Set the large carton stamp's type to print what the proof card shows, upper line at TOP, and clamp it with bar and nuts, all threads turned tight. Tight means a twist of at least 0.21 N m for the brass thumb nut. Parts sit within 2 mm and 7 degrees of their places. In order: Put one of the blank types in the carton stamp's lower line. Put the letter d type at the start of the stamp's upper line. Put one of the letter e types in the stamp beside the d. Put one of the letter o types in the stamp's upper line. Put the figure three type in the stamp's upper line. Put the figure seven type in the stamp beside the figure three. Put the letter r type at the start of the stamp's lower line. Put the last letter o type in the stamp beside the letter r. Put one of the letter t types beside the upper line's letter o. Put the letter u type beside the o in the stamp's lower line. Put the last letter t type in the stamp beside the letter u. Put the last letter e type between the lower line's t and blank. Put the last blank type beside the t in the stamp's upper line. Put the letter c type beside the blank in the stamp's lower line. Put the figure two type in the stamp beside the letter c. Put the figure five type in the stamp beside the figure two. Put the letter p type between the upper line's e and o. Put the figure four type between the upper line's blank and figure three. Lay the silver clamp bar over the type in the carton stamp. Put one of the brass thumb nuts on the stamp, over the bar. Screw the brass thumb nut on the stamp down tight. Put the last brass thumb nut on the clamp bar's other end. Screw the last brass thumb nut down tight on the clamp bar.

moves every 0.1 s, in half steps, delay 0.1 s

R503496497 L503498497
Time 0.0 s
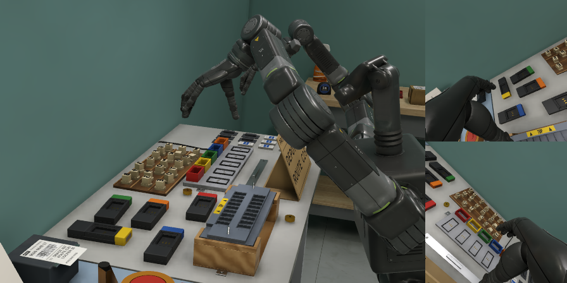C518 R546604703500600500400500509096t515488623i521606624m504606625r487607622l472604602e625609712 L505592588500600500600500492096t515512623i521394624m504394625r487393622l472396602e547572513

R503492497 L503492497
R505482496e509482498 L506480498e489502506
R506468498501500502500e516464497 L507466496501500502500e485498510
R507454496e522448495 L507454496e489488512
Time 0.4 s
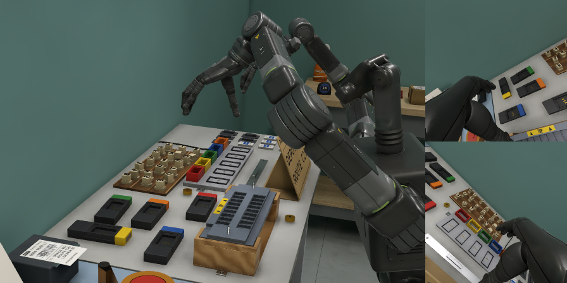C518 R546602703500600500400500509096t515488623i521606624m504606625r487607622l472604602e625607711 L505589588500600500600500491096t515512623i521394624m504394625r487393622l472396602e546572513

R505446496e522436492 L506448498e493482516
R503444497e522430492 L503446497e497476518
R502452499e519438495 L500454497e500472513
R500458497e516446497 L500460497e501472510
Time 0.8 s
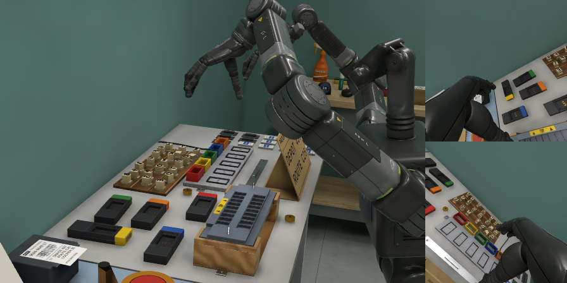C518 R547591703500600500400500509096t515488623i521606624m504606625r487607622l472604602e630594710 L506578587499600500600501492096t515512623i521394624m504394625r487393622l472396602e544568516

R500454497e515444496 L500456497e502470512
R499452498e513444494 L500454497e503470513
R500458497e512448495 L500458497e503472510
R500464497e510456499 L499464498e502472509
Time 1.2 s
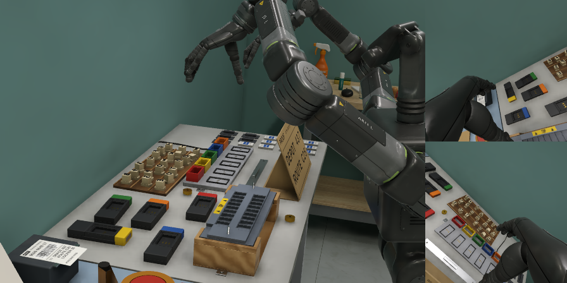C518 R547582703500600500400500509096t515488623i521606624m504606625r487607622l472604602e633581708 L506569587500600500600500492096t515512623i521394624m504394625r487393622l472396602e545562518

R499458498e509450498 L499462498e501470510
R499454498e509446498 L499458498e502470512
R497454497e507446496 L500458497e500470513
R499458496e507450496 L499458496e500472513
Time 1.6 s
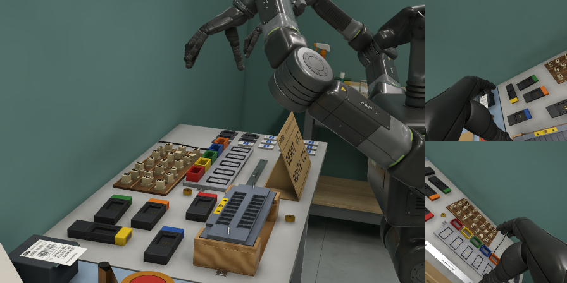C518 R547573703500600500400500509096t515488623i521606624m504606625r487607622l472604602e635569708 L506561588500600500600500492096t515512623i521394624m504394625r487393622l472396602e545556519

R497462497e506454498 L497462497e499476514
R499464498e504458499 L497464497e497480515
R499470498e504464502 L499472498e493486514
R499482498500500500500e503476503 L499486498e490496513
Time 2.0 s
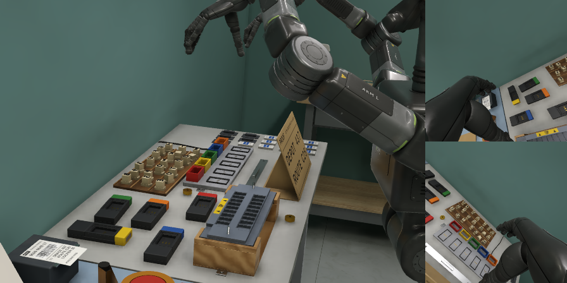C518 R546566703500600500400500509096t515488623i521606624m504606625r487607622l472604602e636559707 L505553587500600500600500492096t515512623i521394624m504394625r487393622l472396602e545551521

Re500490503 Le493504511
hold
hold
L502494496500500500500
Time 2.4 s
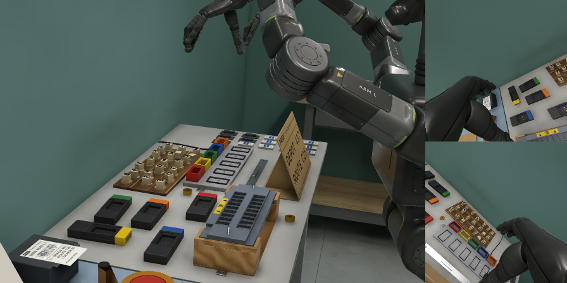C518 R546565703500600500400500509096t515488623i521606624m504606625r487607622l472604602e636556707 L505553588500600500600500492096t515512623i521394624m504394625r487393622l472396602e543551523

hold
B499498503
B496489514
B493477531
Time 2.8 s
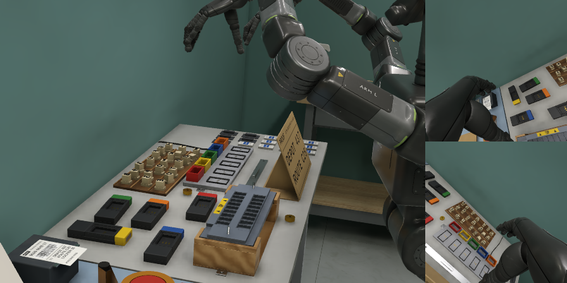C518 R545564703500600500400500508096t515488623i521606624m504606625r487607622l472604602e636556708 L505553587500600500600500492096t515512623i521394624m504394625r487393622l472396602e544551523

B489465548
B487456559
B486451565
B486450566
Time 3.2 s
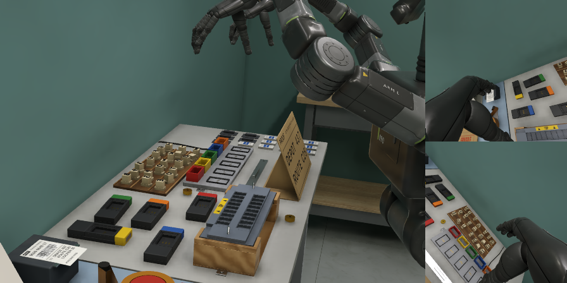C518 R533564705500600500400500493096t515488623i521606624m504606625r487607622l472604602e624556721 L511552584500600500600500507096t515512623i521394624m504394625r487393622l472396602e556551526

L497500495 B487453562
B489462551
B492473538
B495485522
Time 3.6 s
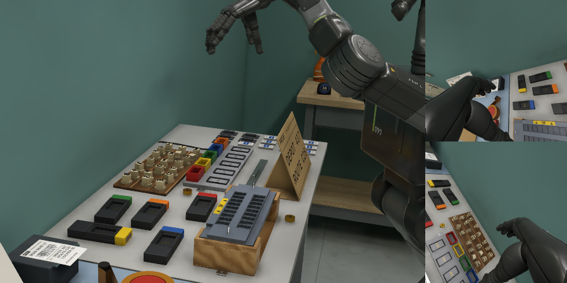C518 R519565707500600500403500477096t515488623i521606624m504606625r487607622l472604602e605556737 L517552584500600499597501523096t515512623i521394624m504394625r487393622l472396602e573551533

hold
hold
hold
hold
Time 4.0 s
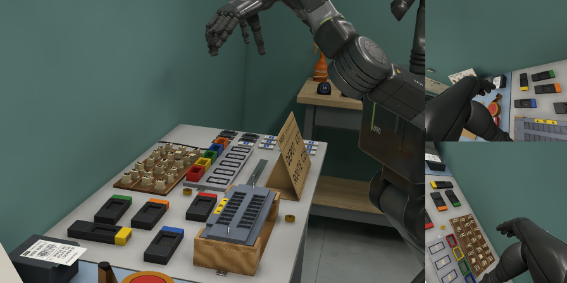C518 R517564704500600501403500474096t515488623i521606624m504606625r487607622l472604602e601555740 L518553581500600500597500526096t515512623i521394624m504394625r487393622l472396602e576551534

hold
hold
hold
hold
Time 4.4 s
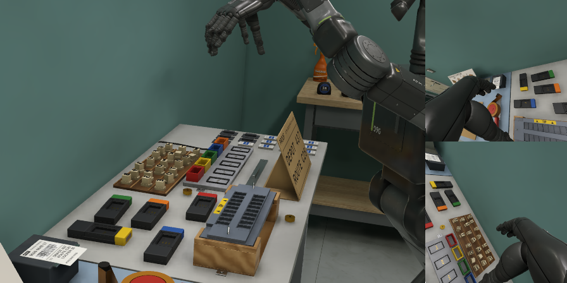C518 R517565706500600500403500474096t515488623i521606624m504606625r487607622l472604602e601556740 L517553583500600500597500526096t515512623i521394624m504394625r487393622l472396602e576551535

hold
hold
hold
R500506504500504500500
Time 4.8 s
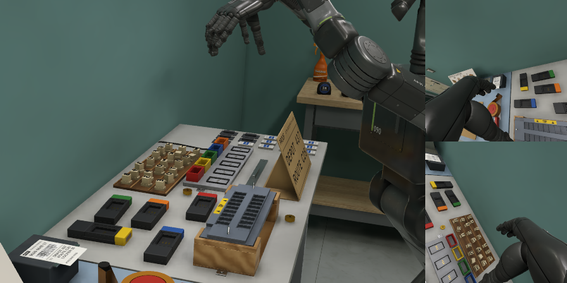C518 R517564705500600500403500474096t515488623i521606624m504606625r487607622l472604602e601556740 L518553582500600500597500526096t515512623i521394624m504394625r487393622l472396602e576551535

R496526517499512498500
R490552529500520494500
R484578538501530491500e485562516
R478600538501538491500
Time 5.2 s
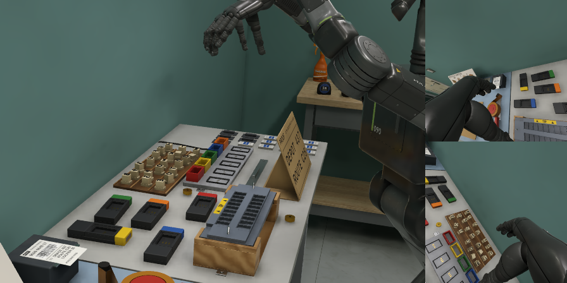C518 R515572710503600500401503485096t515488623i521606624m504606625r487607622l472604602e600560741 L518553583500600500597500526096t515512623i521394624m504394625r487393622l472396602e576551535

R474614529502542493500
R471614515502542495500
R469608497504540499500
R468594482504534505500e460592489
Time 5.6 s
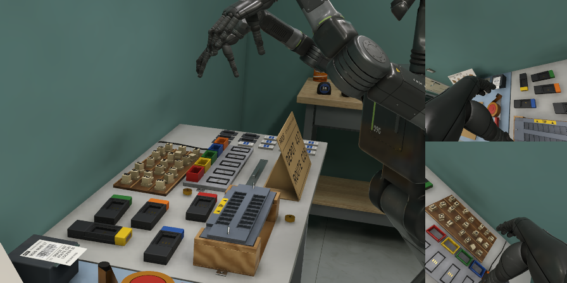C518 R510596715507600499401507514096t515488623i521606624m504606625r487607622l472604602e595578744 L517553583500600500597500526096t515512623i521394624m504394625r487393622l472396602e576551535

R470574471503528509500e455596483
R472554466502522510500e461574480
R481532473503516507500e473542484
R491516482501508504500
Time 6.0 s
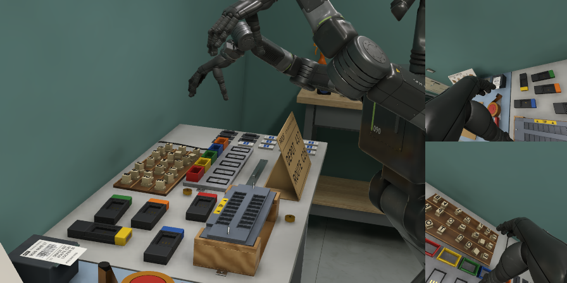C518 R503612710501600500406501534096t515488623i521606624m504606625r487607622l472604602e586596740 L517553582500600500597500526096t515512623i521394624m504394625r487393622l472396602e576551535

hold
hold
hold
hold
hold
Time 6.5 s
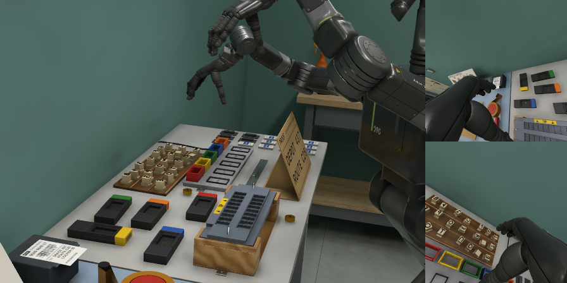C518 R502612709500600500406500535096t515488623i521606624m504606625r487607622l472604602e585598739 L517553583500600500597500526096t515512623i521394624m504394625r487393622l472396602e576551535

hold
R503496497
R503494497
R503494497
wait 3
Ri499500500m500491500r500498500
Ri497500500m500470494r500475500l501490505
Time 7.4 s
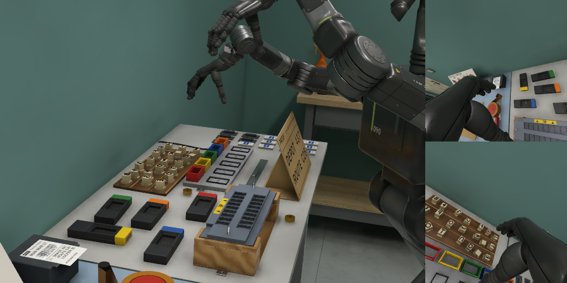C518 R502612709501600500406501535096t515488623i521606624m504606625r487607622l472604602e585598739 L517553583500600500597500526096t515512623i521394624m504394625r487393622l472396602e576551535

Ri495500500m501448474r501445484l504460505
Ri495500500m502450454r502442458l507438483
Rm502471458r502464447l506449456
Rm501491476r501489464l503477457
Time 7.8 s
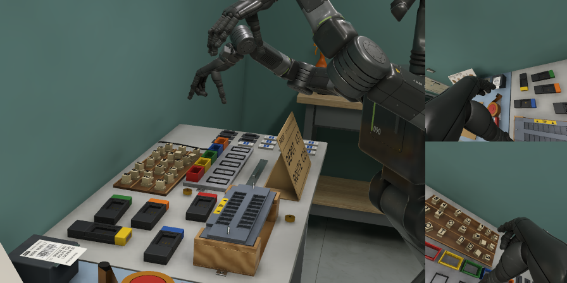C518 R502612709500600500406501535076t515488623i516605624m505552599r488551604l476561606e585598739 L517553583500600500597500526096t515512623i521394624m504394625r487393622l472396602e576551535

Rr501499486l500499477
Rm500500498r501500496l500501494
Rl501500498
Rl501500498
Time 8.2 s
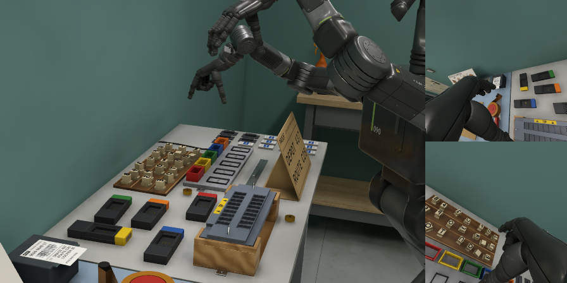C518 R502612709500600500406501535072t515488623i515605624m506544575r490540567l479538563e585598739 L517553583500600500597500526096t515512623i521394624m504394625r487393622l472396602e576551535

hold
Rl500500498
hold
Rl500500499
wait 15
R493490505501504502500t500504501i500491502
R480484516503510501500t500509502i500485502
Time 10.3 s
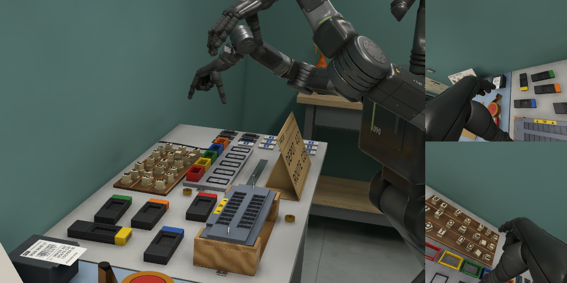C518 R502612709500600500407500536070t515489623i515603624m506544575r491540566l479539560e584598739 L518553583500600500597500526096t515512623i521394624m504394625r487393622l472396602e576551535

R463492533504526499500t500511501i500484501
R448510543505544496500t500513500i500489500
R439540548509564495500t500510500i500489500
R437566549510580492500t500511500i500488500
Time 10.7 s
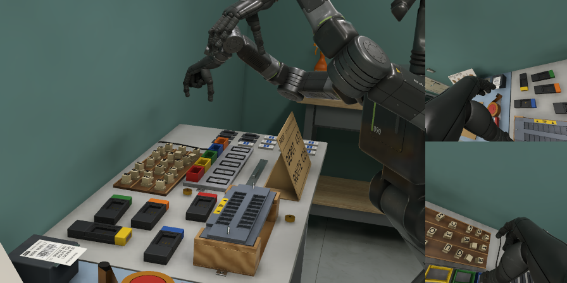C518 R492614718503600503422501562045t515504624i515585626m506544575r491540566l479539560e572604731 L518553583500600500597500526096t515512623i521394624m504394625r487393622l472396602e576551535

R446588544511588489500t500512500i500489500
R458600535510590488500t500510500i500489500
R472602523508586488500t500510500i500494500
R482600515505580490500t500509500i500495500
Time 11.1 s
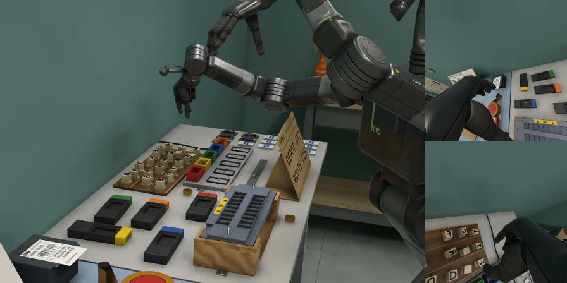C518 R483631725513599503466501594028t515515625i515572626m506544574r491540566l479539560e560609719 L517553582500600500597500526096t515512623i521394624m504394625r487393622l472396602e576551535

R491594510505568490500t500501499i500495499
R494590507504556492500t501513497i502483496m500500498r499500498l500501498
R499578503502538495500t500503500i499500500m500501500r499500500l500501500
R503556501t500509499i500494499m500500499r500500499l500500499
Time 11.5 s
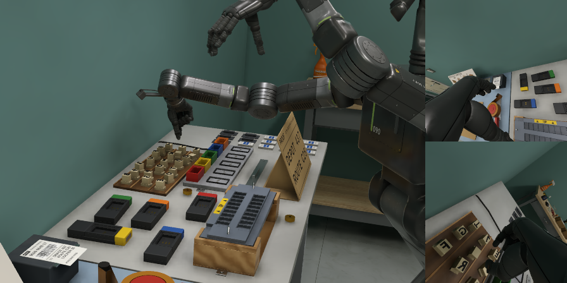C518 R480651727520598497511501599012t516525623i516561624m506544573r490540565l479539559e548610702 L517553582500600500597500526096t515512623i521394624m504394625r487393622l472396602e576551535

R504532500t499498501i499509501m500500501r500500501l500500501
R504512500501500502500i500506501
R504500499t500496501
hold
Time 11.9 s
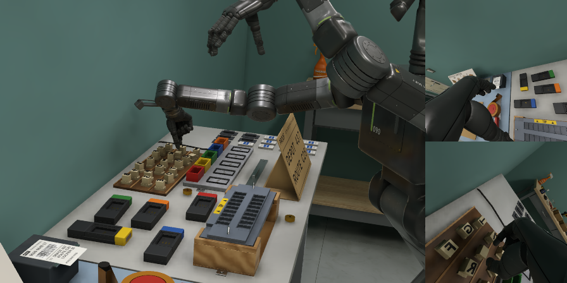C518 R480657727520598497515500599016t515526624i515568625m506544574r490540566l478539560e547611697 L517553583500600500597500526096t515512623i521394624m504394625r487393622l472396602e576551535

hold
R502502499
R498510501500502500500
R497518499500504500500
R499524498502504499500
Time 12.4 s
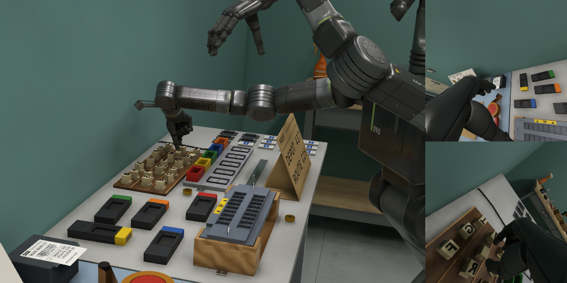C518 R480659728520598497515500599018t515524624i516569626m506544574r490540566l478539560e546610696 L517553583500600500597500526096t515512623i521394624m504394625r487393622l472396602e576551535

R501526497
R504522499
R504512499
R504504499
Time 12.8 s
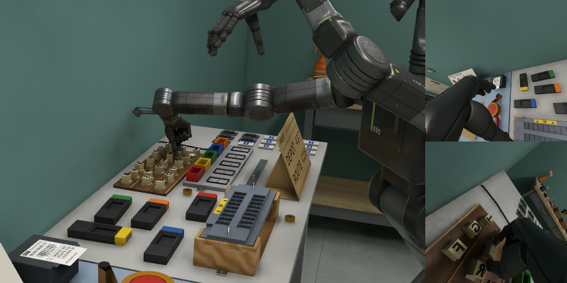C518 R479664728521598497517499599018t515524624i516569626m506544574r490540566l478539560e544609692 L517553582500600500597500526096t515512623i521394624m504394625r487393622l472396602e576551535

hold
hold
R504496499
hold
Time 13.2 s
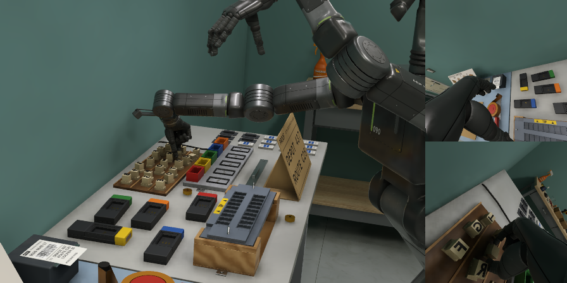C518 R479665728521598497517499599018t515524624i516569626m506544574r490540566l478539560e544610692 L517553583500600500597500526096t515512623i521394624m504394625r487393622l472396602e576551535

hold
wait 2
Rt500504500i500496500
Rt500506500i500495500
Ri500494500
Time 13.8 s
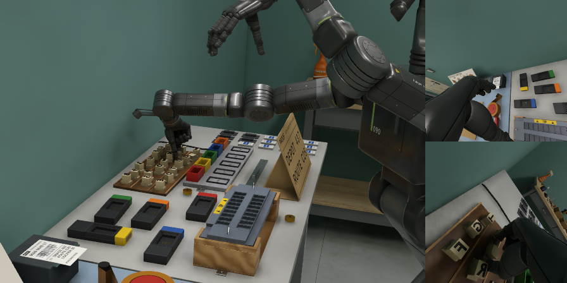C518 R479665728521598497517499599016t515525624i516569626m506544574r490540566l478539560e544610692 L517553583500600500597500526096t515512623i521394624m504394625r487393622l472396602e576551535

Rt500505500i500494500
R506496498t500504500i500494500
Rt500503499i500495499
Rt501509497i501491496m500500497r500500498l501500498
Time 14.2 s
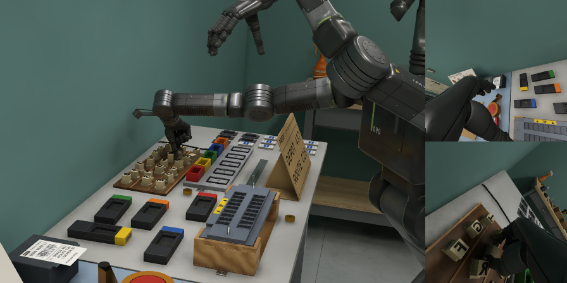C518 R479665728521598497517499599009t515529625i515563626m506544574r490540566l478539560e544610692 L517553583500600500597500526096t515512623i521394624m504394625r487393622l472396602e576551535

Rt501514495i502486495r500500497
R504494499t501515495m500500497r500500497l501500497
R504480499t501515496m500500497r500500497
R506458498t501514496m500500497r500500497l501500497
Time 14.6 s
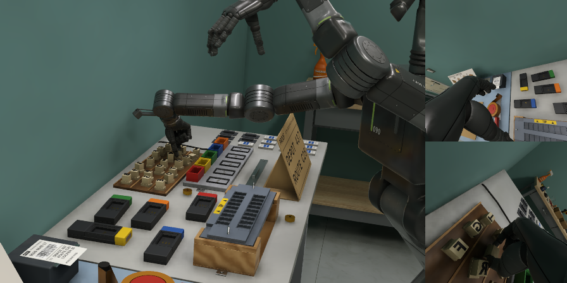C518 R480665728521598497517499599008t515530624i515562625m506544571r490540564l479539558e544610692 L517553583500600500597500526096t515512623i521394624m504394625r487393622l472396602e576551535

R508434488498496501500i502486495m500500497r500500497
R511424479498492501500
R512438470500486500500m500500497r500501497l500500498e519502534
R514460463500480500500e523502538
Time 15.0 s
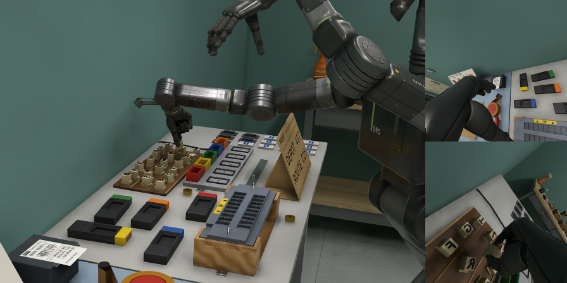C518 R480654726520598497514500599008t515531624i515562625m506544568r490540560l479539555e547611698 L517553583500600500597500526096t515512623i521394624m504394625r487393622l472396602e576551535

R514474458500476500500e521482550
R515478460500476500500m500500497r500501498l500501498e520468552
R518478461500476500500e517464545
R521478447498460501500e523474545
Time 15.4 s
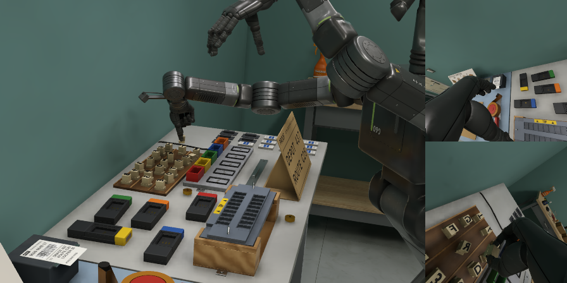C518 R483647717520598502496499600008t515531624i515562625m507544564r490541557l479540552e552606710 L517553582500600500597500526096t515512623i521394624m504394625r487393622l472396602e576551535

R528476426498434501500m500501499r499501499l500501499e534484551
R535480410499416498500e538494550
R537484405499408498500e536494544
R535486406500408500500
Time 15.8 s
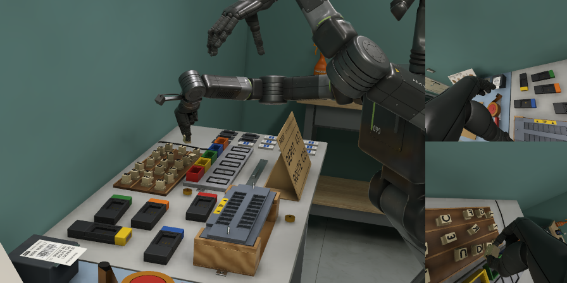C518 R488644704518598510457499590008t515531624i515562625m507545563r490542556l478541551e558604718 L517553582500600500597500526096t515512623i521394624m504394625r487393622l472396602e576551535

R534488408498408501500
R534488408498408501500
R534488408498410501500
R534488408500410500500
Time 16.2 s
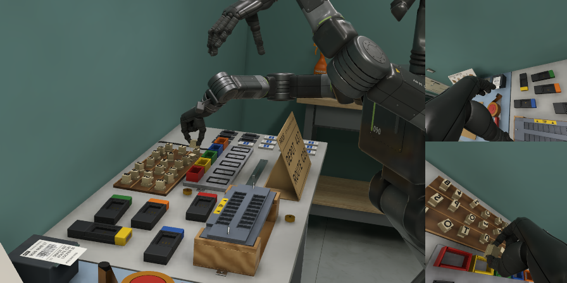C518 R495642686509598519410499544008t515531624i515562625m507545563r490542556l478541551e564603725 L517553582500600500597500526096t515512623i521394624m504394625r487393622l472396602e576551535

R535488410500410500500
R535488410498408501500
R533488411498408501500
R533488411498408501500
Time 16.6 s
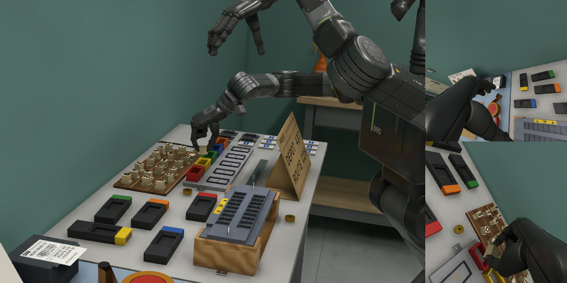C518 R502640667496598521402500480008t515531624i515562625m507545563r490542556l478541551e569601729 L517553582500600500597500526096t515512623i521394624m504394625r487393622l472396602e576551535

R532488409498408501500
R530488410498410501500
R530488410498408501500
R531488412498408501500
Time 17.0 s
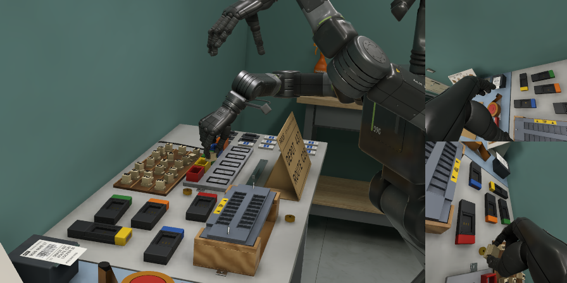C518 R509639646483598513441501419008t515531624i515562625m507545563r490542556l478541551e566602727 L517553583500600500597500526096t515512623i521394624m504394625r487393622l472396602e576551535

R530488414498410501500
R529488412498410501500
R531488412498410501500e445514433
R531490412498408501500e440512420
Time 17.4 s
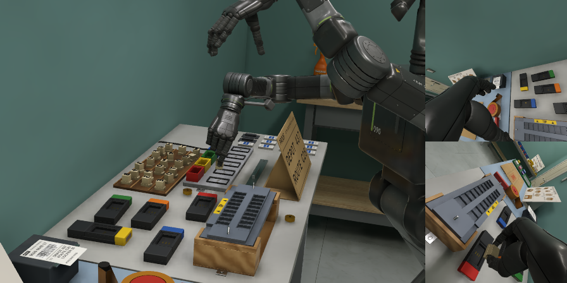C518 R515637630479598501495500400008t515531624i515562625m507545563r490542556l478541551e559605720 L517553583500600500597500526096t515512623i521394624m504394625r487393622l472396602e576551535

R532490413498408501500
R532490413500410500500
R531490412500410500500
R533492406500410500500
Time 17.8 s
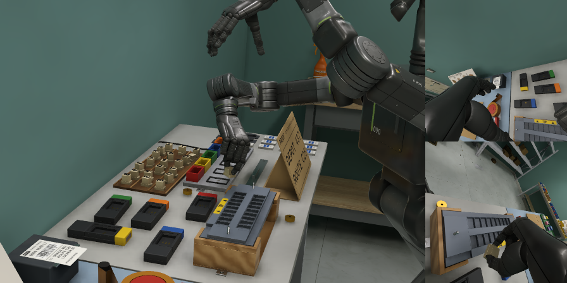C518 R521636611483598488557499418008t515531624i515562625m507545563r490542556l478541551e547607700 L517553582500600500597500526096t515512623i521394624m504394625r487393622l472396602e576551535

R536494397500414500500e460482359
R536500397501432502500e474478367
R538506401499454503500e486484383
R530514425499476503500
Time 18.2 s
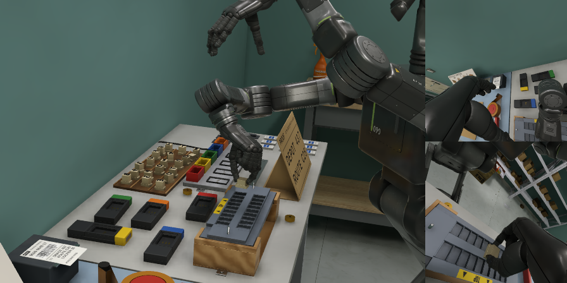C518 R528635590493598481593499464008t515531624i515562625m507545563r490542556l478541551e538605672 L517553582500600500597500526096t515512623i521394624m504394625r487393622l472396602e576550535

R519520453498490501500
R509518478500498500500
hold
hold
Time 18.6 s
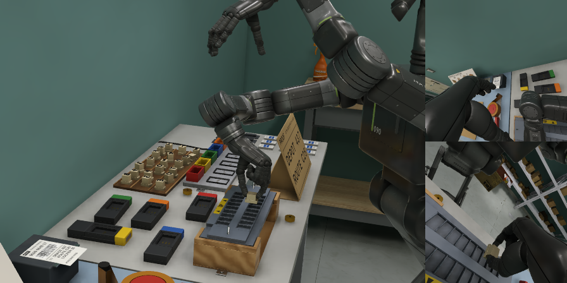C518 R532639579496598480597499476008t515531624i515562625m507545563r490542556l478541551e538605660 L518553582500600500597500526096t515512623i521394624m504394625r487393622l472396602e576551535

hold
hold
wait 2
R501500502
hold
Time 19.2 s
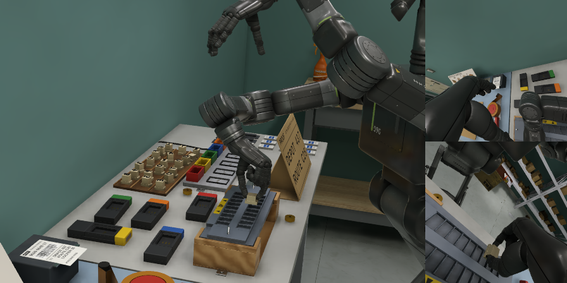C518 R532639579495598480597500475008t515531624i515562625m507545563r490542556l478541551e538605660 L517553582500600500597500526096t515512623i521394624m504394625r487393622l472396602e576551535

hold
hold
R503508503
R502520506500502500500
R502530506
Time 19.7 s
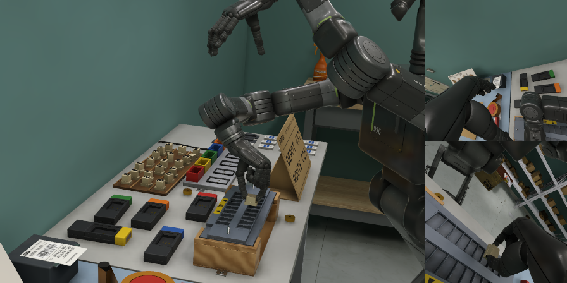C518 R532642579495598480597499475008t515531624i515562625m507545563r490542556l478541551e539607660 L517553582500600500597500526096t515512623i521394624m504394625r487393622l472396602e576551535

R501530504500502500500
R501526502
R501518502
R502512499
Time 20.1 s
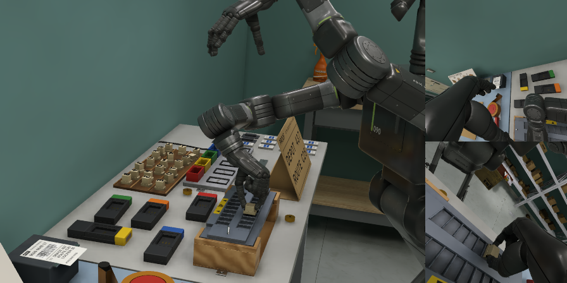C518 R532647580495598480597499474008t515531624i515562625m507545563r490542556l478541551e539609661 L517553582500600500597500526096t515512623i521394624m504394625r487393622l472396602e576551535

R504512500
hold
hold
R500498500
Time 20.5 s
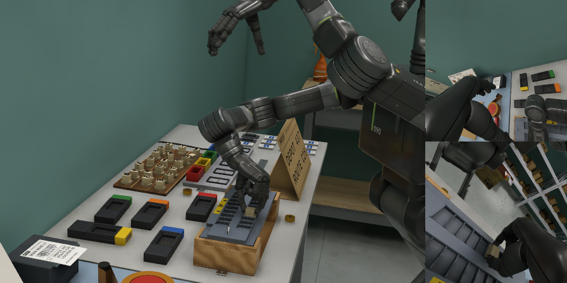C518 R532649580495598480597499474008t515531624i515562625m507545563r490542556l478541551e540611661 L517553582500600500597500526096t515512623i521394624m504394625r487393622l472396602e576551535

hold
hold
Re497492503
Re492474507
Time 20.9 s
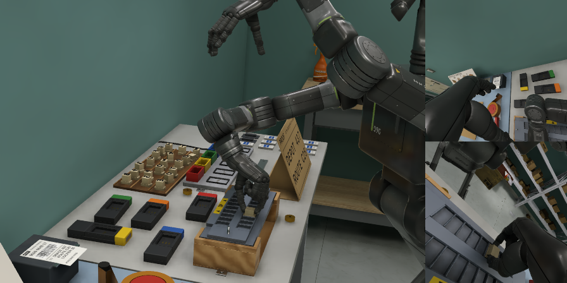C518 R532649580495598480597499474008t515531624i515562625m507545563r490542556l478541551e540611661 L517553582500600500597500526096t515512623i521394624m504394625r487393622l472396602e576551535

Re489458511
Re488448509
Re489448506
Re491446503
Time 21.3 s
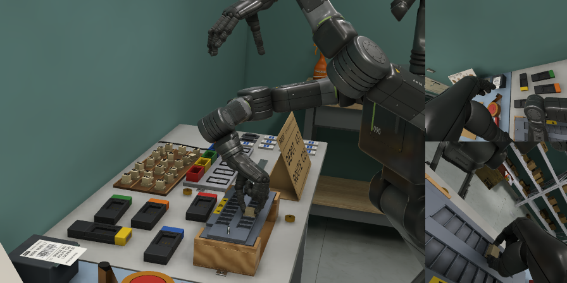C518 R532649580495598480597500474008t515531624i515562625m507545563r490542556l478541551e538603663 L517553582500600500597500526096t515512623i521394624m504394625r487393622l472396602e576551535

Re494450500
Re495446498
Re497450497
hold
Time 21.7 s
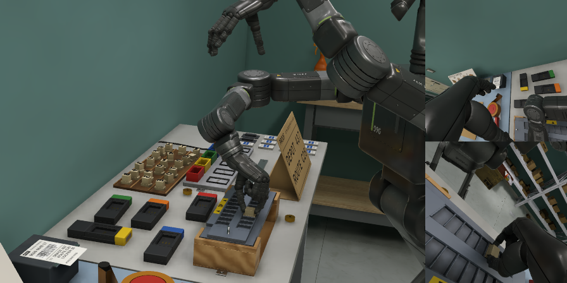C518 R532649580495598480596499474008t515531624i515562625m507545563r490542556l478541551e536592663 L517553582500600500597500526096t515512623i521394624m504394625r487393622l472396602e576550535

hold
hold
Rt500512496i502487496
Rt500506499i501494499
Rt500499500i500501500
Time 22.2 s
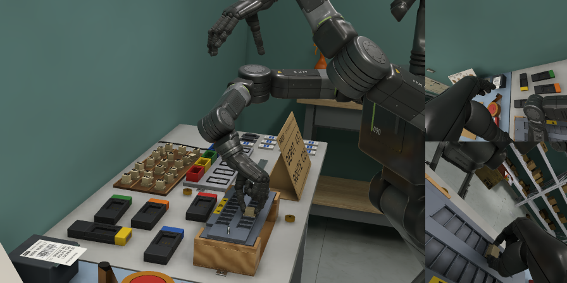C518 R532649580495598480596499474008t515531624i515562625m507545563r490542556l478541551e536588663 L517553582500600500597500526096t515512623i521394624m504394625r487393622l472396602e576551535

hold
Rt500498500i500501500
Rt500498500i500502500
Rt500496500i500504500
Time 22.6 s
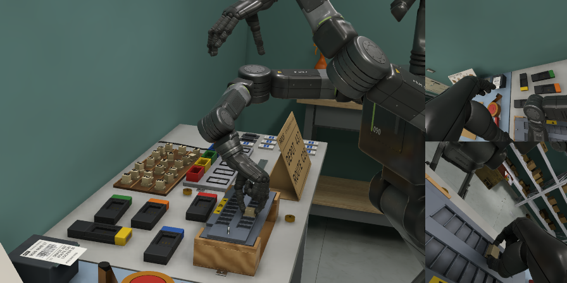C518 R532649580495598480596499474011t515529624i515564625m507545563r490542556l478541551e536589663 L517553582500600500597500526096t515512623i521394624m504394625r487393622l472396602e576551535

hold
Rm500499505r500498503l501498502
Ri500501500m500498507r500498506l501498505
Ri500501500m500498508r500498506l501498505
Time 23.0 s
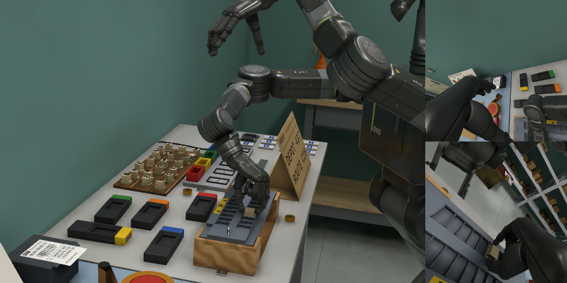C518 R532649580495598480596499474016t514525624i515568625m507545564r490542557l478541552e536589663 L517553582500600500597500526096t515512623i521394624m504394625r487393622l472396602e576551535

R504486499m500498504r500500503
R503470501m500500502r500500502l500500502
R496460518500504500500m500500502r500500502l500500502
R487458545500512500500e500474551
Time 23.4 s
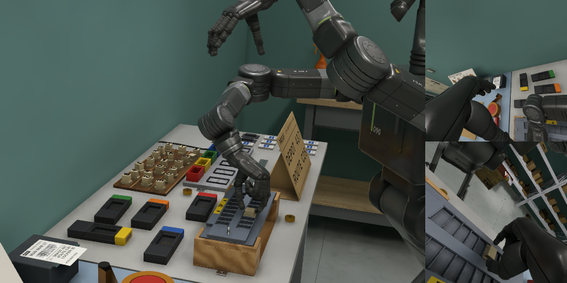C518 R532647580495598480596499474016t514525624i515569626m507542571r490540562l479539557e536587663 L517553582500600500597500526096t515512623i521394624m504394625r487393622l472396602e576551535

R477466577500530500500m500501502r500500502l501500502e507470593
R471478600500552500500r500500502e518478628
R466488611500572500500e534480648
R468500610500582500500e547482645
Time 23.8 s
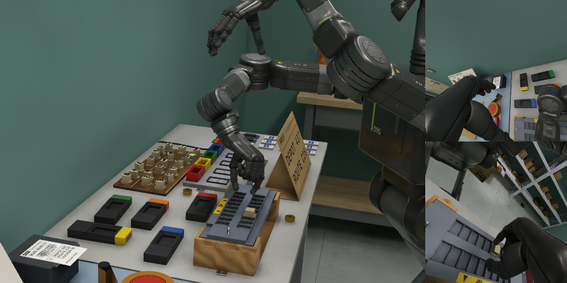C518 R527640594491598481589500454016t514525624i515569626m507543573r490540565l479539559e537582681 L517552582500600500597500526096t515512623i521394624m504394625r487393622l472396602e576550535

R466500604500588500500
R468504604500590500500
R467504602500590500500
R466504602500590500500e571480589
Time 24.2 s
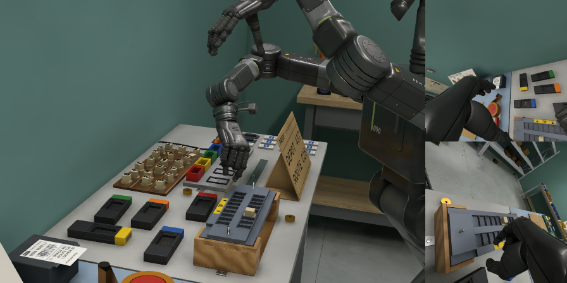C518 R520641617481598490545499410017t514525624i515569626m507543574r490540566l479539559e549579709 L517553583500600500597500526096t515512623i521394624m504394625r487393622l472396602e576551535

R466504604500590500500e571480576
R468504604500588500500
R466504602502590499500
R464504603502590499500
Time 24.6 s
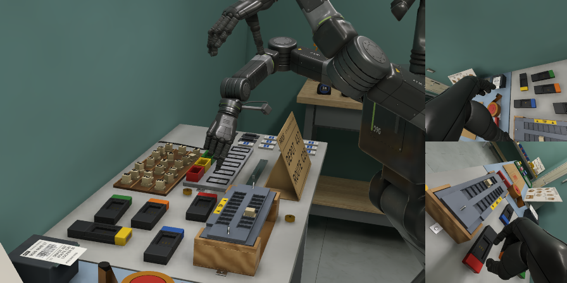C518 R512642640479598503481499402017t514525624i515569626m507543574r490540566l479539559e564576726 L517553583500600500597500526096t515512623i521394624m504394625r487393622l472396602e576551535

R463504606502592499500
R463506606502592499500
R463506606502592499500
R461504606502592499500e512506508
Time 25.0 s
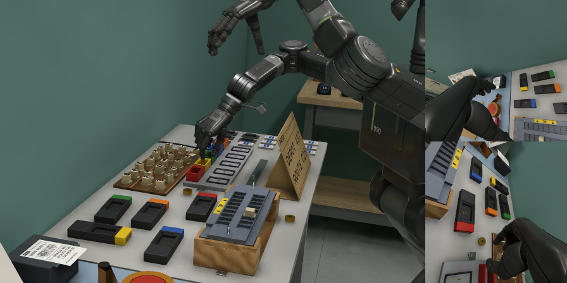C518 R505644663486598515426500433017t514525624i515569626m507543574r490540566l479539559e573579734 L517553583500600500597500526096t515512623i521394624m504394625r487393622l472396602e576551535

R461504606503592501500e497498497
R459506609503592501500e489496493
R461512608502588499500e480496486
R460516611502584499500
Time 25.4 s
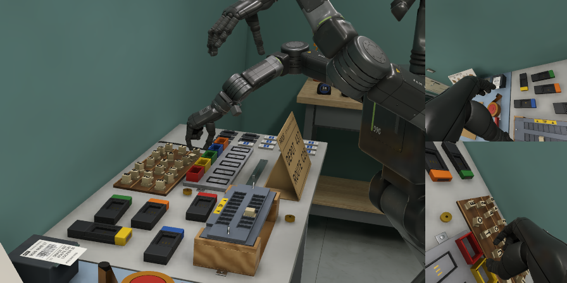C518 R497645685498598520400500493017t514525624i515569626m507543574r490540566l479539559e574580735 L517553582500600500597500526096t515512623i521394624m504394625r487393622l472396602e576551535

R464526605502568499500
R470536590502544499500
R479540565502524499500
R489536534
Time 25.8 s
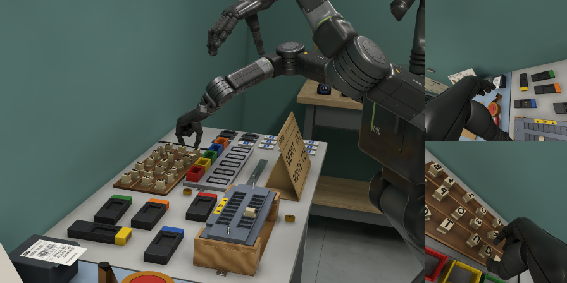C518 R489653709508598518409500541017t514525624i515569626m507543574r490540566l479539559e570581732 L517553583500600500597500526096t515512623i521394624m504394625r487393622l472396602e576551535

R498522511
hold
hold
hold
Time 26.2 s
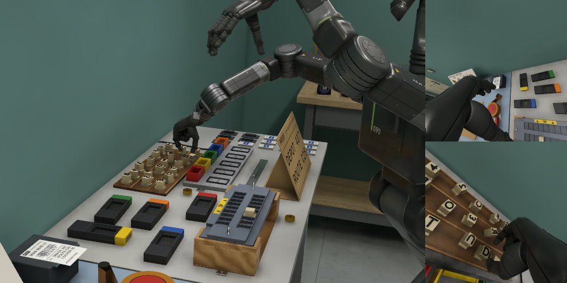C518 R488657712509598518410500543017t514525624i515569626m507543574r490540566l479539559e570582732 L517553583500600500597500526096t515512623i521394624m504394625r487393622l472396602e576551535

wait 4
R503496497
hold
hold
hold
R499512498
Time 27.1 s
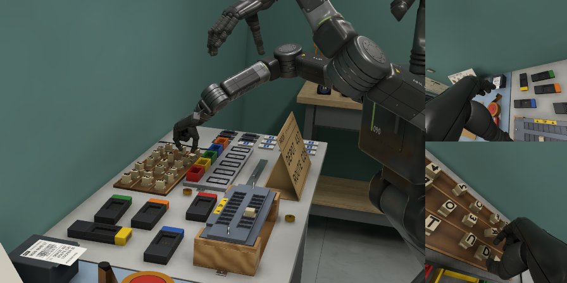C518 R488657712509598518410500543017t514525624i515569626m507543574r490540566l479539559e570582732 L517553583500600500597500526096t515512623i521394624m504394625r487393622l472396602e576551535

R497526499502500499500
R499534498
R500530500
R502520499
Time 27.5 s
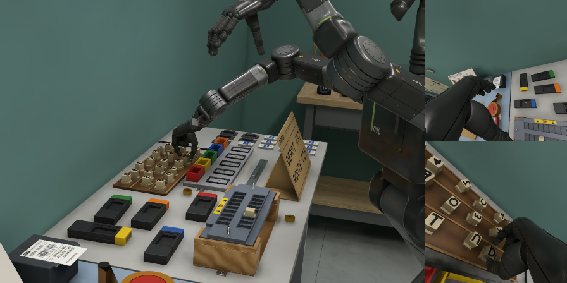C518 R487662711509598519410500543017t514525624i515569626m507543574r490540566l479539559e568583730 L517553582500600500597500526096t515512623i521394624m504394625r487393622l472396602e576551535

hold
hold
hold
Rt501504500i500495500
hold
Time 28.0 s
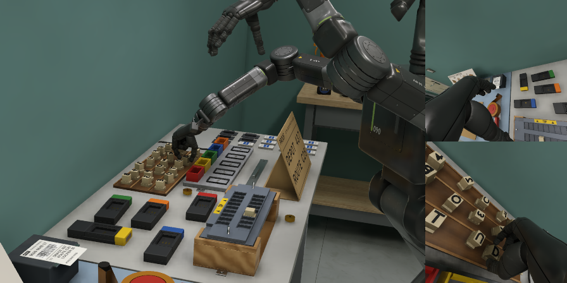C518 R487664712509598519410500543016t514525624i515569626m507543574r490540566l479539559e567584730 L517553583500600500597500526096t515512623i521394624m504394625r487393622l472396602e576551535

Rt500504500i500494500
Rt500504500i500494500
Ri500494500
Rt500502500i500496499
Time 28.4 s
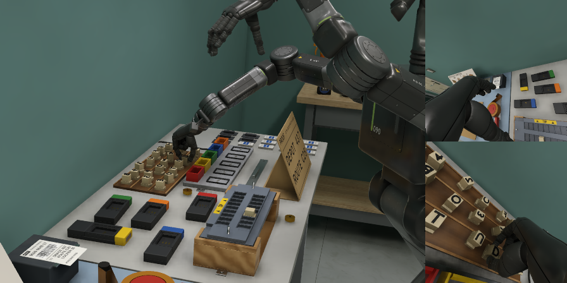C518 R487664712509598519410500543009t515529624i515563626m507543574r490540566l479539559e567584730 L517553582500600500597500526096t515512623i521394624m504394625r487393622l472396602e576551535

Rt501507498i502492497m500500499r500500498l500501499
Rt501513496i502487495m500500497r500500497l500500497
R504488499t501514495i502487495r500500497l501500497
R504474499t501515496i502486496m500500497r500500497l501501497
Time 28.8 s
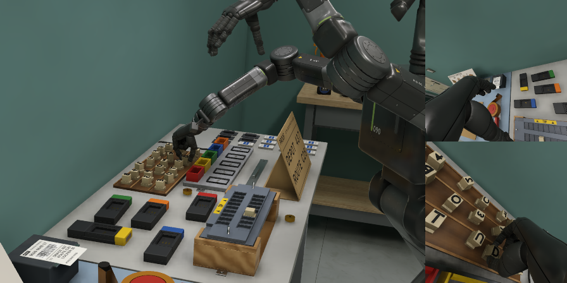C518 R487664712509598519410500543008t515529624i515561625m507543572r490540563l479539557e567584730 L517553583500600500597500526096t515512623i521394624m504394625r487393622l472396602e576551535

R504450494501498502500m500500497r500500497l501501498
R507426485501494502500m500500497l500500498
R515418467500476500500i502486495m500500497r500501497l500500498
R526428439500450500500
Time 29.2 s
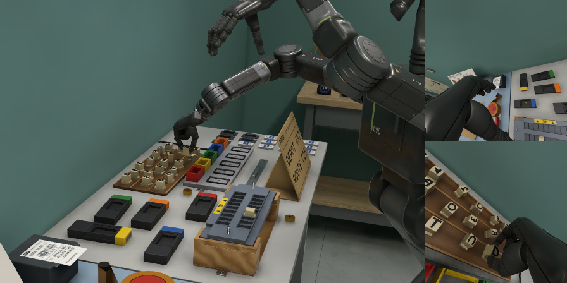C518 R488651708507598520407499536008t515530624i515562626m507544568r490540560l479540554e571582733 L517553583500600500597500526096t515512623i521394624m504394625r487393622l472396602e576551535

R535446423502430499500m500500497r500501497l500501498
R538462418500418500500
R538474418499412498500m500500497r500501498l500501498
R536480420500412500500
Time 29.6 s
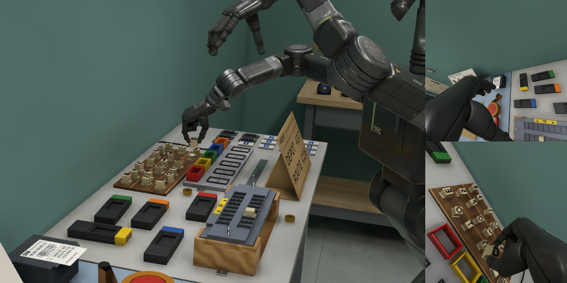C518 R494643694497598521401500489008t515530624i515561625m507544565r490541557l478541552e578582737 L518553582500600500597500526096t515512623i521394624m504394625r487393622l472396602e576551535

R536484418500412500500
R538486418500412500500t502515496m500501499r499501499l500501499
R537488416499410498500
R536490418499410498500e481488490
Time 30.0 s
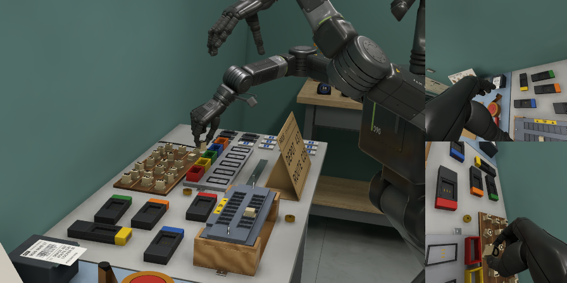C518 R501640677485597517427500432008t515530624i515561625m507544563r490542556l478542551e582583739 L517553583500600500597500526096t515512623i521394624m504394625r487393622l472396602e576551535

R535490417499410498500e470484483
R535490417497412499500e459484475 Le501498502
R536492418499412498500e450488468
R536488418500410500500e440490458
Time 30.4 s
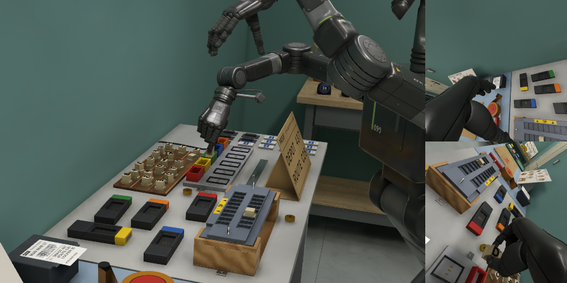C518 R508639660479598504483501402008t515530624i515561625m507545563r489543556l478542551e576580736 L517553582500600500597500526096t515512623i521394624m504394625r487393622l472396602e576550534

R533488417500410500500e432492449
R533490417499410498500e428492439
R535490417499410498500e424496428
R534490419500412500500e427494418
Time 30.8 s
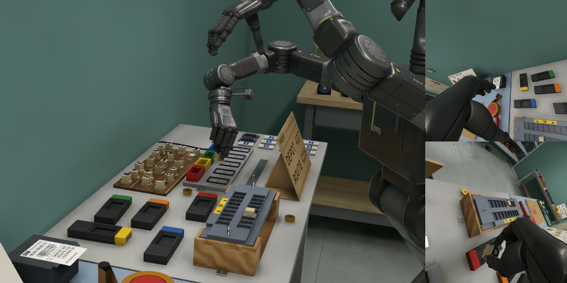C518 R515636642481598491546501411008t515530624i515561625m507545563r489543556l478542551e562578725 L517553583500600500597500526096t515512623i521394624m504394625r487393622l472396602e576550535

R533492417500412500500
R534494413500412500500
R536498412500424500500e439504393
R536504414500446500500e457498407
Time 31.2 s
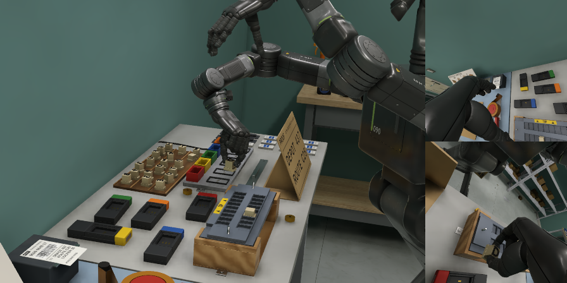C518 R522635624490598481590500456008t515530624i515561625m507545563r489543556l478542551e547578706 L517553582500600500597500526096t515512623i521394624m504394625r487393622l472396602e576550535

R531510429500470500500
R520516452500488500500
R511520477
hold
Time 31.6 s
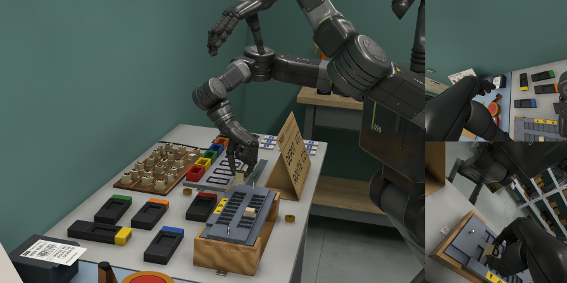C518 R527638611495598480597500474008t515530624i515561625m507545563r489543556l478542551e540579691 L518553582500600500597500526096t515512623i521394624m504394625r487393622l472396602e576550535

hold
hold
R504498499
R504504499
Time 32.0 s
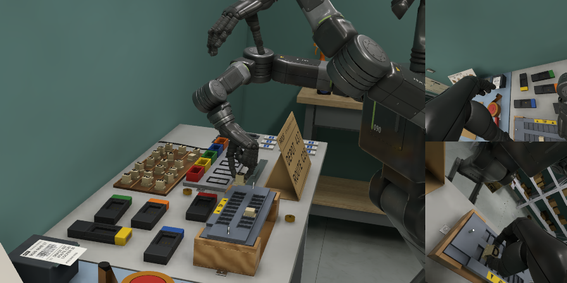C518 R527639611494598480596500474008t515530624i515561625m507545563r489543556l478542551e540579690 L517553583500600500597500526096t515512623i521394624m504394625r487393622l472396602e576550535

R504514500
R505522502
R505528502
R504526500
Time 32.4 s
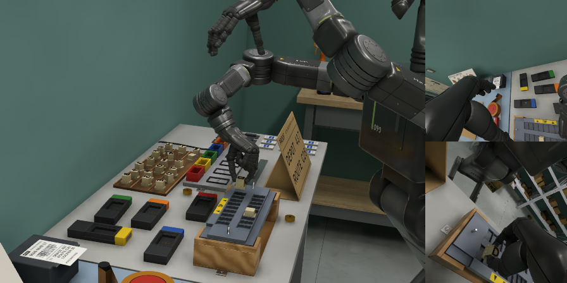C518 R528644612494598480596500474008t515530624i515561625m507545563r489543556l478542551e540582690 L517553582500600500597500526096t515512623i521394624m504394625r487393622l472396602e576550535

R502520499
R501514497
R501512497
R504508499
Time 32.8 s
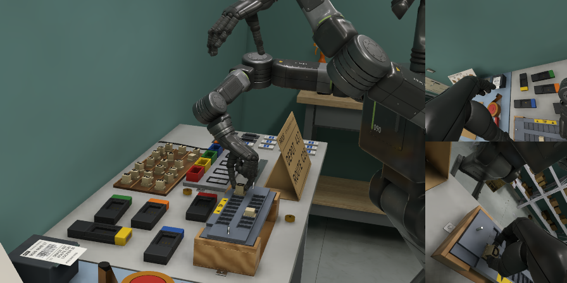C518 R528648612494598480596500474008t515530624i515561625m507545563r489543556l478542551e540584690 L517553582500600500597500526096t515512623i521394624m504394625r487393622l472396602e576550535

hold
hold
R502498499
hold
Rt501508498i501493498
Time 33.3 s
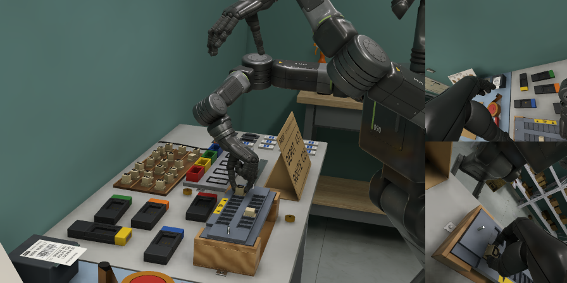C518 R528648612494598480596500474008t515530624i515562625m507545563r489543556l478542551e540584690 L517553582500600500597500526096t515512623i521394624m504394625r487393622l472396602e576550535

Rt500499500i500499500
Ri500501500
Rt500498500i500501500
Rt500498500i500502500
Rt500497500i500502500
Rt500496500i500506500m500499504r500500503l501498503
Rt500498500i500505500r500499504l500499503
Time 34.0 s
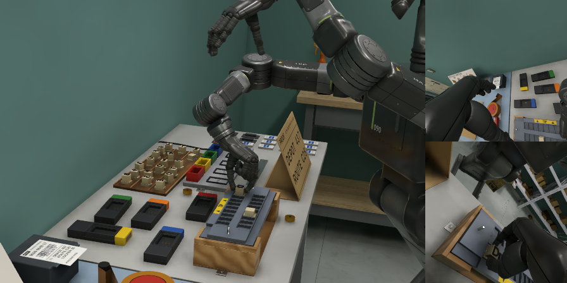C518 R528648612494598480596500474014t515526624i515565626m507545563r489542556l478542551e540584690 L517553582500600500597500526096t515512623i521394624m504394625r487393622l472396602e576550535

Rm499500506r500498507l501498506
Rm499500506l500499503
R504490499m500500503r500500504
R502476499m500500502r500500502l500500502e500484500
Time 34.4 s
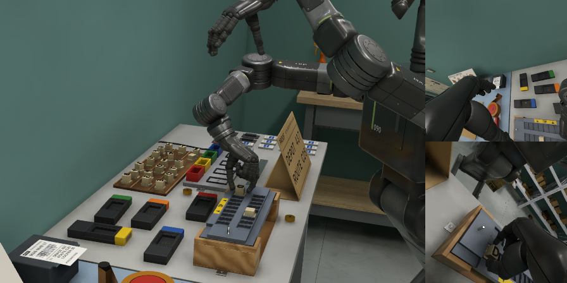C518 R528648612494598480596500474017t515524624i515570626m506544570r490540563l478540556e540584690 L517553582500600500597500526096t515512623i521394624m504394625r487393622l472396602e576550535

R493464505501506502500m500500502r500500502
R478460517500518500500
R464466528502540499500m500500502r500500502l501500502
R454478536504564499500m500500502e522486554
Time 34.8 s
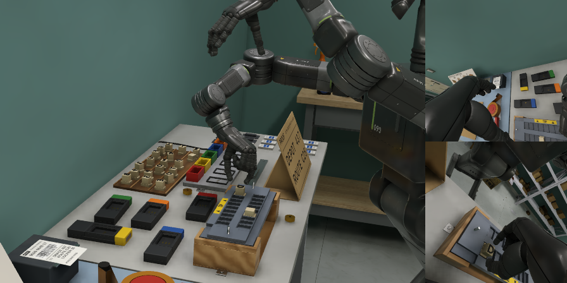C518 R524642614492598481594500465017t515524624i515570626m506543572r490541565l478540558e541581692 L517553582500600500597500526096t515512623i521394624m504394625r487393622l472396602e576550535

R452490537505580496500e529486562
R452496537503586497500e531486559 Le500498500
R453500535503586497500e528486552
R455502534502586495500e528488547
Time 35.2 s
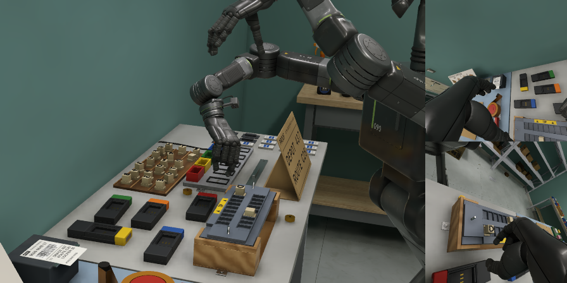C518 R514640623486599490560500420017t515524624i515570626m506543574r490541566l479540559e546578704 L517553583500600500597500526096t515512623i521394624m504394625r487393622l472396602e576549534

R454500532502588495500e527482539
R452502533500588496500e524476531
R453504535500586496500e522472524
R453504535498586494500e515466512
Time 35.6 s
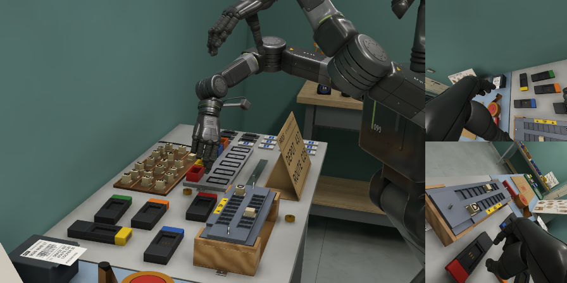C518 R503641630487599500500500400017t515524624i515570626m506543574r490541566l479540559e552574712 L517552583500600500597500526096t515512623i521394624m504394625r487393622l472396602e576550534

R454506532498584494500
R456504531498580494500
R458504531499578496500e501488497
R458506531497580497500e498524505
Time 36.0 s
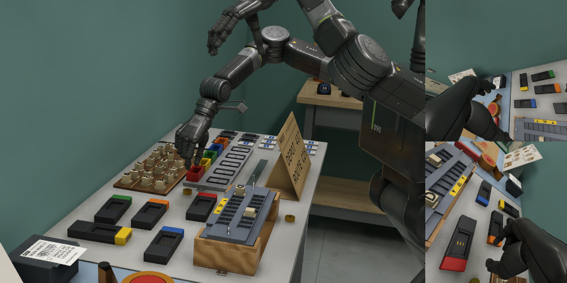C518 R492643639494600505439500421017t515524624i515570626m506543574r490541566l479540559e554567713 L517553582500600500597500526096t515512623i521394624m504394625r487393622l472396602e576550534

R457510533495584498500e491534499
R454510536495588498500
R451512535495588498500
R453514535496588500500
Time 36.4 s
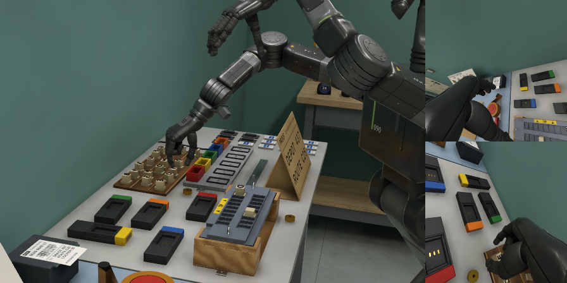C518 R484645645498600503407500463017t515524624i515570626m506543574r490541566l479540559e553571713 L517553583500600500597500526096t515512623i521394624m504394625r487393622l472396602e576550534

R453520535496584500500
R453528535496570501500e471516457
R458536535496554501500e475516462
R472536523498530501500
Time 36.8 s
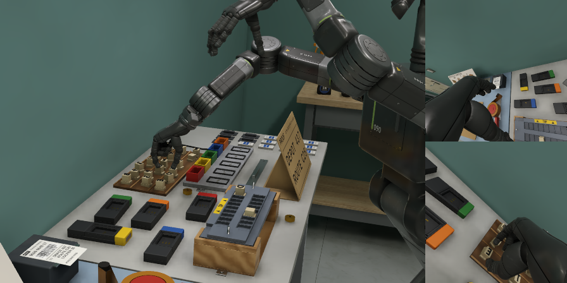C518 R474651652500600500401500517017t515524624i515570626m506543574r490541566l479540559e547574706 L517553582500600500597500526096t515512623i521394624m504394625r487393622l472396602e576550534

R487532511
R497516503
hold
hold
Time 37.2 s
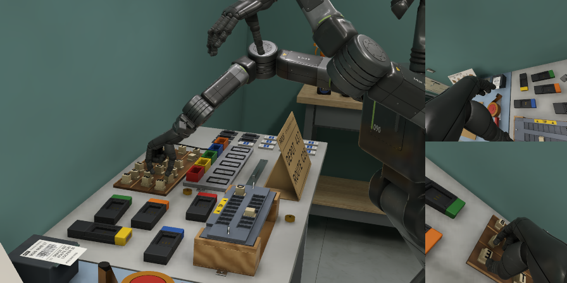C518 R470656655500600500403500526017t515524624i515570626m506543574r490541566l479540559e545577702 L517553583500600500597500526096t515512623i521394624m504394625r487393622l472396602e576550534

hold
R504506499
R502516499
R502524499
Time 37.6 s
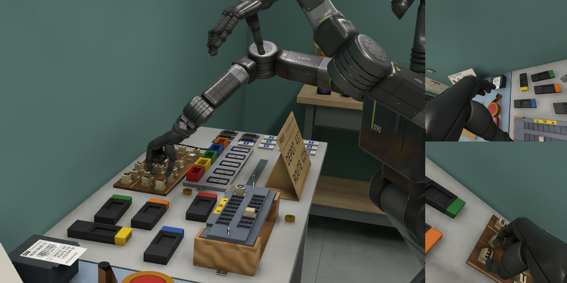C518 R471658655500600500403500525017t515524624i515570626m506543574r490541566l479540559e545578702 L517553582500600500597500526096t515512623i521394624m504394625r487393622l472396602e576550534

R502526499
R504524500
R504518499
R504510499
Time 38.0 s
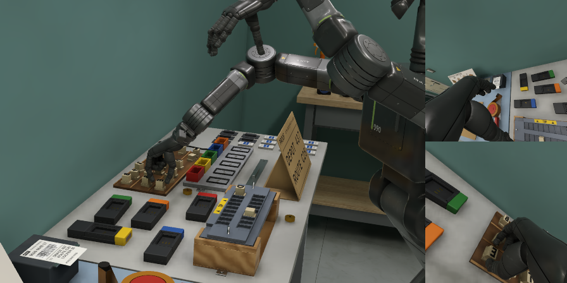C518 R471664655500600500403500525017t515524624i515570626m506543574r490541566l479540559e544581701 L517553583500600500597500526096t515512623i521394624m504394625r487393622l472396602e576550534

hold
hold
Rt501503500i500496500
Rt500505500i500494500
Rt500505500i500494500
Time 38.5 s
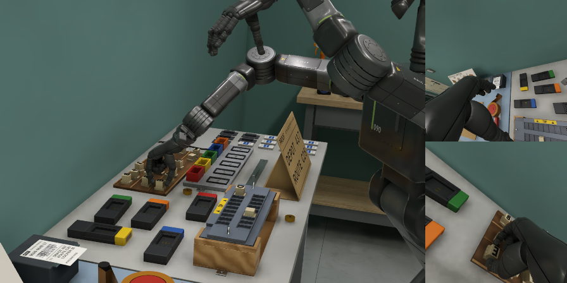C518 R471664655500600500403500525013t515527624i515567626m506543574r490541566l479540559e544581701 L517553583500600500597500526096t515512623i521394624m504394625r487393622l472396602e576550534

Rt500504500i500493500
Rt500504500i500493500
Rt500502499i500495498
Rt501508498i502491497m500500498r500500498l500500499
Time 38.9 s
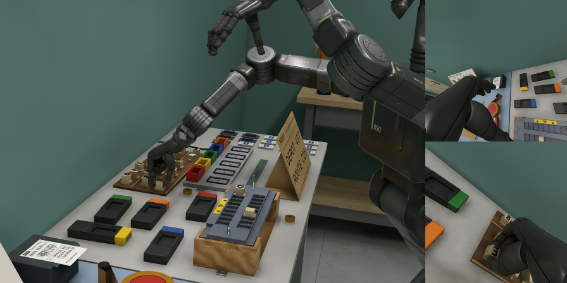C518 R470664655500600500403500525009t515529625i515563627m506543574r490541566l479540559e544581701 L517553583500600500597500526096t515512623i521394624m504394625r487393622l472396602e576550534

Rt501514496i502487495m500500497r500500497l500500497
R502494499t501516495m500500497l501500497
R502480499t501516495i502486495m500500497r500500497
R503462497m500500497r500500497l501501498
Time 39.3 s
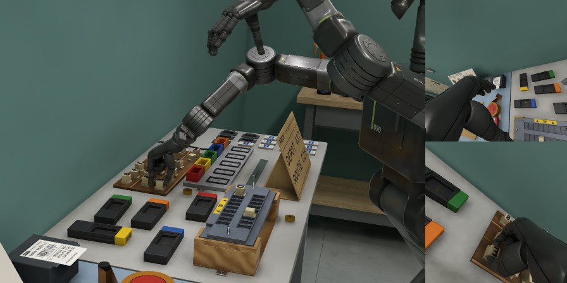C518 R471664656500600500403500525008t515530624i515562625m506544571r490540564l479540557e544581701 L517553583500600500597500526096t515512623i521394624m504394625r487393622l472396602e576550534

R511436489t502514496m500500497l500500498e504464505
R523418481m500500497r500500497l500500498
R549414454m500500497l500500498
R578426428m500500497r500501497l500501498
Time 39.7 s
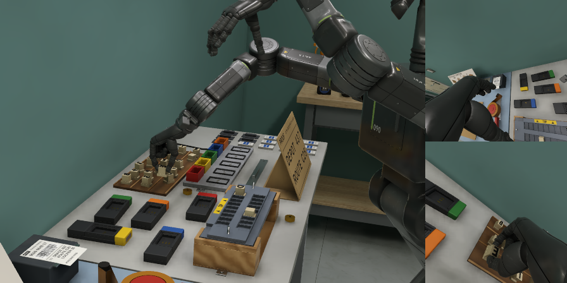C518 R473650653499600500403499526008t515530624i515562625m507544567r490540560l479540554e546575703 L517553583500600500597500526096t515512623i521394624m504394625r487393622l472396602e576550534

R596444413e495462476
R603458404m500500497r500501497l500501498
R607468403
R608476400501502497500e480478439
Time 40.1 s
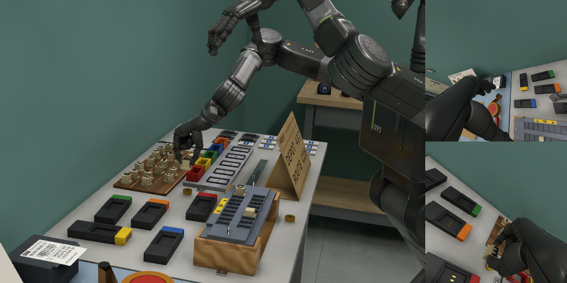C518 R493640635499600500403499525008t515530624i515562625m507544564r490541557l478541552e546567700 L517553582500600500597500526096t515512623i521394624m504394625r487393622l472396602e576550534

R607480403m500501499r500501499e478476425
R607484403e479478416
R597492411e482486413
R583502424500500500500
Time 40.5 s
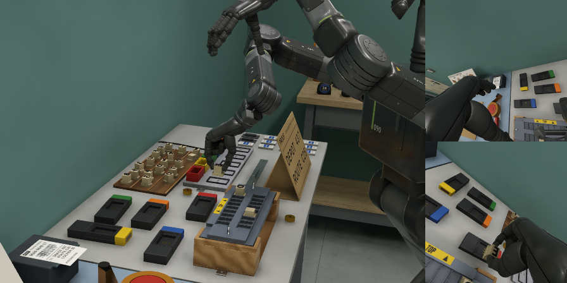C518 R514636615500600500404500526008t515530624i515562625m507545563r490542556l478541551e542563685 L517553582500600500597500526096t515512623i521394624m504394625r487393622l472396602e576550534

R560512448
R536518470
R515512488
hold
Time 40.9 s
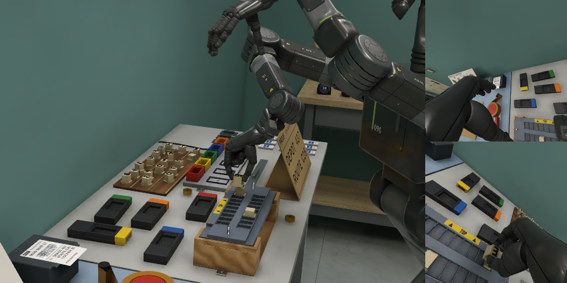C518 R525639605500600500404499526008t515530624i515562625m507545563r490542556l478541551e539563672 L517553582500600500597500526096t515512623i521394624m504394625r487393622l472396602e576550535

hold
hold
R503510501
R503522501
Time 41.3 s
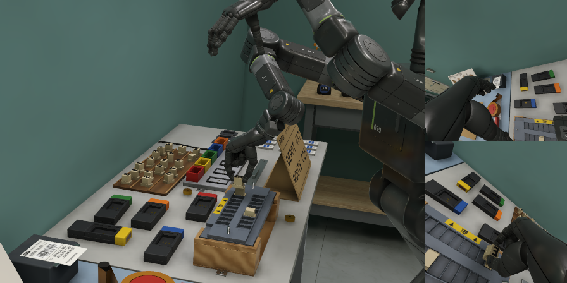C518 R525639605500600500404500526008t515530624i515562625m507545563r490542556l478541551e539564671 L517553582500600500597500526096t515512623i521394624m504394625r487393622l472396602e576550535

R503530501
R503528501
R504524500
R504516500
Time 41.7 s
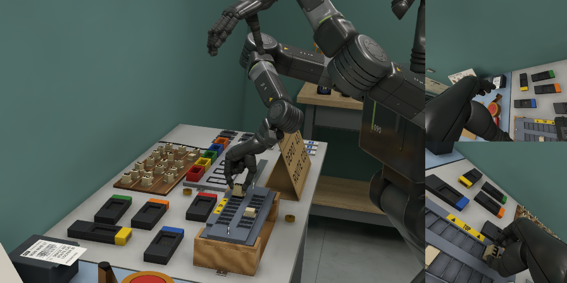C518 R525646606500600500404500526008t515530624i515562625m507545563r490542556l478541551e538568671 L517553582500600500597500526096t515512623i521394624m504394625r487393622l472396602e576550534

R502512499
R502512499e500500494
Re500502494
hold
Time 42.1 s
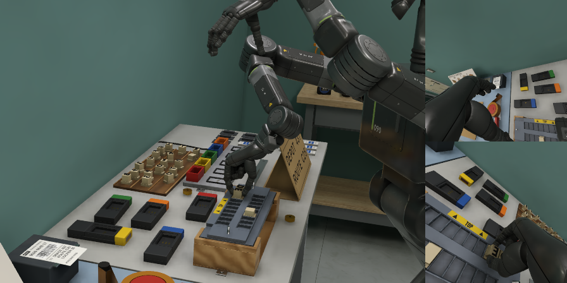C518 R525648605500600500404500526008t515530624i515562625m507545563r490542556l478541551e538569670 L517553582500600500597500526096t515512623i521394624m504394625r487393622l472396602e576550534

hold
hold
Rt500511497i502489497r500501500
Rt500504499i501496499r500501500
Rt500499500i500501500r500499500
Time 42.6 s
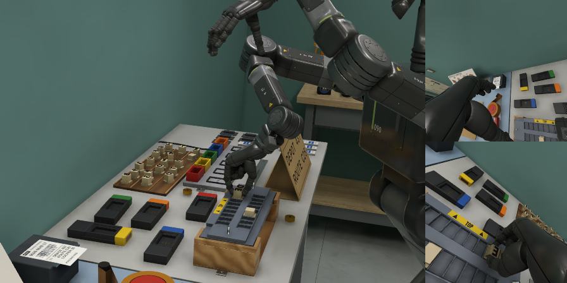C518 R525648605500600500404500526008t515530624i515562625m507545563r490542556l478541551e538569670 L517553582500600500597500526096t515512623i521394624m504394625r487393622l472396602e576550534

Rt500499500r500499500
Rt500498500i499501500
Rt500498500i499502500
Rt500495500i500506500m500500502r500500501l500499501
Rt500496500r500498503l501498503
R502498499t500498500m500499507r500499506l501498505
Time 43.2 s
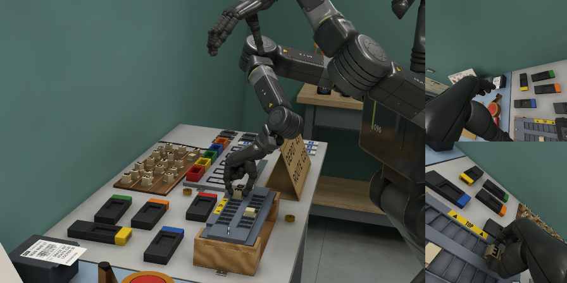C518 R525649606500600500404500526016t515525624i515567626m507545564r490542557l478541552e538569670 L517553582500600500597500526096t515512623i521394624m504394625r487393622l472396602e576550534

Rm500500506r500499504
R502496499m499500506r500500503
R502484499m499500502r500500502l500500502
R499470503m500500502r500500502
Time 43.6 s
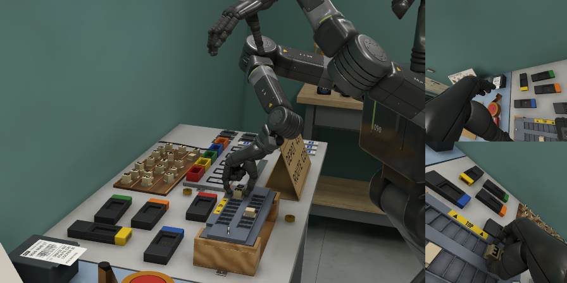C518 R525649605500600500404500526018t515524624i515570626m507544570r490540562l479539556e538569670 L517553582500600500597500526096t515512623i521394624m504394625r487393622l472396602e576550534

R489460517500496500500m500500502r500500502l500500502
R475460537500490500500r500500502
R455470562500476500500m500500502r500500502l500500502e520482595
R437486583500462500500e533488622
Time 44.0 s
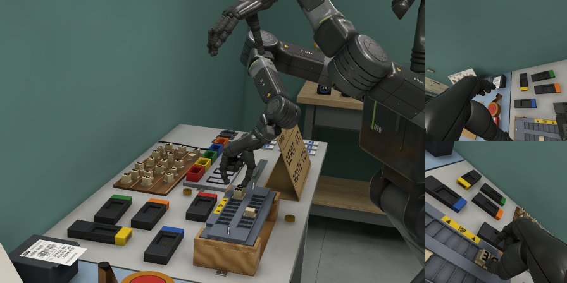C518 R523642609500600500403500523018t515524624i515570626m506544572r490540564l478539558e539565676 L518553582500600500597500526096t515512623i521394624m504394625r487393622l472396602e576550534

R427498597500452500500
R425504603500448500500m500500501
R424508605500446500500e561526624
R422510601501446502500e560520599
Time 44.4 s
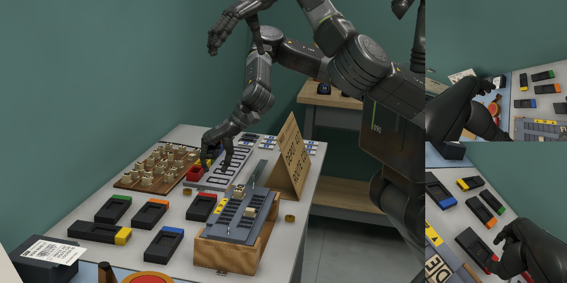C518 R506641631501600500401501487018t515524624i515570626m506544574r490540566l478539560e551567710 L517553583500600500597500526096t515512623i521394624m504394625r487393622l472396602e576550534

R430512592501448502500e550518571
R439514582500452500500e534518545
R442512575500458500500
R446516571501460502500
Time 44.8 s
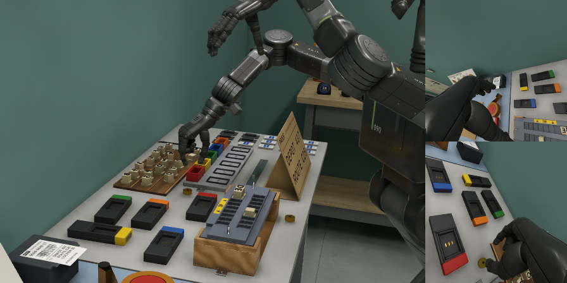C518 R493644648501600500410501456018t515524624i515570626m506544574r490540566l478539560e558570719 L517553583500600500597500526096t515512623i521394624m504394625r487393622l472396602e576550534

R448520566499462503500e505540513
R452526565499466503500e498552507 Le499502503
R457538561501474502500
R469540543501484502500
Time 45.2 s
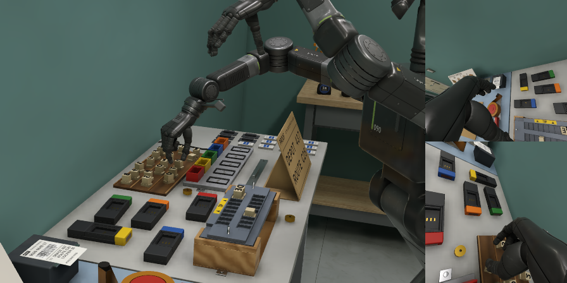C518 R481649663501600499425500434018t515524624i515570626m506544574r490540566l478539560e559577722 L517553582500600500597500526096t515512623i521394624m504394625r487393622l472396602e576550534

R482536521
R496522506
R502508499
hold
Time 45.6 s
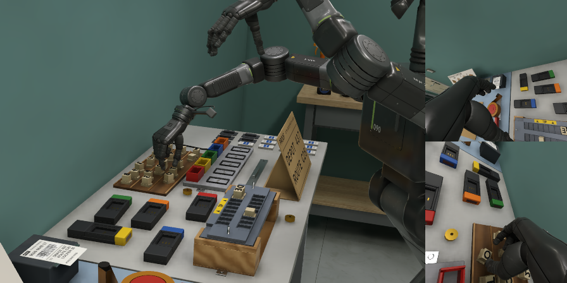C518 R476657670500600500429500429018t515524624i515570626m506544574r490540566l478539560e557583721 L517553583500600500597500526096t515512623i521394624m504394625r487393622l472396602e576550534

hold
R502500499
R502510499
R502524499
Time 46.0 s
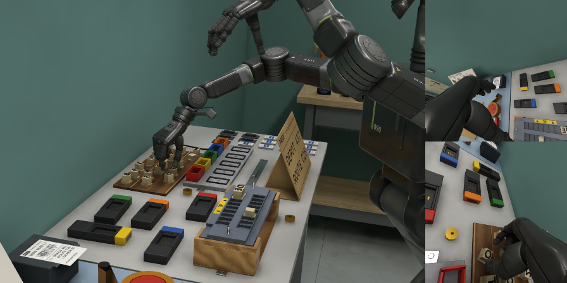C518 R476657670500600500429500429018t515524624i515570626m506544574r490540566l478539560e557584721 L517553583500600500597500526096t515512623i521394624m504394625r487393622l472396602e576550534

R502530499502498499500
R502530499
R502518499
hold
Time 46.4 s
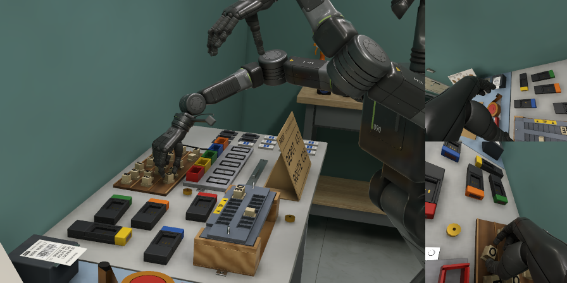C518 R476664670500600501430501429018t515524624i515570626m506544574r490540566l478539560e556587719 L517553582500600500597500526096t515512623i521394624m504394625r487393622l472396602e576550534

hold
hold
Rt500505500i500494500
hold
Ri500494500
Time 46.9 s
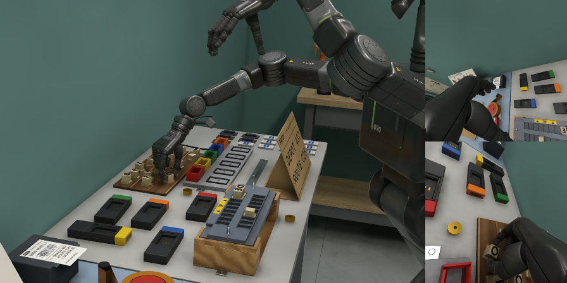C518 R476664670500600500430500429016t515525624i515569626m506544574r490540566l478539560e556587719 L517553583500600500597500526096t515512623i521394624m504394625r487393622l472396602e576550534

Rt500504500i500494500
Rt500504500i500494500
Rt500502500i500496499
Rt501507498i502491497m500500498r500500498l501500498
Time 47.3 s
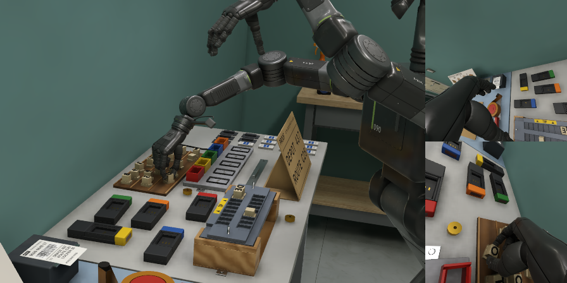C518 R476664670500600500430500429010t515529625i515563626m506544574r490540566l478539560e556587719 L517553582500600500597500526096t515512623i521394624m504394625r487393622l472396602e576550534

Rt501513496i502486495m500500497r500500497
R504488499t501515495i502486495m500500497l501501497
R503472497t501516495i502485495m500500497r500500497
R505448492500502500500m500500497r500500497l501500497e504470505
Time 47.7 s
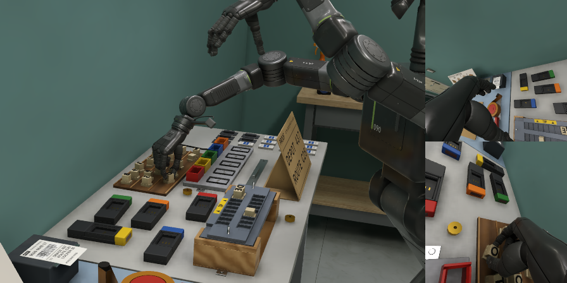C518 R476664670500600501430501429008t515529624i515561626m506544572r490540563l479539557e556587719 L517553583500600500597500526096t515512623i521394624m504394625r487393622l472396602e576550534

R509422484500504500500m500500497r500500497l500500498
R522416466500514500500t502515496m500500497r500500497l500500498
R540428440500526500500m500500497r500500497l500500498
R552444421500534500500
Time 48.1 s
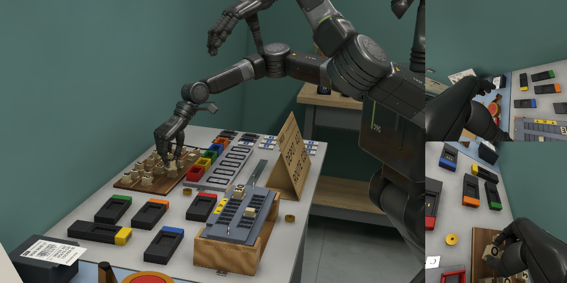C518 R478651667500600500427501432008t515530624i515561626m507544568r490540560l479540554e558579721 L517553583500600500597500526096t515512623i521394624m504394625r487393622l472396602e576550534

R555458411500538500500m500500497r499501498l500501498e495480491
R554470410500540500500e483508483
R557476406500544500500e472514472
R563476393500550500500m500501498r500501499l500501499
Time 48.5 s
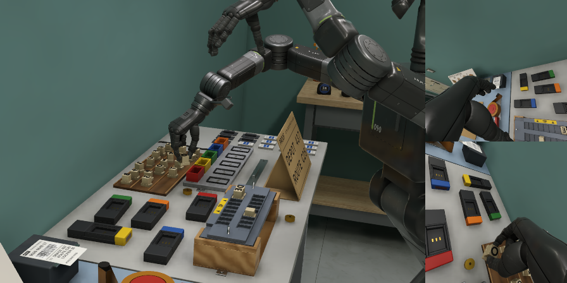C518 R489642649500600501412501453008t515530624i515561626m507545565r490541557l479540552e558574720 L518553582500600500597500526096t515512623i521394624m504394625r487393622l472396602e576550534

R572476379498554501500
R577478373498556501500e434474386
R577480373499556498500r500502499
R574484378499554498500
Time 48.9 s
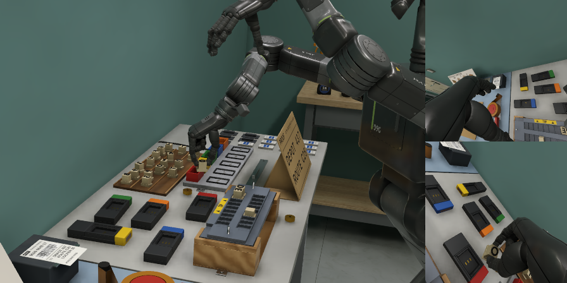C518 R503637626500600500401500488009t515530624i515561626m507546563r490542556l478541551e547572704 L517553583500600500597500526096t515512623i521394624m504394625r487393622l472396602e576550534

R574488383500550500500e459488344
R566498396500538500500e478482355
R554506416500522500500e490490388
R535516446499510498500e497504429
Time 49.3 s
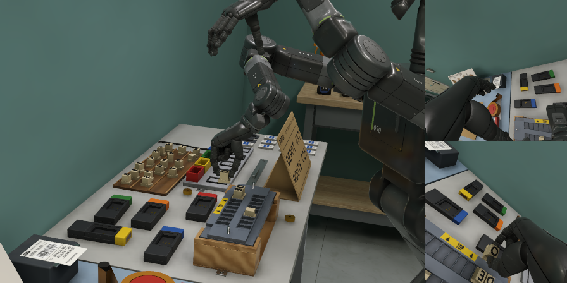C518 R518636599500600500403500524009t515530624i515561626m507546563r490543556l478541551e538568667 L517553582500600500597500526096t515512623i521394624m504394625r487393622l472396602e576550535

R519520471
R507510491500500500500
hold
hold
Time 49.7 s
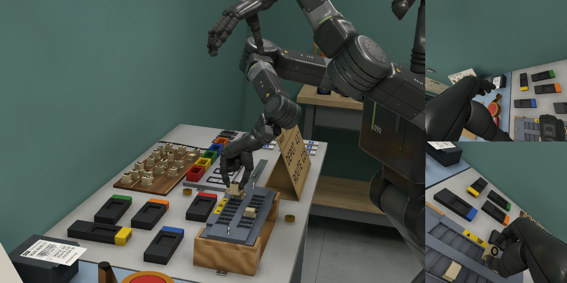C518 R522639593501600500404501526009t515530624i515561626m507546563r490543556l478541551e537569662 L517553582500600500597500526096t515512623i521394624m504394625r487393622l472396602e576550535

hold
hold
R503508501
R503520503
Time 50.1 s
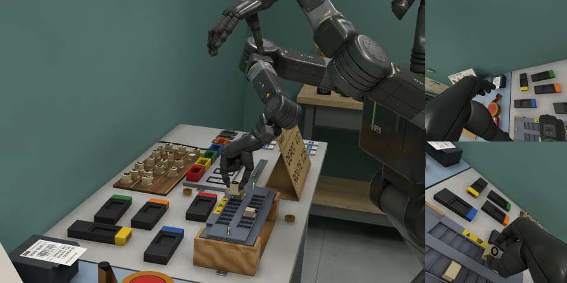C518 R522639594500600500403500526009t515530624i515561626m507546563r490543556l478541551e537569663 L518553582500600500597500526096t515512623i521394624m504394625r487393622l472396602e576550535

R503530503500502500500
R503532501
R503526501
R503518501
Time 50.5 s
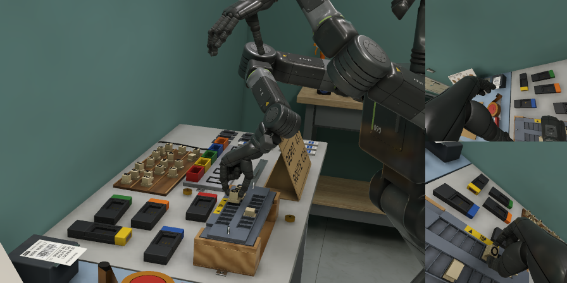C518 R522645594501600500404501527009t515530624i515561626m507546563r490543556l478541551e537573662 L517553582500600500597500526096t515512623i521394624m504394625r487393622l472396602e576550535

R503512501
R500510500
R500506500
hold
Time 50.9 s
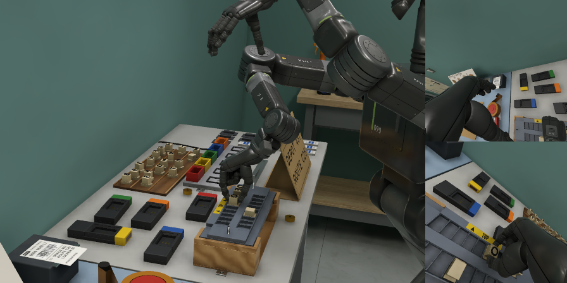C518 R522648594500600500404501527009t515529624i515561626m507546563r490543556l478541551e537575662 L517553582500600500597500526096t515512623i521394624m504394625r487393622l472396602e576550535

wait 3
R503500501
hold
hold
R501500502t500508498i501493498
Rt499500500i500499500
Rt500499500i500501500
R503500501t500499500i500502500
Rt501498500i500502500
Rt500498500i499503500
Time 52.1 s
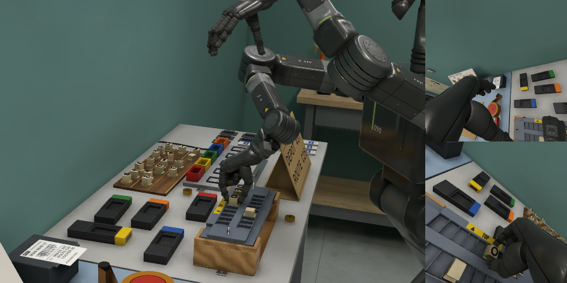C518 R522649594501600500404501527012t515527624i515563626m507546563r490543556l478541551e537576662 L517553582500600500597500526096t515512623i521394624m504394625r487393622l472396602e576550535

Rt500495500i500506500m500498503r500498504l500500502
Rt500497500m500499504l500499503
Rt500499500m500499507r500498507l501497504
Rm500500506r500500504l501498505
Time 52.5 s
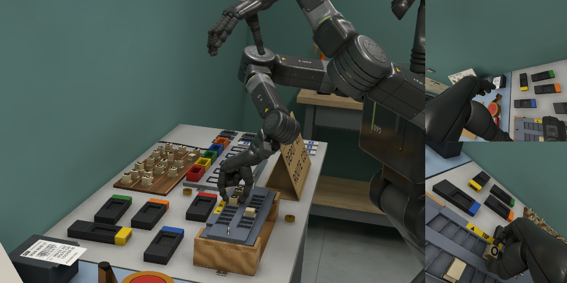C518 R522649594501600500404501527018t515523624i515568626m507544565r490542559l478541553e537576662 L517553582500600500597500526096t515512623i521394624m504394625r487393622l472396602e576550535

R503490501m499500506r500500504l500500503
R503474501m499500502l500500503
R494462513500498500500m500500502r500500502
R483456534500494500500m500500502e505466547
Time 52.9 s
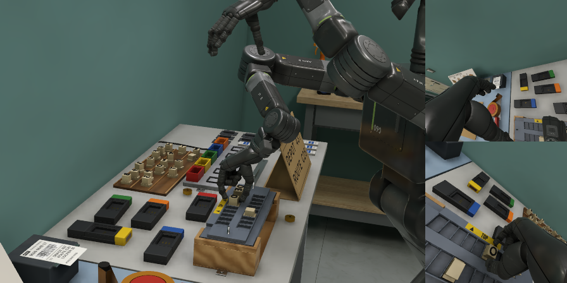C518 R522647595501600500404501527018t515524624i515570626m506544572r490541564l478539558e537575662 L517553582500600500597500526096t515512623i521394624m504394625r487393622l472396602e576550535

R469464565502482499500r500499501l500500501
R456476595504468500500r500499501
R446492614506454500500
R443498622508444499500e546500658
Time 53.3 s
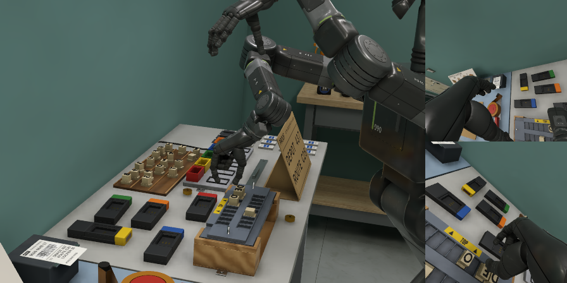C518 R516640607501600502401500515018t515524624i515570626m506544574r490540565l478539559e538569679 L518553582500600500597500526096t515512623i521394624m504394625r487393622l472396602e576550534

R444504623509438501500e561504646
R444506623508436504500l501500500e572510635
R446508618508438504500e574518618
R446504614508442504500e566520591
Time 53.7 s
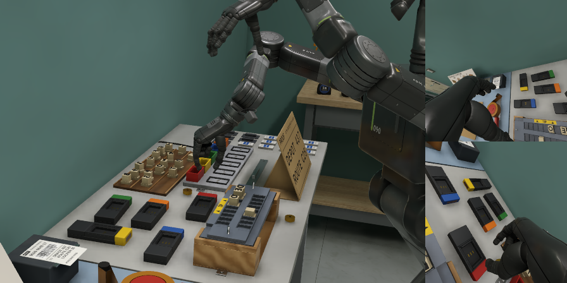C518 R502641636498600507406501467018t515524624i515570626m506544574r490540566l479539559e554571715 L517553583500600500597500526096t515512623i521394624m504394625r487393622l472396602e576550535

R450508606508444504500e557514568
R456510595506450504500
R459506586504454505500
R460502583505456507500
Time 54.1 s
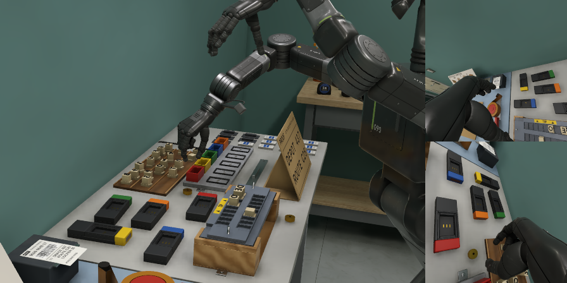C518 R493643656494599510422501437018t515524624i515570626m506544574r490540566l479539559e562574725 L517553583500600500597500526096t515512623i521394624m504394625r487393622l472396602e576550534

R460504583505456507500e516534520
R463506584504456505500e509546512 Le499498503
R461510589504454505500e498548501
R455516598505450507500e482550487
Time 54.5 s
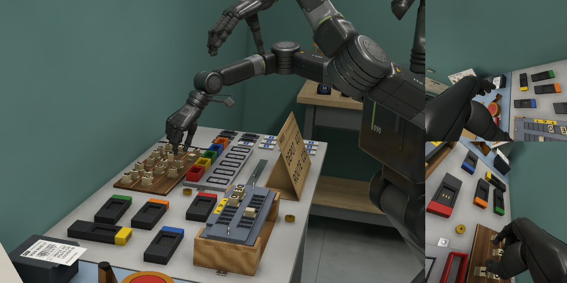C518 R483645674487599509445500417018t515524624i515570626m506544574r490540566l479539559e566581729 L517553583500600500597500526096t515512623i521394624m504394625r487393622l472396602e576550534

R454526600503450507500
R460536592500462506500
R468538574500478504500
R483538545
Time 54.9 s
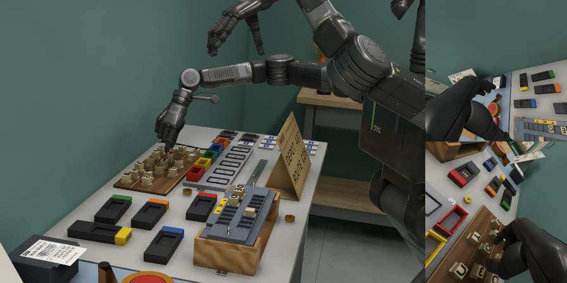C518 R474650694481598505474500403018t515524624i515570626m506544574r490540566l479539559e561590724 L517553583500600500597500526096t515512623i521394624m504394625r487393622l472396602e576550534

R492528520503498501500
R498514505
hold
hold
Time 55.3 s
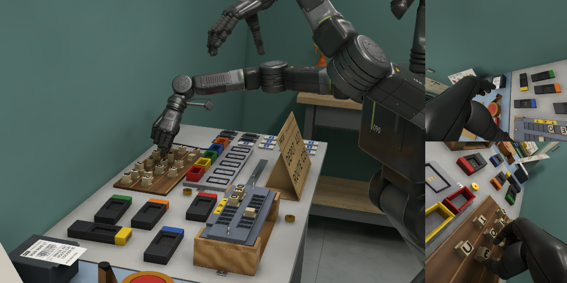C518 R471657700480598504478500402018t515524624i515570626m506544574r490540566l479539559e557594720 L517553583500600500597500526096t515512623i521394624m504394625r487393622l472396602e576550534

hold
hold
R504496499
R503494497
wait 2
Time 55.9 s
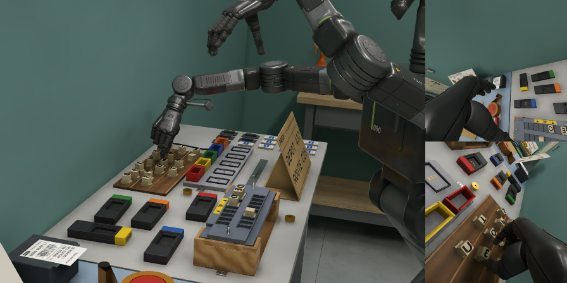C518 R471657700480598505478500403018t515524624i515570626m506544574r490540566l479539559e557594720 L517553583500600500597500526096t515512623i521394624m504394625r487393622l472396602e576550534

hold
R502512499
R502526499
R502534499
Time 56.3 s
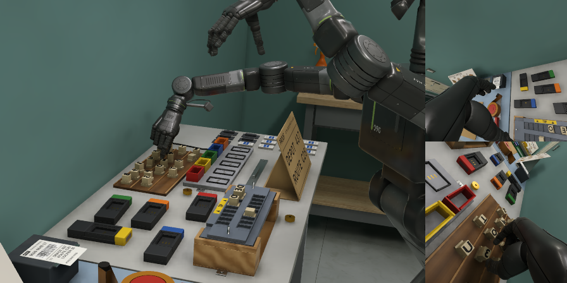C518 R471659700480598505478500403018t515524624i515570626m506544574r490540566l479539559e557594720 L517553582500600500597500526096t515512623i521394624m504394625r487393622l472396602e576550534

R502530499
R504518499501500502500
R504504499
R504498499
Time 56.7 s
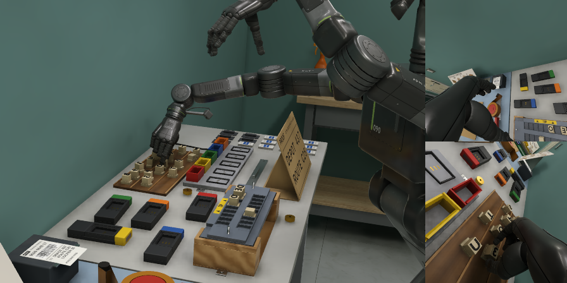C518 R470664700479598505478500402018t515524624i515570626m506544574r490540566l479539559e556597718 L517553583500600500597500526096t515512623i521394624m504394625r487393622l472396602e576550534

hold
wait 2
Rt500505500i500494500
hold
Rt500505500i500493500
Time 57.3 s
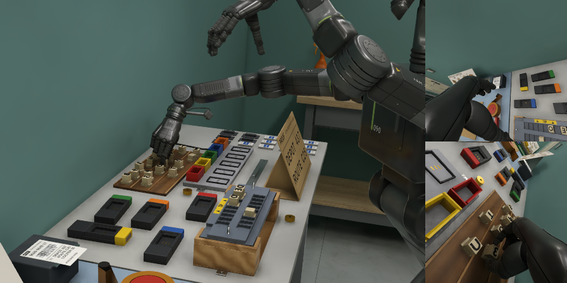C518 R470664700479598505478500403014t515526625i516567626m506544574r490540566l479539559e557597718 L517553582500600500597500526096t515512623i521394624m504394625r487393622l472396602e576550534

Rt500505500i500493500
hold
Rt500504499i501494498
Rt501510497i502489496m500500497r500500498l500500498
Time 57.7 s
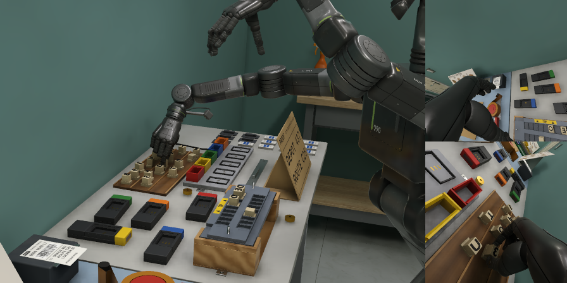C518 R470664700479598505478500402009t515529625i515562626m506544574r490540566l479539559e557597718 L517553582500600500597500526096t515512623i521394624m504394625r487393622l472396602e576550534

Rt501515495i502485494r500500497
R504488499m500500497l501500497
R503474497t501516495i502485495m500500497r500500497
R504452494m500500497r500500497l501501497
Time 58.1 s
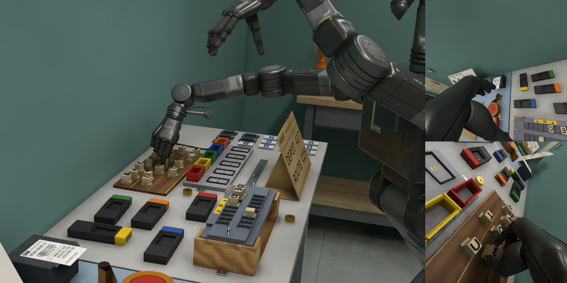C518 R470663700479598505478500403008t515529624i515561625m506544571r490540563l479539557e557597719 L517553583500600500597500526096t515512623i521394624m504394625r487393622l472396602e576550534

R507430489500502500500m500500497r500500497e506464515
R513420465500508500500
R525424431500518500500m500500497r500500497l500500498
R537442403500528500500
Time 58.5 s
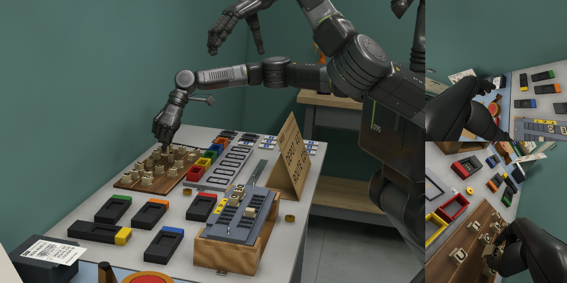C518 R472650696480598506474500404008t515530624i515561626m506544568r491540560l479540554e559590722 L517552583500600500597500526096t515512623i521394624m504394625r487393622l472396602e576550534

R541456391500538500500
R540470389500542500500m500500497r499501499l500501499
R539478387498544501500e497470499
R540484389497544499500e487474488
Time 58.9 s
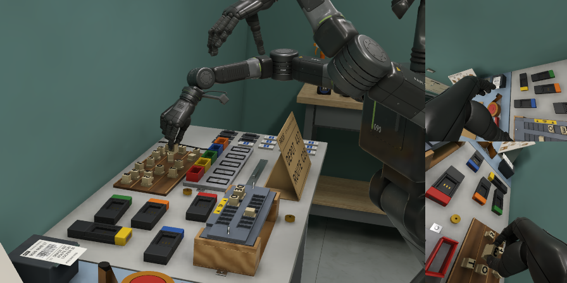C518 R480642674482598512449501414008t515530624i515561626m506544564r490540558l479540552e565585728 L518553582500600500597500526096t515512623i521394624m504394625r487393622l472396602e576550534

R540486389497544499500m500501499r500501499l500501499e474486476
R540488389500544500500e460500462 Le499500503
R540486385500548500500
R542486378498550501500r500502499
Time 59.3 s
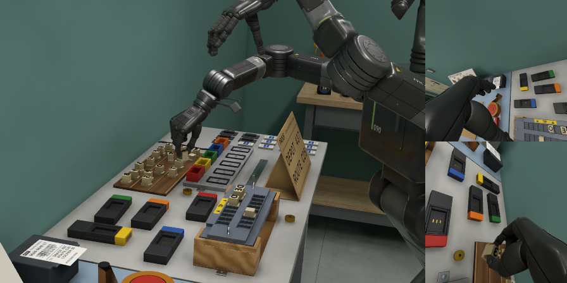C518 R488640651486598516425501434009t515530624i515561626m506545563r490541557l478542551e560581723 L517553583500600500597500526096t515512623i521394624m504394625r487393622l472396602e576550534

R542486373498552501500
R546486370500554500500e426490380
R544486373500554500500e432484359
R546486372500552500500e444490348
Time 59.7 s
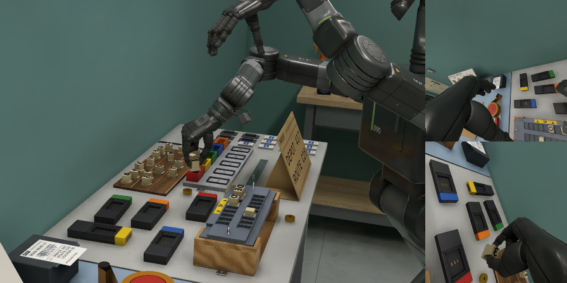C518 R497638625493598520406500466009t515530624i515561626m506545563r490543556l478542551e545580703 L517553582500600500597500526096t515512623i521394624m504394625r487393622l472396602e576551535

R544482373500552500500e460488340
R549494373501552497500e476492332
R544484371500550500500e494492329
R547494374500546500500e511506334
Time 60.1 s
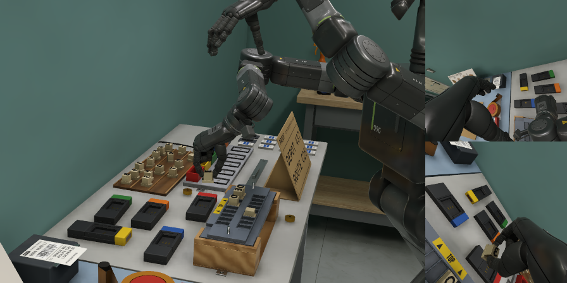C518 R506635598501598521400501503009t515530624i515561626m506545563r490543556l478542551e536578670 L517552582500600500597500526096t515512623i521394624m504394625r487393622l472396602e576550535

R544500383501536502500e524510352
R539504398501522502500e530518380
R530514425500510500500e526526416
R519522454
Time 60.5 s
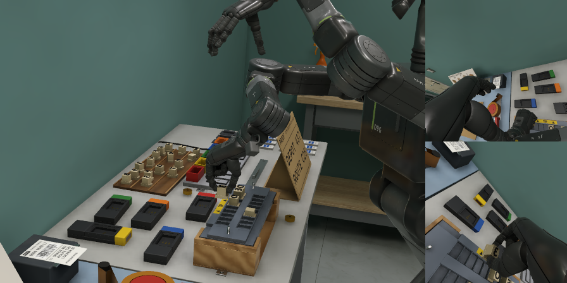C518 R515636573506598521403500526009t515530624i515561626m506545563r490543556l478542551e542581635 L518553582500600500597500526096t515512623i521394624m504394625r487393622l472396602e576550535

R509516479
hold
hold
R501498502
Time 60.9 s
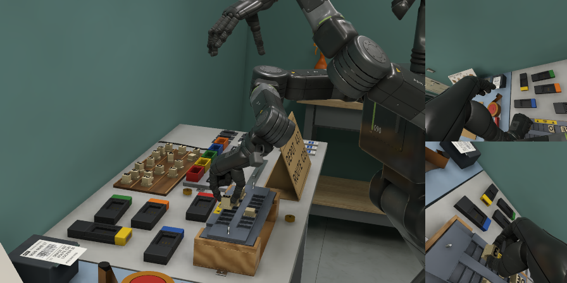C518 R516639570506598521403500526009t515530624i515561626m506545563r490543556l478542551e543583632 L517553582500600500597500526096t515512623i521394624m504394625r487393622l472396602e576550535

hold
R501504502
R501514502
R500526504500502500500
R500532504
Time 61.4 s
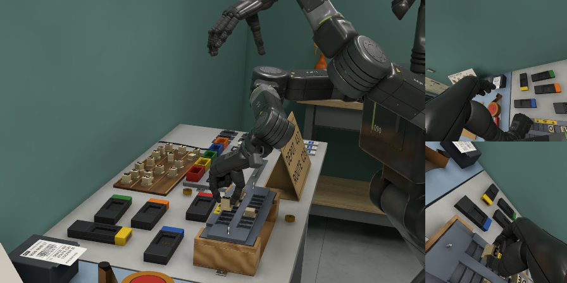C518 R516640570506598521403500526009t515530624i515561626m506545563r490543556l478542551e543584632 L518553582500600500597500526096t515512623i521394624m504394625r487393622l472396602e576550535

R501530504
R503520501
R503516501
R503514501
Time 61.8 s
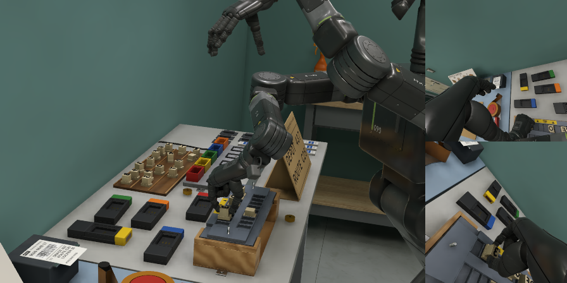C518 R515647571506598521404500527009t515530624i515561626m506545563r490543556l478542551e543588632 L517553582500600500597500526096t515512623i521394624m504394625r487393622l472396602e576550535

R501510502
hold
hold
Rt502512497i502489497
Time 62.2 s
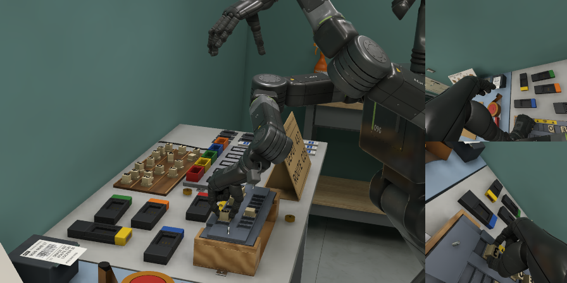C518 R516649571506598521404500527009t515529624i515561626m506545563r490543556l478542551e543589632 L518553582500600500597500526096t515512623i521394624m504394625r487393622l472396602e576550535

Rt501504499i501496499
Rt500499500i500501500
Rt500499500
Rt500499500i500502500
Rt500498500i499502500
R503498501t500495500i499507500m500500502r500499501l500499501
Rt500495500m500501504r500499502
Rt500498500m500499505r500498506l500498505
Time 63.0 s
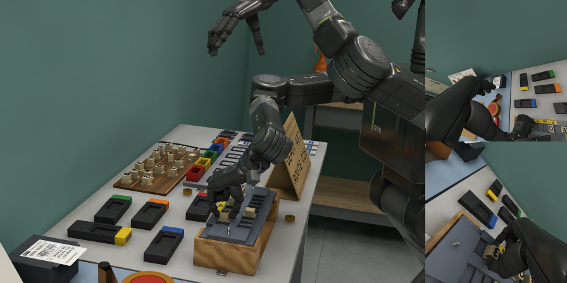C518 R515649571506598521404500527015t515525624i515565626m506545563r490543556l478541551e543589632 L517553582500600500597500526096t515512623i521394624m504394625r487393622l472396602e576550535

Rt500501500i500501500m500498508r500499504l500499504
R503496501l501498504
R503482501m500500505r500498503l501499503
R500468506r500498503
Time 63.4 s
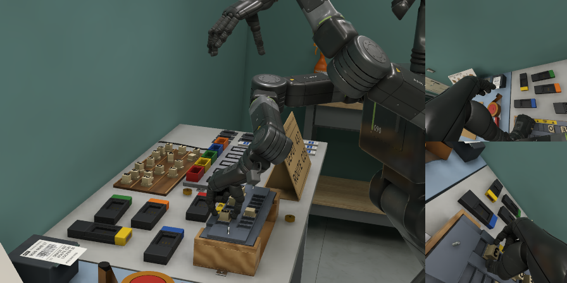C518 R515649571506598521404500527018t515524624i515570626m507543571r490541561l478539556e543589632 L518553582500600500597500526096t515512623i521394624m504394625r487393622l472396602e576550535

R496458525498502501500r500499503
R492458552498506501500l500500501e481470547
R483466587496514501500l500500501e474466580
R479478615494522502500r500501501l500500501e474466595
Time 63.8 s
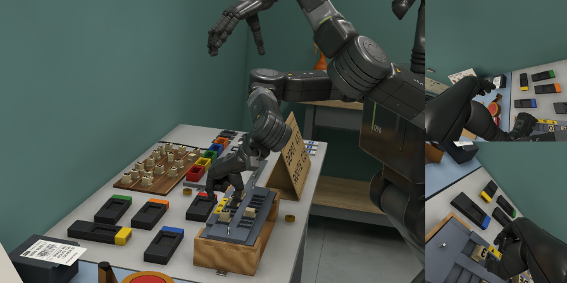C518 R514641577506598519404500530018t515524624i515570626m507544574r490539564l479539558e539582642 L518552582500600500597500526096t515512623i521394624m504394625r487393622l472396602e576550535

R477492632494532502500m500500501r500501501e478474608
R476498635493538505500r500501501e489456609
R477502634491542505500e497456601
R477504634491544505500e503478606
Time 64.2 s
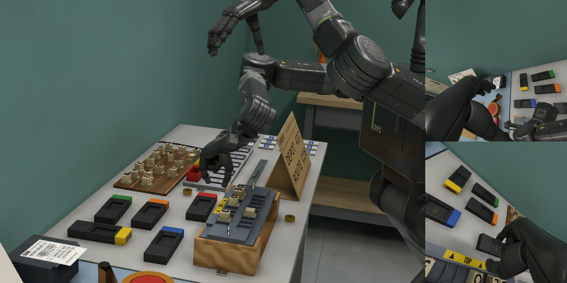C518 R510639601507599513412500548018t515524624i515570626m507544574r490540565l478539559e537577659 L517553582500600500597500526096t515512623i521394624m504394625r487393622l472396602e576550535

R479506634491546505500e508502608
R477504634492546507500e514504601
R477504634495546508500
R477504632495544508500
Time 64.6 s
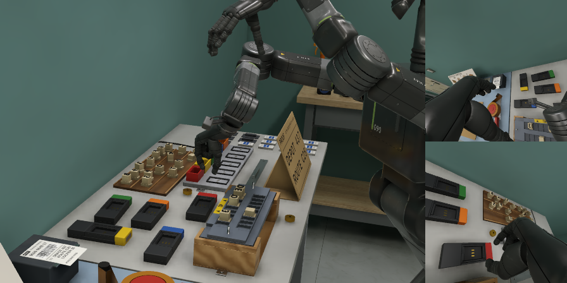C518 R505641629505600504432501574018t515524624i515570626m507544574r490540566l478539559e538575682 L517553582500600500597500526096t515512623i521394624m504394625r487393622l472396602e576550535

R478506630495544508500
R479506632495544510500e537506587
R480506631497544510500
R479504632498544511500
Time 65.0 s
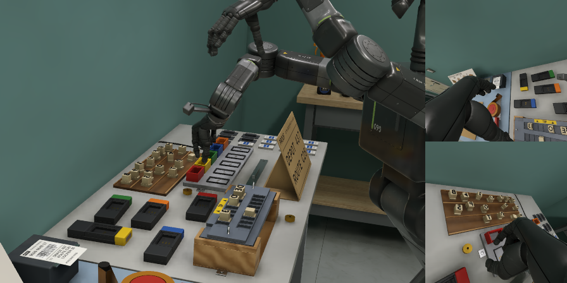C518 R499643657499600499459501591018t515524624i515570626m507544574r490540566l478539559e545577702 L517553583500600500597500526096t515512623i521394624m504394625r487393622l472396602e576550534

R478504630500544511500
R480504629500546511500e537506553
R480504629500544511500
R480504629500544513500
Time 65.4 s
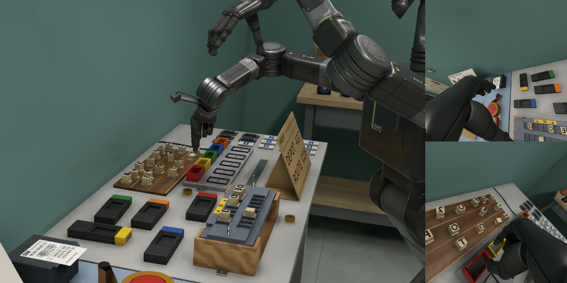C518 R494644685492600499491501600018t515524624i515570626m507544574r490540566l478539559e553579715 L517553583500600500597500526096t515512623i521394624m504394625r487393622l472396602e576550534

R480506629502544512500
R478508625502544510500
R478512625503540509500e511508511
R480520623505532509500e504516505
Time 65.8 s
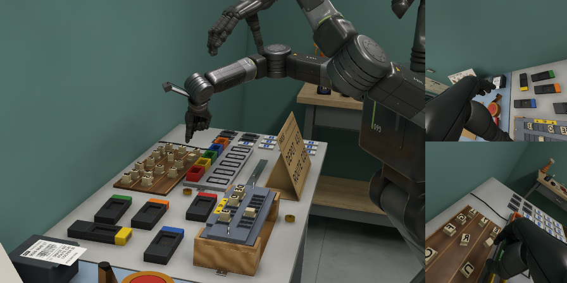C518 R489646712484599503523501597018t515524624i515570626m507544574r490540566l478539559e559582722 L517553583500600500597500526096t515512623i521394624m504394625r487393622l472396602e576550534

R482530607505522507500e500520500
R486538584501512504500
R493536550
R498530522
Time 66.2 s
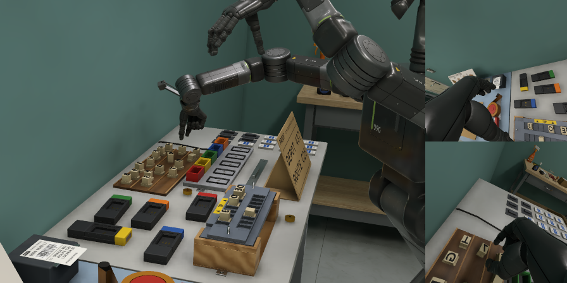C518 R485653736481598508540501592018t515524624i515570626m507544574r490540566l478539559e559585722 L517552583500600500597500526096t515512623i521394624m504394625r487393622l472396602e576550534

R500516504
R502504499
hold
hold
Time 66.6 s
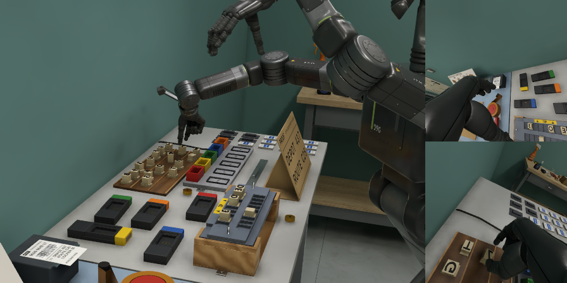C518 R484657739481598508540500592018t515524624i515570626m507544574r490540566l478539559e558587722 L517553582500600500597500526096t515512623i521394624m504394625r487393622l472396602e576550534

R501510497500504500500
R499524496502506499500
R499532496
R501528497500502500500
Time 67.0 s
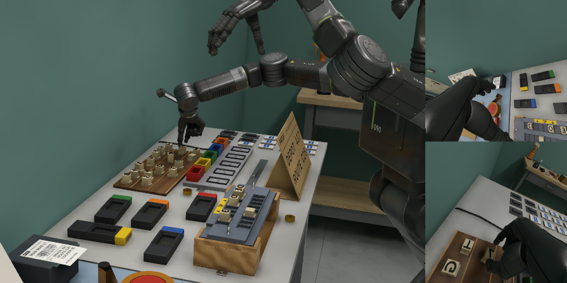C518 R484660739481598509542500591018t515524624i515570626m507544574r490540566l478539559e557588720 L518553583500600500597500526096t515512623i521394624m504394625r487393622l472396602e576550534

R502516499
hold
R504496499
hold
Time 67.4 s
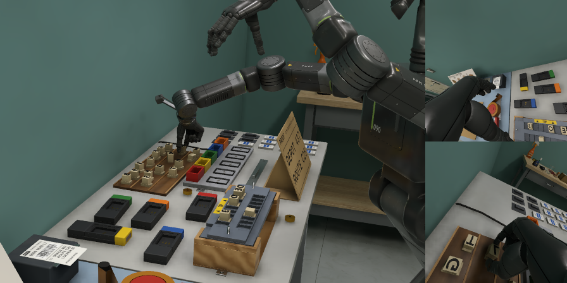C518 R484664739481598509542500591018t515524624i515570626m507544574r490540566l478539559e556591718 L517553583500600500597500526096t515512623i521394624m504394625r487393622l472396602e576550534

Rt500503500i500495500
Rt500505500i500493500
Rt500505500i500493500
Rt500505500i501493500
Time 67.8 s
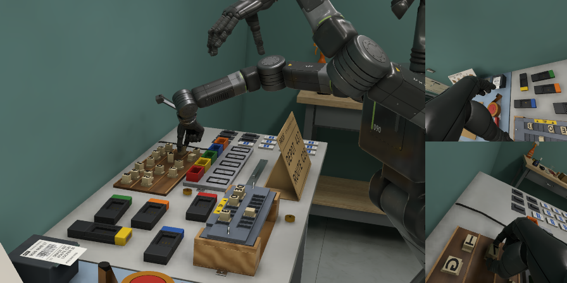C518 R484664739481598509542500591013t515526624i515566626m507544574r490540566l478539559e556591719 L517553583500600500597500526096t515512623i521394624m504394625r487393622l472396602e576550534

Rt500504500i500497500
Rt500504499i501493498m500500499
Rt501510497i502488496m500500497r500500497l501501498
Rt502514495i503484494
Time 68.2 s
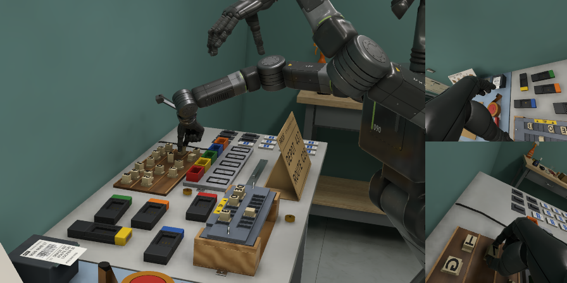C518 R484664739481598509542500591009t515529625i515562626m507544574r490540566l478539559e556591719 L517553583500600500597500526096t515512623i521394624m504394625r487393622l472396602e576550534

R502494499t501515495i502486495m500500497r500500497l501501497
R502480499t501516495i502485495m500500497r500500497
R503462497m500500497l500500498
R504438488t502515496m500500497r500500497l500500498
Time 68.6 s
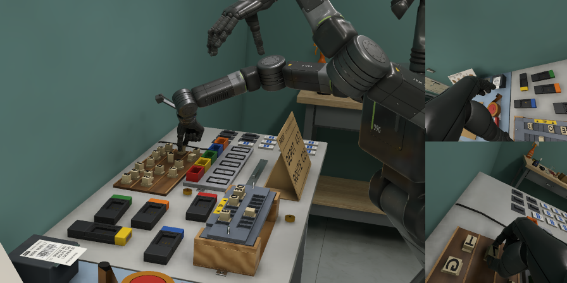C518 R484663739481598509542500591008t515529624i515561625m507544570r490540562l479540556e556590719 L517553583500600500597500526096t515512623i521394624m504394625r487393622l472396602e576550534

R507420474500496500500
R513420438500488500500m500500497r500500497l500501498e512464515
R521434401500480500500e511468511
R526454375502470499500t501516496m500500497r499501498l500501498e503476503
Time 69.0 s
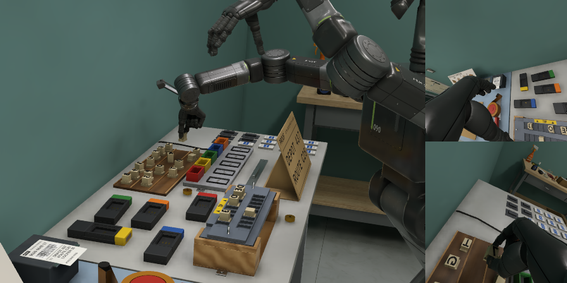C518 R485649732481598508539500592009t515529624i515561626m507544567r491540559l479540554e559584722 L517553583500600500597500526096t515512623i521394624m504394625r487393622l472396602e576550534

R526468364500462500500
R528482362500456500500m500500497r500501499l500501498
R528488362499454498500
R527490360499454498500t502515496m500501499r500501499e475490473
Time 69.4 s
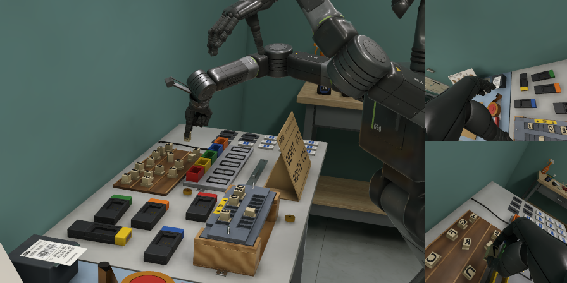C518 R489642706479598504514500599008t515529624i515561626m507544564r490541557l478541552e559581722 L517553582500600500597500526096t515512623i521394624m504394625r487393622l472396602e576550534

R527490360500454500500e470484464
R528488362500454500500
R528488362499454498500
R528488362499454498500
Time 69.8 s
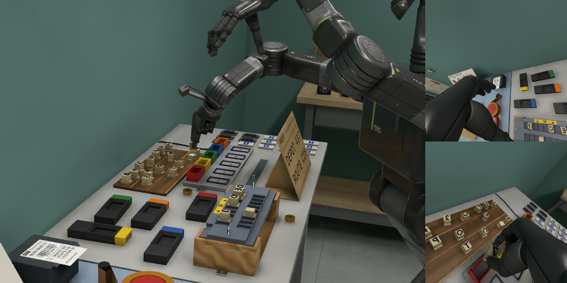C518 R495640676479598497481499598009t515529624i515561626m507545563r490542556l478542551e553578715 L517553582500600500597500526096t515512623i521394624m504394625r487393622l472396602e576550534

R526488362498454501500e462488439
R526488362498456501500e464484432
R526488362500456500500
R528490362499454498500
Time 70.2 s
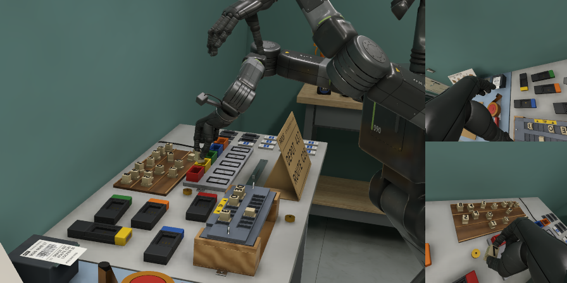C518 R500638647482598490450499587009t515529624i515561626m507545563r490542556l478542551e545576702 L517553583500600500597500526096t515512623i521394624m504394625r487393622l472396602e576550535

R526490364499454498500e472492419
R526488364498454501500e477490415
R526488362498454501500e481492413
R526490362498454501500e485500414
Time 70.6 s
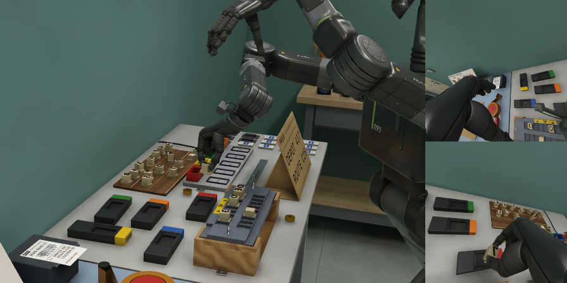C518 R505636618487598485424500565009t515529624i515561626m507545563r490542556l478542551e539575685 L517553582500600500597500526096t515512623i521394624m504394625r487393622l472396602e576550535

R527488360498454501500e490498410
R526490362500460500500e496496408
R526496364500466500500e501500399
R523504378498476501500
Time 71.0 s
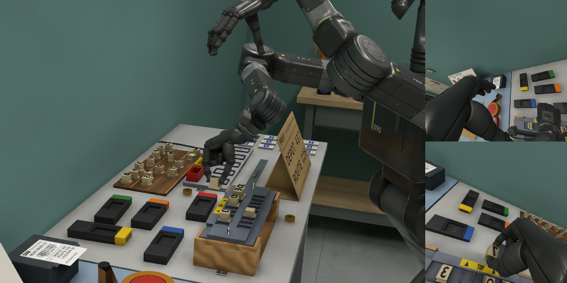C518 R510635589492598482407500538009t515529624i515561626m507545563r490542556l478542551e537574665 L517552582500600500597500526096t515512623i521394624m504394625r487393622l472396602e576550535

R521512396498486501500
R515518431
R509520460
R503514486498500501500
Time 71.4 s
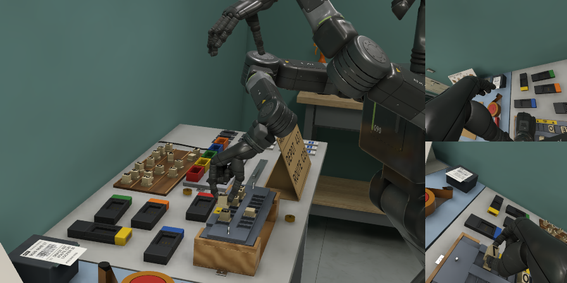C518 R514637567495598481404500526009t515529624i515561626m507545563r490542556l478542551e538577647 L517553582500600500597500526096t515512623i521394624m504394625r487393622l472396602e576550535

hold
hold
hold
hold
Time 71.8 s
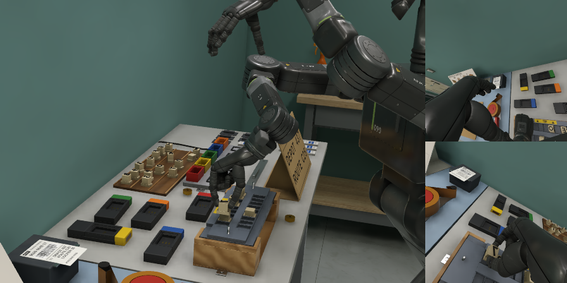C518 R514639565495598480404500526009t515529624i515561626m507545563r490542556l478542551e539579645 L517553582500600500597500526096t515512623i521394624m504394625r487393622l472396602e576550535

hold
R501498502
R501498504
hold
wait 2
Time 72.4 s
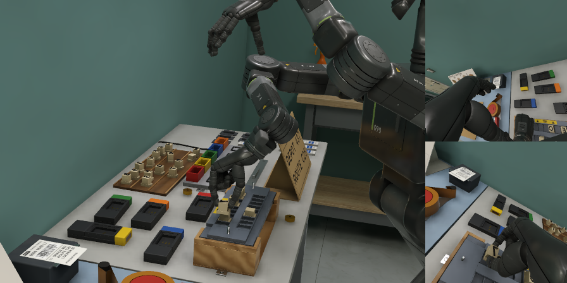C518 R514639565495598480404500526009t515529624i515561626m507545563r490542556l478542551e539579646 L517553582500600500597500526096t515512623i521394624m504394625r487393622l472396602e576550535

R501508502
R500520504
R500528506500502500500e499514498
R501528504e500512496
R503524501500502500500e502508493
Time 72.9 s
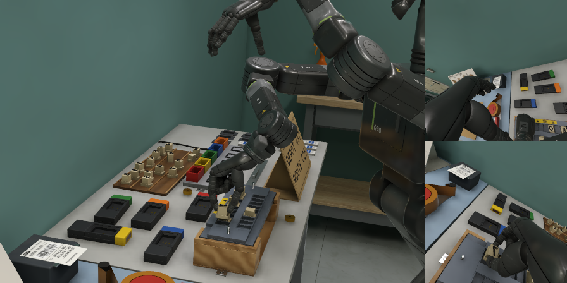C518 R514643566494598480404500527009t515529624i515561626m507545563r490542556l478542551e538580646 L517553582500600500597500526096t515512623i521394624m504394625r487393622l472396602e576550535

R503518501e500512496
R503512501e500508496
R503510501e500508500
hold
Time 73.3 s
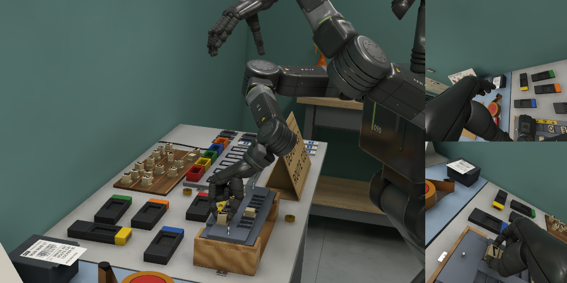C518 R514648566494598480404500528009t515529624i515561626m507545563r490542556l478542551e539582645 L517553582500600500597500526096t515512623i521394624m504394625r487393622l472396602e576550535

R503502501
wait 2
Rt501508498i501493498
Rt500499500i500499500
Ri500501500
Rt500498500i500501500
Rt500498500i500502500
Rt500497500i500503500
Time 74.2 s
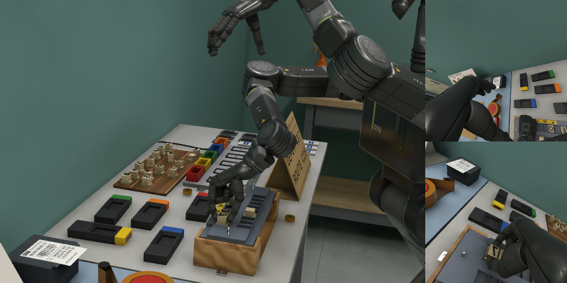C518 R514649566494598480404500528012t515527625i515563626m507545563r490542556l478542551e539583645 L517553582500600500597500526096t515512623i521394624m504394625r487393622l472396602e576550535

Rt500495500i500507500m500498503r500500503l500499503
Rt500498500m500499503r500499504
Rm499498507r500497504l501498506
Rt500501500m499499507r500499505
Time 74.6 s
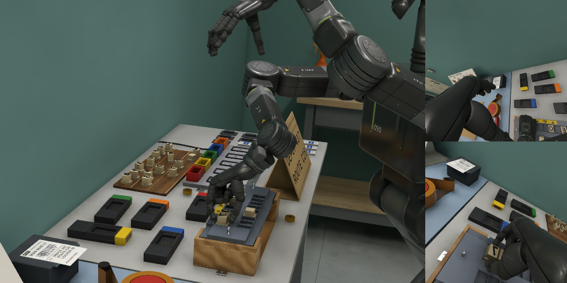C518 R514649566494598480404500528018t515523625i515570626m507544567r490541560l478540554e539583645 L517553582500600500597500526096t515512623i521394624m504394625r487393622l472396602e576550535

R500490500m500500506r500500504l500500503
R501476502i500499499m500500502r500501503l500500502
R499462513m500500502r500500502l500500502
R492456537500502500500m500501502r500500502
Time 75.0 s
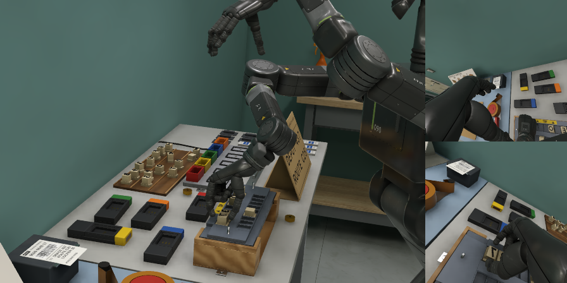C518 R514646566494598480404500528017t515524625i515570625m506543572r490540564l479540558e539582645 L517553582500600500597500526096t515512623i521394624m504394625r487393622l472396602e576550535

R483462570502508499500m500501502
R476474601502516499500l500499501e491474578
R472486619504526499500
R470494626506534498500
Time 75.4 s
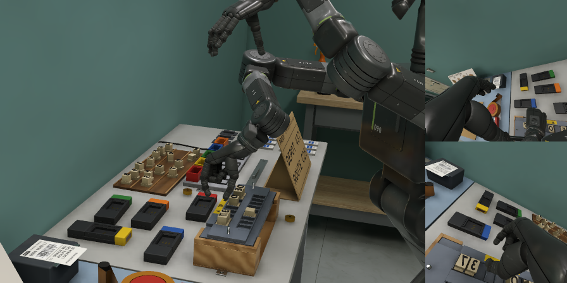C518 R510639582493598482407500536018t515524625i515569625m506544574r490540566l478539560e537577657 L517553582500600500597500526096t515512623i521394624m504394625r487393622l472396602e576550535

R469502629506538498500e501498578
R467504630506540498500e505500577
R467506630505540496500e509502576
R470508631505542496500e512504572
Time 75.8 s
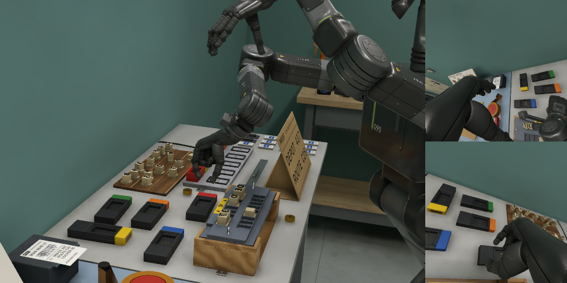C518 R503640609490599487420500560018t515524625i515569625m506544574r490540566l478539560e537576674 L517553582500600500597500526096t515512623i521394624m504394625r487393622l472396602e576550535

R467504630505540496500e516500573
R467504630505540496500
R468506627504540494500
R468506627504540494500
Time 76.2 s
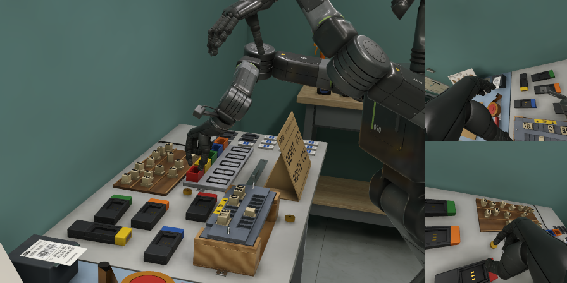C518 R495642641491599493444501583018t515524625i515569625m506544574r490540566l478539560e542577694 L517553583500600500597500526096t515512623i521394624m504394625r487393622l472396602e576550535

R468504627505540496500e521504550
R468504627505540496500e521500545
R466504628502540495500e518506538
R467506630502540495500e516508532
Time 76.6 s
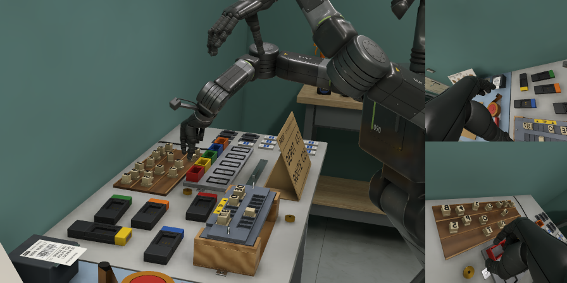C518 R489643665493600497466500594018t515524625i515569625m506544574r490540566l478539560e545578703 L517553583500600500597500526096t515512623i521394624m504394625r487393622l472396602e576550535

R469506629502540495500e514506525
R468506627502540495500
R468510627500538496500
R469518624500534496500
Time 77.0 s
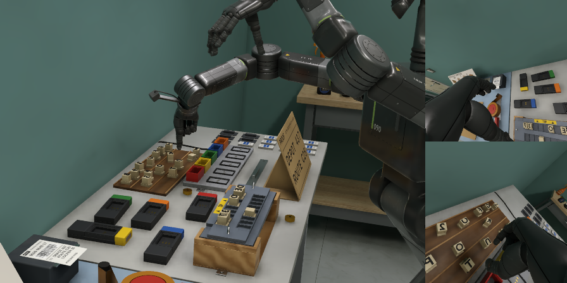C518 R481645692498600499496500600018t515524625i515569625m506544574r490540566l478539560e548580709 L517553583500600500597500526096t515512623i521394624m504394625r487393622l472396602e576550534

R472526615501526497500
R476534596502516499500
R482538566502508499500
R491534533e493518486
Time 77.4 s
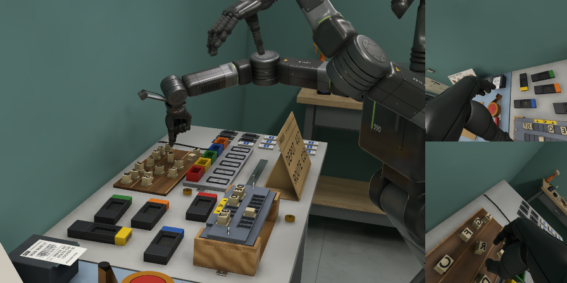C518 R475653717501600499513500599018t515524625i515569625m506544574r490540566l478539560e548586707 L517553583500600500597500526096t515512623i521394624m504394625r487393622l472396602e576550534

R498524511e497506491
Re499504496
hold
hold
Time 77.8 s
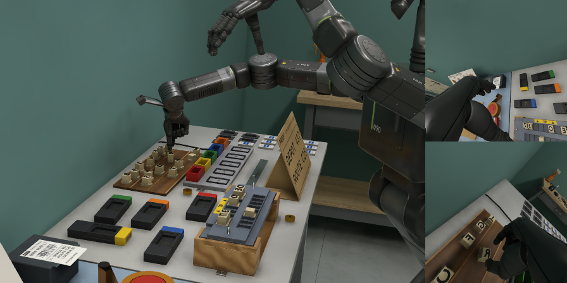C518 R475656719500600500513500599018t515524625i515569625m506544574r490540566l478539560e547587707 L517553582500600500597500526096t515512623i521394624m504394625r487393622l472396602e576550534

hold
hold
R503498497
R502498495
hold
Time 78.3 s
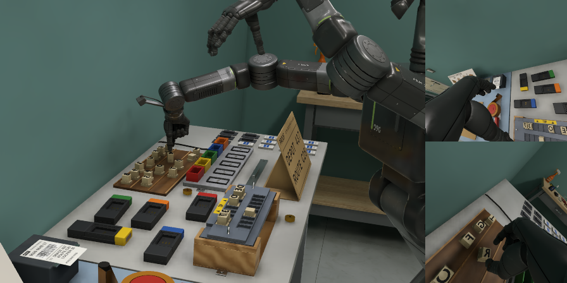C518 R475657718500600500513500599018t515524625i515569625m506544574r490540566l478539560e547587707 L517553583500600500597500526096t515512623i521394624m504394625r487393622l472396602e576550534

R503496497
hold
hold
R502492499501490502500
R502486499501478502500
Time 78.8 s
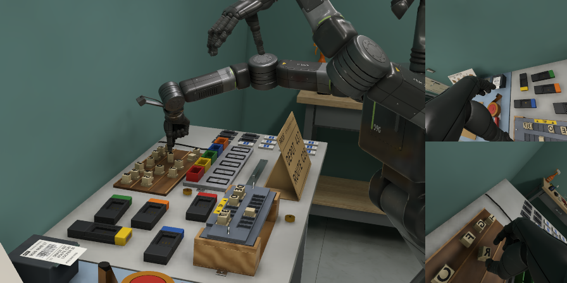C518 R475657718500600500512500599018t515524625i515569625m506544574r490540566l478539560e547587706 L517553583500600500597500526096t515512623i521394624m504394625r487393622l472396602e576550534

R503484501500466500500
R501486502500460500500
R499498503500468500500
R498510501
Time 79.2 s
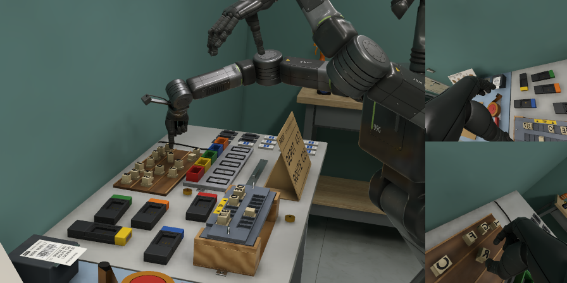C518 R474654719500600500488500599018t515524625i515569625m506544574r490540566l478539560e551585713 L517553583500600500597500526096t515512623i521394624m504394625r487393622l472396602e576550534

R500510500500496500500
hold
hold
hold
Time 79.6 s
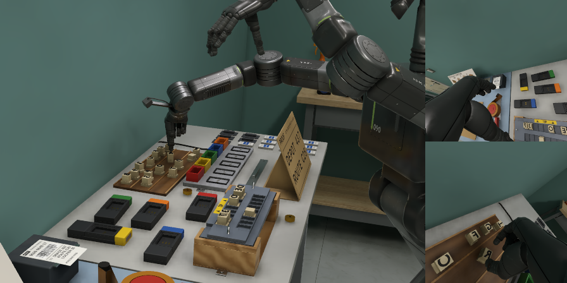C518 R474657719500600500484500599018t515524625i515569625m506544574r490540566l478539560e552586714 L517553582500600500597500526096t515512623i521394624m504394625r487393622l472396602e576550534

hold
hold
hold
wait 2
R502506499
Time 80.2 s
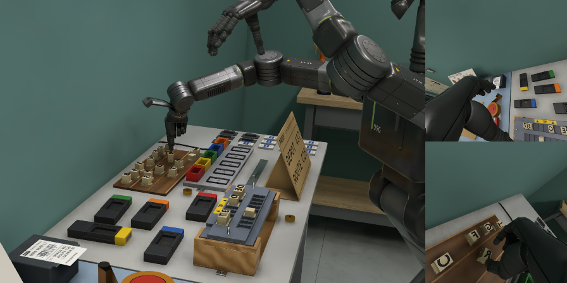C518 R474656719500600500484500599018t515524625i515569625m506544574r490540566l478539560e552586714 L517553582500600500597500526096t515512623i521394624m504394625r487393622l472396602e576550534

R502514499
R501522497
R501526497
R501526497
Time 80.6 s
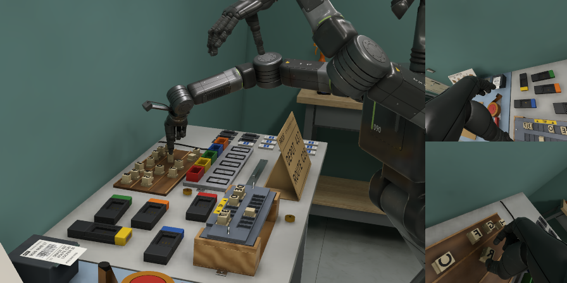C518 R474661719500600500484500599018t515524625i515569625m506544574r490540566l478539560e551588713 L517553583500600500597500526096t515512623i521394624m504394625r487393622l472396602e576550534

R502518499e495502491
R504508499e499500496
hold
hold
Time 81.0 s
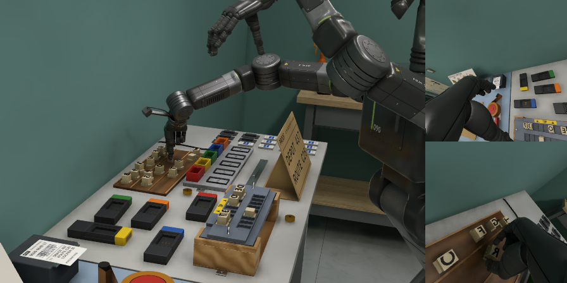C518 R474664719500600500484500599018t515524625i515569625m506544574r490540566l478539560e551589712 L517553582500600500597500526096t515512623i521394624m504394625r487393622l472396602e576550534

hold
Rt500503500i500499500
Rt500505500i500497500
Rt500505500
Rt500505500i500496500
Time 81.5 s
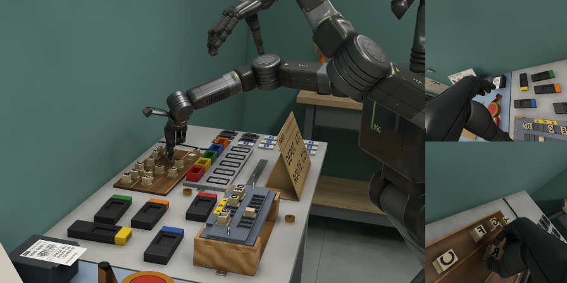C518 R474664719500600500484500599013t515527625i516568625m506544574r490540566l478539560e551589712 L517553583500600500597500526096t515512623i521394624m504394625r487393622l472396602e576550534

Rt500505500i500496500
Rt500504500
Rt500502499i500499499
Rt500507497i500494498m500500498r500500499l501501498
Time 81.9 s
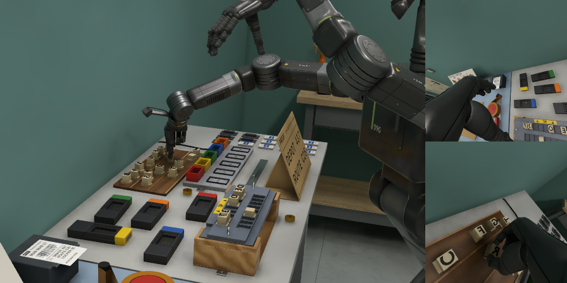C518 R474664719500600500484500599009t515531625i516565625m506544574r490540566l478539560e551589712 L517553583500600500597500526096t515512623i521394624m504394625r487393622l472396602e576550534

Rt501512496i502488497m500500497r500500497
Rt501513496i502487496m500500497l501500497
R502494499m500500497r500500497l501500497
R502482499m500500497r500500497
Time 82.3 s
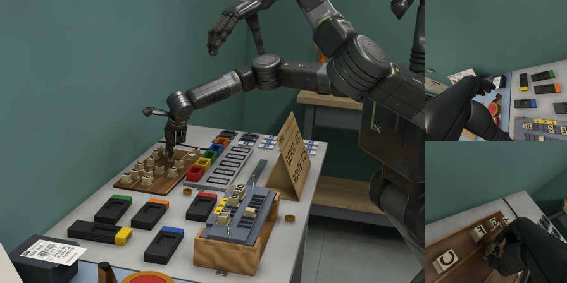C518 R474664719500600500484500599007t515532624i516564625m506544571r490540563l479539557e551589712 L517553583500600500597500526096t515512623i521394624m504394625r487393622l472396602e576550534

R503464497i501488497m500500497r500500497l500500498
R507438491t501513496m500500497r500500497l500500498
R515418477500496500500
R534420447500488500500m500500497r500501497l500501498e523458528
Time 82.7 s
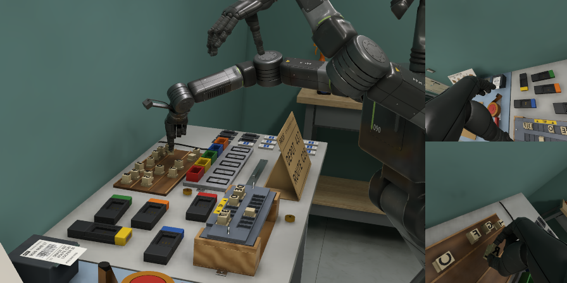C518 R474655718500600500484500599007t515532624i515564625m507544567r490540560l479539554e552586714 L517553583500600500597500526096t515512623i521394624m504394625r487393622l472396602e576550534

R552432417500478500500
R565450395500470500500m500500497l500501498
R570464384500462500500r499501499
R572476379500460500500e508490510
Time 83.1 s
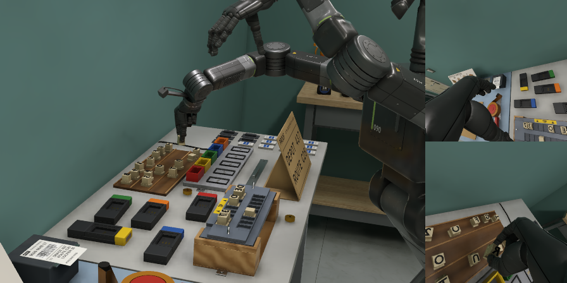C518 R485643700499600500467500594007t515532624i515564625m507544564r490541557l479541552e557579720 L518553582500600500597500526096t515512623i521394624m504394625r487393622l472396602e576550534

R572484379499460498500m500501499r499501499l500501499e500488496
R574486377499460498500e492486490
R574488378499460498500e485490482
R574486377499458498500e476490470
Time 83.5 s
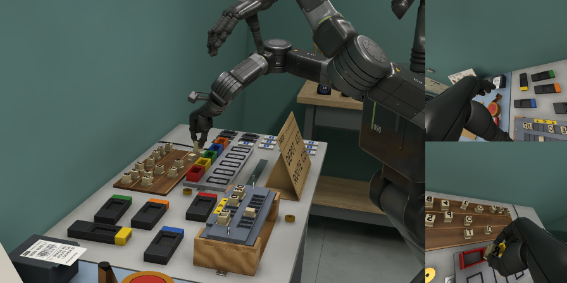C518 R502639672499600500438499579007t515532624i515564625m507545563r490542556l478542551e557576719 L517553582500600500597500526096t515512623i521394624m504394625r487393622l472396602e576550534

R574486378499458498500e470488460
R574486377500460500500e463484447
R572486379500460500500
R572486379499460498500
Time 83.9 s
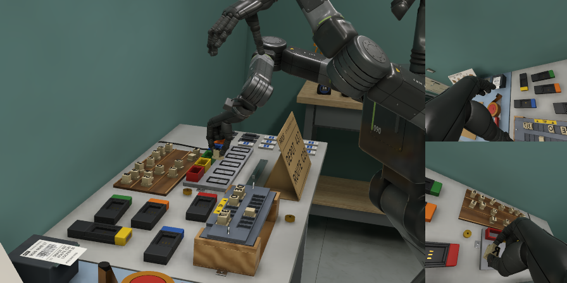C518 R516637647499600500418499557007t515532624i515564625m507545563r490542556l478542551e549573708 L517553582500600500597500526096t515512623i521394624m504394625r487393622l472396602e576551535

R572486379499460498500
R574490378499460498500e460484404
R571494382500464500500
R565500393498474501500
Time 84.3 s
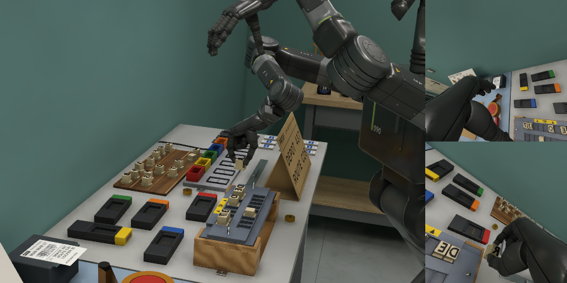C518 R529635625499600500406499535007t515532624i515564625m507545563r490542556l478542551e543571695 L517552583500600500597500526096t515512623i521394624m504394625r487393622l472396602e576550535

R555512411499486498500e480492401
R537516439e490482422
R523518466e495490453
R510512488e497500482
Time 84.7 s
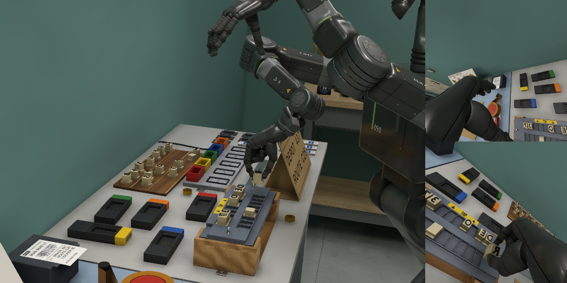C518 R539638608500600500403500526007t515532624i515564625m507545563r490542556l478542551e538569672 L517553582500600500597500526096t515512623i521394624m504394625r487393622l472396602e576550535

hold
hold
hold
R502498499
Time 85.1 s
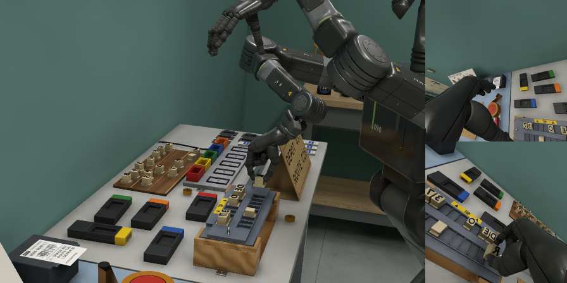C518 R540639608500600500403500526007t515532624i515564625m507545563r490542556l478542551e538569671 L517553582500600500597500526096t515512623i521394624m504394625r487393622l472396602e576550535

hold
R504504499501500502500
R504514499501498504500
R505524496503498503500
R505530496505500502500
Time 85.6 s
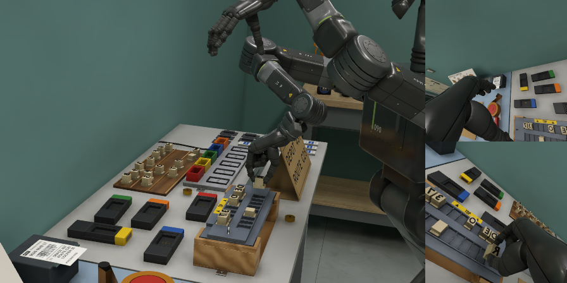C518 R540640608499600500403499526007t515532624i515564625m507545563r490542556l478542551e537570671 L517553582500600500597500526096t515512623i521394624m504394625r487393622l472396602e576550535

R504528499
R502520499
R502514499
R502514499
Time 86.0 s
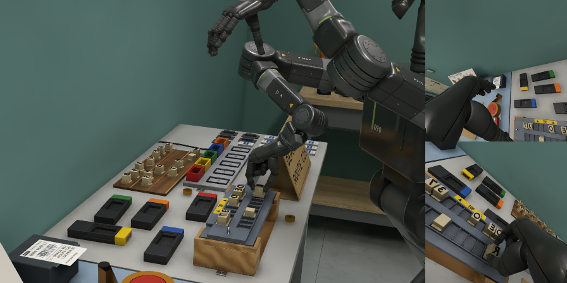C518 R540647607498600503403497526007t515532624i515564625m507545563r490542556l478542551e537574667 L517553582500600500597500526096t515512623i521394624m504394625r487393622l472396602e576550535

R502510499t500512497i502487496r500501499
hold
hold
Rt501509497i502490497
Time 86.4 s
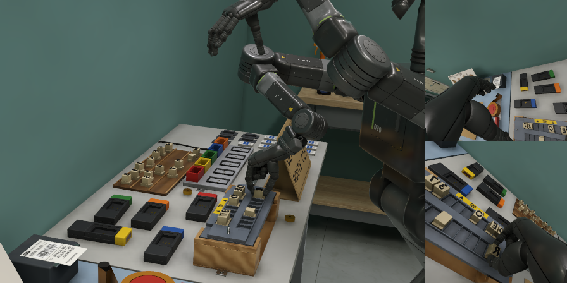C518 R540648607498600503403497526007t515532624i515564625m507545563r490543556l478542551e537575667 L517553582500600500597500526096t515512623i521394624m504394625r487393622l472396602e576550535

Rt500503499i500497499
Rt500499500i500501500
Rt500499500i500501500
Rt500498500i500502500
R503500501501500502500t500498500i500502500
Rt500497500i500503500
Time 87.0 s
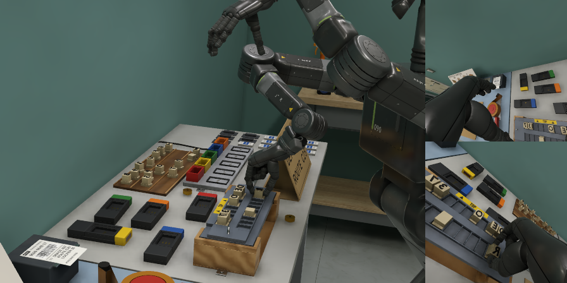C518 R540648607498600503403497526011t515530624i515566625m507545563r490543556l478542551e537575667 L517553582500600500597500526096t515512623i521394624m504394625r487393622l472396602e576550535

Rt500496500i500502500m500499503r500499502l500499501
R502496499t500496500m500499507r500499504l501497503
Rm500498507r500497505l501498505
R502494499t501498500m500500506r500499506
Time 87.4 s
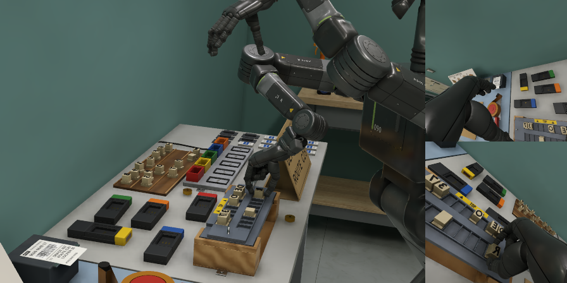C518 R540649607497600503403496526015t514526624i515569625m507544566r490542558l478540552e537575667 L517553582500600500597500526096t515512623i521394624m504394625r487393622l472396602e576550535

R502482499m499500505l500500502
R500466504m500500502r500500504l500500502
R482458521m500500502r500500502e507468536
R461460544r500500502l500500502e512466566
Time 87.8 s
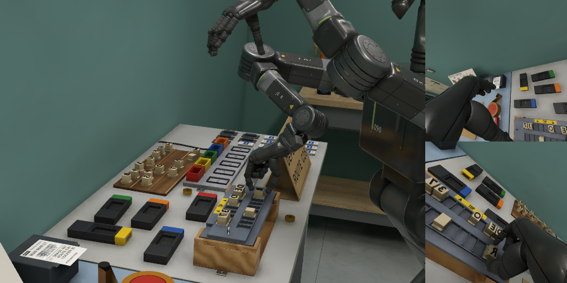C518 R540645608497600503403496526017t515524624i515569625m506543573r490540564l478539556e537573668 L517553582500600500597500526096t515512623i521394624m504394625r487393622l472396602e576550535

R435472573499502498500e518478606
R417484593497504499500r500500501l501500502e528494626
R407498605498506501500e537502627
R407506605500506500500e540510609
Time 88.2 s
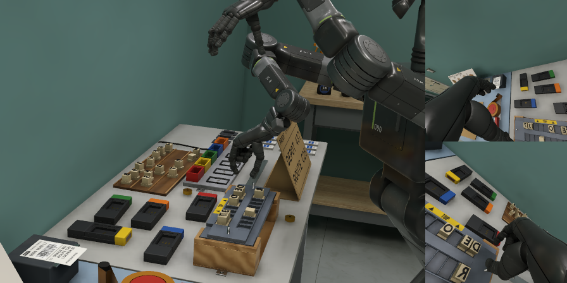C518 R525640624498600502404498528017t515524624i515569625m507543574r490540566l479539559e543569694 L517553582500600500597500526096t515512623i521394624m504394625r487393622l472396602e576550535

R406506603500506500500e544516601
R408508603500506500500e543514582
R407510605500506500500e541516570
R406508603498506501500e535518555
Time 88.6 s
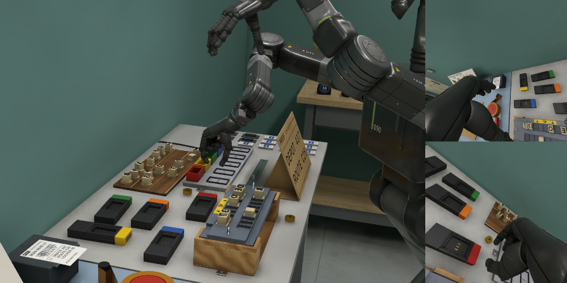C518 R507642643499600502405499531017t515524624i515569625m507543574r490540566l479539559e549571708 L517553583500600500597500526096t515512623i521394624m504394625r487393622l472396602e576550535

R404508604498506501500e532514546
R408514603500506500500e521512528
R407516601500506500500
R410520597498506501500
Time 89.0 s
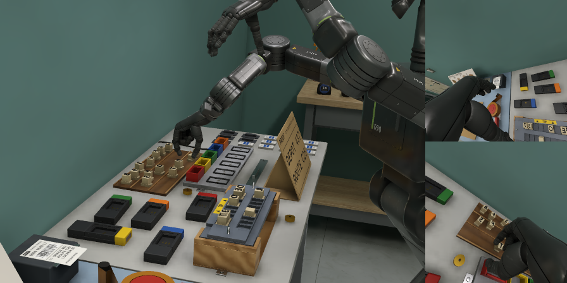C518 R484645668500600501407500536017t515524624i515569625m507543574r490540566l479539559e556575719 L517553583500600500597500526096t515512623i521394624m504394625r487393622l472396602e576550534

R421534587
R436542569
R460542541501502502500e486514484
R483534517e489510487
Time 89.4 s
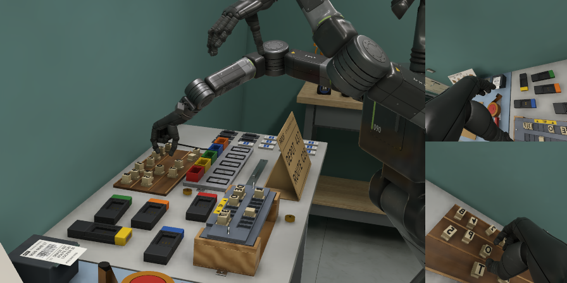C518 R470651685501600500407501537017t515524624i515569625m507543574r490540566l479539559e556579718 L517553583500600500597500526096t515512623i521394624m504394625r487393622l472396602e576550534

R496518500
hold
hold
hold
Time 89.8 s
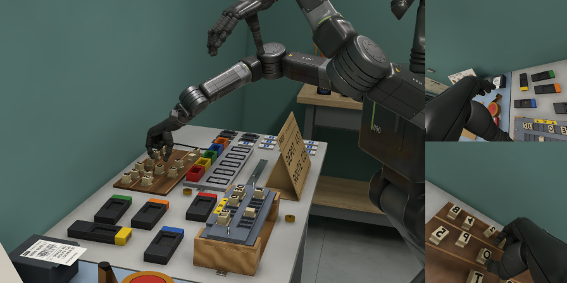C518 R467656687500600500408500538017t515524624i515569625m507543574r490540566l479539559e554580716 L517553582500600500597500526096t515512623i521394624m504394625r487393622l472396602e576550534

R504498499
hold
R504502499
R503510497
R503518497500498500500
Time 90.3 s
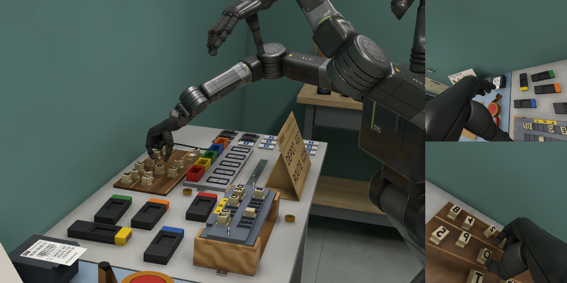C518 R467657687500600500408500538017t515524624i515569625m507543574r490540566l479539559e554580717 L517553583500600500597500526096t515512623i521394624m504394625r487393622l472396602e576550534

R503524497
R501526497
R501522497
R502514499
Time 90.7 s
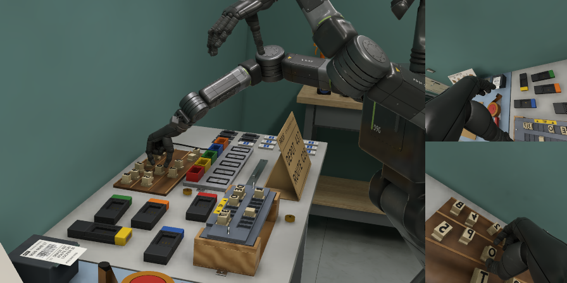C518 R467662687500600500407500537017t515524624i515569625m507543574r490540566l479539559e553583716 L517553583500600500597500526096t515512623i521394624m504394625r487393622l472396602e576550534

hold
R504498499
hold
hold
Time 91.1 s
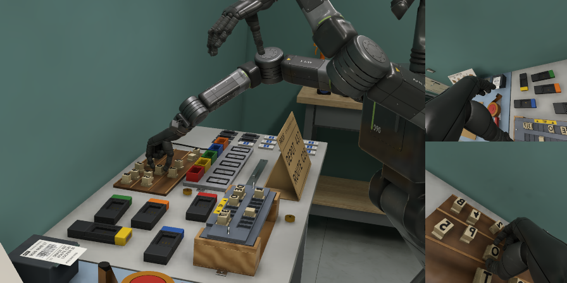C518 R467664687500600500407500537017t515524624i515569625m507543574r490540566l479539559e553584715 L517553583500600500597500526096t515512623i521394624m504394625r487393622l472396602e576550534

Rt500504500i500496500
hold
Rt500504500i500496500
Rt500503500i500496500
Rt500503500i500496500
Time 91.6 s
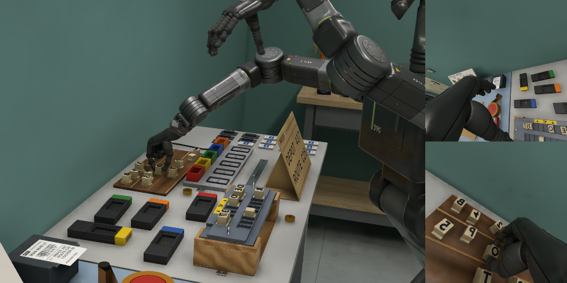C518 R467664687500600500407500537012t515528624i515566625m507543574r490540566l479539559e553584715 L517553582500600500597500526096t515512623i521394624m504394625r487393622l472396602e576550534

Rt499503500i500496500
Rt500502499i500498499
Rt500507498i501493498m500500498r500500498l500500499
Rt501512496i502488496m500500497r500500497l500500497
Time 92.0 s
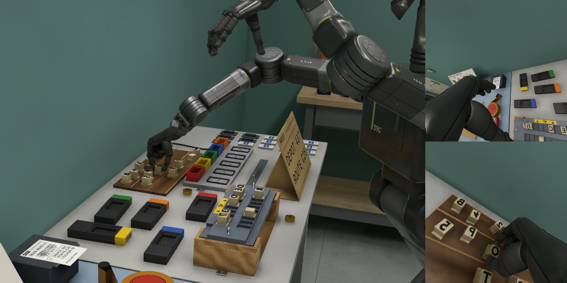C518 R467664687500600500407500537009t515529624i515564626m507543574r490540566l479539559e553584715 L517553582500600500597500526096t515512623i521394624m504394625r487393622l472396602e576550534

Rt501513496i502487496m500500497l501500497
R503490497i502487496m500500497r500500497
R503476497m500500497r500500497l501501498
R505452496m500500497l500500498
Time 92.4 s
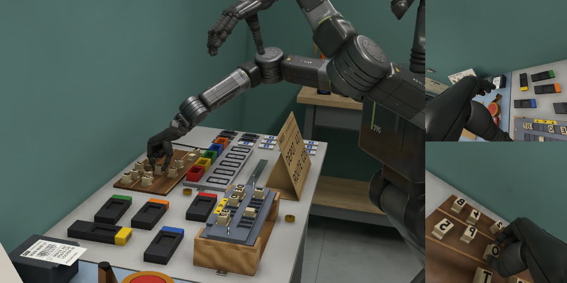C518 R467664687500600500407500537007t515531624i515563625m507544570r490540563l479539556e553584715 L517553583500600500597500526096t515512623i521394624m504394625r487393622l472396602e576550534

R510428492m500500497r500500497l500500498
R526418471500498500500m500500497l500500498e514464514
R549422443e514464510
R569438417500496500500m500500497r500501498l500501498e508470505
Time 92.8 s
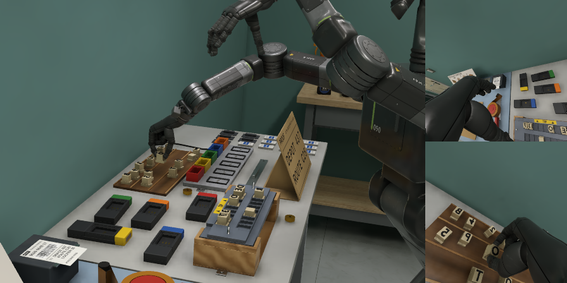C518 R470652684500600500407500537007t515531624i515562625m507544567r490540559l479540554e555579718 L517553583500600500597500526096t515512623i521394624m504394625r487393622l472396602e576550534

R582460405e501480497
R586468398500496500500e494482489
R588478397500496500500m500501499r500501499l500501499e482486475
R589482394500494500500e477482466
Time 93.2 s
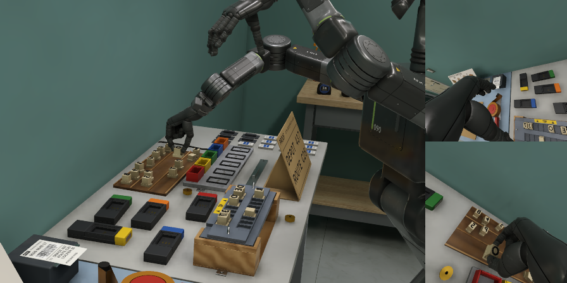C518 R487641663499600500406499534007t515531624i515563625m507544564r490541558l478541552e555573717 L517553582500600500597500526096t515512623i521394624m504394625r487393622l472396602e576550534

R588484393499494498500
R591486394t502512497r499501499
R589484394499496498500
R589486394502494499500e460480421
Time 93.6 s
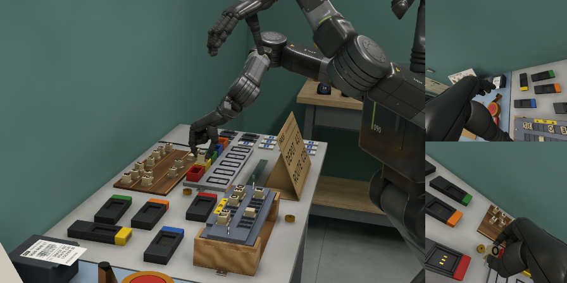C518 R503638644499600500405499532008t515531624i515562625m507545563r490542557l478541551e550570709 L517553582500600500597500526096t515512623i521394624m504394625r487393622l472396602e576550534

R589486396e461474406
R589486394499496498500e464480398
R587490395499496498500e468490392
R583496403499496498500e476496389
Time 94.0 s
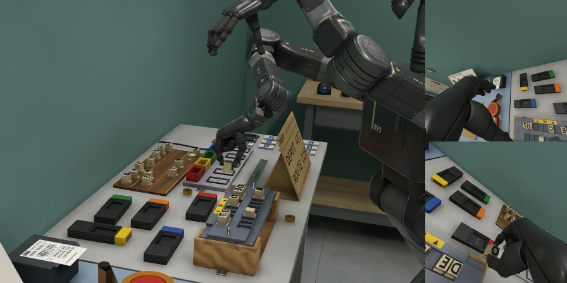C518 R523636620500600500404500528008t516530624i515562625m507545563r490542556l478541551e541566685 L517553582500600500597500526096t515512623i521394624m504394625r487393622l472396602e576550535

R575504415500496500500e484500393
R555512437
R534518460
R516516481
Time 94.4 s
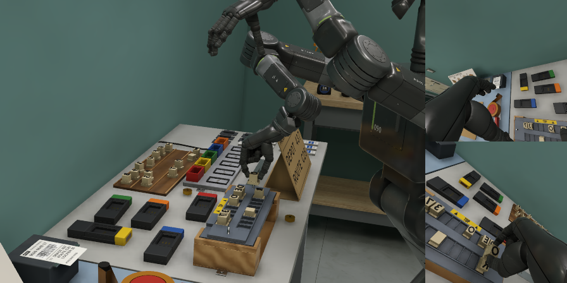C518 R536637604499600500404499526008t516530624i515562625m507545563r490542556l478541551e538566669 L518552582500600500597500526096t515512623i521394624m504394625r487393622l472396602e576550535

R507508495
hold
hold
hold
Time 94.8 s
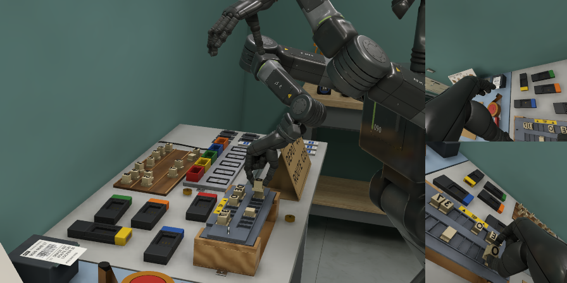C518 R538639602500600500404500526008t516530624i515562625m507545563r490542556l478541551e538568665 L517553582500600500597500526096t515512623i521394624m504394625r487393622l472396602e576550535

hold
R500508500
R500520500
R500528500500498500500
R502528499
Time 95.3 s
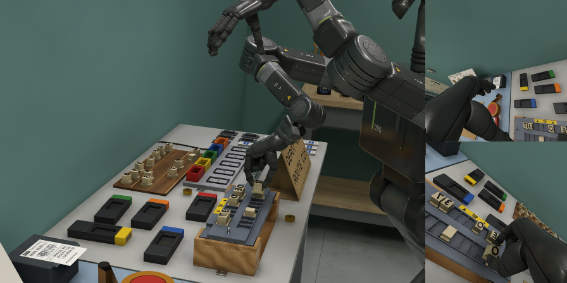C518 R538641602500600500403500526008t516530624i515562625m507545563r490542556l478541551e537569665 L517553582500600500597500526096t515512623i521394624m504394625r487393622l472396602e576550535

R503524501
R503516501
R503512501
R502510499
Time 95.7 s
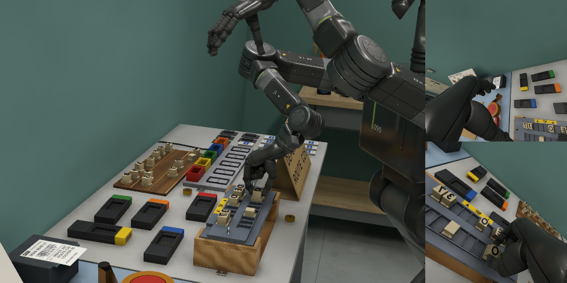C518 R538647602500600500403500525008t516530624i515562625m507545563r490542556l478541551e537573665 L517553582500600500597500526096t515512623i521394624m504394625r487393622l472396602e576550535

R502506499
hold
hold
hold
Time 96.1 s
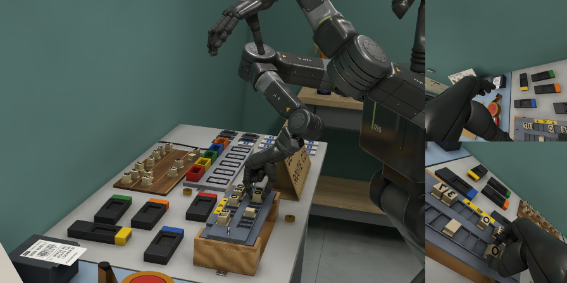C518 R538648602500600500403500525008t516530624i515562625m507545563r490542556l478541551e537574664 L517553582500600500597500526096t515512623i521394624m504394625r487393622l472396602e576550535

Rt500513496r500501499
R503500501
R501500502
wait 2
Rt500507498i501494498
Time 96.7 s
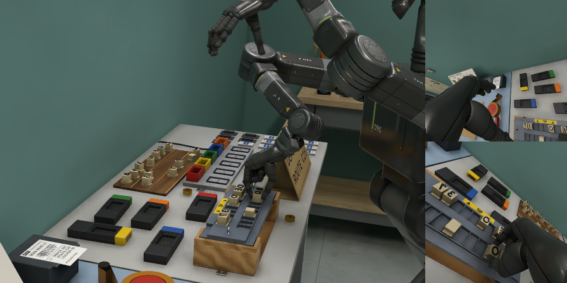C518 R538648602500600500403500525008t515530624i515562625m507545563r490543556l478541551e537574665 L518553582500600500597500526096t515512623i521394624m504394625r487393622l472396602e576550535

Rt500501500i500501500
Rt500499500
Rt500499500i500502500
Rt500498500i500502500
Rt500498500i500503500
Rt500497500i500503500
hold
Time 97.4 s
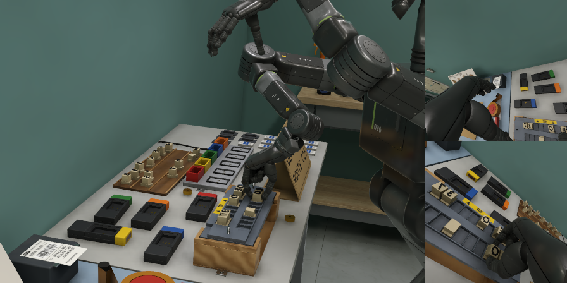C518 R538649602500600500403500525013t515527624i515565625m507545563r490543556l478541551e537574665 L517553582500600500597500526096t515512623i521394624m504394625r487393622l472396602e576550535

Ri500502500m500499504r500499502l500499502
Rm500499507r500498506l501497503
R502490499m499499507r500499504l501498505
R502476499i500501500m499500506r500497504
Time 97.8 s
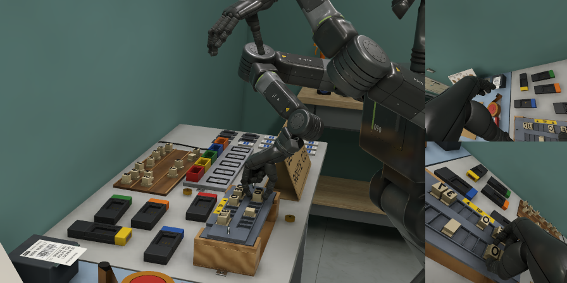C518 R538649602500600500403500525016t515525624i515568625m507543568r490541560l478539553e537574665 L517553582500600500597500526096t515512623i521394624m504394625r487393622l472396602e576550535

R495464510m500500504r500498504l500500502e504472518
R481458530l500500502
R459464556m500500502
R441478582r500501502l501500502
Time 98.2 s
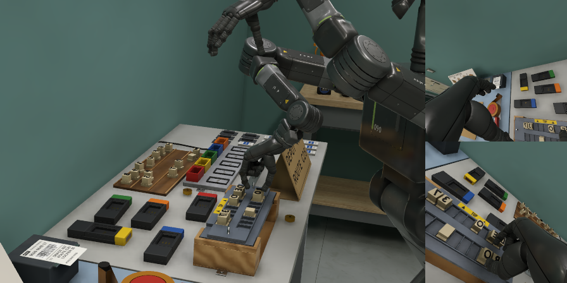C518 R535642606500600500403500525017t515525624i515569625m507543573r490539564l478539557e538568673 L518553582500600500597500526096t515512623i521394624m504394625r487393622l472396602e576550535

R427492602e526492622
R421500608500502500500l500500502
R421504608l500500501
R422508606
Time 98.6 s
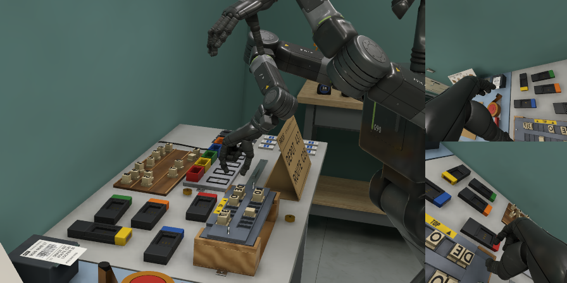C518 R521640624500600500403500526017t515525624i515569625m506543574r490540566l479539559e543568693 L517553583500600500597500526096t515512623i521394624m504394625r487393622l472396602e576550535

R422510606e547514591
R422510606e548510578
R421510604501502502500e543514563
R422514606e540522556
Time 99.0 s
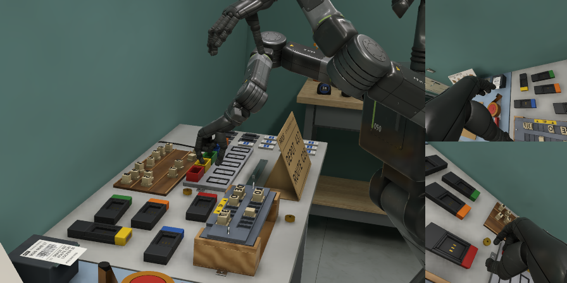C518 R504643647500600500403500526017t515525624i515569625m506543574r490540566l479539559e552571712 L517552583500600500597500526096t515512623i521394624m504394625r487393622l472396602e576550534

R422512606e532518541
R426524604500502500500e524520530
R430530594e516518520
R442540579e506522511
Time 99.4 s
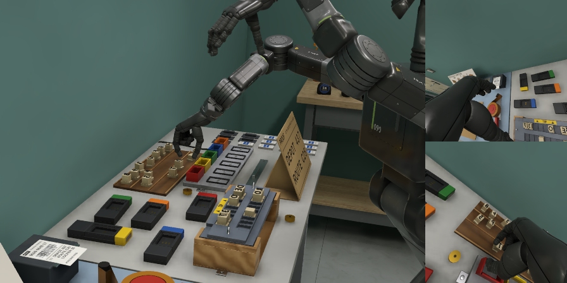C518 R488647670501600500404501527017t515525624i515569625m506543574r490540566l479539559e559575722 L517553583500600500597500526096t515512623i521394624m504394625r487393622l472396602e576550534

R460540553e498518501
R481536529e494514496
R495524508
R500510500
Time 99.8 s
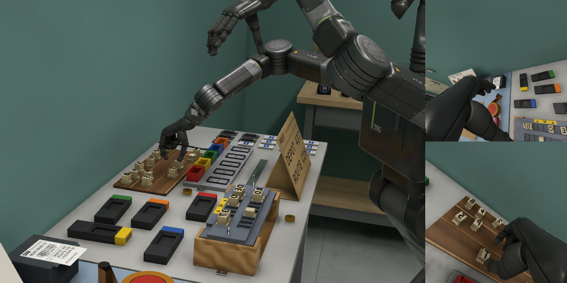C518 R478656683501600500404501527017t515525624i515569625m506543574r490540566l479539559e559579722 L517553583500600500597500526096t515512623i521394624m504394625r487393622l472396602e576550534

hold
hold
hold
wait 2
R503496497
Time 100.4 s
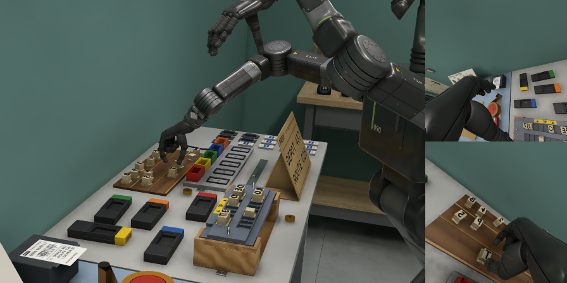C518 R478657683500600500404500528017t515525624i515569625m506543574r490540566l479539559e559579722 L517553583500600500597500526096t515512623i521394624m504394625r487393622l472396602e576550534

hold
R503496497
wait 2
R504510499
R506526498500498500500
R504534499
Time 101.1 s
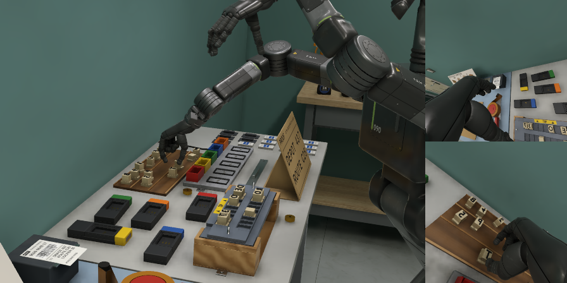C518 R478658682500600500404500528017t515525624i515569625m506543574r490540566l479539559e559579722 L517553583500600500597500526096t515512623i521394624m504394625r487393622l472396602e576550534

R503530497
R501516497
hold
hold
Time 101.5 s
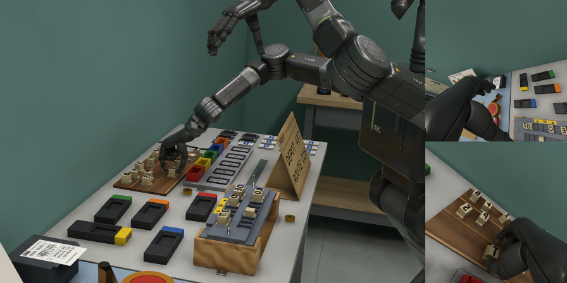C518 R478664682500600500404500527017t515525624i515569625m506543574r490540566l479539559e558582721 L517553583500600500597500526096t515512623i521394624m504394625r487393622l472396602e576550534

R504496499
Rt500502500i500499500
Rt500504500i500497500
hold
Rt500504500i500497500
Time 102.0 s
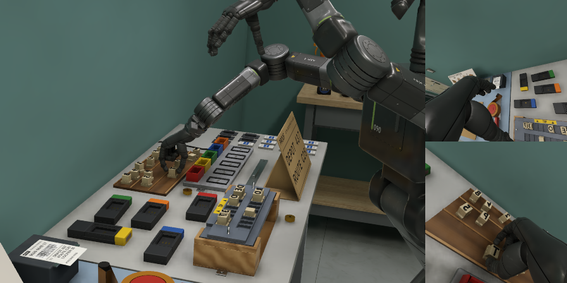C518 R478664682500600500404500527014t515526624i515569625m506543574r490540566l479539559e558582721 L517553583500600500597500526096t515512623i521394624m504394625r487393622l472396602e576550534

Rt500503500i500497500
Rt500503500i500497500
Rt500503500i500496500
Rt500501500i500499500
Rt500506498i500494498m500500499r500500499l500500499
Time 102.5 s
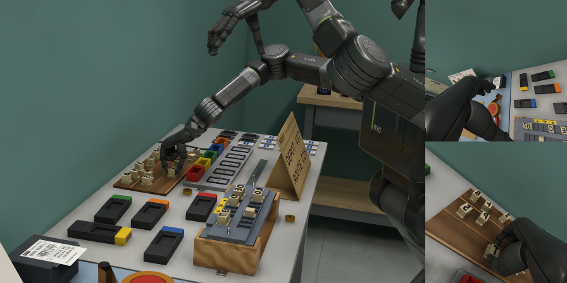C518 R478664682500600500404500527009t515530624i516565626m506543574r490540566l479539559e558582721 L517553583500600500597500526096t515512623i521394624m504394625r487393622l472396602e576550534

Rt501511496i502489496m500500497r500500497l501500497
R502494499t501513496i502487496
R502482499m500500497r500500497l501501497
R503462497m500500497r500500497
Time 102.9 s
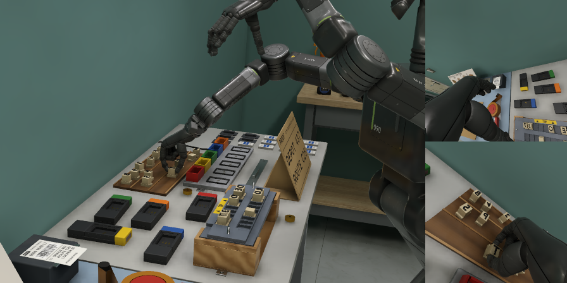C518 R478664682500600500404500527007t515532624i516564625m506543571r490540563l479539557e558582721 L517553583500600500597500526096t515512623i521394624m504394625r487393622l472396602e576550534

R507436489m500500497l500500498e507476508
R514418474m500500497r500500497l500500498e508468504
R529418440e497466493
R544432407m500500497r500501497l500501498
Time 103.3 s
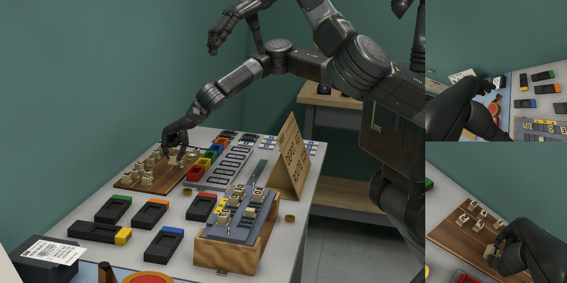C518 R481649676500600500404500527007t515532624i516564625m506543567r490540559l479540554e559576722 L517553583500600500597500526096t515512623i521394624m504394625r487393622l472396602e576550534

R552448382
R557462372m500500497l500501498e462474448
R560474369m500501498r500501499e454476434
R561480371e452478422
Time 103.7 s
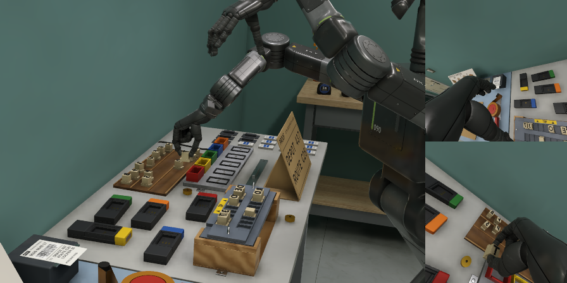C518 R491641654500600500404500527007t515532624i516564625m507543564r490541557l478541552e554572716 L517553582500600500597500526096t515512623i521394624m504394625r487393622l472396602e576550534

R561482371e453478413
R563484370m500501499r499501499l500501500e454480400
R561484371500498500500e460484391
R559484371e466486387
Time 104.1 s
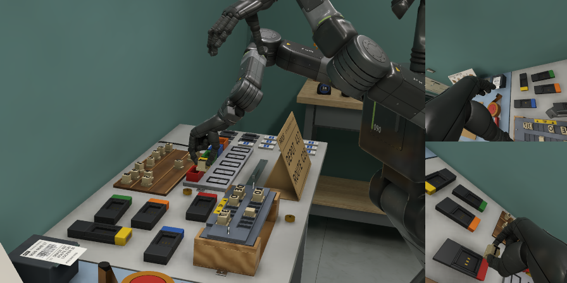C518 R504637624500600500404500527008t515532624i516564625m507545563r490542556l478542551e542566692 L517553582500600500597500526096t515512623i521394624m504394625r487393622l472396602e576550535

R561486371
R561488371
R555498384e489504385
R547506402e498506396
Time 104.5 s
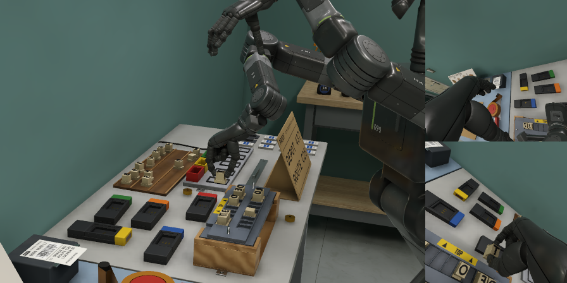C518 R515636600500600500404500526008t515532624i516564625m507545563r490542556l478542551e539565673 L517553582500600500597500526096t515512623i521394624m504394625r487393622l472396602e576550535

R531516435
R518520463
R508512486
hold
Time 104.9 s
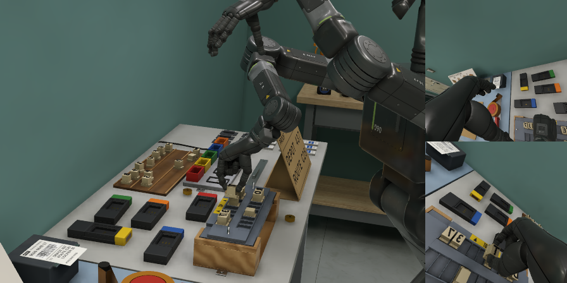C518 R521639588500600500403500526008t515532624i516564625m507545563r490542556l478542551e538567657 L518553582500600500597500526096t515512623i521394624m504394625r487393622l472396602e576550535

R501498502
hold
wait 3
R501498504
hold
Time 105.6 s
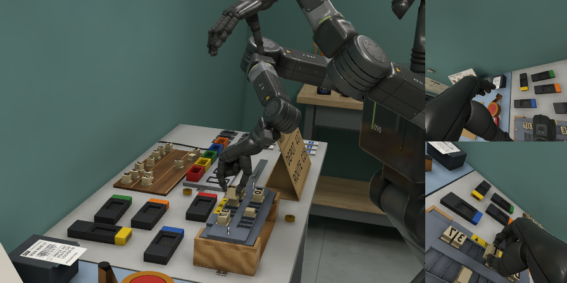C518 R521639588500600500403500526008t515532624i516564625m507545563r490542556l478542551e538568656 L517553582500600500597500526096t515512623i521394624m504394625r487393622l472396602e576550535

hold
hold
R504508499
R504520500
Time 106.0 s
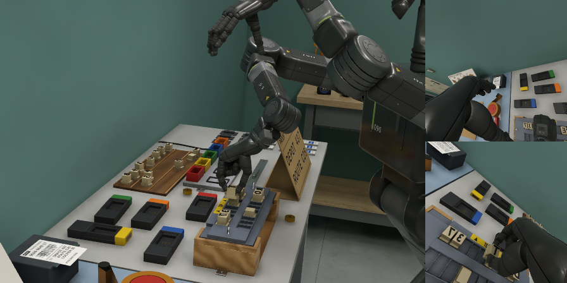C518 R521640588500600500403500526008t515532624i516564625m507545563r490542556l478542551e538568656 L517553582500600500597500526096t515512623i521394624m504394625r487393622l472396602e576550535

R504528500502502499500
R504528500
R502522499
R502516499
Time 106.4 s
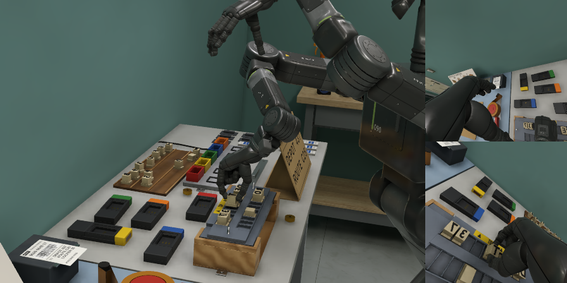C518 R521645588500600501404500527008t515532624i516564625m507545563r490542556l478542551e538571655 L517553582500600500597500526096t515512623i521394624m504394625r487393622l472396602e576550535

R503512501
R503512501
hold
hold
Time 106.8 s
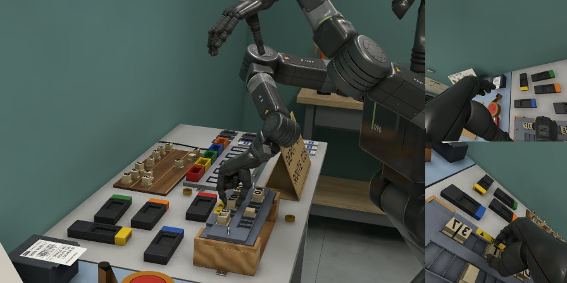C518 R521648588500600501404500527008t515532624i516563625m507545563r490542556l478542551e537573655 L518553582500600500597500526096t515512623i521394624m504394625r487393622l472396602e576550535

hold
Rt502510498i501491498r500501500
Rt500503499i500497499
Rt500499500i500501500r500499500
Rt500499500i500501500r500499500
Rt500498500i500502500
Rt500498500i500502500
Rt500498500i500502500
Rt500497500i500501500m500499502r500500502l500499501
R502496499t500497500i500501500m500499506l501498503
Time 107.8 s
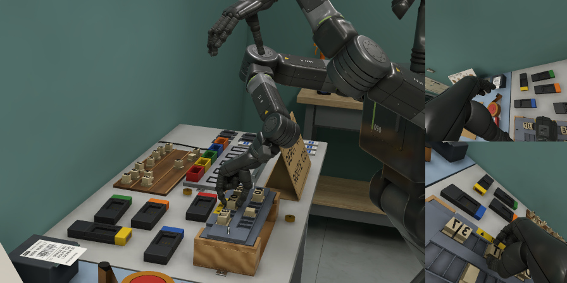C518 R521649588500600501404500527013t515528624i516567625m507545563r490542556l478542551e537574655 L517553582500600500597500526096t515512623i521394624m504394625r487393622l472396602e576550535

R502482499t500497500i500501500r500499506l501498506e504484499
R501466504i500502500m500500506r500499504l500500504
R495456526m500500505l500500502
R484460555m500500505r500500502l500500502
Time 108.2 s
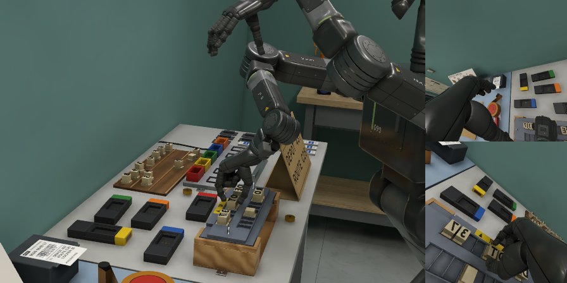C518 R521645588500600501404500527016t515525624i516568625m507544569r490541562l478540556e538571655 L517553582500600500597500526096t515512623i521394624m504394625r487393622l472396602e576550535

R470472592500504500500m500500502
R460484617500506500500m500500502r500500502e507484611
R456496629500506500500r500500502l501500501e516488622
R455502632500506500500i499500500r500500502e524498621
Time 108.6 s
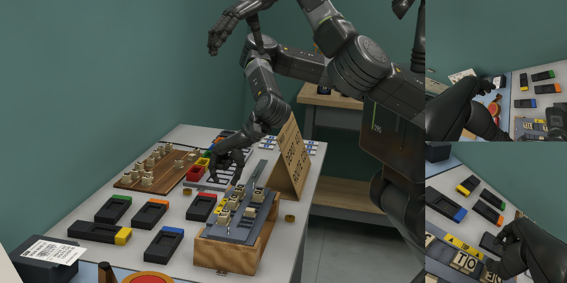C518 R515640605500600501404500529017t515525624i516569625m507544573r490541564l478540558e538567673 L517553582500600500597500526096t515512623i521394624m504394625r487393622l472396602e576550535

R456506634501508502500e531508619
R457506631501508502500l500499501e539514616
R457508631500508500500e546514607
R457510631500506500500e552514600
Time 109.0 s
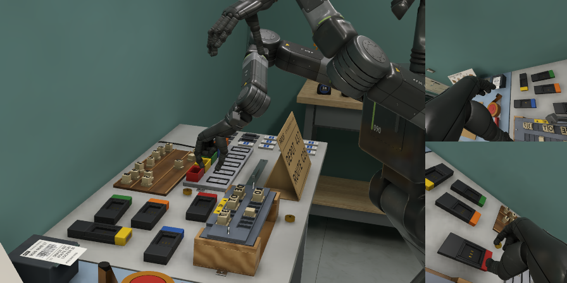C518 R505641633500600500406500534017t515525624i515570625m507544574r490541566l479540559e545568698 L517553583500600500597500526096t515512623i521394624m504394625r487393622l472396602e576550535

R457510631501506502500e555520590
R456506629501508502500e555520580
R458510629500508500500e552524566
R457510631500508500500e551520558
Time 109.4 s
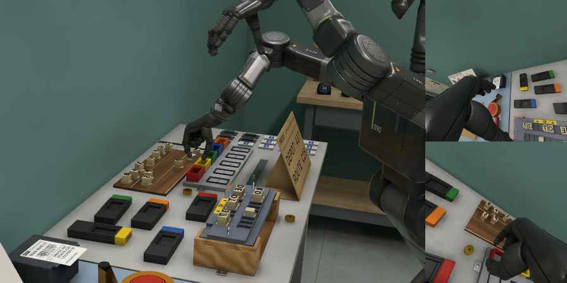C518 R496643661500600500408500538017t515525624i515570625m507544574r490541566l478539560e556572718 L517553583500600500597500526096t515512623i521394624m504394625r487393622l472396602e576550535

R456514629501508502500e549520550
R459522624501506502500
R464534609501504502500
R471540590
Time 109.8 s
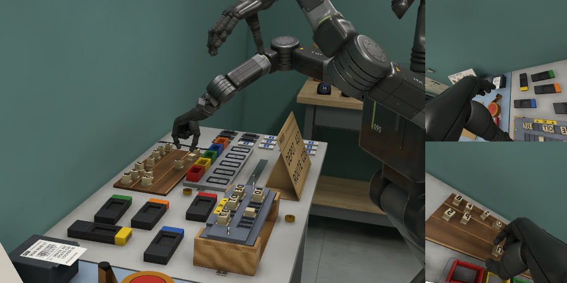C518 R486648691500600500410500543017t515525624i515570625m507544574r490541566l478539560e567577730 L517553583500600500597500526096t515512623i521394624m504394625r487393622l472396602e576550534

R482538554501502502500
R492532524
R500518504
hold
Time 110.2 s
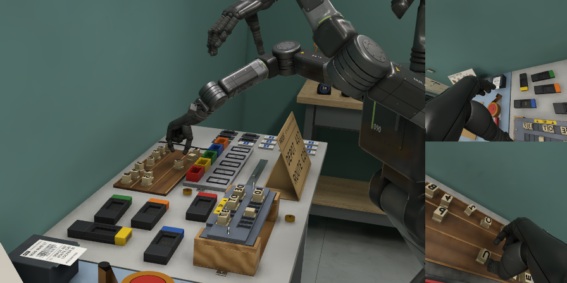C518 R482656702499600500410500544017t515525624i515570625m507544574r490541566l478539560e568580730 L517553583500600500597500526096t515512623i521394624m504394625r487393622l472396602e576550534

R503496497500500500500
hold
hold
hold
hold
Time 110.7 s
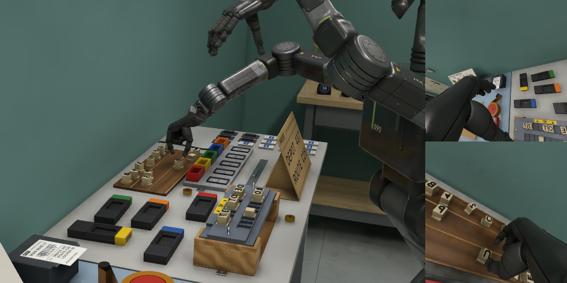C518 R482657702500600500410500544017t515525624i515570625m507544574r490541566l478539560e568580730 L517553583500600500597500526096t515512623i521394624m504394625r487393622l472396602e576550534

hold
R503496497
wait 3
R501510497
R501526497
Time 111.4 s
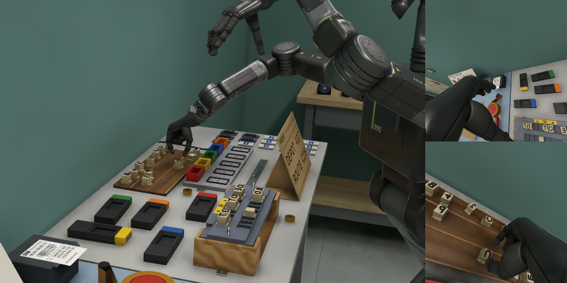C518 R482657702500600500410500544017t515525624i515570625m507544574r490541566l478539560e568580730 L517553583500600500597500526096t515512623i521394624m504394625r487393622l472396602e576550534

R504534499
R504532499502500499500
R502518499
R502504499
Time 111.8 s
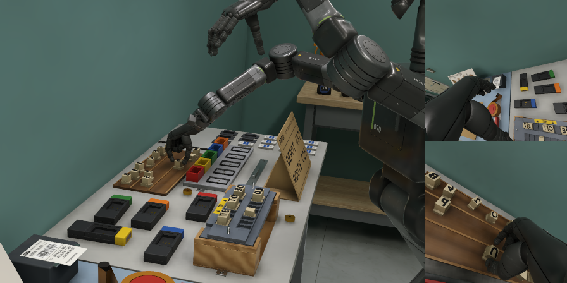C518 R482664701500600500410500544017t515525624i515570625m507544574r490541566l478539560e566582729 L517553583500600500597500526096t515512623i521394624m504394625r487393622l472396602e576550534

hold
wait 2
Rt500501500i500499500
Rt500504500i500496500
hold
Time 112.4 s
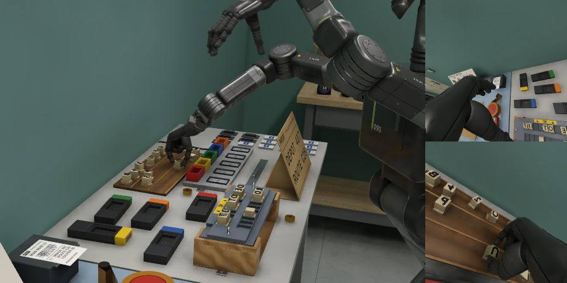C518 R482664701500600500410500544016t515525624i515569625m507544574r490541566l478539560e565582728 L517553583500600500597500526096t515512623i521394624m504394625r487393622l472396602e576550534

Rt500503500i500496500
Rt500503500i500496500
Ri500496500
Rt500499500i501496500
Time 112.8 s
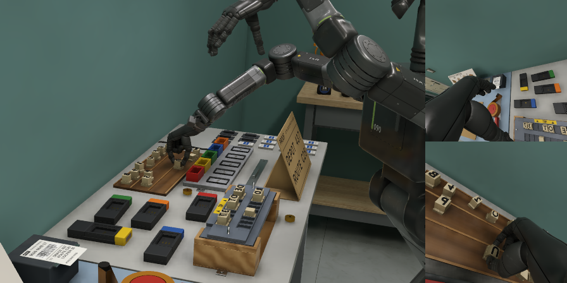C518 R482664701500600500410500544010t515529624i515564625m507544574r490541566l478539560e565582728 L517553582500600500597500526096t515512623i521394624m504394625r487393622l472396602e576550534

Rt500501500i500499500
Rt500507498i501494498m500500498r500500499l501500499
Rt501513497i501490497m500500497r500500497l501500497
R501494497t501514496i502488496m500500497
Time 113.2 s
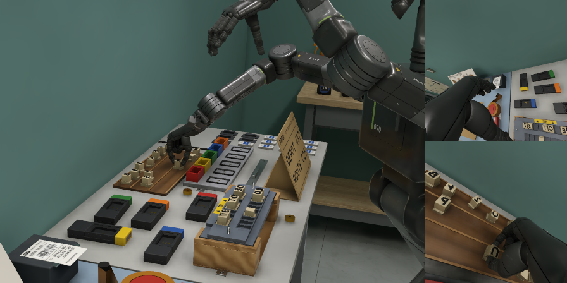C518 R482664701500600500410500544008t515530624i515562625m507544573r490541565l479539558e565582728 L517553583500600500597500526096t515512623i521394624m504394625r487393622l472396602e576550534

R501480497t501514496i502488496m500500497r500500497l501500497
R503462497i502487496m500500497r500500497l501501497
R507438491500496500500m500500497
R514420480500488500500m500500497r500500497l500500498
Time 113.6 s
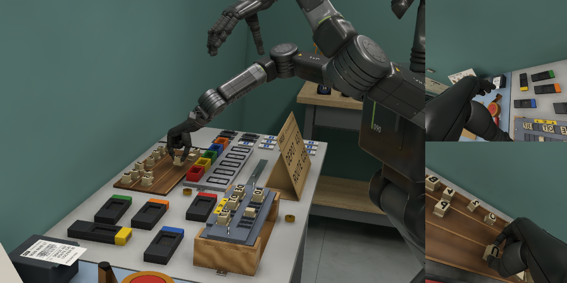C518 R482659701500600500410500544008t515530624i515562625m507544569r490540561l479540555e566581729 L517553583500600500597500526096t515512623i521394624m504394625r487393622l472396602e576550534

R527422452500464500500m500500497l500500498
R540436425500440500500m500500497r500501497l500500498
R547454414500424500500
R549468414500414500500m500500497r500501498l500501499
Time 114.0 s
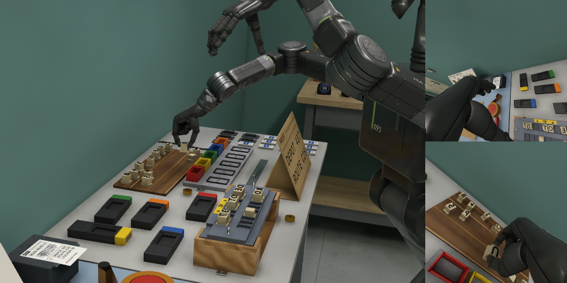C518 R489644688500600501400500507008t515530624i515562625m507544565r490541558l479540552e574579734 L518553582500600500597500526096t515512623i521394624m504394625r487393622l472396602e576550534

R547478414500410500500
R546482412500410500500e504494500
R548486410497410499500t502513496m500501499r499501499l500501499e493488494
R548486410497410499500
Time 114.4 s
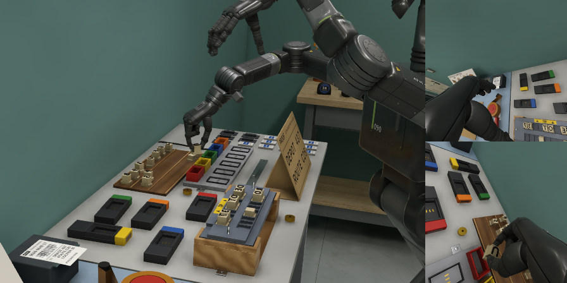C518 R497641672499600501412500452008t515530624i515562625m507544563r490541557l478541552e576579736 L517553583500600500597500526096t515512623i521394624m504394625r487393622l472396602e576550534

R546490412500410500500
R548488410500408500500
R548490412499410498500
R548490412497410499500
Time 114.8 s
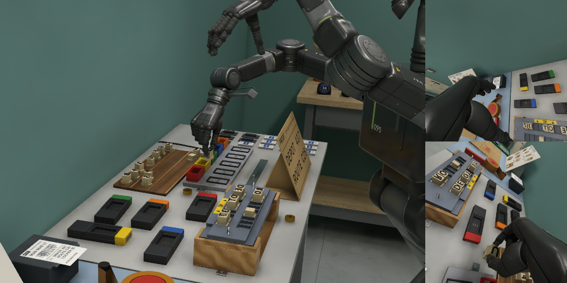C518 R507639654499600501459500409008t516531624i515562625m507545563r490542556l478542551e570577731 L517553582500600500597500526096t515512623i521394624m504394625r487393622l472396602e576550534

R548490410497410499500e435498439
R548488410500408500500e431494430
R548486410500410500500e430496420
R548488412500410500500e435500411
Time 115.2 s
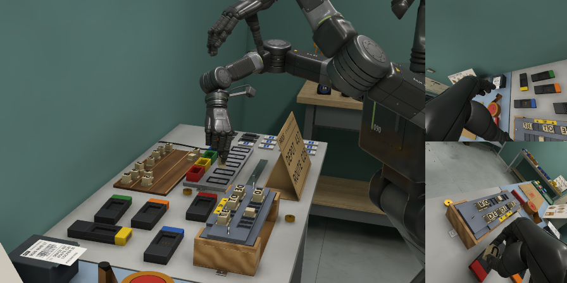C518 R516637635499600500524500403008t516531624i515562625m507545563r490542556l478542551e557577719 L517553583500600500597500526096t515512623i521394624m504394625r487393622l472396602e576550534

R549490414500410500500e437502400
R548490412500412500500e442502389
R549492409500412500500e448504378
R551498408500418500500e456506371
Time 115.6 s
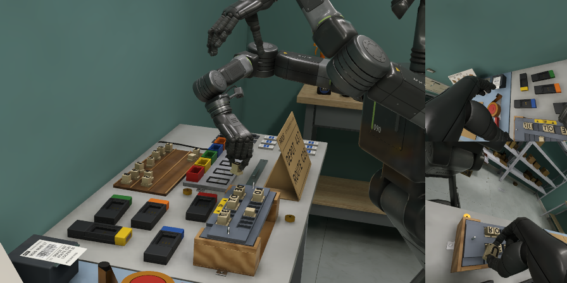C518 R526635617500600500577500436008t516531624i515562625m507545563r490542556l478542551e543577699 L517553582500600500597500526096t515512623i521394624m504394625r487393622l472396602e576550534

R549500409500438500500e471500381
R546508417500460500500
R533514441498480501500
R522524468
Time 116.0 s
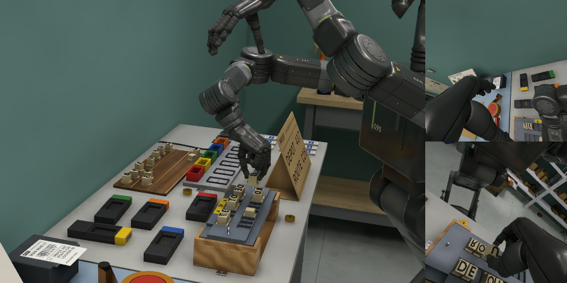C518 R536636599500600500596500473008t516531624i515562625m507545563r490542556l478542551e537577675 L518552582500600500597500526096t515512623i521394624m504394625r487393622l472396602e576550535

R508512486
hold
hold
hold
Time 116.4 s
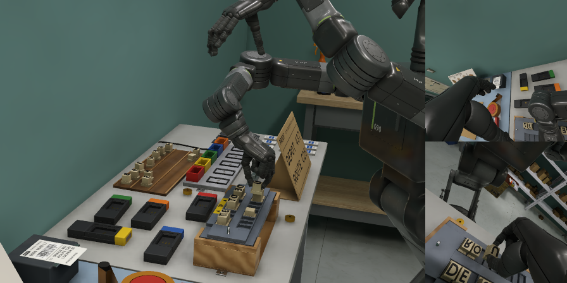C518 R537639596500600499596500473008t516531624i515562625m507545563r490542556l478542551e536580671 L517553582500600500597500526096t515512623i521394624m504394625r487393622l472396602e576550534

hold
hold
R503498501
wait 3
R501510502
R501522502
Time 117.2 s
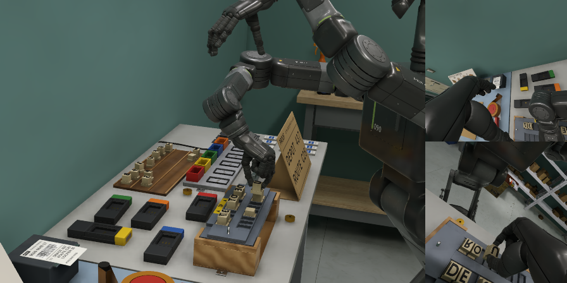C518 R537639596500600499596500473008t516531624i515562625m507545563r490542556l478542551e536580671 L517553582500600500597500526096t515512623i521394624m504394625r487393622l472396602e576550534

R501530502500498500500
R502530499
R502526499e499506492
R502518499501500502500e499500492
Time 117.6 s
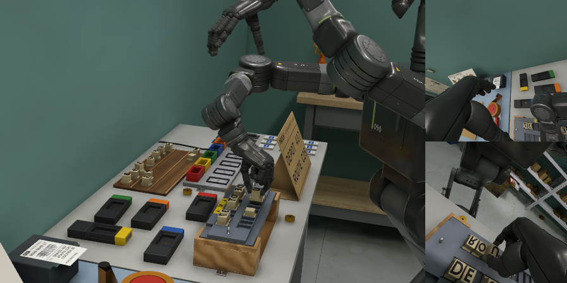C518 R537645597500600499597499474008t516531624i515562625m507545563r490542556l478542551e536583670 L517553582500600500597500526096t515512623i521394624m504394625r487393622l472396602e576550534

R504512499e499508498
R504512499e499510498
hold
hold
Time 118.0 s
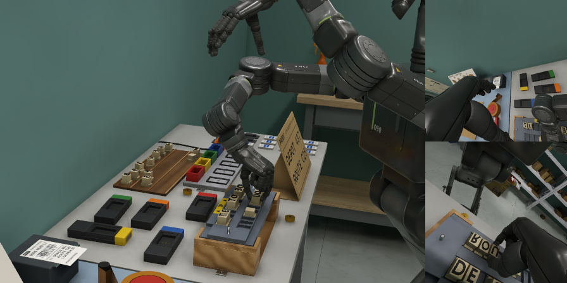C518 R537648597500600499597500474008t516531624i515562625m507545563r490542556l478542551e536584670 L518553582500600500597500526096t515512623i521394624m504394625r487393622l472396602e576550535

R503500501
hold
Rt500509498i501490497r500501500
Rt500503499i500497499
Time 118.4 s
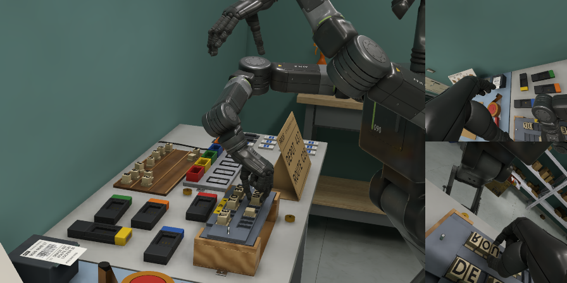C518 R537648597500600499597500474008t516531624i515562625m507545563r490542556l478542551e536584670 L517553582500600500597500526096t515512623i521394624m504394625r487393622l472396602e576550535

Rt500499500i500501500r500499500
Rt500499500i500501500r500499500
R502500499t500499500i500502500
Rt500498500i500502500
Rt500497500i500503500
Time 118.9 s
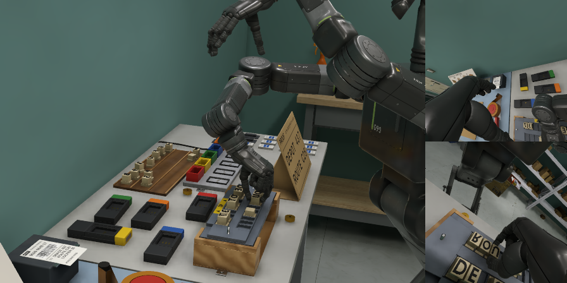C518 R537649597500600499597500474012t515528624i515565625m507545563r490542556l478542551e536584670 L517553582500600500597500526096t515512623i521394624m504394625r487393622l472396602e576550535

Ri500503500m500499502r500500501l500499501
Rt500498500m500499506r500498503
Rt500498500i500502500m500498507r500499506l501498505
R502496499m499499507l501499504
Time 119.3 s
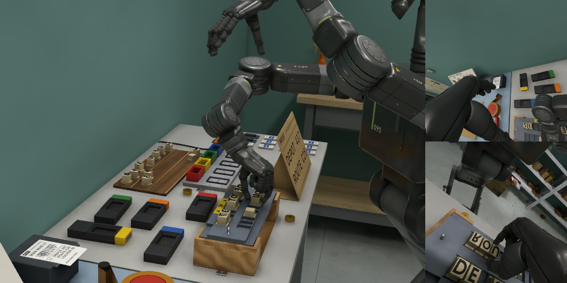C518 R537649597500600499597500474015t515526624i515568625m507544567r490540558l478540552e536584670 L517553582500600500597500526096t515512623i521394624m504394625r487393622l472396602e576550535

R502482499m499500505r500500503
R500468504r500500502l500501503
R492458524500502500500m500500502r500500502
R480456550498506501500m500500502r500500502l500500502
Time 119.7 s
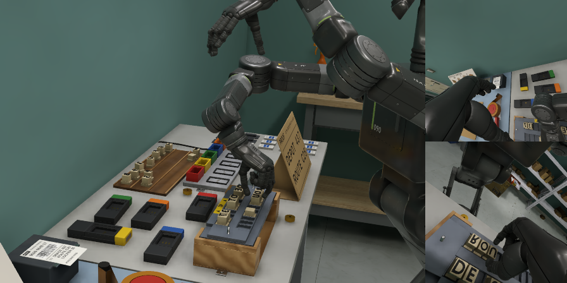C518 R536644598500600499597500474017t515525624i515570625m506543573r490540563l478540557e536582672 L517553582500600500597500526096t515512623i521394624m504394625r487393622l472396602e576550535

R465468583494514502500r500500502l500500501e512484583
R455482608491524505500m500501501r500500502e525486614
R450494623490534508500l501500501e540494630
R449496626486542509500e554500634
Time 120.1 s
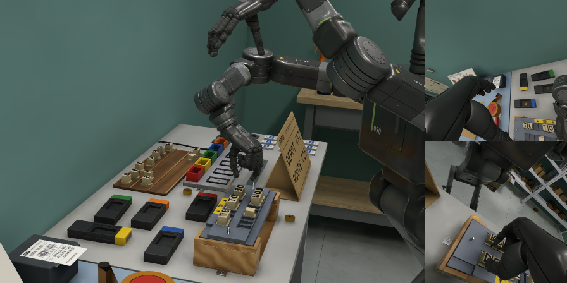C518 R528639616497600495592501462017t515524624i515570625m506543574r490540566l478540558e539580687 L517553582500600500597500526096t515512623i521394624m504394625r487393622l472396602e576551535

R449506626487544511500
R450506623490544512500l500499501
R450506623490546514500
R450506623490546514500e578508588
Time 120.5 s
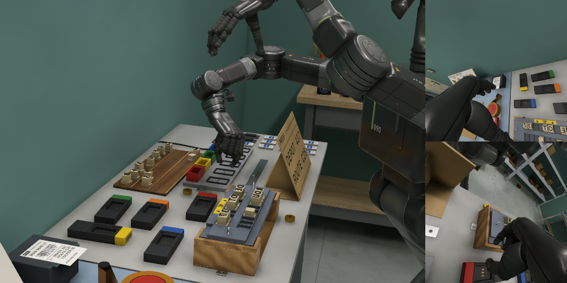C518 R517640642486598489575503434017t515524624i515570625m506544574r490540566l479539560e552581714 L517553583500600500597500526096t515512623i521394624m504394625r487393622l472396602e576550535

R450506623491546516500e575502575
R449506621494546517500
R449508621496546517500
R449504621496546518500
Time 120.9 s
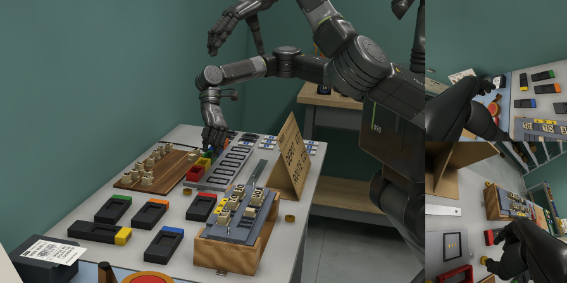C518 R505642669471595490548506413017t515524624i515570625m506544574r490540566l478539560e567583730 L517553583500600500597500526096t515512623i521394624m504394625r487393622l472396602e576551534

R449506621498546518500
R449506621498546518500
R450506617501546519500
R448508619501548519500
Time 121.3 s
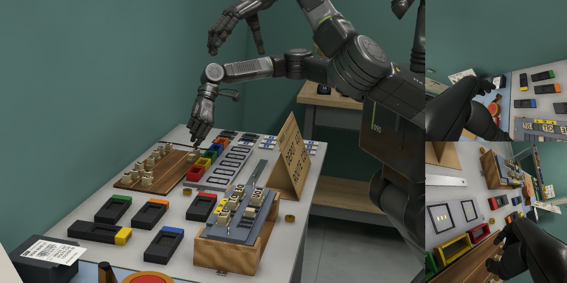C518 R492644698456590502512508401017t515524624i515570625m506544574r490540566l478539560e580585738 L517553583500600500597500526096t515512623i521394624m504394625r487393622l472396602e576550534

R448508619503548518500
R448510618504546518500
R447514616506542517500e496498500
R450520612506536515500
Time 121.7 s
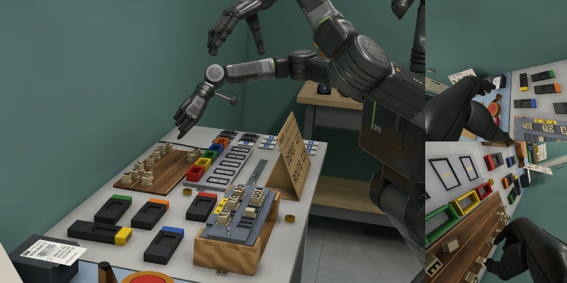C518 R481646721449584518481509402017t515524624i515570625m506544574r490540566l478539560e583586739 L517553583500600500597500526096t515512623i521394624m504394625r487393622l472396602e576550534

R455528598504526511500
R465540577504514505500
R476540545503506503500
R490532519
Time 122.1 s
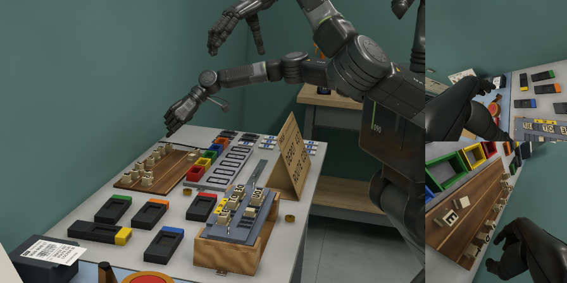C518 R473653741448581528465510407017t515524624i515570625m506544574r490540566l478539560e577588736 L517553583500600500597500526096t515512623i521394624m504394625r487393622l472396602e576550534

R500518504
hold
hold
hold
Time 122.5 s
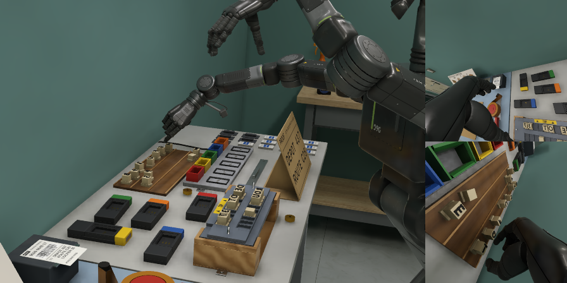C518 R472657743448580529464510407017t515524624i515570625m506544574r490540566l478539560e574591734 L517553582500600500597500526096t515512623i521394624m504394625r487393622l472396602e576550534

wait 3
R503496497
hold
R503494497
hold
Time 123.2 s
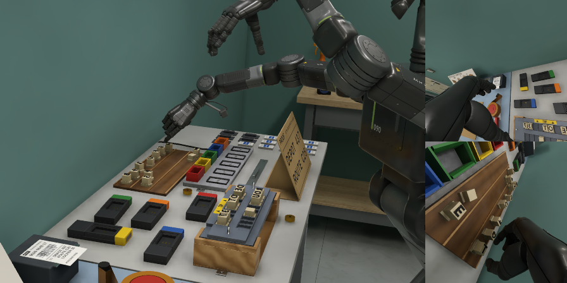C518 R472657743448580529464510407017t515524624i515570625m506544574r490540566l478539560e574590734 L517553583500600500597500526096t515512623i521394624m504394625r487393622l472396602e576550534

hold
R503512497
R503526497498502501500
R503532497
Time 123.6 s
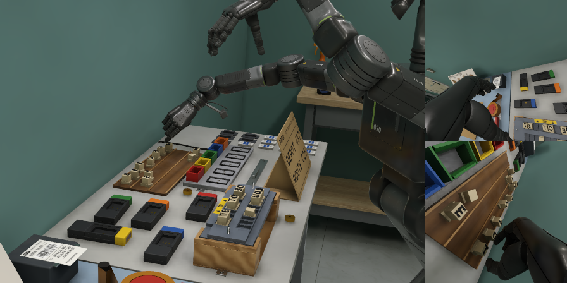C518 R472660742448580529464510407017t515524624i515570625m506544574r490540566l478539560e573592734 L517553582500600500597500526096t515512623i521394624m504394625r487393622l472396602e576550534

R504528499
R504518499
hold
hold
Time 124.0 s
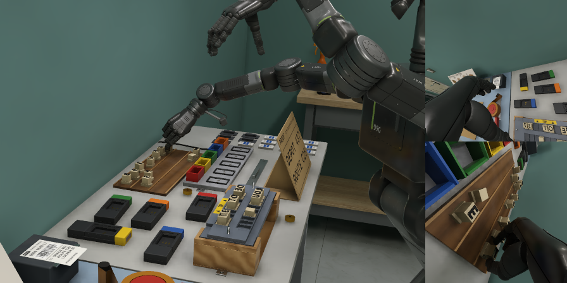C518 R472665742448580529464509407017t515524624i515570625m506544574r490540566l478539560e572594733 L517553583500600500597500526096t515512623i521394624m504394625r487393622l472396602e576550534

hold
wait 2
R502494499
hold
hold
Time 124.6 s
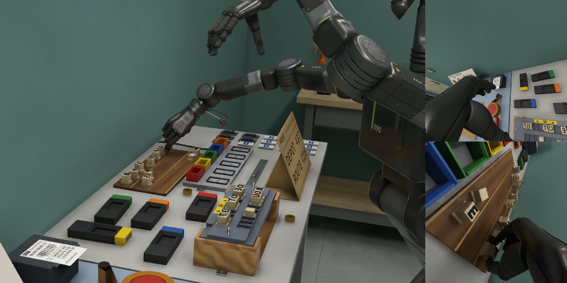C518 R472664743448580529464509407017t515524624i515570625m506544574r490540566l478539560e572594733 L517553583500600500597500526096t515512623i521394624m504394625r487393622l472396602e576550534

hold
Rt500504500i500496500
hold
Ri500496500
Rt500503500i500496500
Ri500496500
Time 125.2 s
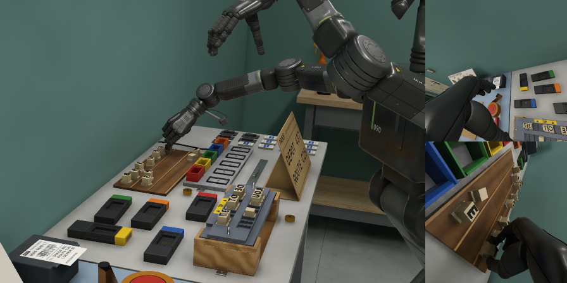C518 R472664743448580529464509407012t515528624i515566625m506544574r490540566l478539560e572594733 L517553583500600500597500526096t515512623i521394624m504394625r487393622l472396602e576550534

Rt500503500i500496500
R504496499t500501500i500497499
Rt500507498i501493497m500500498r500500498l500500498
Rt501512497i502488496m500500497r500500497l501500497
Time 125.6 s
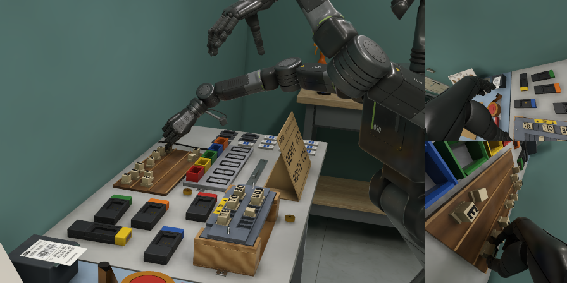C518 R472664743448580529464509407010t515529624i515563625m506544574r490540566l478539560e572594733 L517553582500600500597500526096t515512623i521394624m504394625r487393622l472396602e576550534

Rt501513496i502488496m500500497r500500497
R503488497t501513496m500500497r500500497l501501497
R503472497m500500497r500500497
R504448492i502488497m500500497r500500497l501500498
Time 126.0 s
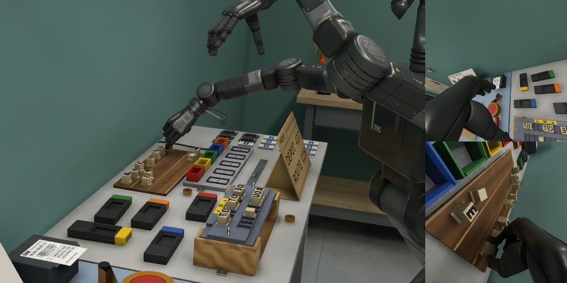C518 R472662742448580529464509407008t515530624i516562625m506544570r490540562l479540556e573593734 L517553583500600500597500526096t515512623i521394624m504394625r487393622l472396602e576550534

R509424484500502500500m500500497r500500497l500500498
R520418461502508499500
R533430428502514499500i501487496m500500497r500501497l500500498
R539446404500520500500
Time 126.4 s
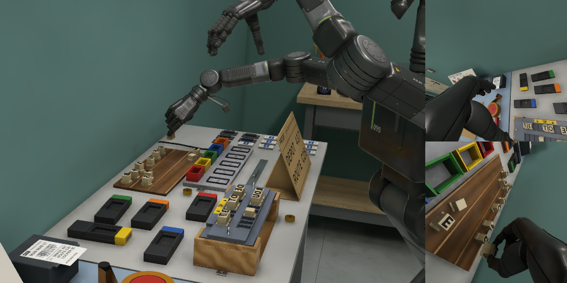C518 R474649737449580531460510409008t515531623i516563625m506544567r490540559l479540554e579588737 L517553583500600500597500526096t515512623i521394624m504394625r487393622l472396602e576550534

R540464400500524500500m500500497l500501498
R537478405500528500500
R537484405498530501500m500501498r500501499
R538488401498532501500
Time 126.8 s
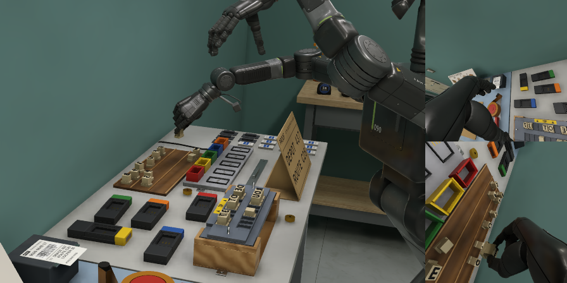C518 R482643717455580540445510417008t515531623i515563625m507544564r490541557l478541551e587585741 L518553582500600500597500526096t515512623i521394624m504394625r487393622l472396602e576550534

R541490397500534500500
R543488386500536500500t501511497r499501499l500501499
R547486374498542501500
R549486367498544501500
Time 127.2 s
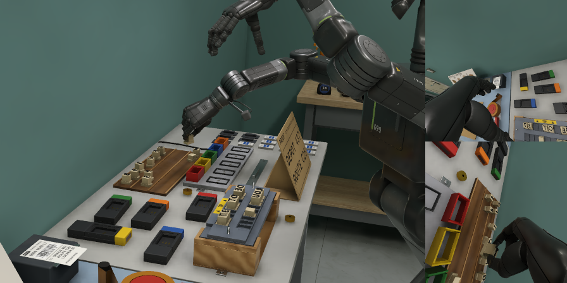C518 R491641695466580549426510433008t515531623i515563625m507545563r490542556l478541551e583585740 L518553583500600500597500526096t515512623i521394624m504394625r487393622l472396602e576550534

R552488365500546500500e392498427
R552490365500546500500e382492405
R550488366500544500500
R554488365500544500500
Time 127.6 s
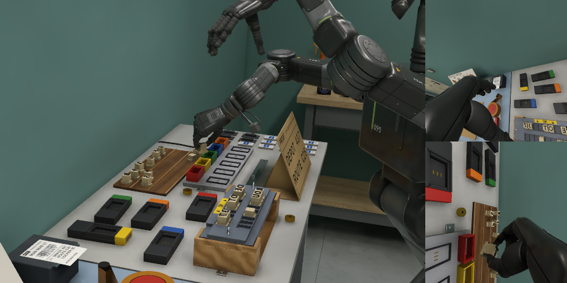C518 R504639664485581557407509463008t515531624i515563625m507545563r490542556l478542550e556585720 L517553582500600500597500526096t515512623i521394624m504394625r487393622l472396602e576550534

R555488366502546499500e400504347
R555490366501546497500e417478335
R553488367499544498500e438454329
R552488365500544500500e460436325
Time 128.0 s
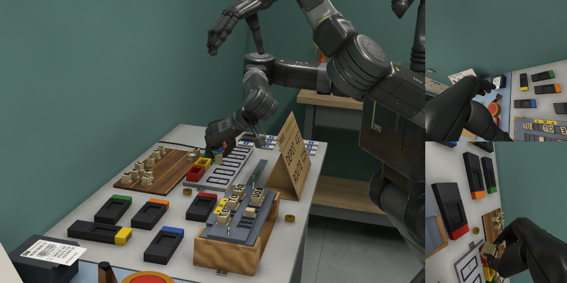C518 R514637640502580559401510491008t515531624i515563625m507545563r490542556l478542550e542584695 L517553582500600500597500526096t515512623i521394624m504394625r487393622l472396602e576550534

R553486367500544500500e482436321
R553488367500542500500e507438324
R555494366500538500500e525454331
R552500376500530500500e533482353
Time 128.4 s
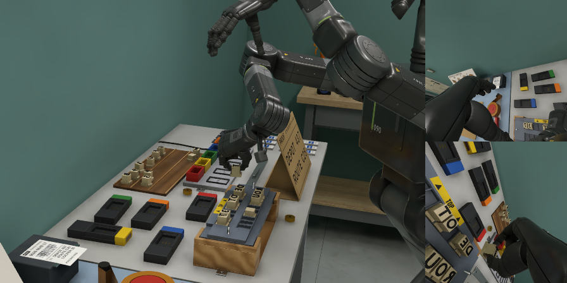C518 R525635612520580556403510521008t515531624i515563625m507545563r490542556l478542550e537571659 L517553582500600500597500526096t515512623i521394624m504394625r487393622l472396602e576550535

R549508390500518500500e531520382
R535516421498508501500
R523522453
R512518481
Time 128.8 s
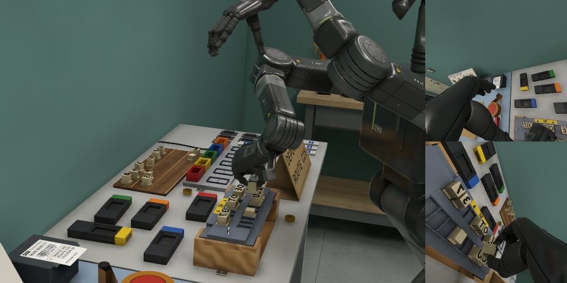C518 R534638590527580553406509533008t515531624i515563625m507545563r490542556l478542550e544573631 L518553582500600500597500526096t515512623i521394624m504394625r487393622l472396602e576550535

R505508496
hold
R501498502
hold
R503504501
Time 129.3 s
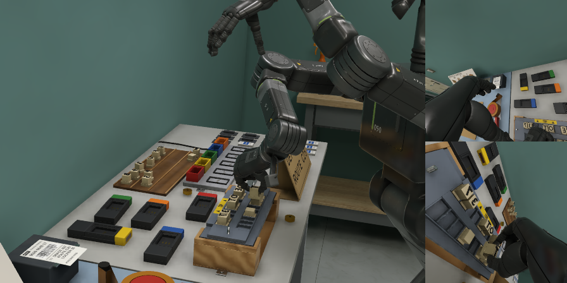C518 R534640589526580553406509533008t515531624i515563625m507545563r490542556l478542550e545574630 L518553582500600500597500526096t515512623i521394624m504394625r487393622l472396602e576550535

R502516506503498501500
R502524506503496501500e497524499
R504528505503494501500e496532501
R503524503501496502500e497528499
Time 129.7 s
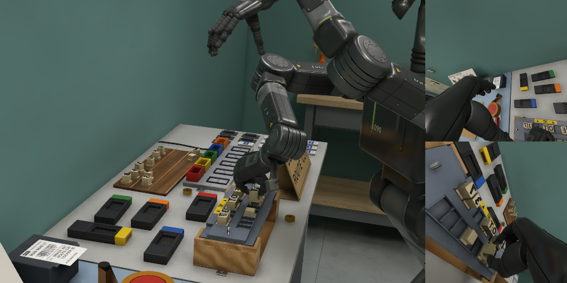C518 R534643590525580554406508532008t515531624i515563625m507545563r490542556l478542550e544577630 L518553582500600500597500526096t515512623i521394624m504394625r487393622l472396602e576550535

R503520501501498502500e500520496
R501514502e500514496
R503512501
R501508502
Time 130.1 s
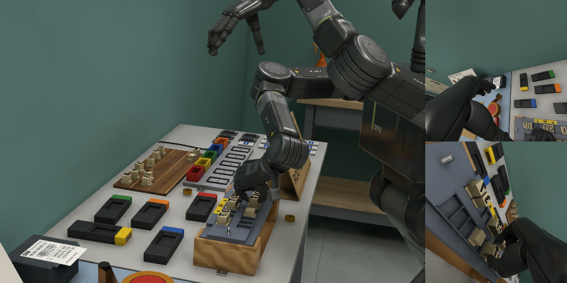C518 R534647590524580556405507530008t515531624i515563625m507545563r490542556l478542550e544581630 L518552582500600500597500526096t515512623i521394624m504394625r487393622l472396602e576550535

R501502502
hold
hold
Rt501508498i502491497
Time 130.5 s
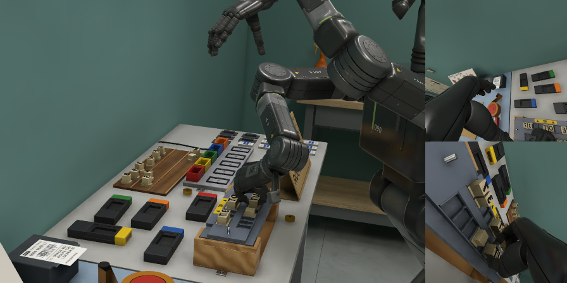C518 R534648590524580556405507530008t515530624i515562625m507545563r490542556l478542550e544582630 L518553582500600500597500526096t515512623i521394624m504394625r487393622l472396602e576550535

Rt500502499i500497499
Rt500499500i500501500
Rt500499500i500502500
Rt500499500i500502500
Rt500498500i500503500
Rt500497500i500503500
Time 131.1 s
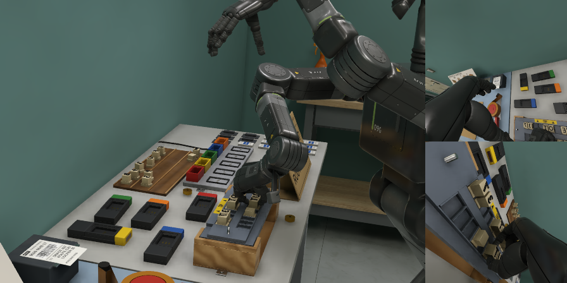C518 R534649590524580556405507530012t515528624i515565625m507545563r490542556l478542550e544582630 L517553582500600500597500526096t515512623i521394624m504394625r487393622l472396602e576550535

hold
R503494501i500502500m500499505r500498503l500499501
R503482501m500498507r500498506l501498505
R501466508i499502500m500498508r500499505l501499504e498472507
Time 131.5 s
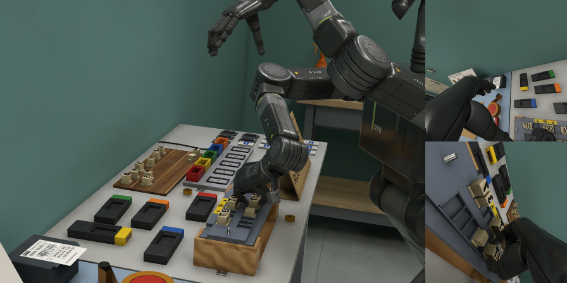C518 R534649590524580556405507530016t515525624i515567625m507545564r490542556l478542551e544582630 L517553582500600500597500526096t515512623i521394624m504394625r487393622l472396602e576550535

R494458530498502501500m500498504l501499506e490462529
R484458559496508501500i500501500m500500502r500500502e481452558
R474470595493518503500m500500502l500499504e479438582
R467482623489528506500r500500502l500500502e482430607
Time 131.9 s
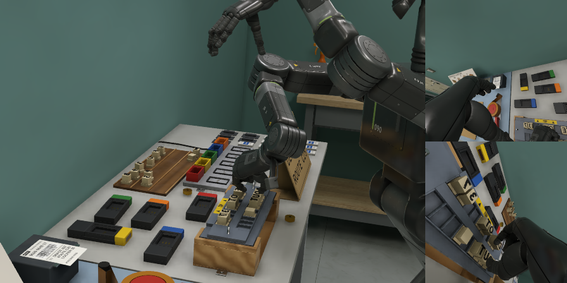C518 R533641596524581554405507532016t515525624i515570625m507542571r490541562l479540557e542575636 L518553582500600500597500526096t515512623i521394624m504394625r487393622l472396602e576550535

R464494637488540507500m500501502r500500502e485450625
R464498639485546510500r500500502e494460626
R465502641485548512500r500500502e502472632
R466504638486548514500e510486631
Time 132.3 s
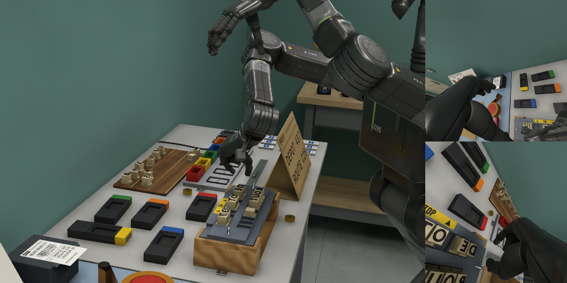C518 R526640622532587539417506555017t515525624i515570625m507543573r490540564l478539559e539563661 L517552582500600500597500526096t515512623i521394624m504394625r487393622l472396602e576550535

R464506639488548515500e518500628
R465506637489548517500
R467504636492548518500
R467504636494548517500
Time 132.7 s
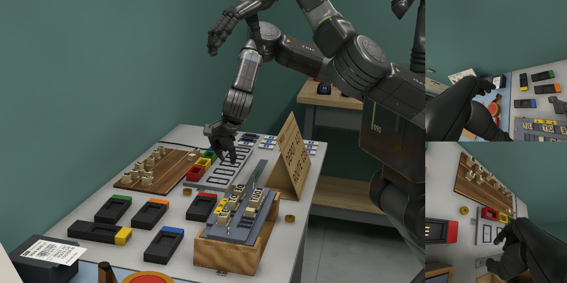C518 R518642651532593518440506580017t515525624i515570625m507543574r490540566l478539559e543562689 L517553582500600500597500526096t515512623i521394624m504394625r487393622l472396602e576550535

R467504634494548519500
R467506636497550520500
R469506633499548520500
R469506635501548521500
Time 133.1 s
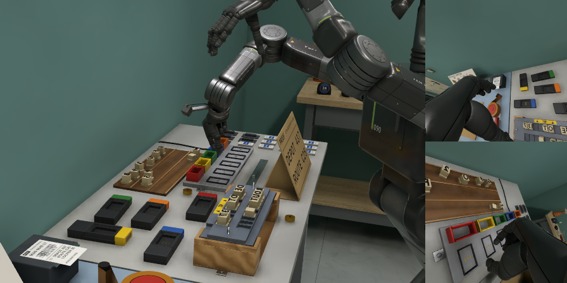C518 R509644683522598502475504597017t515525624i515570625m507543574r490540566l478539559e554568714 L517553583500600500597500526096t515512623i521394624m504394625r487393622l472396602e576550535

R470506633501548521500
R470508631503548520500
R470514631505546519500
R469522624506538517500e514534520
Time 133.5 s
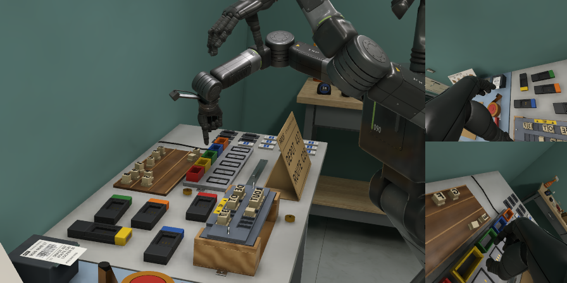C518 R503646708509600497506502600017t515525624i515570625m507543574r490540566l478539559e560572722 L517553583500600500597500526096t515512623i521394624m504394625r487393622l472396602e576550534

R474532608506526511500e504536511
R480540584505516507500
R487538550
R492532520
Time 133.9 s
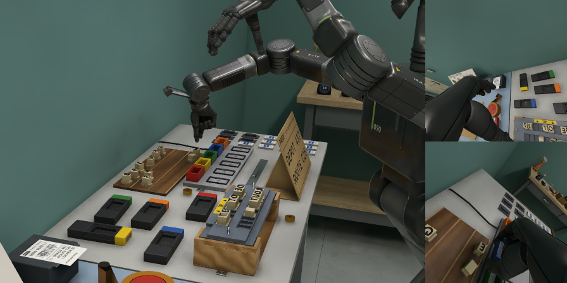C518 R497653731501600499527500596017t515525624i515570625m507543574r490540566l478539559e562578725 L517552583500600500597500526096t515512623i521394624m504394625r487393622l472396602e576550534

R499514503
hold
R503498497
hold
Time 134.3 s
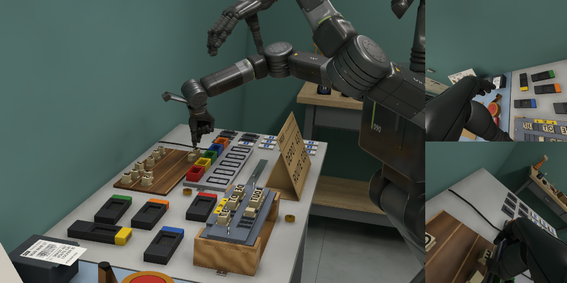C518 R496657734500600500527500596017t515525624i515570625m507543574r490540566l478539559e561580724 L517553582500600500597500526096t515512623i521394624m504394625r487393622l472396602e576550534

R501500497
R500512496
R502524493e497522497
R502530495
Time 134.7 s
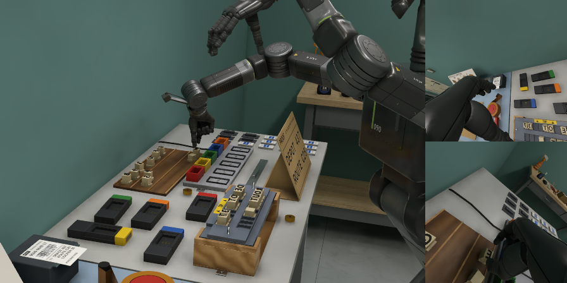C518 R496659734500600500527500596017t515525624i515570625m507543574r490540566l478539559e561581724 L517553583500600500597500526096t515512623i521394624m504394625r487393622l472396602e576550534

R504528499
R501516497
hold
hold
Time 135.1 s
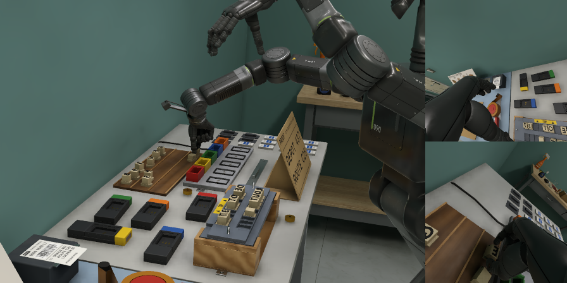C518 R496665733500600500527500596017t515525624i515570625m507543574r490540566l478539559e560585723 L517553583500600500597500526096t515512623i521394624m504394625r487393622l472396602e576550534

hold
R504496499t500502500i500497500
Rt500503500i500496500
Ri500496500
Rt500503501i500496500
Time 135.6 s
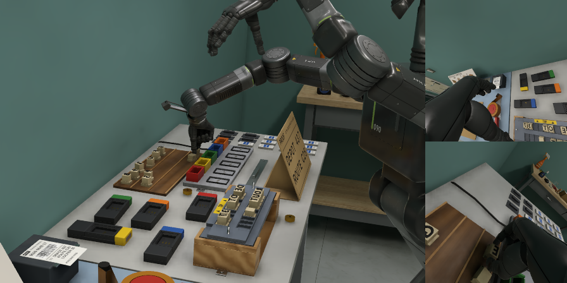C518 R496665733500600500527500596013t515527624i515567625m507543574r490540566l478539559e560585723 L517553583500600500597500526096t515512623i521394624m504394625r487393622l472396602e576550534

Ri500496500
Rt500503500i500496500m499500501
Rt500505500i500495500
Rt500504499i500497499
Rt501508497i501492497m500500498r500500499l501500499
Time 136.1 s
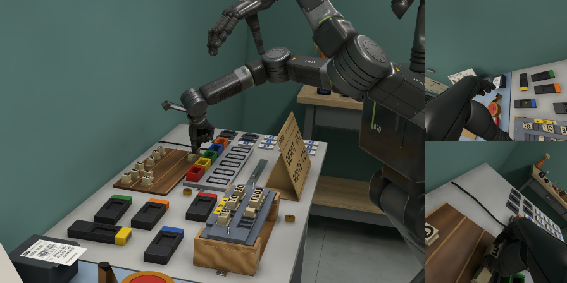C518 R496664733500600500527500596009t515530625i515564626m506543574r490540566l478539559e560585723 L517553583500600500597500526096t515512623i521394624m504394625r487393622l472396602e576550534

Rt501514496i502487496m500500497r500500497l501500497
R502494499t501514496i502486496
R502480499m500500497r500500497l501500497
R503462497m500500497r500500497
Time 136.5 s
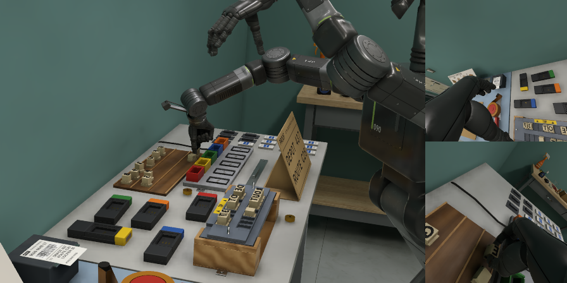C518 R496664733500600500527500596007t515531624i515562625m506543572r490540563l479540557e560585723 L517553583500600500597500526096t515512623i521394624m504394625r487393622l472396602e576550534

R505438490500498500500m500500497l500500498
R509422478500496500500m500500497r500501497l500500498
R517422442500488500500e515470512 Le501500502
R525434407500480500500m500500497r500501497l500501498e511472507
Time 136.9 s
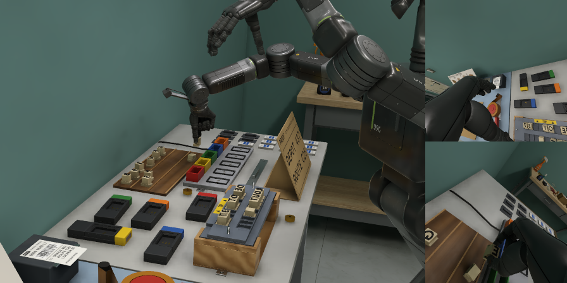C518 R497650728500600500523500597007t515530624i515562625m506544568r490541559l479540554e563579726 L517553583500600500597500526096t515512623i521394624m504394625r487393622l472396602e576550534

R533450383500468500500e505480502
R536466373500460500500m500500497r500501498l500501498e499488498
R537478369500456500500e486490486
R536484367499454498500e476486475
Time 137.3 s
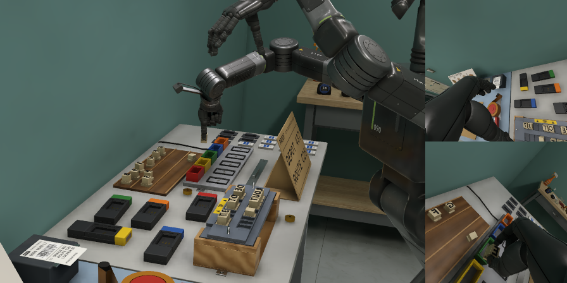C518 R504642702499600500497500600007t515530624i515562625m506544564r490542557l478541552e563576726 L517552582500600500597500526096t515512623i521394624m504394625r487393622l472396602e576550534

R535488365499454498500m500501498r500501499l500501499e468486467
R535488365499454498500e464484460
R537488369500454500500e462484454
R537488369498454501500e459486447
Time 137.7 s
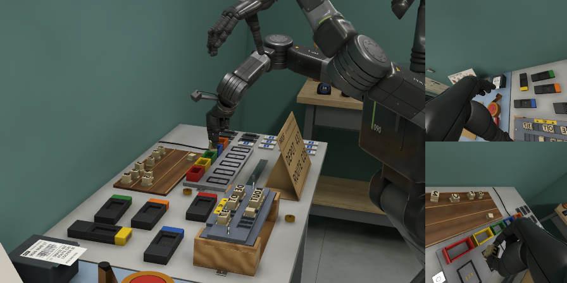C518 R510640678500600500468499595008t515531624i515562625m506545563r490543556l478542551e558573720 L517553582500600500597500526096t515512623i521394624m504394625r487393622l472396602e576550534

R536488367497454499500e457482435
R536488367499454498500
R536488367500454500500
R535486370498456501500
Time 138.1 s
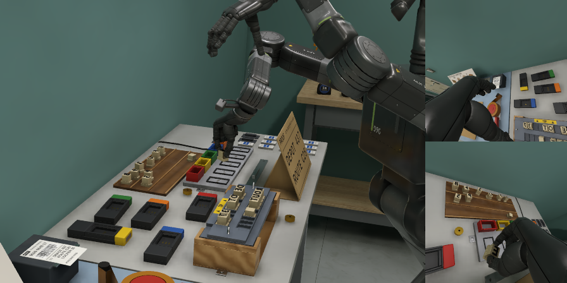C518 R517638651500600500438499579008t515531624i515562625m506545562r490543556l478542551e549570706 L517553582500600500597500526096t515512623i521394624m504394625r487393622l472396602e576551535

R537488369500454500500e465482411
R537488369500454500500e470482402
R536486367500454500500e476488400
R537490369499456498500e483492402
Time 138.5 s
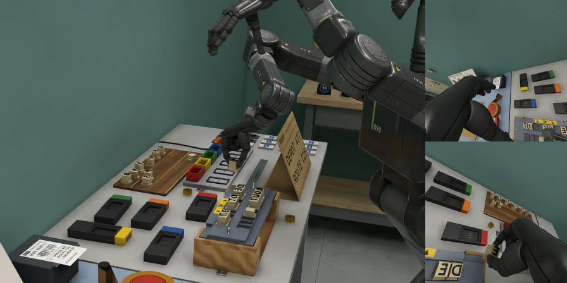C518 R525635620500600501414499551008t515531624i515562625m506545562r490543556l478542551e540566681 L517553582500600500597500526096t515512623i521394624m504394625r487393622l472396602e576550535

R535490370497460499500e489494402
R534496372498466501500e494502398
R531504388498476501500e500510402
R527510407498486501500e504512413
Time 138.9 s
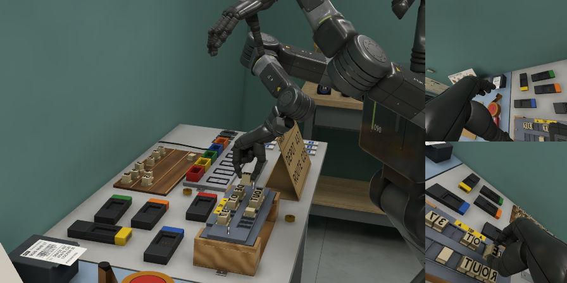C518 R531635596500600500404500530008t515531624i515562625m506545562r490543556l478542551e538566665 L517553582500600500597500526096t515512623i521394624m504394625r487393622l472396602e576550535

R518518440e504514441
R510520469
R505514490
hold
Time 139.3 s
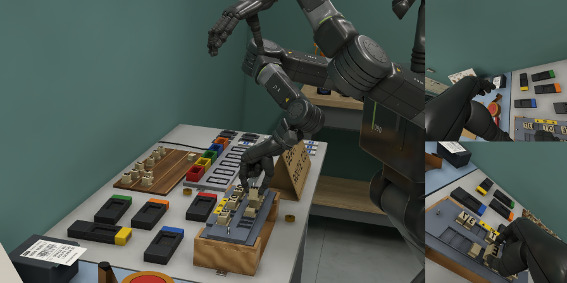C518 R534639584500600500403500526008t515531624i515562625m506545562r490543556l478542551e539568651 L518553582500600500597500526096t515512623i521394624m504394625r487393622l472396602e576550535

hold
hold
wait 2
R501498502
R501500504
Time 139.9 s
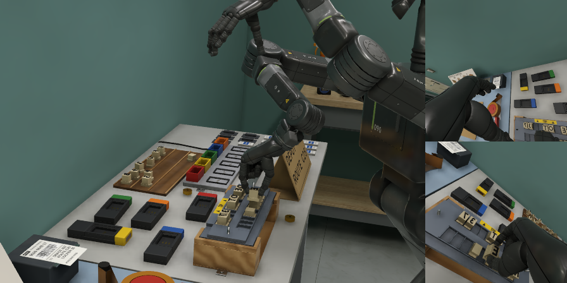C518 R534639584500600500403500526008t515531624i515562625m506545562r490543556l478542551e539569651 L517553582500600500597500526096t515512623i521394624m504394625r487393622l472396602e576550535

hold
R501498502
hold
hold
R502506499
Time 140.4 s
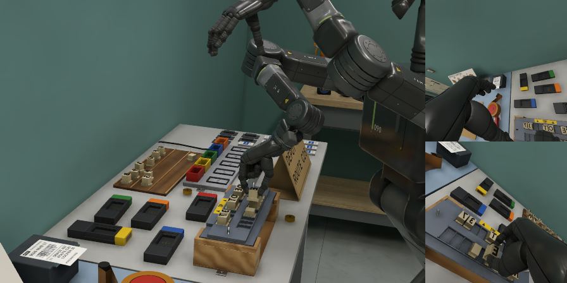C518 R533639585500600500403500526008t515531624i515562625m506545562r490543556l478542551e539569651 L517553582500600500597500526096t515512623i521394624m504394625r487393622l472396602e576550535

R500516500
R500526500500502500500
R500530500
R501528502
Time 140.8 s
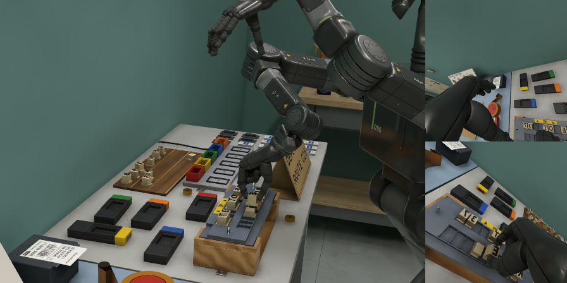C518 R533643585500600500404500527008t515531624i515562625m506545562r490543556l478542551e538571651 L517553582500600500597500526096t515512623i521394624m504394625r487393622l472396602e576550535

R503520501
R503514501
R502512499
R500510500
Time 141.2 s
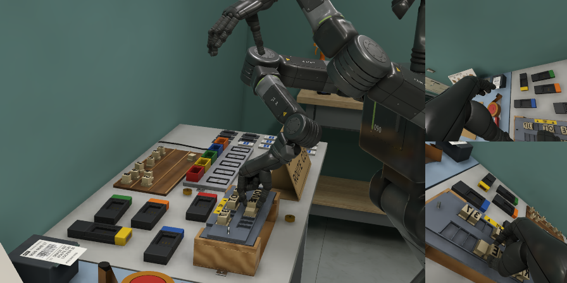C518 R533648585500600500404500527008t515530624i515562625m506545562r490543556l478542551e538574650 L517553582500600500597500526096t515512623i521394624m504394625r487393622l472396602e576550535

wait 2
Ri502488496
Rt501506498i501494498
Rt500499500i500501500
hold
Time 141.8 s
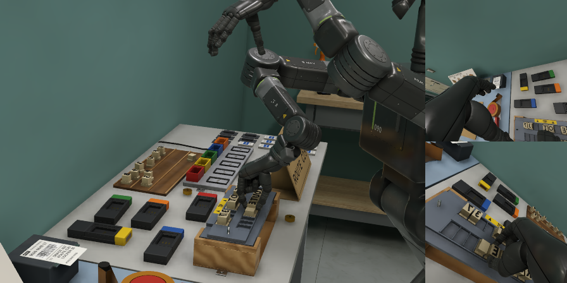C518 R533649585500600500404500527009t515529624i515562625m506545562r490543556l478542551e538575650 L518553582500600500597500526096t515512623i521394624m504394625r487393622l472396602e576550535

R503498501t500499500i500502500
Rt500499500i500502500
Rt500497500i500503500
Rt500496500i499505500m500500502r500498503l500499501
Rt500497500m500498507r500498506l501498505
Ri500503500m500499509r500498506l500498504
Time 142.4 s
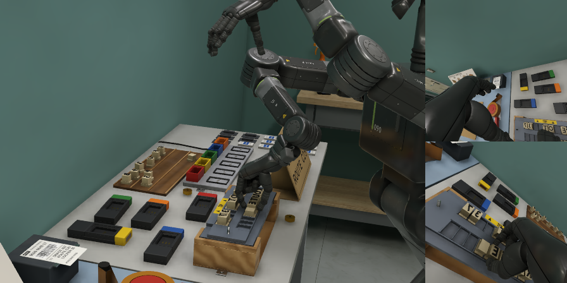C518 R533649585500600500404500527016t515525624i515568625m506544564r490541558l478541551e538575650 L517553582500600500597500526096t515512623i521394624m504394625r487393622l472396602e576550535

Rm500500508r500500503l500500504
R503490501r500500502l501499504
R503474501r500500502l501499504
R497462516m500500502e502474516
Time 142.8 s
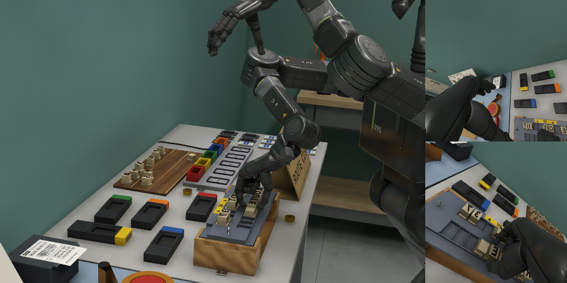C518 R533648585500600500404500527018t515524624i515570625m506543573r490540563l479539557e538575650 L517553582500600500597500526096t515512623i521394624m504394625r487393622l472396602e576550535

R491458538500498500500r500500502e499466543
R480464572500490500500r500500502e496468587
R472476602500482500500e499476624
R464488622500474500500e510486652
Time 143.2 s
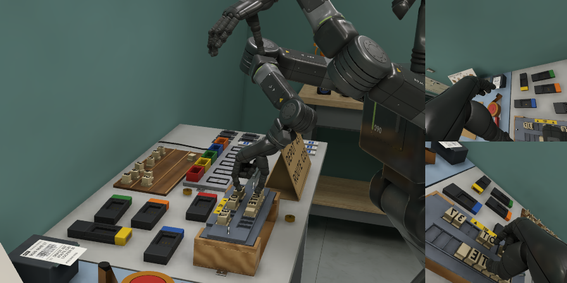C518 R530640595500600500403500522018t515524624i515570625m506543574r490540565l479539559e538569659 L518553582500600500597500526096t515512623i521394624m504394625r487393622l472396602e576550535

R463500631500466500500e527496669
R463504631500462500500e547506677
R465506630502460499500e567512674
R465506630502460499500e587520664
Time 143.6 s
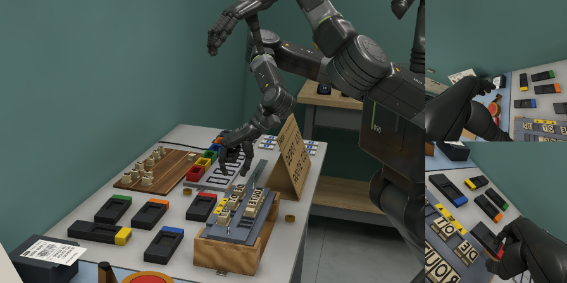C518 R522641622500600499400500498018t515524624i515570625m506543574r490540566l479539559e543567694 L517553583500600500597500526096t515512623i521394624m504394625r487393622l472396602e576550535

R463506631501462502500
R463508629501462502500
R463506629500462500500
R464506627500462500500
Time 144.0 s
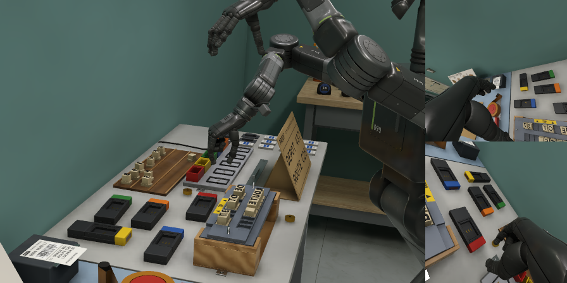C518 R514642649500600500405500470018t515524624i515570625m506543574r490540566l479539559e563573726 L517553583500600500597500526096t515512623i521394624m504394625r487393622l472396602e576550535

R465506624501462502500
R466508621503462501500
R466506620503462501500
R466506620503462501500
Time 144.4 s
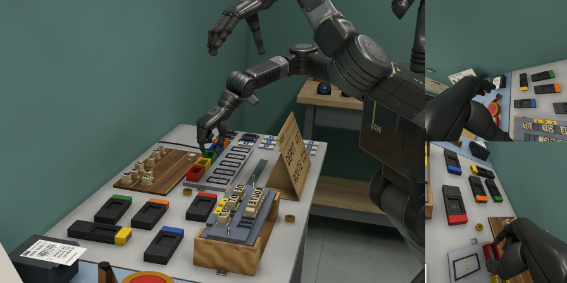C518 R505645679500600500418500443018t515524624i515570625m506543574r490540566l479539559e585582740 L518553583500600500597500526096t515512623i521394624m504394625r487393622l472396602e576550534

R467508617500462500500
R467510619500462500500
R466516621501464502500
R467524617501468502500
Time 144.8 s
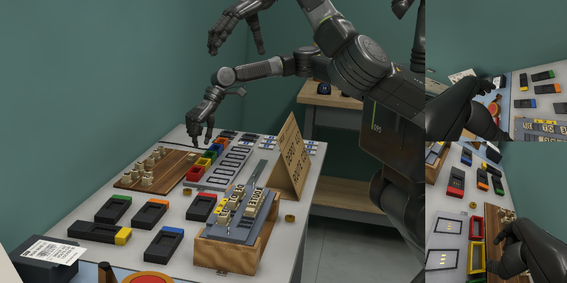C518 R499647701500600499433500426018t515524624i515570625m506543574r490540566l479539559e586584741 L517553583500600500597500526096t515512623i521394624m504394625r487393622l472396602e576550534

R470534598501478502500
R477538577503488501500
R489538545
R496528518
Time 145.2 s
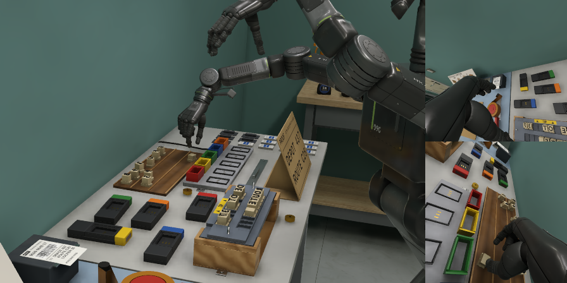C518 R493655721500600500444500417018t515524624i515570625m506543574r490540566l479539559e578584737 L517553583500600500597500526096t515512623i521394624m504394625r487393622l472396602e576550534

R500514506
hold
hold
hold
hold
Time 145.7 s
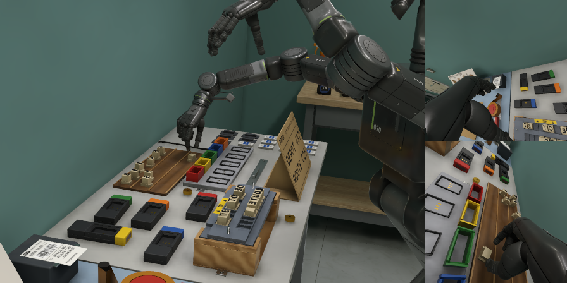C518 R493658723500600500444500417018t515524624i515570625m506543574r490540566l479539559e576585736 L517553582500600500597500526096t515512623i521394624m504394625r487393622l472396602e576550534

hold
R505496496
R504496494
hold
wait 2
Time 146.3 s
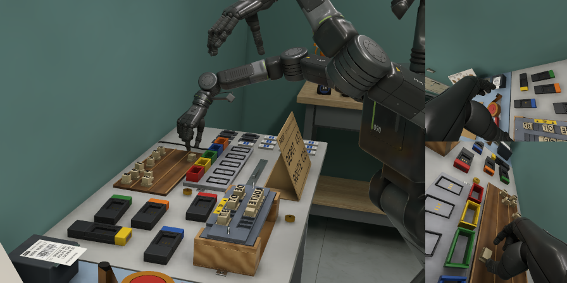C518 R493658722500600500444500417018t515524624i515570625m506543574r490540566l479539559e576585736 L517553583500600500597500526096t515512623i521394624m504394625r487393622l472396602e576550534

R501504497
R499514498498498501500
R499522498
R499524498
R502524499500500500500
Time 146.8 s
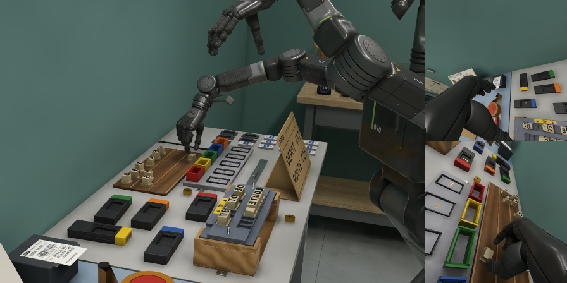C518 R492661722500600499444500417018t515524624i515570625m506543574r490540566l479539559e575586735 L517553583500600500597500526096t515512623i521394624m504394625r487393622l472396602e576550534

R504520499
hold
hold
R502496499
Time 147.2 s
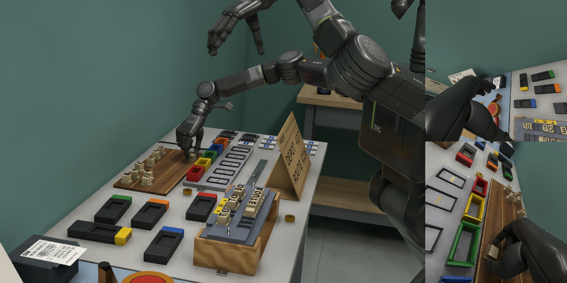C518 R492665722500600499444500417018t515524624i515570625m506543574r490540566l479539559e573588734 L517553583500600500597500526096t515512623i521394624m504394625r487393622l472396602e576550534

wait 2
Rt501503500i500498500
Rt501505500i500495500
Rt500505500
Rt500504500i500495500
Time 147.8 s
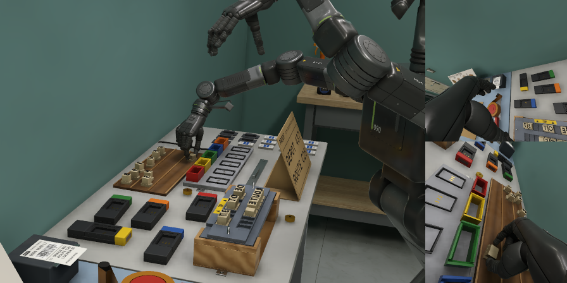C518 R492665722500600499444500417014t515527624i515568625m506543574r490540566l479539559e573588734 L517553583500600500597500526096t515512623i521394624m504394625r487393622l472396602e576550534

Rt500504500i500495500
Rt500504500i500495500
Rt500503499i500497499
Rt500508497i501492497m500500498r500500498l500500499
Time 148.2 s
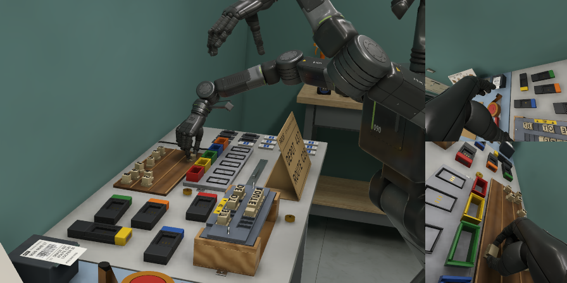C518 R492665722500600499444500417009t515530625i515564626m506543574r490540566l479539559e573588734 L517553582500600500597500526096t515512623i521394624m504394625r487393622l472396602e576550534

Rt501513496i502487496m500500497r500500497l501500497
Rt501514496i502487496m500500497
R503494497i502487496m500500497r500500497l501501497
R503482497m500500497r500500497
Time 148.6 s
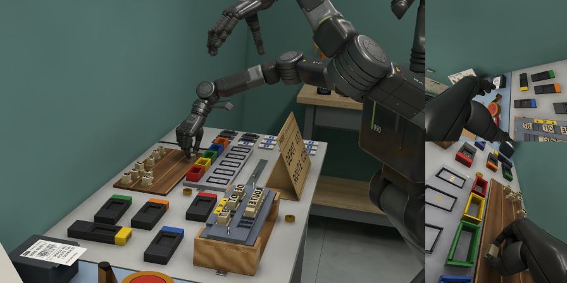C518 R492665722500600499444500417007t515531624i515563625m506544571r490540562l479539556e573588734 L517553583500600500597500526096t515512623i521394624m504394625r487393622l472396602e576550534

R503464497m500500497l500500498
R503438490m500500497r500500497l500500498
R506420476500504500500
R514420441500510500500m500500497r500501497l500501498
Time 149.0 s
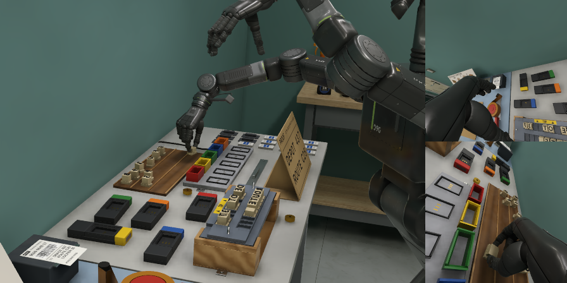C518 R492657721500600499444499417007t515531624i515563625m507544568r491540559l479540554e575586735 L517553583500600500597500526096t515512623i521394624m504394625r487393622l472396602e576550534

R523432406500518500500
R526450380500528500500m500500497l500501498
R526464369500536500500r499501499
R527476366499538498500
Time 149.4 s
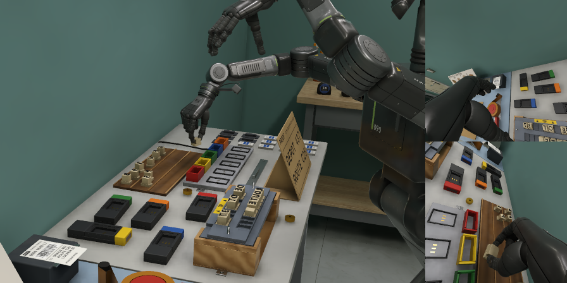C518 R496645701500600500432500427007t515531624i515563625m507544564r491541557l479541552e584584740 L518553582500600500597500526096t515512623i521394624m504394625r487393622l472396602e576550534

R527482366498540501500m500501499r499501499l500501499e485488495
R527486371498538501500e466482483
R528486368498538501500e449476472 Le499498503
R528488368499540498500e428476454
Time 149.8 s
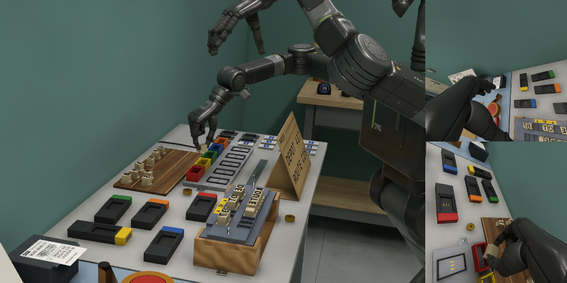C518 R501641674500600500415500447008t515531624i515563625m507545563r490542556l478542551e581581739 L517552583500600500597500526096t515512623i521394624m504394625r487393622l472396602e576550534

R526486364500542500500e414470440
R528486364500542500500
R528486364498540501500
R528488364498540501500e400472379
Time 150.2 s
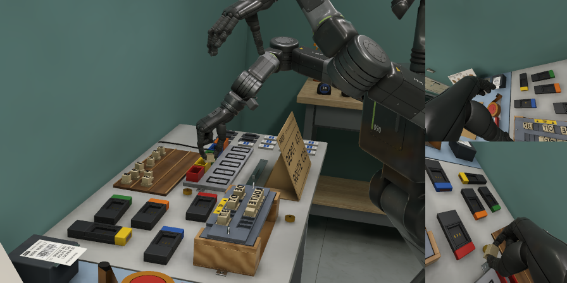C518 R508639642500600500403500477008t515531624i515563625m507545563r490542556l478542551e558574721 L517553582500600500597500526096t515512623i521394624m504394625r487393622l472396602e576550534

R528486364500540500500e405474360
R528486364500540500500e419476345
R530488363500540500500e435482332
R530490363500538500500e454490331
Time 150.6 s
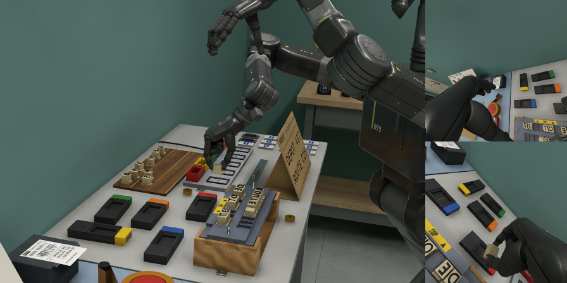C518 R512637617500600500400500502008t515531624i515563625m507545563r490542556l478542551e544570698 L517553582500600500597500526096t515512623i521394624m504394625r487393622l472396602e576550534

R530492363498534501500e472502333
R529500376498524501500e489508355
R525508395500514500500
R517516425500508500500
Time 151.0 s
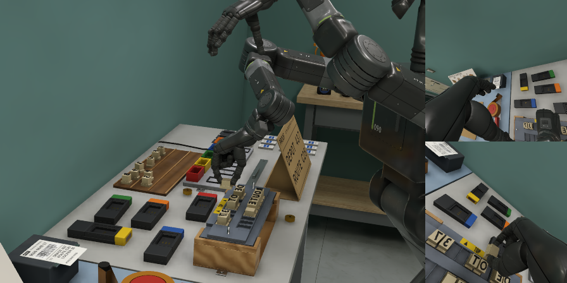C518 R518637588500600500403499525008t515531624i515563625m507545563r490542556l478542551e538570658 L517553582500600500597500526096t515512623i521394624m504394625r487393622l472396602e576550535

R510520458
R504514483
hold
hold
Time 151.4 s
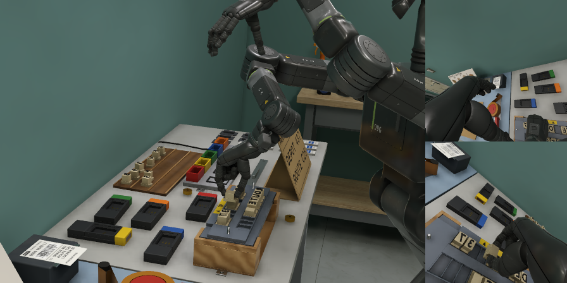C518 R519640582500600500403500526008t515531624i515563625m507545563r490542556l478542551e538573652 L517553582500600500597500526096t515512623i521394624m504394625r487393622l472396602e576550535

R503498501
hold
hold
R501498502
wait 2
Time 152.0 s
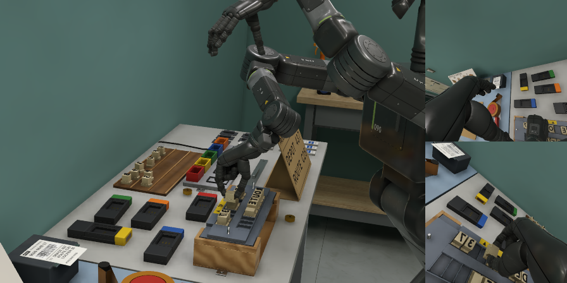C518 R519640582500600500403500526008t515531624i515563625m507545563r490542556l478542551e538573652 L517553582500600500597500526096t515512623i521394624m504394625r487393622l472396602e576550534

hold
R503510503
R503522503500502500500
R503528503
R503528501500504500500
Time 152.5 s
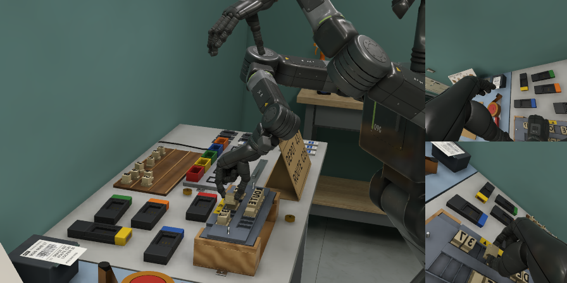C518 R519643582500600500404500527008t515531624i515563625m507545563r490542556l478542551e538576652 L518553582500600500597500526096t515512623i521394624m504394625r487393622l472396602e576550534

R503522501
R503518501
R503514501
R503512501
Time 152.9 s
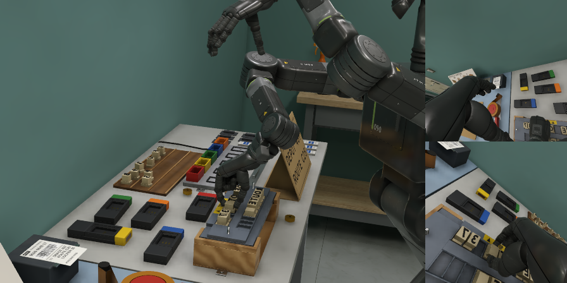C518 R519648583500600500404500528008t515531624i515563625m507545563r490542556l478542551e538578651 L517553582500600500597500526096t515512623i521394624m504394625r487393622l472396602e576550534

hold
hold
hold
Rt501507498i501493498
Rt501500500i500499500
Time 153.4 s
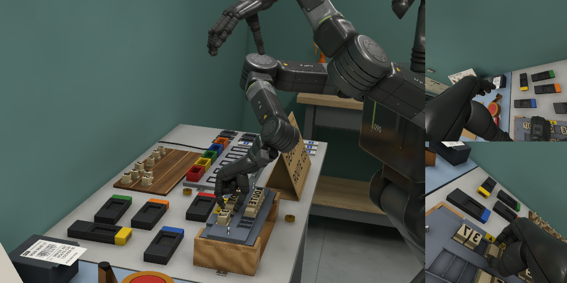C518 R519649583500600500404500528008t515531624i515563625m507545563r490542556l478542551e537579651 L517553582500600500597500526096t515512623i521394624m504394625r487393622l472396602e576550534

Rt500499500i500501500
Rt500499500i500502500
Rt500498500i500502500
Rt500498500i500503500
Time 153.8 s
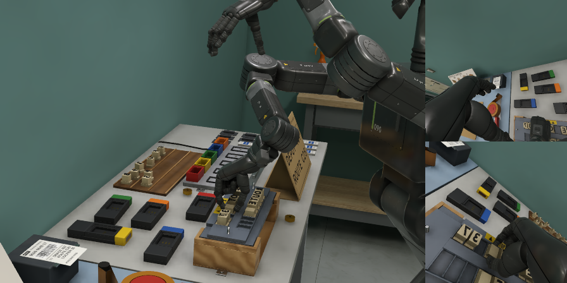C518 R519649583500600500404500528011t515529624i515564625m507545563r490542556l478542551e537579651 L517553582500600500597500526096t515512623i521394624m504394625r487393622l472396602e576550534

Rt500496500i500504500
Rt500497500i500504500
Ri500502500
hold
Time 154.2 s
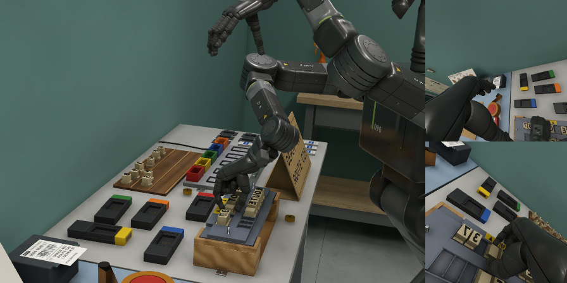C518 R519649583500600500404500528016t515525624i515568625m507545563r490542556l478542551e537579651 L517553582500600500597500526096t515512623i521394624m504394625r487393622l472396602e576550534

R502490499e501488497
R502474499
R495460515m500499503r500499502l500499502
R482456539498504501500m500499507r500499504l500499503
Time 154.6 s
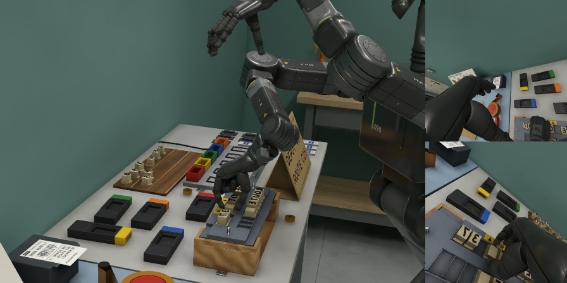C518 R519647582500600500404500528017t515525624i515569625m507545563r490542556l478542551e538577651 L517553582500600500597500526096t515512623i521394624m504394625r487393622l472396602e576550534

R466464570496514501500m500498507l501498506
R454476600493528503500m500500506r500499506l500499504e494488588
R446490618491538503500m499500504l500500502e500496596
R440498627489548506500r500500504l500500502e506502596
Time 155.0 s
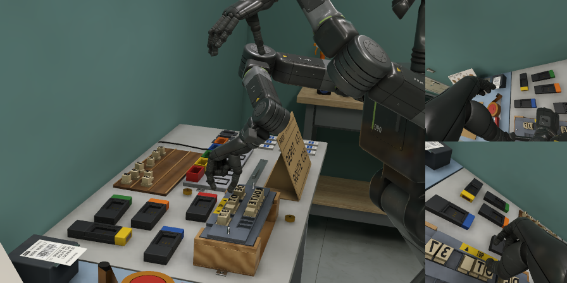C518 R513640596498600497407500538016t515525624i515569625m507543571r490541561l478540556e537573664 L518553582500600500597500526096t515512623i521394624m504394625r487393622l472396602e576550534

R440504627490552508500t500499500m500500502r500500502e509506588
R442506626488552509500r500500502
R442506624489552511500l501500501
R442506624492554512500l501500501e519512568
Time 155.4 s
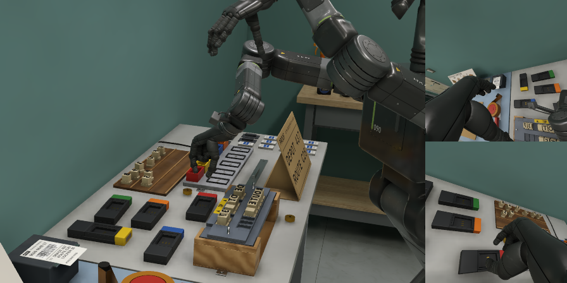C518 R500641622491599490426500568017t515524624i515569625m506543573r490540565l478540558e539574684 L517553582500600500597500526096t515512623i521394624m504394625r487393622l472396602e576550535

R442506624493554511500
R442506624494552513500l500499501
R444512623496552512500
R443506622497552514500e511514530
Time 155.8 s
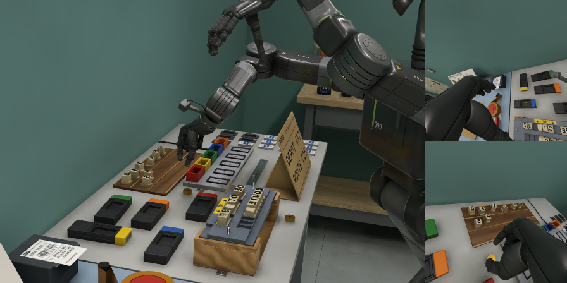C518 R487643649479597490458500591017t515524624i515569625m507543574r490540566l479539559e543578697 L517553583500600500597500526096t515512623i521394624m504394625r487393622l472396602e576550534

R441506622497554516500e507510519
R443506622499554515500e503512509
R441508618499550515500
R444520619501548515500
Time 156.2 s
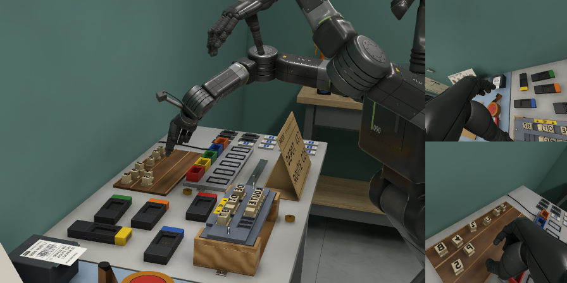C518 R473645675467594498495500600017t515524624i515569625m507543574r490540566l478539559e545580703 L517552583500600500597500526096t515512623i521394624m504394625r487393622l472396602e576550535

R447528609502540512500
R455536591503526507500
R468540563501512504500
R483538534e494524483
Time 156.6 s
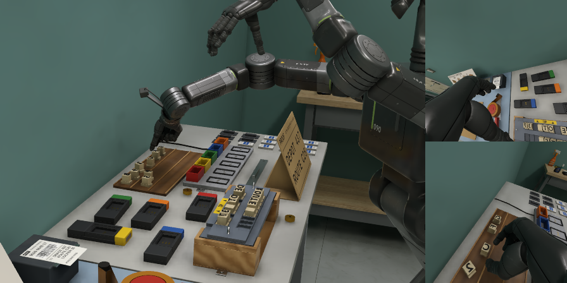C518 R462651699461592509523500597017t515524624i515569625m507543574r490540566l478539559e544587700 L517553583500600500597500526096t515512623i521394624m504394625r487393622l472396602e576550534

R493526511501500502500e494512485
hold
hold
hold
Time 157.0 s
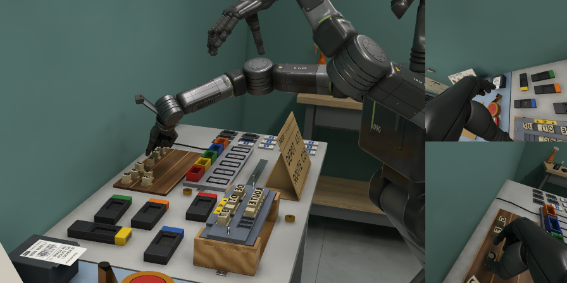C518 R459657704460591510526500597017t515524624i515569625m507543574r490540566l478539559e543590698 L517552583500600500597500526096t515512623i521394624m504394625r487393622l472396602e576550534

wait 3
R503496497
hold
R503496497
hold
hold
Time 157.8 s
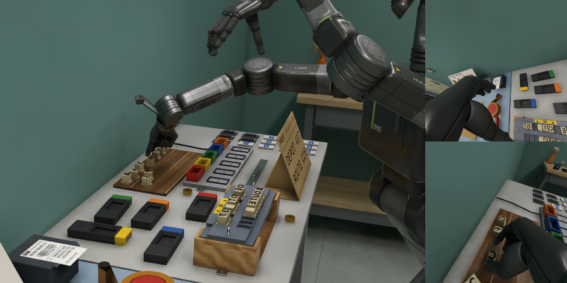C518 R459657703460591510525500597017t515524624i515569625m507543574r490540566l478539559e543590697 L517553583500600500597500526096t515512623i521394624m504394625r487393622l472396602e576550534

R504510499
R506526500
R504534500502502499500
R503530501
R502516499
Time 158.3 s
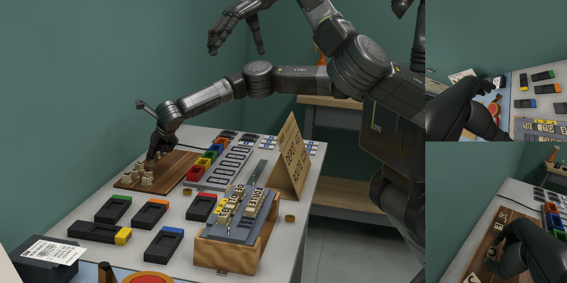C518 R459662704461591511526500597017t515524624i515569625m507543574r490540566l478539559e542593696 L517553583500600500597500526096t515512623i521394624m504394625r487393622l472396602e576550534

R504504499
hold
hold
hold
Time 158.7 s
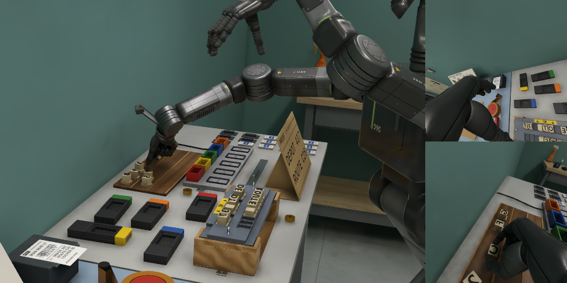C518 R459664704461591511526499597017t515524624i515569625m507543574r490540566l478539559e542594695 L517553583500600500597500526096t515512623i521394624m504394625r487393622l472396602e576550534

hold
Rt500505500i500496500
hold
Ri500496500
Rt500504500i500495500
Rt500504500
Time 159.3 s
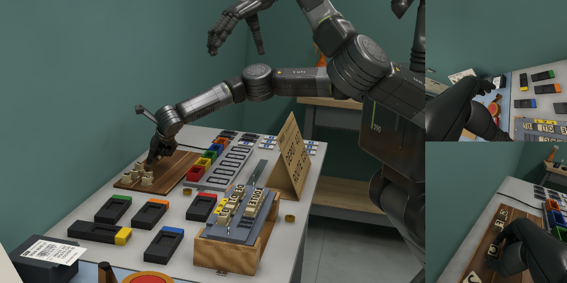C518 R459664704461591511526499597011t515529624i515565625m507543574r490540566l478539559e542594695 L517553582500600500597500526096t515512623i521394624m504394625r487393622l472396602e576550534

Rt500499500i500499500
Rt501504498i501495498
Rt501510497i501489497m500500497r500500497l501501498
Rt502515496i502487496
Rt501514496m500500497r500500497l501501497
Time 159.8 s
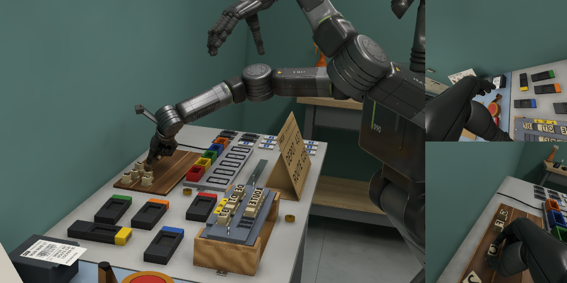C518 R459664704461591511526500597008t515530624i516563625m507543573r490540565l478539559e542594695 L517553583500600500597500526096t515512623i521394624m504394625r487393622l472396602e576550534

R504488499i502487496m500500497r500500497
R504472499m500500497l501500498
R504448494m500500497r500500497l500500498
R510426486500498500500m500500497l500500498
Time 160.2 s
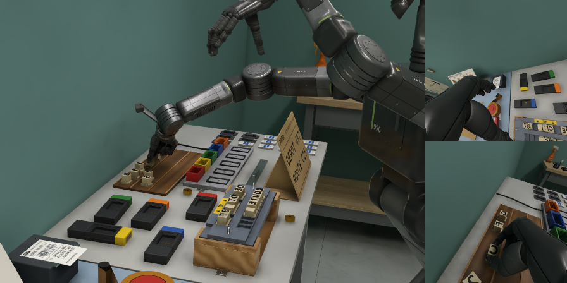C518 R459661703461591511526500597007t515531624i515562625m507543568r490540561l479540555e543592697 L517553583500600500597500526096t515512623i521394624m504394625r487393622l472396602e576550534

R525416463500490500500m500500497r500501497l500500498e509450531
R544424428500480500500e516452537
R559442399500470500500m500500497r500501498l500501498e516462532
R566460384500460500500e517472528
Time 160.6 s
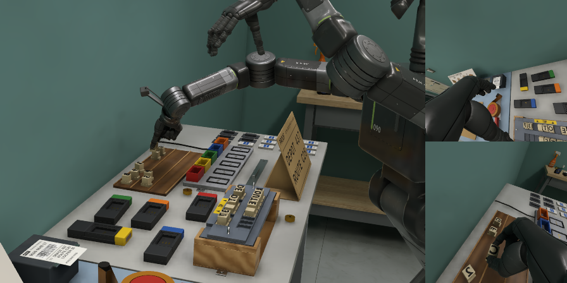C518 R464647696460591508519500598007t515531624i515562625m507543565r490541558l479540553e545584703 L517553583500600500597500526096t515512623i521394624m504394625r487393622l472396602e576550534

R570474378500452500500e511478517
R572482377500450500500m500502499r500501499l500501499e505486507
R572488377499450498500e499490496
R569488376499450498500e493492486
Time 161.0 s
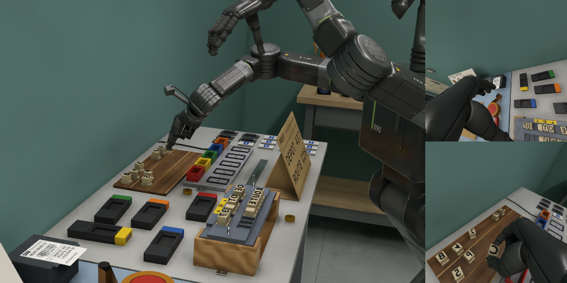C518 R478641671459591495487499599008t515531624i515562625m507544563r490541557l478541552e547579707 L517552582500600500597500526096t515512623i521394624m504394625r487393622l472396602e576550534

R568486374500448500500r499501499e488486479
R571488375500448500500e487490471
R570486378500450500500e482488464
R569484376497450499500e481486456
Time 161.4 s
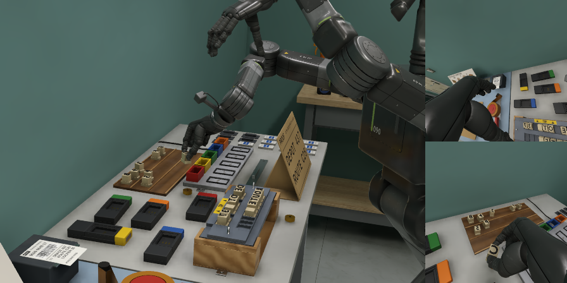C518 R492639645464591481453499588008t515531624i515562625m507545562r490542556l478542551e545577702 L517553582500600500597500526096t515512623i521394624m504394625r487393622l472396602e576551535

R568490379499452498500
R567488377500450500500
R569486376500450500500e481492437
R567486377500450500500e482488430
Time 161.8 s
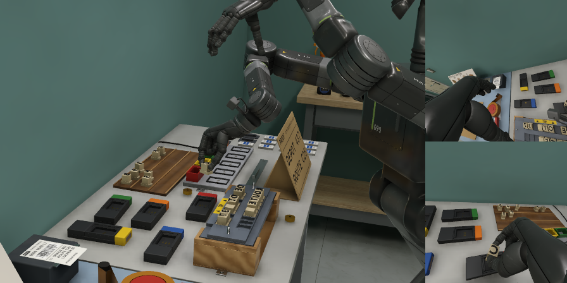C518 R506637618473591470424499566008t515531624i515562625m507545562r489542556l478542551e541575692 L517553582500600500597500526096t515512623i521394624m504394625r487393622l472396602e576550535

R568486374498452501500e484490427
R567492377498456501500e486496422
R566498384500464500500e489500414
R558506397500476500500e494506410
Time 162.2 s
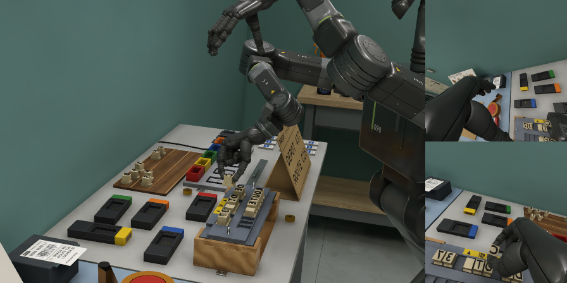C518 R520634592484591462407499536008t515531624i515562625m507545562r489542556l478542551e537573676 L517553582500600500597500526096t515512623i521394624m504394625r487393622l472396602e576550535

R545512421500488500500e497512424
R529518451e501516444
R515518477
hold
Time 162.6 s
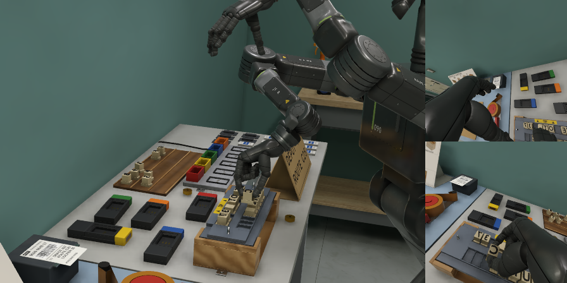C518 R530638574489591461403499525008t515531624i515562625m507545562r489542556l478542551e537576658 L518553582500600500597500526096t515512623i521394624m504394625r487393622l472396602e576550535

hold
hold
hold
hold
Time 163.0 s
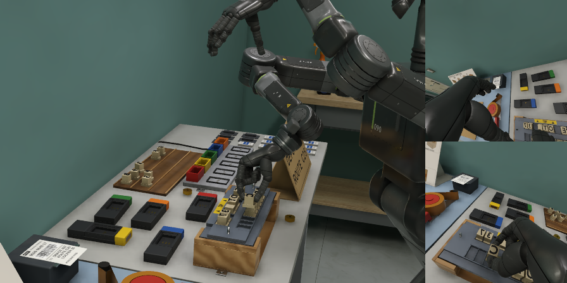C518 R530639574489591461403499525008t515531624i515562625m507545562r489542556l478542551e537576658 L517553582500600500597500526096t515512623i521394624m504394625r487393622l472396602e576550534

hold
R501498502
hold
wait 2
R502510499
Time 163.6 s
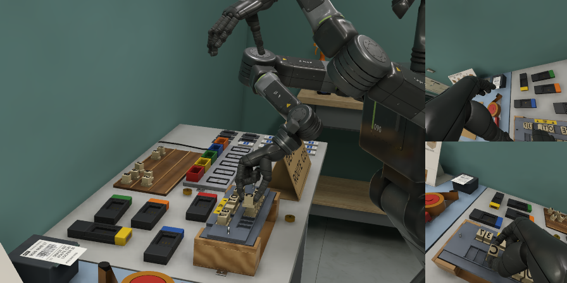C518 R530639574489591461403499525008t515531624i515562625m507545562r489542556l478542551e537576658 L517553582500600500597500526096t515512623i521394624m504394625r487393622l472396602e576550534

R502522499
R504530499500502500500
R504532499
R502526499
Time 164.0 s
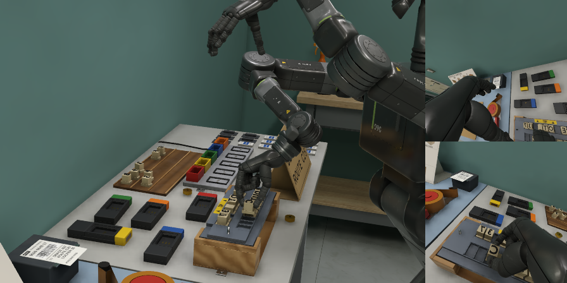C518 R530644574489591461403499526008t515531624i515562625m507545562r489542556l478542551e537579658 L517553582500600500597500526096t515512623i521394624m504394625r487393622l472396602e576550534

R503518501e499526503
R503512501e499526503
R503512501e498526507
R502508499
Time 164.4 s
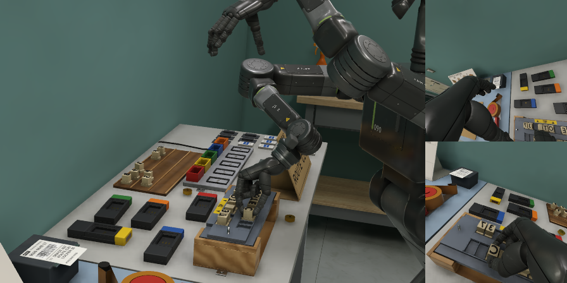C518 R531648574489591461404499526008t515531624i515562625m507545562r489542556l478542551e536584657 L517553582500600500597500526096t515512623i521394624m504394625r487393622l472396602e576550535

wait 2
R503498501
Rt500510498i502490497
Rt500503499i501496499
Rt500499500i500501500
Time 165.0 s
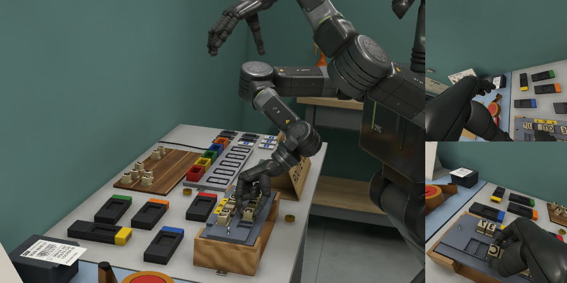C518 R531649574489591461403499526008t515531624i515563625m507545562r489542556l478542551e536586657 L517553582500600500597500526096t515512623i521394624m504394625r487393622l472396602e576550535

Rt500499500
Rt500499500i500502500
Rt500498500i500502500
Rt500496500i500504500
Rt500497500m500500501r500500501l500500501
Rt500498500m500499505r500500503l501498503
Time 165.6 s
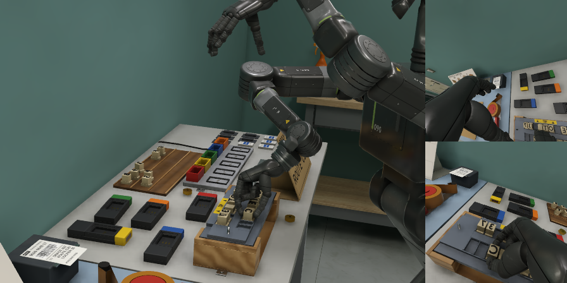C518 R531649574489591461403499526014t515527624i515566625m507545563r489542556l478542551e536586657 L517553582500600500597500526096t515512623i521394624m504394625r487393622l472396602e576550535

Rt500499500i500501500m500498507r500499503l500499503
R502496499m499498508r500498507l501498505
R501484502m499500506l500500503
R500468504m500500502r500500504l500500503
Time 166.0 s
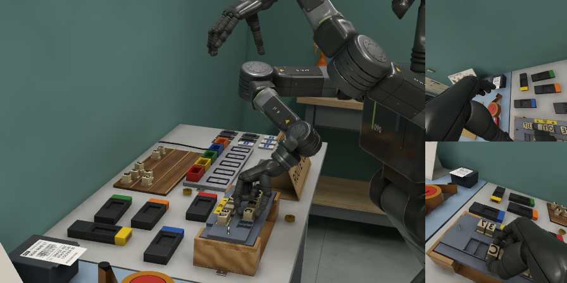C518 R531649574489591461404499526016t515525624i515569625m507543570r490541560l478540555e536586657 L517553582500600500597500526096t515512623i521394624m504394625r487393622l472396602e576550535

R488458519m500500502r500500502l500500502
R473458542502502499500m500500502r500500502
R452468571504504499500t500499500l501500501e501472577
R439482593506508498500l501500501e506474590
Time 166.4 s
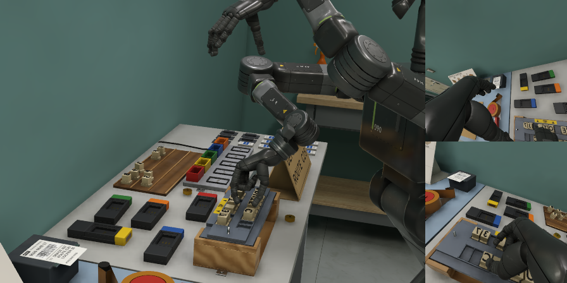C518 R528642578489592461404499527016t515525624i516569625m506543573r490540565l478540558e536582663 L518553582500600500597500526096t515512623i521394624m504394625r487393622l472396602e576550535

R431494607509510497500e511482598
R428498610511512496500e516492594
R425502609513512495500l500499501e520492582
R426506606513512495500e522492577
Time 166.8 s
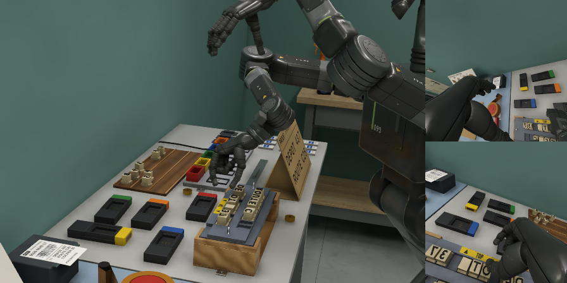C518 R513640599488594468406500533017t515524624i516569625m506543574r490540566l479540559e538578683 L517553582500600500597500526096t515512623i521394624m504394625r487393622l472396602e576550535

R425506609513514495500e523496568
R427508608513514495500e523502562
R426504606513512495500e523496549
R427506608513512495500
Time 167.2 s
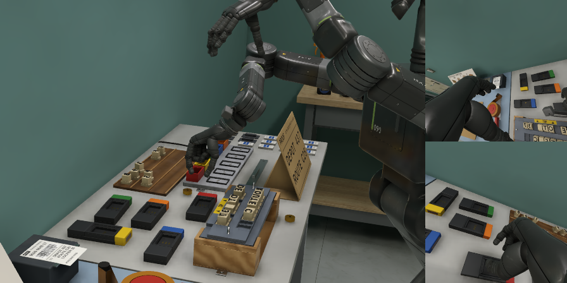C518 R497642623490597477409500542017t515524624i516569625m506543574r490540566l478539560e543577698 L517553582500600500597500526096t515512623i521394624m504394625r487393622l472396602e576550535

R428504606511514496500
R428510606511514494500
R426506604511512494500e508500516
R425506609512512493500
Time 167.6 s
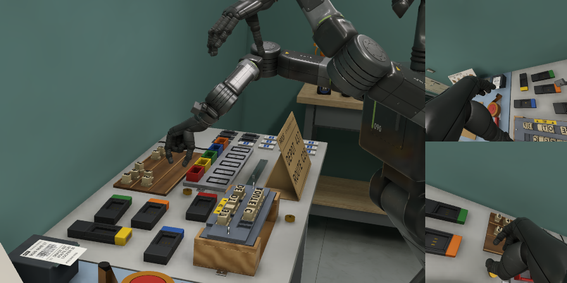C518 R482644646493599486413501550017t515524624i516569625m506543574r490540566l478539560e547578706 L517553583500600500597500526096t515512623i521394624m504394625r487393622l472396602e576550534

R426504606512514493500
R428508606511514494500
R428516604511512494500e489512481
R430522603511510496500
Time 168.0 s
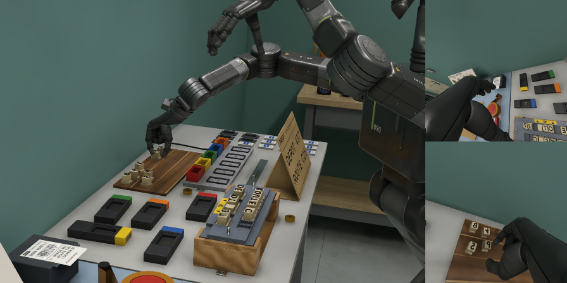C518 R466646669498600494418501558017t515524624i516569625m506543574r490540566l478539560e547579707 L517553583500600500597500526096t515512623i521394624m504394625r487393622l472396602e576550534

R440530586507506497500
R455540568504504499500
R473538542
R489532517
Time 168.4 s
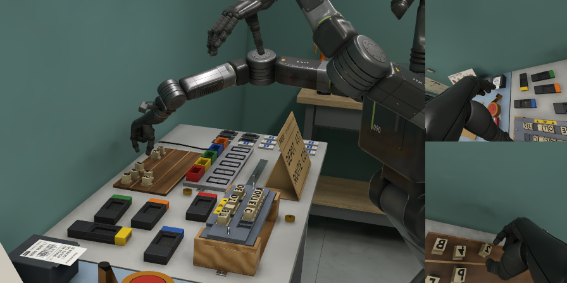C518 R452654690501600499422501562017t515524624i516569625m506543574r490540566l478539560e544586700 L517553583500600500597500526096t515512623i521394624m504394625r487393622l472396602e576550534

R499518503
hold
hold
hold
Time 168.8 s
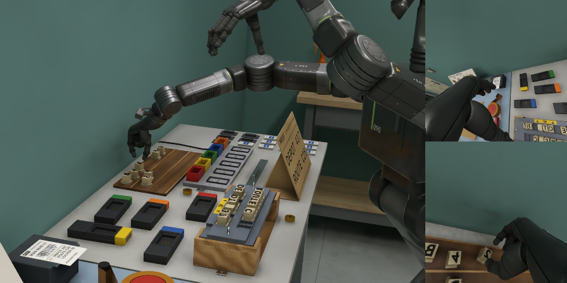C518 R451657691501600499422501562017t515524624i516569625m506543574r490540566l478539560e543587700 L517553582500600500597500526096t515512623i521394624m504394625r487393622l472396602e576550534

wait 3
R503496497
hold
hold
R504496499
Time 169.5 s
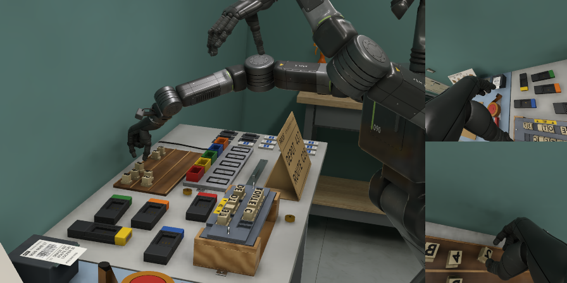C518 R451657691501600500422501562017t515524624i516569625m506543574r490540566l478539560e543587700 L517553583500600500597500526096t515512623i521394624m504394625r487393622l472396602e576550534

hold
R504504499
R501516497501502502500
R501526497
R501530497
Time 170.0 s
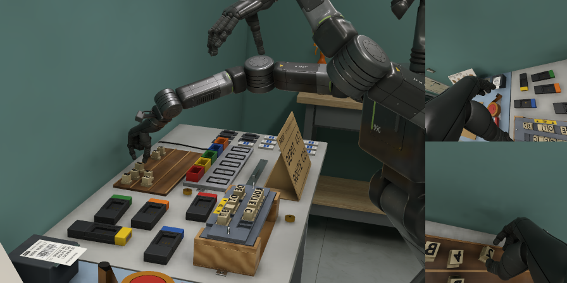C518 R451661691500600500422500563017t515524624i516569625m506543574r490540566l478539560e543589699 L517553583500600500597500526096t515512623i521394624m504394625r487393622l472396602e576550534

R502522499
R504510499
hold
hold
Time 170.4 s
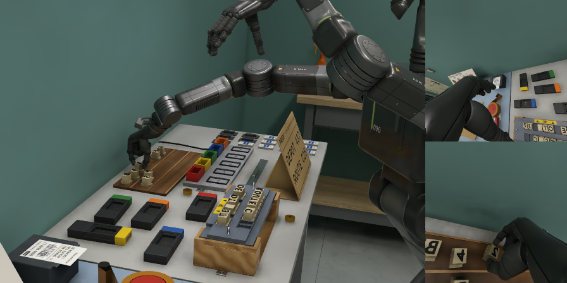C518 R451664691500600500422500563017t515524624i516569625m506543574r490540566l478539560e543591698 L517553583500600500597500526096t515512623i521394624m504394625r487393622l472396602e576550534

hold
Rt500504500i499495500
hold
Rt500504500i500495500
Rt500503500i501494500
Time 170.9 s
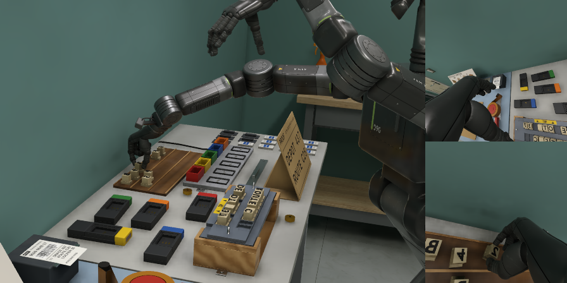C518 R451664691500600500422500563013t515527624i515566626m506543574r490540566l478539560e543591698 L517553583500600500597500526096t515512623i521394624m504394625r487393622l472396602e576550534

Rt500503500i501494500
Rt501500500i500498499
Rt501506499i501494498m500500499r500500499l501500499
Rt501512497i501489496m500500497r500500497l501500497
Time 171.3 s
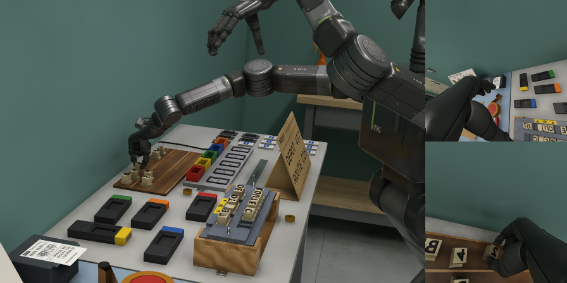C518 R451664691500600500422500563010t515528624i516562626m506543574r490540566l478539560e543591698 L517553583500600500597500526096t515512623i521394624m504394625r487393622l472396602e576550534

Rt501515496i502487496
Rm500500497r500500497l501501497
R502488499t501514496i502486496m500500497r500500497l501501497
R502472499m500500497
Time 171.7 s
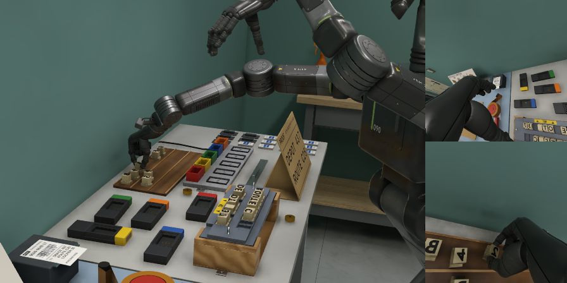C518 R451664691500600500422500563008t515529624i516561625m506544571r490540563l479539557e543591698 L517553583500600500597500526096t515512623i521394624m504394625r487393622l472396602e576550534

R504448494m500500497r500500497l500500498e500470506
R510424486
R527418462500498500500m500500497r500501497l500500498
R547426431500496500500
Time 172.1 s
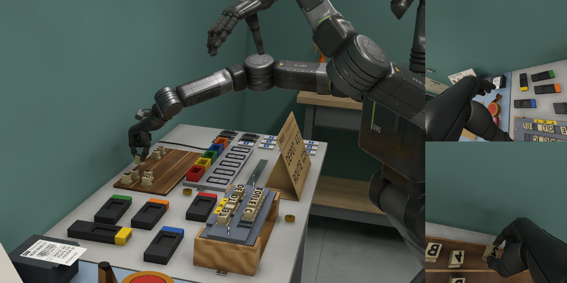C518 R451655690500600500422500563008t515529624i515561626m506544568r490540560l479540554e544586700 L517553583500600500597500526096t515512623i521394624m504394625r487393622l472396602e576550534

R564442402500492500500m500500497r500501498l500501498e510462515
R571458386500488500500e503468503
R576474382502488499500e497474491
R577484380501488497500m500501498r500501499l500501499e492482479
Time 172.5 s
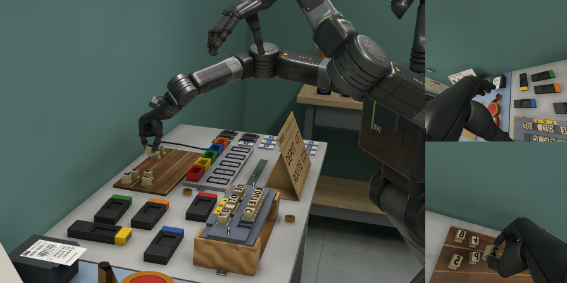C518 R464642669499600500418499558008t515529624i515561626m507544564r490541557l478541552e546576703 L517553582500600500597500526096t515512623i521394624m504394625r487393622l472396602e576550534

R578486377499486498500e486486469
R578486377499486498500e483488459
R577488380499486498500r500501499e483486453
R577488380500486500500e479490444
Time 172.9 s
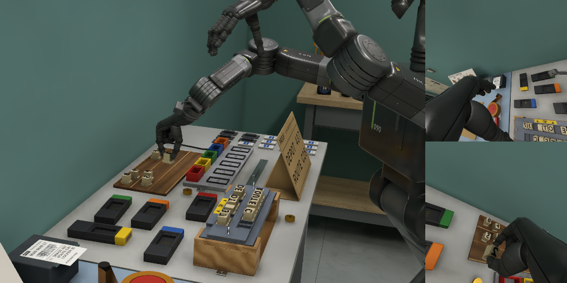C518 R478640647499600500414499551009t515529624i515561626m507545563r490542556l478542551e544574698 L517553583500600500597500526096t515512623i521394624m504394625r487393622l472396602e576550534

R579488379500486500500e479490433
R576486378499488498500e481486426
R578492382499488498500
R575484380500486500500
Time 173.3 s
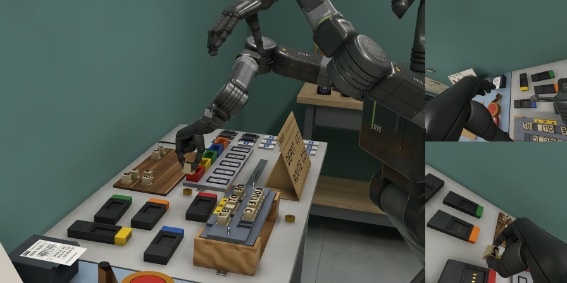C518 R494639622500600500409500542009t515529624i515561626m507545563r490543556l478542551e539571685 L517553582500600500597500526096t515512623i521394624m504394625r487393622l472396602e576550534

R578486382500486500500e490494405
R578488382499486498500e497492399
R576490382499488498500e502496397
R577492380500488500500e509502388
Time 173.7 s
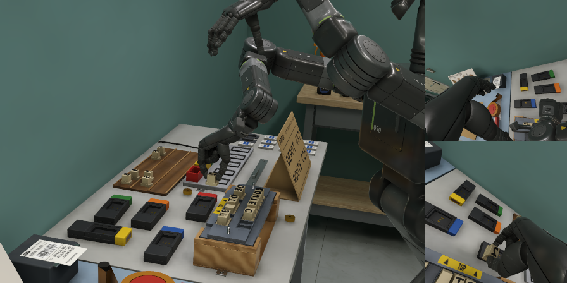C518 R509636597500600500406500533009t515529624i515561626m507545563r490543556l478542551e537570665 L517553582500600500597500526096t515512623i521394624m504394625r487393622l472396602e576550535

R571498388500490500500e516504394
R566508401
R549512426498496501500
R530520455
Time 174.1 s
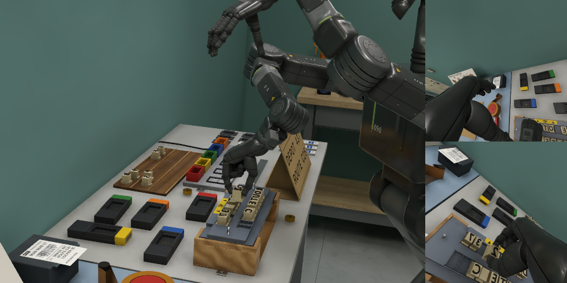C518 R524636573500600501404500527009t515529624i515561626m507545563r490543556l478542551e540571643 L517553582500600500597500526096t515512623i521394624m504394625r487393622l472396602e576550535

R514518480e504526477
R505508496
hold
R501498504
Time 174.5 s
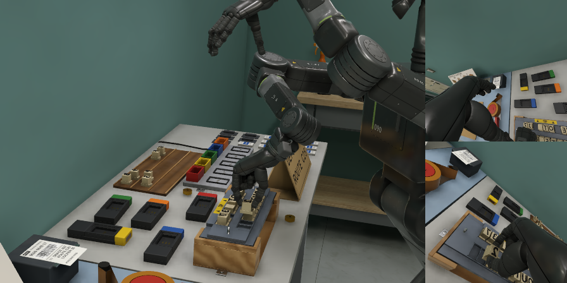C518 R528639567500600500403500526009t515529624i515561626m507545563r490543556l478542551e542575637 L518552582500600500597500526096t515512623i521394624m504394625r487393622l472396602e576550535

hold
hold
hold
R499498503
R500498504
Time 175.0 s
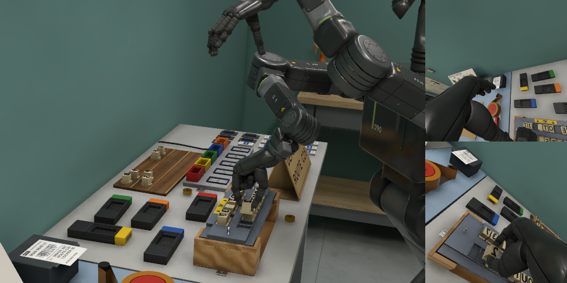C518 R528639567500600500403500526009t515529624i515561626m507545563r490543556l478542551e542575637 L518553582500600500597500526096t515512623i521394624m504394625r487393622l472396602e576550534

hold
hold
hold
R503508501500502500500
R504518500e497530499
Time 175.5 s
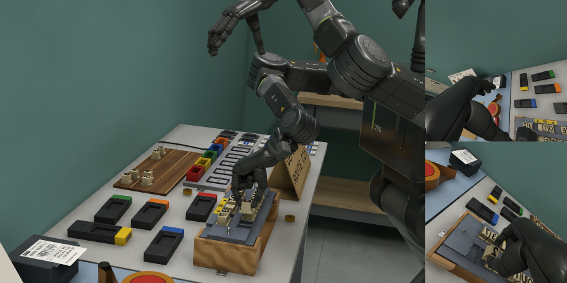C518 R528640567500600500403500526009t515529624i515561626m507545563r490543556l478542551e542575637 L518553582500600500597500526096t515512623i521394624m504394625r487393622l472396602e576550534

R504526500500502500500e496542501
R503528503500502500500e497548499
R503522503500502500500e498540501
R503516501e499532503
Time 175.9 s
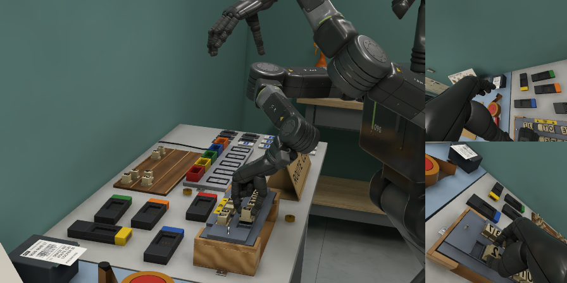C518 R528646568500600500404500528009t515529624i515561626m507545563r490543556l478542551e541584637 L517553582500600500597500526096t515512623i521394624m504394625r487393622l472396602e576550535

R503512501
R501510502
R503508501
hold
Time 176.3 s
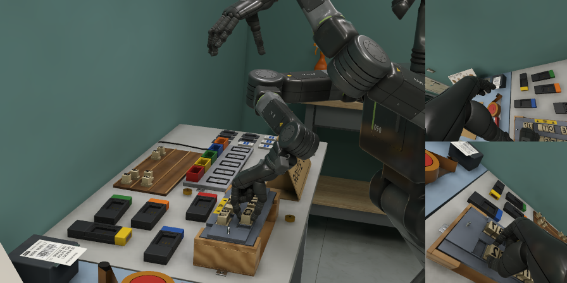C518 R528648568500600500404500528009t515529624i515561626m507545563r490543556l478542551e541587637 L518553582500600500597500526096t515512623i521394624m504394625r487393622l472396602e576550535

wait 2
Rt500507498i501493498
Rt499500500i500499500
Rt500499500i500501500
Rt500499500i500502500
Rt501498500i500502500
Rt500497500i499502500
Rt500495500i500506500m500499504r500500503l500499503
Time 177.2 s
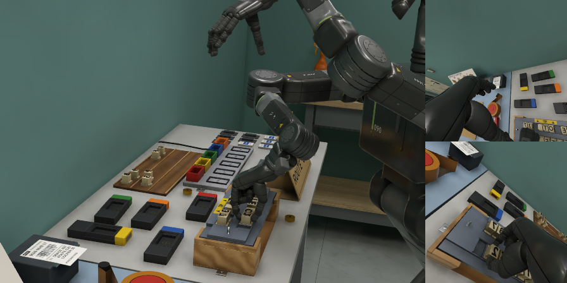C518 R529649567500600500404500528013t515527624i515564626m507545563r490543556l478542551e541587637 L517553582500600500597500526096t515512623i521394624m504394625r487393622l472396602e576550535

Rt500498500r500499503
Rm500499508r500498507l501498506
Rr500499504l501499504
R501488502m500500503r500500504l500500503
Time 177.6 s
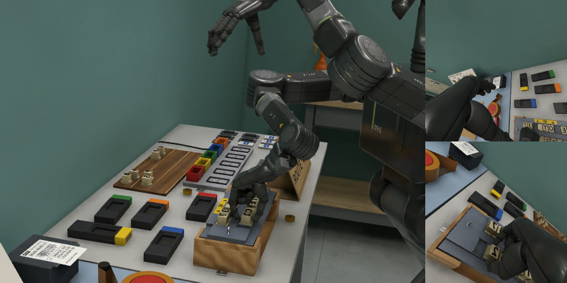C518 R529649567500600500404500528018t515524624i515570626m507543569r490541561l478540556e541587637 L517553582500600500597500526096t515512623i521394624m504394625r487393622l472396602e576550535

R501474502m500500502r500500502l500500502
R494462513m500500502r500500502l501499502
R480458531r500500502l501499502
R458464558500502500500m500500502
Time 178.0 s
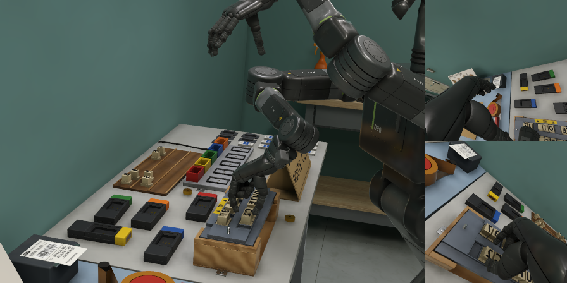C518 R527642570500600500404500528018t515524624i515570626m507543572r490541565l479539559e540584641 L518553582500600500597500526096t515512623i521394624m504394625r487393622l472396602e576550535

R438476587500504500500r500499501e480480584
R426490604500506500500r500499501e482486601
R422498610500508500500e488494605
R420506613500508500500e494504605
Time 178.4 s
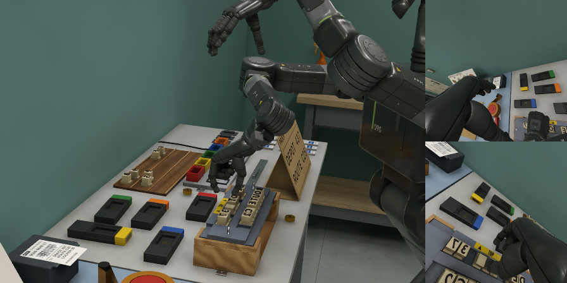C518 R514640587500600500405500531018t515524624i515570626m507543574r490540566l479539559e537581655 L517553582500600500597500526096t515512623i521394624m504394625r487393622l472396602e576550534

R422506610500508500500e501500596
R422508610500508500500e507502593
R423508608501508502500e511502581
R422510610501508502500e514504578
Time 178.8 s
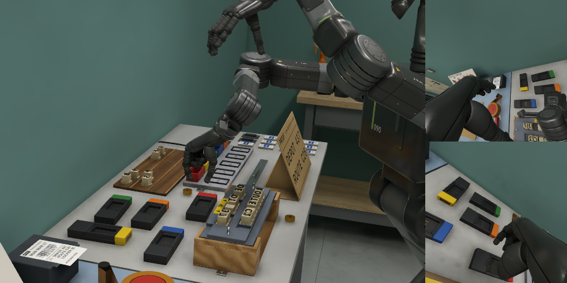C518 R495642613500600500407500537018t515524624i515570626m507543574r490540566l479539559e537582680 L517553582500600500597500526096t515512623i521394624m504394625r487393622l472396602e576550535

R420508611500508500500e518504570
R422512610500508500500e516512560
R421508608501506502500e518508555
R423516608501506502500e513512540
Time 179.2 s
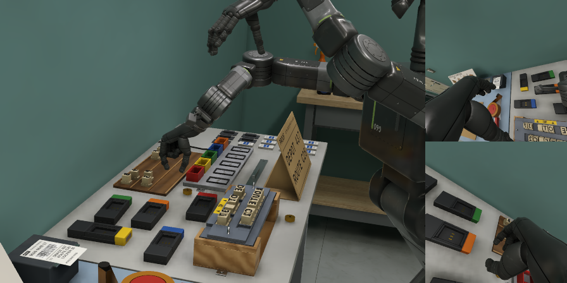C518 R480644634501600500409501541018t515524624i515570626m507543574r490540566l479539559e540582691 L517553583500600500597500526096t515512623i521394624m504394625r487393622l472396602e576550534

R423516608501508502500e511512530
R432528598500506500500e507518519
R441536582501504502500e506520511
R461542555501502502500
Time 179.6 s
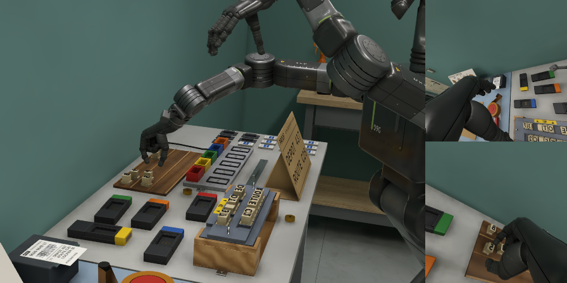C518 R464649656501600500411501545018t515524624i515570626m507543574r490540566l479539559e543585698 L517553583500600500597500526096t515512623i521394624m504394625r487393622l472396602e576550535

R479538529
R493526509
hold
R503500497
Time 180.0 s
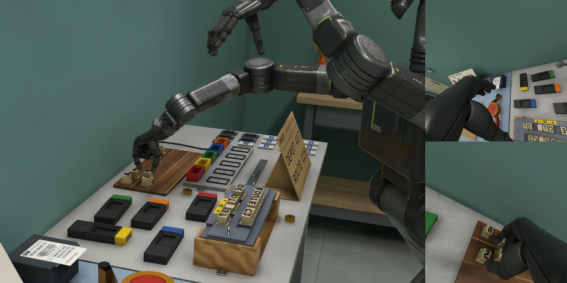C518 R459657662500600500411500546018t515524624i515570626m507543574r490540566l479539559e543589698 L517553582500600500597500526096t515512623i521394624m504394625r487393622l472396602e576550534

hold
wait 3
R503496497
hold
R503496497
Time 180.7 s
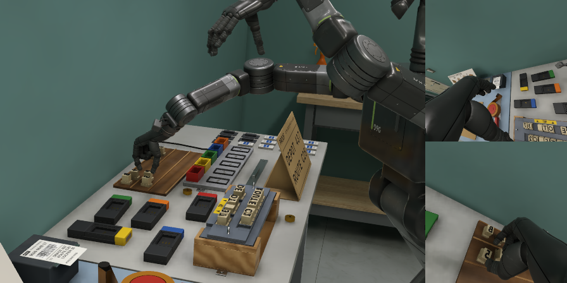C518 R460657661500600500411500546018t515524624i515570626m507543574r490540566l479539559e543589698 L517553583500600500597500526096t515512623i521394624m504394625r487393622l472396602e576550534

R503496497
hold
R504498499
R502510499
R502526499500502500500
R503534497
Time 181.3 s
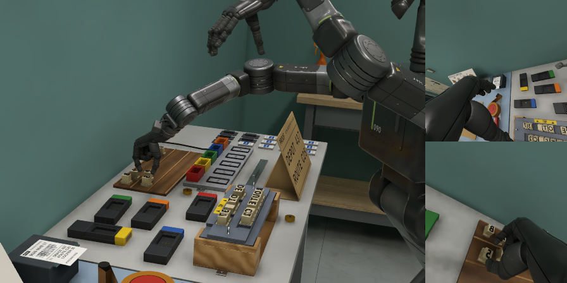C518 R460658661500600500411500546018t515524624i515570626m507543574r490540566l479539559e543590698 L517553583500600500597500526096t515512623i521394624m504394625r487393622l472396602e576550534

R503532497
R502518499
hold
hold
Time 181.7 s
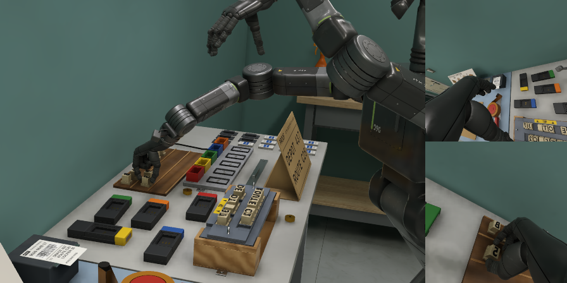C518 R460664661500600500411500546018t515524624i515570626m507543574r490540566l479539559e542593696 L517553582500600500597500526096t515512623i521394624m504394625r487393622l472396602e576550534

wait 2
Rt500503500i500495499
Rt500505500i500493499
Ri500494500
Rt500504500i500496500
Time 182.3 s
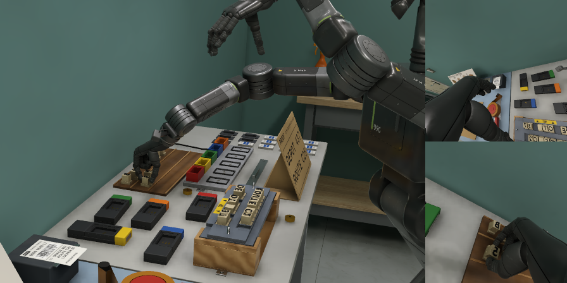C518 R460664661500600500411500546011t515528624i515564625m507543574r490540566l479539559e543593696 L517553582500600500597500526096t515512623i521394624m504394625r487393622l472396602e576550534

Rt500504500i500496500
Rt500502499i500497499
Rt500507498i501492498m500500499r500500498l500501499
Rt501512496i502487496m500500497r500500497l500500497
R504494499t501514496i502486495l501500497
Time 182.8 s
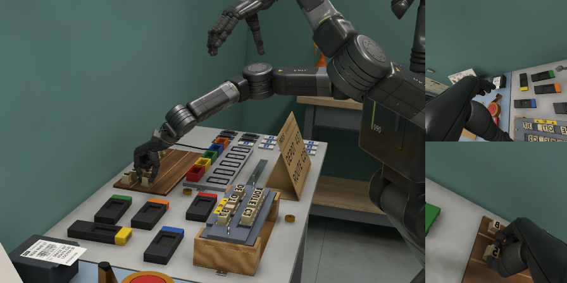C518 R460664661500600500411500546008t515529624i515562625m507543573r490540565l479539559e543593696 L517553583500600500597500526096t515512623i521394624m504394625r487393622l472396602e576550534

R504480499t501514496m500500497r500500497l501500497
R503460497m500500497r500500497
R507436489i502487496m500500497l500500498e503468509
R517418477500498500500m500500497r500500497l500500498e501460508
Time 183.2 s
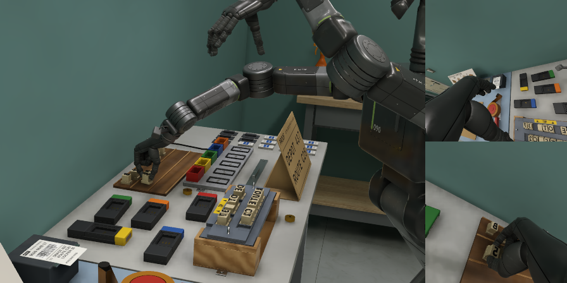C518 R460661661500600500411500547008t515530624i515562625m507543570r491540562l479539555e543592697 L517553583500600500597500526096t515512623i521394624m504394625r487393622l472396602e576550534

R540418442500496500500e497460499
R561432411500496500500m500500497r499501497l500501498e496468489
R575450391500494500500e491474476
R580466383500492500500m500500497l500501498e486480463
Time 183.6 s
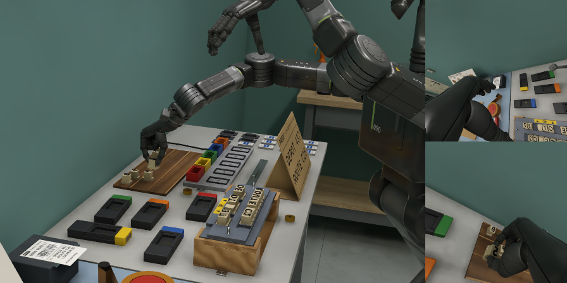C518 R467645651500600500411500545008t515530624i515562625m507544566r490540559l479540553e543584698 L517552583500600500597500526096t515512623i521394624m504394625r487393622l472396602e576550534

R581476380502492499500
R581482380501492497500m500501498r500501499l500501499
R583484379499492498500
R584486381499492498500e483490421
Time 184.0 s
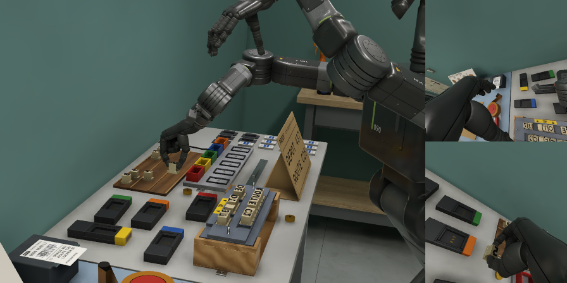C518 R483640626499600500408499540008t515530624i515562625m507544563r490541557l478541551e539581688 L517553582500600500597500526096t515512623i521394624m504394625r487393622l472396602e576550534

R583484379500492500500r500502499l500501500
R581482380500492500500
R583486379499492498500
R582486382500492500500e503492394
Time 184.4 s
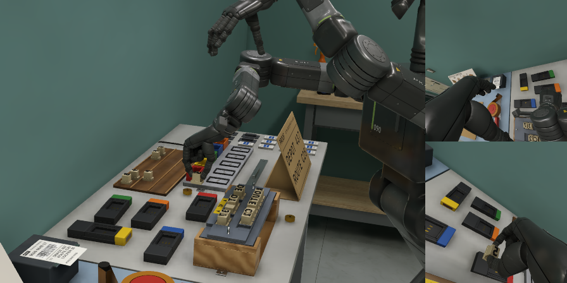C518 R500637601500600500406500534008t515530624i515562625m507545563r490543556l478542551e536579670 L517553582500600500597500526096t515512623i521394624m504394625r487393622l472396602e576550535

R583488379500492500500
R580490383500492500500
R574500396
R563506411498496501500e527506411
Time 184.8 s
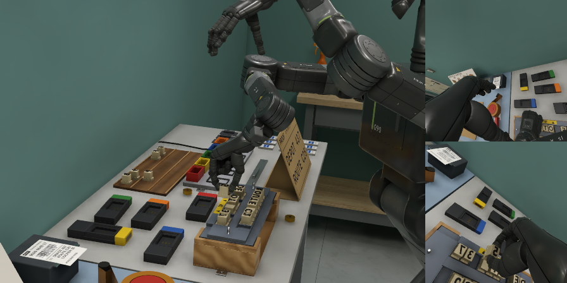C518 R517635576500600500404500529008t515530624i515562625m507545563r490543556l478542551e538579647 L517553582500600500597500526096t515512623i521394624m504394625r487393622l472396602e576550535

R543514439
R526518467
R510514488499500498500
R504504499
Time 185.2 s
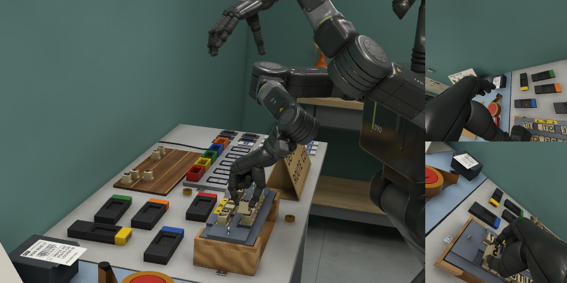C518 R527638562500600500404500527008t515530624i515562625m507545563r490543556l478542551e543581633 L518553582500600500597500526096t515512623i521394624m504394625r487393622l472396602e576550535

hold
hold
R501498502
hold
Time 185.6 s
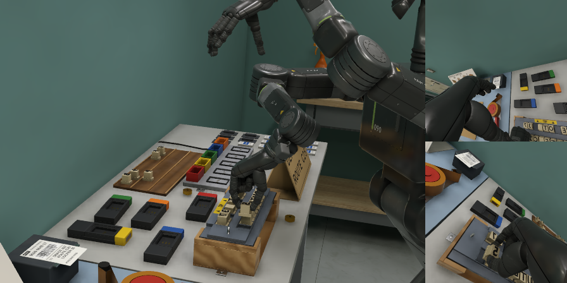C518 R527639561500600500404500527008t515530624i515562625m507545563r490543556l478542551e543582632 L518553582500600500597500526096t515512623i521394624m504394625r487393622l472396602e576550535

R500498504
R500498504
hold
hold
R501510502
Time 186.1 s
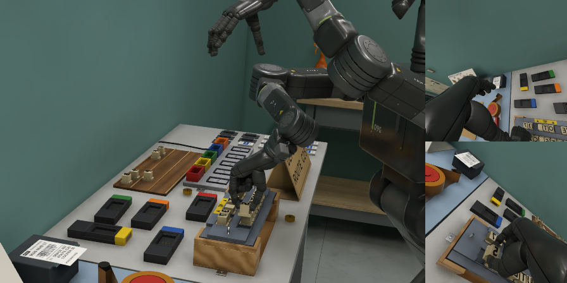C518 R527639562500600500404500527008t515530624i515562625m507545563r490543556l478542551e543582633 L517553582500600500597500526096t515512623i521394624m504394625r487393622l472396602e576550535

R501522502501502502500
R501528504e500528500
R501528502e501538497
R501524502e501532502
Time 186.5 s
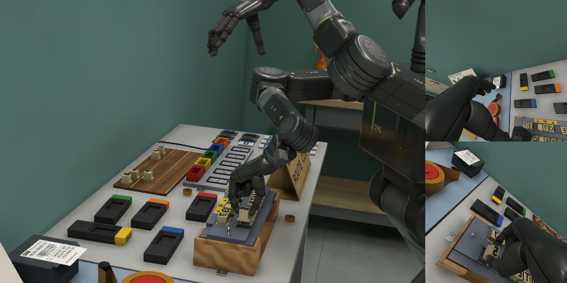C518 R527643562500600500404500528008t515530624i515562625m507545563r490543556l478542551e543585633 L518553582500600500597500526096t515512623i521394624m504394625r487393622l472396602e576550535

R503518501
R503514503
R503512501
R501510502
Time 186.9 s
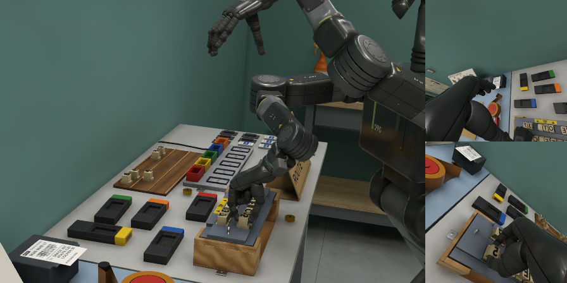C518 R527647562499600500404499528008t515530624i515562625m507545563r490543556l478542551e543590633 L518552582500600500597500526096t515512623i521394624m504394625r487393622l472396602e576550534

hold
hold
hold
Rt501511497i501491497
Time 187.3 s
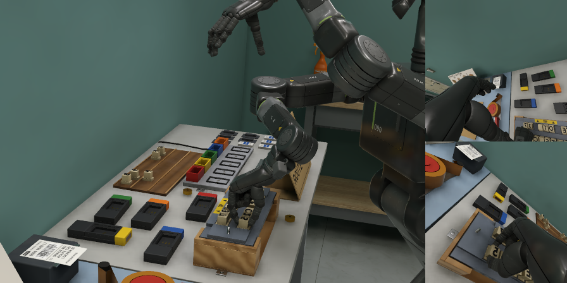C518 R527648562500600500404500528008t515529624i515561625m507544563r490543556l478542551e543590632 L517553582500600500597500526096t515512623i521394624m504394625r487393622l472396602e576550534

Rt500504499i500497499
Rt500499500i500501500
Rt500499500i500501500
Rt500498500i500502500
Rt500498500i500502500
Rt500496500i500504500
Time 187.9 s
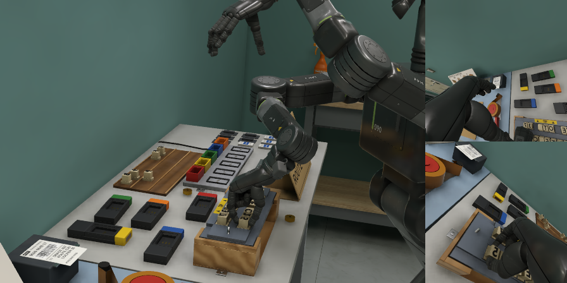C518 R526648562500600500404500528012t515527624i515563625m507544563r490543556l478542551e543590633 L517553582500600500597500526096t515512623i521394624m504394625r487393622l472396602e576550535

hold
R503498501t500499500i500503500m500499503r500499502l500499501
Ri500502500m500499506r500497503l501498505
R503496501i500502500m499500507r500499505l500499503
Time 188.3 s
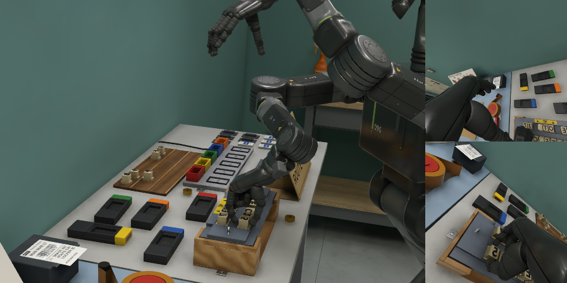C518 R526649562500600500404500528017t515524624i515567625m507544564r490542557l478541552e543590633 L517553582500600500597500526096t515512623i521394624m504394625r487393622l472396602e576550535

R503482501m499500506r500499503l501499505
R500468504m499500505r500500502l501499504
R488460524r500500502
R473460548m500500502r500500502l500499502
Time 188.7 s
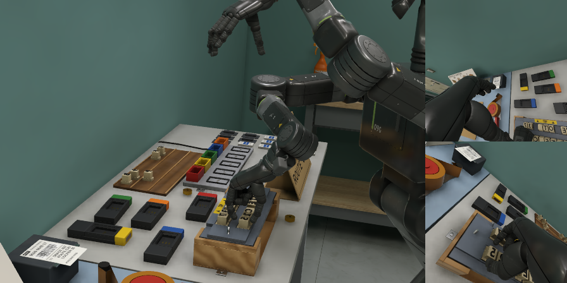C518 R526644562500600500404500528017t515524624i515569625m506543572r490541561l479539558e542588635 L518553582500600500597500526096t515512623i521394624m504394625r487393622l472396602e576550535

R455468579m500500502r500500502e472478581
R441482601r500500502l500500501e472482602
R434494616r500500502e477490615
R433500617r500500502e486496618
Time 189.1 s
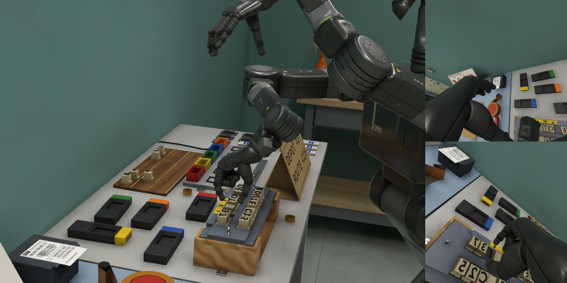C518 R518640577500600500404500528017t515524624i515569625m506543574r490541564l478539559e538585648 L518553582500600500597500526096t515512623i521394624m504394625r487393622l472396602e576550535

R433506617e495500613
R433508617e503500612
R434510616500502500500e510502607
R433508617e517502603
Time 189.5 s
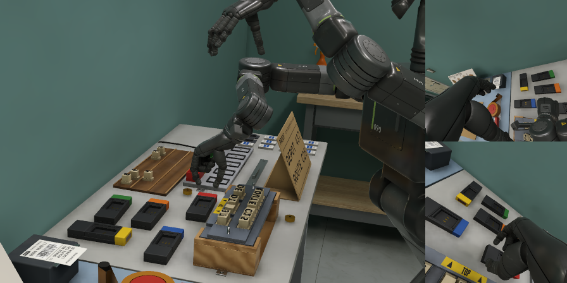C518 R503641601500600500404500528017t515524624i515569625m506543574r490541565l478539559e536584672 L517553582500600500597500526096t515512623i521394624m504394625r487393622l472396602e576550534

R432508615e522502592
R432506615e525504585
R433508617e529504579
R434508616e527504567
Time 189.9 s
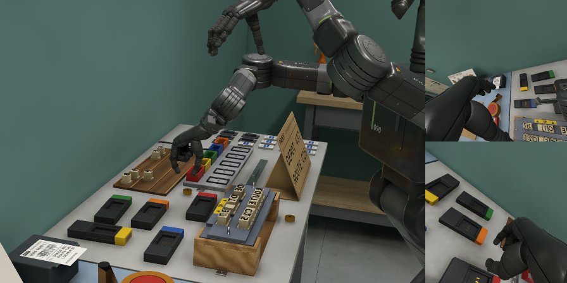C518 R487643629500600500404500529017t515524624i515569625m506543574r490541565l478539559e542585697 L517553583500600500597500526096t515512623i521394624m504394625r487393622l472396602e576550535

R434508614e529504560
R434512614e524508549
R431512613e524506540
R437524611e517514528
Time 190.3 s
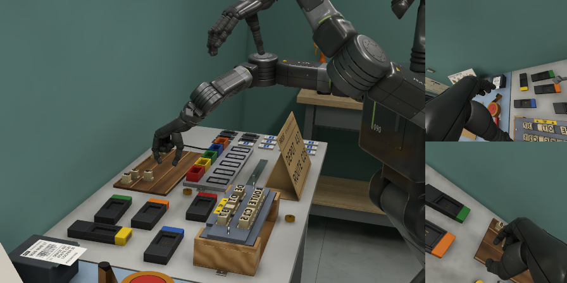C518 R474645650500600499404500529017t515524624i515569625m506543574r490541565l478539559e546585705 L517552583500600500597500526096t515512623i521394624m504394625r487393622l472396602e576550534

R446532595e510516515
R456540576
R474540546
R488530519
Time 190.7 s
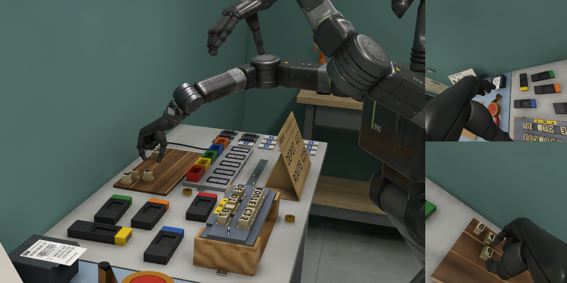C518 R462653671501600500404501529017t515524624i515569625m506543574r490541565l478539559e549588709 L517553583500600500597500526096t515512623i521394624m504394625r487393622l472396602e576550534

R500516504
hold
R504498499
hold
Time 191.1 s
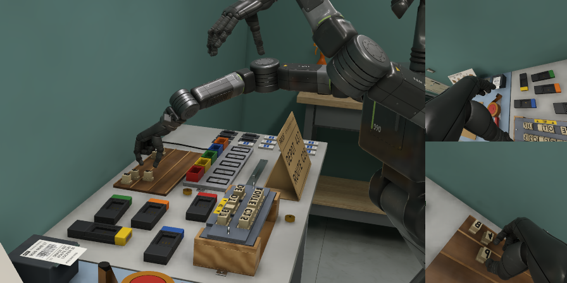C518 R460657674500600500404500529017t515524624i515569625m506543574r490541565l478539559e549591709 L517553582500600500597500526096t515512623i521394624m504394625r487393622l472396602e576550534

hold
hold
R503496497
R504494494
hold
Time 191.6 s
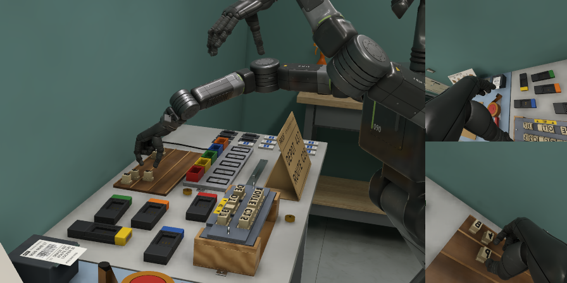C518 R460657674500600500404500529017t515524624i515569625m506543574r490541565l478539559e549591709 L517553583500600500597500526096t515512623i521394624m504394625r487393622l472396602e576550534

R503496497
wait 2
R501512497
R499526496
R499534496502500499500
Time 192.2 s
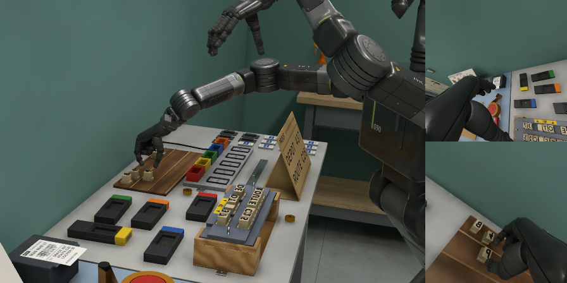C518 R460658673500600500404500529017t515524624i515569625m506543574r490541565l478539559e549591709 L517553583500600500597500526096t515512623i521394624m504394625r487393622l472396602e576550534

R501528497
R504518499
hold
hold
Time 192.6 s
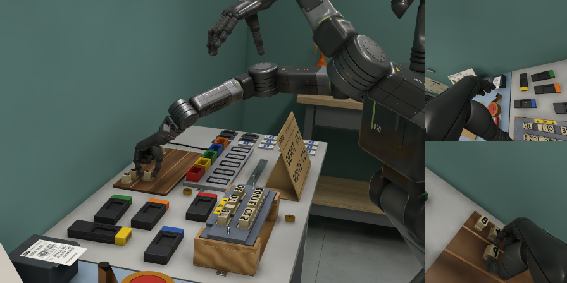C518 R460664673500600500404500529017t515524624i516569625m506543574r490541565l478539559e548594707 L517553582500600500597500526096t515512623i521394624m504394625r487393622l472396602e576550534

R502498499
Ri499501500
hold
hold
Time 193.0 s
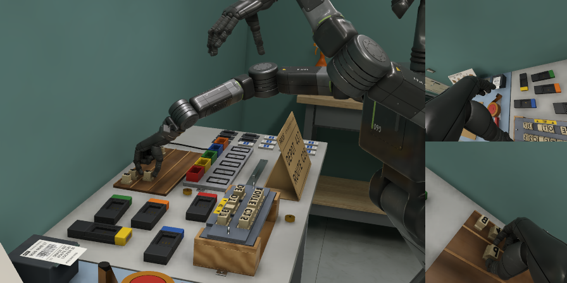C518 R460665673500600500404500529017t515524624i515569625m506543574r490541565l478539559e548594707 L517553583500600500597500526096t515512623i521394624m504394625r487393622l472396602e576550534

Rt500502500i500499500
Rt500504500i500496500
Rt500504500
Rt500504500i500496500
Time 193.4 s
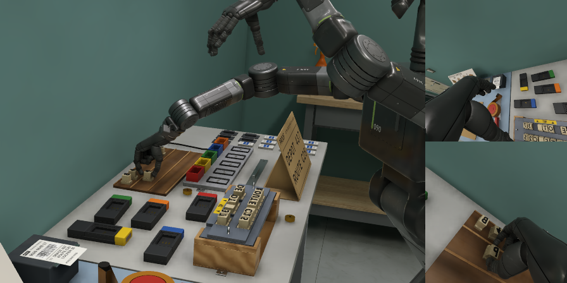C518 R460665673500600500404500529014t515527624i515568625m506543574r490541565l478539559e548594707 L517553583500600500597500526096t515512623i521394624m504394625r487393622l472396602e576550534

Rt500504500i500496500
Rt500504500i500496500
Rt500501500i500496500
Rt500503499i500496499m500500499
Rt500509497i501491497m500500497r500500498l500500498
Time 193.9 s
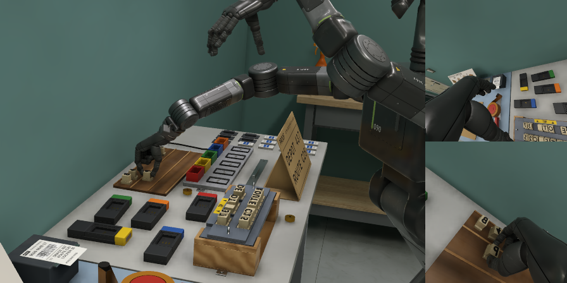C518 R460664673500600500404500529009t515530625i515564626m506543574r490541565l478539559e548594707 L517553583500600500597500526096t515512623i521394624m504394625r487393622l472396602e576550534

Rt501514496i502487496r500500497l501500497
R502494499m500500497
R502482499t501514496i502487496m500500497r500500497l501501497
R503464497m500500497r500500497
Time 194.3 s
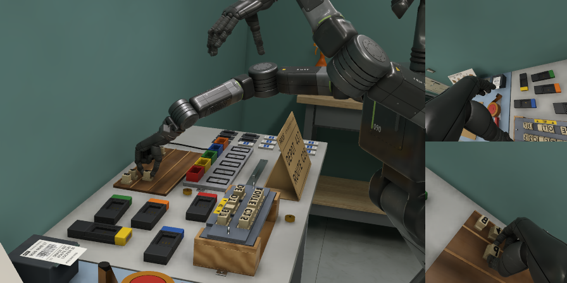C518 R460664673500600500404500529007t515531624i515563625m506543571r490541563l479539557e548594707 L517553583500600500597500526096t515512623i521394624m504394625r487393622l472396602e576550534

R508438493m500500497l500500498
R517422483m500500497r500500497l500500498e505464513
R540418457e505462513
R563430429m500500497r500501497l500501498e503466507
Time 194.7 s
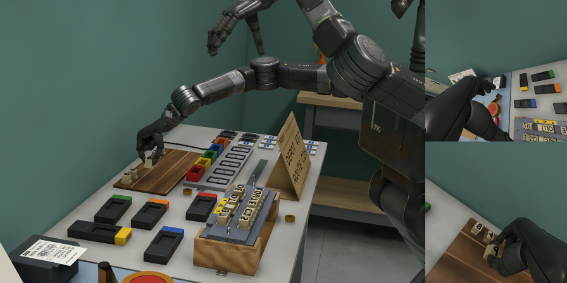C518 R462651671500600500404500529007t515531624i515563625m506543567r490541559l479540554e549589709 L517553583500600500597500526096t515512623i521394624m504394625r487393622l472396602e576550534

R580444411
R585460402499498498500
R589472396t502514496m500501498r499501499l500501499
R593478395
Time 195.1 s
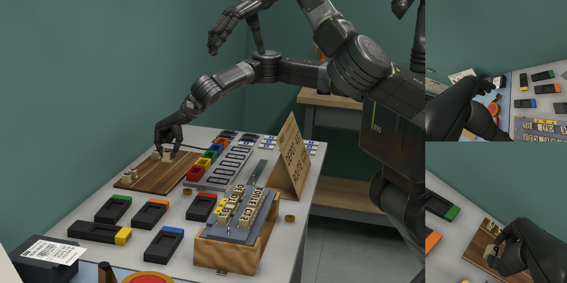C518 R478641652500600500404500528007t515531624i515563625m506544565r490542557l479541552e549584710 L518553582500600500597500526096t515512623i521394624m504394625r487393622l472396602e576550534

R593480395e475490456
R593480395e472488447
R593482395e469490435
R591484396e469492422
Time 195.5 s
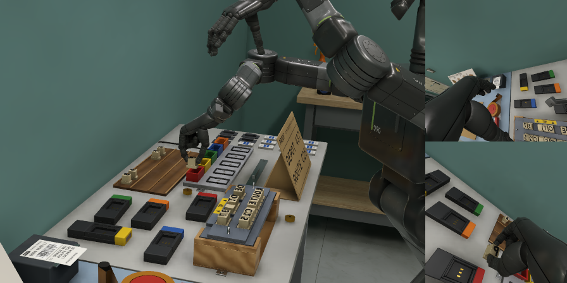C518 R499637628500600500404500528008t515531624i515563625m506544563r490542556l478542551e543582698 L517553582500600500597500526096t515512623i521394624m504394625r487393622l472396602e576551535

R593484393500498500500e470488415
R592492397
R582500410
R569506423
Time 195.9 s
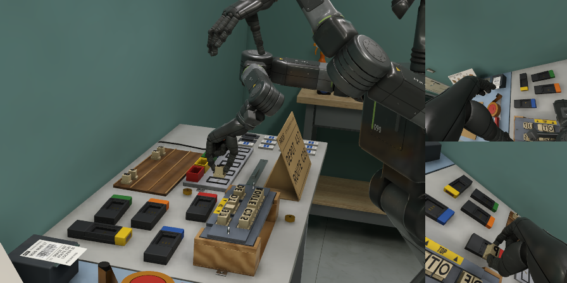C518 R515635610500600500404500527008t515531624i515563625m506544563r490542556l478542551e538580684 L517553582500600500597500526096t515512623i521394624m504394625r487393622l472396602e576550535

R547514448e493508441
R527518471e496496467
R513512489e499494481
hold
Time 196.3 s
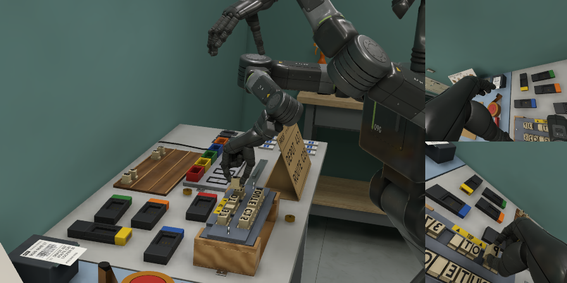C518 R524639600500600500404500527008t515531624i515563625m506544563r490542556l478542551e536581671 L517553582500600500597500526096t515512623i521394624m504394625r487393622l472396602e576550535

hold
hold
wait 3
R501500502
hold
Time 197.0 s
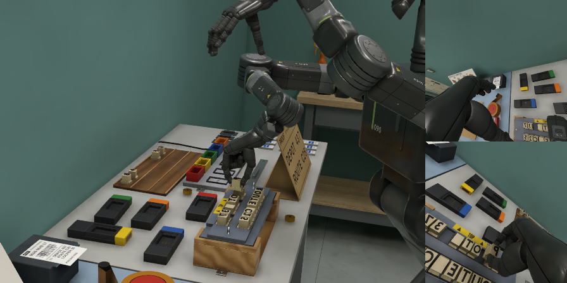C518 R524639600500600500404500527008t515531624i515563625m506544563r490542556l478542551e536581670 L517553582500600500597500526096t515512623i521394624m504394625r487393622l472396602e576550535

hold
hold
R504508499
R504520499500498500500
R504530499
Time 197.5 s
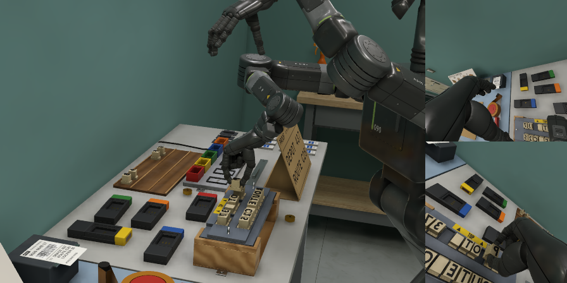C518 R524640600500600500404500527008t515531624i515563625m506544563r490542556l478542551e536583670 L517553582500600500597500526096t515512623i521394624m504394625r487393622l472396602e576550535

R504530499
R503524497
R504518499
R502514499
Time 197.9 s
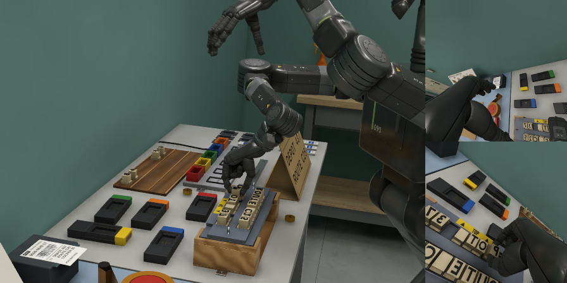C518 R524646600500600500404500526008t515531624i515563625m506544563r490542556l478542551e536586670 L517553582500600500597500526096t515512623i521394624m504394625r487393622l472396602e576550535

R503512501
R502506499
hold
hold
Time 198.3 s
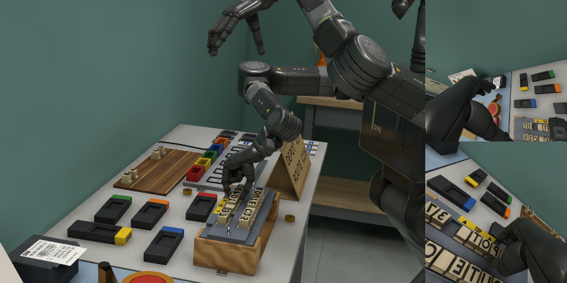C518 R524649600500600500404500526008t515531624i515563625m506544563r490542556l478542551e536587670 L517553582500600500597500526096t515512623i521394624m504394625r487393622l472396602e576550535

hold
Rt500507498i501493498
Rt500501500i500499500
Rt500499500i500501500
Rt500499500i500502500
Rt500498500i500502500
Rt500497500i500503500
Rt500496500
R503498501i500502500m500499505r500499504l500499503
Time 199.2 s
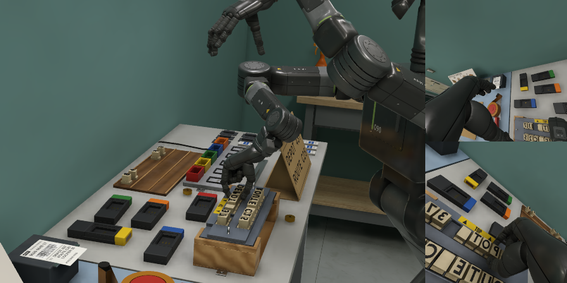C518 R524649600500600500404500526013t515527624i515567625m506544563r490542556l478542551e536587670 L517553582500600500597500526096t515512623i521394624m504394625r487393622l472396602e576550535

Ri500502500m500499507
Rt500499500m500499507r500497504l501497504
R502490499m500499504r500499505l501498503
R502474499m500499503l501499503
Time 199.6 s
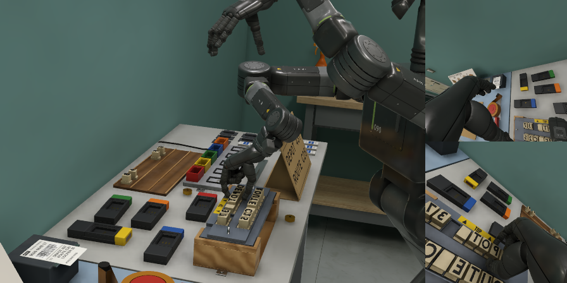C518 R524649600500600500404500526016t515525624i515569625m506543570r490540561l478539555e536587670 L517553582500600500597500526096t515512623i521394624m504394625r487393622l472396602e576550535

R491462510m500500502r500501503e500472513
R473458529502500499500r500500502l500500502
R447464554504498499500m500501502r500500502
R423478575506498498500l500500502
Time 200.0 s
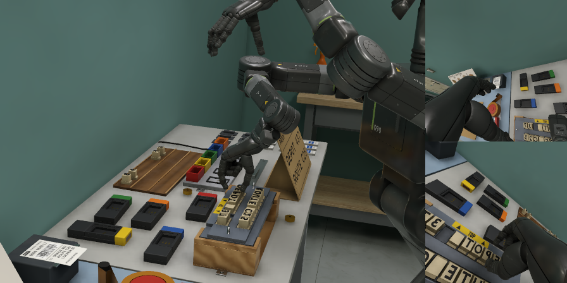C518 R521643602500600501404500526016t515525624i515570625m506542572r490540565l479539558e536583673 L517553582500600500597500526096t515512623i521394624m504394625r487393622l472396602e576550535

R406492591506498500500e517490579
R403500596508498499500e520490576
R403504596508496499500e520496565
R403508596508496499500e519504557
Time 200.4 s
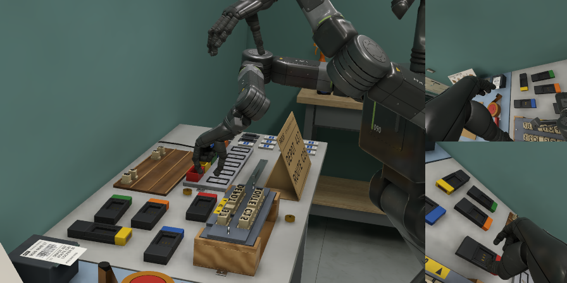C518 R503640620502600505403501525017t515525624i515570625m506543574r490540566l478539560e539580689 L517553583500600500597500526096t515512623i521394624m504394625r487393622l472396602e576550535

R403510596510498498500e515506541
R401510596510498498500e514504533
R403510594509496501500e510504522
R403512594509496501500
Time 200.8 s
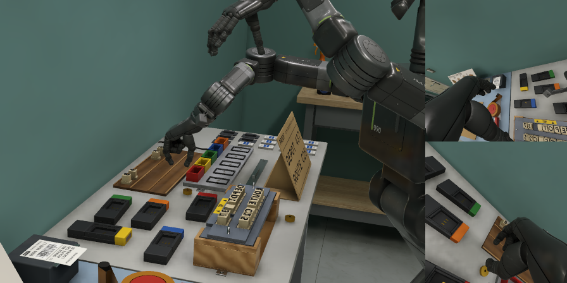C518 R482643641504599512403501523017t515525624i515570625m506543574r490540566l478539560e543581698 L517552583500600500597500526096t515512623i521394624m504394625r487393622l472396602e576550535

R403516594509498501500
R404520591508498499500
R412530586508498499500
R428538570
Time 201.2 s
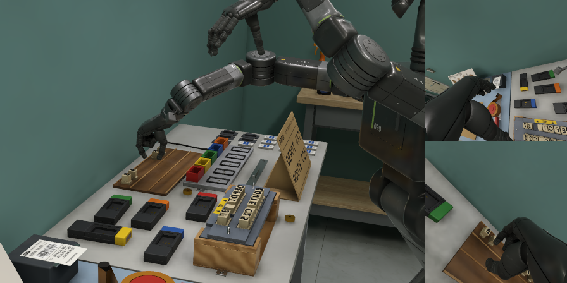C518 R461646662505598518402501521017t515525624i515570625m506543574r490540566l478539560e543584698 L517553583500600500597500526096t515512623i521394624m504394625r487393622l472396602e576550534

R450544549503498503500
R473540525
R489528506
R499510498
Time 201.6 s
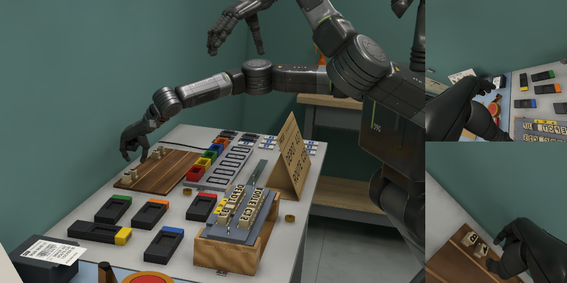C518 R449656674504598521402500520017t515525624i515570625m506543574r490540566l478539560e541591693 L517553583500600500597500526096t515512623i521394624m504394625r487393622l472396602e576550534

hold
hold
hold
hold
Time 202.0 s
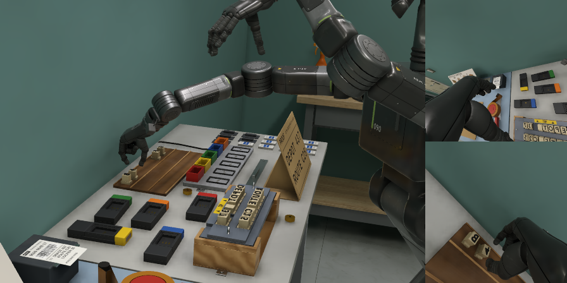C518 R449657674504598521402500520017t515525624i515570625m506543574r490540566l478539560e541591693 L517553582500600500597500526096t515512623i521394624m504394625r487393622l472396602e576550534

hold
R503496497
hold
R503496497
R503496497
hold
R502498499
R497504499500498500500
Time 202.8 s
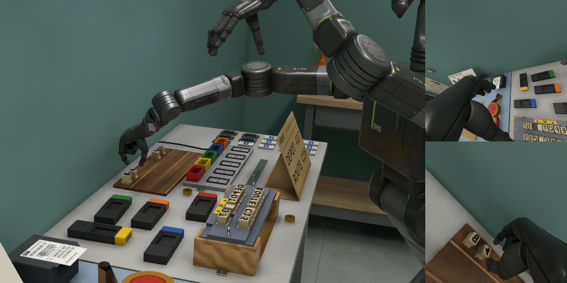C518 R449657674504598521402500520017t515525624i515570625m506543574r490540566l478539560e541591692 L517553583500600500597500526096t515512623i521394624m504394625r487393622l472396602e576550534

R496512500500494500500e497504491
R496520500500492500500
R498524501500492500500
R502524499
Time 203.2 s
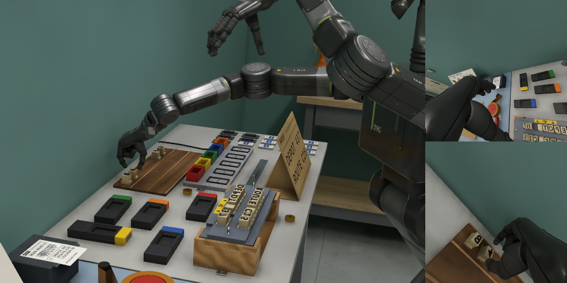C518 R447660674503598521401500516017t515525624i515570625m506543574r490540566l478539560e540592691 L517553582500600500597500526096t515512623i521394624m504394625r487393622l472396602e576550534

R504520499500498500500
R504510499
hold
hold
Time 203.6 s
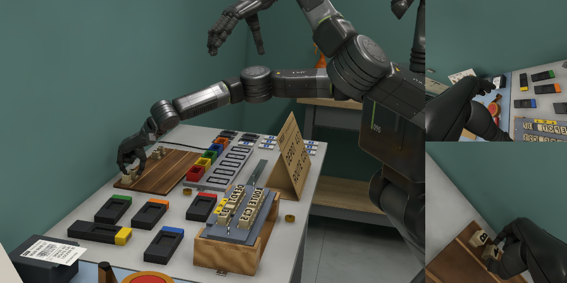C518 R447664674503598521401500514017t515525624i515570625m506543574r490540566l478539560e541595690 L517553583500600500597500526096t515512623i521394624m504394625r487393622l472396602e576550534

Rt500502500i500498500
Rt500505500i500495500
hold
Rt500504500i500495500
Rt500504500i500495500
Rt500504500i500495500
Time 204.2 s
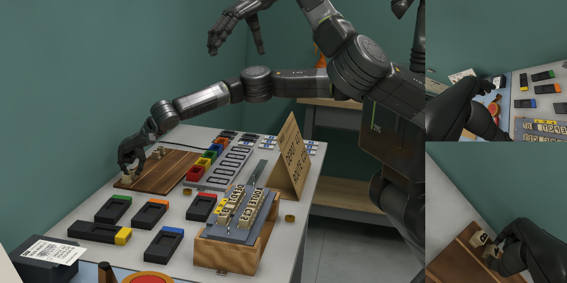C518 R447664674503598521401500514010t515529624i515565626m506543574r490540566l478539560e540595690 L517553583500600500597500526096t515512623i521394624m504394625r487393622l472396602e576550534

Rt500504499i500495499l501500499
Rt501509497i502490497m500500498r500500497l501500498
R502496499t501514496i502486495m500500497l501500497
R502482499m500500497r500500497
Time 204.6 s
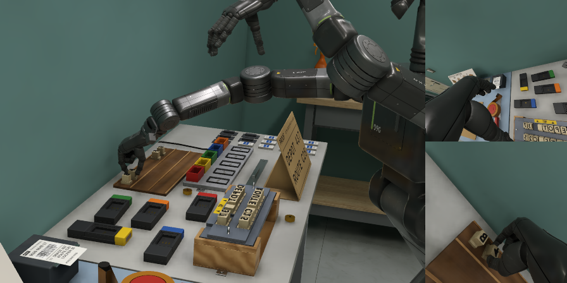C518 R447664674503598521401500514008t515530624i516563626m506543573r490540565l479539558e540595690 L517553582500600500597500526096t515512623i521394624m504394625r487393622l472396602e576550534

R505462496500498500500t501516495i502486495m500500497r500500497l501500497
R509434490500496500500m500500497r500500497
R518418480500488500500m500500497r500500497l501501498
R536420454500466500500t501515496m500500497r500500497l500500498e514454544
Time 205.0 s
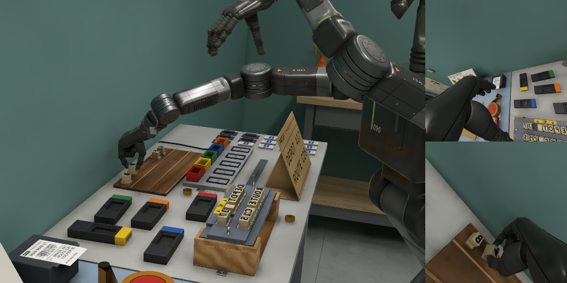C518 R448655672503598521401500512007t515531624i515562625m507543569r490540561l479539555e542589695 L517553583500600500597500526096t515512623i521394624m504394625r487393622l472396602e576550534

R557436430500444500500
R569454415500426500500t502514496m500500497r500501497l500500498
R570466412500414500500
R569478410499410498500
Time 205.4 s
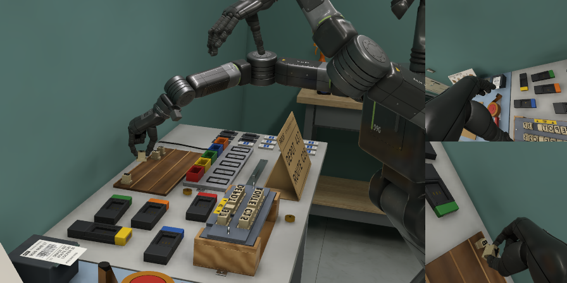C518 R457644660495598521403500476007t515531624i515562625m507543566r490540558l479539553e545584704 L518553582500600500597500526096t515512623i521394624m504394625r487393622l472396602e576550534

R568482408499408498500t501515496m500501498r500501499l500501499e511498517
R570486408499408498500e505504507
R569486410498408501500e499510498
R570490412497408499500m500501499r499501499l500501499e489518483
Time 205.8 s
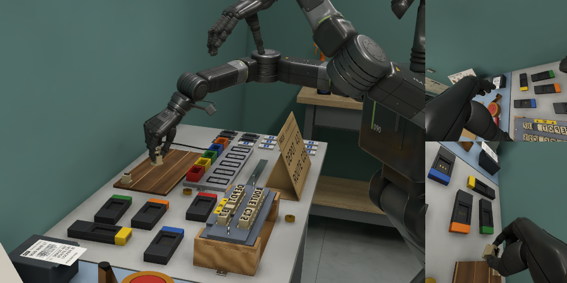C518 R471640642484598514437501422008t515531624i515562625m507544563r490541557l479540552e548583708 L517553583500600500597500526096t515512623i521394624m504394625r487393622l472396602e576550534

R569486410499408498500e481520466
R568488408499408498500e476522453
R568488408498408501500e472518442
R567490411499408498500
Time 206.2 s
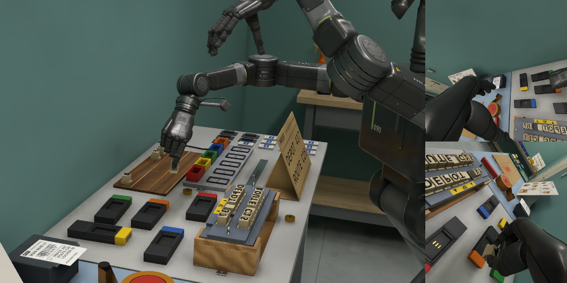C518 R485638623479598501498501400008t515531624i515562625m507545563r490542556l478541551e545587702 L517553583500600500597500526096t515512623i521394624m504394625r487393622l472396602e576550534

R567488411499408498500
R568488408500408500500
R567490411500410500500e475502388
R566492409500412500500e482496377
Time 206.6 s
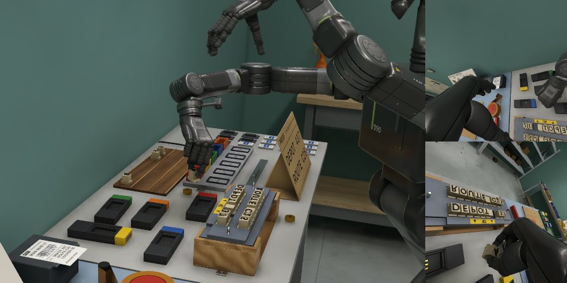C518 R498636604483598488560501420008t515531624i515562625m507545563r490542556l478541551e539590685 L517553582500600500597500526096t515512623i521394624m504394625r487393622l472396602e576550534

R566494409500418500500e490496371
R564500414500440500500e499500389
R559506423500462500500e507504414
R544516445500482500500e505506445
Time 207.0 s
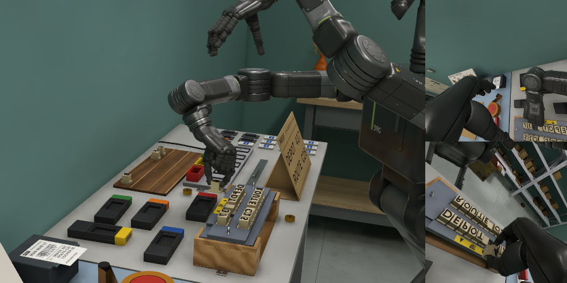C518 R514635583493598480595500468008t515531624i515562625m507545563r490542556l478541551e537589657 L517553582500600500597500526096t515512623i521394624m504394625r487393622l472396602e576550535

R527520469500494500500e504512471
R510514488
hold
hold
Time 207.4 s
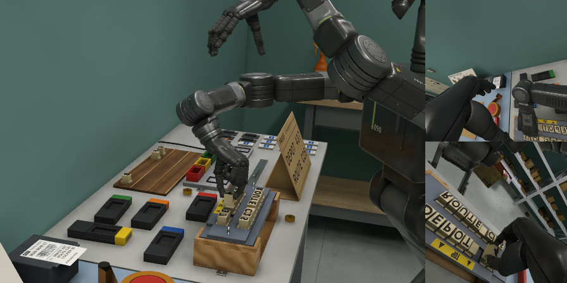C518 R518639576494598480596500473008t515531624i515562625m507545563r490542556l478541551e537591653 L518553582500600500597500526096t515512623i521394624m504394625r487393622l472396602e576550535

hold
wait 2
R501498504
hold
hold
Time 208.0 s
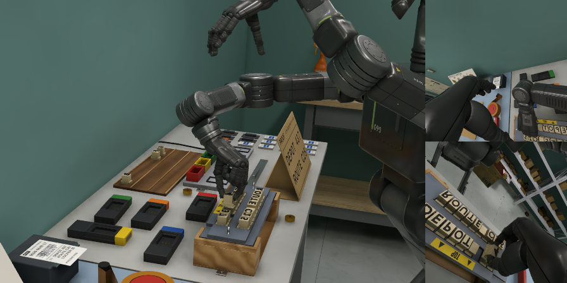C518 R518639577494598480596500473008t515531624i515562625m507545563r490542556l478541551e537591653 L517553582500600500597500526096t515512623i521394624m504394625r487393622l472396602e576550535

R503498501
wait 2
R503508501
R501520502
R501528502
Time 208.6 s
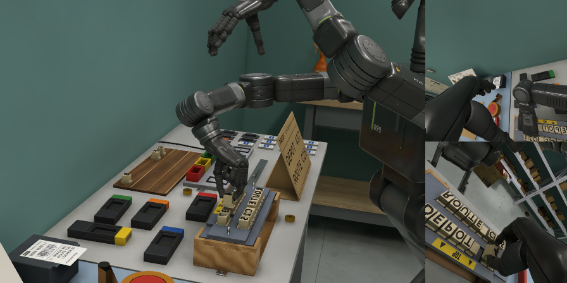C518 R518640577494598480596500473008t515531624i515562625m507545563r490542556l478541551e537592654 L517553582500600500597500526096t515512623i521394624m504394625r487393622l472396602e576550535

R502530499
R503524501
R503516501
R503512501
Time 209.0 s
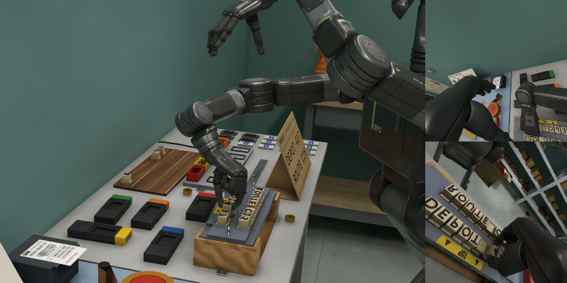C518 R518646577494598480596500473008t515531624i515562625m507545563r490542556l478541551e538595653 L517553582500600500597500526096t515512623i521394624m504394625r487393622l472396602e576550535

R502512499
R502506499
Rt502515495i502486496r500501500l500501500
R503500501
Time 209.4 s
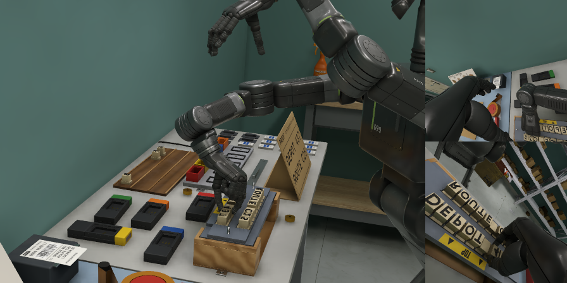C518 R518648577494598480596500473008t515531624i515562625m507545563r490542556l478541551e538596653 L517553582500600500597500526096t515512623i521394624m504394625r487393622l472396602e576550535

hold
R503500501500498500500t502511497i502489497
Rt501504499i501496499
Rt500499500i500501500
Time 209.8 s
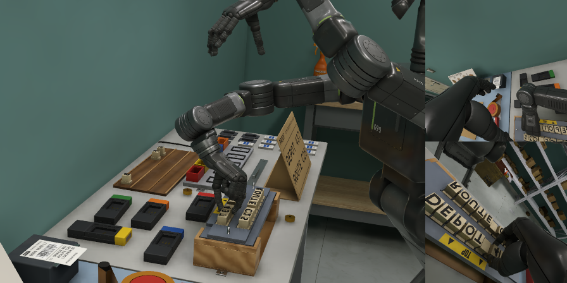C518 R518648577494598480596500473008t515531624i515563626m507545562r490543556l478542551e538596653 L517553582500600500597500526096t515512623i521394624m504394625r487393622l472396602e576550535

Rt500499500
Rt500498500i500502500
Rt500498500i500502500
Rt500495500i500505500m500500502r500499501l500499501
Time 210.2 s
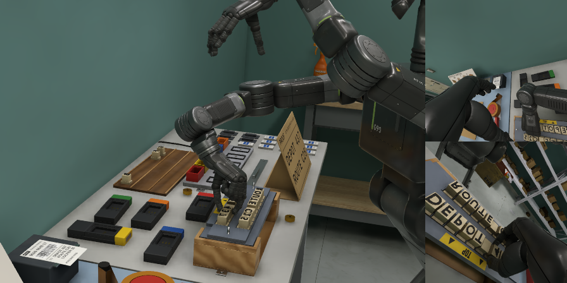C518 R518649577494598480596500473012t515529624i515565626m507545562r490543556l478542551e538597653 L517553582500600500597500526096t515512623i521394624m504394625r487393622l472396602e576550535

Rm500499505r500500503l501498503
Rm500499506r500499504l501498505
Rm499500506r500498507l501499503
R502494499m499500506l501498503
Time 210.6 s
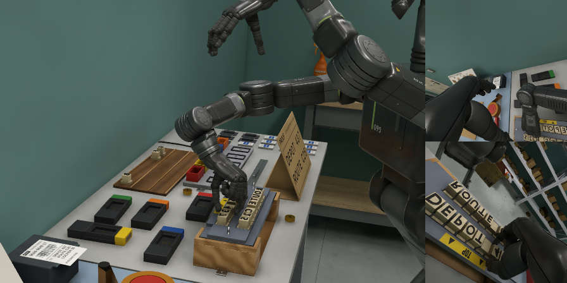C518 R518649577494598480596500473018t515524624i515570626m507544569r490541561l478540555e538597653 L517553582500600500597500526096t515512623i521394624m504394625r487393622l472396602e576550535

R502482499m500499504r500499505l501498503
R502470499m500499503r500500502
R503462501m500500502r500500502
R503464501l500501501e498478501
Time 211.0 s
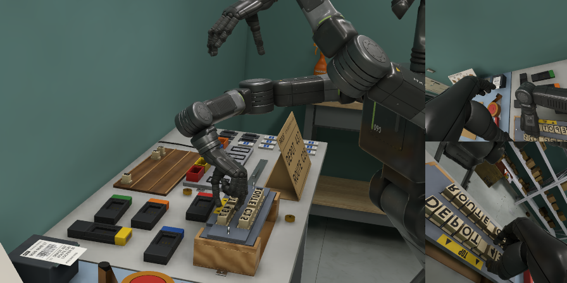C518 R518645577494598480596500473018t515524624i515570626m506543573r490540565l479538558e538595653 L517553582500600500597500526096t515512623i521394624m504394625r487393622l472396602e576550535

R503476501
Rl500501501
hold
hold
R502482499t501495500i500505500
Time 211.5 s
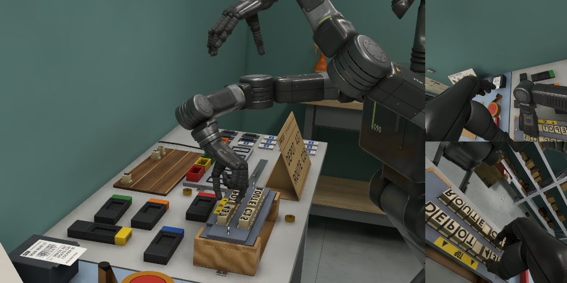C518 R518641577494598480596500473018t515524624i515570626m506544574r490540566l479539559e537592653 L517553582500600500597500526096t515512623i521394624m504394625r487393622l472396602e576550534

R501466504500502500500t501489500i500510500
R501456521501506502500t500484500i500515500
R501460542501514502500t500482500i500517499
R500474568500536500500t500482500i500517499e494488605
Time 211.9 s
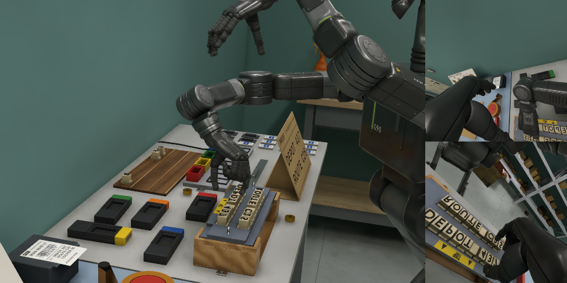C518 R518635580493598481596501471037t515511624i515583626m506544574r490540566l479539559e537590656 L517553582500600500597500526096t515512623i521394624m504394625r487393622l472396602e576550534

R498490586499558498500t500485500i500514500
R499500590499576498500
R502502580499586498500i500503500
R502506574501590497500e539486627
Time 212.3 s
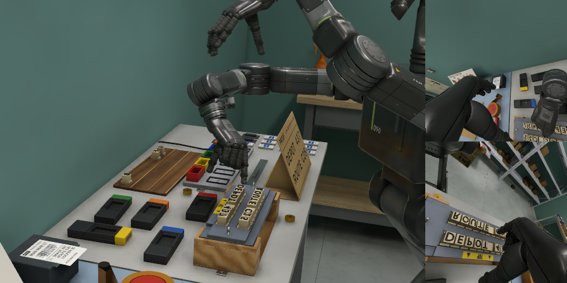C518 R517633597486598485573500432064t515493624i515600625m506544574r490540566l479539559e538589682 L517553583500600500597500526096t515512623i521394624m504394625r487393622l472396602e576550535

R502508568501590497500
R502508568502590499500
R502508568499590498500
R502508570499592498500
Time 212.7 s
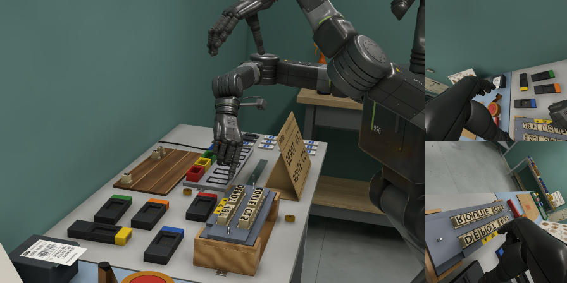C518 R516635614481598499509501400064t515493624i515600625m506544574r490540566l479539559e549584710 L517553582500600500597500526096t515512623i521394624m504394625r487393622l472396602e576550535

R504510569499592498500
R506508568499592498500
R508508567499590498500
R511510569500590500500e524502525
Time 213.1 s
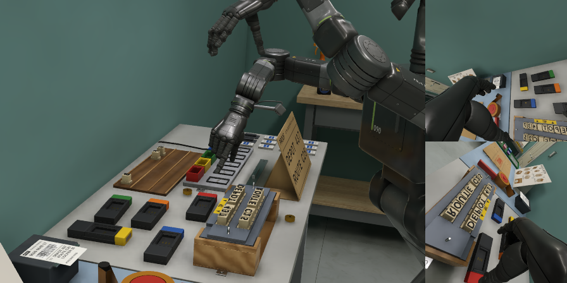C518 R517638628484598509453500412064t515493624i515600625m506544574r490540566l479539559e556584719 L517553583500600500597500526096t515512623i521394624m504394625r487393622l472396602e576550535

R511510569500592500500e514500514
R512508568500592500500
R517512568499590498500
R519508568500592500500
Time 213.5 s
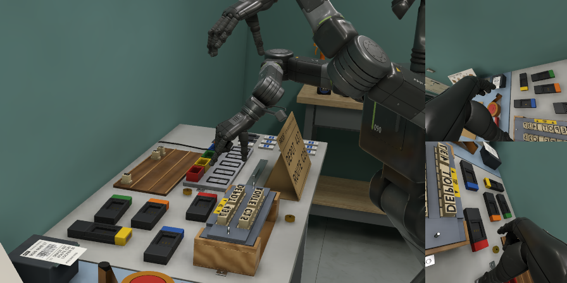C518 R520640645494599515406500466064t515493624i515600625m506544574r490540566l479539559e560585724 L517553582500600500597500526096t515512623i521394624m504394625r487393622l472396602e576550534

R521510569500594500500
R525510567500592500500e489506487
R527510567501590497500e490504491
R530510568501592497500e493508492
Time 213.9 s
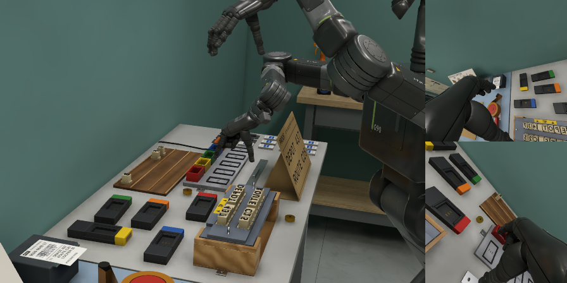C518 R525643659504599514405500530064t515493624i515600625m506544574r490540566l479539559e559587722 L517553583500600500597500526096t515512623i521394624m504394625r487393622l472396602e576550534

R533510567501592497500e495504493
R535510566502592499500e498480501
R535510566502592499500e501462504
R537510565500592500500e509458507
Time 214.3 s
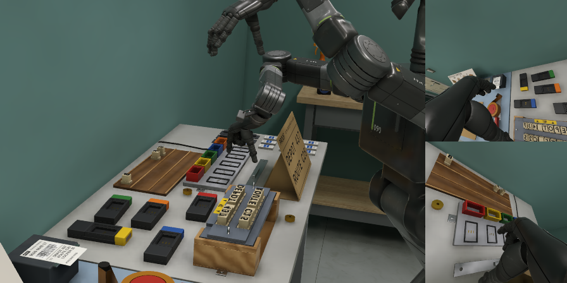C518 R531645671511599509437500578064t515493624i515600625m506544574r490540566l479539559e559586722 L517553583500600500597500526096t515512623i521394624m504394625r487393622l472396602e576550535

R537512565500592500500e519472516 Le500494500
R538516569500592500500e533496531
R542526574501586497500e542514538
R542534574502568499500
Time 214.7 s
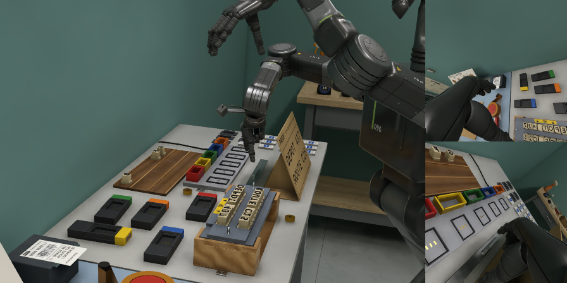C518 R539649685513599500497500600064t515493624i515600625m506544574r490540566l479539559e563581726 L517553582500600500597500526096t515512623i521394624m504394625r487393622l472396602e576550534

R539542564500546500500
R526540541500524500500
R514536520
R506520504
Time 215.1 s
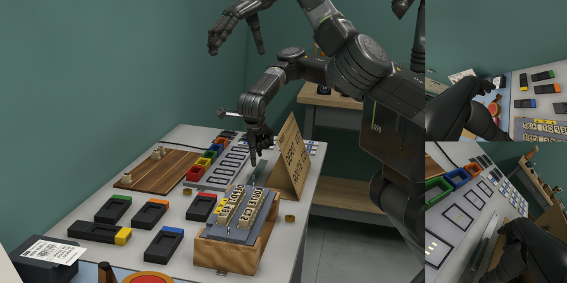C518 R546658697513599496527500596064t515493624i515600625m506544574r490540566l479539559e573584734 L518552583500600500597500526096t515512623i521394624m504394625r487393622l472396602e576550534

hold
hold
hold
hold
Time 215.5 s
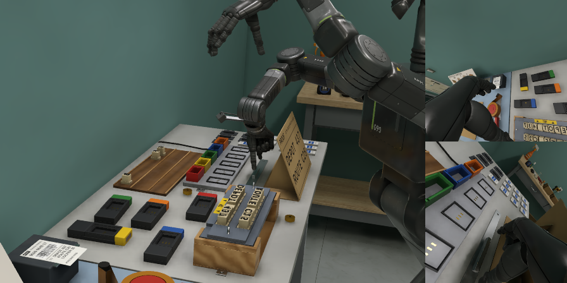C518 R546659697513599496526500596064t515493624i515600625m506544574r490540566l479539559e573585734 L517553582500600500597500526096t515512623i521394624m504394625r487393622l472396602e576550534

hold
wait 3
R499508498
R500518500
R500526500
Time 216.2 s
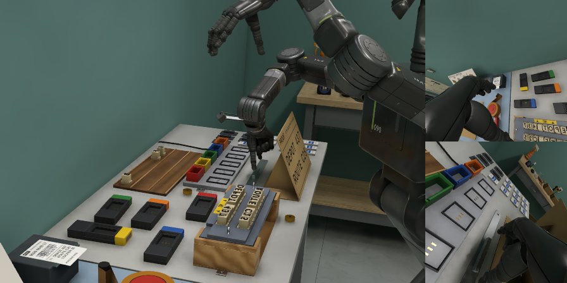C518 R546660697513599496526500596064t515493624i515600625m506544574r490540566l479539559e573585734 L517553583500600500597500526096t515512623i521394624m504394625r487393622l472396602e576550534

R500530500
R500528500
R502524499
hold
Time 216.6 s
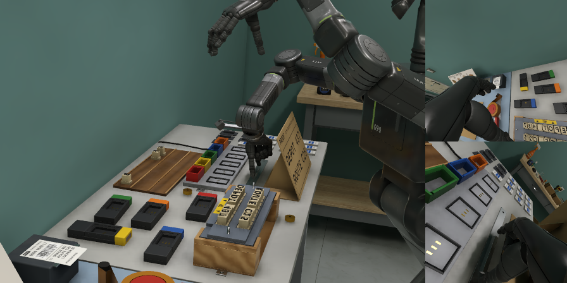C518 R545667698514599496526500596064t515493624i515600625m506544574r490540566l479539559e571587732 L517553583500600500597500526096t515512623i521394624m504394625r487393622l472396602e576550534

R504502499
R502498499
hold
Rt500502500i500499500
Rt500505500i500497500
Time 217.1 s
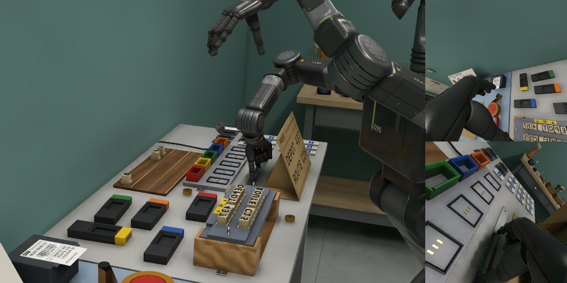C518 R545668698513599496526500596063t515494625i515600626m506544574r490540566l479539559e571588732 L517553583500600500597500526096t515512623i521394624m504394625r487393622l472396602e576550534

Ri500498500
Rt500504500i500501499
Rt500504500i500507498
Rt500504500
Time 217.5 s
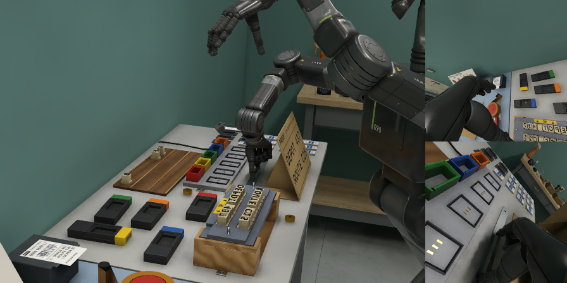C518 R545668698513599496526500596056t515499625i515594627m506544574r490540566l479539559e571588732 L517553583500600500597500526096t515512623i521394624m504394625r487393622l472396602e576550534

Ri500503499
Rt500506501i500496501m500500498r500500498l500500498
R501494497t500510501i500492502m500500497r500500497l501500497
R501482497i500494501m500500497r500500497
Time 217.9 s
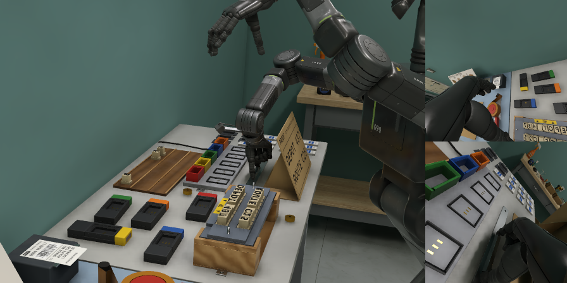C518 R545668698513599496526500596053t515502625i515595627m506544573r490540565l479539558e571588732 L517553583500600500597500526096t515512623i521394624m504394625r487393622l472396602e576550534

R501464497t500510500i500493501m500500497r500500497l501501497
R498440490500494500500t500509500m500500497r500500497
R494420479500486500500t500509500i500492501m500500497r500500497l500500498e500476500
R485422459500472500500t500509500i500491501m500500497r500500497l500500498
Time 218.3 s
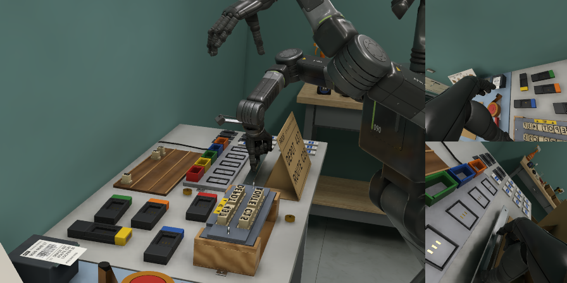C518 R544657696514599497522500598051t515504625i515595627m506544568r490540561l479540554e572585733 L517553583500600500597500526096t515512623i521394624m504394625r487393622l472396602e576550534

R474438441500456500500
R472458436502448499500t500510500i500491501m500500497r500501497l500501498
R472470442502446499500
R475480443500446500500m500500497
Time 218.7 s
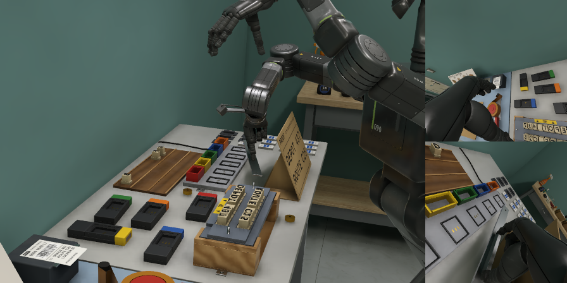C518 R539648685514599502492500600051t515504625i515595626m506544565r490540558l479540552e565581728 L517553582500600500597500526096t515512623i521394624m504394625r487393622l472396602e576550534

R477482443498444501500m500501498r500501499l500501499e468474467 Le501500502
R476484441499444503500e471466468
R474484441501446502500e472468466
R476488441500446500500i500490501r499501499
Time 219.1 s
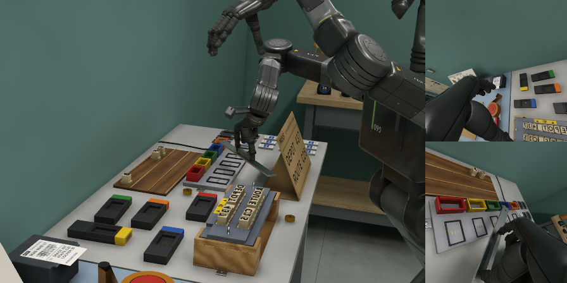C518 R533645672512599507449500586051t515504625i515595626m506545563r490541557l478542551e557575719 L517552583500600500597500526096t515512623i521394624m504394625r487393622l472396602e576550534

R478490440500446500500
R478488440500446500500
R480490441500446500500
R484490440498446501500
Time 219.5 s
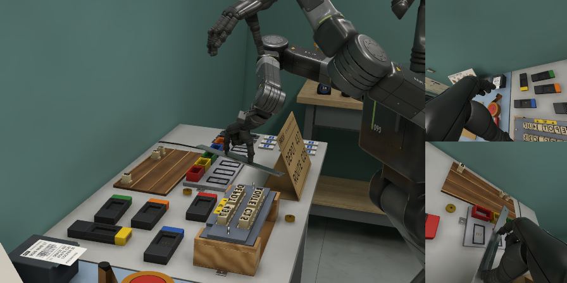C518 R528643662509599511423500564051t515504625i515595626m506545563r490542556l478542551e554574715 L517553582500600500597500526096t515512623i521394624m504394625r487393622l472396602e576550534

R488488438498446501500e490486480
R487488437500444500500e491492486
R489488436500444500500
R492490437498446501500
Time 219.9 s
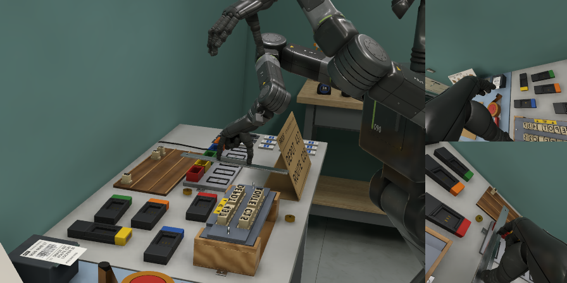C518 R524642649504599514404500528051t515504625i515595626m506545563r490542556l478542551e551572711 L517552583500600500597500526096t515512623i521394624m504394625r487393622l472396602e576550534

R494490438498446501500
R496490437499446503500
R500488436501446502500
R502488435500446500500e494488485
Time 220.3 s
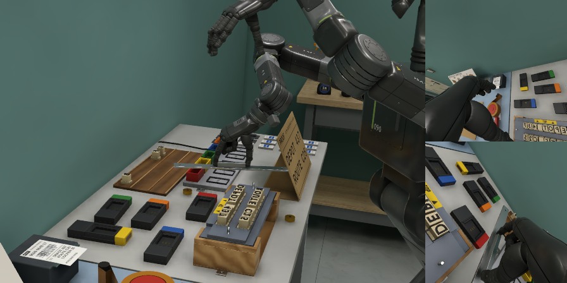C518 R522640636498599514401500488051t515504625i515595626m506545563r490542556l478542551e550572709 L517553583500600500597500526096t515512623i521394624m504394625r487393622l472396602e576550534

R502488437500446500500
R506490436498446501500
R507488438498446501500
R509490437500446500500
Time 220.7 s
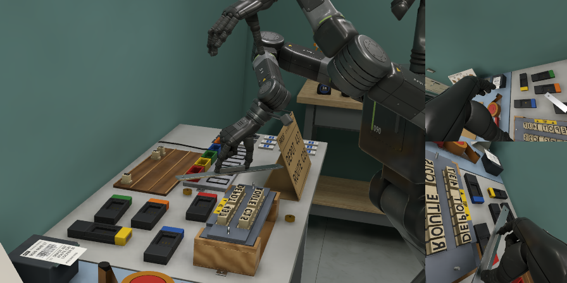C518 R522638622493599512413500451051t515504625i515595626m506545563r490542556l478542551e548570706 L517553582500600500597500526096t515512623i521394624m504394625r487393622l472396602e576550535

R510488436500444500500e491492482
R511490438500446500500e491486476
R513490438498446501500
R515494431500446500500
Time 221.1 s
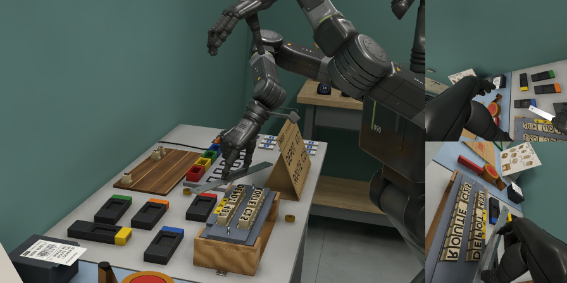C518 R524637608488599509443500418051t515504625i515595626m506545563r490542556l478542551e545568700 L517553582500600500597500526096t515512623i521394624m504394625r487393622l472396602e576550534

R513492425500448500500
R514500418500456500500
R514508418498468501500e477500434
R513516438498484501500
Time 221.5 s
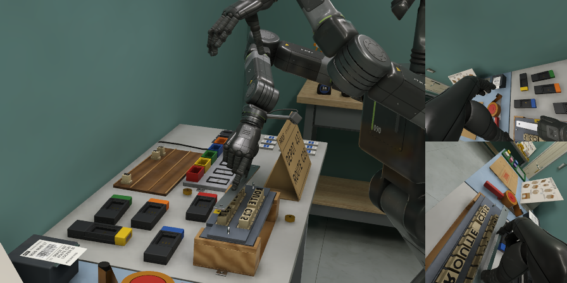C518 R526637593487599505470501405051t515504625i515595626m506545563r490542556l478542551e542567691 L517553583500600500597500526096t515512623i521394624m504394625r487393622l472396602e576550535

R508516465
R505512485500500500500
hold
hold
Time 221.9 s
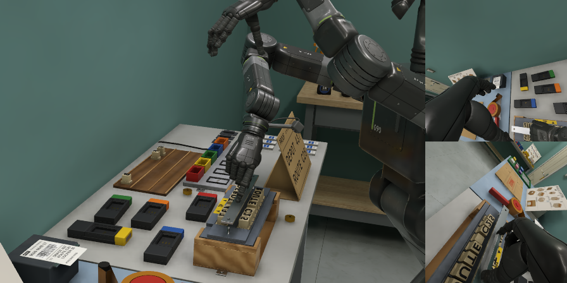C518 R527640586486599504474500403051t515504625i515595626m506545563r490542556l478542551e539568683 L517553582500600500597500526096t515512623i521394624m504394625r487393622l472396602e576550534

R503498501
hold
R505502502
R507504506502502499500
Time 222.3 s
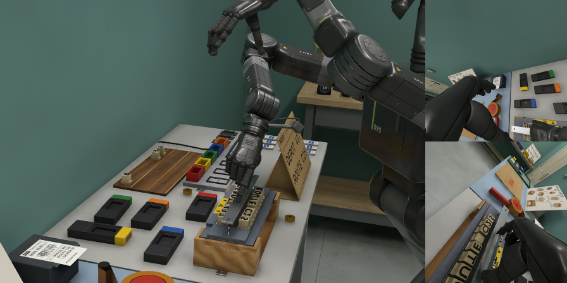C518 R527640586486599504474500404051t515504625i515595626m506545563r490542556l478542551e539569683 L517553582500600500597500526096t515512623i521394624m504394625r487393622l472396602e576550534

R506506504
R504504500
R504504499
R502502499
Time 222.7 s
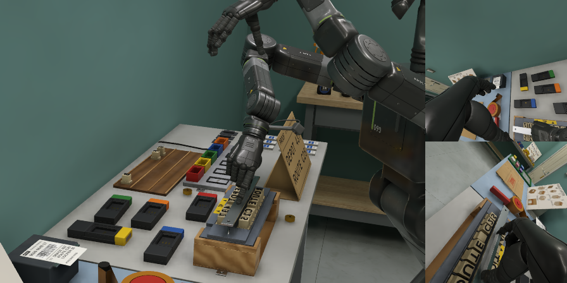C518 R528642587487599505473501404051t515504625i515595626m506545563r490542556l478542551e539569683 L517553582500600500597500526096t515512623i521394624m504394625r487393622l472396602e576550534

hold
hold
R504498499
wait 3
R504498499503498501500
R504500499
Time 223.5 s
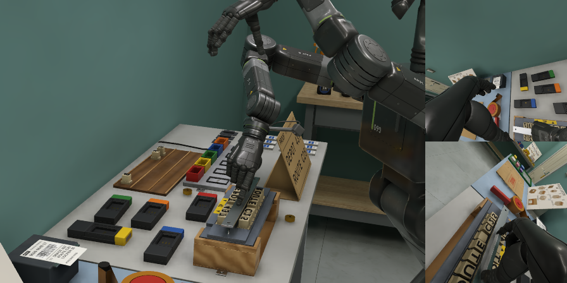C518 R528642587487599505473501404051t515504625i515595626m506545563r490542556l478542551e539570683 L517553582500600500597500526096t515512623i521394624m504394625r487393622l472396602e576550534

R502502499
R502504499
R502504499
R502504499
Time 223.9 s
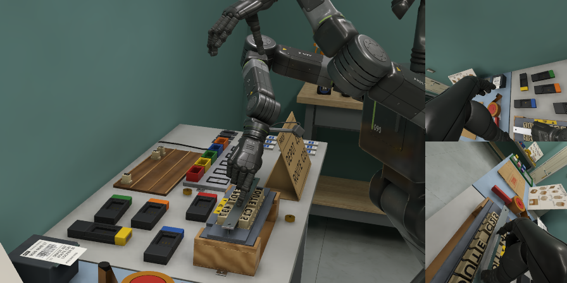C518 R528643587486599506474502404051t515504625i515595626m506545563r490542556l478542551e539570682 L517553582500600500597500526096t515512623i521394624m504394625r487393622l472396602e576550534

R502506499
R502510499
R502496499500500500500
hold
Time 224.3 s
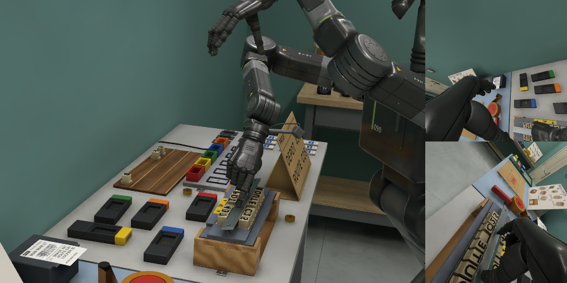C518 R528644587486599505473501404051t514504625i514594626m506545563r490542556l478542551e539571682 L518553582500600500597500526096t515512623i521394624m504394625r487393622l472396602e576550534

hold
Rt500511500i502490501r500501499
R504498500
hold
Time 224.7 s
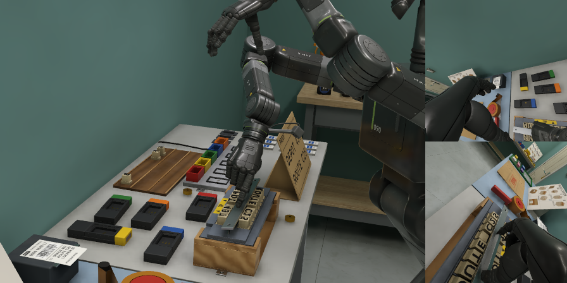C518 R528644587486599505473501404051t515504625i515594626m506545563r490542556l478542551e539571682 L517553582500600500597500526096t515512623i521394624m504394625r487393622l472396602e576550534

R504496499
R504490499
R504484499
R502480499
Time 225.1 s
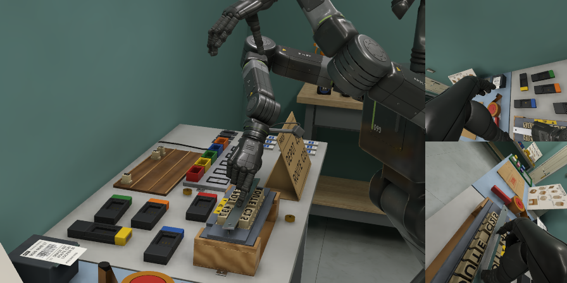C518 R528643587486599505473501404051t515504625i516595626m506545563r490543556l478542551e539570682 L517553582500600500597500526096t515512623i521394624m504394625r487393622l472396602e576550534

R502482499
hold
hold
hold
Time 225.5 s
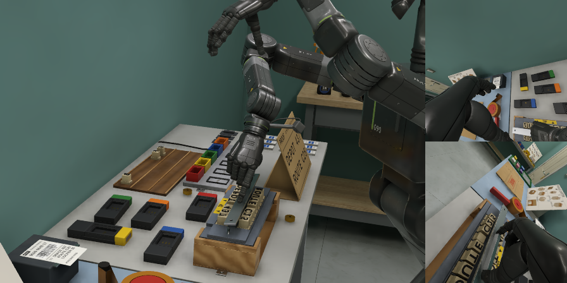C518 R528640587486599505474501404051t515504625i516595626m506545563r490543556l478542551e539569683 L517553582500600500597500526096t515512623i521394624m504394625r487393622l472396602e576550534

R503498501501502508500
R503498501504504516500
R504498499503504514500
hold
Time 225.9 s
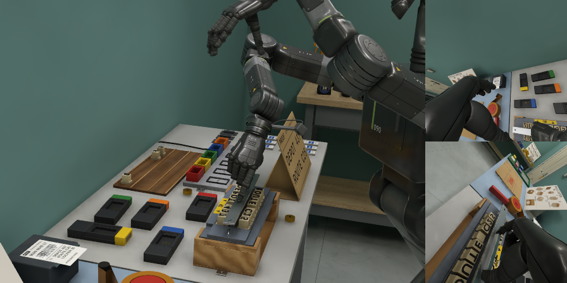C518 R528640587481598506472501404051t515504625i516595626m506545563r490543556l478542551e539569682 L517553582500600500597500526096t515512623i521394624m504394625r487393622l472396602e576550534

Rt502510500i499489501
hold
hold
R503500501497498499500
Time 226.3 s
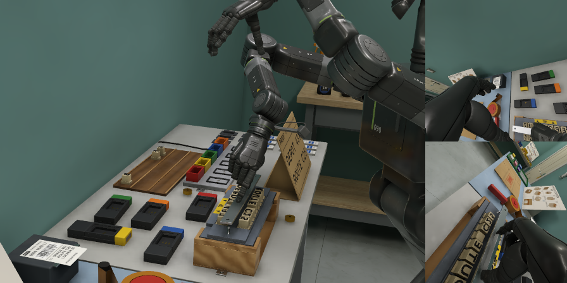C518 R528640587478597507471501404051t516504625i515595626m506545563r490543556l478542551e539569681 L517553582500600500597500526096t515512623i521394624m504394625r487393622l472396602e576550534

R503502501
R503504501
R504504499
R502504499t499511500
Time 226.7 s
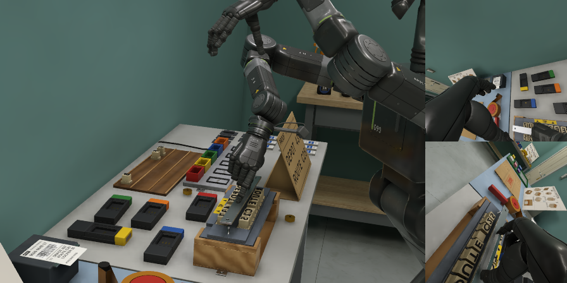C518 R528641587479598506472500404051t516504625i515594626m506545563r490543556l478542551e539570682 L517553582500600500597500526096t515512623i521394624m504394625r487393622l472396602e576550534

R502502499
R502500499
hold
hold
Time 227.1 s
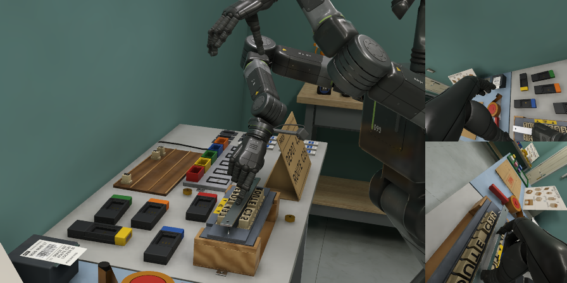C518 R528642587479598506472500404051t515504625i515595626m506545563r490543556l478542551e539571682 L517553582500600500597500526096t515512623i521394624m504394625r487393622l472396602e576550534

hold
R504498499502498506500
R506500498505498509500
R506500498505498507500
R504500499
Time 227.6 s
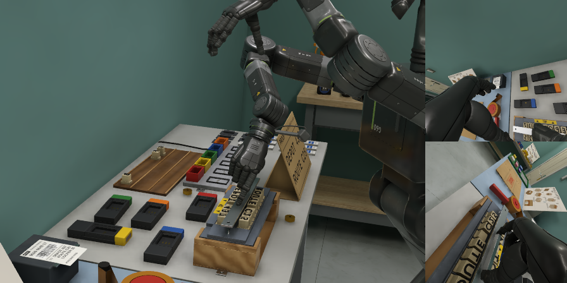C518 R528643587475597508473501404051t515504625i515595626m506545563r490543556l478542551e539570681 L517553582500600500597500526096t515512623i521394624m504394625r487393622l472396602e576550534

R502502499
R502504499
R502504499
R502506499
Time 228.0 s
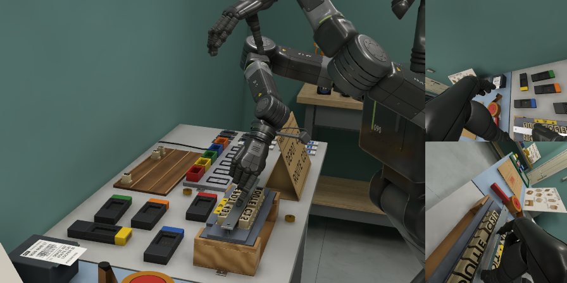C518 R528644587475596508473501404051t515504625i515595626m506545563r490543556l478542551e539571681 L517553582500600500597500526096t515512623i521394624m504394625r487393622l472396602e576550534

R502506499
R504508499
R504508499
R502508499
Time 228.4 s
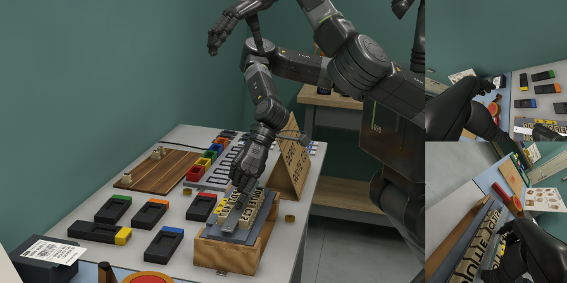C518 R528646587475596508474501404051t515504625i515595626m506545563r490543556l478542551e538573680 L517553582500600500597500526096t515512623i521394624m504394625r487393622l472396602e576550534

R502506499e499500498
R502506499e499498498
R502506499
R503504501
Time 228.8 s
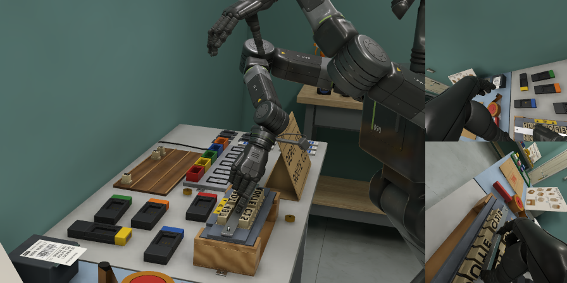C518 R528648587475596508473501404051t515504625i515595626m506545563r490543556l478542551e538573680 L517553582500600500597500526096t515512623i521394624m504394625r487393622l472396602e576550534

R504502500
hold
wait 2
R502500499t500505500i501495501
Rt501500500i501500500
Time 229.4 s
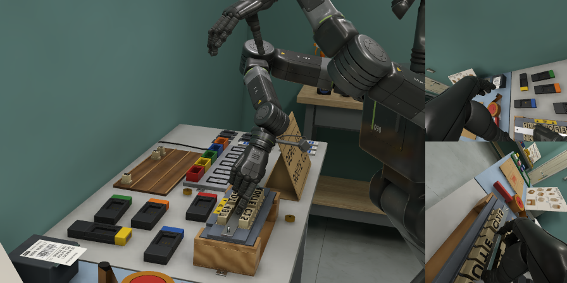C518 R528648587475596508473501404051t515504624i515595626m506545563r490543556l478542551e538574680 L517553582500600500597500526096t515512623i521394624m504394625r487393622l472396602e576550534

Rt500499500i500501500
Rt500498500i500501500
Rt500498500i500502500
Rt500497500i500502500
Rt500490500i500506499m500499504r500499504l500499503
Rt500489499i500506498m500498507r500499503
Rt501493499i501506498m500498507r500498506l501498506
Rt500499500i500501500m500500506r500499504
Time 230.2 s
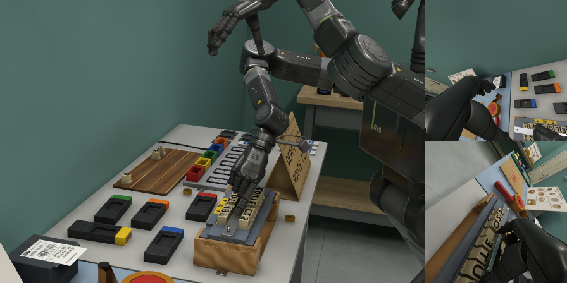C518 R528649587475596508473501404065t515493624i515603625m506544567r490542558l478541553e538574680 L517553582500600500597500526096t515512623i521394624m504394625r487393622l472396602e576550534

R502492499t500502500m500501504l500500503
R502484499m500501503r500500502l500500502
R502470499t500501500i500499500r500500502
R502458499r500500502
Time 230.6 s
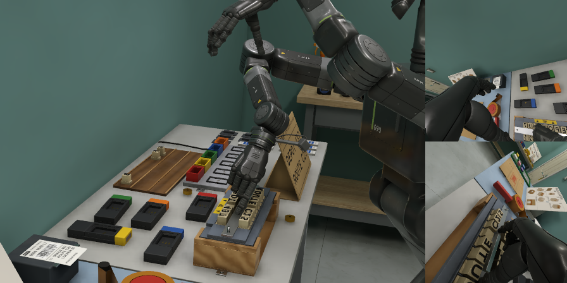C518 R528647587475596508473501404065t515493624i515603624m506544573r490541563l478540558e538573680 L517553582500600500597500526096t515512623i521394624m504394625r487393622l472396602e576550534

R502456499i500497501r500500502l501500501
R502466499
R504478499
hold
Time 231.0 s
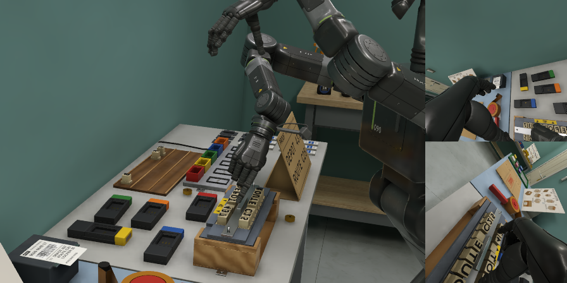C518 R528640587475596508473501404064t515493624i515601625m506544574r490541565l479539559e539568681 L518553582500600500597500526096t515512623i521394624m504394625r487393622l472396602e576550534

R502496499
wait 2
Ri501501500m500500501
Rt500499500i503502500m499501512
Rt500497500i506504500m499513534
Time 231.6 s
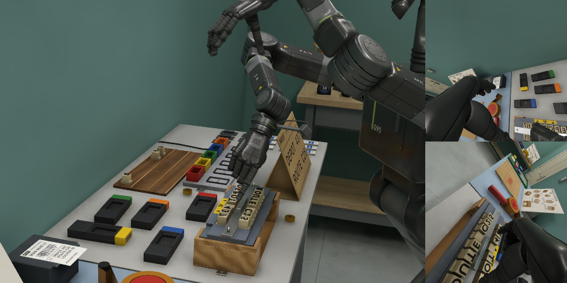C518 R528639587475596508473501404064t515493624i515600625m506544574r490541565l479539559e539567681 L517553582500600500597500526096t515512623i521394624m504394625r487393622l472396602e576550534

Rt500496499i507504499m499543547
Rt500496499i506504499m501557536
Rm501542514
Ri501501500m501525501
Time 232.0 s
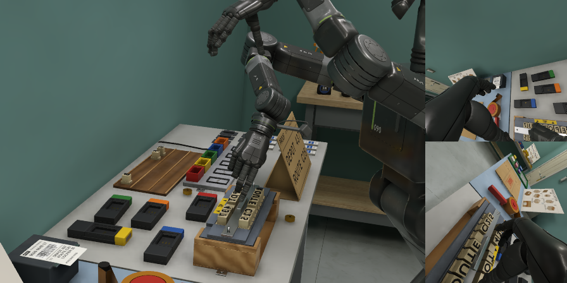C518 R528639587475596508473501404090t515489623i523605624m505582624r490541565l479539559e539567681 L517553582500600500597500526096t515512623i521394624m504394625r487393622l472396602e576550534

hold
hold
R503480501t500505501i500495501m500491500
R500466504t500511501i500489501m500488500
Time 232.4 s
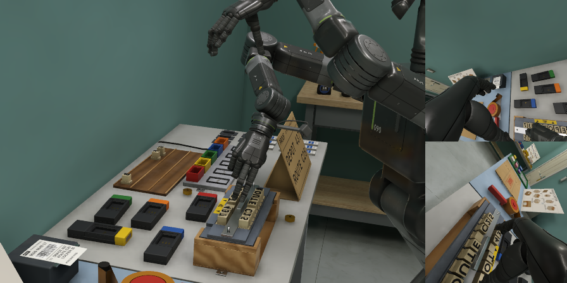C518 R528639587475596508473501404096t515488623i524606624m506606625r490541565l479539559e540567681 L517553582500600500597500526096t515512623i521394624m504394625r487393622l472396602e576550534

R488466526t500514501i500488500m500488500e513474529
R473478553499502498500t500513500i500492499m500488500
R455498585497502493500t500513500i500492499m500488500
R442516609496504489500t500513500i500488500m500488500
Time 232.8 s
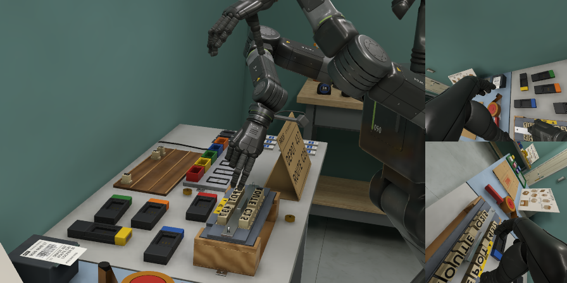C518 R525633592475597508473501404075t515502624i524592625m506591625r490541565l479539559e542563687 L518553582500600500597500526096t515512623i521394624m504394625r487393622l472396602e576550534

R434530621494504485500t500513500i500487500m500488500e540528601
R433534623494504485500t500511500i500488500m500490500
R432536621494504485500t500502500i500495500m500495500
R434540621496504484500t500502500i500495500m500497500
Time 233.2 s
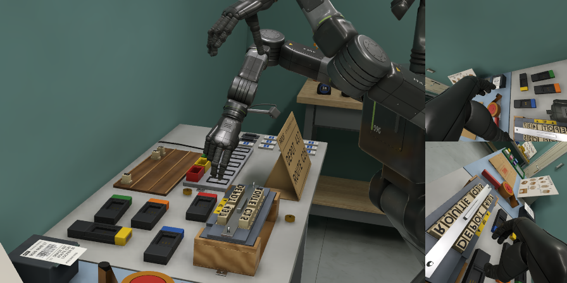C518 R512639616485599504470500404044t515518624i524578625m506576625r490541565l479539559e550569708 L517553583500600500597500526096t515512623i521394624m504394625r487393622l472396602e576550535

R435546618497504486500t500499500i500499500m500499500
R436554615495504487500t500505499i500497499m500497499r500500499l500500499e523542534
R447558599496504489500t500499500i500501500m501500500r500500501l500500501e513540519
R456560578497502493500t500504500i500498500m500498500r500499500l500499500e501538504
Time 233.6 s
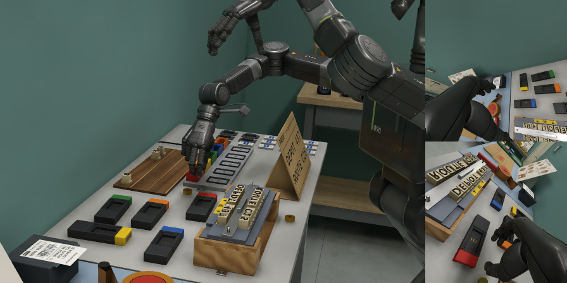C518 R498649641496600501467500406039t515519624i524573625m506573625r490541565l479539559e556580719 L517553583500600500597500526096t515512623i521394624m504394625r487393622l472396602e576550534

R475554548t500500501i500500501m500501501r500500501l500500501
R489538521t500503500i500499500m500499500l500500499
R500520504t500499500m500501500l501500500
R502504499
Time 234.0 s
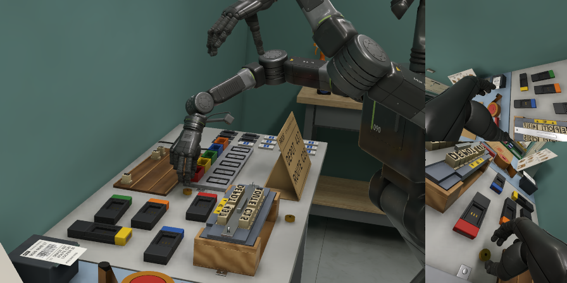C518 R492660653500600499466499406036t515521625i524573625m506572625r490540566l478539560e556586720 L517553583500600500597500526096t515512623i521394624m504394625r487393622l472396602e576550534

Rt500499500
hold
R501498497
R501506497
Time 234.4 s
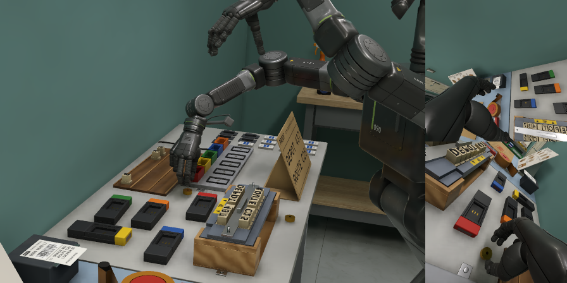C518 R492661653500600500466499406037t515521624i524572625m506573625r490540566l479539560e556587719 L517553582500600500597500526096t515512623i521394624m504394625r487393622l472396602e576550534

R501516497
R503524497502500499500
R501524497
R501524497
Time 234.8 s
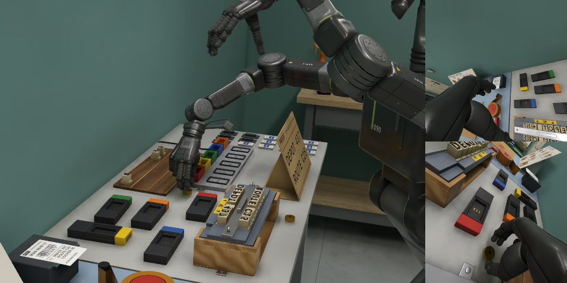C518 R492665653500600500466500406037t515521624i524572625m506573625r490540566l479539560e556588719 L517553583500600500597500526096t515512623i521394624m504394625r487393622l472396602e576550534

R502520499
R502510499
hold
hold
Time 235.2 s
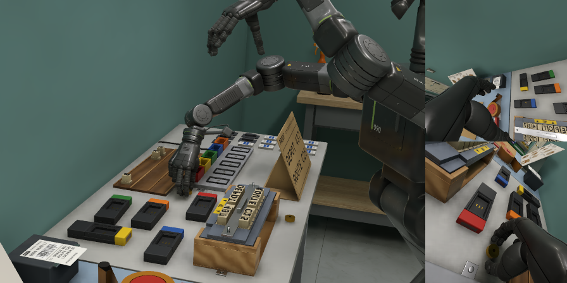C518 R491669653500600500466500406037t515521624i524572625m506573625r490540566l479539560e555590718 L517553583500600500597500526096t515512623i521394624m504394625r487393622l472396602e576550534

hold
Rt500505500i500496500m500495500
hold
Rt500505500i500496500m500495500
Rt500504500i500496500m500495500
Rt500504500i500496500m500495500
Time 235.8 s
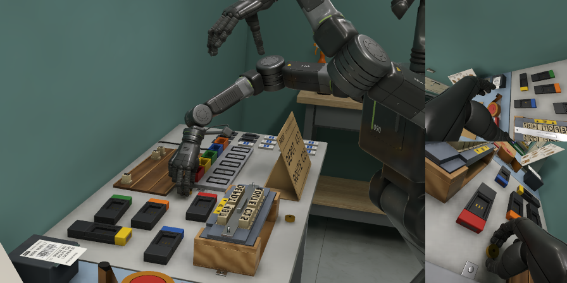C518 R491669653500600500466500406027t515526624i524568625m506567625r490540566l479539560e555591717 L517553583500600500597500526096t515512623i521394624m504394625r487393622l472396602e576550534

Rt500504500i500496500m500495500
Rt500499500i500496500m500495500
Rt500503499i500499500m500499499
Rt501509497i499498499m500497498r500500498l500500498
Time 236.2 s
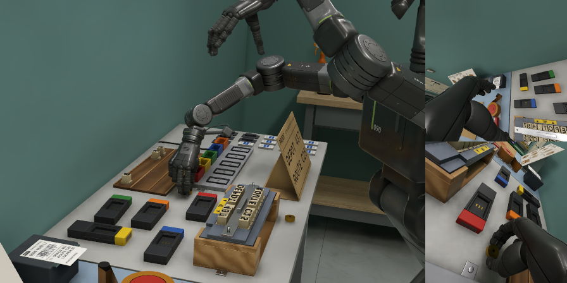C518 R491669653500600500466500406022t515527625i524565625m506563626r490540566l479539560e555590717 L517553582500600500597500526096t515512623i521394624m504394625r487393622l472396602e576550534

Rt501516496i499496499m500496498r500500497l500500497
R504488499i499494498m500494497r500500497
R504472499r500500497l501500497
R509452495500492500500i499492498m500493497r500500497
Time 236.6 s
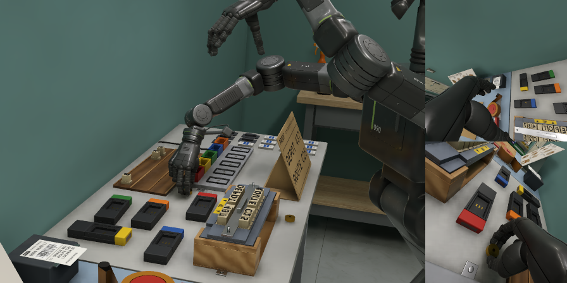C518 R491669653500600500466500406020t515530624i523565625m506563625r490540563l479539557e555590718 L517553583500600500597500526096t515512623i521394624m504394625r487393622l472396602e576550534

R517436487500474500500i499493498r500500497l501501498
R527432479500450500500r500500497l500500498e495482493
R535442474500428500500e480486475
R540452470500416500500r500501497l500500498e472494464
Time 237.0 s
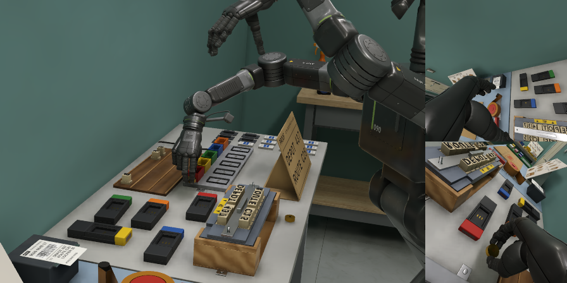C518 R495656651500600500491500400019t515529624i523565625m507563625r490540560l479539554e554586717 L518552583500600500597500526096t515512623i521394624m504394625r487393622l472396602e576550534

R546462468500410500500e466498455
R548464467499408498500e466496449
R549464465499408498500m499494498r499501499l500501499e463494441
R549468465502410499500e464490437
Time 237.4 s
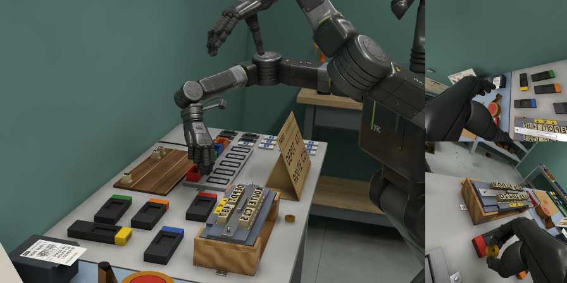C518 R503649645499600500545500411019t515529624i523565625m507563625r490541557l479539552e549586710 L517553582500600500597500526096t515512623i521394624m504394625r487393622l472396602e576550534

R551470464502410499500e468488437
R551472464502410499500r500501499l500501499e473486438
R551474464500410500500e475488439
R551474464500410500500e477488438
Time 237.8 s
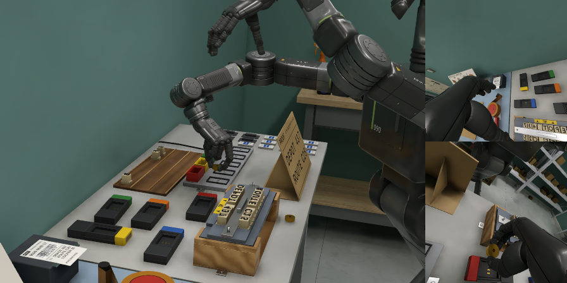C518 R513643638500600500590500457019t515529624i523565625m506563625r490542557l478541551e543583697 L517553582500600500597500526096t515512623i521394624m504394625r487393622l472396602e576550534

R551474466502410499500e482484440
R551474464502410499500e483478438
R550476462500412500500e489450436 Le499500503
R554484463502418499500e495446440
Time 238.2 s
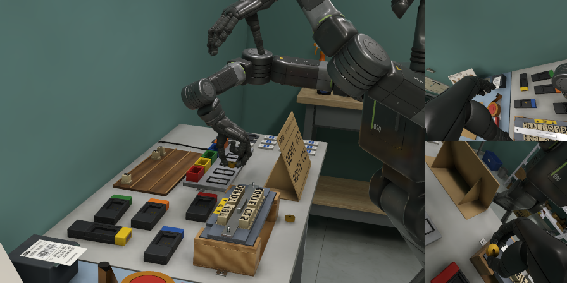C518 R523638631500600499598501521019t515529624i523565625m506563625r490542556l478541551e539579685 L517552583500600500597500526096t515512623i521394624m504394625r487393622l472396602e576550534

R558480461500430500500e497456446
R555494465500452500500e497482456
R540506475500478500500e497500475
R522510485
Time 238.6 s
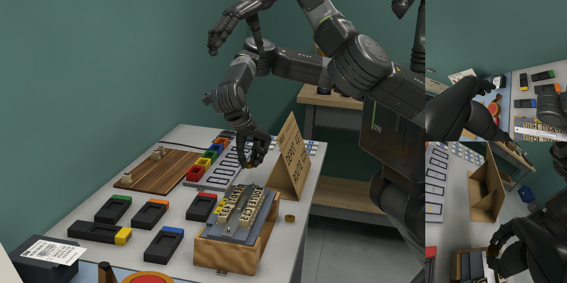C518 R534635623500600500575500566019t515529624i523565625m506563625r490542556l478541551e538571674 L518553582500600500597500526096t515512623i521394624m504394625r487393622l472396602e576550534

hold
R503498497
R504498499500500500500
hold
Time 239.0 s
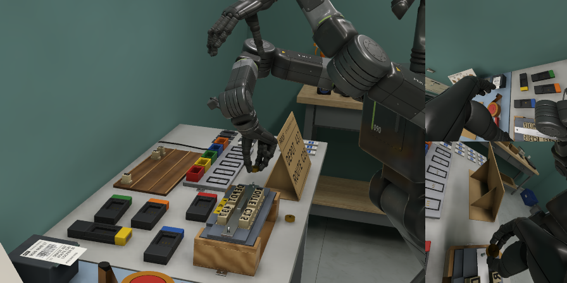C518 R536637621500600500574500568019t515529624i523565625m506563625r490542556l478541551e537572673 L517553582500600500597500526096t515512623i521394624m504394625r487393622l472396602e576550535

R502504499
R502512499
R504520500
R504522500
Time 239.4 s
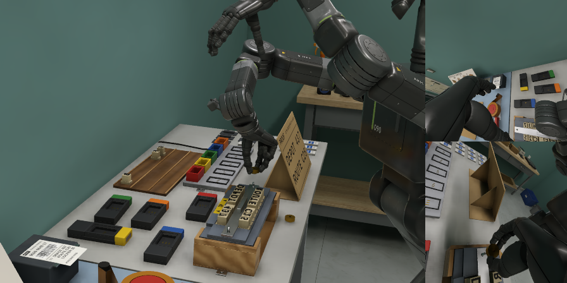C518 R537638621500600500574500568019t515529624i523565625m506563625r490542556l478541551e537572673 L518553582500600500597500526096t515512623i521394624m504394625r487393622l472396602e576550535

R503520501
R502514499
R502508499
hold
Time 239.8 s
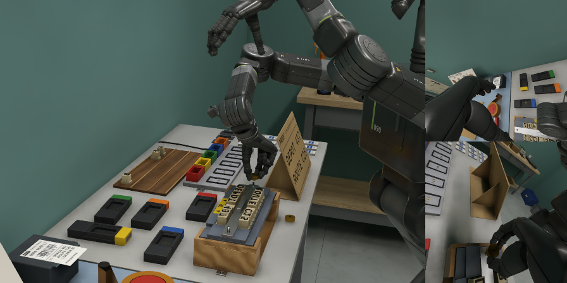C518 R537643621500600500574500568019t515529624i523565625m506563625r490542556l478541551e537575672 L517553582500600500597500526096t515512623i521394624m504394625r487393622l472396602e576550535

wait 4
R502498499
R502500499
R502504499
R502504499
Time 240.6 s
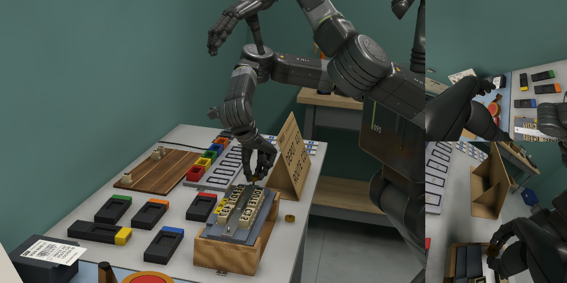C518 R537644621500600500574500568019t515529624i523565625m506563625r490542556l478541551e537576672 L517553582500600500597500526096t515512623i521394624m504394625r487393622l472396602e576550534

R502504499
R504506499
R504508499
R502506499
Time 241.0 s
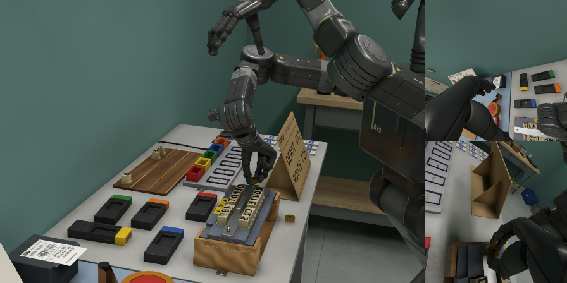C518 R537645621500600500574500568019t515529624i523565625m506563625r490542556l478541551e537577672 L517553582500600500597500526096t515512623i521394624m504394625r487393622l472396602e576550534

R502506499
R502506499
R502504499
hold
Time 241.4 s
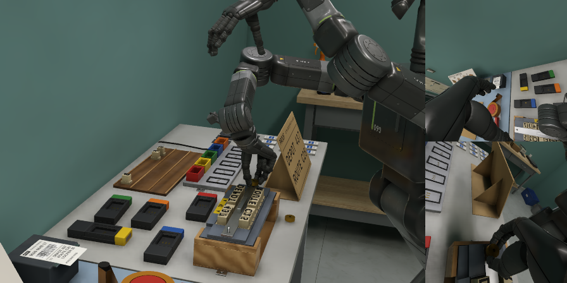C518 R537647621500600500574500568019t515530624i523565625m506563625r490542556l478541551e537578672 L518553582500600500597500526096t515512623i521394624m504394625r487393622l472396602e576550535

R502498499
hold
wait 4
R502498499500516500500t500514496i499492498r500501500
R502498499500534500500t500515496m500493498
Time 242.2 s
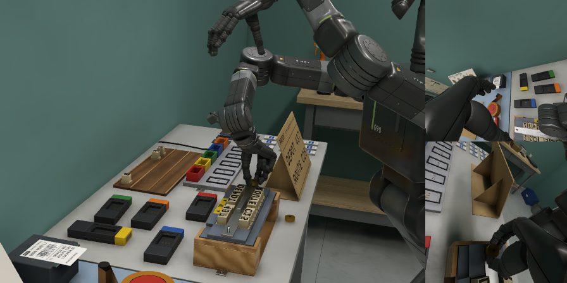C518 R537647621500600500576500565019t515530624i523565625m506563625r490543556l478541551e537578672 L517553582500600500597500526096t515512623i521394624m504394625r487393622l472396602e576550535

R502498499500554500500i499491498
R501498497500570500500t502515496e505508541
R501498497500588500500e509502552
R501498497500602500500
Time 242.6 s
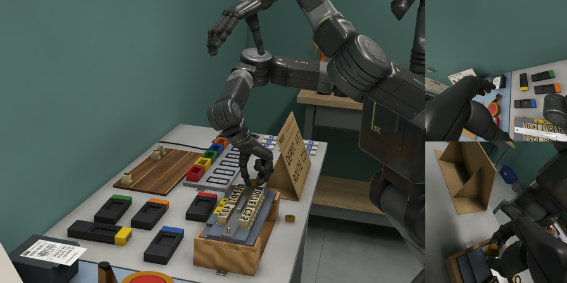C518 R537647621500600500595500530019t514530624i524564625m506563625r490543556l478541551e537579678 L517553582500600500597500526096t515512623i521394624m504394625r487393622l472396602e576550535

R501500497499608503500e523500585
R502500499498610501500
R500498500500610500500e533494590
R499500498500610500500
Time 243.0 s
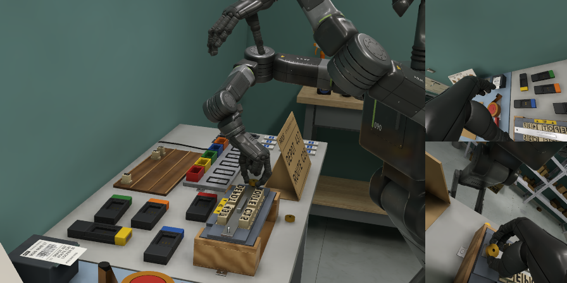C518 R536647621500600500589500454019t514530624i524564625m506563625r490543556l478541551e541579694 L517552583500600500597500526096t515512623i521394624m504394625r487393622l472396602e576549534

R499498498501610502500t503515495i498491497e546482583
R500498500499608503500
R499500498498590501500e538466550
R501500497498574501500
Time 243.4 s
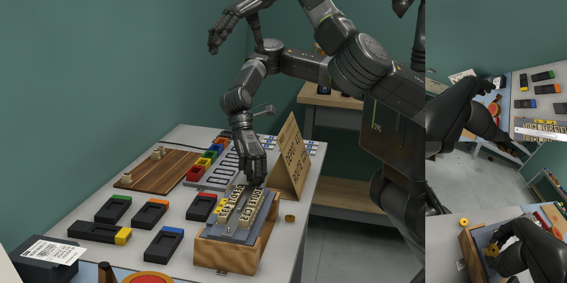C518 R536647622500600501532501405019t515530624i524564625m506562625r490543556l478541551e550576710 L518552583500600500597500526096t515512623i521394624m504394625r487393622l472396602e576549534

R501498497501568502500e519446510
R502498499501562502500e512454504
R502498499500558500500e509482507
R502498499500556500500e507518512
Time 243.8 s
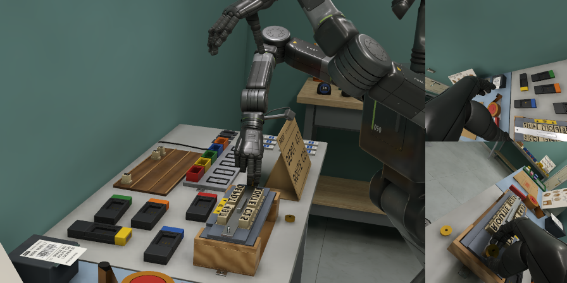C518 R536647622500600500485500401019t515529624i523564625m506562625r490543556l478541551e554567714 L518552582500600500597500526096t515512623i521394624m504394625r487393622l472396602e576550535

R502498499500556500500e505542519
R502498499500564500500e499564515
R502500499501578502500e490578502 Le500500500
R502498499501592502500e476568475
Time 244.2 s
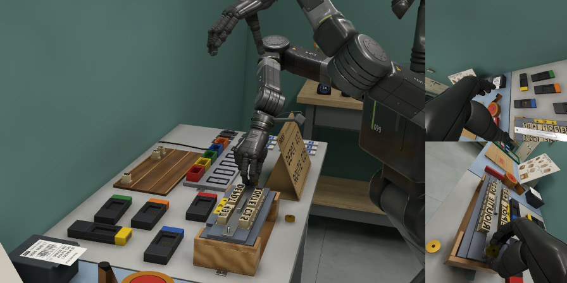C518 R537647622501600500445501417019t514529624i523564625m506562625r490543556l478541551e555574717 L517553583500600500597500526096t515512623i521394624m504394625r487393622l472396602e576550534

R502498499500602500500
R501498497500604500500
R501498497501592502500
R501498497503568501500e461506429
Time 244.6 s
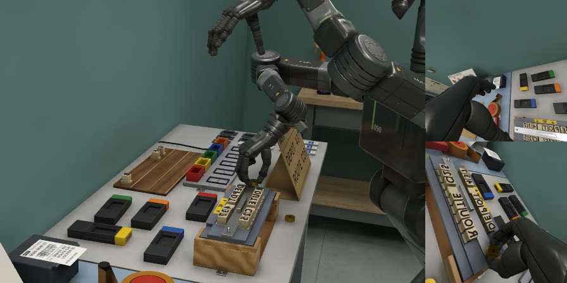C518 R537647622501600499404500472019t514529624i523563625m506562625r490543556l478541551e548585708 L517553582500600500597500526096t515512623i521394624m504394625r487393622l472396602e576550534

R502498499503536501500
R500498500503512501500t504517496i499493498
hold
hold
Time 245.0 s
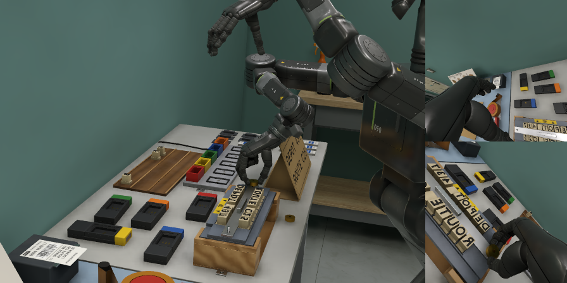C518 R537647622500600500400500495019t514529624i523563625m506562625r490543556l478541551e543586699 L517553583500600500597500526096t515512623i521394624m504394625r487393622l472396602e576550535

Rt503511497i499495498m500496498
R501498497502498499500t500502500i500499500m500499500
R501498497502496499500t500499500i500501500m500501500
R501498497500492500500t500499500i500501500m500502500
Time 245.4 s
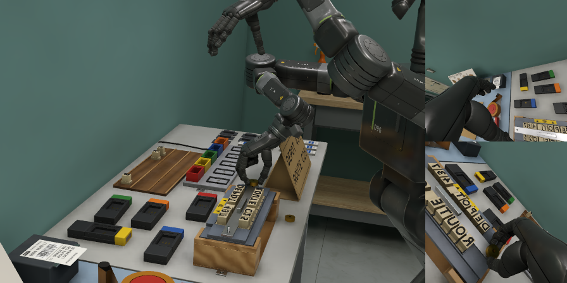C518 R537647622500600500400500494021t514528625i524564625m506562625r490543556l478541551e543586699 L517553583500600500597500526096t515512623i521394624m504394625r487393622l472396602e576550535

R503498497500484500500t500499500i500502500m500502500
R506498498500474500500t500498499i500503500m500503500
R504498499500452500500t500496499i500504500m500506500r500499502l500499501
R502498499500432500500t501497500i500504500m500507500r500500504l501498505
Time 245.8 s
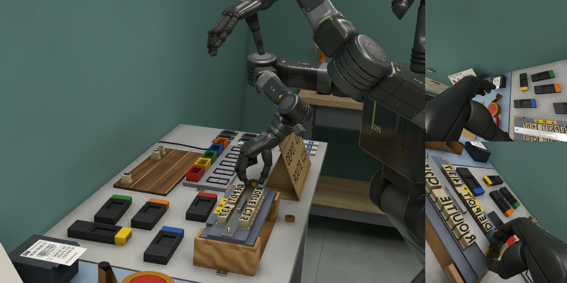C518 R537647622500600500402500479026t514525624i523567625m506566625r490543556l478541551e545585702 L517553582500600500597500526096t515512623i521394624m504394625r487393622l472396602e576550535

R503498501500414500500r500499504e548484572
R504498500500404500500m500501500e547472564
R503498501500408500500r500497504l500500502
R502498499500420500500r500498504l500500502e522472526 Le500502500
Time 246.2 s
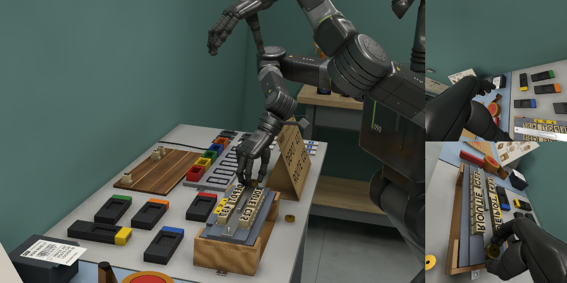C518 R537647622500600501433501426033t515523624i524570625m506571625r490542561l479539555e553582715 L518552583500600500597500526096t515512623i521394624m504394625r487393622l472396602e576550534

R501498497498426501500
R499496498498430501500r500500502l500500502
R500496500500432500500r500500502
R500498500500434500500l500500502e489512487
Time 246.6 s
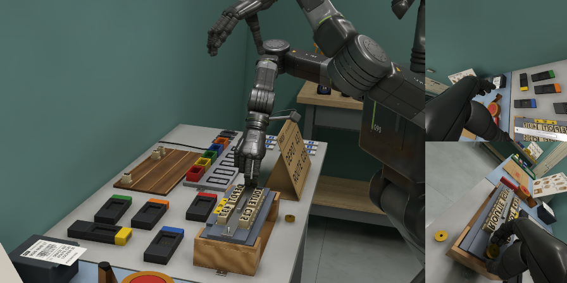C518 R537647622500600501479501402033t515523624i524570625m506570625r490540565l478539558e556577719 L517553582500600500597500526096t515512623i521394624m504394625r487393622l472396602e576550534

R501498497500426500500l501500501e484546485
R503498497500416500500e478562476
R504496499499406498500
R503496497499396498500
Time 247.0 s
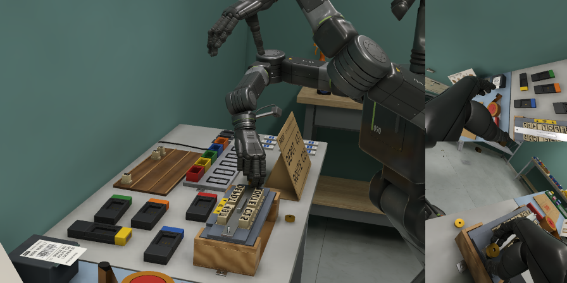C518 R536647622500600501542501409033t515523624i524570625m506570625r490540566l479539559e551586713 L517552583500600500597500526096t515512623i521394624m504394625r487393622l472396602e576550534

R503502497500392500500e451512420
R503498497500390500500
R502496499501390502500
R501496497501390502500e465492406
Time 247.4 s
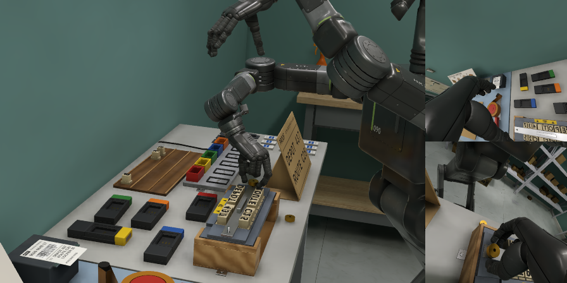C518 R536647622501600500590500457033t515523624i524570625m506570625r490540566l479539559e544588700 L517553582500600500597500526096t515512623i521394624m504394625r487393622l472396602e576550535

R502500499501390502500e471482406
R502498499501388502500
R503498497501394502500e484472423
R501500497503412501500e490460438
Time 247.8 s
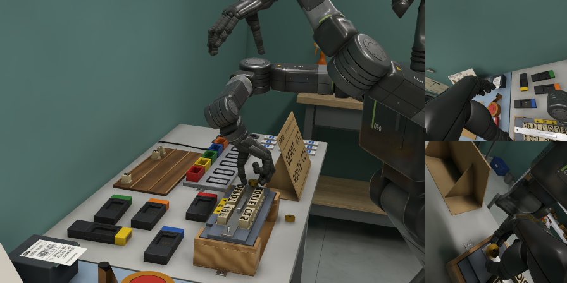C518 R536647621501600499590500543033t515523624i524570625m506570625r490540566l479539559e537585678 L517553582500600500597500526096t515512623i521394624m504394625r487393622l472396602e576550534

R500498500503436501500e495466457
R503496501501466502500
R503498501501488502500
hold
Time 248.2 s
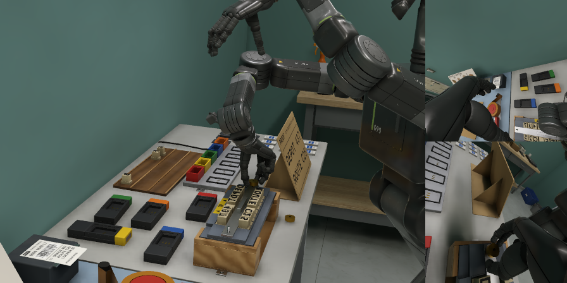C518 R536647621500600500573500568033t515523624i524570625m506570625r490540566l479539559e536581673 L518553582500600500597500526096t515512623i521394624m504394625r487393622l472396602e576550535

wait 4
R504498499
hold
hold
Rt500501500m500499500
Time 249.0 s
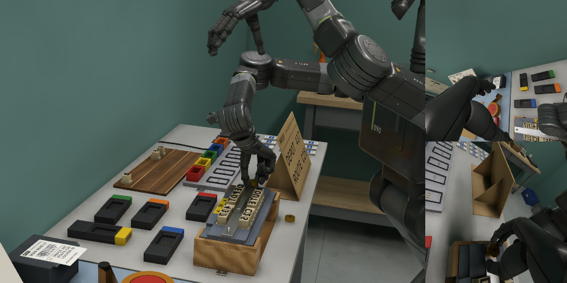C518 R536647621500600500574500568033t515523624i524570625m506570625r490540566l479539559e536581673 L517553582500600500597500526096t515512623i521394624m504394625r487393622l472396602e576550535

R502498499500502500500t500505500i500496500m500495500
hold
R503498501500504500500t500505500i500496500m500495500
R503498501500508500500t500505500i500496500m500495500
R502498499500514500500t500502500i500496500m500495500
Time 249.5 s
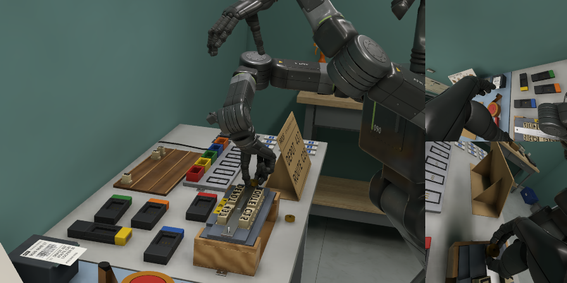C518 R536647621500600500575500566023t515528625i524566625m506565626r490540566l479539559e536581673 L517553582500600500597500526096t515512623i521394624m504394625r487393622l472396602e576550535

R502498499500526500500i500501500m500499499
R502500499500538500500t501508498i499498499m500496498r500500499e503500518
R500500500500554500500t502515496i499495498m500493497r500500497l500500498
R500498500500570500500t503518495i499492498m500491497
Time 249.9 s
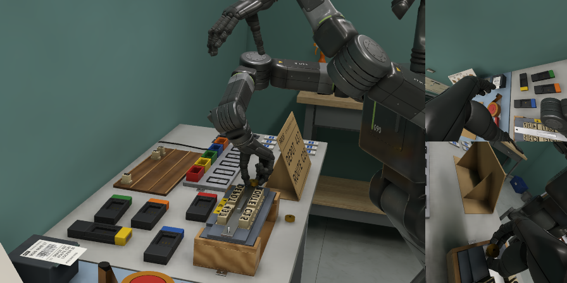C518 R536647621500600500588500548021t514529624i523565625m506564626r490540566l479539559e537581675 L517553582500600500597500526096t515512623i521394624m504394625r487393622l472396602e576550535

R503498501498588501500m500491496r500500497l501500497e511506564
R503498501498600501500i499492498m500490496r500500497
R503498503500606500500r500500497l501501498e526498586
R503498503500608500500t502517495m499491497r500500497l500500498
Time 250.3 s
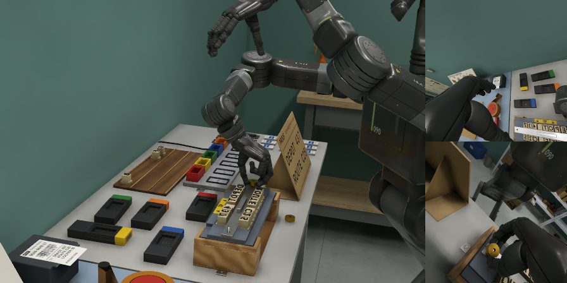C518 R536647621500600500597500476020t514529624i524565625m507564625r490540561l479539556e540582692 L517553582500600500597500526096t515512623i521394624m504394625r487393622l472396602e576550535

R503498501500608500500
R504498500500606500500t503517495r500501497l500500498e543490586
R504498500501608502500
R504498500499606503500
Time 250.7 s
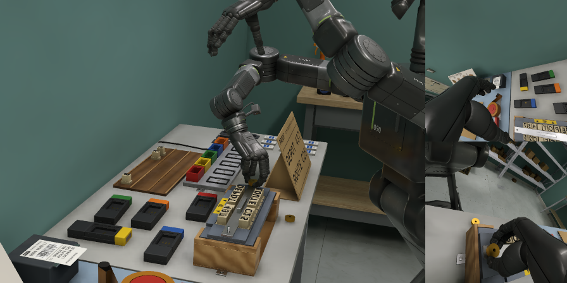C518 R536647622500600501561501420020t514530624i524565625m506564625r490540559l479540553e546581705 L517553583500600500597500526096t515512623i521394624m504394625r487393622l472396602e576550534

R504498500498590501500r499501498l500501498e537466548 Le500500500
R504498500498574501500
R504498499501566502500
R506498498501564502500i499492498r500502499l500501499
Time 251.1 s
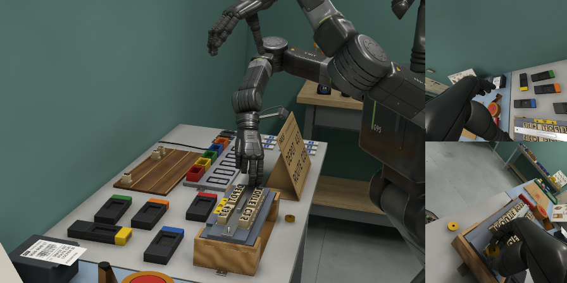C518 R536647622500600500502500400019t515530624i524565625m506563625r490541556l478541551e554575715 L517553583500600500597500526096t515512623i521394624m504394625r487393622l472396602e576550534

R506498498500562500500e509506514
R506498498500560500500e506540515
R506498498500564500500e502558510 Le500502500
R506498498500578500500e492558496
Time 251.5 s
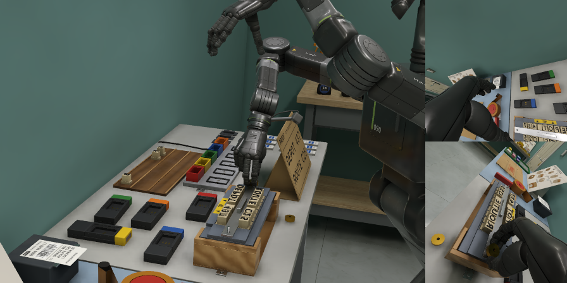C518 R537647622500600500459501409019t514530624i524564625m506563625r490543556l478542551e556576718 L517553583500600500597500526096t515512623i521394624m504394625r487393622l472396602e576550534

R505498496500590500500
R505498496501600502500
R504498494501602502500
R502498495501592502500
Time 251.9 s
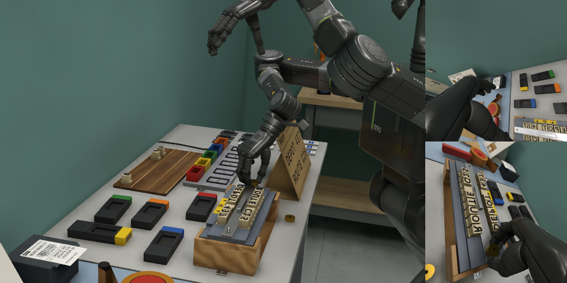C518 R537647622500600500412500452019t514530624i524565625m506563625r490543556l478542551e551585713 L517553583500600500597500526096t515512623i521394624m504394625r487393622l472396602e576550534

R502498495501574502500e458512422
R503498497503544501500
R503496497502518499500
hold
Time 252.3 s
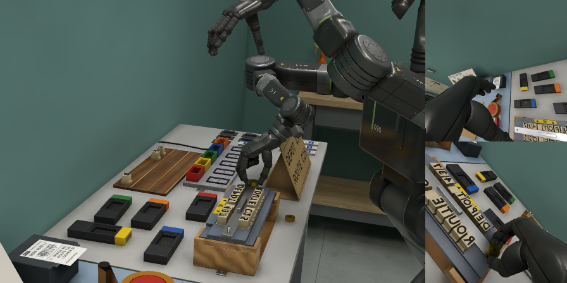C518 R537647622500600500400500495019t514529624i524564625m506563625r490543556l478542551e543588699 L517553582500600500597500526096t515512623i521394624m504394625r487393622l472396602e576550535

hold
Rt504514496i499494498m500494497
Rt501505499i500498499m500498499
R502498495500494500500t500499500i500501500m500501500
R503498497500490500500i500501500m500501500
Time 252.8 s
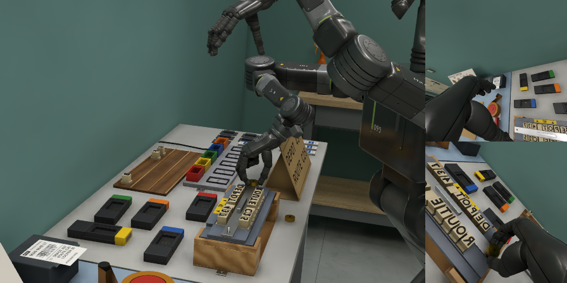C518 R537647622500600500400500495021t514528625i524565625m505564625r490543556l478542551e543588699 L517553583500600500597500526096t515512623i521394624m504394625r487393622l472396602e576550534

R502498499503482501500t500499500i500502500m500502500
R502498499503472501500t500498500i500503500m500502500
R502498499500452500500t500495500i500505500m500505500r500499501l500500501
R503498501500432500500t501496500i500503501r500498504l500499503
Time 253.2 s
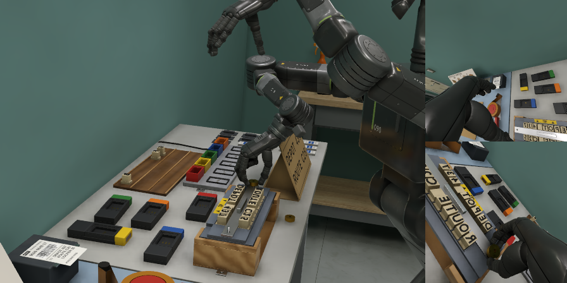C518 R537647621500600500402500479026t513526625i524567625m505567626r490543556l478542551e546587705 L517553582500600500597500526096t515512623i521394624m504394625r487393622l472396602e576550535

R503498501500414500500m501503500l501497504e547480570
R503498501502404499500t501500500r500499507l500499504e545468564
R502498499500408500500r500499505l500500502
R502498499497420499500r500499504l501500502e524472530
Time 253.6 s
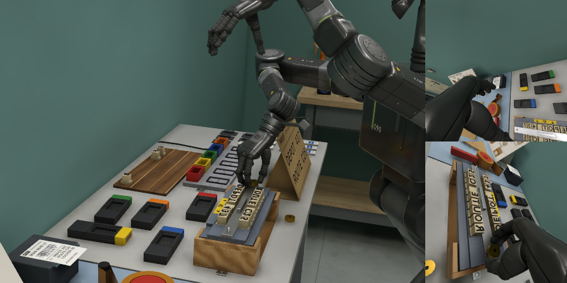C518 R537648622500600501427501432032t514523625i524570626m506570626r490541561l478539555e553583716 L517552583500600500597500526096t515512623i521394624m504394625r487393622l472396602e576550535

R501496497497428499500t501500500r500500502l501500502
R499496498500430500500r500500502
R499496498500430500500l500500502
R502498499500432500500e489498487
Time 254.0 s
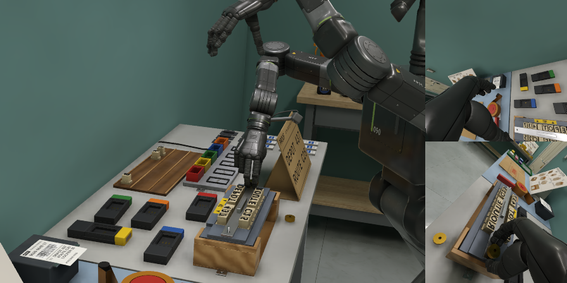C518 R537647622500600501474501404032t515523625i524570626m506570626r490540565l479540557e556578719 L517553582500600500597500526096t515512623i521394624m504394625r487393622l472396602e576551535

R502498499500426500500l500500502
R504498499500418500500l500500501
R504500499499410498500e467524457
R503496497498402501500
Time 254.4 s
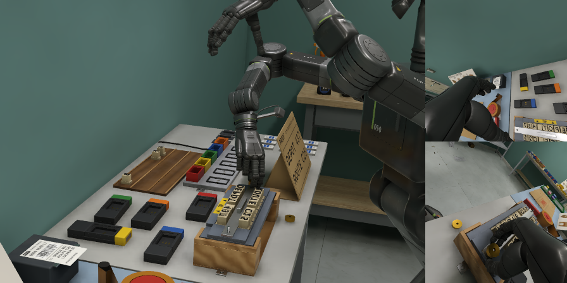C518 R537648622500600501526501403032t515523625i524570626m506570626r490540566l478540559e552580714 L517553583500600500597500526096t515512623i521394624m504394625r487393622l472396602e576550534

R503496497498394501500e455514425
R503498497500390500500
R501498497500390500500e460504408
R501498497500388500500
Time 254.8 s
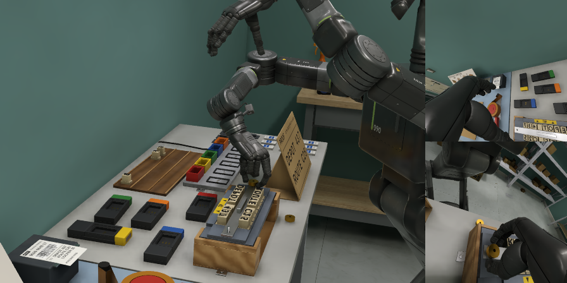C518 R536647622500600500589500455032t515523625i524570626m506570626r490540566l478540559e542584695 L517553582500600500597500526096t515512623i521394624m504394625r487393622l472396602e576550534

R501498497501390502500e472494408
R504502499503390501500
R502498499503394501500
R502498499501410502500e490484440
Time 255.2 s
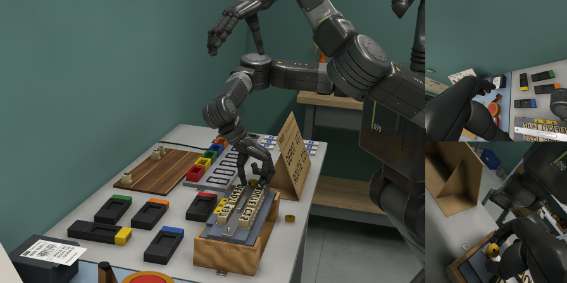C518 R536647621501600499597500523032t515523625i524570626m506570626r490540566l478540559e538584682 L517553582500600500597500526096t515512623i521394624m504394625r487393622l472396602e576550534

R502498499501432502500e495464453
R503498501501462502500
hold
hold
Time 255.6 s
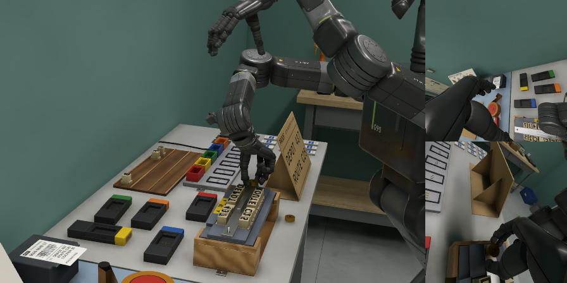C518 R537647621500600500573500568032t515523625i524570626m506570626r490540566l478540559e536579672 L518552582500600500597500526096t515512623i521394624m504394625r487393622l472396602e576550535

hold
Rt500504500i500494500m500496500
Rt500506500i500493500m500494500
R504498499500502500500t500506500i500492500m500494500
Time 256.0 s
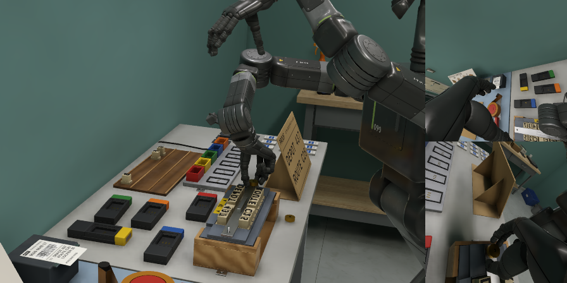C518 R536647622500600500573500568030t515524625i524568626m506570626r490540566l478540559e536579672 L517553582500600500597500526096t515512623i521394624m504394625r487393622l472396602e576550534

R502498499500504500500t500505500i500497500m500494500
R502498499500508500500t500503499i499496499m500498499
R501498497500514500500t501510497i499493497m500496497r500500499l501500499
R501498497501526502500t501516495i498490496m499493496r500500497l501500497
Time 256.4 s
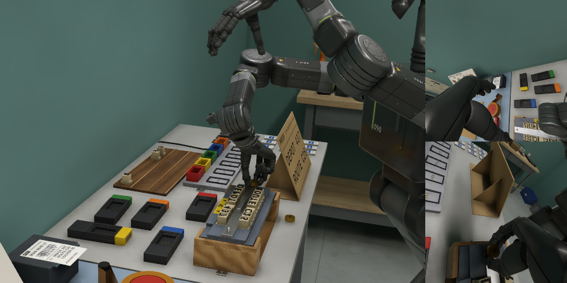C518 R537647622500600500575500566022t515528625i524564626m507565626r490540566l478540559e536579673 L518553582500600500597500526096t515512623i521394624m504394625r487393622l472396602e576550534

R502498499501538502500t502517495i498489497m499491497
R502496499500554500500i498489497r500500497l500500497e504502533
R502496499500570500500r500500497
R502496499500588500500l500501498e512500560
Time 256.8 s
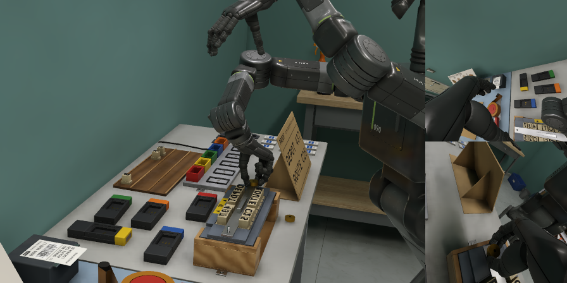C518 R536648622500600501593500538019t515529624i524563626m506564625r490540562l479540556e537581679 L517553582500600500597500526096t515512623i521394624m504394625r487393622l472396602e576551535

R502496499498600501500r500500497l501501498
R502498499498606501500e526498586
R502498499500608500500r500501497l500501498
R502496499500606500500e537494589
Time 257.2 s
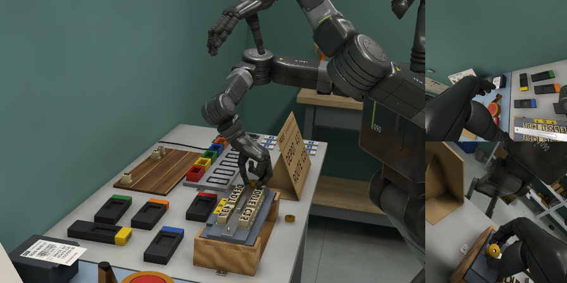C518 R536648622500600500597500476019t515529624i524563626m506564626r490540559l479541554e540581692 L517553583500600500597500526096t515512623i521394624m504394625r487393622l472396602e576550534

R502498499500608500500
R502496499501606502500r500501499l500501498e544480578
R502496499499604503500
R502496499498588501500e536460546
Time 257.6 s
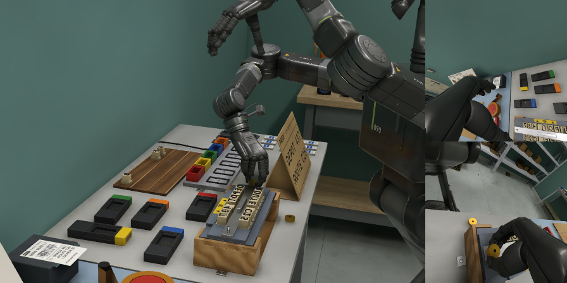C518 R537648622500600501544501410019t515529624i524563626m506564626r490541557l478542551e551577712 L517553583500600500597500526096t515512623i521394624m504394625r487393622l472396602e576550535

R502496499498572501500r499501499
R502498499501564502500
R502498499503560501500
R504498499502558499500e507492508
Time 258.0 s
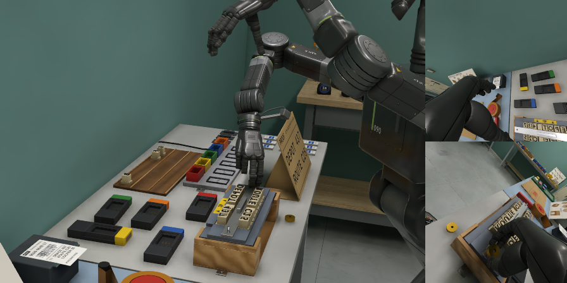C518 R537648622500600500499500400019t515529624i524563626m506564626r490542556l478542550e554571715 L517553582500600500597500526096t515512623i521394624m504394625r487393622l472396602e576550535

R504498499500556500500e506528517
R504498499500558500500e503550520
R504498499500568500500e497566510 Le500498500
R502498499500584500500e488574496
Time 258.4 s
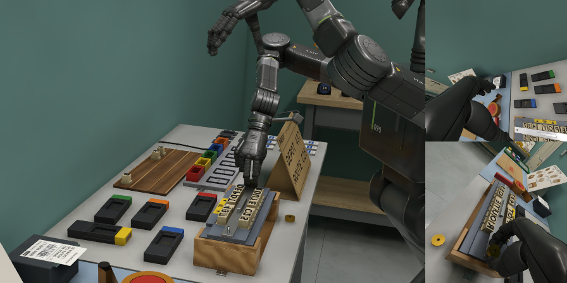C518 R537648622500600500459500409019t514529624i524562626m506564626r490542556l478542550e555574717 L517553583500600500597500526096t515512623i521394624m504394625r487393622l472396602e576550535

R502496499501596502500e471564468
R502496499501602502500
R503496497500598500500
R503496497500584500500e452510417
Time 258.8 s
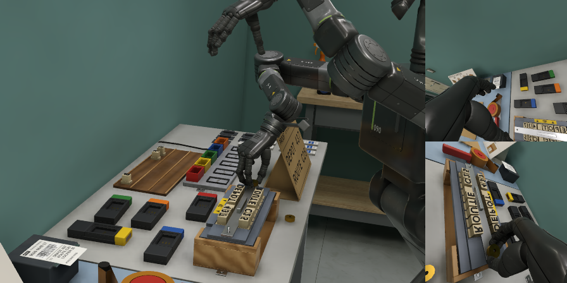C518 R537648622500600500412500452019t515529624i524563626m506564626r490542556l478542550e550586711 L517552582500600500597500526096t515512623i521394624m504394625r487393622l472396602e576550535

R504496499503560501500
R504496499503530501500e481492460
hold
hold
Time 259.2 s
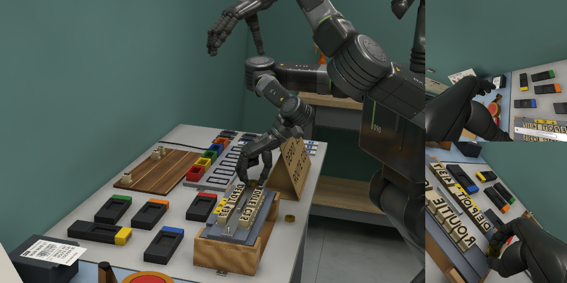C518 R537648621500600500400500495019t514529624i524562626m506564626r490542556l478542550e543587698 L517553582500600500597500526096t515512623i521394624m504394625r487393622l472396602e576550535

hold
Rt502509498i499495499m500495498
Rt500501500i500499500m500499500
R502496499500496500500t500499500i500501500m500501500
R502496499500492500500t500499500i500501500m500501500
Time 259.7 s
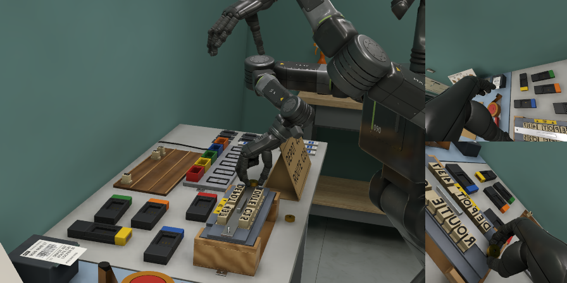C518 R537647622500600500400500494021t514528625i524563626m506565626r490542556l478542550e543587699 L517553583500600500597500526096t515512623i521394624m504394625r487393622l472396602e576550535

R502498499500484500500t500498500i500502500m500502500
R504498499500472500500t500498500i500502500m500503500
R502498499500452500500t500494499i500507499m500505499r500499502l500499501
R503498501500434500500t501496500i499506499m500503499r500498506l501498505
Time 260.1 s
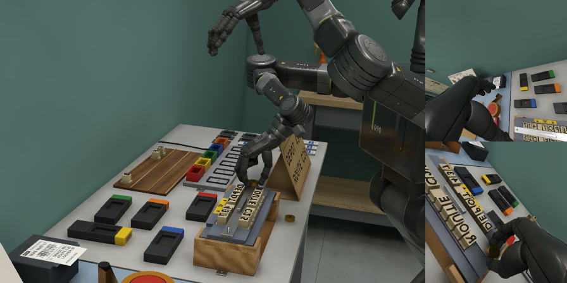C518 R537647621500600500402500483025t514526625i524565626m506567626r490542556l478542550e545587702 L517553582500600500597500526096t515512623i521394624m504394625r487393622l472396602e576550535

R503498501500414500500t501498500i499504500l500498504e548480572
R503498501502402499500l501498506
R502496499500408500500t500501500i500499500r500500502l500499504e536468546
R502498499497420499500r500500502l501499504
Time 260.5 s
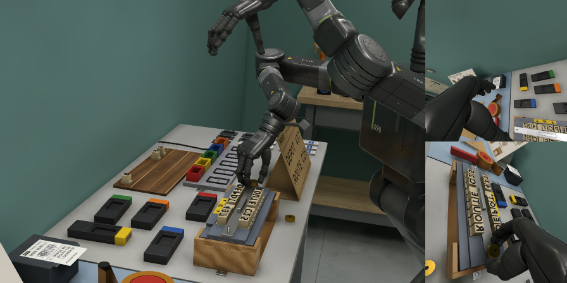C518 R537648622500600501427501432033t515522624i523571626m506570625r490540562l478540556e553583716 L517552583500600500597500526096t515512623i521394624m504394625r487393622l472396602e576550534

R501498497497426499500r500500502l500500502
R499498498500430500500r500500502
R500496500500432500500r500500502
R502496499500434500500e489492487 Le501498502
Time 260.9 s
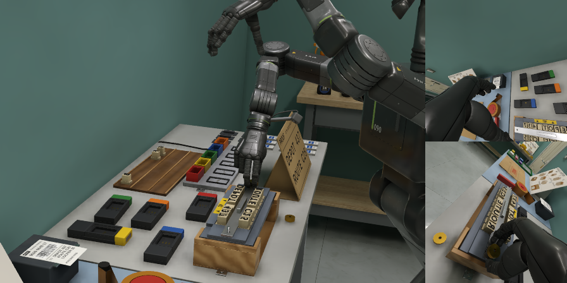C518 R537648622500600501473501404032t515523624i524570626m506570625r490540564l478539559e556578719 L517553582500600500597500526096t515512623i521394624m504394625r487393622l472396602e576550534

R502498499500428500500
R503498497500420500500
R503498497497412499500e467524457
R503498497498402501500
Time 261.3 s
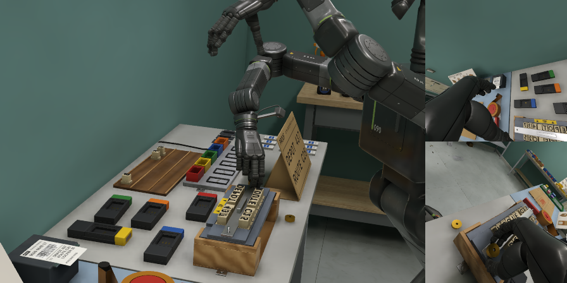C518 R536647622500600501525501403032t515523624i524570626m506570625r490540566l478539559e552580714 L517553583500600500597500526096t515512623i521394624m504394625r487393622l472396602e576550534

R504498499500394500500
R503496497500390500500e455510414
R503498497500390500500
R503498497500388500500e464498404
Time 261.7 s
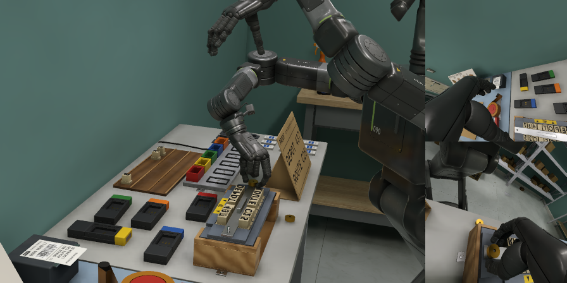C518 R536647622500600500589500454032t515523624i524570626m506570625r490540566l478539559e542583695 L517552583500600500597500526096t515512623i521394624m504394625r487393622l472396602e576549534

R502502499503390501500
R501498497501390502500e478492412
R502498499501394502500
R502496499501408502500
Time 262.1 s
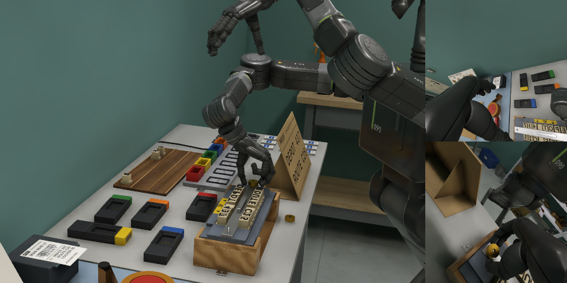C518 R536647621501600499598500521032t515523624i524570626m506570625r490540566l478539559e538583682 L517553582500600500597500526096t515512623i521394624m504394625r487393622l472396602e576550534

R502498499503430501500e495484457
R502498499503460501500
R502498499501484502500
hold
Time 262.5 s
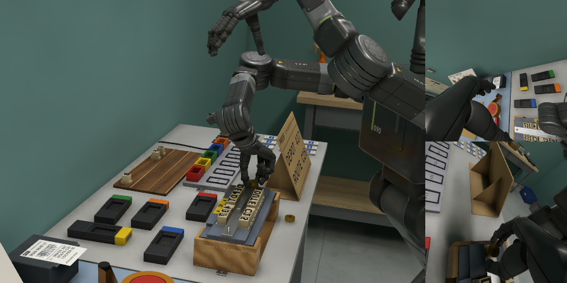C518 R536647621500600500574499567032t515523624i524570626m506570625r490540566l478539559e536581673 L517553582500600500597500526096t515512623i521394624m504394625r487393622l472396602e576550535

hold
Rt500503500i500497500m500498500
R502500499500502500500t500505500i500494500m500495500
Rt500505500
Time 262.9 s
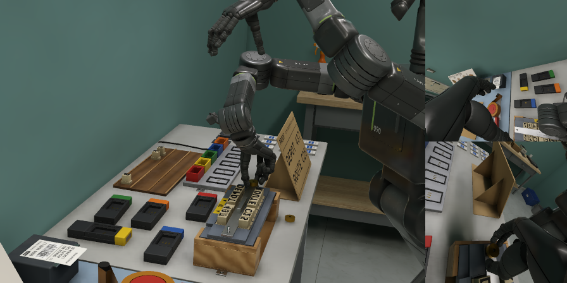C518 R536647621500600500573500568029t515525624i524569626m506569625r490540566l478539559e536581673 L517553582500600500597500526096t515512623i521394624m504394625r487393622l472396602e576550535

R502498499500504500500t500504500i500494500m500495500
R502498499500508500500t500504500i500499500m501500500
R502498499500514500500t500499500i500498499m500499500e501494502
R502498499500526500500t501506498i499495498m500496498r500500499
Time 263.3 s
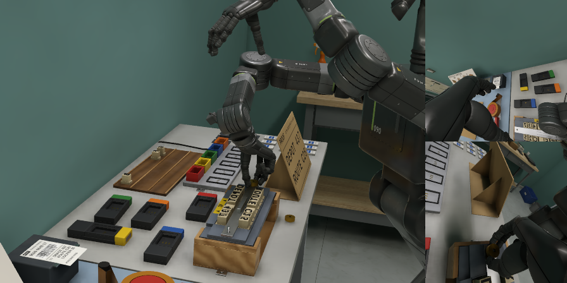C518 R536647621500600500576500565023t515529625i524566626m506566626r490540566l478539559e536581673 L518553582500600500597500526096t515512623i521394624m504394625r487393622l472396602e576550535

R502498499500538500500t501512496i499491497m500493497r500500497l501500497
R502498499500554500500t502517495i498489497m500491497
R502496499500570500500r500500497e506508545
R502498499500588500500r500500497l501501498
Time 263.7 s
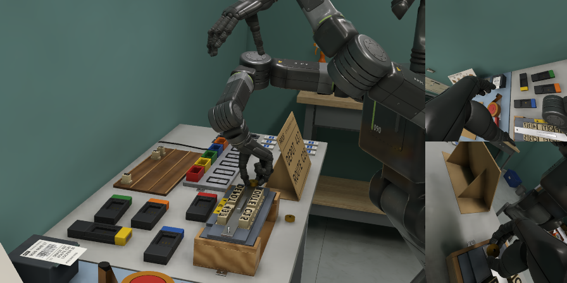C518 R536647622500600500593500537019t515530624i524564625m506565625r490540563l479539557e537581677 L517553582500600500597500526096t515512623i521394624m504394625r487393622l472396602e576550534

R503498501501600502500l501501498e517500575
R503496501499606503500t501510497i499493498m500496498r500500497l500500498
R502498499498606501500t501511497m500495498l500500498e533494590
R502498499500606500500t502513497i498492498r500501497l500500498
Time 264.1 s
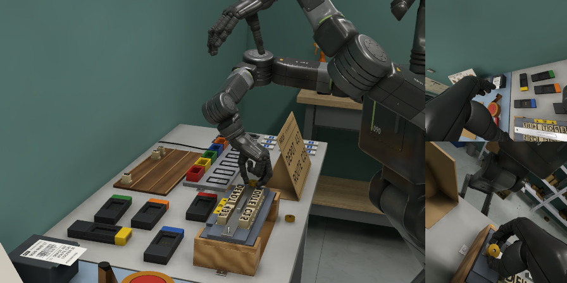C518 R536648622500600500591500458020t514530624i525564625m507565625r490540559l479540554e542582696 L517553583500600500597500526096t515512623i521394624m504394625r487393622l472396602e576550534

R502498499500608500500t502515496i498491498m499493498l500501498
R504498499500608500500m499493497r500501498l500501498e544486578
R502498499498604501500t502514496m500494498r500501499
R504498499498590501500r500501499l500501499e536464544
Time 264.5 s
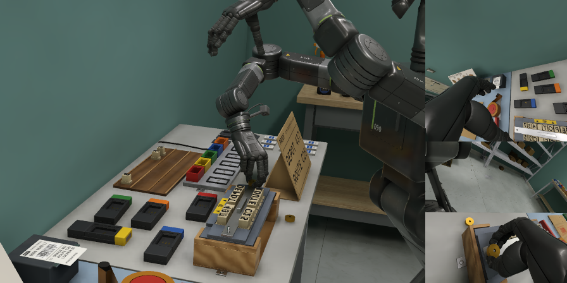C518 R537648622500600501544501410019t514530624i524564626m506564625r490541557l478541552e549580709 L517553583500600500597500526096t515512623i521394624m504394625r487393622l472396602e576550534

R502498499500574500500i498491497m500494498r500501499
R502498499500564500500t503515495m500493497r500501499
R504498499500562500500r499501499
R504498499500562500500e510502509
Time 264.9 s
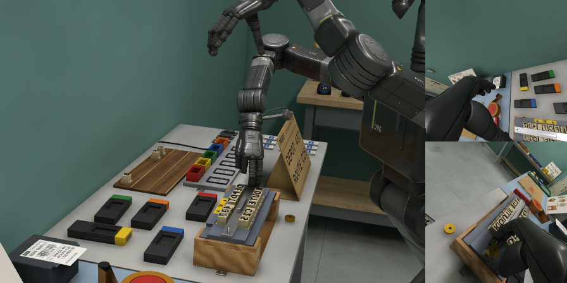C518 R537648622500600500492500400019t514530624i524564626m506565625r490542556l478542551e554573716 L517553582500600500597500526096t515512623i521394624m504394625r487393622l472396602e576550534

R504498499500560500500t503512497i498492498m500494498e506536517
R504498499500562500500m500495498r500501500e502556512 Le499496498
R504498499503574501500t504514496m500494498e492558496
R503498497501588502500t503515495i498490496m500492497
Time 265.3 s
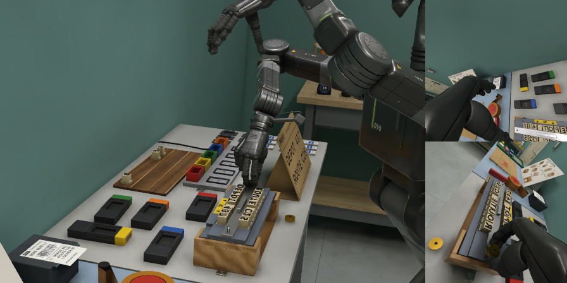C518 R537648622501600500450500413020t514530624i524564626m506565625r490543556l478542551e556577718 L517552583500600500597500526096t515512623i521394624m504394625r487393622l472396602e576549534

R501498497500598500500i498490497
R501498497500604500500e447520426
R501496497501596502500
R501496497503580501500
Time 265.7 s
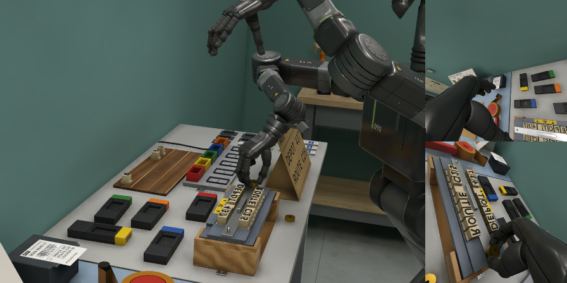C518 R537648622500600499404500473019t514530624i524564625m506564625r490543556l478542551e546586706 L517553582500600500597500526096t515512623i521394624m504394625r487393622l472396602e576550534

R503496497503552501500
hold
hold
Rt504515496i499492497m499494498
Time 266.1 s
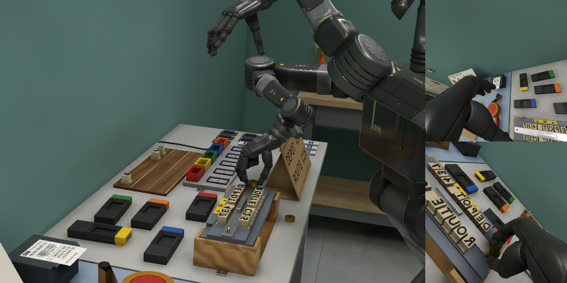C518 R537648622500600500400500495019t514530624i524563626m506564625r490543556l478542551e543588698 L517553583500600500597500526096t515512623i521394624m504394625r487393622l472396602e576550534

Rt504511498i499494498m500496499
hold
Ri498493498
Rt503512497m500495498
R501496497i498492498
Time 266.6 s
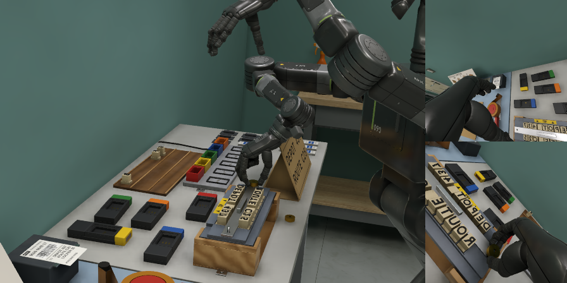C518 R537648622500600500400500495020t515530624i524564625m506565625r490543556l478542551e543588698 L517553583500600500597500526096t515512623i521394624m504394625r487393622l472396602e576550534

Rt503511497i499493498
hold
R503496497500502500500t504512497i499492498
Rt502508498i499495499m500497499
R503496497500500500500t500502500i500499500m500499500
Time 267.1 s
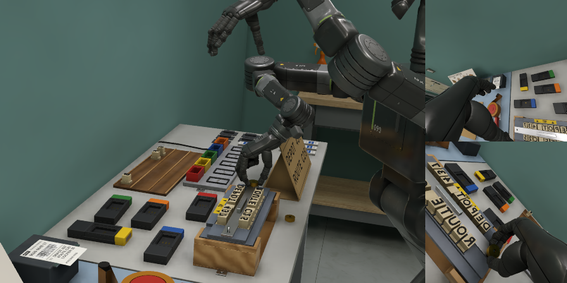C518 R537647622500600500400500496020t515529624i524564626m506565625r490543556l478542551e543588698 L517553583500600500597500526096t515512623i521394624m504394625r487393622l472396602e576550534

R503496497500496500500t500499500i500501500m500501500
R504496499500494500500t500499500i500502500m500501500
R504496499500490500500t501498500i500502500m500502500
R502498499500482500500t501498500i500503500m500502500
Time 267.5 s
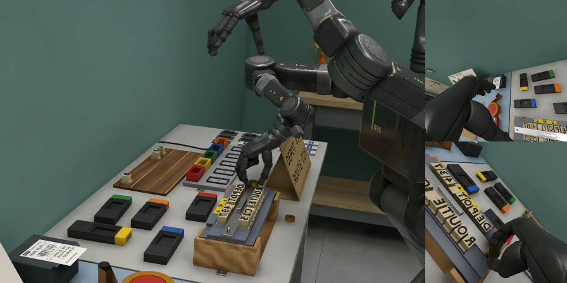C518 R537647621500600500400500492024t514527625i524566626m506567626r490543556l478542551e543587699 L517553582500600500597500526096t515512623i521394624m504394625r487393622l472396602e576550534

R502498499500470500500t501496500i500505500m500504500r500499502l500499501e515488535
R503498501500450500500i499504500r500500504l500500503
R503498501500430500500r500499504l500499503
R503500501500412500500l501498506e549486574
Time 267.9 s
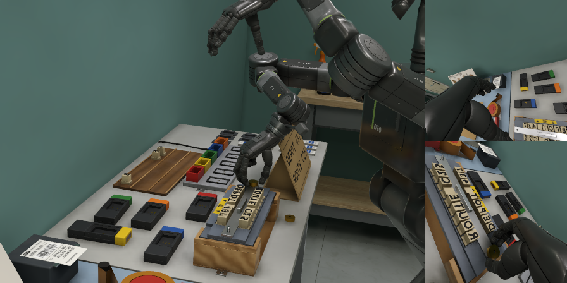C518 R537647621500600500406500465032t515524625i524570626m506571626r490543559l478541553e546586705 L517553582500600500597500526096t515512623i521394624m504394625r487393622l472396602e576550534

R503500501500402500500r500497504e546472562
R502498499500410500500r500498504l500500503
R501496497498422501500r500499505l500500502
R499496498497428499500r500500502e511476511 Le502500499
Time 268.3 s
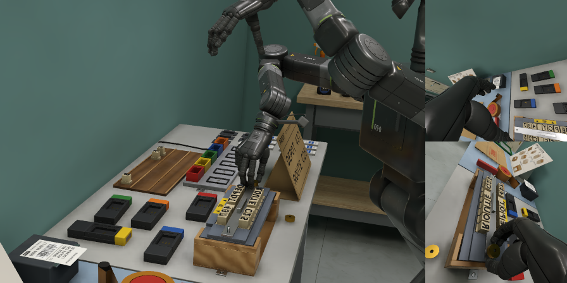C518 R537647622500600501452501412032t515524625i523571626m506571626r490540564l478540558e556580718 L517553583500600500597500526096t515512623i521394624m504394625r487393622l472396602e576550534

R500498500500432500500r500500502
R500498500500432500500m500501500
R502498499500432500500e486498486
R502498499500426500500l501500500
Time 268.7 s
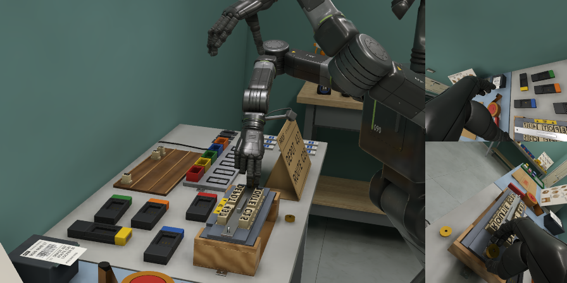C518 R536647622500600501493501400032t515524625i523571626m506571626r490540566l478539559e555578718 L517553582500600500597500526096t515512623i521394624m504394625r487393622l472396602e576550534

R504498499500418500500
R503498497499410498500
R503498497500400500500e457520437
R503498497500392500500
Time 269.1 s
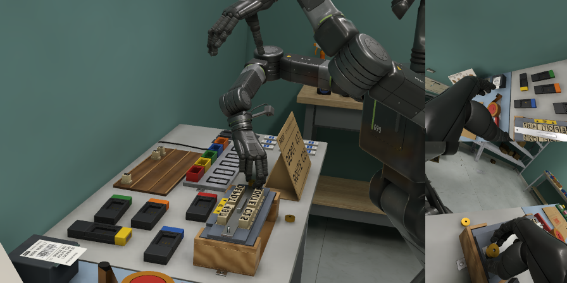C518 R536647622500600501550500413032t515524625i523571626m506571626r490540566l479539559e550581712 L517553583500600500597500526096t515512623i521394624m504394625r487393622l472396602e576550534

R503496497500388500500e454510410
R503496497500390500500
R503498497500390500500e467498406
R502500499500390500500
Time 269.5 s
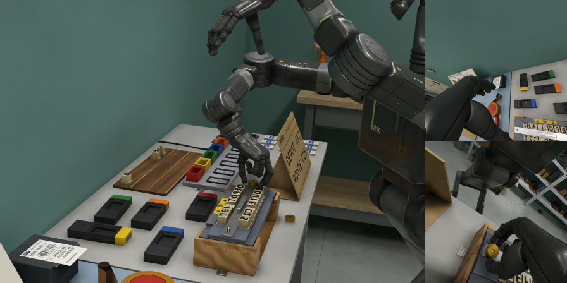C518 R536647621500600500597500475032t515524625i523571626m506571626r490540566l479539559e541584695 L517553582500600500597500526096t515512623i521394624m504394625r487393622l472396602e576550534

R502498499501388502500e479492416
R504502499503394501500
R502498499503412501500e491488441
R502496499501434502500e497474456
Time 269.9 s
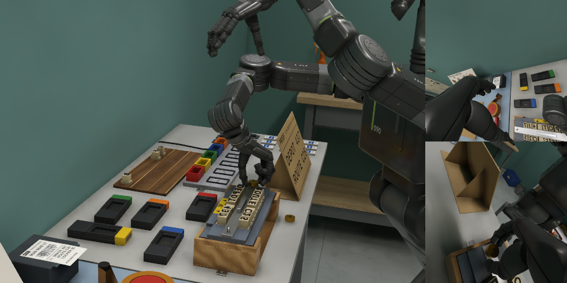C518 R537647621501600500587499550032t515524625i523571626m506571626r490540566l479539559e537583678 L517553582500600500597500526096t515512623i521394624m504394625r487393622l472396602e576550534

R502498499501466502500
hold
hold
hold
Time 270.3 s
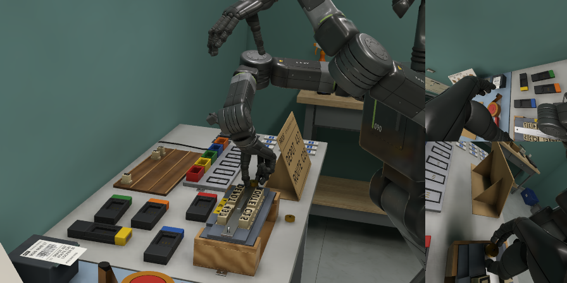C518 R537647621500600500574500567032t515524625i523571626m506571626r490540566l479539559e536580672 L517553582500600500597500526096t515512623i521394624m504394625r487393622l472396602e576549534

hold
hold
R503498501
hold
hold
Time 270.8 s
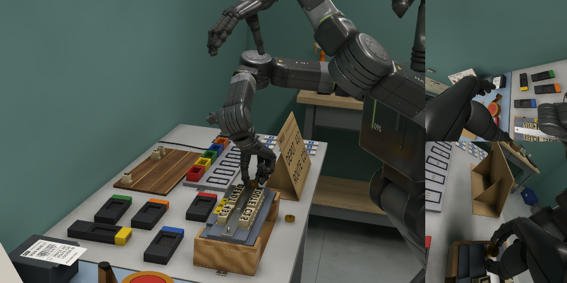C518 R536647621500600500574500567032t515524625i523571626m506571626r490540566l479539559e536580672 L517553582500600500597500526096t515512623i521394624m504394625r487393622l472396602e576549534

Rt500502500i500497500m500498500
Rt500505500i500493500m500494500
Rt500505500
R502498499500502500500t500505500i500493500m500494500
R502498499500508500500t500505500i500499499m500494500
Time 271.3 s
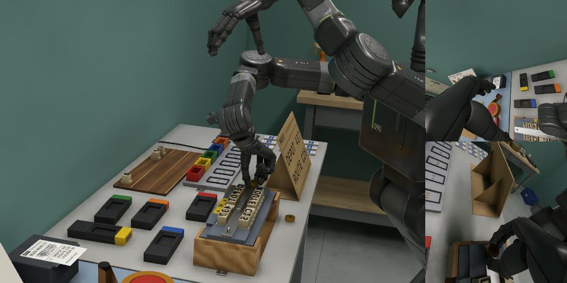C518 R537647621500600500574500567023t515528625i524566626m506566626r490540566l479539559e536580672 L517553582500600500597500526096t515512623i521394624m504394625r487393622l472396602e576549534

R502498499500514500500t500499500i500499499m500497500
R500498500500526500500t501506498i499493498m500497498r500500499
R500498500500540500500t501512496i499490498m500495497r500500497l500500497
R500498500501556502500t502513496m500494497e504504535
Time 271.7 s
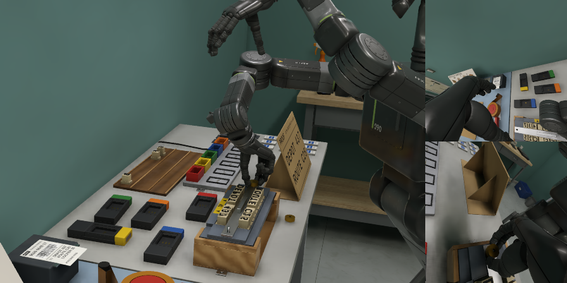C518 R537647621501600500585499552020t514529624i524564626m506564626r490540565l479539559e537581675 L517553582500600500597500526096t515512623i521394624m504394625r487393622l472396602e576549534

R502498499501570502500t503514496i499490497m500493497r500500497l501500497
R503498501498586501500t503515496i498489497m500492497r500500497l501501498e512500560
R501498502498598501500t504516495r500500497l501501498 Le497504503
R501498502500606500500t504517495r500500497l500500498
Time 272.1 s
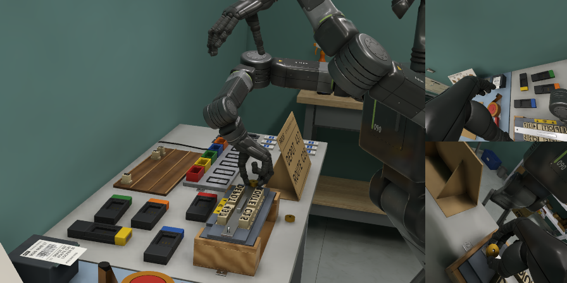C518 R536647621500600500600500505019t514530624i525564626m506563625r490540562l479540555e538582683 L517552582500600500597500526096t515512623i521394624m504394625r487393622l472396602e576549534

R503498501500608500500r500500497l500500498e532500591
R503498501498608501500l500500498
R503498501499606503500e542490585
R503498501501606502500r500501498l500501498
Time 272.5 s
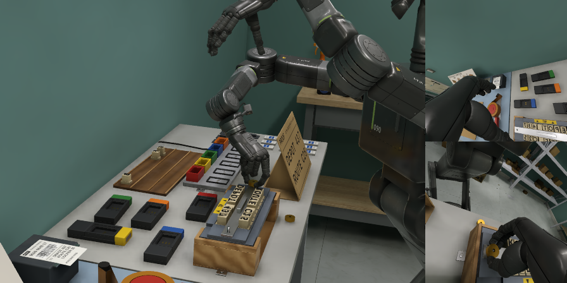C518 R536647622500600500575500433019t514530624i524564626m506563625r490540559l479540553e544581701 L517553582500600500597500526096t515512623i521394624m504394625r487393622l472396602e576550535

R504498500500604500500e545474569
R504498500498590501500e536462546 Le500498500
R504498500499576503500t505517495r500502499l500501499
R504498500501568502500
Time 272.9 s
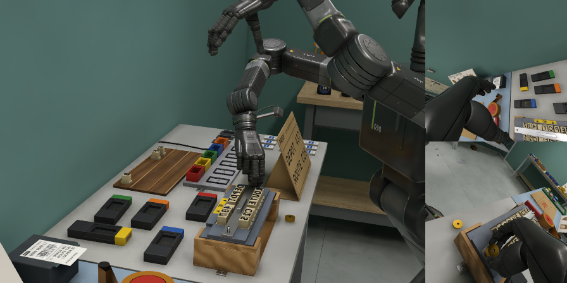C518 R536647622500600500515500401019t514530624i524564626m506563625r490541557l478541551e552576714 L517553583500600500597500526096t515512623i521394624m504394625r487393622l472396602e576550534

R504498500500562500500
R506498500500560500500e509504514
R506498498500558500500e506538517
R506498498501562502500e502554510 Le501500502
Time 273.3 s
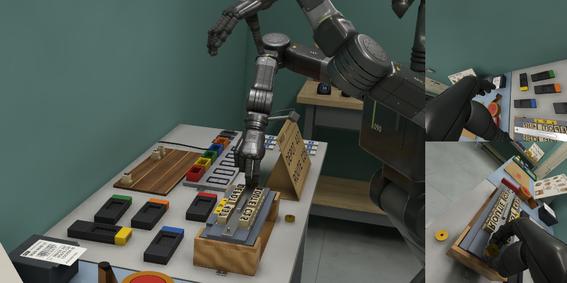C518 R537647622501600500470500405019t515530624i524564626m506563625r490542556l478542551e556572717 L517552582500600500597500526096t515512623i521394624m504394625r487393622l472396602e576550534

R504498499503574501500e492560496
R503498497503588501500
R503498497501598502500
R503498497501604502500e446520424
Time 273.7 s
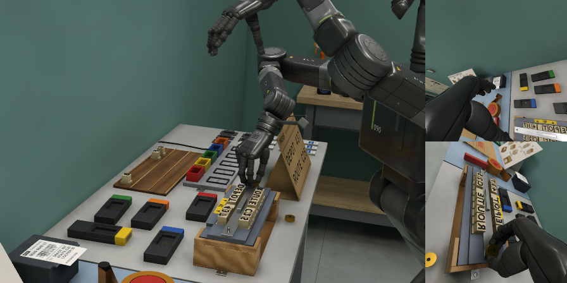C518 R537648622501600500424501435019t515529624i524564626m506563625r490542556l478542551e554583717 L517553583500600500597500526096t515512623i521394624m504394625r487393622l472396602e576550534

R502496495501594502500
R502496495501576502500
R500496496501546502500
R501496497503520501500
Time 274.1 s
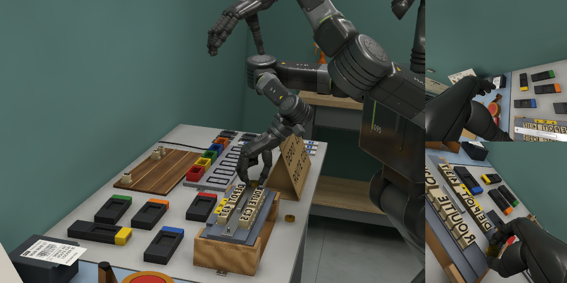C518 R537647622500600499400500493019t514529624i524563626m506563625r490542556l478542551e544588700 L517553582500600500597500526096t515512623i521394624m504394625r487393622l472396602e576550534

hold
hold
Rt505515495i498491497m499494497r499501500
R501498497500498500500t502506499i499496499m500498499
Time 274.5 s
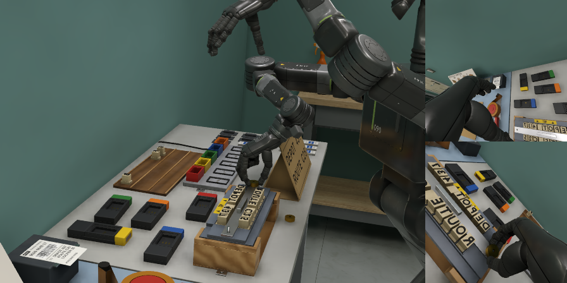C518 R537647622500600500400500495019t515529624i524563626m506562625r490542556l478542551e543588699 L517553583500600500597500526096t515512623i521394624m504394625r487393622l472396602e576550534

R501498497500494500500t499500500i500501500m500501500r500499500
R503496497500492500500t500499500r501499500
R503496497503484501500t500499500i500502500m500502500e504490511
R501498497501472502500t500498500i500502500m500503500
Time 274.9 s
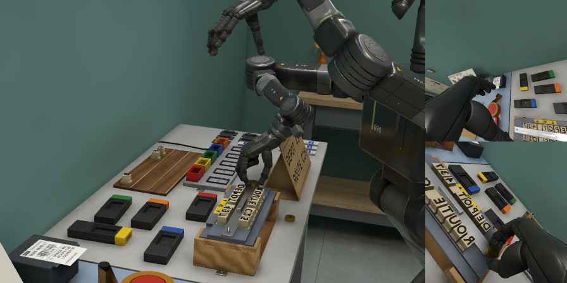C518 R537647622500600500400500491023t514527625i524565626m506564625r491542556l478542550e544588700 L517553583500600500597500526096t515512623i521394624m504394625r487393622l472396602e576550534

R502498499500452500500t500496500i500505500m500505500
R503498501500432500500t501495499i500506499m500506500r500498503l500499503
R503498503500414500500t501497499i500504499m500504500r499499506e549480574
R503500503502404499500t501500500r499499505l501498506
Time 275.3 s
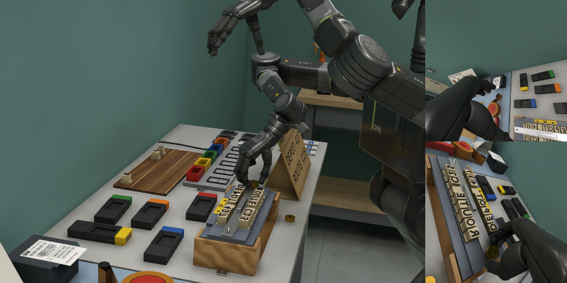C518 R537647621500600500412500453033t515522624i524570625m506570625r491541558l478541552e548586709 L517553582500600500597500526096t515512623i521394624m504394625r487393622l472396602e576550534

R503498501500408500500t500501500l500499503e537464548
R501496497497420499500r500500502
R501496497499426498500t500501500i500499500r500500502l500500502
R501498497500430500500r500500502
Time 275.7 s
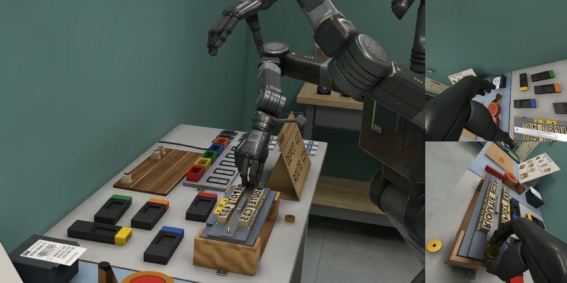C518 R537647622500600501456501410033t515523624i524571625m506570625r490540563l478540556e556579718 L517553583500600500597500526096t515512623i521394624m504394625r487393622l472396602e576550534

R500498500498432501500r500500502
R500498500500434500500r500500502l500500502
R502498499500430500500r500500502e481506477
R504498499500418500500l501500501
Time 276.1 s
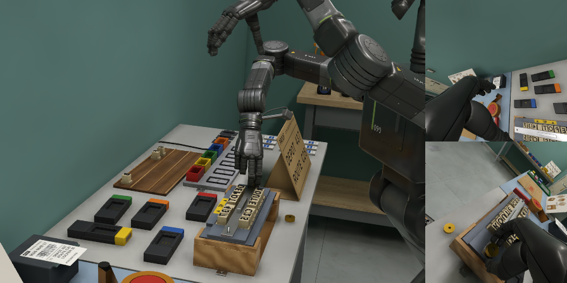C518 R536648622500600501510501401032t515523624i524570625m506570625r490540566l478540559e554578716 L517553583500600500597500526096t515512623i521394624m504394625r487393622l472396602e576550534

R503496497500412500500
R503498497500402500500l501499500
R503498497500396500500e456516427
R503498497499390498500
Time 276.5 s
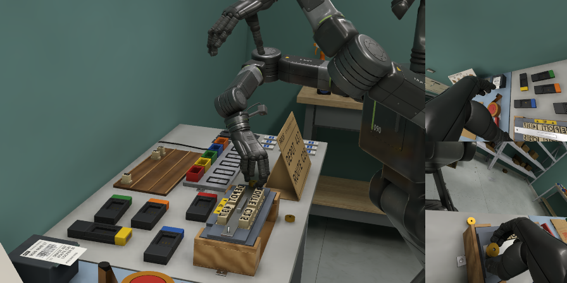C518 R536647622500600501564501423032t515523624i524570625m506570625r490540566l479539559e548582709 L517553582500600500597500526096t515512623i521394624m504394625r487393622l472396602e576550534

R503496497500388500500e460504410
R504500499500390500500
R501498497501390502500e470494409
R502500499503390501500
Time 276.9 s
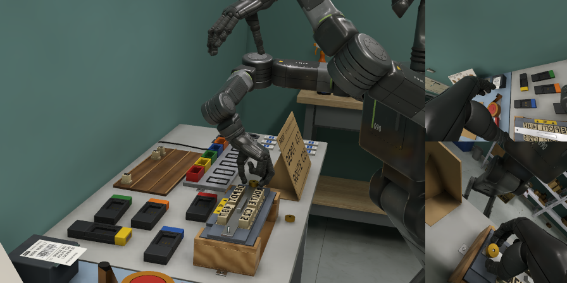C518 R537647622501600499600499492032t515523624i524570625m506570625r490540566l479539559e540584691 L517552582500600500597500526096t515512623i521394624m504394625r487393622l472396602e576549534

R502498499503394501500e485492425
R502496499501408502500
R502498499501428502500e496478455
R502500499501460502500
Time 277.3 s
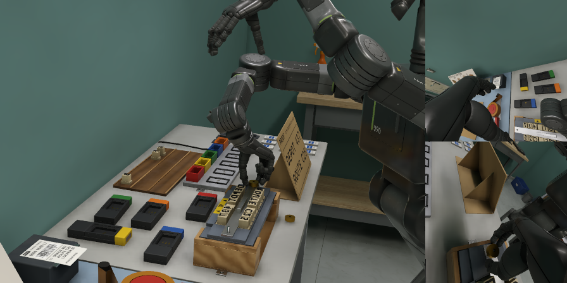C518 R537647621500600500577500563032t515523624i524570625m506570625r490540566l479539559e536582674 L518553582500600500597500526096t515512623i521394624m504394625r487393622l472396602e576550535

R500498500501486502500
hold
R502498499500500500500
Rt500502500i500498500m500497500
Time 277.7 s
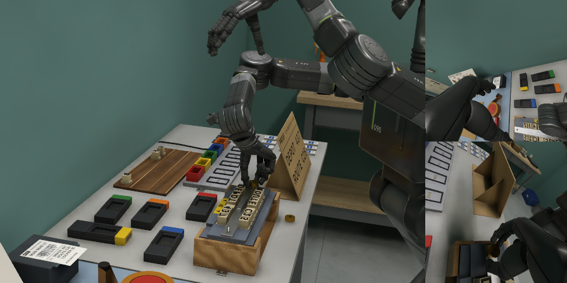C518 R536647621500600500573500568032t515523624i524570625m506570625r490540566l479539559e536580672 L517553582500600500597500526096t515512623i521394624m504394625r487393622l472396602e576550534

Rt500504500i500496500m500495500
Ri500496500m500495500
R503498501500502500500t500504500i500496500m500495500
R503498501500504500500t500503500i500496500m500499500
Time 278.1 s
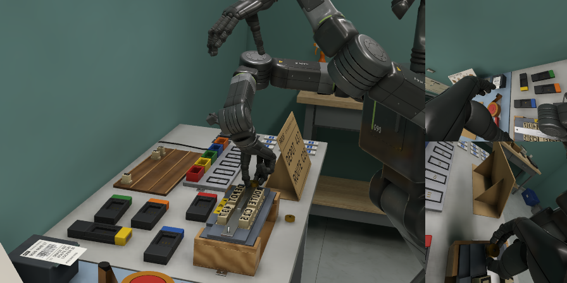C518 R537647621500600500573500568025t515527624i524567625m506566626r490540566l479539559e536580672 L517553582500600500597500526096t515512623i521394624m504394625r487393622l472396602e576550534

R502498499500508500500t500503500i499495500m500501500
R500498500500514500500t500502500i499499500m500498499
R502498499500526500500t500507498i499497499m500494498r500500498l500501499
R502498499501540502500t501511497i499495498m500492498r500500497l500500497e502498516
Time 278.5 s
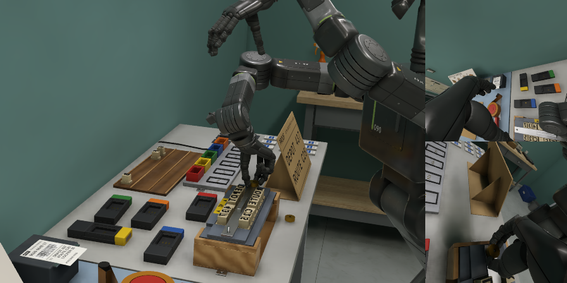C518 R536647622500600500578500562023t515528624i524565626m506566626r490540566l479539559e536581673 L517553582500600500597500526096t515512623i521394624m504394625r487393622l472396602e576550534

R502498499501556502500m500493498r500500497l501500497
R502498499500570500500t501511497i499494498m500493498r500500497l501500497
R502498499498586501500r500500497e511504558
R502498499498598501500r500500497l500500498
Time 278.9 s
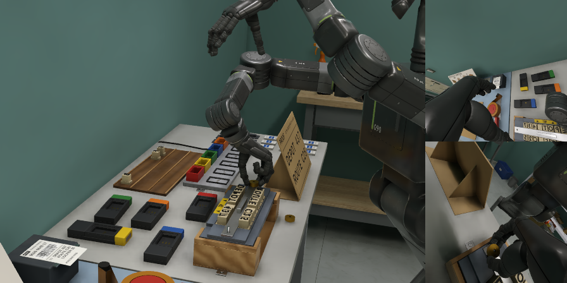C518 R537648622500600501597500523020t515529624i524564625m507565626r490540562l479539556e537582680 L517553582500600500597500526096t515512623i521394624m504394625r487393622l472396602e576550534

R502496499500606500500r500500497l500500498
R502498499500608500500t502512497m499492497l500501498e532498591
R502498499498608501500r500501497l500501498
R502496499499608503500t502513497i499493499m499491497l500501498
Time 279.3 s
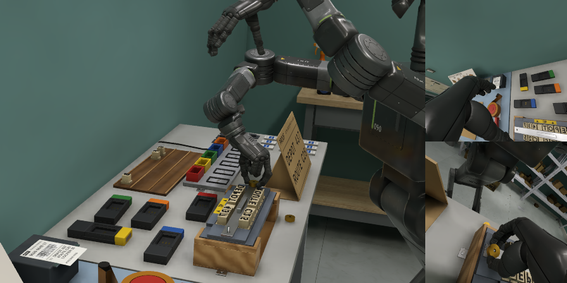C518 R537648622500600501586500450020t515530624i524564625m506565626r490540559l479540553e542582696 L517553583500600500597500526096t515512623i521394624m504394625r487393622l472396602e576550534

R500496500501608502500t501515496i499492498e544482578
R499498498500604500500t501515495m500490496r499501499l500501499
R501498497498590501500e534464545
R502496499499574503500r500501499
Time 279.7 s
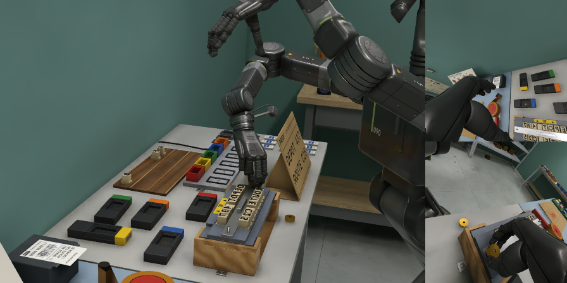C518 R537648622500600501528500404019t516530624i524564625m506565625r490541557l478541551e551579712 L518553582500600500597500526096t515512623i521394624m504394625r487393622l472396602e576551535

R502498499501564502500t501514496i499493498m499492497r500502499e516454509
R502498499500562500500t501512496i499494498e513478512
R504496499500560500500t501511497i499495499m499493498e511508513
R502498499500560500500t501513496i498494498m500492497e507536519
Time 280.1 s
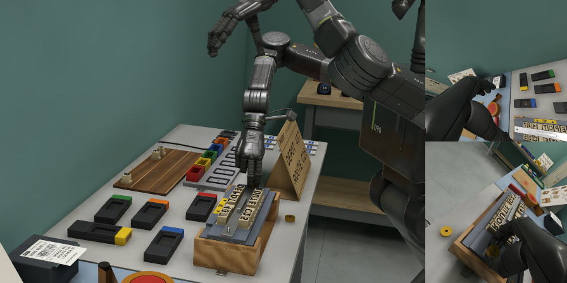C518 R537647622500600500482500402020t515530624i524564625m506565626r490543556l478541551e555571716 L517552582500600500597500526096t515512623i521394624m504394625r487393622l472396602e576550534

R502498499500562500500t501511497i499495498m500493497e502554512 Le501502497
R502498499502576499500t502513497e493556498
R502498499501588502500i499494499m500492497
R501496497501598502500i499494499
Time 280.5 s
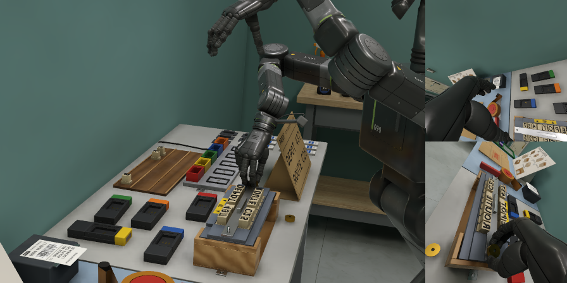C518 R537648622501600501437501422019t515530624i524564625m506565625r490543556l478541551e555580718 L517553583500600500597500526096t515512623i521394624m504394625r487393622l472396602e576550534

R501496497500604500500t501514496i498492498m500490497
R501496497500596500500t501515495m499490496e447514415
R501496497501580502500
R502496499501550502500t501514496
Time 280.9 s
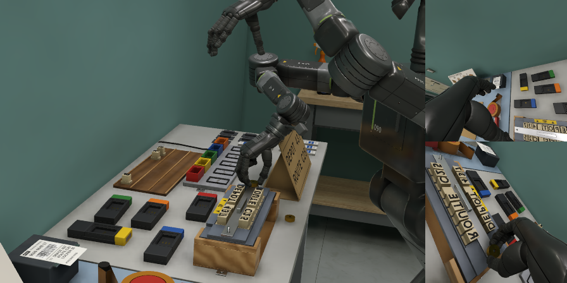C518 R537647621501600500402501479019t515530624i524563625m506565626r490543556l478541551e546586705 L517553582500600500597500526096t515512623i521394624m504394625r487393622l472396602e576549534

R503496501501522502500t501510497i499495498m500493497
hold
hold
Rm500494498
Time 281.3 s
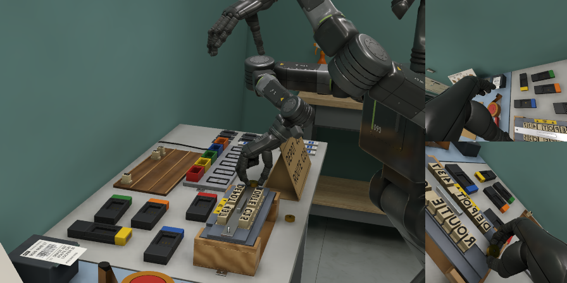C518 R537647621500600500400500495020t516529624i524564625m506565625r490543556l478541551e543587698 L517553582500600500597500526096t515512623i521394624m504394625r487393622l472396602e576549534

R502496499502498499500t500505499i500498499m500497499
R502496499500496500500t500499500i500501500m500501500
R502496499500492500500t500499500
R502498499500484500500t500499500i500502500m500502500
R502498499500472500500t500498500i500502500m500502500
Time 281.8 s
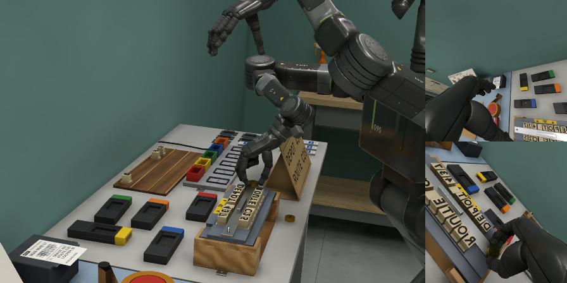C518 R537647621500600500400500491023t516527624i524565625m506566626r490543556l478541551e544587700 L517553583500600500597500526096t515512623i521394624m504394625r487393622l472396602e576549534

R502498499500452500500t500496500i500504500m500504500
R502498499500432500500e538486567
R503498501500414500500r500499502l500499501
R503498501500402500500t499499500i500501500r500497503l500499503e549472567
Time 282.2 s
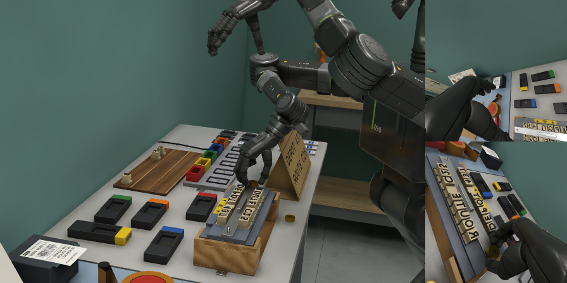C518 R537647621500600500408500461030t516524624i524569625m506570626r490543556l478541551e548586708 L517553582500600500597500526096t515512623i521394624m504394625r487393622l472396602e576549534

R503498501500408500500i500501500r500498506
R501496497499420498500r500499504l501499505e522470526 Le500502500
R501498497499428498500r500500503
R499496498498430501500r500500502l500500503
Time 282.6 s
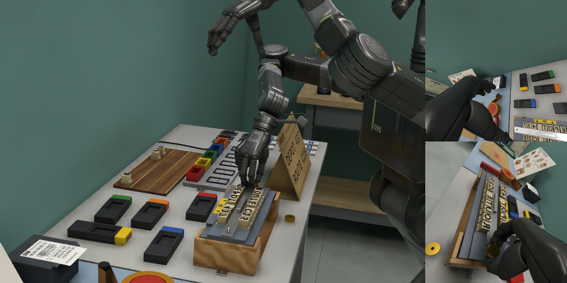C518 R537648622500600501450501413032t515523624i524570625m506570626r490540561l478540555e555580718 L517553583500600500597500526096t515512623i521394624m504394625r487393622l472396602e576550534

R500498500498432501500r500500502l500500502
R502498499500434500500r500500502l500500502e488494485 Le499500503
R504498499500428500500r500500502
R503496497500418500500r500500502
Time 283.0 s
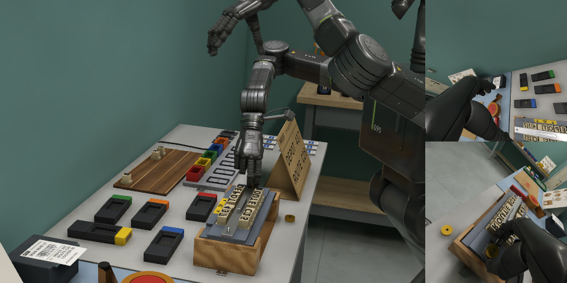C518 R536648622500600501496501400032t515523624i524570625m506570626r490540564l478540558e555578717 L517553583500600500597500526096t515512623i521394624m504394625r487393622l472396602e576550534

R503498497500410500500
R503498497500402500500l501499501e462518444
R504498499500394500500
R503498497500392500500e457508418
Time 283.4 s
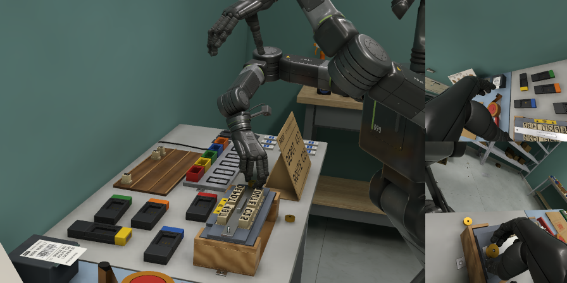C518 R536647622500600501556501417032t515523624i524570625m506570626r490540566l479539559e548582708 L517553583500600500597500526096t515512623i521394624m504394625r487393622l472396602e576550534

R503500497500390500500
R501496497500390500500e463502407
R502496499500390500500
R502498499503390501500e479494414
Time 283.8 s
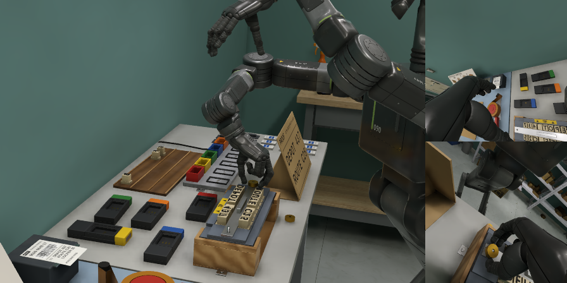C518 R536647621500600499598500482032t515523624i524570625m506570626r490540566l479539560e540584691 L517553582500600500597500526096t515512623i521394624m504394625r487393622l472396602e576550534

R502498499501392502500
R502498499501408502500e491484435
R502500499503428501500e495478453
R500496500501458502500
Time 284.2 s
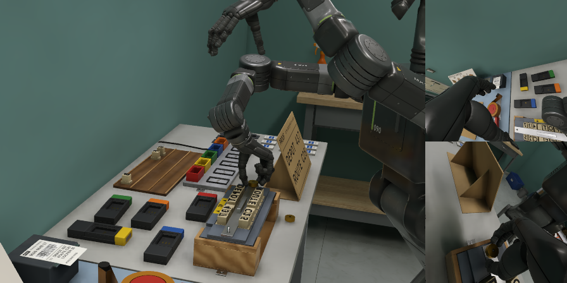C518 R537647621501600499585499553032t515523624i524570625m506570626r490540566l479539560e537583676 L517553582500600500597500526096t515512623i521394624m504394625r487393622l472396602e576550534

R502500499501484502500
hold
hold
R503498501t500503500i500498500m500496499
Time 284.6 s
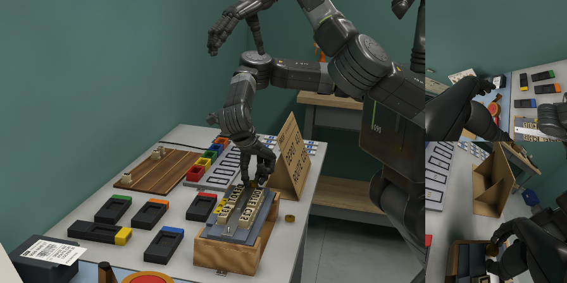C518 R536647621500600500573500568032t515523624i524570625m506570626r490540566l479539560e536580672 L517553582500600500597500526096t515512623i521394624m504394625r487393622l472396602e576550534

R503498501500502500500t500505500i500496500m500494499
Rm500495500
R502498499500504500500t500504500i500496500m500496500
R502498499500508500500t500504500i500496500m500501500
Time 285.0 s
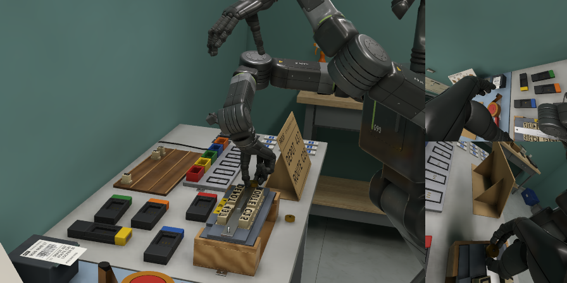C518 R536647621500600500574500568024t515527624i524567625m506566625r490540566l479539560e536580672 L517553582500600500597500526096t515512623i521394624m504394625r487393622l472396602e576550534

R502498499500514500500t500499500i500496500
R502498499500526500500t500504499i499499500m500497499l500500499
R502498499500538500500t501510497i499497499m500493498r500500497l500500498e502498516
R502498499500548500500t501509498l501500497
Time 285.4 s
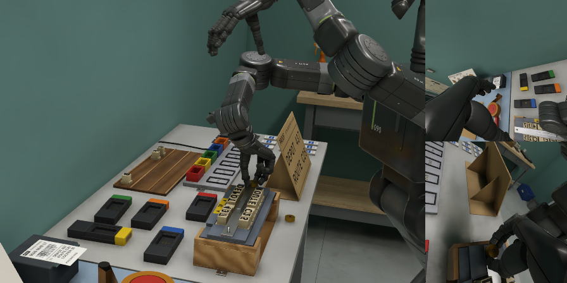C518 R536647621500600500583500556022t515528624i524565626m506566625r490540566l479539559e537581675 L517553582500600500597500526096t515512623i521394624m504394625r487393622l472396602e576550534

R502498499501556502500t501510497i499495498r500500497
R502498499501566502500t501510497m500494498r500500497l501500497
R502498499498576501500t501511497r500500497e511502553
R502498499498580501500m500493498r500500497l500500498
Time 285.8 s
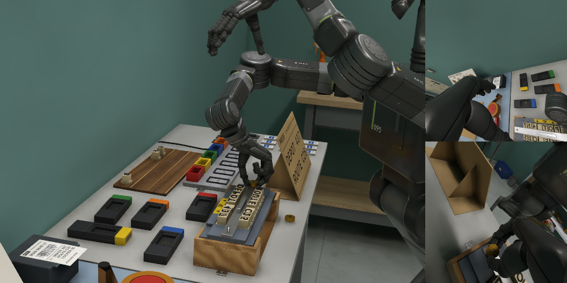C518 R536647622500600501599500516020t515530624i524565625m506565625r490540562l480539556e538582684 L517553582500600500597500526096t515512623i521394624m504394625r487393622l472396602e576549534

R502498499500580500500i499495499r500500497l500500498
R504498499500580500500t501511497l500500498e520504565
R502496499500582500500t501512497r500501498l500501498
R502496499498580501500r500501498e530492568
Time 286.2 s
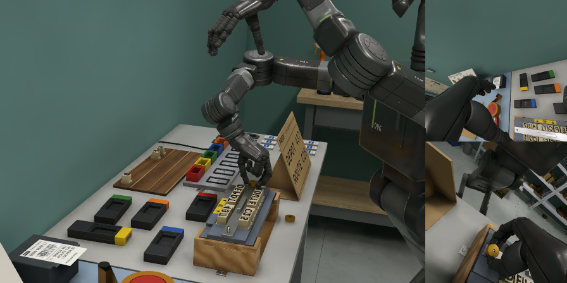C518 R536648622500600501594500466020t515529624i524564625m507565625r490540559l479539554e541582694 L517553583500600500597500526096t515512623i521394624m504394625r487393622l472396602e576550534

R502496499498580501500t501514496i499494498m499492497l500501499
R504498499500582500500r499501499l500501499
R504498499500582500500t501514496e535484555
R504496499501582502500t502515496r500501499l500501499
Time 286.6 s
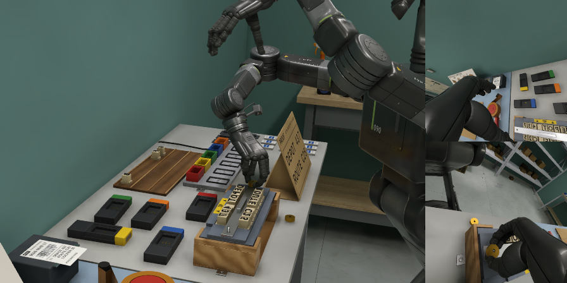C518 R536648622500600500559500419020t515530624i524564625m506565625r490541557l479540552e548581707 L517553583500600500597500526096t515512623i521394624m504394625r487393622l472396602e576550534

R504498499501580502500r500502499l500501499
R503498497500574500500e522472526
R503496497500566500500
R504498499500564500500e514502520
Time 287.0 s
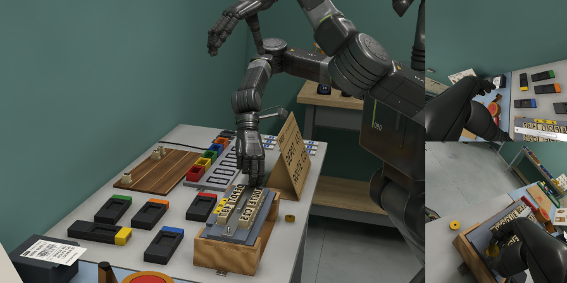C518 R537648622500600501506501400020t514530624i524564625m506565625r490543556l478542551e554575715 L517553582500600500597500526096t515512623i521394624m504394625r487393622l472396602e576549534

R504498499500564500500e512536521
R504498499500566500500e508552516 Le500506504
R504498499500572500500
R501496497500580500500
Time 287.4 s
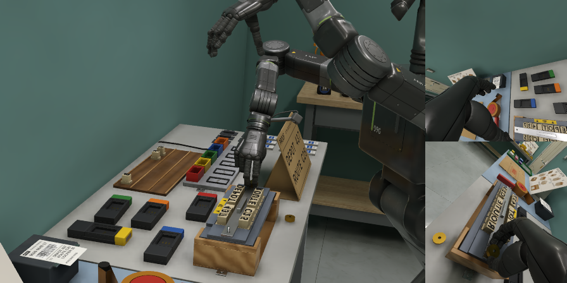C518 R537648622500600501462501407019t514530624i524564625m506565625r490543556l478542551e556580719 L517553582500600500597500526096t515512623i521394624m504394625r487393622l472396602e576551535

R501498497500582500500
R501496497501584502500
R501496497501584502500m500491496
R501498497500582500500
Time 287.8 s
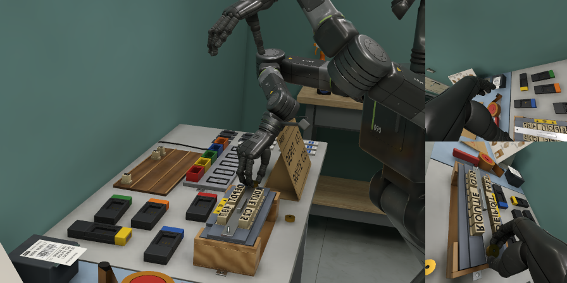C518 R537647622500600500418500443020t514530624i524564625m506565625r490543556l478542551e552585714 L517553582500600500597500526096t515512623i521394624m504394625r487393622l472396602e576550534

R501496497500572500500e460510427
R501496497503556501500
R499496498503534501500
hold
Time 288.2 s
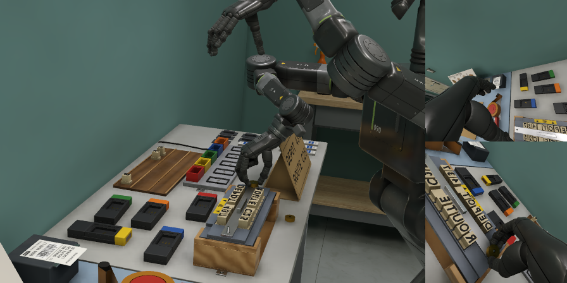C518 R537648621500600499401500489019t513530624i524564625m506565625r490543556l478542551e544587700 L517553582500600500597500526096t515512623i521394624m504394625r487393622l472396602e576550534

Rt506515496
hold
R502496499
hold
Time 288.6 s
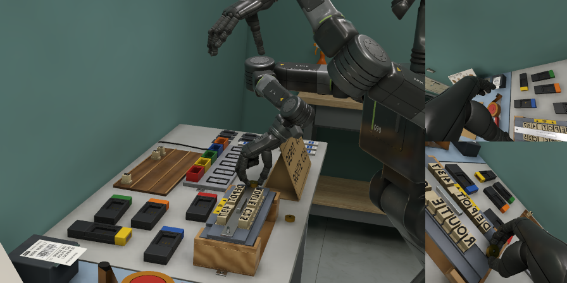C518 R537648621500600500400500495019t513530624i524564625m506565625r490543556l478542551e543588698 L517553583500600500597500526096t515512623i521394624m504394625r487393622l472396602e576550535

Rt503508498i499497499m500495498
Rt500501500i500499500m500499500
Rt500499500i500501500m500501500
Rt500499500i500502500m500501500
Rt501498500i500502500m500502500
Rt501498500i500503500m500503500
Rt500497500i500503500m500503500
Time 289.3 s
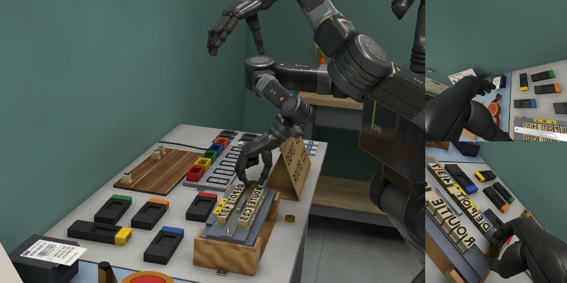C518 R537647621500600500400500495025t513527624i524566625m506567625r490543556l478542551e543588698 L517553583500600500597500526096t515512623i521394624m504394625r487393622l472396602e576550535

Rt501497500r500499502l500499501
Ri500502500r500498506l501498505
Rt502498500r500499505l500499504
Rm501501500r500499503l500499503
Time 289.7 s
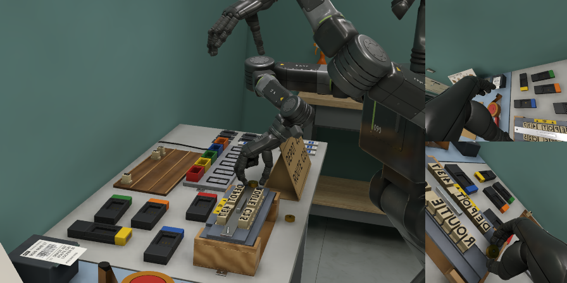C518 R537647621500600500400500496031t514524624i524569625m506570625r490541560l478540554e543588698 L517553582500600500597500526096t515512623i521394624m504394625r487393622l472396602e576550535

Rr500500502l500500502
R502498499500498500500r500500502
R502498499500494500500r500500502l501500502
R502498499500488500500r500500502
R504498499500480500500r500500502l500500502
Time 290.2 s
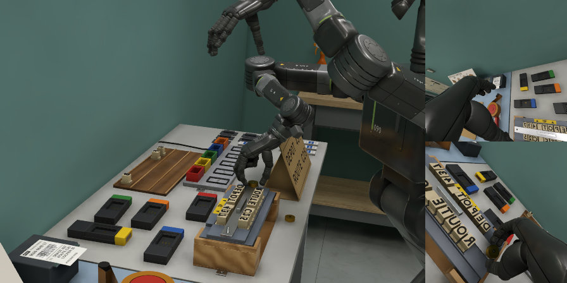C518 R537647621500600500400500494032t515523624i524570625m507571625r490541563l478540557e543588699 L517553582500600500597500526096t515512623i521394624m504394625r487393622l472396602e576550535

R504498499500468500500r500500502l500500502
R502498499500450500500
R503498501500432500500r500499501e539484564
R503498501500416500500
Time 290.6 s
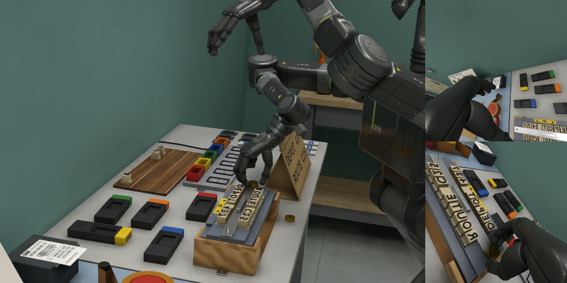C518 R537647621500600500404500470032t515523624i524570625m507571625r490541565l478539559e547587706 L517553582500600500597500526096t515512623i521394624m504394625r487393622l472396602e576550535

R503498501500410500500
R502498499500414500500e533472543
R501496497500418500500
R499496498498424501500
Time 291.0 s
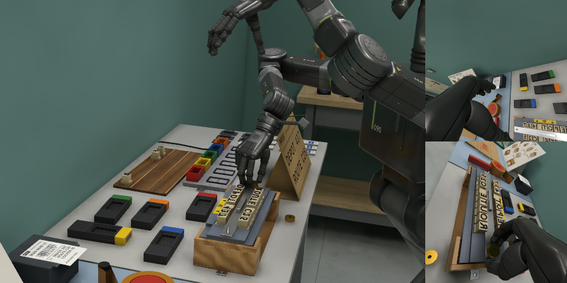C518 R537648622500600501445501417032t515523624i524570625m507571625r490540566l478539559e555581718 L517553583500600500597500526096t515512623i521394624m504394625r487393622l472396602e576550534

R500498500498432501500
R500498500500434500500
R501496497500436500500
R503496497500442500500
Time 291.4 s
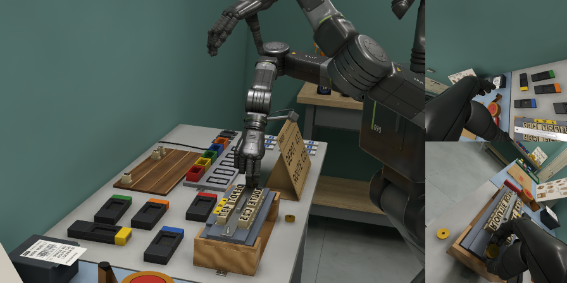C518 R537648622500600501485501401032t515523624i524570625m507571625r490540566l478539559e556579718 L517553582500600500597500526096t515512623i521394624m504394625r487393622l472396602e576550534

R506498498498464501500
hold
R504498499500496500500
hold
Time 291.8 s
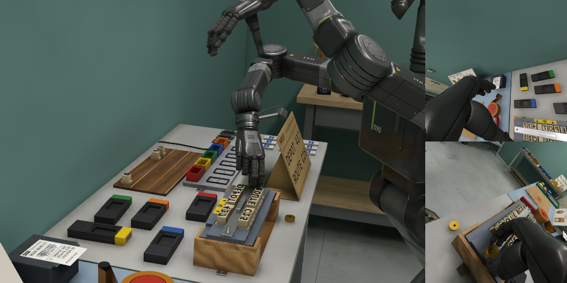C518 R536647622500600500513500401032t515523624i524570625m507571625r490540566l478539559e554581717 L517553582500600500597500526096t515512623i521394624m504394625r487393622l472396602e576550534

R502498499
hold
Rt500503500i499499501m500497500
R502498499t500505500i499497501m500495500
R500498500i500496500m500495500
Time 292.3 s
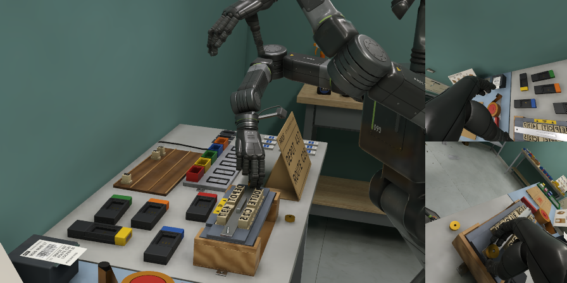C518 R537647622500600500514500401031t515524624i524570625m507570625r490540566l478539559e554581716 L517553582500600500597500526096t515512623i521394624m504394625r487393622l472396602e576550534

Rt500504500i500494500m500495500
R502498499500502500500t500504500i500494500m500499500
R502498499500506500500t500504500i500499499e501488502
R503498501500512500500t501505499i499496499m499496499e505488502
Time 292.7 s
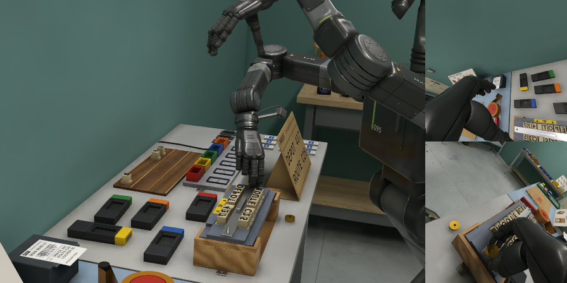C518 R536647622500600500513500401023t515528624i524565626m507566626r490540566l478539559e554581716 L517553582500600500597500526096t515512623i521394624m504394625r487393622l472396602e576550534

R503498501500518500500t502515495i498491497m499490496r500500497l501500498
R502496499500520500500t503524491i498485496m499485494
R502500499500520500500t503527489i498483494m500485493r500500497l501500497
R502498499501522502500r500500497
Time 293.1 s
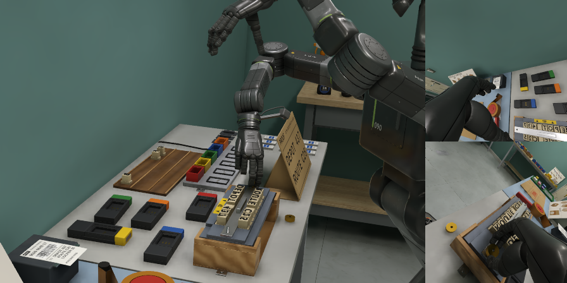C518 R536647622500600500502500400019t514531624i524565626m506565625r490540564l479540558e555579717 L517553583500600500597500526096t515512623i521394624m504394625r487393622l472396602e576549534

R501498497501522502500r500500497l500500498
R502498499500522500500i496485495r500500497l500500498
R500498500500522500500t506526490r500500497l500500498
R499498498502522499500
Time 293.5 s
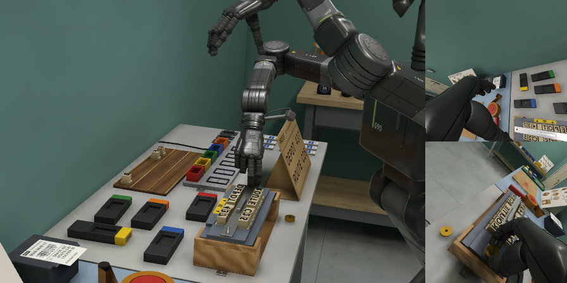C518 R537647622500600500487500401018t512532624i525564625m507565625r490540560l479540555e556578719 L517553583500600500597500526096t515512623i521394624m504394625r487393622l472396602e576550534

R499498498502522499500t508526490r500501498l500501498
R500498500501522502500
R500498500501522502500
R500498500500522500500t509526490r499501499l500501498e498496501
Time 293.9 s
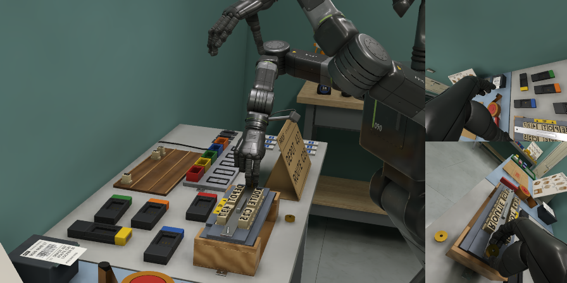C518 R537647622500600500470500405018t512532624i525564625m507565625r490541558l479541553e556579719 L517553583500600500597500526096t515512623i521394624m504394625r487393622l472396602e576549534

R502498499500524500500
R502498499500524500500
R499498498501522502500t510526489r500501499
R500498500501522502500
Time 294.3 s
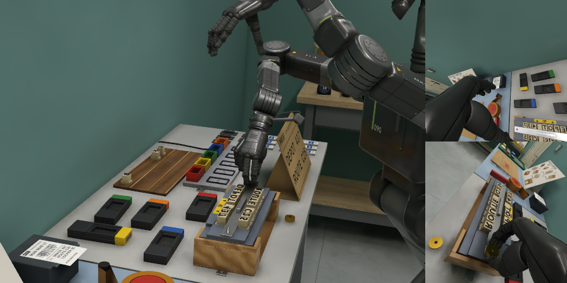C518 R537647622500600500456500410018t512531624i525564625m507564625r490541557l478541551e556579719 L517553582500600500597500526096t515512623i521394624m504394625r487393622l472396602e576550535

R502498499502522499500
R501498497502522499500
R501498497500522500500
R502498499500522500500
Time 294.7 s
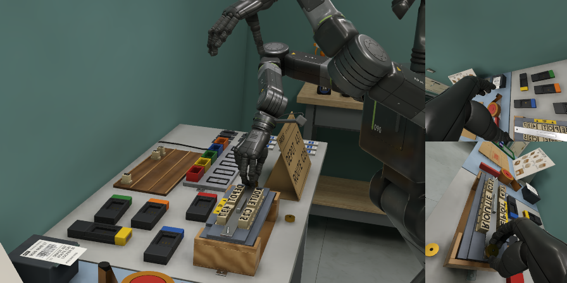C518 R536647622500600500443500418018t512531623i525564625m507564625r490542556l478541551e555580718 L517553583500600500597500526096t515512623i521394624m504394625r487393622l472396602e576550535

R502498499500518500500t511527489i497484494m498487495r500501499
R501498497501512502500
R501498497501508502500
R502498499500508500500
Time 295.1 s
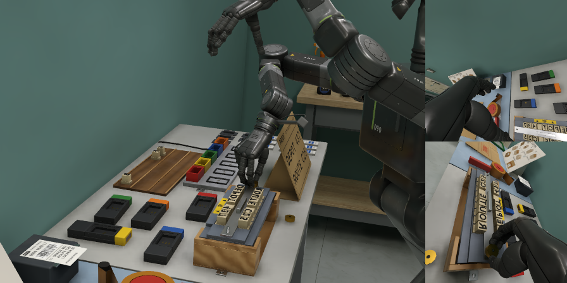C518 R536647622500600500434500425017t512531623i525563625m506563625r490543556l478541551e555581717 L517553582500600500597500526096t515512623i521394624m504394625r487393622l472396602e576550534

R502498499500508500500t512527489m500489495
R501498497502508499500
R501496497502508499500
R502496499500508500500t513528488
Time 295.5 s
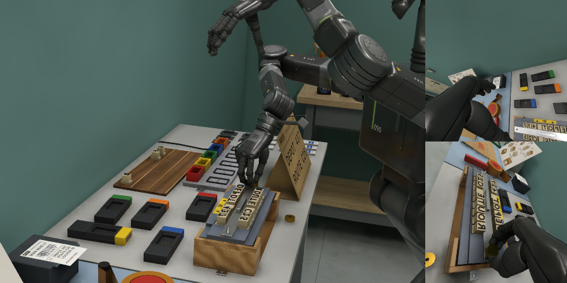C518 R536647622500600500430500428017t512531623i525563625m506563625r490543556l478541551e554581717 L517553582500600500597500526096t515512623i521394624m504394625r487393622l472396602e576550534

R504498499500510500500
R503498497501510502500
R503498497501508502500
R501498497500508500500t514528488i496484494m499488495
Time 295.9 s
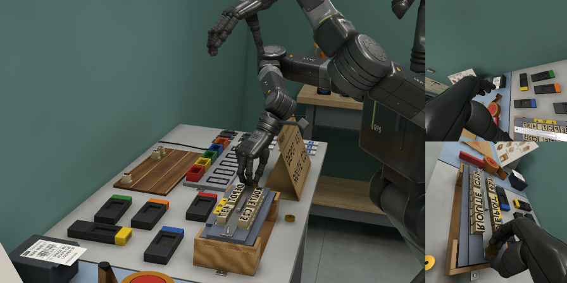C518 R536647622500600500426500432017t512531623i525563625m506563625r490543556l478541551e553582716 L517553583500600500597500526096t515512623i521394624m504394625r487393622l472396602e576550534

R501498497500508500500
R503498497500510500500
R503498497500508500500
R501498497500508500500t515528488
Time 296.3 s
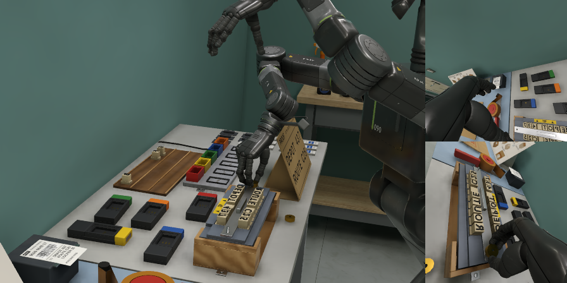C518 R536647622500600500423500436017t512531623i525563625m506563625r490543556l478541551e553582715 L517553583500600500597500526096t515512623i521394624m504394625r487393622l472396602e576550534

R501498497500508500500
R503496497500510500500
R503498497500510500500
R501498497500510500500
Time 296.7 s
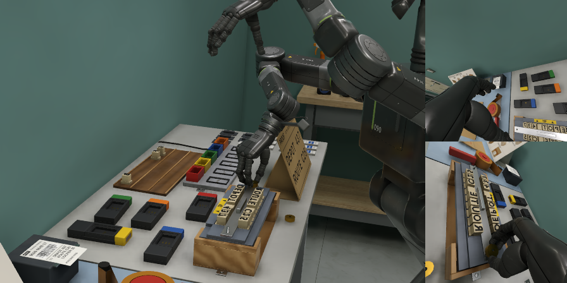C518 R536647622500600500420500440017t512531624i525563625m506563625r490543556l478541551e552583714 L517553583500600500597500526096t515512623i521394624m504394625r487393622l472396602e576550534

R503496497500508500500t516528488e495492491
R503498497500508500500
R503498497500508500500
R501498497501510502500
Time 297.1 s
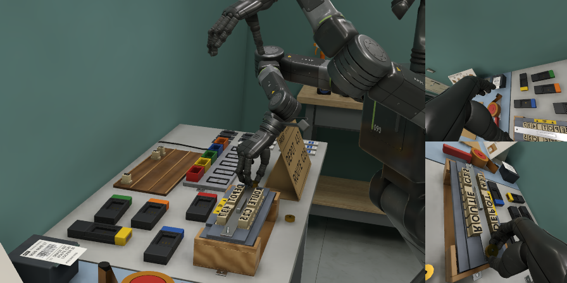C518 R537647622500600500417500444017t512531624i525563625m506563625r490543556l478541551e551582713 L517553583500600500597500526096t515512623i521394624m504394625r487393622l472396602e576550534

R502498499501510502500t517529488i496483494m500489496
R502498499500510500500
R503498497500508500500
R503498497500508500500
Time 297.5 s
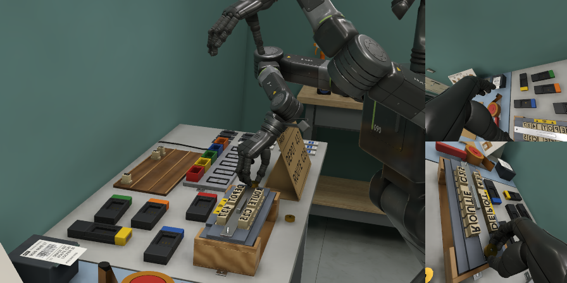C518 R536647622500600500414500449017t514531624i525564625m506561625r490543556l478541551e550582712 L517553583500600500597500526096t515512623i521394624m504394625r487393622l472396602e576550534

R502498495500510500500i496481493m499493497
R502498495500510500500
R502498495500514500500
R502498495500518500500
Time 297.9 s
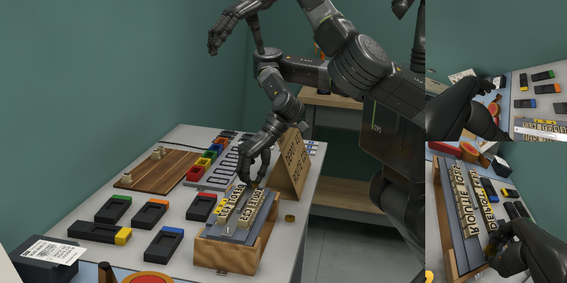C518 R537647622500600500411500454016t514531624i525564625m505559624r490543556l478541551e550583711 L517553583500600500597500526096t515512623i521394624m504394625r487393622l472396602e576550534

R501498497500500500500i495481492m501496498
hold
hold
hold
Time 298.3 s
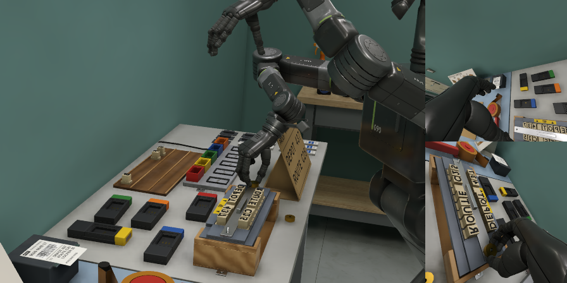C518 R536647622500600500411500455016t514531624i525564625m506558624r490543556l478541551e550583711 L517553583500600500597500526096t515512623i521394624m504394625r487393622l472396602e576550534

hold
R501498497500500500500
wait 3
Rt515529487m500497499
Rt508515495i497489497m500499499
Rt499500500i500499500m500499500
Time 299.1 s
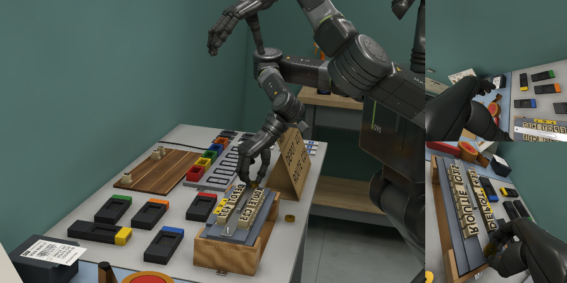C518 R536647622500600500411500454016t515531624i524565625m506558624r490543556l478541551e550583711 L517553583500600500597500526096t515512623i521394624m504394625r487393622l472396602e576550534

Rt500499500i500501500m500501500
Rt501499500i500502500m500502500
R504498499t502499500i500502500m500503500
Rt502498500i500503500m500503500
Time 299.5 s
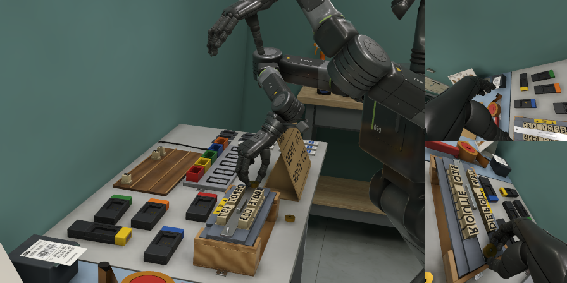C518 R536647622500600500411500455021t513528624i525567626m506561624r490543556l478541551e550583711 L517553582500600500597500526096t515512623i521394624m504394625r487393622l472396602e576550534

Rt502491500i500508500m500510501r500499504l500499503
Rt502491500i499506500m500510501
Rt500495500i499502500m500508501r500498507l501498506
Rl501499503
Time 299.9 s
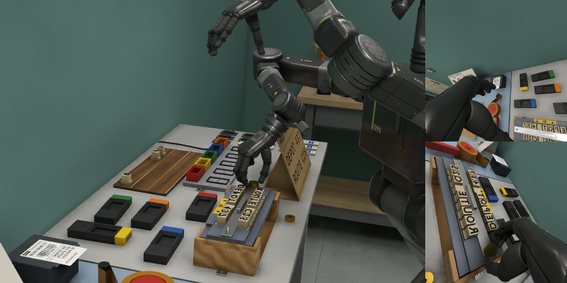C518 R536647622500600500411500455037t515520624i524574626m506570625r490542559l478540553e550583711 L517553582500600500597500526096t515512623i521394624m504394625r487393622l472396602e576550534

R502490499r500501503l500500502
R504474499t500501500m500501500r500500502l500500502
R507460495501486502500r500500502
R515454494500460500500r500499502
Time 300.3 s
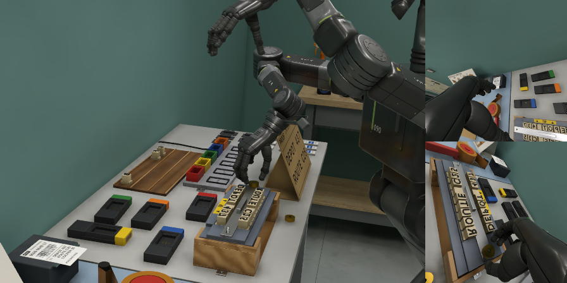C518 R537643622500600500412500452037t515521624i524572626m506572625r490541564l478539558e550581712 L517553583500600500597500526096t515512623i521394624m504394625r487393622l472396602e576550535

R521456492500436500500l500500502
R527468492500420500500r500499501
R531480491500412500500e526482529 Le500502500
R532486488500412500500
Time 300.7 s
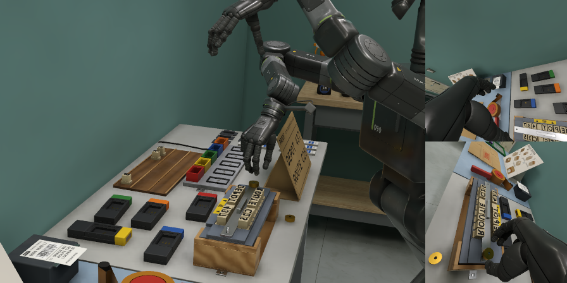C518 R542637621500600500449500414037t515521624i524572626m506573625r490540566l478539559e557577719 L517553583500600500597500526096t515512623i521394624m504394625r487393622l472396602e576550535

R531492486500414500500l501500500
R532498488500414500500
R532504488500412500500
R533510490500412500500
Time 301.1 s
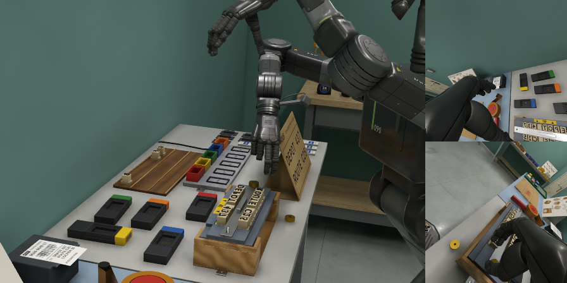C518 R547636619500600500501500400037t515521624i524572626m506573625r490540566l479539559e556576719 L517553582500600500597500526096t515512623i521394624m504394625r487393622l472396602e576550535

R533514490500410500500
R531516491500408500500e461522446
R528520490500408500500e458518439
R526522490500410500500e459516430
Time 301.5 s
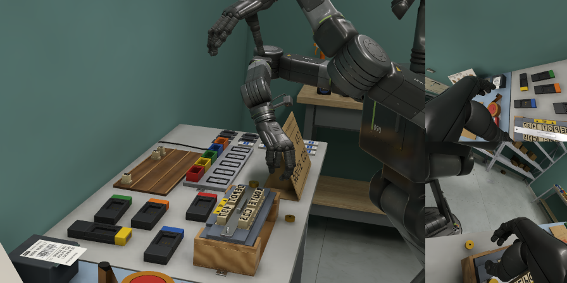C518 R553639617500600500562500421037t515521624i524572626m506573625r490540566l479539559e549581710 L517553583500600500597500526096t515512623i521394624m504394625r487393622l472396602e576550535

R525524493502410499500
R522522492500410500500
R522530492500410500500e469520416
R521528492500410500500e474514412
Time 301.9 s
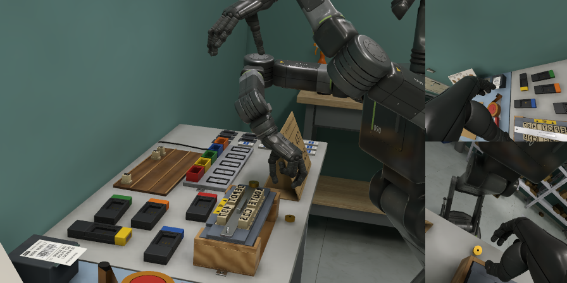C518 R558645615500600500597500475037t515521624i524572626m506573625r490540566l479539559e541585695 L517553582500600500597500526096t515512623i521394624m504394625r487393622l472396602e576550535

R519528493500410500500e479514416
R517528494500410500500e485514418
R515532494501414502500e490512421
R513538495501422502500e494514427
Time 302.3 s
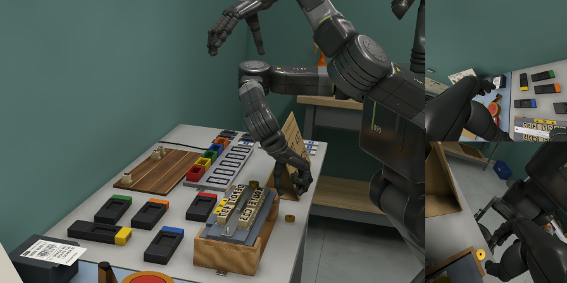C518 R561652614500600500589500546037t515521624i524572626m506573625r490540566l479539559e536589673 L517553582500600500597500526096t515512623i521394624m504394625r487393622l472396602e576550535

R512542498501436502500e498518443
R510540498500464500500e501522468
R506530500500486500500e501518487
R502516499e500508496
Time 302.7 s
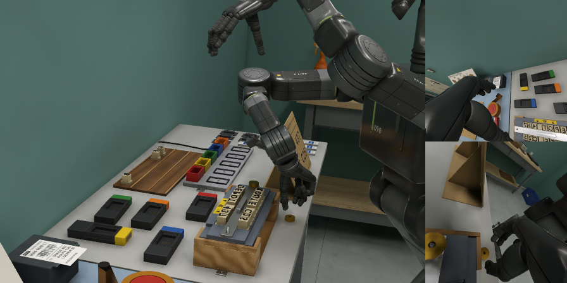C518 R563660614500600500571500570037t515521624i524572626m506573625r490540566l479539559e536592665 L518553582500600500597500526096t515512623i521394624m504394625r487393622l472396602e576550535

hold
R502498499
hold
R503500501500498500500
R501506502500492500500
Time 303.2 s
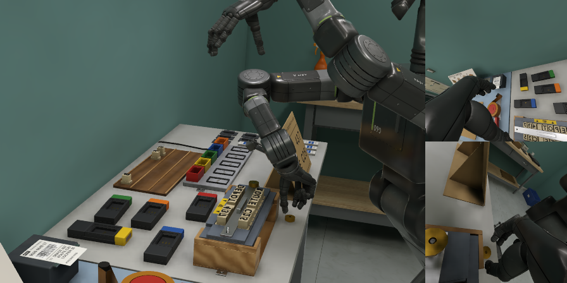C518 R563661614500600500571500571037t515521624i524572626m506573625r490540566l479539559e536593665 L517553582500600500597500526096t515512623i521394624m504394625r487393622l472396602e576550535

R499516503500484500500
R499522503500476500500
R501526502500476500500
R503526501500486500500
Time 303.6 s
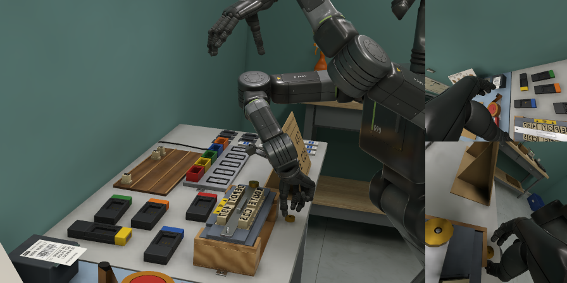C518 R563664614500600500563500578037t515521624i524572626m506573625r490540566l479539559e536594663 L517553582500600500597500526096t515512623i521394624m504394625r487393622l472396602e576550535

R503520501
R501510502
hold
R502498499
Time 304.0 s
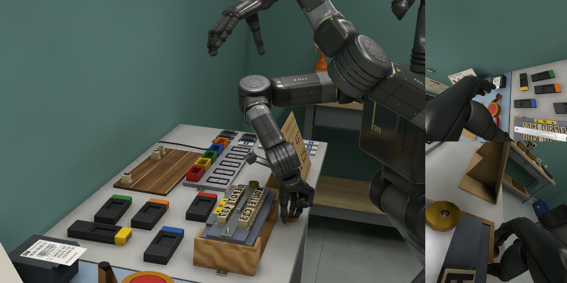C518 R563669614500600500558500582037t515521624i524572626m506573625r490540566l479539559e537597661 L517553582500600500597500526096t515512623i521394624m504394625r487393622l472396602e576550535

hold
Rt500504500i500495499m500496500
Ri500494499
Rt500504500i500495500m500496500
Rt500503500i500497500m500496500
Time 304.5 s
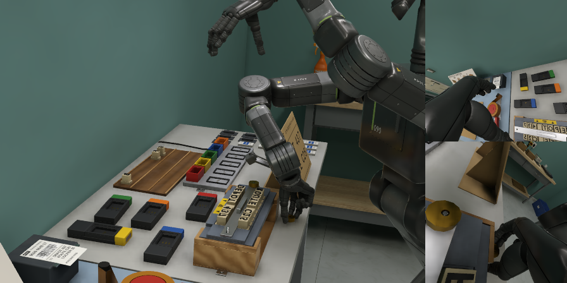C518 R563669614500600500558500582029t515524624i524568625m506569625r490540566l479539559e537597661 L517553582500600500597500526096t515512623i521394624m504394625r487393622l472396602e576550535

Rt500503500i500496500m500496500
Rt500503500i500496500m500496500
Rt500503500i500496500m500496500
Rt500499500i500501500m500496500
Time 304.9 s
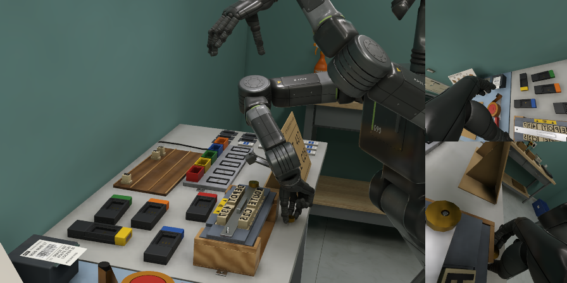C518 R563669614500600500558500582023t515526624i524564625m506565625r490540566l479539559e537597661 L517553582500600500597500526096t515512623i521394624m504394625r487393622l472396602e576550535

Rt500502500i500499500m501500500
Rt500508498i499497499m500498499r500500499l500500499
Rt501510498i499495499r500500497l500500497
Rt501507499i499496499
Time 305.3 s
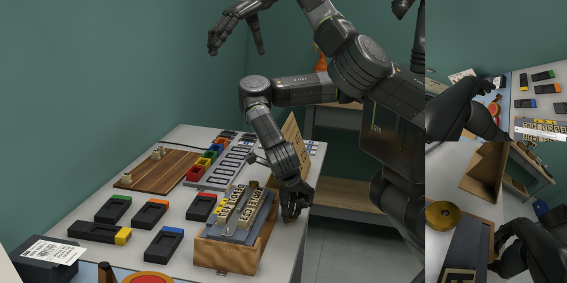C518 R563669614500600500558500582022t515527624i524564625m506564625r490540565l479539559e537597661 L517553582500600500597500526096t515512623i521394624m504394625r487393622l472396602e576550535

R503494501t501508499m500497499r500500497l501500497
R503482501t501509498i499495499m500496498r500500497
R504464499r500500497l501501498
R509446497t501510497i499493498m500494498r500500497l500500498e496466501
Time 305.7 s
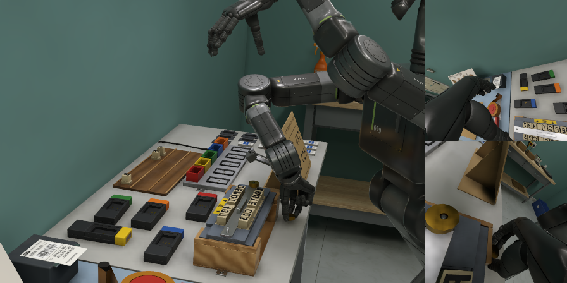C518 R563666614500600500558500582021t515528624i523564626m506564625r490540561l479539555e537596662 L517553582500600500597500526096t515512623i521394624m504394625r487393622l472396602e576550535

R528436494r500500497l500500498
R556436485
R580448479t501512497r500501498l500501498
R583464478t501514497i499493498
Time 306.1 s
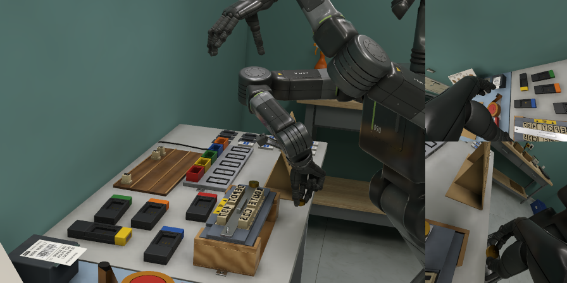C518 R573653612500600500558500582020t515528624i523563625m506563625r491540558l479540553e536589658 L517553582500600500597500526096t515512623i521394624m504394625r487393622l472396602e576550535

R573478479t501515496i499492498m500494498e505494456
R551494487r499501499l500501499
R530502493500500500500t501513497
R515504499t501510497i499494498m500495498r499501499
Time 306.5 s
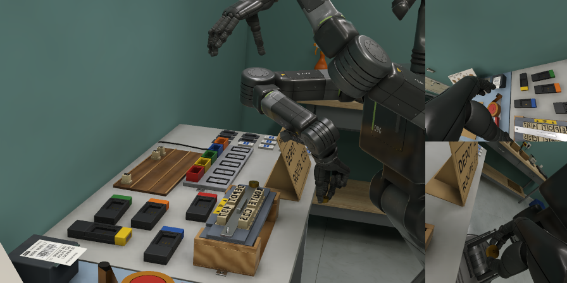C518 R583651608500600500558500582020t515528624i524563626m506563625r490541557l479541551e537589651 L518553582500600500597500526096t515512623i521394624m504394625r487393622l472396602e576550535

Rr500502499
hold
Rt501511498
hold
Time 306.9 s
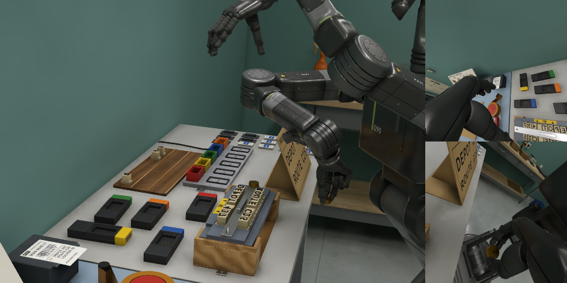C518 R584651608500600500558500582020t515528624i524563625m507563625r490543556l478542551e537589650 L517553582500600500597500526096t515512623i521394624m504394625r487393622l472396602e576550535

hold
R500498500
hold
hold
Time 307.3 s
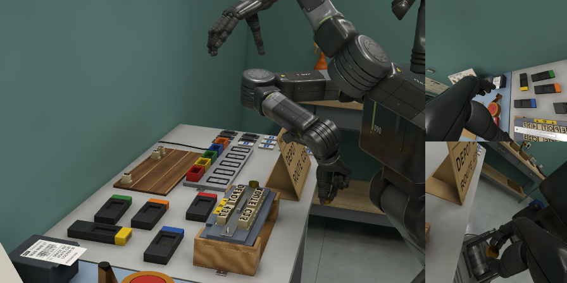C518 R584651608500600500558500582020t515528625i524563625m507563625r490543556l478542551e537589650 L517553582500600500597500526096t515512623i521394624m504394625r487393622l472396602e576550535

hold
B501502500
B507512500
B515526499
B522537498
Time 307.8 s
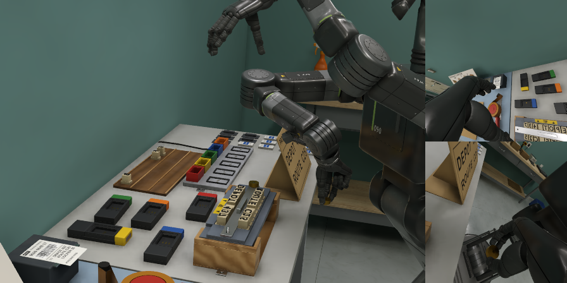C518 R583651605500600499558501582020t515528625i524563625m507563625r490543556l478542551e536589645 L517552580499600499597501526096t515512623i521394624m504394625r487393622l472396602e575550529

R498500484 B525542498
B523540499
B517530499
B508514499
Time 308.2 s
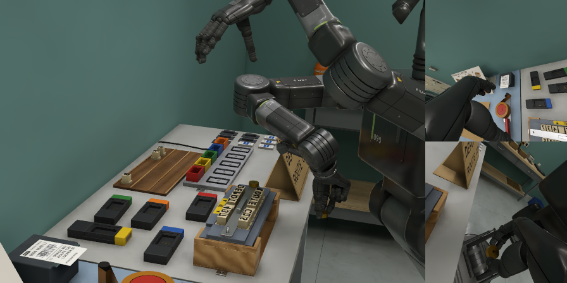C518 R577652583500600501558499581020t515528625i524563625m507563625r490543556l478542551e531590627 L510553556500600501597499525096t515512623i521394624m504394625r487393622l472396602e569550511

hold
hold
hold
hold
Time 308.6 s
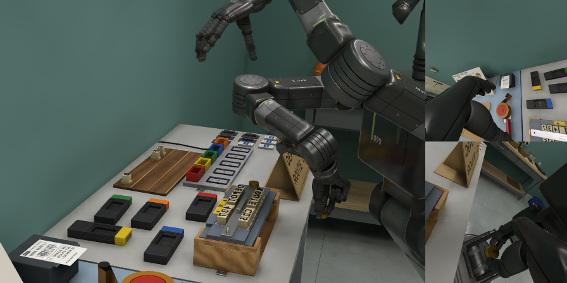C518 R578651587500600500558501581020t515528625i524563625m507563625r490543556l478542551e531589628 L512552562499600499597501525096t515512623i521394624m504394625r487393622l472396602e569550512

hold
hold
hold
hold
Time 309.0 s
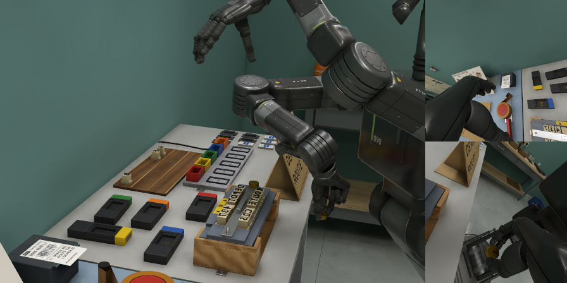C518 R577652584500600500558500581020t515528625i524563625m507563625r490543556l478542551e531590627 L510553558500600500597500525096t515512623i521394624m504394625r487393622l472396602e569550511

hold
hold
R490490497
R476480494500504500500
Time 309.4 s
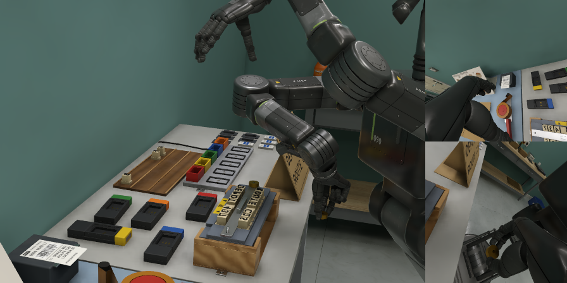C518 R577651585500600500558500581020t515528625i524563625m507563625r490543556l478542551e531589627 L511553559500600500597500525096t515512623i521394624m504394625r487393622l472396602e569550511

R452474492500512500500t502511497i500495499m499495498
R428472491500522500500
R405468487500536500500e495478543
R389466482500548500500e496476536
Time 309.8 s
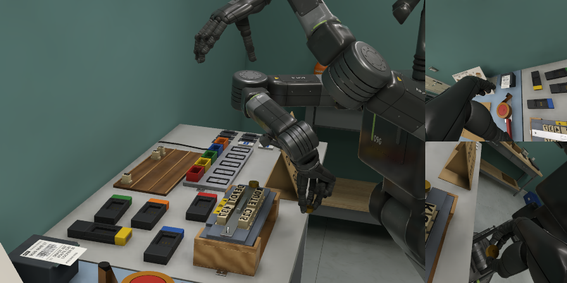C518 R563645582501600500570499571020t516528624i525564626m506563625r490543556l478542551e530586634 L511553559500600500597500525096t515512623i521394624m504394625r487393622l472396602e569550511

R378466478501554502500e498480529
R379466473501554502500t501512497i499493498e500488511
R383464461499554503500t501513497m500494498e501488491
R390464446499554503500t501515496i498492498e504490464
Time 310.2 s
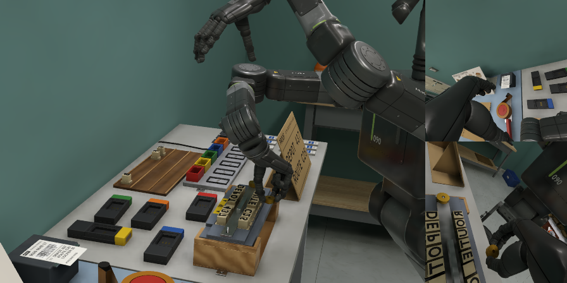C518 R540639578501600501590499543020t516528624i525563626m506563625r490543556l478542551e530583637 L511553559500600500597500525096t515512623i521394624m504394625r487393622l472396602e569550511

R405466425501556502500e508490431
R427470408501552502500t501514496
R450486403499538503500
R469502413499524503500
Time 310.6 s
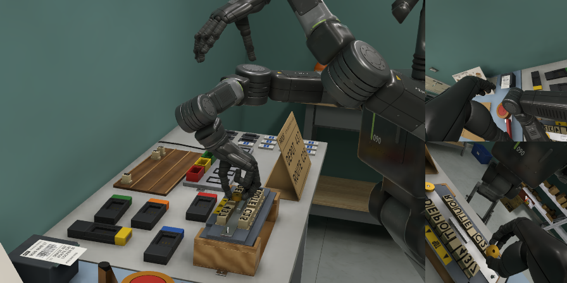C518 R521633562501600500600499506020t516529624i524564626m506563625r490543556l478542551e531581625 L511553559500600500597500525096t515512623i521394624m504394625r487393622l472396602e569550511

R484516442499512503500
R495524470
R501518491
hold
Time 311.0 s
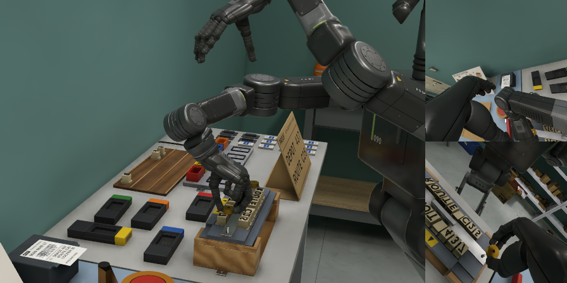C518 R517637551500600500600500498020t516529624i524564626m506563625r490543556l478542551e536585609 L511553559500600500597500525096t515512623i521394624m504394625r487393622l472396602e569550511

hold
R503498501500500500500
hold
Rt500514496
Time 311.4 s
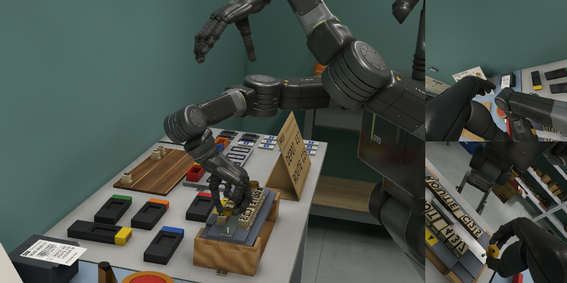C518 R517637551500600500600500498020t516529624i524564626m506563625r490543556l478542551e536585609 L511553559500600500597500525096t515512623i521394624m504394625r487393622l472396602e569550511

hold
hold
R504496500
hold
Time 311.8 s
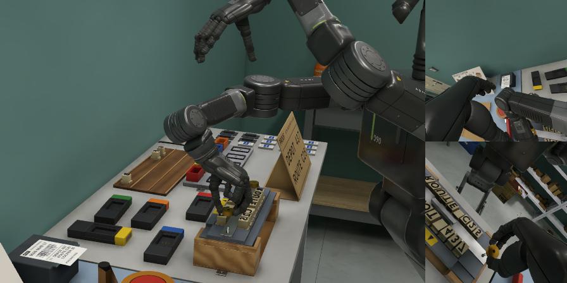C518 R517637551500600500600500498020t515529624i524564626m506563625r490543556l478542551e536585609 L511553559500600500597500525096t515512623i521394624m504394625r487393622l472396602e569550511

hold
hold
R503506501
R503516501
R504522500
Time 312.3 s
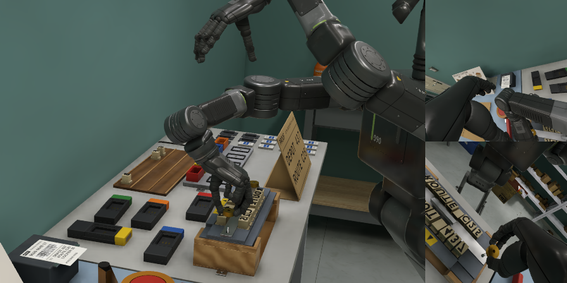C518 R517638551500600500600500498020t515529624i524564626m506563625r490543556l478542551e536585609 L511553559500600500597500525096t515512623i521394624m504394625r487393622l472396602e569550511

R504520500
R504516500
R503510501
hold
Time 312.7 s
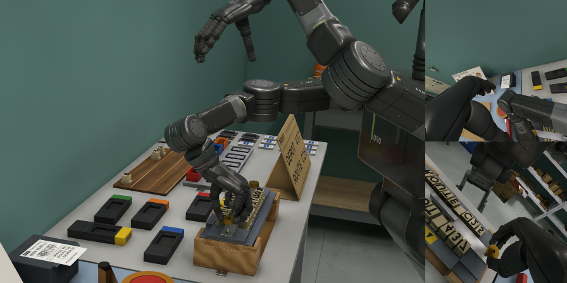C518 R517642551500600500600500498020t515529624i524564626m506563625r490543556l478542551e536588609 L511553559500600500597500525096t515512623i521394624m504394625r487393622l472396602e569550511

hold
R503498501
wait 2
R503500501
hold
R503502501
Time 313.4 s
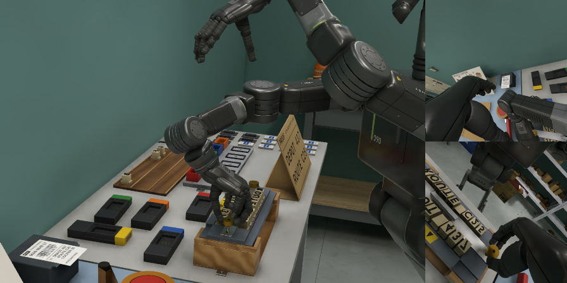C518 R517643551500600500600500498020t515529624i524564626m506563625r490543556l478542551e537588609 L511553559500600500597500525096t515512623i521394624m504394625r487393622l472396602e569550511

R503502501
R503504501
R503504501
R503504503
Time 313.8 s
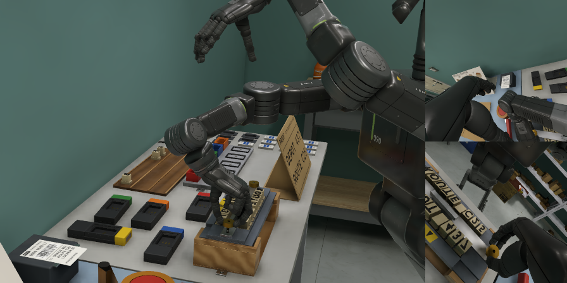C518 R517644551500600500600500498020t515529624i524564626m506563625r490543556l478542551e537589608 L511553559500600500597500525096t515512623i521394624m504394625r487393622l472396602e569550511

R503506503
R503508501
R503508501
R503506501
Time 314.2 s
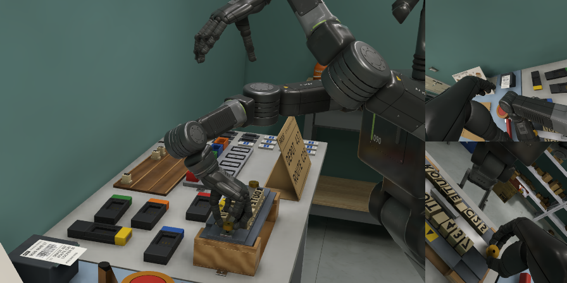C518 R517646551500600500600500498020t515529624i524563626m506563625r490543556l478542551e537590609 L511553559500600500597500525096t515512623i521394624m504394625r487393622l472396602e569550511

R503504501
hold
R503498501
hold
R503498501
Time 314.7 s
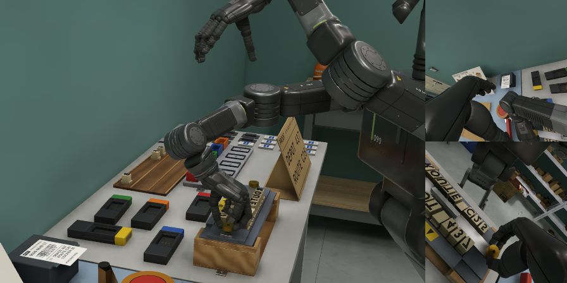C518 R517646551500600500600500498020t515528624i524563626m506563625r490543556l478542551e537590608 L511553559500600500597500525096t515512623i521394624m504394625r487393622l472396602e569550511

hold
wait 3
Re500490494
Re502476493
Re501476491
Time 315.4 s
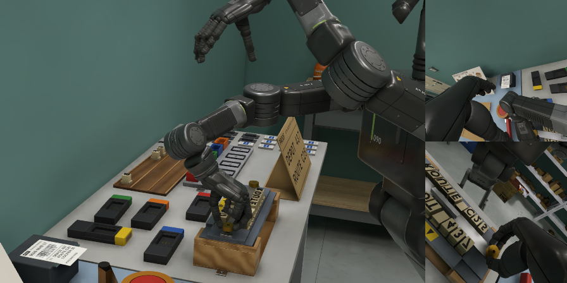C518 R517646551500600500600500498020t515528624i524563626m506563625r490543556l478542551e537589608 L511553559500600500597500525096t515512623i521394624m504394625r487393622l472396602e569550511

Re503476490
Re504476488
Re505476485
Re507476485
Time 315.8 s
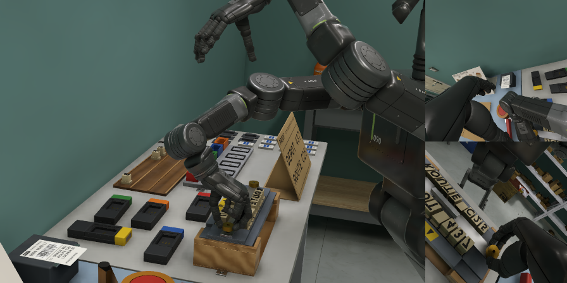C518 R517646551500600500600500498020t515528624i524563626m506562625r490543556l478542551e537584607 L511553559500600500597500525096t515512623i521394624m504394625r487393622l472396602e569550511

Re507480485
Re507484485
hold
Rt500514496i499491497
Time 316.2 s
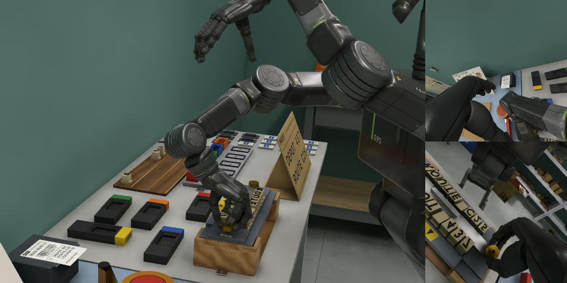C518 R517646551500600500600500498020t515528624i524563626m506562625r490543556l478542551e539579604 L511553559500600500597500525096t515512623i521394624m504394625r487393622l472396602e569550511

hold
hold
R503498501500516500500t500516496m500494498
R503498501500534500500t501517495i498491497e481494539
R503498501500552500500e472496566
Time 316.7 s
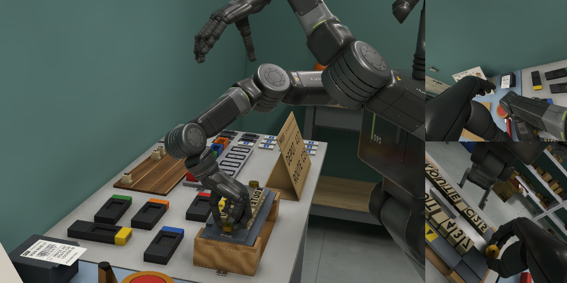C518 R517646551500600500600500494019t515528624i525562625m506562625r490543556l478542551e539578605 L511553559500600500597500525096t515512623i521394624m504394625r487393622l472396602e569550511

R502498499500566500500m500493497e467504583
R502500499500582500500e470506606
R502500499501596502500e473514621
R500498500499604503500e480512617
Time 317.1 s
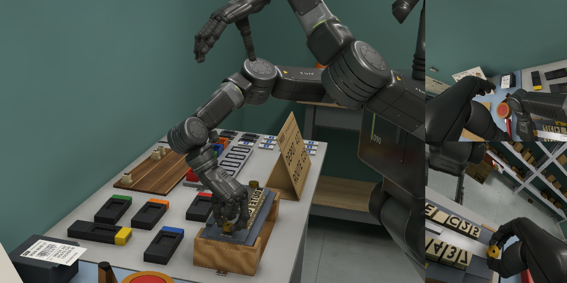C518 R517647551500600501587500451019t514528624i525562625m506562625r490543556l478542551e532578622 L511553559500600500597500525096t515512623i521394624m504394625r487393622l472396602e569550511

R499498498498602501500t503516496m500494498
R499498498498598501500t503517495e503444559 Le500502500
R499498498498596501500
R501498497500584500500e524392484
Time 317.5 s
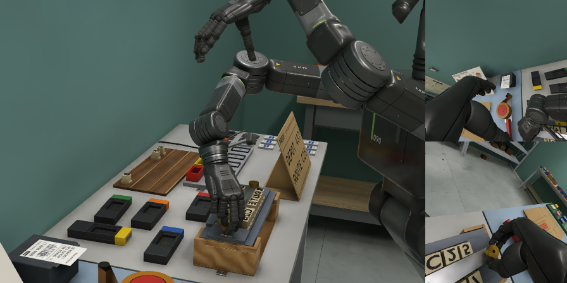C518 R517647551500600501532501405019t514528624i525562625m506563625r490543556l478542551e530574641 L511553559500600500597500525096t515512623i521394624m504394625r487393622l472396602e569550511

R501498497500570500500
R499498498498544501500t503516496
R500498500498520501500t503513497i498493498m500495498
hold
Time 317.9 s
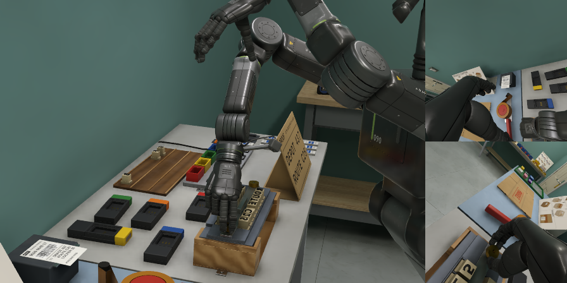C518 R517646551500600500483500401019t514528624i525562625m506563625r490543556l478542551e536553635 L511553559500600500597500525096t515512623i521394624m504394625r487393622l472396602e569550511

Rt503513497
Rt502511497i499494498m500496499
R502498499t500505499i500497499m500499499
R502498499500498500500t499500500i500500499m500501500e493514511
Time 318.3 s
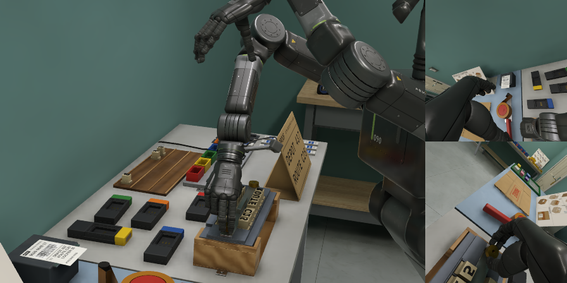C518 R517646551500600500481500402020t515528624i524563625m507563625r490543556l478542551e537551634 L511553559500600500597500525096t515512623i521394624m504394625r487393622l472396602e569550511

R502498499500496500500t499499500i500501500m500501500e489524521
R501498502500494500500t500498500i500502500m500502500e487528522
R501498504500486500500t500498500i500502500m500503500e485538527
R503498503500476500500t500496500i500505500m500505500
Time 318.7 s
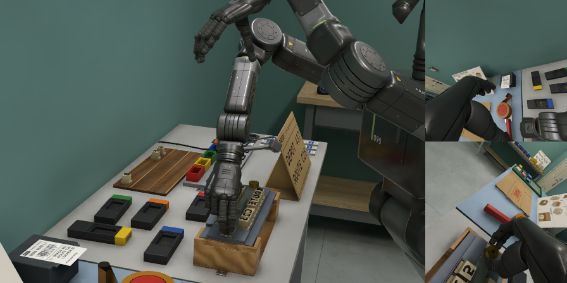C518 R517646551500600500485500401024t515525625i525565625m507565625r490543556l478542551e535557639 L511553559500600500597500525096t515512623i521394624m504394625r487393622l472396602e569550511

R503500503500458500500t500497500i499506500m500505500r500498503l501498503
R501498502500440500500t500499500i499504500r500498506l501498506e476600528
R501498502500420500500r500499504l500499504e483600500
R500498500500404500500r500500502l500499502
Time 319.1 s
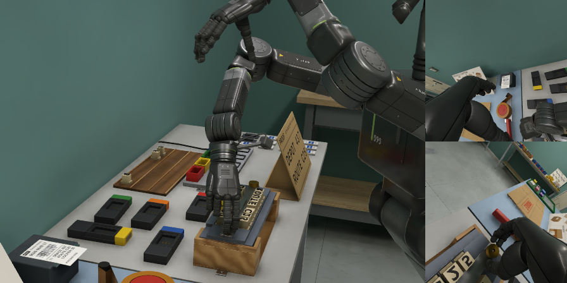C518 R517647551500600501519501402033t515523625i524571625m507570625r490541560l479540555e530575644 L511553559500600500597500525096t515512623i521394624m504394625r487393622l472396602e569550511

R504498499500396500500r500500502l500500502e496566429
R504498499500396500500
R503498497500396500500r500500502l500500502e516524385
R504500499502396499500r500500502l500500502
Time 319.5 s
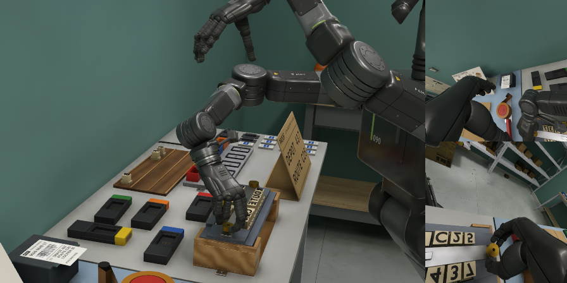C518 R517646551500600500574500432032t515523625i524571625m507570625r490541563l478539557e530585633 L510553559500600500597500525096t515512623i521394624m504394625r487393622l472396602e569550511

R504496499503408501500r500500502
R504498500503426501500r500500502
R503498503501454502500
R501498504r500499501
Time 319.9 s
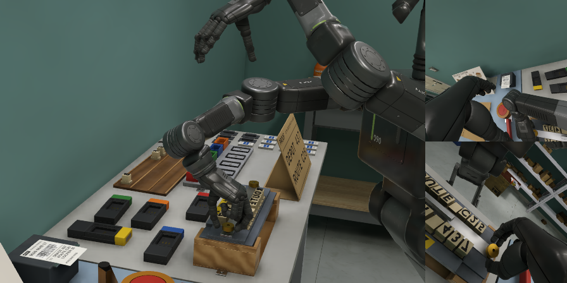C518 R517647551501600500600499495032t515523625i524571625m507570625r490541565l478539559e537588608 L511553559500600500597500525096t515512623i521394624m504394625r487393622l472396602e569550511

hold
hold
hold
hold
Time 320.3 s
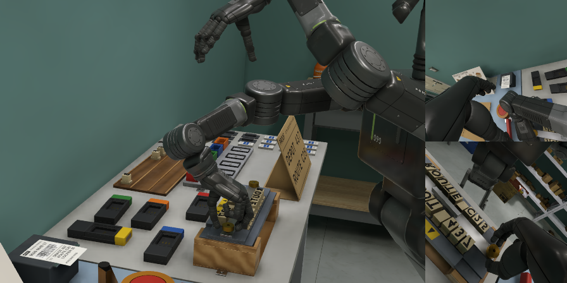C518 R517647551500600500600500499032t515523625i524571625m507570625r490540566l478539559e537588607 L511553559500600500597500525096t515512623i521394624m504394625r487393622l472396602e569550511

Rt500506500i500496500m500496500
Rm500495500
R503498501500502500500t500506500i500495500m500495500
R501498502500504500500t500505500i500495500m499500500
R501498502500508500500t500500499i500498500m500501500
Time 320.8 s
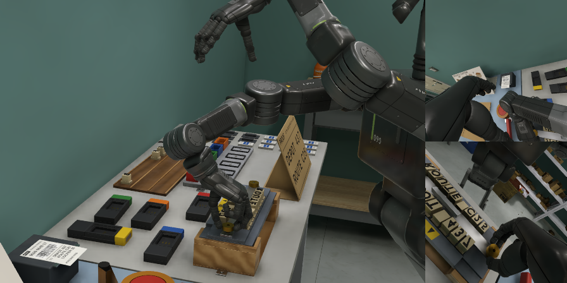C518 R517647551500600500600500498024t515528625i524567625m507567625r490540566l478539559e537588607 L511553559500600500597500525096t515512623i521394624m504394625r487393622l472396602e569550511

R501498502500514500500t501506498i499498499m500496499
R503498501500526500500t501511497i499495498m500493498r500500497l501500497
R503498501500538500500t501507499i499496499m500495499
R503498503500552500500t501508498i499495499r500500497
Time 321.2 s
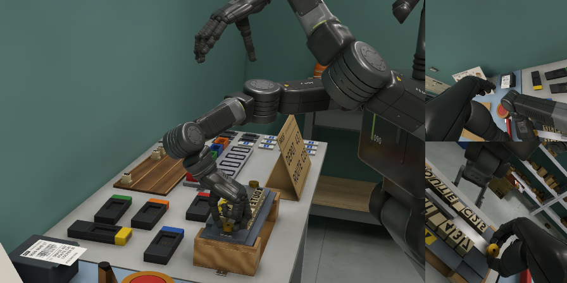C518 R517647551500600500599500487021t515530624i524566625m506566625r490540565l479539559e536588611 L511553559500600500597500525096t515512623i521394624m504394625r487393622l472396602e569550511

R503498503500564500500t501510497m500495498r500500497l501501498
R501498502498580501500t502512497i499494499r500500497l501501498
R501498502498592501500t502514496i499493498m500494497r500500497l500500498e482486605
R503496501500598500500t502514496i499492498m499493498r500500497l500500498
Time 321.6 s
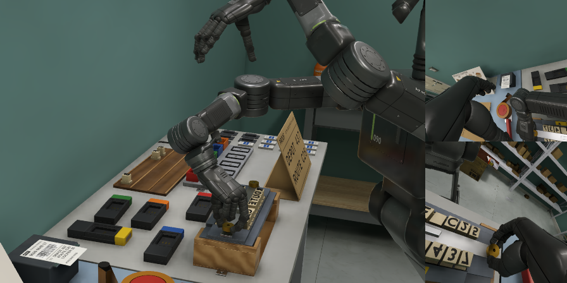C518 R517647551500600500579500438020t515531624i524566625m507565625r490540561l479540555e530587633 L511553559500600500597500525096t515512623i521394624m504394625r487393622l472396602e569550511

R503498501500598500500t502515495i499491497m499492497l500500498
R502496499498590501500r500501498l500501498e502448561
R502496499498584501500
R502496499500576500500r499501499l500501499e512410508
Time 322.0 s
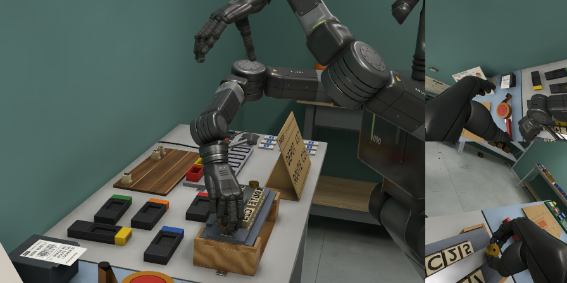C518 R517647551500600500530500405019t514531624i524566625m506565625r491540558l479540552e530580645 L511553559500600500597500525096t515512623i521394624m504394625r487393622l472396602e569550511

R502496499500568500500
R501496497500546500500r500501499l500501499
R501496497500522500500
R502496499
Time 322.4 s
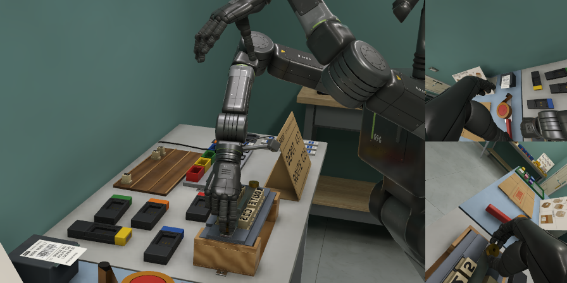C518 R517647551500600501484501401019t515531624i524566625m506565625r490541557l478542551e533563643 L511553559500600500597500525096t515512623i521394624m504394625r487393622l472396602e569550511

Rt503515496i498492498m500494498r499501499
hold
Rt501507498i499496499m500497499r500501500
Rt499500500i501500500m500500499r501499501
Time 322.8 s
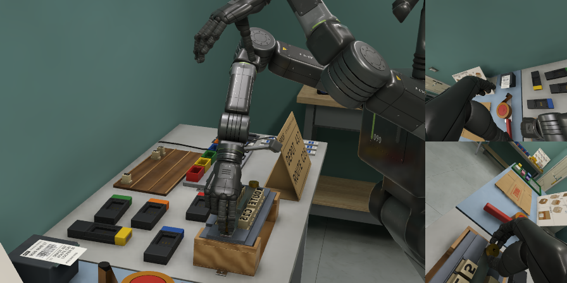C518 R517647551500600501481501402019t515531624i524566625m506565625r490542556l478542551e533561642 L511553559500600500597500525096t515512623i521394624m504394625r487393622l472396602e569550511

R502498499500496500500t499499500i500501500m500501500
R502498499500494500500t500499500i500502500m500502500
R503498501500488500500t500498500i500502500m500502500
R503498501500478500500t500497500i500503500m500504500
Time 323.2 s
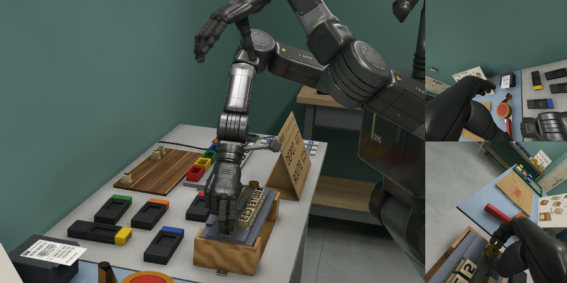C518 R517647551500600501484500401023t515529624i524567625m506566625r491541557l478542551e533563643 L511553559500600500597500525096t515512623i521394624m504394625r487393622l472396602e569550511

R502498499500462500500i500502500
R500498500500444500500t500497500i500501500r500499502l500499502
R501500502500426500500l500499503e490582491
R501500502500412500500t500498500i499500500r499499505l501498506
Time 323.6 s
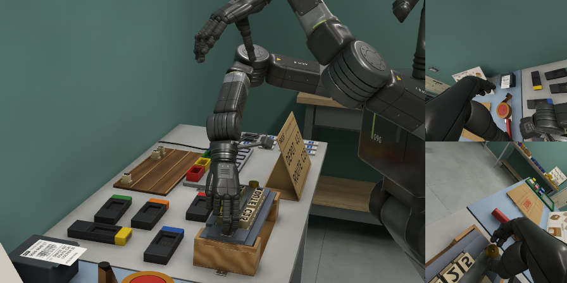C518 R517646551500600501510501400029t515526624i524570625m506570625r491541557l478542551e530575646 L511553559500600500597500525096t515512623i521394624m504394625r487393622l472396602e569550511

R503498497500402500500l500499504e500552432
R503496497500398500500m501501500l500500503
R504498499500396500500r500500502l500500502
R504502500500396500500r500500502
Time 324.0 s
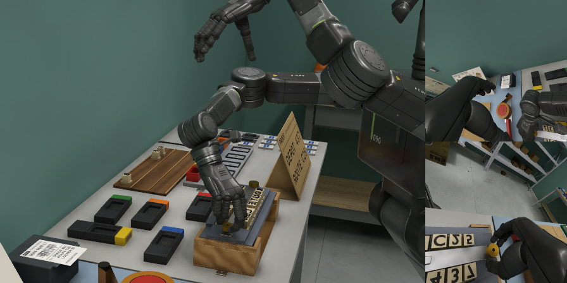C518 R517646551500600500576500435031t514524624i524570625m506570625r490540562l478540557e531588628 L511552559500600500597500525096t515512623i521394624m504394625r487393622l472396602e569550511

R502498499500406500500r500500502e531504379
R502498499503422501500r500500502l500500501
R503496501501446504500
R503498503501474502500r500501501l500499501
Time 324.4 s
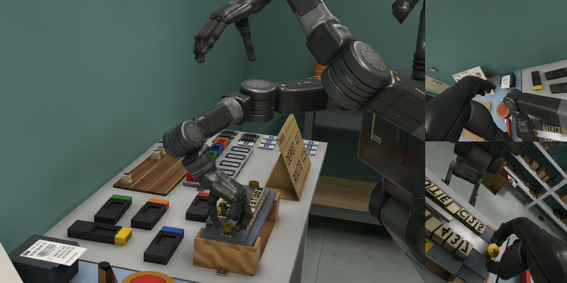C518 R517646551501600499599499487032t514524624i524570625m507571625r490540565l478540558e536589611 L511553559500600500597500525096t515512623i521394624m504394625r487393622l472396602e569550511

hold
R500500504503500501500
Rl501500500
R503498501
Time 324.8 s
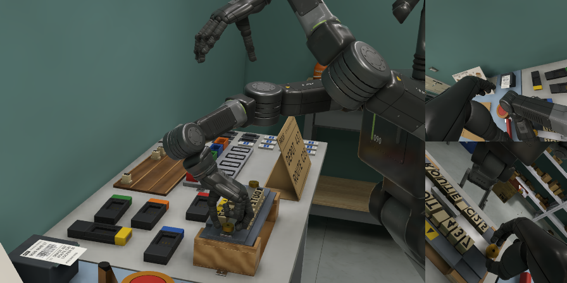C518 R517647551501600500600499498032t514524624i524570625m507571625r490540566l478539559e537589607 L511553559500600500597500525096t515512623i521394624m504394625r487393622l472396602e569550511

Rt501505500i500496500m500496500
hold
Rt500505500i500496500m500496500
R501498502498502501500t500504500i500495500m500496500
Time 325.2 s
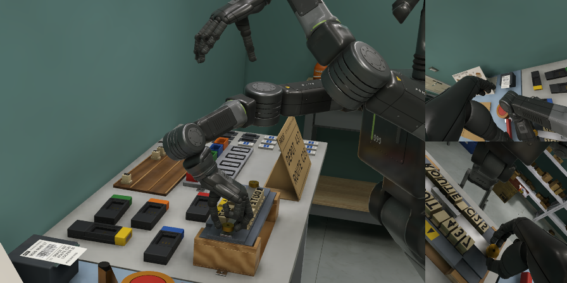C518 R517647551500600501600500498025t515527624i524567625m507568625r490540566l479539559e537589607 L511553559500600500597500525096t515512623i521394624m504394625r487393622l472396602e569550511

R501498502500506500500t500499500m500496500
R503498501500510500500t500503499i500499499m500499499
R501498502500520500500t501510497i499496498m499496498r500500498l500500498
R501498502500532500500t502517495i499494498m499494497r500500497
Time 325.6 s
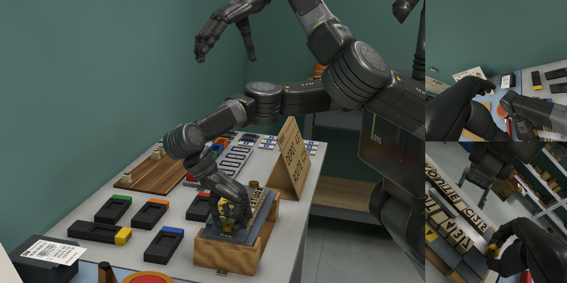C518 R517646551500600500600500494023t515528624i524565626m507566625r490540566l479539559e537589608 L511553559500600500597500525096t515512623i521394624m504394625r487393622l472396602e569550511

R501498502500546500500t502516495i499492498m499493497r500500497l501500497e480494559
R503498501498558501500m500492498r500500497
R503496503499572503500i498491498m500493498r500500497l501501498
R503496501501586502500r500500497l500500498
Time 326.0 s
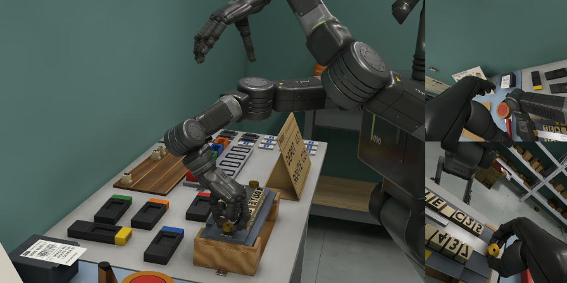C518 R517647551500600500593500464019t515531624i524565625m506565624r490540562l479539556e533589620 L511553559500600500597500525096t515512623i521394624m504394625r487393622l472396602e569550511

R503498501500594500500t502513497i498493498m500494498r500500497l500500498e488478599
R503498501498596501500t502515496i498492498l500500498
R503498501498596501500t502513496i499493498r500501497l500501498
R502498499498590501500t502515495i499492497l500501498e503440548
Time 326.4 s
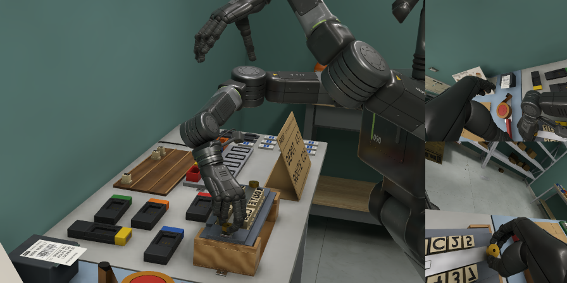C518 R517647551500600501545501411019t514531624i524565625m506565625r490540559l479540553e530582643 L511552559500600500597500525096t515512623i521394624m504394625r487393622l472396602e569550511

R502498499500580500500t503513496i499492498
R502498499500572500500t503515496i498492498r500501499l500501499e514406497
R502498499498558501500t502509498i498494499m500496499l500501499
R502496499498534501500r499501499
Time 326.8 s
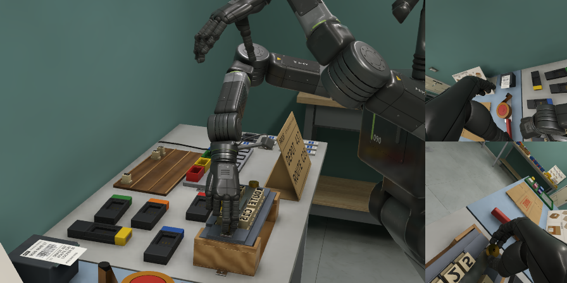C518 R517647551500600501496501400019t515531624i524565625m506565625r490541557l478541552e531569645 L511553559500600500597500525096t515512623i521394624m504394625r487393622l472396602e569550511

Rm500496498r499501499
hold
hold
hold
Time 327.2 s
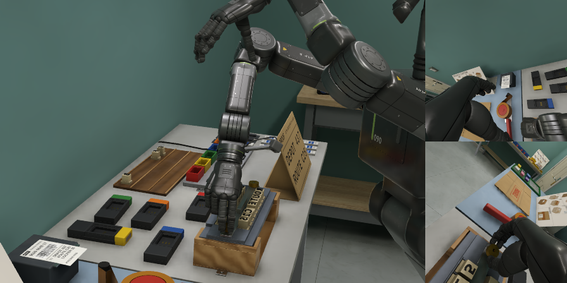C518 R517647551500600500481500402020t515530624i524565626m506565625r490542556l478542551e533561643 L511553559500600500597500525096t515512623i521394624m504394625r487393622l472396602e569550511

Rt501511497r500501500
Rt501505499i500497499m500498499
R502498499500498500500t500499500i500501500m500501500r500499500
R502498499500496500500r500499500
R502498499500492500500t500498500i500502500m500502500
R503498501500484500500t500498500i500502500m500502500
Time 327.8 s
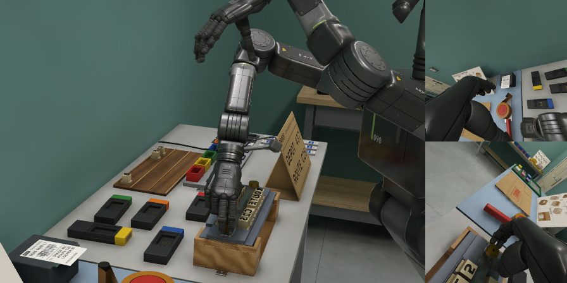C518 R517647551500600500483500401023t515528624i524566626m506566625r490542556l478542551e533563644 L511553559500600500597500525096t515512623i521394624m504394625r487393622l472396602e569550511

R503498501500474500500t500497500i500503500m500503500
R501498502500456500500t500497500i500503500
R500498500502436499500t500497500r500500503l500498504e489578498
R500500500502418499500r500499504l500499503
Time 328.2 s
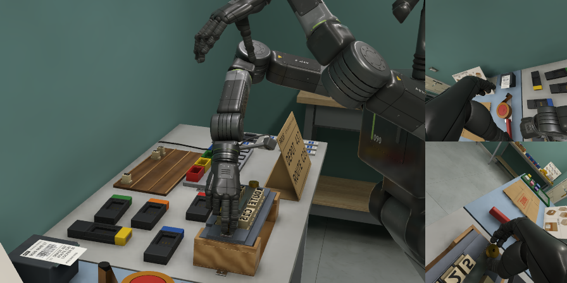C518 R517646551500600500502500400029t515525624i524569626m506569625r490542556l478542551e531572646 L511553559500600500597500525096t515512623i521394624m504394625r487393622l472396602e569550511

R503498497500406500500r500499507l501498506
R502498499498402501500t500499500l501499504e499552425
R502498499500398500500m500501501r500499504l500500503
R504498499500396500500r500500502l500500502e518516384
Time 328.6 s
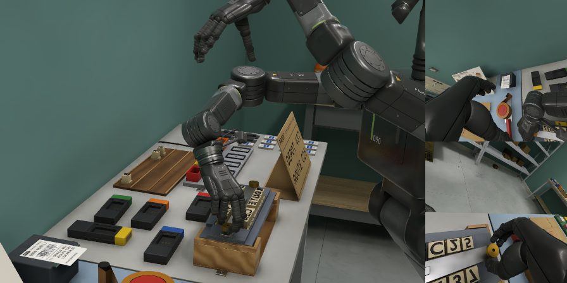C518 R517647551500600500561500421031t515524624i524570626m506570625r490541563l479539557e530586637 L510553559500600500597500525096t515512623i521394624m504394625r487393622l472396602e569550511

R504500499500398500500r500500502
R502498499501412502500
R504500500501428502500l501500501
R503498503501458502500
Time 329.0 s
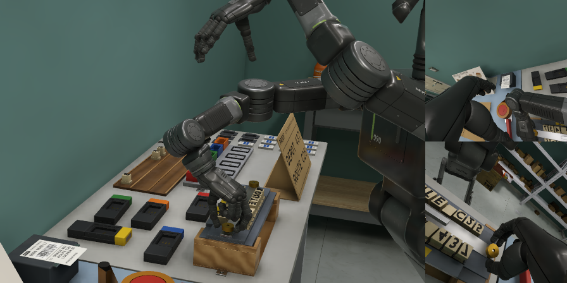C518 R517647551501600499598499479032t515523624i524570626m506571626r490540565l478539559e535590614 L511553559500600500597500525096t515512623i521394624m504394625r487393622l472396602e569550511

R501498504503482501500
hold
hold
hold
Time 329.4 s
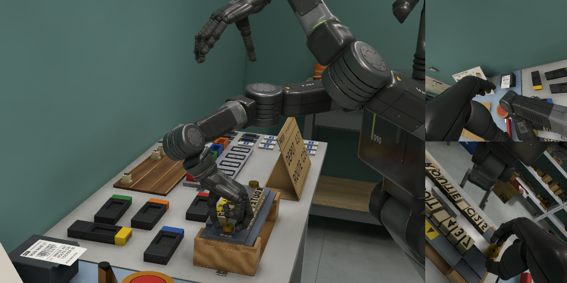C518 R517647551501600500600499499032t515523624i524570626m506571626r490541566l479539560e538590607 L511553559500600500597500525096t515512623i521394624m504394625r487393622l472396602e569550511

hold
R503498501501502502500t500505500i500494500m500494500
hold
R503498501500502500500t500505500i500494500m500494500
R503496501500504500500t500504500i500494500m500499500
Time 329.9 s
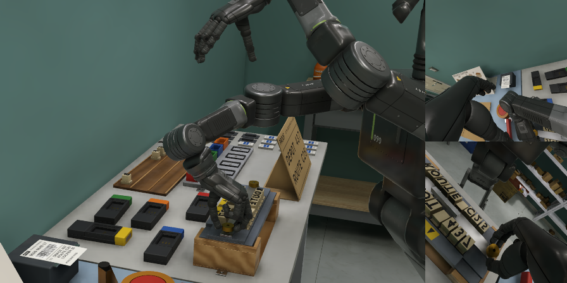C518 R517647551500600501600500498025t515527624i524566626m506567626r490541566l479539560e537590607 L511553559500600500597500525096t515512623i521394624m504394625r487393622l472396602e569550511

R501498502498508501500t500499500i500498500m500498499
R501498502498514501500t501506498i499496498m500495498l500500499
R501498502500526500500t501513496i498494497m500492497r500500497l500500497e488494530
R501498502500538500500t501516495i498491497m500491496
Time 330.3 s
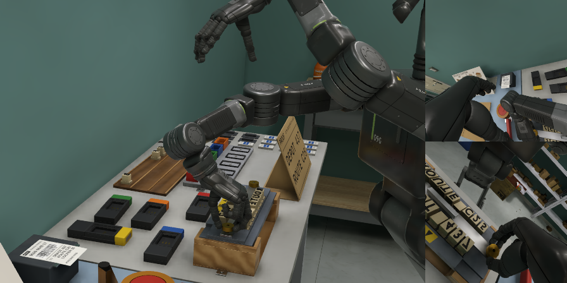C518 R517647551500600500600500490021t515529624i524564625m506565626r490541566l479539559e536589611 L511553559500600500597500525096t515512623i521394624m504394625r487393622l472396602e569550511

R501496502500552500500m500491496r500500497l501500497
R501496502500566500500r500500497l501501498
R501496502500580500500l501501498e479490598
R501496502498592501500r500500497l500500498
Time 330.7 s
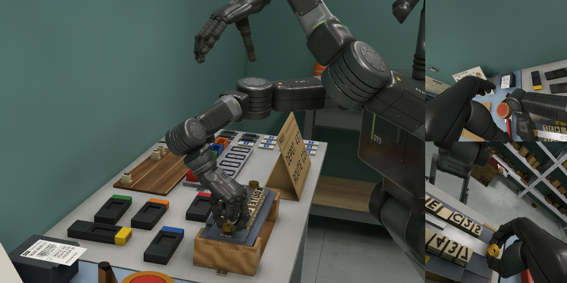C518 R517647551500600501591500458019t515530624i524564625m506565625r490540562l479540556e532589622 L511553559500600500597500525096t515512623i521394624m504394625r487393622l472396602e569550511

R501496502498598501500l500500498e490472602
R501496502498598501500r500501497l500500498
R501496502498594501500
R503496501498588501500r500501498l500501498e505426536
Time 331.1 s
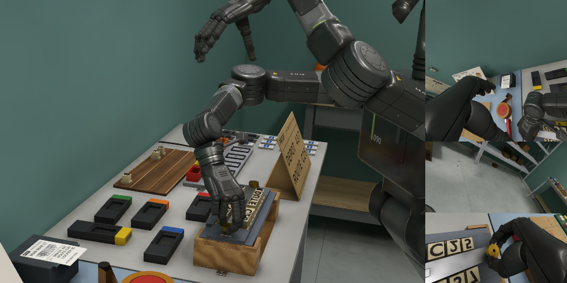C518 R517647551500600501545501411019t515530624i524564625m506565625r490541559l479540553e530584641 L511552559500600500597500525096t515512623i521394624m504394625r487393622l472396602e569550511

R503496501500576500500
R502496499500566500500
R502496499500546500500t502515496r499501499l500501499
R503496501498522501500
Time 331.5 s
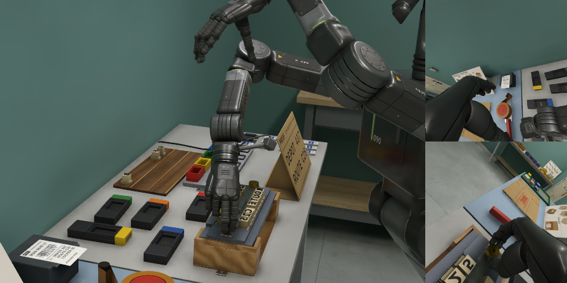C518 R517647551500600500491501400019t515530624i524564625m506565625r490541557l478541551e532567645 L511553559500600500597500525096t515512623i521394624m504394625r487393622l472396602e569550511

hold
R501496502501502502500
hold
hold
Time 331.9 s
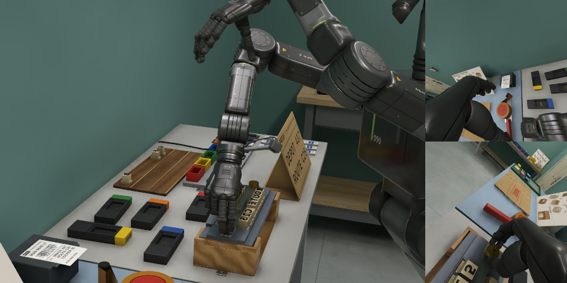C518 R517647551500600500481500402019t515530624i524564625m506565625r490542556l478542551e533562643 L511553559500600500597500525096t515512623i521394624m504394625r487393622l472396602e569550511

hold
R501496502500498500500t501508498i499496499m500495498
Rt500501500i500499500m500499500
R503498501500496500500t500499500i500501500m500501500
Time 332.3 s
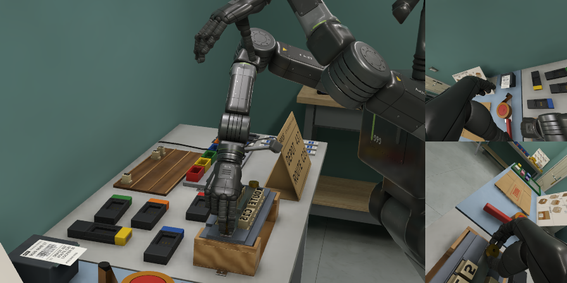C518 R517647551500600500481500402020t515529624i524564626m506565625r490542556l478542551e533562643 L511553559500600500597500525096t515512623i521394624m504394625r487393622l472396602e569550511

R503498501500492500500t500498500i500501500m500501500
R503498501500484500500t500498500i500502500m500502500
R502498499500474500500t500497500i500503500m500503500
R500498500500454500500t500497500i500504500m500504500
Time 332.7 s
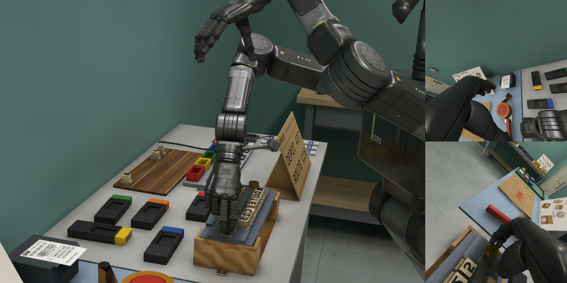C518 R517647551500600500493500400026t515527624i524567626m506568626r490542556l478542551e531568645 L511553559500600500597500525096t515512623i521394624m504394625r487393622l472396602e569550511

R502498499500436500500t500497500m500502500r500499502l500499501e489582504
R501498502500420500500r501497503l501497503
R502498499500406500500r500499506l500499504e496566450
R502500499500398500500r500500504l500499503
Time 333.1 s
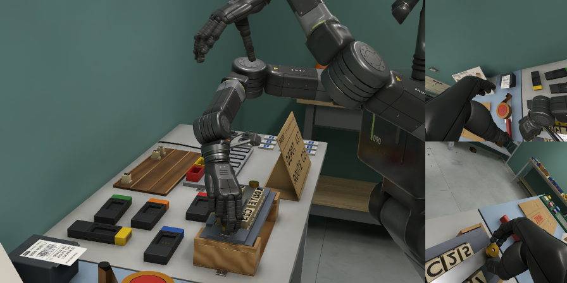C518 R517647552500600500537500407031t515524624i524570626m506570626r490540559l478540553e530581645 L511553559500600500597500525096t515512623i521394624m504394625r487393622l472396602e569550511

R503498497500396500500r500500503l501500505e508530398
R504498499500396500500r500500502
R504498499501398502500r500500502l501500504
R504500500501412502500r500500502l500500502
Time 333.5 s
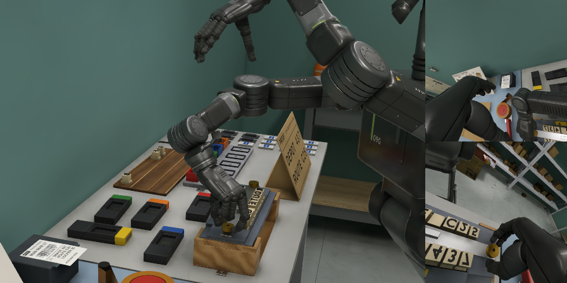C518 R517647551501600499590499457031t515524624i524570626m506570626r490540563l479539558e531589626 L511553559500600500597500525096t515512623i521394624m504394625r487393622l472396602e569550511

R503498501503428501500r500500502
R501498502503458501500r500500502
hold
hold
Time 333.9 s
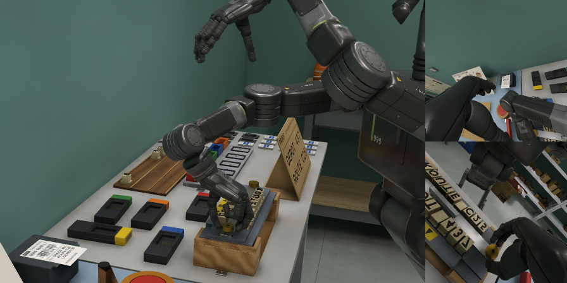C518 R517647551501600500600499498031t515524624i524570626m506570626r490540566l479539560e537590608 L511553559500600500597500525096t515512623i521394624m504394625r487393622l472396602e569550511

hold
R501496502501500502500
hold
hold
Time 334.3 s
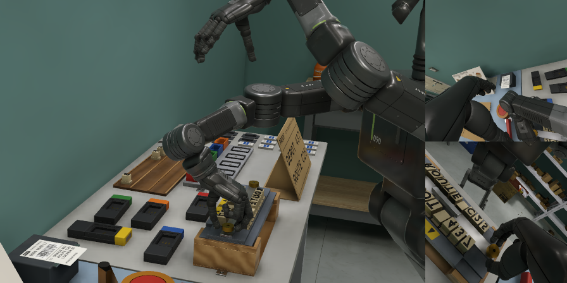C518 R517647551500600500600500498031t515524624i524570626m506570626r490540566l479539560e537590607 L511553559500600500597500525096t515512623i521394624m504394625r487393622l472396602e569550511

hold
R501498502
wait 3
Rt500504500i499493499m500494499
hold
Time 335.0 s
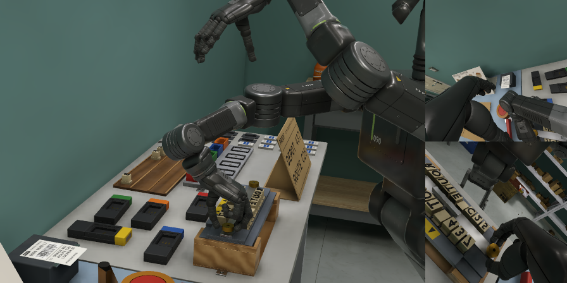C518 R516647551500600500600500498031t515524624i524570626m506570626r490540566l479539560e538590607 L511553559500600500597500525096t515512623i521394624m504394625r487393622l472396602e569550511

R503498501500502500500t500504500m500494500e502492499
R503498501500504500500t500504500i500501500m500501500
R501496502501508502500i500501500
R501498502500514500500t500501500i500498500m500497499
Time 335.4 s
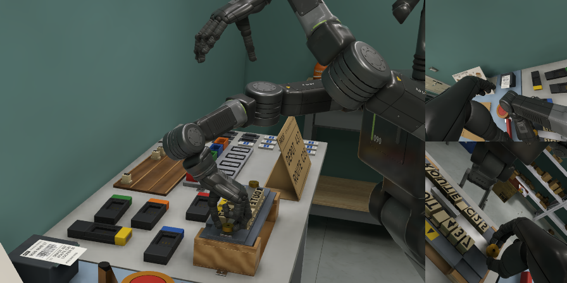C518 R517647551500600500600500497023t515528624i524566625m507566626r490540566l479539560e537589607 L511552559500600500597500525096t515512623i521394624m504394625r487393622l472396602e569550511

R501498502498526501500t501507498i499494499m500493498r500500498l500500499
R503498503498538501500t501513496i499492498m499490497r500500497l501500497
R501496504500552500500t501515496i499492498r500500497
R501498502500564500500t502515496m499491497r500500497l501500497
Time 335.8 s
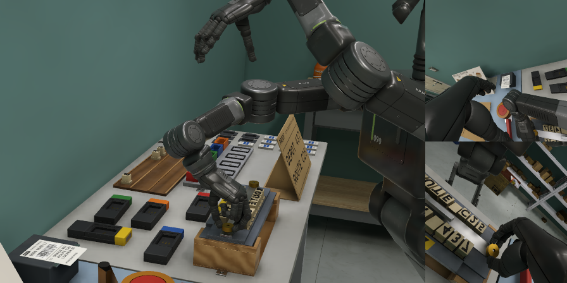C518 R517647551500600500598500480020t515530624i524565625m507565625r490540564l479539558e534589614 L511553559500600500597500525096t515512623i521394624m504394625r487393622l472396602e569550511

R501498502498578501500r500500497e478490594
R501496502498592501500r500500497l500500498
R501496502500598500500t501514495r500500497l500500498
R501498502500598500500e496464585
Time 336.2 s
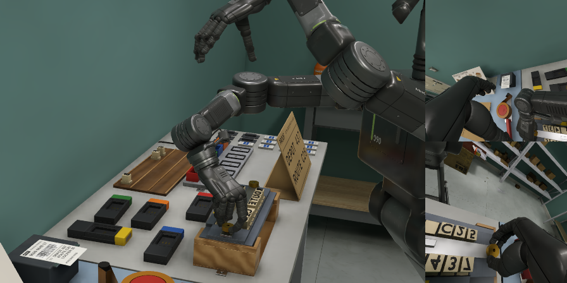C518 R517647551500600501567500426020t515530624i524564625m506565625r490540560l479540555e530586637 L511553559500600500597500525096t515512623i521394624m504394625r487393622l472396602e569550511

R500498500498594501500r500501497l500501498
R502496499499586503500e506426538
R502496499499576503500
R500498500500566500500t500514496r500501499l500501498e517400483
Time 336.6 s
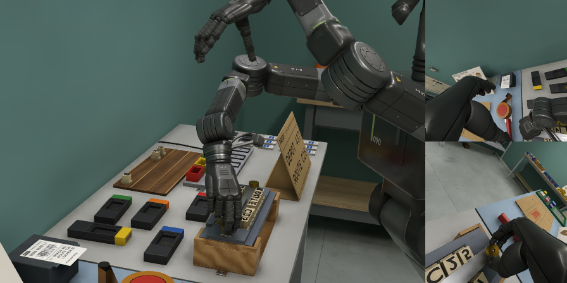C518 R517647551500600501515501401020t515530624i524564625m506565625r490541557l479540553e530577646 L511553559500600500597500525096t515512623i521394624m504394625r487393622l472396602e569550511

R500496500499546498500
R500496500500522500500
Rr499501499
hold
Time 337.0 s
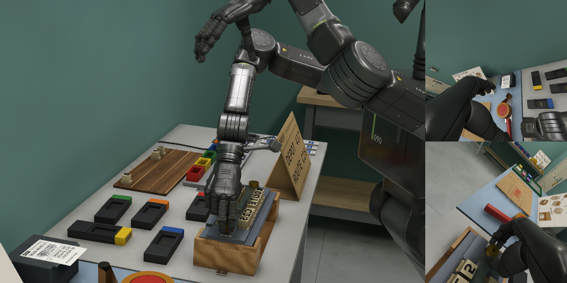C518 R517647551500600500482500402020t515530624i524564625m506565625r490542556l478541551e533562643 L511553559500600500597500525096t515512623i521394624m504394625r487393622l472396602e569550511

Rm500492497
Rt500507498i499497499m500496499
Rt500499500i500501500m499500500r501500500
R500498500500498500500m500501500
R500498500500494500500t500499500i500501500m500502500
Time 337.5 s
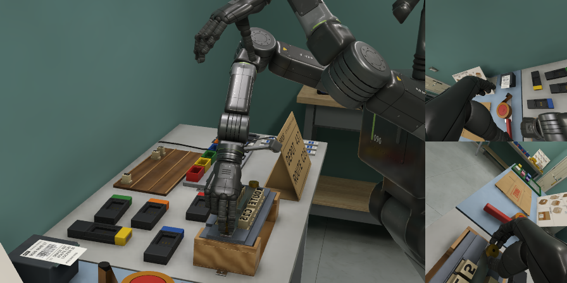C518 R517647551500600500482500402022t515528624i524565625m505566626r490542556l478541551e533561642 L511553559500600500597500525096t515512623i521394624m504394625r487393622l472396602e569550511

R503498501500488500500t500498500i500502500m500502500
R503498501500478500500t499497500i500503500m500503500
R504498499500462500500t499496500i500504500m500503500
R502498499500444500500t500498500m500503500r500498502l500499502
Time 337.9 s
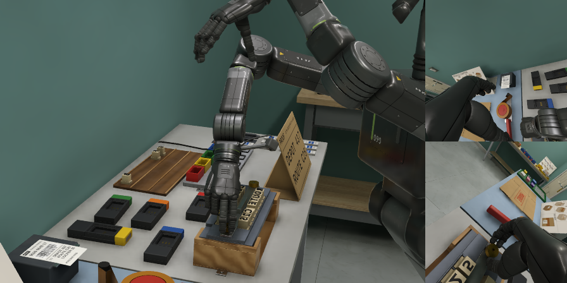C518 R517647551500600500498500400029t515525624i524569625m506569626r491542556l478541551e531570646 L511553559500600500597500525096t515512623i521394624m504394625r487393622l472396602e569550511

R502498499500426500500t500499500r499498506l500498505
R502498499500412500500t500499500i499501500l500499504e494572462
R504498499500402500500m501500500
R504498499500398500500r500500502l500500502e506536408
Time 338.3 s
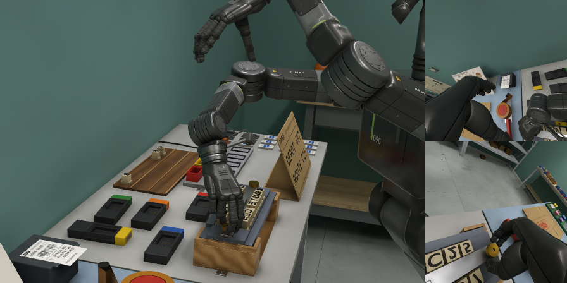C518 R517647551500600500547500412032t515524624i524571626m506571626r490540561l478540555e530583643 L510553559500600500597500525096t515512623i521394624m504394625r487393622l472396602e569550511

R502498499500396500500r500500502
R502498499501396502500r500500502
R504502499501404502500r500500502l501500502
R504498499503422501500r500500502
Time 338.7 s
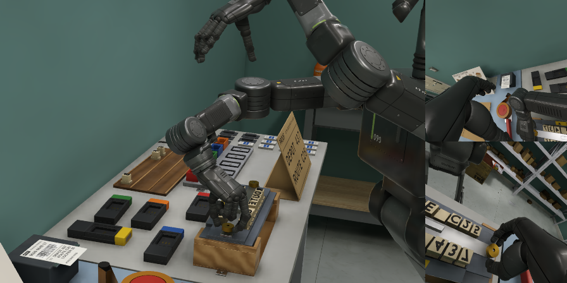C518 R517647551500600499594500466032t515523624i523571626m507571626r490540564l478540557e532589622 L511553559500600500597500525096t515512623i521394624m504394625r487393622l472396602e569550511

R503496501503446501500r500500502
R501496504501474502500l500500501
R501498504
hold
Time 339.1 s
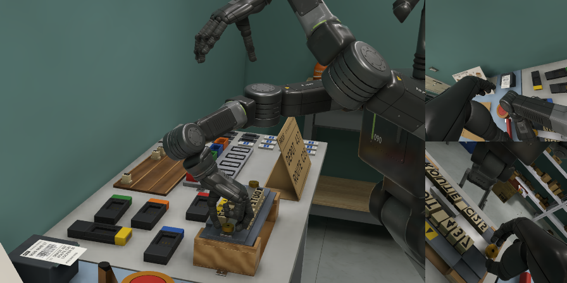C518 R517646551501600499600499498032t515523624i523571626m507571626r490540566l478540559e537590607 L511553559500600500597500525096t515512623i521394624m504394625r487393622l472396602e569550511

Rl501499501
hold
hold
R503500501
hold
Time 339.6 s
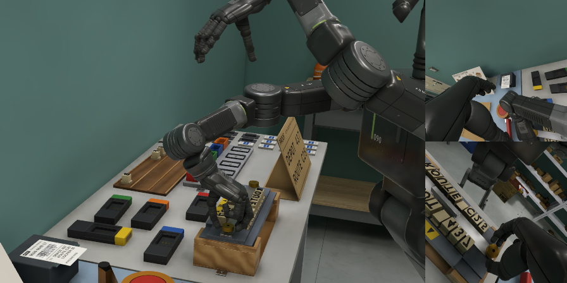C518 R517647551500600500600500498032t515523624i523571626m507571626r490540566l479539560e537590607 L511553559500600500597500525096t515512623i521394624m504394625r487393622l472396602e569550511

hold
hold
Rt500504501i500495500m500494500
R503498501501502502500
Rt500505500i500494500m500494500
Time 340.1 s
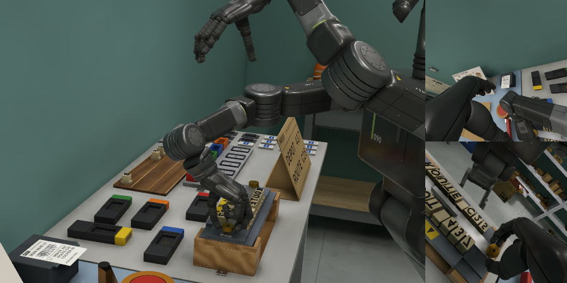C518 R517647551500600500600500498026t515526625i523567626m507566626r490540566l479539560e537590607 L511553559500600500597500525096t515512623i521394624m504394625r487393622l472396602e569550511

R501496504500504500500t500506500i500494500m500494500
R501496504500508500500t500501500i500494500m500499500e494494507
R501498502500514500500t501505498i500498499m499497498e492494514
R501498502500526500500t502512497i499496498m499494497r500501498l500501498
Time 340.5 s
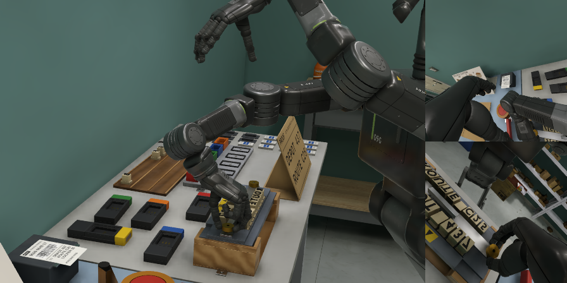C518 R517647551500600500600500494022t514527625i524564626m507565626r490540566l479539560e537590609 L511553559500600500597500525096t515512623i521394624m504394625r487393622l472396602e569550511

R501498502500538500500t502518495i499493497m499490496r500500497l501500497
R501496504500552500500t502512497i499494498m500493497r500500497l501500497
R503496503500564500500t502513496i499493498m500492497r500500497l501500497e479494581
R503498503498580501500t502515496i499492498m500491497r500500497
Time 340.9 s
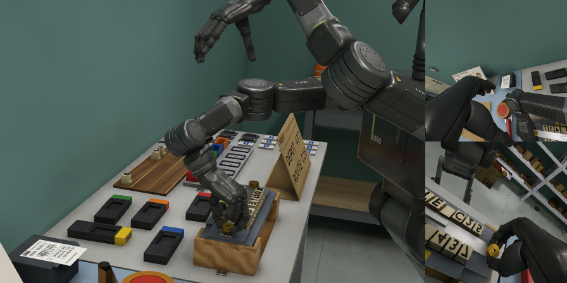C518 R517647551500600501593500464020t515529624i524564625m506564626r490540563l479539557e533589618 L511553559500600500597500525096t515512623i521394624m504394625r487393622l472396602e569550511

R501496502498592501500t502517495m500490496r500500497l500500498e483484603
R501496502498596501500r500500497l500500498
R503496501500596500500l500500498e496460581
R503496501498592501500t502516495i498492497r500501497l500501498
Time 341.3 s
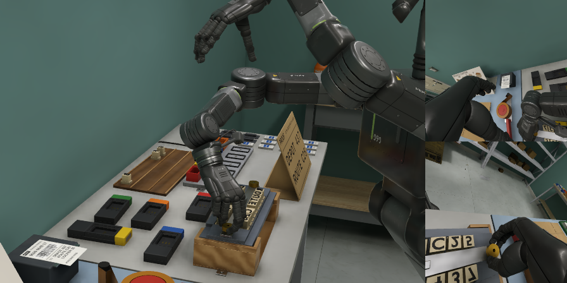C518 R517647551500600501552501415020t515529624i524564625m507564626r490540559l479539554e530586638 L511553559500600500597500525096t515512623i521394624m504394625r487393622l472396602e569550511

R503496501498586501500e505424536
R503496501498578501500
R503496501500568500500r500501499l500501499
R503496501500546500500
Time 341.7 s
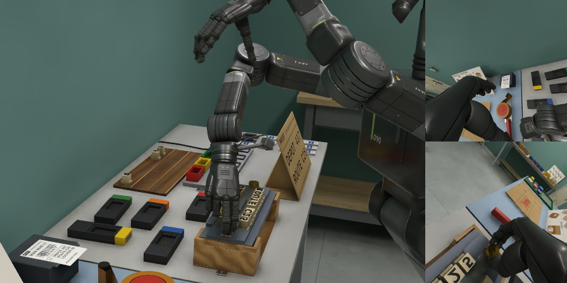C518 R517647551500600500495500400020t515529624i524564625m507564626r490541557l479540552e531572646 L511553559500600500597500525096t515512623i521394624m504394625r487393622l472396602e569550511

hold
Rt503516495r499501499l500501499
Rt502511497i499495499m499493497
Rt502510497
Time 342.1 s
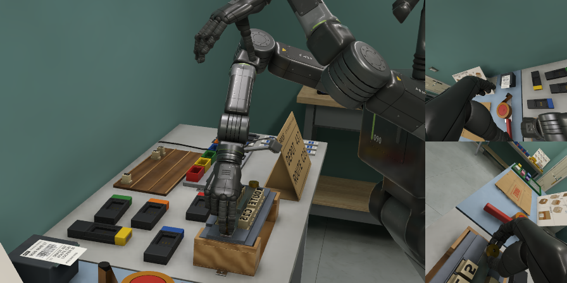C518 R517647551500600500481500402020t515529624i524564625m507564626r490542556l478542551e533562643 L511553559500600500597500525096t515512623i521394624m504394625r487393622l472396602e569550511

Rt501505499i499497499m500497499
Rt499500500i500499500m501500500r501500501l500499501
R502498499500498500500t499499500i500500499m501501500
R502498499500494500500t500499500i500501500m500501500
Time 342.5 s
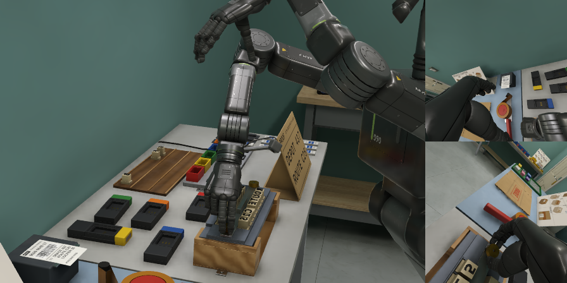C518 R517647551500600500482500402022t515528625i524565626m507565626r490542556l478541551e533562643 L511553559500600500597500525096t515512623i521394624m504394625r487393622l472396602e569550511

R503498501500488500500t500498500i500502500m500502500
R503498501500478500500t500497500i500503500m500503500
R503498501500462500500t500496500i500504500m500505500r499499502l500500501
R502498499500444500500m500503500r499499504l501497503
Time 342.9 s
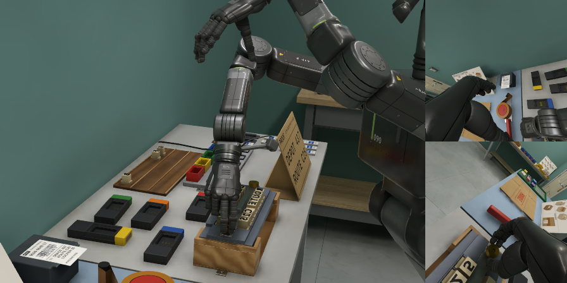C518 R517647551500600500494500400028t515525625i524568625m507568626r491542557l478541552e532567645 L511553559500600500597500525096t515512623i521394624m504394625r487393622l472396602e569550511

R500498500500426500500t500499500l501498505e491578488
R500500500500412500500m499500499r500499506l501499503
R502498499500402500500l501500502
R504498499500398500500r500500504l500500502e505538411
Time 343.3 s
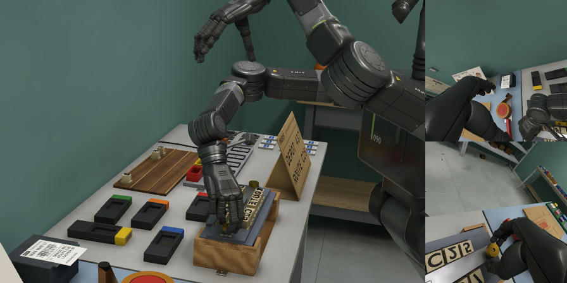C518 R517647551500600501547500412032t515523625i524570625m506570625r490540563l479539556e530583643 L510553559500600500597500525096t515512623i521394624m504394625r487393622l472396602e569550511

R504498499498396501500r500500502l500500502
R504498499501396502500l500500502
R502498499501406502500e531504379
R503498501501420502500l500500501
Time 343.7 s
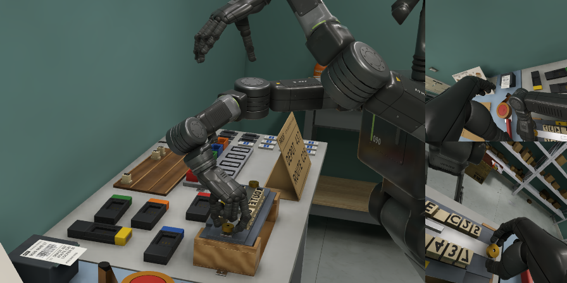C518 R517647551501600499596499473032t515523625i524570625m506570625r490540566l478539559e534590617 L511553559500600500597500525096t515512623i521394624m504394625r487393622l472396602e569550511

R503498501503446501500
R503498503503474501500
R501498504l501500501
R500498504
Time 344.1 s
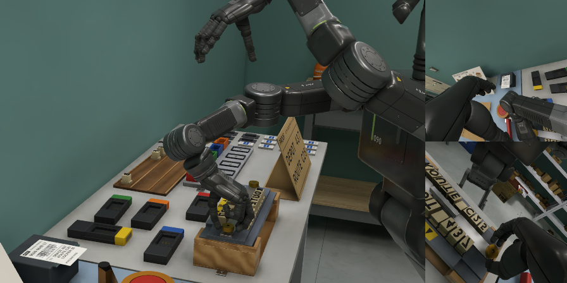C518 R517647551501600500600499498032t515523625i524570625m506570625r490540566l478539559e537590607 L511553559500600500597500525096t515512623i521394624m504394625r487393622l472396602e569550511

hold
Rt500506500i500495500m500496500
hold
R503498501501502502500t500505500i500495500m500496500
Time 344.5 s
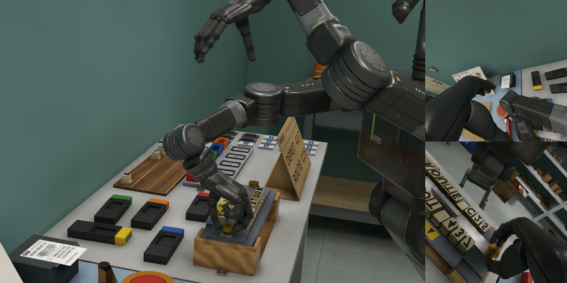C518 R517647551500600500600500498027t515526625i524568625m506568625r490540566l479539560e537590607 L511553559500600500597500525096t515512623i521394624m504394625r487393622l472396602e569550511

Rt501500500i500495500m500496500
R501498502500506500500i500495500m500496500
R501498502500510500500i499500500m500496501
R501498502500520500500t500506499i499497499m500499500
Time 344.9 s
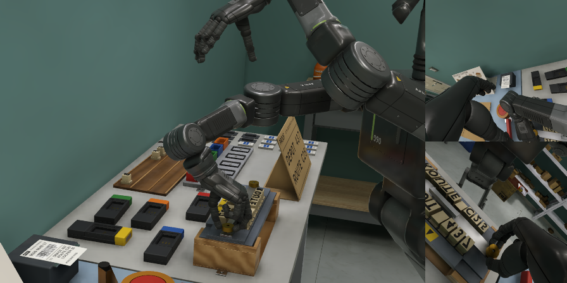C518 R517647551500600500600500495023t515527625i525564626m506565625r490540566l479539560e537590608 L511553559500600500597500525096t515512623i521394624m504394625r487393622l472396602e569550511

R501498502500532500500t501512497i499494498m500497498r500500498l500501498
R501500502498546501500t501518495i499491497m500493496r500500497l501500497e478496560
R503498501498558501500t502518495i498490497m500492496r500500497l501500497
R503498501500572500500m500492497r500500497l501500497
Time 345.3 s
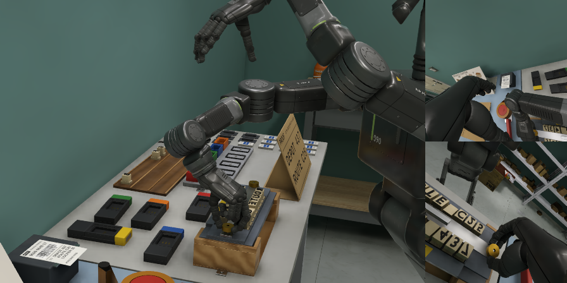C518 R517647551500600500595500469020t514529624i524564625m506565625r490540564l479539557e534589616 L511553559500600500597500525096t515512623i521394624m504394625r487393622l472396602e569550511

R503498501500586500500r500500497e482488599
R503498501498594501500t503517495r500500497l500500498
R501498502498598501500r500500497l500500498
R503498501498594501500e498452569
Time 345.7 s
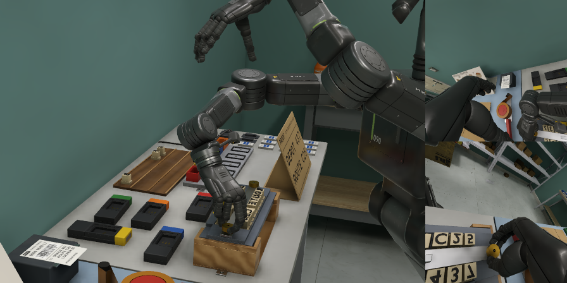C518 R517647551500600501559501420020t514529624i524564625m506565625r490540560l479539555e530587636 L511553559500600500597500525096t515512623i521394624m504394625r487393622l472396602e569550511

R502498499500590500500r500501497l500501498
R502498499500582500500
R502498499498570501500
R502498499498558501500m499491496r499501499l500501499e517408478
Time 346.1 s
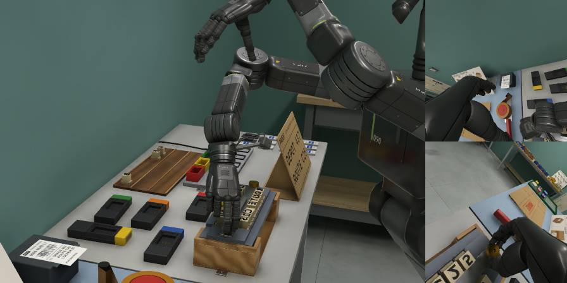C518 R517647551500600500502500400020t514529624i524564625m506565625r490541557l479540552e530574646 L511553559500600500597500525096t515512623i521394624m504394625r487393622l472396602e569550511

R500496500500534500500
hold
Rr500502499l500501499
R501496502500502500500
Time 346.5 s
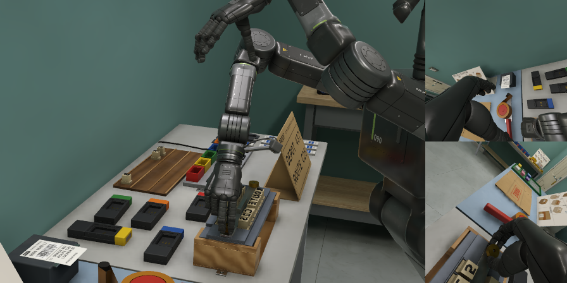C518 R517647551500600500481500402020t515529624i524564625m506564625r490542556l478541551e533562643 L511553559500600500597500525096t515512623i521394624m504394625r487393622l472396602e569550511

hold
hold
R502498499t502512497i499493498m500494498
R502498499500498500500t500503499i500498499m500498499
R502498499500496500500t500499500i500501500m500501500
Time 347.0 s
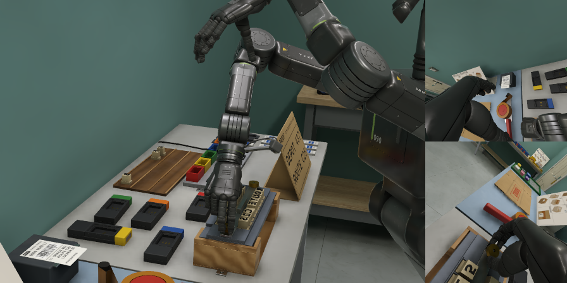C518 R517647551500600500481500402020t515529624i524564626m506564625r490543556l478542551e533562642 L511553559500600500597500525096t515512623i521394624m504394625r487393622l472396602e569550511

R502498499500492500500t500499500i500502500m500502500
R502498499500484500500t500499500i500502500m500502500
R502498499500474500500t500498500i500503500m500503500
R503498501500454500500t500496500i500505500m500504500r500499502l500499501
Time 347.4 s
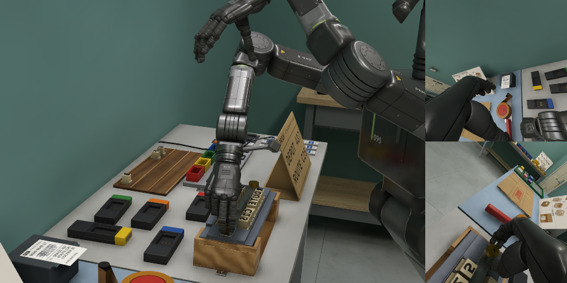C518 R517647551500600500487500401024t515527625i524566626m506566625r490543556l478542551e532565644 L511553559500600500597500525096t515512623i521394624m504394625r487393622l472396602e569550511

R502498499500436500500r500498504l500498504
R501498502500418500500r500499503l501497504e491578478
R502498499500406500500r500499506l501499505
R503498497498400501500
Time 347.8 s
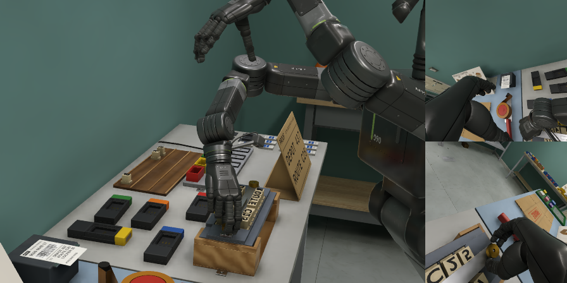C518 R517647551500600501538501407032t515523625i524571626m506570625r490541559l478539554e530584641 L510553559500600500597500525096t515512623i521394624m504394625r487393622l472396602e569550511

R504500499500398500500i500499500m501500500r500500504l500500503e507532401
R502498499501396502500r500500502
R502498499501398502500r500500502l500500502
R504498500500410500500
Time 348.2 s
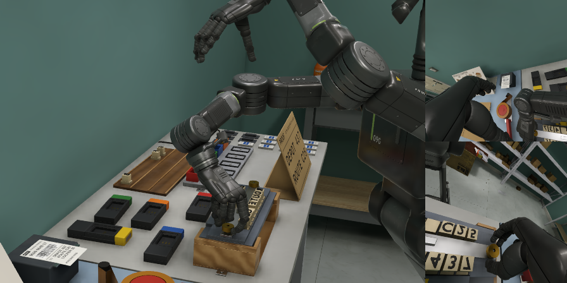C518 R517647551500600499590500457032t515523625i524570626m507570625r490541564l478539558e533590620 L511553559500600500597500525096t515512623i521394624m504394625r487393622l472396602e569550511

R504498500503430501500r500499501l501500501
R503498501503458501500
hold
R500498504501496502500
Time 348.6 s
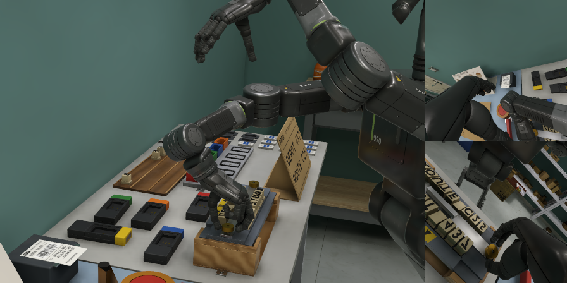C518 R517647550501600500600499497032t515523625i524570626m507570625r490540566l479539559e537590608 L511553559500600500597500525096t515512623i521394624m504394625r487393622l472396602e569550511

hold
R501496502501500502500
R503498501t500503500i500497500m500498500
Rt500506500i500494500m500496500
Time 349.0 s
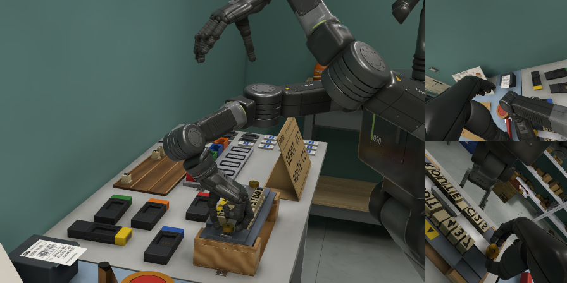C518 R517647551500600500600500498032t515523625i524570626m507570625r490540566l479539559e537590607 L511553559500600500597500525096t515512623i521394624m504394625r487393622l472396602e569550511

Rm500496500
R501498502500502500500t500505500i500494500m500495500
R501498502500504500500t500500499i500499500m500495500
R503498501500508500500m500495500e498494507
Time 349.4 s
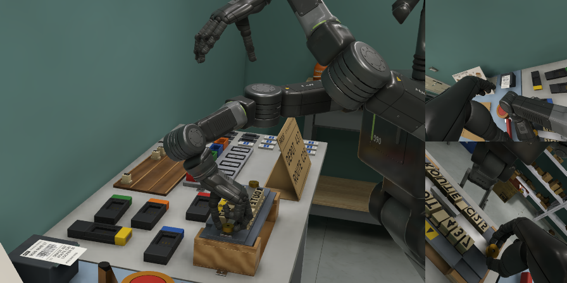C518 R517647551500600500600500497022t515528625i525565626m507565625r490540566l479539559e537590607 L511553559500600500597500525096t515512623i521394624m504394625r487393622l472396602e569550511

R503498503500512500500t501506498i499495498m499499499
R501498502500524500500t501514497i499492498m499498498r500501498l500500498
R501498502500538500500t502515497m500497498r500500497
R501498504498552501500t502513497m500496498r500500497l501500497
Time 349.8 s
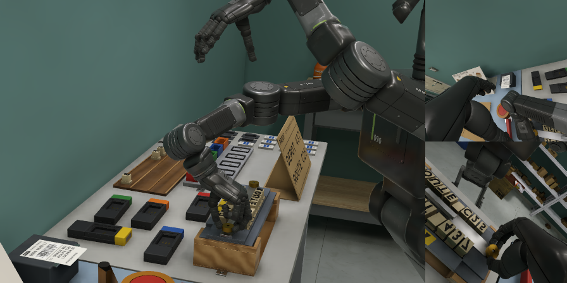C518 R517647551500600501599500488020t514528624i524564625m506564625r490540565l479539559e536589610 L511553559500600500597500525096t515512623i521394624m504394625r487393622l472396602e569550511

R503498503498562501500i498492498r500500497e476494582
R503498503500578500500t503513496m500495498r500500497l501501498
R503498503500590500500t504515496i498491497m500494498r500500497l500500498
R503498501498596501500t504517495i498490497m500493498r500500497l500500498e490478602
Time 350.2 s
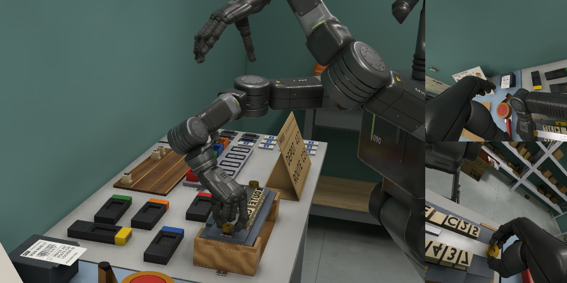C518 R517647551500600501584500446019t513530624i524564626m506564624r490540561l479540556e531588627 L511553559500600500597500525096t515512623i521394624m504394625r487393622l472396602e569550511

R503498501498596501500l500500498
R504498500500592500500r500501497l500501498e501446559
R504498500500586500500l500501498
R504498500500578500500
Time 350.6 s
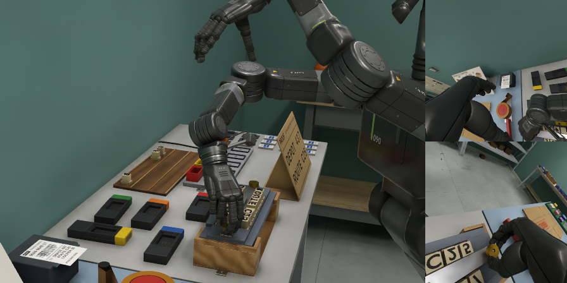C518 R517647551500600501531500405019t513530624i524564626m506564625r490540558l479540553e530581644 L511553559500600500597500525096t515512623i521394624m504394625r487393622l472396602e569550511

R504498500498568501500e515402484
R504498500501548502500t505517495r499501499l500501499
R504498500501524502500
hold
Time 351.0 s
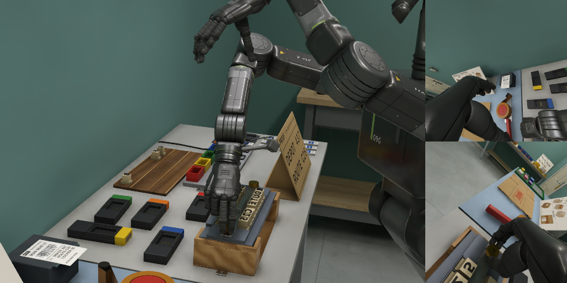C518 R517647551500600500484500401019t513530624i524564626m506564625r490541557l478541552e533563643 L510553559500600500597500525096t515512623i521394624m504394625r487393622l472396602e569550511

Rt506517495r500502499
hold
Rt503508498i499495499m500496499r500501500
Rt499500500i500499500m500500501r500499500
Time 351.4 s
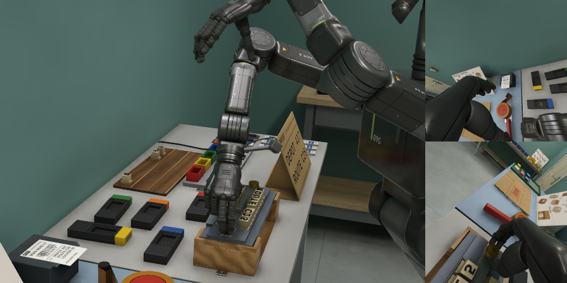C518 R517647551500600499481499402019t514530624i524564626m506563625r490543556l478542551e533561642 L510553559500600500597500525096t515512623i521394624m504394625r487393622l472396602e569550511

R504498499503496501500t499499500i500501500m500501500
R504498499503494501500t499499500i500501500m500502500r500499500
R503500501501488502500t500498499i500502499m500502499
R501498502500478500500t500498500i500503500m500503500
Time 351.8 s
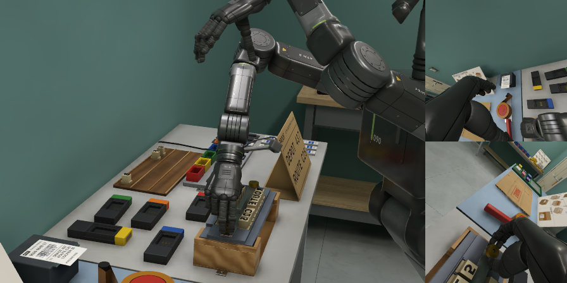C518 R517647551500600500483500402023t513528624i524565626m506565626r490542556l478542551e533562643 L511553559500600500597500525096t515512623i521394624m504394625r487393622l472396602e569550511

R500498500500464500500t501495500i500505500m500505500r500499502l500499503
R500498500500446500500t502497501r500499506
R500500500500426500500m500502500r500499505l501498506
R500500500500412500500e494574462
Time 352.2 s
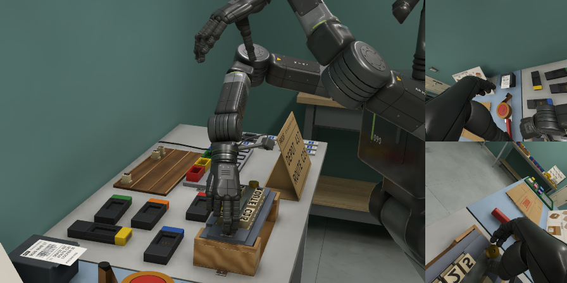C518 R517647551500600500508500400032t514524624i524570626m506570625r490541558l478541553e530575646 L511553559500600500597500525096t515512623i521394624m504394625r487393622l472396602e569550511

R502498499500402500500i499500500r500500502l500500503
R503496497498398501500r500500502l500500502
R504500499500396500500r500500502l500500502e513526393
R502500499501396502500r500500502
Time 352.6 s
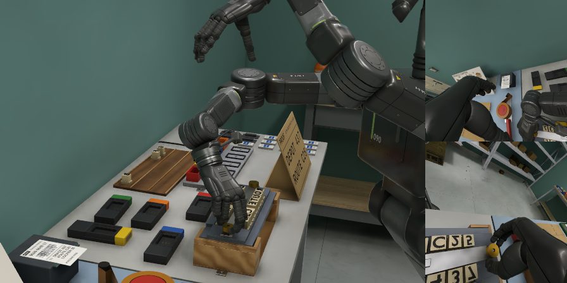C518 R517647551500600500568500427032t515523625i524571626m506571625r490540563l478540558e530588635 L511553559500600500597500525096t515512623i521394624m504394625r487393622l472396602e569550511

R502498499501402502500r500500502
R504498500501418502500r500500502
R503496501503442501500
R501496502503472503500
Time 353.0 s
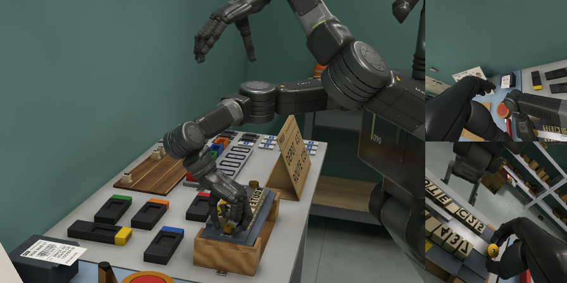C518 R517647550501600499599499486032t515523625i523571626m506570625r490540565l478539559e535590612 L511553559500600500597500525096t515512623i521394624m504394625r487393622l472396602e569550511

hold
hold
R501498504500500500500
hold
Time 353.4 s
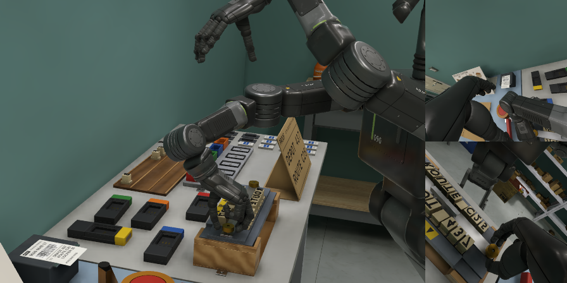C518 R517647551500600500600500498032t515523625i523571626m506570625r490540566l478539559e538590607 L511553559500600500597500525096t515512623i521394624m504394625r487393622l472396602e569550511

hold
Rt500506500i500494500m500495500
hold
R501498502501502502500t500506500i500493500m500495500
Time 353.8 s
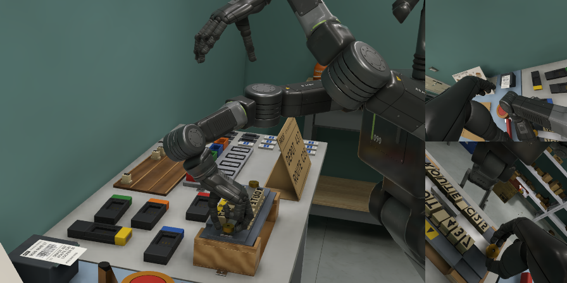C518 R517647551500600500600500498024t515527625i523566626m506567625r490540566l478539559e538590607 L511553559500600500597500525096t515512623i521394624m504394625r487393622l472396602e569550511

R501498502501504502500t500505500i500498500m500495500
R501498502500508500500t500500499m500495500
R501498502498514501500t501505499i500495499m500498499
R501498504498526501500t501512497i499491498m500496498r500500498l501500498e483494534
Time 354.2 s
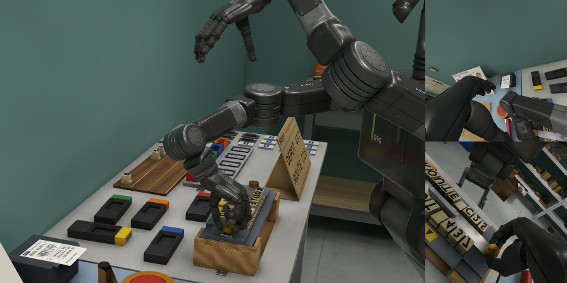C518 R517647551500600501600500494022t515528625i524566626m507564626r490540566l478539559e537590608 L511553559500600500597500525096t515512623i521394624m504394625r487393622l472396602e569550511

R501498504500538500500t502518495i499489497m499494497r500500497
R501498502500552500500m499493497r500500497l501500497
R503498501500566500500t504517494i498489496m499492496r500500497
R503498503498580501500r500500497l500500498e475492597
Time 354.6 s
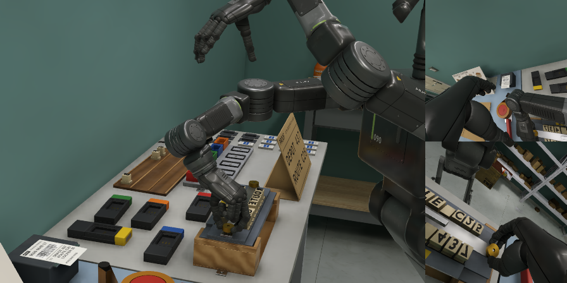C518 R517647551500600501591501458018t513530624i525564626m506564625r490540562l479539556e532589622 L511553559500600500597500525096t515512623i521394624m504394625r487393622l472396602e569550511

R503498503498590501500r500500497l500500498
R503496503500598500500t504517495m500494498r500500497l500500498e489472596
R503496501500598500500
R503496501498590501500t505517495r500501497l500501498e501446559
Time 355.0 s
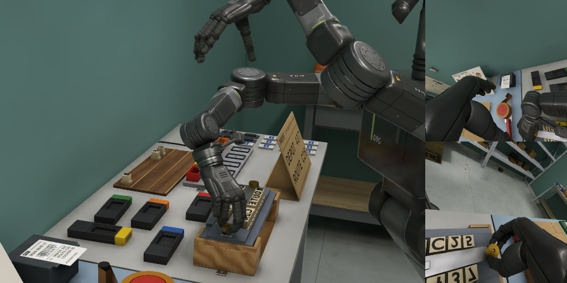C518 R517647551500600501552501415019t513530624i524564626m506564625r490540559l479540554e530586638 L511552559500600500597500525096t515512623i521394624m504394625r487393622l472396602e569550511

R504498500498586501500
R504496500498578501500
R504496499500568500500r499501499l500501499e515406484
R504496499500544500500
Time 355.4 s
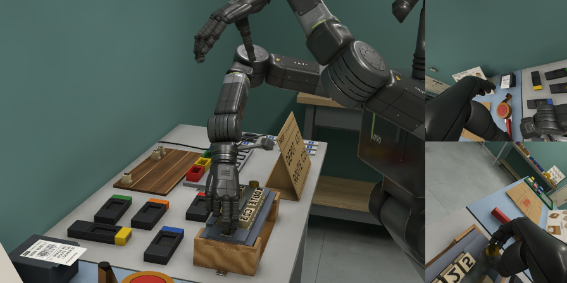C518 R517647551500600500496500400019t514530624i524564626m506563625r490541557l479541552e531573646 L511553559500600500597500525096t515512623i521394624m504394625r487393622l472396602e569550511

R504496499500520500500
Rr500502499l500501499
hold
Rt505517495
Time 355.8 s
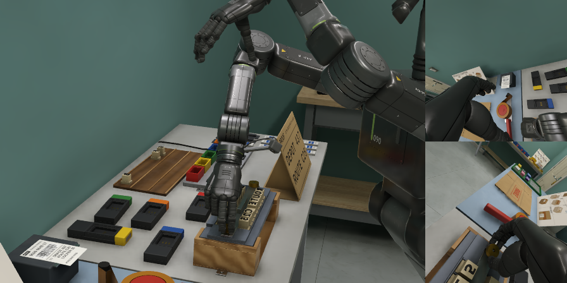C518 R517647551501600500481500402019t514530624i524564626m506563625r490543556l478542551e533563643 L511553559500600500597500525096t515512623i521394624m504394625r487393622l472396602e569550511

Rt502508498i499495499m500497499r500499500
Rt499500500i500501500m500501500l500499501
R502498499501498502500t500499500
R502498499501494502500t500499500i500502500m500502500
R503498501500486500500t500498500i500502500m500502500
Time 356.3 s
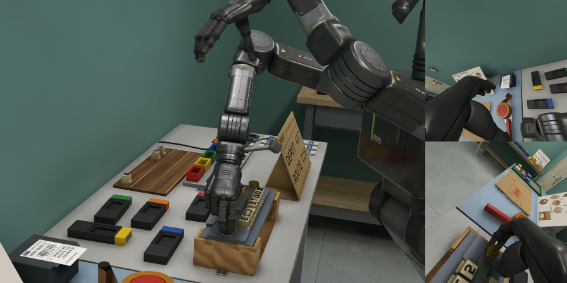C518 R517647551500600500482500402022t513528624i524566626m506564625r490542556l478541551e533563643 L511553559500600500597500525096t515512623i521394624m504394625r487393622l472396602e569550511

R501498502500478500500t500497500i500503500m500504500
R501498502500462500500t501495500i500504500m500504500r500500503l501499502
R502498499500444500500t501497500r500499504l501498503e489574504
R500500500500426500500t501498500m500502500r500498507l501498504
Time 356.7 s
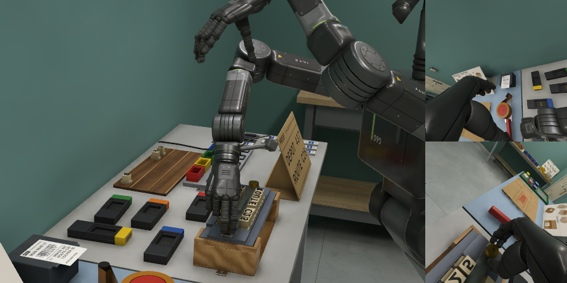C518 R517647551500600500499500400029t513525624i524569626m506568625r490542557l478541552e531571646 L511553559500600500597500525096t515512623i521394624m504394625r487393622l472396602e569550511

R500500500500412500500t501500500i499500500r500499505l501499505
R502500499500402500500r500500504e500556432
R504498499500398500500r500500502l500500503
R504496499501396502500m501500500r500500502
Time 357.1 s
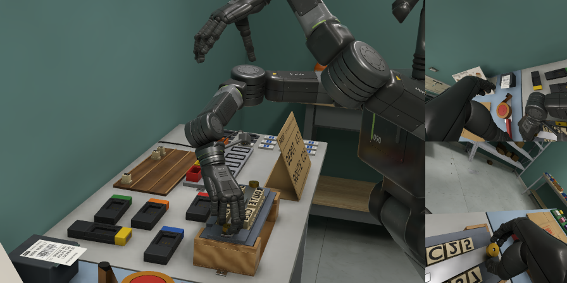C518 R517647551500600500563500422032t515523624i524570626m506570625r490540564l479539558e530587634 L510553559500600500597500525096t515512623i521394624m504394625r487393622l472396602e569550511

R504500499501394502500
R502498499500406500500r500500501e531502379
R503498501500422500500
R501496502501446502500
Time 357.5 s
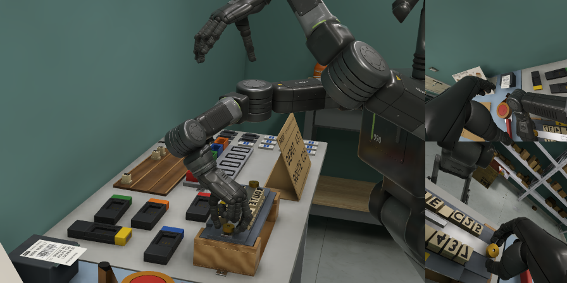C518 R517647551501600499597499474032t515523624i523570626m507570625r490540566l478539559e534590616 L511553559500600500597500525096t515512623i521394624m504394625r487393622l472396602e569550511

hold
R501498504503494503500
hold
hold
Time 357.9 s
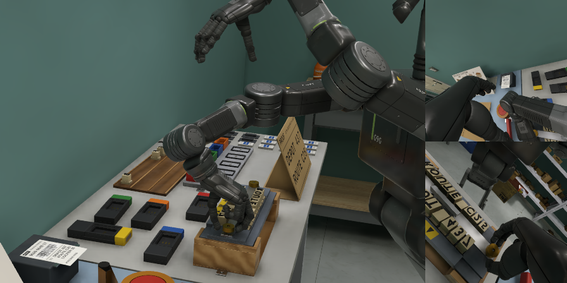C518 R517647551500600500600500498032t515523624i523570626m507570625r490540566l478539559e537589607 L511553559500600500597500525096t515512623i521394624m504394625r487393622l472396602e569550511

Rt500505500i500494500m500495500
hold
R503498501500502500500t500505500i500494500m500495500
R501498502500504500500t500505500i500499499m499500500
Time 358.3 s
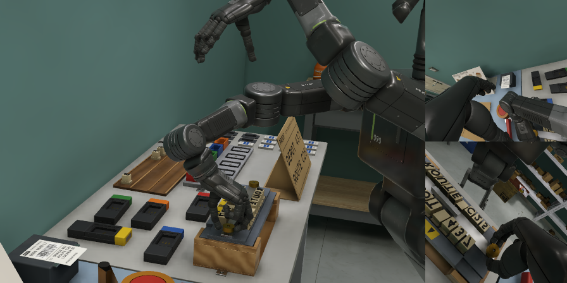C518 R517647551500600501600500498025t515527624i524567626m507567625r490540566l478539559e537589607 L511553559500600500597500525096t515512623i521394624m504394625r487393622l472396602e569550511

R501498502498508501500
R501498502498514501500t501503499i500494499m500497499
R501498502500526500500t501509497i499490498m500494498r500500498l501500498
R503498501500538500500t502515495i498487497m500491497r500500497
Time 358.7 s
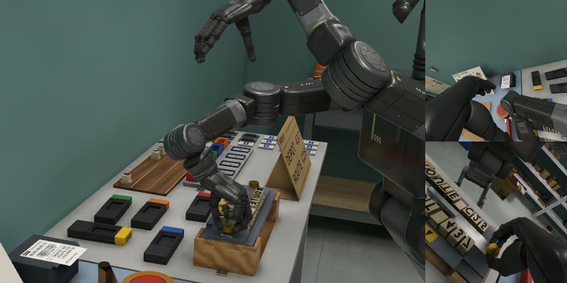C518 R517647551500600500600500490021t515530624i524566626m506566625r490540566l478539559e536590611 L511553559500600500597500525096t515512623i521394624m504394625r487393622l472396602e569550511

R501498502500552500500t502516495r500500497l501501497e479496564
R501498502500564500500t503516495r500500497
R501498502500580500500t503514496r500500497l501500498
R501498502498592501500t504516496i498488497r500500497l500500498e481486603
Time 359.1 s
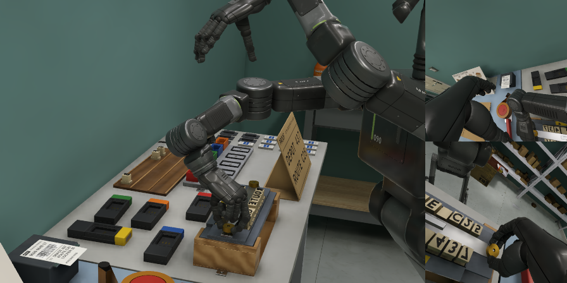C518 R517647551500600501591500458019t514530624i524565626m506564625r490540562l479540556e532589622 L511553559500600500597500525096t515512623i521394624m504394625r487393622l472396602e569550511

R501496502498598501500t504516495r500500497l500500498
R503498501498596501500t503516495l500500498e495458583
R503498501498592501500i498488496r500501497l500501498
R503498501500586500500t503513496i498490497m500495498l500501498
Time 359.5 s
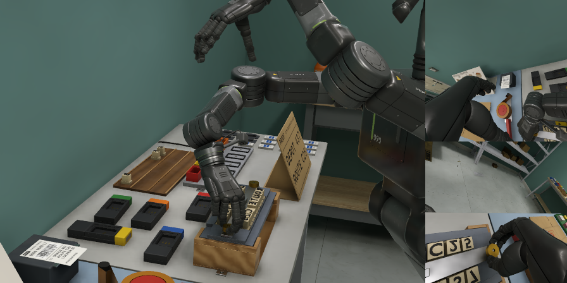C518 R517647551500600501545501411019t514530624i524564626m506564625r490540559l479540554e530584641 L511553559500600500597500525096t515512623i521394624m504394625r487393622l472396602e569550511

R502498499500578500500t503512497i498491497m500496499
R502498499500568500500t504514496i498490497m500495498r499501499l500501499e515406484
R503496501498546501500t503511497i498491498m500496499
Rr500501499l500501499
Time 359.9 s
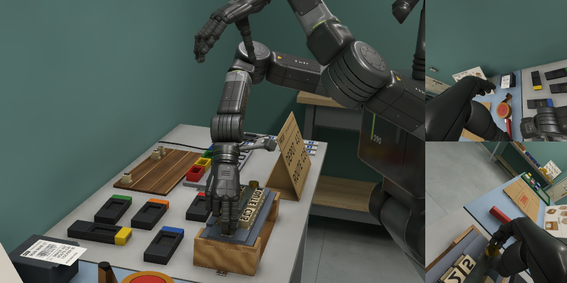C518 R517647551500600500490500400019t514530624i524564626m506564625r490541557l478541552e532568645 L511553559500600500597500525096t515512623i521394624m504394625r487393622l472396602e569550511

R502498499500506500500r500502499
Ri499491497
hold
hold
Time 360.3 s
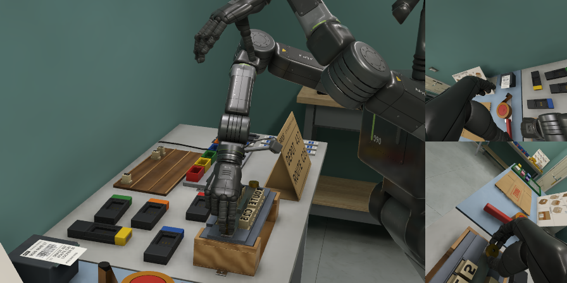C518 R517647551500600500481500402020t515529624i524564626m506564625r490543556l478542551e533562643 L511553559500600500597500525096t515512623i521394624m504394625r487393622l472396602e569550511

hold
hold
R504498499
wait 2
Rt502509498i499494499m500498499
R504498499500498500500t501503500i500498500m500499500
R504498499500494500500t500499500i500501500m500501500
R502498499500492500500t500499500i500501500m500502500
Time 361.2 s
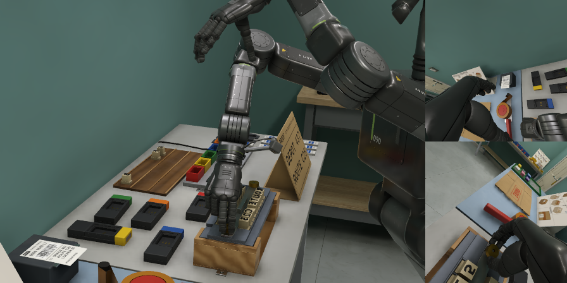C518 R517647551500600500482500402020t515529625i525564626m506564625r490543556l478542551e533563643 L511553559500600500597500525096t515512623i521394624m504394625r487393622l472396602e569550511

R503498501500484500500t500499500i500502500m500502500
R503498501500474500500t500498500i500503500m500503500
R500498500500456500500t501495500i500506500m500505500r500499502l500499501
R500498500500436500500t501496500i499504499r500498504l500498504e489580500
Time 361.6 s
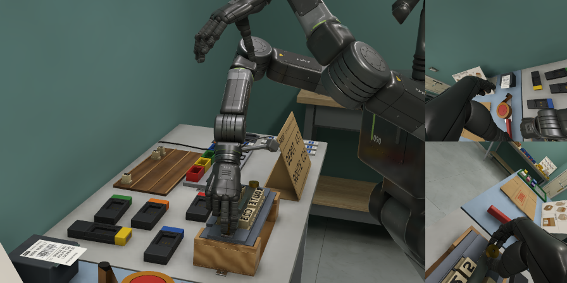C518 R518647551500600500497500400026t514526625i525567626m506567625r490543556l478542551e531573646 L511553559500600500597500525096t515512623i521394624m504394625r487393622l472396602e569550511

R500500500500418500500r500497505l501497504
R502498499501406502500r500499506l501499505
R502500499500400500500e503548422
R502498499500396500500r500501503l500500503
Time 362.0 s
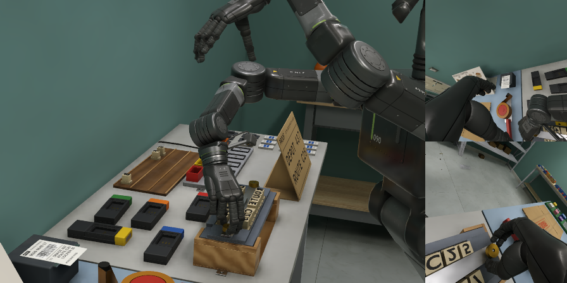C518 R517647551500600501554500416033t515523625i524571625m506570625r490541562l479539556e530587637 L510553559500600500597500525096t515512623i521394624m504394625r487393622l472396602e569550511

R504498499500396500500r500500502
R504498499501398502500r500500502l500500502
R502498499501410502500e533500385
R502496499501428502500r500499501l501500501
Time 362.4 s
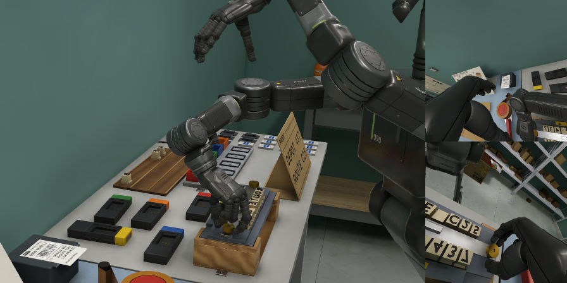C518 R517647550501600499596499473033t515523625i524571625m506570625r490541565l478539559e535590614 L511553559500600500597500525096t515512623i521394624m504394625r487393622l472396602e569550511

R501496502501458502500r500499501
R503496503503484501500
hold
hold
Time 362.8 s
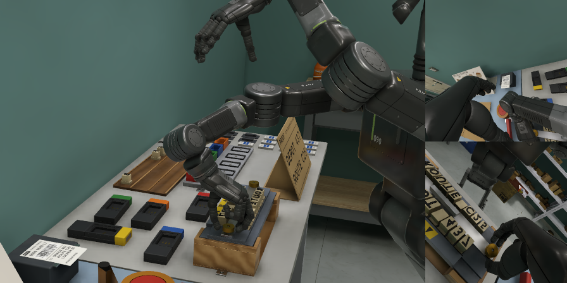C518 R517647550501600500600499499033t515523625i524571625m506570625r490540566l479539559e537590607 L511553559500600500597500525096t515512623i521394624m504394625r487393622l472396602e569550511

R501498502
hold
Rt500506500i500496500m500495500
hold
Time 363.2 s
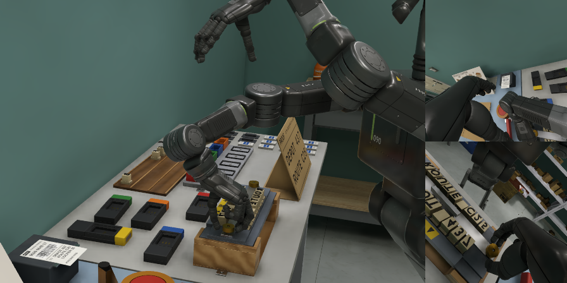C518 R517647551500600500600500499033t515523625i524571625m506570625r490540566l479539559e538590606 L511553559500600500597500525096t515512623i521394624m504394625r487393622l472396602e569550511

R503498501498502501500t500506500i500496500m500495500
Rt500505500i500495500m500495500
R501498502500506500500t500502500i499500500m500495500
R501498502500510500500t500503499i500499500m500499500
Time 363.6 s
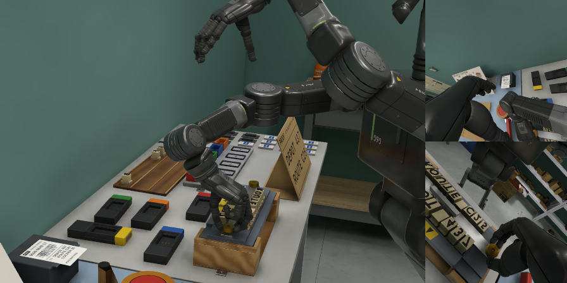C518 R517647550500600500600500498022t515529625i524567626m506565626r490540566l479539559e537590607 L511553559500600500597500525096t515512623i521394624m504394625r487393622l472396602e569550511

R501500502500518500500t501510497i499496499m500497498r500500498l500500499
R501500504500530500500t501513496i499493498m499495497r500500497l500500497
R503498503500544500500r500500497l501500497e479496557
R503498503500556500500i499493498m500494498r500500497
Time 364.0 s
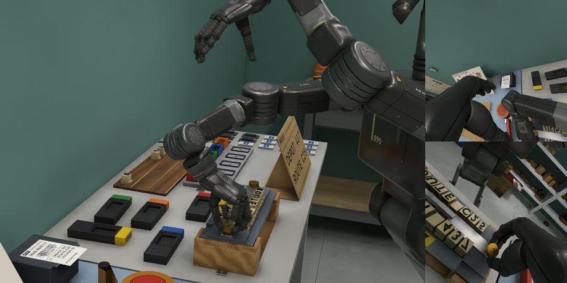C518 R517647550500600500599500484020t514530624i524566625m506564625r490540564l479539558e535590612 L511553559500600500597500525096t515512623i521394624m504394625r487393622l472396602e569550511

R503496503500570500500t503513497m500494498r500500497l501501498
R503496501498584501500t504514496i499492498m500493498r500500497l500500498e480490600
R503498501499596503500t504516495r500500497l500500498
R503498503500598500500t504517495i499492498m500493497r500500497l500500498e492466593
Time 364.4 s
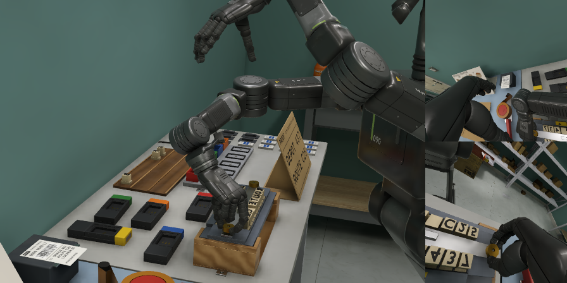C518 R517647551500600501580500440019t514530624i524565625m506563625r490540561l479540555e531588629 L511553559500600500597500525096t515512623i521394624m504394625r487393622l472396602e569550511

R504498500498596501500i499491498l500501498
R504498500498588501500r500501498l500501498
R504496500498584501500
R506498498500572500500e512410498
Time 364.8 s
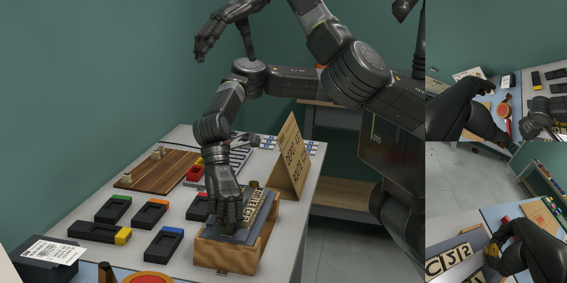C518 R517647551500600501524501403019t514531624i524565625m506563625r490540558l479540552e530580645 L511553559500600500597500525096t515512623i521394624m504394625r487393622l472396602e569550511

R506498498500560500500r499501499l500501499
R504496499500536500500
hold
Rt505517494r500502499
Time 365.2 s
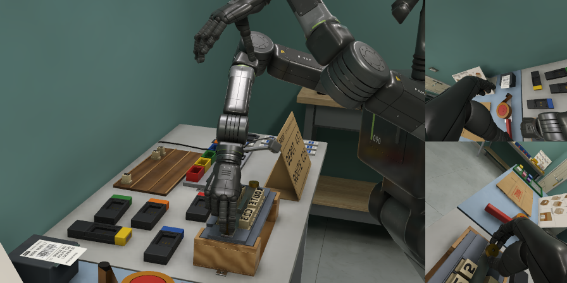C518 R517647551501600500482500402019t514531624i524565625m506563625r490541557l478541551e533563643 L511553559500600500597500525096t515512623i521394624m504394625r487393622l472396602e569550511

hold
Rt504513496i499494498m500494498r500501500
Rt501504499i500498499m500498499r500499500
R504498499501498502500t499500500i500501500m500501500
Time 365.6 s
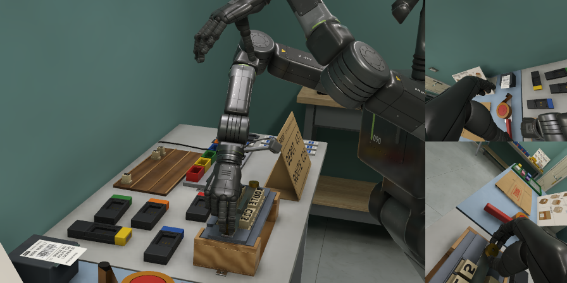C518 R517647551501600500481500402019t514530624i524565625m506563625r490543556l478542551e533563643 L511553559500600500597500525096t515512623i521394624m504394625r487393622l472396602e569550511

R504498499501496502500t499499500i500501500m500502500r500499500
R504498499500492500500t500499500i500502500m500502500
R502498499500484500500t500498500i500503500m500503500
R500498500500474500500t501495500i500505500m500505500r500500502l500499501
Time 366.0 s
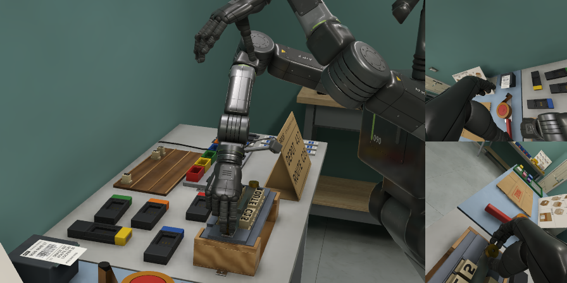C518 R518647551500600500484500401023t513528624i524567625m507565625r490542556l478542551e532564643 L511553559500600500597500525096t515512623i521394624m504394625r487393622l472396602e569550511

R500498500500456500500t501495500i500503500
R500498500500436500500t501497500r500499505l501498505e489578500
R501500502500420500500l501499504
R502498499500408500500m500501500
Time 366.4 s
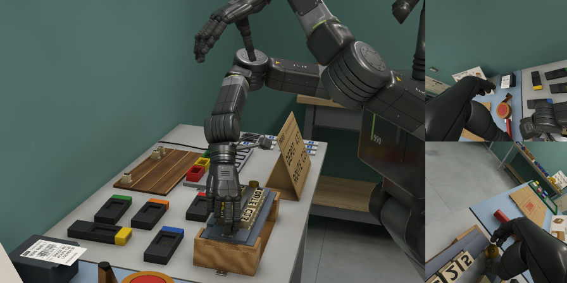C518 R517647551500600501515501401032t514523624i524571625m507570625r490541559l478540553e530577646 L511553559500600500597500525096t515512623i521394624m504394625r487393622l472396602e569550511

R502500499500400500500r500500502l500500502e501550423
R502498499498396501500r500500502
R504498499500396500500r500500502l500500502
R504498499501398502500r500500502l500500502e528508376
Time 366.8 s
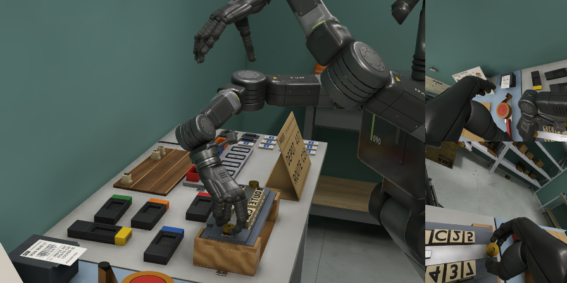C518 R517647551500600500575500434033t515523624i524571625m507571625r490540563l478539557e530588632 L510553559500600500597500525096t515512623i521394624m504394625r487393622l472396602e569550511

R504498499501410502500r500500502
R503498501501428502500r500500502
R501498504503458501500l501500501
hold
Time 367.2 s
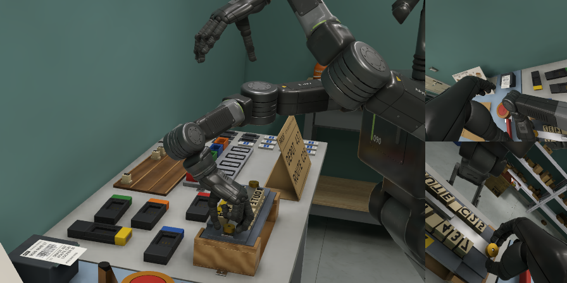C518 R517647550501600499600499491033t515523624i524571625m507571625r490540565l478539559e536590610 L511553559500600500597500525096t515512623i521394624m504394625r487393622l472396602e569550511

hold
R501498504501500502500
hold
R503498501
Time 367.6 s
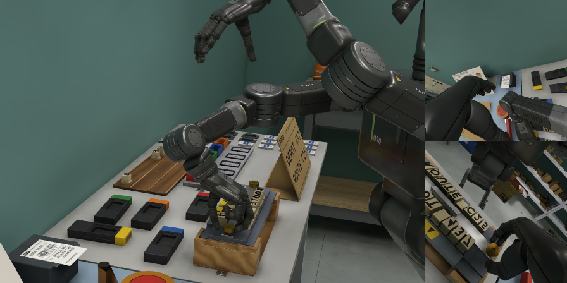C518 R517647551501600500600499498033t515523624i524571625m507571625r490540566l479539559e537590607 L511553559500600500597500525096t515512623i521394624m504394625r487393622l472396602e569550511

hold
hold
hold
R501498504
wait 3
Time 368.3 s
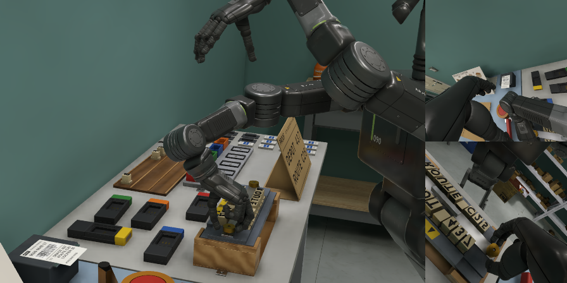C518 R517647551500600500600500498033t515523624i524571625m507571625r490540566l479539559e537590607 L511553559500600500597500525096t515512623i521394624m504394625r487393622l472396602e569550511

Rt500505500i499495500m500495500
hold
R503498501500502500500t500505500i500495500m500495500
R501498502500504500500t500505500i500501500m500501500
R501500502500508500500t500504500i500501500
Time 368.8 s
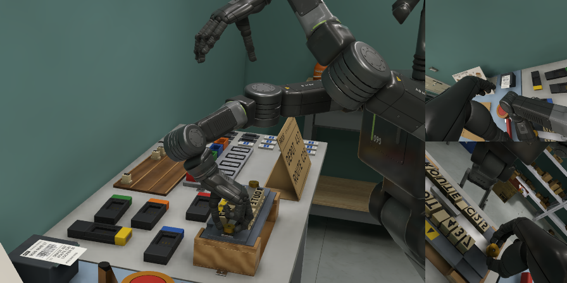C518 R517647551500600500600500497024t515528624i524567626m507567626r490540566l479539559e537590607 L511553559500600500597500525096t515512623i521394624m504394625r487393622l472396602e569550511

R501498502500514500500t500504500
R501498502500526500500t501500500i500498500m500499500
R503498501500538500500t501506498i499495499m500495499r500500499l500500499e484494547
R503498503498552501500t502512496i499491498m499492498r500500497l500500497
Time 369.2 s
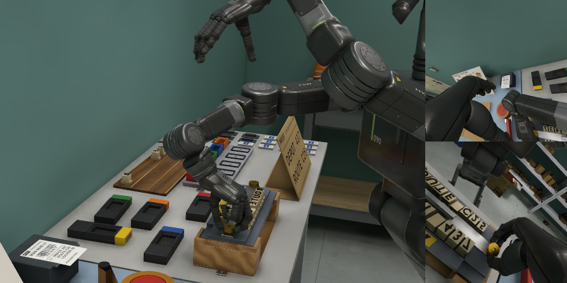C518 R517647551500600501598500479022t515531624i524568626m507568625r490540566l479539559e535590614 L511553559500600500597500525096t515512623i521394624m504394625r487393622l472396602e569550511

R503496503499564503500t502517494i499491497m499492497
R503496501500580500500t502516495r500500497l501500497e479494596
R503496501500590500500i499491498r500500497
R503496501498596501500t503513496i498492498m500495498r500500497l501501498e490474598
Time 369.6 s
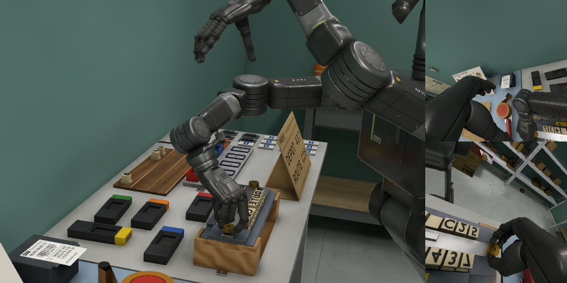C518 R517648551500600501578501438019t514532624i524567625m506565625r490540562l479539556e531589627 L511553559500600500597500525096t515512623i521394624m504394625r487393622l472396602e569550511

R503496501498596501500t502510497i498493499m500496499r500500497l500500498
R502496499498592501500t503512496r500500497l500500498
R501496497498586501500t502514496i499491498m500494498l500500498e505430536
R501496497498578501500t502510497i499493498m500496499r500501498l500501498
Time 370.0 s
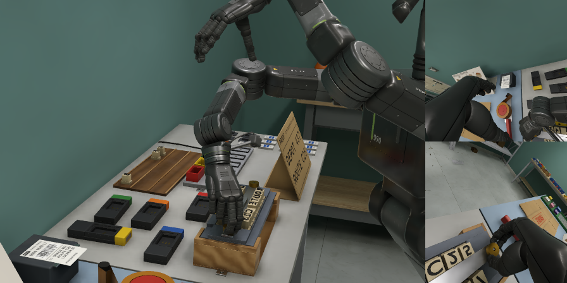C518 R517648551500600501523501403019t515532624i524567626m506566625r490540559l479540553e530582645 L511553559500600500597500525096t515512623i521394624m504394625r487393622l472396602e569550511

R501496497499568498500t501511497
R501496497499546498500r499501498l500501499e515424473
R501496497500522500500r499501499l500501499
Rt502513496
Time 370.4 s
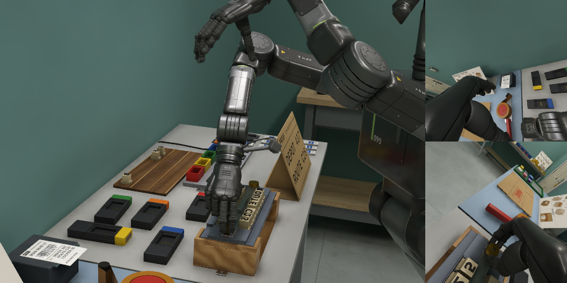C518 R518647551500600500482500402019t514531624i524566625m506565625r490541557l478541551e533562643 L511553559500600500597500525096t515512623i521394624m504394625r487393622l472396602e569550511

Rt502514496i499493498m500496498r500502499
Rt502515495i499492498m500495498r500501499
Rt501507498i499496499m500498499
Rt500499500i499500500m500500501r500499501
R501496497500498500500t500499500i500501500m500501500
R501496497500494500500t500499500i500502500m500502500
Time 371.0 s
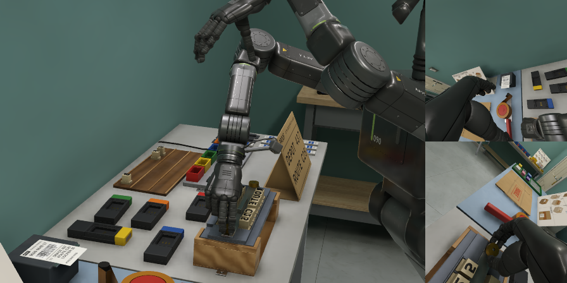C518 R517647551500600500482500402021t515531624i524567625m506565625r490542556l478542551e533562642 L511553559500600500597500525096t515512623i521394624m504394625r487393622l472396602e569550511

R502498499500488500500t500499500i500503500m500503500
R502498499500478500500t500498500i500504500m500504500
R502498499500462500500t500496500i500502500
R502500499500444500500t500497500
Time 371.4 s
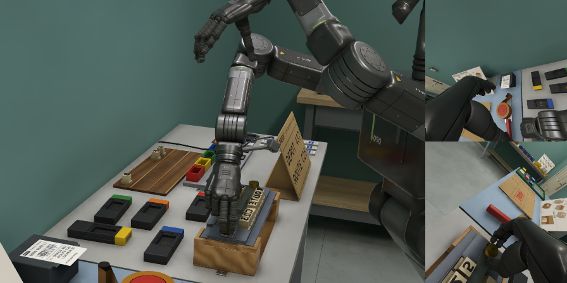C518 R517647551500600500494500400027t515527624i524571625m506569625r490542557l478541551e531571646 L511553559500600500597500525096t515512623i521394624m504394625r487393622l472396602e569550511

R503500501500426500500t500497500r500499502l500499501
R501498502500412500500r500497503l500498505e494572462
R502498499500402500500r500499506l500499504
R503498497500398500500r500500504l500499503e506536408
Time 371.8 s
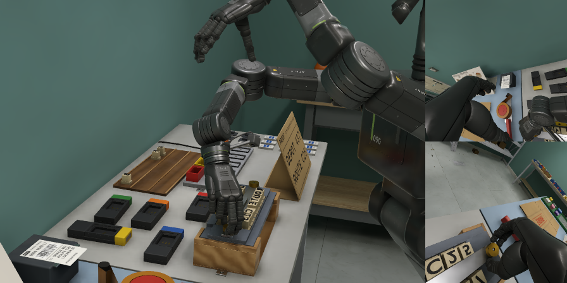C518 R517647551500600501540501408031t514524624i524571625m506570625r490540559l478540553e530583643 L510553559500600500597500525096t515512623i521394624m504394625r487393622l472396602e569550511

R504500499500396500500r500500503l500500502
R502498499500396500500t501499500r500500502
R504498499500406500500r500500502l501500502e531504379
R504498499501422502500r500500502
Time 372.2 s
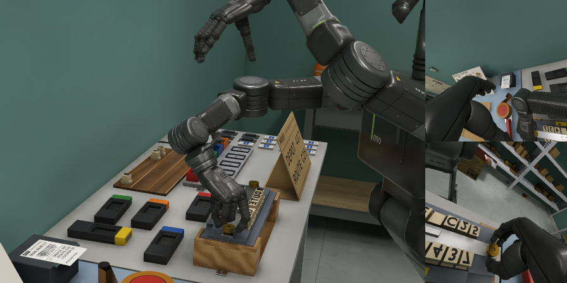C518 R517647551500600499591499458032t515524624i524571625m506570625r490540563l478540556e532590622 L511553559500600500597500525096t515512623i521394624m504394625r487393622l472396602e569550511

R503496501501446504500r500500502l500500502
R501498504503474501500l500500502
hold
hold
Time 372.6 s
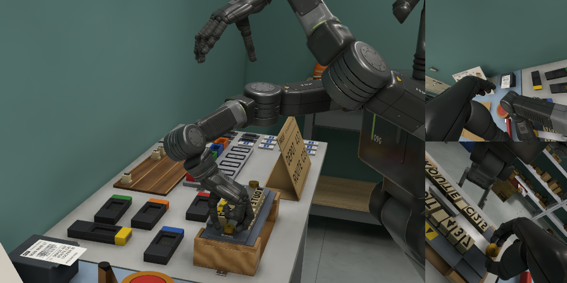C518 R517647551501600500600499498032t515523624i524571625m506570625r490540566l478539559e537590607 L511553559500600500597500525096t515512623i521394624m504394625r487393622l472396602e569550511

R503498501501500502500
hold
R503498501
Rt500505500i500494500m500496500
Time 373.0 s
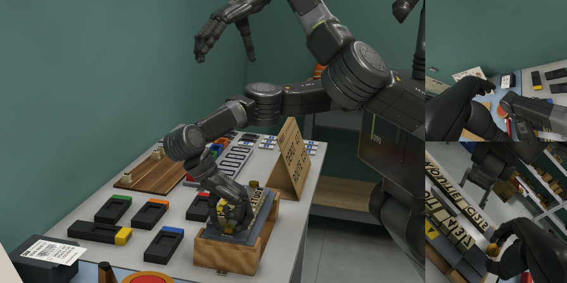C518 R517647551500600500600500498032t515523624i524571625m506570625r490540566l478539559e537590607 L511553559500600500597500525096t515512623i521394624m504394625r487393622l472396602e569550511

hold
R501498502500502500500t500505500i500494500m500496500
Rt500504500i499499500m500501500
R501498502500506500500t500504500m500501500
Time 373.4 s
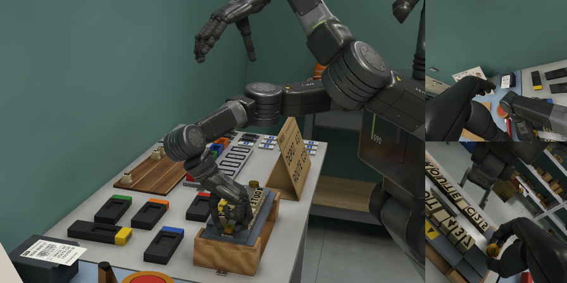C518 R517647551500600500600500497024t515528624i524567626m506567625r490540566l478539559e537590607 L511553559500600500597500525096t515512623i521394624m504394625r487393622l472396602e569550511

R501498502500510500500t500504500
R503498501500520500500t500501500i500496499m500499500
R503498501498532501500t501507498i499492498m500495499r500501498l500500499
R503498501498546501500t502513495i499489497m500492497r500500497l501500497
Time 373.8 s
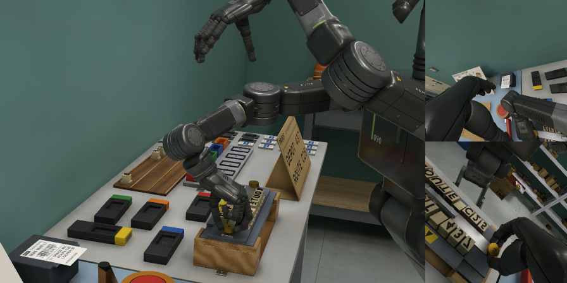C518 R517647551500600501599500486022t515530625i524567626m506568625r490540566l478539559e535590613 L511553559500600500597500525096t515512623i521394624m504394625r487393622l472396602e569550511

R501498504500558500500m500494498r500500497e478494571
R501498502500570500500t502510497i499492498m500497499r500500497l501501497
R501496502501584502500t502511497i498492498m500497499r500500497
R503496501498594501500t503512497i498491498m500496499r500500497l500500498e485480602
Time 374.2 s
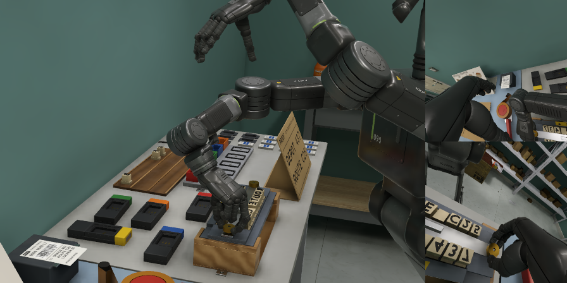C518 R517647551500600501587500451019t514531624i525566626m506566625r490540562l479540556e532589625 L511552559500600500597500525096t515512623i521394624m504394625r487393622l472396602e569550511

R503496501498598501500t502511497i498492498r500500497l500500498
R503496501498594501500t502513496i498491497l500500498
R502496499498588501500t503514496i498490497m500495498r500501497l500501498e503438546
R502496499498582501500t503513496i498491497l500501498
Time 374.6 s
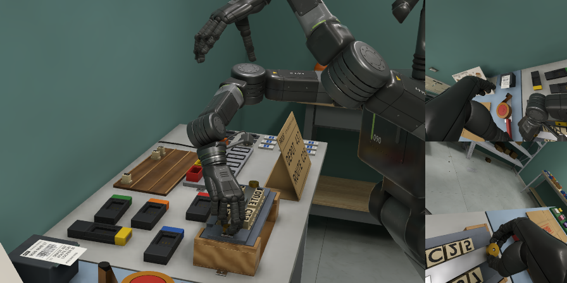C518 R517647551500600501538501407020t515531624i524566626m506565625r490540559l479540554e530583643 L511553559500600500597500525096t515512623i521394624m504394625r487393622l472396602e569550511

R501496497500572500500t503511497i499492498m500497499
R501496497499558498500t502510497r499501499l500501499
R501496497499534498500e513440478
Rr500502499
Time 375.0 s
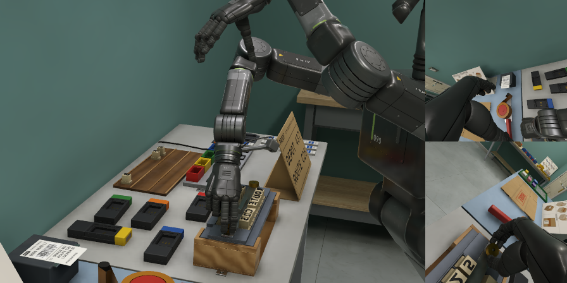C518 R517647551500600500487500401020t515531624i524566625m506565625r490541557l478541552e532566644 L511553559500600500597500525096t515512623i521394624m504394625r487393622l472396602e569550511

hold
Rt503513496
Rt502510498i499494499
Rt500503500i500498500m500499500
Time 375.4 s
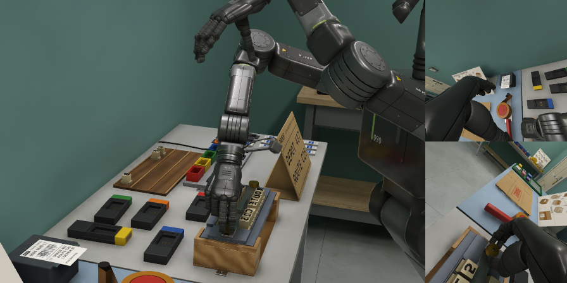C518 R517647551501600500482500402020t515530624i525565625m506565625r490543556l478542551e533563643 L511553559500600500597500525096t515512623i521394624m504394625r487393622l472396602e569550511

Rt500499500i500501500m500501500r500499500
R502498499501496502500t500499500m500502500
R502498499501492502500t500498500i500502500m500503500
R503498501500482500500i500503500m500503500
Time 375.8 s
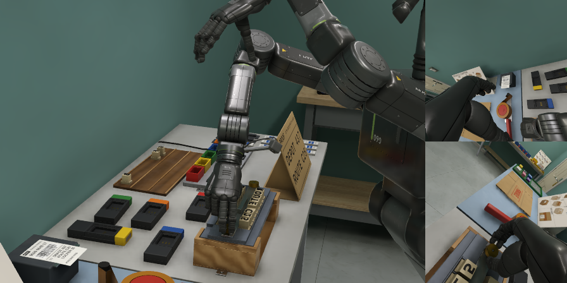C518 R517647551500600500484500401023t515528625i525567626m506566625r490542556l478542551e533563643 L511553559500600500597500525096t515512623i521394624m504394625r487393622l472396602e569550511

R503498501499472498500t500497500i500504500m500503500
R503500501500454500500m500501500
R500500500500434500500t500497499m500501500r500499504l500500502
R500498500500418500500t500498500i499500500l500498505e492578473
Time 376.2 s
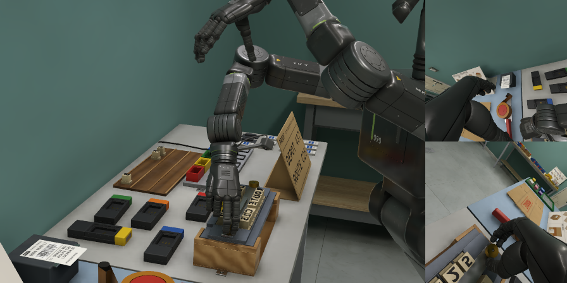C518 R517647551500600501516501401030t515525624i525571626m506569625r490541557l478542552e530578646 L511553559500600500597500525096t515512623i521394624m504394625r487393622l472396602e569550511

R502498499500406500500m500501501r500499507l500499503
R504498499500400500500l501498505
R504500499500396500500m500501500r500500504e509532400
R504498499500396500500
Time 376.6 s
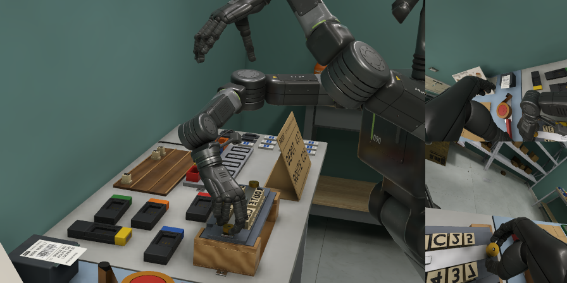C518 R517647551500600500570500428032t515523625i524571626m506570626r491540564l479540557e530587637 L511553559500600500597500525096t515512623i521394624m504394625r487393622l472396602e569550511

R502498499501400502500r500500502l500500502
R502498499501414502500
R503498501501432502500
R503496501503462501500
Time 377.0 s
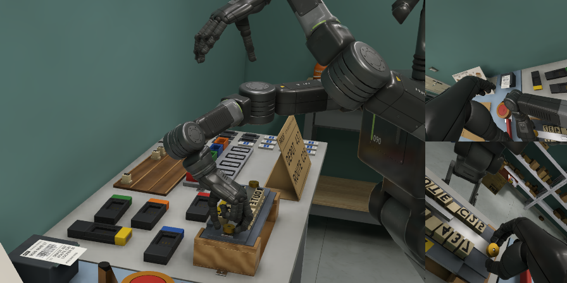C518 R517647551501600499599499486032t515523625i524571626m506571625r491540566l479539560e535590614 L511553559500600500597500525096t515512623i521394624m504394625r487393622l472396602e569550511

R501498504503486501500
hold
hold
R503498501501500502500
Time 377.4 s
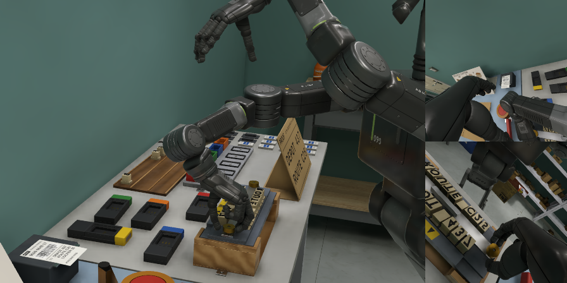C518 R517647551501600500600499498032t515523625i524571626m506571625r491540566l479539560e537591607 L511553559500600500597500525096t515512623i521394624m504394625r487393622l472396602e569550511

hold
Rt500506500i500494500m500495500
R501498502
R501498502500502500500t500505500i500494500m500495500
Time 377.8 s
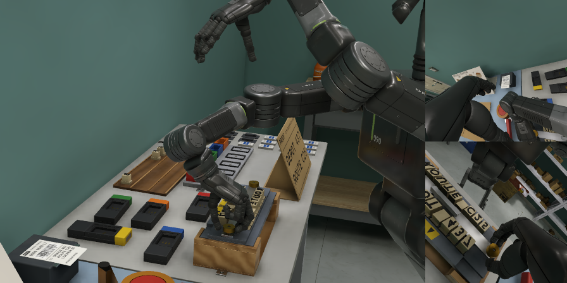C518 R517647551500600500600500498027t515526625i524568626m506568625r491540566l479539560e537590607 L511553559500600500597500525096t515512623i521394624m504394625r487393622l472396602e569550511

Rt500505500i500499499m500501500
R501498502500506500500m500501500e500492504
R501498502500510500500t500503499i499495499m500497499
R501496502500520500500t501509497i499490498m500493498r499500498l500500498
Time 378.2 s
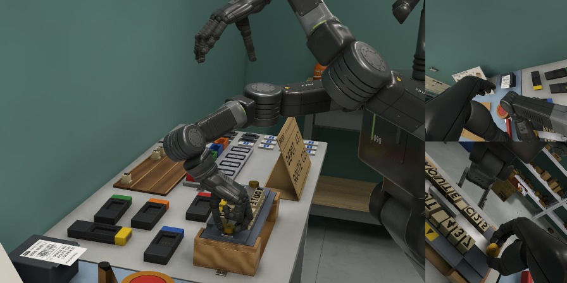C518 R517647551500600501600500494022t515531625i524568626m506568625r491540566l479539560e537589608 L511553559500600500597500525096t515512623i521394624m504394625r487393622l472396602e569550511

R503498503498532501500t502514495i498487497m500490497r500500497
R501498502498546501500t502516495i498488497r500500497l501500497
R501498502500558500500r500500497
R501496502500572500500t503515495r500500497l501501498e479492585
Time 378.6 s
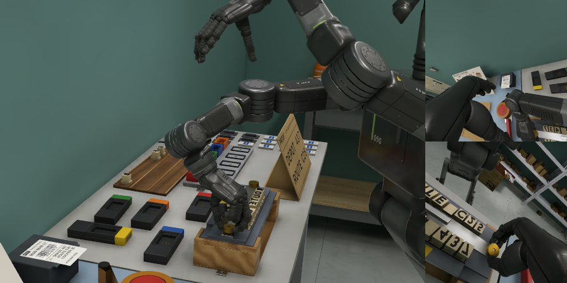C518 R517647551500600500595500470019t514531624i525566626m507565625r490540563l479539557e534590616 L511553559500600500597500525096t515512623i521394624m504394625r487393622l472396602e569550511

R501496502501586502500r500500497l500500498
R501498502499596503500r500500497l500500498
R501498502498600501500e491470595
R501496502498594501500m499494498r500501497l500501498
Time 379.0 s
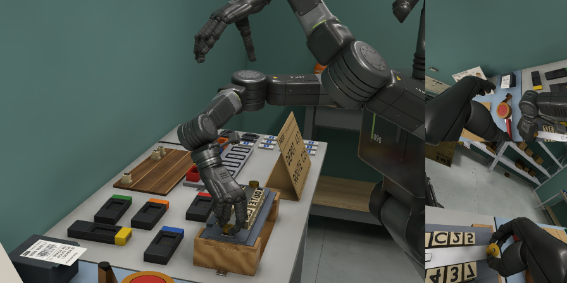C518 R517648551500600501559501420019t515531624i525565626m507565625r490540559l479540554e530588635 L511553559500600500597500525096t515512623i521394624m504394625r487393622l472396602e569550511

R502496499498588501500
R502496499498582501500e509420522 Le500498500
R502496499498572501500t503516495r499501499l500501498
R502496499498558501500t503511497i498492498m500497499
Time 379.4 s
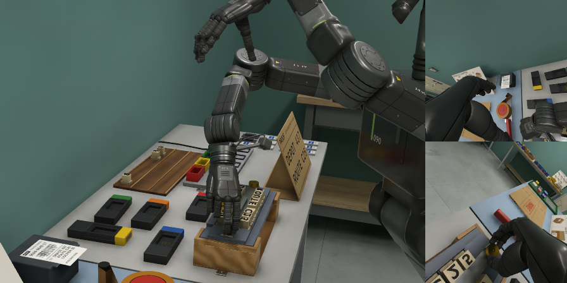C518 R517647551500600500496500400019t515531624i524565626m506564625r490541557l478541552e531570645 L511552559500600500597500525096t515512623i521394624m504394625r487393622l472396602e569550511

R502496499500534500500r500501499
R502496499500512500500r500501499
hold
hold
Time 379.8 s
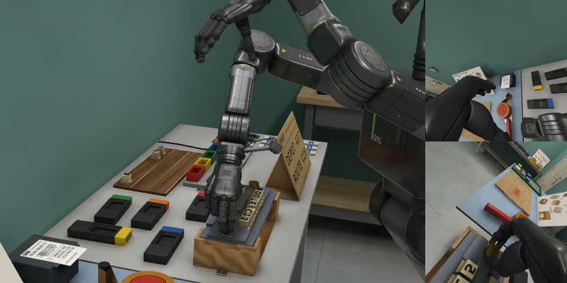C518 R517647551500600500481500402020t515530624i524565626m506564625r490542556l478542551e533563643 L511553559500600500597500525096t515512623i521394624m504394625r487393622l472396602e569550511

Rt501508498i499494498m500498499
R502496499500498500500t500502500i500498500m500499500
R502498499500496500500t500499500i500501500m500501500
R502498499500492500500t500499500i500501500m500502500
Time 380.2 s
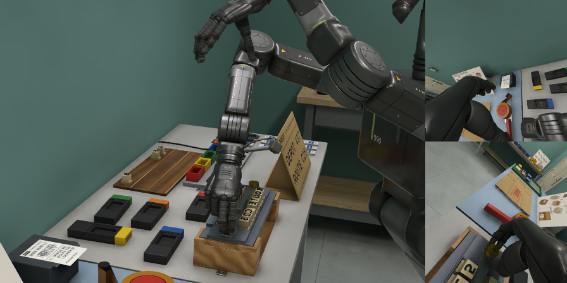C518 R517647551500600500482500402021t515529625i524566626m506565625r490542556l478542551e533563643 L511553559500600500597500525096t515512623i521394624m504394625r487393622l472396602e569550511

R503498501500484500500t500499500i500502500m500503500
R503498501500474500500t500498500i500503500m500503500
R502498499502456499500t500496500i500505500m500504500r500499502l500499501
R502498499502436499500i499503500r500499504l500499504e490576495
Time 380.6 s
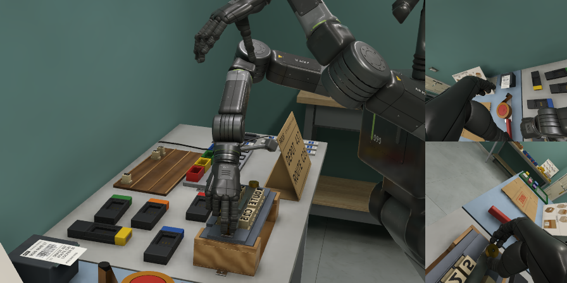C518 R517647551500600500497500400027t515527625i524569626m506568625r490542556l478542551e531569646 L511553559500600500597500525096t515512623i521394624m504394625r487393622l472396602e569550511

R500500500500418500500i499501499l500499503
R502498499498408501500r500499506l501499505
R502500499498400501500t500499500r500499505l500500503e501548425
R502498499500398500500r500499505l500500503
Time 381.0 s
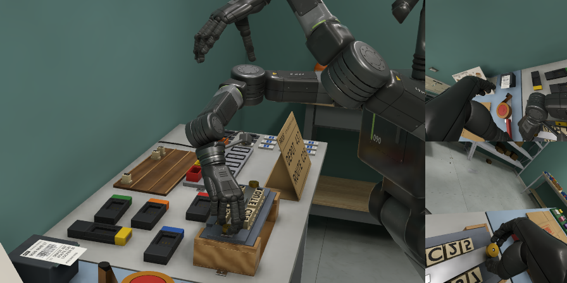C518 R517647551500600500554500416032t515524625i523570625m506570625r490541562l478540556e530585642 L510553559500600500597500525096t515512623i521394624m504394625r487393622l472396602e569550511

R504498499501396502500r500500502
R504498499501398502500r500500502
R504498499501412502500l501500501e532500387
R503498501503428501500
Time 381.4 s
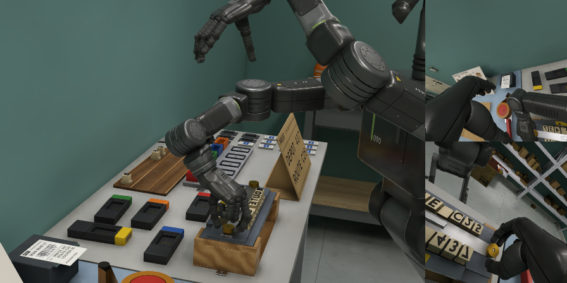C518 R517647551501600499596499473032t515523625i523571625m506570625r490540566l478540558e533590620 L511553559500600500597500525096t515512623i521394624m504394625r487393622l472396602e569550511

R501496502503458501500
R503498501503484501500l500499501
hold
R501498504501500502500
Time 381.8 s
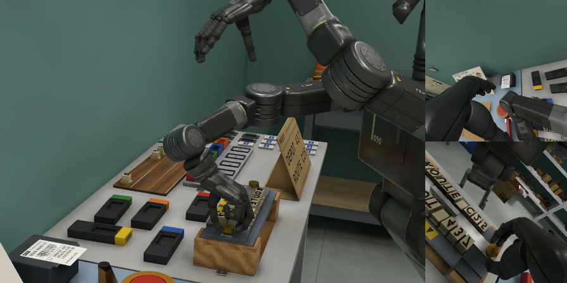C518 R517647551501600500600499498032t515523625i523571625m506570625r490540566l479539559e538590607 L511553559500600500597500525096t515512623i521394624m504394625r487393622l472396602e569550511

hold
hold
Rt500503500i500499500m500498500
Rt500506500i500496500m500495500
R501498502500502500500
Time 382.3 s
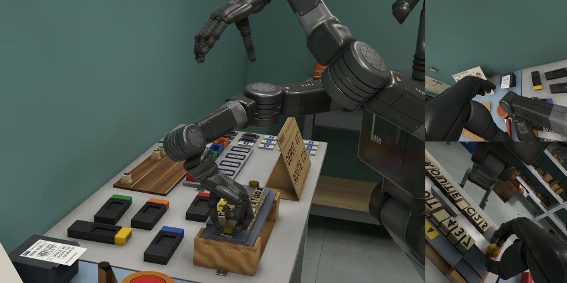C518 R517647551500600500600500498030t515525625i523570625m506569625r490540566l478539559e537590607 L511553559500600500597500525096t515512623i521394624m504394625r487393622l472396602e569550511

R501498502500504500500t500505500i500496500m500495500
R503498501500508500500t500504500i500501500m501500500
R503498503500514500500t500500499i501500500m500499500
R501500504500526500500t500507498i500497499m500497498r500500499l500500499
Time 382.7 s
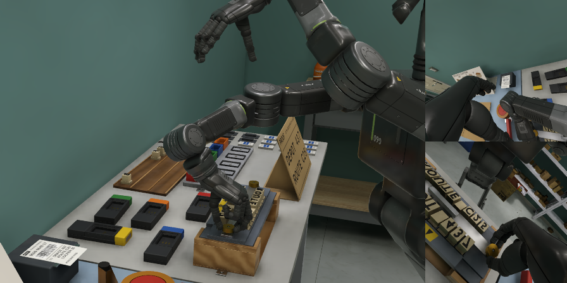C518 R517647551500600501600500494023t515529625i524568625m506566626r490540566l478539559e537590608 L511553559500600500597500525096t515512623i521394624m504394625r487393622l472396602e569550511

R501498504500538500500t501513496i499493498m499493497r500500497l501500497
R501498504498552501500t502512497i499494499m500494498e476494567
R503498501498564501500r500500497l501501497
R503496501500580500500t503512497i499494499m500494498r500500497
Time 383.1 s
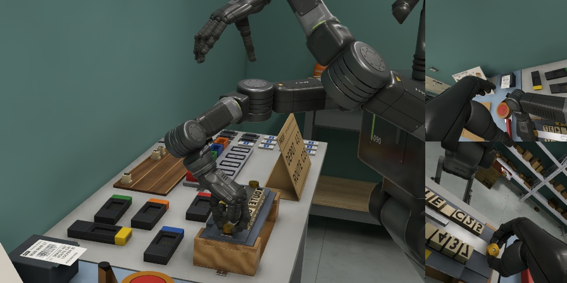C518 R517647551500600500593500464020t514531624i524567625m506565625r490540564l479539557e533590618 L511553559500600500597500525096t515512623i521394624m504394625r487393622l472396602e569550511

R503496501500590500500t503514496i499493498m500493498r500500497l500500498e484486600
R503496501498596501500t503515495r500500497l500500498
R503496501498598501500r500500497l500500498e495458583
R504498500498592501500t504515495l500501498
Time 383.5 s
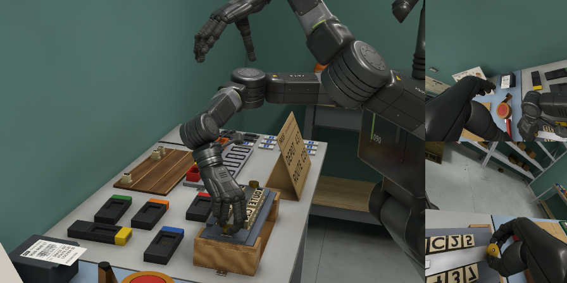C518 R517647551500600500552500415019t514531624i524566625m506564625r490540560l479540554e530586638 L511553559500600500597500525096t515512623i521394624m504394625r487393622l472396602e569550511

R504496499500586500500m499493497r500501498l500501498
R504496499500576500500
R504496499500566500500e515404484
R504496499498546501500i498492498r499501499l500501499
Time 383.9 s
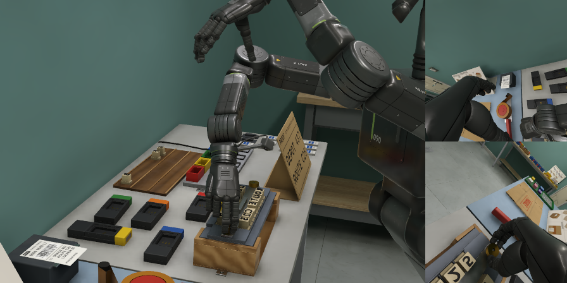C518 R517647551500600500496500400019t515531624i524566625m506564625r491541558l478541552e531573646 L511553559500600500597500525096t515512623i521394624m504394625r487393622l472396602e569550511

R502496499500522500500
hold
Ri499492498r500501499
hold
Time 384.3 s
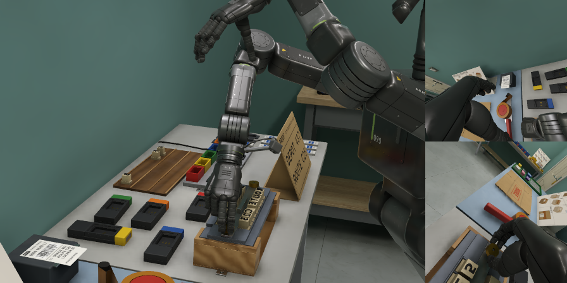C518 R517647551500600500481500402019t515531624i523566625m506564625r490542557l478542551e533563643 L511553559500600500597500525096t515512623i521394624m504394625r487393622l472396602e569550511

hold
R503496497
R502496495
hold
Rt502516495i499493498m500495498r500501499
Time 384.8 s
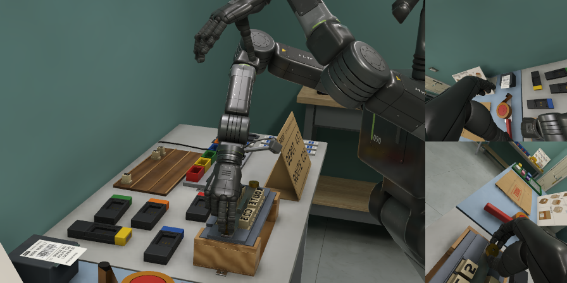C518 R517647551500600500481500402019t515530624i524566625m506563624r490543556l478542551e533563643 L511553559500600500597500525096t515512623i521394624m504394625r487393622l472396602e569550511

hold
R503494497
Rt502511497i499495499m500497499
Rt501503500i500499500m500499500
R503496497498498501500t500499500i500501500m500501500
R503496497500496500500t500499500i500501500m500501500
R502496499500492500500t500499500i500503500m500502500
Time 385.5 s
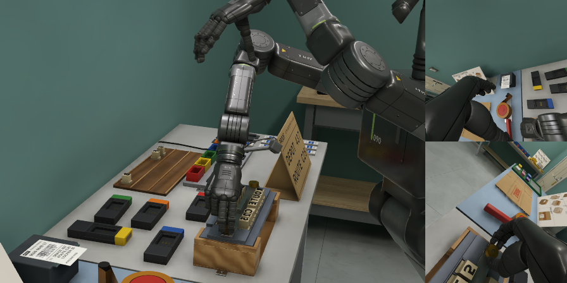C518 R517647551500600500483500402023t514527624i524567625m506564625r490543556l478542551e533563643 L511553559500600500597500525096t515512623i521394624m504394625r487393622l472396602e569550511

R502498499500482500500t501499499i500503500m500503500
R502500499500472500500t501498499i500503500m500504500
R501498502500454500500i500501500
R501498502500434500500i500499500m500501500
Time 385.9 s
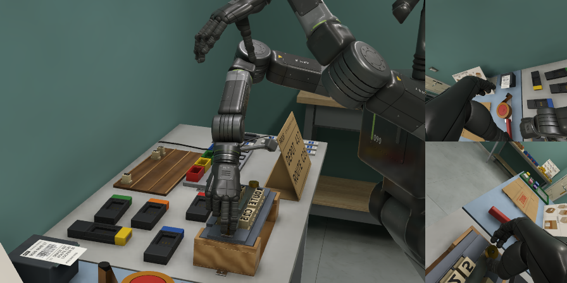C518 R517647551500600500503500400029t515525624i524570625m506568625r490543556l478542551e531573646 L511553559500600500597500525096t515512623i521394624m504394625r487393622l472396602e569550511

R501500502500416500500t500499500i500499500m500501500r500499502l500499501e493578477
R502500499500406500500i500501500r500498504l500498504
R503498497501400502500i500501500m501502500r500497504l501497504
R503498497500398500500t500499500r500499505l501499505e511528400
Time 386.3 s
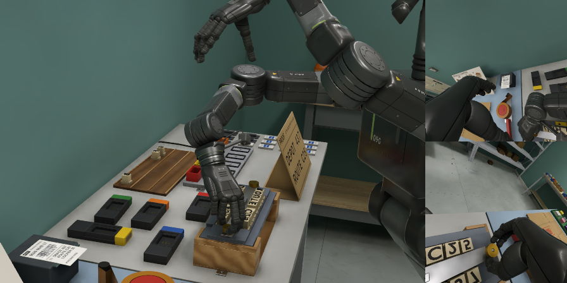C518 R517647551500600501562500422030t515524624i524570625m506569625r490541559l478540554e530587636 L510553559500600500597500525096t515512623i521394624m504394625r487393622l472396602e569550511

R504498499500396500500
R502496499500398500500r500500502l500500503
R503498501501412502500r500500502
R503498501501432502500r500500502l500500502
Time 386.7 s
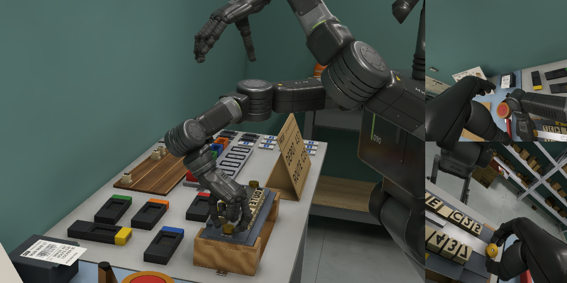C518 R517647550501600499597499474031t515524624i524570625m507570625r490540563l478539558e533590618 L511553559500600500597500525096t515512623i521394624m504394625r487393622l472396602e569550511

R501498504501460502500t500499501r500500502
Rr500500502
R501498504
hold
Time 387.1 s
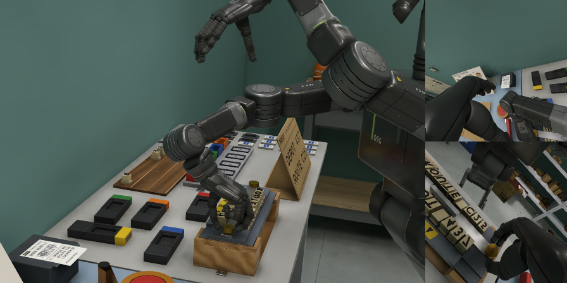C518 R517647550501600499600499498032t515523625i524570625m507570625r490540565l478539559e537590607 L511553559500600500597500525096t515512623i521394624m504394625r487393622l472396602e569550511

Rt500503500i500498500m500498500
R501498502501500502500t500506500i500496500m500496500
hold
R503498501501502502500t500505500i500496500m500496500
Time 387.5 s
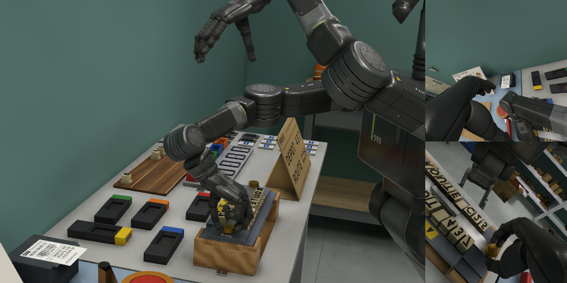C518 R517647550500600500600500498026t515527625i524568625m507568625r490540566l478539559e537590607 L511553559500600500597500525096t515512623i521394624m504394625r487393622l472396602e569550511

R503498501500504500500t500505500i500501500m500496501
R501498502500508500500t500500499m500496501e497494503
R501498502500514500500t500503499i500498500m500499500
R501498502500526500500t501509498i499494499m500497498r500500499l501500499
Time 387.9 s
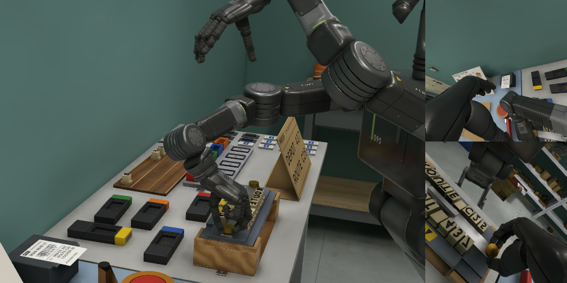C518 R517647550500600500600500492023t515529624i524568625m507565626r490540566l478539559e537589609 L511553559500600500597500525096t515512623i521394624m504394625r487393622l472396602e569550511

R503498501500538500500t501510498m500496497r500500497l501500497
R503498503500548500500t501511497i499494498m499495497
R503498503500554500500t502511497i499494498r500500497l501500497e479498568
R503498503498564501500t503512497i499494499r500500497
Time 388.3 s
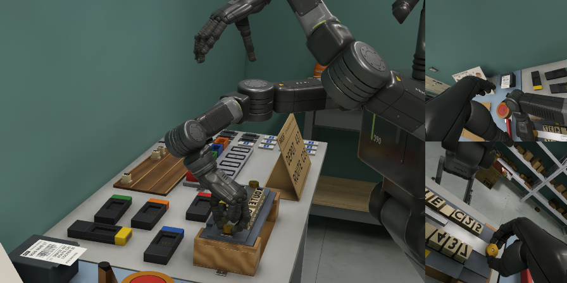C518 R517647551500600501592500461019t514531624i524566625m506564624r490540562l479539556e532589621 L511553559500600500597500525096t515512623i521394624m504394625r487393622l472396602e569550511

R503496501498572501500t504514496i499493498m500495498l500500498e483490586
R503496501498578501500t504515495i499492498r500500497l500500498
R504498500500578500500t504516495l500500498e494476573
R504498500500580500500m500495498r500501497l500501498
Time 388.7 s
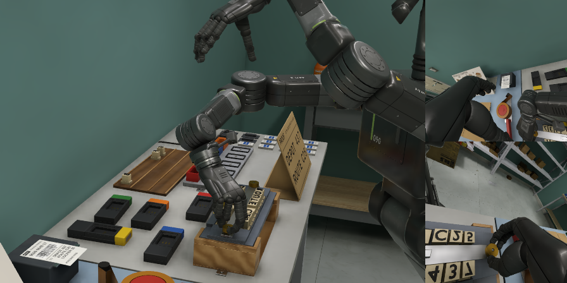C518 R517647551499600501564501423019t514531624i524566625m506563624r490540560l479539554e530588634 L511553559500600500597500525096t515512623i521394624m504394625r487393622l472396602e569550511

R504496500498580501500l500501498
R506496498498578501500e504440539
R506496498500574500500r499501499l500501499
R504496499500564500500
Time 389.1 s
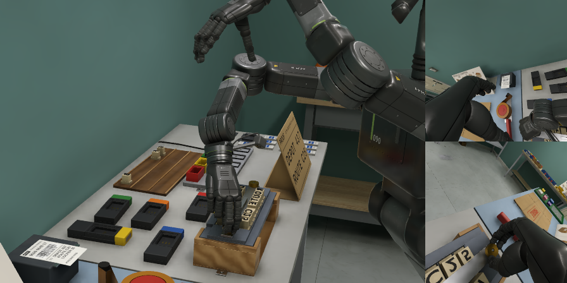C518 R517647551500600500513500401018t513531624i524566625m506563624r491541557l479541552e530578646 L510553559500600500597500525096t515512623i521394624m504394625r487393622l472396602e569550511

R503496497498552501500
R501496497498532501500t506516495i498492498m500494498r500501499
R501496497500514500500t506514496m500495499
Rt507516495m500494498r500501499
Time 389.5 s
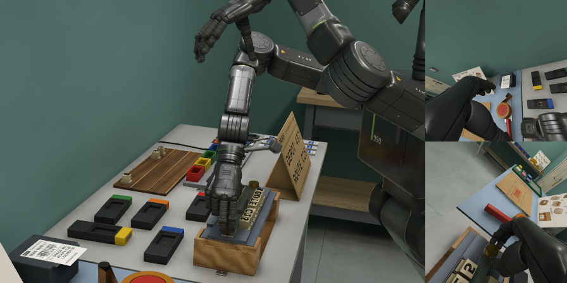C518 R518647551500600499482499402018t513531624i524565625m506564624r490542556l478541551e532564644 L511553559500600500597500525096t515512623i521394624m504394625r487393622l472396602e569550511

hold
Rt505513496i499493498m500495498
Rt502505499i500497500m500498500
R503498497501498502500t499500500i500501500m500501500
R503498497501496502500t500499500m500502500
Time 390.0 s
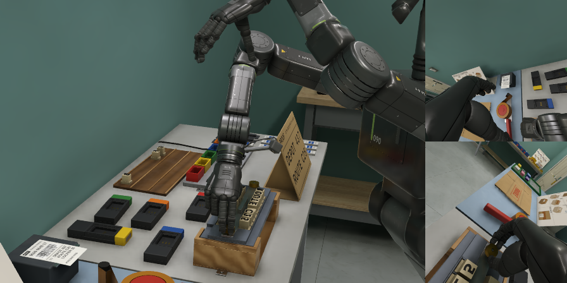C518 R517647551500600500481500402020t513530624i524566626m506563625r490543556l478541551e532564643 L511553559500600500597500525096t515512623i521394624m504394625r487393622l472396602e569550511

R502498499500492500500t500499500i500502500m500503500
R502498499500486500500t500499500i500503500m500503500
R501500502500476500500t501497500i500504500m500504500
R500498500500456500500t501497499i500502500
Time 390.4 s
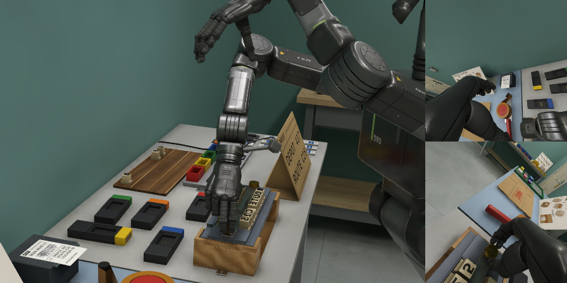C518 R517647551500600500487500401025t513527624i524568625m506566625r490543556l478541551e532566644 L511553559500600500597500525096t515512623i521394624m504394625r487393622l472396602e569550511

R500498500500438500500r500500501
R500498500500418500500t501498500m500501500r500499502l501498503e493596481
R503500501500404500500r500498506l500498505
R503500501500396500500t501499501m500501501r500499504
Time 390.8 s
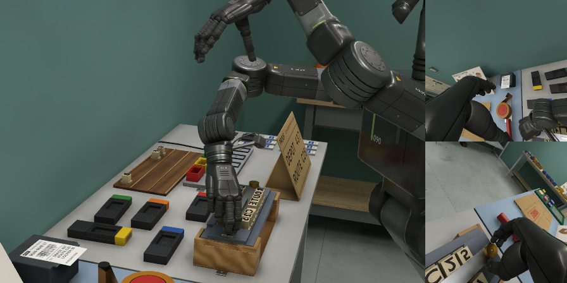C518 R517647551500600500529500404030t514524624i524570625m506569625r490542557l478541552e530583645 L511553559500600500597500525096t515512623i521394624m504394625r487393622l472396602e569550511

R504498499500396500500i500501500
R503498497501396502500r500500502l501500502e517510382
R504498499501398502500
R503498501501410502500r500500502l501500502
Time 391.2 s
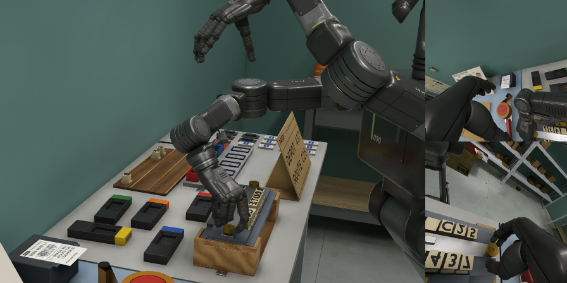C518 R517647551500600499586499449032t514523625i524571625m506570626r490541562l478539556e531591626 L511553559500600500597500525096t515512623i521394624m504394625r487393622l472396602e569550511

R503498501503430501500r500500502l500500502
R501498502503458501500r500500502
R501496502r500500502
R501496504501496502500
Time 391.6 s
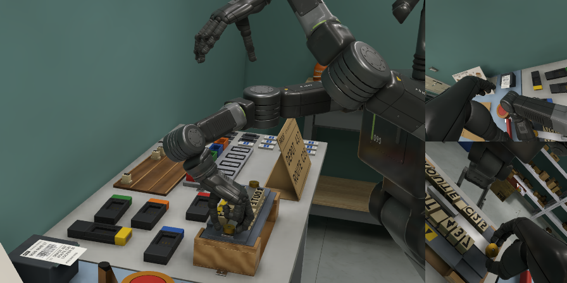C518 R517647550501600500600499497032t514523625i524571625m506570626r490541564l478539559e538591607 L511553559500600500597500525096t515512623i521394624m504394625r487393622l472396602e569550511

Rr500499501
R501498502501500502500
R501498502
Rt501503500i500498500m500497500
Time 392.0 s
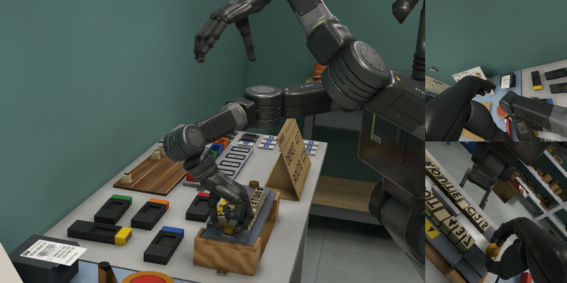C518 R517647550500600500600500499032t514523625i524571625m506570626r490540566l478539559e538591607 L511553559500600500597500525096t515512623i521394624m504394625r487393622l472396602e569550511

Rt501506500i500495500m500494500
Ri500495500
R503498501500502500500t500505500i500499500
R501498502500504500500t500505500m500500499
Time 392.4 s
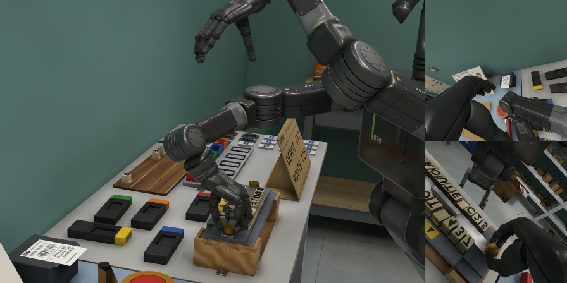C518 R517647550500600500600500498023t515529625i524568626m506566626r490540566l478539559e538591607 L511553559500600500597500525096t515512623i521394624m504394625r487393622l472396602e569550511

R501498502500508500500t500502500
R501498502500512500500t500505498i499495499m500495498
R503498503500524500500t501510496i499491498m500491497r500500497l501500498e486496531
R503498503500538500500t502516494i499489497m499489496
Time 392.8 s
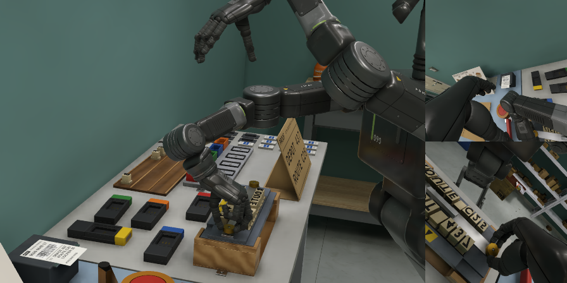C518 R517647550500600500600500491021t515531624i524568626m507566625r490540566l478539559e537591608 L511553559500600500597500525096t515512623i521394624m504394625r487393622l472396602e569550511

R501498504500548500500m499491497r500500497l501501497
R501498502498552501500r500500497
R501496502499564503500t505515496r500500497l500500498e479496579
R501496502500572500500r500500497l500500498
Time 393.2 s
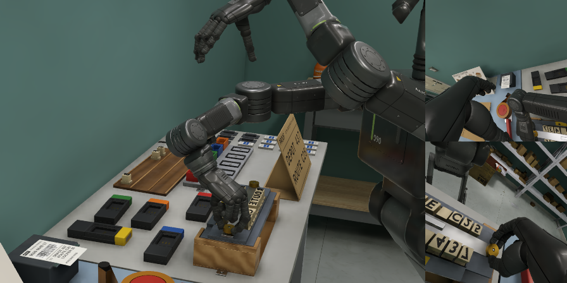C518 R517647551500600500590500457018t512532623i524565625m506564625r490540562l479540556e533591620 L511553559500600500597500525096t515512623i521394624m504394625r487393622l472396602e569550511

R503496501500560500500
R502496499498540501500t507515495r500501497l500501498
R502498499500500500500
Rt510516495l500501498
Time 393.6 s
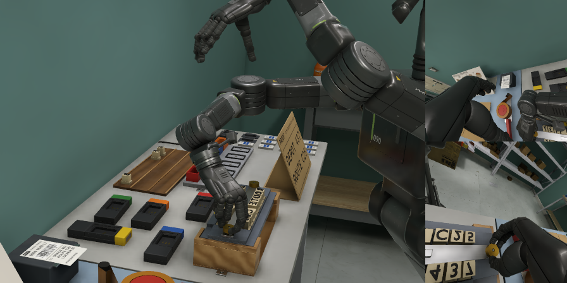C518 R517647551500600500570500428018t511532624i524565625m506565625r490540558l479540553e530590634 L511553559500600500597500525096t515512623i521394624m504394625r487393622l472396602e569550511

Rm500491497r500501498l500501498
hold
hold
Rt508515495m500492497r499501500
Rt504507498i499496499m500496499r500501500
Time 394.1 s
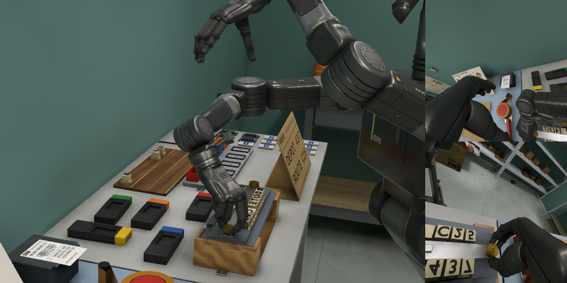C518 R517647550500600501574500433019t512531624i524565625m507564625r490542556l478542551e530591632 L511553559500600500597500525096t515512623i521394624m504394625r487393622l472396602e569550511

Rt500499500i500501500m499500500r500499500
Rm500501500r500499500
Rt501499500i500502500m500502500
Rt501498500i500502500m500502500
Rt501497500i500503500m500503500
Rt502495500i500504500m500504500r500500503l500499501
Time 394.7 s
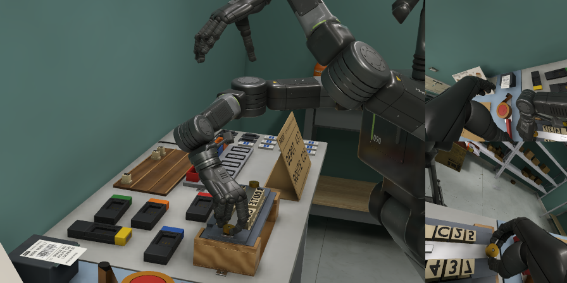C518 R517647551500600501574500433024t512528624i525568625m506567625r490541556l478542551e530591632 L511553559500600500597500525096t515512623i521394624m504394625r487393622l472396602e569550511

Ri499502500r500499503l501498505
Rr500499507l500499504
Rt501499501l500499503
Rl500500502
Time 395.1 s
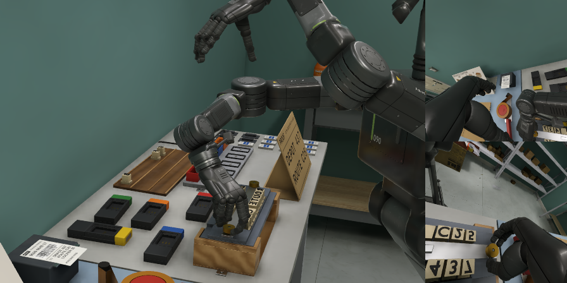C518 R517647551500600501574500433031t514524624i524570625m506570625r490540562l478540555e530591632 L511553559500600500597500525096t515512623i521394624m504394625r487393622l472396602e569550511

Rr500500502
R503498501500496500500t501500500r500500502l500500502
R503498501500494500500
R502498499500488500500l500500502
R502498499500478500500
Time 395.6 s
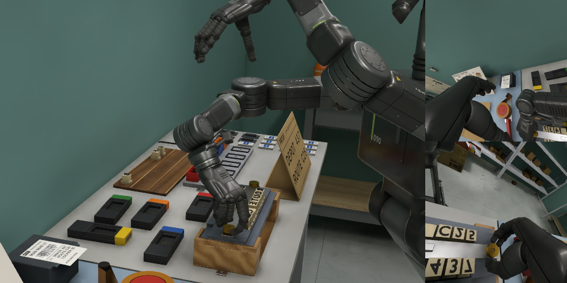C518 R517647551500600501575500434032t515524625i524570625m506570625r490540565l478540558e531591632 L511553559500600500597500525096t515512623i521394624m504394625r487393622l472396602e569550511

R504498499500462500500l501500501
R502498499500442500500l501499501
R502498499500432500500e522494412
R504498499500434500500
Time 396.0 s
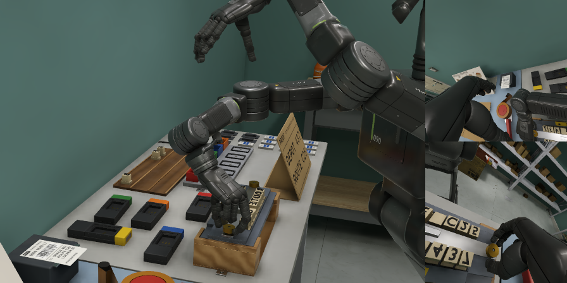C518 R517647551500600500590500456032t515523625i524570625m506570625r490540566l479539559e532592623 L511553559500600500597500525096t515512623i521394624m504394625r487393622l472396602e569550511

R503496501501452502500
hold
hold
R501498502500500500500
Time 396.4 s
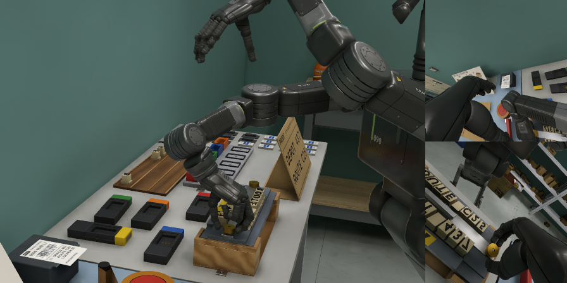C518 R517647550500600500599500489032t515523625i524570625m506570625r490540566l479539560e536591610 L511553559500600500597500525096t515512623i521394624m504394625r487393622l472396602e569550511

hold
hold
hold
hold
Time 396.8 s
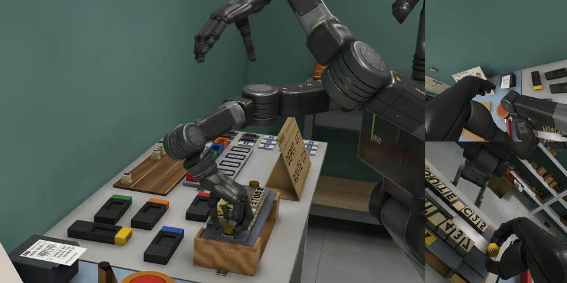C518 R517647550500600500599500489032t515523625i524570625m506570625r490540566l479539560e536591610 L511553559500600500597500525096t515512623i521394624m504394625r487393622l472396602e569550511

R503498503
R502500506
hold
hold
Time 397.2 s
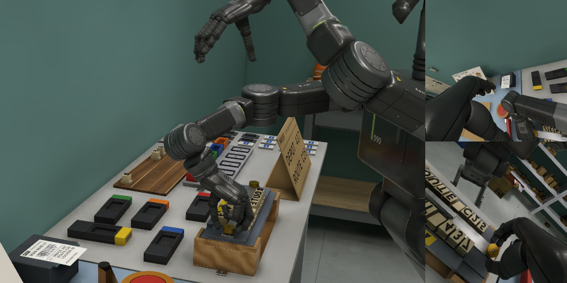C518 R517647551500600501599500489032t515523625i524570625m506570625r490540566l479539560e536591610 L511553559500600500597500525096t515512623i521394624m504394625r487393622l472396602e569550511

hold
Rt500504500i500498501m500496500
R503496501t500506500i500496501m500495500
Ri500495500m500495500
R503496501t500505500i500493500m500499500
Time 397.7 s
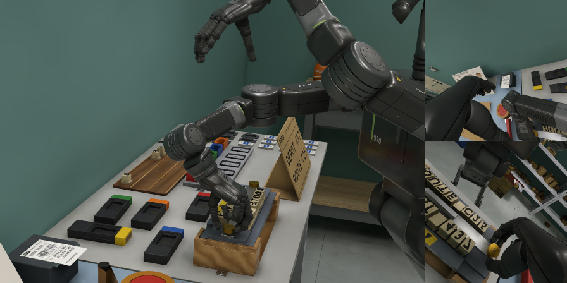C518 R517647551500600501599500489027t515527625i524569626m506568626r490540566l479539560e536591611 L511553559500600500597500525096t515512623i521394624m504394625r487393622l472396602e569550511

R503498501500506500500t500505500i500493500
R503498501500512500500t500505499i500497499m500496499
R501498502500518500500t501515495i499493497m500490496r500501498l500501498
R501498502500520500500t502521492i498490496m499488495r500500497l501500497
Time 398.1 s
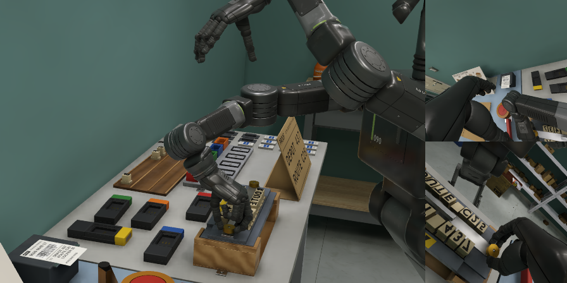C518 R517647551500600501599500484021t515530625i524564626m506566626r490540566l479539560e535591613 L511553559500600500597500525096t515512623i521394624m504394625r487393622l472396602e569550511

R503496501500522500500t503520493r500500497l501500497
R502496499500522500500t504522492i498489496m499487495r500500497l501500497
R502496499500522500500t505524491i498488496m500485494r500500497
R502496499498522501500t506527489i497487495m500484493r500500497l500500498
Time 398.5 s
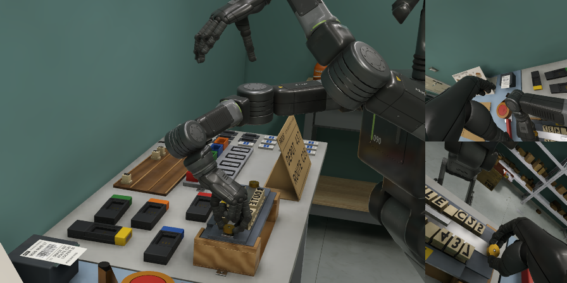C518 R517647551500600501595500469018t513532624i524563625m506566625r491540562l479539556e533592619 L511553559500600500597500525096t515512623i521394624m504394625r487393622l472396602e569550511

R502496499498522501500r500500497l500500498e491494527
R502496499500522500500l500500498
R502496499501522502500t508526489r499501498l500501498
R501496497500522500500
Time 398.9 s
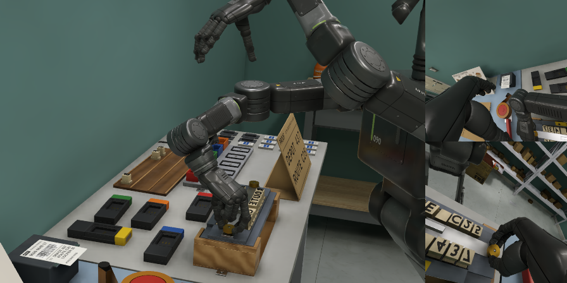C518 R517648551501600501590500456018t511532624i524563625m506566625r491540559l479539553e532591623 L511553559500600500597500525096t515512623i521394624m504394625r487393622l472396602e569550511

R501496497498516501500t511527489l500501499
R501496497498512501500r500501499l500501499
R499496498500510500500
R499496498500508500500
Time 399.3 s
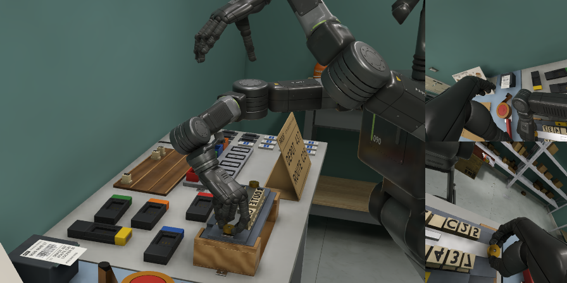C518 R518648551500600501585500447018t511532624i524563625m506566625r490541557l478541552e531591627 L511553559500600500597500525096t515512623i521394624m504394625r487393622l472396602e569550511

R501496497501508502500t512527489i497487496r500502499l500501499
R501496497501510502500
R499496498500510500500
R499496498498508501500
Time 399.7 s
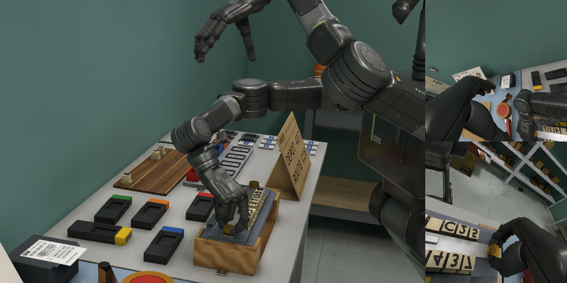C518 R518647551500600501581500442018t511532624i524563625m506566625r490542556l478542551e531591629 L511553559500600500597500525096t515512623i521394624m504394625r487393622l472396602e569550511

R499496498499508503500t513527489i497487495
R499496498501508502500
R499496498500508500500
R499496498500510500500
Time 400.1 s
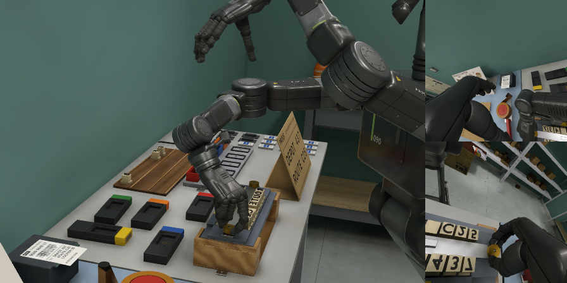C518 R518647551500600501579500438018t512532624i525563625m506566625r490543556l478542551e531591630 L511553559500600500597500525096t515512623i521394624m504394625r487393622l472396602e569550511

R499496498498510501500t513527488
R499496498499510503500
R501496497501510502500
R502498499500498500500
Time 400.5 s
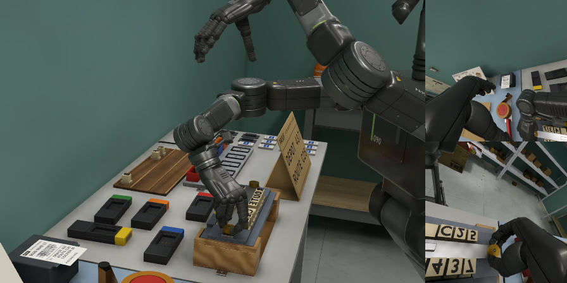C518 R518648551500600500575500434017t513532624i525563625m506566625r490543556l478542551e530592632 L511553559500600500597500525096t515512623i521394624m504394625r487393622l472396602e569550511

Rt514527488i496486495m499484493
hold
hold
hold
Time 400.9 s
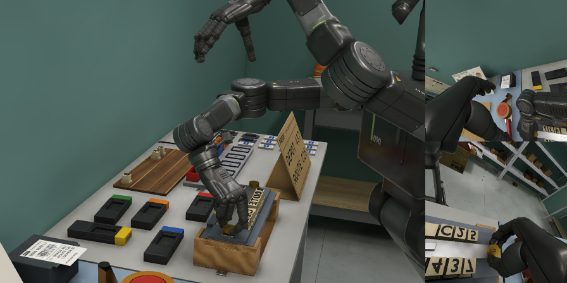C518 R518648551501600500576500435018t515532624i524563625m506566625r490543556l478542551e530592632 L511553559500600500597500525096t515512623i521394624m504394625r487393622l472396602e569550511

Rt507516495i498492498m500491497
Rt500501500i500499500m500499500
Rt500499500i500501500m500501500
Rt500499500i500502500m500501500
Rt501499500i500502500m500502500
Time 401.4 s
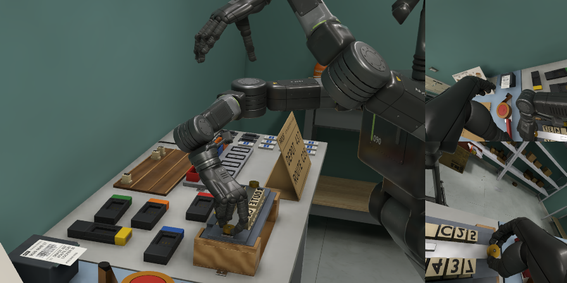C518 R518647551501600500576500435022t514529624i525564625m506568626r490543556l478542551e530592632 L511553559500600500597500525096t515512623i521394624m504394625r487393622l472396602e569550511

R502498499500500500500t501498500i500502500m500502500
Rt501494500i499505500m500504500r500498502l500499501
R503498501i499505500m500502500r500498506l501498505
Ri499503500r500500505l500498504
Rr500499503l501498505
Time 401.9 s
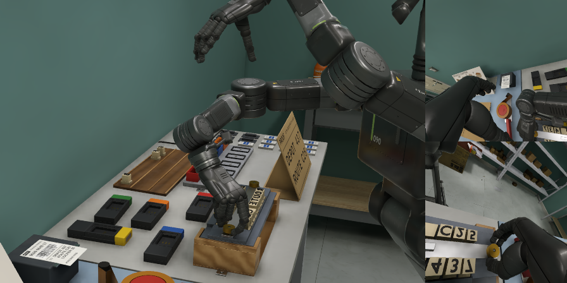C518 R518647551501600500576500435031t515524624i524570625m506571626r490541558l478541552e530592632 L511553559500600500597500525096t515512623i521394624m504394625r487393622l472396602e569550511

R503492501r500500502l501499504
R503478501r500500502l501499504
R504454500r500500502l500500502
R508430505r500500502l500500501
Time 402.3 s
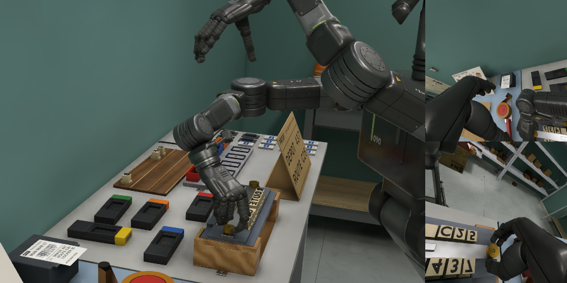C518 R518646551501600500576500435033t515523624i524571625m506571626r490541563l479539558e530591632 L511553559500600500597500525096t515512623i521394624m504394625r487393622l472396602e569550511

R522410519r500500502e496450529
R543404541e497446561
R557408555r500499501e500448568
R553416550
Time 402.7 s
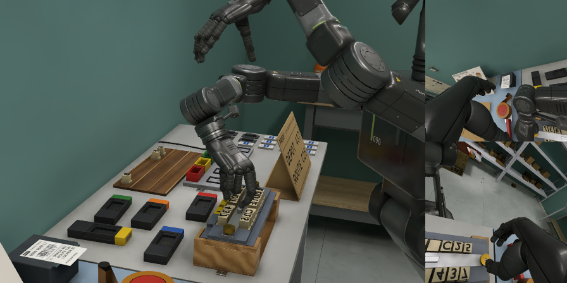C518 R522629555500600500576500435033t515523624i524571625m506571626r490541565l479539559e530582639 L511553559500600500597500525096t515512623i521394624m504394625r487393622l472396602e569550511

R539424534r500500501
R522450517
R508466505
R502484499
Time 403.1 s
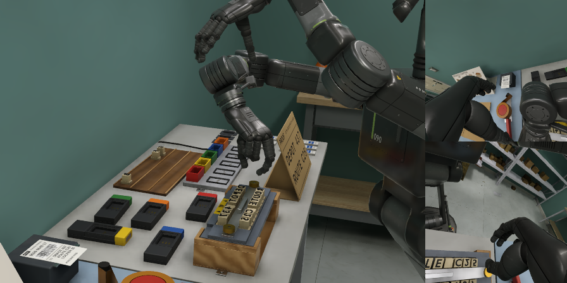C518 R530614563500600500576500435033t515523624i524571625m506571626r490540566l479539559e531574649 L511553559500600500597500525096t515512623i521394624m504394625r487393622l472396602e569550511

R502494499
hold
hold
hold
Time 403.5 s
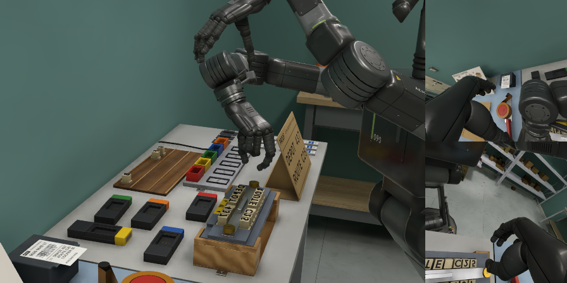C518 R530613563501600500576500435033t515523624i524571625m506571626r490540566l479539559e531574649 L511553559500600500597500525096t515512623i521394624m504394625r487393622l472396602e569550511

hold
R503498497
hold
hold
hold
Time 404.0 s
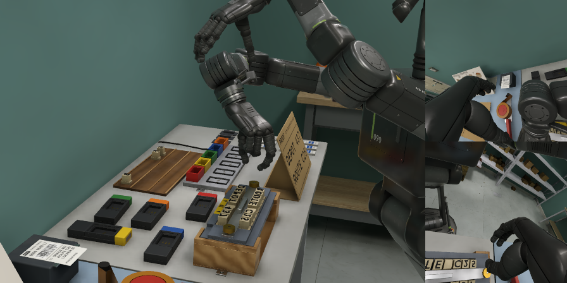C518 R530613563501600500576500435033t515523624i524571625m506571626r490540566l479539559e531574648 L511553559500600500597500525096t515512623i521394624m504394625r487393622l472396602e569550511

hold
hold
hold
hold
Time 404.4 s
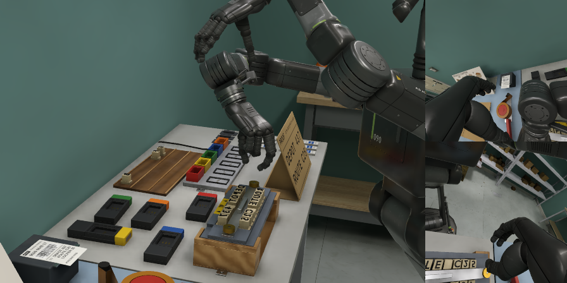C518 R530613563501600500576500435033t515523624i524571625m506571626r490540566l479539559e531574648 L511553559500600500597500525096t515512623i521394624m504394625r487393622l472396602e569550511

hold
hold
hold
hold
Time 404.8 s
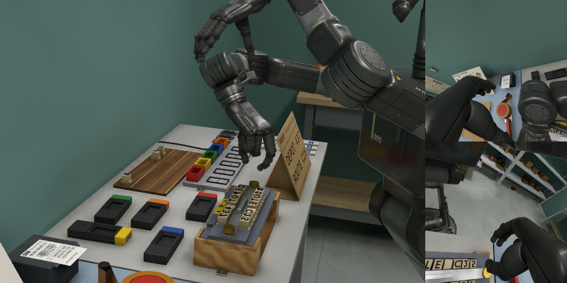C518 R530613563501600500576500435033t515523624i524571625m506571626r490540566l479539559e531574648 L511553559500600500597500525096t515512623i521394624m504394625r487393622l472396602e569550511

done
